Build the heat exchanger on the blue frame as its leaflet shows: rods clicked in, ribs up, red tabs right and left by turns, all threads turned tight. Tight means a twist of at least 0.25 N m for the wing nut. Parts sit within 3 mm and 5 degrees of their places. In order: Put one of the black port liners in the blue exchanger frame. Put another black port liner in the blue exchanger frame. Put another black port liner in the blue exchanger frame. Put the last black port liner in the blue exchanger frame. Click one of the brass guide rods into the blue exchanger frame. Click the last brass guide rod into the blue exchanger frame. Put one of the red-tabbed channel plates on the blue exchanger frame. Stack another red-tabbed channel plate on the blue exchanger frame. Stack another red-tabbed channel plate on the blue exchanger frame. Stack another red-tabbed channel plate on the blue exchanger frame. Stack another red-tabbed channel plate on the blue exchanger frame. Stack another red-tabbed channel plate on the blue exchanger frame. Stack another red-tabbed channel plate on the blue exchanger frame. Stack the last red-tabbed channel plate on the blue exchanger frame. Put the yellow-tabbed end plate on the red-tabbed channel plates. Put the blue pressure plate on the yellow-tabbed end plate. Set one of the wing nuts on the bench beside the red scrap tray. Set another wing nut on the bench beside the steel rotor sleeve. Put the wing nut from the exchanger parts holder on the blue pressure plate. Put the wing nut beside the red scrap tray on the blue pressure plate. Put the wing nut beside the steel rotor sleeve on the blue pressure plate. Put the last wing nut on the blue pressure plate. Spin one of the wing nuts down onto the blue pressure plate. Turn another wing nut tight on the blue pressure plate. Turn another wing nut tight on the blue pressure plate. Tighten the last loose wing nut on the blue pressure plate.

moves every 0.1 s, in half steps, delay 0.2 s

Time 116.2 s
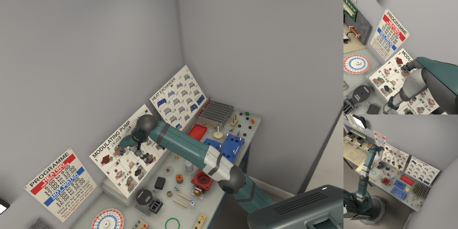C541 R433683399500600500408500540096t515488623i521606624m504606625e529679361

hold
R500498500
R500494500e500494500
R500488500e502484500
R500478500e502476500
R500472500e500472500
R500468500e500466500
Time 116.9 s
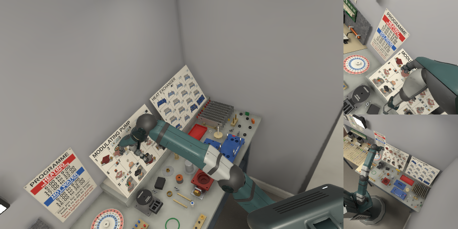C541 R433682399500600500408500540096t515488623i521606624m504606625e529678361

R500462500e500462500
R500454500e496462501
R500448500e491464504
R500446500e489466504
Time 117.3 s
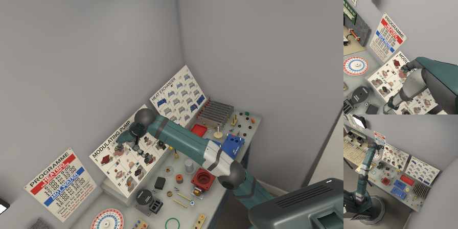C541 R433675399500600500408500540096t515488623i521606624m504606625e529671361

R500450500e493462504
R500454500e498458500
R500458500e502454500
R500458502e502454500
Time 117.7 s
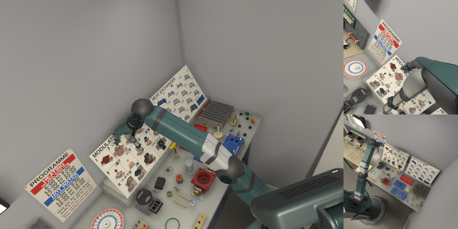C541 R433664399500600500408500540096t515488623i521606624m504606625e527663362

R500454502e498458500
R500452500e496460501
R500456500e502454500
R500458500e504452499
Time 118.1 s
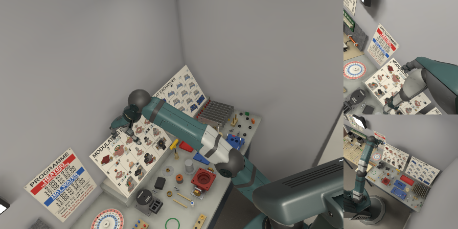C541 R433655399500600500408500540096t515488623i521606624m504606625e527654362

R502454500e500456500
R500456500e500456500
R500456500e500458500
R500456500e500456500
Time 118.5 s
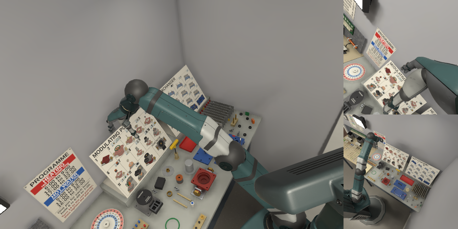C541 R433645399500600500408500540096t515488623i521606624m504606625e527645362

R500454500e498458500
R500456500e502454500
R500456500e500456500
R502456500e502456500
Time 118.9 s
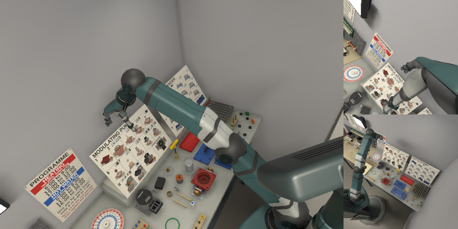C541 R433636399500600500408500540096t515488623i521606624m504606625e527636362

R500458502e502456500
R500456502e500456500
R500456500e502454500
R500456500e502456500
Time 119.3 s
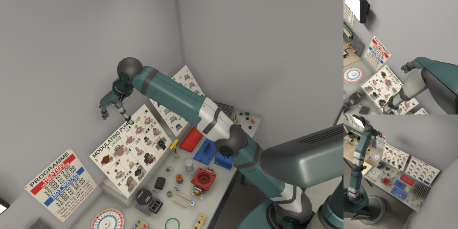C541 R433627399500600500408500540096t515488623i521606624m504606625e527626362

R500458500e504454499
R500456500e502454500
R500456500e502454500
R500452500e496460501
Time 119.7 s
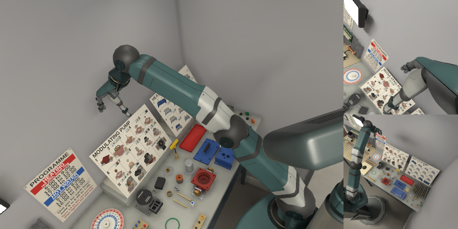C541 R433618399500600500408500540096t515488623i521606624m504606625e527617362

R500454500e498458500
R500458500e502454500
R502456500e502454500
R502454500e500456500
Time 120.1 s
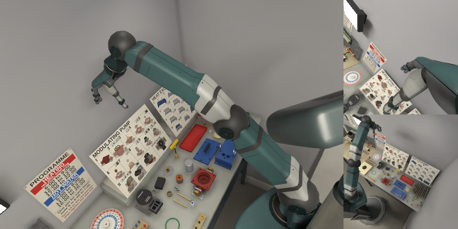C541 R433608399500600500408500540096t515488623i521606624m504606625e527607362

R500458500e502456500
R500458500e500458500
R500458500e500458500
R500458502e500458500
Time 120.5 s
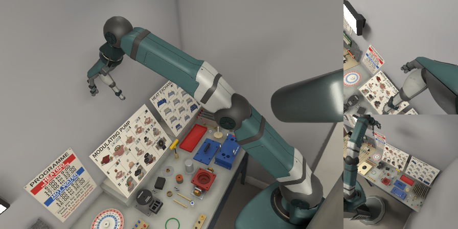C541 R433599399500600500408500540096t515488623i521606624m504606625e527598362

R500458502e504454499
R500462500e509448496
R500468500e515442493
R502474500e511458496
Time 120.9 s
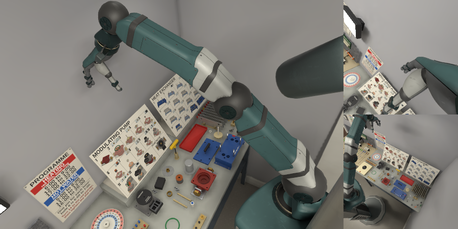C541 R433590399500600500408500540096t515488623i521606624m504606625e527589362

R502480500e504476499
R500488500e500490500
hold
hold
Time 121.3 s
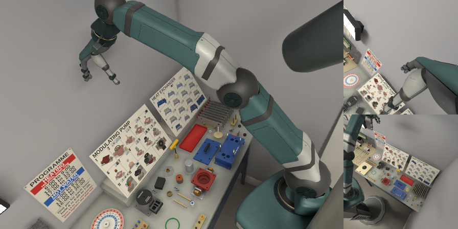C541 R433584399500600500408500540096t515488623i521606624m504606625e529580361

hold
hold
hold
R500496500
R502484500e500486500
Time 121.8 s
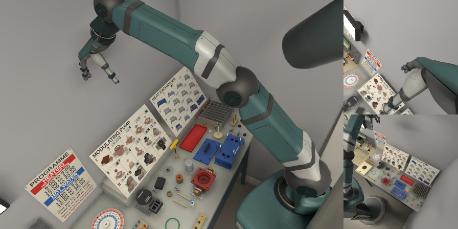C541 R433584399500600500408500540096t515488623i521606624m504606625e529579361

R502470500e502466500
R500454500e498460500
R500444500e485468507
R500448502e487466507
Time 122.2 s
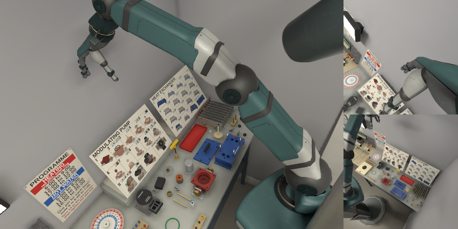C541 R433580399500600500408500540096t515488623i521606624m504606625e529576361

R500456502e496460503
R500458500e498460500
R502456500e498460500
R500458500e500458500
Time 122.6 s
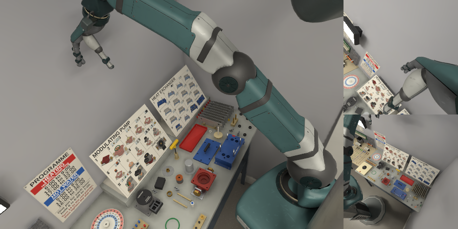C541 R433570399500600500408500540096t515488623i521606624m504606625e527569362

R500458500e500458500
R500460500e504454497
R500470500e517442492
Re515460493
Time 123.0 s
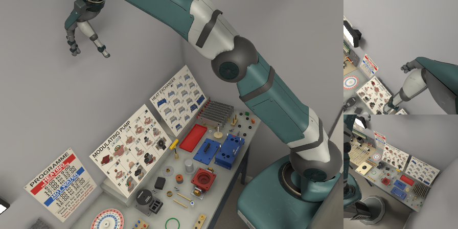C541 R433561399500600500408500540096t515488623i521606624m504606625e527560362

R502496500
hold
hold
hold
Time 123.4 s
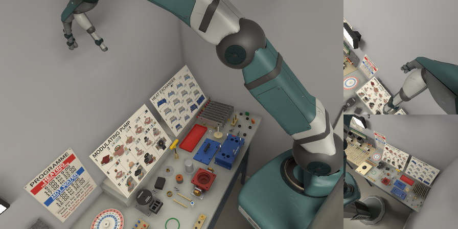C541 R433557399500600500408500540096t515488623i521606624m504606625e529552361

B500500499
B495500490
B486500474
R504498499 B476501455
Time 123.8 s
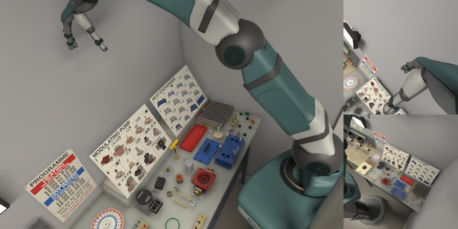C541 R433557399500600500408500540096t515488623i521606624m504606625e529553361

R507496496 B470502443
R508496498 B469502442
B473501452
B482501468
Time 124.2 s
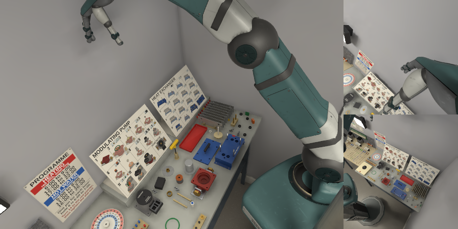C541 R446557409500600500413500550096t515488623i521606624m504606625e538553360

R494502501 B494500484
B508500487
B522500476
B535499457
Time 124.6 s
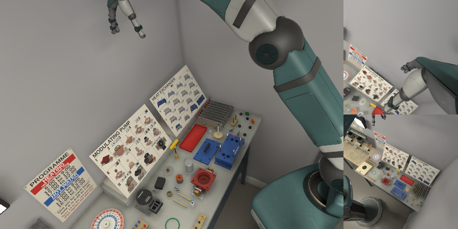C541 R460557415500600500419500559096t515488623i521606624m504606625e546553357

B546498442
R502502510 B553497434
R503500505 B556497431
B555497433
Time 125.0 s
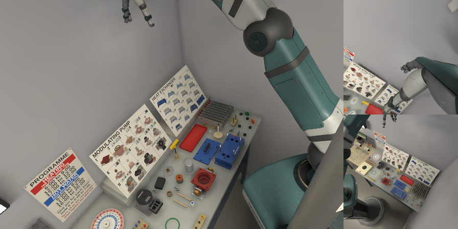C541 R465557436500600501424500566096t515488623i521606624m504606625e547553375

B550497439
B540498451
B527499467
R498496490 B513499485
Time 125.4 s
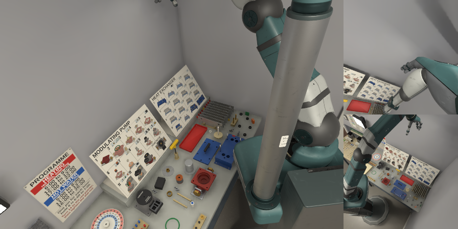C541 R489557487500600500441500580096t515488623i521606624m504606625e554553405

R495494485
hold
hold
hold
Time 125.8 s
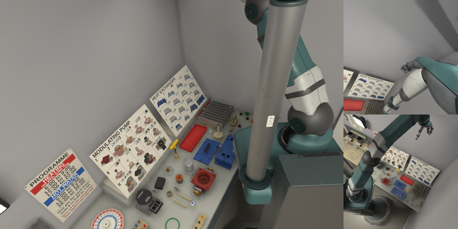C541 R498557500500600500446500584096t515488623i521606624m504606625e557553414

hold
Ri499500500m500496500
Ri497500500m500476497
Ri496500500m501449480
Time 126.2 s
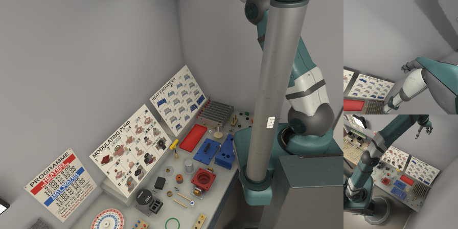C541 R498557499500600500446500584096t515488623i521606624m504606625e557553414

Ri495500500m502444456
Rm502464456
Rm501487472
Rm501497491
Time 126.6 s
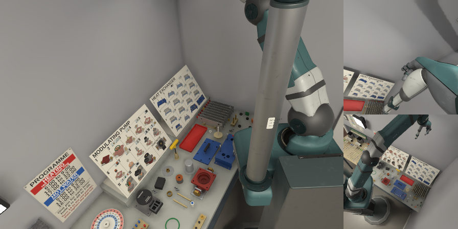C541 R498557499500600500445500584078t515488623i517605624m505557606e557553414

Rm500499495
R500500500
R502502500t500504501i500492501
R514526499500502500500t500512501i500483498
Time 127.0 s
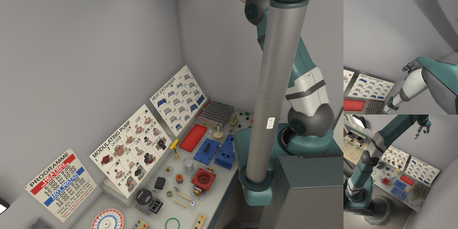C541 R498557499500600500446500584072t515488623i515605624m506543578e557553414

R530558498500504500500t500511501i500484497m500500499
R544576495500506500500t500512499i500485488
R552588493500508500500t500510494i501487485
R553596497500508500500t500512487i501489487
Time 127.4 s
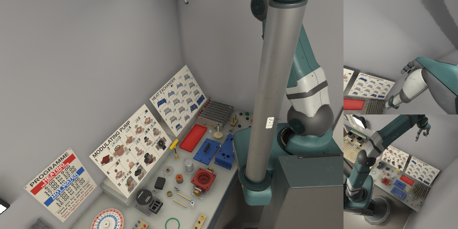C541 R500563499501600500447500585054t515497624i515590623m506544575e562548408

R553602497500508500500t500512484i501490494
R554602497500508500500t501511487i501492498
R556600496500510500500t501512493i501495500
R556600496500510500500t500501499i500499499
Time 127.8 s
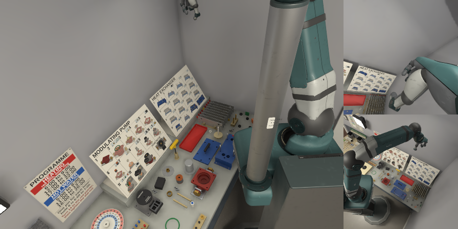C541 R511583498500600500452500588032t516512613i516575608m506544574e571541397

R554600497500510498500t500500499i500499500
R554600497500508498500t500502499
R555600499500510498500
R557600498500510500500
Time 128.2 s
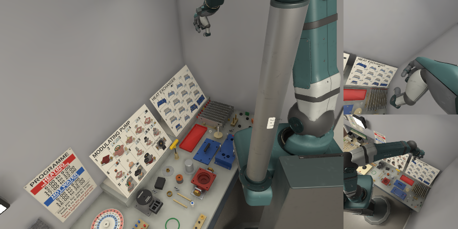C541 R522604497500600500458500591023t516519607i517570607m506544574e575539393

R554598497500510500500t500501500
R554600497500510500500t500502500i500497499m500500499
R556600496500510500500t500500501i500499500m500499500
R556600496500510500500t500502500i500498500m500500499
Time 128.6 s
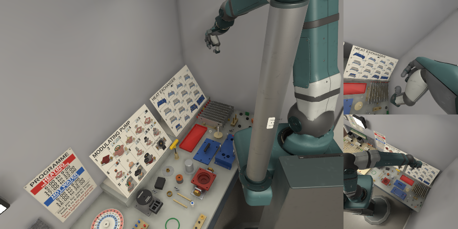C541 R533625496500600500464500593019t516523606i517569608m506544574e576539394

R557598498500510500500t501501500i500501500m500500501
R555598499500510500500
R554600497500512500500
R556600496500512500500
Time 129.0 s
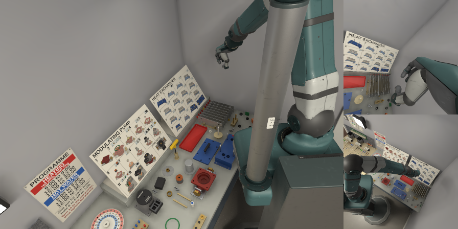C541 R544646496500600500472500596016t517524606i517567607m506543573e576541401

R556600496500512500500
R556600496500510500500
R556600496500510500500
R554600497500512500500
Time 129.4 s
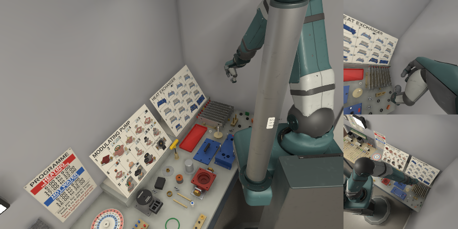C541 R555667495500600500480500598016t517525606i517569607m506543574e577547412

R556600496500512500500
R556600496500512500500
R554600497502512500500
R551600498502510500500
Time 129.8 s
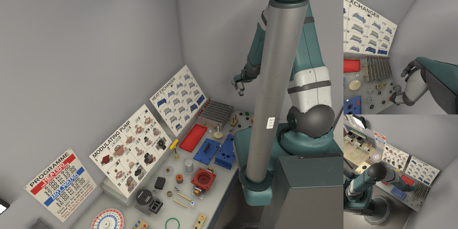C541 R566689494500600499488501599016t517525606i517569607m506543574e579557427

R544602497500510500500
R538606498500508500500
R532608497500506500500
R526610499502504500500
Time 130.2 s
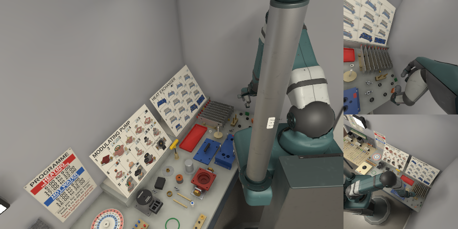C541 R576710494500600499496501600016t517525606i517569607m506543574e583573441

R518610498502504500500
R510612498
R504612499
R502610500
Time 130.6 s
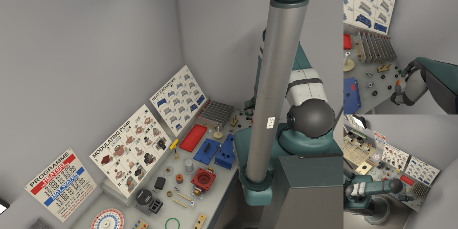C541 R582733494500600500500500600016t517525606i517569607m506543574e586594451

R502610500
R500594500
R500552500
hold
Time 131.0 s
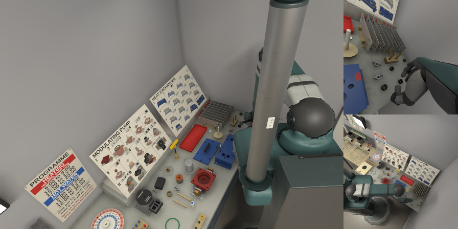C541 R582757494500600500500500600016t517525606i517569607m506543574e586617455

hold
hold
R500500500
hold
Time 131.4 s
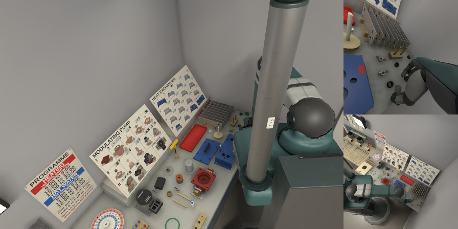C541 R582764493500600500500500600016t517525606i517569607m506543574e586624455

hold
R493520495500498500500
R486538491500496500500
R488542492
R493534497
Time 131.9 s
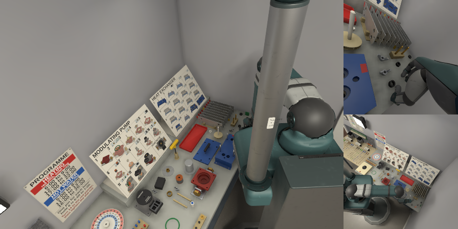C541 R581767493500600500500500600016t517525606i517569607m506543574e586625455

R498520498
hold
hold
Rt500505500i500496500
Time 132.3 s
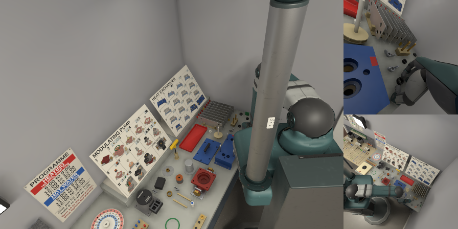C541 R580773492500600500499500600016t517525606i517569607m506543574e584632455

hold
Ri500496500
Ri500496500
Rt500502500i500496500
Ri500495500
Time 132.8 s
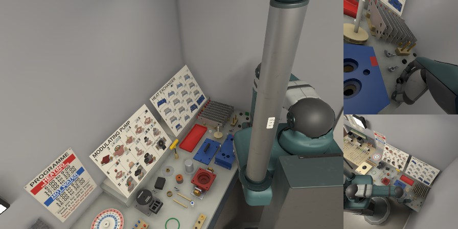C541 R580773492500600500499500600011t517529606i517565607m506543574e584632455

Rt500503500i500495500
Rt500503500i500495500
Rt500500499i500499499m500500499
Rt501502498i501498498m500500497
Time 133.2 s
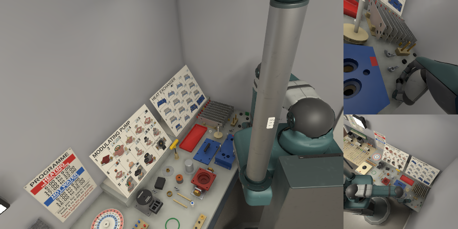C541 R580773492500600500499500600006t517531606i518561608m506543574e584632455

Rt501504497i501496497
Rm500500497
Rt500505499i501494498m500500497
Rm500500497
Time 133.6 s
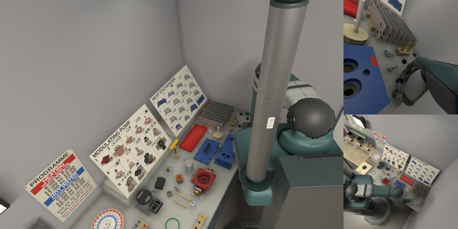C541 R580773492500600500499500600005t518532606i518561607m506544572e584632455

Rm500500497
R500492500t500505498m500500497
R498454498
R495412497500498500500m500500497
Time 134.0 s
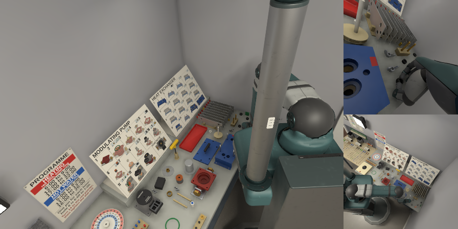C541 R580773492500600500499500600005t518532606i518560608m506544569e584632455

R481392490500496500500
R464398477498492500500m500500497
R440426459498484500500
R420458447500478500500
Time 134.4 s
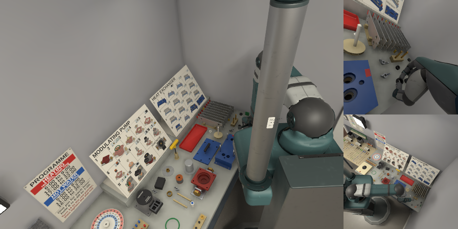C541 R578758491500600500497500600005t518532606i518560608m506544565e583617455

R410488441500476500500m500501499
R415514446498478500500
R444556467498486500500
R477588486
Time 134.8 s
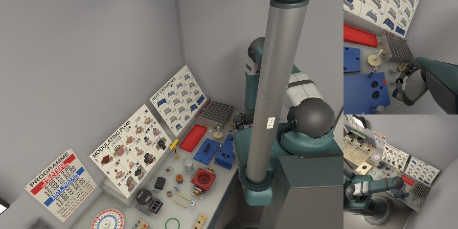C541 R564747481500600500484500599005t518532606i518560608m506544563e572606453

R495566497
R498524498
hold
hold
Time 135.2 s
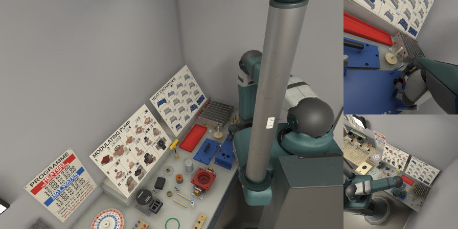C541 R557760477500600499477501597005t518532606i518560608m506545563e566619453

hold
R500500502
hold
hold
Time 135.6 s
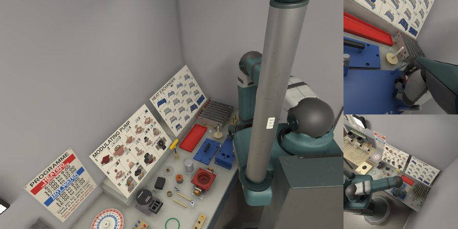C541 R557760477500600500477500597005t518532606i518560608m506545563e566619453

R500502500
R500506502
R500510500
R500510500
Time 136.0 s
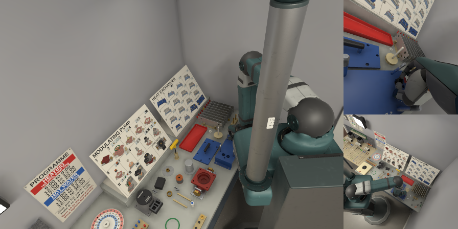C541 R557760477500600500477500597005t518532606i518560608m506545563e566619453

R500506500
hold
hold
hold
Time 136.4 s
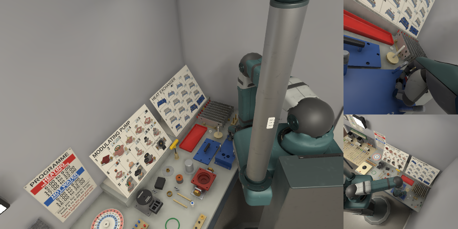C541 R557762477500600500477500597005t518532606i519560608m506545563e566621453

Rt500503498i500495497
Rt500501499i500498499
Rt500499500i500501500
Rt500496500i500503500
Rt500496501i500504500
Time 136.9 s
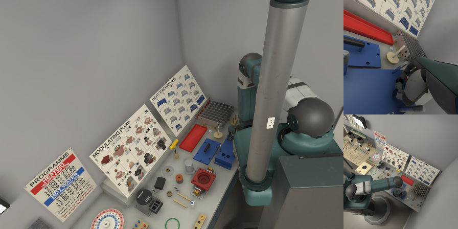C541 R557762477500600500477500597006t518532606i518561608m506545563e566621453

Ri500503500
Rt500499500
Rt500500499
hold
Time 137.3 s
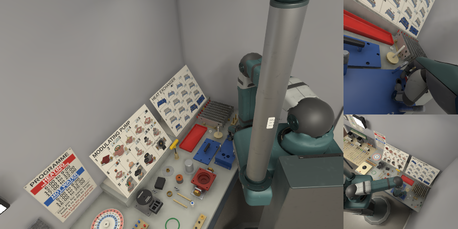C541 R557762477500600500477500597011t518528607i518564608m506545563e566621453

hold
R500464500
R502430502t499496500i499506500m500499502
R512420510503496495500i499505500m500499506
R527436521506492491500m500498507
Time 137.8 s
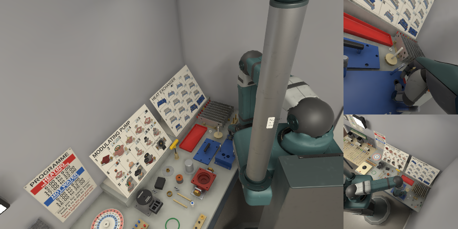C541 R557757477500600500477500597011t518528606i518565608m506545563e566619453

R545462542508488482500m500499507
R563488556511482475500m500500506
R570500563515480472500m500501504
R570500561514480470500
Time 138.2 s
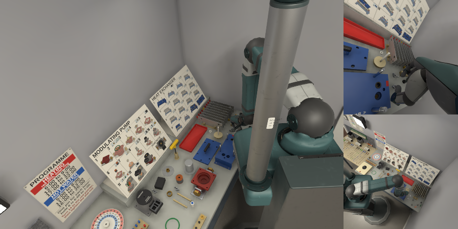C541 R564746483509599505471498596016t517524606i517569608m506542571e570606453

R570502559512480471500
R570508559510480469500
R567528557510482471500
R560550551511484473500
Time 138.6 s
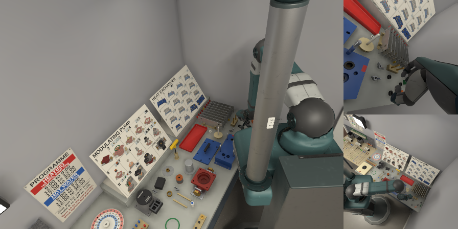C541 R579747497528594517456497590017t517524606i517569608m506543574e580608454

R542578536506488480500
R524590519504492489500
R509562506
hold
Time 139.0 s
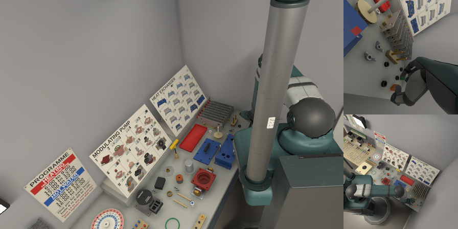C541 R590759507541587526447500585017t517524606i517569608m506543574e586621455

R498502498500500500500
hold
R500500500
hold
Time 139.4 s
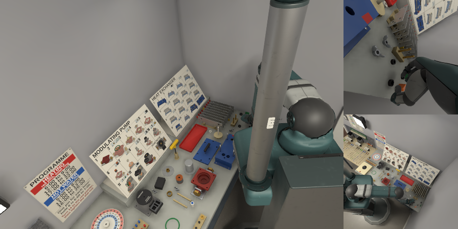C541 R591764507542587527446501584017t517524606i517569608m506543574e587629455

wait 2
R505520503
R509538506500502500500
R513540505
R511530506502502500500
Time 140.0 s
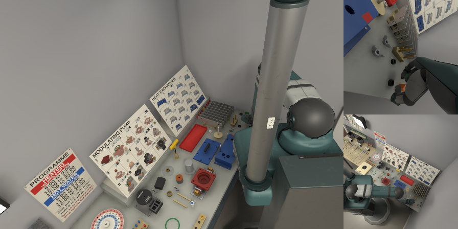C541 R591765507542587526446501584017t517524606i517569608m506543574e587631455

R507516505
hold
hold
Rt500505500i500495500
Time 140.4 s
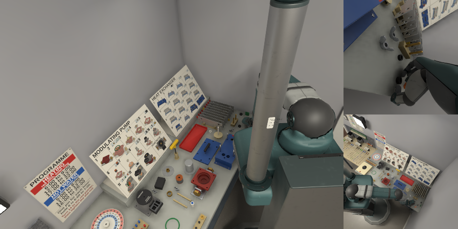C541 R593772509543586526447500585017t517524606i517569608m506543574e588638453

hold
Ri501495500
Rt501502500i501495500
Ri501495500
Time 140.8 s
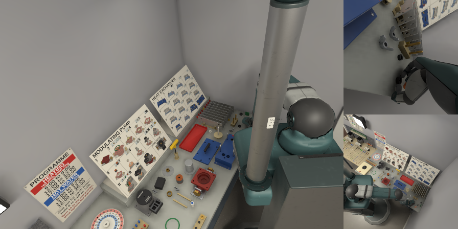C541 R593772509543586526447500585011t517528606i517565608m506543574e588638453

Rt500502500i500495500
Rt500503500i500495500
Rt500501500i500499499
Rt500501499i500498498
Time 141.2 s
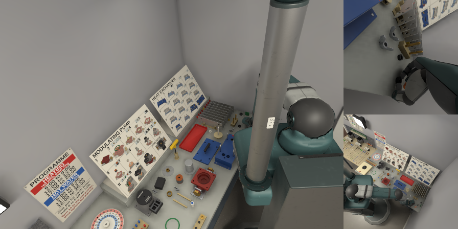C541 R593772509543586526447500585007t518530606i518560608m506543574e588638453

Rt501503498i501496497m500500497
Rt500505497i501495497
Rt500504498i501495498m500500497
Rt500504499i501494498m500500497
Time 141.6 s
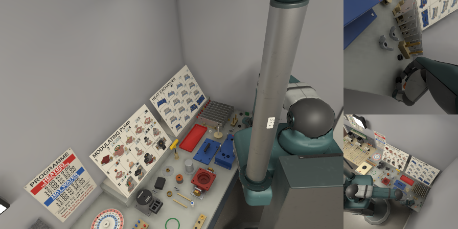C541 R593772509543586526447500585005t518531606i518560607m506544572e588638453

Rt500504499i501493498m500500497
Rm500500497
R500494500t500504498m500500497
R498458498
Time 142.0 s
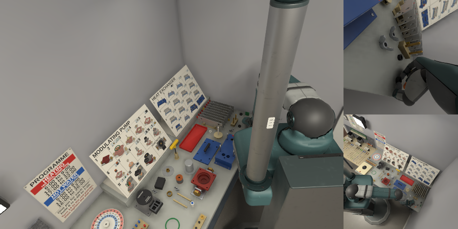C541 R593772509543586526447500585005t518532606i518560608m506544569e588638453

R495416497m500500497
R487396486500498500500
R476402474498496500500
R460420457498492500500m500501498
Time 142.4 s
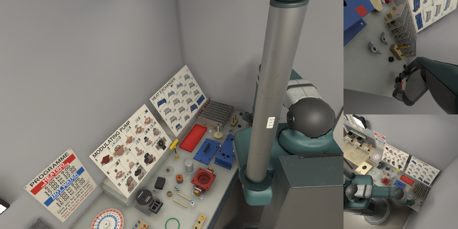C541 R592760508542586527447500585004t518532606i518560609m506544565e588629455

R447438442500488500500
R434462430500484500500
R429482423500482500500
R426494421500480500500
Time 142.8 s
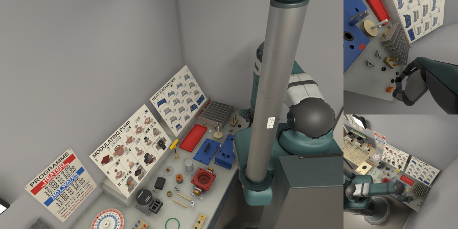C541 R583744498540587530441500581005t518532606i518560609m506545563e583610455

R424500422500480500500
R424502420500478500500
R424502420498476500500
R424500420498476500500
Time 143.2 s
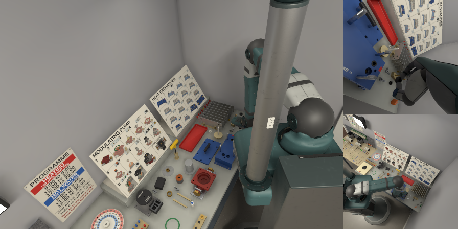C541 R568743482536586535430500572005t518532606i518560609m506545563e572607453

R424500420500474500500
R424502420500472500500
R427504423500472500500
R435520432500474500500
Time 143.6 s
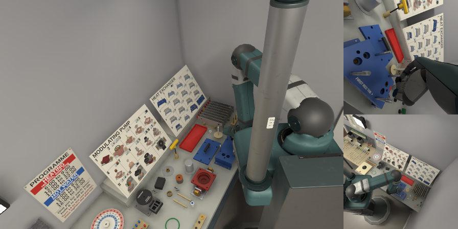C541 R552743465529586541418500558005t518532606i518560609m506545563e557609450

R446540446500478500500
R469570468t500503498i501494497
R487588486t500501499i501496498
R497562496m500500501
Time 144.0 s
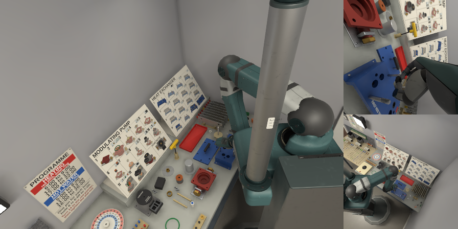C541 R540749452522586546409501542005t518532606i518560609m506545563e543616444

R498522498i501495497m500500502
R498502498500500500500i501496498
hold
Rt500501499m500500501
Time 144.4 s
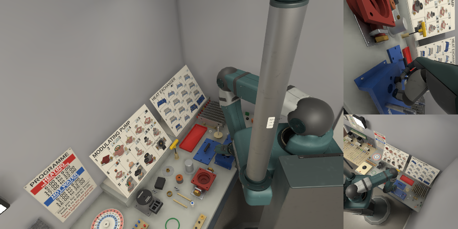C541 R539760452521586545409500542005t518532607i518560608m506545564e541628443

Rm500500501
Rm500499502
Rt499501499
hold
hold
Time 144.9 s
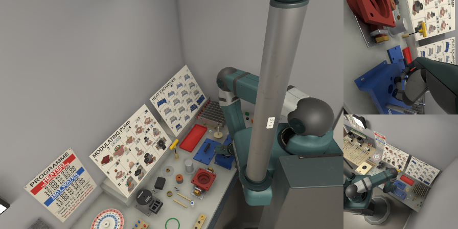C541 R539760452521587545409500542005t518532607i519560608m506544566e541628443

R500500502
R501502504
R501506504
R502508502
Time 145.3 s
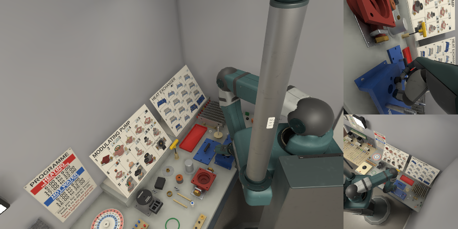C541 R539760452521587545409500542005t517532607i519560608m506544567e541628443

R502506500
hold
Rt500502498i500495497m500501499
Rt500503498m500501498
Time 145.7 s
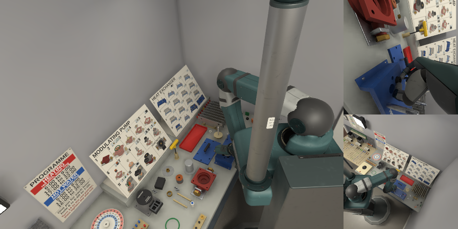C541 R540761452522586545409501542005t517532607i519560608m506544567e542629443

Rt500502499i500496498m500500498
Rt500501500i501499500m500499500
Rt500498500i500501500m500499501
R500500500t500496501i500503500
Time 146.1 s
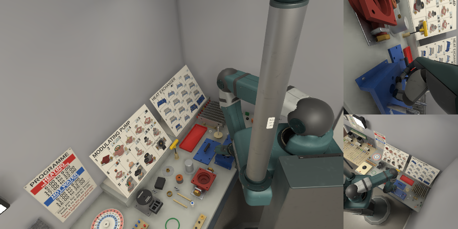C541 R540761452522586545409501542005t517532606i518560608m506545565e542629443

Rt500495500i500504500m500500501
hold
Rt500500499
hold
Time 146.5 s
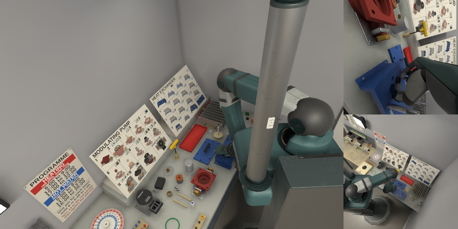C541 R539761452522586545409501542010t517528607i518562608m506544566e542629443

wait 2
R500462500
R500426502498502502500t499496500i499507499m500500502
R506420507497508505500i499506499m500500505
R512438516495514507500i499504499m500500506
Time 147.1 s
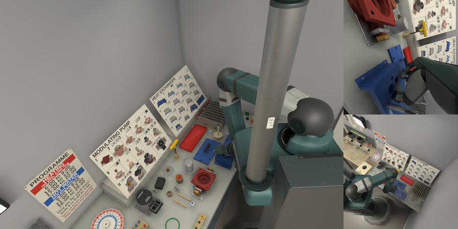C541 R539758452522586545409501542011t518528606i518564608m506544567e541627443

R520466527494522511500t500499500
R525490534493530516500m500500503
R526500537492534518500
R527500539492534520500
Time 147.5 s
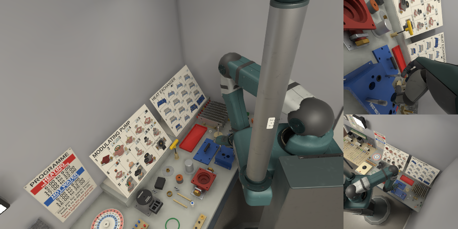C541 R541745455521589541414497551017t517524606i517570607m506544572e544613444

R528500537494534520500
R530500537494534520500
R531500539494532520500
R531502539494532520500
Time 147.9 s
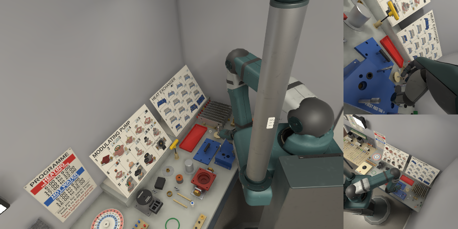C541 R546745462517594530430490571017t517524606i517570607m506543574e552612448

R531502539494532520500
R530500537494532522500
R530500537496532521500
R531502539496532521500
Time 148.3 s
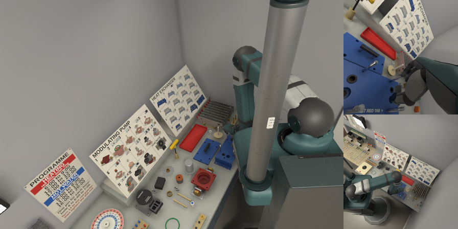C541 R552746470509597522451485586017t517524606i517570607m506543574e560612451

R531502539496532521500
R532502538496532521500
R532502538497532523500
R532502538497532523500
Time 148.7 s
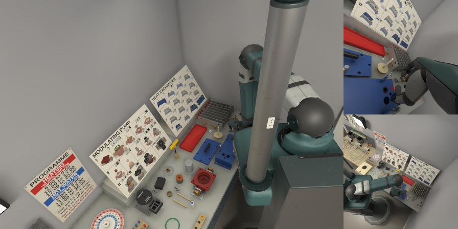C541 R557746478498598518475482595017t517524606i517570607m506543574e567612453

R532500538499532523500
R532502536499530523500
R534502538499530523500
R534502538499530523500
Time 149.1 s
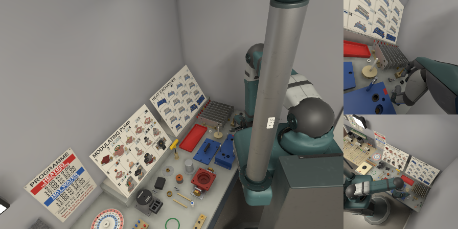C541 R563747486486597517501483598017t517524606i517570607m506543574e573613454

R535502540499532525500
R533502540501530524500
R534502538501530524500
R534504538501530524500
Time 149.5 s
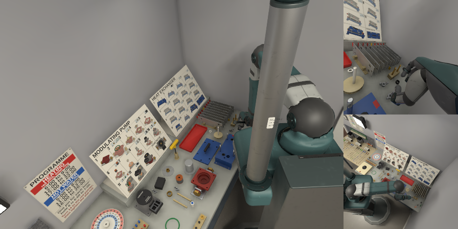C541 R569747494473594521526486595017t517524606i517570607m506543574e579614455

R534504538501530524500
R534506538501530524500
R534528536501528522500
R529556531502524520500
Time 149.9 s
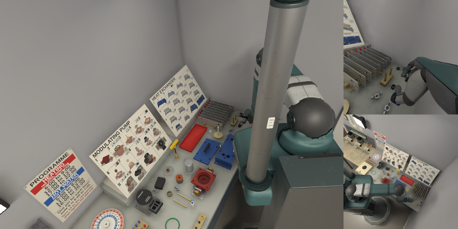C541 R575748503462588528548493587017t517524606i517570607m506543574e584617455

R518586519502514512500
R508596507
R504566499
R504526497500500500500
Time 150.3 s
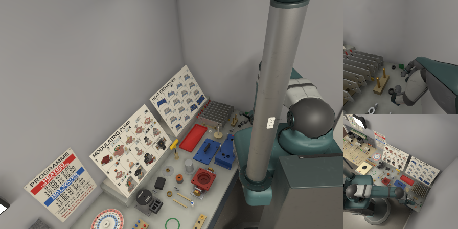C541 R580758510455582536563500578017t517524606i517570607m506543574e588630455

hold
hold
hold
hold
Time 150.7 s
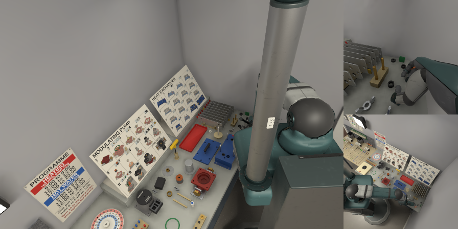C541 R581767509455582536563500578017t517524606i517570607m506543574e588638453

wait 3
R502498500
hold
hold
R500500500
R496502501
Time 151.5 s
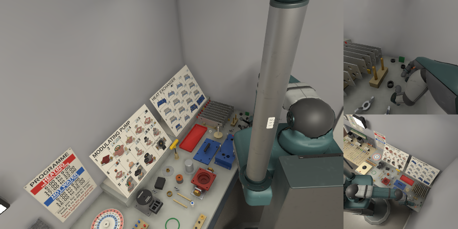C541 R581767509455582536563500578017t517524606i517570607m506543574e588638453

R484512510500496500500
R469522517500494500500
R469526517500494500500
R478524513500496500500
R489514506
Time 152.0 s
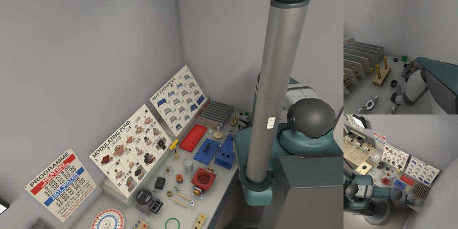C541 R578769511455582535561500579017t517524606i517570607m506543574e586641453

hold
hold
Rt500505500i500495500
hold
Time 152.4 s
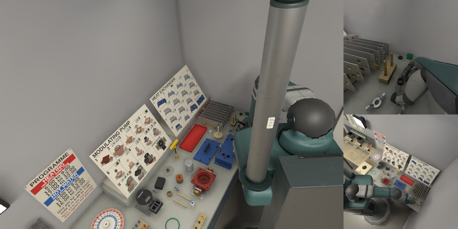C541 R575772513454582534560500580017t517524606i517570607m506543574e584645452

Rt501504500
Rt501502500i501495500
hold
Rt500502500i501495500
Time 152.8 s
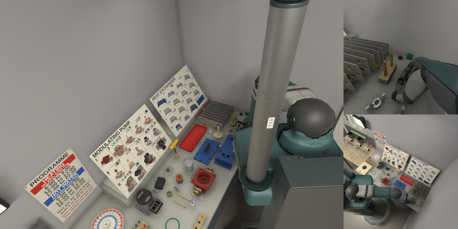C541 R575772513454582534560500580010t517529606i518565607m506543574e584645452

Rt500503500i500495500
Rt499500500i499500500
Rt500500499i500499499
Rt500503498i501497498m500500497
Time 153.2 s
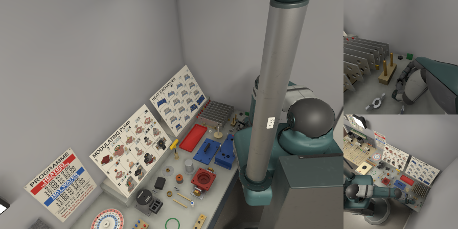C541 R575772513454582534560500580007t518530607i518561608m506543574e584645452

Rt501505497i501495497
Rm500500497
Rt500505498i501493498m500500497
Rm500500497
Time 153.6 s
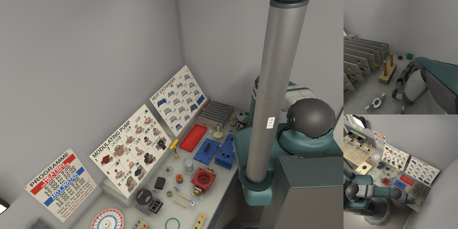C541 R575772513454582534560500580006t518531606i518561607m506544571e584645452

Rm500500497
R500494500m500500497
R500454498
R496412493m500500497
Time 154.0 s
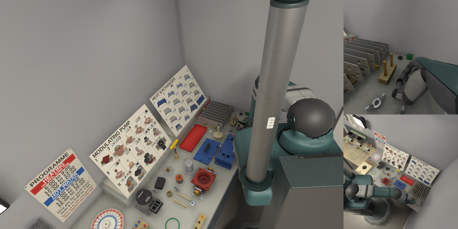C541 R575772513454582534560500580006t518531607i518560608m506544568e584645452

R490394473500498500500
R482402451500496500500
R472428426500494500500i501494496m500501498
R464456407500492500500
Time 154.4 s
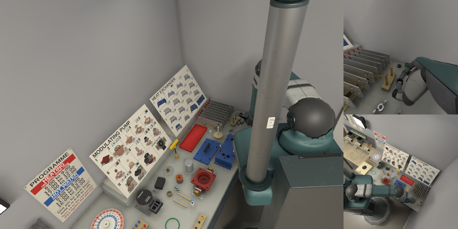C541 R574755509454582534559500581006t518531607i518560608m506544565e584629455

R458478394500490500500
R457492391500488500500
R459506394500488500500
R464520405498488500500
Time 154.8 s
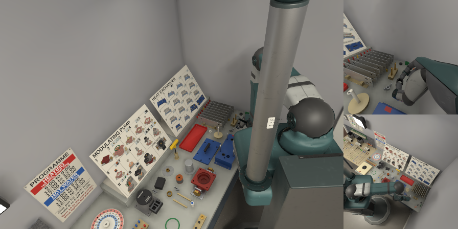C541 R567746489452582531554500584006t518531607i518561608m506545563e580617455

R476556442
R487586478500496500500
R495566497
R500526498
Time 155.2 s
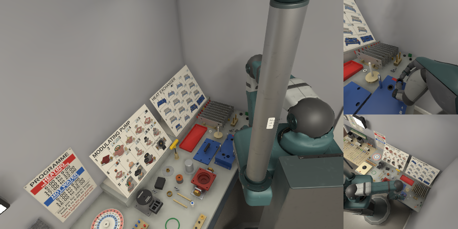C541 R562754473450582528548500587006t518531607i518561608m506545563e574625454

hold
hold
R500500502
hold
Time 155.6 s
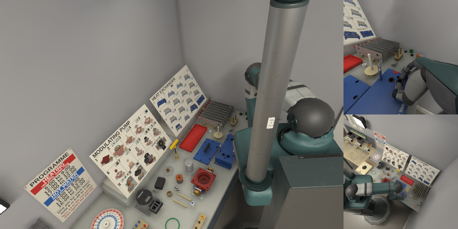C541 R561760473450582528548500588006t518531607i518561608m506545563e573633453

hold
hold
R502504500
R502508502
R502510500
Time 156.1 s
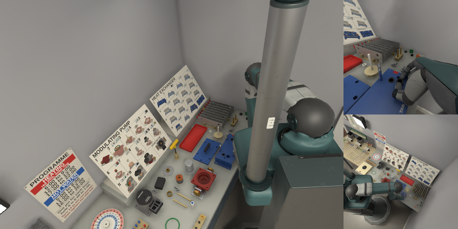C541 R561760473450582528548500588006t518531607i518561608m506545563e573633453

R500510500
R500506500
hold
hold
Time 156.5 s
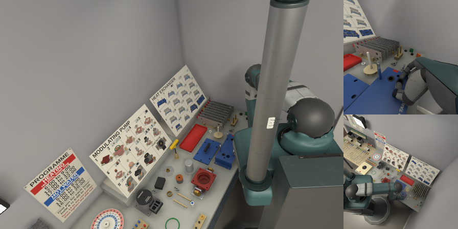C541 R561762473450582528548500588006t518532606i518560607m506545563e573635453

Rt499502499i500497499
Rt499500500i500499500
Rt500498500i500502500
Rt500496500i500503500
hold
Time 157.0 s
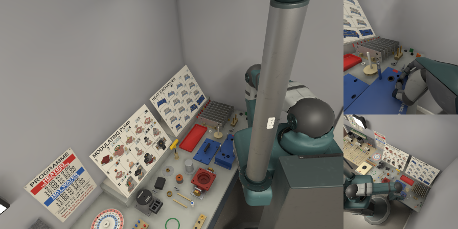C541 R561762473450582528548500588006t518532606i518560607m506545563e573635453

hold
Ri499502500
hold
Ri499502501
Rt499499501
hold
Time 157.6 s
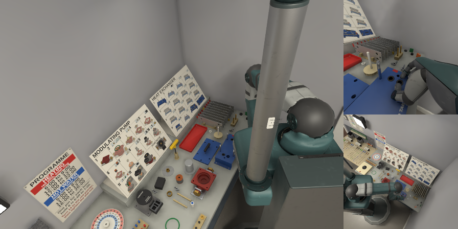C541 R561762473450582528548500588011t519528606i518563607m506545563e573635453

R500488500
R500464500i499502501
R500444502t500501500i500501500m500499503
R500438500m500500506
R498452500m500500506
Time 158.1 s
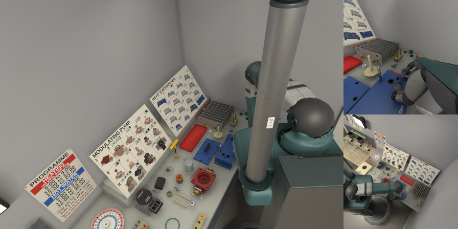C541 R562757473450582528548500588012t518528607i517565608m506545563e573632454

R498476500m500500506
Rm500500505
Rt499500500m500499504
Rm500500503
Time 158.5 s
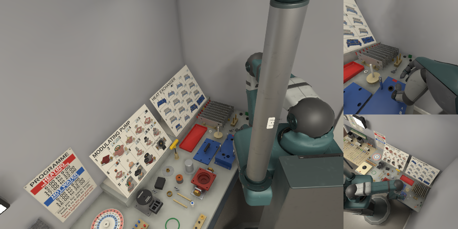C541 R562749473450582528548500588011t518529607i518565608m506544570e573622454

Rt503502501i499503502m500500503
Rt524514502i498519509m499501516
Rt542532495i499548507m497530546
Rt544548482i506566492m497583543
Rt524556470i507556482m499601515
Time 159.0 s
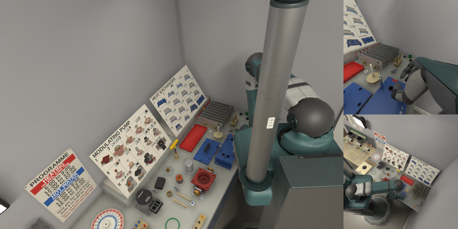C541 R561749473450582528548500588010t524532608i516570611m506543578e573622454

Rt498550468i508529485m501578487
Ri506510492m501535481
Rt490512491i503498502m500509493
Rt496494506i496478517m499479513
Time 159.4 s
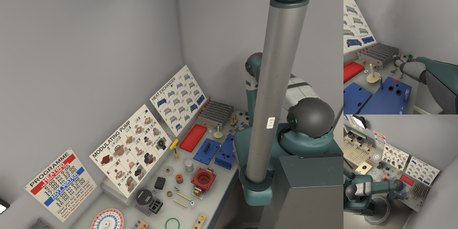C541 R561749473450582528548500588033t569591582i522638602m504639614e573622454

Rt495478513i491446527m499431515
Rt485464514i493420520m501403483
Rt472455504i497430507m503421455
Rt471461495i501458498m502462454
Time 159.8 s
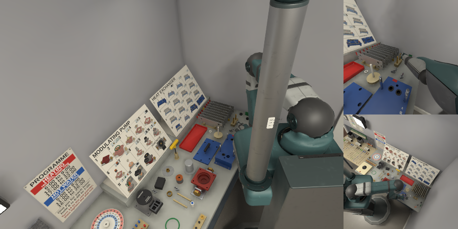C541 R561749473450582528548500588009t556596581i520619617m503622622e573623454

Rt480475494i501486498
Rt489487497i500497499m501499492
Rt495497498
R510494516499498494500t497498499i500496499m500500498
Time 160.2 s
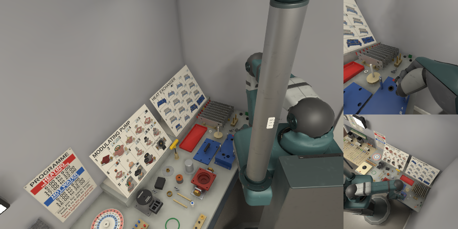C541 R561749473450582528548500588000t527549583i517553626m506544577e573623454

R528480547497496484500t499499499i500499500
R545476576495492477500t499499499
R554482593492488471500
R559490598489484468500
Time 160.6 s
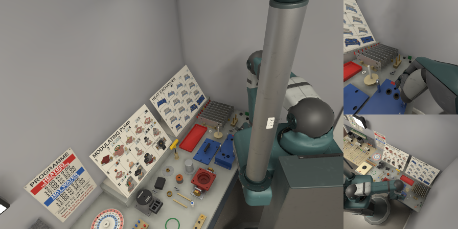C541 R564748477454585526547498588000t522545581i517548625m506543574e576619455

R562494599489482468500
R562494599490480469500
R562494601490478469500
R562498599488476470500
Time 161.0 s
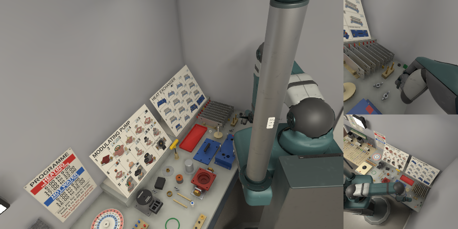C541 R576746497471594516536495593000t521544581i517548625m506543574e584611455

R564504599488476472500
R557524588489478476500
R545556570492482481500
R530560545495488487500
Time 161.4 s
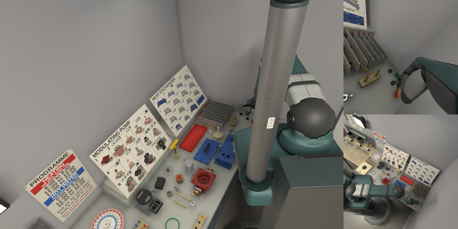C541 R589746518491599505519497598000t521544581i517548625m506543574e590612455

R514534518499494494500
hold
R500500498
hold
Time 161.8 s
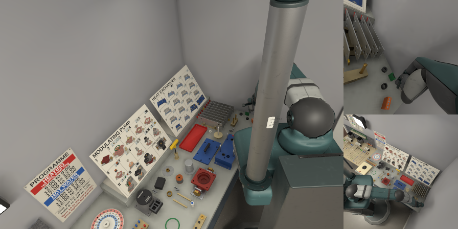C541 R596755529500600499509501600000t521544581i517548625m506543574e593627455

hold
hold
R487530499500498500500
R479558496500496500500
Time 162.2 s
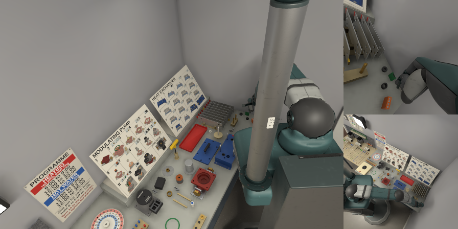C541 R596755529500600500509500600000t521544581i517548625m506543574e593627455

R483562495
R494542499
R500522500
R500508498
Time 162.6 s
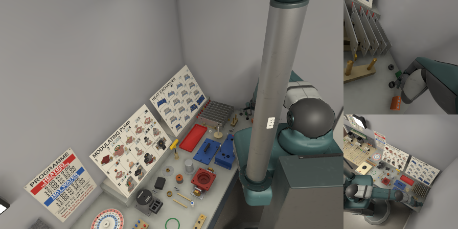C541 R593764528500600500507500600000t521544581i517548625m506543574e592636454

R494504491
R490502484500498500500
R488500480
R488500480500498500500
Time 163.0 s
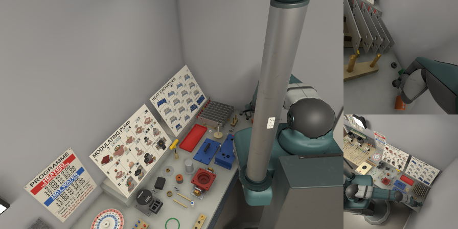C541 R592767528500600500507500600000t521544581i517548625m506543574e591639453

R493498487
R497494495
R500474500
R500454500
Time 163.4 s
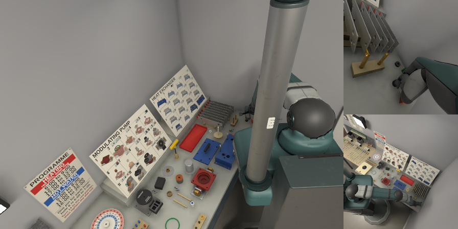C541 R590767524500600500506500600000t521544581i517548625m506543574e590637454

R500462500
hold
hold
hold
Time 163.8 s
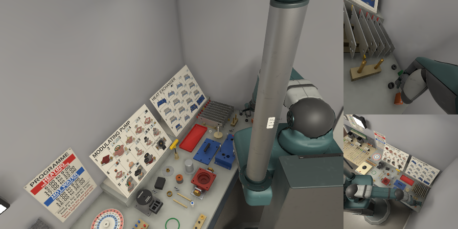C541 R590761524500600500506500600000t521544581i517548625m506543574e590629455

hold
R500456500
R500420500
R500434500
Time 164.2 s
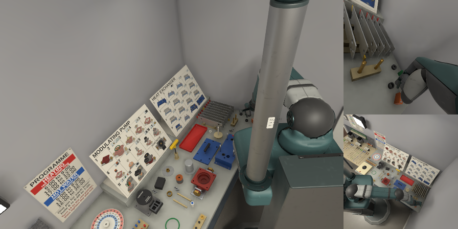C541 R590760524500600500506500600000t521544581i517548625m506543574e590629455

hold
hold
hold
R500500500
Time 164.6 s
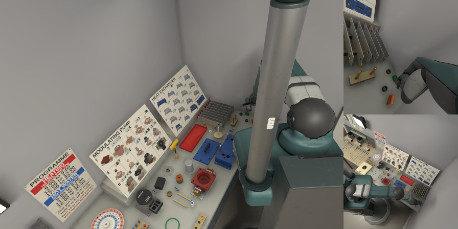C541 R590749524500600500506500600000t521544581i517548625m506543574e590618455

hold
Rt500500507i499509502
Rt498492529i498528504
Rt495468543i497541503
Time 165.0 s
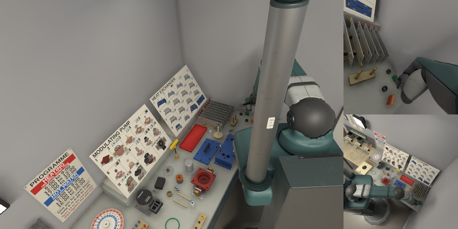C541 R590749524500600500506500600000t521544581i517548625m506543574e590618455

Rt495449535i499549498
Rt496454516i500537495
Rt498470500
Rt499487497
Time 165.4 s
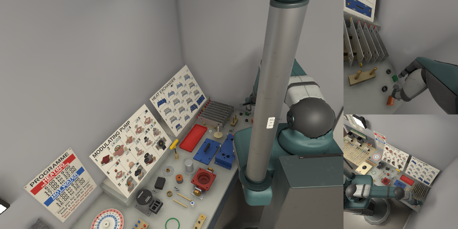C541 R590749524500600500506500600031t517518623i515585629m506543574e590618455

hold
hold
R500488500501490494500t500513501i500492500
R498478502501480485500t500516500i499488501
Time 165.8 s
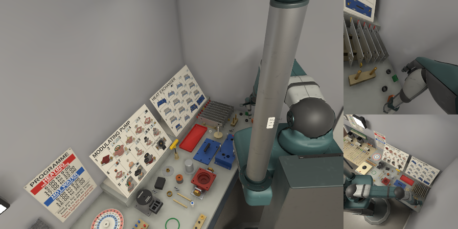C541 R590749524500600500506500600069t515489623i516602625m506543574e590618455

R498482502502472479500t500516497i499488499
R498498502501470477500t500512491i500489491
R498522502503470477500t501512484i501489484
R498544502504472479500t501509486i501489484
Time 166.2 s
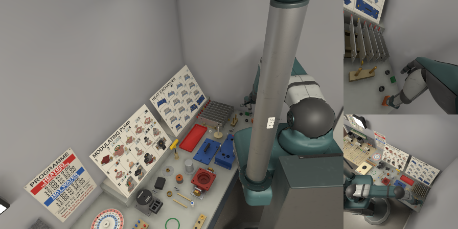C541 R590746524509600501493499600049t515503623i515591625m506543574e590615455

R498574502503478483500t501511490i501491490
R498592500500486490500t500511496i501490496
R500566498501494496500t500502499i501499499
Rt500502500i500496500
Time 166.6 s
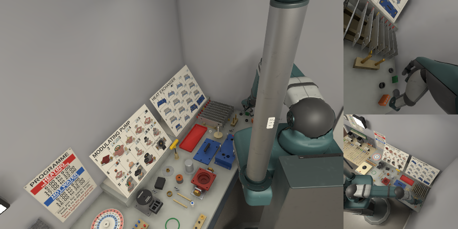C541 R591755525523597506473500596029t516516608i516577608m506543574e589624455

R500500500i500497500
R500500498500500500500t500502500
Rt500503500
Rt500501499i500498499
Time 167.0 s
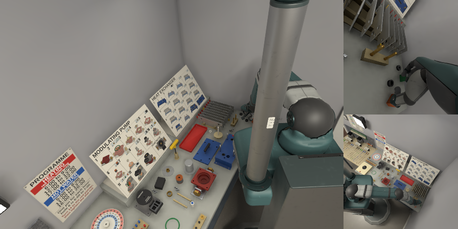C541 R591763525525597508471500596021t516522607i517571608m506543574e588633454

Rt501502500i500499500
Ri500498500
R500502500t500499500i500500501
R498520500t500501500i500501500
R500540498
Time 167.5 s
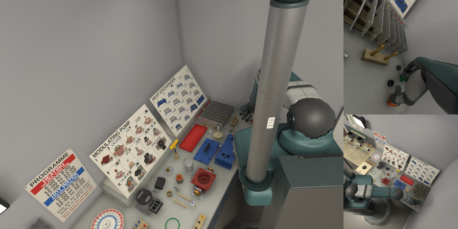C541 R591763525525597507471500596016t517524606i517568607m506543574e588633454

R502542500t500501500
R504532501
R504518501
hold
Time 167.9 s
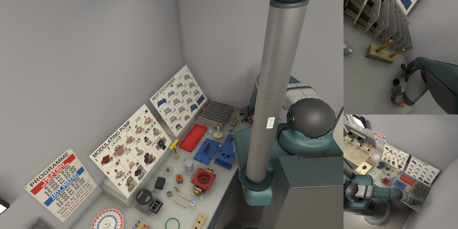C541 R591770525525597507471500596016t517525606i517569607m506543574e588640453

R500500500
Rt500505500i500495500
hold
hold
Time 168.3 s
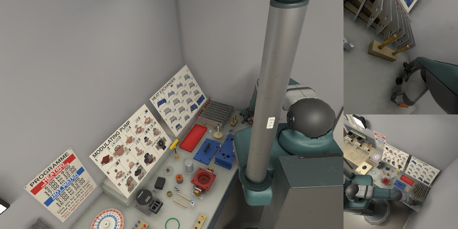C541 R591772525525597507471500596016t517525606i517569607m506543574e589643452

Ri501495500
Ri501495500
Rt501501500i501495500
Rt500503500i500495500
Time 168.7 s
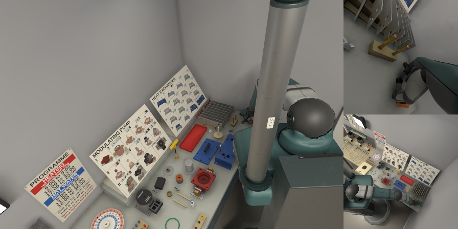C541 R591772525525597507471500596008t517530606i518563608m506543574e589643452

Rt501500500i500499500
Rt500502498i500498498m500500499
Rt501504497i501496497m500500497
hold
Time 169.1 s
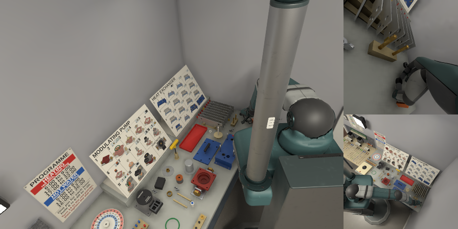C541 R591772525525597507471500596007t517530607i518560608m506543574e589643452

Rt500505498i501494498m500500497
Rm500500497
Rm500500497
Rt500504498m500500497
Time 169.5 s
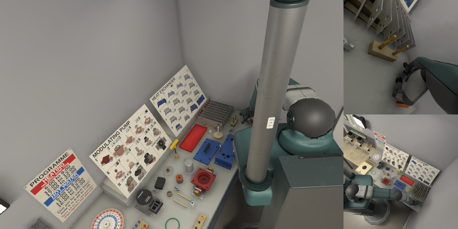C541 R591772525525597507471500596005t518532606i518560608m506543571e589643452

R500494500
R500456500m500500497
R497416496
R490398484m500500497
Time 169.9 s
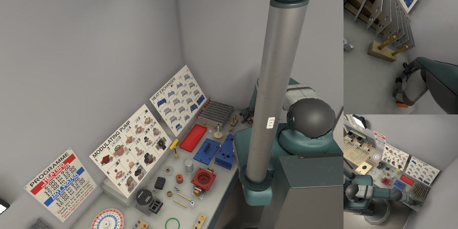C541 R591771524525597507471500596005t518532606i518560608m506543567e589642452

R481402467498498500500
R469418447498494500500
R459438431498492500500m500501499
R450462416500490500500
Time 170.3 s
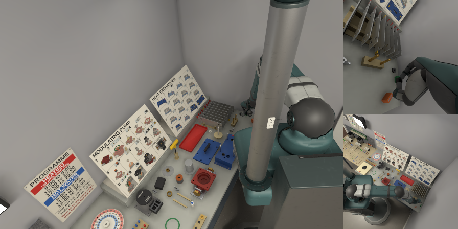C541 R588751520525597508470500595005t518532606i518560608m506543564e588620455

R446482409500488500500
R443496406498486500500
R442500406498486500500
R442500406498484500500
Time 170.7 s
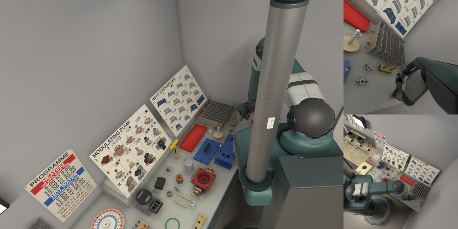C541 R578743502524597510462500593005t518532606i518560608m506544563e582606454

R443502406498484500500
R443502406500482500500
R442502406500482500500
R442500406498480500500
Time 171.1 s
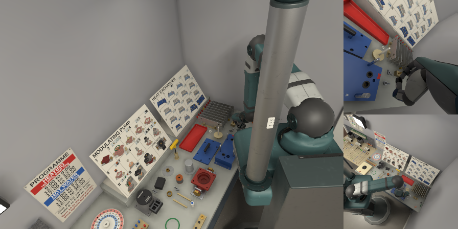C541 R567743483523597512452500588005t518532606i518560608m506544563e573603453

R442500406498478500500
R442500406500476500500
R444504408500476500500
R450520418500478500500
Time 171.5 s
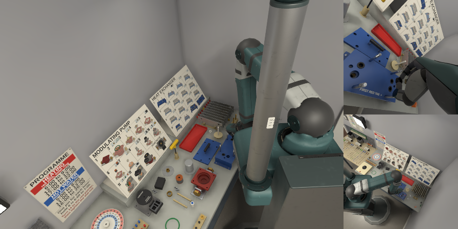C541 R555743463521596516439500579005t518532606i518560608m506544563e561604450

R458542435500480500500
R474572463498488500500
R489588486
R497562496
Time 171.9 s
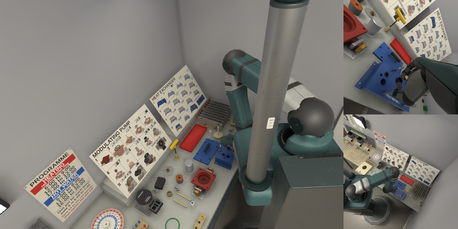C541 R546749448519596519427500569005t518532606i518560608m506544563e548612446

R500522498
hold
hold
hold
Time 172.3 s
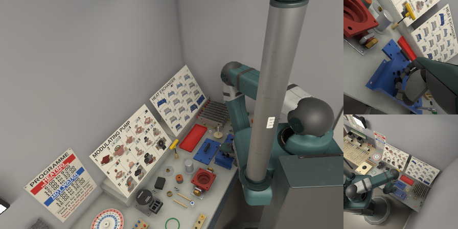C541 R545760447518597518427501569005t518532606i518560608m506544563e546624446

hold
hold
R500504502
R501508504
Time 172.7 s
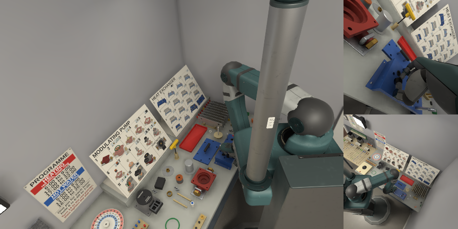C541 R545760447518597518427501569005t518532606i518560608m506544563e546624446

R501510504
R500508502
R502506500
hold
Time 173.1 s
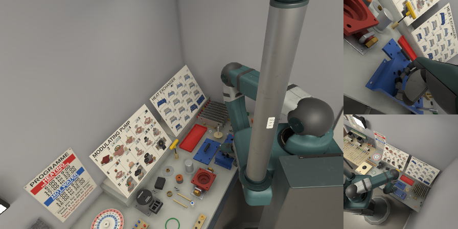C541 R545761447518597518427501569005t518532606i518560608m506544563e546625446

R500504500500500500500
hold
Rt499503499i501495498
Rt500501499i501498499
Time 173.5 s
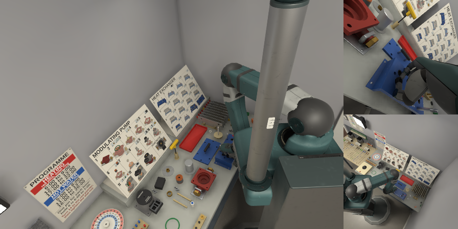C541 R545761447518597519427500569005t518532606i518560608m506544563e546626446

Rt500499500i500501500
Rt500496501i499503500
Rt500496500i499503500
hold
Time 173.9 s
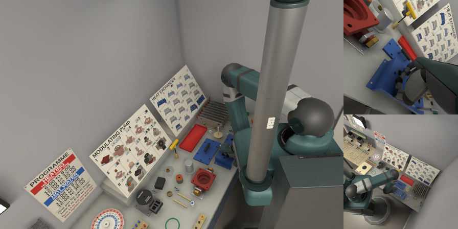C541 R545762447518597519427500569006t518532606i518561608m506544563e546626446

Ri500503500
Rt500501500
R500494502t500501500i500503501
R500472502
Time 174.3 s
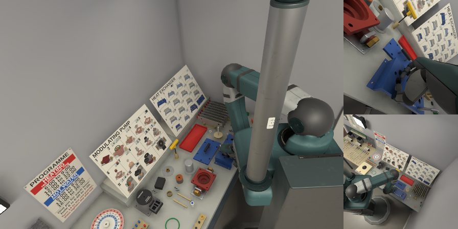C541 R545762447518597519427500569011t518528606i518563607m506544563e546626446

R502450502
R502438502i499501500
R500444500
R500468500m500500502
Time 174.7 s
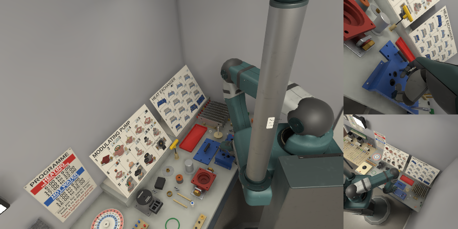C541 R545755447518596519427500569011t518529606i518565608m506544563e546621446

R500490500m500499506
Ri500499500m500500506
Rm500500506
R502500500m500500505
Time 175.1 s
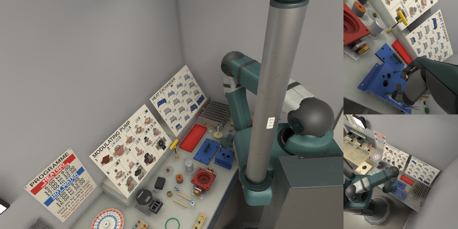C541 R545749448518597519427500569011t518529606i517566608m506544567e546613445

Rm500500504
R500492500
R500458500m500500502
R500432500
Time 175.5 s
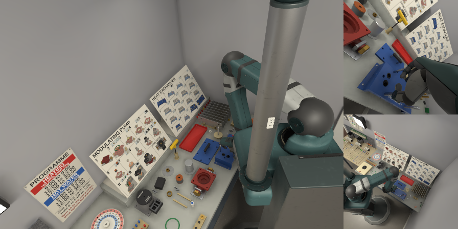C541 R545749447518597519427500569010t518529606i517565608m506544573e546613446

R500448500
hold
hold
hold
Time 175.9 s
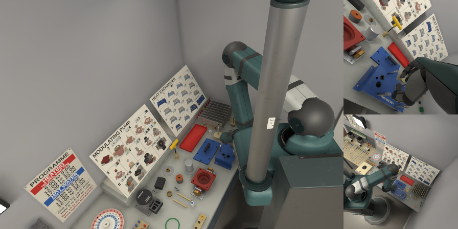C541 R545739447518597519427500569010t518529606i517565608m506543574e547603444

hold
Ri500501500
Rt515508503i499509505m500500505
R500500500t537524499i498537509m498515536
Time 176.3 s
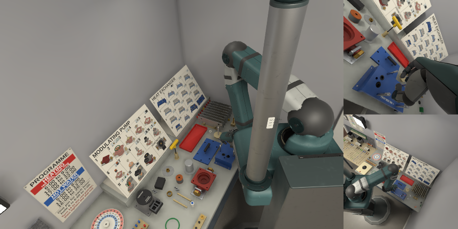C541 R545739448518597519427500569010t518529606i517565608m506543574e547602444

Rt546542488i503562499m496560551
Rt534554474i506565485m498603524
Rt506556465i510542481m500592497
Rt492538475i508518487m502552480
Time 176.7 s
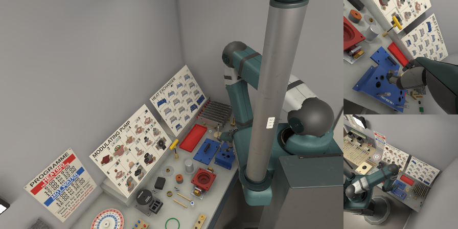C541 R545739447518597519427500569022t560557604i517613616m503574622e547603444

Rt492517486m501513491
Rt496499502i498489510m500493505
Rt496484511i491458527m499453518
Rt487470515i491426528m500410498
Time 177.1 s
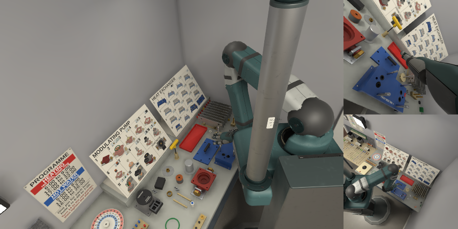C541 R545739448518597519427500569027t561602573i526642599m504647608e547603444

Rt475459508i494425515m502412466
Rt468459497i499444501m503444449
Rt476471493i501472496
Rt485484496
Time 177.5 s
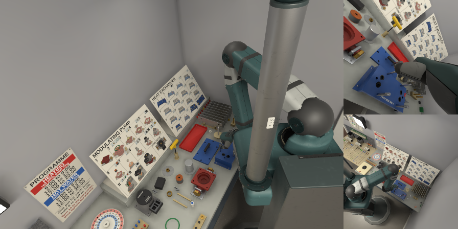C541 R545739448518597519427500569000t542569588i516566628m505552599e547603444

Rt494493498
R503496504500502502500t498498499i500498499
R508486517499512506500t498498499i500498499
R515480532496524511500
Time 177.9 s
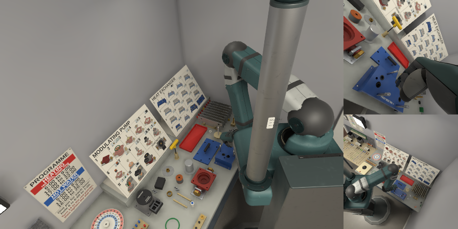C541 R545739448518597519427500569000t523546582i517550625m506544575e547603444

R521486543495532513500
R524496548495534515500t499499499
R525504552497534517500
R525512552497534517500
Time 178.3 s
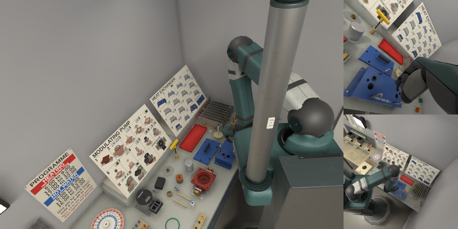C541 R548736454513598513441497581000t521545581i517548624m506544575e552599446

R525526552498534519500
R524546548498532519500
R520574539499524515500
R514588526500516508500
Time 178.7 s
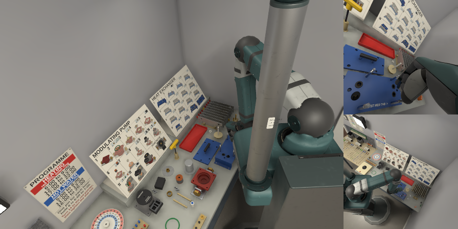C541 R552740465503600509464493593000t521544580i517548624m506544575e560601449

R506558511
R504520501500502502500
R502500500
R502498500500500500500
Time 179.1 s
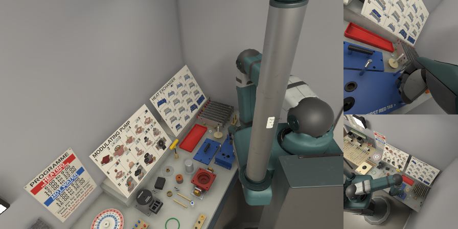C541 R554754470498600508473492596000t521544580i517548624m506544575e563616452

hold
R500500500
hold
hold
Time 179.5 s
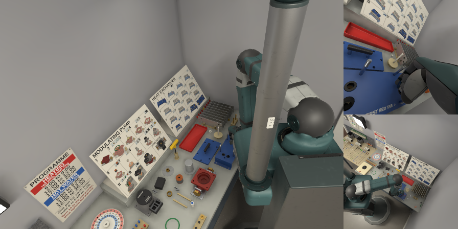C541 R555754469498600508474492596000t521544580i517548624m506544575e563616452

R494474483505492497500
R488452464511482492500
R483462446514474489500
R481486437516470487500
R479502431518468486500
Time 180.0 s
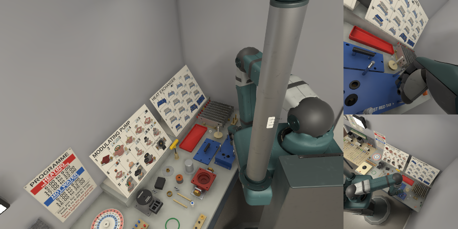C541 R554749466500599512468489594000t521544580i517548624m506544575e561613452

R478502433520468488500
R478502433520466488500
R481502437518468488500
R487502460511480494500
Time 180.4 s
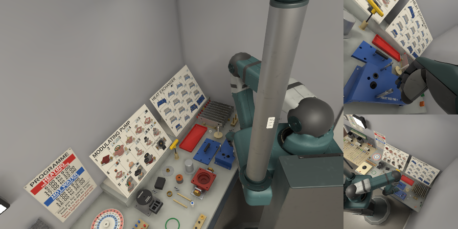C541 R550747453505597525446482582000t521544580i517548624m506544575e553619449

hold
hold
R500500500500500500500
hold
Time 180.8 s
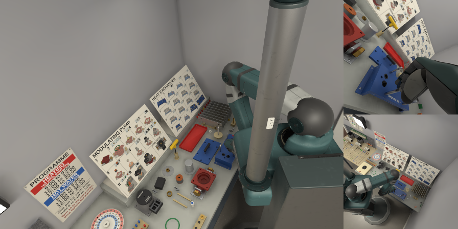C541 R547747445506594534434478571000t521544580i517548624m506544575e547625446

hold
hold
hold
hold
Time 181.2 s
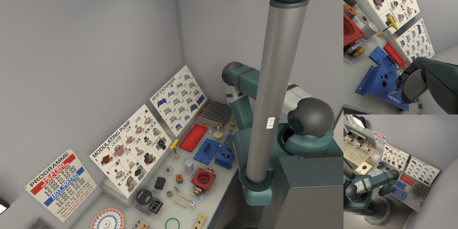C541 R547747445506594534433478571000t521544580i517548624m506544575e547625446

hold
R500500502
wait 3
R500526498
R499550496
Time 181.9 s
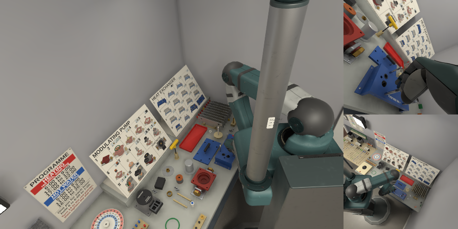C541 R547747445506594534433478571000t521544580i517548624m506544575e547625446

R499546496
R500526498
R500514500
R498512500
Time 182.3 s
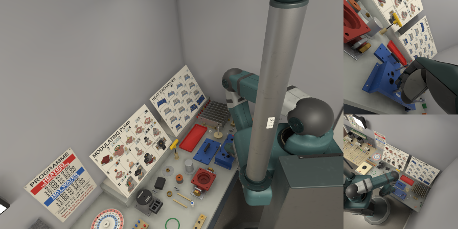C541 R547755445506594534433478571000t521544580i517548624m506544575e548632446

R496508501500498500500
R493504504
R491502506500498500500
R491502506500498500500
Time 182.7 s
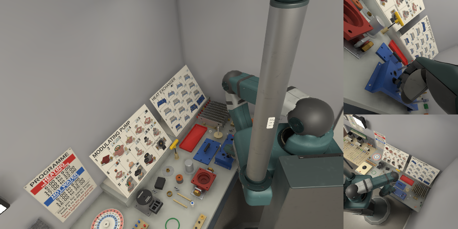C541 R547757445506594534433478571000t521544580i517548624m506544575e547634445

R491502504500498500500i499503501
R489502504500498500500
R489504506500498500500i499504502
R489498508500498500500i499504502
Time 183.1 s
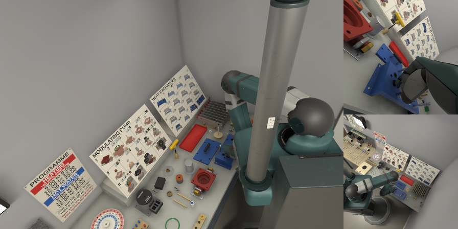C541 R545757446505594534432478570000t521544580i518546623m506544575e546634445

R491462506
R495428505
R500440500i500499500
Ri500499500
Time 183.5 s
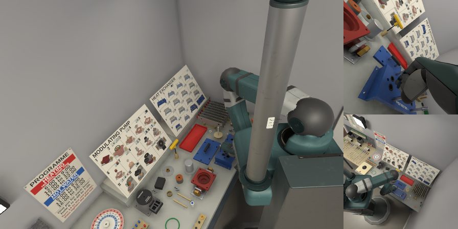C541 R543752447505594534431478569000t521544580i517549625m506544575e545630445

hold
R500500500
hold
hold
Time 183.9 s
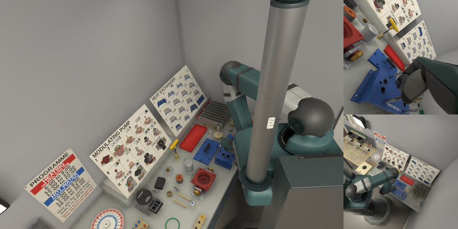C541 R543747447505594534431478569000t521544580i517547624m506544575e545623445

hold
hold
R500492500
R500482500
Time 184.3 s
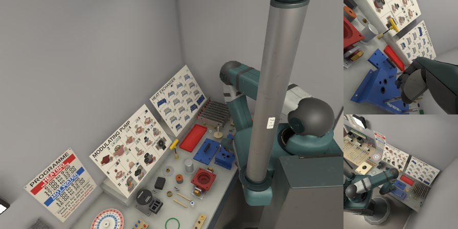C541 R543747447505594534431478569000t521544580i517547624m506544575e545623445

R500484500
hold
hold
hold
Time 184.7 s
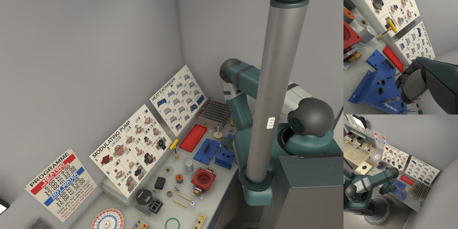C541 R543744447505594534431478569000t521544580i517547624m506544575e545620445

Rt500500502i499504501
Rt499499517i498518504
Rt497482538i497539504
Rt494454541i496551500
Rt496449527i500543497
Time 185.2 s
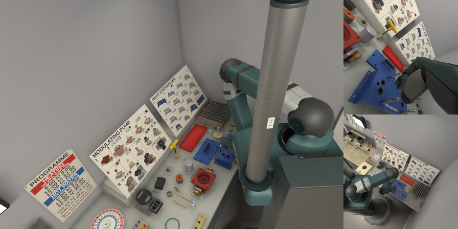C541 R543744447505594534431478569000t521544584i517550625m506544575e545620445

Rt498460508i501527495
Rt499480498
hold
hold
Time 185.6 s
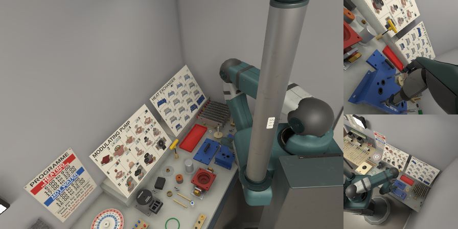C541 R543744447505594534431478569061t516496625i515601625m506544575e545620445

R508470519498506500500t500503501i500498501
R517444541494514501500t500511501i500489501
R527454570491522504500i500489501
R537482588489528504500t500512499i500487498
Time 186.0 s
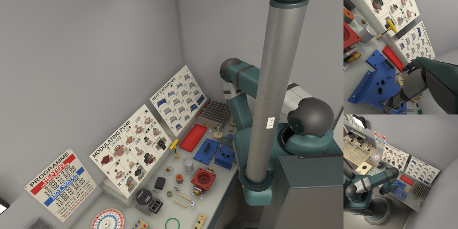C541 R543742448505594534432479570071t515489623i515605624m506544575e546618445

R541498600489530504500t500509495i500487489
R542500604489530506500t500511490i501485483
R544498601489528506500t501512483i501489485
R543498599489526506500t501510486i501490492
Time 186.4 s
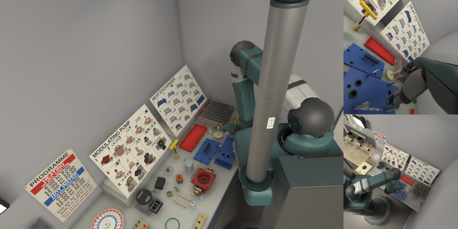C541 R550737465508596525447483583047t515504623i515587622m506544575e557604449

R544500601489526506500t501511491i501490498
R544500601489524506500t500510497i501488500
R543498599491522506500t501512499i501495500
R545498599491522506500i501495500
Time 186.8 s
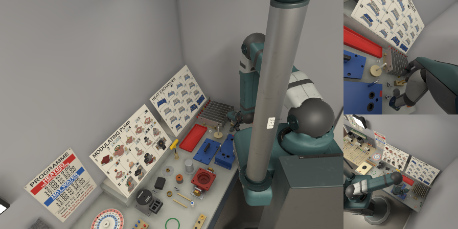C541 R558737486507599515466488593026t517517607i517572608m506544575e568600451

R545502599491522506500t500501500i500499499
R543506599491520506500t499495500i500495499m500500498
R542518595491518506500t500499500i500499500m500500499
R539536588491518506500t501503500m500500501
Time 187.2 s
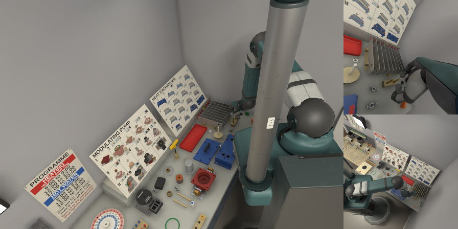C541 R567737506504600507482494598011t517528606i518565608m506544575e576601453

R530562565495514505500t501504500m500500501
R519576543498508502500t500500499i500499500
R510556518t500501499i500497499m500500499
R505522505i500499500m500501500
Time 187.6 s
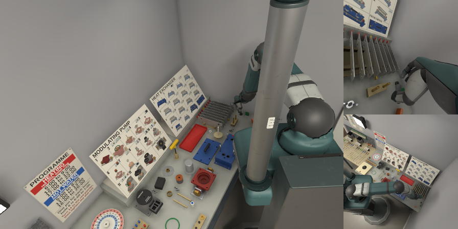C541 R574745524501600500494500600011t518528607i518564608m506543574e581614455

Rt500503499i500498499m500500499
R500500498500500500500t500502501i500501501m500500501
Rt500501501
hold
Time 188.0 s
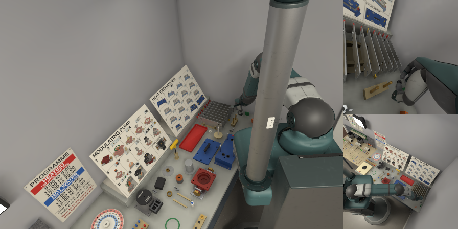C541 R575752527500600500496500600009t517529605i518563607m506544574e582622455

Ri500501500
hold
R500502498
R489520496500498500500
R480538492
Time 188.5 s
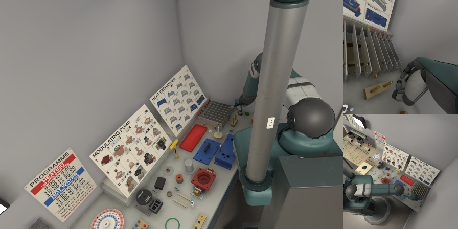C541 R575752527500600500496500600008t517530606i518564608m506543574e582622455

R484542493500498500500
R493534497
R500518500
R500506500
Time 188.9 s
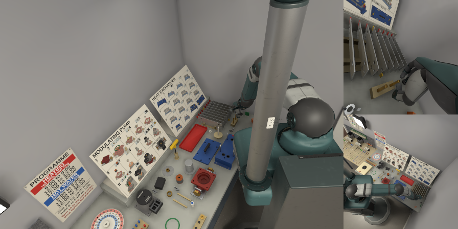C541 R572758526500600499494501600009t517530606i518564608m506543574e581628455

hold
Rt500505500i500495500
hold
Ri500495500
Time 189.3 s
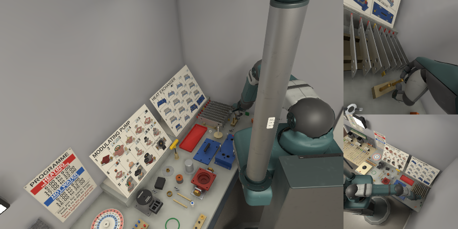C541 R572760526500600500494500600008t517530606i518564608m506543574e580631455

Ri501495500
Rt500501500i501495500
Rt500501500i501495500
Rt500502500
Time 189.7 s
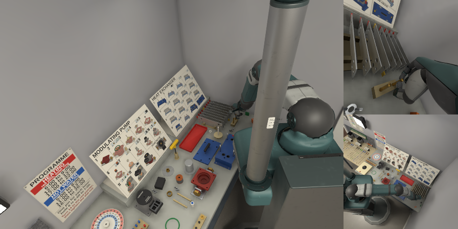C541 R572760526500600500494500600000t517535607i518558608m506543574e580631455

Rt500500499i500498499m500500499
Rt501502497i501497497m500500497
Rt501504497i501495496
Rm500500497
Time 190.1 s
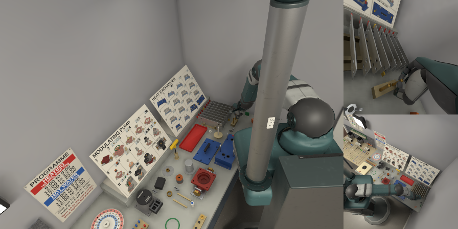C541 R572760526500600500494500600000t517535607i519555609m506543574e580631455

Rt500506498i500495498m500500497
Rm500500497
Rm500500497
Rt501505498i501494497m500500497
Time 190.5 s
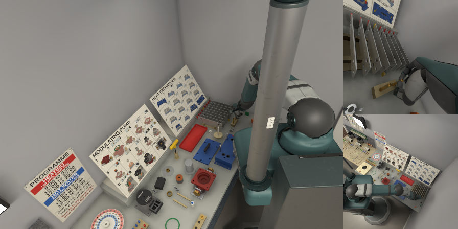C541 R572760526500600500494500600000t518536606i519555608m506544570e580631455

hold
Rm500500497
R500500498
Rm500500497
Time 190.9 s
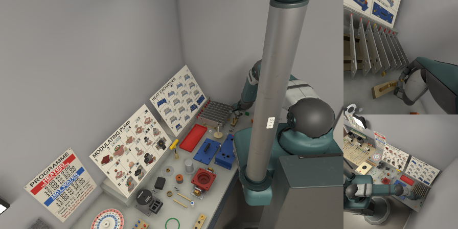C541 R572760526500600500494500600000t518536606i519555608m506544567e580631455

R500500498
hold
Rm500501499
hold
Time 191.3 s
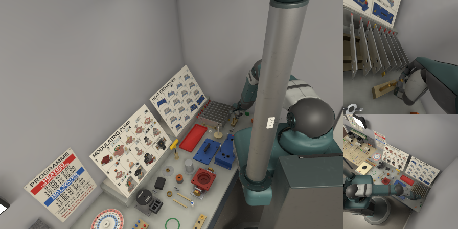C541 R572760526500600500494500600000t518536606i519555608m506544564e580631455

R502486498
R502460498
R498434488
R493420469500498500500
R488434441500496500500
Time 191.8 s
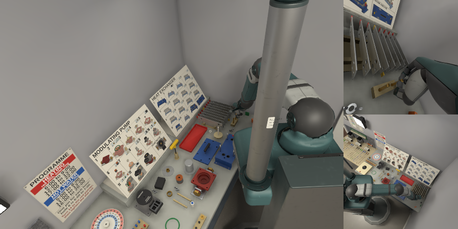C541 R572757525500600500494500600000t518536606i519555608m506545563e580627455

R482466414500496500500
R476492397498494500500
R473500391498492500500
R469500392498490500500
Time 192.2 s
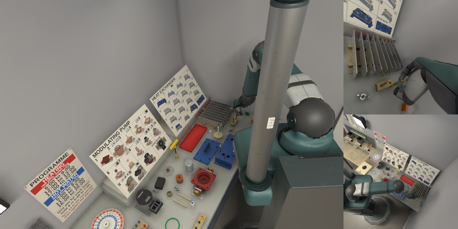C541 R570744514500600501492499600000t518536606i519554608m506545563e579609454

R465502391500490500500
R463502393500488500500
R459502392498486500500
R452500398498484500500
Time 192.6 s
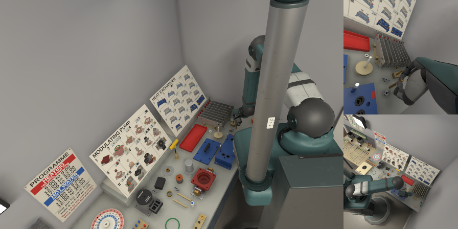C541 R564744491500600500486500599000t518536606i519554608m506545563e574604453

R447500401498480500500
R443502402500478500500
R437502403500474500500
R435504405498472500500
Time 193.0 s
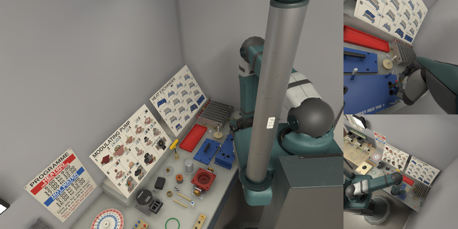C541 R555744469500600500474500597000t518536606i519554608m506545563e564604451

R436506409498472500500
R451508431498478500500
R474506465
R492502489
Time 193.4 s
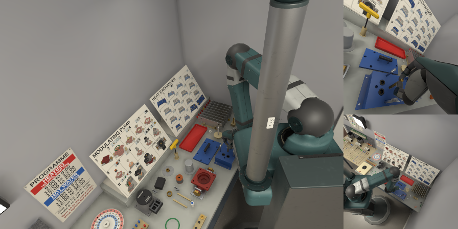C541 R543745449501600500456500590000t518536606i519554608m506545563e549607446

R498498498500500502500
R498498500
hold
hold
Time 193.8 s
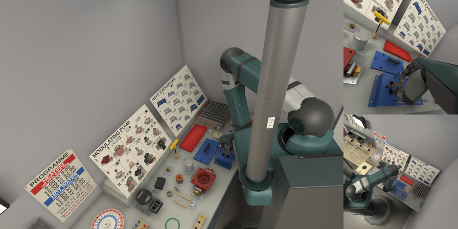C541 R540746445500600500452500588000t518536606i519554608m506545563e545608444

hold
hold
hold
hold
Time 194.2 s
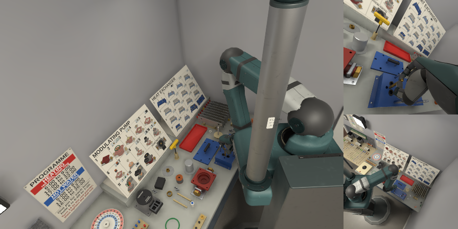C541 R540746445500600500452500588000t518536606i519554608m506545563e545608444

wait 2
R496514501500498500500
R494528501
R496528499
R498520500
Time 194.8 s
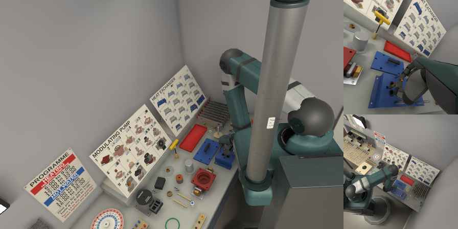C541 R539747445500600500451500587000t518536606i519554608m506545563e545609444

hold
hold
hold
R500486500
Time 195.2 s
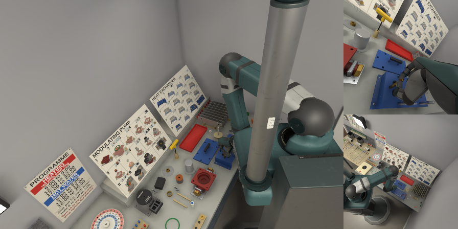C541 R539751445500600500451500587000t518536606i519554608m506545563e544613444

R500472500
R500476500
hold
hold
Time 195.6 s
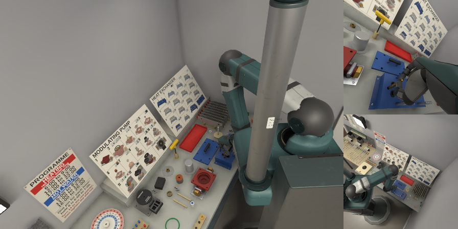C541 R539747445500600500451500587000t518536606i519554608m506545563e544610444

hold
hold
hold
R502510502
R503522505
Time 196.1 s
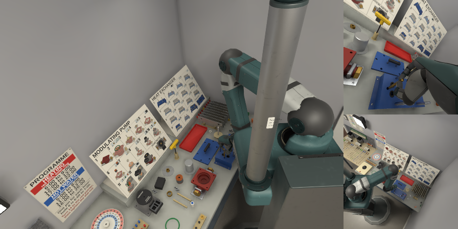C541 R539747445500600500451500587000t518536606i519554608m506545563e544609444

R501524504
R500518502
hold
hold
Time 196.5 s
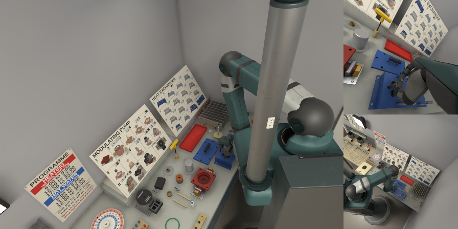C541 R539750446500600500451500587000t518536606i519554608m506545563e544613444

hold
R502502498t500511495i502489494m500500501
R503504493t502518490i504483489
R503506493t503521486i505480485
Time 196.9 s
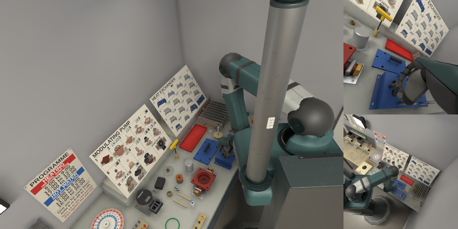C541 R539751446500600500451500587000t518536606i519554608m506545563e544614444

R502506491t503522486i504479484
R503508493m500500499
R501510496
R502514498
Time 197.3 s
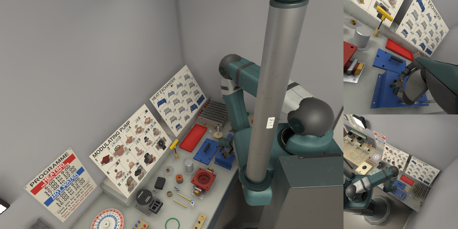C541 R539752445500600500451500587000t517536606i519554608m506545564e544615444

R502520498
R502522498
R502526498
hold
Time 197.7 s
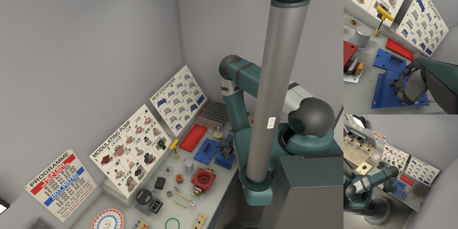C541 R539753445500600501451499587000t517536606i519554607m506545563e544616444

Ri505479487
hold
R503522495
R503520495t503521488i504481489m500501500
R503512495t503517491i503484492m500501499
R503500495t502513494i502487495
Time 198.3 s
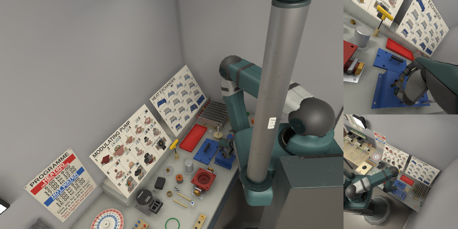C541 R539753445499600501451499587000t517536605i519554606m506545563e544617444

R503496495t502509496i502491497
R501494496t501507497i501492497
R502492498t501505498i500493497
R502490498t501504498i498494496m500500501
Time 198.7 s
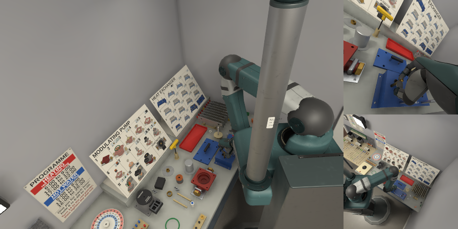C541 R539753445500600500451500587000t517536606i520554608m506545562e544616444

Rt501503498i500494496
Rt501502499m500499502
Ri501495496m500499503
Rt500502499m500499504
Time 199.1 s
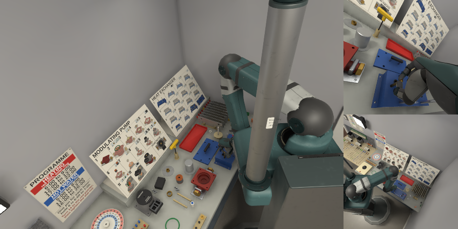C541 R539752444500600500451500587000t518536607i519555610m506545562e544615444

Rt500502499
Rm500500503
Ri501496497
Rt500501499m500500502
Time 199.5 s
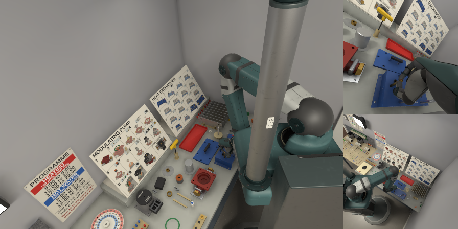C541 R539752444500600500451500587000t518536607i519555609m506544567e544614444

Ri501497498
Rt500501500i500499500m500500499
Rt500499500i500501500m500500499
Rt500497500i499503500
Rt500494500i499505499
Rt500497500i499506498m500500502
Rt500499500m500499504
R500494500t500498500i500504499
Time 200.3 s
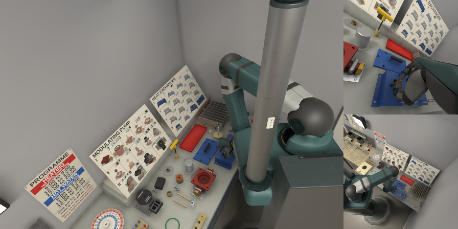C541 R540751444500600500451500587003t518533607i518559609m506544567e544614444

R500466500i500502500m500499504
R502440508500502500500m500500502
R519450543498516502500m500501503
R535478580497528505500
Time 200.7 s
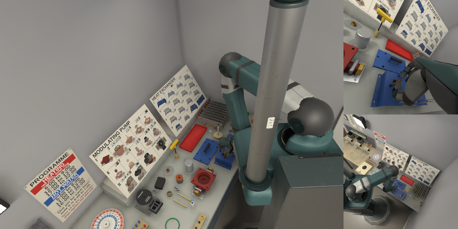C541 R540748444500600500451500587008t518530607i518564608m506543572e544611444

R546496603497534507500
R549500608499534506500
R551500608499532506500
R551500606499530506500
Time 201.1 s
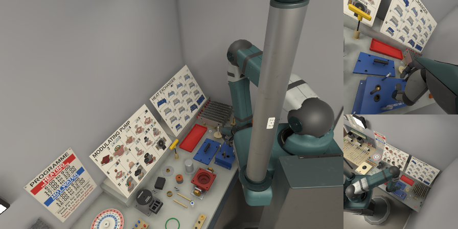C541 R545742458497600499466500594009t518530607i518564608m507544574e554602447

R551500606500530508500
R551500606500528508500
R551500606501526506500
R551502606501524506500
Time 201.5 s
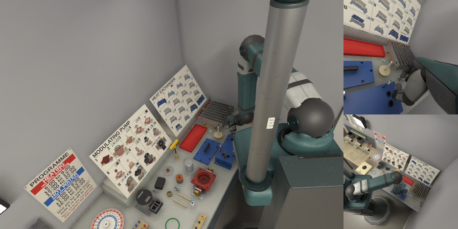C541 R554742481491600499488500599010t518530607i518564608m507544574e566602451

R550508604501522506500
R548516602501522506500
R543540587501518506500
R534560566501514504500
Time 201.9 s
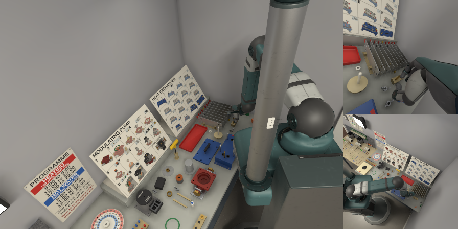C541 R564743503486599501506500600010t518530607i518564608m507544574e576606453

R520546535
R506518511
R502502500502500500500
hold
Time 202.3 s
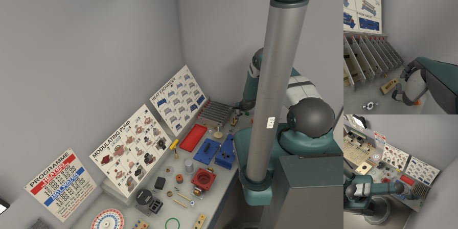C541 R570752518483599502516501599010t518530607i518564608m507544574e580619455

hold
hold
hold
hold
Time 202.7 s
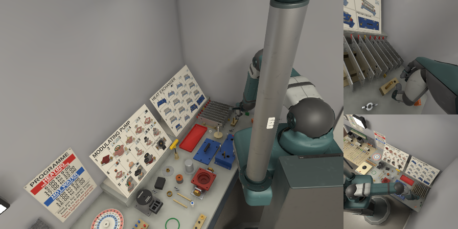C541 R570752518483599502516500599010t518530607i518564608m507544574e580619455

hold
R484516499500498500500
R471534500500494500500
R477540499
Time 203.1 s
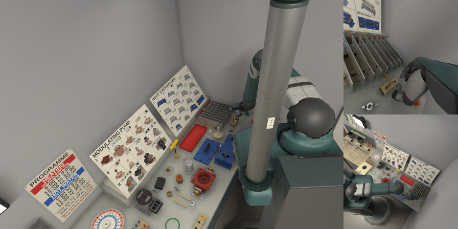C541 R570752518483599503516500599010t518530607i518564608m507544574e580619455

R490532500
R498520500
hold
hold
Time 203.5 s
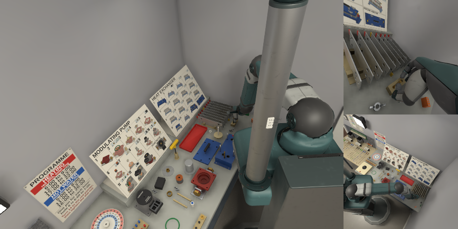C541 R566759518483599502514500599010t518530607i518564608m507544574e578626455

Rt500505500i500495500
hold
Ri501495500
Ri501495500
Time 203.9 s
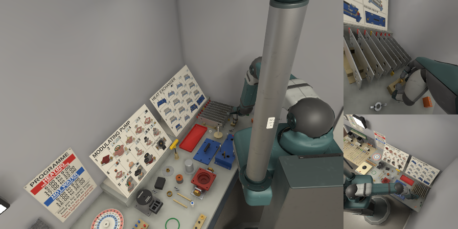C541 R566760518483599502514500599009t518530607i518564608m507544574e578627455

Rt500501500i501495500
Rt500501500i500495500
Rt500502500i500495500
Rt500499499i500499499
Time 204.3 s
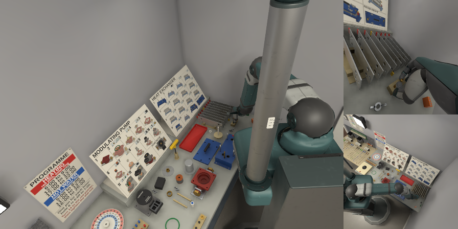C541 R566760518483599502514500599001t518535607i519557608m507544574e578627455

Rt500501498i500498498m500500498
Rt501504497i501496497m500500497
hold
Rt501505498i501495498m500500497
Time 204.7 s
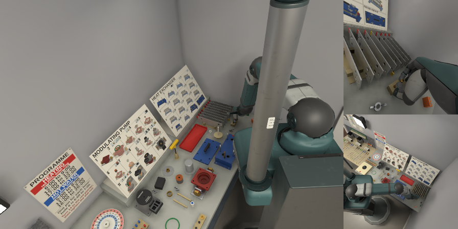C541 R566760518483599502514500599000t517534606i519555608m507544574e578627455

Rt500505498m500500497
Rm500500497
Rt500502499i500497499m500500497
R500496498m500500497
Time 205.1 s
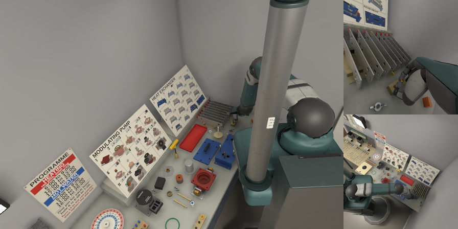C541 R566760518483599502514500599000t518535606i519554608m507544570e578627455

R500474498
R499448496
R498428482
R496422460500498500500
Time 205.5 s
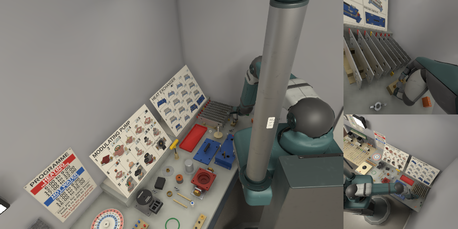C541 R566758518483598502514500599000t518535606i519554608m507544567e578625455

R492448430500496500500t501504499i501497498
R488480404500496500500m500500499
R485498391498494500500t501505498i501496497m500501498
R484502393498494500500t500505498i501495497m500501497
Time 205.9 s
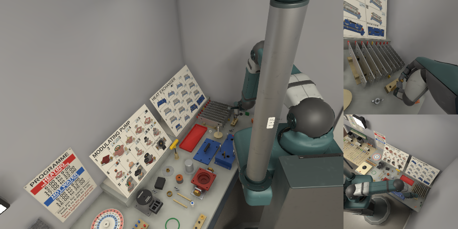C541 R566745510483598503512500599000t518535606i519554608m507544566e577609454

R486506395498494500500
R486510405500494500500
R492508440
R495504478m500500499
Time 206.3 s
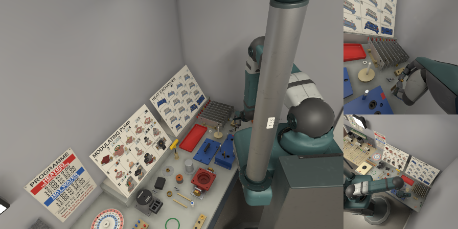C541 R563745487483599502509500600000t518535606i519554608m507545564e574605453

Rt500502499i500497498
Rm500499501
Rm500499503
hold
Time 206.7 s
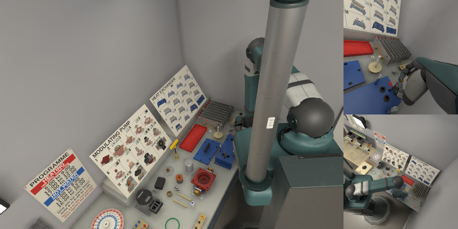C541 R562746479483598501507500600000t518535606i519554608m507545563e572606453

hold
R498514500m500500501
R496526503500498500500
R496528503t501503499
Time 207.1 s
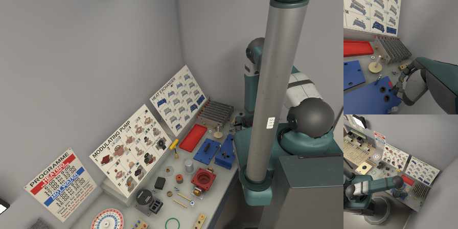C541 R562746479483598501507500600000t517535606i519554608m507544565e572606453

R498520502
hold
Rm500500499
hold
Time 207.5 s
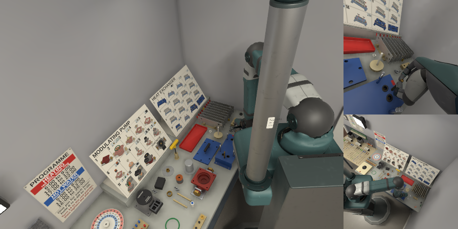C541 R561751480483599501506500600000t518535606i519554608m507544566e572611454

Ri501496498
R500500498t500505498i501495497
R499502496t501510495i502491494
R501504494t502515492i503486490
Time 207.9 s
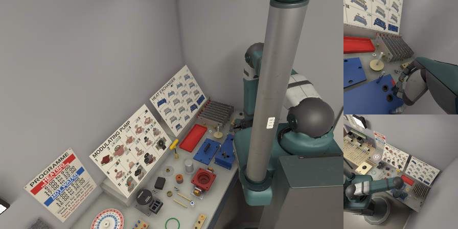C541 R561751480483599501506500600000t518535606i519554608m507544565e572612454

R501504494t502514493i503487491m500501499
R501506494t501510495i501490494m500501498
R501508494
R501512496
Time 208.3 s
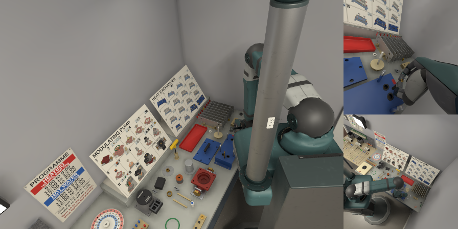C541 R561752479483599501506500600000t518535606i519554608m507544565e572612454

R500512498t502511494i498489492
R500512502t502510496i498492496m500500499
R500512502t502508496i499493496
R500512500t502509496i501492496
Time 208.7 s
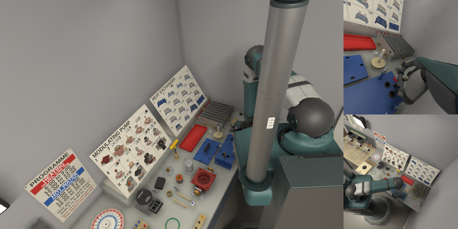C541 R561754478483599501506500600000t517539605i523550606m507545563e572615454

Rt502511494i502490494
R502510500t503514492i503489492
Rt503516490i503487490
Rt504518489i504485489
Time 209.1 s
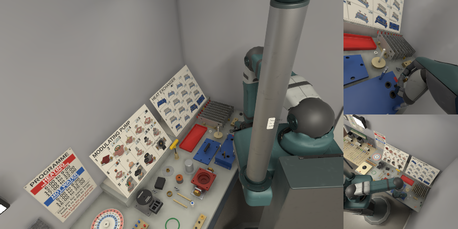C541 R561755478483598501506500600000t517539605i520549606m507545561e571616454

Rt504520487i504484487
R502504500
R502500500t504521487i504483487m500500502
Rt503515491i503489491m500498503
Rt502503498i500502498m500500505
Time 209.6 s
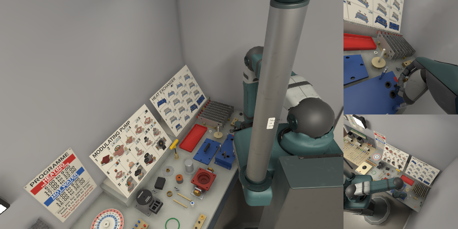C541 R561754478483598501506500600000t517540605i520549606m507545561e572615454

R502502500t501494501i498511501m500499508
Rt501493501i498512501m500499508
Ri498510502m499499508
Rt500496501i499508502m499500508
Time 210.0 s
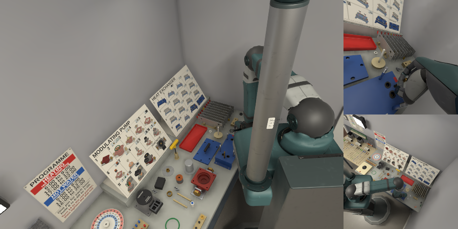C541 R561754478483598501506500600000t518538605i519554606m507544565e572615454

Ri499506502m499500507
Ri500501500
Ri500499500
hold
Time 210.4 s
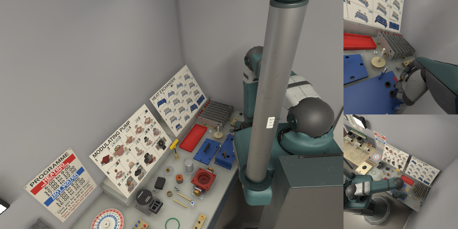C541 R562755478483599501506500600006t518533607i518564608m506543574e572615454

Ri500498500
hold
hold
R500464500
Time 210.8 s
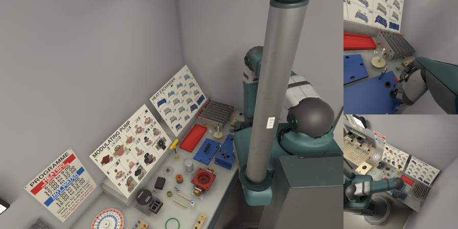C541 R562755478483599501506500600006t518532607i518562608m506543574e572615454

R500432500
R500424500
R500440498
R500466500
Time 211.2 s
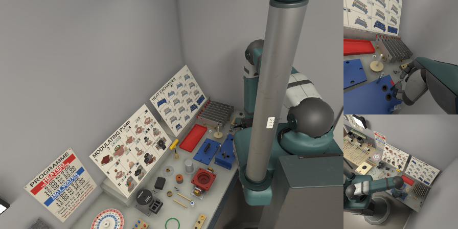C541 R561746478483599501506500600005t518532607i518562608m506543574e572608453

hold
hold
hold
R500498500
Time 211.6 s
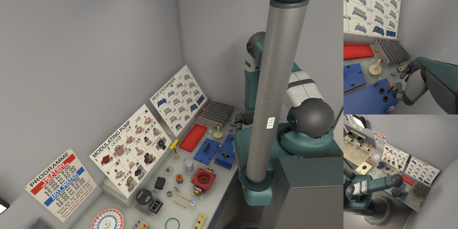C541 R562739478483599501506500600005t518532607i518562608m506543574e572600452

Rt500499501i500502502m500500501
R500500500t500492510i498511512m500500513
Rt501479517i499526517m499516536
Rt499466516i502537513m499547548
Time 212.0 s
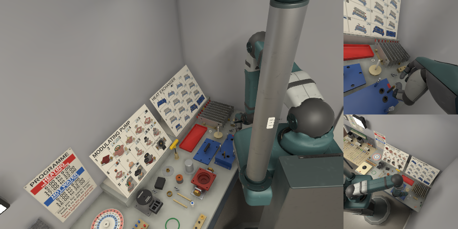C541 R562739478483599501506500600006t518532607i518563610m506543575e572600452

Rt500466508i506531504m499560537
Rt498475500m501548515
Rt498487497i505506498m502525501
Rt498495498
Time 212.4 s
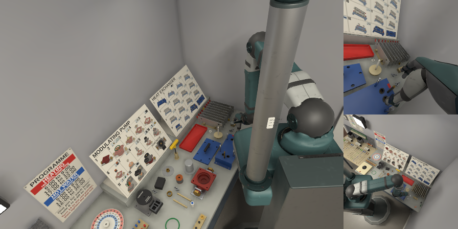C541 R561739478483599501506500600086t518496625i520603625m504591626e572600452

hold
Rt499499500
Rt508504502i500506498m500502500
Rt538529501i501517493m500509498
Rt558559486i502531482m499526493
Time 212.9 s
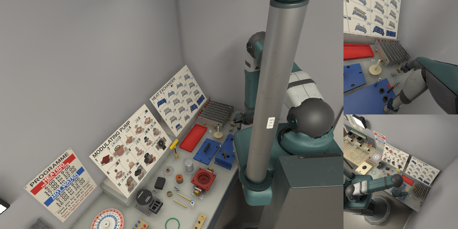C541 R561739478483599501506500600096t516488623i523602626m506606625e572600452

Rt550584466i503535475m498535486
Rt510589452m498530485
Rt483565462m499520487
Rt481532480m500512489
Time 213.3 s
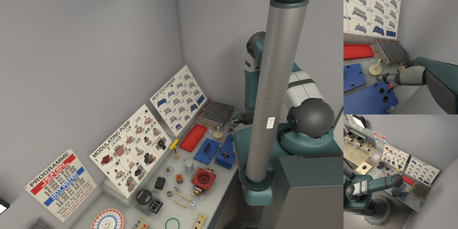C541 R561739478483599501506500600076t573539613i525629612m506630619e572600452

Rt488509496i498495505m500504496
Rt495493507i492471522m499472516
Rt491478512i490438529m499419514
Rt482464511i493419520m501402482
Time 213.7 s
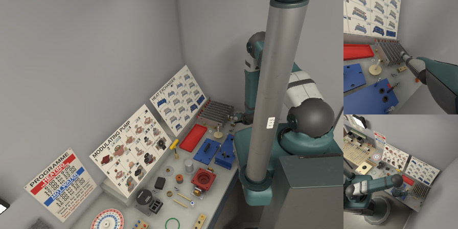C541 R561739478483599501506500600030t560601576i526641600m505651604e572600452

Rt470455500i498436506m503425453
Rt472463495i500465498
Rt480476494m501493479
Rt492491496m500499493
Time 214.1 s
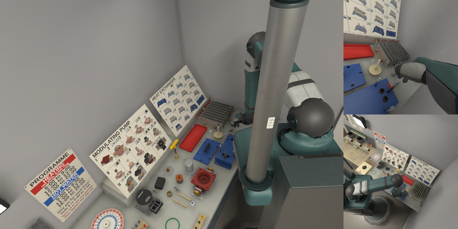C541 R561739478483599501506500600000t542569588i516564628m505551597e572600452

Rt498498496i501496499
R500492500505494497500t498498499i501496499
R502480500515488493500t498498499
R502482498520482490500
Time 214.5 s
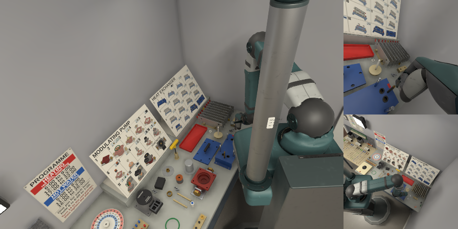C541 R561739478483599501506500600000t523546582i517551625m506544575e572600452

R502494498524480487500t499500499
R502508498525480484500
R502518500527480484500
R502518498520486488500
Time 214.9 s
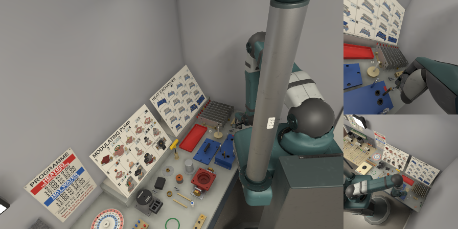C541 R562737478490599513494487599000t521544581i518548625m506544574e572601452

hold
R500502500
hold
hold
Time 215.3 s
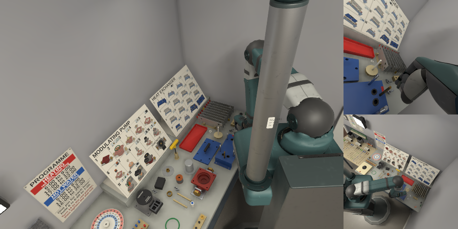C541 R563739479496597525483474595000t521544580i518548625m506544574e571609453

R500516500
R498532498
R497532496
R497522495
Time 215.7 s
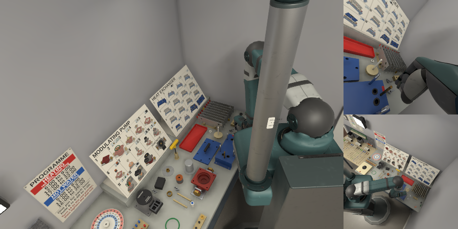C541 R562742479496597525483474595000t521544580i518548625m506544574e571610453

R499518496
R500520498
R500518498
R500516498
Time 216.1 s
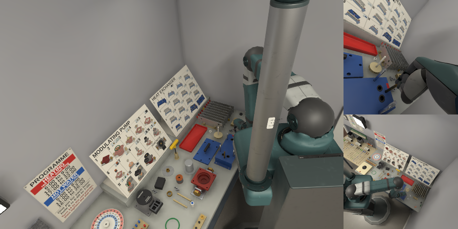C541 R562746478495597525483474595000t521544580i517549625m506544574e570615454

Ri500498499
hold
Ri500497499
Ri501494498
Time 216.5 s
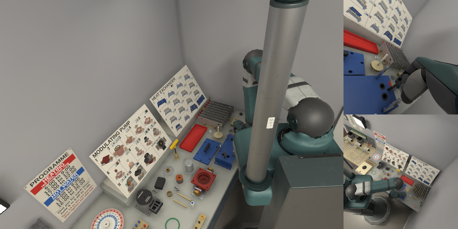C541 R562749478495597525483474595000t521544580i517550625m506544574e570619454

R500500502
R502494510i500496499
R503484516i500496499
R500462512
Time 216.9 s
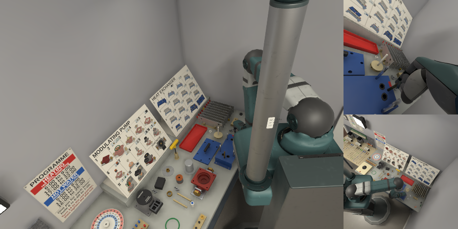C541 R562749478495597525483474595000t521544580i517548625m506544574e570618454

R501442506i500501500
R500430502
R500434500
R500458500
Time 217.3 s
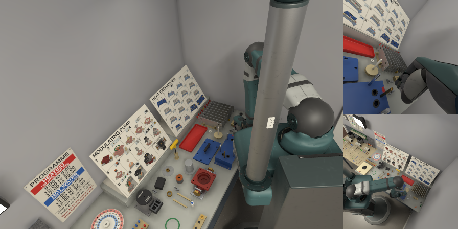C541 R562740480496597525483474595000t521544580i518546624m506544574e571611454

hold
hold
hold
R500500500
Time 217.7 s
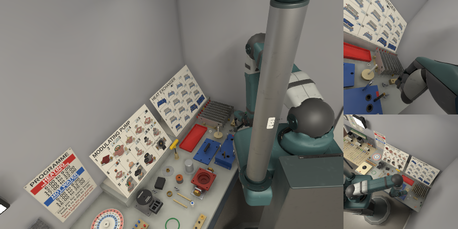C541 R562733480496597525483474595000t521544580i517547624m506544574e571601452

Ri500499500
Rt500500508i499507502
Rt498491529i497526505
Rt496467542i498545502
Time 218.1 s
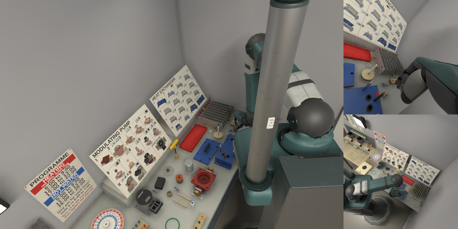C541 R562733480496597525483474595000t521544580i517548624m506544574e571601452

Rt495449535i499548498
Rt496454517i500535495
Rt498470501
hold
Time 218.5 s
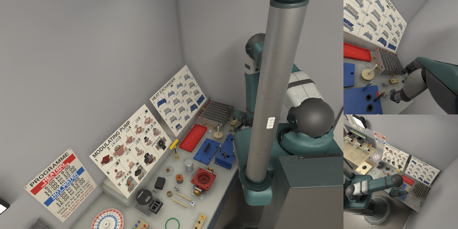C541 R562733480496597525483474595046t516508625i515595627m506544574e571601452

hold
hold
R500498500500490488500t500511501i500492502
R498498500497480478500t500516501i500489502
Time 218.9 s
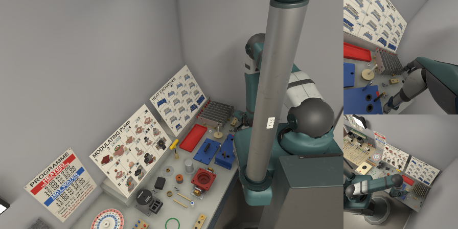C541 R562733480496597525483474595071t515489623i515606624m506544574e571601452

R498498500496476472500t500514499i500488501
R498498502496476472500t500510494i500488495
R498500500496474472500t500511487i500490491
R498500500497474474500t500511484i501487482
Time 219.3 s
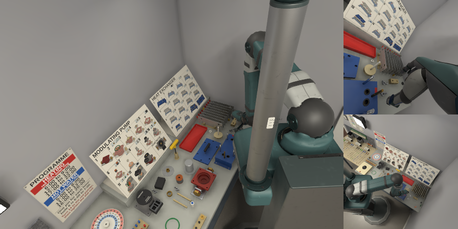C541 R562732480508597524467480592050t515504624i515593626m506544574e570599451

R498498500497474474500t501510487i501490486
R498498500497474474500t501512493i501490491
R500500500497474474500i501490498
R500500500497474476500t501504500i501495500
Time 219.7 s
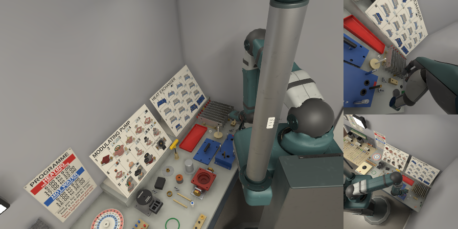C541 R563732481522594525447490584028t516517608i516577608m506544574e569596450

R500500500497474476500t501505500i501495500
R498500498497472476500t500499500i500499500
R500500498497472476500t499498499i500497499m500500499
R500502498495472477500t500501500i500497500m500499500
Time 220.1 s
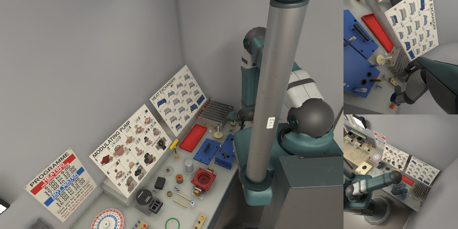C541 R563732481534590528431503572017t517525607i517569608m506544574e568594449

R500506500495472477500t500503500
R500516500497472478500t501504500m500500501
R500540500498476480500t500501499i500498499
R500560498497480484500t500502499i500496499m500500498
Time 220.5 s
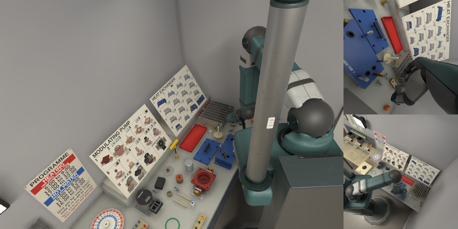C541 R563733481542584534419518556014t517526607i517566608m506543574e567593449

R500546498498488490500t500499500i500499500m500501500
Rt500502500i500498500m500500499
Rt501500501i500502501m500500501
hold
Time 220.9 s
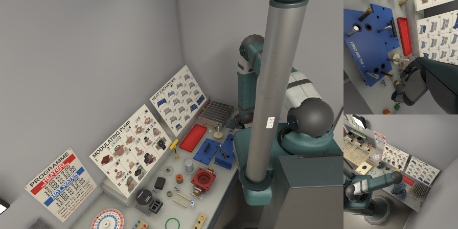C541 R564742481546580538415527545012t517527606i518564607m506544573e565601451

R500500500
hold
hold
hold
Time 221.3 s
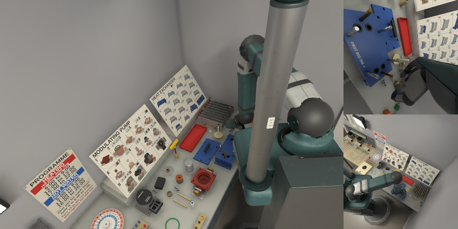C541 R564742481546580538415527545012t518528607i518566608m506543574e565602451

R500500502498514509500
R500500502495526517500
R500498502496532521500
R500498500497532523500
R500500500495534524500
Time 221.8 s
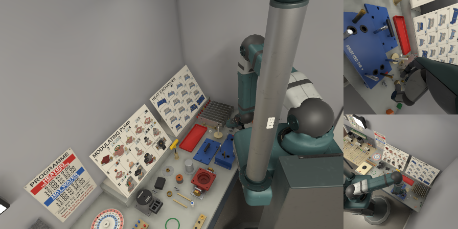C541 R563742481544584533418522553012t518528607i518566608m506543574e566601451

R500500500494532522500
R500500502494532522500
R502500500496532521500
R502500500496532521500
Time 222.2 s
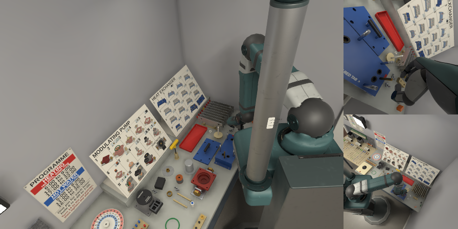C541 R563742480536591520430512571012t518528607i518566608m506543574e567601451

R502500500494532522500
R502500500495534524500
R502500500497534523500
R502502500496532521500
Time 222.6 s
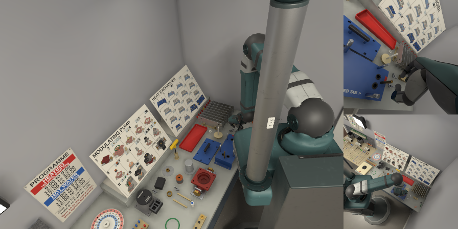C541 R563742480524597509447505585012t518528607i518566608m506543574e569601451

R502504500496532521500
R502514500496532521500
R502524500498528519500
R502518500499518513500
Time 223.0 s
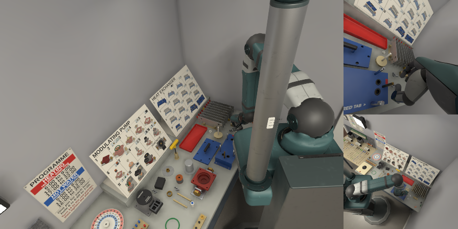C541 R563743480509600502469501595012t518528607i518566608m506543574e570602452

hold
hold
hold
hold
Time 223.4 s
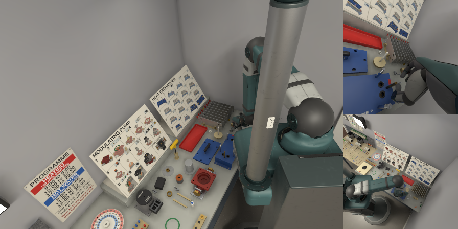C541 R562746479500600500483500599012t518528607i518566608m506543574e571605453

R500510498
R499522496
R497526495
R499524494
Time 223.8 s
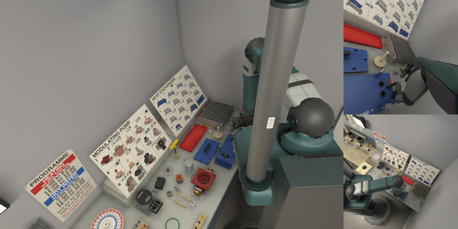C541 R562748479500600500483500598012t518528607i518566608m506543574e571606453

R499514496t499500500
hold
hold
Rt499504500i500495500
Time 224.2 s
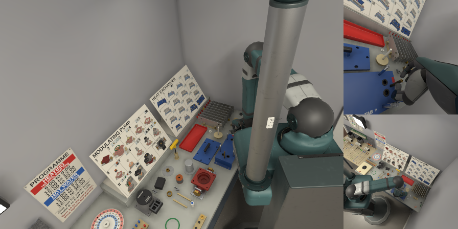C541 R562751479500600500482500598010t518529606i518566608m506543574e571610453

hold
Ri500495500
Rt500502500i501495500
Ri501495500
Rt500498500i501495500
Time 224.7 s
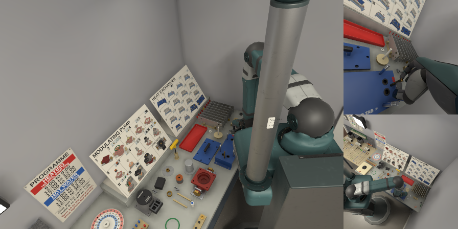C541 R562752478500600500482500598004t517533606i518561608m506543574e571611453

R500500500t500496500i500495500
Ri500495500
Rt501500500i500499499
Rt500503499i500498498m500500499
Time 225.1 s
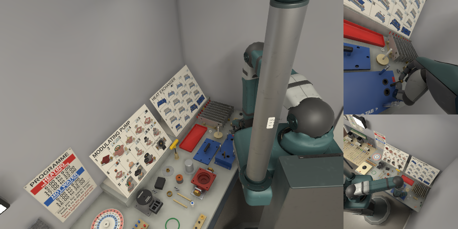C541 R562752478500600500482500598003t518532606i519555608m506543574e571611453

Rt501506498i501497497m500500497
Rt500506498i501496498
Rm500500497
Ri501495498m500500497
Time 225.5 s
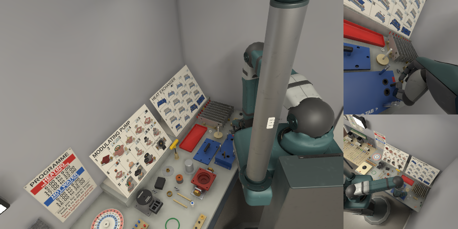C541 R562752478500600500482500598000t518534606i519554607m506543572e571611453

Rt500504498m500500497
Ri501494497m500500497
Rm500500497
Rt500504498m500500497
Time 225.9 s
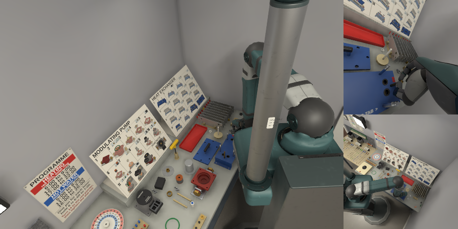C541 R562752478500600500482500598000t518535606i519554608m506543569e571611453

Rm500500497
Rt500510495i501489494m500501498
Rt501517490i503483488
Rt502521487i504480485m500501499
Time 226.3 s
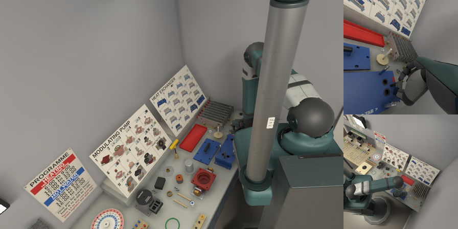C541 R562752478500600500482500598000t518535606i520554608m506544565e571611453

hold
R500504498t502522486i504479484
R500508500m500500499
R500514500
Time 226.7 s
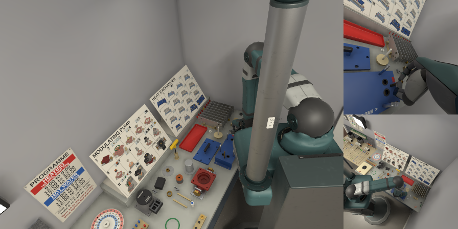C541 R562751478500600500482500598000t518535606i519553608m506545564e571611453

R500518498
R501522496
R503526495
R503528495
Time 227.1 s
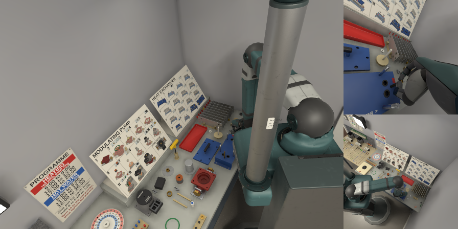C541 R562752479500600501482499598000t518535606i519554608m506545563e570611454

hold
hold
R503514495t502520489i504480487
R503502495t501516492i503483490m500501499
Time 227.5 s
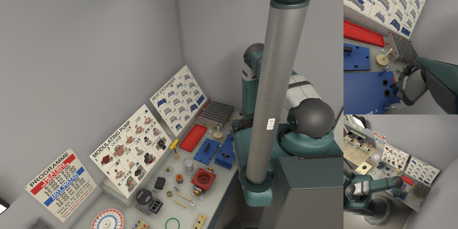C541 R562752479500600501482499598000t518535605i519554607m506545563e570612454

R503498495t501512495i503487493
R503496495t500508496i501490495
R503492495t500506497i502492496
R501490496t499504498i500493496
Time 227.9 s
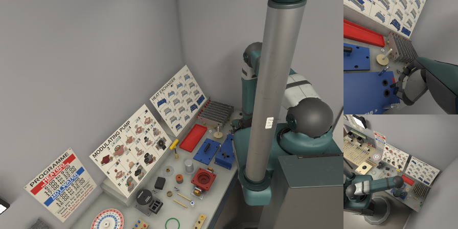C541 R562752479500600500482500598000t519536606i519554609m506545562e571611453

Rt499502499i496494496
Ri498494496m500499501
Rt500501499i501495496m500499502
R502496498i501495496m500499503
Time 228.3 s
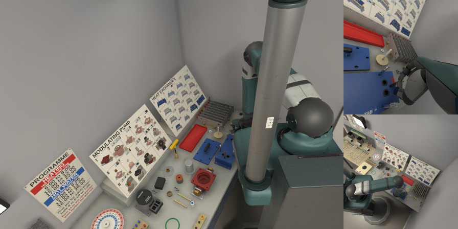C541 R562751479500600500482500598000t518536606i519555610m506546562e571610453

Rm500499503
Rt500501499i500495497m500499503
Rm500500503
Rm500500503
Rt500501500i501497498m500500502
Rt500501500i500499499m500500499
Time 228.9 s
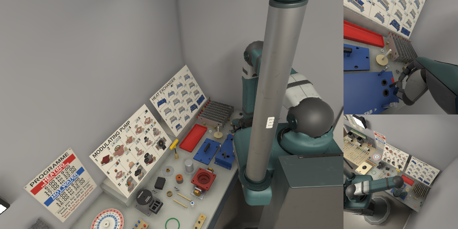C541 R562751479500600500482500598000t518535606i518555609m506544567e571610453

Rt500499500i500501500
Rt500496500i499503500
Rt500494500i500504499
Rt500497500
Rt501500500
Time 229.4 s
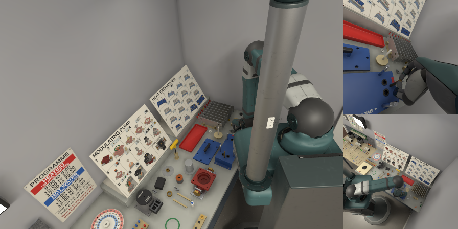C541 R562750478500600500482500598002t518534606i518558610m506544567e571609453

R500494500t500501500i500503499m500500503
R500464500m500500505
R500438500i499501499m500500506
R500452500
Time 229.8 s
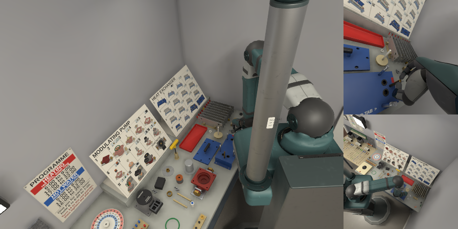C541 R562749478500600500482500598005t518532606i518561608m506544568e571609453

R500482500i500499500
Rm500500502
hold
hold
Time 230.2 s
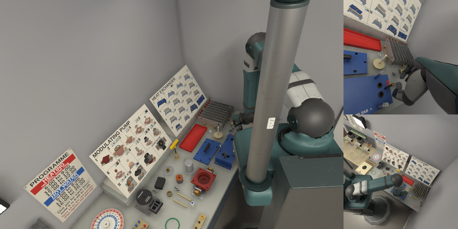C541 R562741478500600500482500598005t518532606i518562608m506544573e571600452

Rt500497505i499505506m499500505
Rt500486514i498518515m499504521
Rt501469518i502533517m498524542
Rt499465513i503537509m500555545
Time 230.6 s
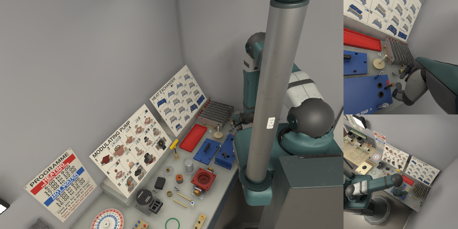C541 R562741478500600500482500598008t518530609i517564612m506543577e571600452

Rt497470504i505525501m500553529
Rt497483498i505511498m502540509
Rt498492498i504504499m502519500
hold
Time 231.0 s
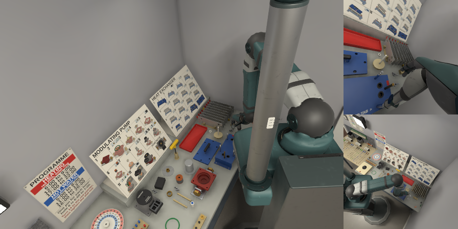C541 R562741478500600500482500598090t517493625i520603625m505594626e571600452

hold
R490466482500496500500t500511501i500490501m500492500
R478438464500492500500i500484501m500488500
R465442440500488500500t500515501i500486501m500488500
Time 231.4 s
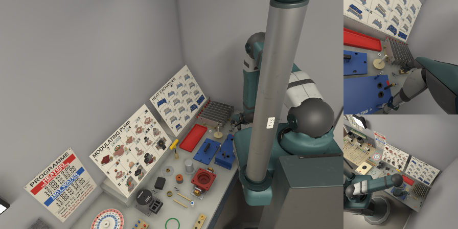C541 R562741478500600500482500598096t515488623i524606624m507606625e571600452

R456464425500484500500t500512500i500488500m500488500
R452482418500480500500t499511500i500495500m500488500
R449492415500478500500t500506500i500496500m500494500
R449498413498476500500t500504500i500497500m500495500
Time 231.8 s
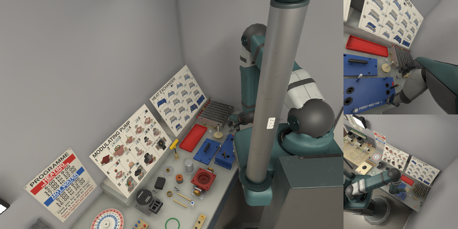C541 R555730465500600500472500596069t516505624i523587626m507591625e565590447

R447500411498476500500t500503500i500498500m500499500
R447502413500474500500t500507500i500496500m500497500
R450502418500474500500t500502500i500499500m500499500
R469500447498484500500t500505500i500497500m500496500
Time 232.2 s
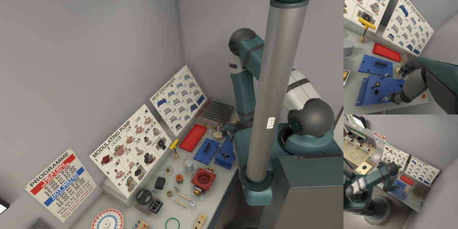C541 R545729447501600500456500590059t515511624i523584625m507585625e553591443

R487500478498494500500t500497500i501500500m500499500
R497500496
Ri500501500m500501500
hold
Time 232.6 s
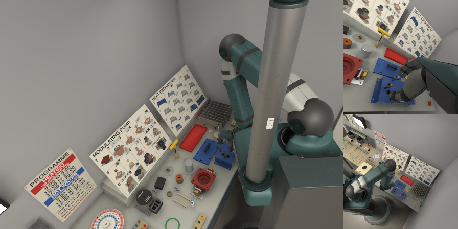C541 R540730438501600500447501585054t515513624i524582625m507582625e544593439

hold
B500500496
B500500484
B499500466
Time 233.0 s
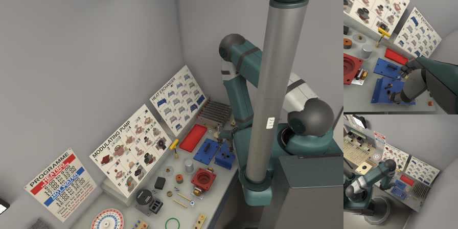C541 R539730438501600500447501585057t515511624i524583625m507583625e543593439

R502500502 B499500450
B500500438
B500500432
B500500431
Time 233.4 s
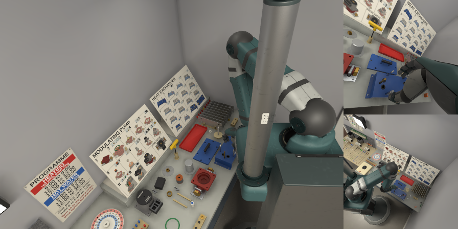C541 R549730442501600500457501590057t515511624i524583625m507583625e551593442

B499500435
B499500443
B499500457
B499500473
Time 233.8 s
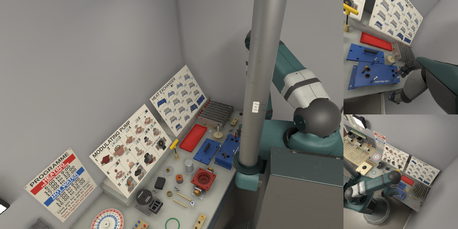C541 R567730448500600499475501597057t515511624i524583625m507583625e569593447

B501500490
R498500498 B508500499
B521500502
B535500504
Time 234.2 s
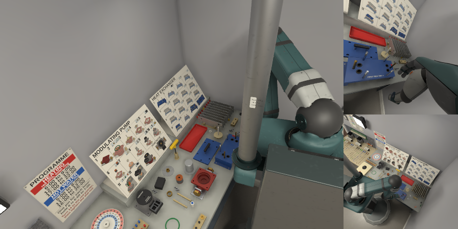C541 R573730449500600500483501598057t515511624i524583625m507583625e577593449

B547501508
R501502506500500500500 B556501508
B562501506
B564501504
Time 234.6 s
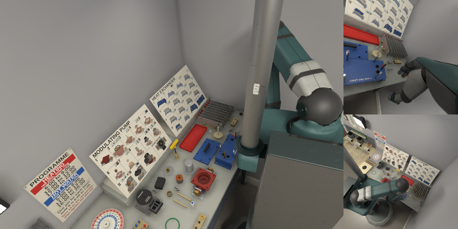C541 R580730464500600500483501599057t515511624i524583625m507583625e583593461

R502500502 B563502504
B560502504
B552502502
B541501499
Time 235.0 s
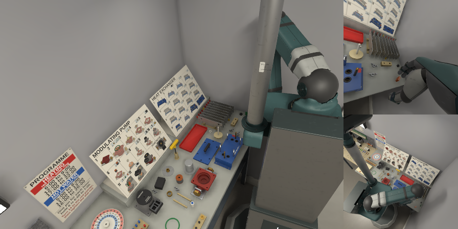C541 R591730489500600500483500598057t515511624i524583625m507583625e593593485

B529501499
B515501499
B504501503
B499501510
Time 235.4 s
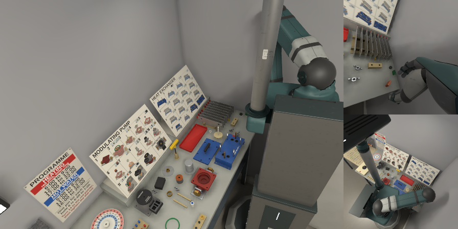C541 R597730504500600499482501598057t515511624i524583625m507583625e600593502

B499501522
R500500500 B500501534
B500501546
R498500500 B500501556
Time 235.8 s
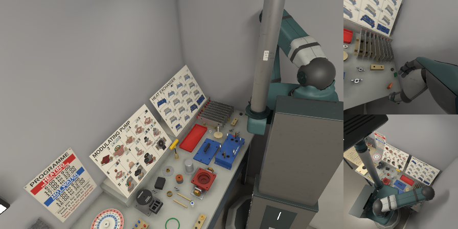C541 R592730502500600500478500598057t515511624i524583625m507583625e597593502

B500501565
B500501571
R500500500 B500501576
B500501579
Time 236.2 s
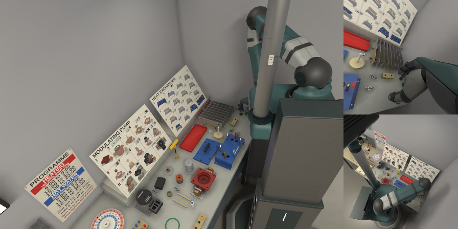C541 R576730498500600500461500592057t515511624i524583625m507583625e583593500

B500501581
B500501580
B500501577
B500501572
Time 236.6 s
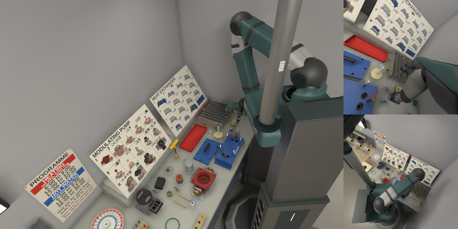C541 R557730489500600500441500581057t515511624i524583625m507583625e563593491

B500501566
B500501559
B500501550
B499501539
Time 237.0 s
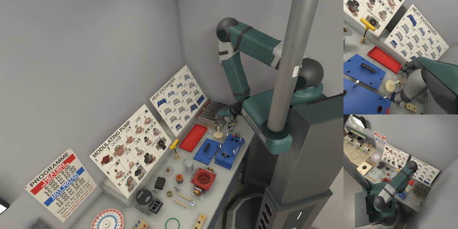C541 R541730477500600500426500567057t515511624i524583625m507583625e546593480

B499501527
R502500502 B500501515
hold
hold
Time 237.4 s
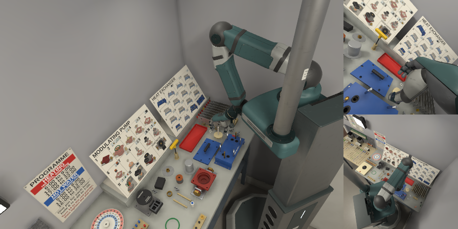C541 R535730469500600500419500559057t515511624i524583625m507583625e538593472

hold
hold
hold
hold
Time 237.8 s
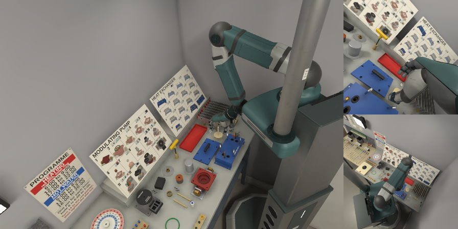C541 R535730469500600500419500559057t515511624i524583625m507583625e538593472

R495500515504490489500t500505500i500495500m500495500 B500500500
R492502530508478478500t500512500i500488500m500488500
R489502537509472474500t500512500i500488500m500488500
R492502539507470474500t500511500i500488500m500488500
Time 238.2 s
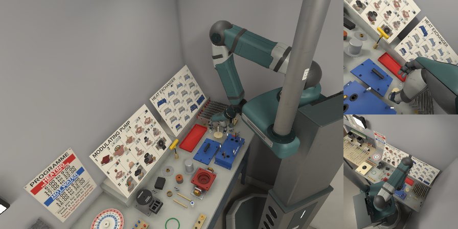C541 R534730471505600502416503555053t515513624i524580626m507580625e538592472

R492500539505470474500t500510500i500489500m500489500
R492500539505470476500t500510500i500494500m500495500
R491502537503470477500t500504500i500495500m500495500
R491502537503468477500t500504500
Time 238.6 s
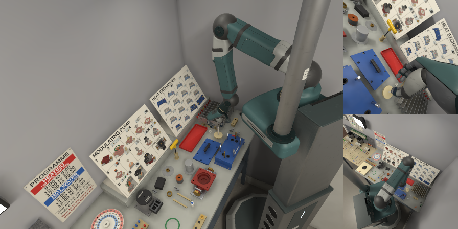C541 R533730480523597510408518536024t515527625i524565626m507565626e542586473

R491502537501468477500t500503499i500496499m500497499
R493502536502468479500t500501500i500499500m500499500
R494502538500468480500t500501500
R494502538500466480500
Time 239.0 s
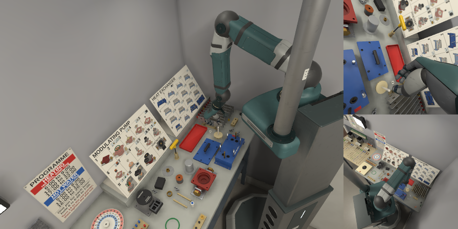C541 R532731487535592519407533515014t515532624i524561625m507562625e544584474

R493504536498466480500
R493504536498466482500
R494502538496466482500
R494502538496466482500
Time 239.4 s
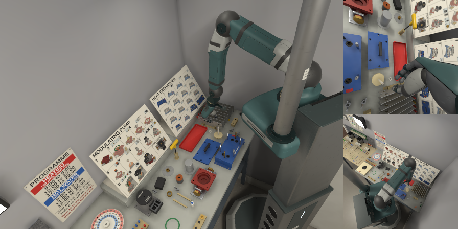C541 R530731495542586528412546492015t515532625i524562626m507562626e545585476

R496502538494464483500
R495502536495464485500
R496502538493466485500
R496502538491466486500
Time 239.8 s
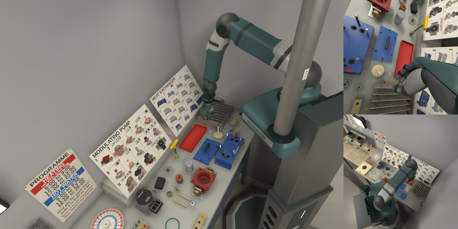C541 R529731504544582537423556468015t515532625i524562626m507562626e546587478

R496502538491464488500
R494506538492464489500
R496522538490464490500
R496542538488466490500
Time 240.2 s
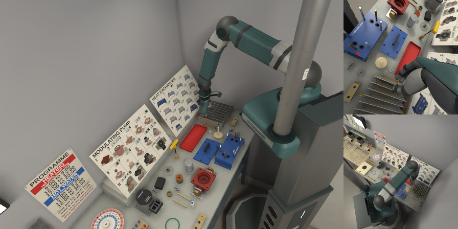C541 R528732512542580543440560447015t515532625i524562626m507562626e547592481

R497574527490474492500
R497592517495486497500
R499566506498494498500
R500524502500498500500
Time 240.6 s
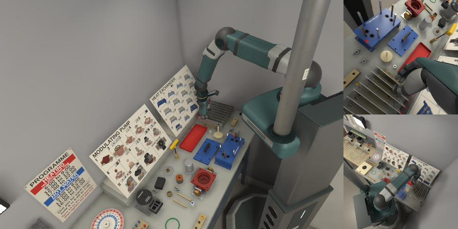C541 R527743519538581546457559431015t515532625i524562626m507562626e546604485

hold
hold
hold
hold
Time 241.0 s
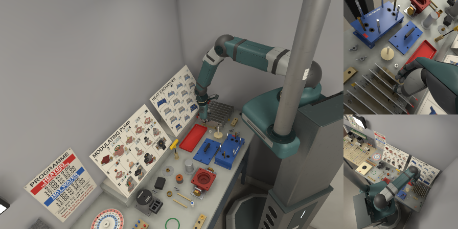C541 R527749519537581546459559430015t515532625i524562626m507562626e545613486

hold
hold
R500500498
hold
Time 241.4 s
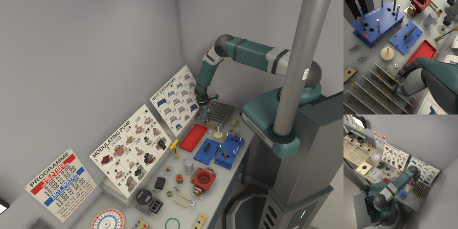C541 R527749519537581546459559431015t515532625i524562626m507562626e545613486

hold
hold
R500518500
R502536498
R502536498
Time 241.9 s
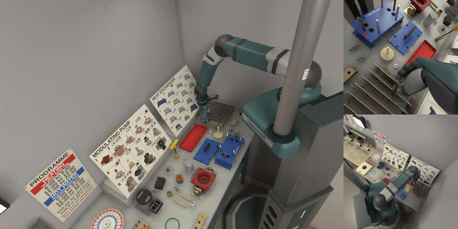C541 R527749519537581546459559431015t515532625i524562626m507562626e545613486

R500526500
R502522502
R503524504
R501518504
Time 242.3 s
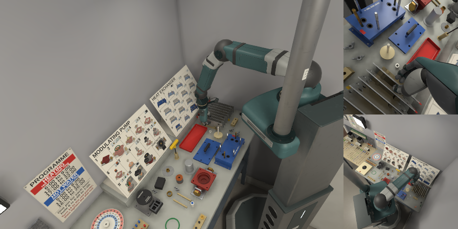C541 R527756519537581546459559430015t515532625i524562626m507562626e545619486

hold
hold
Rt500505500i500494500m500494500
hold
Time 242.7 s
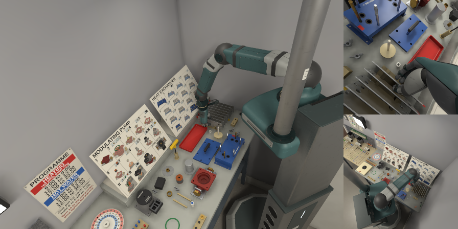C541 R527759520537581546458559431015t515532625i524562626m507562626e545623486

Rt500505500i500494500m500494500
Rt500501499i500498499m500499499
Rt500508497i499496498m499496498
R502500500t501515495i498493497m499493496
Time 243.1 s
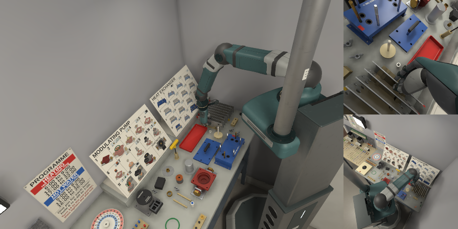C541 R527759519537581546459559431008t515535625i524557626m507558626e545623486

Rt502519493i498491496m499491495
Rt502517494m500490495
hold
Rt502515494
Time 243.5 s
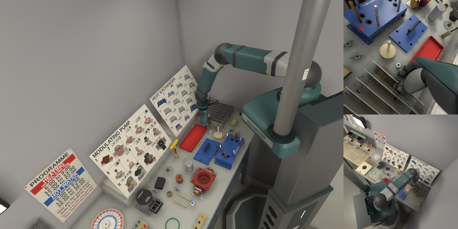C541 R527759519537581546459559430004t515538624i523556625m506558625e545622486

Rm499489495
R500498500
R500488500
R500476500
R500468500
R497466496
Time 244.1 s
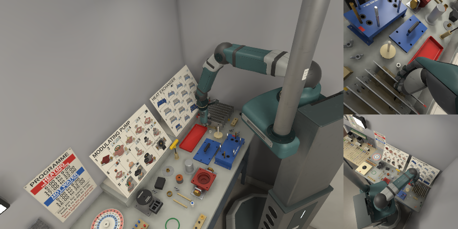C541 R527758519537581546459559430004t516539623i524556625m507558625e545622486

R492456489500498500500
R488442480t500510496m499494497
R492428473497508496500
R504426469494520493500
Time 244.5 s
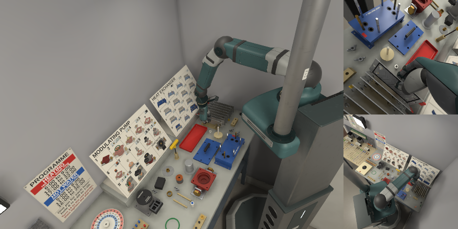C541 R526750518537581546459559430000t516542622i523555624m507554624e545614486

R510448467494530489500
R511478467493534487500
R511496465493536485500
R513502463495536485500
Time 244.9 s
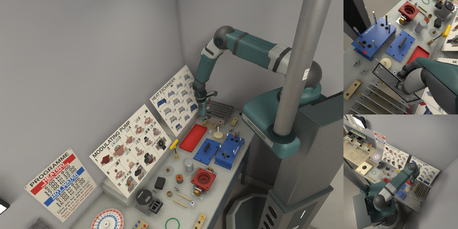C541 R527737511548580537452559435000t516542622i523555624m506554624e544602483

R513504463497536484500
R513504465497534484500
R513502465496534482500
R515504464498534482500
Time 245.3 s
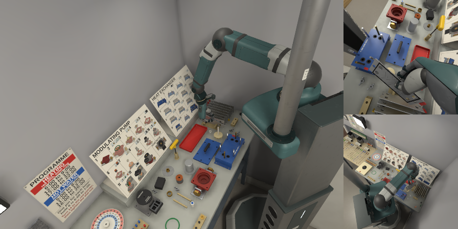C541 R530737503562575522444562445000t516542622i523555624m506554624e542603481

R515504464498534482500
R515504464500534482500
R513504467500534482500
R515504466502534481500
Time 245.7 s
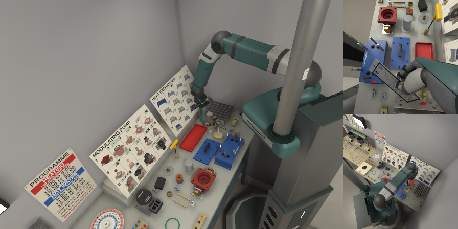C541 R534738494576565502441570461000t516542622i523555624m506554624e541606480

R515504466502532481500
R515504466502532479500
R515504466504532479500
R515504464504532479500
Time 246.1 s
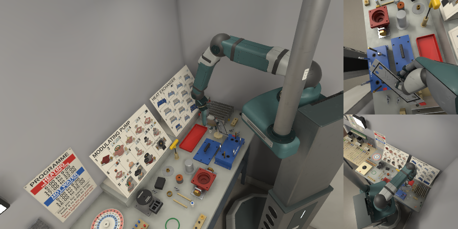C541 R537738486582554483443579476000t516542622i523555624m506554624e540608480

R515506464504530479500
R517506464505530476500
R515504466505530476500
R517504466507530476500
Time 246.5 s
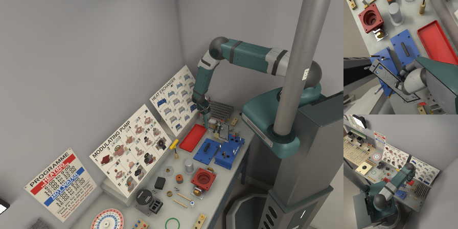C541 R540739477584541466453588491000t516542622i523555624m506554624e538611479

R517504464507528476500t499510497i499492498
R517506464509528476500
R516518468510524478500
R515528472508520480500
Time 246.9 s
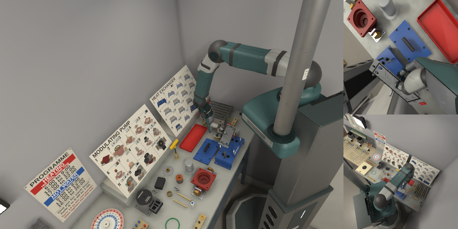C541 R544739469581529450469595504000t515542623i524554625m506554624e537614478

R509522484504512489500t500512495m499493497
hold
hold
R500500500500500500500
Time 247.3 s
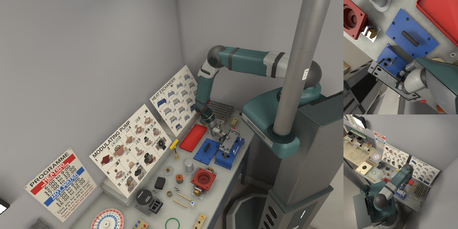C541 R546744464578522441481597512000t515541623i524554625m506554624e536620477

hold
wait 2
R504504499497500496500i498492497
R506508499492500493500
R505514497
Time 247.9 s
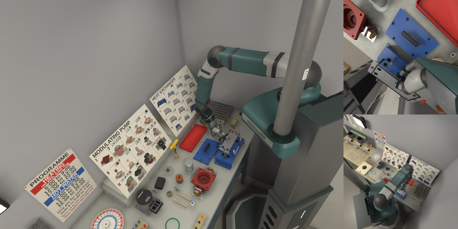C541 R546744464578522441481597512000t515541623i524554625m506554624e536620477

R500514500
R500510500
hold
hold
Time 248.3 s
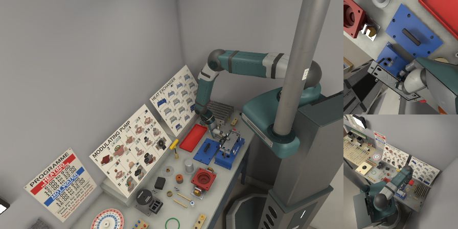C541 R547746464578518441484598509000t515541623i524553625m506554624e536625477

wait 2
R500500498
R500502498500498500500
R500508498
R502512500500500500500
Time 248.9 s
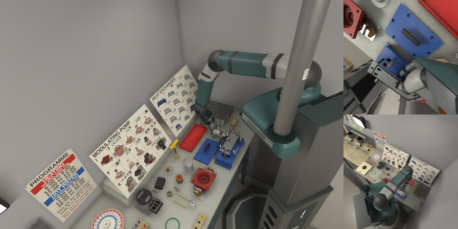C541 R547746464578518441484598509000t515541623i524553625m506554624e536625477

R502510500
hold
hold
hold
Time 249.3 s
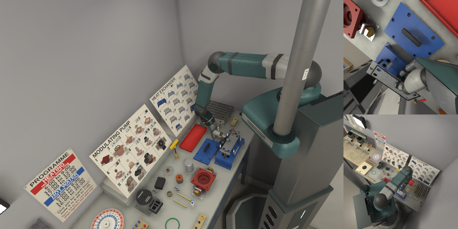C541 R547748464579518441484598509000t515541623i524553625m506554624e536627476

hold
R500500500
hold
R498504500
R498508500
hold
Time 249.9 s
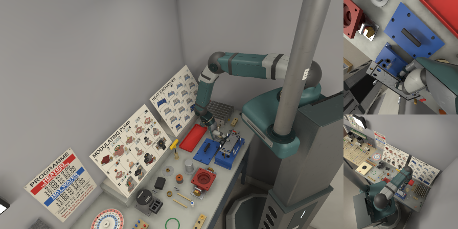C541 R547749464579518441484598509000t515541623i524553625m506554624e536627476

hold
hold
hold
Rt501512496i498492496
hold
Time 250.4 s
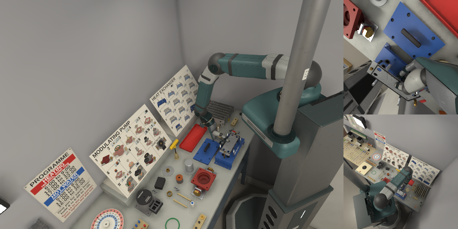C541 R546750464579518441484598509000t515541623i524553625m506554624e536628476

hold
R502502500
R502506498
R502508500508502507500
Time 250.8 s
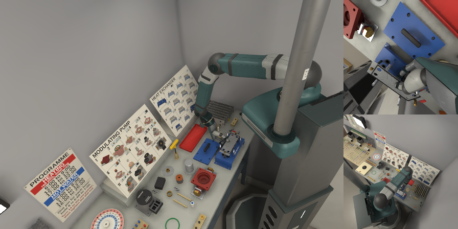C541 R546750464579518441484598509000t515541623i523553624m506554624e536628476

R502508500513504514500
R504508499518504517500
R504508499517506515500t501509497i498493498m500495498
R502506500510504510500t500503499i499498499m500498499
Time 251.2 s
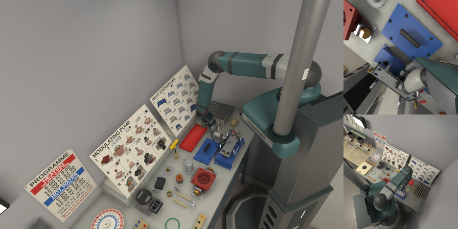C541 R546752464576527441478596516000t515541623i523553624m506554624e536626476

R502502500t500499500i500501500m500501500
Rt500497500i501503500m500503500
Rt500497500i500503500m500504500
hold
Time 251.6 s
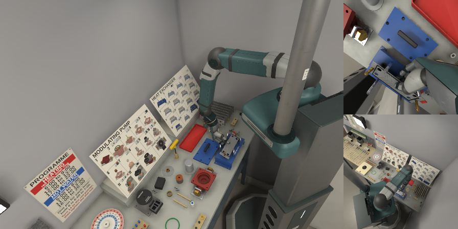C541 R547753464573535442473594522000t515540623i523555625m506555624e536622477

hold
Ri500501500
Rm500504501
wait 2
R491502508m499505501
R481502514
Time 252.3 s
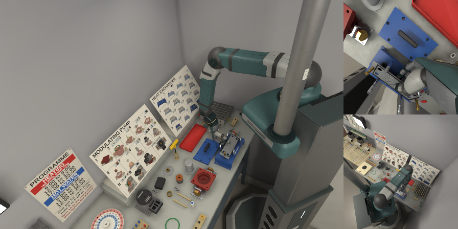C541 R547753464573535442473594522005t515537623i523558625m506556624e536621477

R475496517
R475484517500498500500t500498500i500501500m500505501
R479450517498496502500m501501500
R484424520497492505500i500502500m501499500
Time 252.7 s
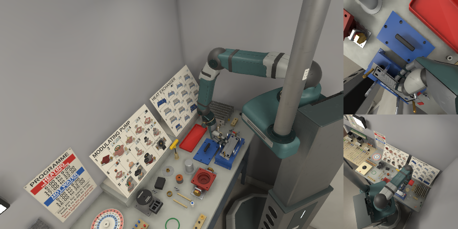C541 R543753466573535442473594522007t515537623i523558625m505560625e536622477

R488442529494484511500t500498501m501499500
R491476537492474518500t500497501i500502500
R491494543490468520500
R491496543492468522500t501498500
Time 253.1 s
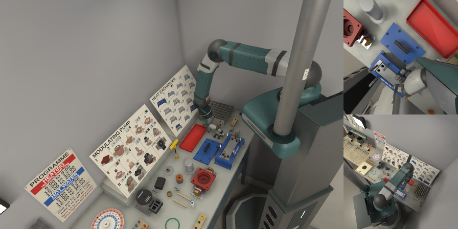C541 R540741470575538446467593518010t514535624i523559625m506561625e537612477

R492496540492468522500
R492496540494466520500
R492498540494466520500i500501500m500501500
R492498540496466519500
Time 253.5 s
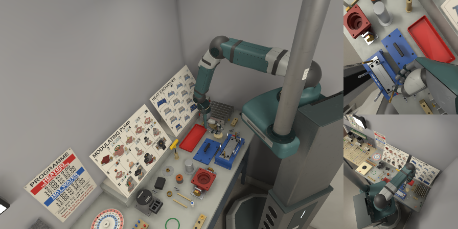C541 R538740480579547461450587503013t515533624i523561625m506561625e539610479

R492496539496466519500
R492496539498466519500
R494496540498466519500
R494496540497464517500
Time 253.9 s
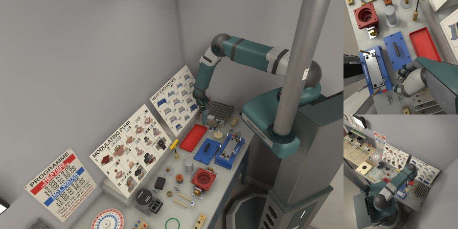C541 R536740489579557479440579486014t515532624i523562625m506562625e541609481

R492496540499464516500
R492496539499464516500
R494498538501464516500
R494498540501464516500
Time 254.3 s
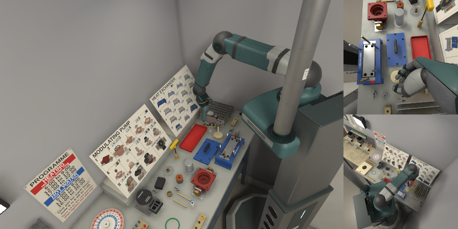C541 R535740499574567498436570468014t515532624i523562625m506562625e543607483

R496498540501462514500
R494496540501462514500
R494496540503462514500
R494498540505464513500
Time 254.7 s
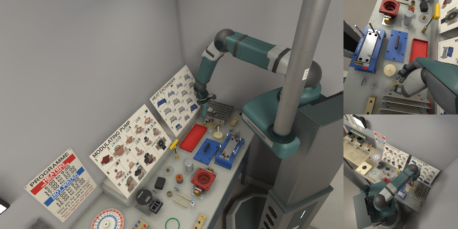C541 R533740508564575517439563452014t515532624i523562625m506562625e545606485

R496502540505464513500
R496512540504464511500
R498538537504466509500
R496560529506472507500
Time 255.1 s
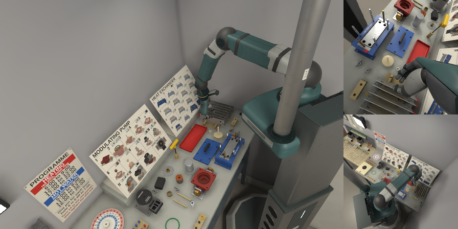C541 R531740517549580535449559438014t515532624i523562625m506562625e547605487

R497548517503484505500
hold
hold
hold
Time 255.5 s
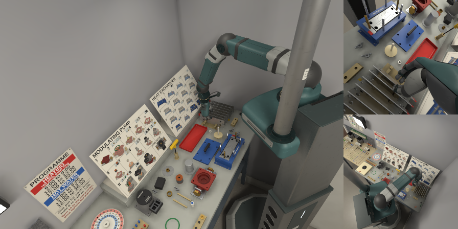C541 R530749524537581545458558430015t515532624i523562625m506562625e548613489

hold
hold
R502520500
R502538500
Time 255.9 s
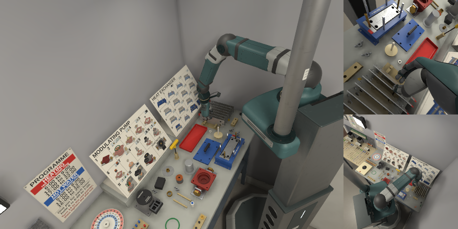C541 R530749524537581546458559430015t515532624i523562625m506562625e548613489

R502536500
R500524498
R497512495500498500500
R494506491
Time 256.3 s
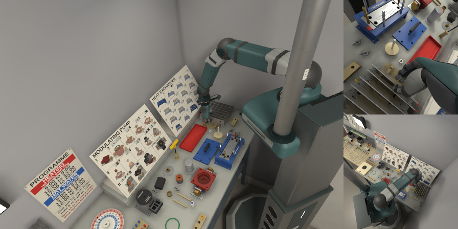C541 R530755524537581546458558430015t515532624i523562625m506562625e548619489

R496506493500498500500
R500508498
R503510504
R506512507500502500500
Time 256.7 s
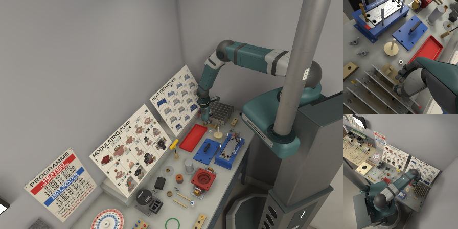C541 R529757523537581546459559430016t515531624i523562625m506562625e547620488

R506510509
R504506507500502500500
R503504505
hold
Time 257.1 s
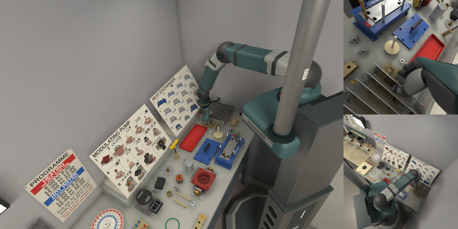C541 R530759524537581546459558430015t516532624i523562625m506562625e548623489

hold
Rt500504500i500497500m500496500
hold
Rt500504500i500497500m500496500
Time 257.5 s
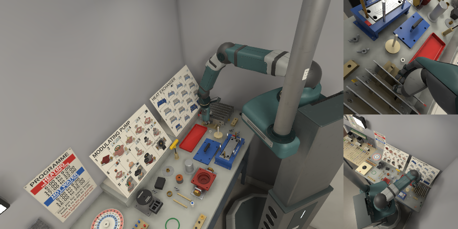C541 R530759524537581546458558430015t516532624i523562625m506562625e548623489

Rt500504500i500496500m500495500
Rt499499500m501500500
Ri500496500
R500500500t500504499i500499500m500498499
Rt501512497i499497499m499494498
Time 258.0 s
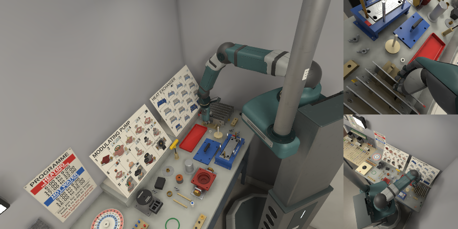C541 R530759524537581546458558430008t515534625i524557625m507558626e548623489

Rt502518494i499494497m499491496
Rt502519494i499492497m499490496
Rt502516494m499489495
hold
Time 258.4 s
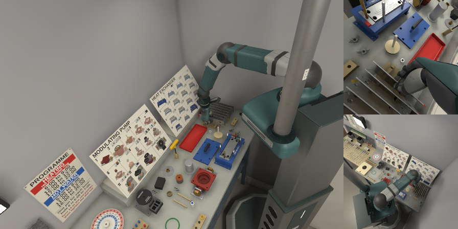C541 R530759524537581546459558430004t516538624i524557625m507558625e548623489

Ri498492497
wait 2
R500490502
R500478502
R498470500
R498466498
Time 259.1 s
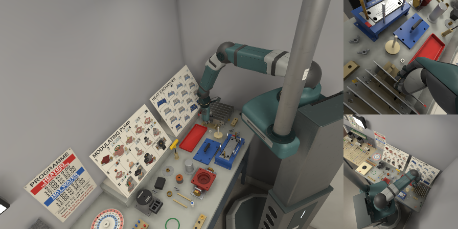C541 R530758524537581545459558430004t516539624i524557625m506559626e548623489

R492456491500498502500
R490440480502492502500t500511496i498491497
R497426466505486505500
R509420457508480507500
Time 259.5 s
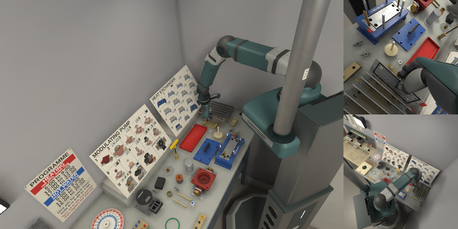C541 R530750523536581546459559430000t516542622i523555625m506554624e548615489

R522440450510472510500
R528468447513468512500
R527490445515468511500
R525498444514468509500
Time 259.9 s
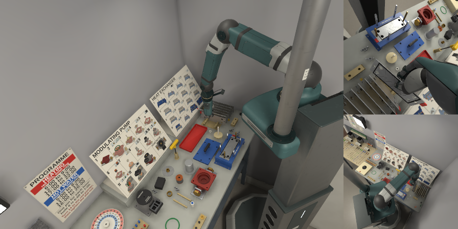C541 R532736514522579557468561428000t516542623i523555625m506554624e548596484

R525502444514468509500
R527504443514466509500
R527504445516466509500t500511496i499492496
R525504446516468509500
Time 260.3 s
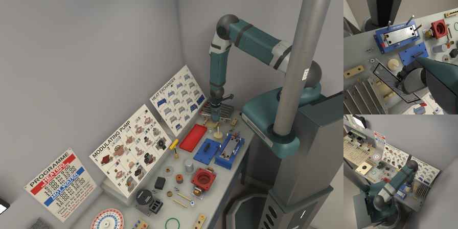C541 R536735503501573568480567428000t516542623i523555625m506554624e547590480

R525504446518468508500
R525504446518468508500
R526506448518468508500
R526506448518468508500
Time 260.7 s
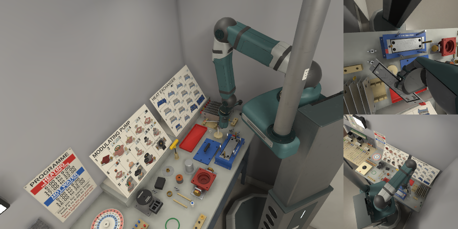C541 R541736491479564574492574434000t516542623i523554624m506554624e544592478

R526506448520468506500
R524504450520468506500
R524504450520468506500
R524506450520468506500
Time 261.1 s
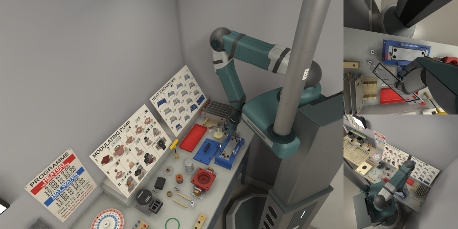C541 R546737480459552575502583444000t516542623i523554624m506554624e539601477

R524506450522468508500
R525506452522468508500
R525504452522470506500
R523506454522470506500t499510496i498492497
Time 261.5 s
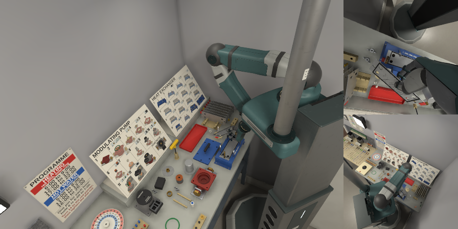C541 R550737470439539569510590458000t516542623i523554624m506554624e534616474

R520518457520472506500
R517530464518476507500
R512524477511486504500
R504508491504494501500
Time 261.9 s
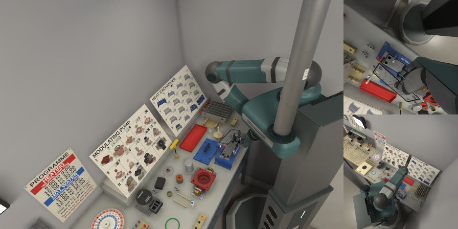C541 R554740460424526560513596474000t515542623i523554624m506554624e532634469

R500500500
hold
hold
hold
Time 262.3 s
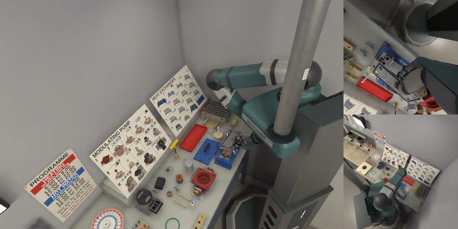C541 R555742458421523557513597479000t515542623i523554624m506554624e532642466

hold
R498506502504500507500
R495512505506500511500
R496516503506500509500
R498514502
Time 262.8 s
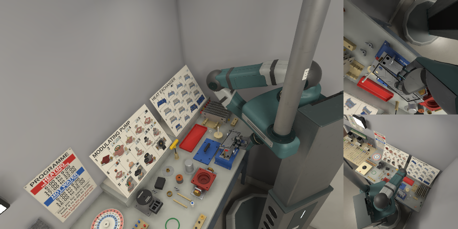C541 R554742459421520558510597480000t515541623i523554624m506554624e533644466

R500510500
hold
hold
hold
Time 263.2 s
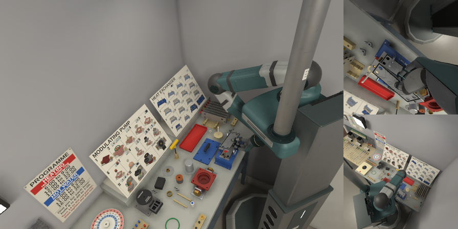C541 R554745459420517558508598482000t515541623i523554624m506554624e534648465

hold
R502506500
R504514497
R504516497
R504516497
R502518500
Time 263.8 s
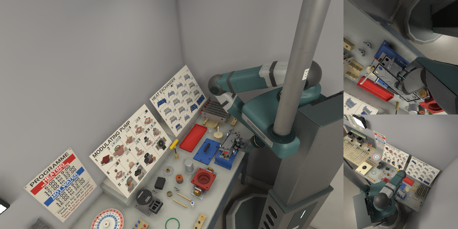C541 R554747459420517558508598482000t515541623i523554624m506554624e534649465

R500518500
Rt499510497i498491497m500493497
hold
R500500500
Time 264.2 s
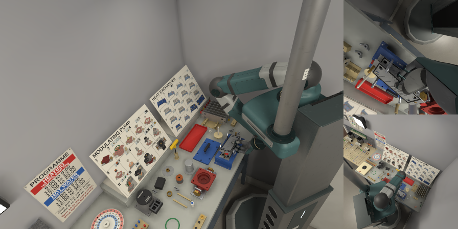C541 R554750459420517558508598482000t515541623i523554624m506554624e535652464

hold
Rt499512496i499491496
R500500500
hold
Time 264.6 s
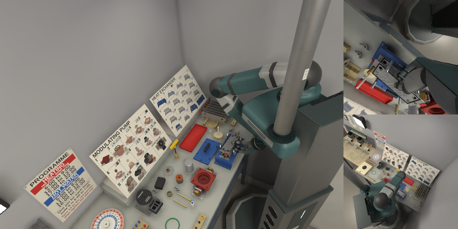C541 R555750458420517558508598482000t515541624i523553625m507553624e535653464

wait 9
R498500502
hold
R498500502
R500500502
R502500500
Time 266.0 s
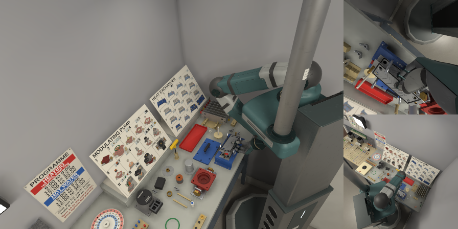C541 R554750459420517558508598482000t515541624i523553625m507553624e535652464

hold
R502500498
R500500500
R498500502
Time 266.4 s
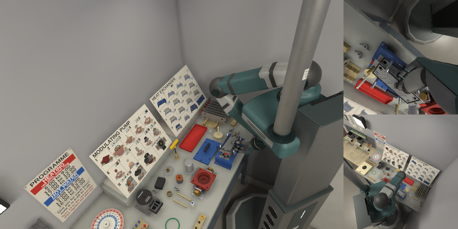C541 R554750459420517558508598482000t515541624i523553625m507553624e535653464

hold
R500500500
hold
hold
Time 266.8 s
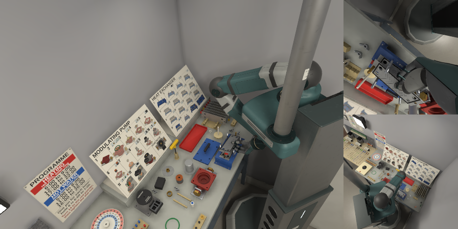C541 R554750459420517558508598482000t515541624i523553625m507553624e535652464

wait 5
R500500502
R498500502
R502500502
R506500499
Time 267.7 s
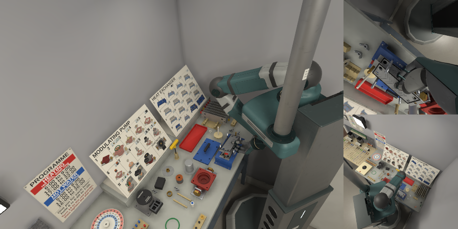C541 R554750459420517558508598482000t515541624i523553625m507553624e535652464

R504500497
hold
R498500500
R495500503
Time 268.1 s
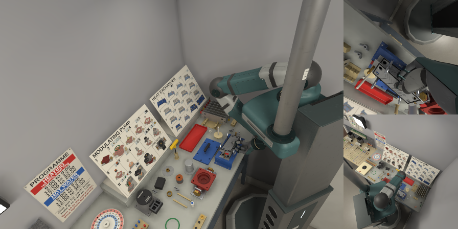C541 R555750458420517558508598482000t515541624i523553625m507553624e535653464

R496500503
R500500500
R502500500
hold
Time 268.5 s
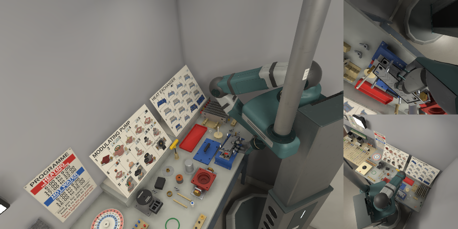C541 R554750459420517558508598482000t515540624i523553624m507553624e535652464

hold
hold
Rt500513495i498490496m499495498
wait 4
R500500502
R498500502500502500500
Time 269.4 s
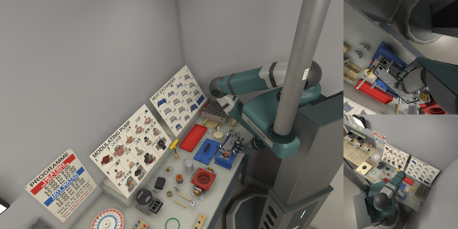C541 R554750459420517558508598482000t515541624i523553625m506553624e535653464

R502498502
R506498499
R505500497
R502500498500498500500
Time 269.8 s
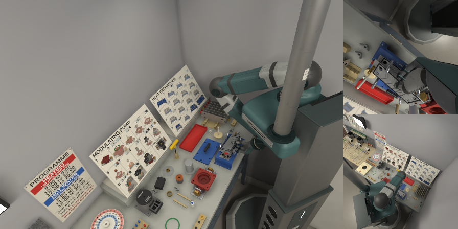C541 R555750459421517558507598482000t515541624i523553625m506553624e535652465

R496500501
R495500503
R498500502
hold
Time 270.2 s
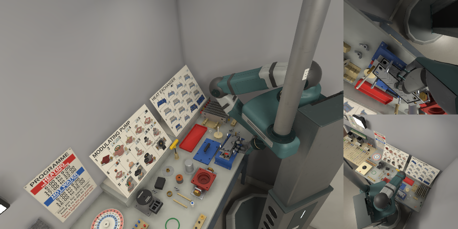C541 R554750459420517558508598482000t515541624i523553625m506553624e535653464

R502500500
hold
hold
hold
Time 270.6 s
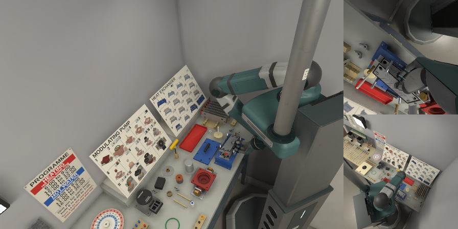C541 R555750459420517558508598482000t515541624i523553625m506553624e535653464

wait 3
R500500502500502500500
R499500504
R502500502
R505500497
hold
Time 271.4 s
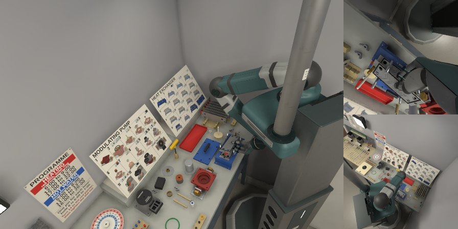C541 R554750459421517558507598481000t515541624i523553625m506553624e535652465

R502500498500498500500
R498500500
R495498503
R498498502
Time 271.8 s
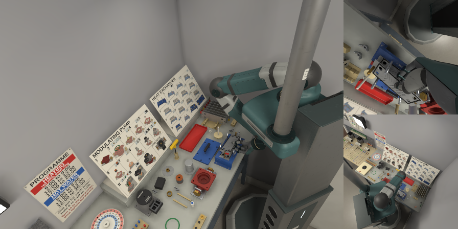C541 R555750458420517558507598482000t515541624i523553625m506553624e535653464

hold
R502500500500500500500
hold
hold
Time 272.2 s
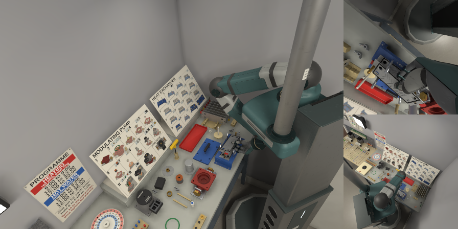C541 R554750459420517558507598482000t515541624i523553625m506553624e535652464

hold
Ri498489495
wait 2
R502500502
hold
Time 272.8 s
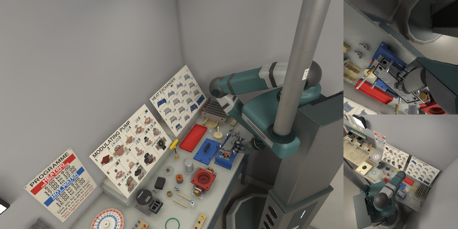C541 R555750459420517558507598482000t515540624i524553625m506553624e535653464

R501500504
R499500504500502500500
R502500502
R506500499
R505500497
R502500498500498500500
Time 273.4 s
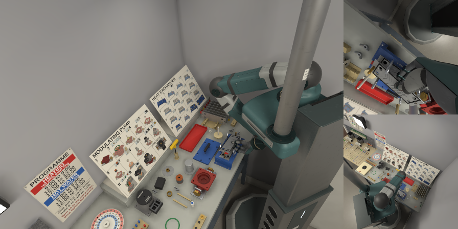C541 R555750459421517559507598481000t515540624i524553624m506552624e535652465

R498500500
R495500503
R498500502
R502500502
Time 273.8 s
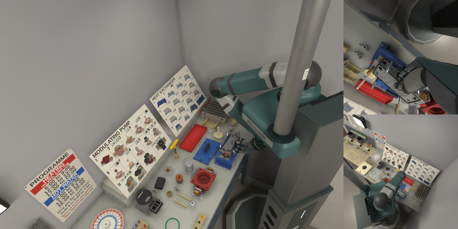C541 R555750458420517558507598481000t515540624i524553624m506552624e535653464

hold
hold
R502500502500500500500
hold
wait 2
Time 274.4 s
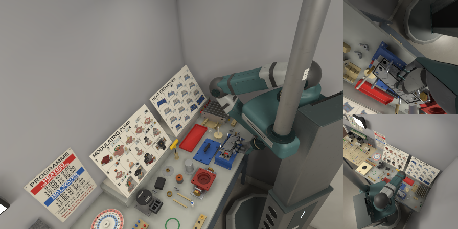C541 R555750459420517558507598482000t515540624i524553624m506552624e535653464

hold
R501498504
R499498504500502500500
R502500502
R506500499
R505500497
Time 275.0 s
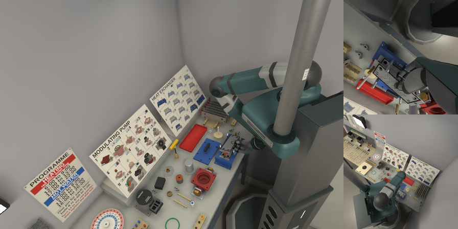C541 R555750459421517559507598481000t515540624i524553624m506552624e535652465

R502500498500498500500
R496500501
R495500503
R498500502
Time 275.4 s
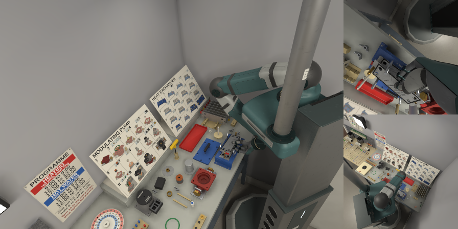C541 R555750458421517558507598481000t515540624i524553624m506552624e535653464

R502500502
Rt501513495m500496498
R502500502
hold
R502500502500500500500
hold
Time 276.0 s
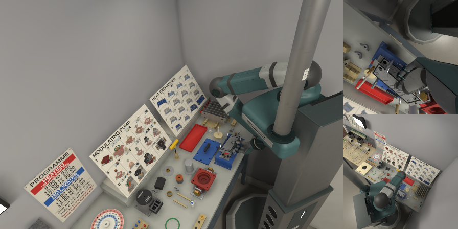C541 R555750459421517558507598482000t515540624i524553624m506552624e535653465

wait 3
R498500502
R499500504
R502500502
R506500499
R505500497
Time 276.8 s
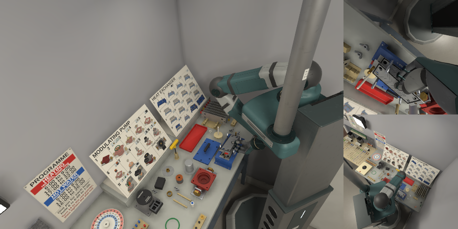C541 R554750459421517558507598482000t515540624i524553624m506552624e535652465

hold
R498500500
R495500503
hold
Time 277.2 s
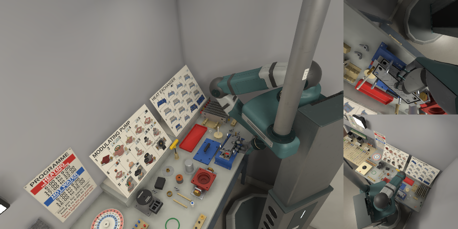C541 R555750458421517558507598481000t515540624i524553624m506552624e535653464

R502500502
hold
Rt502514495m500497499
hold
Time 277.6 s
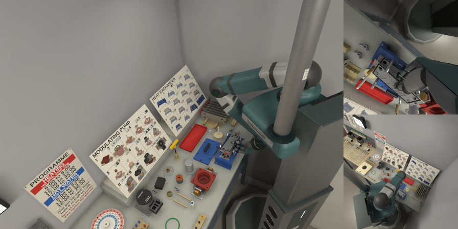C541 R555750459421517558507598481000t515540624i524553624m506552624e535653464

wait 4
R499500504
hold
R502500502
R506500499
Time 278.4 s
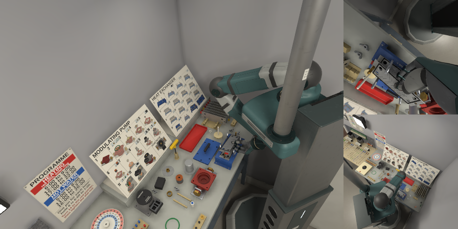C541 R554750459421517558507598482000t515540624i524553624m507552625e535653465

R505500497
hold
R498498502
R495498503
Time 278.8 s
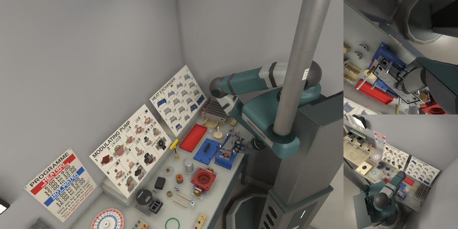C541 R555750458421517558507598481000t516540624i524553624m507552625e536653464

R496500503
R502500502
hold
hold
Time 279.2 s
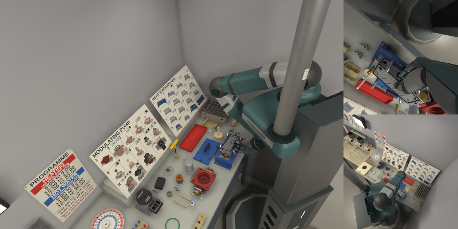C541 R554750459421517558507598481000t516540624i524553624m507552625e535652464

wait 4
R502500500
R500500502
hold
R502500502
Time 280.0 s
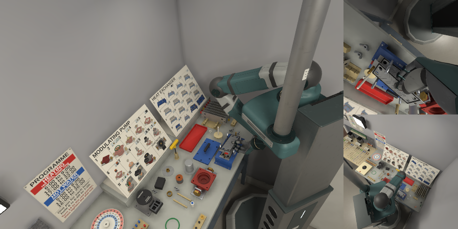C541 R555750459421517558507598481000t515540624i524553624m507552625e535653465

R505500497
hold
hold
R498500500
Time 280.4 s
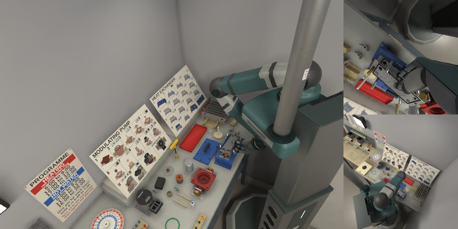C541 R555750458421517558507598481000t516540624i524553624m507552625e535653464

R496500503
hold
R500500502
hold
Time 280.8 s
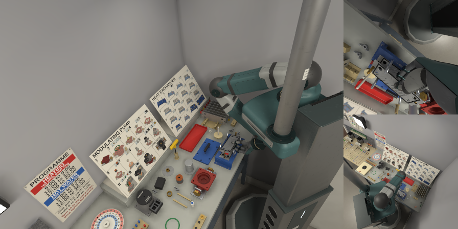C541 R554750459420517558507598481000t515540624i524553624m507552625e535653464

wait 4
R502484500
R502468500
R502462502
R500464502
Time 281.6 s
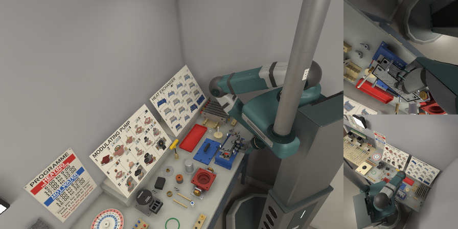C541 R555748459420517558507598481000t515540624i524552624m507553625e535652465

R504478507500504500500
R506492511500506500500t503513495m499494497
R508506509
R505514503
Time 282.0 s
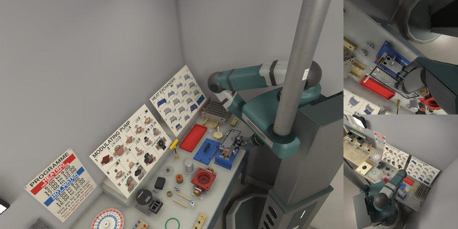C541 R555742460422517560507598481000t515540624i524552624m507554625e534647466

R502518502
R500516500
R500504500500500500500
R500494500
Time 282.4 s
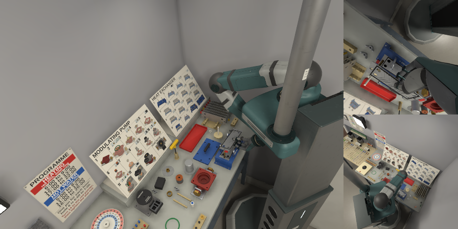C541 R556745460422517561507598481000t515540624i524552624m506554625e536649468

R497492495500496500500
R494494489500494500500
R494498491
R497500496500498500500
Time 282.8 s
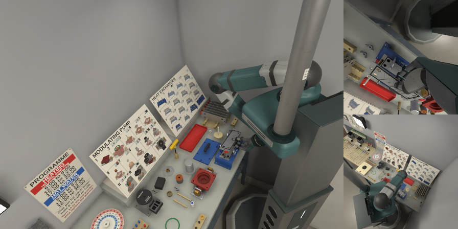C541 R555745459421517559508598482000t515540624i524552624m506554625e535649467

hold
hold
hold
R492498502495506505500
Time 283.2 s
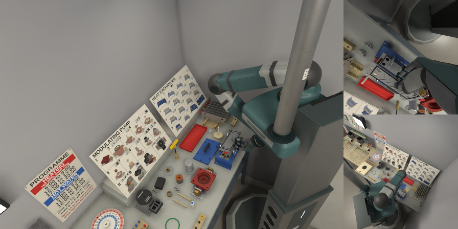C541 R555744459420517558508598482000t515540624i524552624m506554625e534648465

R485500505490510510500
R486508503491508508500
R496512501
R500510500
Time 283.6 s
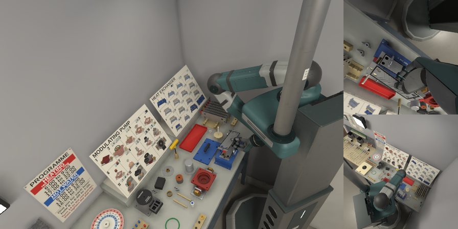C541 R553745459422517561503597477000t515540624i524552624m506554625e533647465

Ri497492496m500493496
hold
hold
Rm499495497
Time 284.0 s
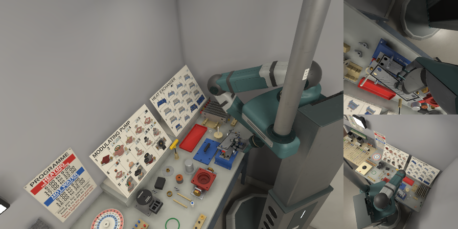C541 R553746459423517561502597476000t515540624i523552624m507553625e533648464

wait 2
R509500496
R515500493
R513500495
hold
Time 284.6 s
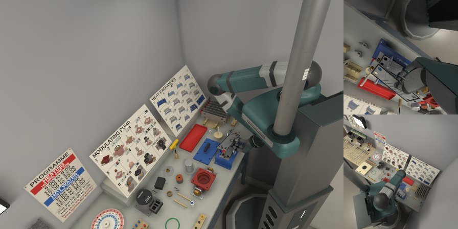C541 R553746459423517561502597476000t516540624i522552624m507553624e533649464

R500498500500502502500
hold
R500500500500500500500
hold
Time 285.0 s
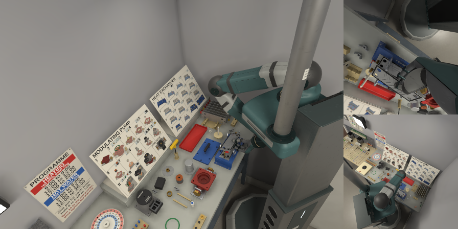C541 R555746458423516562502597476000t516540624i522552624m507553624e534650464

hold
hold
R500504502
R500510502
R502516502t501513496i499492497
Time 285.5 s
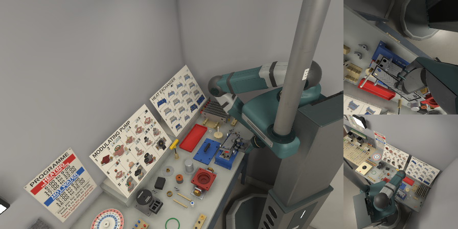C541 R555746458423516562502597476000t516540624i522552624m507553624e534650464

R502516500
R502510500
R500504500
hold
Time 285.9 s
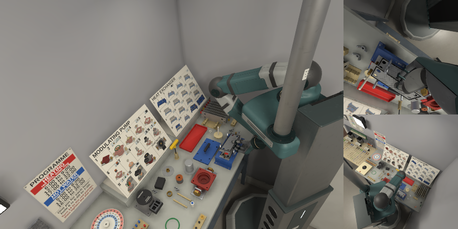C541 R555749459423516562502597477000t515540624i522552624m507553624e535652464

hold
hold
R500486500
R502472502
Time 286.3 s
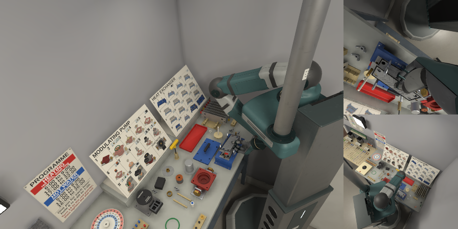C541 R555750459423516562502597476000t515541624i522553624m507553624e535653464

R502466500
R500468502
R504480507500504500500
R509494512500508500500
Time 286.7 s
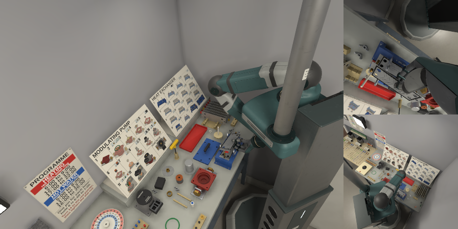C541 R555745459423517562502597476000t515541624i522553624m507554624e534649464

R508508509
R503514504
R500508500
R500496498
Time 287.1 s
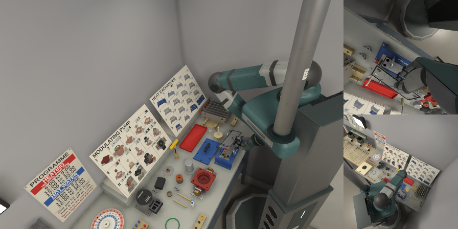C541 R556743460425517564501597476000t515541624i522553624m507554624e535648467

R497492495500498500500
R494496491500494500500
R494498491
hold
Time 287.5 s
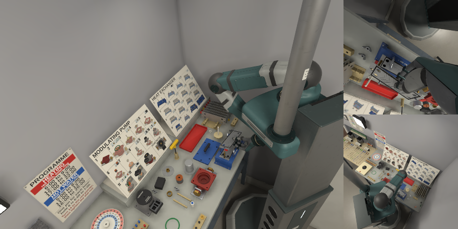C541 R556744460425517564501597476000t515541624i522552624m507554624e534648466

hold
hold
hold
hold
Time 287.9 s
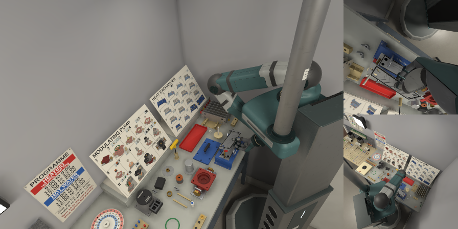C541 R555743459423517562502597476000t515541624i522552624m507554624e533648465

hold
R498506500506494499500
R498514500512490498500
R500516500510492498500
R500516500
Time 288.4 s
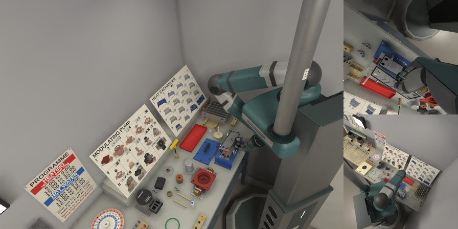C541 R554744459422515560503598479000t515541624i522552624m507554624e534649465

Rt503513495i499493497m499493497
hold
hold
hold
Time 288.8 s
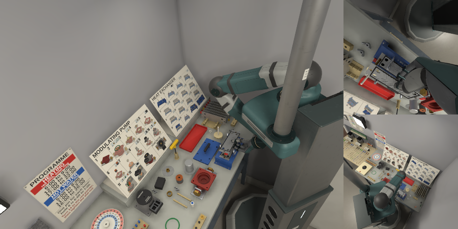C541 R554747459420514559504598482000t515541624i523552624m507554625e535652464

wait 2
R502502498
R502504498
R500506500
R500504500
hold
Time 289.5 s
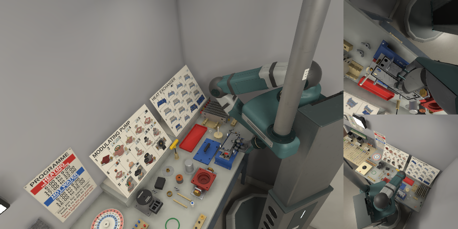C541 R554747458420514559504598482000t515540624i523552624m507554625e535652464

hold
R500500500
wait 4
R502504498
R502506498
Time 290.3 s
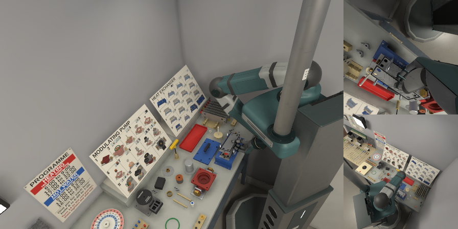C541 R554748459420514559504598482000t515540624i523552624m507554625e535653464

R500506500
R500502500500500500500
R500500500
hold
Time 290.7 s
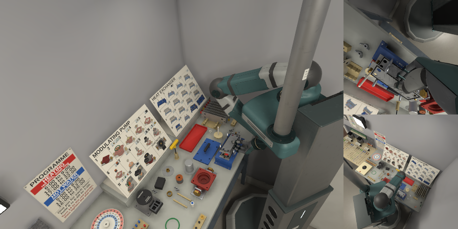C541 R555749458420514559504598482000t515540624i523552624m507554625e535653464

hold
R500502500
R500506500
R500510500496498493500
R498510500493498485500
R498510500490498482500
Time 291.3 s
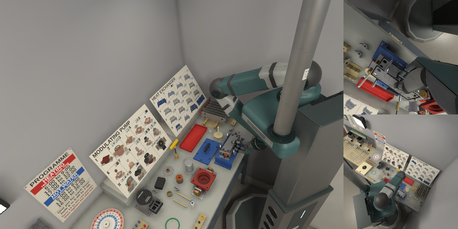C541 R555749458420514559504598482000t515540624i523552624m507554625e535654464

R500510500492498481500t501510496i499495497m499494497
R500506502496498489500t500503499i500498499m500498499
Rt500499500i500501500m500501500
R500500500t500497500i500503500m500503500
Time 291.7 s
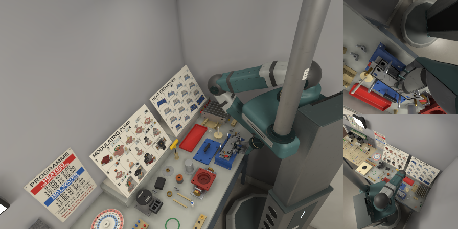C541 R554752458422527556516596477000t515540624i523552624m507554625e534648465

Rt500495500i500505500m500505500
hold
Ri500502500m500505500
Rm500505501
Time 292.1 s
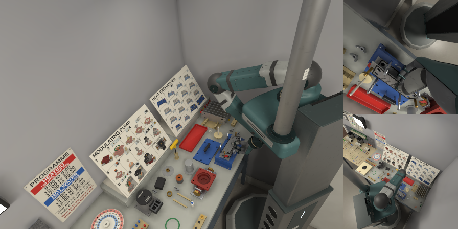C541 R554753458422528556518595476003t515537624i523555624m507555624e533647465

Rm500506501
R500502500500500500500
Rm501507502
hold
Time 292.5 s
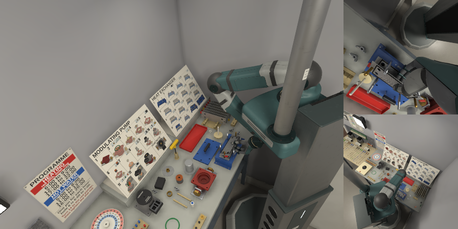C541 R554752458422529556518595476008t515534624i523558624m506556624e533647465

R500504502m501507502
R502504502m501507502
R509504496m501508502
R518504490500500500500
R526502486497500496500
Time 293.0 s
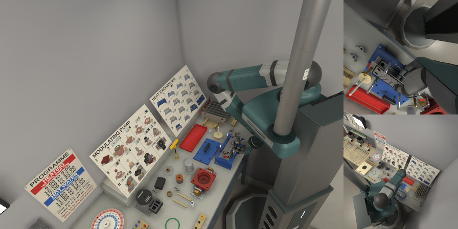C541 R554752458422529556518595475008t515534624i523558624m507557624e533646465

R525494484496500491500m500507502
R518476490490498482500m500505501
R507458496484500475500t500498500i500502501m499501500
R498444502482500471500i500503501m499497499
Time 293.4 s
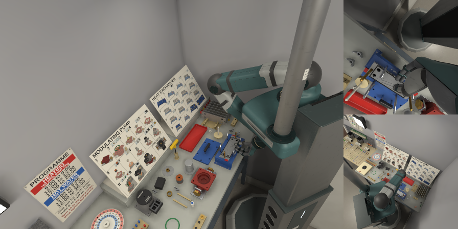C541 R559752455424535555523593473012t515534624i523558624m507565626e533648464

R489438508482502473500i501503501m499496499
R471452527484514481500
R451472547485526489500
R441488559486534493500i500501500
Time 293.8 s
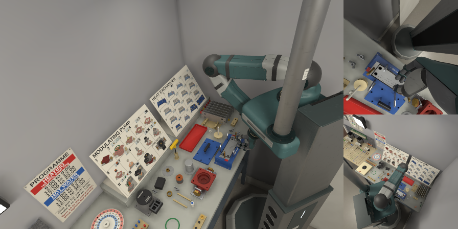C541 R559741456434555550540583461014t515533624i523560625m506562625e529624467

R439494562487536495500
R444496563487538495500
R446496564489538494500
R450496564489538494500
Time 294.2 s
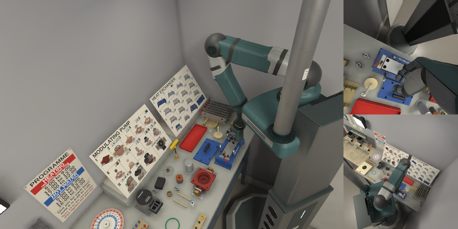C541 R547739468450564559532576444014t515533624i524561625m506562625e533603469

R454498565489538494500
R459498566489538494500
R463498565491538494500
R467496566491536494500
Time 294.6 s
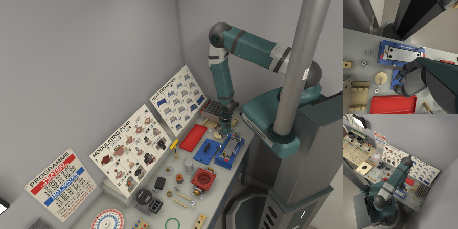C541 R537739482470571564518570431014t515533624i524562625m506562625e537593471

R473498567491536494500
R479498568493538495500
R485500566493538495500
R492498567493538495500
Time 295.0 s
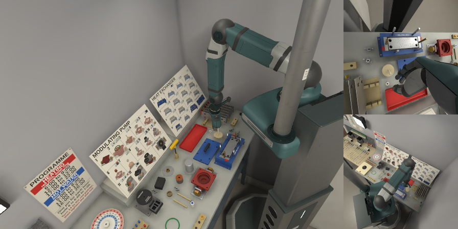C541 R532738496491576564501565424014t515533624i524562625m506562625e541592475

R500498569492538493500
R505500571492538493500
R505500571493538495500
R505504571495538495500
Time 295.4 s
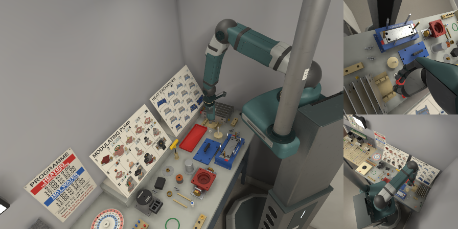C541 R531738510512579559482561423014t515533624i524562625m506562625e545594481

R506516570495538495500
R507546562495532495500
R504568548495526495500
R503552526
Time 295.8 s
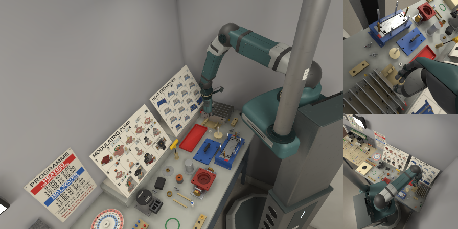C541 R533740525531581550464559428014t515533624i524562625m506562625e550602488

R500518508500504500500
R500500500
hold
hold
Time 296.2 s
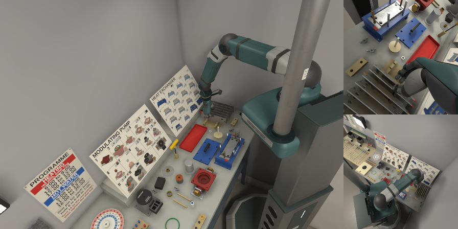C541 R533749529537581545458558430014t515533624i524562625m506562625e551614491

hold
hold
R500520500
R500538500
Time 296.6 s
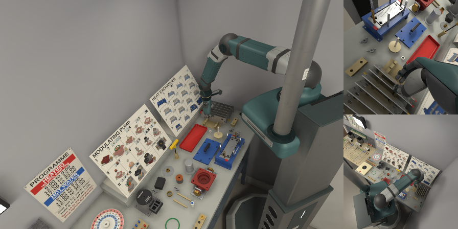C541 R533749529537581545458558430014t515533624i524562625m506562625e551614491

R500536500
R500522498
R496512493
R496508489500498500500
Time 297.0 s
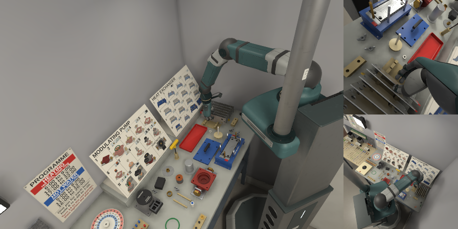C541 R533755529537581545458558430014t515533624i524562625m506562625e551620491

R496506493
R500508500
R503510504
R505512505
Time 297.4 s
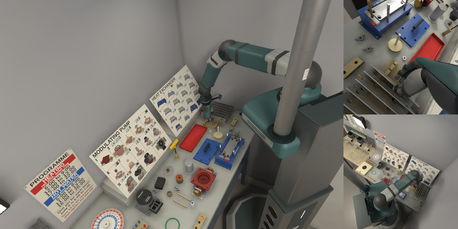C541 R533757528537581546459558430016t515530625i524562625m506562625e550621491

R506512509500502500500
R506512509t500505499
hold
R501502504t500501500
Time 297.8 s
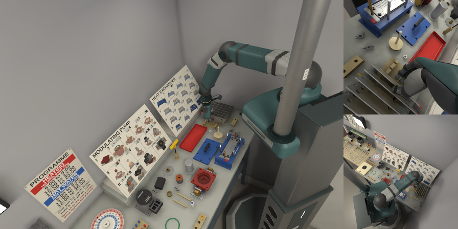C541 R533758529537581546458558430016t515530625i524562625m506562625e551623491

hold
Rt500503500i500495500m500495500
Rt500504500
Rt500504500i500495500
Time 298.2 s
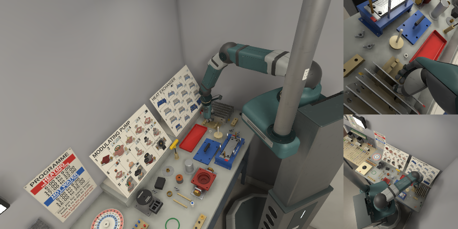C541 R533759530537581545458558430014t515533624i524561625m506562625e551625491

Rt500499500i500495500m500498500
Rt500504499i500498499m500498499
Rt501511497i499496498m500495498
Rt502518493i498493496m500493496
Rt502518493m499492496
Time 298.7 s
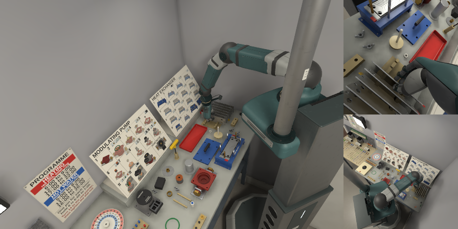C541 R533759530537581546458558430008t515534624i524557626m506557625e551625491

Rt501515494i498492497m499490495
Rt501513495
hold
hold
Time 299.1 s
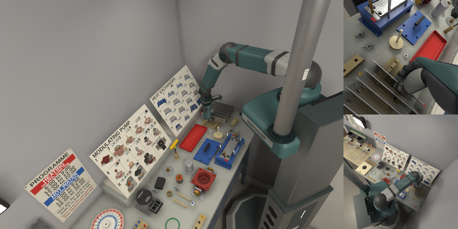C541 R533759529537581545459558430004t515539623i523556625m506558625e551625491

R500488502
R500476500
R500470500
R498468498
R492454491500498500500
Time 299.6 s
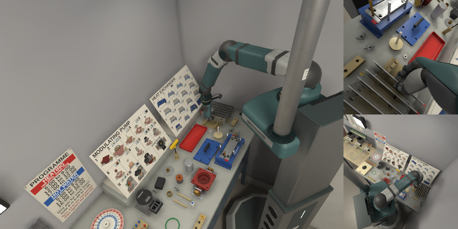C541 R533756529537581545459558430003t516539623i523557625m506558625e551622491

R488440480t500510497m500494498
R491428469497508496500
R500428463494522493500i499493498
R506450460494532489500t500511496i499492497m499493497
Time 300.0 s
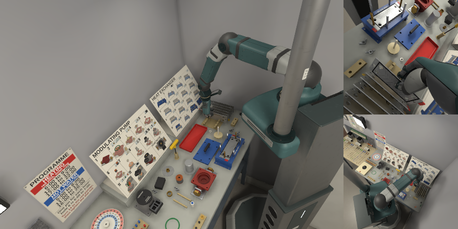C541 R532746527537581546459558430000t516542622i523555624m506554624e550613490

R507476458491534488500
R507496458493536485500
R506502458495536485500
R507504456495536485500
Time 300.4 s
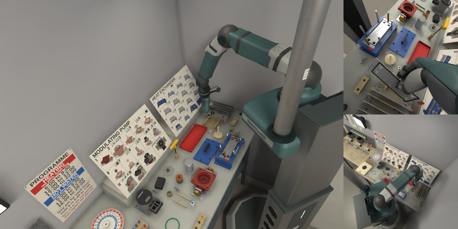C541 R534737517552579532449559437000t515542623i523554625m506554624e549603487

R509502457495534485500
R509504457497534484500
R509504457496534482500
R507504458498534482500
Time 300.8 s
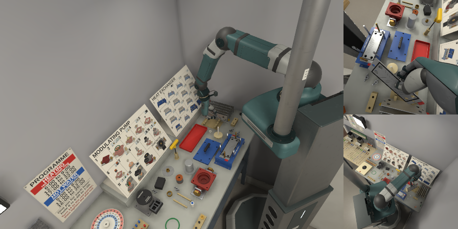C541 R536737507566573514441563450000t515542623i523554624m505554624e546604486

R508504460498534482500
R510504459500534480500
R512504459500534480500
R511504457502532479500
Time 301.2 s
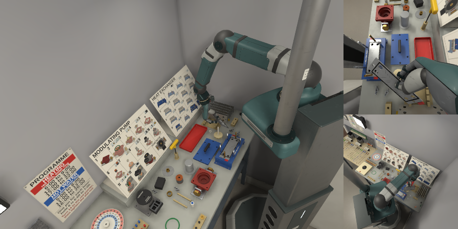C541 R538738498577564495439571464000t515542623i523554624m505554624e544607484

R509504457502532479500
R509504457504532479500
R512506459504530479500
R512506459503530477500
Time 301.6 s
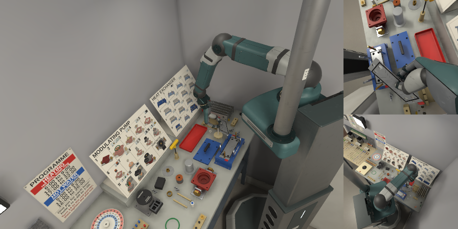C541 R540738488583552477444580480000t515542623i523554624m505554624e542609482

R512504459505530476500
R511504457507530476500
R511504457507528476500
R513506456507528476500
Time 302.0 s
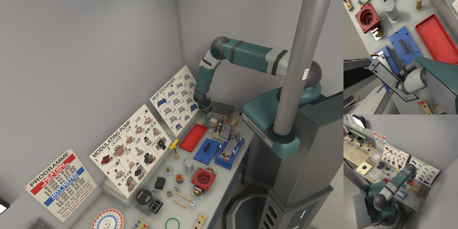C541 R542739478583539460456589494000t515542623i523554624m505554624e540612481

R513506456509526474500
R512518459509524476500
R509528465508520480500
R506522480506512489500
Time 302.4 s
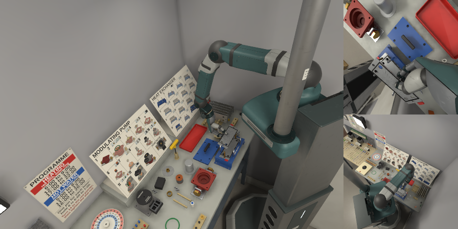C541 R545740468580527446473596507000t515542623i523554624m505554624e537615478

R503508493501504496500
hold
hold
hold
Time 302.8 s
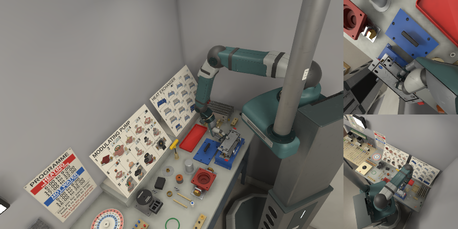C541 R546743464578522441481597512000t515542623i523554624m505554624e536620476

hold
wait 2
R504504499493492504500
R508508498487484505500t499510496i498492497m500492496
R506512499
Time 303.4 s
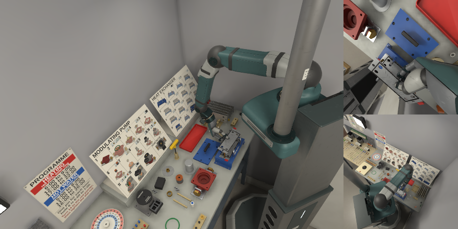C541 R546743464578522441481597512000t515542623i523554624m505554624e536620477

R502512500496496501500
R500508500
hold
hold
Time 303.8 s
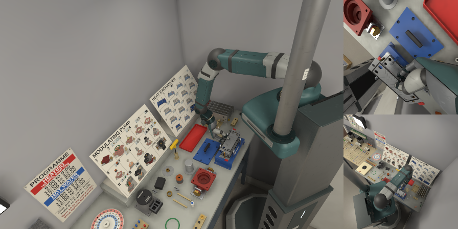C541 R547746464581521446478598505000t515541623i523554625m506553624e536623476

hold
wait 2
R500504500
R500508498
R500512498
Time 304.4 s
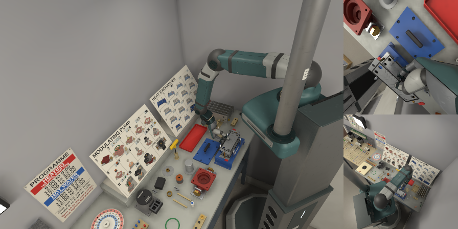C541 R547746464581521446478598504000t515541623i523554625m506553624e536624476

R500514500
R500510500
hold
hold
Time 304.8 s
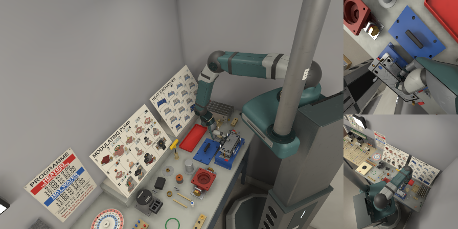C541 R547748464582520446479598505000t515541623i523554625m506553624e536626476

hold
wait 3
R500502500
R500506500500500502500
R502510500510502510500
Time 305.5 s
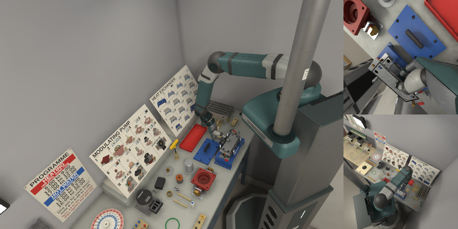C541 R547749464582521446479598505000t515541623i523554625m506553624e536627476

R502512500520506516500t499508497i499494498m500495497
R502506500515506513500t500503499i500498499m500498499
Rt500499500i500501500m500501500
R500500500502500502500t500497500i500503500m500503500
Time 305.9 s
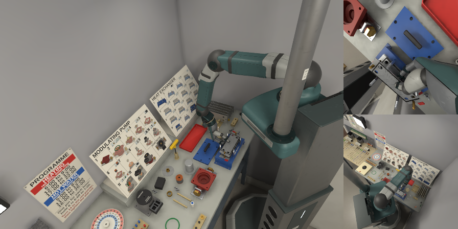C541 R547751464579529446473595512000t515541623i523554625m506553624e536624476

Rt500497500i500503500m500503500
R500500500500500500500
Rt500499500
hold
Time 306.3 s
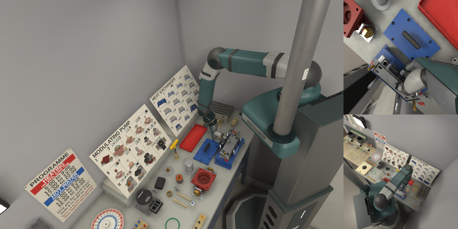C541 R547752464577533446470594515003t515538623i523557625m506556624e536622476

hold
hold
R491500506i499500500
R482498512
R477494515
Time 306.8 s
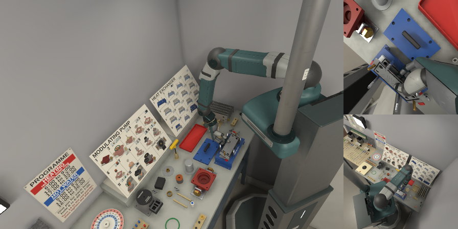C541 R547752464577533446470594515005t515538623i523558625m506557624e536622476

R477482517500498500500t500499500m500501500
R479450517498496502500
R484424520497494505500t500498500i501501500m500502500
R492442532495486513500t500497501i501502500m500503500
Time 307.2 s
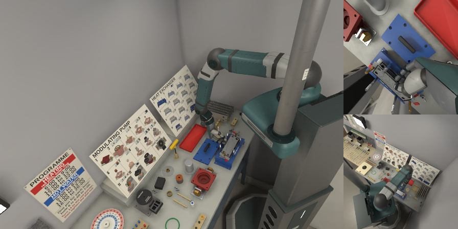C541 R542750467578533446470594515005t515537623i522558625m506558624e536622476

R497476546492478520500t500496501i501503500
R497494552490472522500m500502501
R495496552490470522500
R496496550492470522500
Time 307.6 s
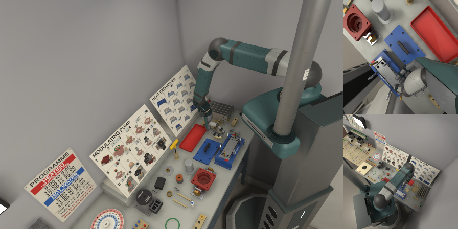C541 R540739474579538453460592508011t515535624i523560625m506560624e538611478

R498496547494470522500
R498496547494468522500
R496496550496468521500
R496496548496468521500t500499501
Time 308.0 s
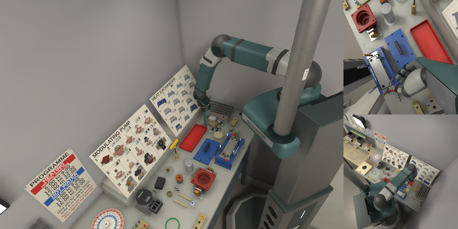C541 R539739485581549468446584492013t515533624i523561625m506561625e541610482

R498496547498468521500
R498496547498466519500
R498496547500466518500
R498496547500466518500
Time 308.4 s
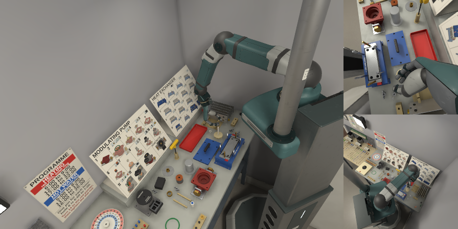C541 R539739497578561486438574476014t515532625i523561625m506561625e545608485

R498496547501466516500
R498498547501466516500
R500498547503466516500
R500496547503464516500
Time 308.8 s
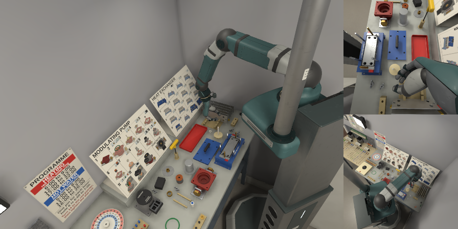C541 R538738508571570504437566460014t515532625i523561625m506561625e548607487

R500496547503464514500
R500498547505464513500
R498500549505464513500
R498504549507464513500
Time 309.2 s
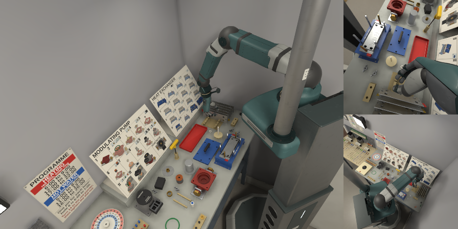C541 R538738519559578522442560445014t515532625i523561625m506561625e551606489

R500514547506466511500
R502544538506470509500
R501568533506476507500
R500554518503486504500
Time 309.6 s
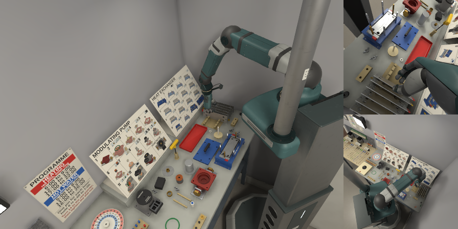C541 R537739530544581539452558434014t515532625i523561625m506561625e553607492

hold
hold
hold
hold
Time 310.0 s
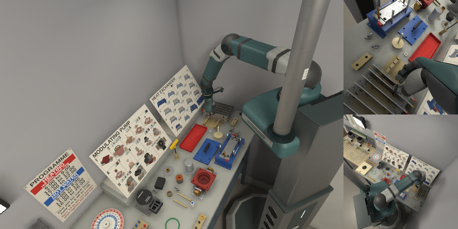C541 R536749535537581545459558430014t515532625i523561625m506561625e554616494

hold
R502520500
R504538497
R504538497
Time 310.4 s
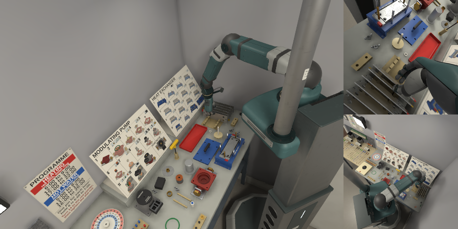C541 R536749534537581545458558430014t515532625i523561625m506561625e554616493

R500524498
R497512495
R496506491500498500500
R496506493
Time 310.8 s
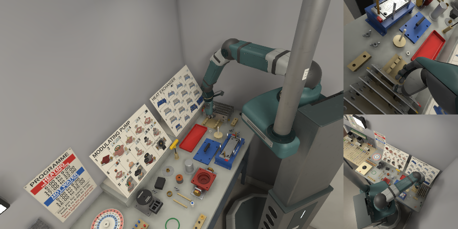C541 R537756534537581545458558430014t515532625i523561625m506561625e554622494

R500508498t501501499
R503508504
R505508505
R506508507500502500500
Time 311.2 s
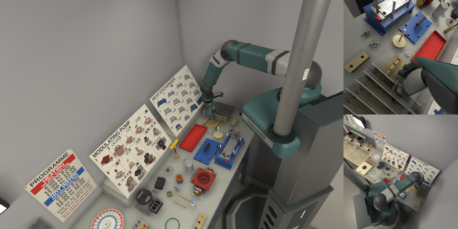C541 R536757533536581546459558429015t515531625i523561625m506561625e553623493

R504508509
hold
R500502502
hold
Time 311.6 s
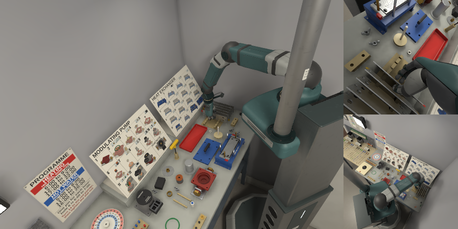C541 R537759534537581545458558430014t515532624i523561625m506561625e554626494

R500500500t500504500i500496500m500495500
hold
Rm500495500
Ri500496500m500499499
Rt500499500i500496500m500500499
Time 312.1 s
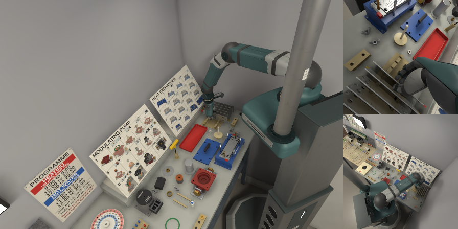C541 R537759534537581545458558430009t516535624i524559625m506558626e554626494

Ri500498500
Rt500507498i500499499m500496499
Rt501515496i499496498m500493498
Rt502519493i498493497m499491496
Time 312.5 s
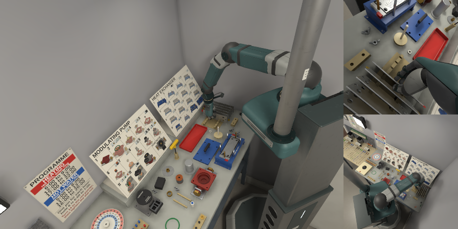C541 R537759534537581545458558430009t516533624i524556626m506558625e554626494

Rm499490496
Rt501514494m499489495
Rt501514495i499493497
Rm500490496
hold
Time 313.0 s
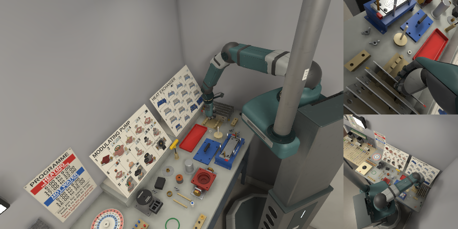C541 R537759534537581545459558430004t515538623i523556625m506558625e554626494

Rm500489495
R502494502
R502484502
R500474502
R498470500
R495462495502500502500
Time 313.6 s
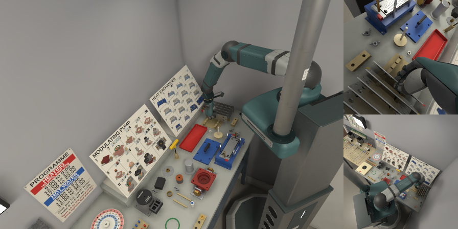C541 R537757534537581545459558430004t516538623i523556625m508558625e554624494

R489448486502496502500
R492432471502490502500
R502420459507484505500
R513428446510476508500
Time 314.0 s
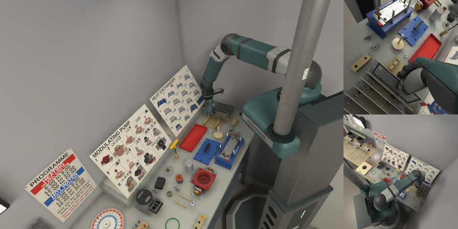C541 R536748532535581547460558429000t516541622i523555624m507554624e553615493

R520454439512470510500
R521480434515468511500
R521494432517468511500
R521500432516468509500
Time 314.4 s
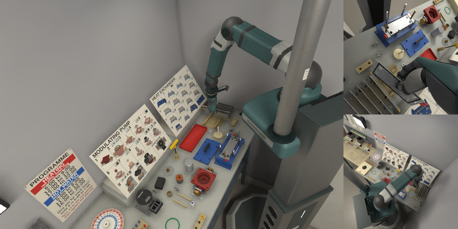C541 R538736521520579558469562428000t516541622i523555624m507554624e553596488

R521504434516468509500
R521504436516468509500
R519504437516468507500
R519506437518468507500
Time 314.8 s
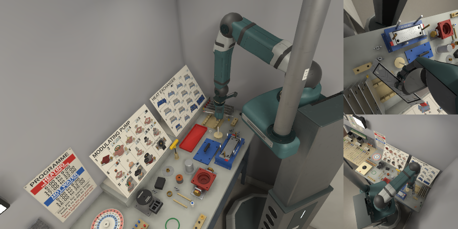C541 R542736507499571570481569430000t516541622i523555624m507554624e551590484

R519506437518466508500
R519506437518466507500
R520504439518468507500
R520506441520468508500
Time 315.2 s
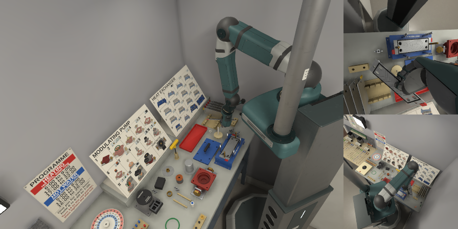C541 R545736494478561576493577436000t516541622i523555624m507554624e547593482

R518506441520468508500
R518504441520468506500t501510496i499493498m498492496
R518504441520468506500
R519504443520468506500
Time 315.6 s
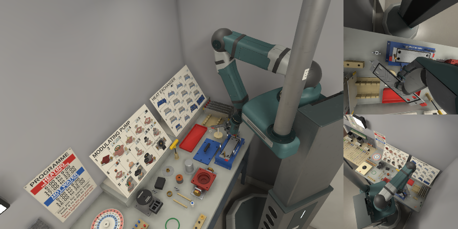C541 R548737482457549576503585447000t516541622i523555624m507554624e541603480

R519506445520468506500
R518506447520468506500
R518504447520468506500
R516512450520470506500
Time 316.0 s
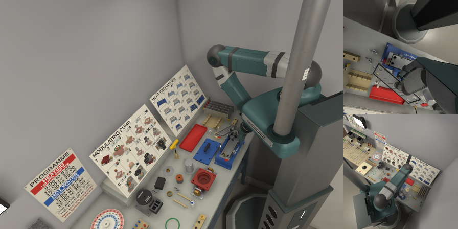C541 R552737470438537569511592461000t516541623i524554624m505553624e535618476

R515526454518472507500
R511528467513478505500
R507514484
hold
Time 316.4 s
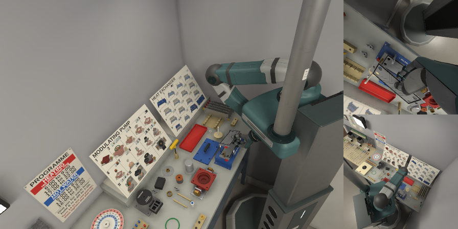C541 R554741459423525559513596476000t516541623i524554624m505553623e532637468

R500500500500500500500
hold
hold
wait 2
R506500509500504500500
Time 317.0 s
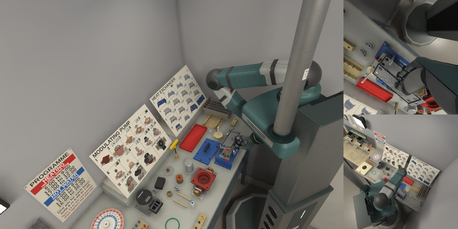C541 R555742458421524557513597478000t516541623i524554624m505553623e532642466

R509502514500508500500
R508506511
R503510505500504500500
R500514502
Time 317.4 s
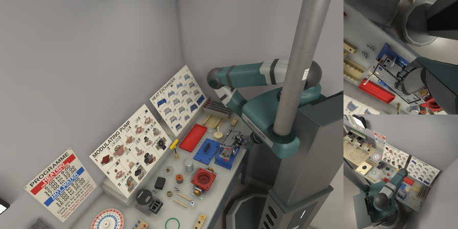C541 R556742460423524560512597478000t516541623i524554624m505553623e533642468

R500512500
R500502500
R500494498500498500500
R496492493500496500500
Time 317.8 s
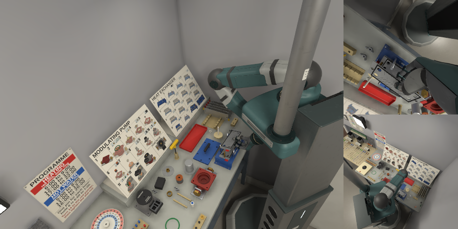C541 R556744461424523561512597478000t515540623i523553624m505553624e535644469

R494496489500494500500
R494498491
R497500496500498500500
hold
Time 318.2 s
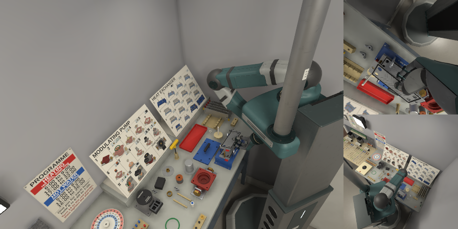C541 R555743459422524558513597478000t515540623i523553624m505553624e533643467

hold
hold
R500496500
hold
R503496505500502502500
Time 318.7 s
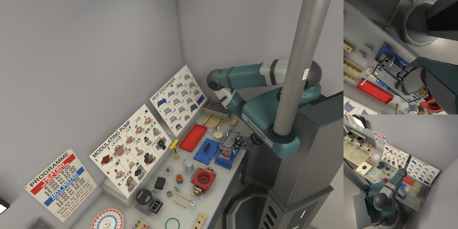C541 R555743459422524558513597478000t515540623i523553624m505553624e533643467

R508500509500506502500
R506506507
R503512504
R500506502
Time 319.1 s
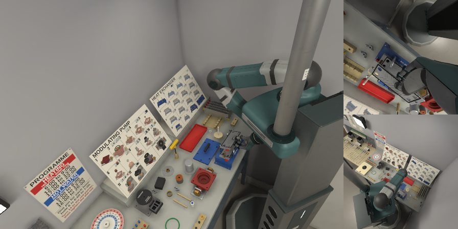C541 R556743460423523559512597478000t515540623i523553624m505553624e534643468

R502496500
R497492495500496498500
R494496489500494500500
R494498491500494500500t500510496i498493497
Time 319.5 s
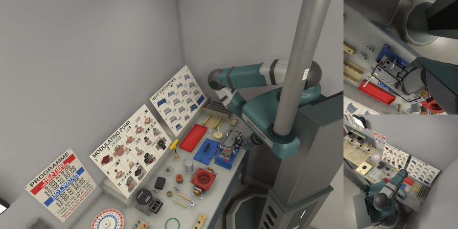C541 R556744460423523560512597478000t515540623i523553624m505553624e534644468

R497500496500498500500
R500500500
hold
hold
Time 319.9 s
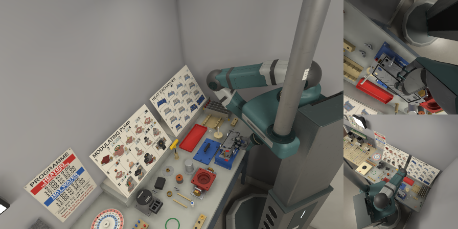C541 R555743459422523557513597479000t515540623i523553624m505553624e533643466

hold
R500496500
hold
R505496505500504500500
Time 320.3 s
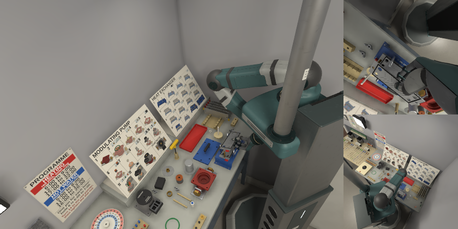C541 R555743459422523558513597478000t515540623i523553624m505553624e533644466

R508498511500506500500
R506508509500506500500
R503514505
R500506500
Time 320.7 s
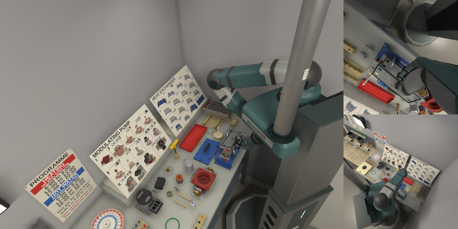C541 R556743460423523559513597478000t515540623i523553624m505553624e534643468

R500496498
R496492493500496500500
R494494489500494500500
R494498491500494500500
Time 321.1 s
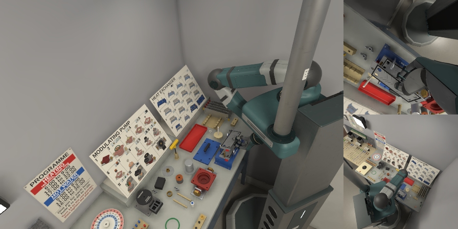C541 R556744460424523560512597478000t515540623i523553624m505553624e534644469

hold
hold
hold
hold
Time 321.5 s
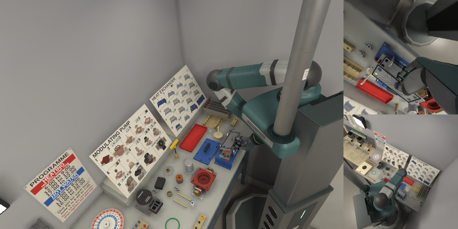C541 R555743459422523557513597478000t515540623i523553624m505553624e533643466

R500498500
R500496502
R506498507500504500500
R509500512500508500500
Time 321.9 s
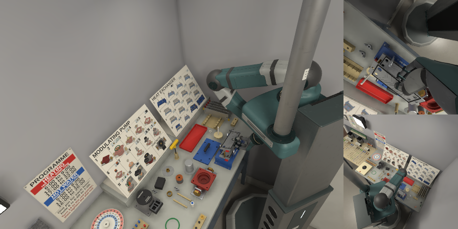C541 R555743459422523557513597478000t515540623i523553624m505553624e533643466

R506506509
R503512504
R500506500
R500496500
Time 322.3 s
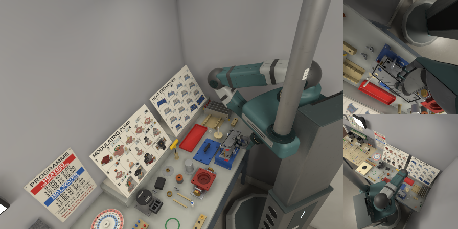C541 R556744460424524560512597478000t515540623i523553624m505553624e534643469

R497492495500496500500
R494494489500494500500
hold
hold
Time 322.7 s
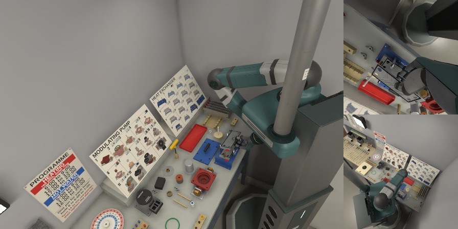C541 R556743460423524559513597478000t515540623i523552624m505553624e534644468

hold
R500500500
R500500498
hold
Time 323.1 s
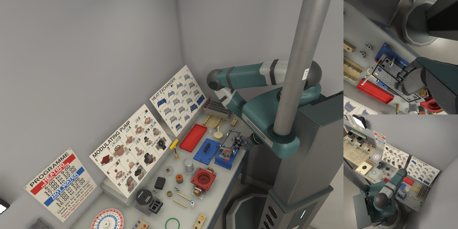C541 R555743459422524558513597478000t515540623i523552624m505553624e533643467

hold
hold
R500502500503500504500
R498504498504498507500
R500508498
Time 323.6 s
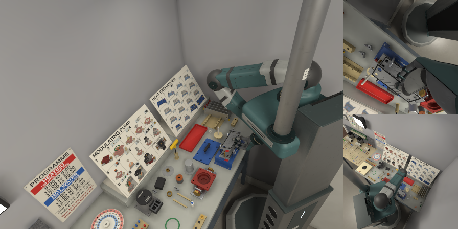C541 R555743459422524558513597478000t515540623i523552624m505553624e533643467

R500512500500500502500
R502510502
hold
R500500500
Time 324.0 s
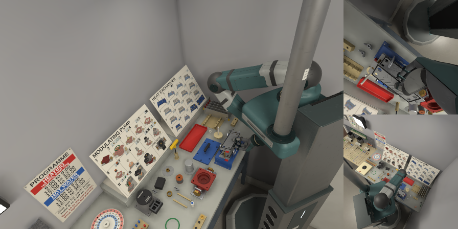C541 R555745459421520558510597480000t515540623i523552624m505553624e534647466

hold
hold
hold
R498510500
R496522501
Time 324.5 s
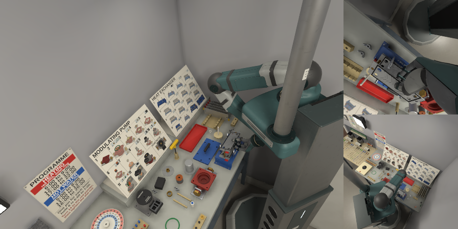C541 R555745459421520558510597480000t514540623i523552624m505553624e534647466

R496524501
R498518502
R500510500
R500504500
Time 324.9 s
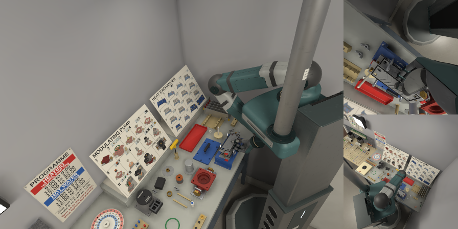C541 R554749459421520558510597480000t514540623i522552624m505552624e534649465

hold
hold
hold
R500484500
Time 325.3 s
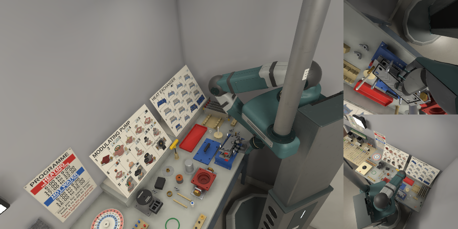C541 R554750459421520558510597480000t515540623i523553624m505552623e535650465

R500470500
R498462500
R500464502
R506478507502504500500
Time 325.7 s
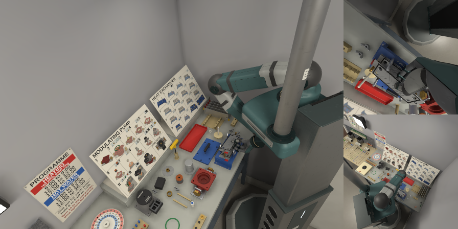C541 R554747459421520558510597480000t515540623i523552624m505552623e534648465

R509492512502506500500
R506504509
R503510504500502502500
R500514500
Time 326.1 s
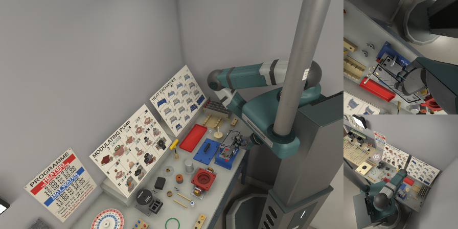C541 R555742460422520560510597480000t515540623i523552624m505552623e534644468

R500512500
R500502500
R502494500
R497492495500496498500
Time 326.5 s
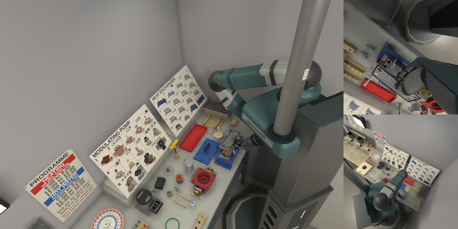C541 R555745461423519561509598480000t515540623i523552624m505552623e535647468

R494496489500494500500
R494498491
R497498496500498500500
hold
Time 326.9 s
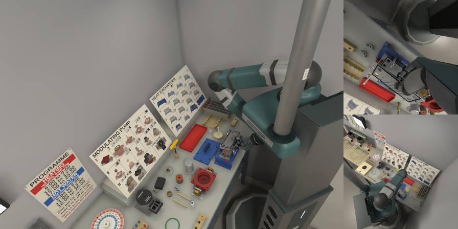C541 R555744460422520559510598480000t515540623i523552624m505552623e534646467

hold
hold
R502502498500500502500
R505504497503500505500
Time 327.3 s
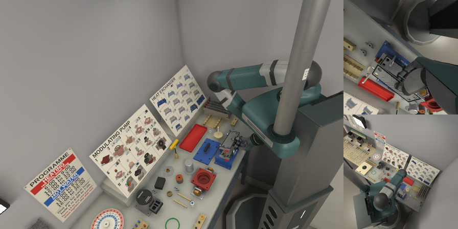C541 R554743459421520558510598480000t515540623i523552624m505552623e533645466

R504508497
R502512500
R500510500
hold
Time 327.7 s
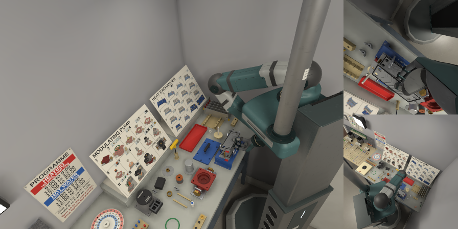C541 R555745459420517558508598482000t515540623i523552624m505552623e534648466

hold
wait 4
R500502500
R500504500
R500504500
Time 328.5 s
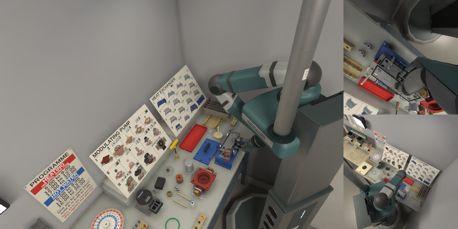C541 R555746459421517558508598482000t514540623i522552624m505552623e534649465

hold
hold
hold
hold
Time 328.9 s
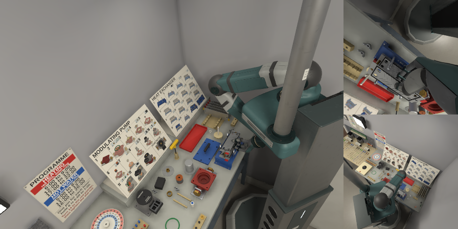C541 R555746459421517558508598482000t514540623i522552624m505553624e535650465

Rt502511497
hold
R502502500
R502504500
R500504502
R498502502
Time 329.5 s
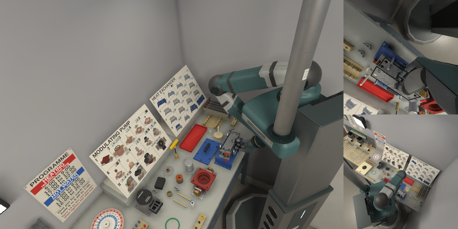C541 R555747459421517558508598482000t514540623i522552624m505553624e535650465

R500500502
R502500500m500491496
hold
hold
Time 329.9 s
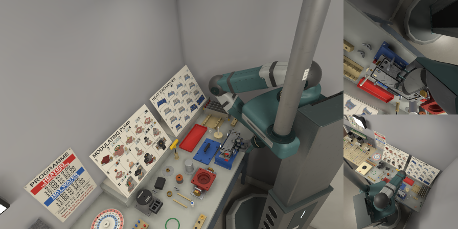C541 R555747459421517558508598482000t514539623i522552624m505553624e535650465

R498500500t503512496i499494498
hold
hold
hold
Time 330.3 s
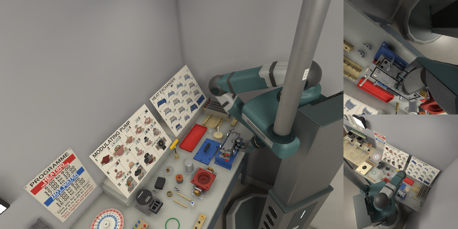C541 R555747459421517558508598482000t514539623i522551624m506552624e535650465

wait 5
R500504502
R500508502
R500514502t504513496
R498518502
hold
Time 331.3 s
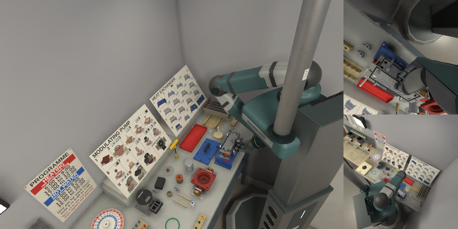C541 R555748459421517558508598482000t514539624i522551624m506552624e535651465

hold
hold
R500500500
hold
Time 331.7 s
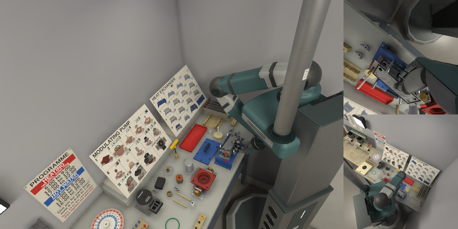C541 R555750459421517558508598482000t515539624i523552624m506551624e536652465

hold
R500486500
R500472500
R500464500
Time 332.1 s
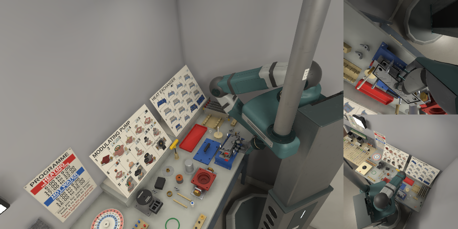C541 R555750459421517558508598482000t515539624i523552624m506551624e536652465

R500466502
R504480507500504500500
R506492511500508500500
R506504509
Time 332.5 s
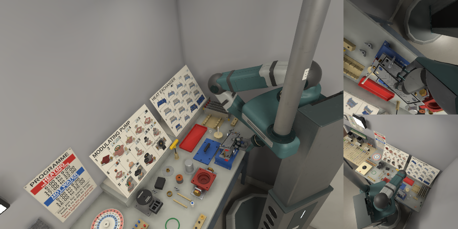C541 R555744459421517558508598482000t515539624i523552624m506551624e534648466

R504510507t503514495m500495497
R503514504
R501514504
R501504504
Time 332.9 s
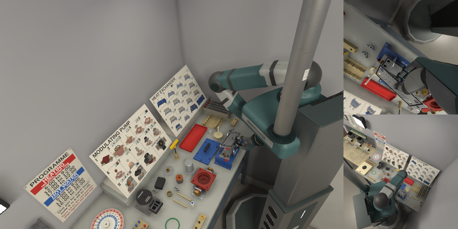C541 R556743460423518561508598481000t514538624i522552624m506550623e535647468

R498496502
R495494497498498500500
R492496491500494500500
hold
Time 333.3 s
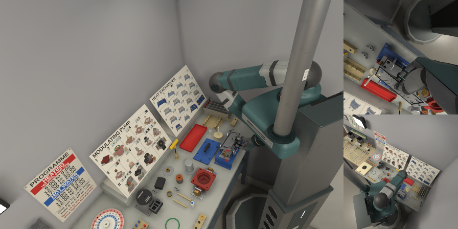C541 R556744460423517561507598481000t513539624i522551624m506551623e536648468

hold
Rt502516494i499493497m499493497
hold
hold
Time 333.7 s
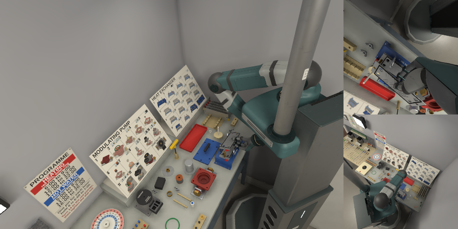C541 R555744459421518559508598481000t516539624i523552624m506551623e534648466

R500492498
R502484500
R505488503500502500500
R506496507500504500500
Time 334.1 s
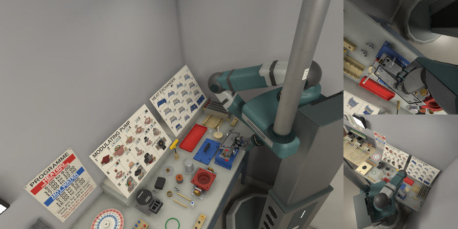C541 R555743459421518559508598481000t516539624i523552624m506551624e534647466

R506498509500506502500
R506500509500506502500
R505508505
R502516502t500515494m500495497
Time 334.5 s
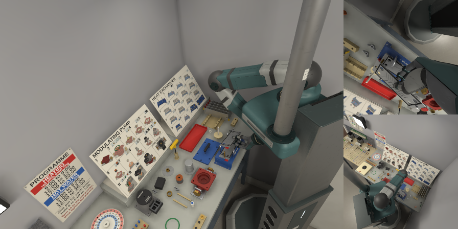C541 R556742461423517561507598481000t517539624i523552624m506550623e535646468

R502520500
R500520500
hold
hold
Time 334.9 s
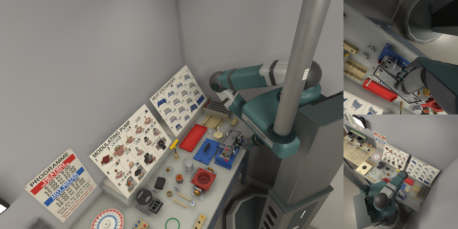C541 R556744461423517562507598482000t516539624i523552624m506551624e536648469

R500494500
R500490500
R497492495500496500500
R494494489500494500500
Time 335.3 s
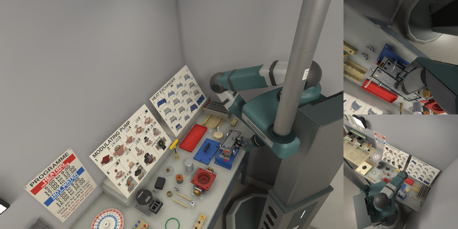C541 R556745461423517562507598481000t516539624i523551624m506552624e536649469

R494496491
R497498496500498500500
hold
hold
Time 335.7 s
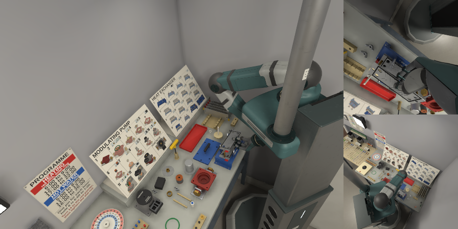C541 R555744460422517560507598481000t516539624i523551624m506552624e535648467

hold
R498504498
R496506499500498502500
R496510501i499494497m499492496
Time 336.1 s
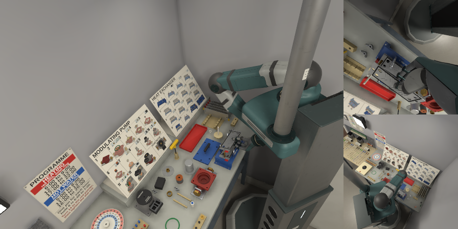C541 R555744460422517560507598482000t516539624i523551624m506552624e535648467

R500514500
hold
R502504500
Rt501516494i498496498
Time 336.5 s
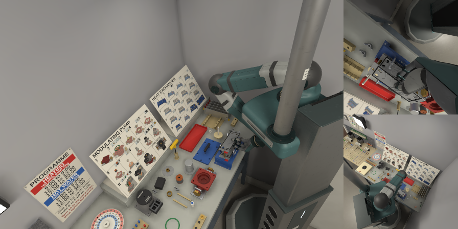C541 R555746460421516559507598482000t515539624i524551624m506552624e535650466

hold
hold
hold
hold
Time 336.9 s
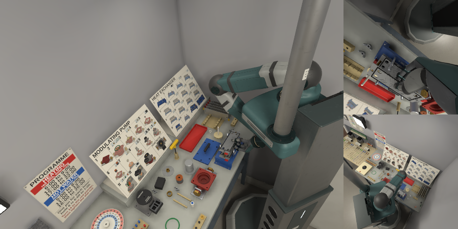C541 R555747460421516559507598482000t515539624i523551624m506552624e535650466

R500504500
R500506500
hold
R500502502
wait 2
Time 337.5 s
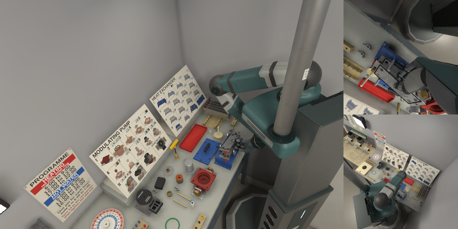C541 R555748460421516559507598482000t516540624i523552624m506551624e535651466

hold
R502500500500500500500
R504502499
R502508500
R502512500
R502510500
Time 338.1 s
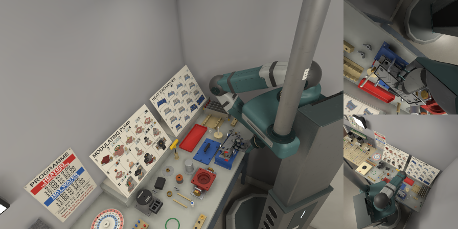C541 R555748460421516559507598482000t516540624i523552624m506551624e536651466

hold
hold
hold
hold
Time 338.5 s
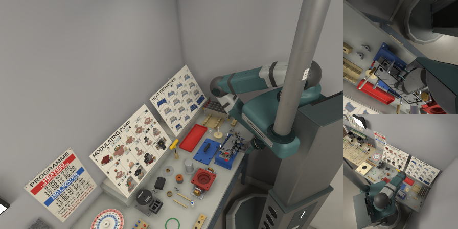C541 R555750460421516559507598482000t515540624i523552624m506551624e536653466

R500490500
R500478500
R500474500
R500474500
R500474500
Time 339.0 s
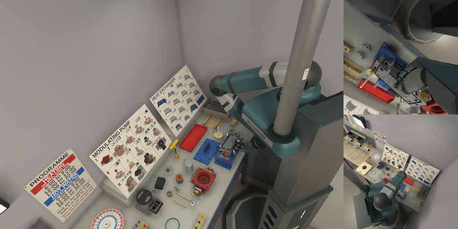C541 R555748460421516559507598482000t516540624i523553624m506551624e536651466

R500476502
R503484504500502500500t499515494i499494498m500493497
R506494507500504500500
R506500509500506502500
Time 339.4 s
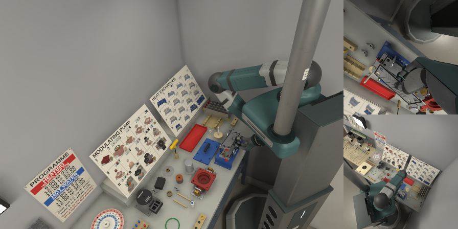C541 R555742460421517559507598482000t516540624i523553624m506551624e534647467

R506502507500506502500
R505508503
R502514502
R500518500
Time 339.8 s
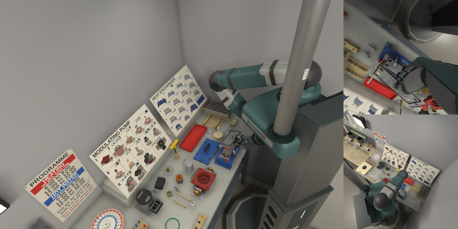C541 R556742461423516562506598482000t515540624i523553624m506552624e536647469

R500518500
hold
hold
R500494500
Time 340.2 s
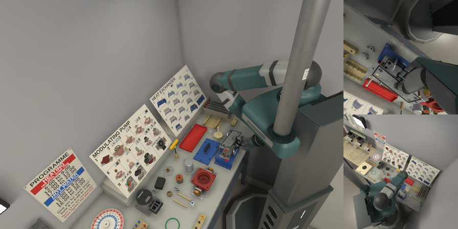C541 R556745461424516562506598482000t515540624i523552624m506552625e537650469

R498490500
R495490495500496500500
R494494489500494500500
R496498491500494500500
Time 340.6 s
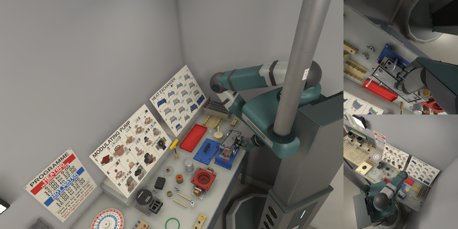C541 R556745461424516562506598482000t515540624i523552624m506552625e536649469

hold
R500500500
hold
hold
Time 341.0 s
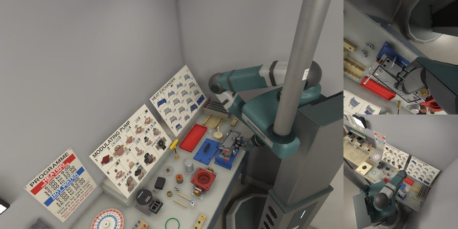C541 R555744460422516560507598482000t515540624i523552624m506552625e535649467

R496500501497500496500t501515494m499491495
R492504502494498493500
R494508501
R498512500
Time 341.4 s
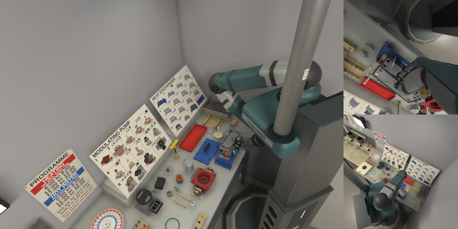C541 R555744460422517560508598481000t515540624i523552624m506552625e535648467

R500510500
hold
Ri499496499
hold
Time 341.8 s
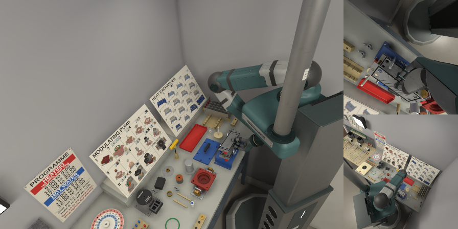C541 R554746460422520559510597480000t515539624i523552624m507552624e534647467

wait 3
R502504500
R502508500
hold
hold
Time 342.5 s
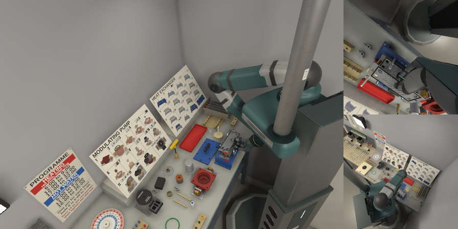C541 R554747460422520559510597480000t515539624i523551624m507552624e534647467

hold
hold
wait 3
R500506500
R500508500
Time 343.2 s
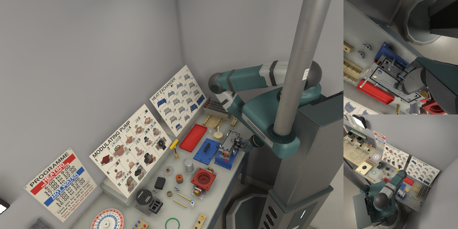C541 R555747460422520559510598480000t515539624i523551624m507552624e535648466

R498508502
hold
R500500500
R504498497
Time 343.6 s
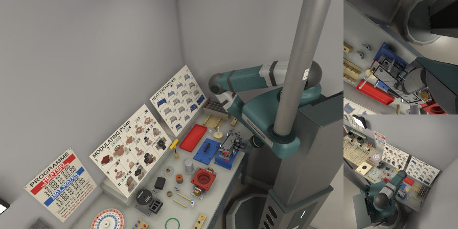C541 R554749460422520559510598480000t515539624i523552625m506551624e535649466

hold
hold
R498500500
R496500503
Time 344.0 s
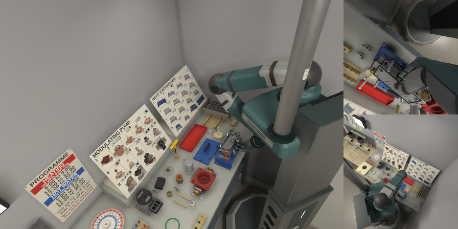C541 R555748460422520559510597480000t515539624i523552625m506551624e535649466

R498500502
hold
R502500500500500500500t502516494
hold
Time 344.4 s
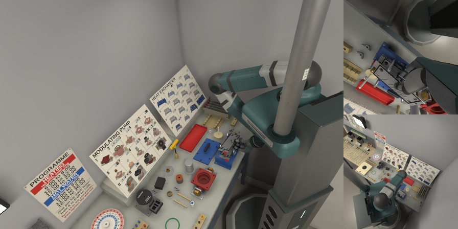C541 R554749460422520559510597480000t515539624i523552625m506551624e535649466

hold
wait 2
R504500497
R505500497
R504506497
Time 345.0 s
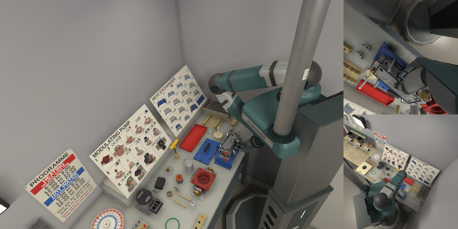C541 R554749460422520559510597480000t515539624i523552625m507551624e535649466

R502510500
hold
R500502500
hold
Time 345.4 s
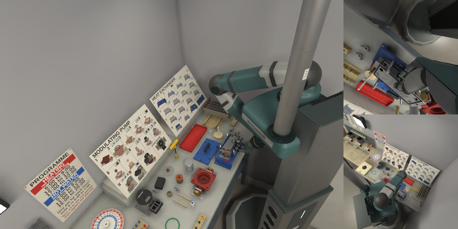C541 R555750459422520559510597480000t516540624i523552625m507551624e535650466

hold
hold
R500488500
R500478500
R500472500
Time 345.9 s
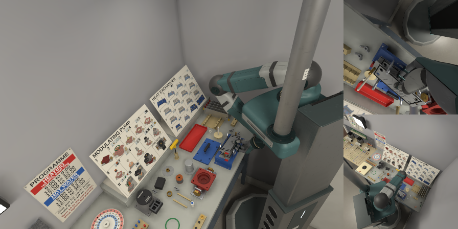C541 R555750459422520559510597480000t516540624i523553625m507551624e535651466

R502472500
R500472498t499515494i499492497m499493496
R502474498
R502482502500502500500t497514494
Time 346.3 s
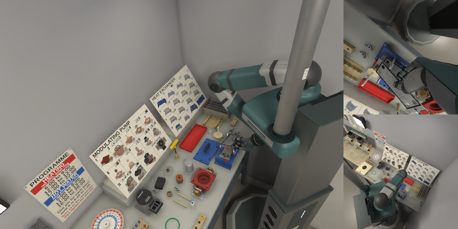C541 R555744460422520559510597480000t518541624i524555626m506551624e534647467

R506492507500504500500
R506498509500506500500
R506502509
R504510507500504502500i498493497m499495498
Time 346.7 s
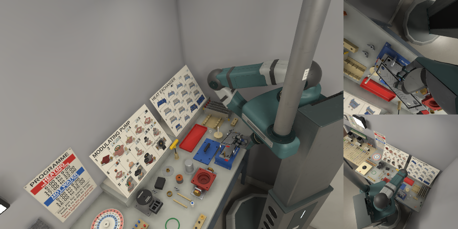C541 R556741460423520560510597480000t517540624i524554625m506550623e534644468

R503518505
R501520504
R501520504t504516494
hold
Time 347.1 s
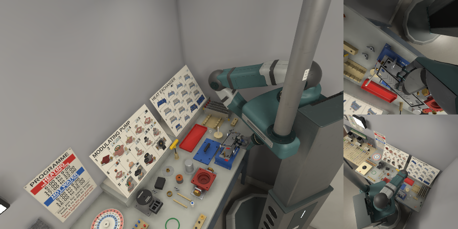C541 R556744461424520562509598480000t512539623i524553625m505551624e535646469

Rt507516495
R499496504
R498490502
R496492499500496500500
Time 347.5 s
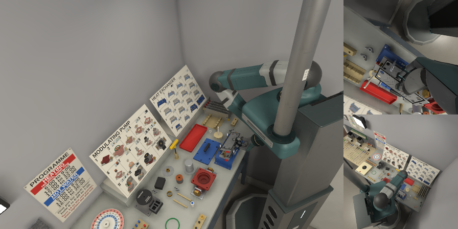C541 R556745461424520562509598480000t511540623i524552625m505552625e536648469

R494496493500494500500
R494498493500494500500
Rt506515494i498493497m500491495
hold
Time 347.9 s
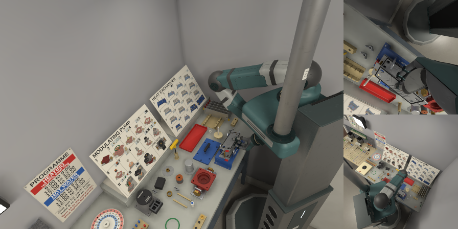C541 R556744460422520560509597480000t514540624i524553625m505553625e535646468

R502500500500500500500
hold
hold
hold
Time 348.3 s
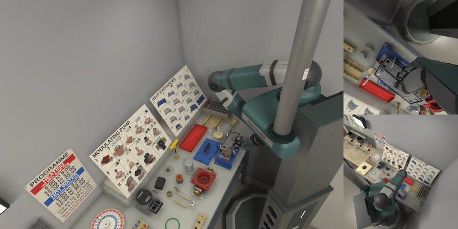C541 R555744460422520559510597480000t515540624i524553625m506552625e534646467

R500496502502500502500
R500494502503502505500
R500502502
R500512500
R500510500
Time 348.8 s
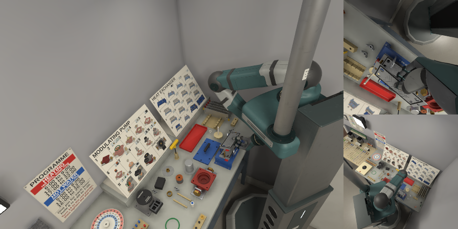C541 R555743460422518560508598481000t515540624i524553625m506552625e535647467

hold
hold
hold
hold
R498500498500498500500
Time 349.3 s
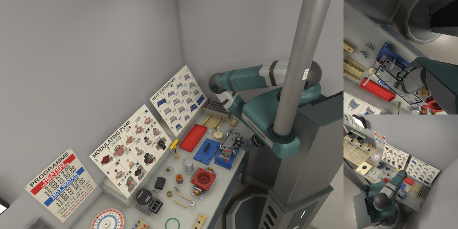C541 R555745460422517560507598481000t515540624i524553625m506552625e535649467

R497500496
R497502496500498500500
R500506498
R500508498t502514494
R500508500
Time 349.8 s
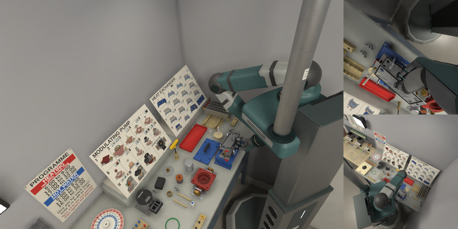C541 R555745460421517559507598481000t516540624i524553625m506552625e535649466

hold
hold
hold
R500500498
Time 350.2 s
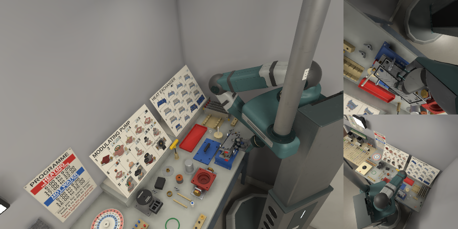C541 R555747460421517559508598482000t516540624i524553625m506552625e535650466

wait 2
R500504498
R500506498
R500508498
R500508500
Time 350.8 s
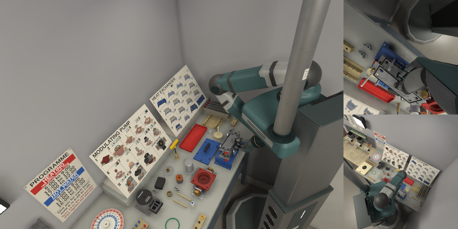C541 R555747460421517559507598481000t516540624i523553624m506552625e535650466

hold
hold
R500500498
hold
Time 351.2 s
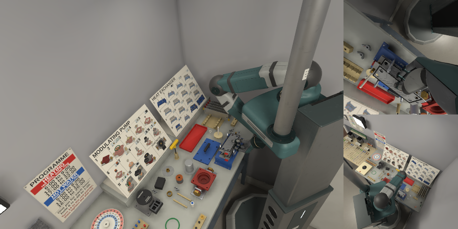C541 R555749460421517559508598481000t515540624i523552624m506552625e535651466

hold
R500502500
R500504500
R500506498
R502506498
hold
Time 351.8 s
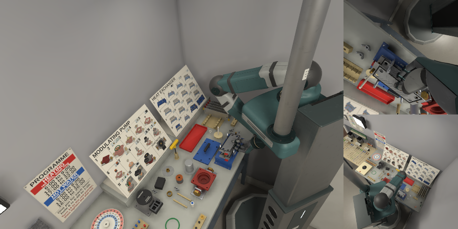C541 R555749460421517559507598481000t515540624i523552624m506552625e536651466

R500502500
hold
hold
hold
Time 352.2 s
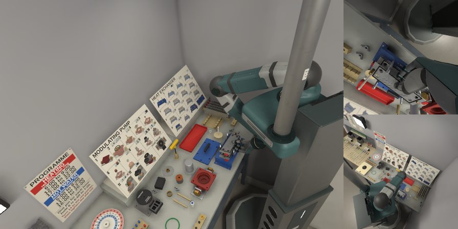C541 R555750459421517559508598481000t515540623i523552624m506552625e536652466

R500502498
R498504498500498498500
R498504498494498491500
R498500500488500482500
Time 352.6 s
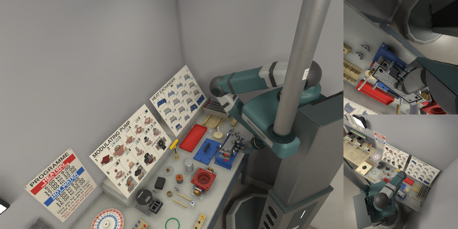C541 R555750459421517559508598481000t516540623i523552624m506552625e536652466

R496498501485500477500t502514495m499490494
R496498501485500477500t501511497i499496499m500492496
R498498500490500484500t500504499i500499500m500497499
Rt500499500i500501500m501501500
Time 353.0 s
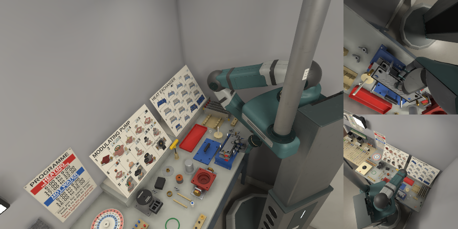C541 R555751459424532557520594474000t515540624i523552624m505553625e534645467

R498500500t500497500i500503500m500503500
Rt500496500i500505500m500504500
Ri500504500
Rt500499500
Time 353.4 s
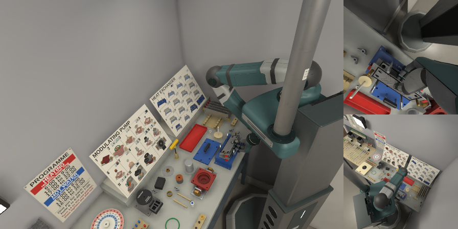C541 R555751459426537556525592471002t515538624i523554625m506555625e532640468

Rm499501500
hold
Rm499501499
Rm500501499
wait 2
R511502494
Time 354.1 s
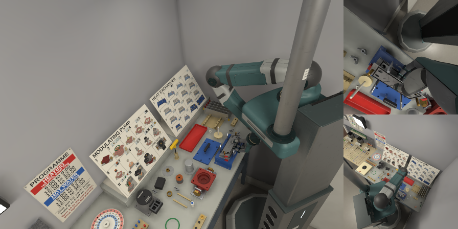C541 R555751460426537556525592471007t515536624i524557625m505557624e532639468

R520502488
R525496484497500496500m500501501
R523490485494500489500
R516476488488500480500
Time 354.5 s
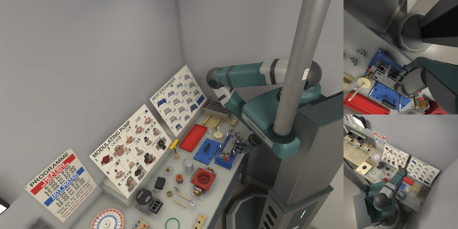C541 R557751458426538556525592471007t515536624i524557625m505559624e533641467

R507460494483500475500t500498500i500502500m500502500
R496444501482500471500t500497500i500503500m501502500
R489438508482502471500m501502500
R487452525486514481500t500498500
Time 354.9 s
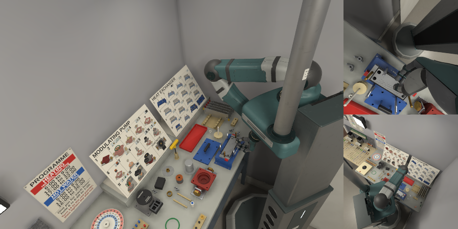C541 R560746456433553551538584462009t515535624i524558625m505560625e531631468

R487472544490528492500i500501500m500501500
R485488556493536497500
R482496561494538499500
R483498563494538499500
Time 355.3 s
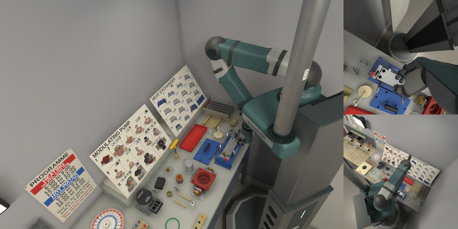C541 R558738462447565553542575449013t515533624i524561625m506561625e533607471

R481498565494538499500
R482498569494538499500
R482498571494536499500
R482498571493536497500
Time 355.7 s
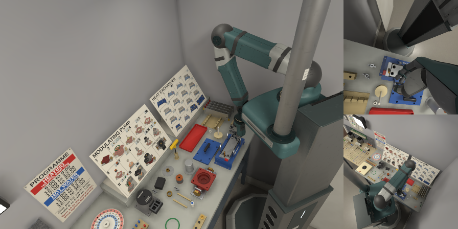C541 R555737475463569563526572436013t515533624i524561625m506562625e541597477

R481498574493538497500
R479498576494538499500
R479498576494538499500
R479498578493538497500
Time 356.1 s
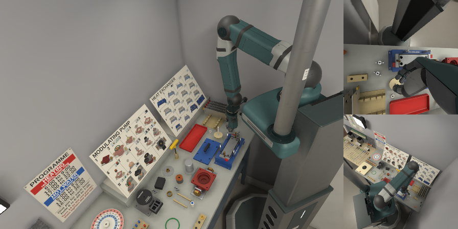C541 R551737491482572567508569428013t515533624i524561625m506562625e548592482

R480498582493538497500
R478498582493538497500
R478500582493536497500
R477500585493536497500
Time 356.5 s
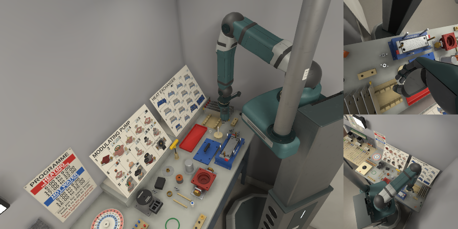C541 R548737507502576565489565425013t515533624i524561625m506562625e553590486

R477504586496538499500
R478510588496538499500
R479522586493536497500
R483548573495530497500
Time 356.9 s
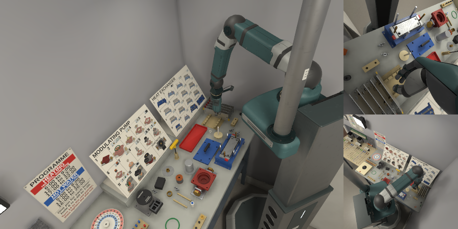C541 R543738525520578559469562428013t515533624i524561625m506562625e556595490

R487568556498522498500
R492552530500512500500
R496520511
hold
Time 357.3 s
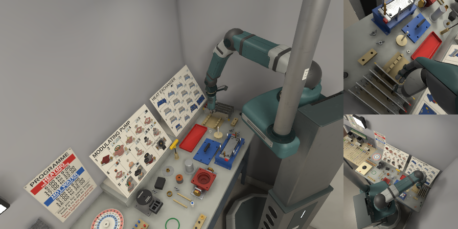C541 R540748539533580550456560433013t515533624i524561625m506562625e557611495

hold
R500500500500500500500
hold
hold
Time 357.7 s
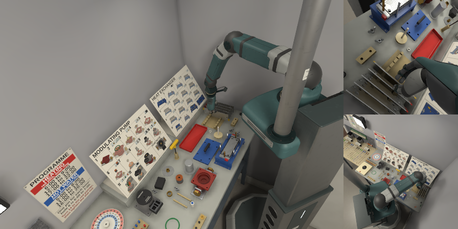C541 R540749539533580550456560434013t515533624i524561625m506562625e557614496

hold
R500520498
R500538498
R500538498
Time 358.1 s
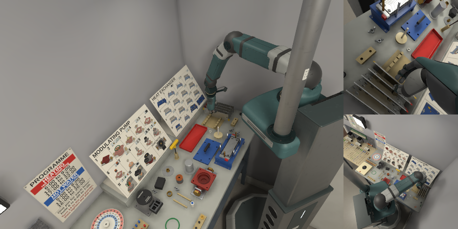C541 R540749539533580550456560434013t515533624i524561625m506562625e557614496

R500524500
R502522500
R502524502
R502518502
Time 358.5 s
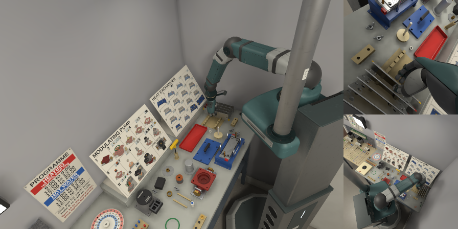C541 R540756539533580550456560434013t515533624i524561625m506562625e557621496

hold
R500500500
Rt500504500i500497500m500495500
hold
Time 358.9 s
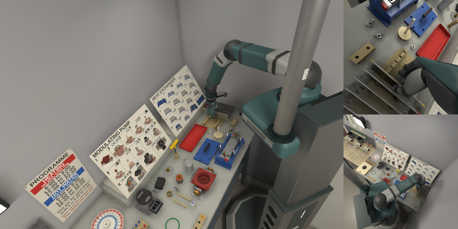C541 R540759539533580550456560434013t515533624i524561625m506562625e557625496

hold
Rt500499500i500497501m501500500
Ri500497501
Ri500496500
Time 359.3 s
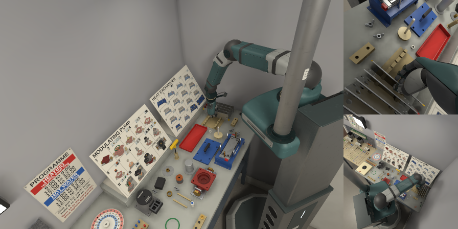C541 R540759539533580550456560434008t515535624i524558625m506558626e557624496

Rt501507499i500499499m499496499
Rt501515496i499497498m499493498
Rt502520493i498494497m499491496
Rt502517494i498493497
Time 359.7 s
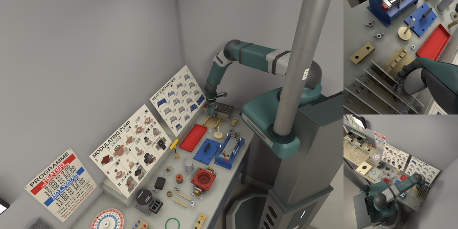C541 R540759539533580550456560434007t515535624i524557625m507558625e557624496

Ri499492497m499489495
hold
hold
R500488502
R500476502
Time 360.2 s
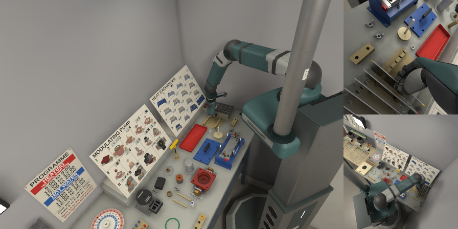C541 R540759539533580550456560433004t515538624i524556625m506558625e557624496

R500470500
R498468498
R494470493500498500500
R489474486500496500500t499513495i498492497
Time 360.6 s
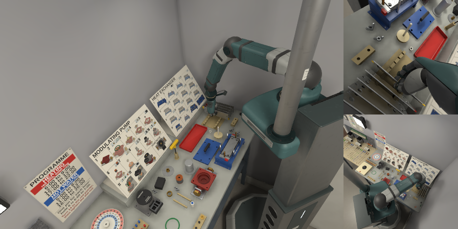C541 R540755538533580550456560433002t516539623i524556625m506557625e557621496

R488498482500496500500
R491522488500496500500
R497534495500498500500
R500528502i498493497
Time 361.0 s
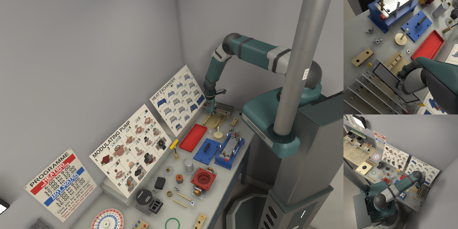C541 R538752536532580551457560432000t516542623i523555624m506554624e555616494

R506516507500502500500
R508506509t500508497i499494498m500495498
R506502507t500503499i500498500m500498499
R503500504t500499500i501501500m500501500
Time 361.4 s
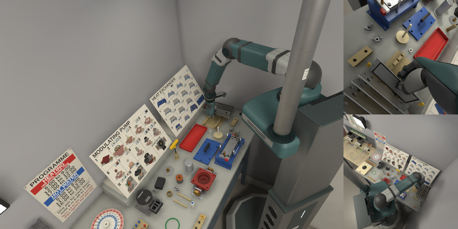C541 R538757536532580550457560432000t516542623i523554624m506554624e555621495

Rt500497500i500504500m500503500
Rt500495500i500505500m500505500
Rt500490501i500509500m500509500
hold
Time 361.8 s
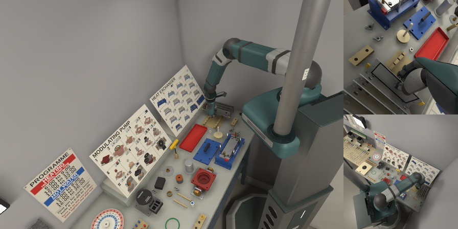C541 R539757537532580551457560432002t516539623i523557624m506556625e556622495

R500500502500502500500
Rt500497501i500502501
R500498500
hold
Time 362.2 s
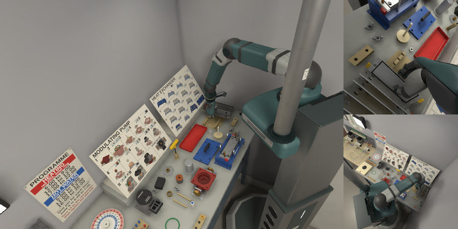C541 R539757537533580550457560433019t515531624i524565625m506565625e556622495

R500498500t500499500i500499500m500500501
R500500500
R498510498
R497520496500498500500m500499500
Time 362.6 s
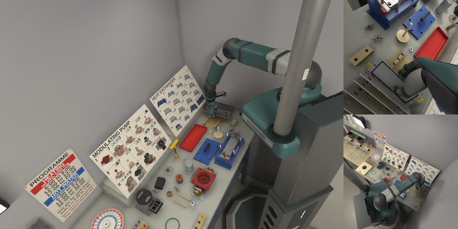C541 R539757537533580550457560433021t515529624i524565626m506565625e556622495

R499526496
R500528498
R500526500
R500522500
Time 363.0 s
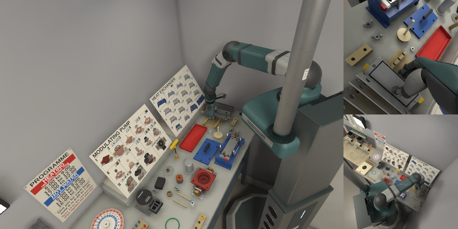C541 R538761537532580551457560432021t515529624i524565626m506565626e556625495

R494514489500498500500
R485506479500494500500i500499500
R482500471500492500500m500502500
R482500471502494502500
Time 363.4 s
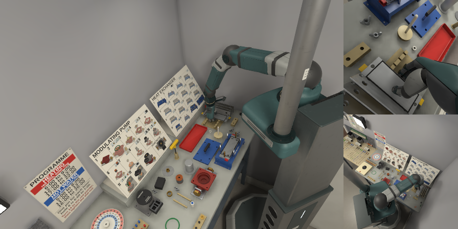C541 R537765535532580551458560432020t515529624i524565625m506563625e555630494

R488500482500496500500
R496500493500498500500m500503500
R500502500
hold
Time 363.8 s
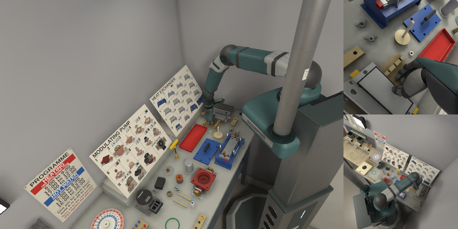C541 R534765531530580552461560430020t515529624i524564626m506564625e552628492

Rm500503501
R500496500
R497478496
R497456496500498500500t500501500i500499500m500500501
R503436504500500500500t500505499i500497499m500498499
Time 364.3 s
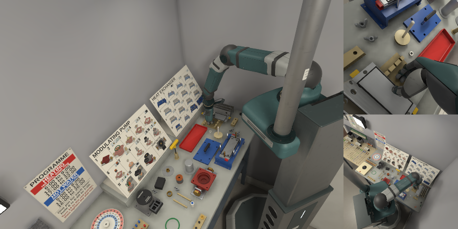C541 R534765531529580553461560430021t515529624i524564626m506565625e552628492

R511432514498504498500t500503500i500497500m500495500
R521446532495506497500t500506499i500497499m500497499
R531466549493508495500t500500501i500499500m500497500
R537484562493510495500t500505499i500497499m500498499
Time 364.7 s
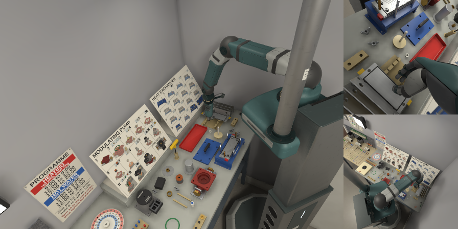C541 R535753531530580552461560431017t515532624i524562625m506564625e552616492

R537496560493510495500t500499500i500501500m500501500
R524500538t500499500m500500501
R509500512498502498500i500502501m500500501
hold
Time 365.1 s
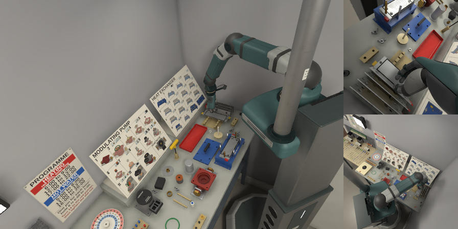C541 R542749543536581546458558430011t516535624i524560625m506562624e559618497

hold
hold
hold
hold
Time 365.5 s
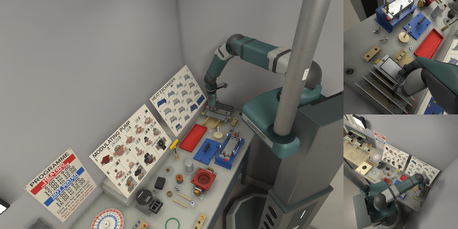C541 R543749544537582545458557430014t515533624i524562625m506562625e560619498

hold
R500520500
R500538500
R502536498
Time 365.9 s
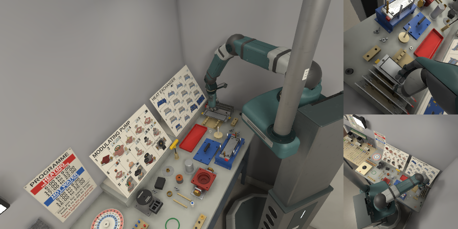C541 R543749544536582545458557430014t515533624i524562626m506562625e560619497

R500522498
R497512495500498500500
R494508491500496500500
R496506493
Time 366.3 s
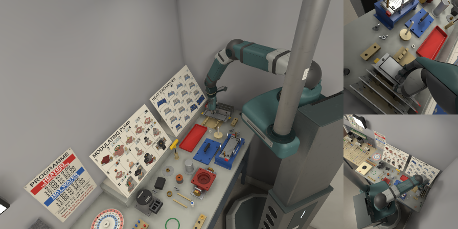C541 R543755544537582545458557430014t515533624i524562626m506562625e560625497

R500508498
R503510504500502500500
R505512505t499502500
R506512507t499503500
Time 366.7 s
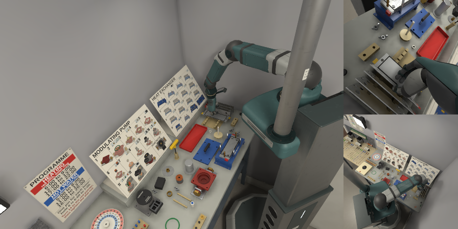C541 R542757543536582546459557429017t516530625i524562626m506562625e559626497

R506512509500502500500t499504500
R506510507
Rt500501500
hold
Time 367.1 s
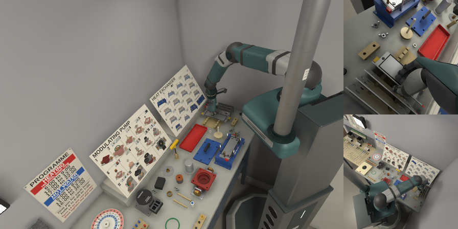C541 R543759544536582545458558430015t515531625i524562626m506562625e560629497

Rt500506500i500495500m500495500
hold
Rt500506500i500494500m500495500
Rt500501500i500496500m500499500
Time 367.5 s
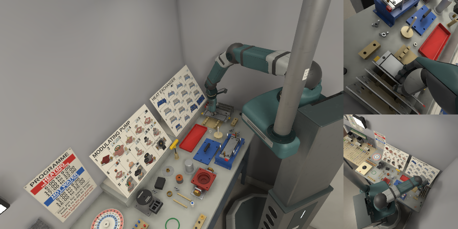C541 R543759544536582545458558430013t515533625i524561626m506561626e560629497

Rt501508497i499496499m500496498
Rt502516494i499494497m500493496
Rt502521492i498491496m499490495
Rt502518493
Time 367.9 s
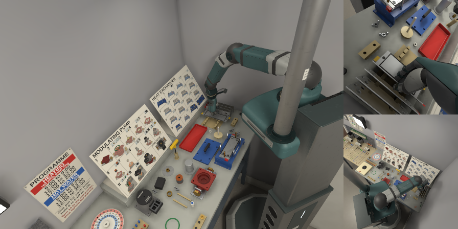C541 R543759544536582545458558430007t515536625i524557626m506558626e560629497

hold
hold
R500488502t502516494m500489495
R500476500
R498468500
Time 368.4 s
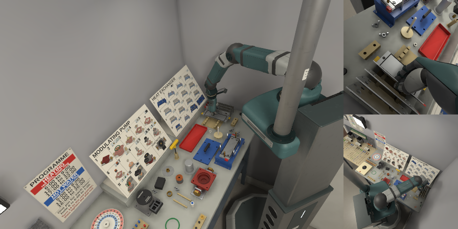C541 R544759544537582545458557430004t515539624i524557625m506559626e560630497

R496466499
R490454492500498500500
R488440480i498491497
R489428466497508496500
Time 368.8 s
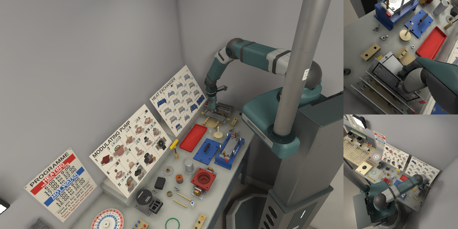C541 R543753544536582545458558430000t516543623i524556625m507555624e560624497

R495426456494522493500
R498448451492530489500
R500478449491534488500
R499496447491536488500
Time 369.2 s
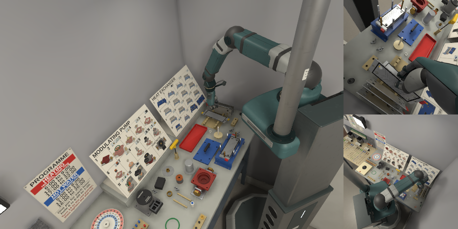C541 R542738536543581539453557433000t515543623i523555625m507555624e558608495

R499500447493536485500t500512496m499493497
R501502447493536485500
R501504447495536485500
R501504447494536483500
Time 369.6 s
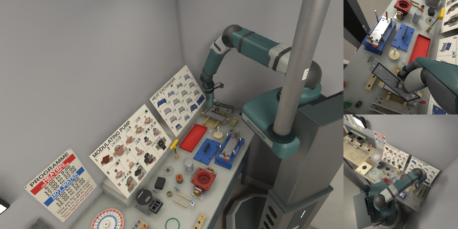C541 R542737524558578522443559443000t515543623i523555625m506555624e555606493

R502504449496534482500
R503504448496534482500
R503506448498534482500
R503506446498534480500
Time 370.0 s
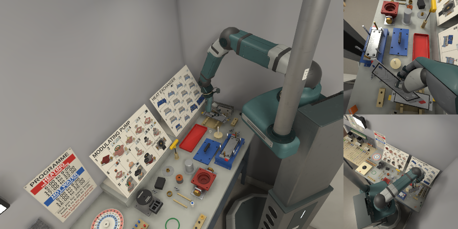C541 R543737512571571503437565457000t515543623i523555625m506555625e552607490

R501504447500534480500
R503504448500534480500
R503504448501532477500
R505504446501532477500
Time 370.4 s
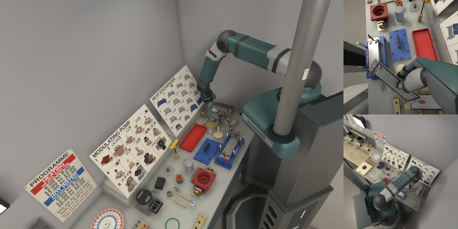C541 R543738500579559484439574472000t515543623i523555625m506555625e548609488

R505504446503530477500
R503506446503530477500
R503506446505530474500
R505504446505528474500
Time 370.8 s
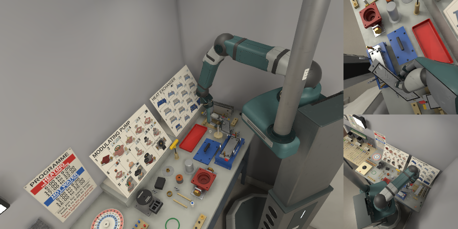C541 R544739488582546466447584487000t515543623i523555625m506555625e545611485

R505504446507528474500
R505504444509526474500
R505508444509526474500
R505518448509522476500
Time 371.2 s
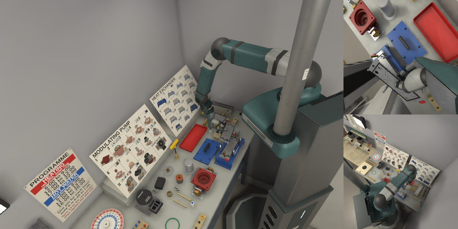C541 R545739475581533451463593501000t515543623i523555625m506555625e541614482

R505528456510518478500
R503522475505512487500
Rt500511495i499491496
hold
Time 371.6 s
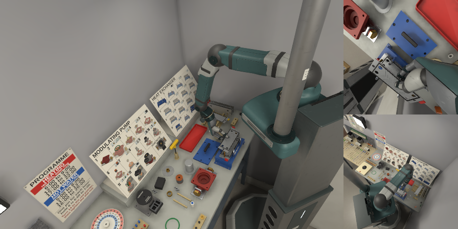C541 R546743464578522442481597512000t515543623i523555625m506555625e536618477

hold
hold
hold
hold
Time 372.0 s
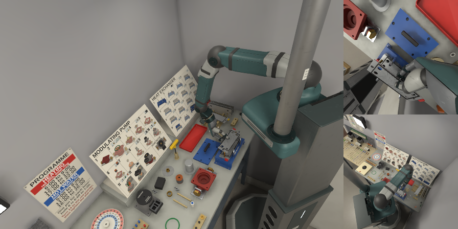C541 R546743464578522441481597512000t515542623i524554625m506555625e536620477

hold
hold
R502500502495500497500
R503502504492500493500
R502508502
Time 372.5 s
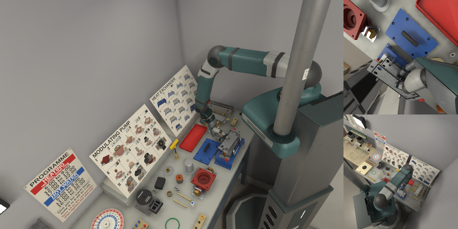C541 R546743464578522441481597512000t515542623i524554625m506555625e536620477

R500514500498500498500
hold
hold
hold
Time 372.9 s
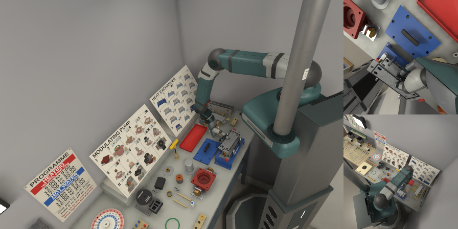C541 R546745465578518440484598509000t515542623i524554625m506555625e536624477

hold
R500500500
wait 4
R504506497
R507512494
R507510494
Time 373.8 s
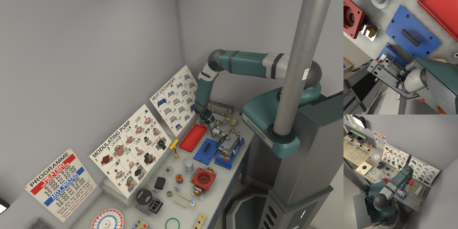C541 R546745465578518441484598509000t515542623i524554625m506555625e536625477

hold
hold
hold
hold
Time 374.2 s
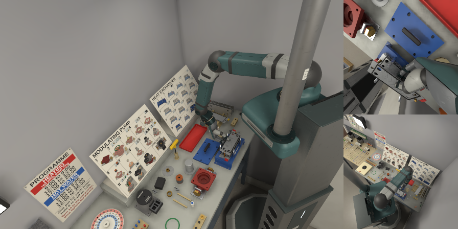C541 R547747464578518441484598509000t515542623i524554625m506555625e536626477

hold
R500500500
R498500500
Rt501511496m500492496
R498506500
R500512500
R500510500500500500500
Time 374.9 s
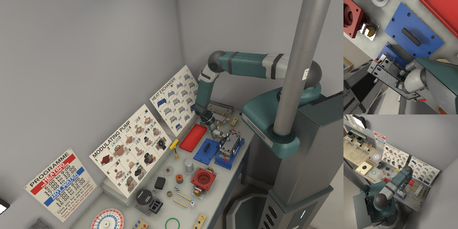C541 R547747464579518441484598509000t515542623i524554625m506555625e536626477

hold
hold
hold
hold
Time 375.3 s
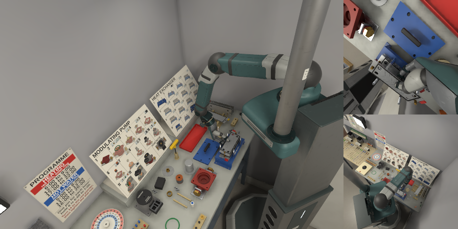C541 R547749464579518441484598509000t515542623i524554625m507554624e536628476

R502502500508500511500
R502502500517500521500t500509497i498494498m499495498
R502500500514500518500t500503499i499498499m500498499
Rt500499500i500501500m500501500
Rt500497500i501503500m500503500
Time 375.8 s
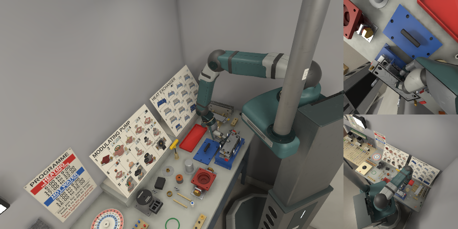C541 R547750464577527442477596514000t515542623i524554625m507554624e536623477

Rt500496500i501504500m500504500
Ri500503500
hold
Ri499500500m500503500
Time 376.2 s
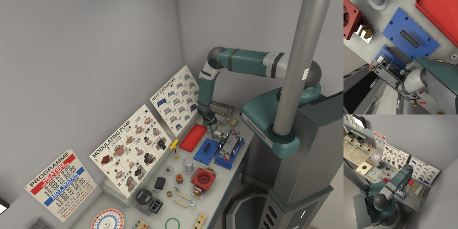C541 R547750464576531443474595517003t515539624i524557625m507557624e536621477

R500500502i500499500
Rm501504501
hold
hold
R491500506
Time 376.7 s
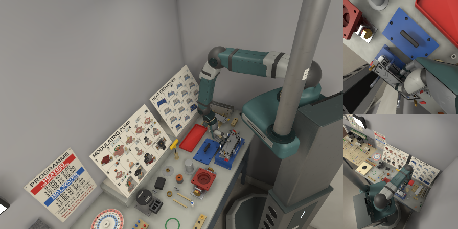C541 R547750464576531443474595517006t515537624i524558625m507558623e536621477

R480500512m500504502
R475494517m500503501
R477484517t500499500i500501500m499500500
R480460523499496504500m500499499
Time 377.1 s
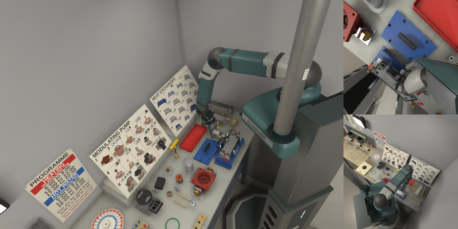C541 R544750466576531443474595517008t515537624i524558625m508561625e536622477

R482442530496490509500t500498500
R487454544491482516500t500497500i500502500m499500500
R489480553490476520500t500497501
R488494560488472523500
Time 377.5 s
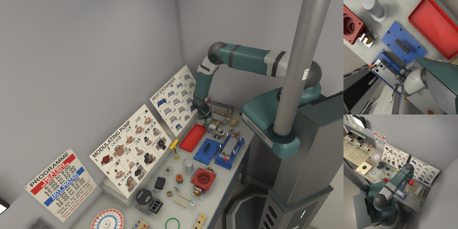C541 R540741471577533446469594514009t515536624i524559625m507561624e537616477

R488496560491470524500t501498501
R490496559493468524500
R492494559493468524500
R493496557494468522500
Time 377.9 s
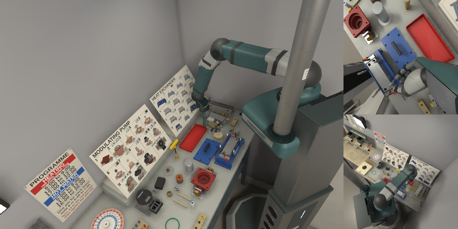C541 R538740484581543460452588499013t515533625i524561625m506561625e540614481

R494496558494468522500
R496496558496468521500
R498496558496466521500
R500496557498466521500
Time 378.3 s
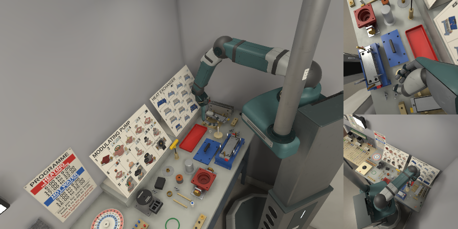C541 R536739498580555476441579482014t515532625i524561625m506561625e544614485

R502496559498466521500
R506496558500466520500
R508496560500464518500
R512496559502464518500
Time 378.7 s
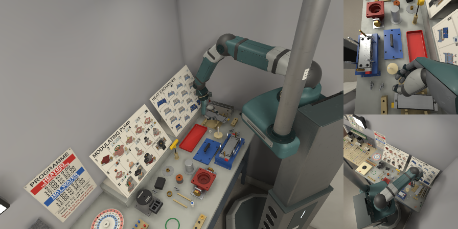C541 R536739511575566495436569465014t515532625i524561625m506561625e548613488

R514496558504464518500
R519496559504464518500
R521498561503464516500
R523498563505464515500
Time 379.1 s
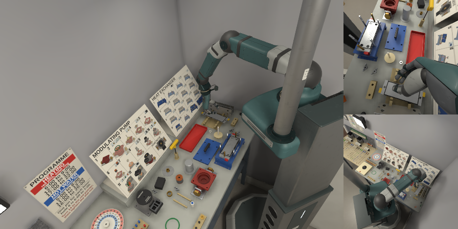C541 R539739525564576514439561450014t515532625i524561625m506561625e552611492

R523498563507464515500
R523500563509464512500
R523508561509464512500
R518542549508470509500
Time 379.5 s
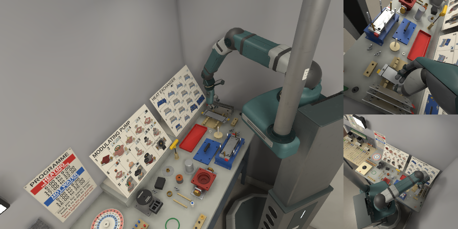C541 R543738539549581532447557437014t515532625i524561625m506561625e558611496

R514568536506478507500
R508556519503488504500
hold
hold
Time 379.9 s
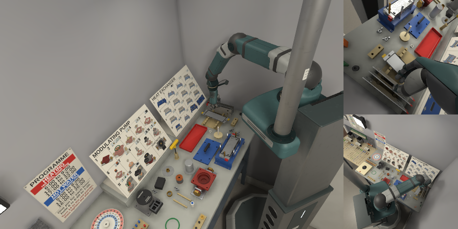C541 R547748549537582544457557430014t515532625i524561625m506561625e563618499

hold
R500500500
hold
hold
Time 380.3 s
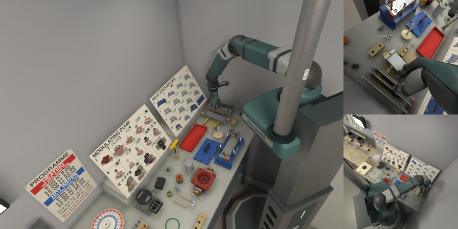C541 R547749549536582545458557430014t515532625i524561625m506561625e563621499

hold
R502520500
R502538500
R500538500500498500500
R498524498
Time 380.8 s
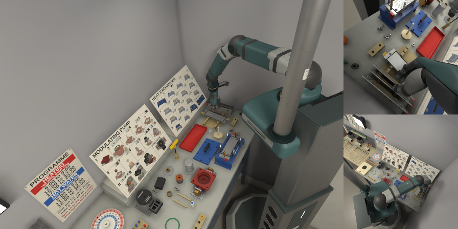C541 R547750549536582545458557430014t515532625i524561625m506561625e563622499

R496512493
R494506489500498500500
R496506493
R500508500i500501500
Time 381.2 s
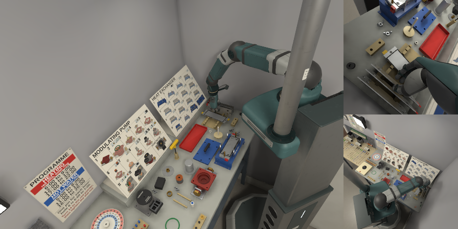C541 R546756549536582545458557429014t515532625i524561625m506561625e563628499

R503508504t500501499
R505508505500502500500
R506510507
R504508509
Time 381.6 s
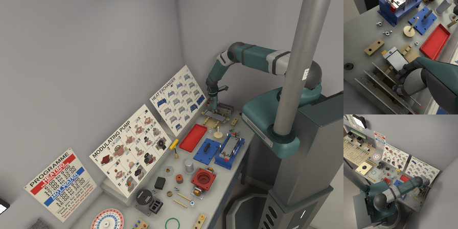C541 R546758548536582545459557429015t515531625i524561625m506561625e563629498

R503506505
hold
hold
Rt500503500i500496500m500496500
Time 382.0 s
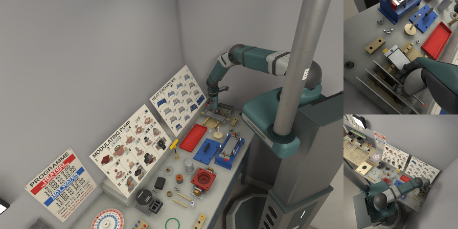C541 R547759549536582545458557429014t516532624i524562625m506561625e564632499

hold
hold
Rt499503500i499496500m500496500
Ri500496500m500501500
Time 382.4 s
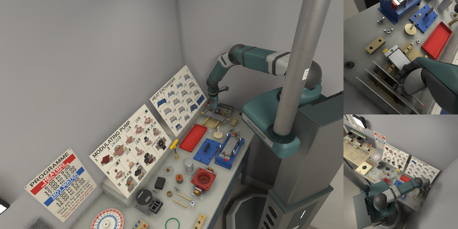C541 R547759549536582545458557429009t516535624i524559625m506558625e564632499

Rt500498500i500496500m500501500
Rt500503499i500499499m500498499
Rt501510497i498496498m500494498
Rt502518494i498494497m500491497
Rt502518494i498493497m499491496
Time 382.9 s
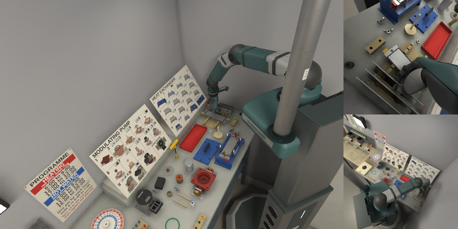C541 R547759549536582545458557429008t515534624i524556626m506558625e564632499

R500500502t501515494
Rt501514495i499493497m499490495
hold
hold
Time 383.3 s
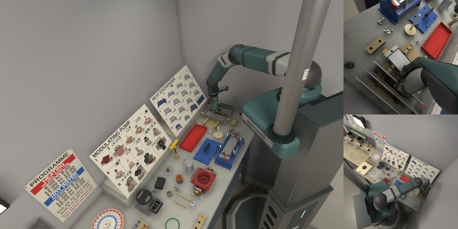C541 R547759549536582544458557429003t515538623i523556625m506557625e563632498

R500488502
R500476502
R498468502
R498468498
R492456489502498502500
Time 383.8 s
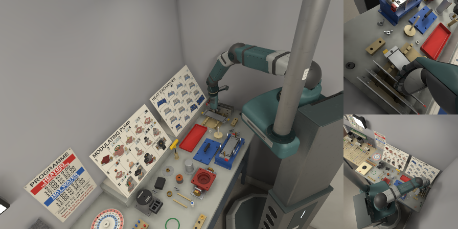C541 R547757549536582544458557429003t516539623i524556624m506558625e563630499

R487442478502494502500t500510496i498493498
R494426460505488503500
R504422442509482506500
R510442429514474507500
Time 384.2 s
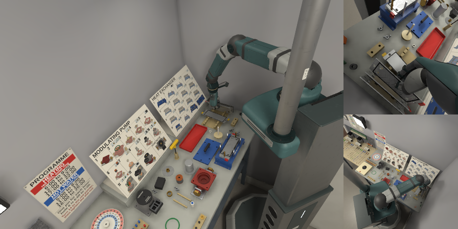C541 R545748547535582546459557429000t516541622i524555624m506554623e562618498

R511468418516470509500
R513488416516468509500
R513498416516468509500
R513504416516468507500
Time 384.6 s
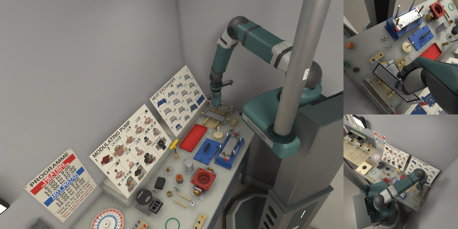C541 R546736534521578559468562429000t515541622i523554624m506554623e560596494

R511504418518468507500
R512504420518468507500
R512504422518468507500
R512506422518468507500
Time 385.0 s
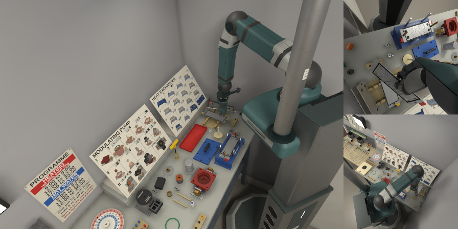C541 R548736516501571571481570431000t515541622i523554625m506554623e557591489

R512506422520466506500
R511506424520466506500
R510504429520468506500
R510504429520468506500
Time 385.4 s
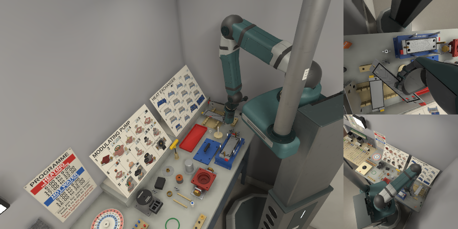C541 R550736500480560577494578438000t515541622i523554625m506554623e551594486

R512504430520468506500
R510506432520468506500
R510506432518466507500
R510504432518466507500
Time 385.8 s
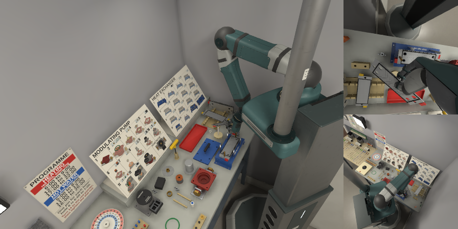C541 R552737485459548578503586449000t515541622i523554625m506554623e544605483

R509504437518466507500
R510504439518466507500
R510508441518468507500
R509518447516470507500
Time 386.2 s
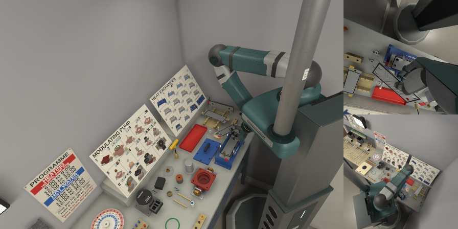C541 R553737471439536571511592463000t515541622i523554625m506554623e536621477

R507528454514472507500
R504522473509482504500
R502510489
hold
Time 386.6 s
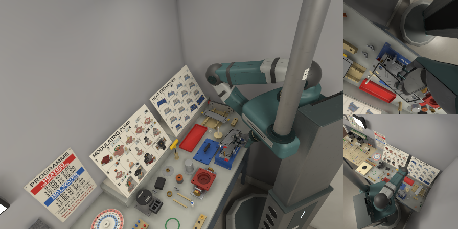C541 R554740460423525559513596476000t515541622i523554625m506554623e532640467

Rt499510497i499492497m500494498
hold
hold
Rt500512496m499492497
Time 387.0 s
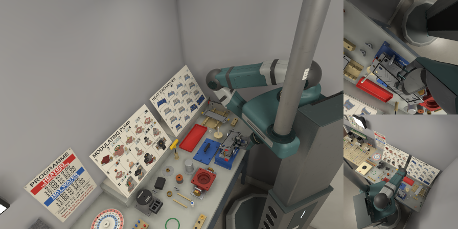C541 R555742458421523557513597478000t515541623i523554624m506554624e532642466

hold
hold
R496510501506500507500
R493520504508498511500
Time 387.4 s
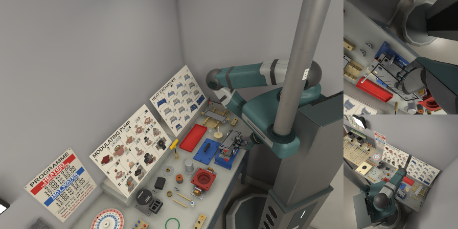C541 R555742458421524557513597478000t515541623i524553624m506553625e532642466

R494522501506498509500
R498516500
R500510500
hold
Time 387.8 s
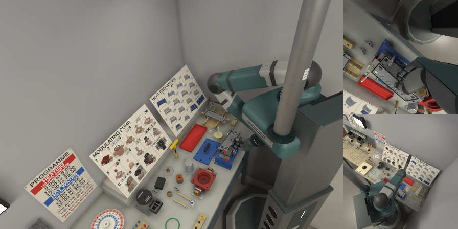C541 R553745459420517557508598482000t515541623i524553624m506553625e533648465

hold
Rm500491495
hold
hold
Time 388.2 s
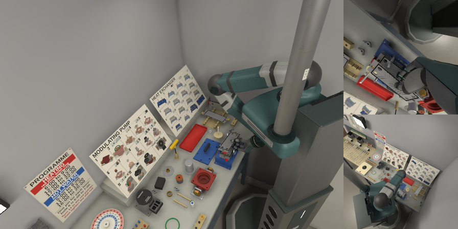C541 R553746459420517557508598482000t515541623i524553624m506553625e534649464

R505504497
R511508494
hold
hold
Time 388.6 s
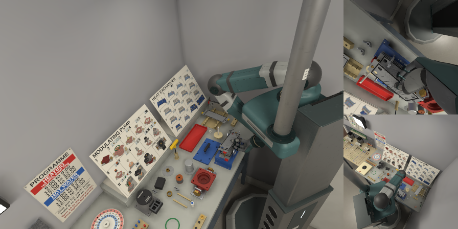C541 R554746458420517557508598482000t515541623i524553624m507553625e534649464

hold
hold
hold
hold
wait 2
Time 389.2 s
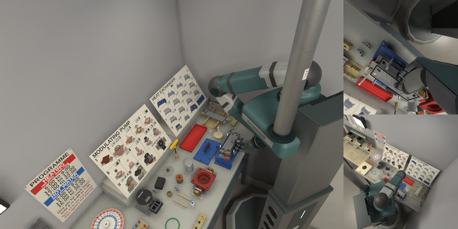C541 R555747458420517557508598482000t515540624i524553624m507553625e534651464

R500502500t501513495i498495498
R500508500
R500514500
hold
R500504500
hold
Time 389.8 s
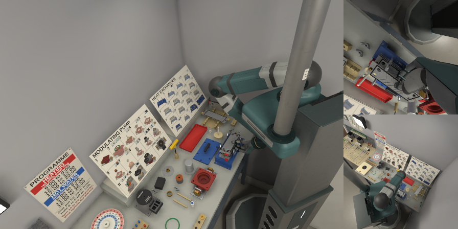C541 R554749458420517557508598482000t515540623i523553624m507553625e535652464

hold
hold
R500498500494500491500
R498498500488500484500
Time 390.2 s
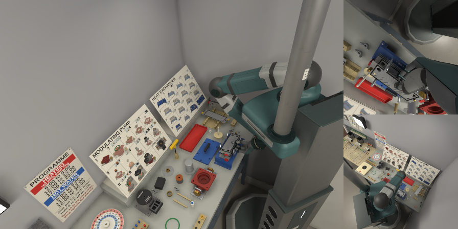C541 R554749458420517557508598482000t515540623i523553624m507553625e535652464

R498498500488500480500
R498498500488500480500t501510496i500496499m499493496
R498498500493500487500t500503499i500499500m499497499
R500498500497500495500t500499500i500501500m500501500
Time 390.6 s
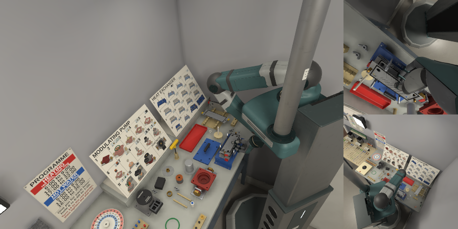C541 R554749458422528556517596476000t515540623i523553624m507553625e533645465

Rt500497500i500503500m500503500
Rt500496500i500504500m500504500
Ri500504500
Rt500498500
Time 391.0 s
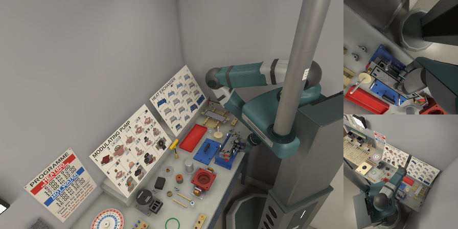C541 R554749458424535555523594473001t515538624i523554625m507555625e531640466

Rm500501499
Ri500499500
Rm501500499
hold
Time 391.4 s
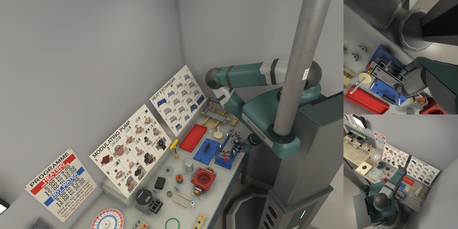C541 R554749458424534555523594473007t515536624i523558625m507558625e531640466

hold
hold
hold
R509502494m500500501
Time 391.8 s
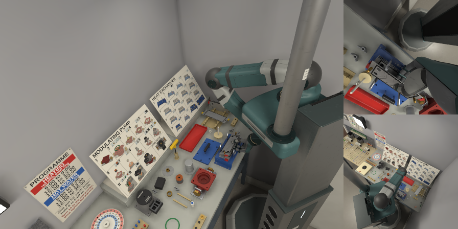C541 R554749458424534555523594473007t515536624i523557625m508558624e531641466

R520502488
R525496483497498496500
R523492483494498489500
R514488491488500480500
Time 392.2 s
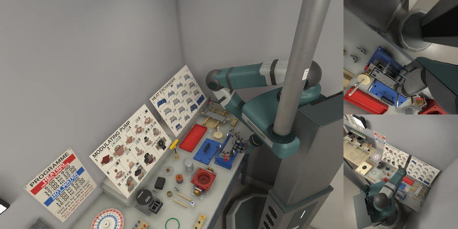C541 R557750456424535554523593473007t515536624i523557625m508559625e532643465

R505486497484500473500t500499500i500501500m499502500
R502484500481500469500t500498501i500502501
R500480500481500467500i501503501m499502500
R496468503481500467500m499501500
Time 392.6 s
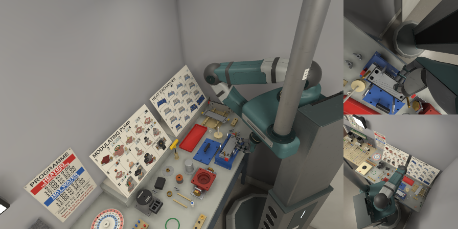C541 R560748454430551550538586465008t515535624i523557625m508559625e530634465

R493458506481500467500t500498500i500503500m499501500
R490448510482504471500i500502500
R490448519485510477500m500501500
R493466536491522488500
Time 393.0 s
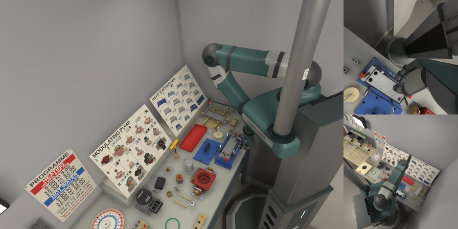C541 R560741454445572542556569454013t515533624i524560625m506561625e529611466

R493486553497532495500
R493498563498538498500
R492500567498538498500
R492500569498538498500
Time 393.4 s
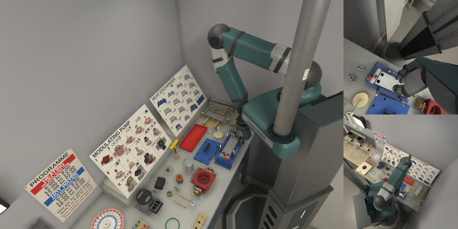C541 R558735463459579546552562441014t515532624i524561625m506562625e536594470

R490500571498538498500
R489500576500540498500
R490498580500540498500
R491498582500538498500
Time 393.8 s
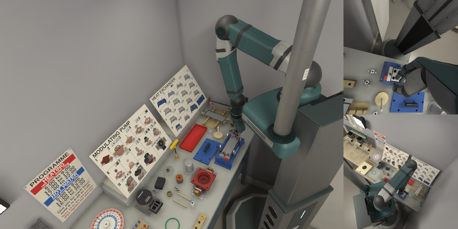C541 R557736478474580554534560428014t515532624i524561625m506562625e545590479

R489500586500538498500
R490500588498538498500
R489500592498538498500
R487500597500538498500
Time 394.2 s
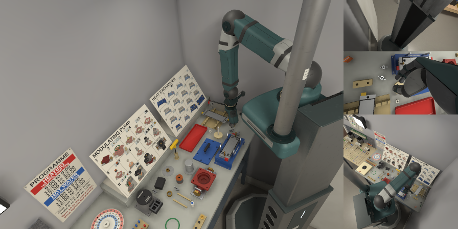C541 R555735496491581558513559420014t515532624i524561625m506562625e553588485

R488500599500538498500
R488500601498538498500
R487498605498538498500
R488500607498538498500
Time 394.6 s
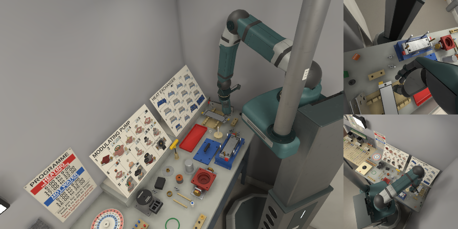C541 R553735516509582557491558419014t515532624i524561625m506562625e559590490

R488504609500538498500
R488514609500536498500
R489528604500534498500
R491556584500526498500
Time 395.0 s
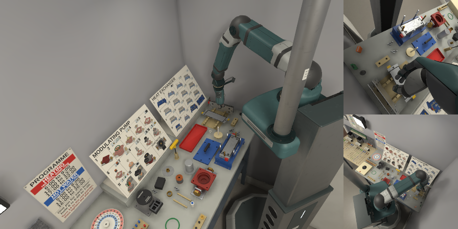C541 R551736539526582551470557423014t515532624i524561625m506562625e563598496

R494576558500518498500
R496556529502510500500
hold
hold
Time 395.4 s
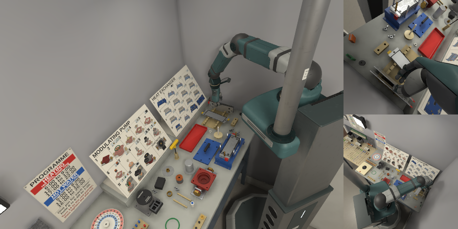C541 R550748554536582544458556429014t515532624i524561625m506562625e566620501

hold
R498500500500498500500
hold
hold
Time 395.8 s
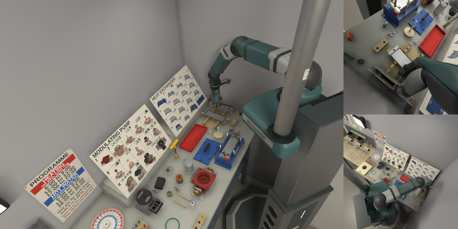C541 R550749554536582545457557430014t515532624i524561625m506562625e566623501

hold
hold
R502520500
R502538498
R502538498
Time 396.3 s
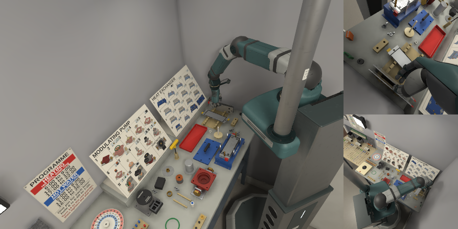C541 R550749554536582545458557429014t515532624i524561625m506562625e566623501

R500524498
R497512495
R494506491500498500500
R496506493
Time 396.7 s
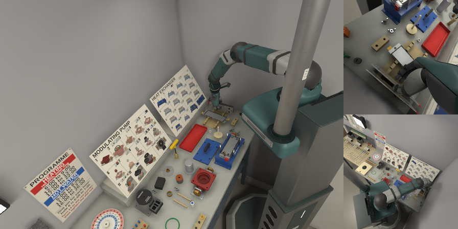C541 R550756554536582545458557429014t515532624i524561625m506562625e566630500

R500508498
R502510502
R505510505500502500500
R506510509
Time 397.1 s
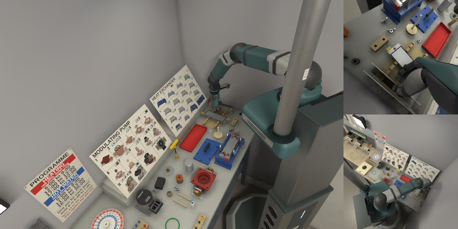C541 R549757553536582545458557429015t515531624i524561625m506562625e565631500

R504508509
R503506505
hold
hold
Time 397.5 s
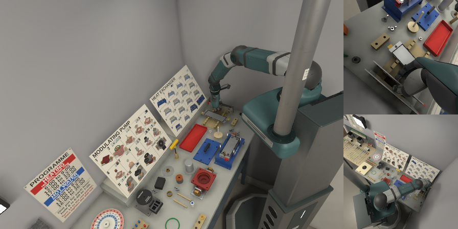C541 R550759554536582544458557429015t515532624i524561625m506562625e566635500

Rt500505500i500495500m500495500
hold
Rt500505500i500494500m500495500
Ri500496500m500495500
Rt500504499i499497499m500498499
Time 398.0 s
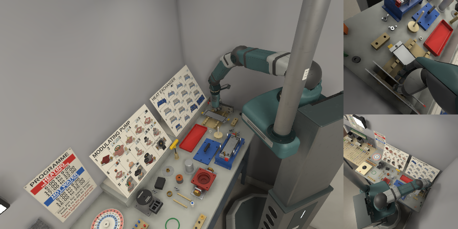C541 R550759554536582545458557429009t515535624i524558626m506558625e567635500

Rt501512496i499495497m499495497
Rt502519493i498492496m499492495
hold
Rt502515494m499490495
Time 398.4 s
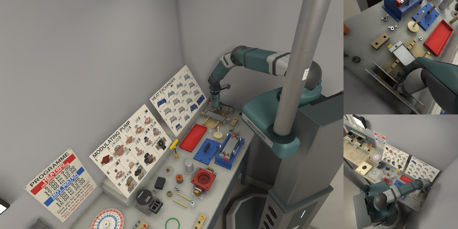C541 R550759554536582544458557429006t515536624i524556626m507558626e567635500

Ri498491497
hold
hold
R498488502
R498476502
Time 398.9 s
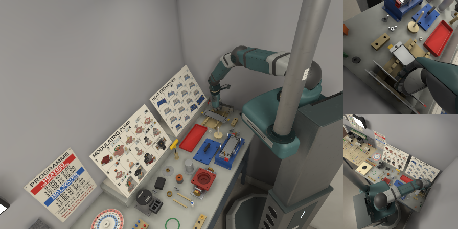C541 R550759554536582544458557429003t515539623i523556625m505558625e567635500

R498468502
R498466498
R492452491t501513496
R486436481i498491496m500495498
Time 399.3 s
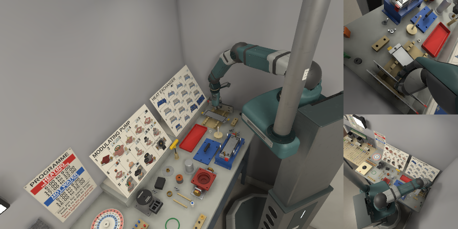C541 R550755554536582544458557429002t516540623i523557625m505557624e566631500

R487420468497508496500m500495498
R493414458495518495500t500511496i499491497m500494498
R496436450492528491500m500493497
R494468442489536488500
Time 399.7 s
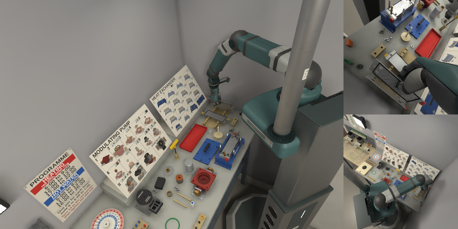C541 R548741549538582542456557431000t516542623i523555625m505555624e564616500

R493492438489538486500
R496500440491538486500
R495504438493536485500
R496504440495536485500
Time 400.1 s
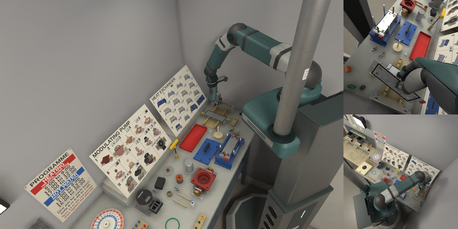C541 R548734536554580526444557439000t516542623i524554625m506554624e561606497

R498504439494536483500
R498504439494536483500
R498504439496536482500
R498504439496534480500
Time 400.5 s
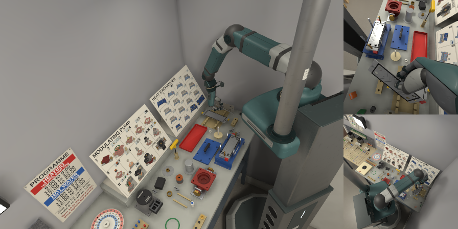C541 R547735522567574506437561453000t516542623i524554625m506554624e557606494

R498504439498534480500
R498506439497534478500
R499504439499534478500
R499504439501532477500
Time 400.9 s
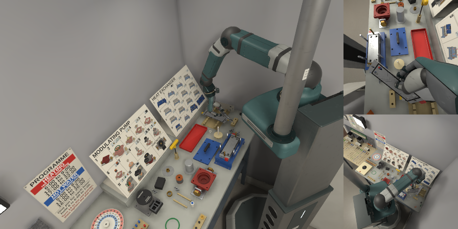C541 R547736508576564487436570468000t516542623i524554625m506554624e553607492

R499504439501532477500t499511496
R499506437503532475500
R499506437503530475500
R499504437505530474500
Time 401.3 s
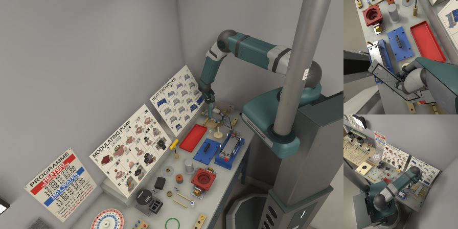C541 R546736494581550469443581483000t515542623i524554625m506554624e549609488

R499504437506528472500
R501504434508528472500
R501506434508526472500
R499510437510524471500
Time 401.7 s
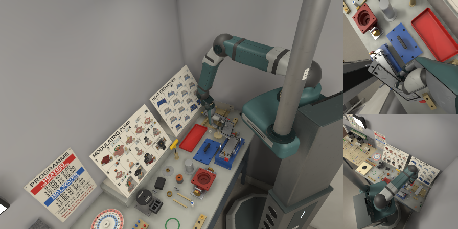C541 R546737480581536453458591497000t515541623i524554625m506554624e543611484

R500528443511520473500
R500544453510516480500
R501534475506508489500
R501514494
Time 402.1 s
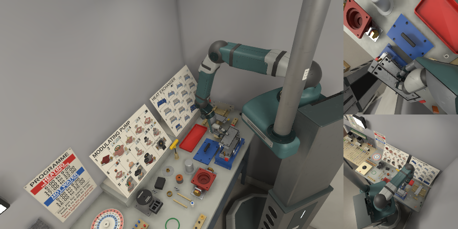C541 R546740466578524443478597510000t515541623i524554625m506554624e537615478

R502502502
hold
hold
hold
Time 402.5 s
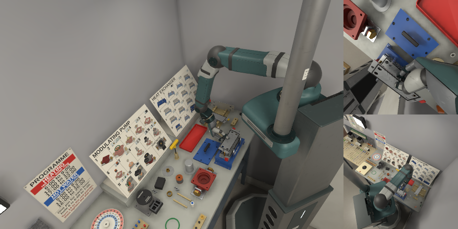C541 R546744464578523441481597512000t515541623i524554625m506554624e536620476

hold
R504502499498498500500t499511496i498491496
R507504496496496503500
R507510496
R504512499
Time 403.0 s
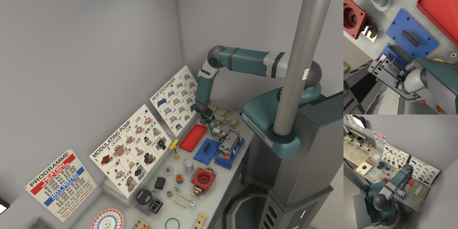C541 R546744464578522442480597511000t515541623i524553625m506554624e536620477

R500510500
hold
hold
hold
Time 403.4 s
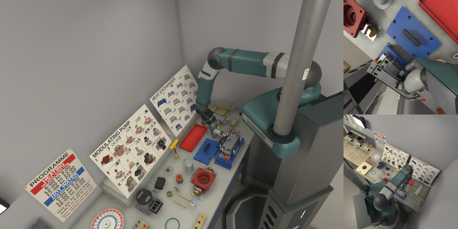C541 R547746464579523442480597510000t515541623i524553625m506554624e536622477

hold
R500502500
R500506498
R500512498
R500514498
R500510500500500500500
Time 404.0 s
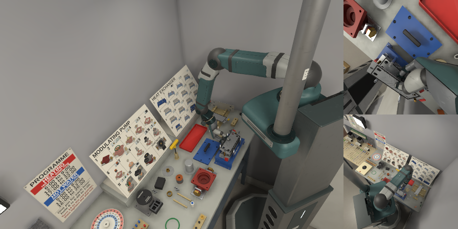C541 R547747464579523443480597511000t515541623i524553625m506554624e536623476

hold
R502502500
hold
hold
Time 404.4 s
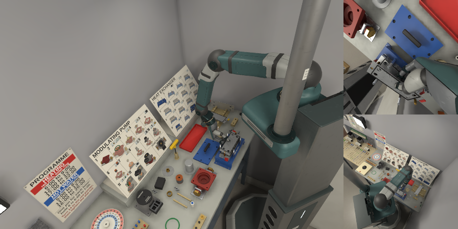C541 R547748464579523443480597511000t514540623i524552624m506553624e536624476

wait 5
Rt500513495
hold
hold
hold
R500502500
hold
R500500500
R500500502
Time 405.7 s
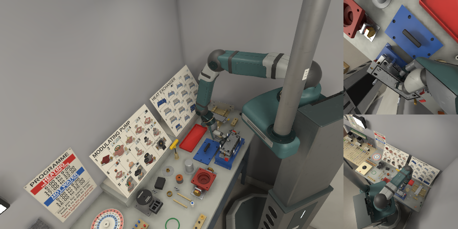C541 R547749464579523443480597511000t514540623i524552624m506553624e536624476

R500500500
R504500497
hold
hold
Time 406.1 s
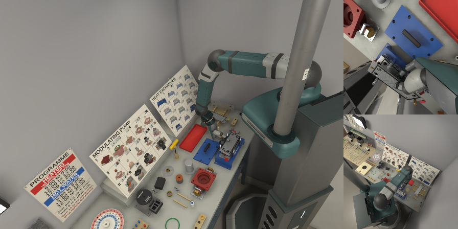C541 R546749464579523443480597511000t514540623i524552624m506553624e536625476

R500502498
R498502500
R500500500
R502500500
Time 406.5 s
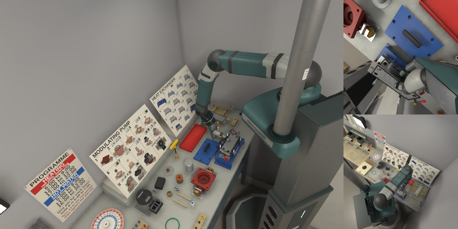C541 R546749464579523443480597511000t514540623i524552624m506553624e536624476

hold
Rt502514495
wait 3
R504498499504506501500
R504494499511510502500t501510496i498494498m500496498
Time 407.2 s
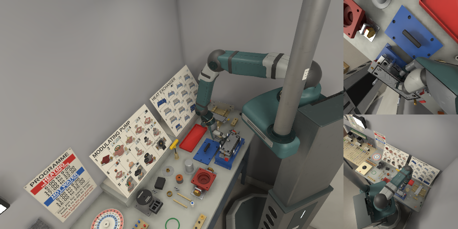C541 R546749464579523443479597511000t514540623i524552624m506553624e536624476

R504496499509508502500t500503499i499498499m500498499
R502498500t500499500i500501500m500501500
Rt500496500i501503500m500502500
Rt500496500i501504500m500503500
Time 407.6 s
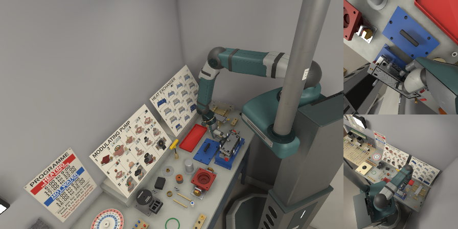C541 R547748464576527440479596517000t514540623i524552625m506554624e536621477

Ri500503500
Rm500502500
hold
Rm500502500
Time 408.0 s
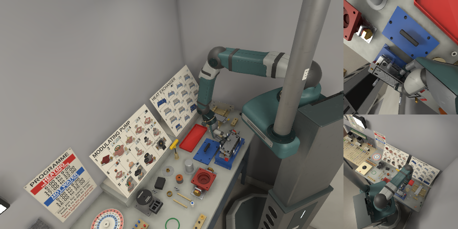C541 R547748463576527440479596517005t514536624i525556624m506556624e536621477

Rm500503500
hold
Rm499503501
hold
Rm499504502
R491500506
R482500512m500504501
R477496517
R475484519t500499500i500501500m501500500
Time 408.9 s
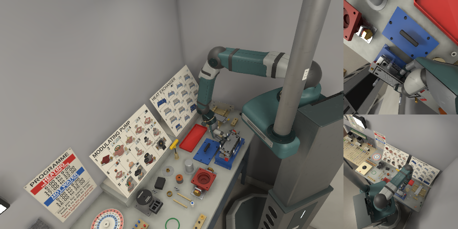C541 R546748464576527440479596517007t514536624i524557625m505558624e536621477

R481460524496496503500m501499500
R490442531496492509500i500502500
R499454545492486518500t501498500i500503500m501500500
R507478562488480523500t501498501m500501501
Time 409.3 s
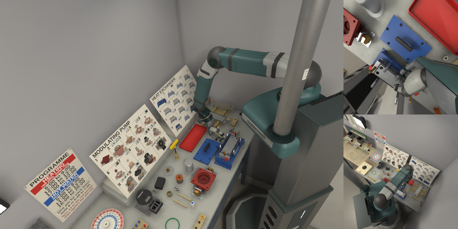C541 R541744468576527441478596516009t514535624i524558625m506560625e536620477

R510494569489478525500i500502501
R510498569491476526500
R508496566493474526500t500499500i500501501m500501500
R507496564493472526500
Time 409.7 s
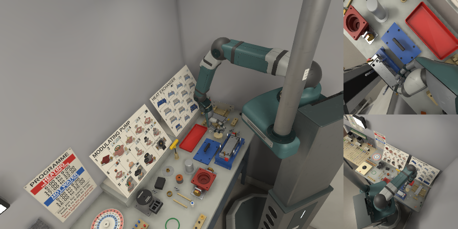C541 R542738480578535449462592505013t515533624i524560625m506561625e542613483

R509496563495470526500
R509496563495470526500
R509496563497470523500
R509496563499470523500
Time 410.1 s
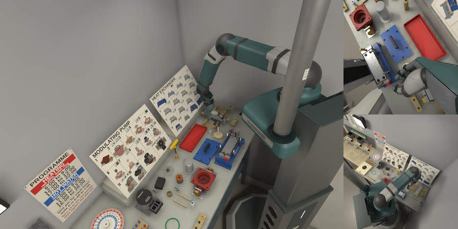C541 R544738495579548462445583492014t515532624i524561626m506561625e548612488

R509496562498468521500
R509496562500468520500
R509496562502468520500
R509496562502466520500
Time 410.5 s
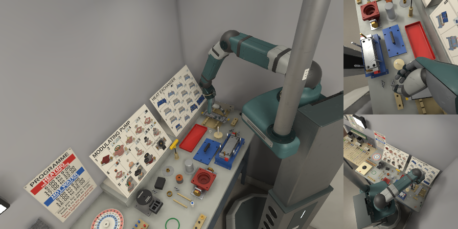C541 R546737509577560479436573476015t515532624i524561626m506562625e553611492

R509496562502466518500
R508496560504466518500
R509496562506466517500
R511496561505466515500
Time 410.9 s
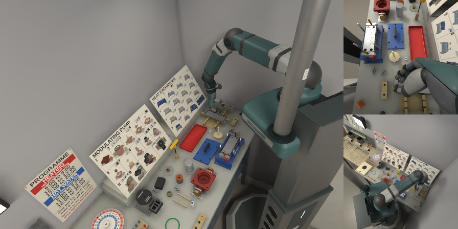C541 R548737523570571497434564461015t515532624i524561626m506562625e558611495

R511498561505464515500
R510498559505464513500
R511498561507464513500
R513500561509464512500
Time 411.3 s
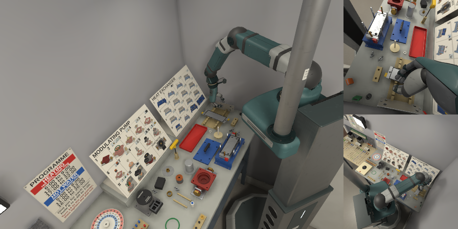C541 R550737537560579516438558447015t515532624i524561626m506562625e562611498

R513506561508464511500
R512520557508466509500
R508550547508472507500
R505574536507480505500
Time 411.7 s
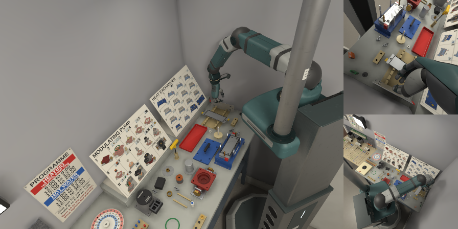C541 R552737551546582534449556435015t515532624i524561626m506562625e566613501

R504556518505488503500
R501522506
hold
hold
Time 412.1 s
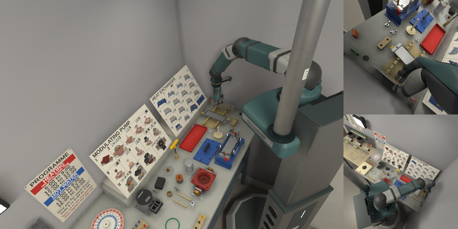C541 R553749559536582544457557429015t515532624i524562626m506562625e569626502

hold
hold
R502520498
R501538496
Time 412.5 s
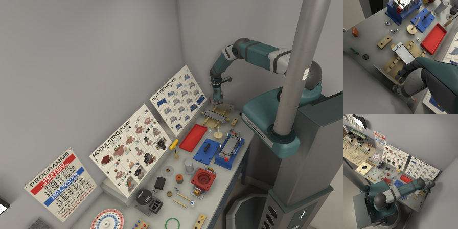C541 R553749559536582545458557429015t515532624i524562626m506562625e569627502

R502538498
R498524498
R497512495500498500500
R494506489
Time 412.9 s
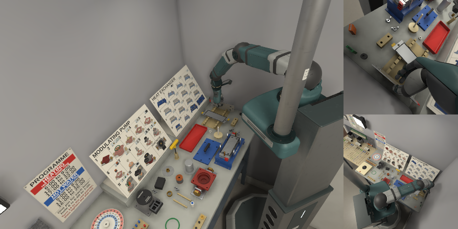C541 R553755559536582544457557429015t515532624i524562626m506562625e569633501

R496506493
R500508498
R503510504
R505512505t500502500
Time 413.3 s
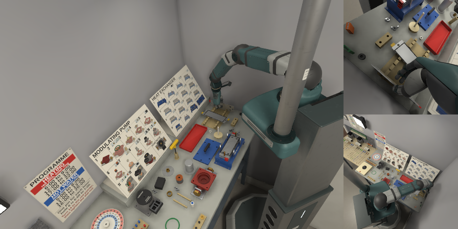C541 R552756558536582545458557429015t515531624i524562626m506562625e568634501

R504510507
R504508507500502500500
R503504505
hold
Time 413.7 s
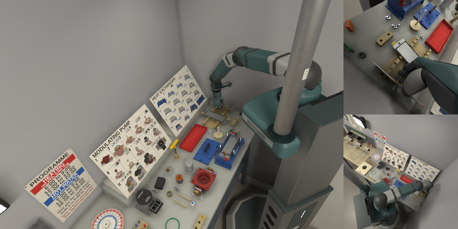C541 R553759559536582545458557429015t515532624i524562626m506562625e569637500

R500500502
Rt500505500i500494500m500495500
hold
Rt500505500i500493500m500495500
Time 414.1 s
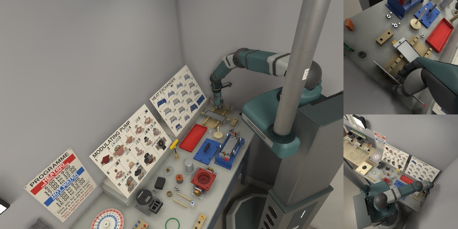C541 R553759559536582544457557429015t515532625i524562626m506562625e570639500

Rt500501500i499498500m500495500
Rt500505499i499496499m500498499
Rt501512496i498493497m500495497
Rt502520493i498491496m500493496
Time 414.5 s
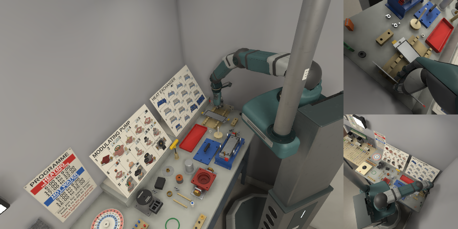C541 R553759559536582544458557429007t515535625i525557627m506557626e570639500

Rt502519493i498490496m500491496
Rm499491495
Rt501516494m499490495
hold
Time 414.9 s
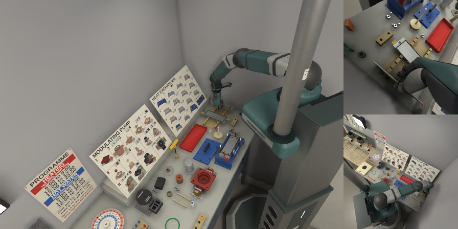C541 R553759559536582544458557429004t515538624i524556626m507558626e569639500

Rt502515494
hold
R500494502
R500482502
R500472500
R498466500
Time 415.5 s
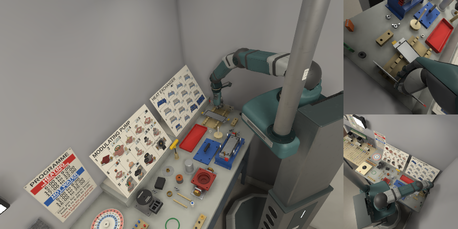C541 R553759559536582544458556429003t516539624i524556626m506558625e570639500

R495462495
R489450488500496500500
R488436470502490502500
R493422448507484505500
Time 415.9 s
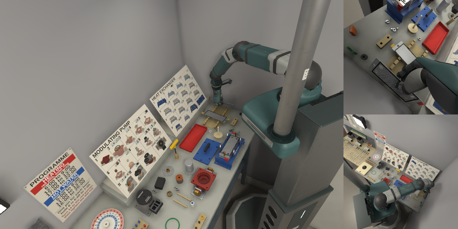C541 R553751558536582544458557429000t516542623i524554625m506554624e569630501

R501428428511478506500
R506452411514474507500t500511496i498491496
R506478403514470507500
R508494400516468507500
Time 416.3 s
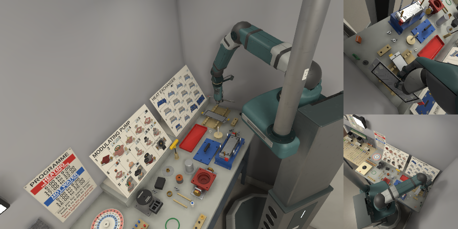C541 R552737547526580554465560428000t516542623i524554625m506554624e566606499

R506500401516466507500
R506504403515466505500
R507504407515468505500
R507506409515468505500
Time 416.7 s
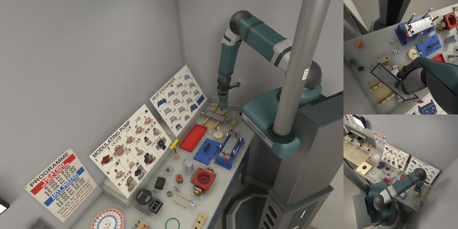C541 R552735527508573567479567429000t515541623i524553625m506554624e563592494

R506504411515466505500
R504504413515466505500
R505504415515468505500
R505506417515468505500
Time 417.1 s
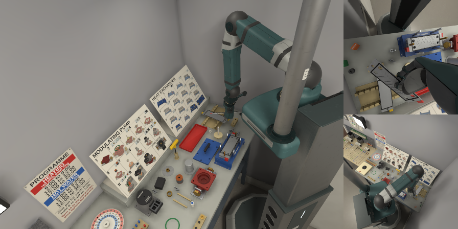C541 R553736508488565575493575434000t515541623i524553625m506554624e558591490

R506504419515466505500
R506504421517466505500
R504504423516466507500
R503504426515466505500
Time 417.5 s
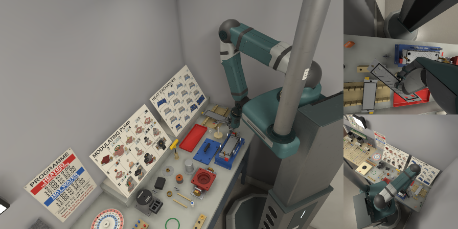C541 R554736491467556576505582443000t515541623i524553625m506554624e550597486

R504504430515466505500
R506504431515466505500
R506504433515466505500
R505504436514466507500
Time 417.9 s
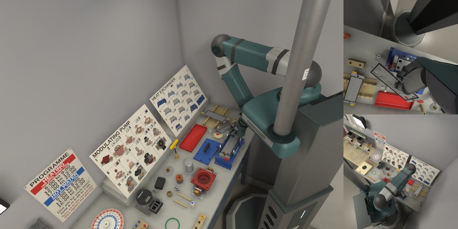C541 R554737476447545571515588455000t515541623i524553625m506554624e541610481

R504510440513466505500
R503524446511468506500
R502526461509476504500
R502516481
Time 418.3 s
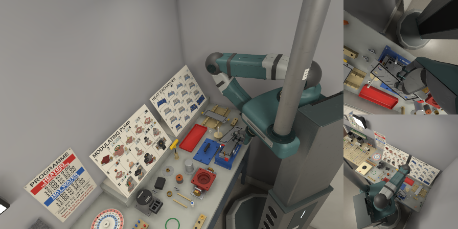C541 R554738462429536560521593469000t515541623i524553625m506554624e533625472

hold
R500500500
hold
hold
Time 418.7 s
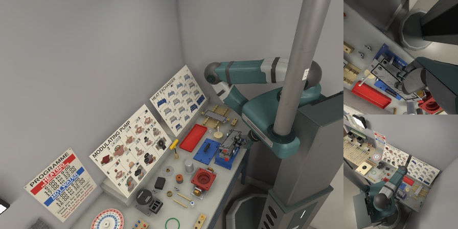C541 R555741458424534555522594473000t515541623i524553625m506554624e531634467

hold
hold
R489510504500504508500
R479520508500506512500
R483522508500506510500
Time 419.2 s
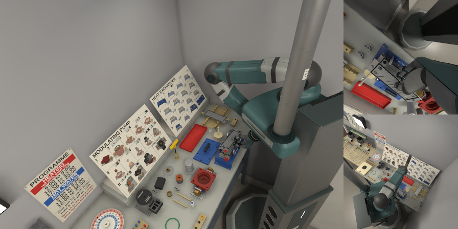C541 R554741458424534555522594473000t515541623i524553625m506554624e531634467

R493518504
R500510500
hold
hold
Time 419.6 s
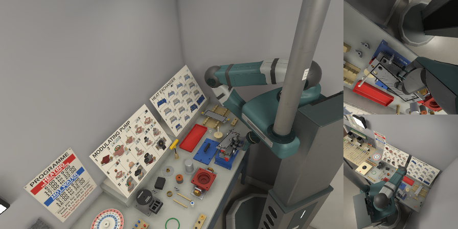C541 R551745460424529558515595472000t515541623i524553625m506554624e531638465

R500500500
hold
hold
R511500492
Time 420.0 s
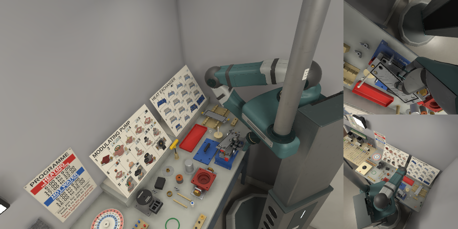C541 R551746460424529558515595472000t515541623i524553625m506554624e531639465

R519500486500498500500
R516500488
hold
Rt499512495i498493497m500494497
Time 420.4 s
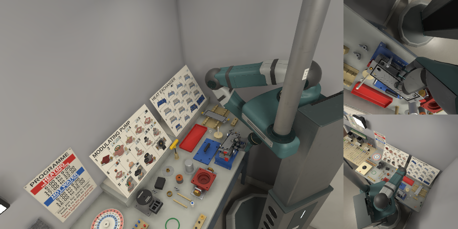C541 R554746458424529558515595472000t516541623i524553625m506554624e531641465

hold
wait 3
R502500498
R501500496500498500500
R499504496
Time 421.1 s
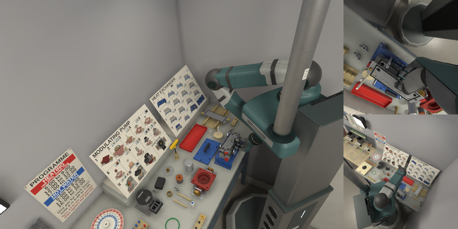C541 R554746458424529558515595472000t516541623i524553625m507554624e531641465

R499508496
hold
hold
hold
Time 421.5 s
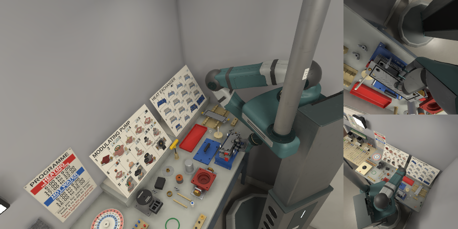C541 R554747458423529557515595472000t516541623i524553625m507554624e531642464

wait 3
R500500500
R500506500
R500512498
hold
R500504500t498513495i499495498
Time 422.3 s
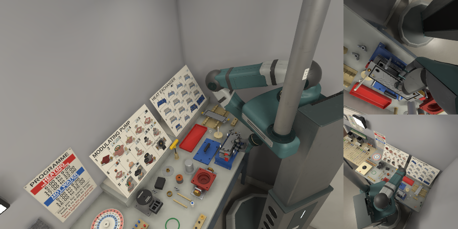C541 R554747458423529557515595473000t515541623i524552624m507554624e531643464

hold
hold
hold
R498500500494500489500
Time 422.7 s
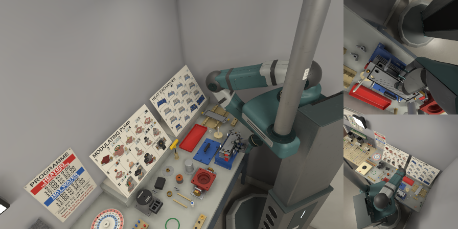C541 R554748458423529557515595473000t515540623i524552624m507553624e532644464

R498498502487500476500
R496496503484500473500
R498496502484500475500t500510497i499497499m499495498
R498496502490500484500t500503499i500499500m500498499
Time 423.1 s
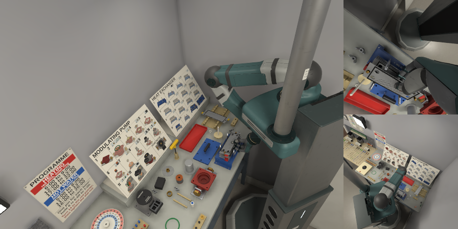C541 R554749458427540555525591467000t514540623i524552624m507554624e530638465

Rt500498500i500501500m500500499
Rt500496500i500503500m500502500
Ri500503500m500503500
Rm500502500
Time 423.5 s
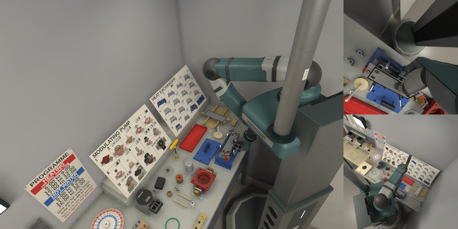C541 R554748458431550553534586462000t514539623i524553625m507555624e529628466

hold
Rm500500499
hold
hold
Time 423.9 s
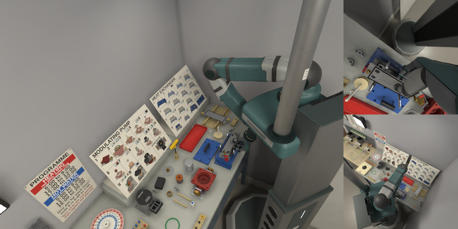C541 R554748458431550553534586462006t514536623i524556625m507558625e529628466

hold
hold
R511500494
R520502488
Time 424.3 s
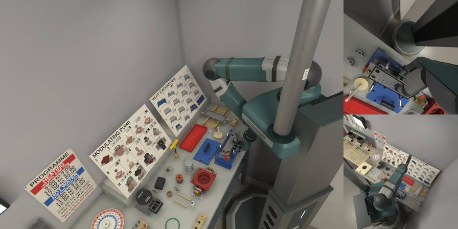C541 R554748458431550553534586462006t514536623i524556625m507558624e529628466

R525498483497500495500
R523492485494498489500
R514486491490498482500i500502499m500501500
R505482497487500476500t501499501i500503500m500501501
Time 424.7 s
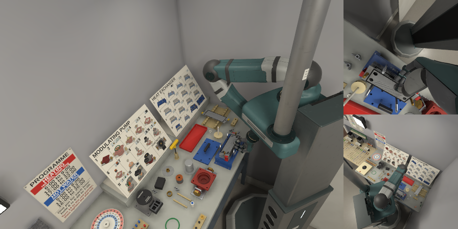C541 R558748455432552552536585461006t514536623i524556625m507558624e529630465

R502478498484500475500t501498501i500504501m500502501
R500476498484500473500t501497501
R495468503483500469500
R489458508481502469500t500494500i500505500m499505501
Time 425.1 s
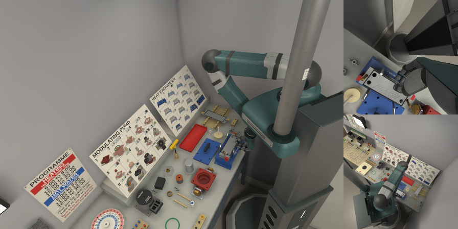C541 R560745454442567546549574454009t515535624i524559625m507559625e529618465

R488454519484510475500
R486458530490518484500
R482474543496528493500
R480490553499536496500
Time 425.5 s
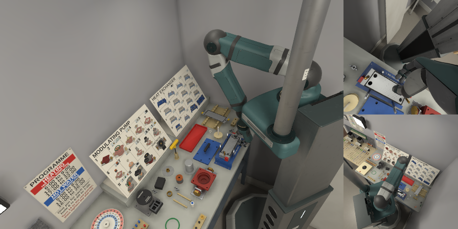C541 R558737456459582540560557444019t515530624i524564625m506564625e532597465

R478498560500538498500
R474500563502538500500
R476500562502540500500
R475500567502540500500
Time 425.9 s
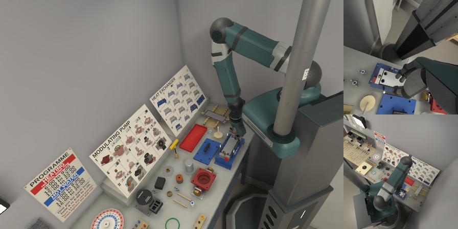C541 R555735468472583548546555430020t515529624i524564625m506565626e539589470

R474500569502540500500
R474500571502538498500
R474500573502538498500
R473500575502540498500
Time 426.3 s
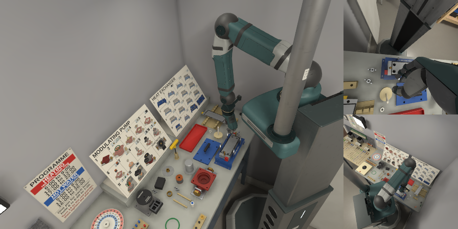C541 R550735482488583555524556421020t515529624i524564625m506565626e544587476

R471500576502540500500
R471500578502538500500
R472500579502538500500
R472500581502540498500
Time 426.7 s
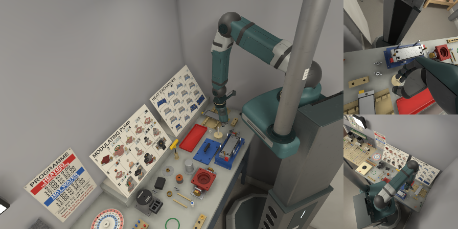C541 R545735498505583556501556417020t515529624i524564625m506565626e548588481

R470504582502540498500
R471512584502538498500
R471528584502538500500
R472546579502536500500
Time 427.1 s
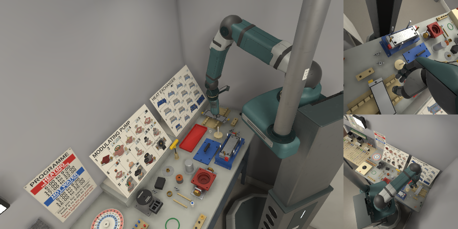C541 R539735515522582553478557421020t515529624i524564625m506565626e551593486

R478574560502526500500
R487588537502516500500
R495564515
R499524504
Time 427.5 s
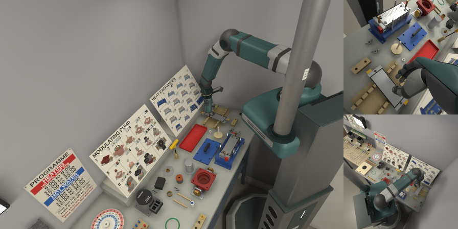C541 R534747530535581547462558428021t515529624i524564625m506565626e552609491

hold
hold
R500500500500500500500
hold
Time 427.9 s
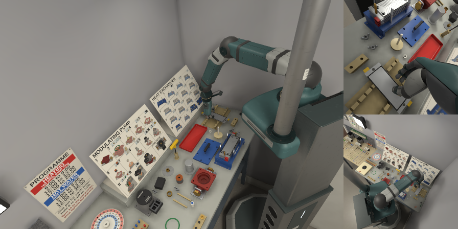C541 R534753531535581547460558429021t515529624i524564625m506565626e552618492

hold
hold
R497530505502514500500
R496558509502526500500
R500564508502520500500
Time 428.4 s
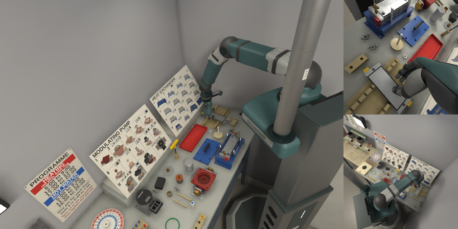C541 R534753531535581546460558429021t515529624i524564625m506565626e552618492

R504548507500508500500
R510526510500504500500
R515508515500504500500
R517500521500506500500
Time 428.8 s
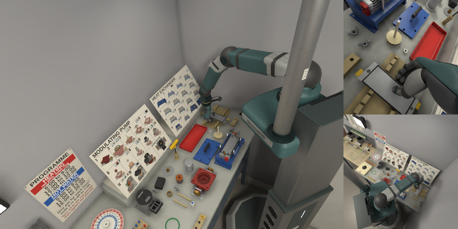C541 R534764532542581542452559435021t515529624i524564625m506565626e553632492

R517498521
R511488514500504500500
R508476507
R505468505
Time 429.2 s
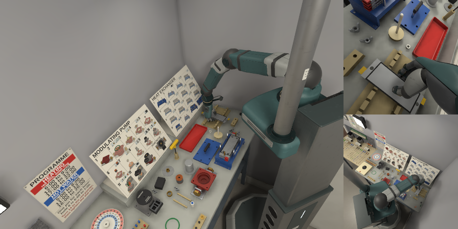C541 R537765536543581540450559436021t515529624i524565625m506565626e556634493

R503470505
R503482504
hold
Ri499500500
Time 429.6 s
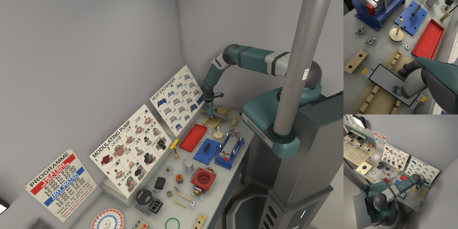C541 R538759538543581540449559437021t515529624i524565625m506565626e556628495

Rt500505500i500495500m500494500
hold
Ri500495500
Rt500504500i500495500m500494499
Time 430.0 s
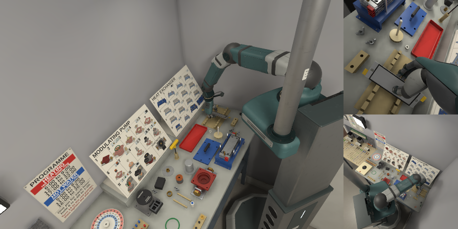C541 R539759538544581540449559437019t515530624i524564625m506564626e556628495

Rt500503500i500495500m500494499
Rt500503500i500494500
Rt500504500i500494500m500495500
Rt500504500i500494500m500496500
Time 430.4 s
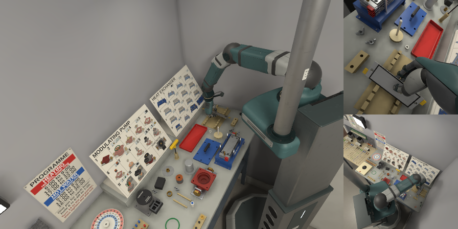C541 R539759538544581540449559437007t515535624i524558626m506556625e556628495

Rt500504500
Rt500503499i499497499m500499499
Rt501510496i498494497m500496497
Rt502517493i497491496m500494496
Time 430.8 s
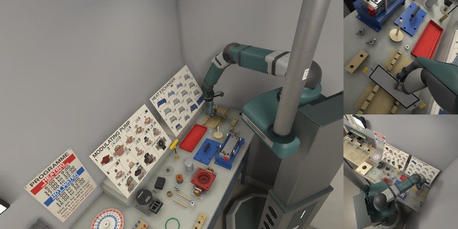C541 R539759538544581540449559437000t515537625i525553627m506552626e556628495

Rt502518493i497491496m499493496
Ri497490496m499492496
hold
hold
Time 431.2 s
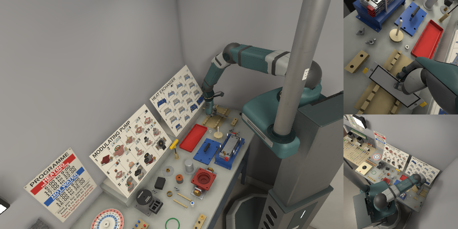C541 R539759538544581540449559437000t515539624i524552626m506552625e556628495

R500470500
R500438498500502500500
R500412488500510498500
R501406473497518495500
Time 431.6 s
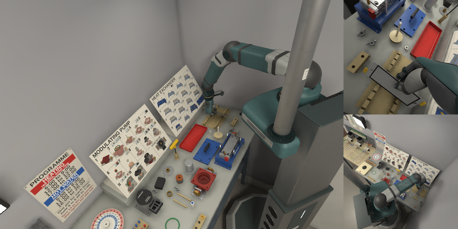C541 R538755538543581540449559437000t515539624i524551626m506552625e556625495

R502426459492526491500
R503458448492532489500
R502484442491536488500
R502496442491536486500
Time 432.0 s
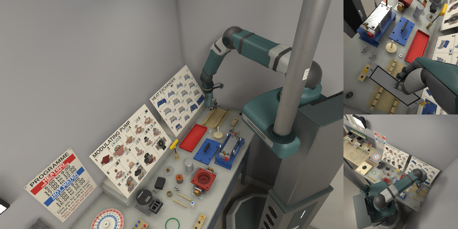C541 R539738531552580531443559443000t515539624i524551625m506552625e555608493

R503502444493536485500
R505504444495536485500
R505504444494536483500
R505504446496534482500
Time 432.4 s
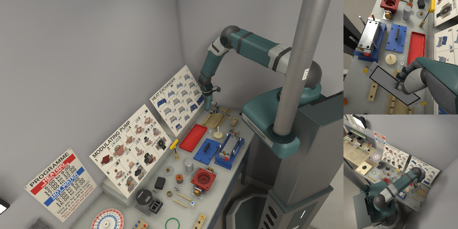C541 R540737518565575511435563456000t515539624i524551625m506552625e552606491

R505504446496534482500
R505504444498534482500
R507504443498534480500
R507504443500532480500
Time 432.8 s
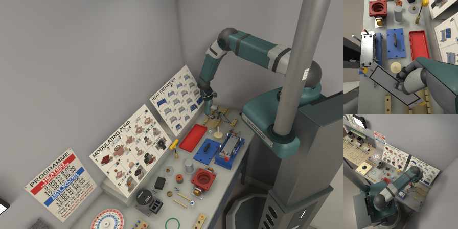C541 R541738505575566491435570471000t515539624i524551625m506552625e549607489

R507506443500532480500
R507504443501532477500
R507504443501532477500
R507504443503532477500
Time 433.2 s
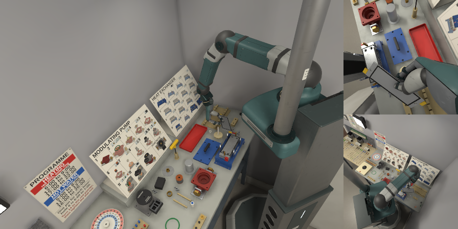C541 R543739492579554473441580486000t515539624i524551625m506552625e546608486

R506506442503530475500
R508506441505528474500
R508504441507528474500
R508506441509528474500
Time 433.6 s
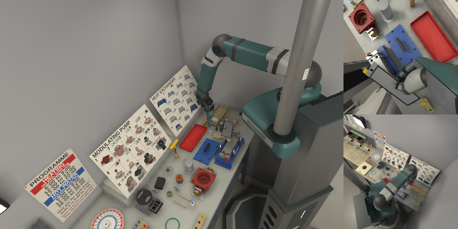C541 R544739479580541456455589501000t515539624i524551625m506552625e542610483

R507518445509524476500
R507528454508518480500
R504522473503510487500
R502510491501504496500
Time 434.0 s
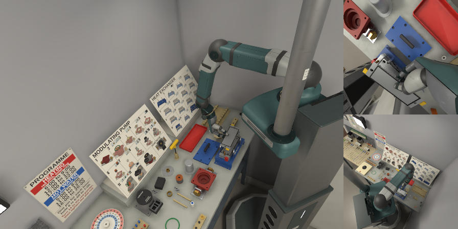C541 R545741466577530444473595513000t515539624i524551625m506552625e537613478

hold
hold
hold
hold
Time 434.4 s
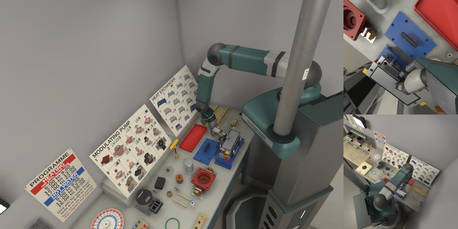C541 R546744464577528442477596515000t515539624i524551625m506552625e536617476

hold
R500500498505502505500
R500500498511502512500
R500502498513502516500
R500502498513502514500
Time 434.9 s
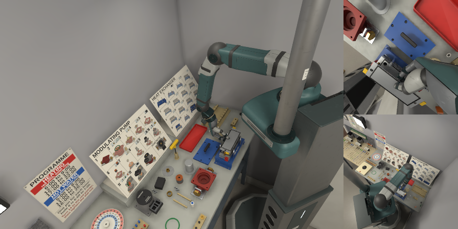C541 R546744464576531442475595518000t515539624i524551625m506552625e536616476

R500500498508500509500i498492497
R500500500503500504500
R500500500
hold
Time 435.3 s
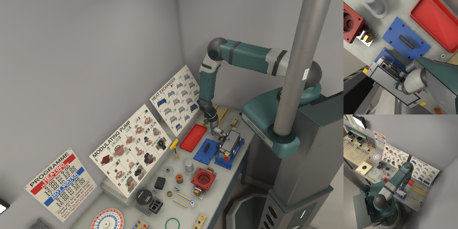C541 R545744464572541445467591525000t515539624i524552626m506552625e536611476

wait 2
R500502500
R500504500500500502500
R500506500
R500510500
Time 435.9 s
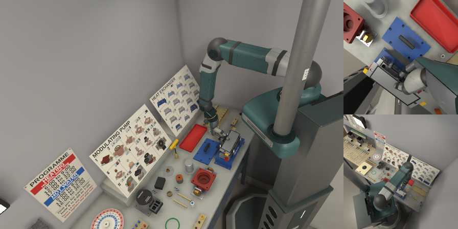C541 R545745464572541444467591525000t515539624i524552626m506552625e536611476

R500512500500500500500
R500510500
R500506500
hold
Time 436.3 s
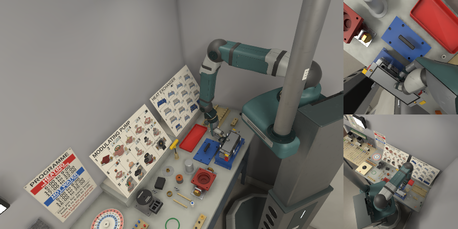C541 R545747464572542445466591525000t515539624i524551626m506552625e536612476

hold
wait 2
R502498500506498507500
R504498499509498514500t502513495i498494497m499494497
R504498499509498512500t501504499i500498499m500498499
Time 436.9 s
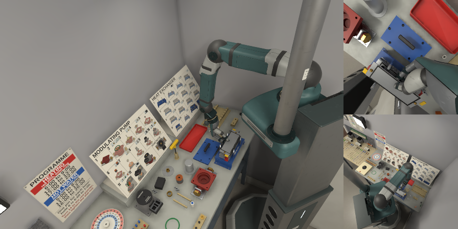C541 R545747464572542445466591525000t515539624i524551626m506552625e536613476

Rt500499500i500501500m500501500
Rt500497500i500503500m500503500
Rt500495500i500505500m500505500
Rt500494500i500510500m500508500
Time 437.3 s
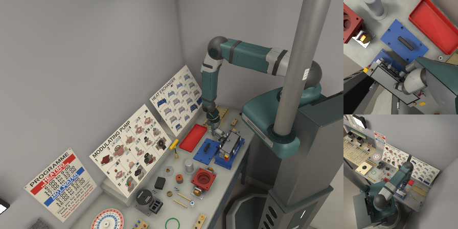C541 R546747464569550448459586530000t515538624i524552626m506553625e536609476

Rt500496500i500507499m500506500
Rt500499500i500504499
Ri499500500
Ri500499500
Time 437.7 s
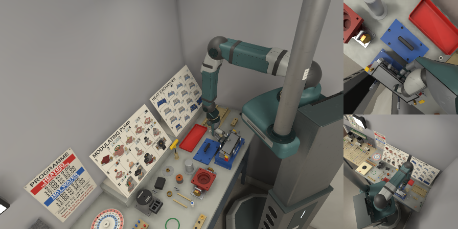C541 R546748464569550448460587529013t515533624i524561625m506560625e536609476

Ri500499501m500500501
hold
hold
R491500506m501500500
R480498512
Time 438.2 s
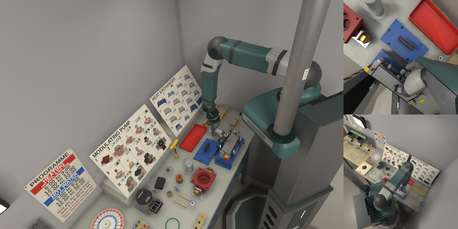C541 R546748464569550448459587529013t515533624i524561626m506561626e536609476

R475494516
R473486516t500494500i500506499m500506499
R470460512503498504500t500493501i500507500m499507500
R465440507508496509500
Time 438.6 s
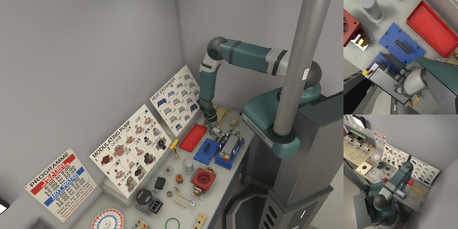C541 R542747466569550448460587529013t515533624i524561626m507561626e536610475

R449452500516494517500i500503500
R436480497519494525500
R427502495522494528500
R430516496521496530500
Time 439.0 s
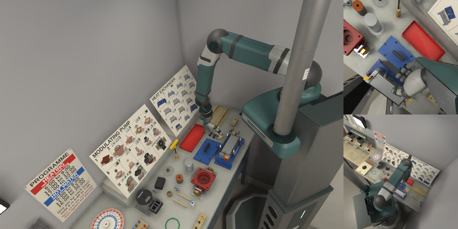C541 R532738468566560454451580535026t515526625i524567626m506568626e535600471

R442544498518498527500
R458568496513498522500
R477552499
R492522500
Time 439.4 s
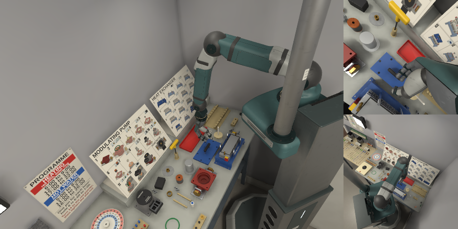C541 R518745467553577465436563543027t515526625i524568625m506568626e531599465

hold
hold
hold
hold
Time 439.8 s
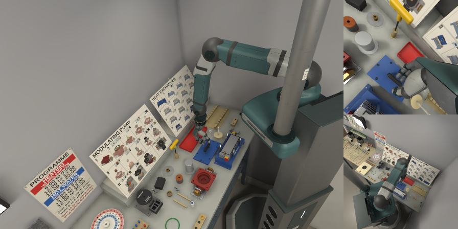C541 R516750467551579467433561543027t515526625i524568625m506568626e530605464

R500514502
R500530502
R500544502
R502548500
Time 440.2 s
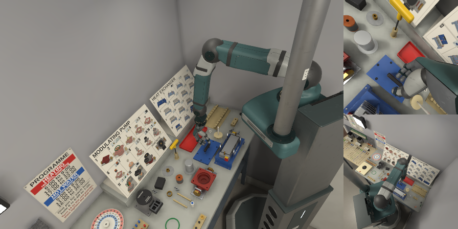C541 R516752467551579467433561543027t515526625i524568625m506568626e530606465

R505544497
R509534496500500502500
R505520497
hold
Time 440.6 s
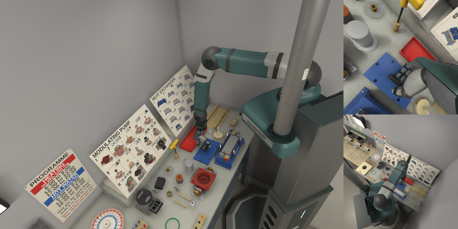C541 R517761467551579467434561543027t515526625i524568625m506568626e529615465

hold
Rt501508499i500495500m500494499
hold
Ri500495500m500495500
Rt500504500i500495500m500496500
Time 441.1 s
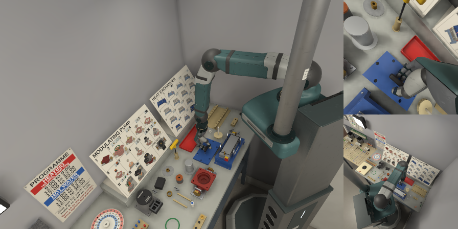C541 R517763466551580467433560543025t515527625i524567625m506567626e529617465

Rt500503500i500495500m500496500
Rt500498500i500495500m500495500
Ri500499500m500495500
Rt500504499i499498499m500499499
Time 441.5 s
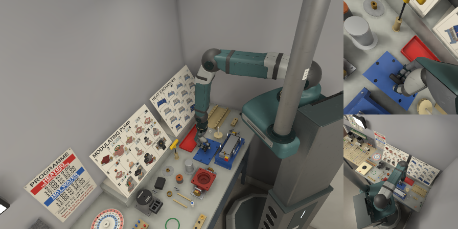C541 R517762466551580467433560544012t515533625i524561626m506561625e529617465

Rt500510498i499496498m500498498
R502498500t501515496i499493498m500496497
Ri499493498m500495497
Rm500494498
Rt501509497i498492497
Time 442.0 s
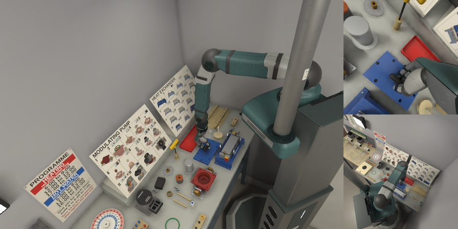C541 R517763466551580467433560543009t515535624i524559625m506559625e529617465

hold
Rm499495497
R500492500
R500458500
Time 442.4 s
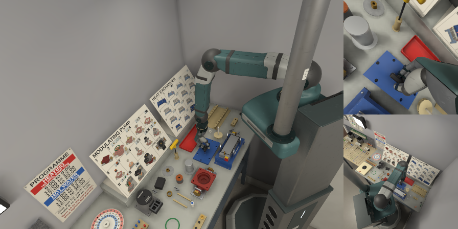C541 R517763466551580467433560544006t515538623i523559625m507558625e529617465

R500420500
R500400500
R502394500
R512398500
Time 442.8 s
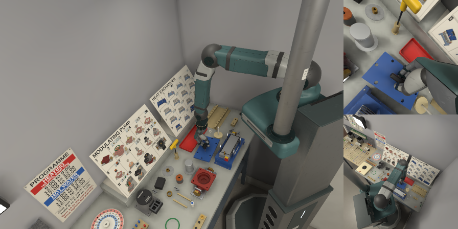C541 R517755466550580467433560544004t515539623i523559625m506557624e529609465

R530410496500502498500
R560442492500504498500i499492498m500496499
R583472487500506500500
R595490484500508500500
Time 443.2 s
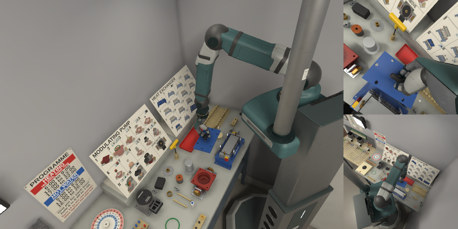C541 R520734466550580467433560544003t515540623i523559625m506557624e534589463

R597498484500510498500
R593508485500510498500
R585516486500510500500
R552512493500506500500
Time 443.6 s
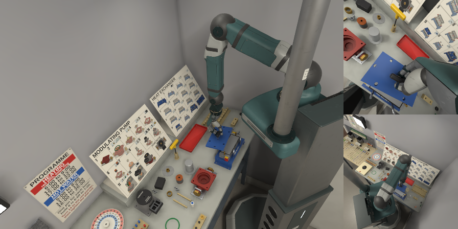C541 R539731463548580464436560548002t515540622i523558625m506556624e540584467

R518504498
R500498500i499492497
hold
Rm500497499
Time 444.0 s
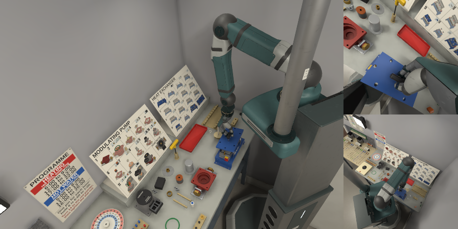C541 R550734461546580462438560551001t515540622i523557625m506556624e542586473

Rt501506499
R500498500
hold
hold
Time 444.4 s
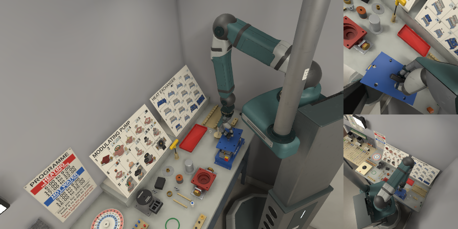C541 R550734461547580462438560551001t515540623i524557625m506555624e542586473

hold
R508506498506512507500
R513514495511522514500
R511518496509516512500
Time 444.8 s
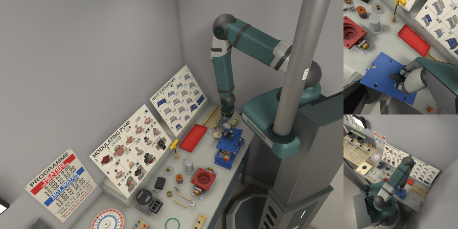C541 R550734461547580462438560551000t515541623i524557625m506556624e542586473

R504518499t502506498i498492498m500496499
R500518500
R500518500
Rt501507498i498491497
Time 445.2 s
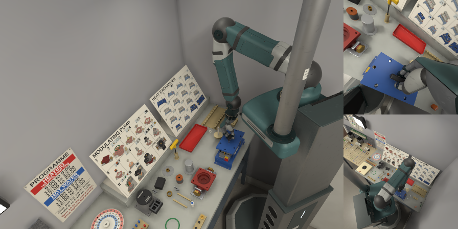C541 R552738460537585462440553560000t515541623i524556625m506555624e541591475

hold
hold
R500498500
hold
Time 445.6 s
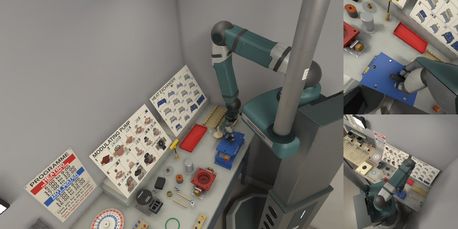C541 R552740460537585462440553560000t515541623i523556625m506554624e541594475

hold
Rt502508497m499497498
hold
R502498500
R500506500
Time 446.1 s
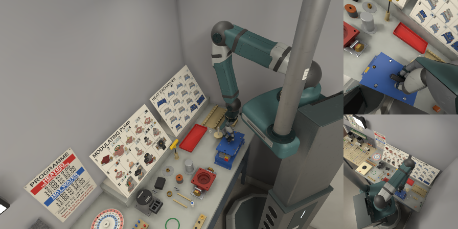C541 R552741460537585462440553560000t515541623i523556625m506554624e541594475

R500512500
R500516500
R500518500t502505498i499493497m500498499
R500512500t501502500i500498500m500499500
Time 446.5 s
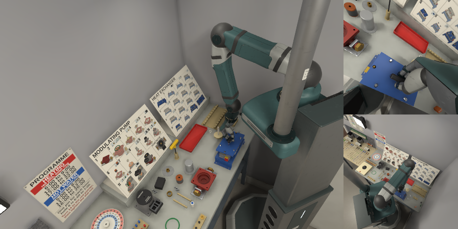C541 R552743460537585462440553560000t515541623i523556625m506554624e540596476

Rt499499500i500501500m500502500
Rt499497500i500504500m500504500
Rt499495500i500505500m500506501
Rt500485500i501514499m500514501
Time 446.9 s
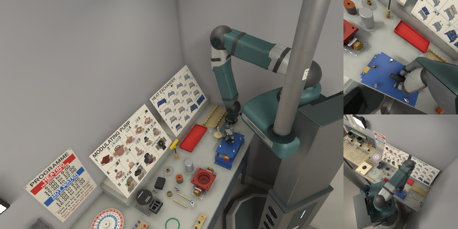C541 R552745460537585462440553560000t515540623i523557626m506554624e539598476

Rt500486501i500512500
Ri500508500m501510501
hold
hold
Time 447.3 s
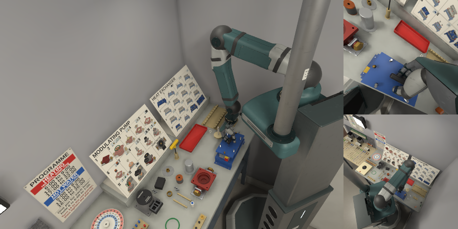C541 R552745460537585462440553560025t515527624i524568625m506567625e539598476

Rt500499500
Rm500502500
Ri501503501
hold
Rm500502501
R500500502
R492494510500502500500i500504501m500502501
R483484518
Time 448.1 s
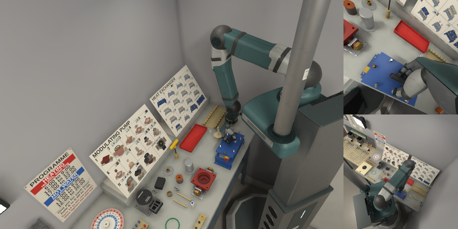C541 R552745460537585462440553560030t515524624i524569625m506570625e540598476

R485456515i500501500m500501500
R493434508i500499499m500499499
R498450502i500498499
Rm500499500
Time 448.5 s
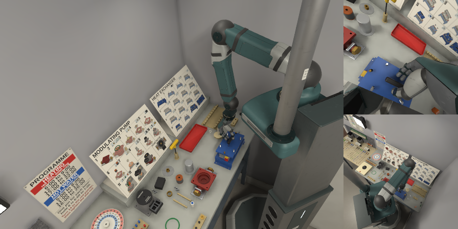C541 R549738463536585462440553560032t515524624i524572626m506571626e541593476

hold
hold
hold
R502498500
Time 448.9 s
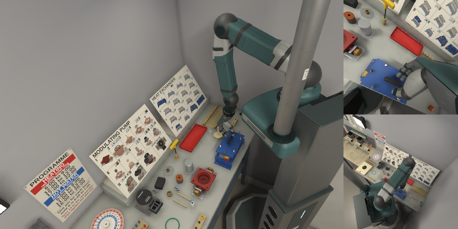C541 R549734463536585462440553560031t515524624i524570625m506570625e543586474

Rt500496501i499505501m500496498
Rt500485502i497517502m499483486
Rt501473501i495527501m499474467
Rt501470499i494526499m499480461
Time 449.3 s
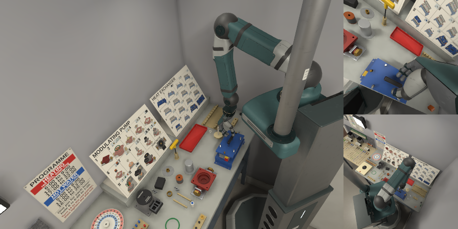C541 R549734463536585462440553560033t515522625i523573626m506568624e543586474

Rt501477497i494519496m501491468
Rt500487497m501498480
hold
Rm500500495
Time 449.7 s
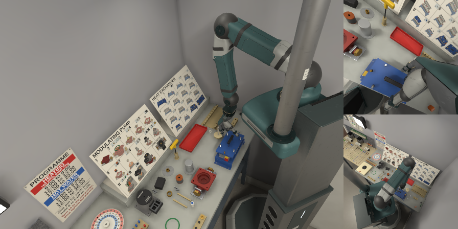C541 R549734463536585462440553560067t515491624i517602625m506544582e543586474

Rm500500498
R500500500502500502500t500512502i500488502
R496494501511496512500t500516500i500481497
R495490503521494522500t500516498i500483495
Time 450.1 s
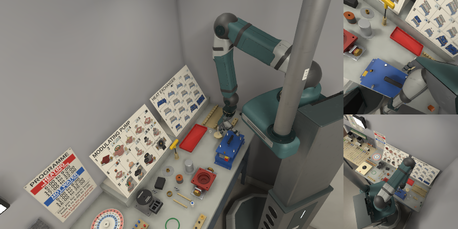C541 R549734463536585462440553560071t515488623i515605624m506544575e543586474

R495488503526494527500t500511493i500486485
R496490503527494529500t501512485i501489486
R495490503526492527500t501510485i501490489
R494492501526492527500t501511489i501497496
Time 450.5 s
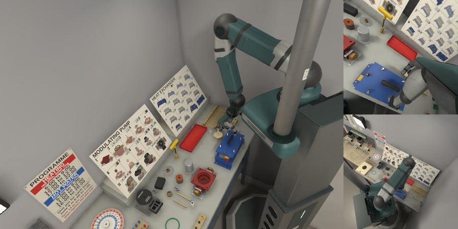C541 R547732464523594476431533564040t515507620i516581615m506544574e543587474

R494492501526492527500t500505495i500497499
R496492503526494525500i500498500
R498494502516498517500i500499499
Rt500503499i501497499m500500498
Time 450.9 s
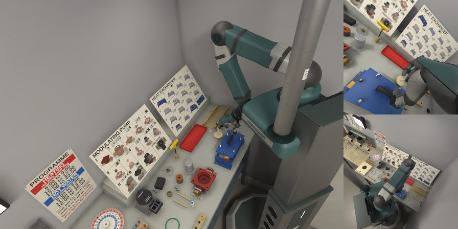C541 R546730466505600495423507564025t517519607i516575608m506544574e540594475

R498500500t500501500i500498500m500500499
Rt500503499i500496499m500500498
Rt500500501i500501501m500500501
hold
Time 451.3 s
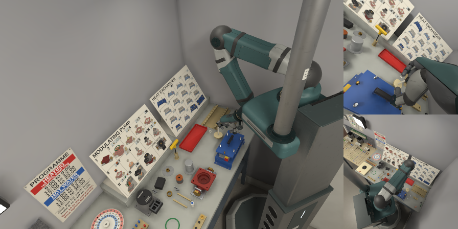C541 R545730466500600500423500563022t516520606i517572607m506544573e539598476

Rt500500501 B500500503
B500500512
B500500524
R500500498 B500500537
R500500498500498500500 B500500548
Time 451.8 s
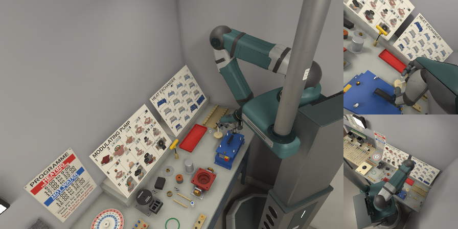C541 R545730465500600500422500563022t516521607i517573608m506544574e538598475

B500500558
B500500565
R500500500 B500500571
B500500576
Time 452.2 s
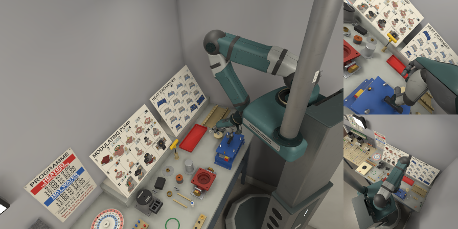C541 R538730456500600500414500551022t516521607i517573608m506544574e530598465

B500500579
B500500580
B500500579
B500500576
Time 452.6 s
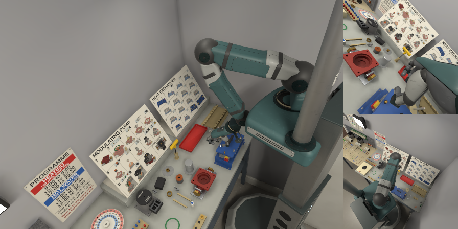C541 R529730439500600500405500531022t516521607i517573608m506544574e520598447

B500500571
B500500564
R500500500500500500500 B500500557
B500500547
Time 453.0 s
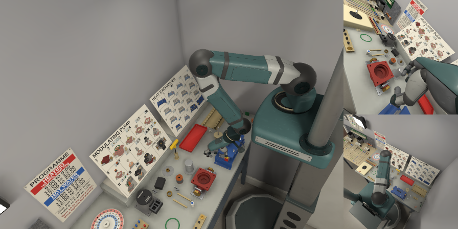C541 R525730421500600500400500509022t516521607i517573608m506544574e514598426

B500500536
B500500523
R500500502 B500500511
hold
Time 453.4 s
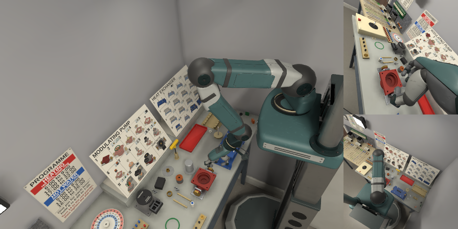C541 R524730409500600500400500495022t516521607i517573608m506544574e513598412

R500500502
hold
hold
R465488501498502500500
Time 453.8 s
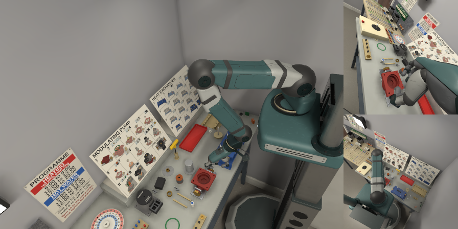C541 R524730407500600500400500493022t516521607i517573608m506544574e513598410

R431478500498506500500
R406482501496508499500
R398494503496508499500
R392498502496508501500
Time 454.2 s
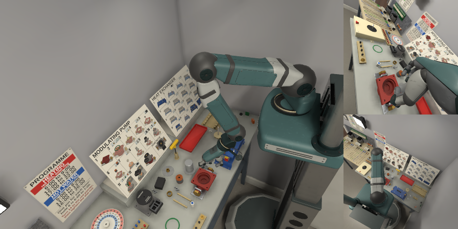C541 R515727407500600499400500495022t516521607i517573608m506544574e514593411

R392500502496506501500
R392498502496506501500
R394498502496506501500
R392500502496506501500
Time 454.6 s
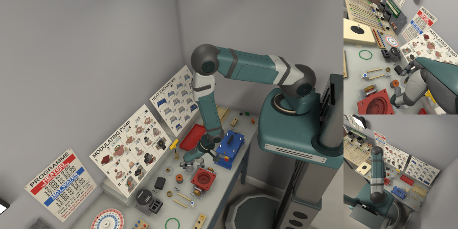C541 R492727407500600496400500501022t516521607i517573608m506544574e517587413

R393500504496506501500
R395500504496506501500
R395502504496506501500
R396514503496506503500
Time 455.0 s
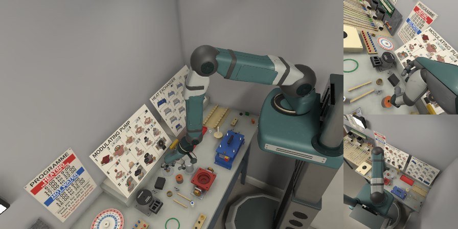C541 R469727407500600493400501506022t516521607i517573608m506544574e516588414

R400528502496506503500
R415552502
R431572502498504500500
R455590501
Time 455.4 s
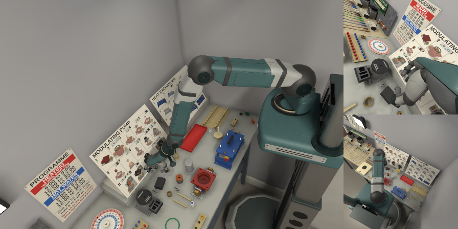C541 R448732407500600491400501510022t516521607i517573608m506544574e513597414

R476602501498502502500
R492608502
R500602502
R504566501
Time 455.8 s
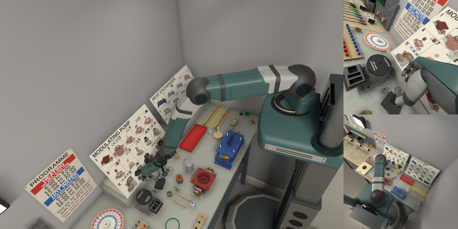C541 R439751407500599490401501511022t516521607i517573608m506544574e510618414

hold
R502502502
hold
hold
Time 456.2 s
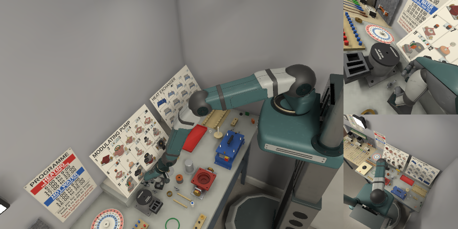C541 R439762407499599490401500511022t516521607i517573608m506544574e511633414

hold
R500526492498502500500
R501552485496502501500
R501558487
R500542492
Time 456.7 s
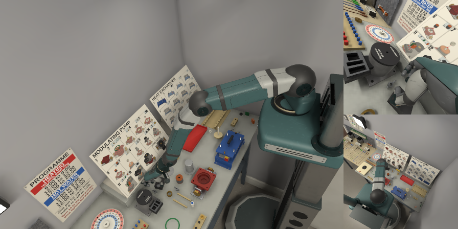C541 R439764407499599489401500512022t516521607i517573608m506544574e511635414

R500522498
R500508500
R500500500
Rt501505500i500495500
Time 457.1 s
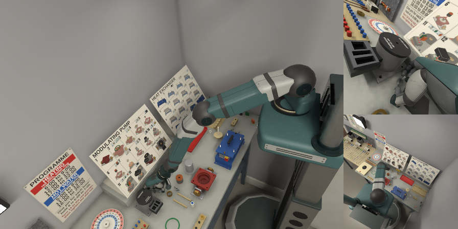C541 R439773405499599488401500512022t516521607i517573608m506544574e513645413

hold
Ri500495500
Ri500495500
Ri501495500
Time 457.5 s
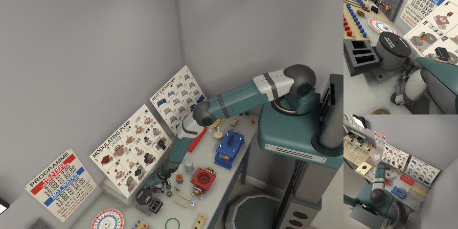C541 R439773405499599488401500512016t517525607i517569608m506544574e513645413

Rt500502500i501495500
Rt500503500i501495500
Rt500504500i500495500
Rt500502500i500497500
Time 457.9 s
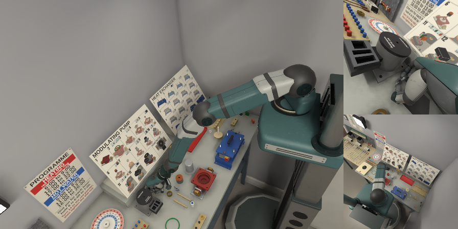C541 R439773405499599488401500512012t517527607i518564608m506544574e513645413

Rt500500499i500498499
Rt500502498i501497498m500500497
hold
Rt500504498i500496498m500500497
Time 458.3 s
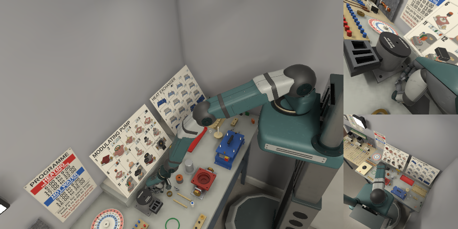C541 R439773405499599488401500512009t517528607i518561608m506544574e513645413

Rt500503499i500497499m500500497
Rm500500497
R500496500t500502500i500497500m500500497
R500480500t500502500m500500497
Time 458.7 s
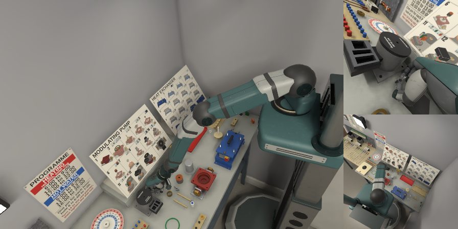C541 R439773405499599488401500512005t518531605i518559607m506544570e513645413

R500460500m500500497
R502438502t500501499
R507424505m500501500
R528422519500504500500m500500501
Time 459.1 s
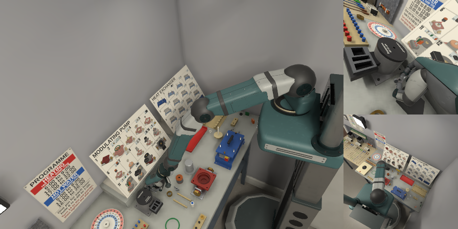C541 R439768405498599488401500512004t518532606i518559608m506544566e512640413

R556434533500506498500m500500502
R579462547500508498500
R591486555500510498500
R594500558500512500500t500502499i501496498m500500499
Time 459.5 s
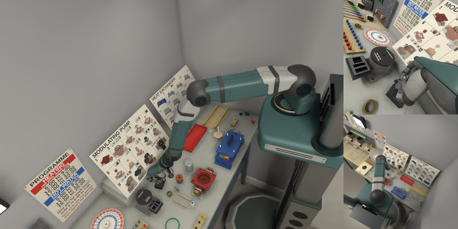C541 R447753410498599488401500515004t518532606i518559608m506544567e510621415

R592502560500514500500t500503499i501495498
R593502564500516498500m500501498
R592500567500518498500
R590502569500518500500
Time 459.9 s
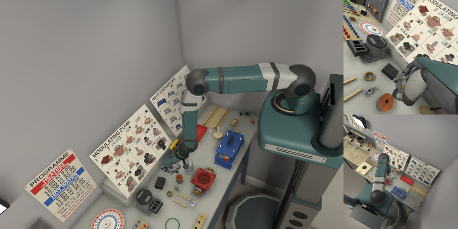C541 R467752422496599488403500525004t518532607i518558608m506544566e510614423

R588502571500520500500
R585502574500522498500
R582500579500524498500
R580502581500526500500
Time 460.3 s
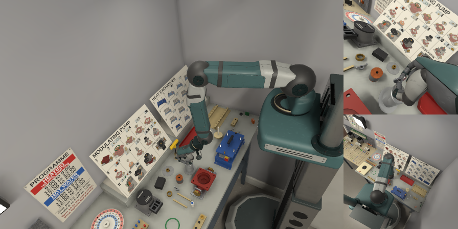C541 R485752436495599488408500538004t518532607i518558608m506545565e512612434

R577502584500528500500
R575502586500530500500
R574506589500530500500
R569526584500530500500
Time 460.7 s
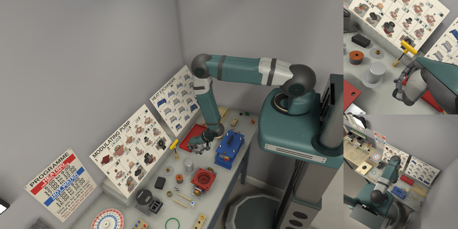C541 R501752453493599489417500556004t518532607i518558608m506545565e517613449

R560550571500526498500
R541576551502518500500
R522590528502508500500
R511562512
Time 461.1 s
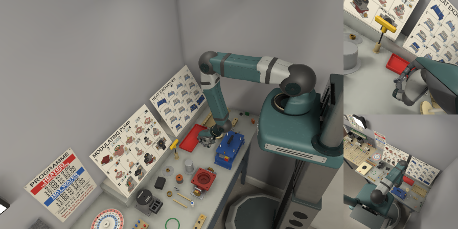C541 R514760468491599491430501571004t518532607i518558608m506545565e525620465

R505522503
R502502502500500500500i500496498m500500499
Rt499501499i500497499m500499500
Rm500499501
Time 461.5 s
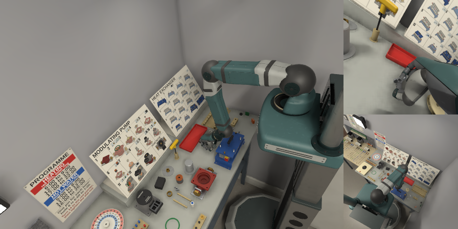C541 R516770471491599492431500573004t518532607i518558608m506545565e528632468

Rm500499502
Rm500500502
hold
hold
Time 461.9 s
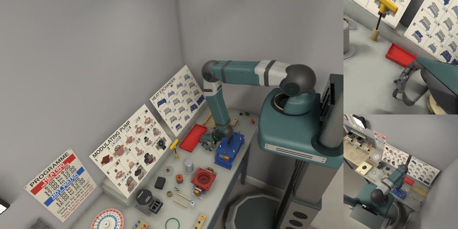C541 R516770471491599492432500573004t518532607i518558608m506544567e528632468

R498504500
R498510500
R500514500
R500514500t500501499i501498499m500500501
Ri500499500m500500501
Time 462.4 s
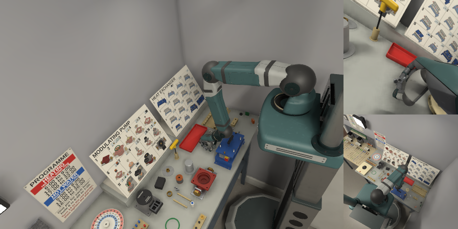C541 R515772471491599492432500573004t518532607i518558608m506544567e528633468

Rt500499500i500501500m500500499
Rt500496501i499503500m500500499
Rt500494501i500505500
Rt499491499i499511499m500500502
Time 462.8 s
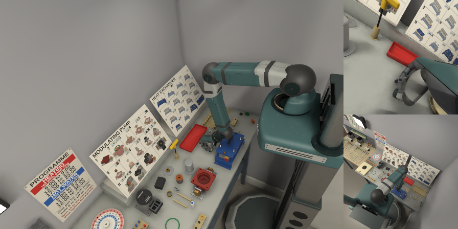C541 R516773471491599492432500573005t517532606i518559608m506544567e528635468

Rt499495499i499509499m500500505
Ri499505500m500500506
Rt500501500m500500505
hold
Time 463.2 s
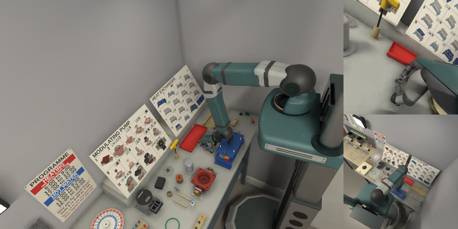C541 R516773471491599492432500573018t517524606i517569607m506544570e528635468

hold
Rm500500501
hold
hold
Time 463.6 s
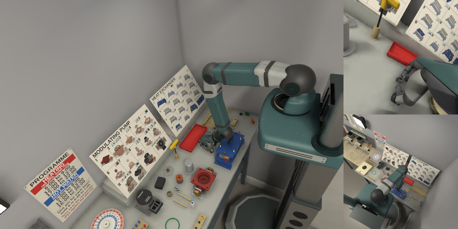C541 R515773471491599492432500573017t517525606i517569608m506544574e528635468

R502500498
R505498495
R507496492
R507496492
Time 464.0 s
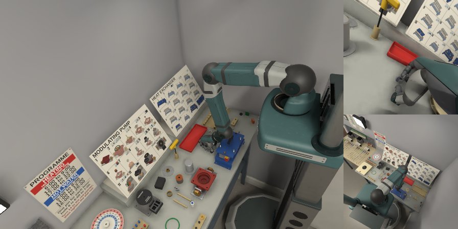C541 R516773470491599491431500573017t517525606i517569608m506544574e528635468

R506496491
R506498491500498500500
hold
hold
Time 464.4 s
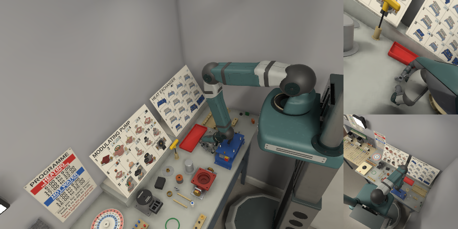C541 R517772469491599491431500573017t517525606i517570608m506544574e528634467

hold
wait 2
R496500503
R493500506
R489500508
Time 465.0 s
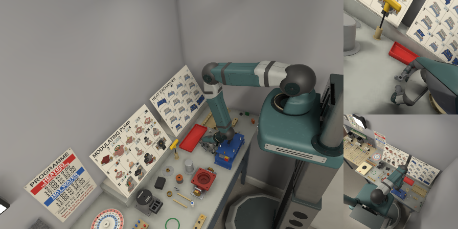C541 R517772468491599492431500572017t517525606i517570608m506544574e528635467

R489500506
hold
hold
hold
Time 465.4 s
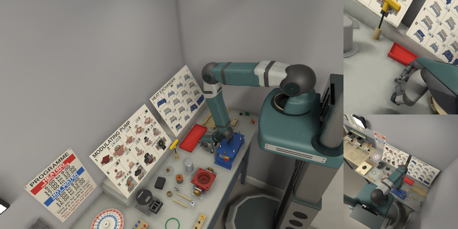C541 R515772470491599491431500572017t517525606i517569608m506544574e528634467

hold
hold
hold
R500486500
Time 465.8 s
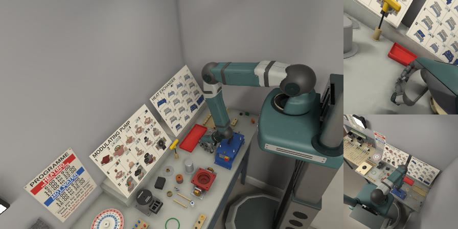C541 R515772470491599491431500572017t517525606i517569608m506544574e528634467

R500472502
R500464502
R500468500
R500480500
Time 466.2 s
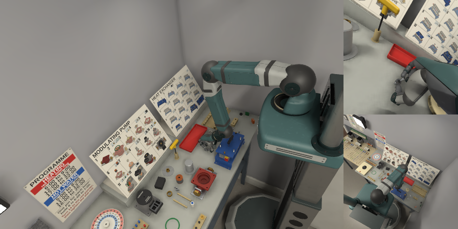C541 R515769470491599492431500572017t517525606i517569608m506544574e527631467

R500492500
hold
hold
hold
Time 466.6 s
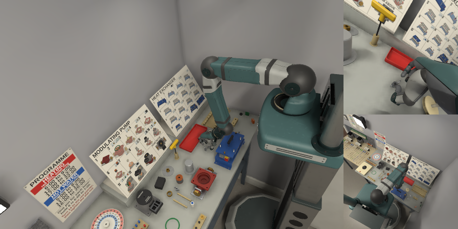C541 R515765470491599492431500572017t517525606i517569608m506544574e527627468

R494460491500498500500t500496500i500503499
R483424479500492500500
R466430454500484500500
R449462431498476500500
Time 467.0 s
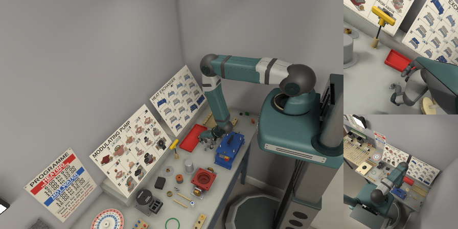C541 R514759469491599491430500571019t517523606i517571608m506544574e527624467

R436484417498472500500
R433496414498472500500
R433500414498472502500
R433500412498474502500
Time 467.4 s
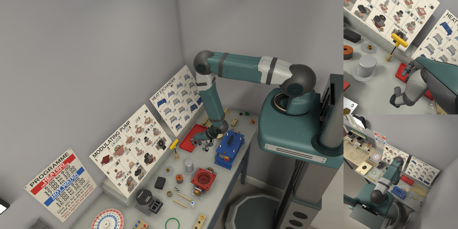C541 R504752455493599490419500558022t517521606i517572607m506544574e520613456

R432500410498474500500
R434500410498474500500
R435500412498476500500
R435502413498478502500
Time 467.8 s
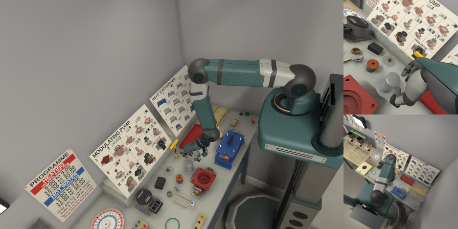C541 R490752437495599487409500541022t517521606i517572607m506544574e513613439

R435508413498480502500
R437518415498480500500
R448542427498484500500
R460558445498490500500
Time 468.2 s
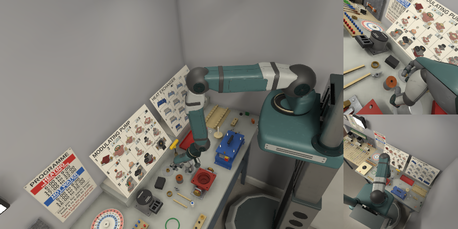C541 R477753419496599486403500526022t517521606i517572607m506544574e510613424

R479544470498494500500
hold
hold
R502500500
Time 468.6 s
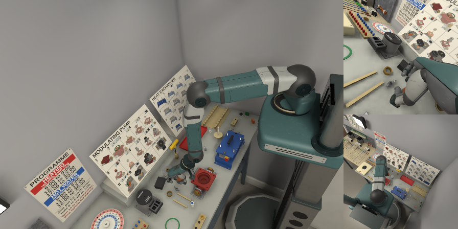C541 R470762409498599485402501519022t517521606i517572607m506544574e510623416

hold
hold
hold
R498526492500498500500
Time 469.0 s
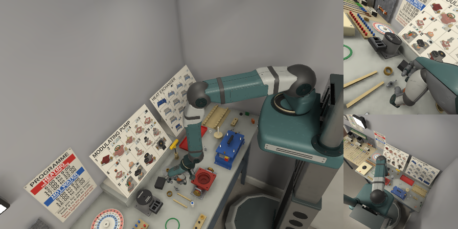C541 R470762409497599485402500519022t517521606i517572607m506544574e510623415

R496550482500496500500
R497554484
R496540491
R499522496
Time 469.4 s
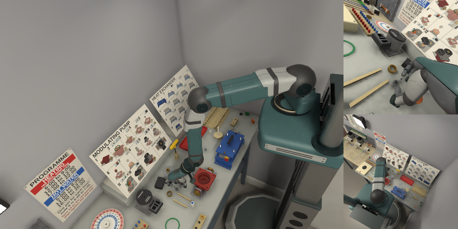C541 R469769407498599485402501517022t517521606i517572607m506544574e510628414

R500508500
hold
Rt500505500i500495500
hold
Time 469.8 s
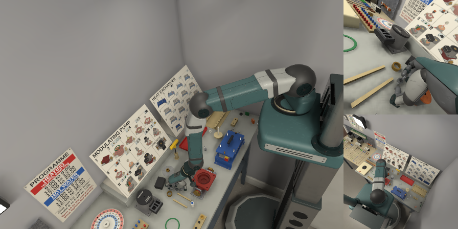C541 R469773406498599484401500517022t517521606i517572607m506544574e511634413

hold
Ri500495500
Rt500502500
Ri500495500
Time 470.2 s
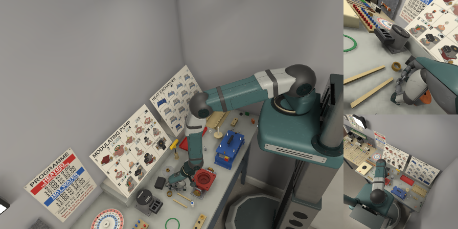C541 R469773406498599484402500517015t517525606i517568607m506544574e511634413

Rt501503500i501495500
Rt501503500i501495500
Rt500504500i500498500
Rt500500499i500499499
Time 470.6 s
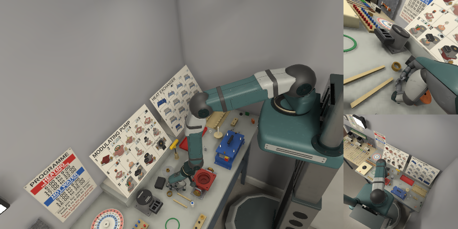C541 R469773406498599484402500517010t517528606i518562608m506544574e511634413

Rt500502498i500498498m500500497
Rt500501499
Rt500503499i500497499m500500497
Ri500497500m500500497
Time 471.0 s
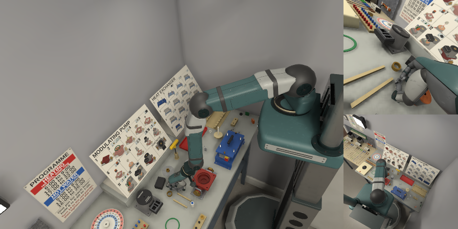C541 R469773406498599484402500517008t518529605i518561607m506544573e511634413

Rt500502500m500500497
Rt500502500i500497500m500500497
Rt500503500m500500497
R500496500t500503499i500497499m500500497
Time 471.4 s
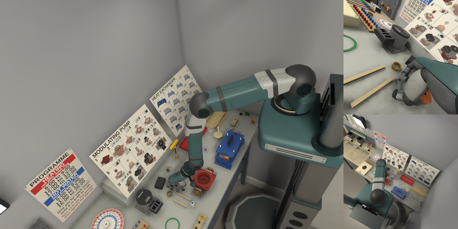C541 R469773406498599484402500517005t518531606i518558607m506544569e511634413

R500480500t500503499m500500497
R500460500i501496499
R500440500
R505428505
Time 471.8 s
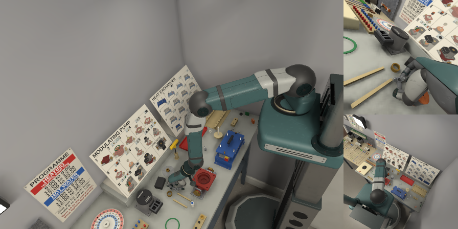C541 R469770406498599484402500517003t518533606i518558607m507544565e511633413

R519426523500504500500
R534432546500510500500
R551458567500516500500
R560484580500520500500
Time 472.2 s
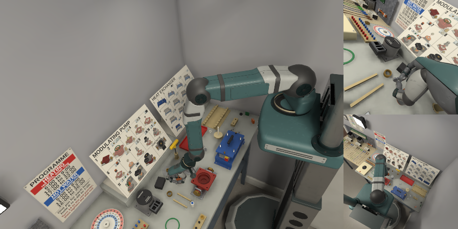C541 R472756409497599485402500520003t518533607i519558608m507544565e510618415

R563500585500522500500
R565502587500524498500
R567502588500526498500
R567500588500526500500
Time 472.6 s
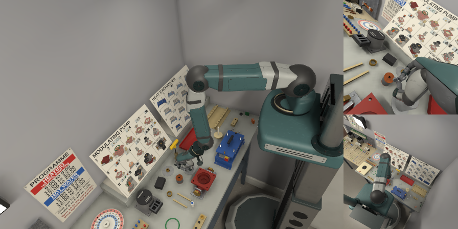C541 R484752426494599485406500534003t518533607i519558608m507544565e511613426

R566504590500528500500
R564510589502528500500
R560528581502526500500
R554550571500524500500
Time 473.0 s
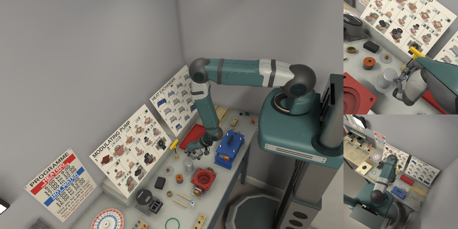C541 R497753444492599486414500552003t518533607i519558608m507544565e514614442

R537576549500516500500
R520588528502508500500
R511562514
R505522505500502500500
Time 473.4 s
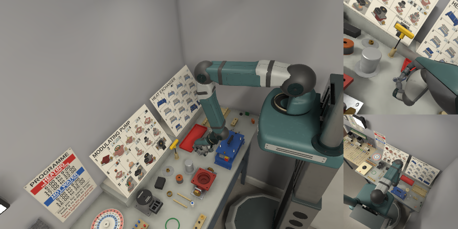C541 R506765456490599488423500563003t518533607i519558608m507544565e519625455

hold
R500498502
hold
hold
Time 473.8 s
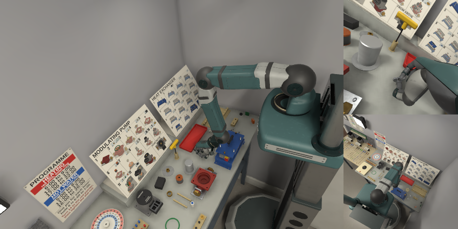C541 R507770457490599488424500564003t518533607i519558608m507544565e521633456

hold
R500504500
R498510500
R498514500
R500514502t500502499
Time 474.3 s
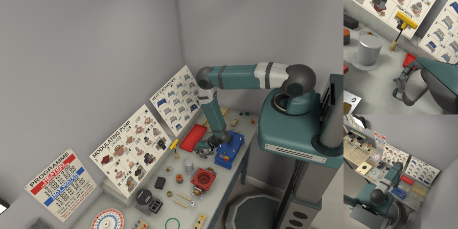C541 R507770457490599488424500564003t518533607i519558608m507544565e521633456

R500508502t500501500i500499500
Rt500499500i500501500
Rt500496501i500503500
Rt500494501i500505500
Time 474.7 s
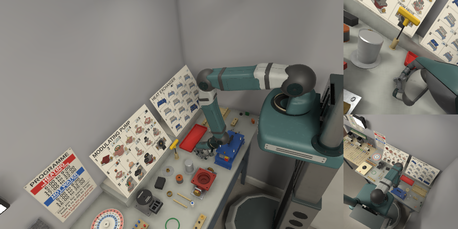C541 R507773457490599488424500564003t518533607i519558608m507544565e521635456

R500500500t499487499i498517499m500499504
Rt498490498i498514499m500500506
Rt498489499i498509499m500500506
Rt499497500m500500503
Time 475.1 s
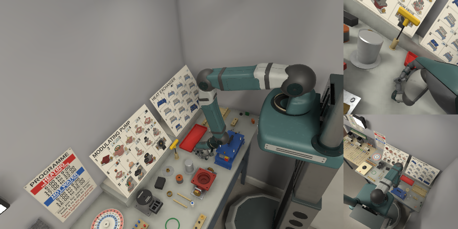C541 R507773457490599488424500564013t518526607i518565608m507544566e521635456

Rm500500503
Rt501502500m500500504
Rt500501500
Rt500501500m499501504
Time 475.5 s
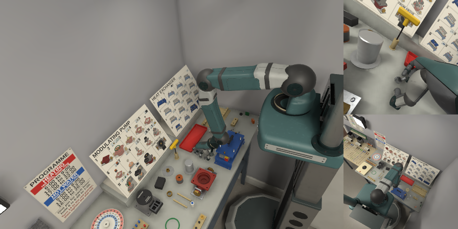C541 R507773457490599488424500564026t516518606i516574607m507543571e521635456

Rm499500502
Rm499500500
Rm500500499
Rm501500498
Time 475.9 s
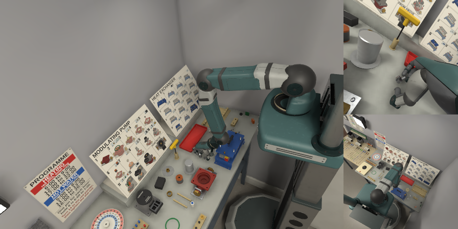C541 R507773457490599488424500564025t516520606i516574607m506544576e521635456

hold
hold
R500484500
R500468500
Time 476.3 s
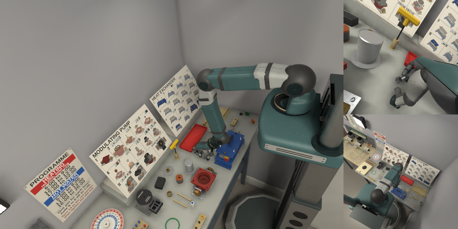C541 R507773457490599488424500564024t516520606i516574607m506544574e521635456

R500460500
R500462500
R500476500
hold
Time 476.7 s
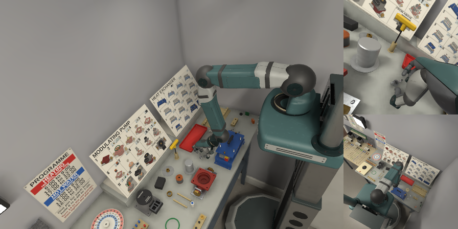C541 R507768457490599488424500564024t516520606i516574607m507544574e520630457

hold
hold
hold
R500456500
R500410500
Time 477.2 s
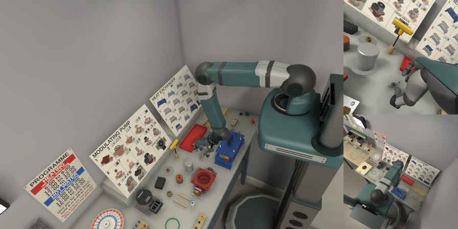C541 R507765457490599488424500564024t516520606i516574607m507544574e520627457

R500390500
R502390500
R500392500
R500398500
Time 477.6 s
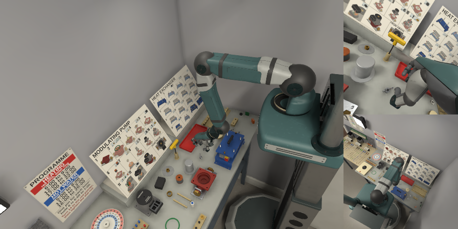C541 R506750457489599488424500564024t516520606i516574607m507544574e520612457

R500436498
R502476498
hold
R498502500
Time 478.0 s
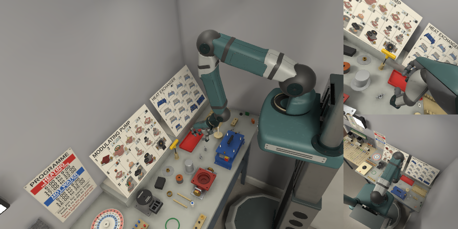C541 R507731457489599488424500564024t516520606i516574607m507544574e524592455

hold
hold
B500500497
B500500487
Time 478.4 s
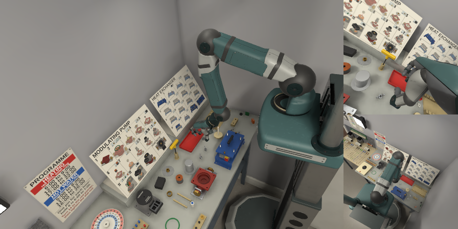C541 R507730457490599488424500564024t516520606i516574607m507544574e524592454

B500500472
R500500502 B500500456
R501500504 B500500444
B500500434
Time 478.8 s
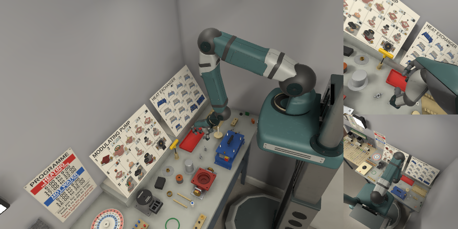C541 R508730461489599488426500567024t516520606i516574607m507544574e526592458

R502500502500500500500 B500500428
B500500425
B500500425
B500500429
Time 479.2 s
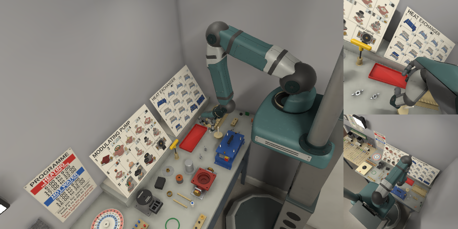C541 R520730479487599491440500580024t516520606i516574607m507544574e536592472

B500500436
B500500446
B500500457
B500500471
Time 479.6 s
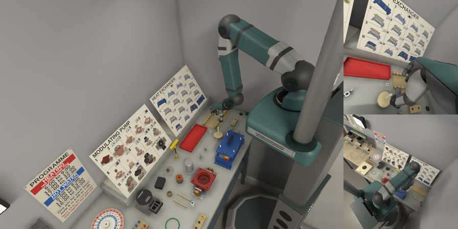C541 R536730496486599493458500591024t516520606i516574607m507544574e551592486

R498500498 B500500486
B498500490
B493500480
B486500462
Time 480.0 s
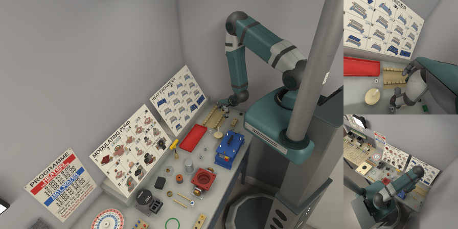C541 R544730502485599495466500594024t516520606i516574607m507544574e558592491

R504498499 B481501447
R504498499 B478501436
B476502430
R500500500 B476502431
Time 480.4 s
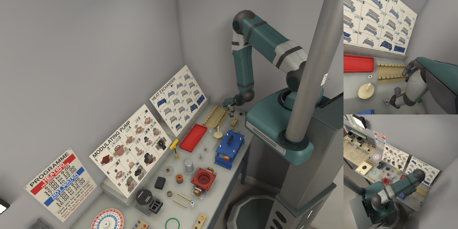C541 R556730503485599496475500597024t516520606i516574607m507544574e569592491

B478501437
B481501449
B486501461
B492500478
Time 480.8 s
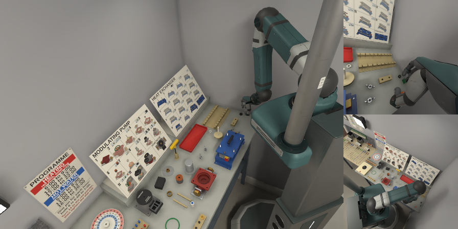C541 R580730503484599499495500600024t516520606i516574607m507544574e590592489

R498502502
R496502503
hold
hold
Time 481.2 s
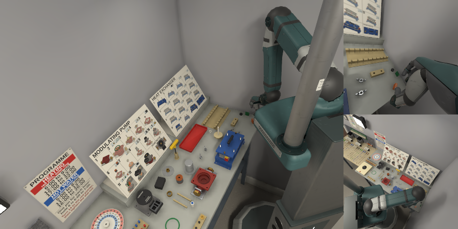C541 R590730502484599501503500600024t516520606i516574607m507544574e598592486

hold
hold
Rt501498504i500503506m499500504
Rt501491513i501513515m499505523
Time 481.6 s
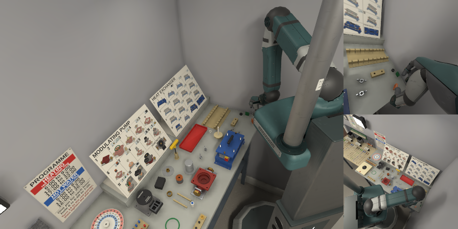C541 R589730502484599500502500600024t516520606i516574607m507544574e598592486

Rt502480517i503524517m498528544
Rt499473513i505526510m498552545
Rt499477505i505514503m498553528
Rt498488500i505506500m502535508
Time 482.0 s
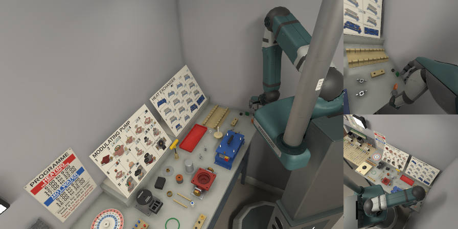C541 R589730502484599500502500600042t518511619i517588622m505548598e598592486

Rt499495498i503503499m503519500
Rt499498499
R496498501500498500500t499505501i501494501m502493500
R476488503501488496500t499516501i501489500m500488500
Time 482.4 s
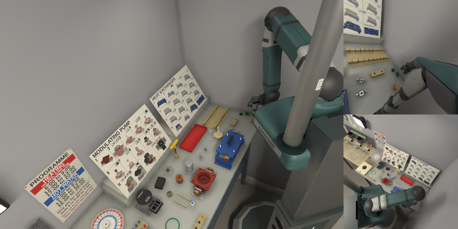C541 R589730502484599500502500600096t516489623i523604625m505601625e598592486

R454480505500476492500t500516501m500488500
R438488509502468489500t500513500m500488500
R428506509501466487500t500511500i500492499m500488500
R424526510501464487500t500513500i500488500m500488500
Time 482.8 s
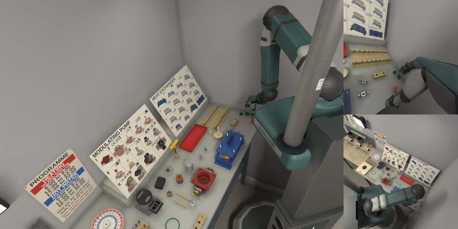C541 R585728502487599500494500600077t515501625i524592626m506594625e594589485

R426544509504464489500t500513500i500487500m500488500
R436572507502470491500i500488500m500495500
R452594504503478493500t500502500i500495500m500495500
R474608501501488496500t500497500i500499500m500499500
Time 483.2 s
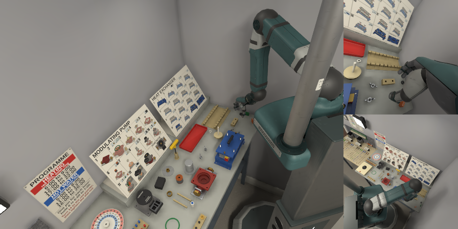C541 R570733505496600499468500595050t515515624i524581625m506580626e583592483

R490604500t500502500i500499500m500496500
R498566498t500502500i500498500m500498500
Rt500504500
Rt499500500i500499500
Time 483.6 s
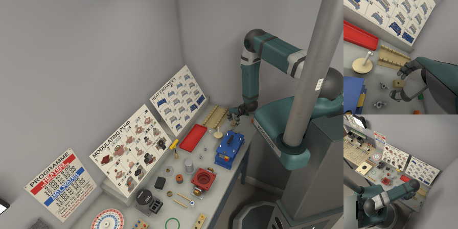C541 R564754505500600499458501591044t515517624i524576625m506575625e577613485

R500498500t499500500
Rt500499500
hold
hold
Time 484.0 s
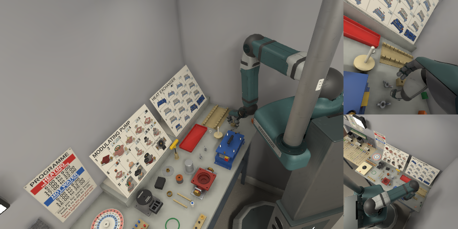C541 R564757505500600500459500591040t515519624i524574625m506574625e577616485

R489526498500496500500t500502500i500499500m500499500
R481552496500494500500t501507499i500497500m500497499
R485558495t500502500i500499500m500499500
R493546497t500505499i500497499m500497499
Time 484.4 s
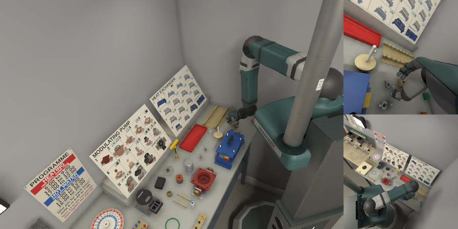C541 R562761505500600500457500590039t515520624i524574625m506574625e577618485

R500526498t499500500i500499500m500499500
Rt500504500i500497500m500498500
Rt500500501
Rt500502500i500499500
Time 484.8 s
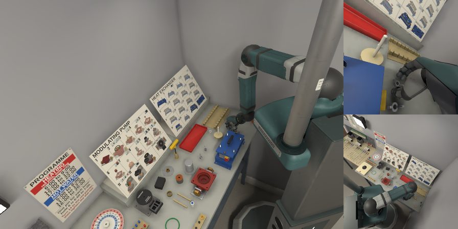C541 R561769504500600500456500590032t515524624i524571625m506571625e575628484

Rt501507498i499497499m500496499
Rt501510498i499495499m500494499
Rm500495499
Rt500505499m500497499
Rt499498502i501499501m500497501
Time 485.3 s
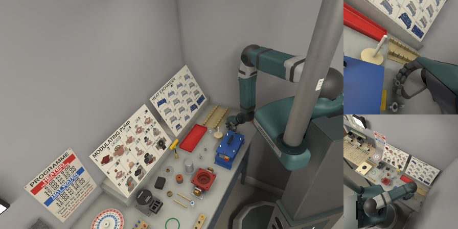C541 R561769504500600500456500590020t516532623i523566624m506566624e575628484

Rt499498502i501499501
Rt499499502i501498501
Rt500503500i500496500m500496500
Rt500504500i500495500m500496500
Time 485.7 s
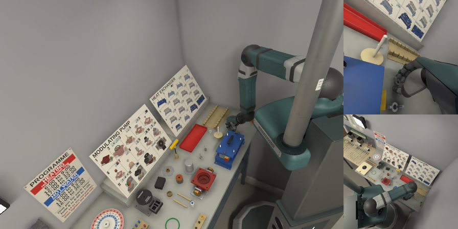C541 R561768504500600500456500590016t515532624i524565625m506563625e575628484

Rt500505500i500495500m500496500
Rt500502500i500495500m500496500
Rt500499500i500501500m500498500
Rt500504498i499498499m500499499
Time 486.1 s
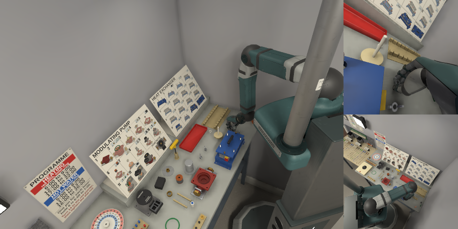C541 R561768504500600500456500590010t515535625i524560626m506559625e575628484

Rt500509497i499497498m500498498
Rt501511497i499495499
Rt501507498i499496499m500498499
hold
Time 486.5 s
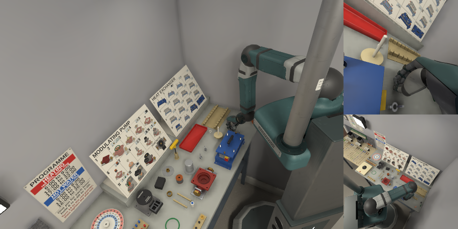C541 R561769504500600500456500590009t515536624i524560625m506558625e575628484

hold
hold
R500460500
R500418498
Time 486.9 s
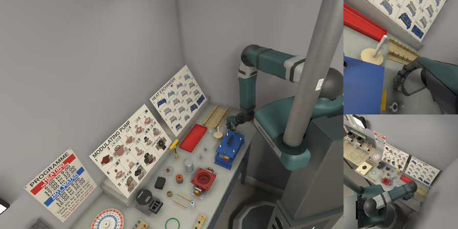C541 R561768504500600500456500590008t515536624i524560625m506558625e575628484

R496398493500498500500
R494400481500496500500t501508498i499495498m500497499
R484412462500492500500t501509497
R474428444500486500500t501510497i499494498m500496499
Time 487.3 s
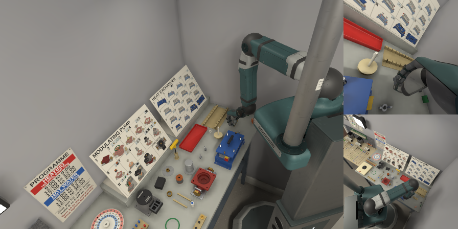C541 R560752503500600500455500590008t515536624i524560625m506558625e575614484

R466454425500482500500
R461480412500478500500
R461502410498476500500
R464510418498478500500
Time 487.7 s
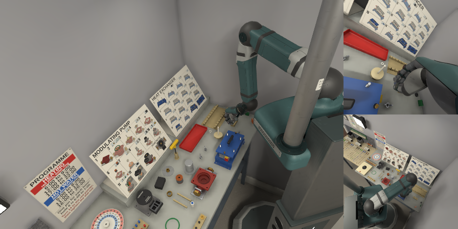C541 R555739490500600500446500584008t515536624i524560625m506558625e570599478

R477508448498486500500t501507498i499495499m500497499
Rt501506499m500498499
hold
hold
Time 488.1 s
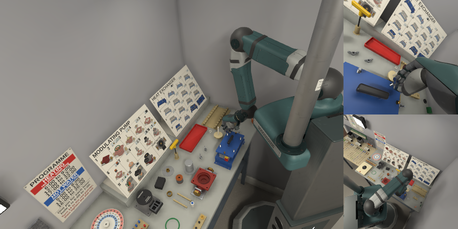C541 R550740477500600500436500577008t515536624i524560626m506558625e560601472

Rt502507498i499496499
hold
hold
R500500500
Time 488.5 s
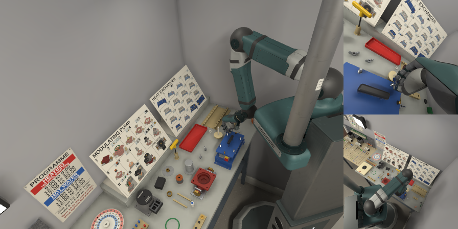C541 R550740477500600500436500577008t515536625i524560626m506558625e559601471

R500502500
R500506500
R500510500
R500516500
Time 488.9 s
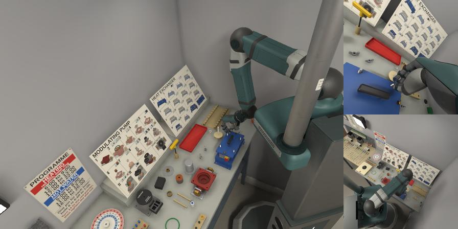C541 R549741477500600500436500577008t516536624i524560626m506558625e559601471

R500520500
R500514500
hold
R500500500
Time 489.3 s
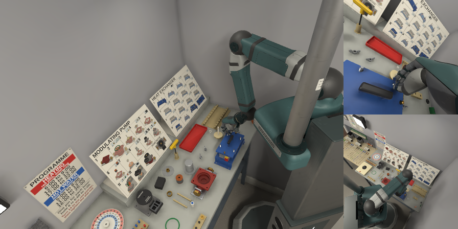C541 R549744477500600500436500577008t516536624i524560626m506558625e559605472

hold
hold
R500506500
R500510500t500504498i500496498m500499499
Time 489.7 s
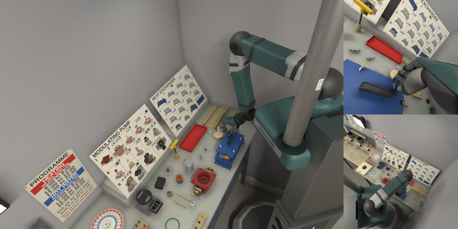C541 R549745477500600500436500577008t516536624i524560626m506558625e559605472

R500508500t500502500i500499500m500499500
Rt500499500i500501500m500501500
Rt501497500i499504500m500503500
Rt501495500i500506500m500505500
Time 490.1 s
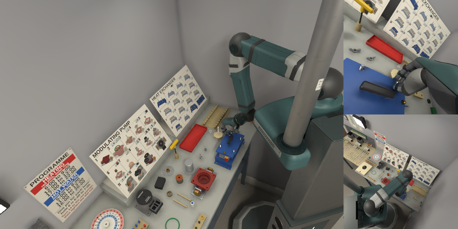C541 R549746477500600500436500577010t515535625i524561626m507559625e559607472

Rt500493500i500506500m500507500
Rt499495500i500502500m500505500
Rm500502500
Rt500497500
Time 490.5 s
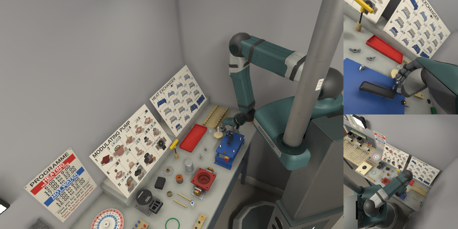C541 R549746477500600500436500577020t516530624i524566626m507565625e559607472

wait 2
R500468500t500495500i500502500m500502500
R494440499500498500500t500487500i500508500m500509500
R460446494502488500500t500489500
R422476488500480500500t500495500m500506500
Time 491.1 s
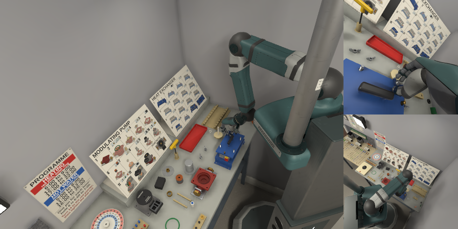C541 R549744477500600499436501577023t515527624i524566626m507566625e559605472

R395500485500476500500
R390516484500476500500
R403538484500480500500t500501500
R417558485500484502500
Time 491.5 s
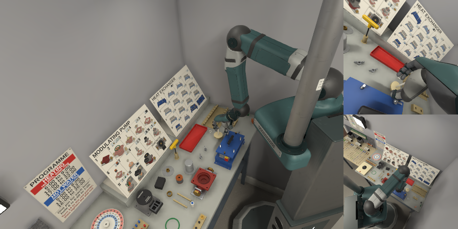C541 R535737475500600500427500568040t515518624i524573626m507574625e553597464

R443582490500490502500
R466592493
R487564497500498500500
hold
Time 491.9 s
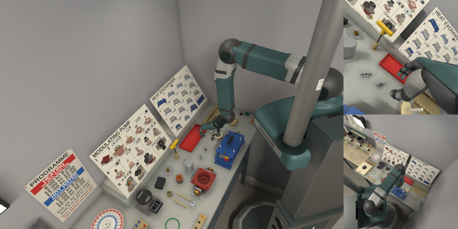C541 R518749472500600500419500559040t515519624i524574626m507574625e545608458

hold
hold
R500500500
hold
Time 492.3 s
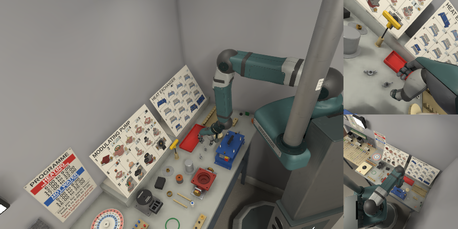C541 R517757472500600500419500558040t515519624i524574626m507574625e543616457

hold
hold
R487526495500498500500
R476550491500496500500
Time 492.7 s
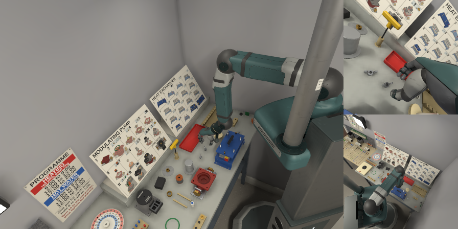C541 R517757472500600500419500558040t515519624i524574626m507574625e543616457

R482556492500496500500
R493544495
R492524493500498500500
R486508493500496500500
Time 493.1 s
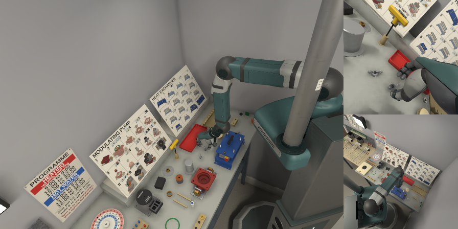C541 R513765471500600500417500556040t515519624i524574626m507574625e542624456

R482500493
R491496496
R513478505500502500500
R531464512500506500500
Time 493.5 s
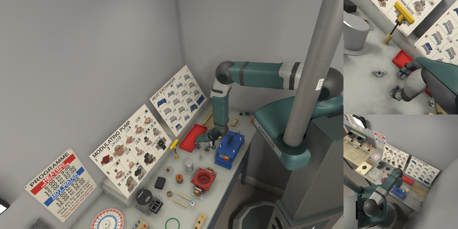C541 R511768469500600500416500555040t515519624i524574626m507574625e541627454

R524472509
R509488504500502500500
hold
hold
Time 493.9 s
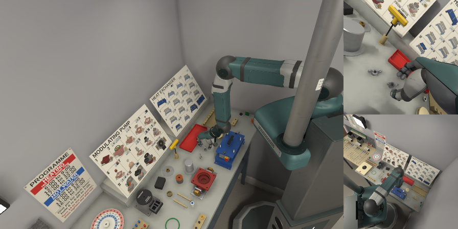C541 R515763471500600500418500557040t515519624i524574626m507574625e542622456

hold
R499522494t500504500i500496500m500496500
R496542491500498500500i500497500m500498500
R496534493t500504500i500495500m500496500
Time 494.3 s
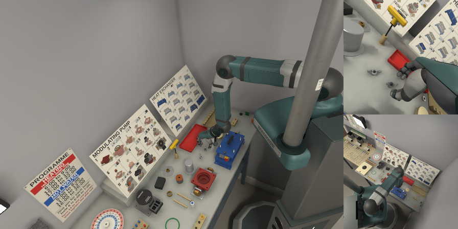C541 R515763471500600500418500557040t515519624i524574626m507574625e543622456

Rt500504500i500494500m500495500
Rt500504500i500494500
R502502498t500504500i500494500m500495500
Rt500504500i500494499m500495500
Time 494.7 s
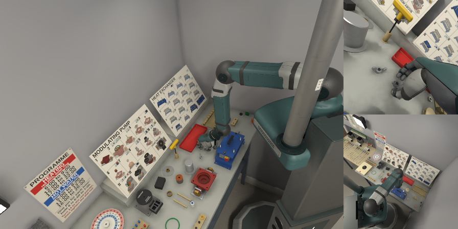C541 R514768470500600500417500556031t515524624i524569626m507570625e542628455

R500502500500500500500t500504500i500494500m500495500
Rt500504500i500494500m500495500
Rt500505500i500495500m500495500
Rt500505500i500494500m500495500
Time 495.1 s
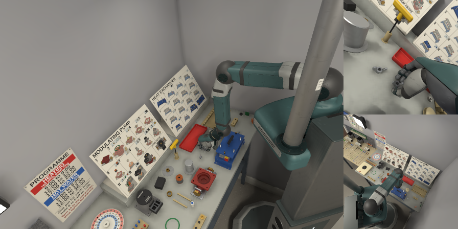C541 R514768470500600500417500556020t515527624i524561625m507563625e542628455

R502502500t500505500i500494500m500495500
Rt500506500i500494500m500495500
Rt500500499i500498499m500497500
Rt500505498i499496498m500498499
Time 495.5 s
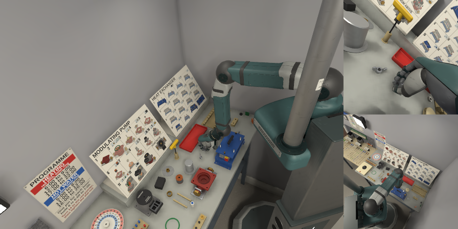C541 R514768470500600500417500556010t515532625i524556626m507558625e542628455

Rt501510497i499495498m499497498
Rt501513497i499494498m499496498
hold
Ri498494498m500495498
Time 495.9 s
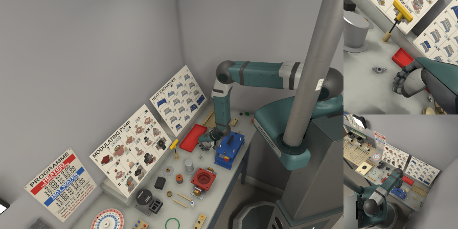C541 R514768470500600500417500556008t515532624i524554626m506556625e542628455

hold
hold
R502454500
R504406499
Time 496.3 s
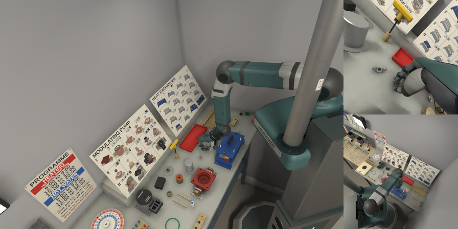C541 R514768470500600500417500556007t515533625i524554626m506556625e542628455

R511382494
R525388484
R549410469
R570440455
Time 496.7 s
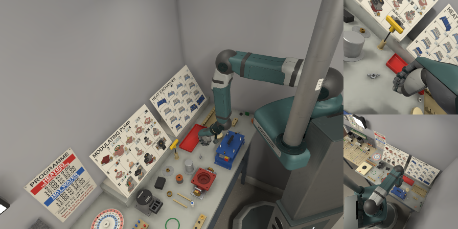C541 R515753469500600500417500556007t515533625i524554626m506557626e542612455

R585474446500502500500
R583498448
R554506466
R520504488
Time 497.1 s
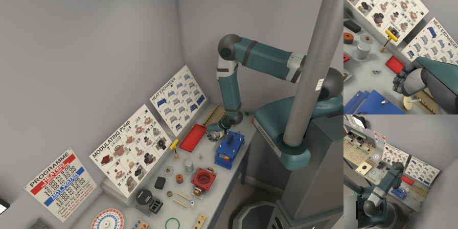C541 R528740461500600500418499557007t515533625i524554626m506557626e544600454

hold
R500500500
hold
hold
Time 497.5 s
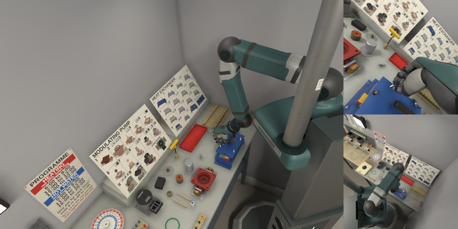C541 R535741456500600500418500557007t515533625i524554626m506557626e544602455

hold
R500504500
R500510500
R500518500
R500520502
R502514500
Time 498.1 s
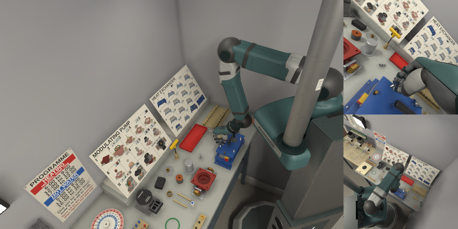C541 R535742456500600500418500557007t515533625i524554626m506557626e544603455

hold
hold
hold
R500506502
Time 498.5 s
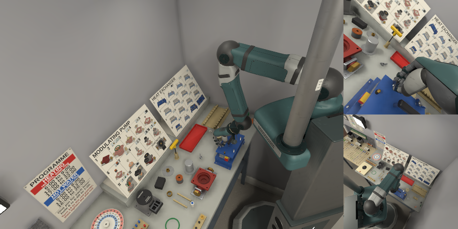C541 R535744456500600500418500557007t515533625i524554626m506557626e543606455

R500510502t500508498i499495498m500496498
R502508502t500503499i500498499m500499499
Rt500499500i500501500m500501500
Rt500497500i500503500m500503500
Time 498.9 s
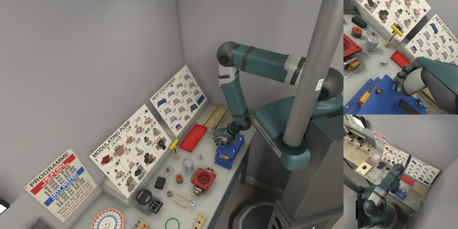C541 R535746456500600500418500557007t515533625i524554626m507556625e543607455

Rt500495500i499505500m500505500
Rt500492500i500513500m500509500
R500500500t500497500i500512499m500506500
Ri500506499
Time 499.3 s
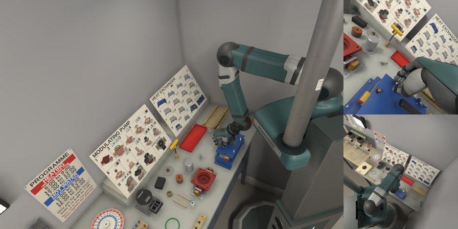C541 R535746457500600500418500557015t515529625i524559626m507561625e543608456

Rt500502500i499499500
Ri500497500
Ri500498500
hold
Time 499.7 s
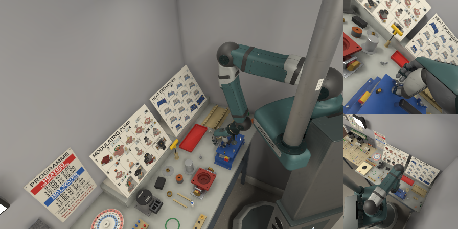C541 R535746457500600500418500557024t516527625i524567626m507565625e543608456

hold
R500470500t500492500i500509500m500509500
R494446501
R465450501500494500500
R433474502502486498500
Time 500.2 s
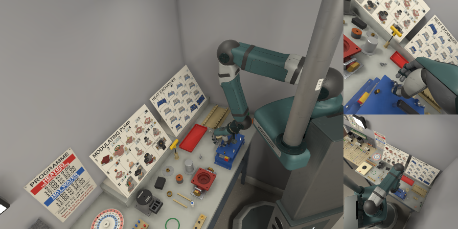C541 R535742457500600500418500557030t515525625i524569626m507569626e544606455

R411498504504482497500
R405516506504482497500
R415540503502484498500
R429560501502488500500
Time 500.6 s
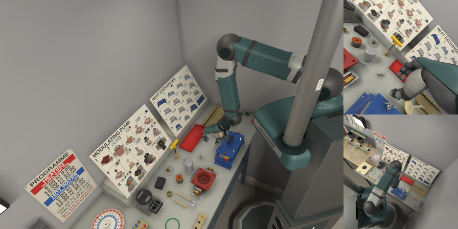C541 R521738457501600502413500549039t515520625i524574626m507574626e542597450

R453582500
R473586499500496502500
R492558500
R500520498
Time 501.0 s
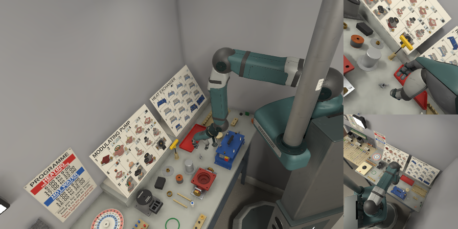C541 R508752458502600503409501542039t515520625i524574626m507574626e538608446

hold
R500498500500500500500
hold
R500500500
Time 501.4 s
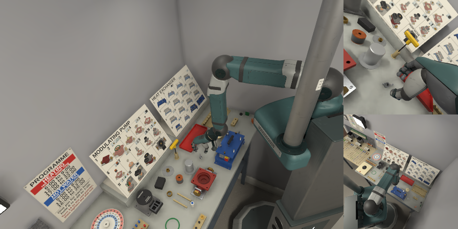C541 R507757458501600503409500542039t515520625i524574626m507574626e537616446

hold
hold
R496528493500498500500
R491554488500496500500
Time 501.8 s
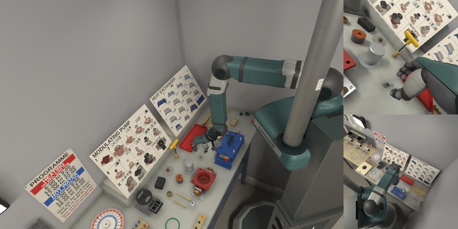C541 R507757458502600503409500542039t515520625i524574626m507574626e537616446

R494558489
R497544496
R502526500
hold
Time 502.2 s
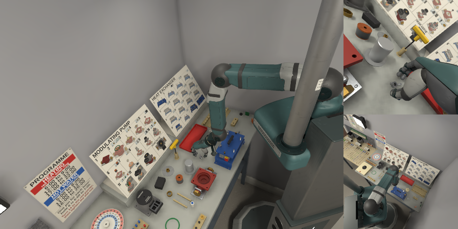C541 R506767456502600503408500540039t515520625i524574626m507574626e536624445

hold
Rt500506500i500495500m500494500
hold
Rt500506500i500495500
Rt500506500i500494500m500494500
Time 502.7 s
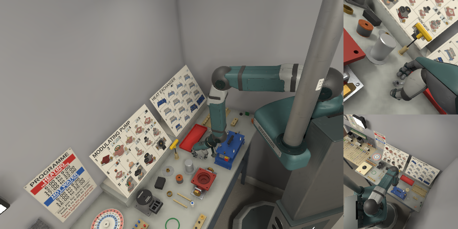C541 R506768456501600503408500540038t515520625i524574626m507573626e536628445

Rt500506500i500494500m500494500
Rt500506500i500494500m500494500
Rt500507500i500494500m500494500
Rt500507499i500494500m500494500
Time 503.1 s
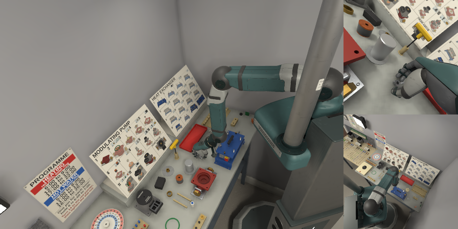C541 R506768456502600503408500540026t515525625i524567626m507565626e536627445

Rt500508499i500494500m500494500
Rt500508499i500494500m500494500
Ri500494500m500494500
R500502500t500500499i500493499m500499499
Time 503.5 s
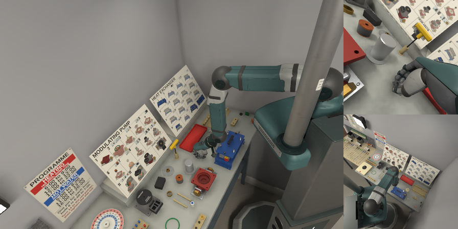C541 R506768456502600503408500540013t515531625i524560626m507558626e536627445

Rt500504499i499497499m500497498
Rt500509498m499496498
Rt501513497i498498499m499494498
Rt501514496i499496498m499493497
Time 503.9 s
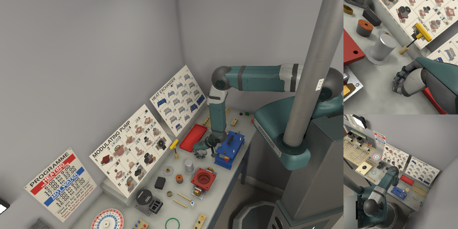C541 R506768456501600503408500540009t515532625i525554626m507557626e536627445

Ri499495498
hold
hold
R500456502
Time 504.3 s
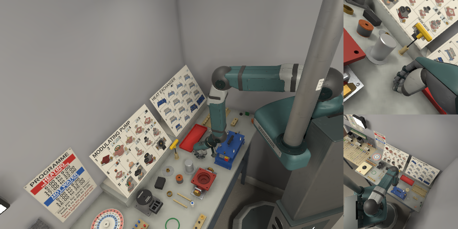C541 R506768456502600503408500540007t515534625i524555625m506556626e536627445

R504412501
R516392497
R535398491500502500500
R559414488500504500500
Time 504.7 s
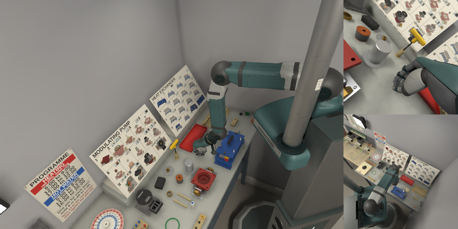C541 R506760456501600503408500540007t515534625i524555625m506556626e536619445

R578434484500506500500
R596460478500506500500
R605480476500508498500
R607492476500510498500
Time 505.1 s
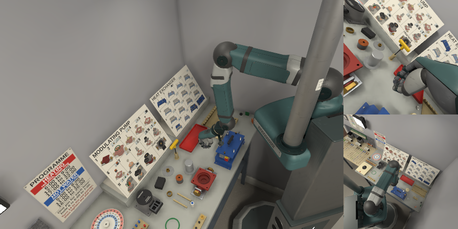C541 R517742453501600503409499542007t515534625i524555625m506556626e539601446

R607500476500512500500
R604508478500512500500
R594512480500512498500
R559508488500508498500t500511497
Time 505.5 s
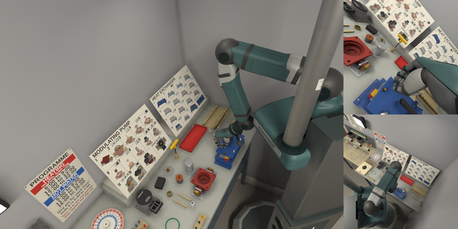C541 R539739448501600503412499548007t515534625i524555625m506556626e541603451

Rt500509498i499496499m500495498
R504500499
hold
Rt500510497
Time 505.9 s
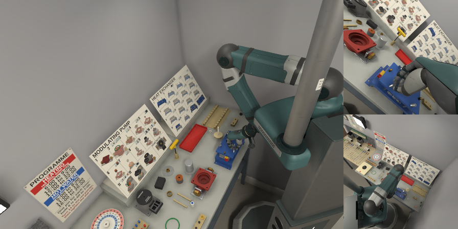C541 R552740446502600503415500553007t515533625i524555625m506556626e543609456

hold
hold
hold
R500506500
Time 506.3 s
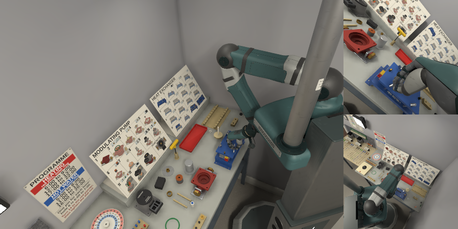C541 R552740446502600503415500553007t515534625i524556626m507556626e543609456

R500512500
R500518500
R500520500
R500514500
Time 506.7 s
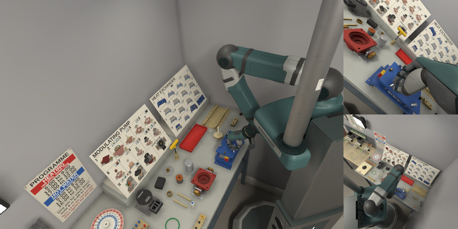C541 R552742445502600503415500553007t515534625i524556626m507556626e543611456

Rt500510497m500494497
Rt500511496i499495498m499493497
Rt500509497i499496498m499494497
Rt500511497i499495498
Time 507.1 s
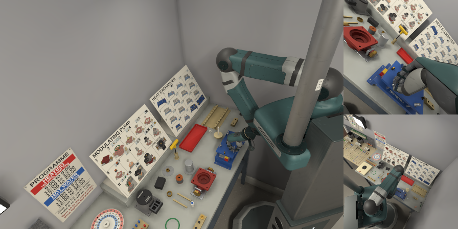C541 R552744445502600503415500553007t515534625i524556626m507557626e543614456

R500506502t500512497m500493497
R500510502t500509498i499496499m500495498
R500508502t500503499i500499499m500498499
Rt500499500i500501500m499501500
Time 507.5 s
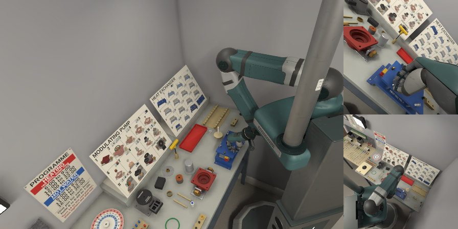C541 R552745445502600503415500553007t515534625i524556625m506556626e543614456

Rt500497500i500503500m499504500
Rt499495499i500505500m500506500
Rt499493499i500510499m500510499
Rt499496499i500507500m500510499
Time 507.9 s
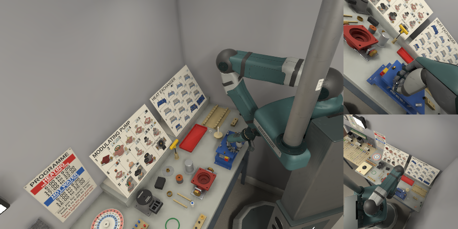C541 R552746446502600503415500553011t516531625i524557626m506557626e543615456

Rt500499500m500505499
Rt500502500m500502500
hold
hold
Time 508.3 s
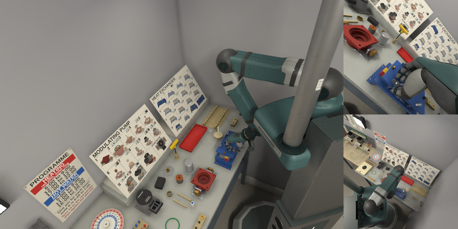C541 R552746446502600503415500553025t515526624i524566625m506567625e543615456

R502468500t500492500i499508500m501509500
R503438505500504500500m501511500
R515448534500516502500m501510500
R530476565498528500500i500503500m500502500
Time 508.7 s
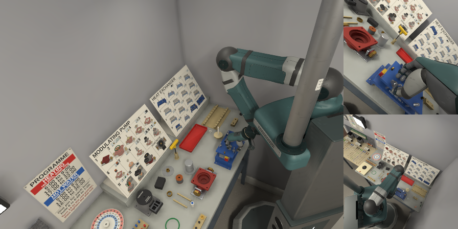C541 R552741446502600503415500553031t515525624i524569626m507571625e543613456

R537494588498536500500m499498500
R541498598498538502500m499496500
R543500599500538502500
R546500603500538502500
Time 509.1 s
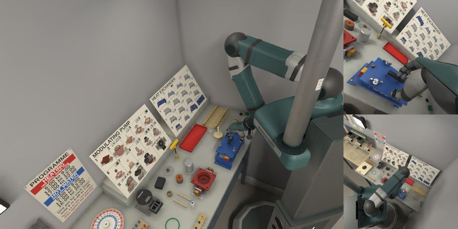C541 R557737460502600501428500570040t515520624i524574626m507576625e553603466

R546506605500536500500
R546516603498532500500
R542536595500528500500
R539560580500522500500
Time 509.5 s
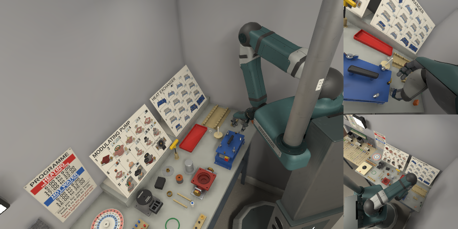C541 R566738481501600500449500586039t515520624i524574626m506574625e569600478

R528584555500514500500
R517592531502508500500
R509562512
hold
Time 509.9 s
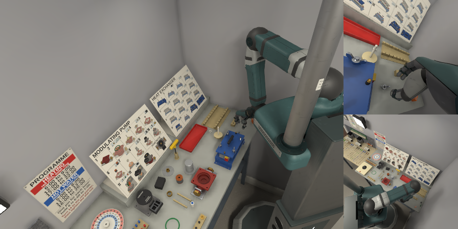C541 R572752495500600499462501593039t515520624i524574626m506574625e580609485

R502502500
R500500498500500500500
hold
hold
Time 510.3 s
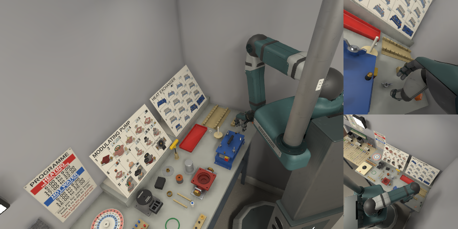C541 R573757496500600500463500593039t515520624i524574626m506574625e581618487

hold
R489526496500498500500
R480552494500494500500
R483558495
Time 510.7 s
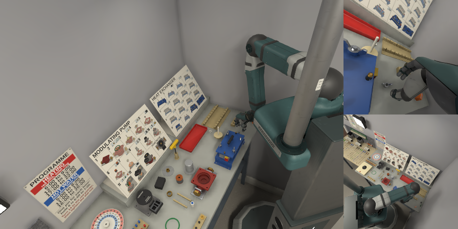C541 R573757496500600500463500593039t515520624i524574626m506574625e581618486

R492546500
R500526498
hold
hold
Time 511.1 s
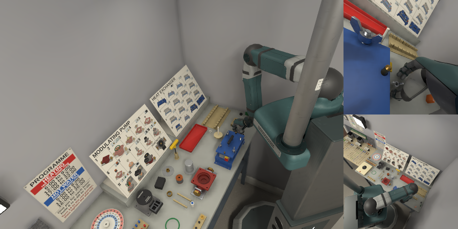C541 R570768496500600500460500592039t515520624i524574626m506574625e579628485

Rt500504500i500495500m500495500
R500500500
Rt500504500i500494500
Rt500504500i500494500m500495500
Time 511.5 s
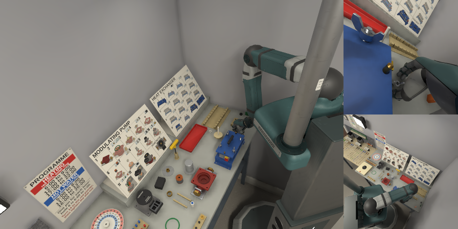C541 R570768495500600500460500592036t515521624i524573626m506572625e579629485

Ri500494500
Rt500504500i500494500m500496500
Rt500504500i500494500m500495500
Rt500504500i500494500
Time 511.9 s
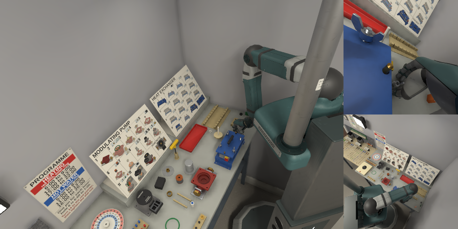C541 R570768495500600500460500592026t515525624i524566626m506566625e579629485

Rt500504500i500494499m500495500
Rt500504500i500493499m500495500
Rt500504500i500494500m500495500
Rt500504500m500495500
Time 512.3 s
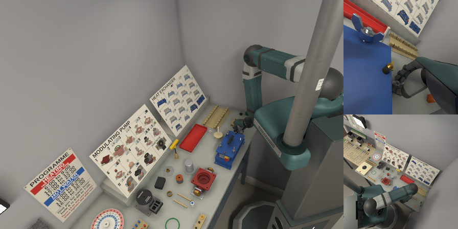C541 R570768495500600500460500592015t515530624i524559625m506561625e579629485

Rt499500500i500495500m500495500
Rt500501500i500498500m500499500
R500502500t500506499i499497499m500499499
Rt501511497i499497498m500498498
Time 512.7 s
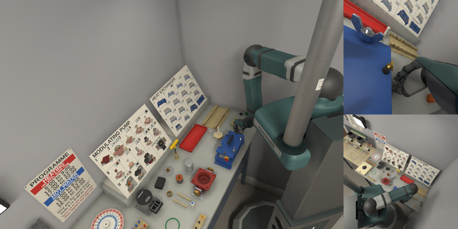C541 R570768495500600500460500592010t515531625i524555626m506556626e579629485

Rt501513496i499496498m500496498
hold
Rt501511497i498494498m500494498
hold
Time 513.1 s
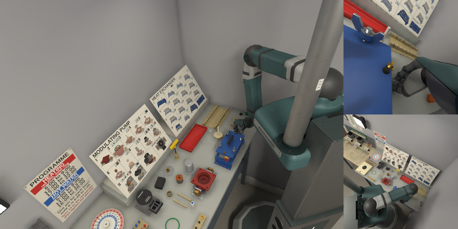C541 R570768495500600500460500592007t515533624i524554625m506557625e579629485

hold
R500460500
R500418498
R498398492500498500500
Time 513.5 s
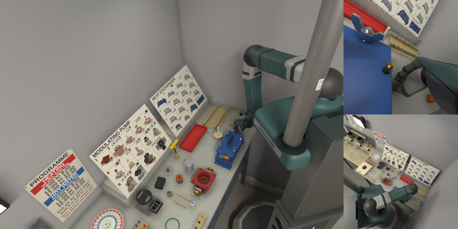C541 R570768495500600500460500592007t515533624i524554625m507556625e579629485

R498402480500496500500
R494412462500494500500
R490428443500490500500
R488454421500486500500
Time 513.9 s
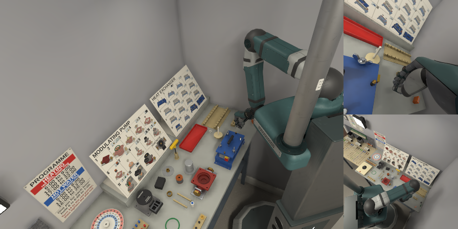C541 R570747492500600500458500591007t515533624i524554625m507556626e578611485

R485480407500482500500
R484500405500480500500
R486510413498480500500
R491508445498486500500
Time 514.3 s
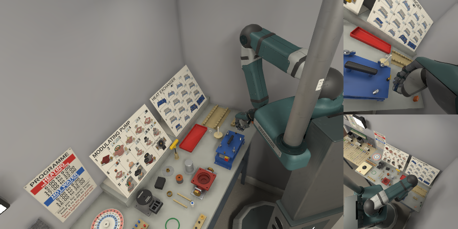C541 R567739476500600501449499586007t515533624i524554625m507556626e571603480

R495504478
hold
hold
hold
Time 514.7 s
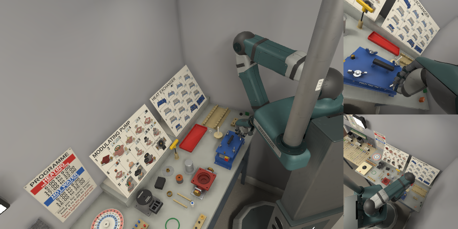C541 R566741466500600500442500581007t515533624i524554625m507556626e564608476

R498504500
R498510502
R500516502
R500518500
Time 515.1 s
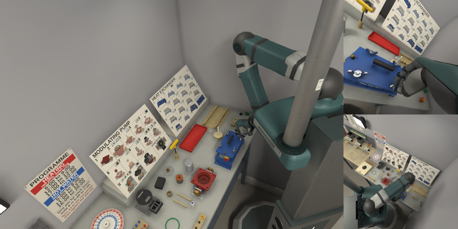C541 R566741466500600500442500581007t515533624i524554625m507556626e564608476

R500514500
hold
hold
hold
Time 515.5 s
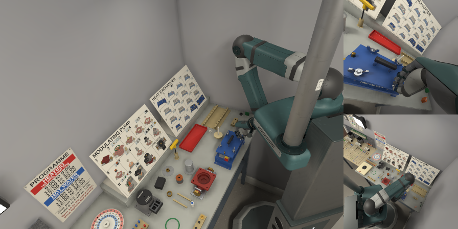C541 R565744466500600500442500581007t515533624i524554626m507556626e563612476

R502506500
R502510502500500500500t500508498i499496499m499495498
R502510502t500503499i500499499m500498499
Rt500499500i500501500m500501500
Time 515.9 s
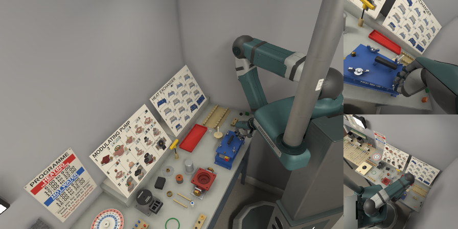C541 R565745466500600500442500581007t516533624i524554626m507556626e563612476

Rt499497500i500503500m500504500
Rt499495500i500504500m500506500
Rt499493500i500511500m500509500
Rt499496500i500509499
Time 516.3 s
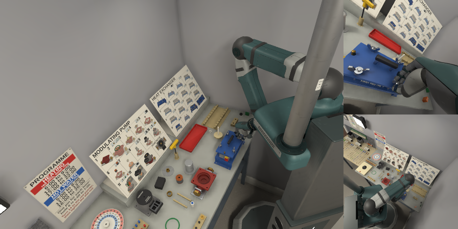C541 R566746467500600500442500582012t516531625i524557626m507558626e563614477

Rt499500500i500506500m500504500
Rt500502500i500501500m500501500
hold
hold
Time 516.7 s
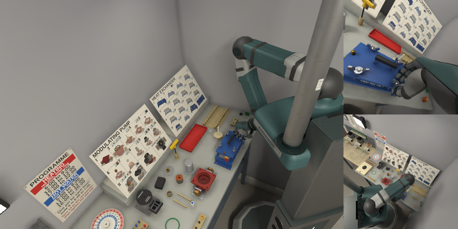C541 R566746467500600500442500582024t515527625i524566626m507566626e563614477

R500474500t500501500
R500452500
R500462500
hold
R500500500
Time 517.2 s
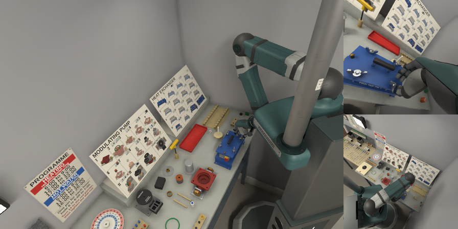C541 R566741467500600500442500582023t515528625i524566626m507566626e564608476

hold
hold
hold
Rt504502500i500504500
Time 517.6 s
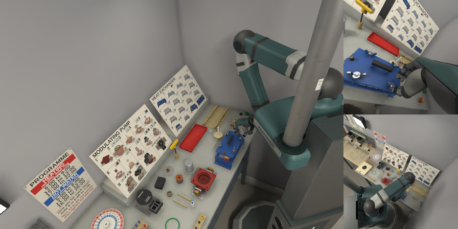C541 R566739467500600500442500582022t515528625i524566626m507566626e564607476

Rt528514497i502522501m500512503
Rt546533485i503552491m500545502
Rt546550468i502562480m499565493
Rt522557457i501554472m498569476
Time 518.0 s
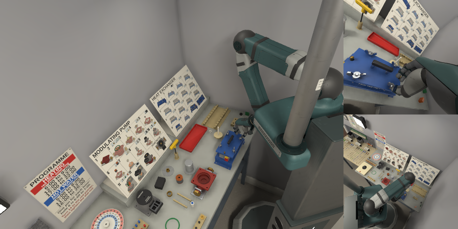C541 R566739467500600500442500582024t522531625i525572626m507568626e564607476

Rt497547462i499528480m497543478
Rt489529475i500512489m498520485
Rt494511490i498500500m499504497
Rt498495504i493478518m499480512
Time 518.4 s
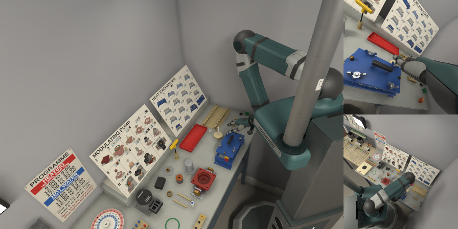C541 R566739467500600500442500582035t567591584i527638602m505644611e564607476

Rt494479513i490445529m499433516
Rt482465514i493419522m501403485
Rt470456503i497428507m503419458
Rt470461496i500456497m502460455
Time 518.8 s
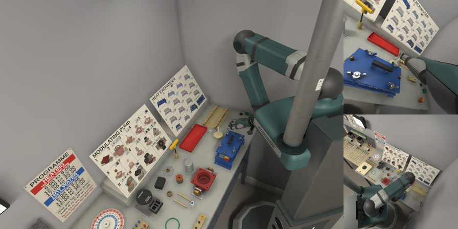C541 R566739467500600500442500582011t558595581i520620617m503624622e564607476

Rt480475493i501483496
Rt488486497
Rt495496497m500500495
R495504507t497498498i500499500
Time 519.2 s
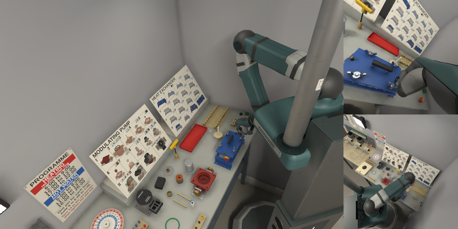C541 R566739467500600500442500582000t527549585i517550625m506544579e564607476

R488514521t499499498
R486522523i500499500
R493528514
R507524505500502500500
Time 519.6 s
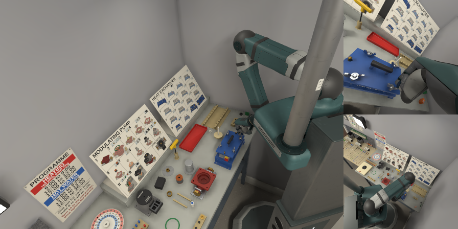C541 R564741468500600500442500582000t521545581i517548625m506544575e564607476

R523512503500508500500
R533502499500510500500
R532500489500508500500
R526500478
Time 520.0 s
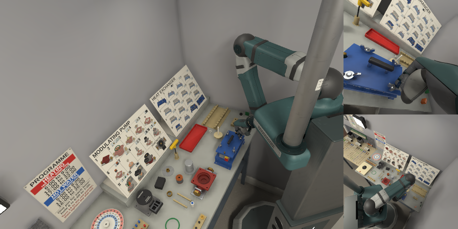C541 R565745470500600500444500583000t521544580i517548624m506544574e565611478

R517500472500500500500
R506500470500496500500
R493500469500490500500
R480500473500488500500i501496499
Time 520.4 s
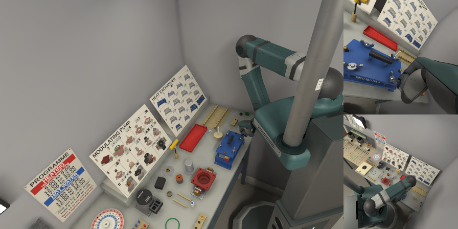C541 R570745467500600500447500585000t521544580i517550625m506544574e567614479

R470500484500486500500
R464500495500488500500i501495498
R463500508500490500500
R467502519
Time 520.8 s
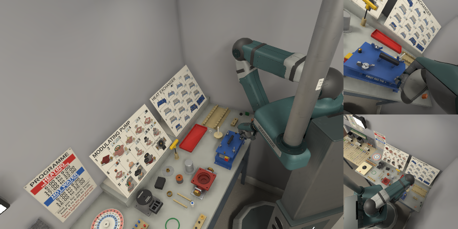C541 R568745463500600500441500581000t521544580i517548625m506544574e562615476

R477502527500500500500i499502501
R490500531500504500500
R505500532500508500500i499504502
R518500527500512500500i499505502
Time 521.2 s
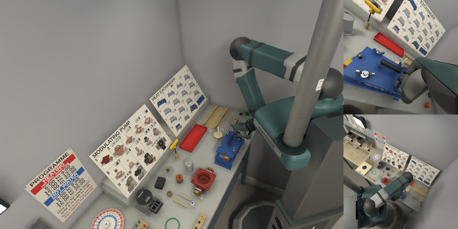C541 R562745465500600500438500578000t521544580i518541622m506544574e560612474

R528500519500512500500i499506502
R534500505500510500500i499506502
R535500493500510500500i499505502
R531500483i499505502
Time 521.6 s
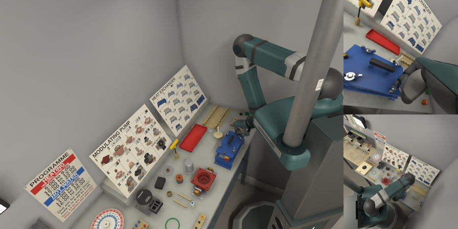C541 R564745470500600500443500583000t521544580i518545624m506544574e565611477

R525500472
R512500469500496500500
R498500470500492500500
R484502473500488500500i500497499
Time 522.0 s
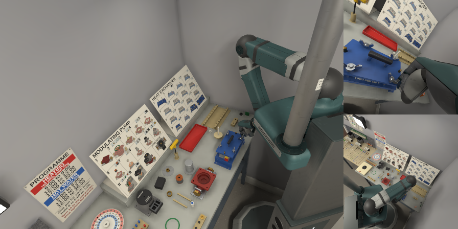C541 R570745468500600500447500585000t521544580i516553626m506544574e568614480

R471502479500486500500
R463500491500488500500i500496499
R462500504500490500500
R467500517500494500500
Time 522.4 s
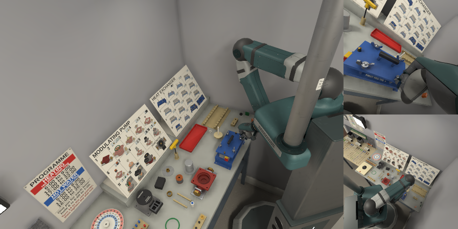C541 R568746462500600500441500581000t521544580i517548625m506544574e563616476

R475500526
R486500531500504500500i499504502
R499500533500508500500i499505502
R512500528500510500500i499506502
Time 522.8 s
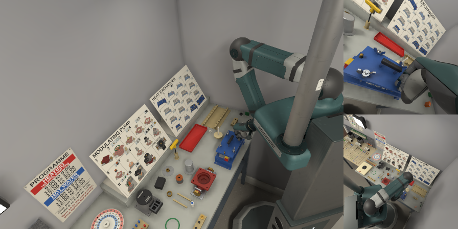C541 R562746465500600500438500578000t521544580i518544623m506544574e560613474

R525500521500512500500
R533500510500512500500
R536500499500510500500i499503501
R534500487502506500500
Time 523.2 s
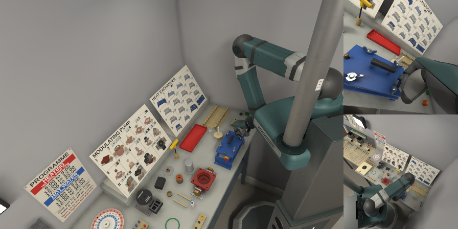C541 R564746470500600500443500582000t521544580i517548625m506544574e564611477

R528500476i500499500
R514500470500498500500
R502500469500494500500i500498499
R488502472500490500500i501494498
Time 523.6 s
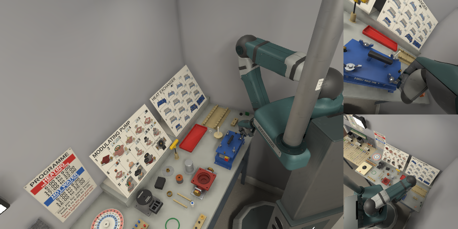C541 R570746468500600500447500585000t521544580i516553626m506544574e568614480

R475506479500488500500i501493498
R465506489500488500500i501493498
R461504500500488500500
R464502512500492500500i500497499
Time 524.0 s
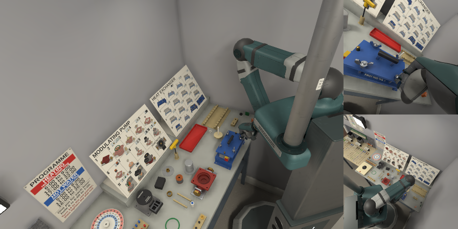C541 R569746463500600500442500582000t521544580i517550625m506544574e563616477

R470500523
R482500530500502500500
R495500534500506500500i499504502
R507498531500508500500
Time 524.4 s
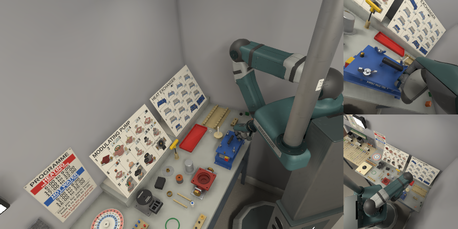C541 R562747464500600500438500578000t521544580i518543623m506544574e560614474

R519496525500510500500i499505502
R531496514500512500500
R537498500500510500500i499505501
R534500489500508500500i499504501
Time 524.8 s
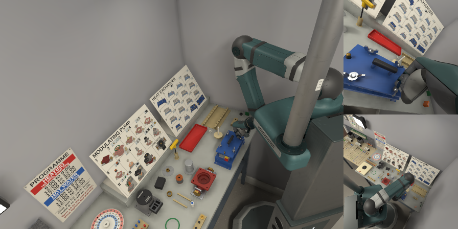C541 R563746470500600500442500581000t521544580i518545623m506544574e563612477

R527500480
R518500480i500501500
Ri500498499
Ri501495499
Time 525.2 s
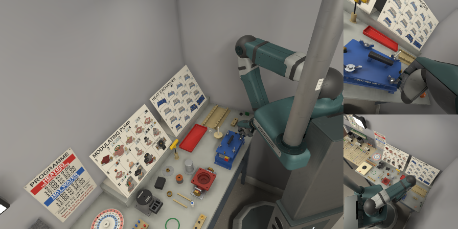C541 R569746468500600500447500585000t521544580i516554626m506544574e567614479

Ri501493498
Ri501492498
R504486499i501492498
R507458505500502500500i501491497
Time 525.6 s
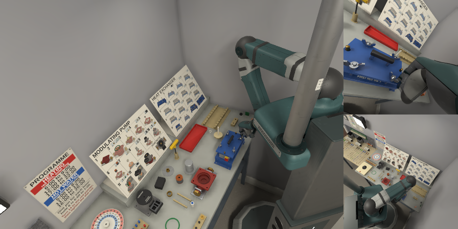C541 R570746467500600500447500585000t521544580i516557627m506544574e567615479

R508432507500504500500i502490497
R505420505i502491497
R500438502i500498500
R498470500i500501501
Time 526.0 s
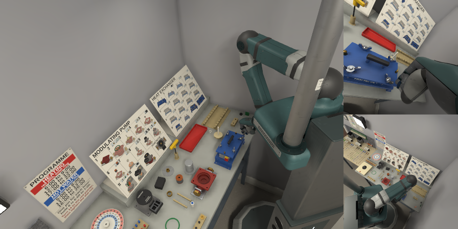C541 R571738468500600500448500585000t521544580i517548624m506544574e569607479

Ri499501501
R500500502i500501500
hold
hold
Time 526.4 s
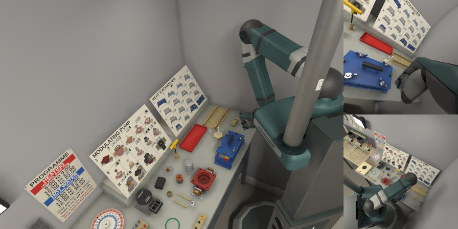C541 R571730468500600500448500586000t521544580i517547624m506544574e570597478

B499500501
B493500509
B481500525
B468499542
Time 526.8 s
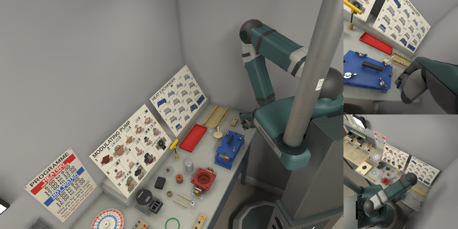C541 R571730468500600500448500586000t521544580i517548624m506544574e570597478

R500496492 B457498555
R500496492 B451497563
B449497566
B451497563
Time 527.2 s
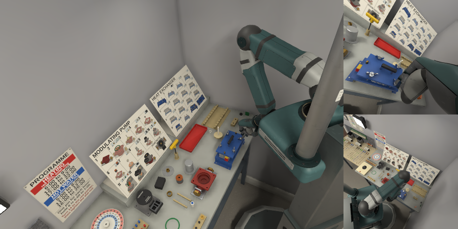C541 R566730451500600500439500579000t521544580i517548624m506544574e564597460

B457498555
B466499543
B479500527
R499502506
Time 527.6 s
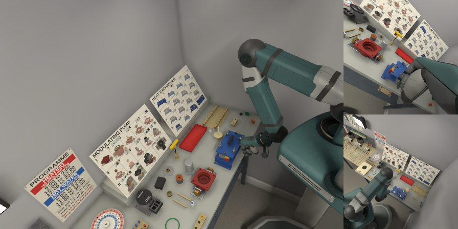C541 R563730421500600500425500566000t521544580i517548624m506544574e559597430

hold
hold
hold
hold
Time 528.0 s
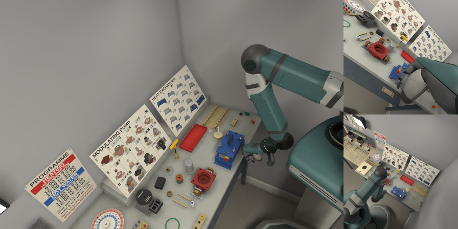C541 R563730414500600500422500563000t521544580i517548624m506544574e559597422

hold
hold
R480500539500506500500
R459500576500512500500
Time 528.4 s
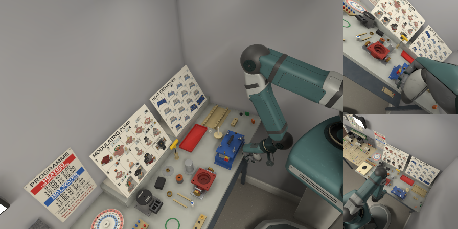C541 R563730414500600500422500563000t521544580i517548624m506544574e558597422

R450500594500512500500
R451498596500512500500
R451498596500510500500
R452500594500508500500
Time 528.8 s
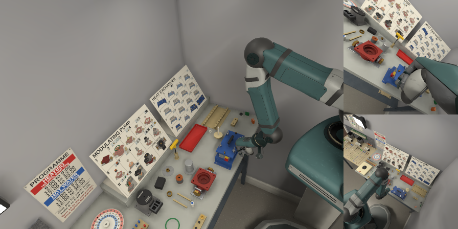C541 R556730426500600500426500567000t521544580i517548624m506544574e563592425

R452506594500508500500
R454514591500508500500
R461536578
R470554561502504500500
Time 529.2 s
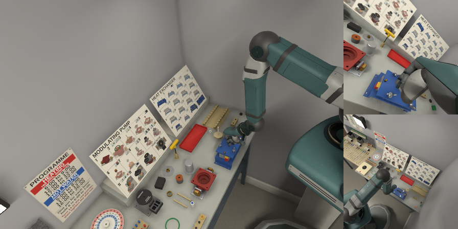C541 R545731446500600500431500572000t521544580i517548624m506544574e567590428

R483542536
hold
hold
hold
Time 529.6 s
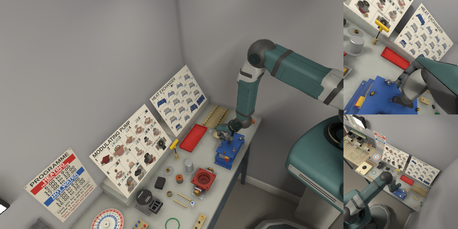C541 R538739459500600499433501574000t521544580i517548624m506544574e567599432

hold
R500500500500500500500
hold
hold
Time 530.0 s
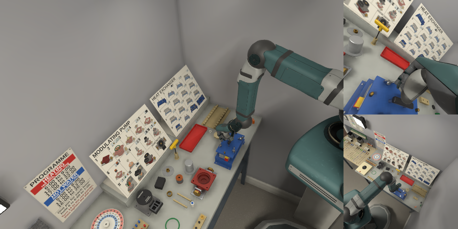C541 R538739459500600500433500574000t521544580i517548624m506544574e567599432

R475508499500496500500
R455516499500492500500
R463526500
R488530500
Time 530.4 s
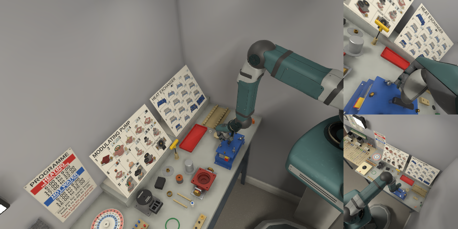C541 R536740459500600500432500574000t521544580i517548624m506544574e566600432

R512522508500502500500
R523508514500506500500
R530500506500506502500
R534500495500506500500
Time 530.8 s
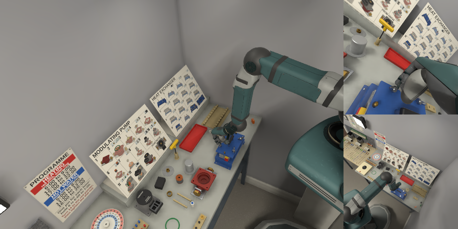C541 R533745459501600500431501572000t521544580i517548624m506544574e565605432

R532500485i499503501
R526500476500500500500i499503501
R514502470500496500500
R500502469500494500500i500497499
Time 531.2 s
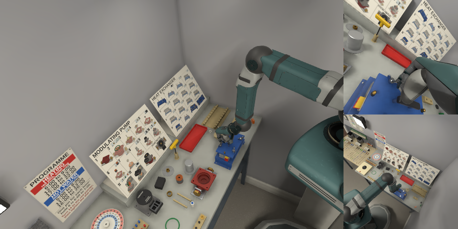C541 R539745459500600500434500575000t521544580i517551625m506544574e567605433

R484502471500492500500i501495499
R473502477500492500500i501493498
R460500486500492500500i501494498
R459500498500494500500i501494498
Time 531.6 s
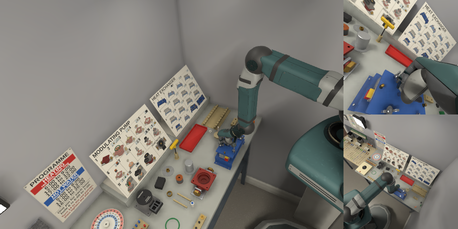C541 R540745454500600500432500573000t521544580i516553626m506544574e565605432

R464500514i501495498
R474500522i500497499
R486500530500502500500i500500501
R498500531500506500500i499503501
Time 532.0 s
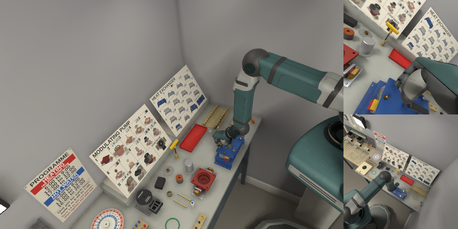C541 R533745453500600500429500570000t521544580i518542622m506544574e562605429

R512500528500508500500
R525500523500508500500i500502500
R533500513500506500500i499503501
R537500502500506500500i499504501
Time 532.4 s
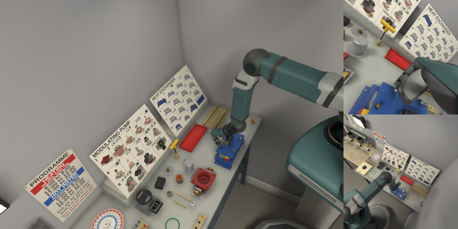C541 R532745459500600500431500572000t521543581i518543623m506544574e564606431

R537500490i499504501
R532500479i499504501
R518502470500498498500i499504501
R505502466500496500500i499505501
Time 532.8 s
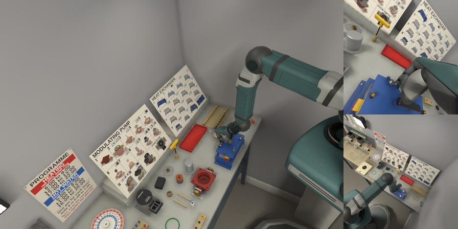C541 R538745460500600500434500575000t521544580i517546624m506544574e567605434

R491502467500494500500
R478502474500492500500
R470500484500492498500
R464500495500492498500
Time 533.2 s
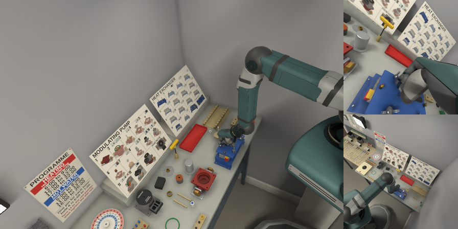C541 R540746454500600500432500573000t521544580i517549625m506544574e565605432

R463500510
R469500519
R479500527500502502500i499505502
R492500530500504502500
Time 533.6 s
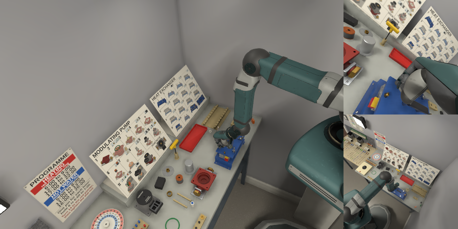C541 R533746453501600500428501570000t521544580i517546624m506544574e563605430

R509500531500506500500i499506502
R522500526500508500500
R530500518500508500500i499503501
R536500507500506500500
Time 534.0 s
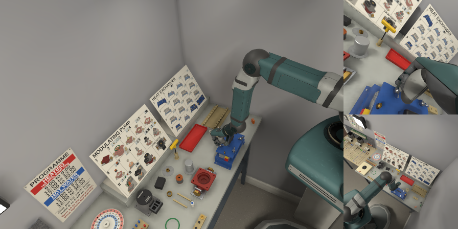C541 R531746458500600500430500572000t521544580i517548625m506544574e564606431

R536500495500504500500
R531500483
R521500475
R510502471500496500500
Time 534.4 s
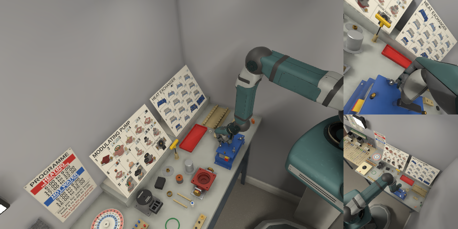C541 R538746460500600500434500575000t521544580i516553626m506544574e567605433

R494504471500494500500i501494498
R482504471500492500500i501493498
R471504479500492500500i501493498
R461504490500492500500i501494498
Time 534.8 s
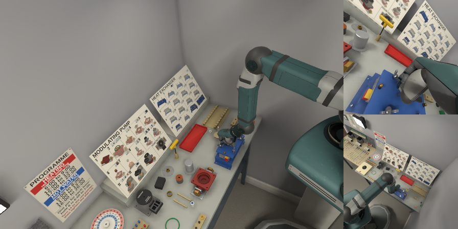C541 R540746455500600500432500574000t521544580i516554626m506544574e566605433

R460502502500494500500i501496499
R464502514
R474502524500500500500
R484500532500502500500
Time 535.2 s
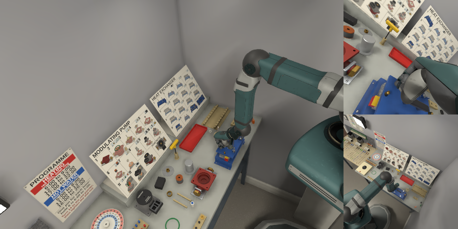C541 R534747453500600500429500570000t521544580i518542622m506544574e563606430

R501498533500506500500i499503501
R515498532500508500500
R527496521500508500500i499504501
R535496511500506500500i499504501
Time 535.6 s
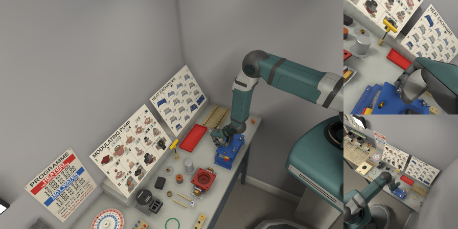C541 R531747457500600500430500571000t521544580i518543623m506544574e563607431

R536498499500504500500i499504501
R535500491500504500500i499505501
R524502489i499504501
hold
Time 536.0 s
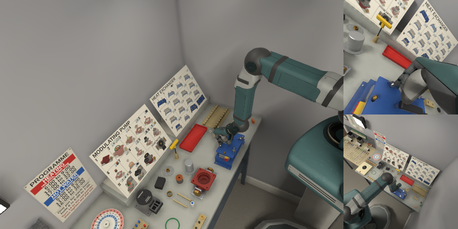C541 R536746460500600500433500574000t521544580i517549625m506544574e566606433

Ri500499500
R503502495i500497499
R505500495i500496499
R508500490i500496499
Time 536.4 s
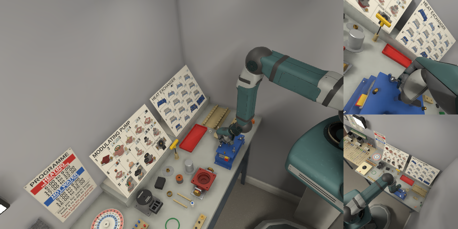C541 R539746459500600500434500575000t521544580i516554626m506544574e567606434

R509498486i501494498
R510500481500498498500i501491498
R508500480i502489497
R502500481500496500500i502486496
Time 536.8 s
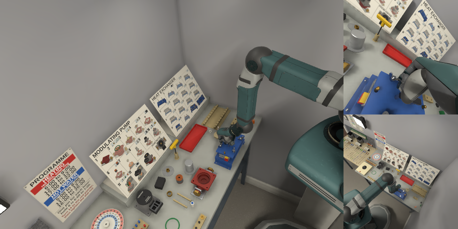C541 R540746458499600500434500575000t521544580i515559627m506544574e566605433

R494502483i502484496
R493502487i503483495
Ri503483495
Ri503484495
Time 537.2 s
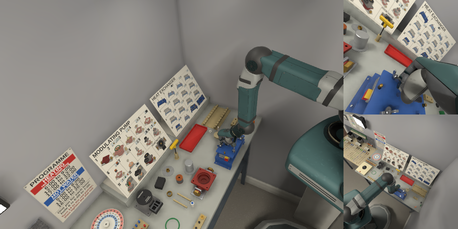C541 R540746455500600500433499574000t521544580i515559627m506544574e566605433

R496500491500498498500i503484495
Ri503484495
Ri503483494
Ri503482493
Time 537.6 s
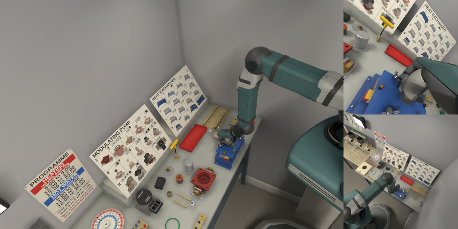C541 R540746455500600500432500574000t521544580i516554626m506544574e566605433

Ri503482493
R497498486i503481492
R495498485500498500500
R491498486500496500500
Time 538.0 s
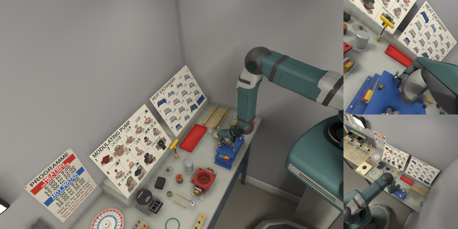C541 R539746456500600500432500573000t521544580i517550625m506544574e566605433

R488500490i502489494
R491500498i502490495
hold
Ri500499500
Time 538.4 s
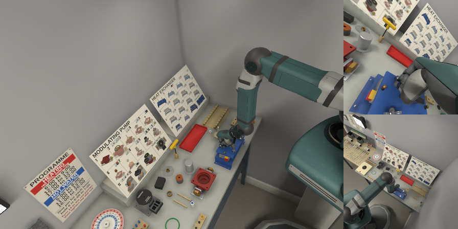C541 R539746454500600500431500572000t521543580i519539621m506544574e565605432

Ri499502501
R498492509500502500500i499503501
R499468527500504500500i499504502
R500454539500506500500i499505502
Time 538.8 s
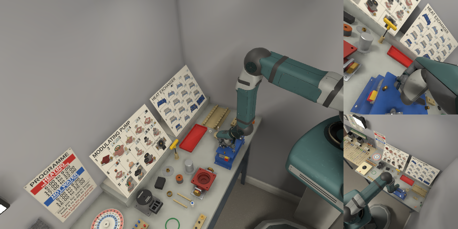C541 R538746453500600500431500572000t521542581i519539621m506544574e564605431

R502468528i499503501
R502488512
R500498500500502500500i500502501
hold
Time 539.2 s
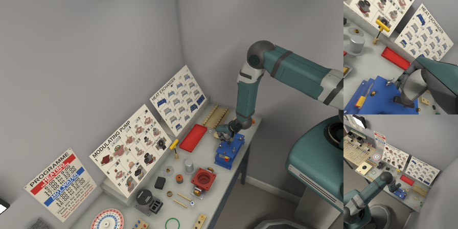C541 R538739459500600500433500574000t521543581i518543623m506544574e567599432

R500500498500500500500
Ri499502501
R500500500i499502501
hold
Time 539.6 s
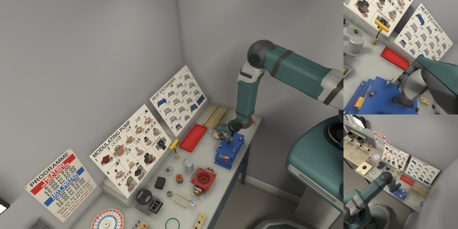C541 R538739459500600500433500575000t521544580i518545624m506544574e567599432

R492504500500498500500
R468512494500494500500
R453522489500490500500
R464534493
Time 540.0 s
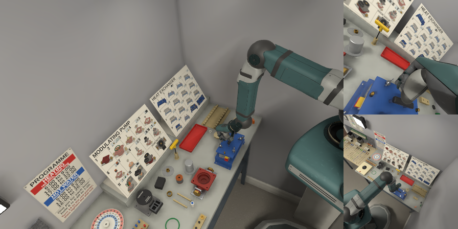C541 R538739459500600500433500574000t521544580i517547624m506544574e567599432

R490536502
R513522516500504500500
R523506522500508502500
R525500511
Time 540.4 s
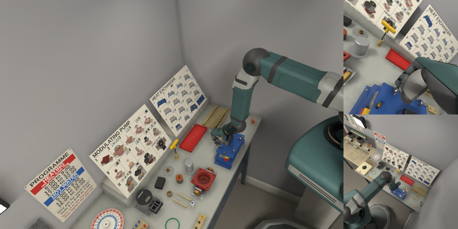C541 R531746457501600500430501571000t521544580i517547624m506544574e563606431

R523500501500504500500
R518500500
R515500503
hold
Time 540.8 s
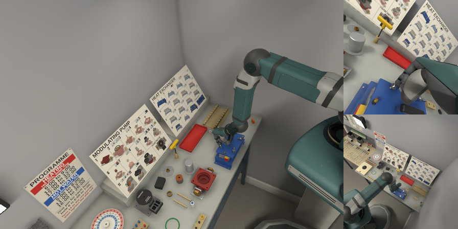C541 R534746459500600500432500574000t521544580i517550625m506544574e565606432

hold
hold
R516500497
R521500494
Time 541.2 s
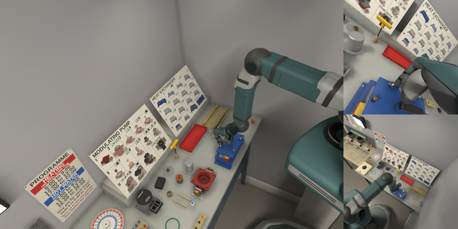C541 R535746460500600500433500574000t521544580i517551625m506544574e566606433

R523500493500502500500
R521502494i501492498
Ri501490497
Ri502488496
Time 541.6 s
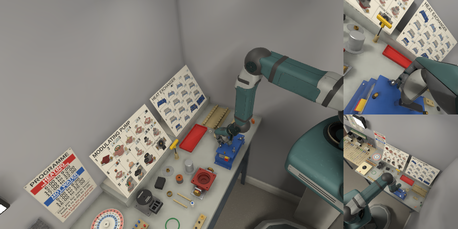C541 R537746459499600500433499574000t521544580i516554626m506544574e566606433

R511502496i501490497
hold
hold
R513502493i502488496
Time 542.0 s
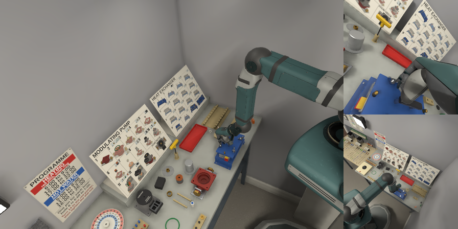C541 R538746459499600500434499575000t521544580i516555626m506544574e566606433

R516502488i502487496
R518502486i502486495
R518502486
R518502486i503483494
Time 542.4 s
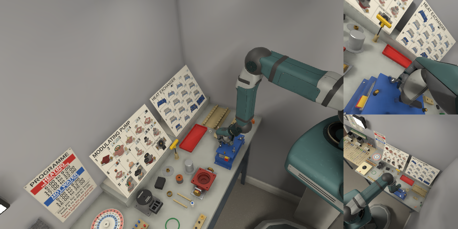C541 R538746459499600501434499575000t521544580i516556627m506544574e566606433

Ri503480493
Ri504478493
Ri504476492
Ri504475491
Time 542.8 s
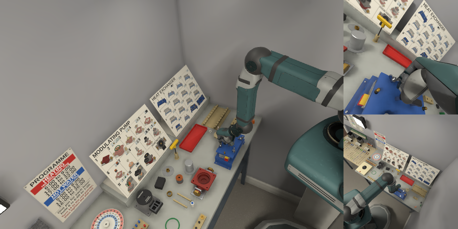C541 R538746458499600501434499575000t521544580i515559627m506544574e566606433

R515502485
R518500478i500472489
Ri500473490
Ri501472489
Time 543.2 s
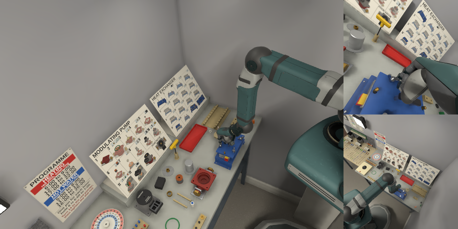C541 R539746458499600501434498575000t521544580i521559628m506544574e566606433

Ri506474488
hold
R507496486i506475488
R497474495i506475487
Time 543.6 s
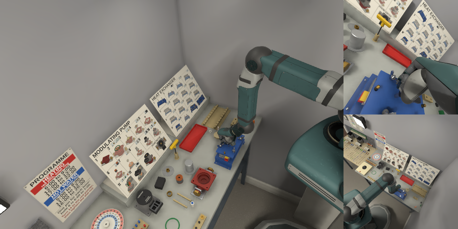C541 R540746458499600501434499575000t521544580i517550625m506544574e567606434

R487452505498498498500
R488458502i506476488
Ri501498499
Ri499506503
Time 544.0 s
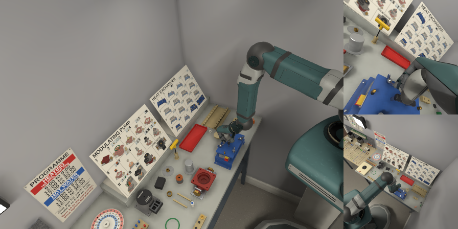C541 R538740459500600500433500575000t521543581i520534618m506544574e567601433

R501502504i499507503
Ri499507503
R502498500500500500500i499507503
R500500500i499506503
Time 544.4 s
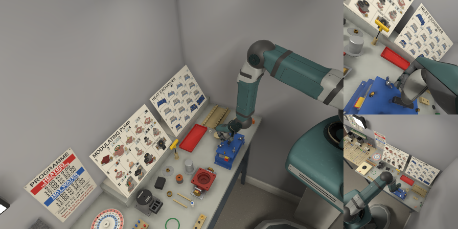C541 R538739459500600500433500574000t521544580i519540621m506544574e567599432

hold
hold
hold
R499514504
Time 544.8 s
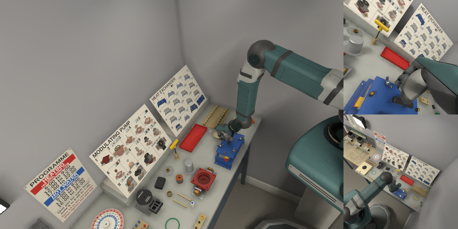C541 R538739459500600500433500575000t521544580i518547624m506544574e567599432

R495528507
R495534507
R500532500
R509520484
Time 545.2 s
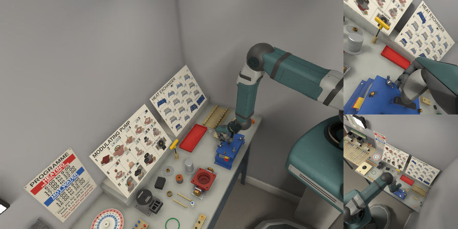C541 R538743460500600500433500575000t521544580i518546624m506544574e567602433

R514506469500498500500
R508500472500496500500
R501502477i500497499
Ri500495499
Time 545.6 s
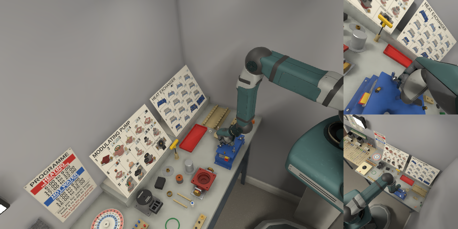C541 R539746457500600500433500574000t521544580i517554626m506544574e566606433

hold
Ri501493498
R498504488i502490497
R498504490i502488497
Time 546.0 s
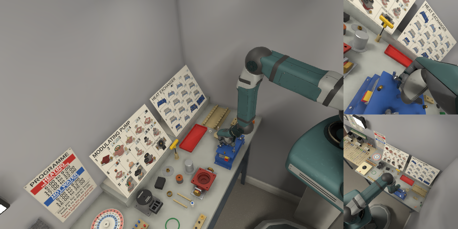C541 R539746456500600500432500574000t521544580i516558627m506544574e566606433

R497504495i502487496
R500504500500500498500i502485496
R504504499
R509502494500502498500i502486495
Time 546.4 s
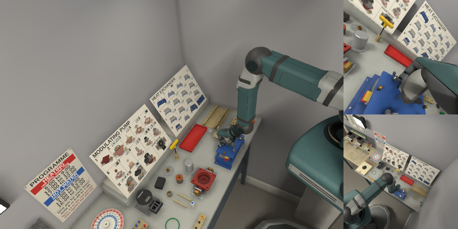C541 R539746457500600500432500574000t521544580i516556627m506544574e566606433

R511502485
R512502477498500500500i502486495
Ri503484494
Ri503480494
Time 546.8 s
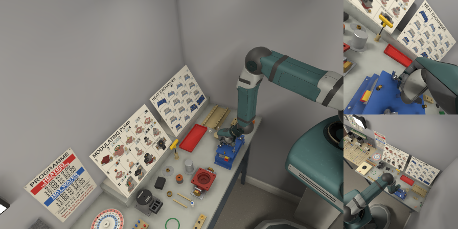C541 R540746456500600501433499574000t521544580i516556627m506544574e566606433

Ri504478493
Ri504477492
R505504485500498498500i504476492
R508504478i503475491
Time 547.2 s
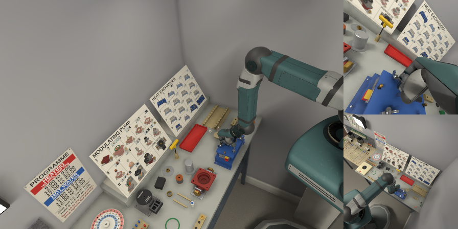C541 R540746456499600501433499574000t521544580i516558627m506544574e566606433

R508504472497498496500i502473490
R508504472i504472489
hold
hold
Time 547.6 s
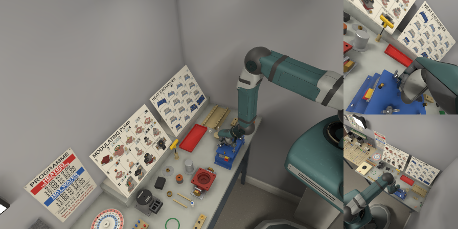C541 R541746455500600500433500574000t521544580i517550625m506544574e566606433

Ri500501500
R501500504i499505502
hold
R500486500i499505502
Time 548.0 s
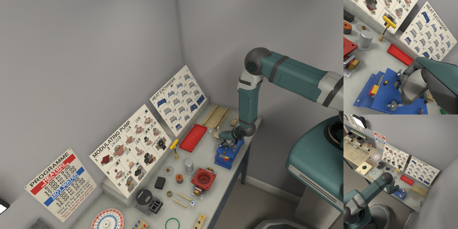C541 R541747452500600500432501573000t521543581i519539621m506544574e565606432

R497466496i499505502
R490460510
R481472537500502500500
R480486543500504500500
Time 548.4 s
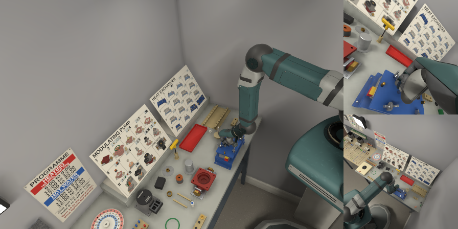C541 R541742453500600500432500573000t521544580i517546624m506544574e566602432

R491494524
hold
R500500498
R500500498
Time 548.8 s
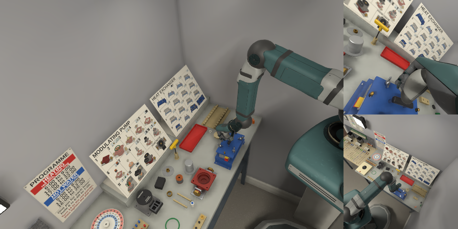C541 R538739459500600500433500575000t521544580i517548624m506544574e567599432

hold
hold
R505514495
R511528492
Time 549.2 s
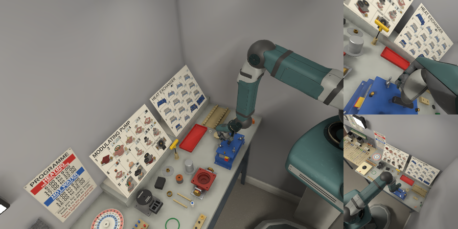C541 R538739459500600500433500575000t521544580i517548624m506544574e567599432

R509536494
R501532496
R490520484500496500500
R484508471500492500500
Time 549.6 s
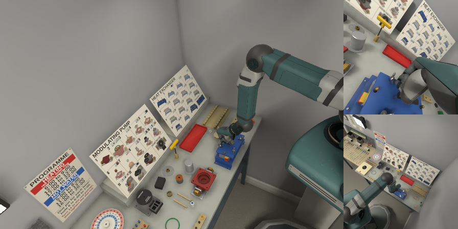C541 R540745458500600500433500575000t521544580i517548624m506544574e567603433

R487500478
R486502482
R485502485500498500500
R485502485i501496499
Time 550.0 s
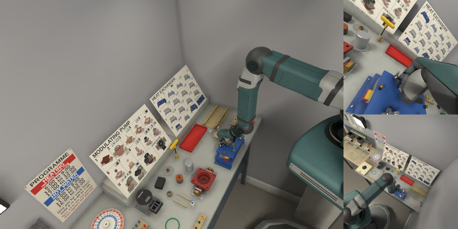C541 R539746456500600500432500573000t521544580i517551625m506544574e565606432

Ri501495498
R490502492500500500500i501494498
R498502498500502500500
R504502499i501497499
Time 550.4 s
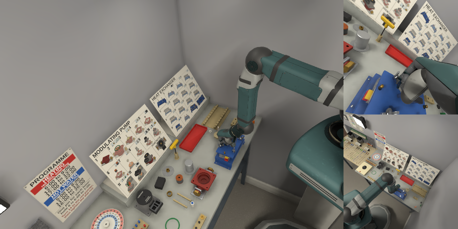C541 R539746456500600500432500573000t521544580i517551625m506544574e565606432

R507502492i501495498
R503502487i501494498
R498502482500496500500i500496499
R497500484
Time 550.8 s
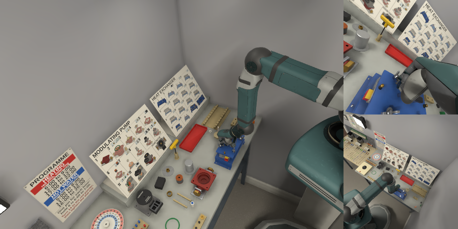C541 R540747455500600500432500573000t521544580i517550625m506544574e566606433

Ri501492497
R496502489i502490497
Ri502489496
R496500489
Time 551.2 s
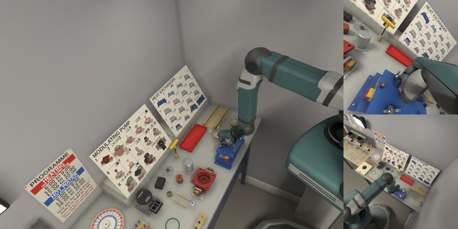C541 R540747455500600501432499573000t521544580i516552626m506544574e565606432

R495500487i502489496
R494500483500498498500i502490497
R492500479500496498500i502488496
Ri502488496
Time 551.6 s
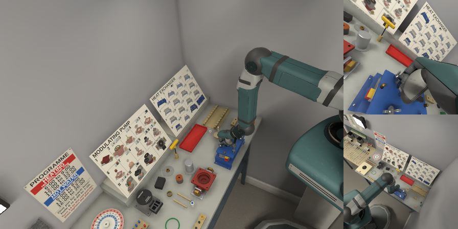C541 R540747454500600500432499573000t521544580i517552626m506544574e565606432

R494502483i502487495
hold
Ri500498499
R503500504i499504502
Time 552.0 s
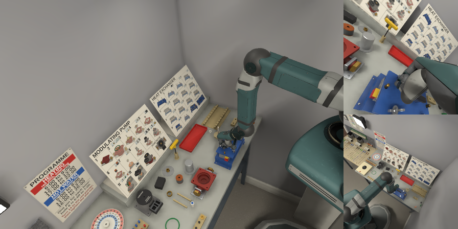C541 R539747451500600500430500572000t521544580i518541622m506544574e564606431

R503498504i499506503
R500486500i499506502
R495464497
R496458511498502500500
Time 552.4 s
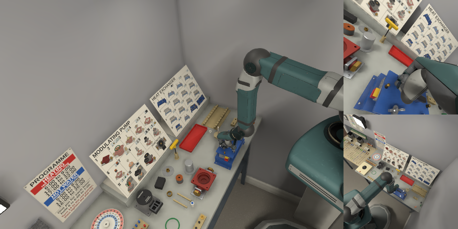C541 R539747451500600500430500572000t521544580i518545623m506544574e564606431

R496470542498508500500
R498486549500508500500i500502501
R500494529500504500500
hold
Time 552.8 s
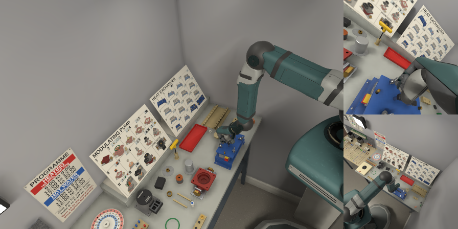C541 R538740457500600500433500574000t521544580i518545624m506544574e566599431

R500500498
hold
hold
hold
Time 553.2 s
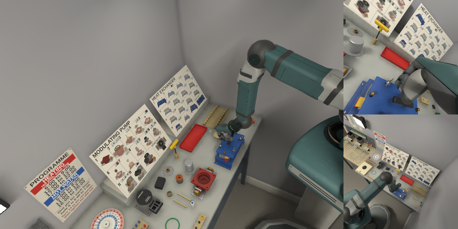C541 R538739458500600500433500575000t521544580i518547624m506544574e567599432

hold
R474510495500494500500
R453522491500490500500
R461532492500492500500
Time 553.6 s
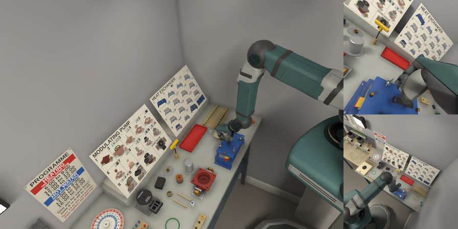C541 R538739458500600500433500574000t521544580i518547624m506544574e567599432

R485536497
R512524510500504502500
R528510519500508502500
R529502512500506500500
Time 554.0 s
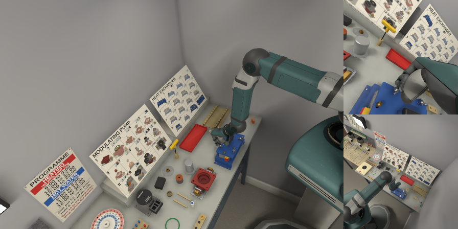C541 R532746457501600500430501571000t521544580i518547624m506544574e563605430

R527502504500504498500i499500500
R527500504
hold
hold
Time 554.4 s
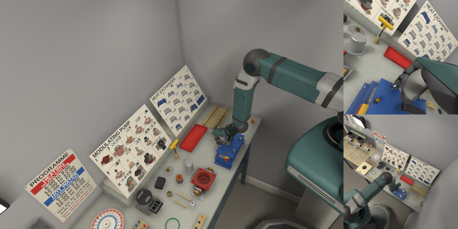C541 R534746459500600500433500574000t521544580i518551626m506544574e565606432

hold
R523502501500502500500i500494498
R528500498i500493498
R530502498
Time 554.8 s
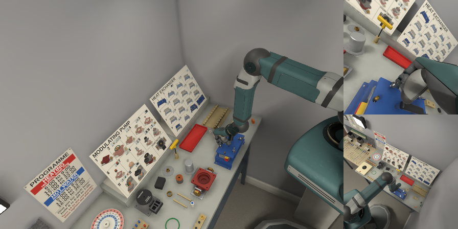C541 R535746459500600500433500574000t521544580i517553626m506544574e565606433

R530502498498502498500
Ri500488496
Ri500487496
R518502498i501484495
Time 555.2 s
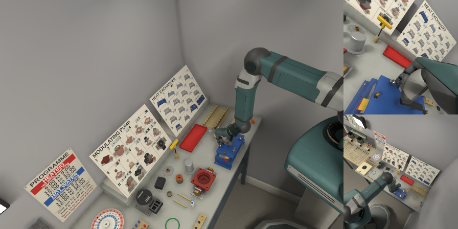C541 R537746458499600500433499575000t521544580i517558627m506544574e566606433

Ri501483495
R518502498i502482494
R522502495i502481494
R525500491i503480493
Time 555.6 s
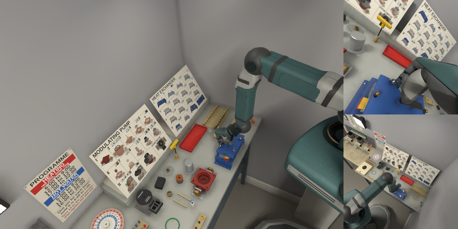C541 R537746458499600500433499575000t521544580i516558627m506544574e566606433

R528500488i504479493
R530502488i504477492
R528502488i504474491
Ri502471489
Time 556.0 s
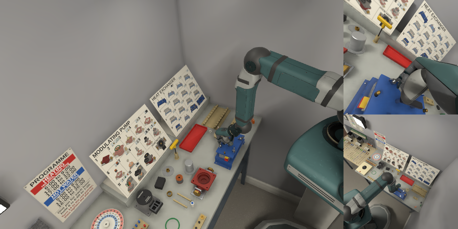C541 R538746458499600501433499575000t521544580i518561628m506544574e566605433

Ri502469489
Ri504468488
R523498493i507467488
R508478498497500496500i508467487
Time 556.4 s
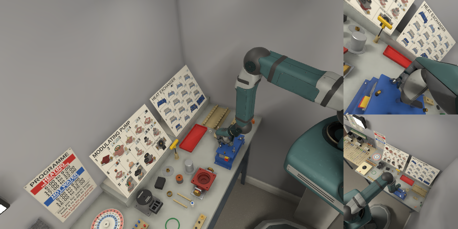C541 R537746457499600501433499575000t521544580i515561628m506544574e566605433

R500458502497498496500i508466486
R533462483500502498500i508469487
R570478463500506500500i503490495
R586494453500510500500i499503502
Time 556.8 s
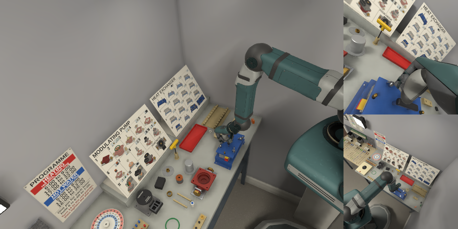C541 R537741458500600500433500574000t521543580i519536619m506544574e566602432

R582500454500510500500i499506503
R555500470i499506503
Ri499504502
R504500499i500502501
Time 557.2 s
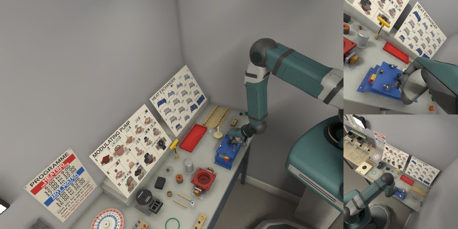C541 R554739448499600500437500578000t521543581i518542622m506544574e570599434

Ri499503501
hold
Ri499502501
hold
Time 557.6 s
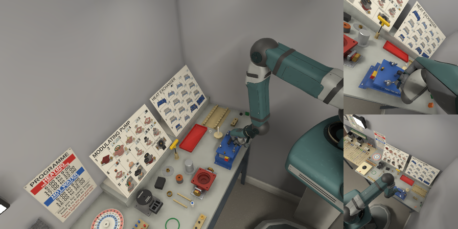C541 R555739448500600500437500578000t521544580i518546624m506544574e570599435

hold
R502510481500496500500
R507520464500494500500
R506528470
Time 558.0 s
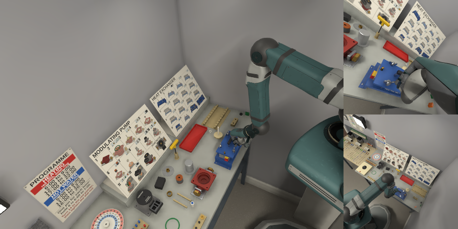C541 R555739448500600500437500578000t521544580i517547624m506544574e570599435

R500528488500498500500
R488520492500496500500
R477508488500492500500
R468500492500492500500
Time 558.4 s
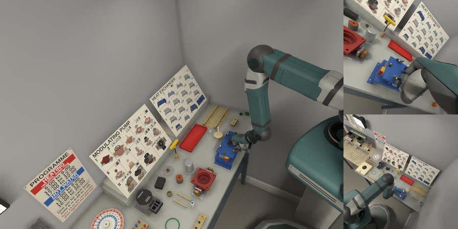C541 R556745443500600500435500576000t521544580i517547624m506544574e568605434

R464498503500494500500
R467500517
R475500526
R490500531500504500500
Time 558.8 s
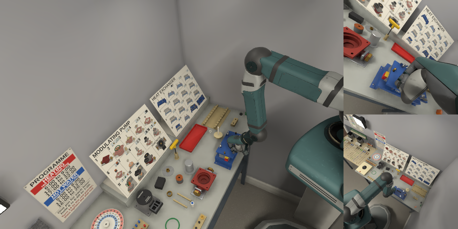C541 R550745442500600500431500573000t521544580i518545623m506544574e565605432

R503500532500506500500i499504501
R516500527500508500500
R527500521500508500500
R535500509500508500500i499504502
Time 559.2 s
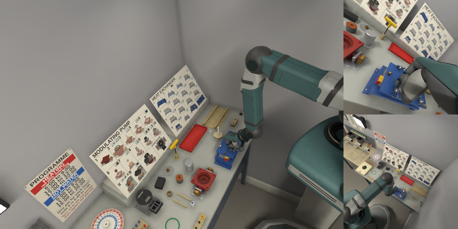C541 R548745448500600500433500575000t521544580i518545623m506544574e566605433

R538500498500508500500i499503501
R534500487
R528502478i500498499
R514502470500498500500i501495499
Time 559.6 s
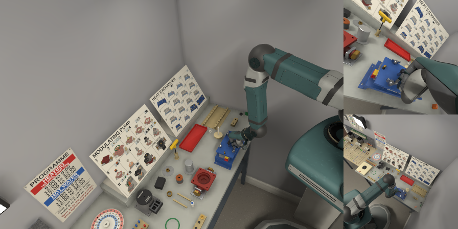C541 R554745449500600500438500578000t521544580i517551625m506544574e570605436

R501500467500494500500i501497499
R486500470500492500500
R475500477500490500500i501496499
R467500489500490500500i500497499
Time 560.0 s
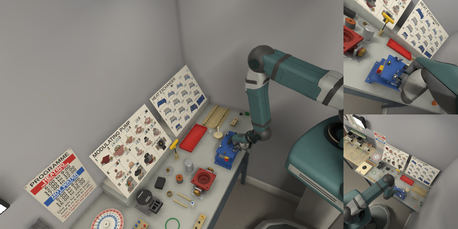C541 R557745443500600500436500577000t521544580i517552626m506544574e569606436

R461500498500492500500i500497499
R463500510
R470500523500498500500i500502500
R482500530500502500500i500502500
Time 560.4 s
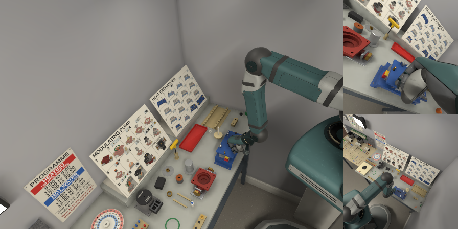C541 R551745441500600500432500573000t521544580i518545623m506544574e565605432

R492500532500504500500
R510500529500506500500i499505502
R523500524500508500500i500501501
R532500516500510500500i499504502
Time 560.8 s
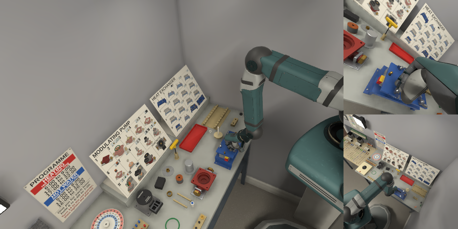C541 R548746447500600500433500574000t521544580i518544622m506544574e566605432

R536500505500508500500i500498499
R535502491500506500500i500499499
R530502479
R521500471500498500500i501493497
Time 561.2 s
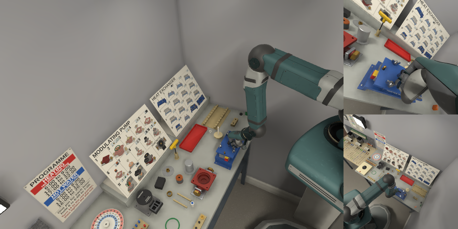C541 R554746450500600500437500578000t521544580i517547624m506544574e569605436

R510500467500496500500i502490497
R493502467500492500500i502489496
R480502472500490500500i501493497
R470500484500490498500i501494497
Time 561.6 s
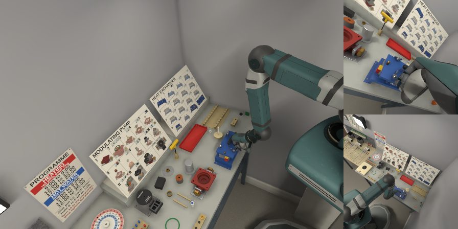C541 R557746444500600500437500577000t521544580i518543623m506544574e569606436

R464500495500492500500
R465500507500494500500
R471500516i499503502
R481500524500502500500i499507503
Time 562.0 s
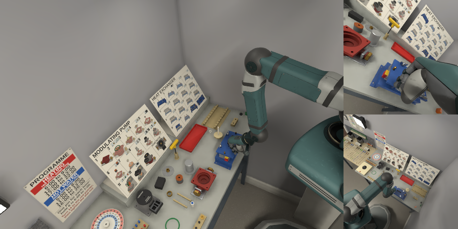C541 R551746441500600500432500573000t521544580i520537620m506544574e565606432

R492500528500504500500
R506500529500506500500i499504501
R520500527500508500500i499502501
R530500516500510500500
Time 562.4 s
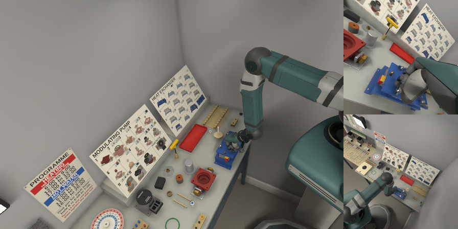C541 R547746447500600500432500574000t521543580i519544623m506544574e565605432

R536500507500508500500
R538500494500506500500i499502501
R535502482500504500500i499502501
R525502474500500500500
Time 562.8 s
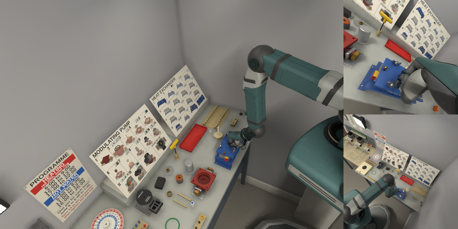C541 R553746450500600500437500578000t521544580i518547624m506544574e569605435

R514502470
R497502468500494500500
R484504471500490500500i500497499
R473504479500490498500i500497499
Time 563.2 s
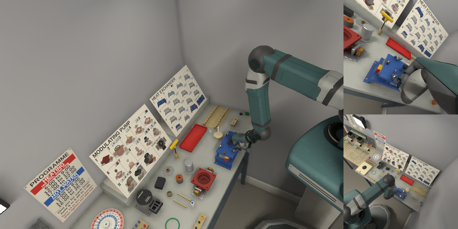C541 R557746445500600500437500578000t521544580i517550625m506544574e570606436

R467504489500490498500
R463502500500492500500i500499500
R464502514
R474502524
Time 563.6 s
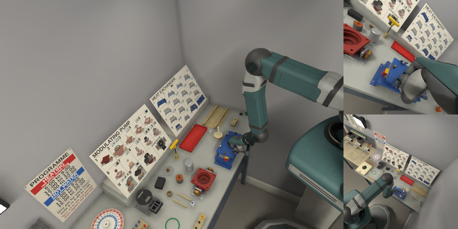C541 R552747441500600500432500573000t521544580i518545624m506544574e566607433

R486500530500502500500i499504501
R501498526500506500500i499505502
R515498523500508500500i499504501
R515498513
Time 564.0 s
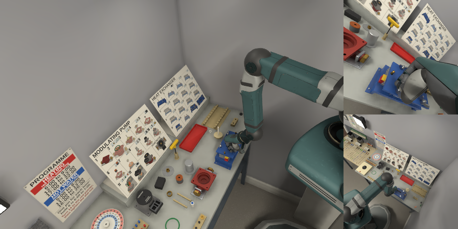C541 R547747446500600500432500573000t521544580i518544623m506544574e565606432

R508500507500502500500i499502501
R502500502i499503501
Ri499502501
Ri500501500
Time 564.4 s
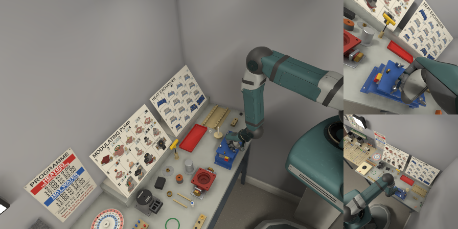C541 R549747448500600500434500575000t521544580i517547624m506544574e567606434

hold
R502500502i499502501
R509500502500502500500i499505502
R515500503500504500500
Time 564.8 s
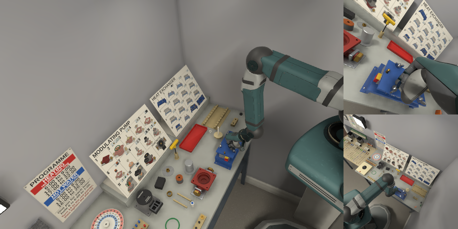C541 R549747449500600500434500575000t521544580i517548624m506544574e567606434

R521500502500504500500i499502500
R524500499500504500500i500498499
R522500495500504500500i500497499
R517500492i500498499
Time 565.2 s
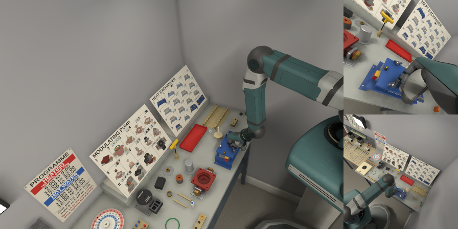C541 R552747449500600500436500577000t521544580i516552626m506544574e568606435

R511500494
Ri500498499
Ri500498499
hold
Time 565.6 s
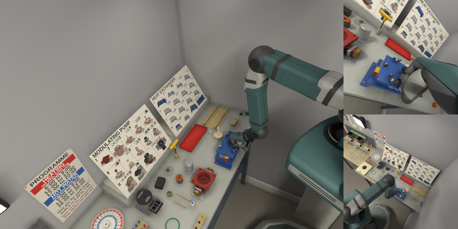C541 R555747448500600500437500578000t521544580i517549625m506544574e570606436

hold
R506500491
R509500484
R508500480500498500500
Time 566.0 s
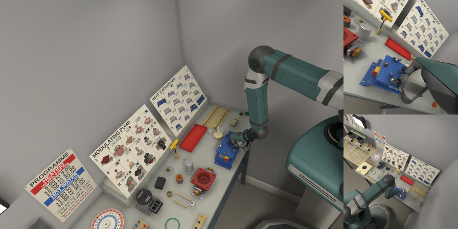C541 R555747448500600500437500578000t521544580i517547624m506544574e570606436

R504502479
R500502480500496498500i500499500
R494502481500496498500
R495502485i500499500
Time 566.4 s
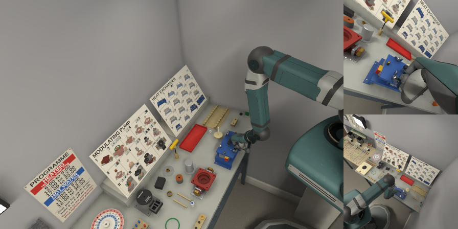C541 R556747445500600500437500577000t521544580i517549625m506544574e569607436

R494502489500498500500i500497499
Ri501495498
Ri501494498
hold
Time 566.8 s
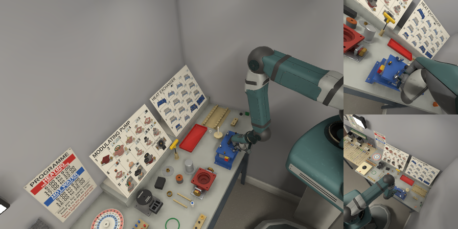C541 R556747444500600500436500577000t521544580i517551626m506544574e568607435

R489500488
R487500484500496498500
R487500484500494498500i501495498
Ri501494498
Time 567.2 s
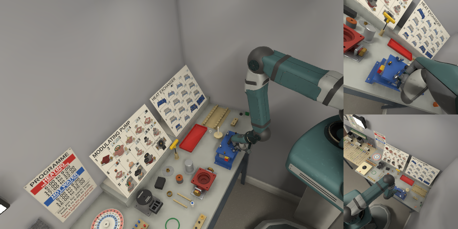C541 R556747444500600500436500576000t521544580i517550625m506544574e568607435

hold
Ri501493497
R487496486500498500500
R498476498500502500500
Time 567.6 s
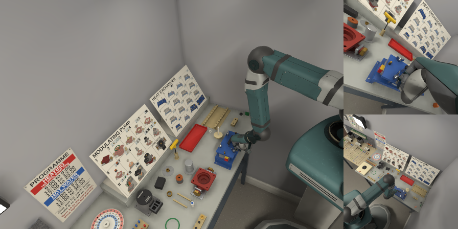C541 R556747444501600500435500576000t521544580i517550625m506544574e568607435

R508448511500506500500i501494498
R511424512500506500500i501496498
R508418509i500502501
R505444503i499504502
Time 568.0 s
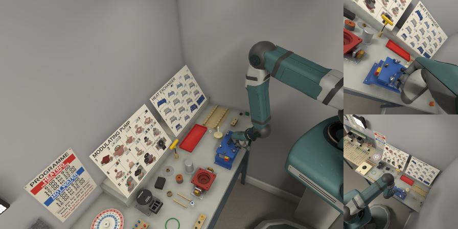C541 R557740445501600500437500577000t521543580i518544623m506544574e570601435

R500480500500500500500
R498498500i499502501
hold
Ri500502501
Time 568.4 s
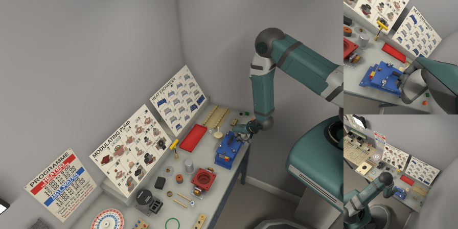C541 R558730446501600500437500578000t521544580i518546624m506544574e573590433

hold
R497500496 B496500494
B486500480
R502500500 B474501465
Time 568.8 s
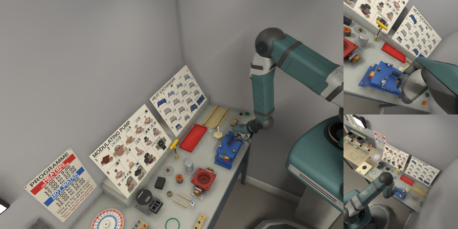C541 R558730446501600500437500578000t521544580i517548624m506544574e573590433

B466501461
B467500466
B478500479
hold
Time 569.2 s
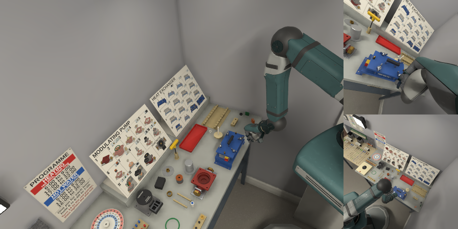C541 R575730444500600500447500585000t521544580i518547624m506544574e586590431

R495504507
hold
hold
hold
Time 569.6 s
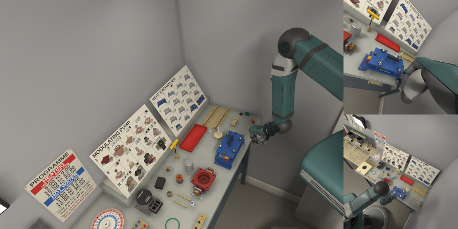C541 R577731442501600500448500586000t521544580i518547624m506544574e591590427

hold
hold
hold
hold
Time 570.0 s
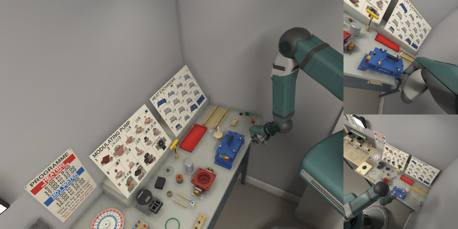C541 R578730442500600500449500586000t521544580i518547624m506544574e591590427

hold
R465502507500494500500
R432504516500486500500
R416508520500484500500
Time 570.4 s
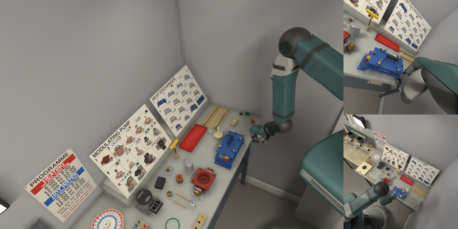C541 R577730442500600500449500586000t521544580i518547624m506544574e591590427

R418516517500486500500
R431536514500490502500
R447550511500492502500
R469536507
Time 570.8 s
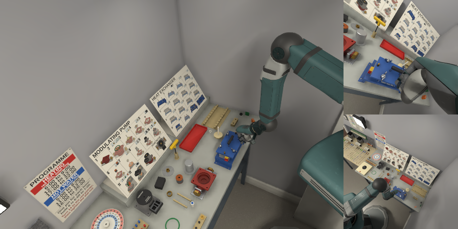C541 R560733447500600500440500580000t521544580i518547624m506544574e584591423

R488512500500498500500
R500500498
hold
hold
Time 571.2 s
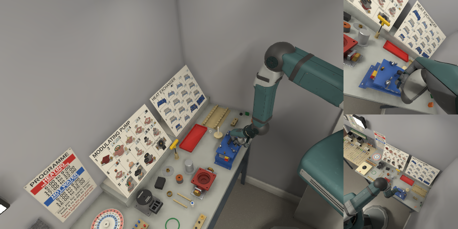C541 R555739448500600500437500578000t521544580i518547624m506544574e580599423

hold
R473504489500494500500
R449508480500488500500
R458506484500490500500
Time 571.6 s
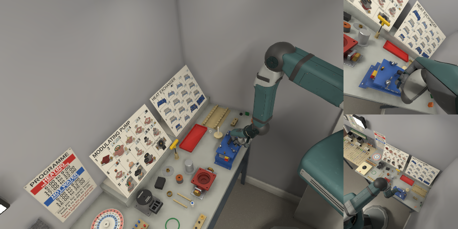C541 R555739447500600500437500578000t521544580i518547624m506544574e580599423

hold
hold
hold
R500500498
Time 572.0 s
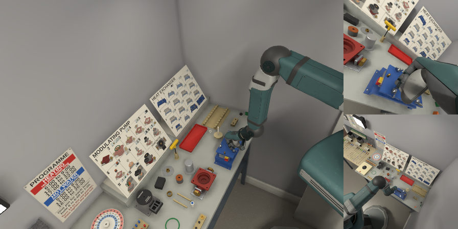C541 R548740445500600500433500574000t521544580i518547624m506544574e576600420

hold
R498502498
hold
hold
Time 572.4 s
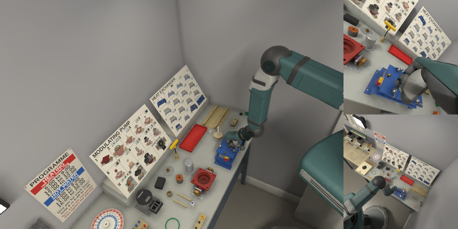C541 R548740445500600500433500574000t521544580i518547624m506544574e576600420

hold
R500522500
R502542502
R507534515500504500500
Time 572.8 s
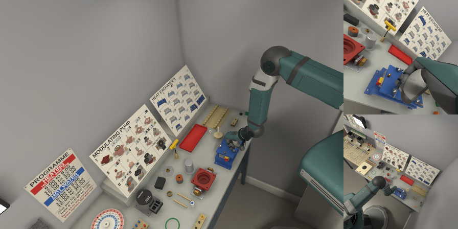C541 R548741445500600500433500574000t521544580i518547624m506544574e575600420

R512512526500506500500
R517500523500506500500
R521500512500506500500
R524500505
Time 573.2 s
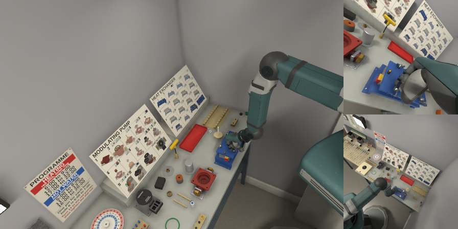C541 R549747448500600500435500576000t521544580i518546624m506544574e576606422

R527500503500504500500
R523500501
Ri499499500
Ri499497499
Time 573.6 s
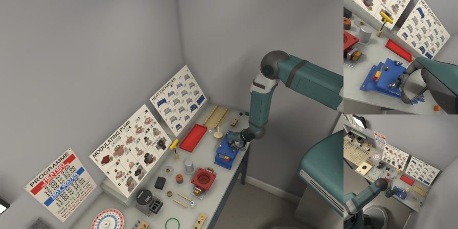C541 R552746448500600500437500578000t521544580i518550625m506544574e578606423

hold
R510500498
R513498495i500495498
R518498490i500494498
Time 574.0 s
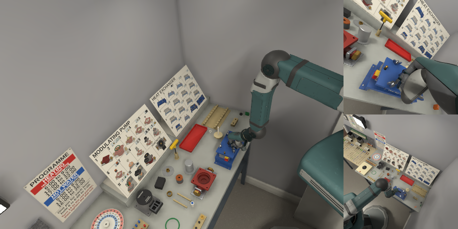C541 R553746449500600500437500578000t521544580i516552626m506544574e578606424

R522498487
R520500490
R517500492i501489497
Ri502487496
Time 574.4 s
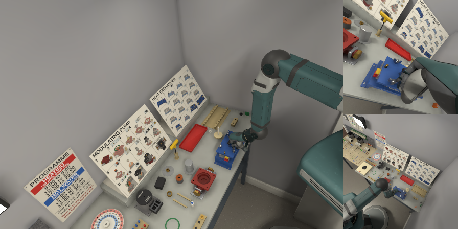C541 R554746447500600500437500578000t521544580i516557627m506544574e578605424

Ri502486496
Ri502484495
R513500493i502484495
R516500490i503483494
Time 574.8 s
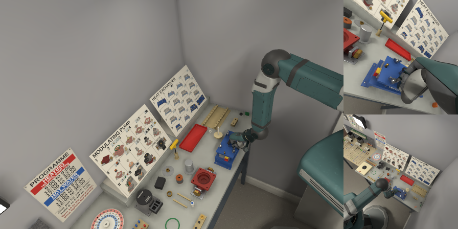C541 R554746447500600500437499578000t521544580i516558627m506544574e578605424

R518500488i503482494
R519500484i503480493
R519500482i503478493
Ri504476492
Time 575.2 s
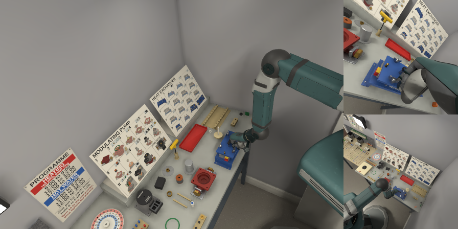C541 R555746447499600501438499578000t521544580i516559627m506544574e579605424

Ri505474491
Ri505473491
R518502486i504472490
Ri506472489
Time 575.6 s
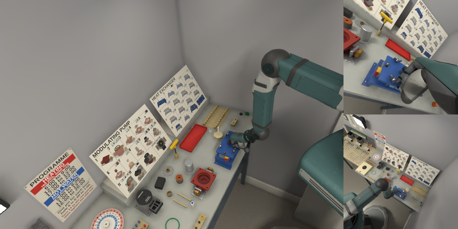C541 R555746446499600501438499578000t521544580i515558627m506544574e578605424

Ri505473489
R513500483i506472488
R514500479i506472487
R515500474i506471487
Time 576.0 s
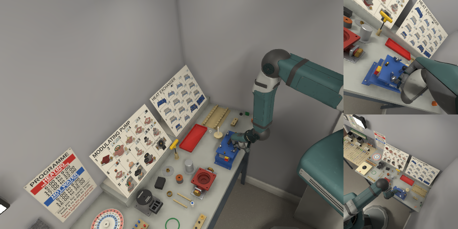C541 R556746446499600501438499578000t521544580i516554626m506544574e579605424

R513500475i506471486
R511500475i507470486
Ri507469485
hold
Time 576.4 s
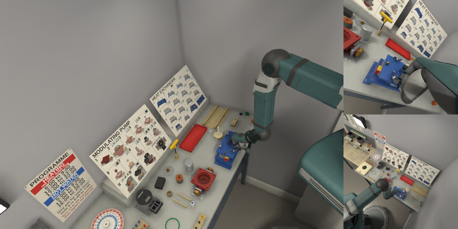C541 R556746446499600501438499578000t521544580i516554626m506544574e579605424

Ri507468485
Ri507468484
R506502472497496496500
R501502467497494496500
Ri507471484
R497498486500498500500i504484490
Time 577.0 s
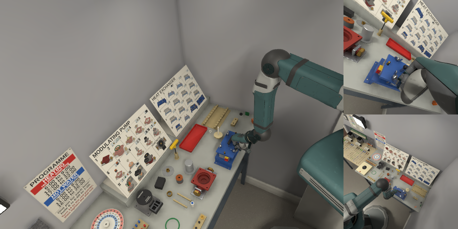C541 R557746444500600500437500578000t521544580i518545624m506544574e578605424

R496500499i499503502
Ri498508504
Ri498508504
Ri499504502
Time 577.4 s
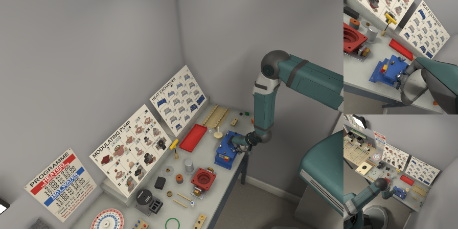C541 R556746442500600500436500577000t521542581i519537620m506544574e577605423

hold
R500498502i500502501
hold
Ri499503501
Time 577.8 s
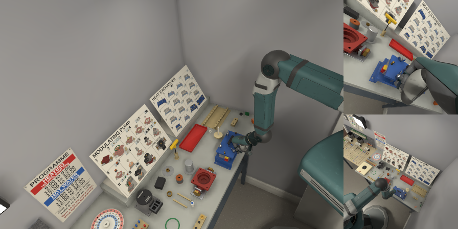C541 R556746441500600500436500577000t521543581i518544623m506544574e577605423

Ri499504501
Ri499505502
R497486513500502500500i499504501
R491460535500504500500
R488454541
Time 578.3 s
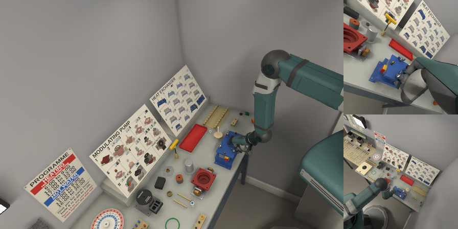C541 R557746441500600500436500577000t521544580i518544623m506544574e577605423

R493474526500502500500i499504502
hold
hold
R500498500
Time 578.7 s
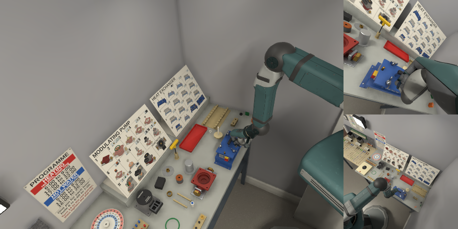C541 R555739447500600500437500578000t521544580i518546624m506544574e580599423

hold
hold
hold
hold
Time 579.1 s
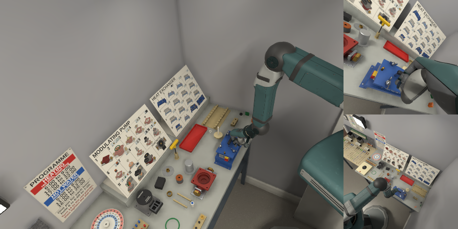C541 R555739447500600500437500578000t521544580i517547624m506544574e580598423

R473510487500494500500
R452520477500488500500
R461534482500490500500
R485538495
R505526515500504500500
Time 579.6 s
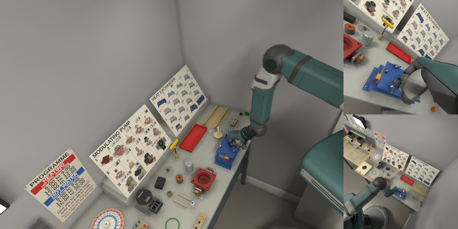C541 R550741445500600500434500575000t521544580i517547624m506544574e576601421

R512508530500506500500
R514500526500506500500
R516498517
R515498513500504502500i499505502
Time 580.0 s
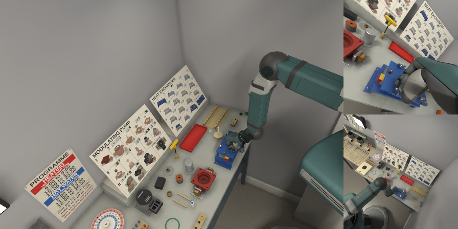C541 R549747447500600499434501575000t521544580i518545623m506544574e576606422

hold
Ri499505502
hold
R509500504i499506502
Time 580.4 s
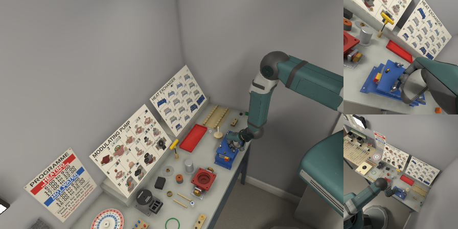C541 R550747448500600499436500577000t521544580i518544623m506544574e577606423

R519500502i498506502
R526502499500502500500i498507502
R532504495
R532504495500502500500
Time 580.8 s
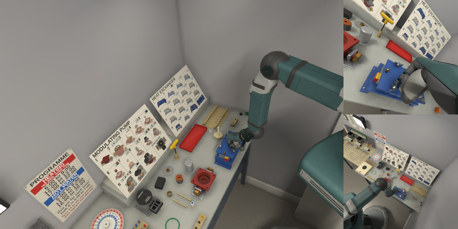C541 R550746448500600500437500577000t521544580i518548624m506544574e577606423

R528504496498502498500
R522504497498502498500i499498499
Ri499497499
Ri499495499
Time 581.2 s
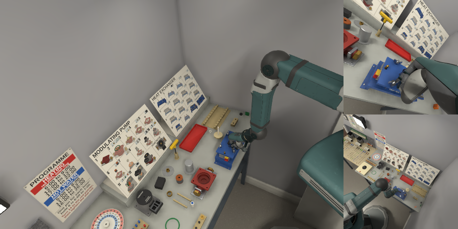C541 R553747448499600500438499578000t521544580i516557627m506544574e578606424

R518502498i499494498
R521500494i500492498
R522496489i501487497
R521496485i502483496
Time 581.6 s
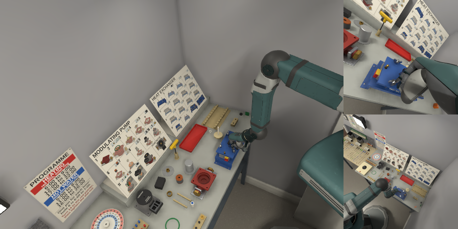C541 R554747448499600500438499578000t521544580i515560628m506544574e578606424

R517498482i503480495
Ri503481495
R499498494i501495498
Ri500501501
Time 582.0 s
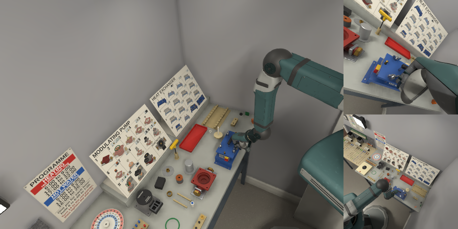C541 R558746446500600500438500579000t521544580i517549625m506544574e579605425

Ri500502501
R502500502
Ri499502501
R495486505
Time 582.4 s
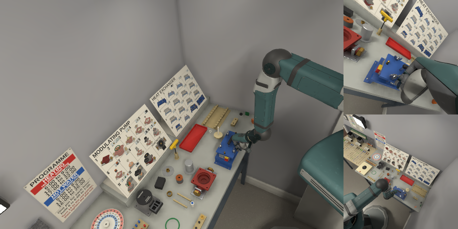C541 R557746445500600500438500579000t521544580i518545624m506544574e579605424

R486460513500498500500
R484456513
R491474508
hold
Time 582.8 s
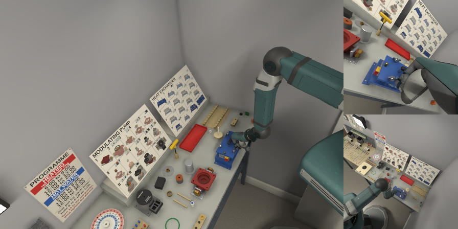C541 R556743446500600500438500578000t521544580i517547624m506544574e579602424

hold
hold
hold
hold
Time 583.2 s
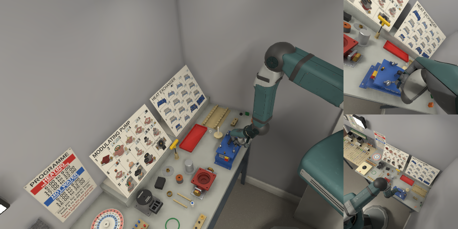C541 R555739447500600500437500578000t521544580i517547624m506544574e580599423

hold
hold
R500502502
hold
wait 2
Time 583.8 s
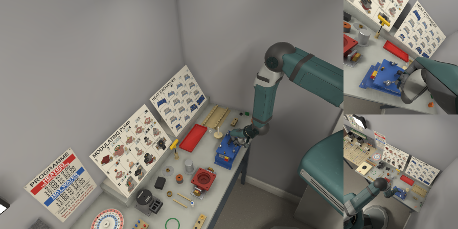C541 R555740448500600500438500578000t521544580i517547624m506544574e580599423

R478510505500496500500
R461520508500494500500
R468532505
R490536502
R522524495500502500500
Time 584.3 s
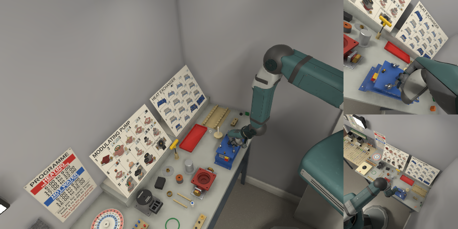C541 R551742448500600500436500577000t521544580i517547624m506544574e578601422

R542508493500506500500
R537500490
R531502490
R527504492498502498500i501495499
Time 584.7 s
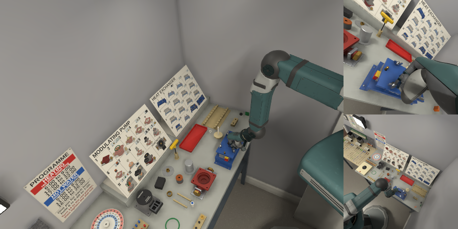C541 R552746448500600500437500577000t521544580i517552626m506544574e578606424

Ri501490497
Ri501487496
Ri501483495
Ri502481494
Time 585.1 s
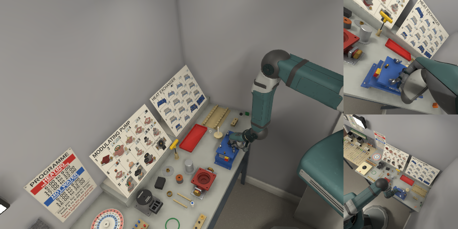C541 R554746447499600500438500578000t521544580i517560628m506544574e578605424

R521502494i502480494
R526500486i502479493
R527500482i501478493
R527502480i502475492
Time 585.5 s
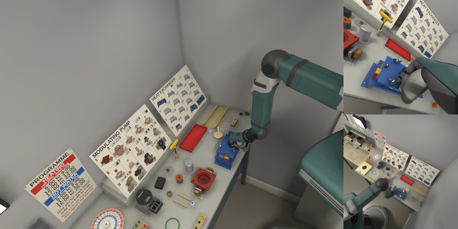C541 R554746447499600500438499578000t521544580i517560628m506544574e579605424

R527502484i503472491
R528502488498502498500i505470491
hold
Ri500468489
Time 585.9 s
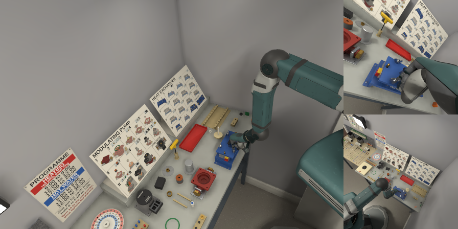C541 R555746446499600501438499578000t521544580i518564628m506544574e578605424

R526502486i505466488
R532502489i507465487
R534502487i508463486
Ri508462485
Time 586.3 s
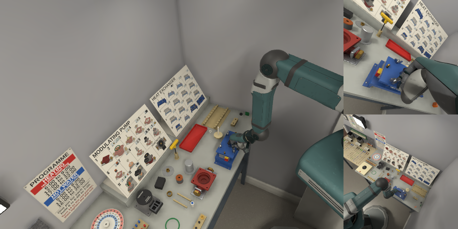C541 R554746446499600501438498578000t521544580i515564628m506544574e578605424

Ri509460484
R536502486
hold
R530498488
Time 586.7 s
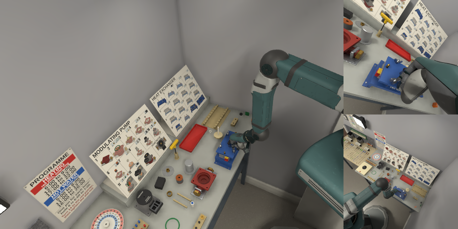C541 R554746446499600501437498578000t521544580i515563628m506544574e578605424

R512482498495500497500
R493466514
R493464542498504498500i509464484
R501474573500510498500i506479489
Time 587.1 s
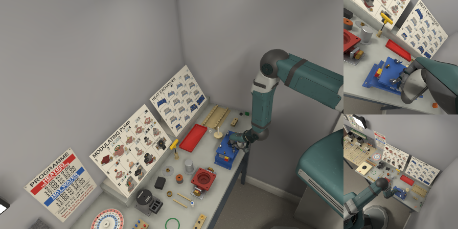C541 R553745447499600501437499578000t521544580i515558627m506544574e578604423

R500488600500512500500i499504502
R500496606500514500500i498509504
R502498606500512500500i498510504
R502498600502510500500i498510504
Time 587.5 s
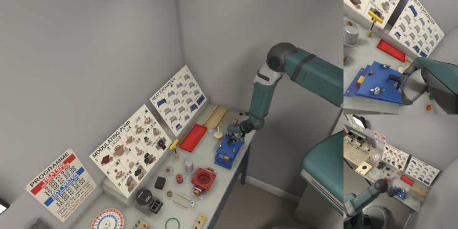C541 R553740460500600500442500581000t521542581i519537620m506544574e582600426

R503500563502506500500i499503501
R503500526i500502501
R503500504500502500500
R504498499
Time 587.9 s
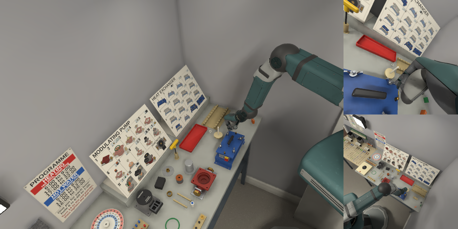C541 R552739479500600500447500585000t521544580i517546624m506544574e587604430

hold
hold
hold
hold
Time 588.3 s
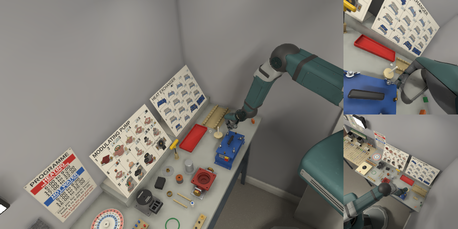C541 R552739479500600499448500585000t521544580i518547624m506544574e587604430

hold
R497508478500496500500
R493518458500494500500
R493528467
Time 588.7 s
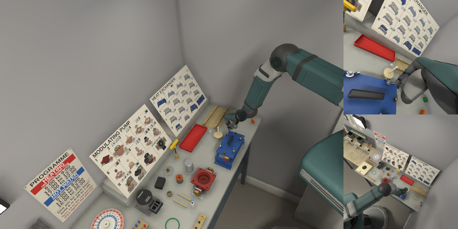C541 R552739479500600499448500585000t521544580i518548624m506544574e587604430

R495532487500498500500
R485520497500496500500
R473508499500494500500
R467500509
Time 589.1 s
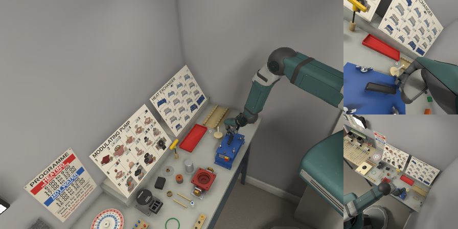C541 R551744473500600500446500584000t521544580i518548624m506544574e585608429

R469500519
R479500527i499503501
R490500533i499504501
R507500531502504500500
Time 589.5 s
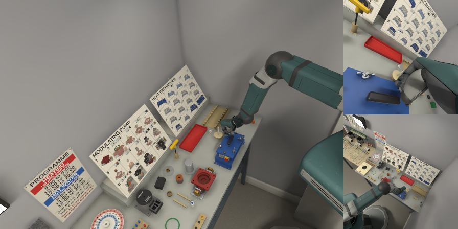C541 R546745475500600499443500582000t521544580i518545623m506544574e583610428

R519500525500506500500i499505502
R530500514500506500500i499505502
R536500507500506500500i499505502
R538500494500506500500i499502501
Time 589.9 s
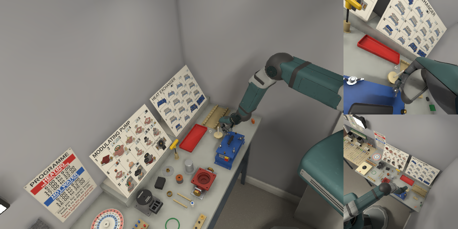C541 R546745480500600500445500584000t521544580i517546624m506544574e584612429

R533500483i500499500
R521500473i500499500
R510502469500498500500
R497502468500496500500i500497499
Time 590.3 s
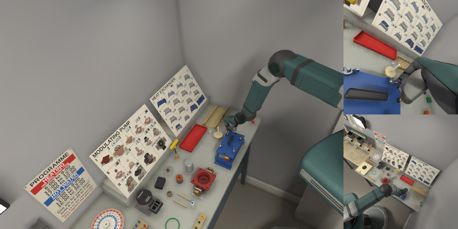C541 R553745480500600500448500585000t521544580i516553626m506544574e587610431

R484500473500494500500i501493498
R472500481500494500500i501492498
R461500492500492500500i501492498
R460502502
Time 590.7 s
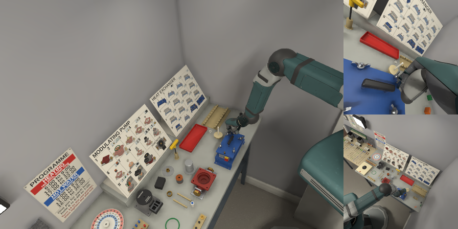C541 R553745474500600500446500584000t521544580i516553626m506544574e586609430

R464500514500496500500
R475500526i500501500
R486500531500502500500
R503500532500504500500i499503501
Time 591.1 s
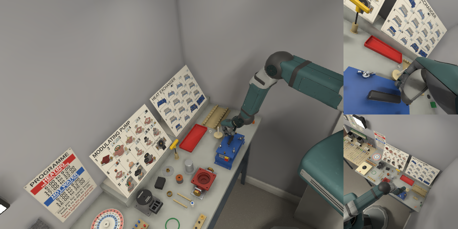C541 R546746474500600500443500582000t521544580i518543623m506544574e583610428

R514500530500506500500i499505502
R526500519500506500500i499506503
R534500507500506500500
R538502496500506500500i499505502
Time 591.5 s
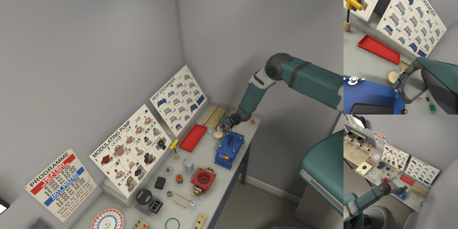C541 R546746480500600500445500583000t521544580i518542622m506544574e584612429

R536502484i499504501
R525500474
R516500468500498500500i499502500
R499502467500496500500
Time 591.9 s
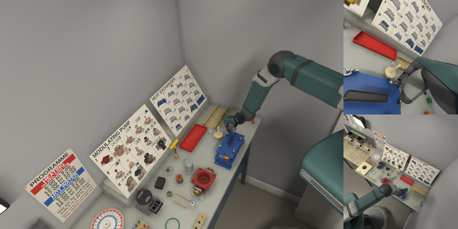C541 R552746480500600500448500586000t521544580i517549625m506544574e587611431

R486502470500494500500
R475502479500494500500i499500500
R467500489500494500500i499500500
R462500502500494500500i499502500
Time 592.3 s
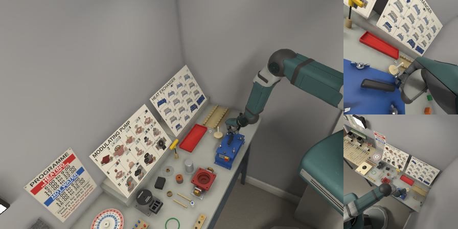C541 R553746474500600500446500584000t521544580i517550625m506544574e586609430

R464500514i499502500
R473500526500498500500
R484500532500500500500i499504501
R499500533500504500500i499504501
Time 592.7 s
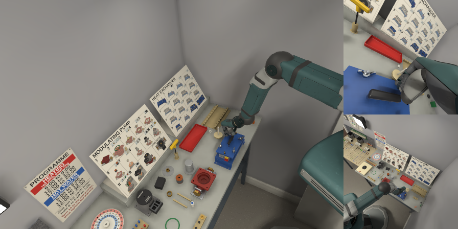C541 R546746474500600500443500582000t521544580i518545624m506544574e583610428

R512500528500506500500
R526500519500506500500i499505501
R533500511500506500500
R536500499500506500500i499505502
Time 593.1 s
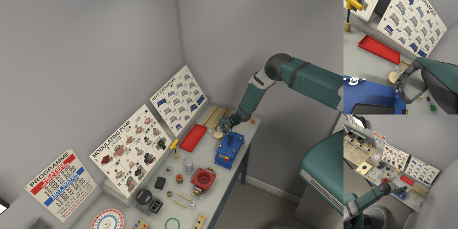C541 R545746480500600500445500583000t521544580i518545623m506544574e584612429

R536502486i499506502
R530502475i499506501
R518502468i499502500
R504502469500496500500
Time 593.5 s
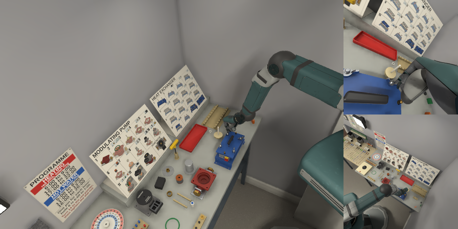C541 R552746480500600500448500585000t521544580i517550625m506544574e587611431

R490504471500494500500
R475504479500494500500i500499500
R467504487498494500500i500499500
R461506498500494498500i500499500
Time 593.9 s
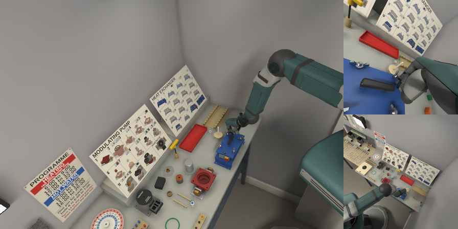C541 R553746475500600500446500584000t521544580i517551625m506544574e586610430

R461506510500494500500i500499500
R470502523
R482500530500500500500
R498500531500502500500i499503501
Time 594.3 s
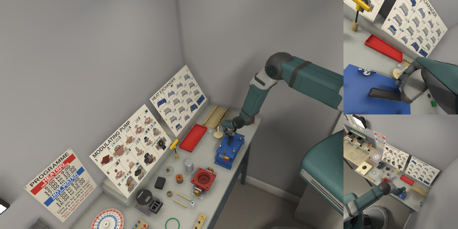C541 R547747474500600500443500582000t521544580i518546624m506544574e583611428

R512498528500506500500
R524498517500506500500i499504501
R528496508500506500500
R521496504i499503501
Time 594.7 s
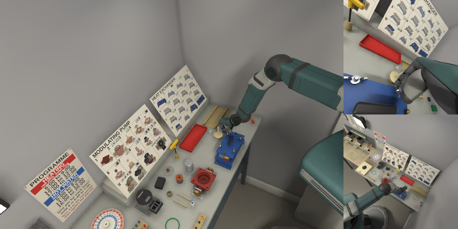C541 R545747480500600499444501583000t521544580i517546624m506544574e584613429

R513498501i499504501
Ri499503501
hold
Ri500501500
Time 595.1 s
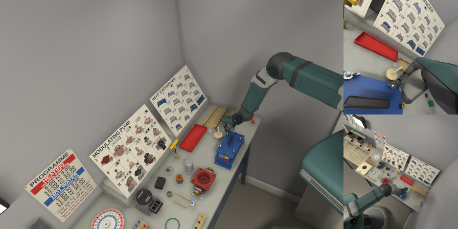C541 R549746481500600500447500585000t521544580i517549625m506544574e586612430

R505502497i500499500
R513502493500502500500i500499500
R519500492i499501500
R518500490i500499500
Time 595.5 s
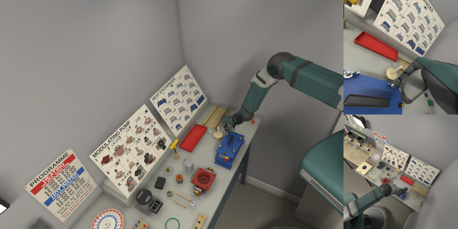C541 R550746481500600500447501585000t521544580i517551625m506544574e586612430

R516500488i500496499
R511500485500500500500i501495499
R507500486i501495498
R504502489i501494498
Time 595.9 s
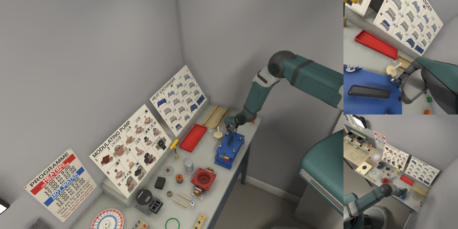C541 R553746479500600500448500585000t521544580i516553626m506544574e587611431

Ri501490497
hold
Ri502487496
R503500493i501491497
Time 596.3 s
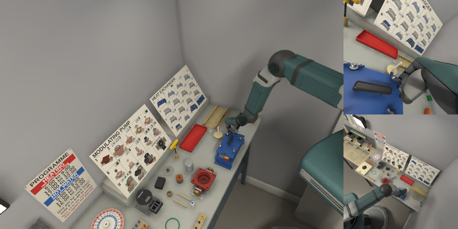C541 R553747478500600500448500585000t521544580i516555626m506544574e587610431

R505500487i502490497
R506498480i502490496
R502498479500498500500i502489496
R494500483
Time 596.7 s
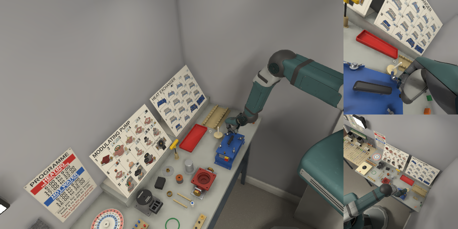C541 R554746478500600500448500585000t521544580i517551626m506544574e587610431

R487500484500496500500i502489496
R483500487i502489496
Ri502488496
hold
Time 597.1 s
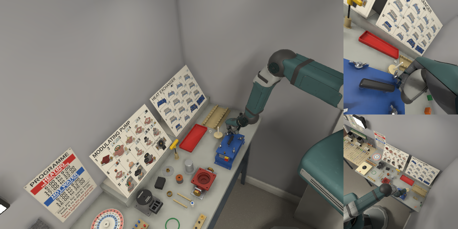C541 R553746476500600500447500585000t521544580i517552626m506544574e586610430

R488500490i502488496
Ri502487495
hold
R490498490500498498500
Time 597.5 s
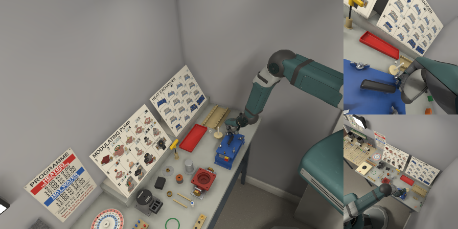C541 R553747475500600500446500584000t521544580i517548625m506544574e586610430

R483500489500496498500
R481500490
hold
hold
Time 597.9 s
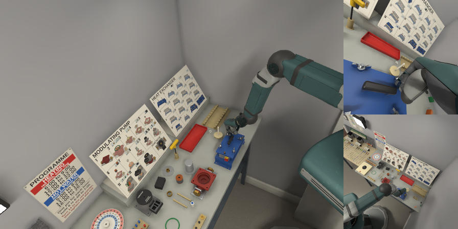C541 R551747475500600500445500584000t521544580i518545624m506544574e585610430

R500476498
R502456508500502500500i501493497
R482466522500500500500i500499500
R463500528500496500500i499504502
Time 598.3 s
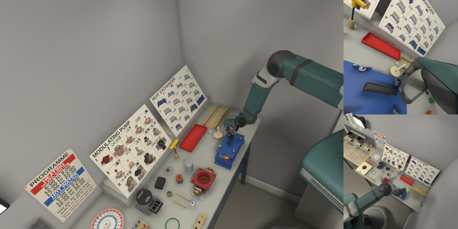C541 R551746475500600499445501584000t521544580i518544623m506544574e585609429

R468526523i499505502
R486538511i499503501
R514526507500504500500i500502501
R534508507500506502500i500502501
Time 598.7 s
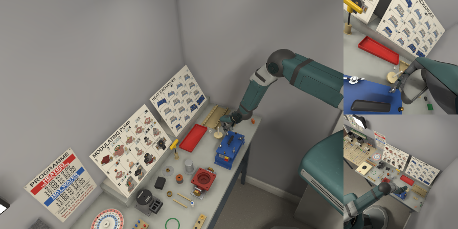C541 R546743479501600500444501583000t521544580i518545624m506544574e584610429

R535500501500506502500
R527500492
R523502495
R522502499i499496499
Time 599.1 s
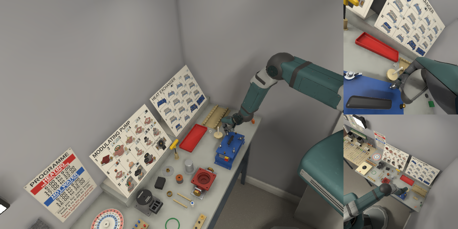C541 R549746480500600500447500584000t521544580i518551626m506544574e586612430

hold
Ri499494498
Ri500492498
Ri500491497
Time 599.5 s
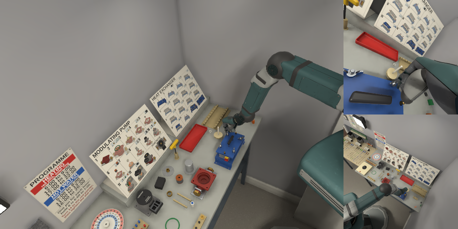C541 R550746479500600500447500585000t521544580i517555627m506544574e586611430

R520502496i500490497
R523500493498502500500i500491497
R523500491i501490497
R523502491i502488496
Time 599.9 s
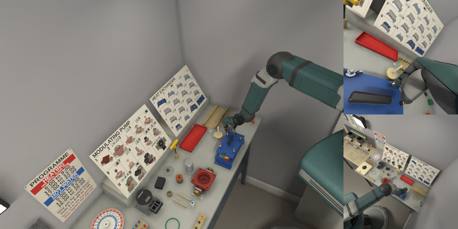C541 R550746480500600500447499585000t521544580i516555626m506544574e586611430

R523502493i502486496
Ri502484495
Ri502482494
Ri503480494
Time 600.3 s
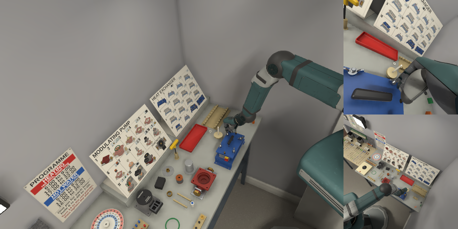C541 R551746479499600501448499585000t521544580i516558627m506544574e586611430

R521502494i503479493
R525500491i503479493
R526502486498502498500i504477492
R525500484i504477492
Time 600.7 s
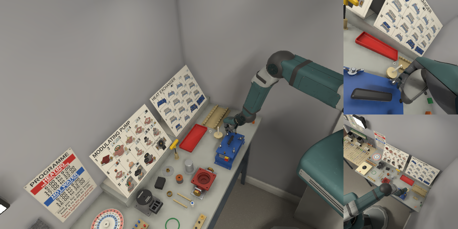C541 R551746479499600501448499585000t521544580i516558627m506544574e586611430

R525500483i505476491
R523502483i505474491
Ri505473490
Ri506471489
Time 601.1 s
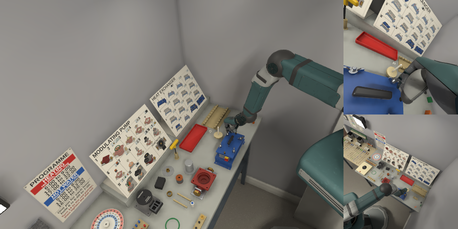C541 R552746478499600501448499585000t521544580i516558627m506544574e586610431

R523502485i506469488
Ri507468487
R525502481i507467486
R526500476i508466485
R526500476
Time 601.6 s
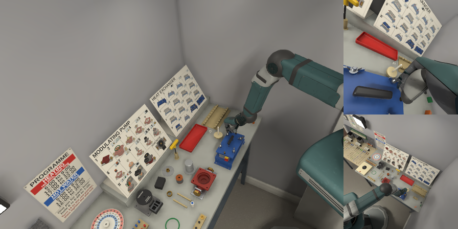C541 R552746478499600501448499585000t521544580i515558627m506544574e586610430

Ri508466485
Ri508465484
hold
hold
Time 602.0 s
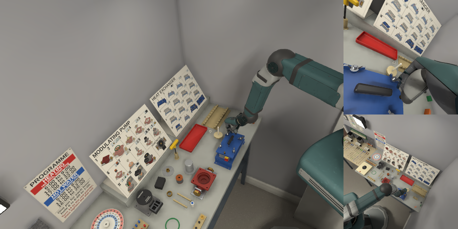C541 R553746478499600501448499586000t521544580i516558627m506544574e587609431

R515502474497498496500
R514502469
R514502469
Ri508464483
hold
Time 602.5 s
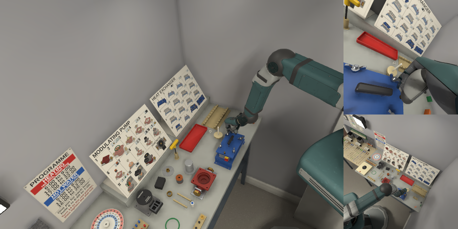C541 R553746477499600501447498585000t521544580i515559627m506544574e586609430

Ri509462483
R513502475i509461482
R506502489
R502504500
R506504499i509463482
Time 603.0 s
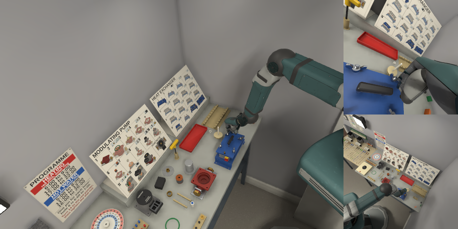C541 R553746477499600501447498585000t521544580i515560627m506544574e586609430

R514504491i509466482
R517504476i509467481
R521502463
R521502463
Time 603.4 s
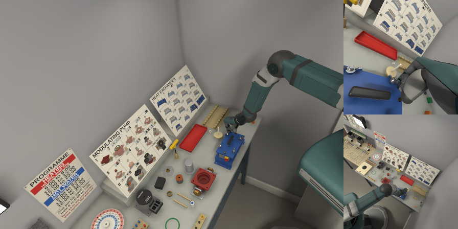C541 R552746480499600501448499585000t521544580i517550625m506544574e587611431

Ri509466481
Ri509465482
Ri508465482
R515502476
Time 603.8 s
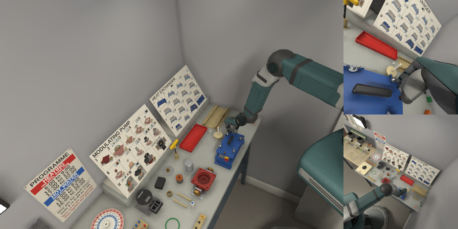C541 R552746478499600501448498585000t521544580i516555627m506544574e587610431

R505482495
R502464508
R528462488498504498500i509465481
R562476456500508500500i505481487
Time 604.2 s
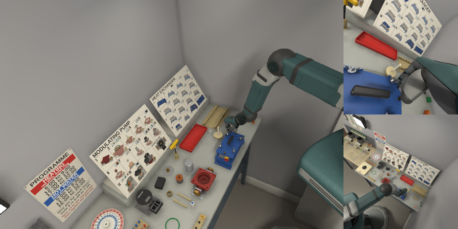C541 R552744480500600501448499585000t521544580i517549625m506544574e587609431

R578490445500508500500i499503502
R579496447500508500500i498510506
R550498465500506500500
R519498486i499506503
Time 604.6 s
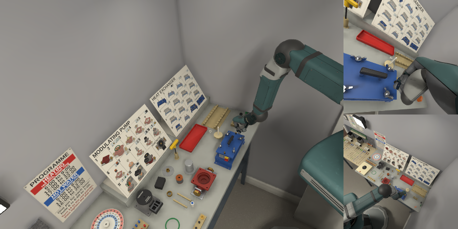C541 R565739471500600500452500588000t521542581i519534618m506544574e591601431

Ri499505502
hold
Ri499503501
Ri499503501
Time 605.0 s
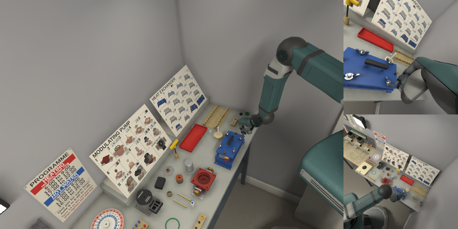C541 R569739468500600500454499589000t521544580i518545624m506544574e593600432

hold
hold
R486512513500498500500
R476524521
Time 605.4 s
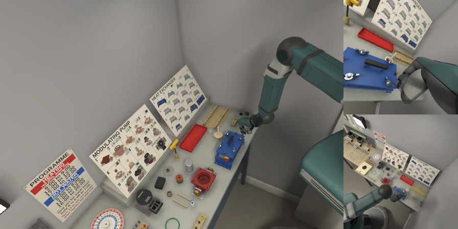C541 R569739468500600500453500589000t521544580i517548624m506544574e593600432

R481532516500498500500
R495532505
R511520496500502500500
R524508489500504500500
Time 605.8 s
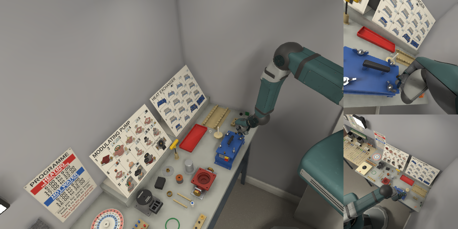C541 R566744471500600500452500588000t521544580i517548625m506544574e591604432

R527502480
R521502475
R513502473i500498499
R502500471500498500500
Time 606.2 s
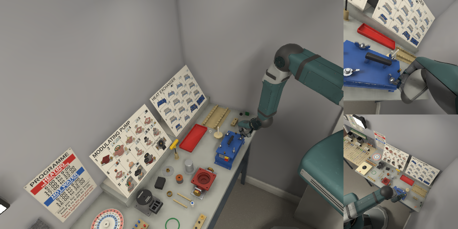C541 R570746468500600500454500589000t521544580i517550625m506544574e592606433

R488502474500494500500
R477502480500492500500i501495499
R471504490i501495499
R467504499498494500500
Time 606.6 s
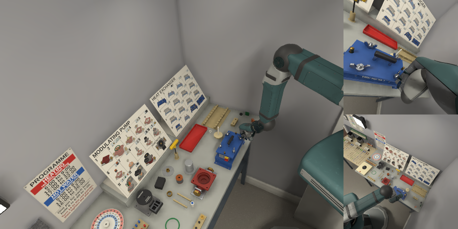C541 R569747463500600501452499588000t521544580i517550625m506544574e591606433

R467502507500494498500i501496499
R469500517500496500500
R479500525
R488500529i499503501
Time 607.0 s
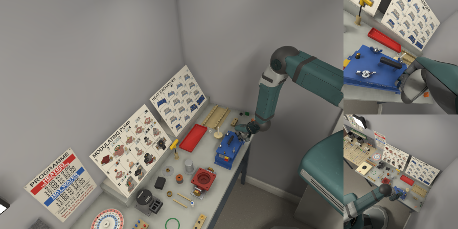C541 R564747463500600500449500586000t521544580i518544623m506544574e588607431

R501500526500502500500
R511500522500504500500i499504502
R511500514i498507502
hold
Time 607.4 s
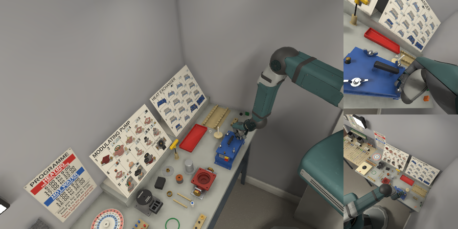C541 R562747468500600500449500586000t521544580i518543623m506544574e588608431

hold
hold
hold
R505498505500502500500i499505502
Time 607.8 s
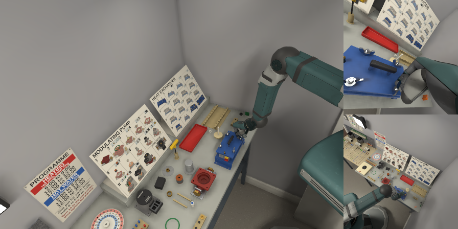C541 R563747469500600500450500587000t521544580i518545624m506544574e589608432

R508498511
R514500507500504500500i499506502
R517500503i499505502
R514500499500502500500
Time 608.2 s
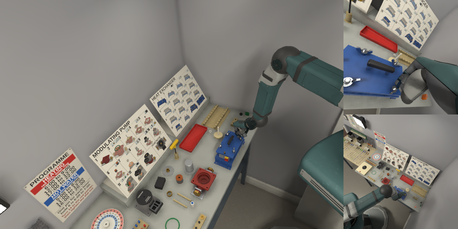C541 R564747470500600500451500587000t521544580i517547624m506544574e590608432

hold
hold
Ri499500500
R504500499
R507498496500502500500i500499500
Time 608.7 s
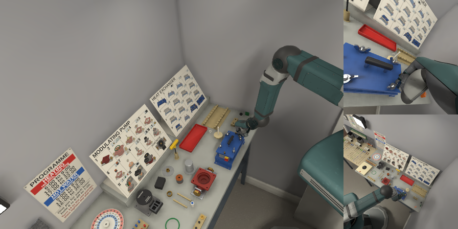C541 R566747470500600500452500588000t521544580i517551625m506544574e591608433

R512498491i500498499
R516498490500502500500i500497499
R518498490i500497499
Ri501494498
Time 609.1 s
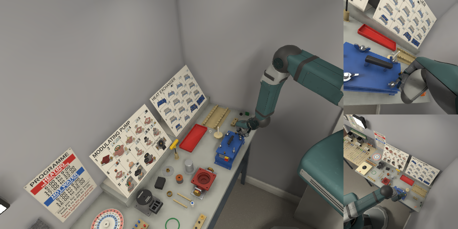C541 R567747470500600500453500588000t521544580i516555626m506544574e591607433

Ri501492498
Ri501490497
Ri502489497
R503496493i502489497
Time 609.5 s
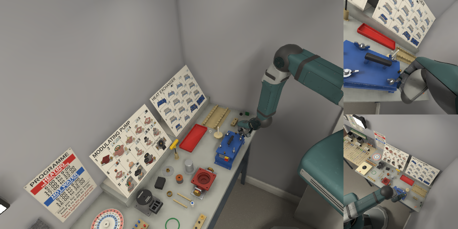C541 R569747469500600500453500588000t521544580i516558627m506544574e592607433

R504472491i502487496
R503450487
R500458488i502486496
Ri501495499
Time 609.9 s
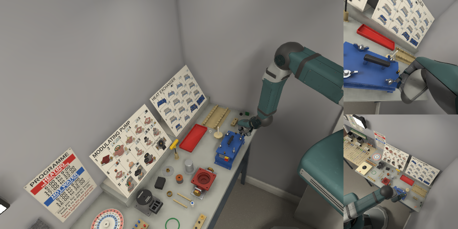C541 R569743469500600500454500589000t521544580i516553626m506544574e592605433

Ri500502501
Ri499504501
Ri499502501
Ri500502501
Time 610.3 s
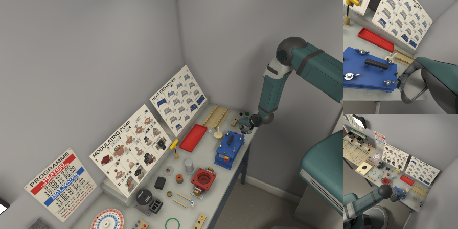C541 R569739468500600500453500588000t521544580i518545624m506544574e593600432

hold
R500500502i500501500
hold
hold
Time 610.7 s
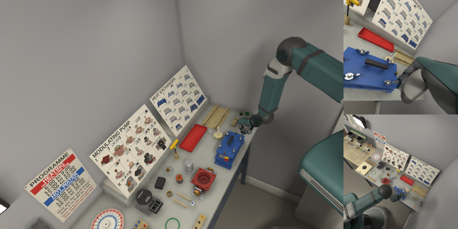C541 R569739468500600500453500588000t521544580i518547624m506544574e592600432

R481510508500498500500
R464522516500494500500i500502501
R472534512
R493536504
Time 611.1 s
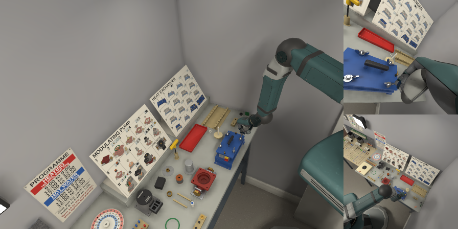C541 R567741469500600500452500588000t521544580i518545624m506544574e592601432

R517524494500504500500
R533508491500506500500i499501500
R531502490
R522502487500502500500
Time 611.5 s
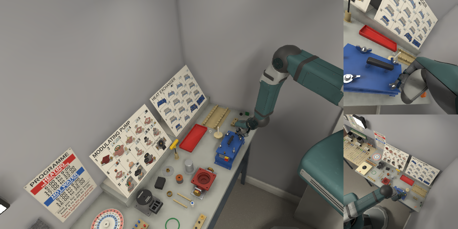C541 R566746470500600500452500588000t521544580i518549625m506544574e591607432

R516502490i500497499
hold
R515504493i501494498
Ri501493498
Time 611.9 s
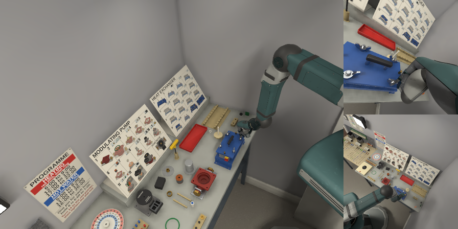C541 R568746469499600501453499588000t521544580i516554626m506544574e592607433

Ri501492498
R516500488i501491497
R517500482i501490497
R514500481i501485495
R515502483i502481494
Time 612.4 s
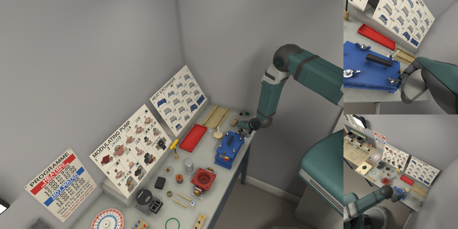C541 R569746468500600501454499589000t521544580i517556627m506544574e592606433

Ri503479493
Ri504477493
Ri503476492
Ri502475491
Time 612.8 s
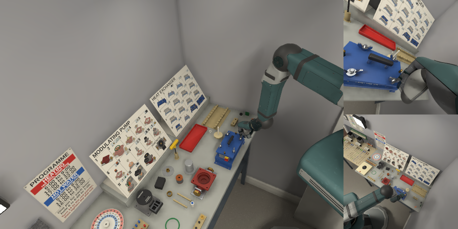C541 R569746467499600501453499588000t521544580i516560628m506544574e592606433

Ri501476492
R519502484i504472490
R523502483498502498500i505471489
Ri499472489
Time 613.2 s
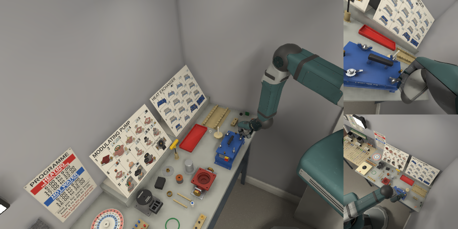C541 R569746467499600501453498588000t521544580i515559627m506544574e592606433

Ri503471489
R523502483i505473490
Ri506471489
Ri507470488
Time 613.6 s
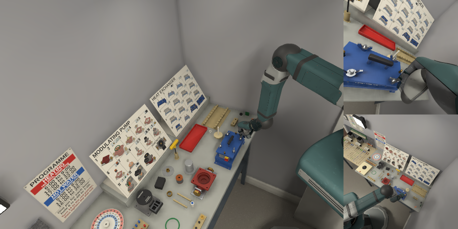C541 R568746467499600502454498589000t521544580i516559627m506544574e592606433

R525502483i507469487
R527502482496502499500i508468487
Ri509466485
Ri509465484
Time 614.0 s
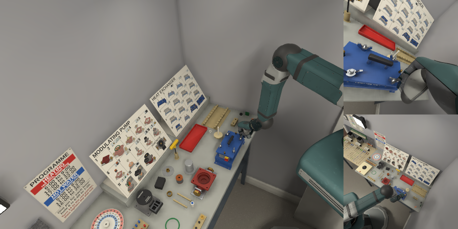C541 R569746467499600502454498589000t521544580i515559627m506544574e592606433

Ri509464484
R525502481
R523500483
R509484496495500497500
R490470512495498497500i509465484
R469464527498494498500i510466483
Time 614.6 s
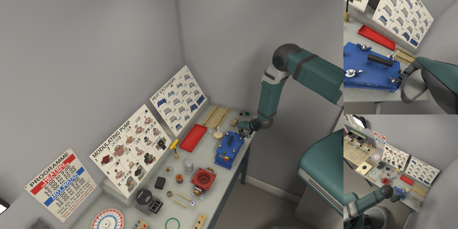C541 R568746468499600501454498589000t521544580i516557627m506544574e592606433

R450470535500492498500i509474484
R430484547500492500500i500499500
R426496548500492500500i498508504
R451498529i498508504
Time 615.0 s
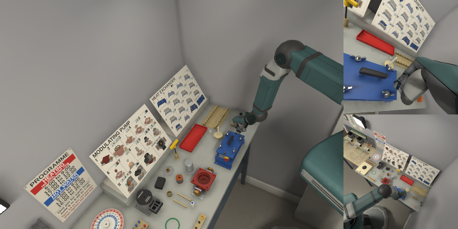C541 R561739474500600500450500587000t521542581i520532617m506544574e590602431

Ri499505502
R500498498
hold
R500502502i500502501
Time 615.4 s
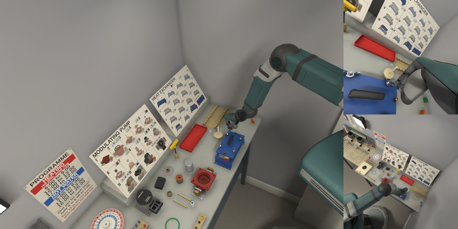C541 R552739479500600500448500585000t521543581i518543623m506544574e587604430

R500500502
hold
Ri499502501
R500502500i499502501
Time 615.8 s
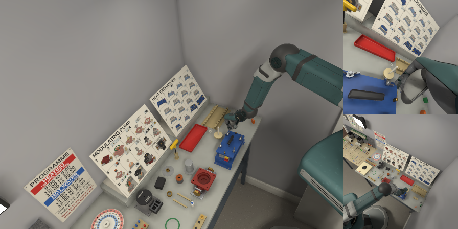C541 R552739479500600500448500585000t521544580i518545624m506544574e587604430

R492504510
R483508516500498500500
R486506513
R493502506
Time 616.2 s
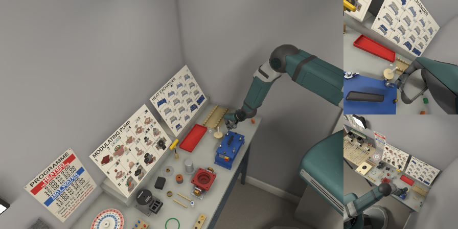C541 R551740480500600500448500585000t521544580i517547624m506544574e587605430

hold
hold
R502524500
R504544497
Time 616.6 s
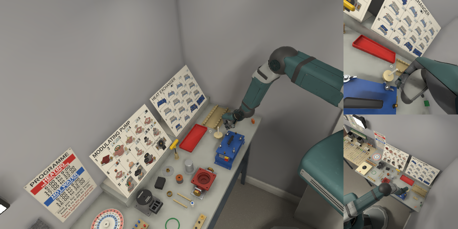C541 R550740481500600500447500585000t521544580i517548624m506544574e586607430

R514534489500502500500
R525512481
R520500479
R512500479i500498499
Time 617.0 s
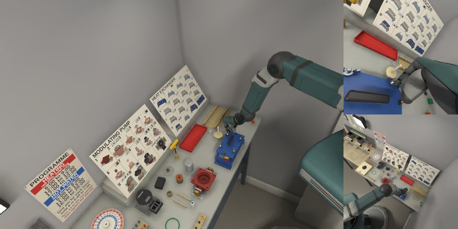C541 R551747480500600500447500585000t521544580i517548624m506544574e586612431

R504502479498498498500i501496499
R502502479i501492498
R502504481i502489497
R501504487i502485496
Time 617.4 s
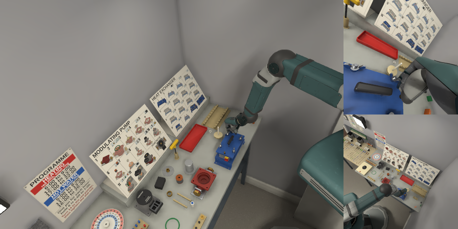C541 R553746477500600500447500585000t521544580i515560628m506544574e587610431

Ri503483496
Ri503481495
Ri503480494
R509502486i504479494
R517500482i504478493
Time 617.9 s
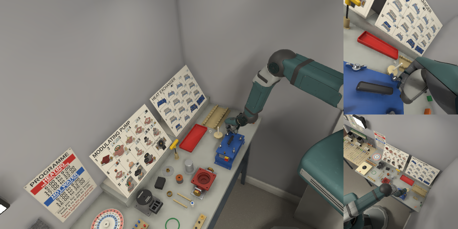C541 R553746477500600500447500585000t521544580i515561628m506544574e586610430

R515500476i504476492
R511502473i503473491
Ri503469490
Ri505466489
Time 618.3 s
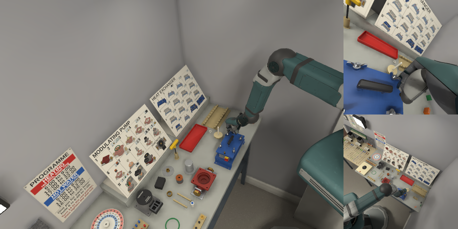C541 R554746476500600501447499585000t521544580i516565628m506544574e587609431

Ri505464488
hold
R508500478i505465487
R507480494498500498500i506465487
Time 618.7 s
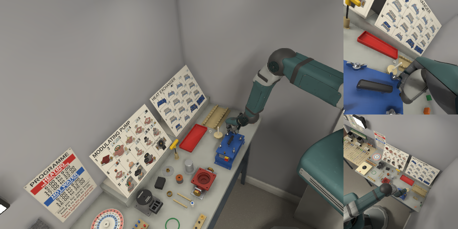C541 R554746477499600501447499585000t521544580i516563628m506544574e587609430

R506458511498502498500i507465487
R522436508500504498500i507466487
R542432497500508500500i503487494
R566456494500512500500i499505502
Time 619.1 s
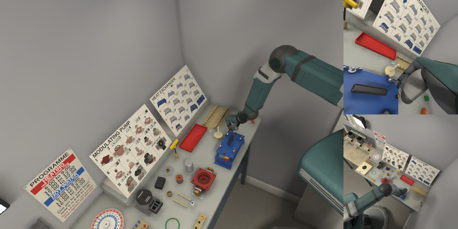C541 R554740478500600500448500586000t521544580i519538620m506544574e587606430

R578482492500514500500i498509504
R556494494
Ri499506503
R504500499
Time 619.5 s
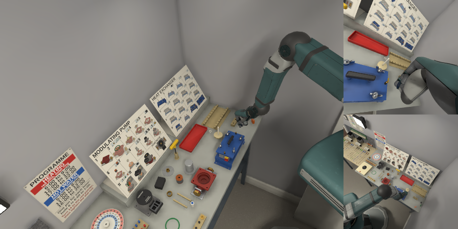C541 R568732477500600500455500590000t521544580i518543623m506544574e594595431

hold
hold
hold
hold
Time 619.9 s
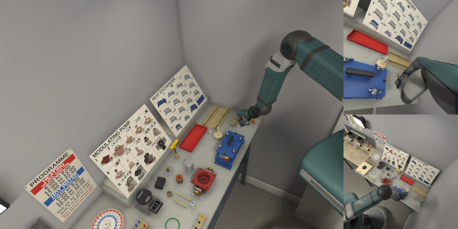C541 R569732476500600500456500590000t521544580i518546624m506544574e595594431

hold
R529486492498506500500
R560472483498512500500
R575466478500514500500
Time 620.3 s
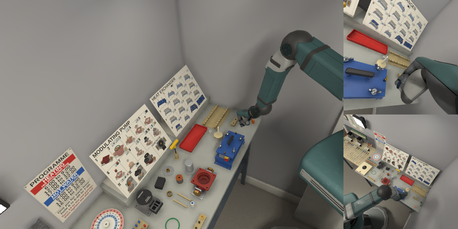C541 R569732476500600500456500590000t521544580i518546624m506544574e595594431

R575468476500512500500
R573468479500514500500
R570470481500514500500
R547480488
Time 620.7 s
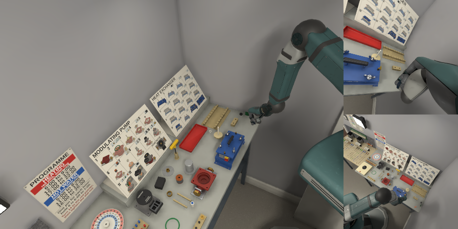C541 R584725472500600500465500594000t521544580i518546624m506544574e602587431

hold
hold
hold
hold
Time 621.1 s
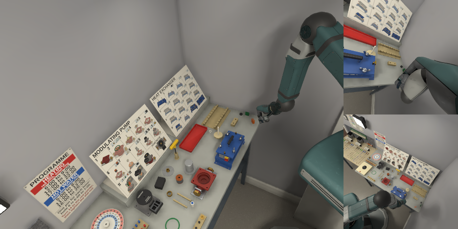C541 R592721470500600500470500595000t521544580i518546624m506544574e608582431

R502500500500500500500
hold
R500500500
hold
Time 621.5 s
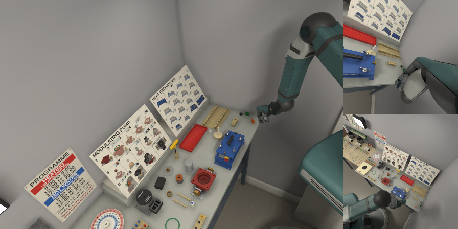C541 R592722470500600500470500595000t521544580i518546624m506544574e608582431

hold
hold
hold
hold
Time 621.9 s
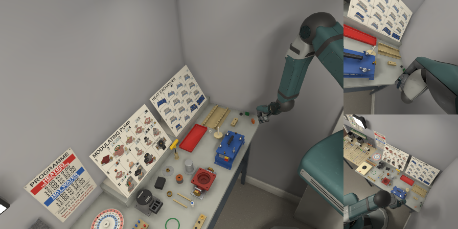C541 R592722470500600500470500595000t521544580i518546624m506544574e608582431

hold
hold
hold
hold
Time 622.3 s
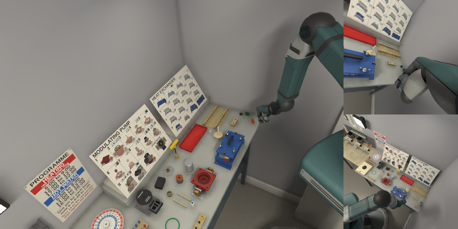C541 R592722470500600500470500595000t521544580i518546624m506544574e608582431

hold
hold
hold
hold
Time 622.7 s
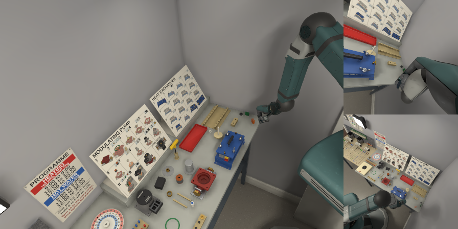C541 R592722470500600500470500595000t521544580i518546624m506544574e608582431

done
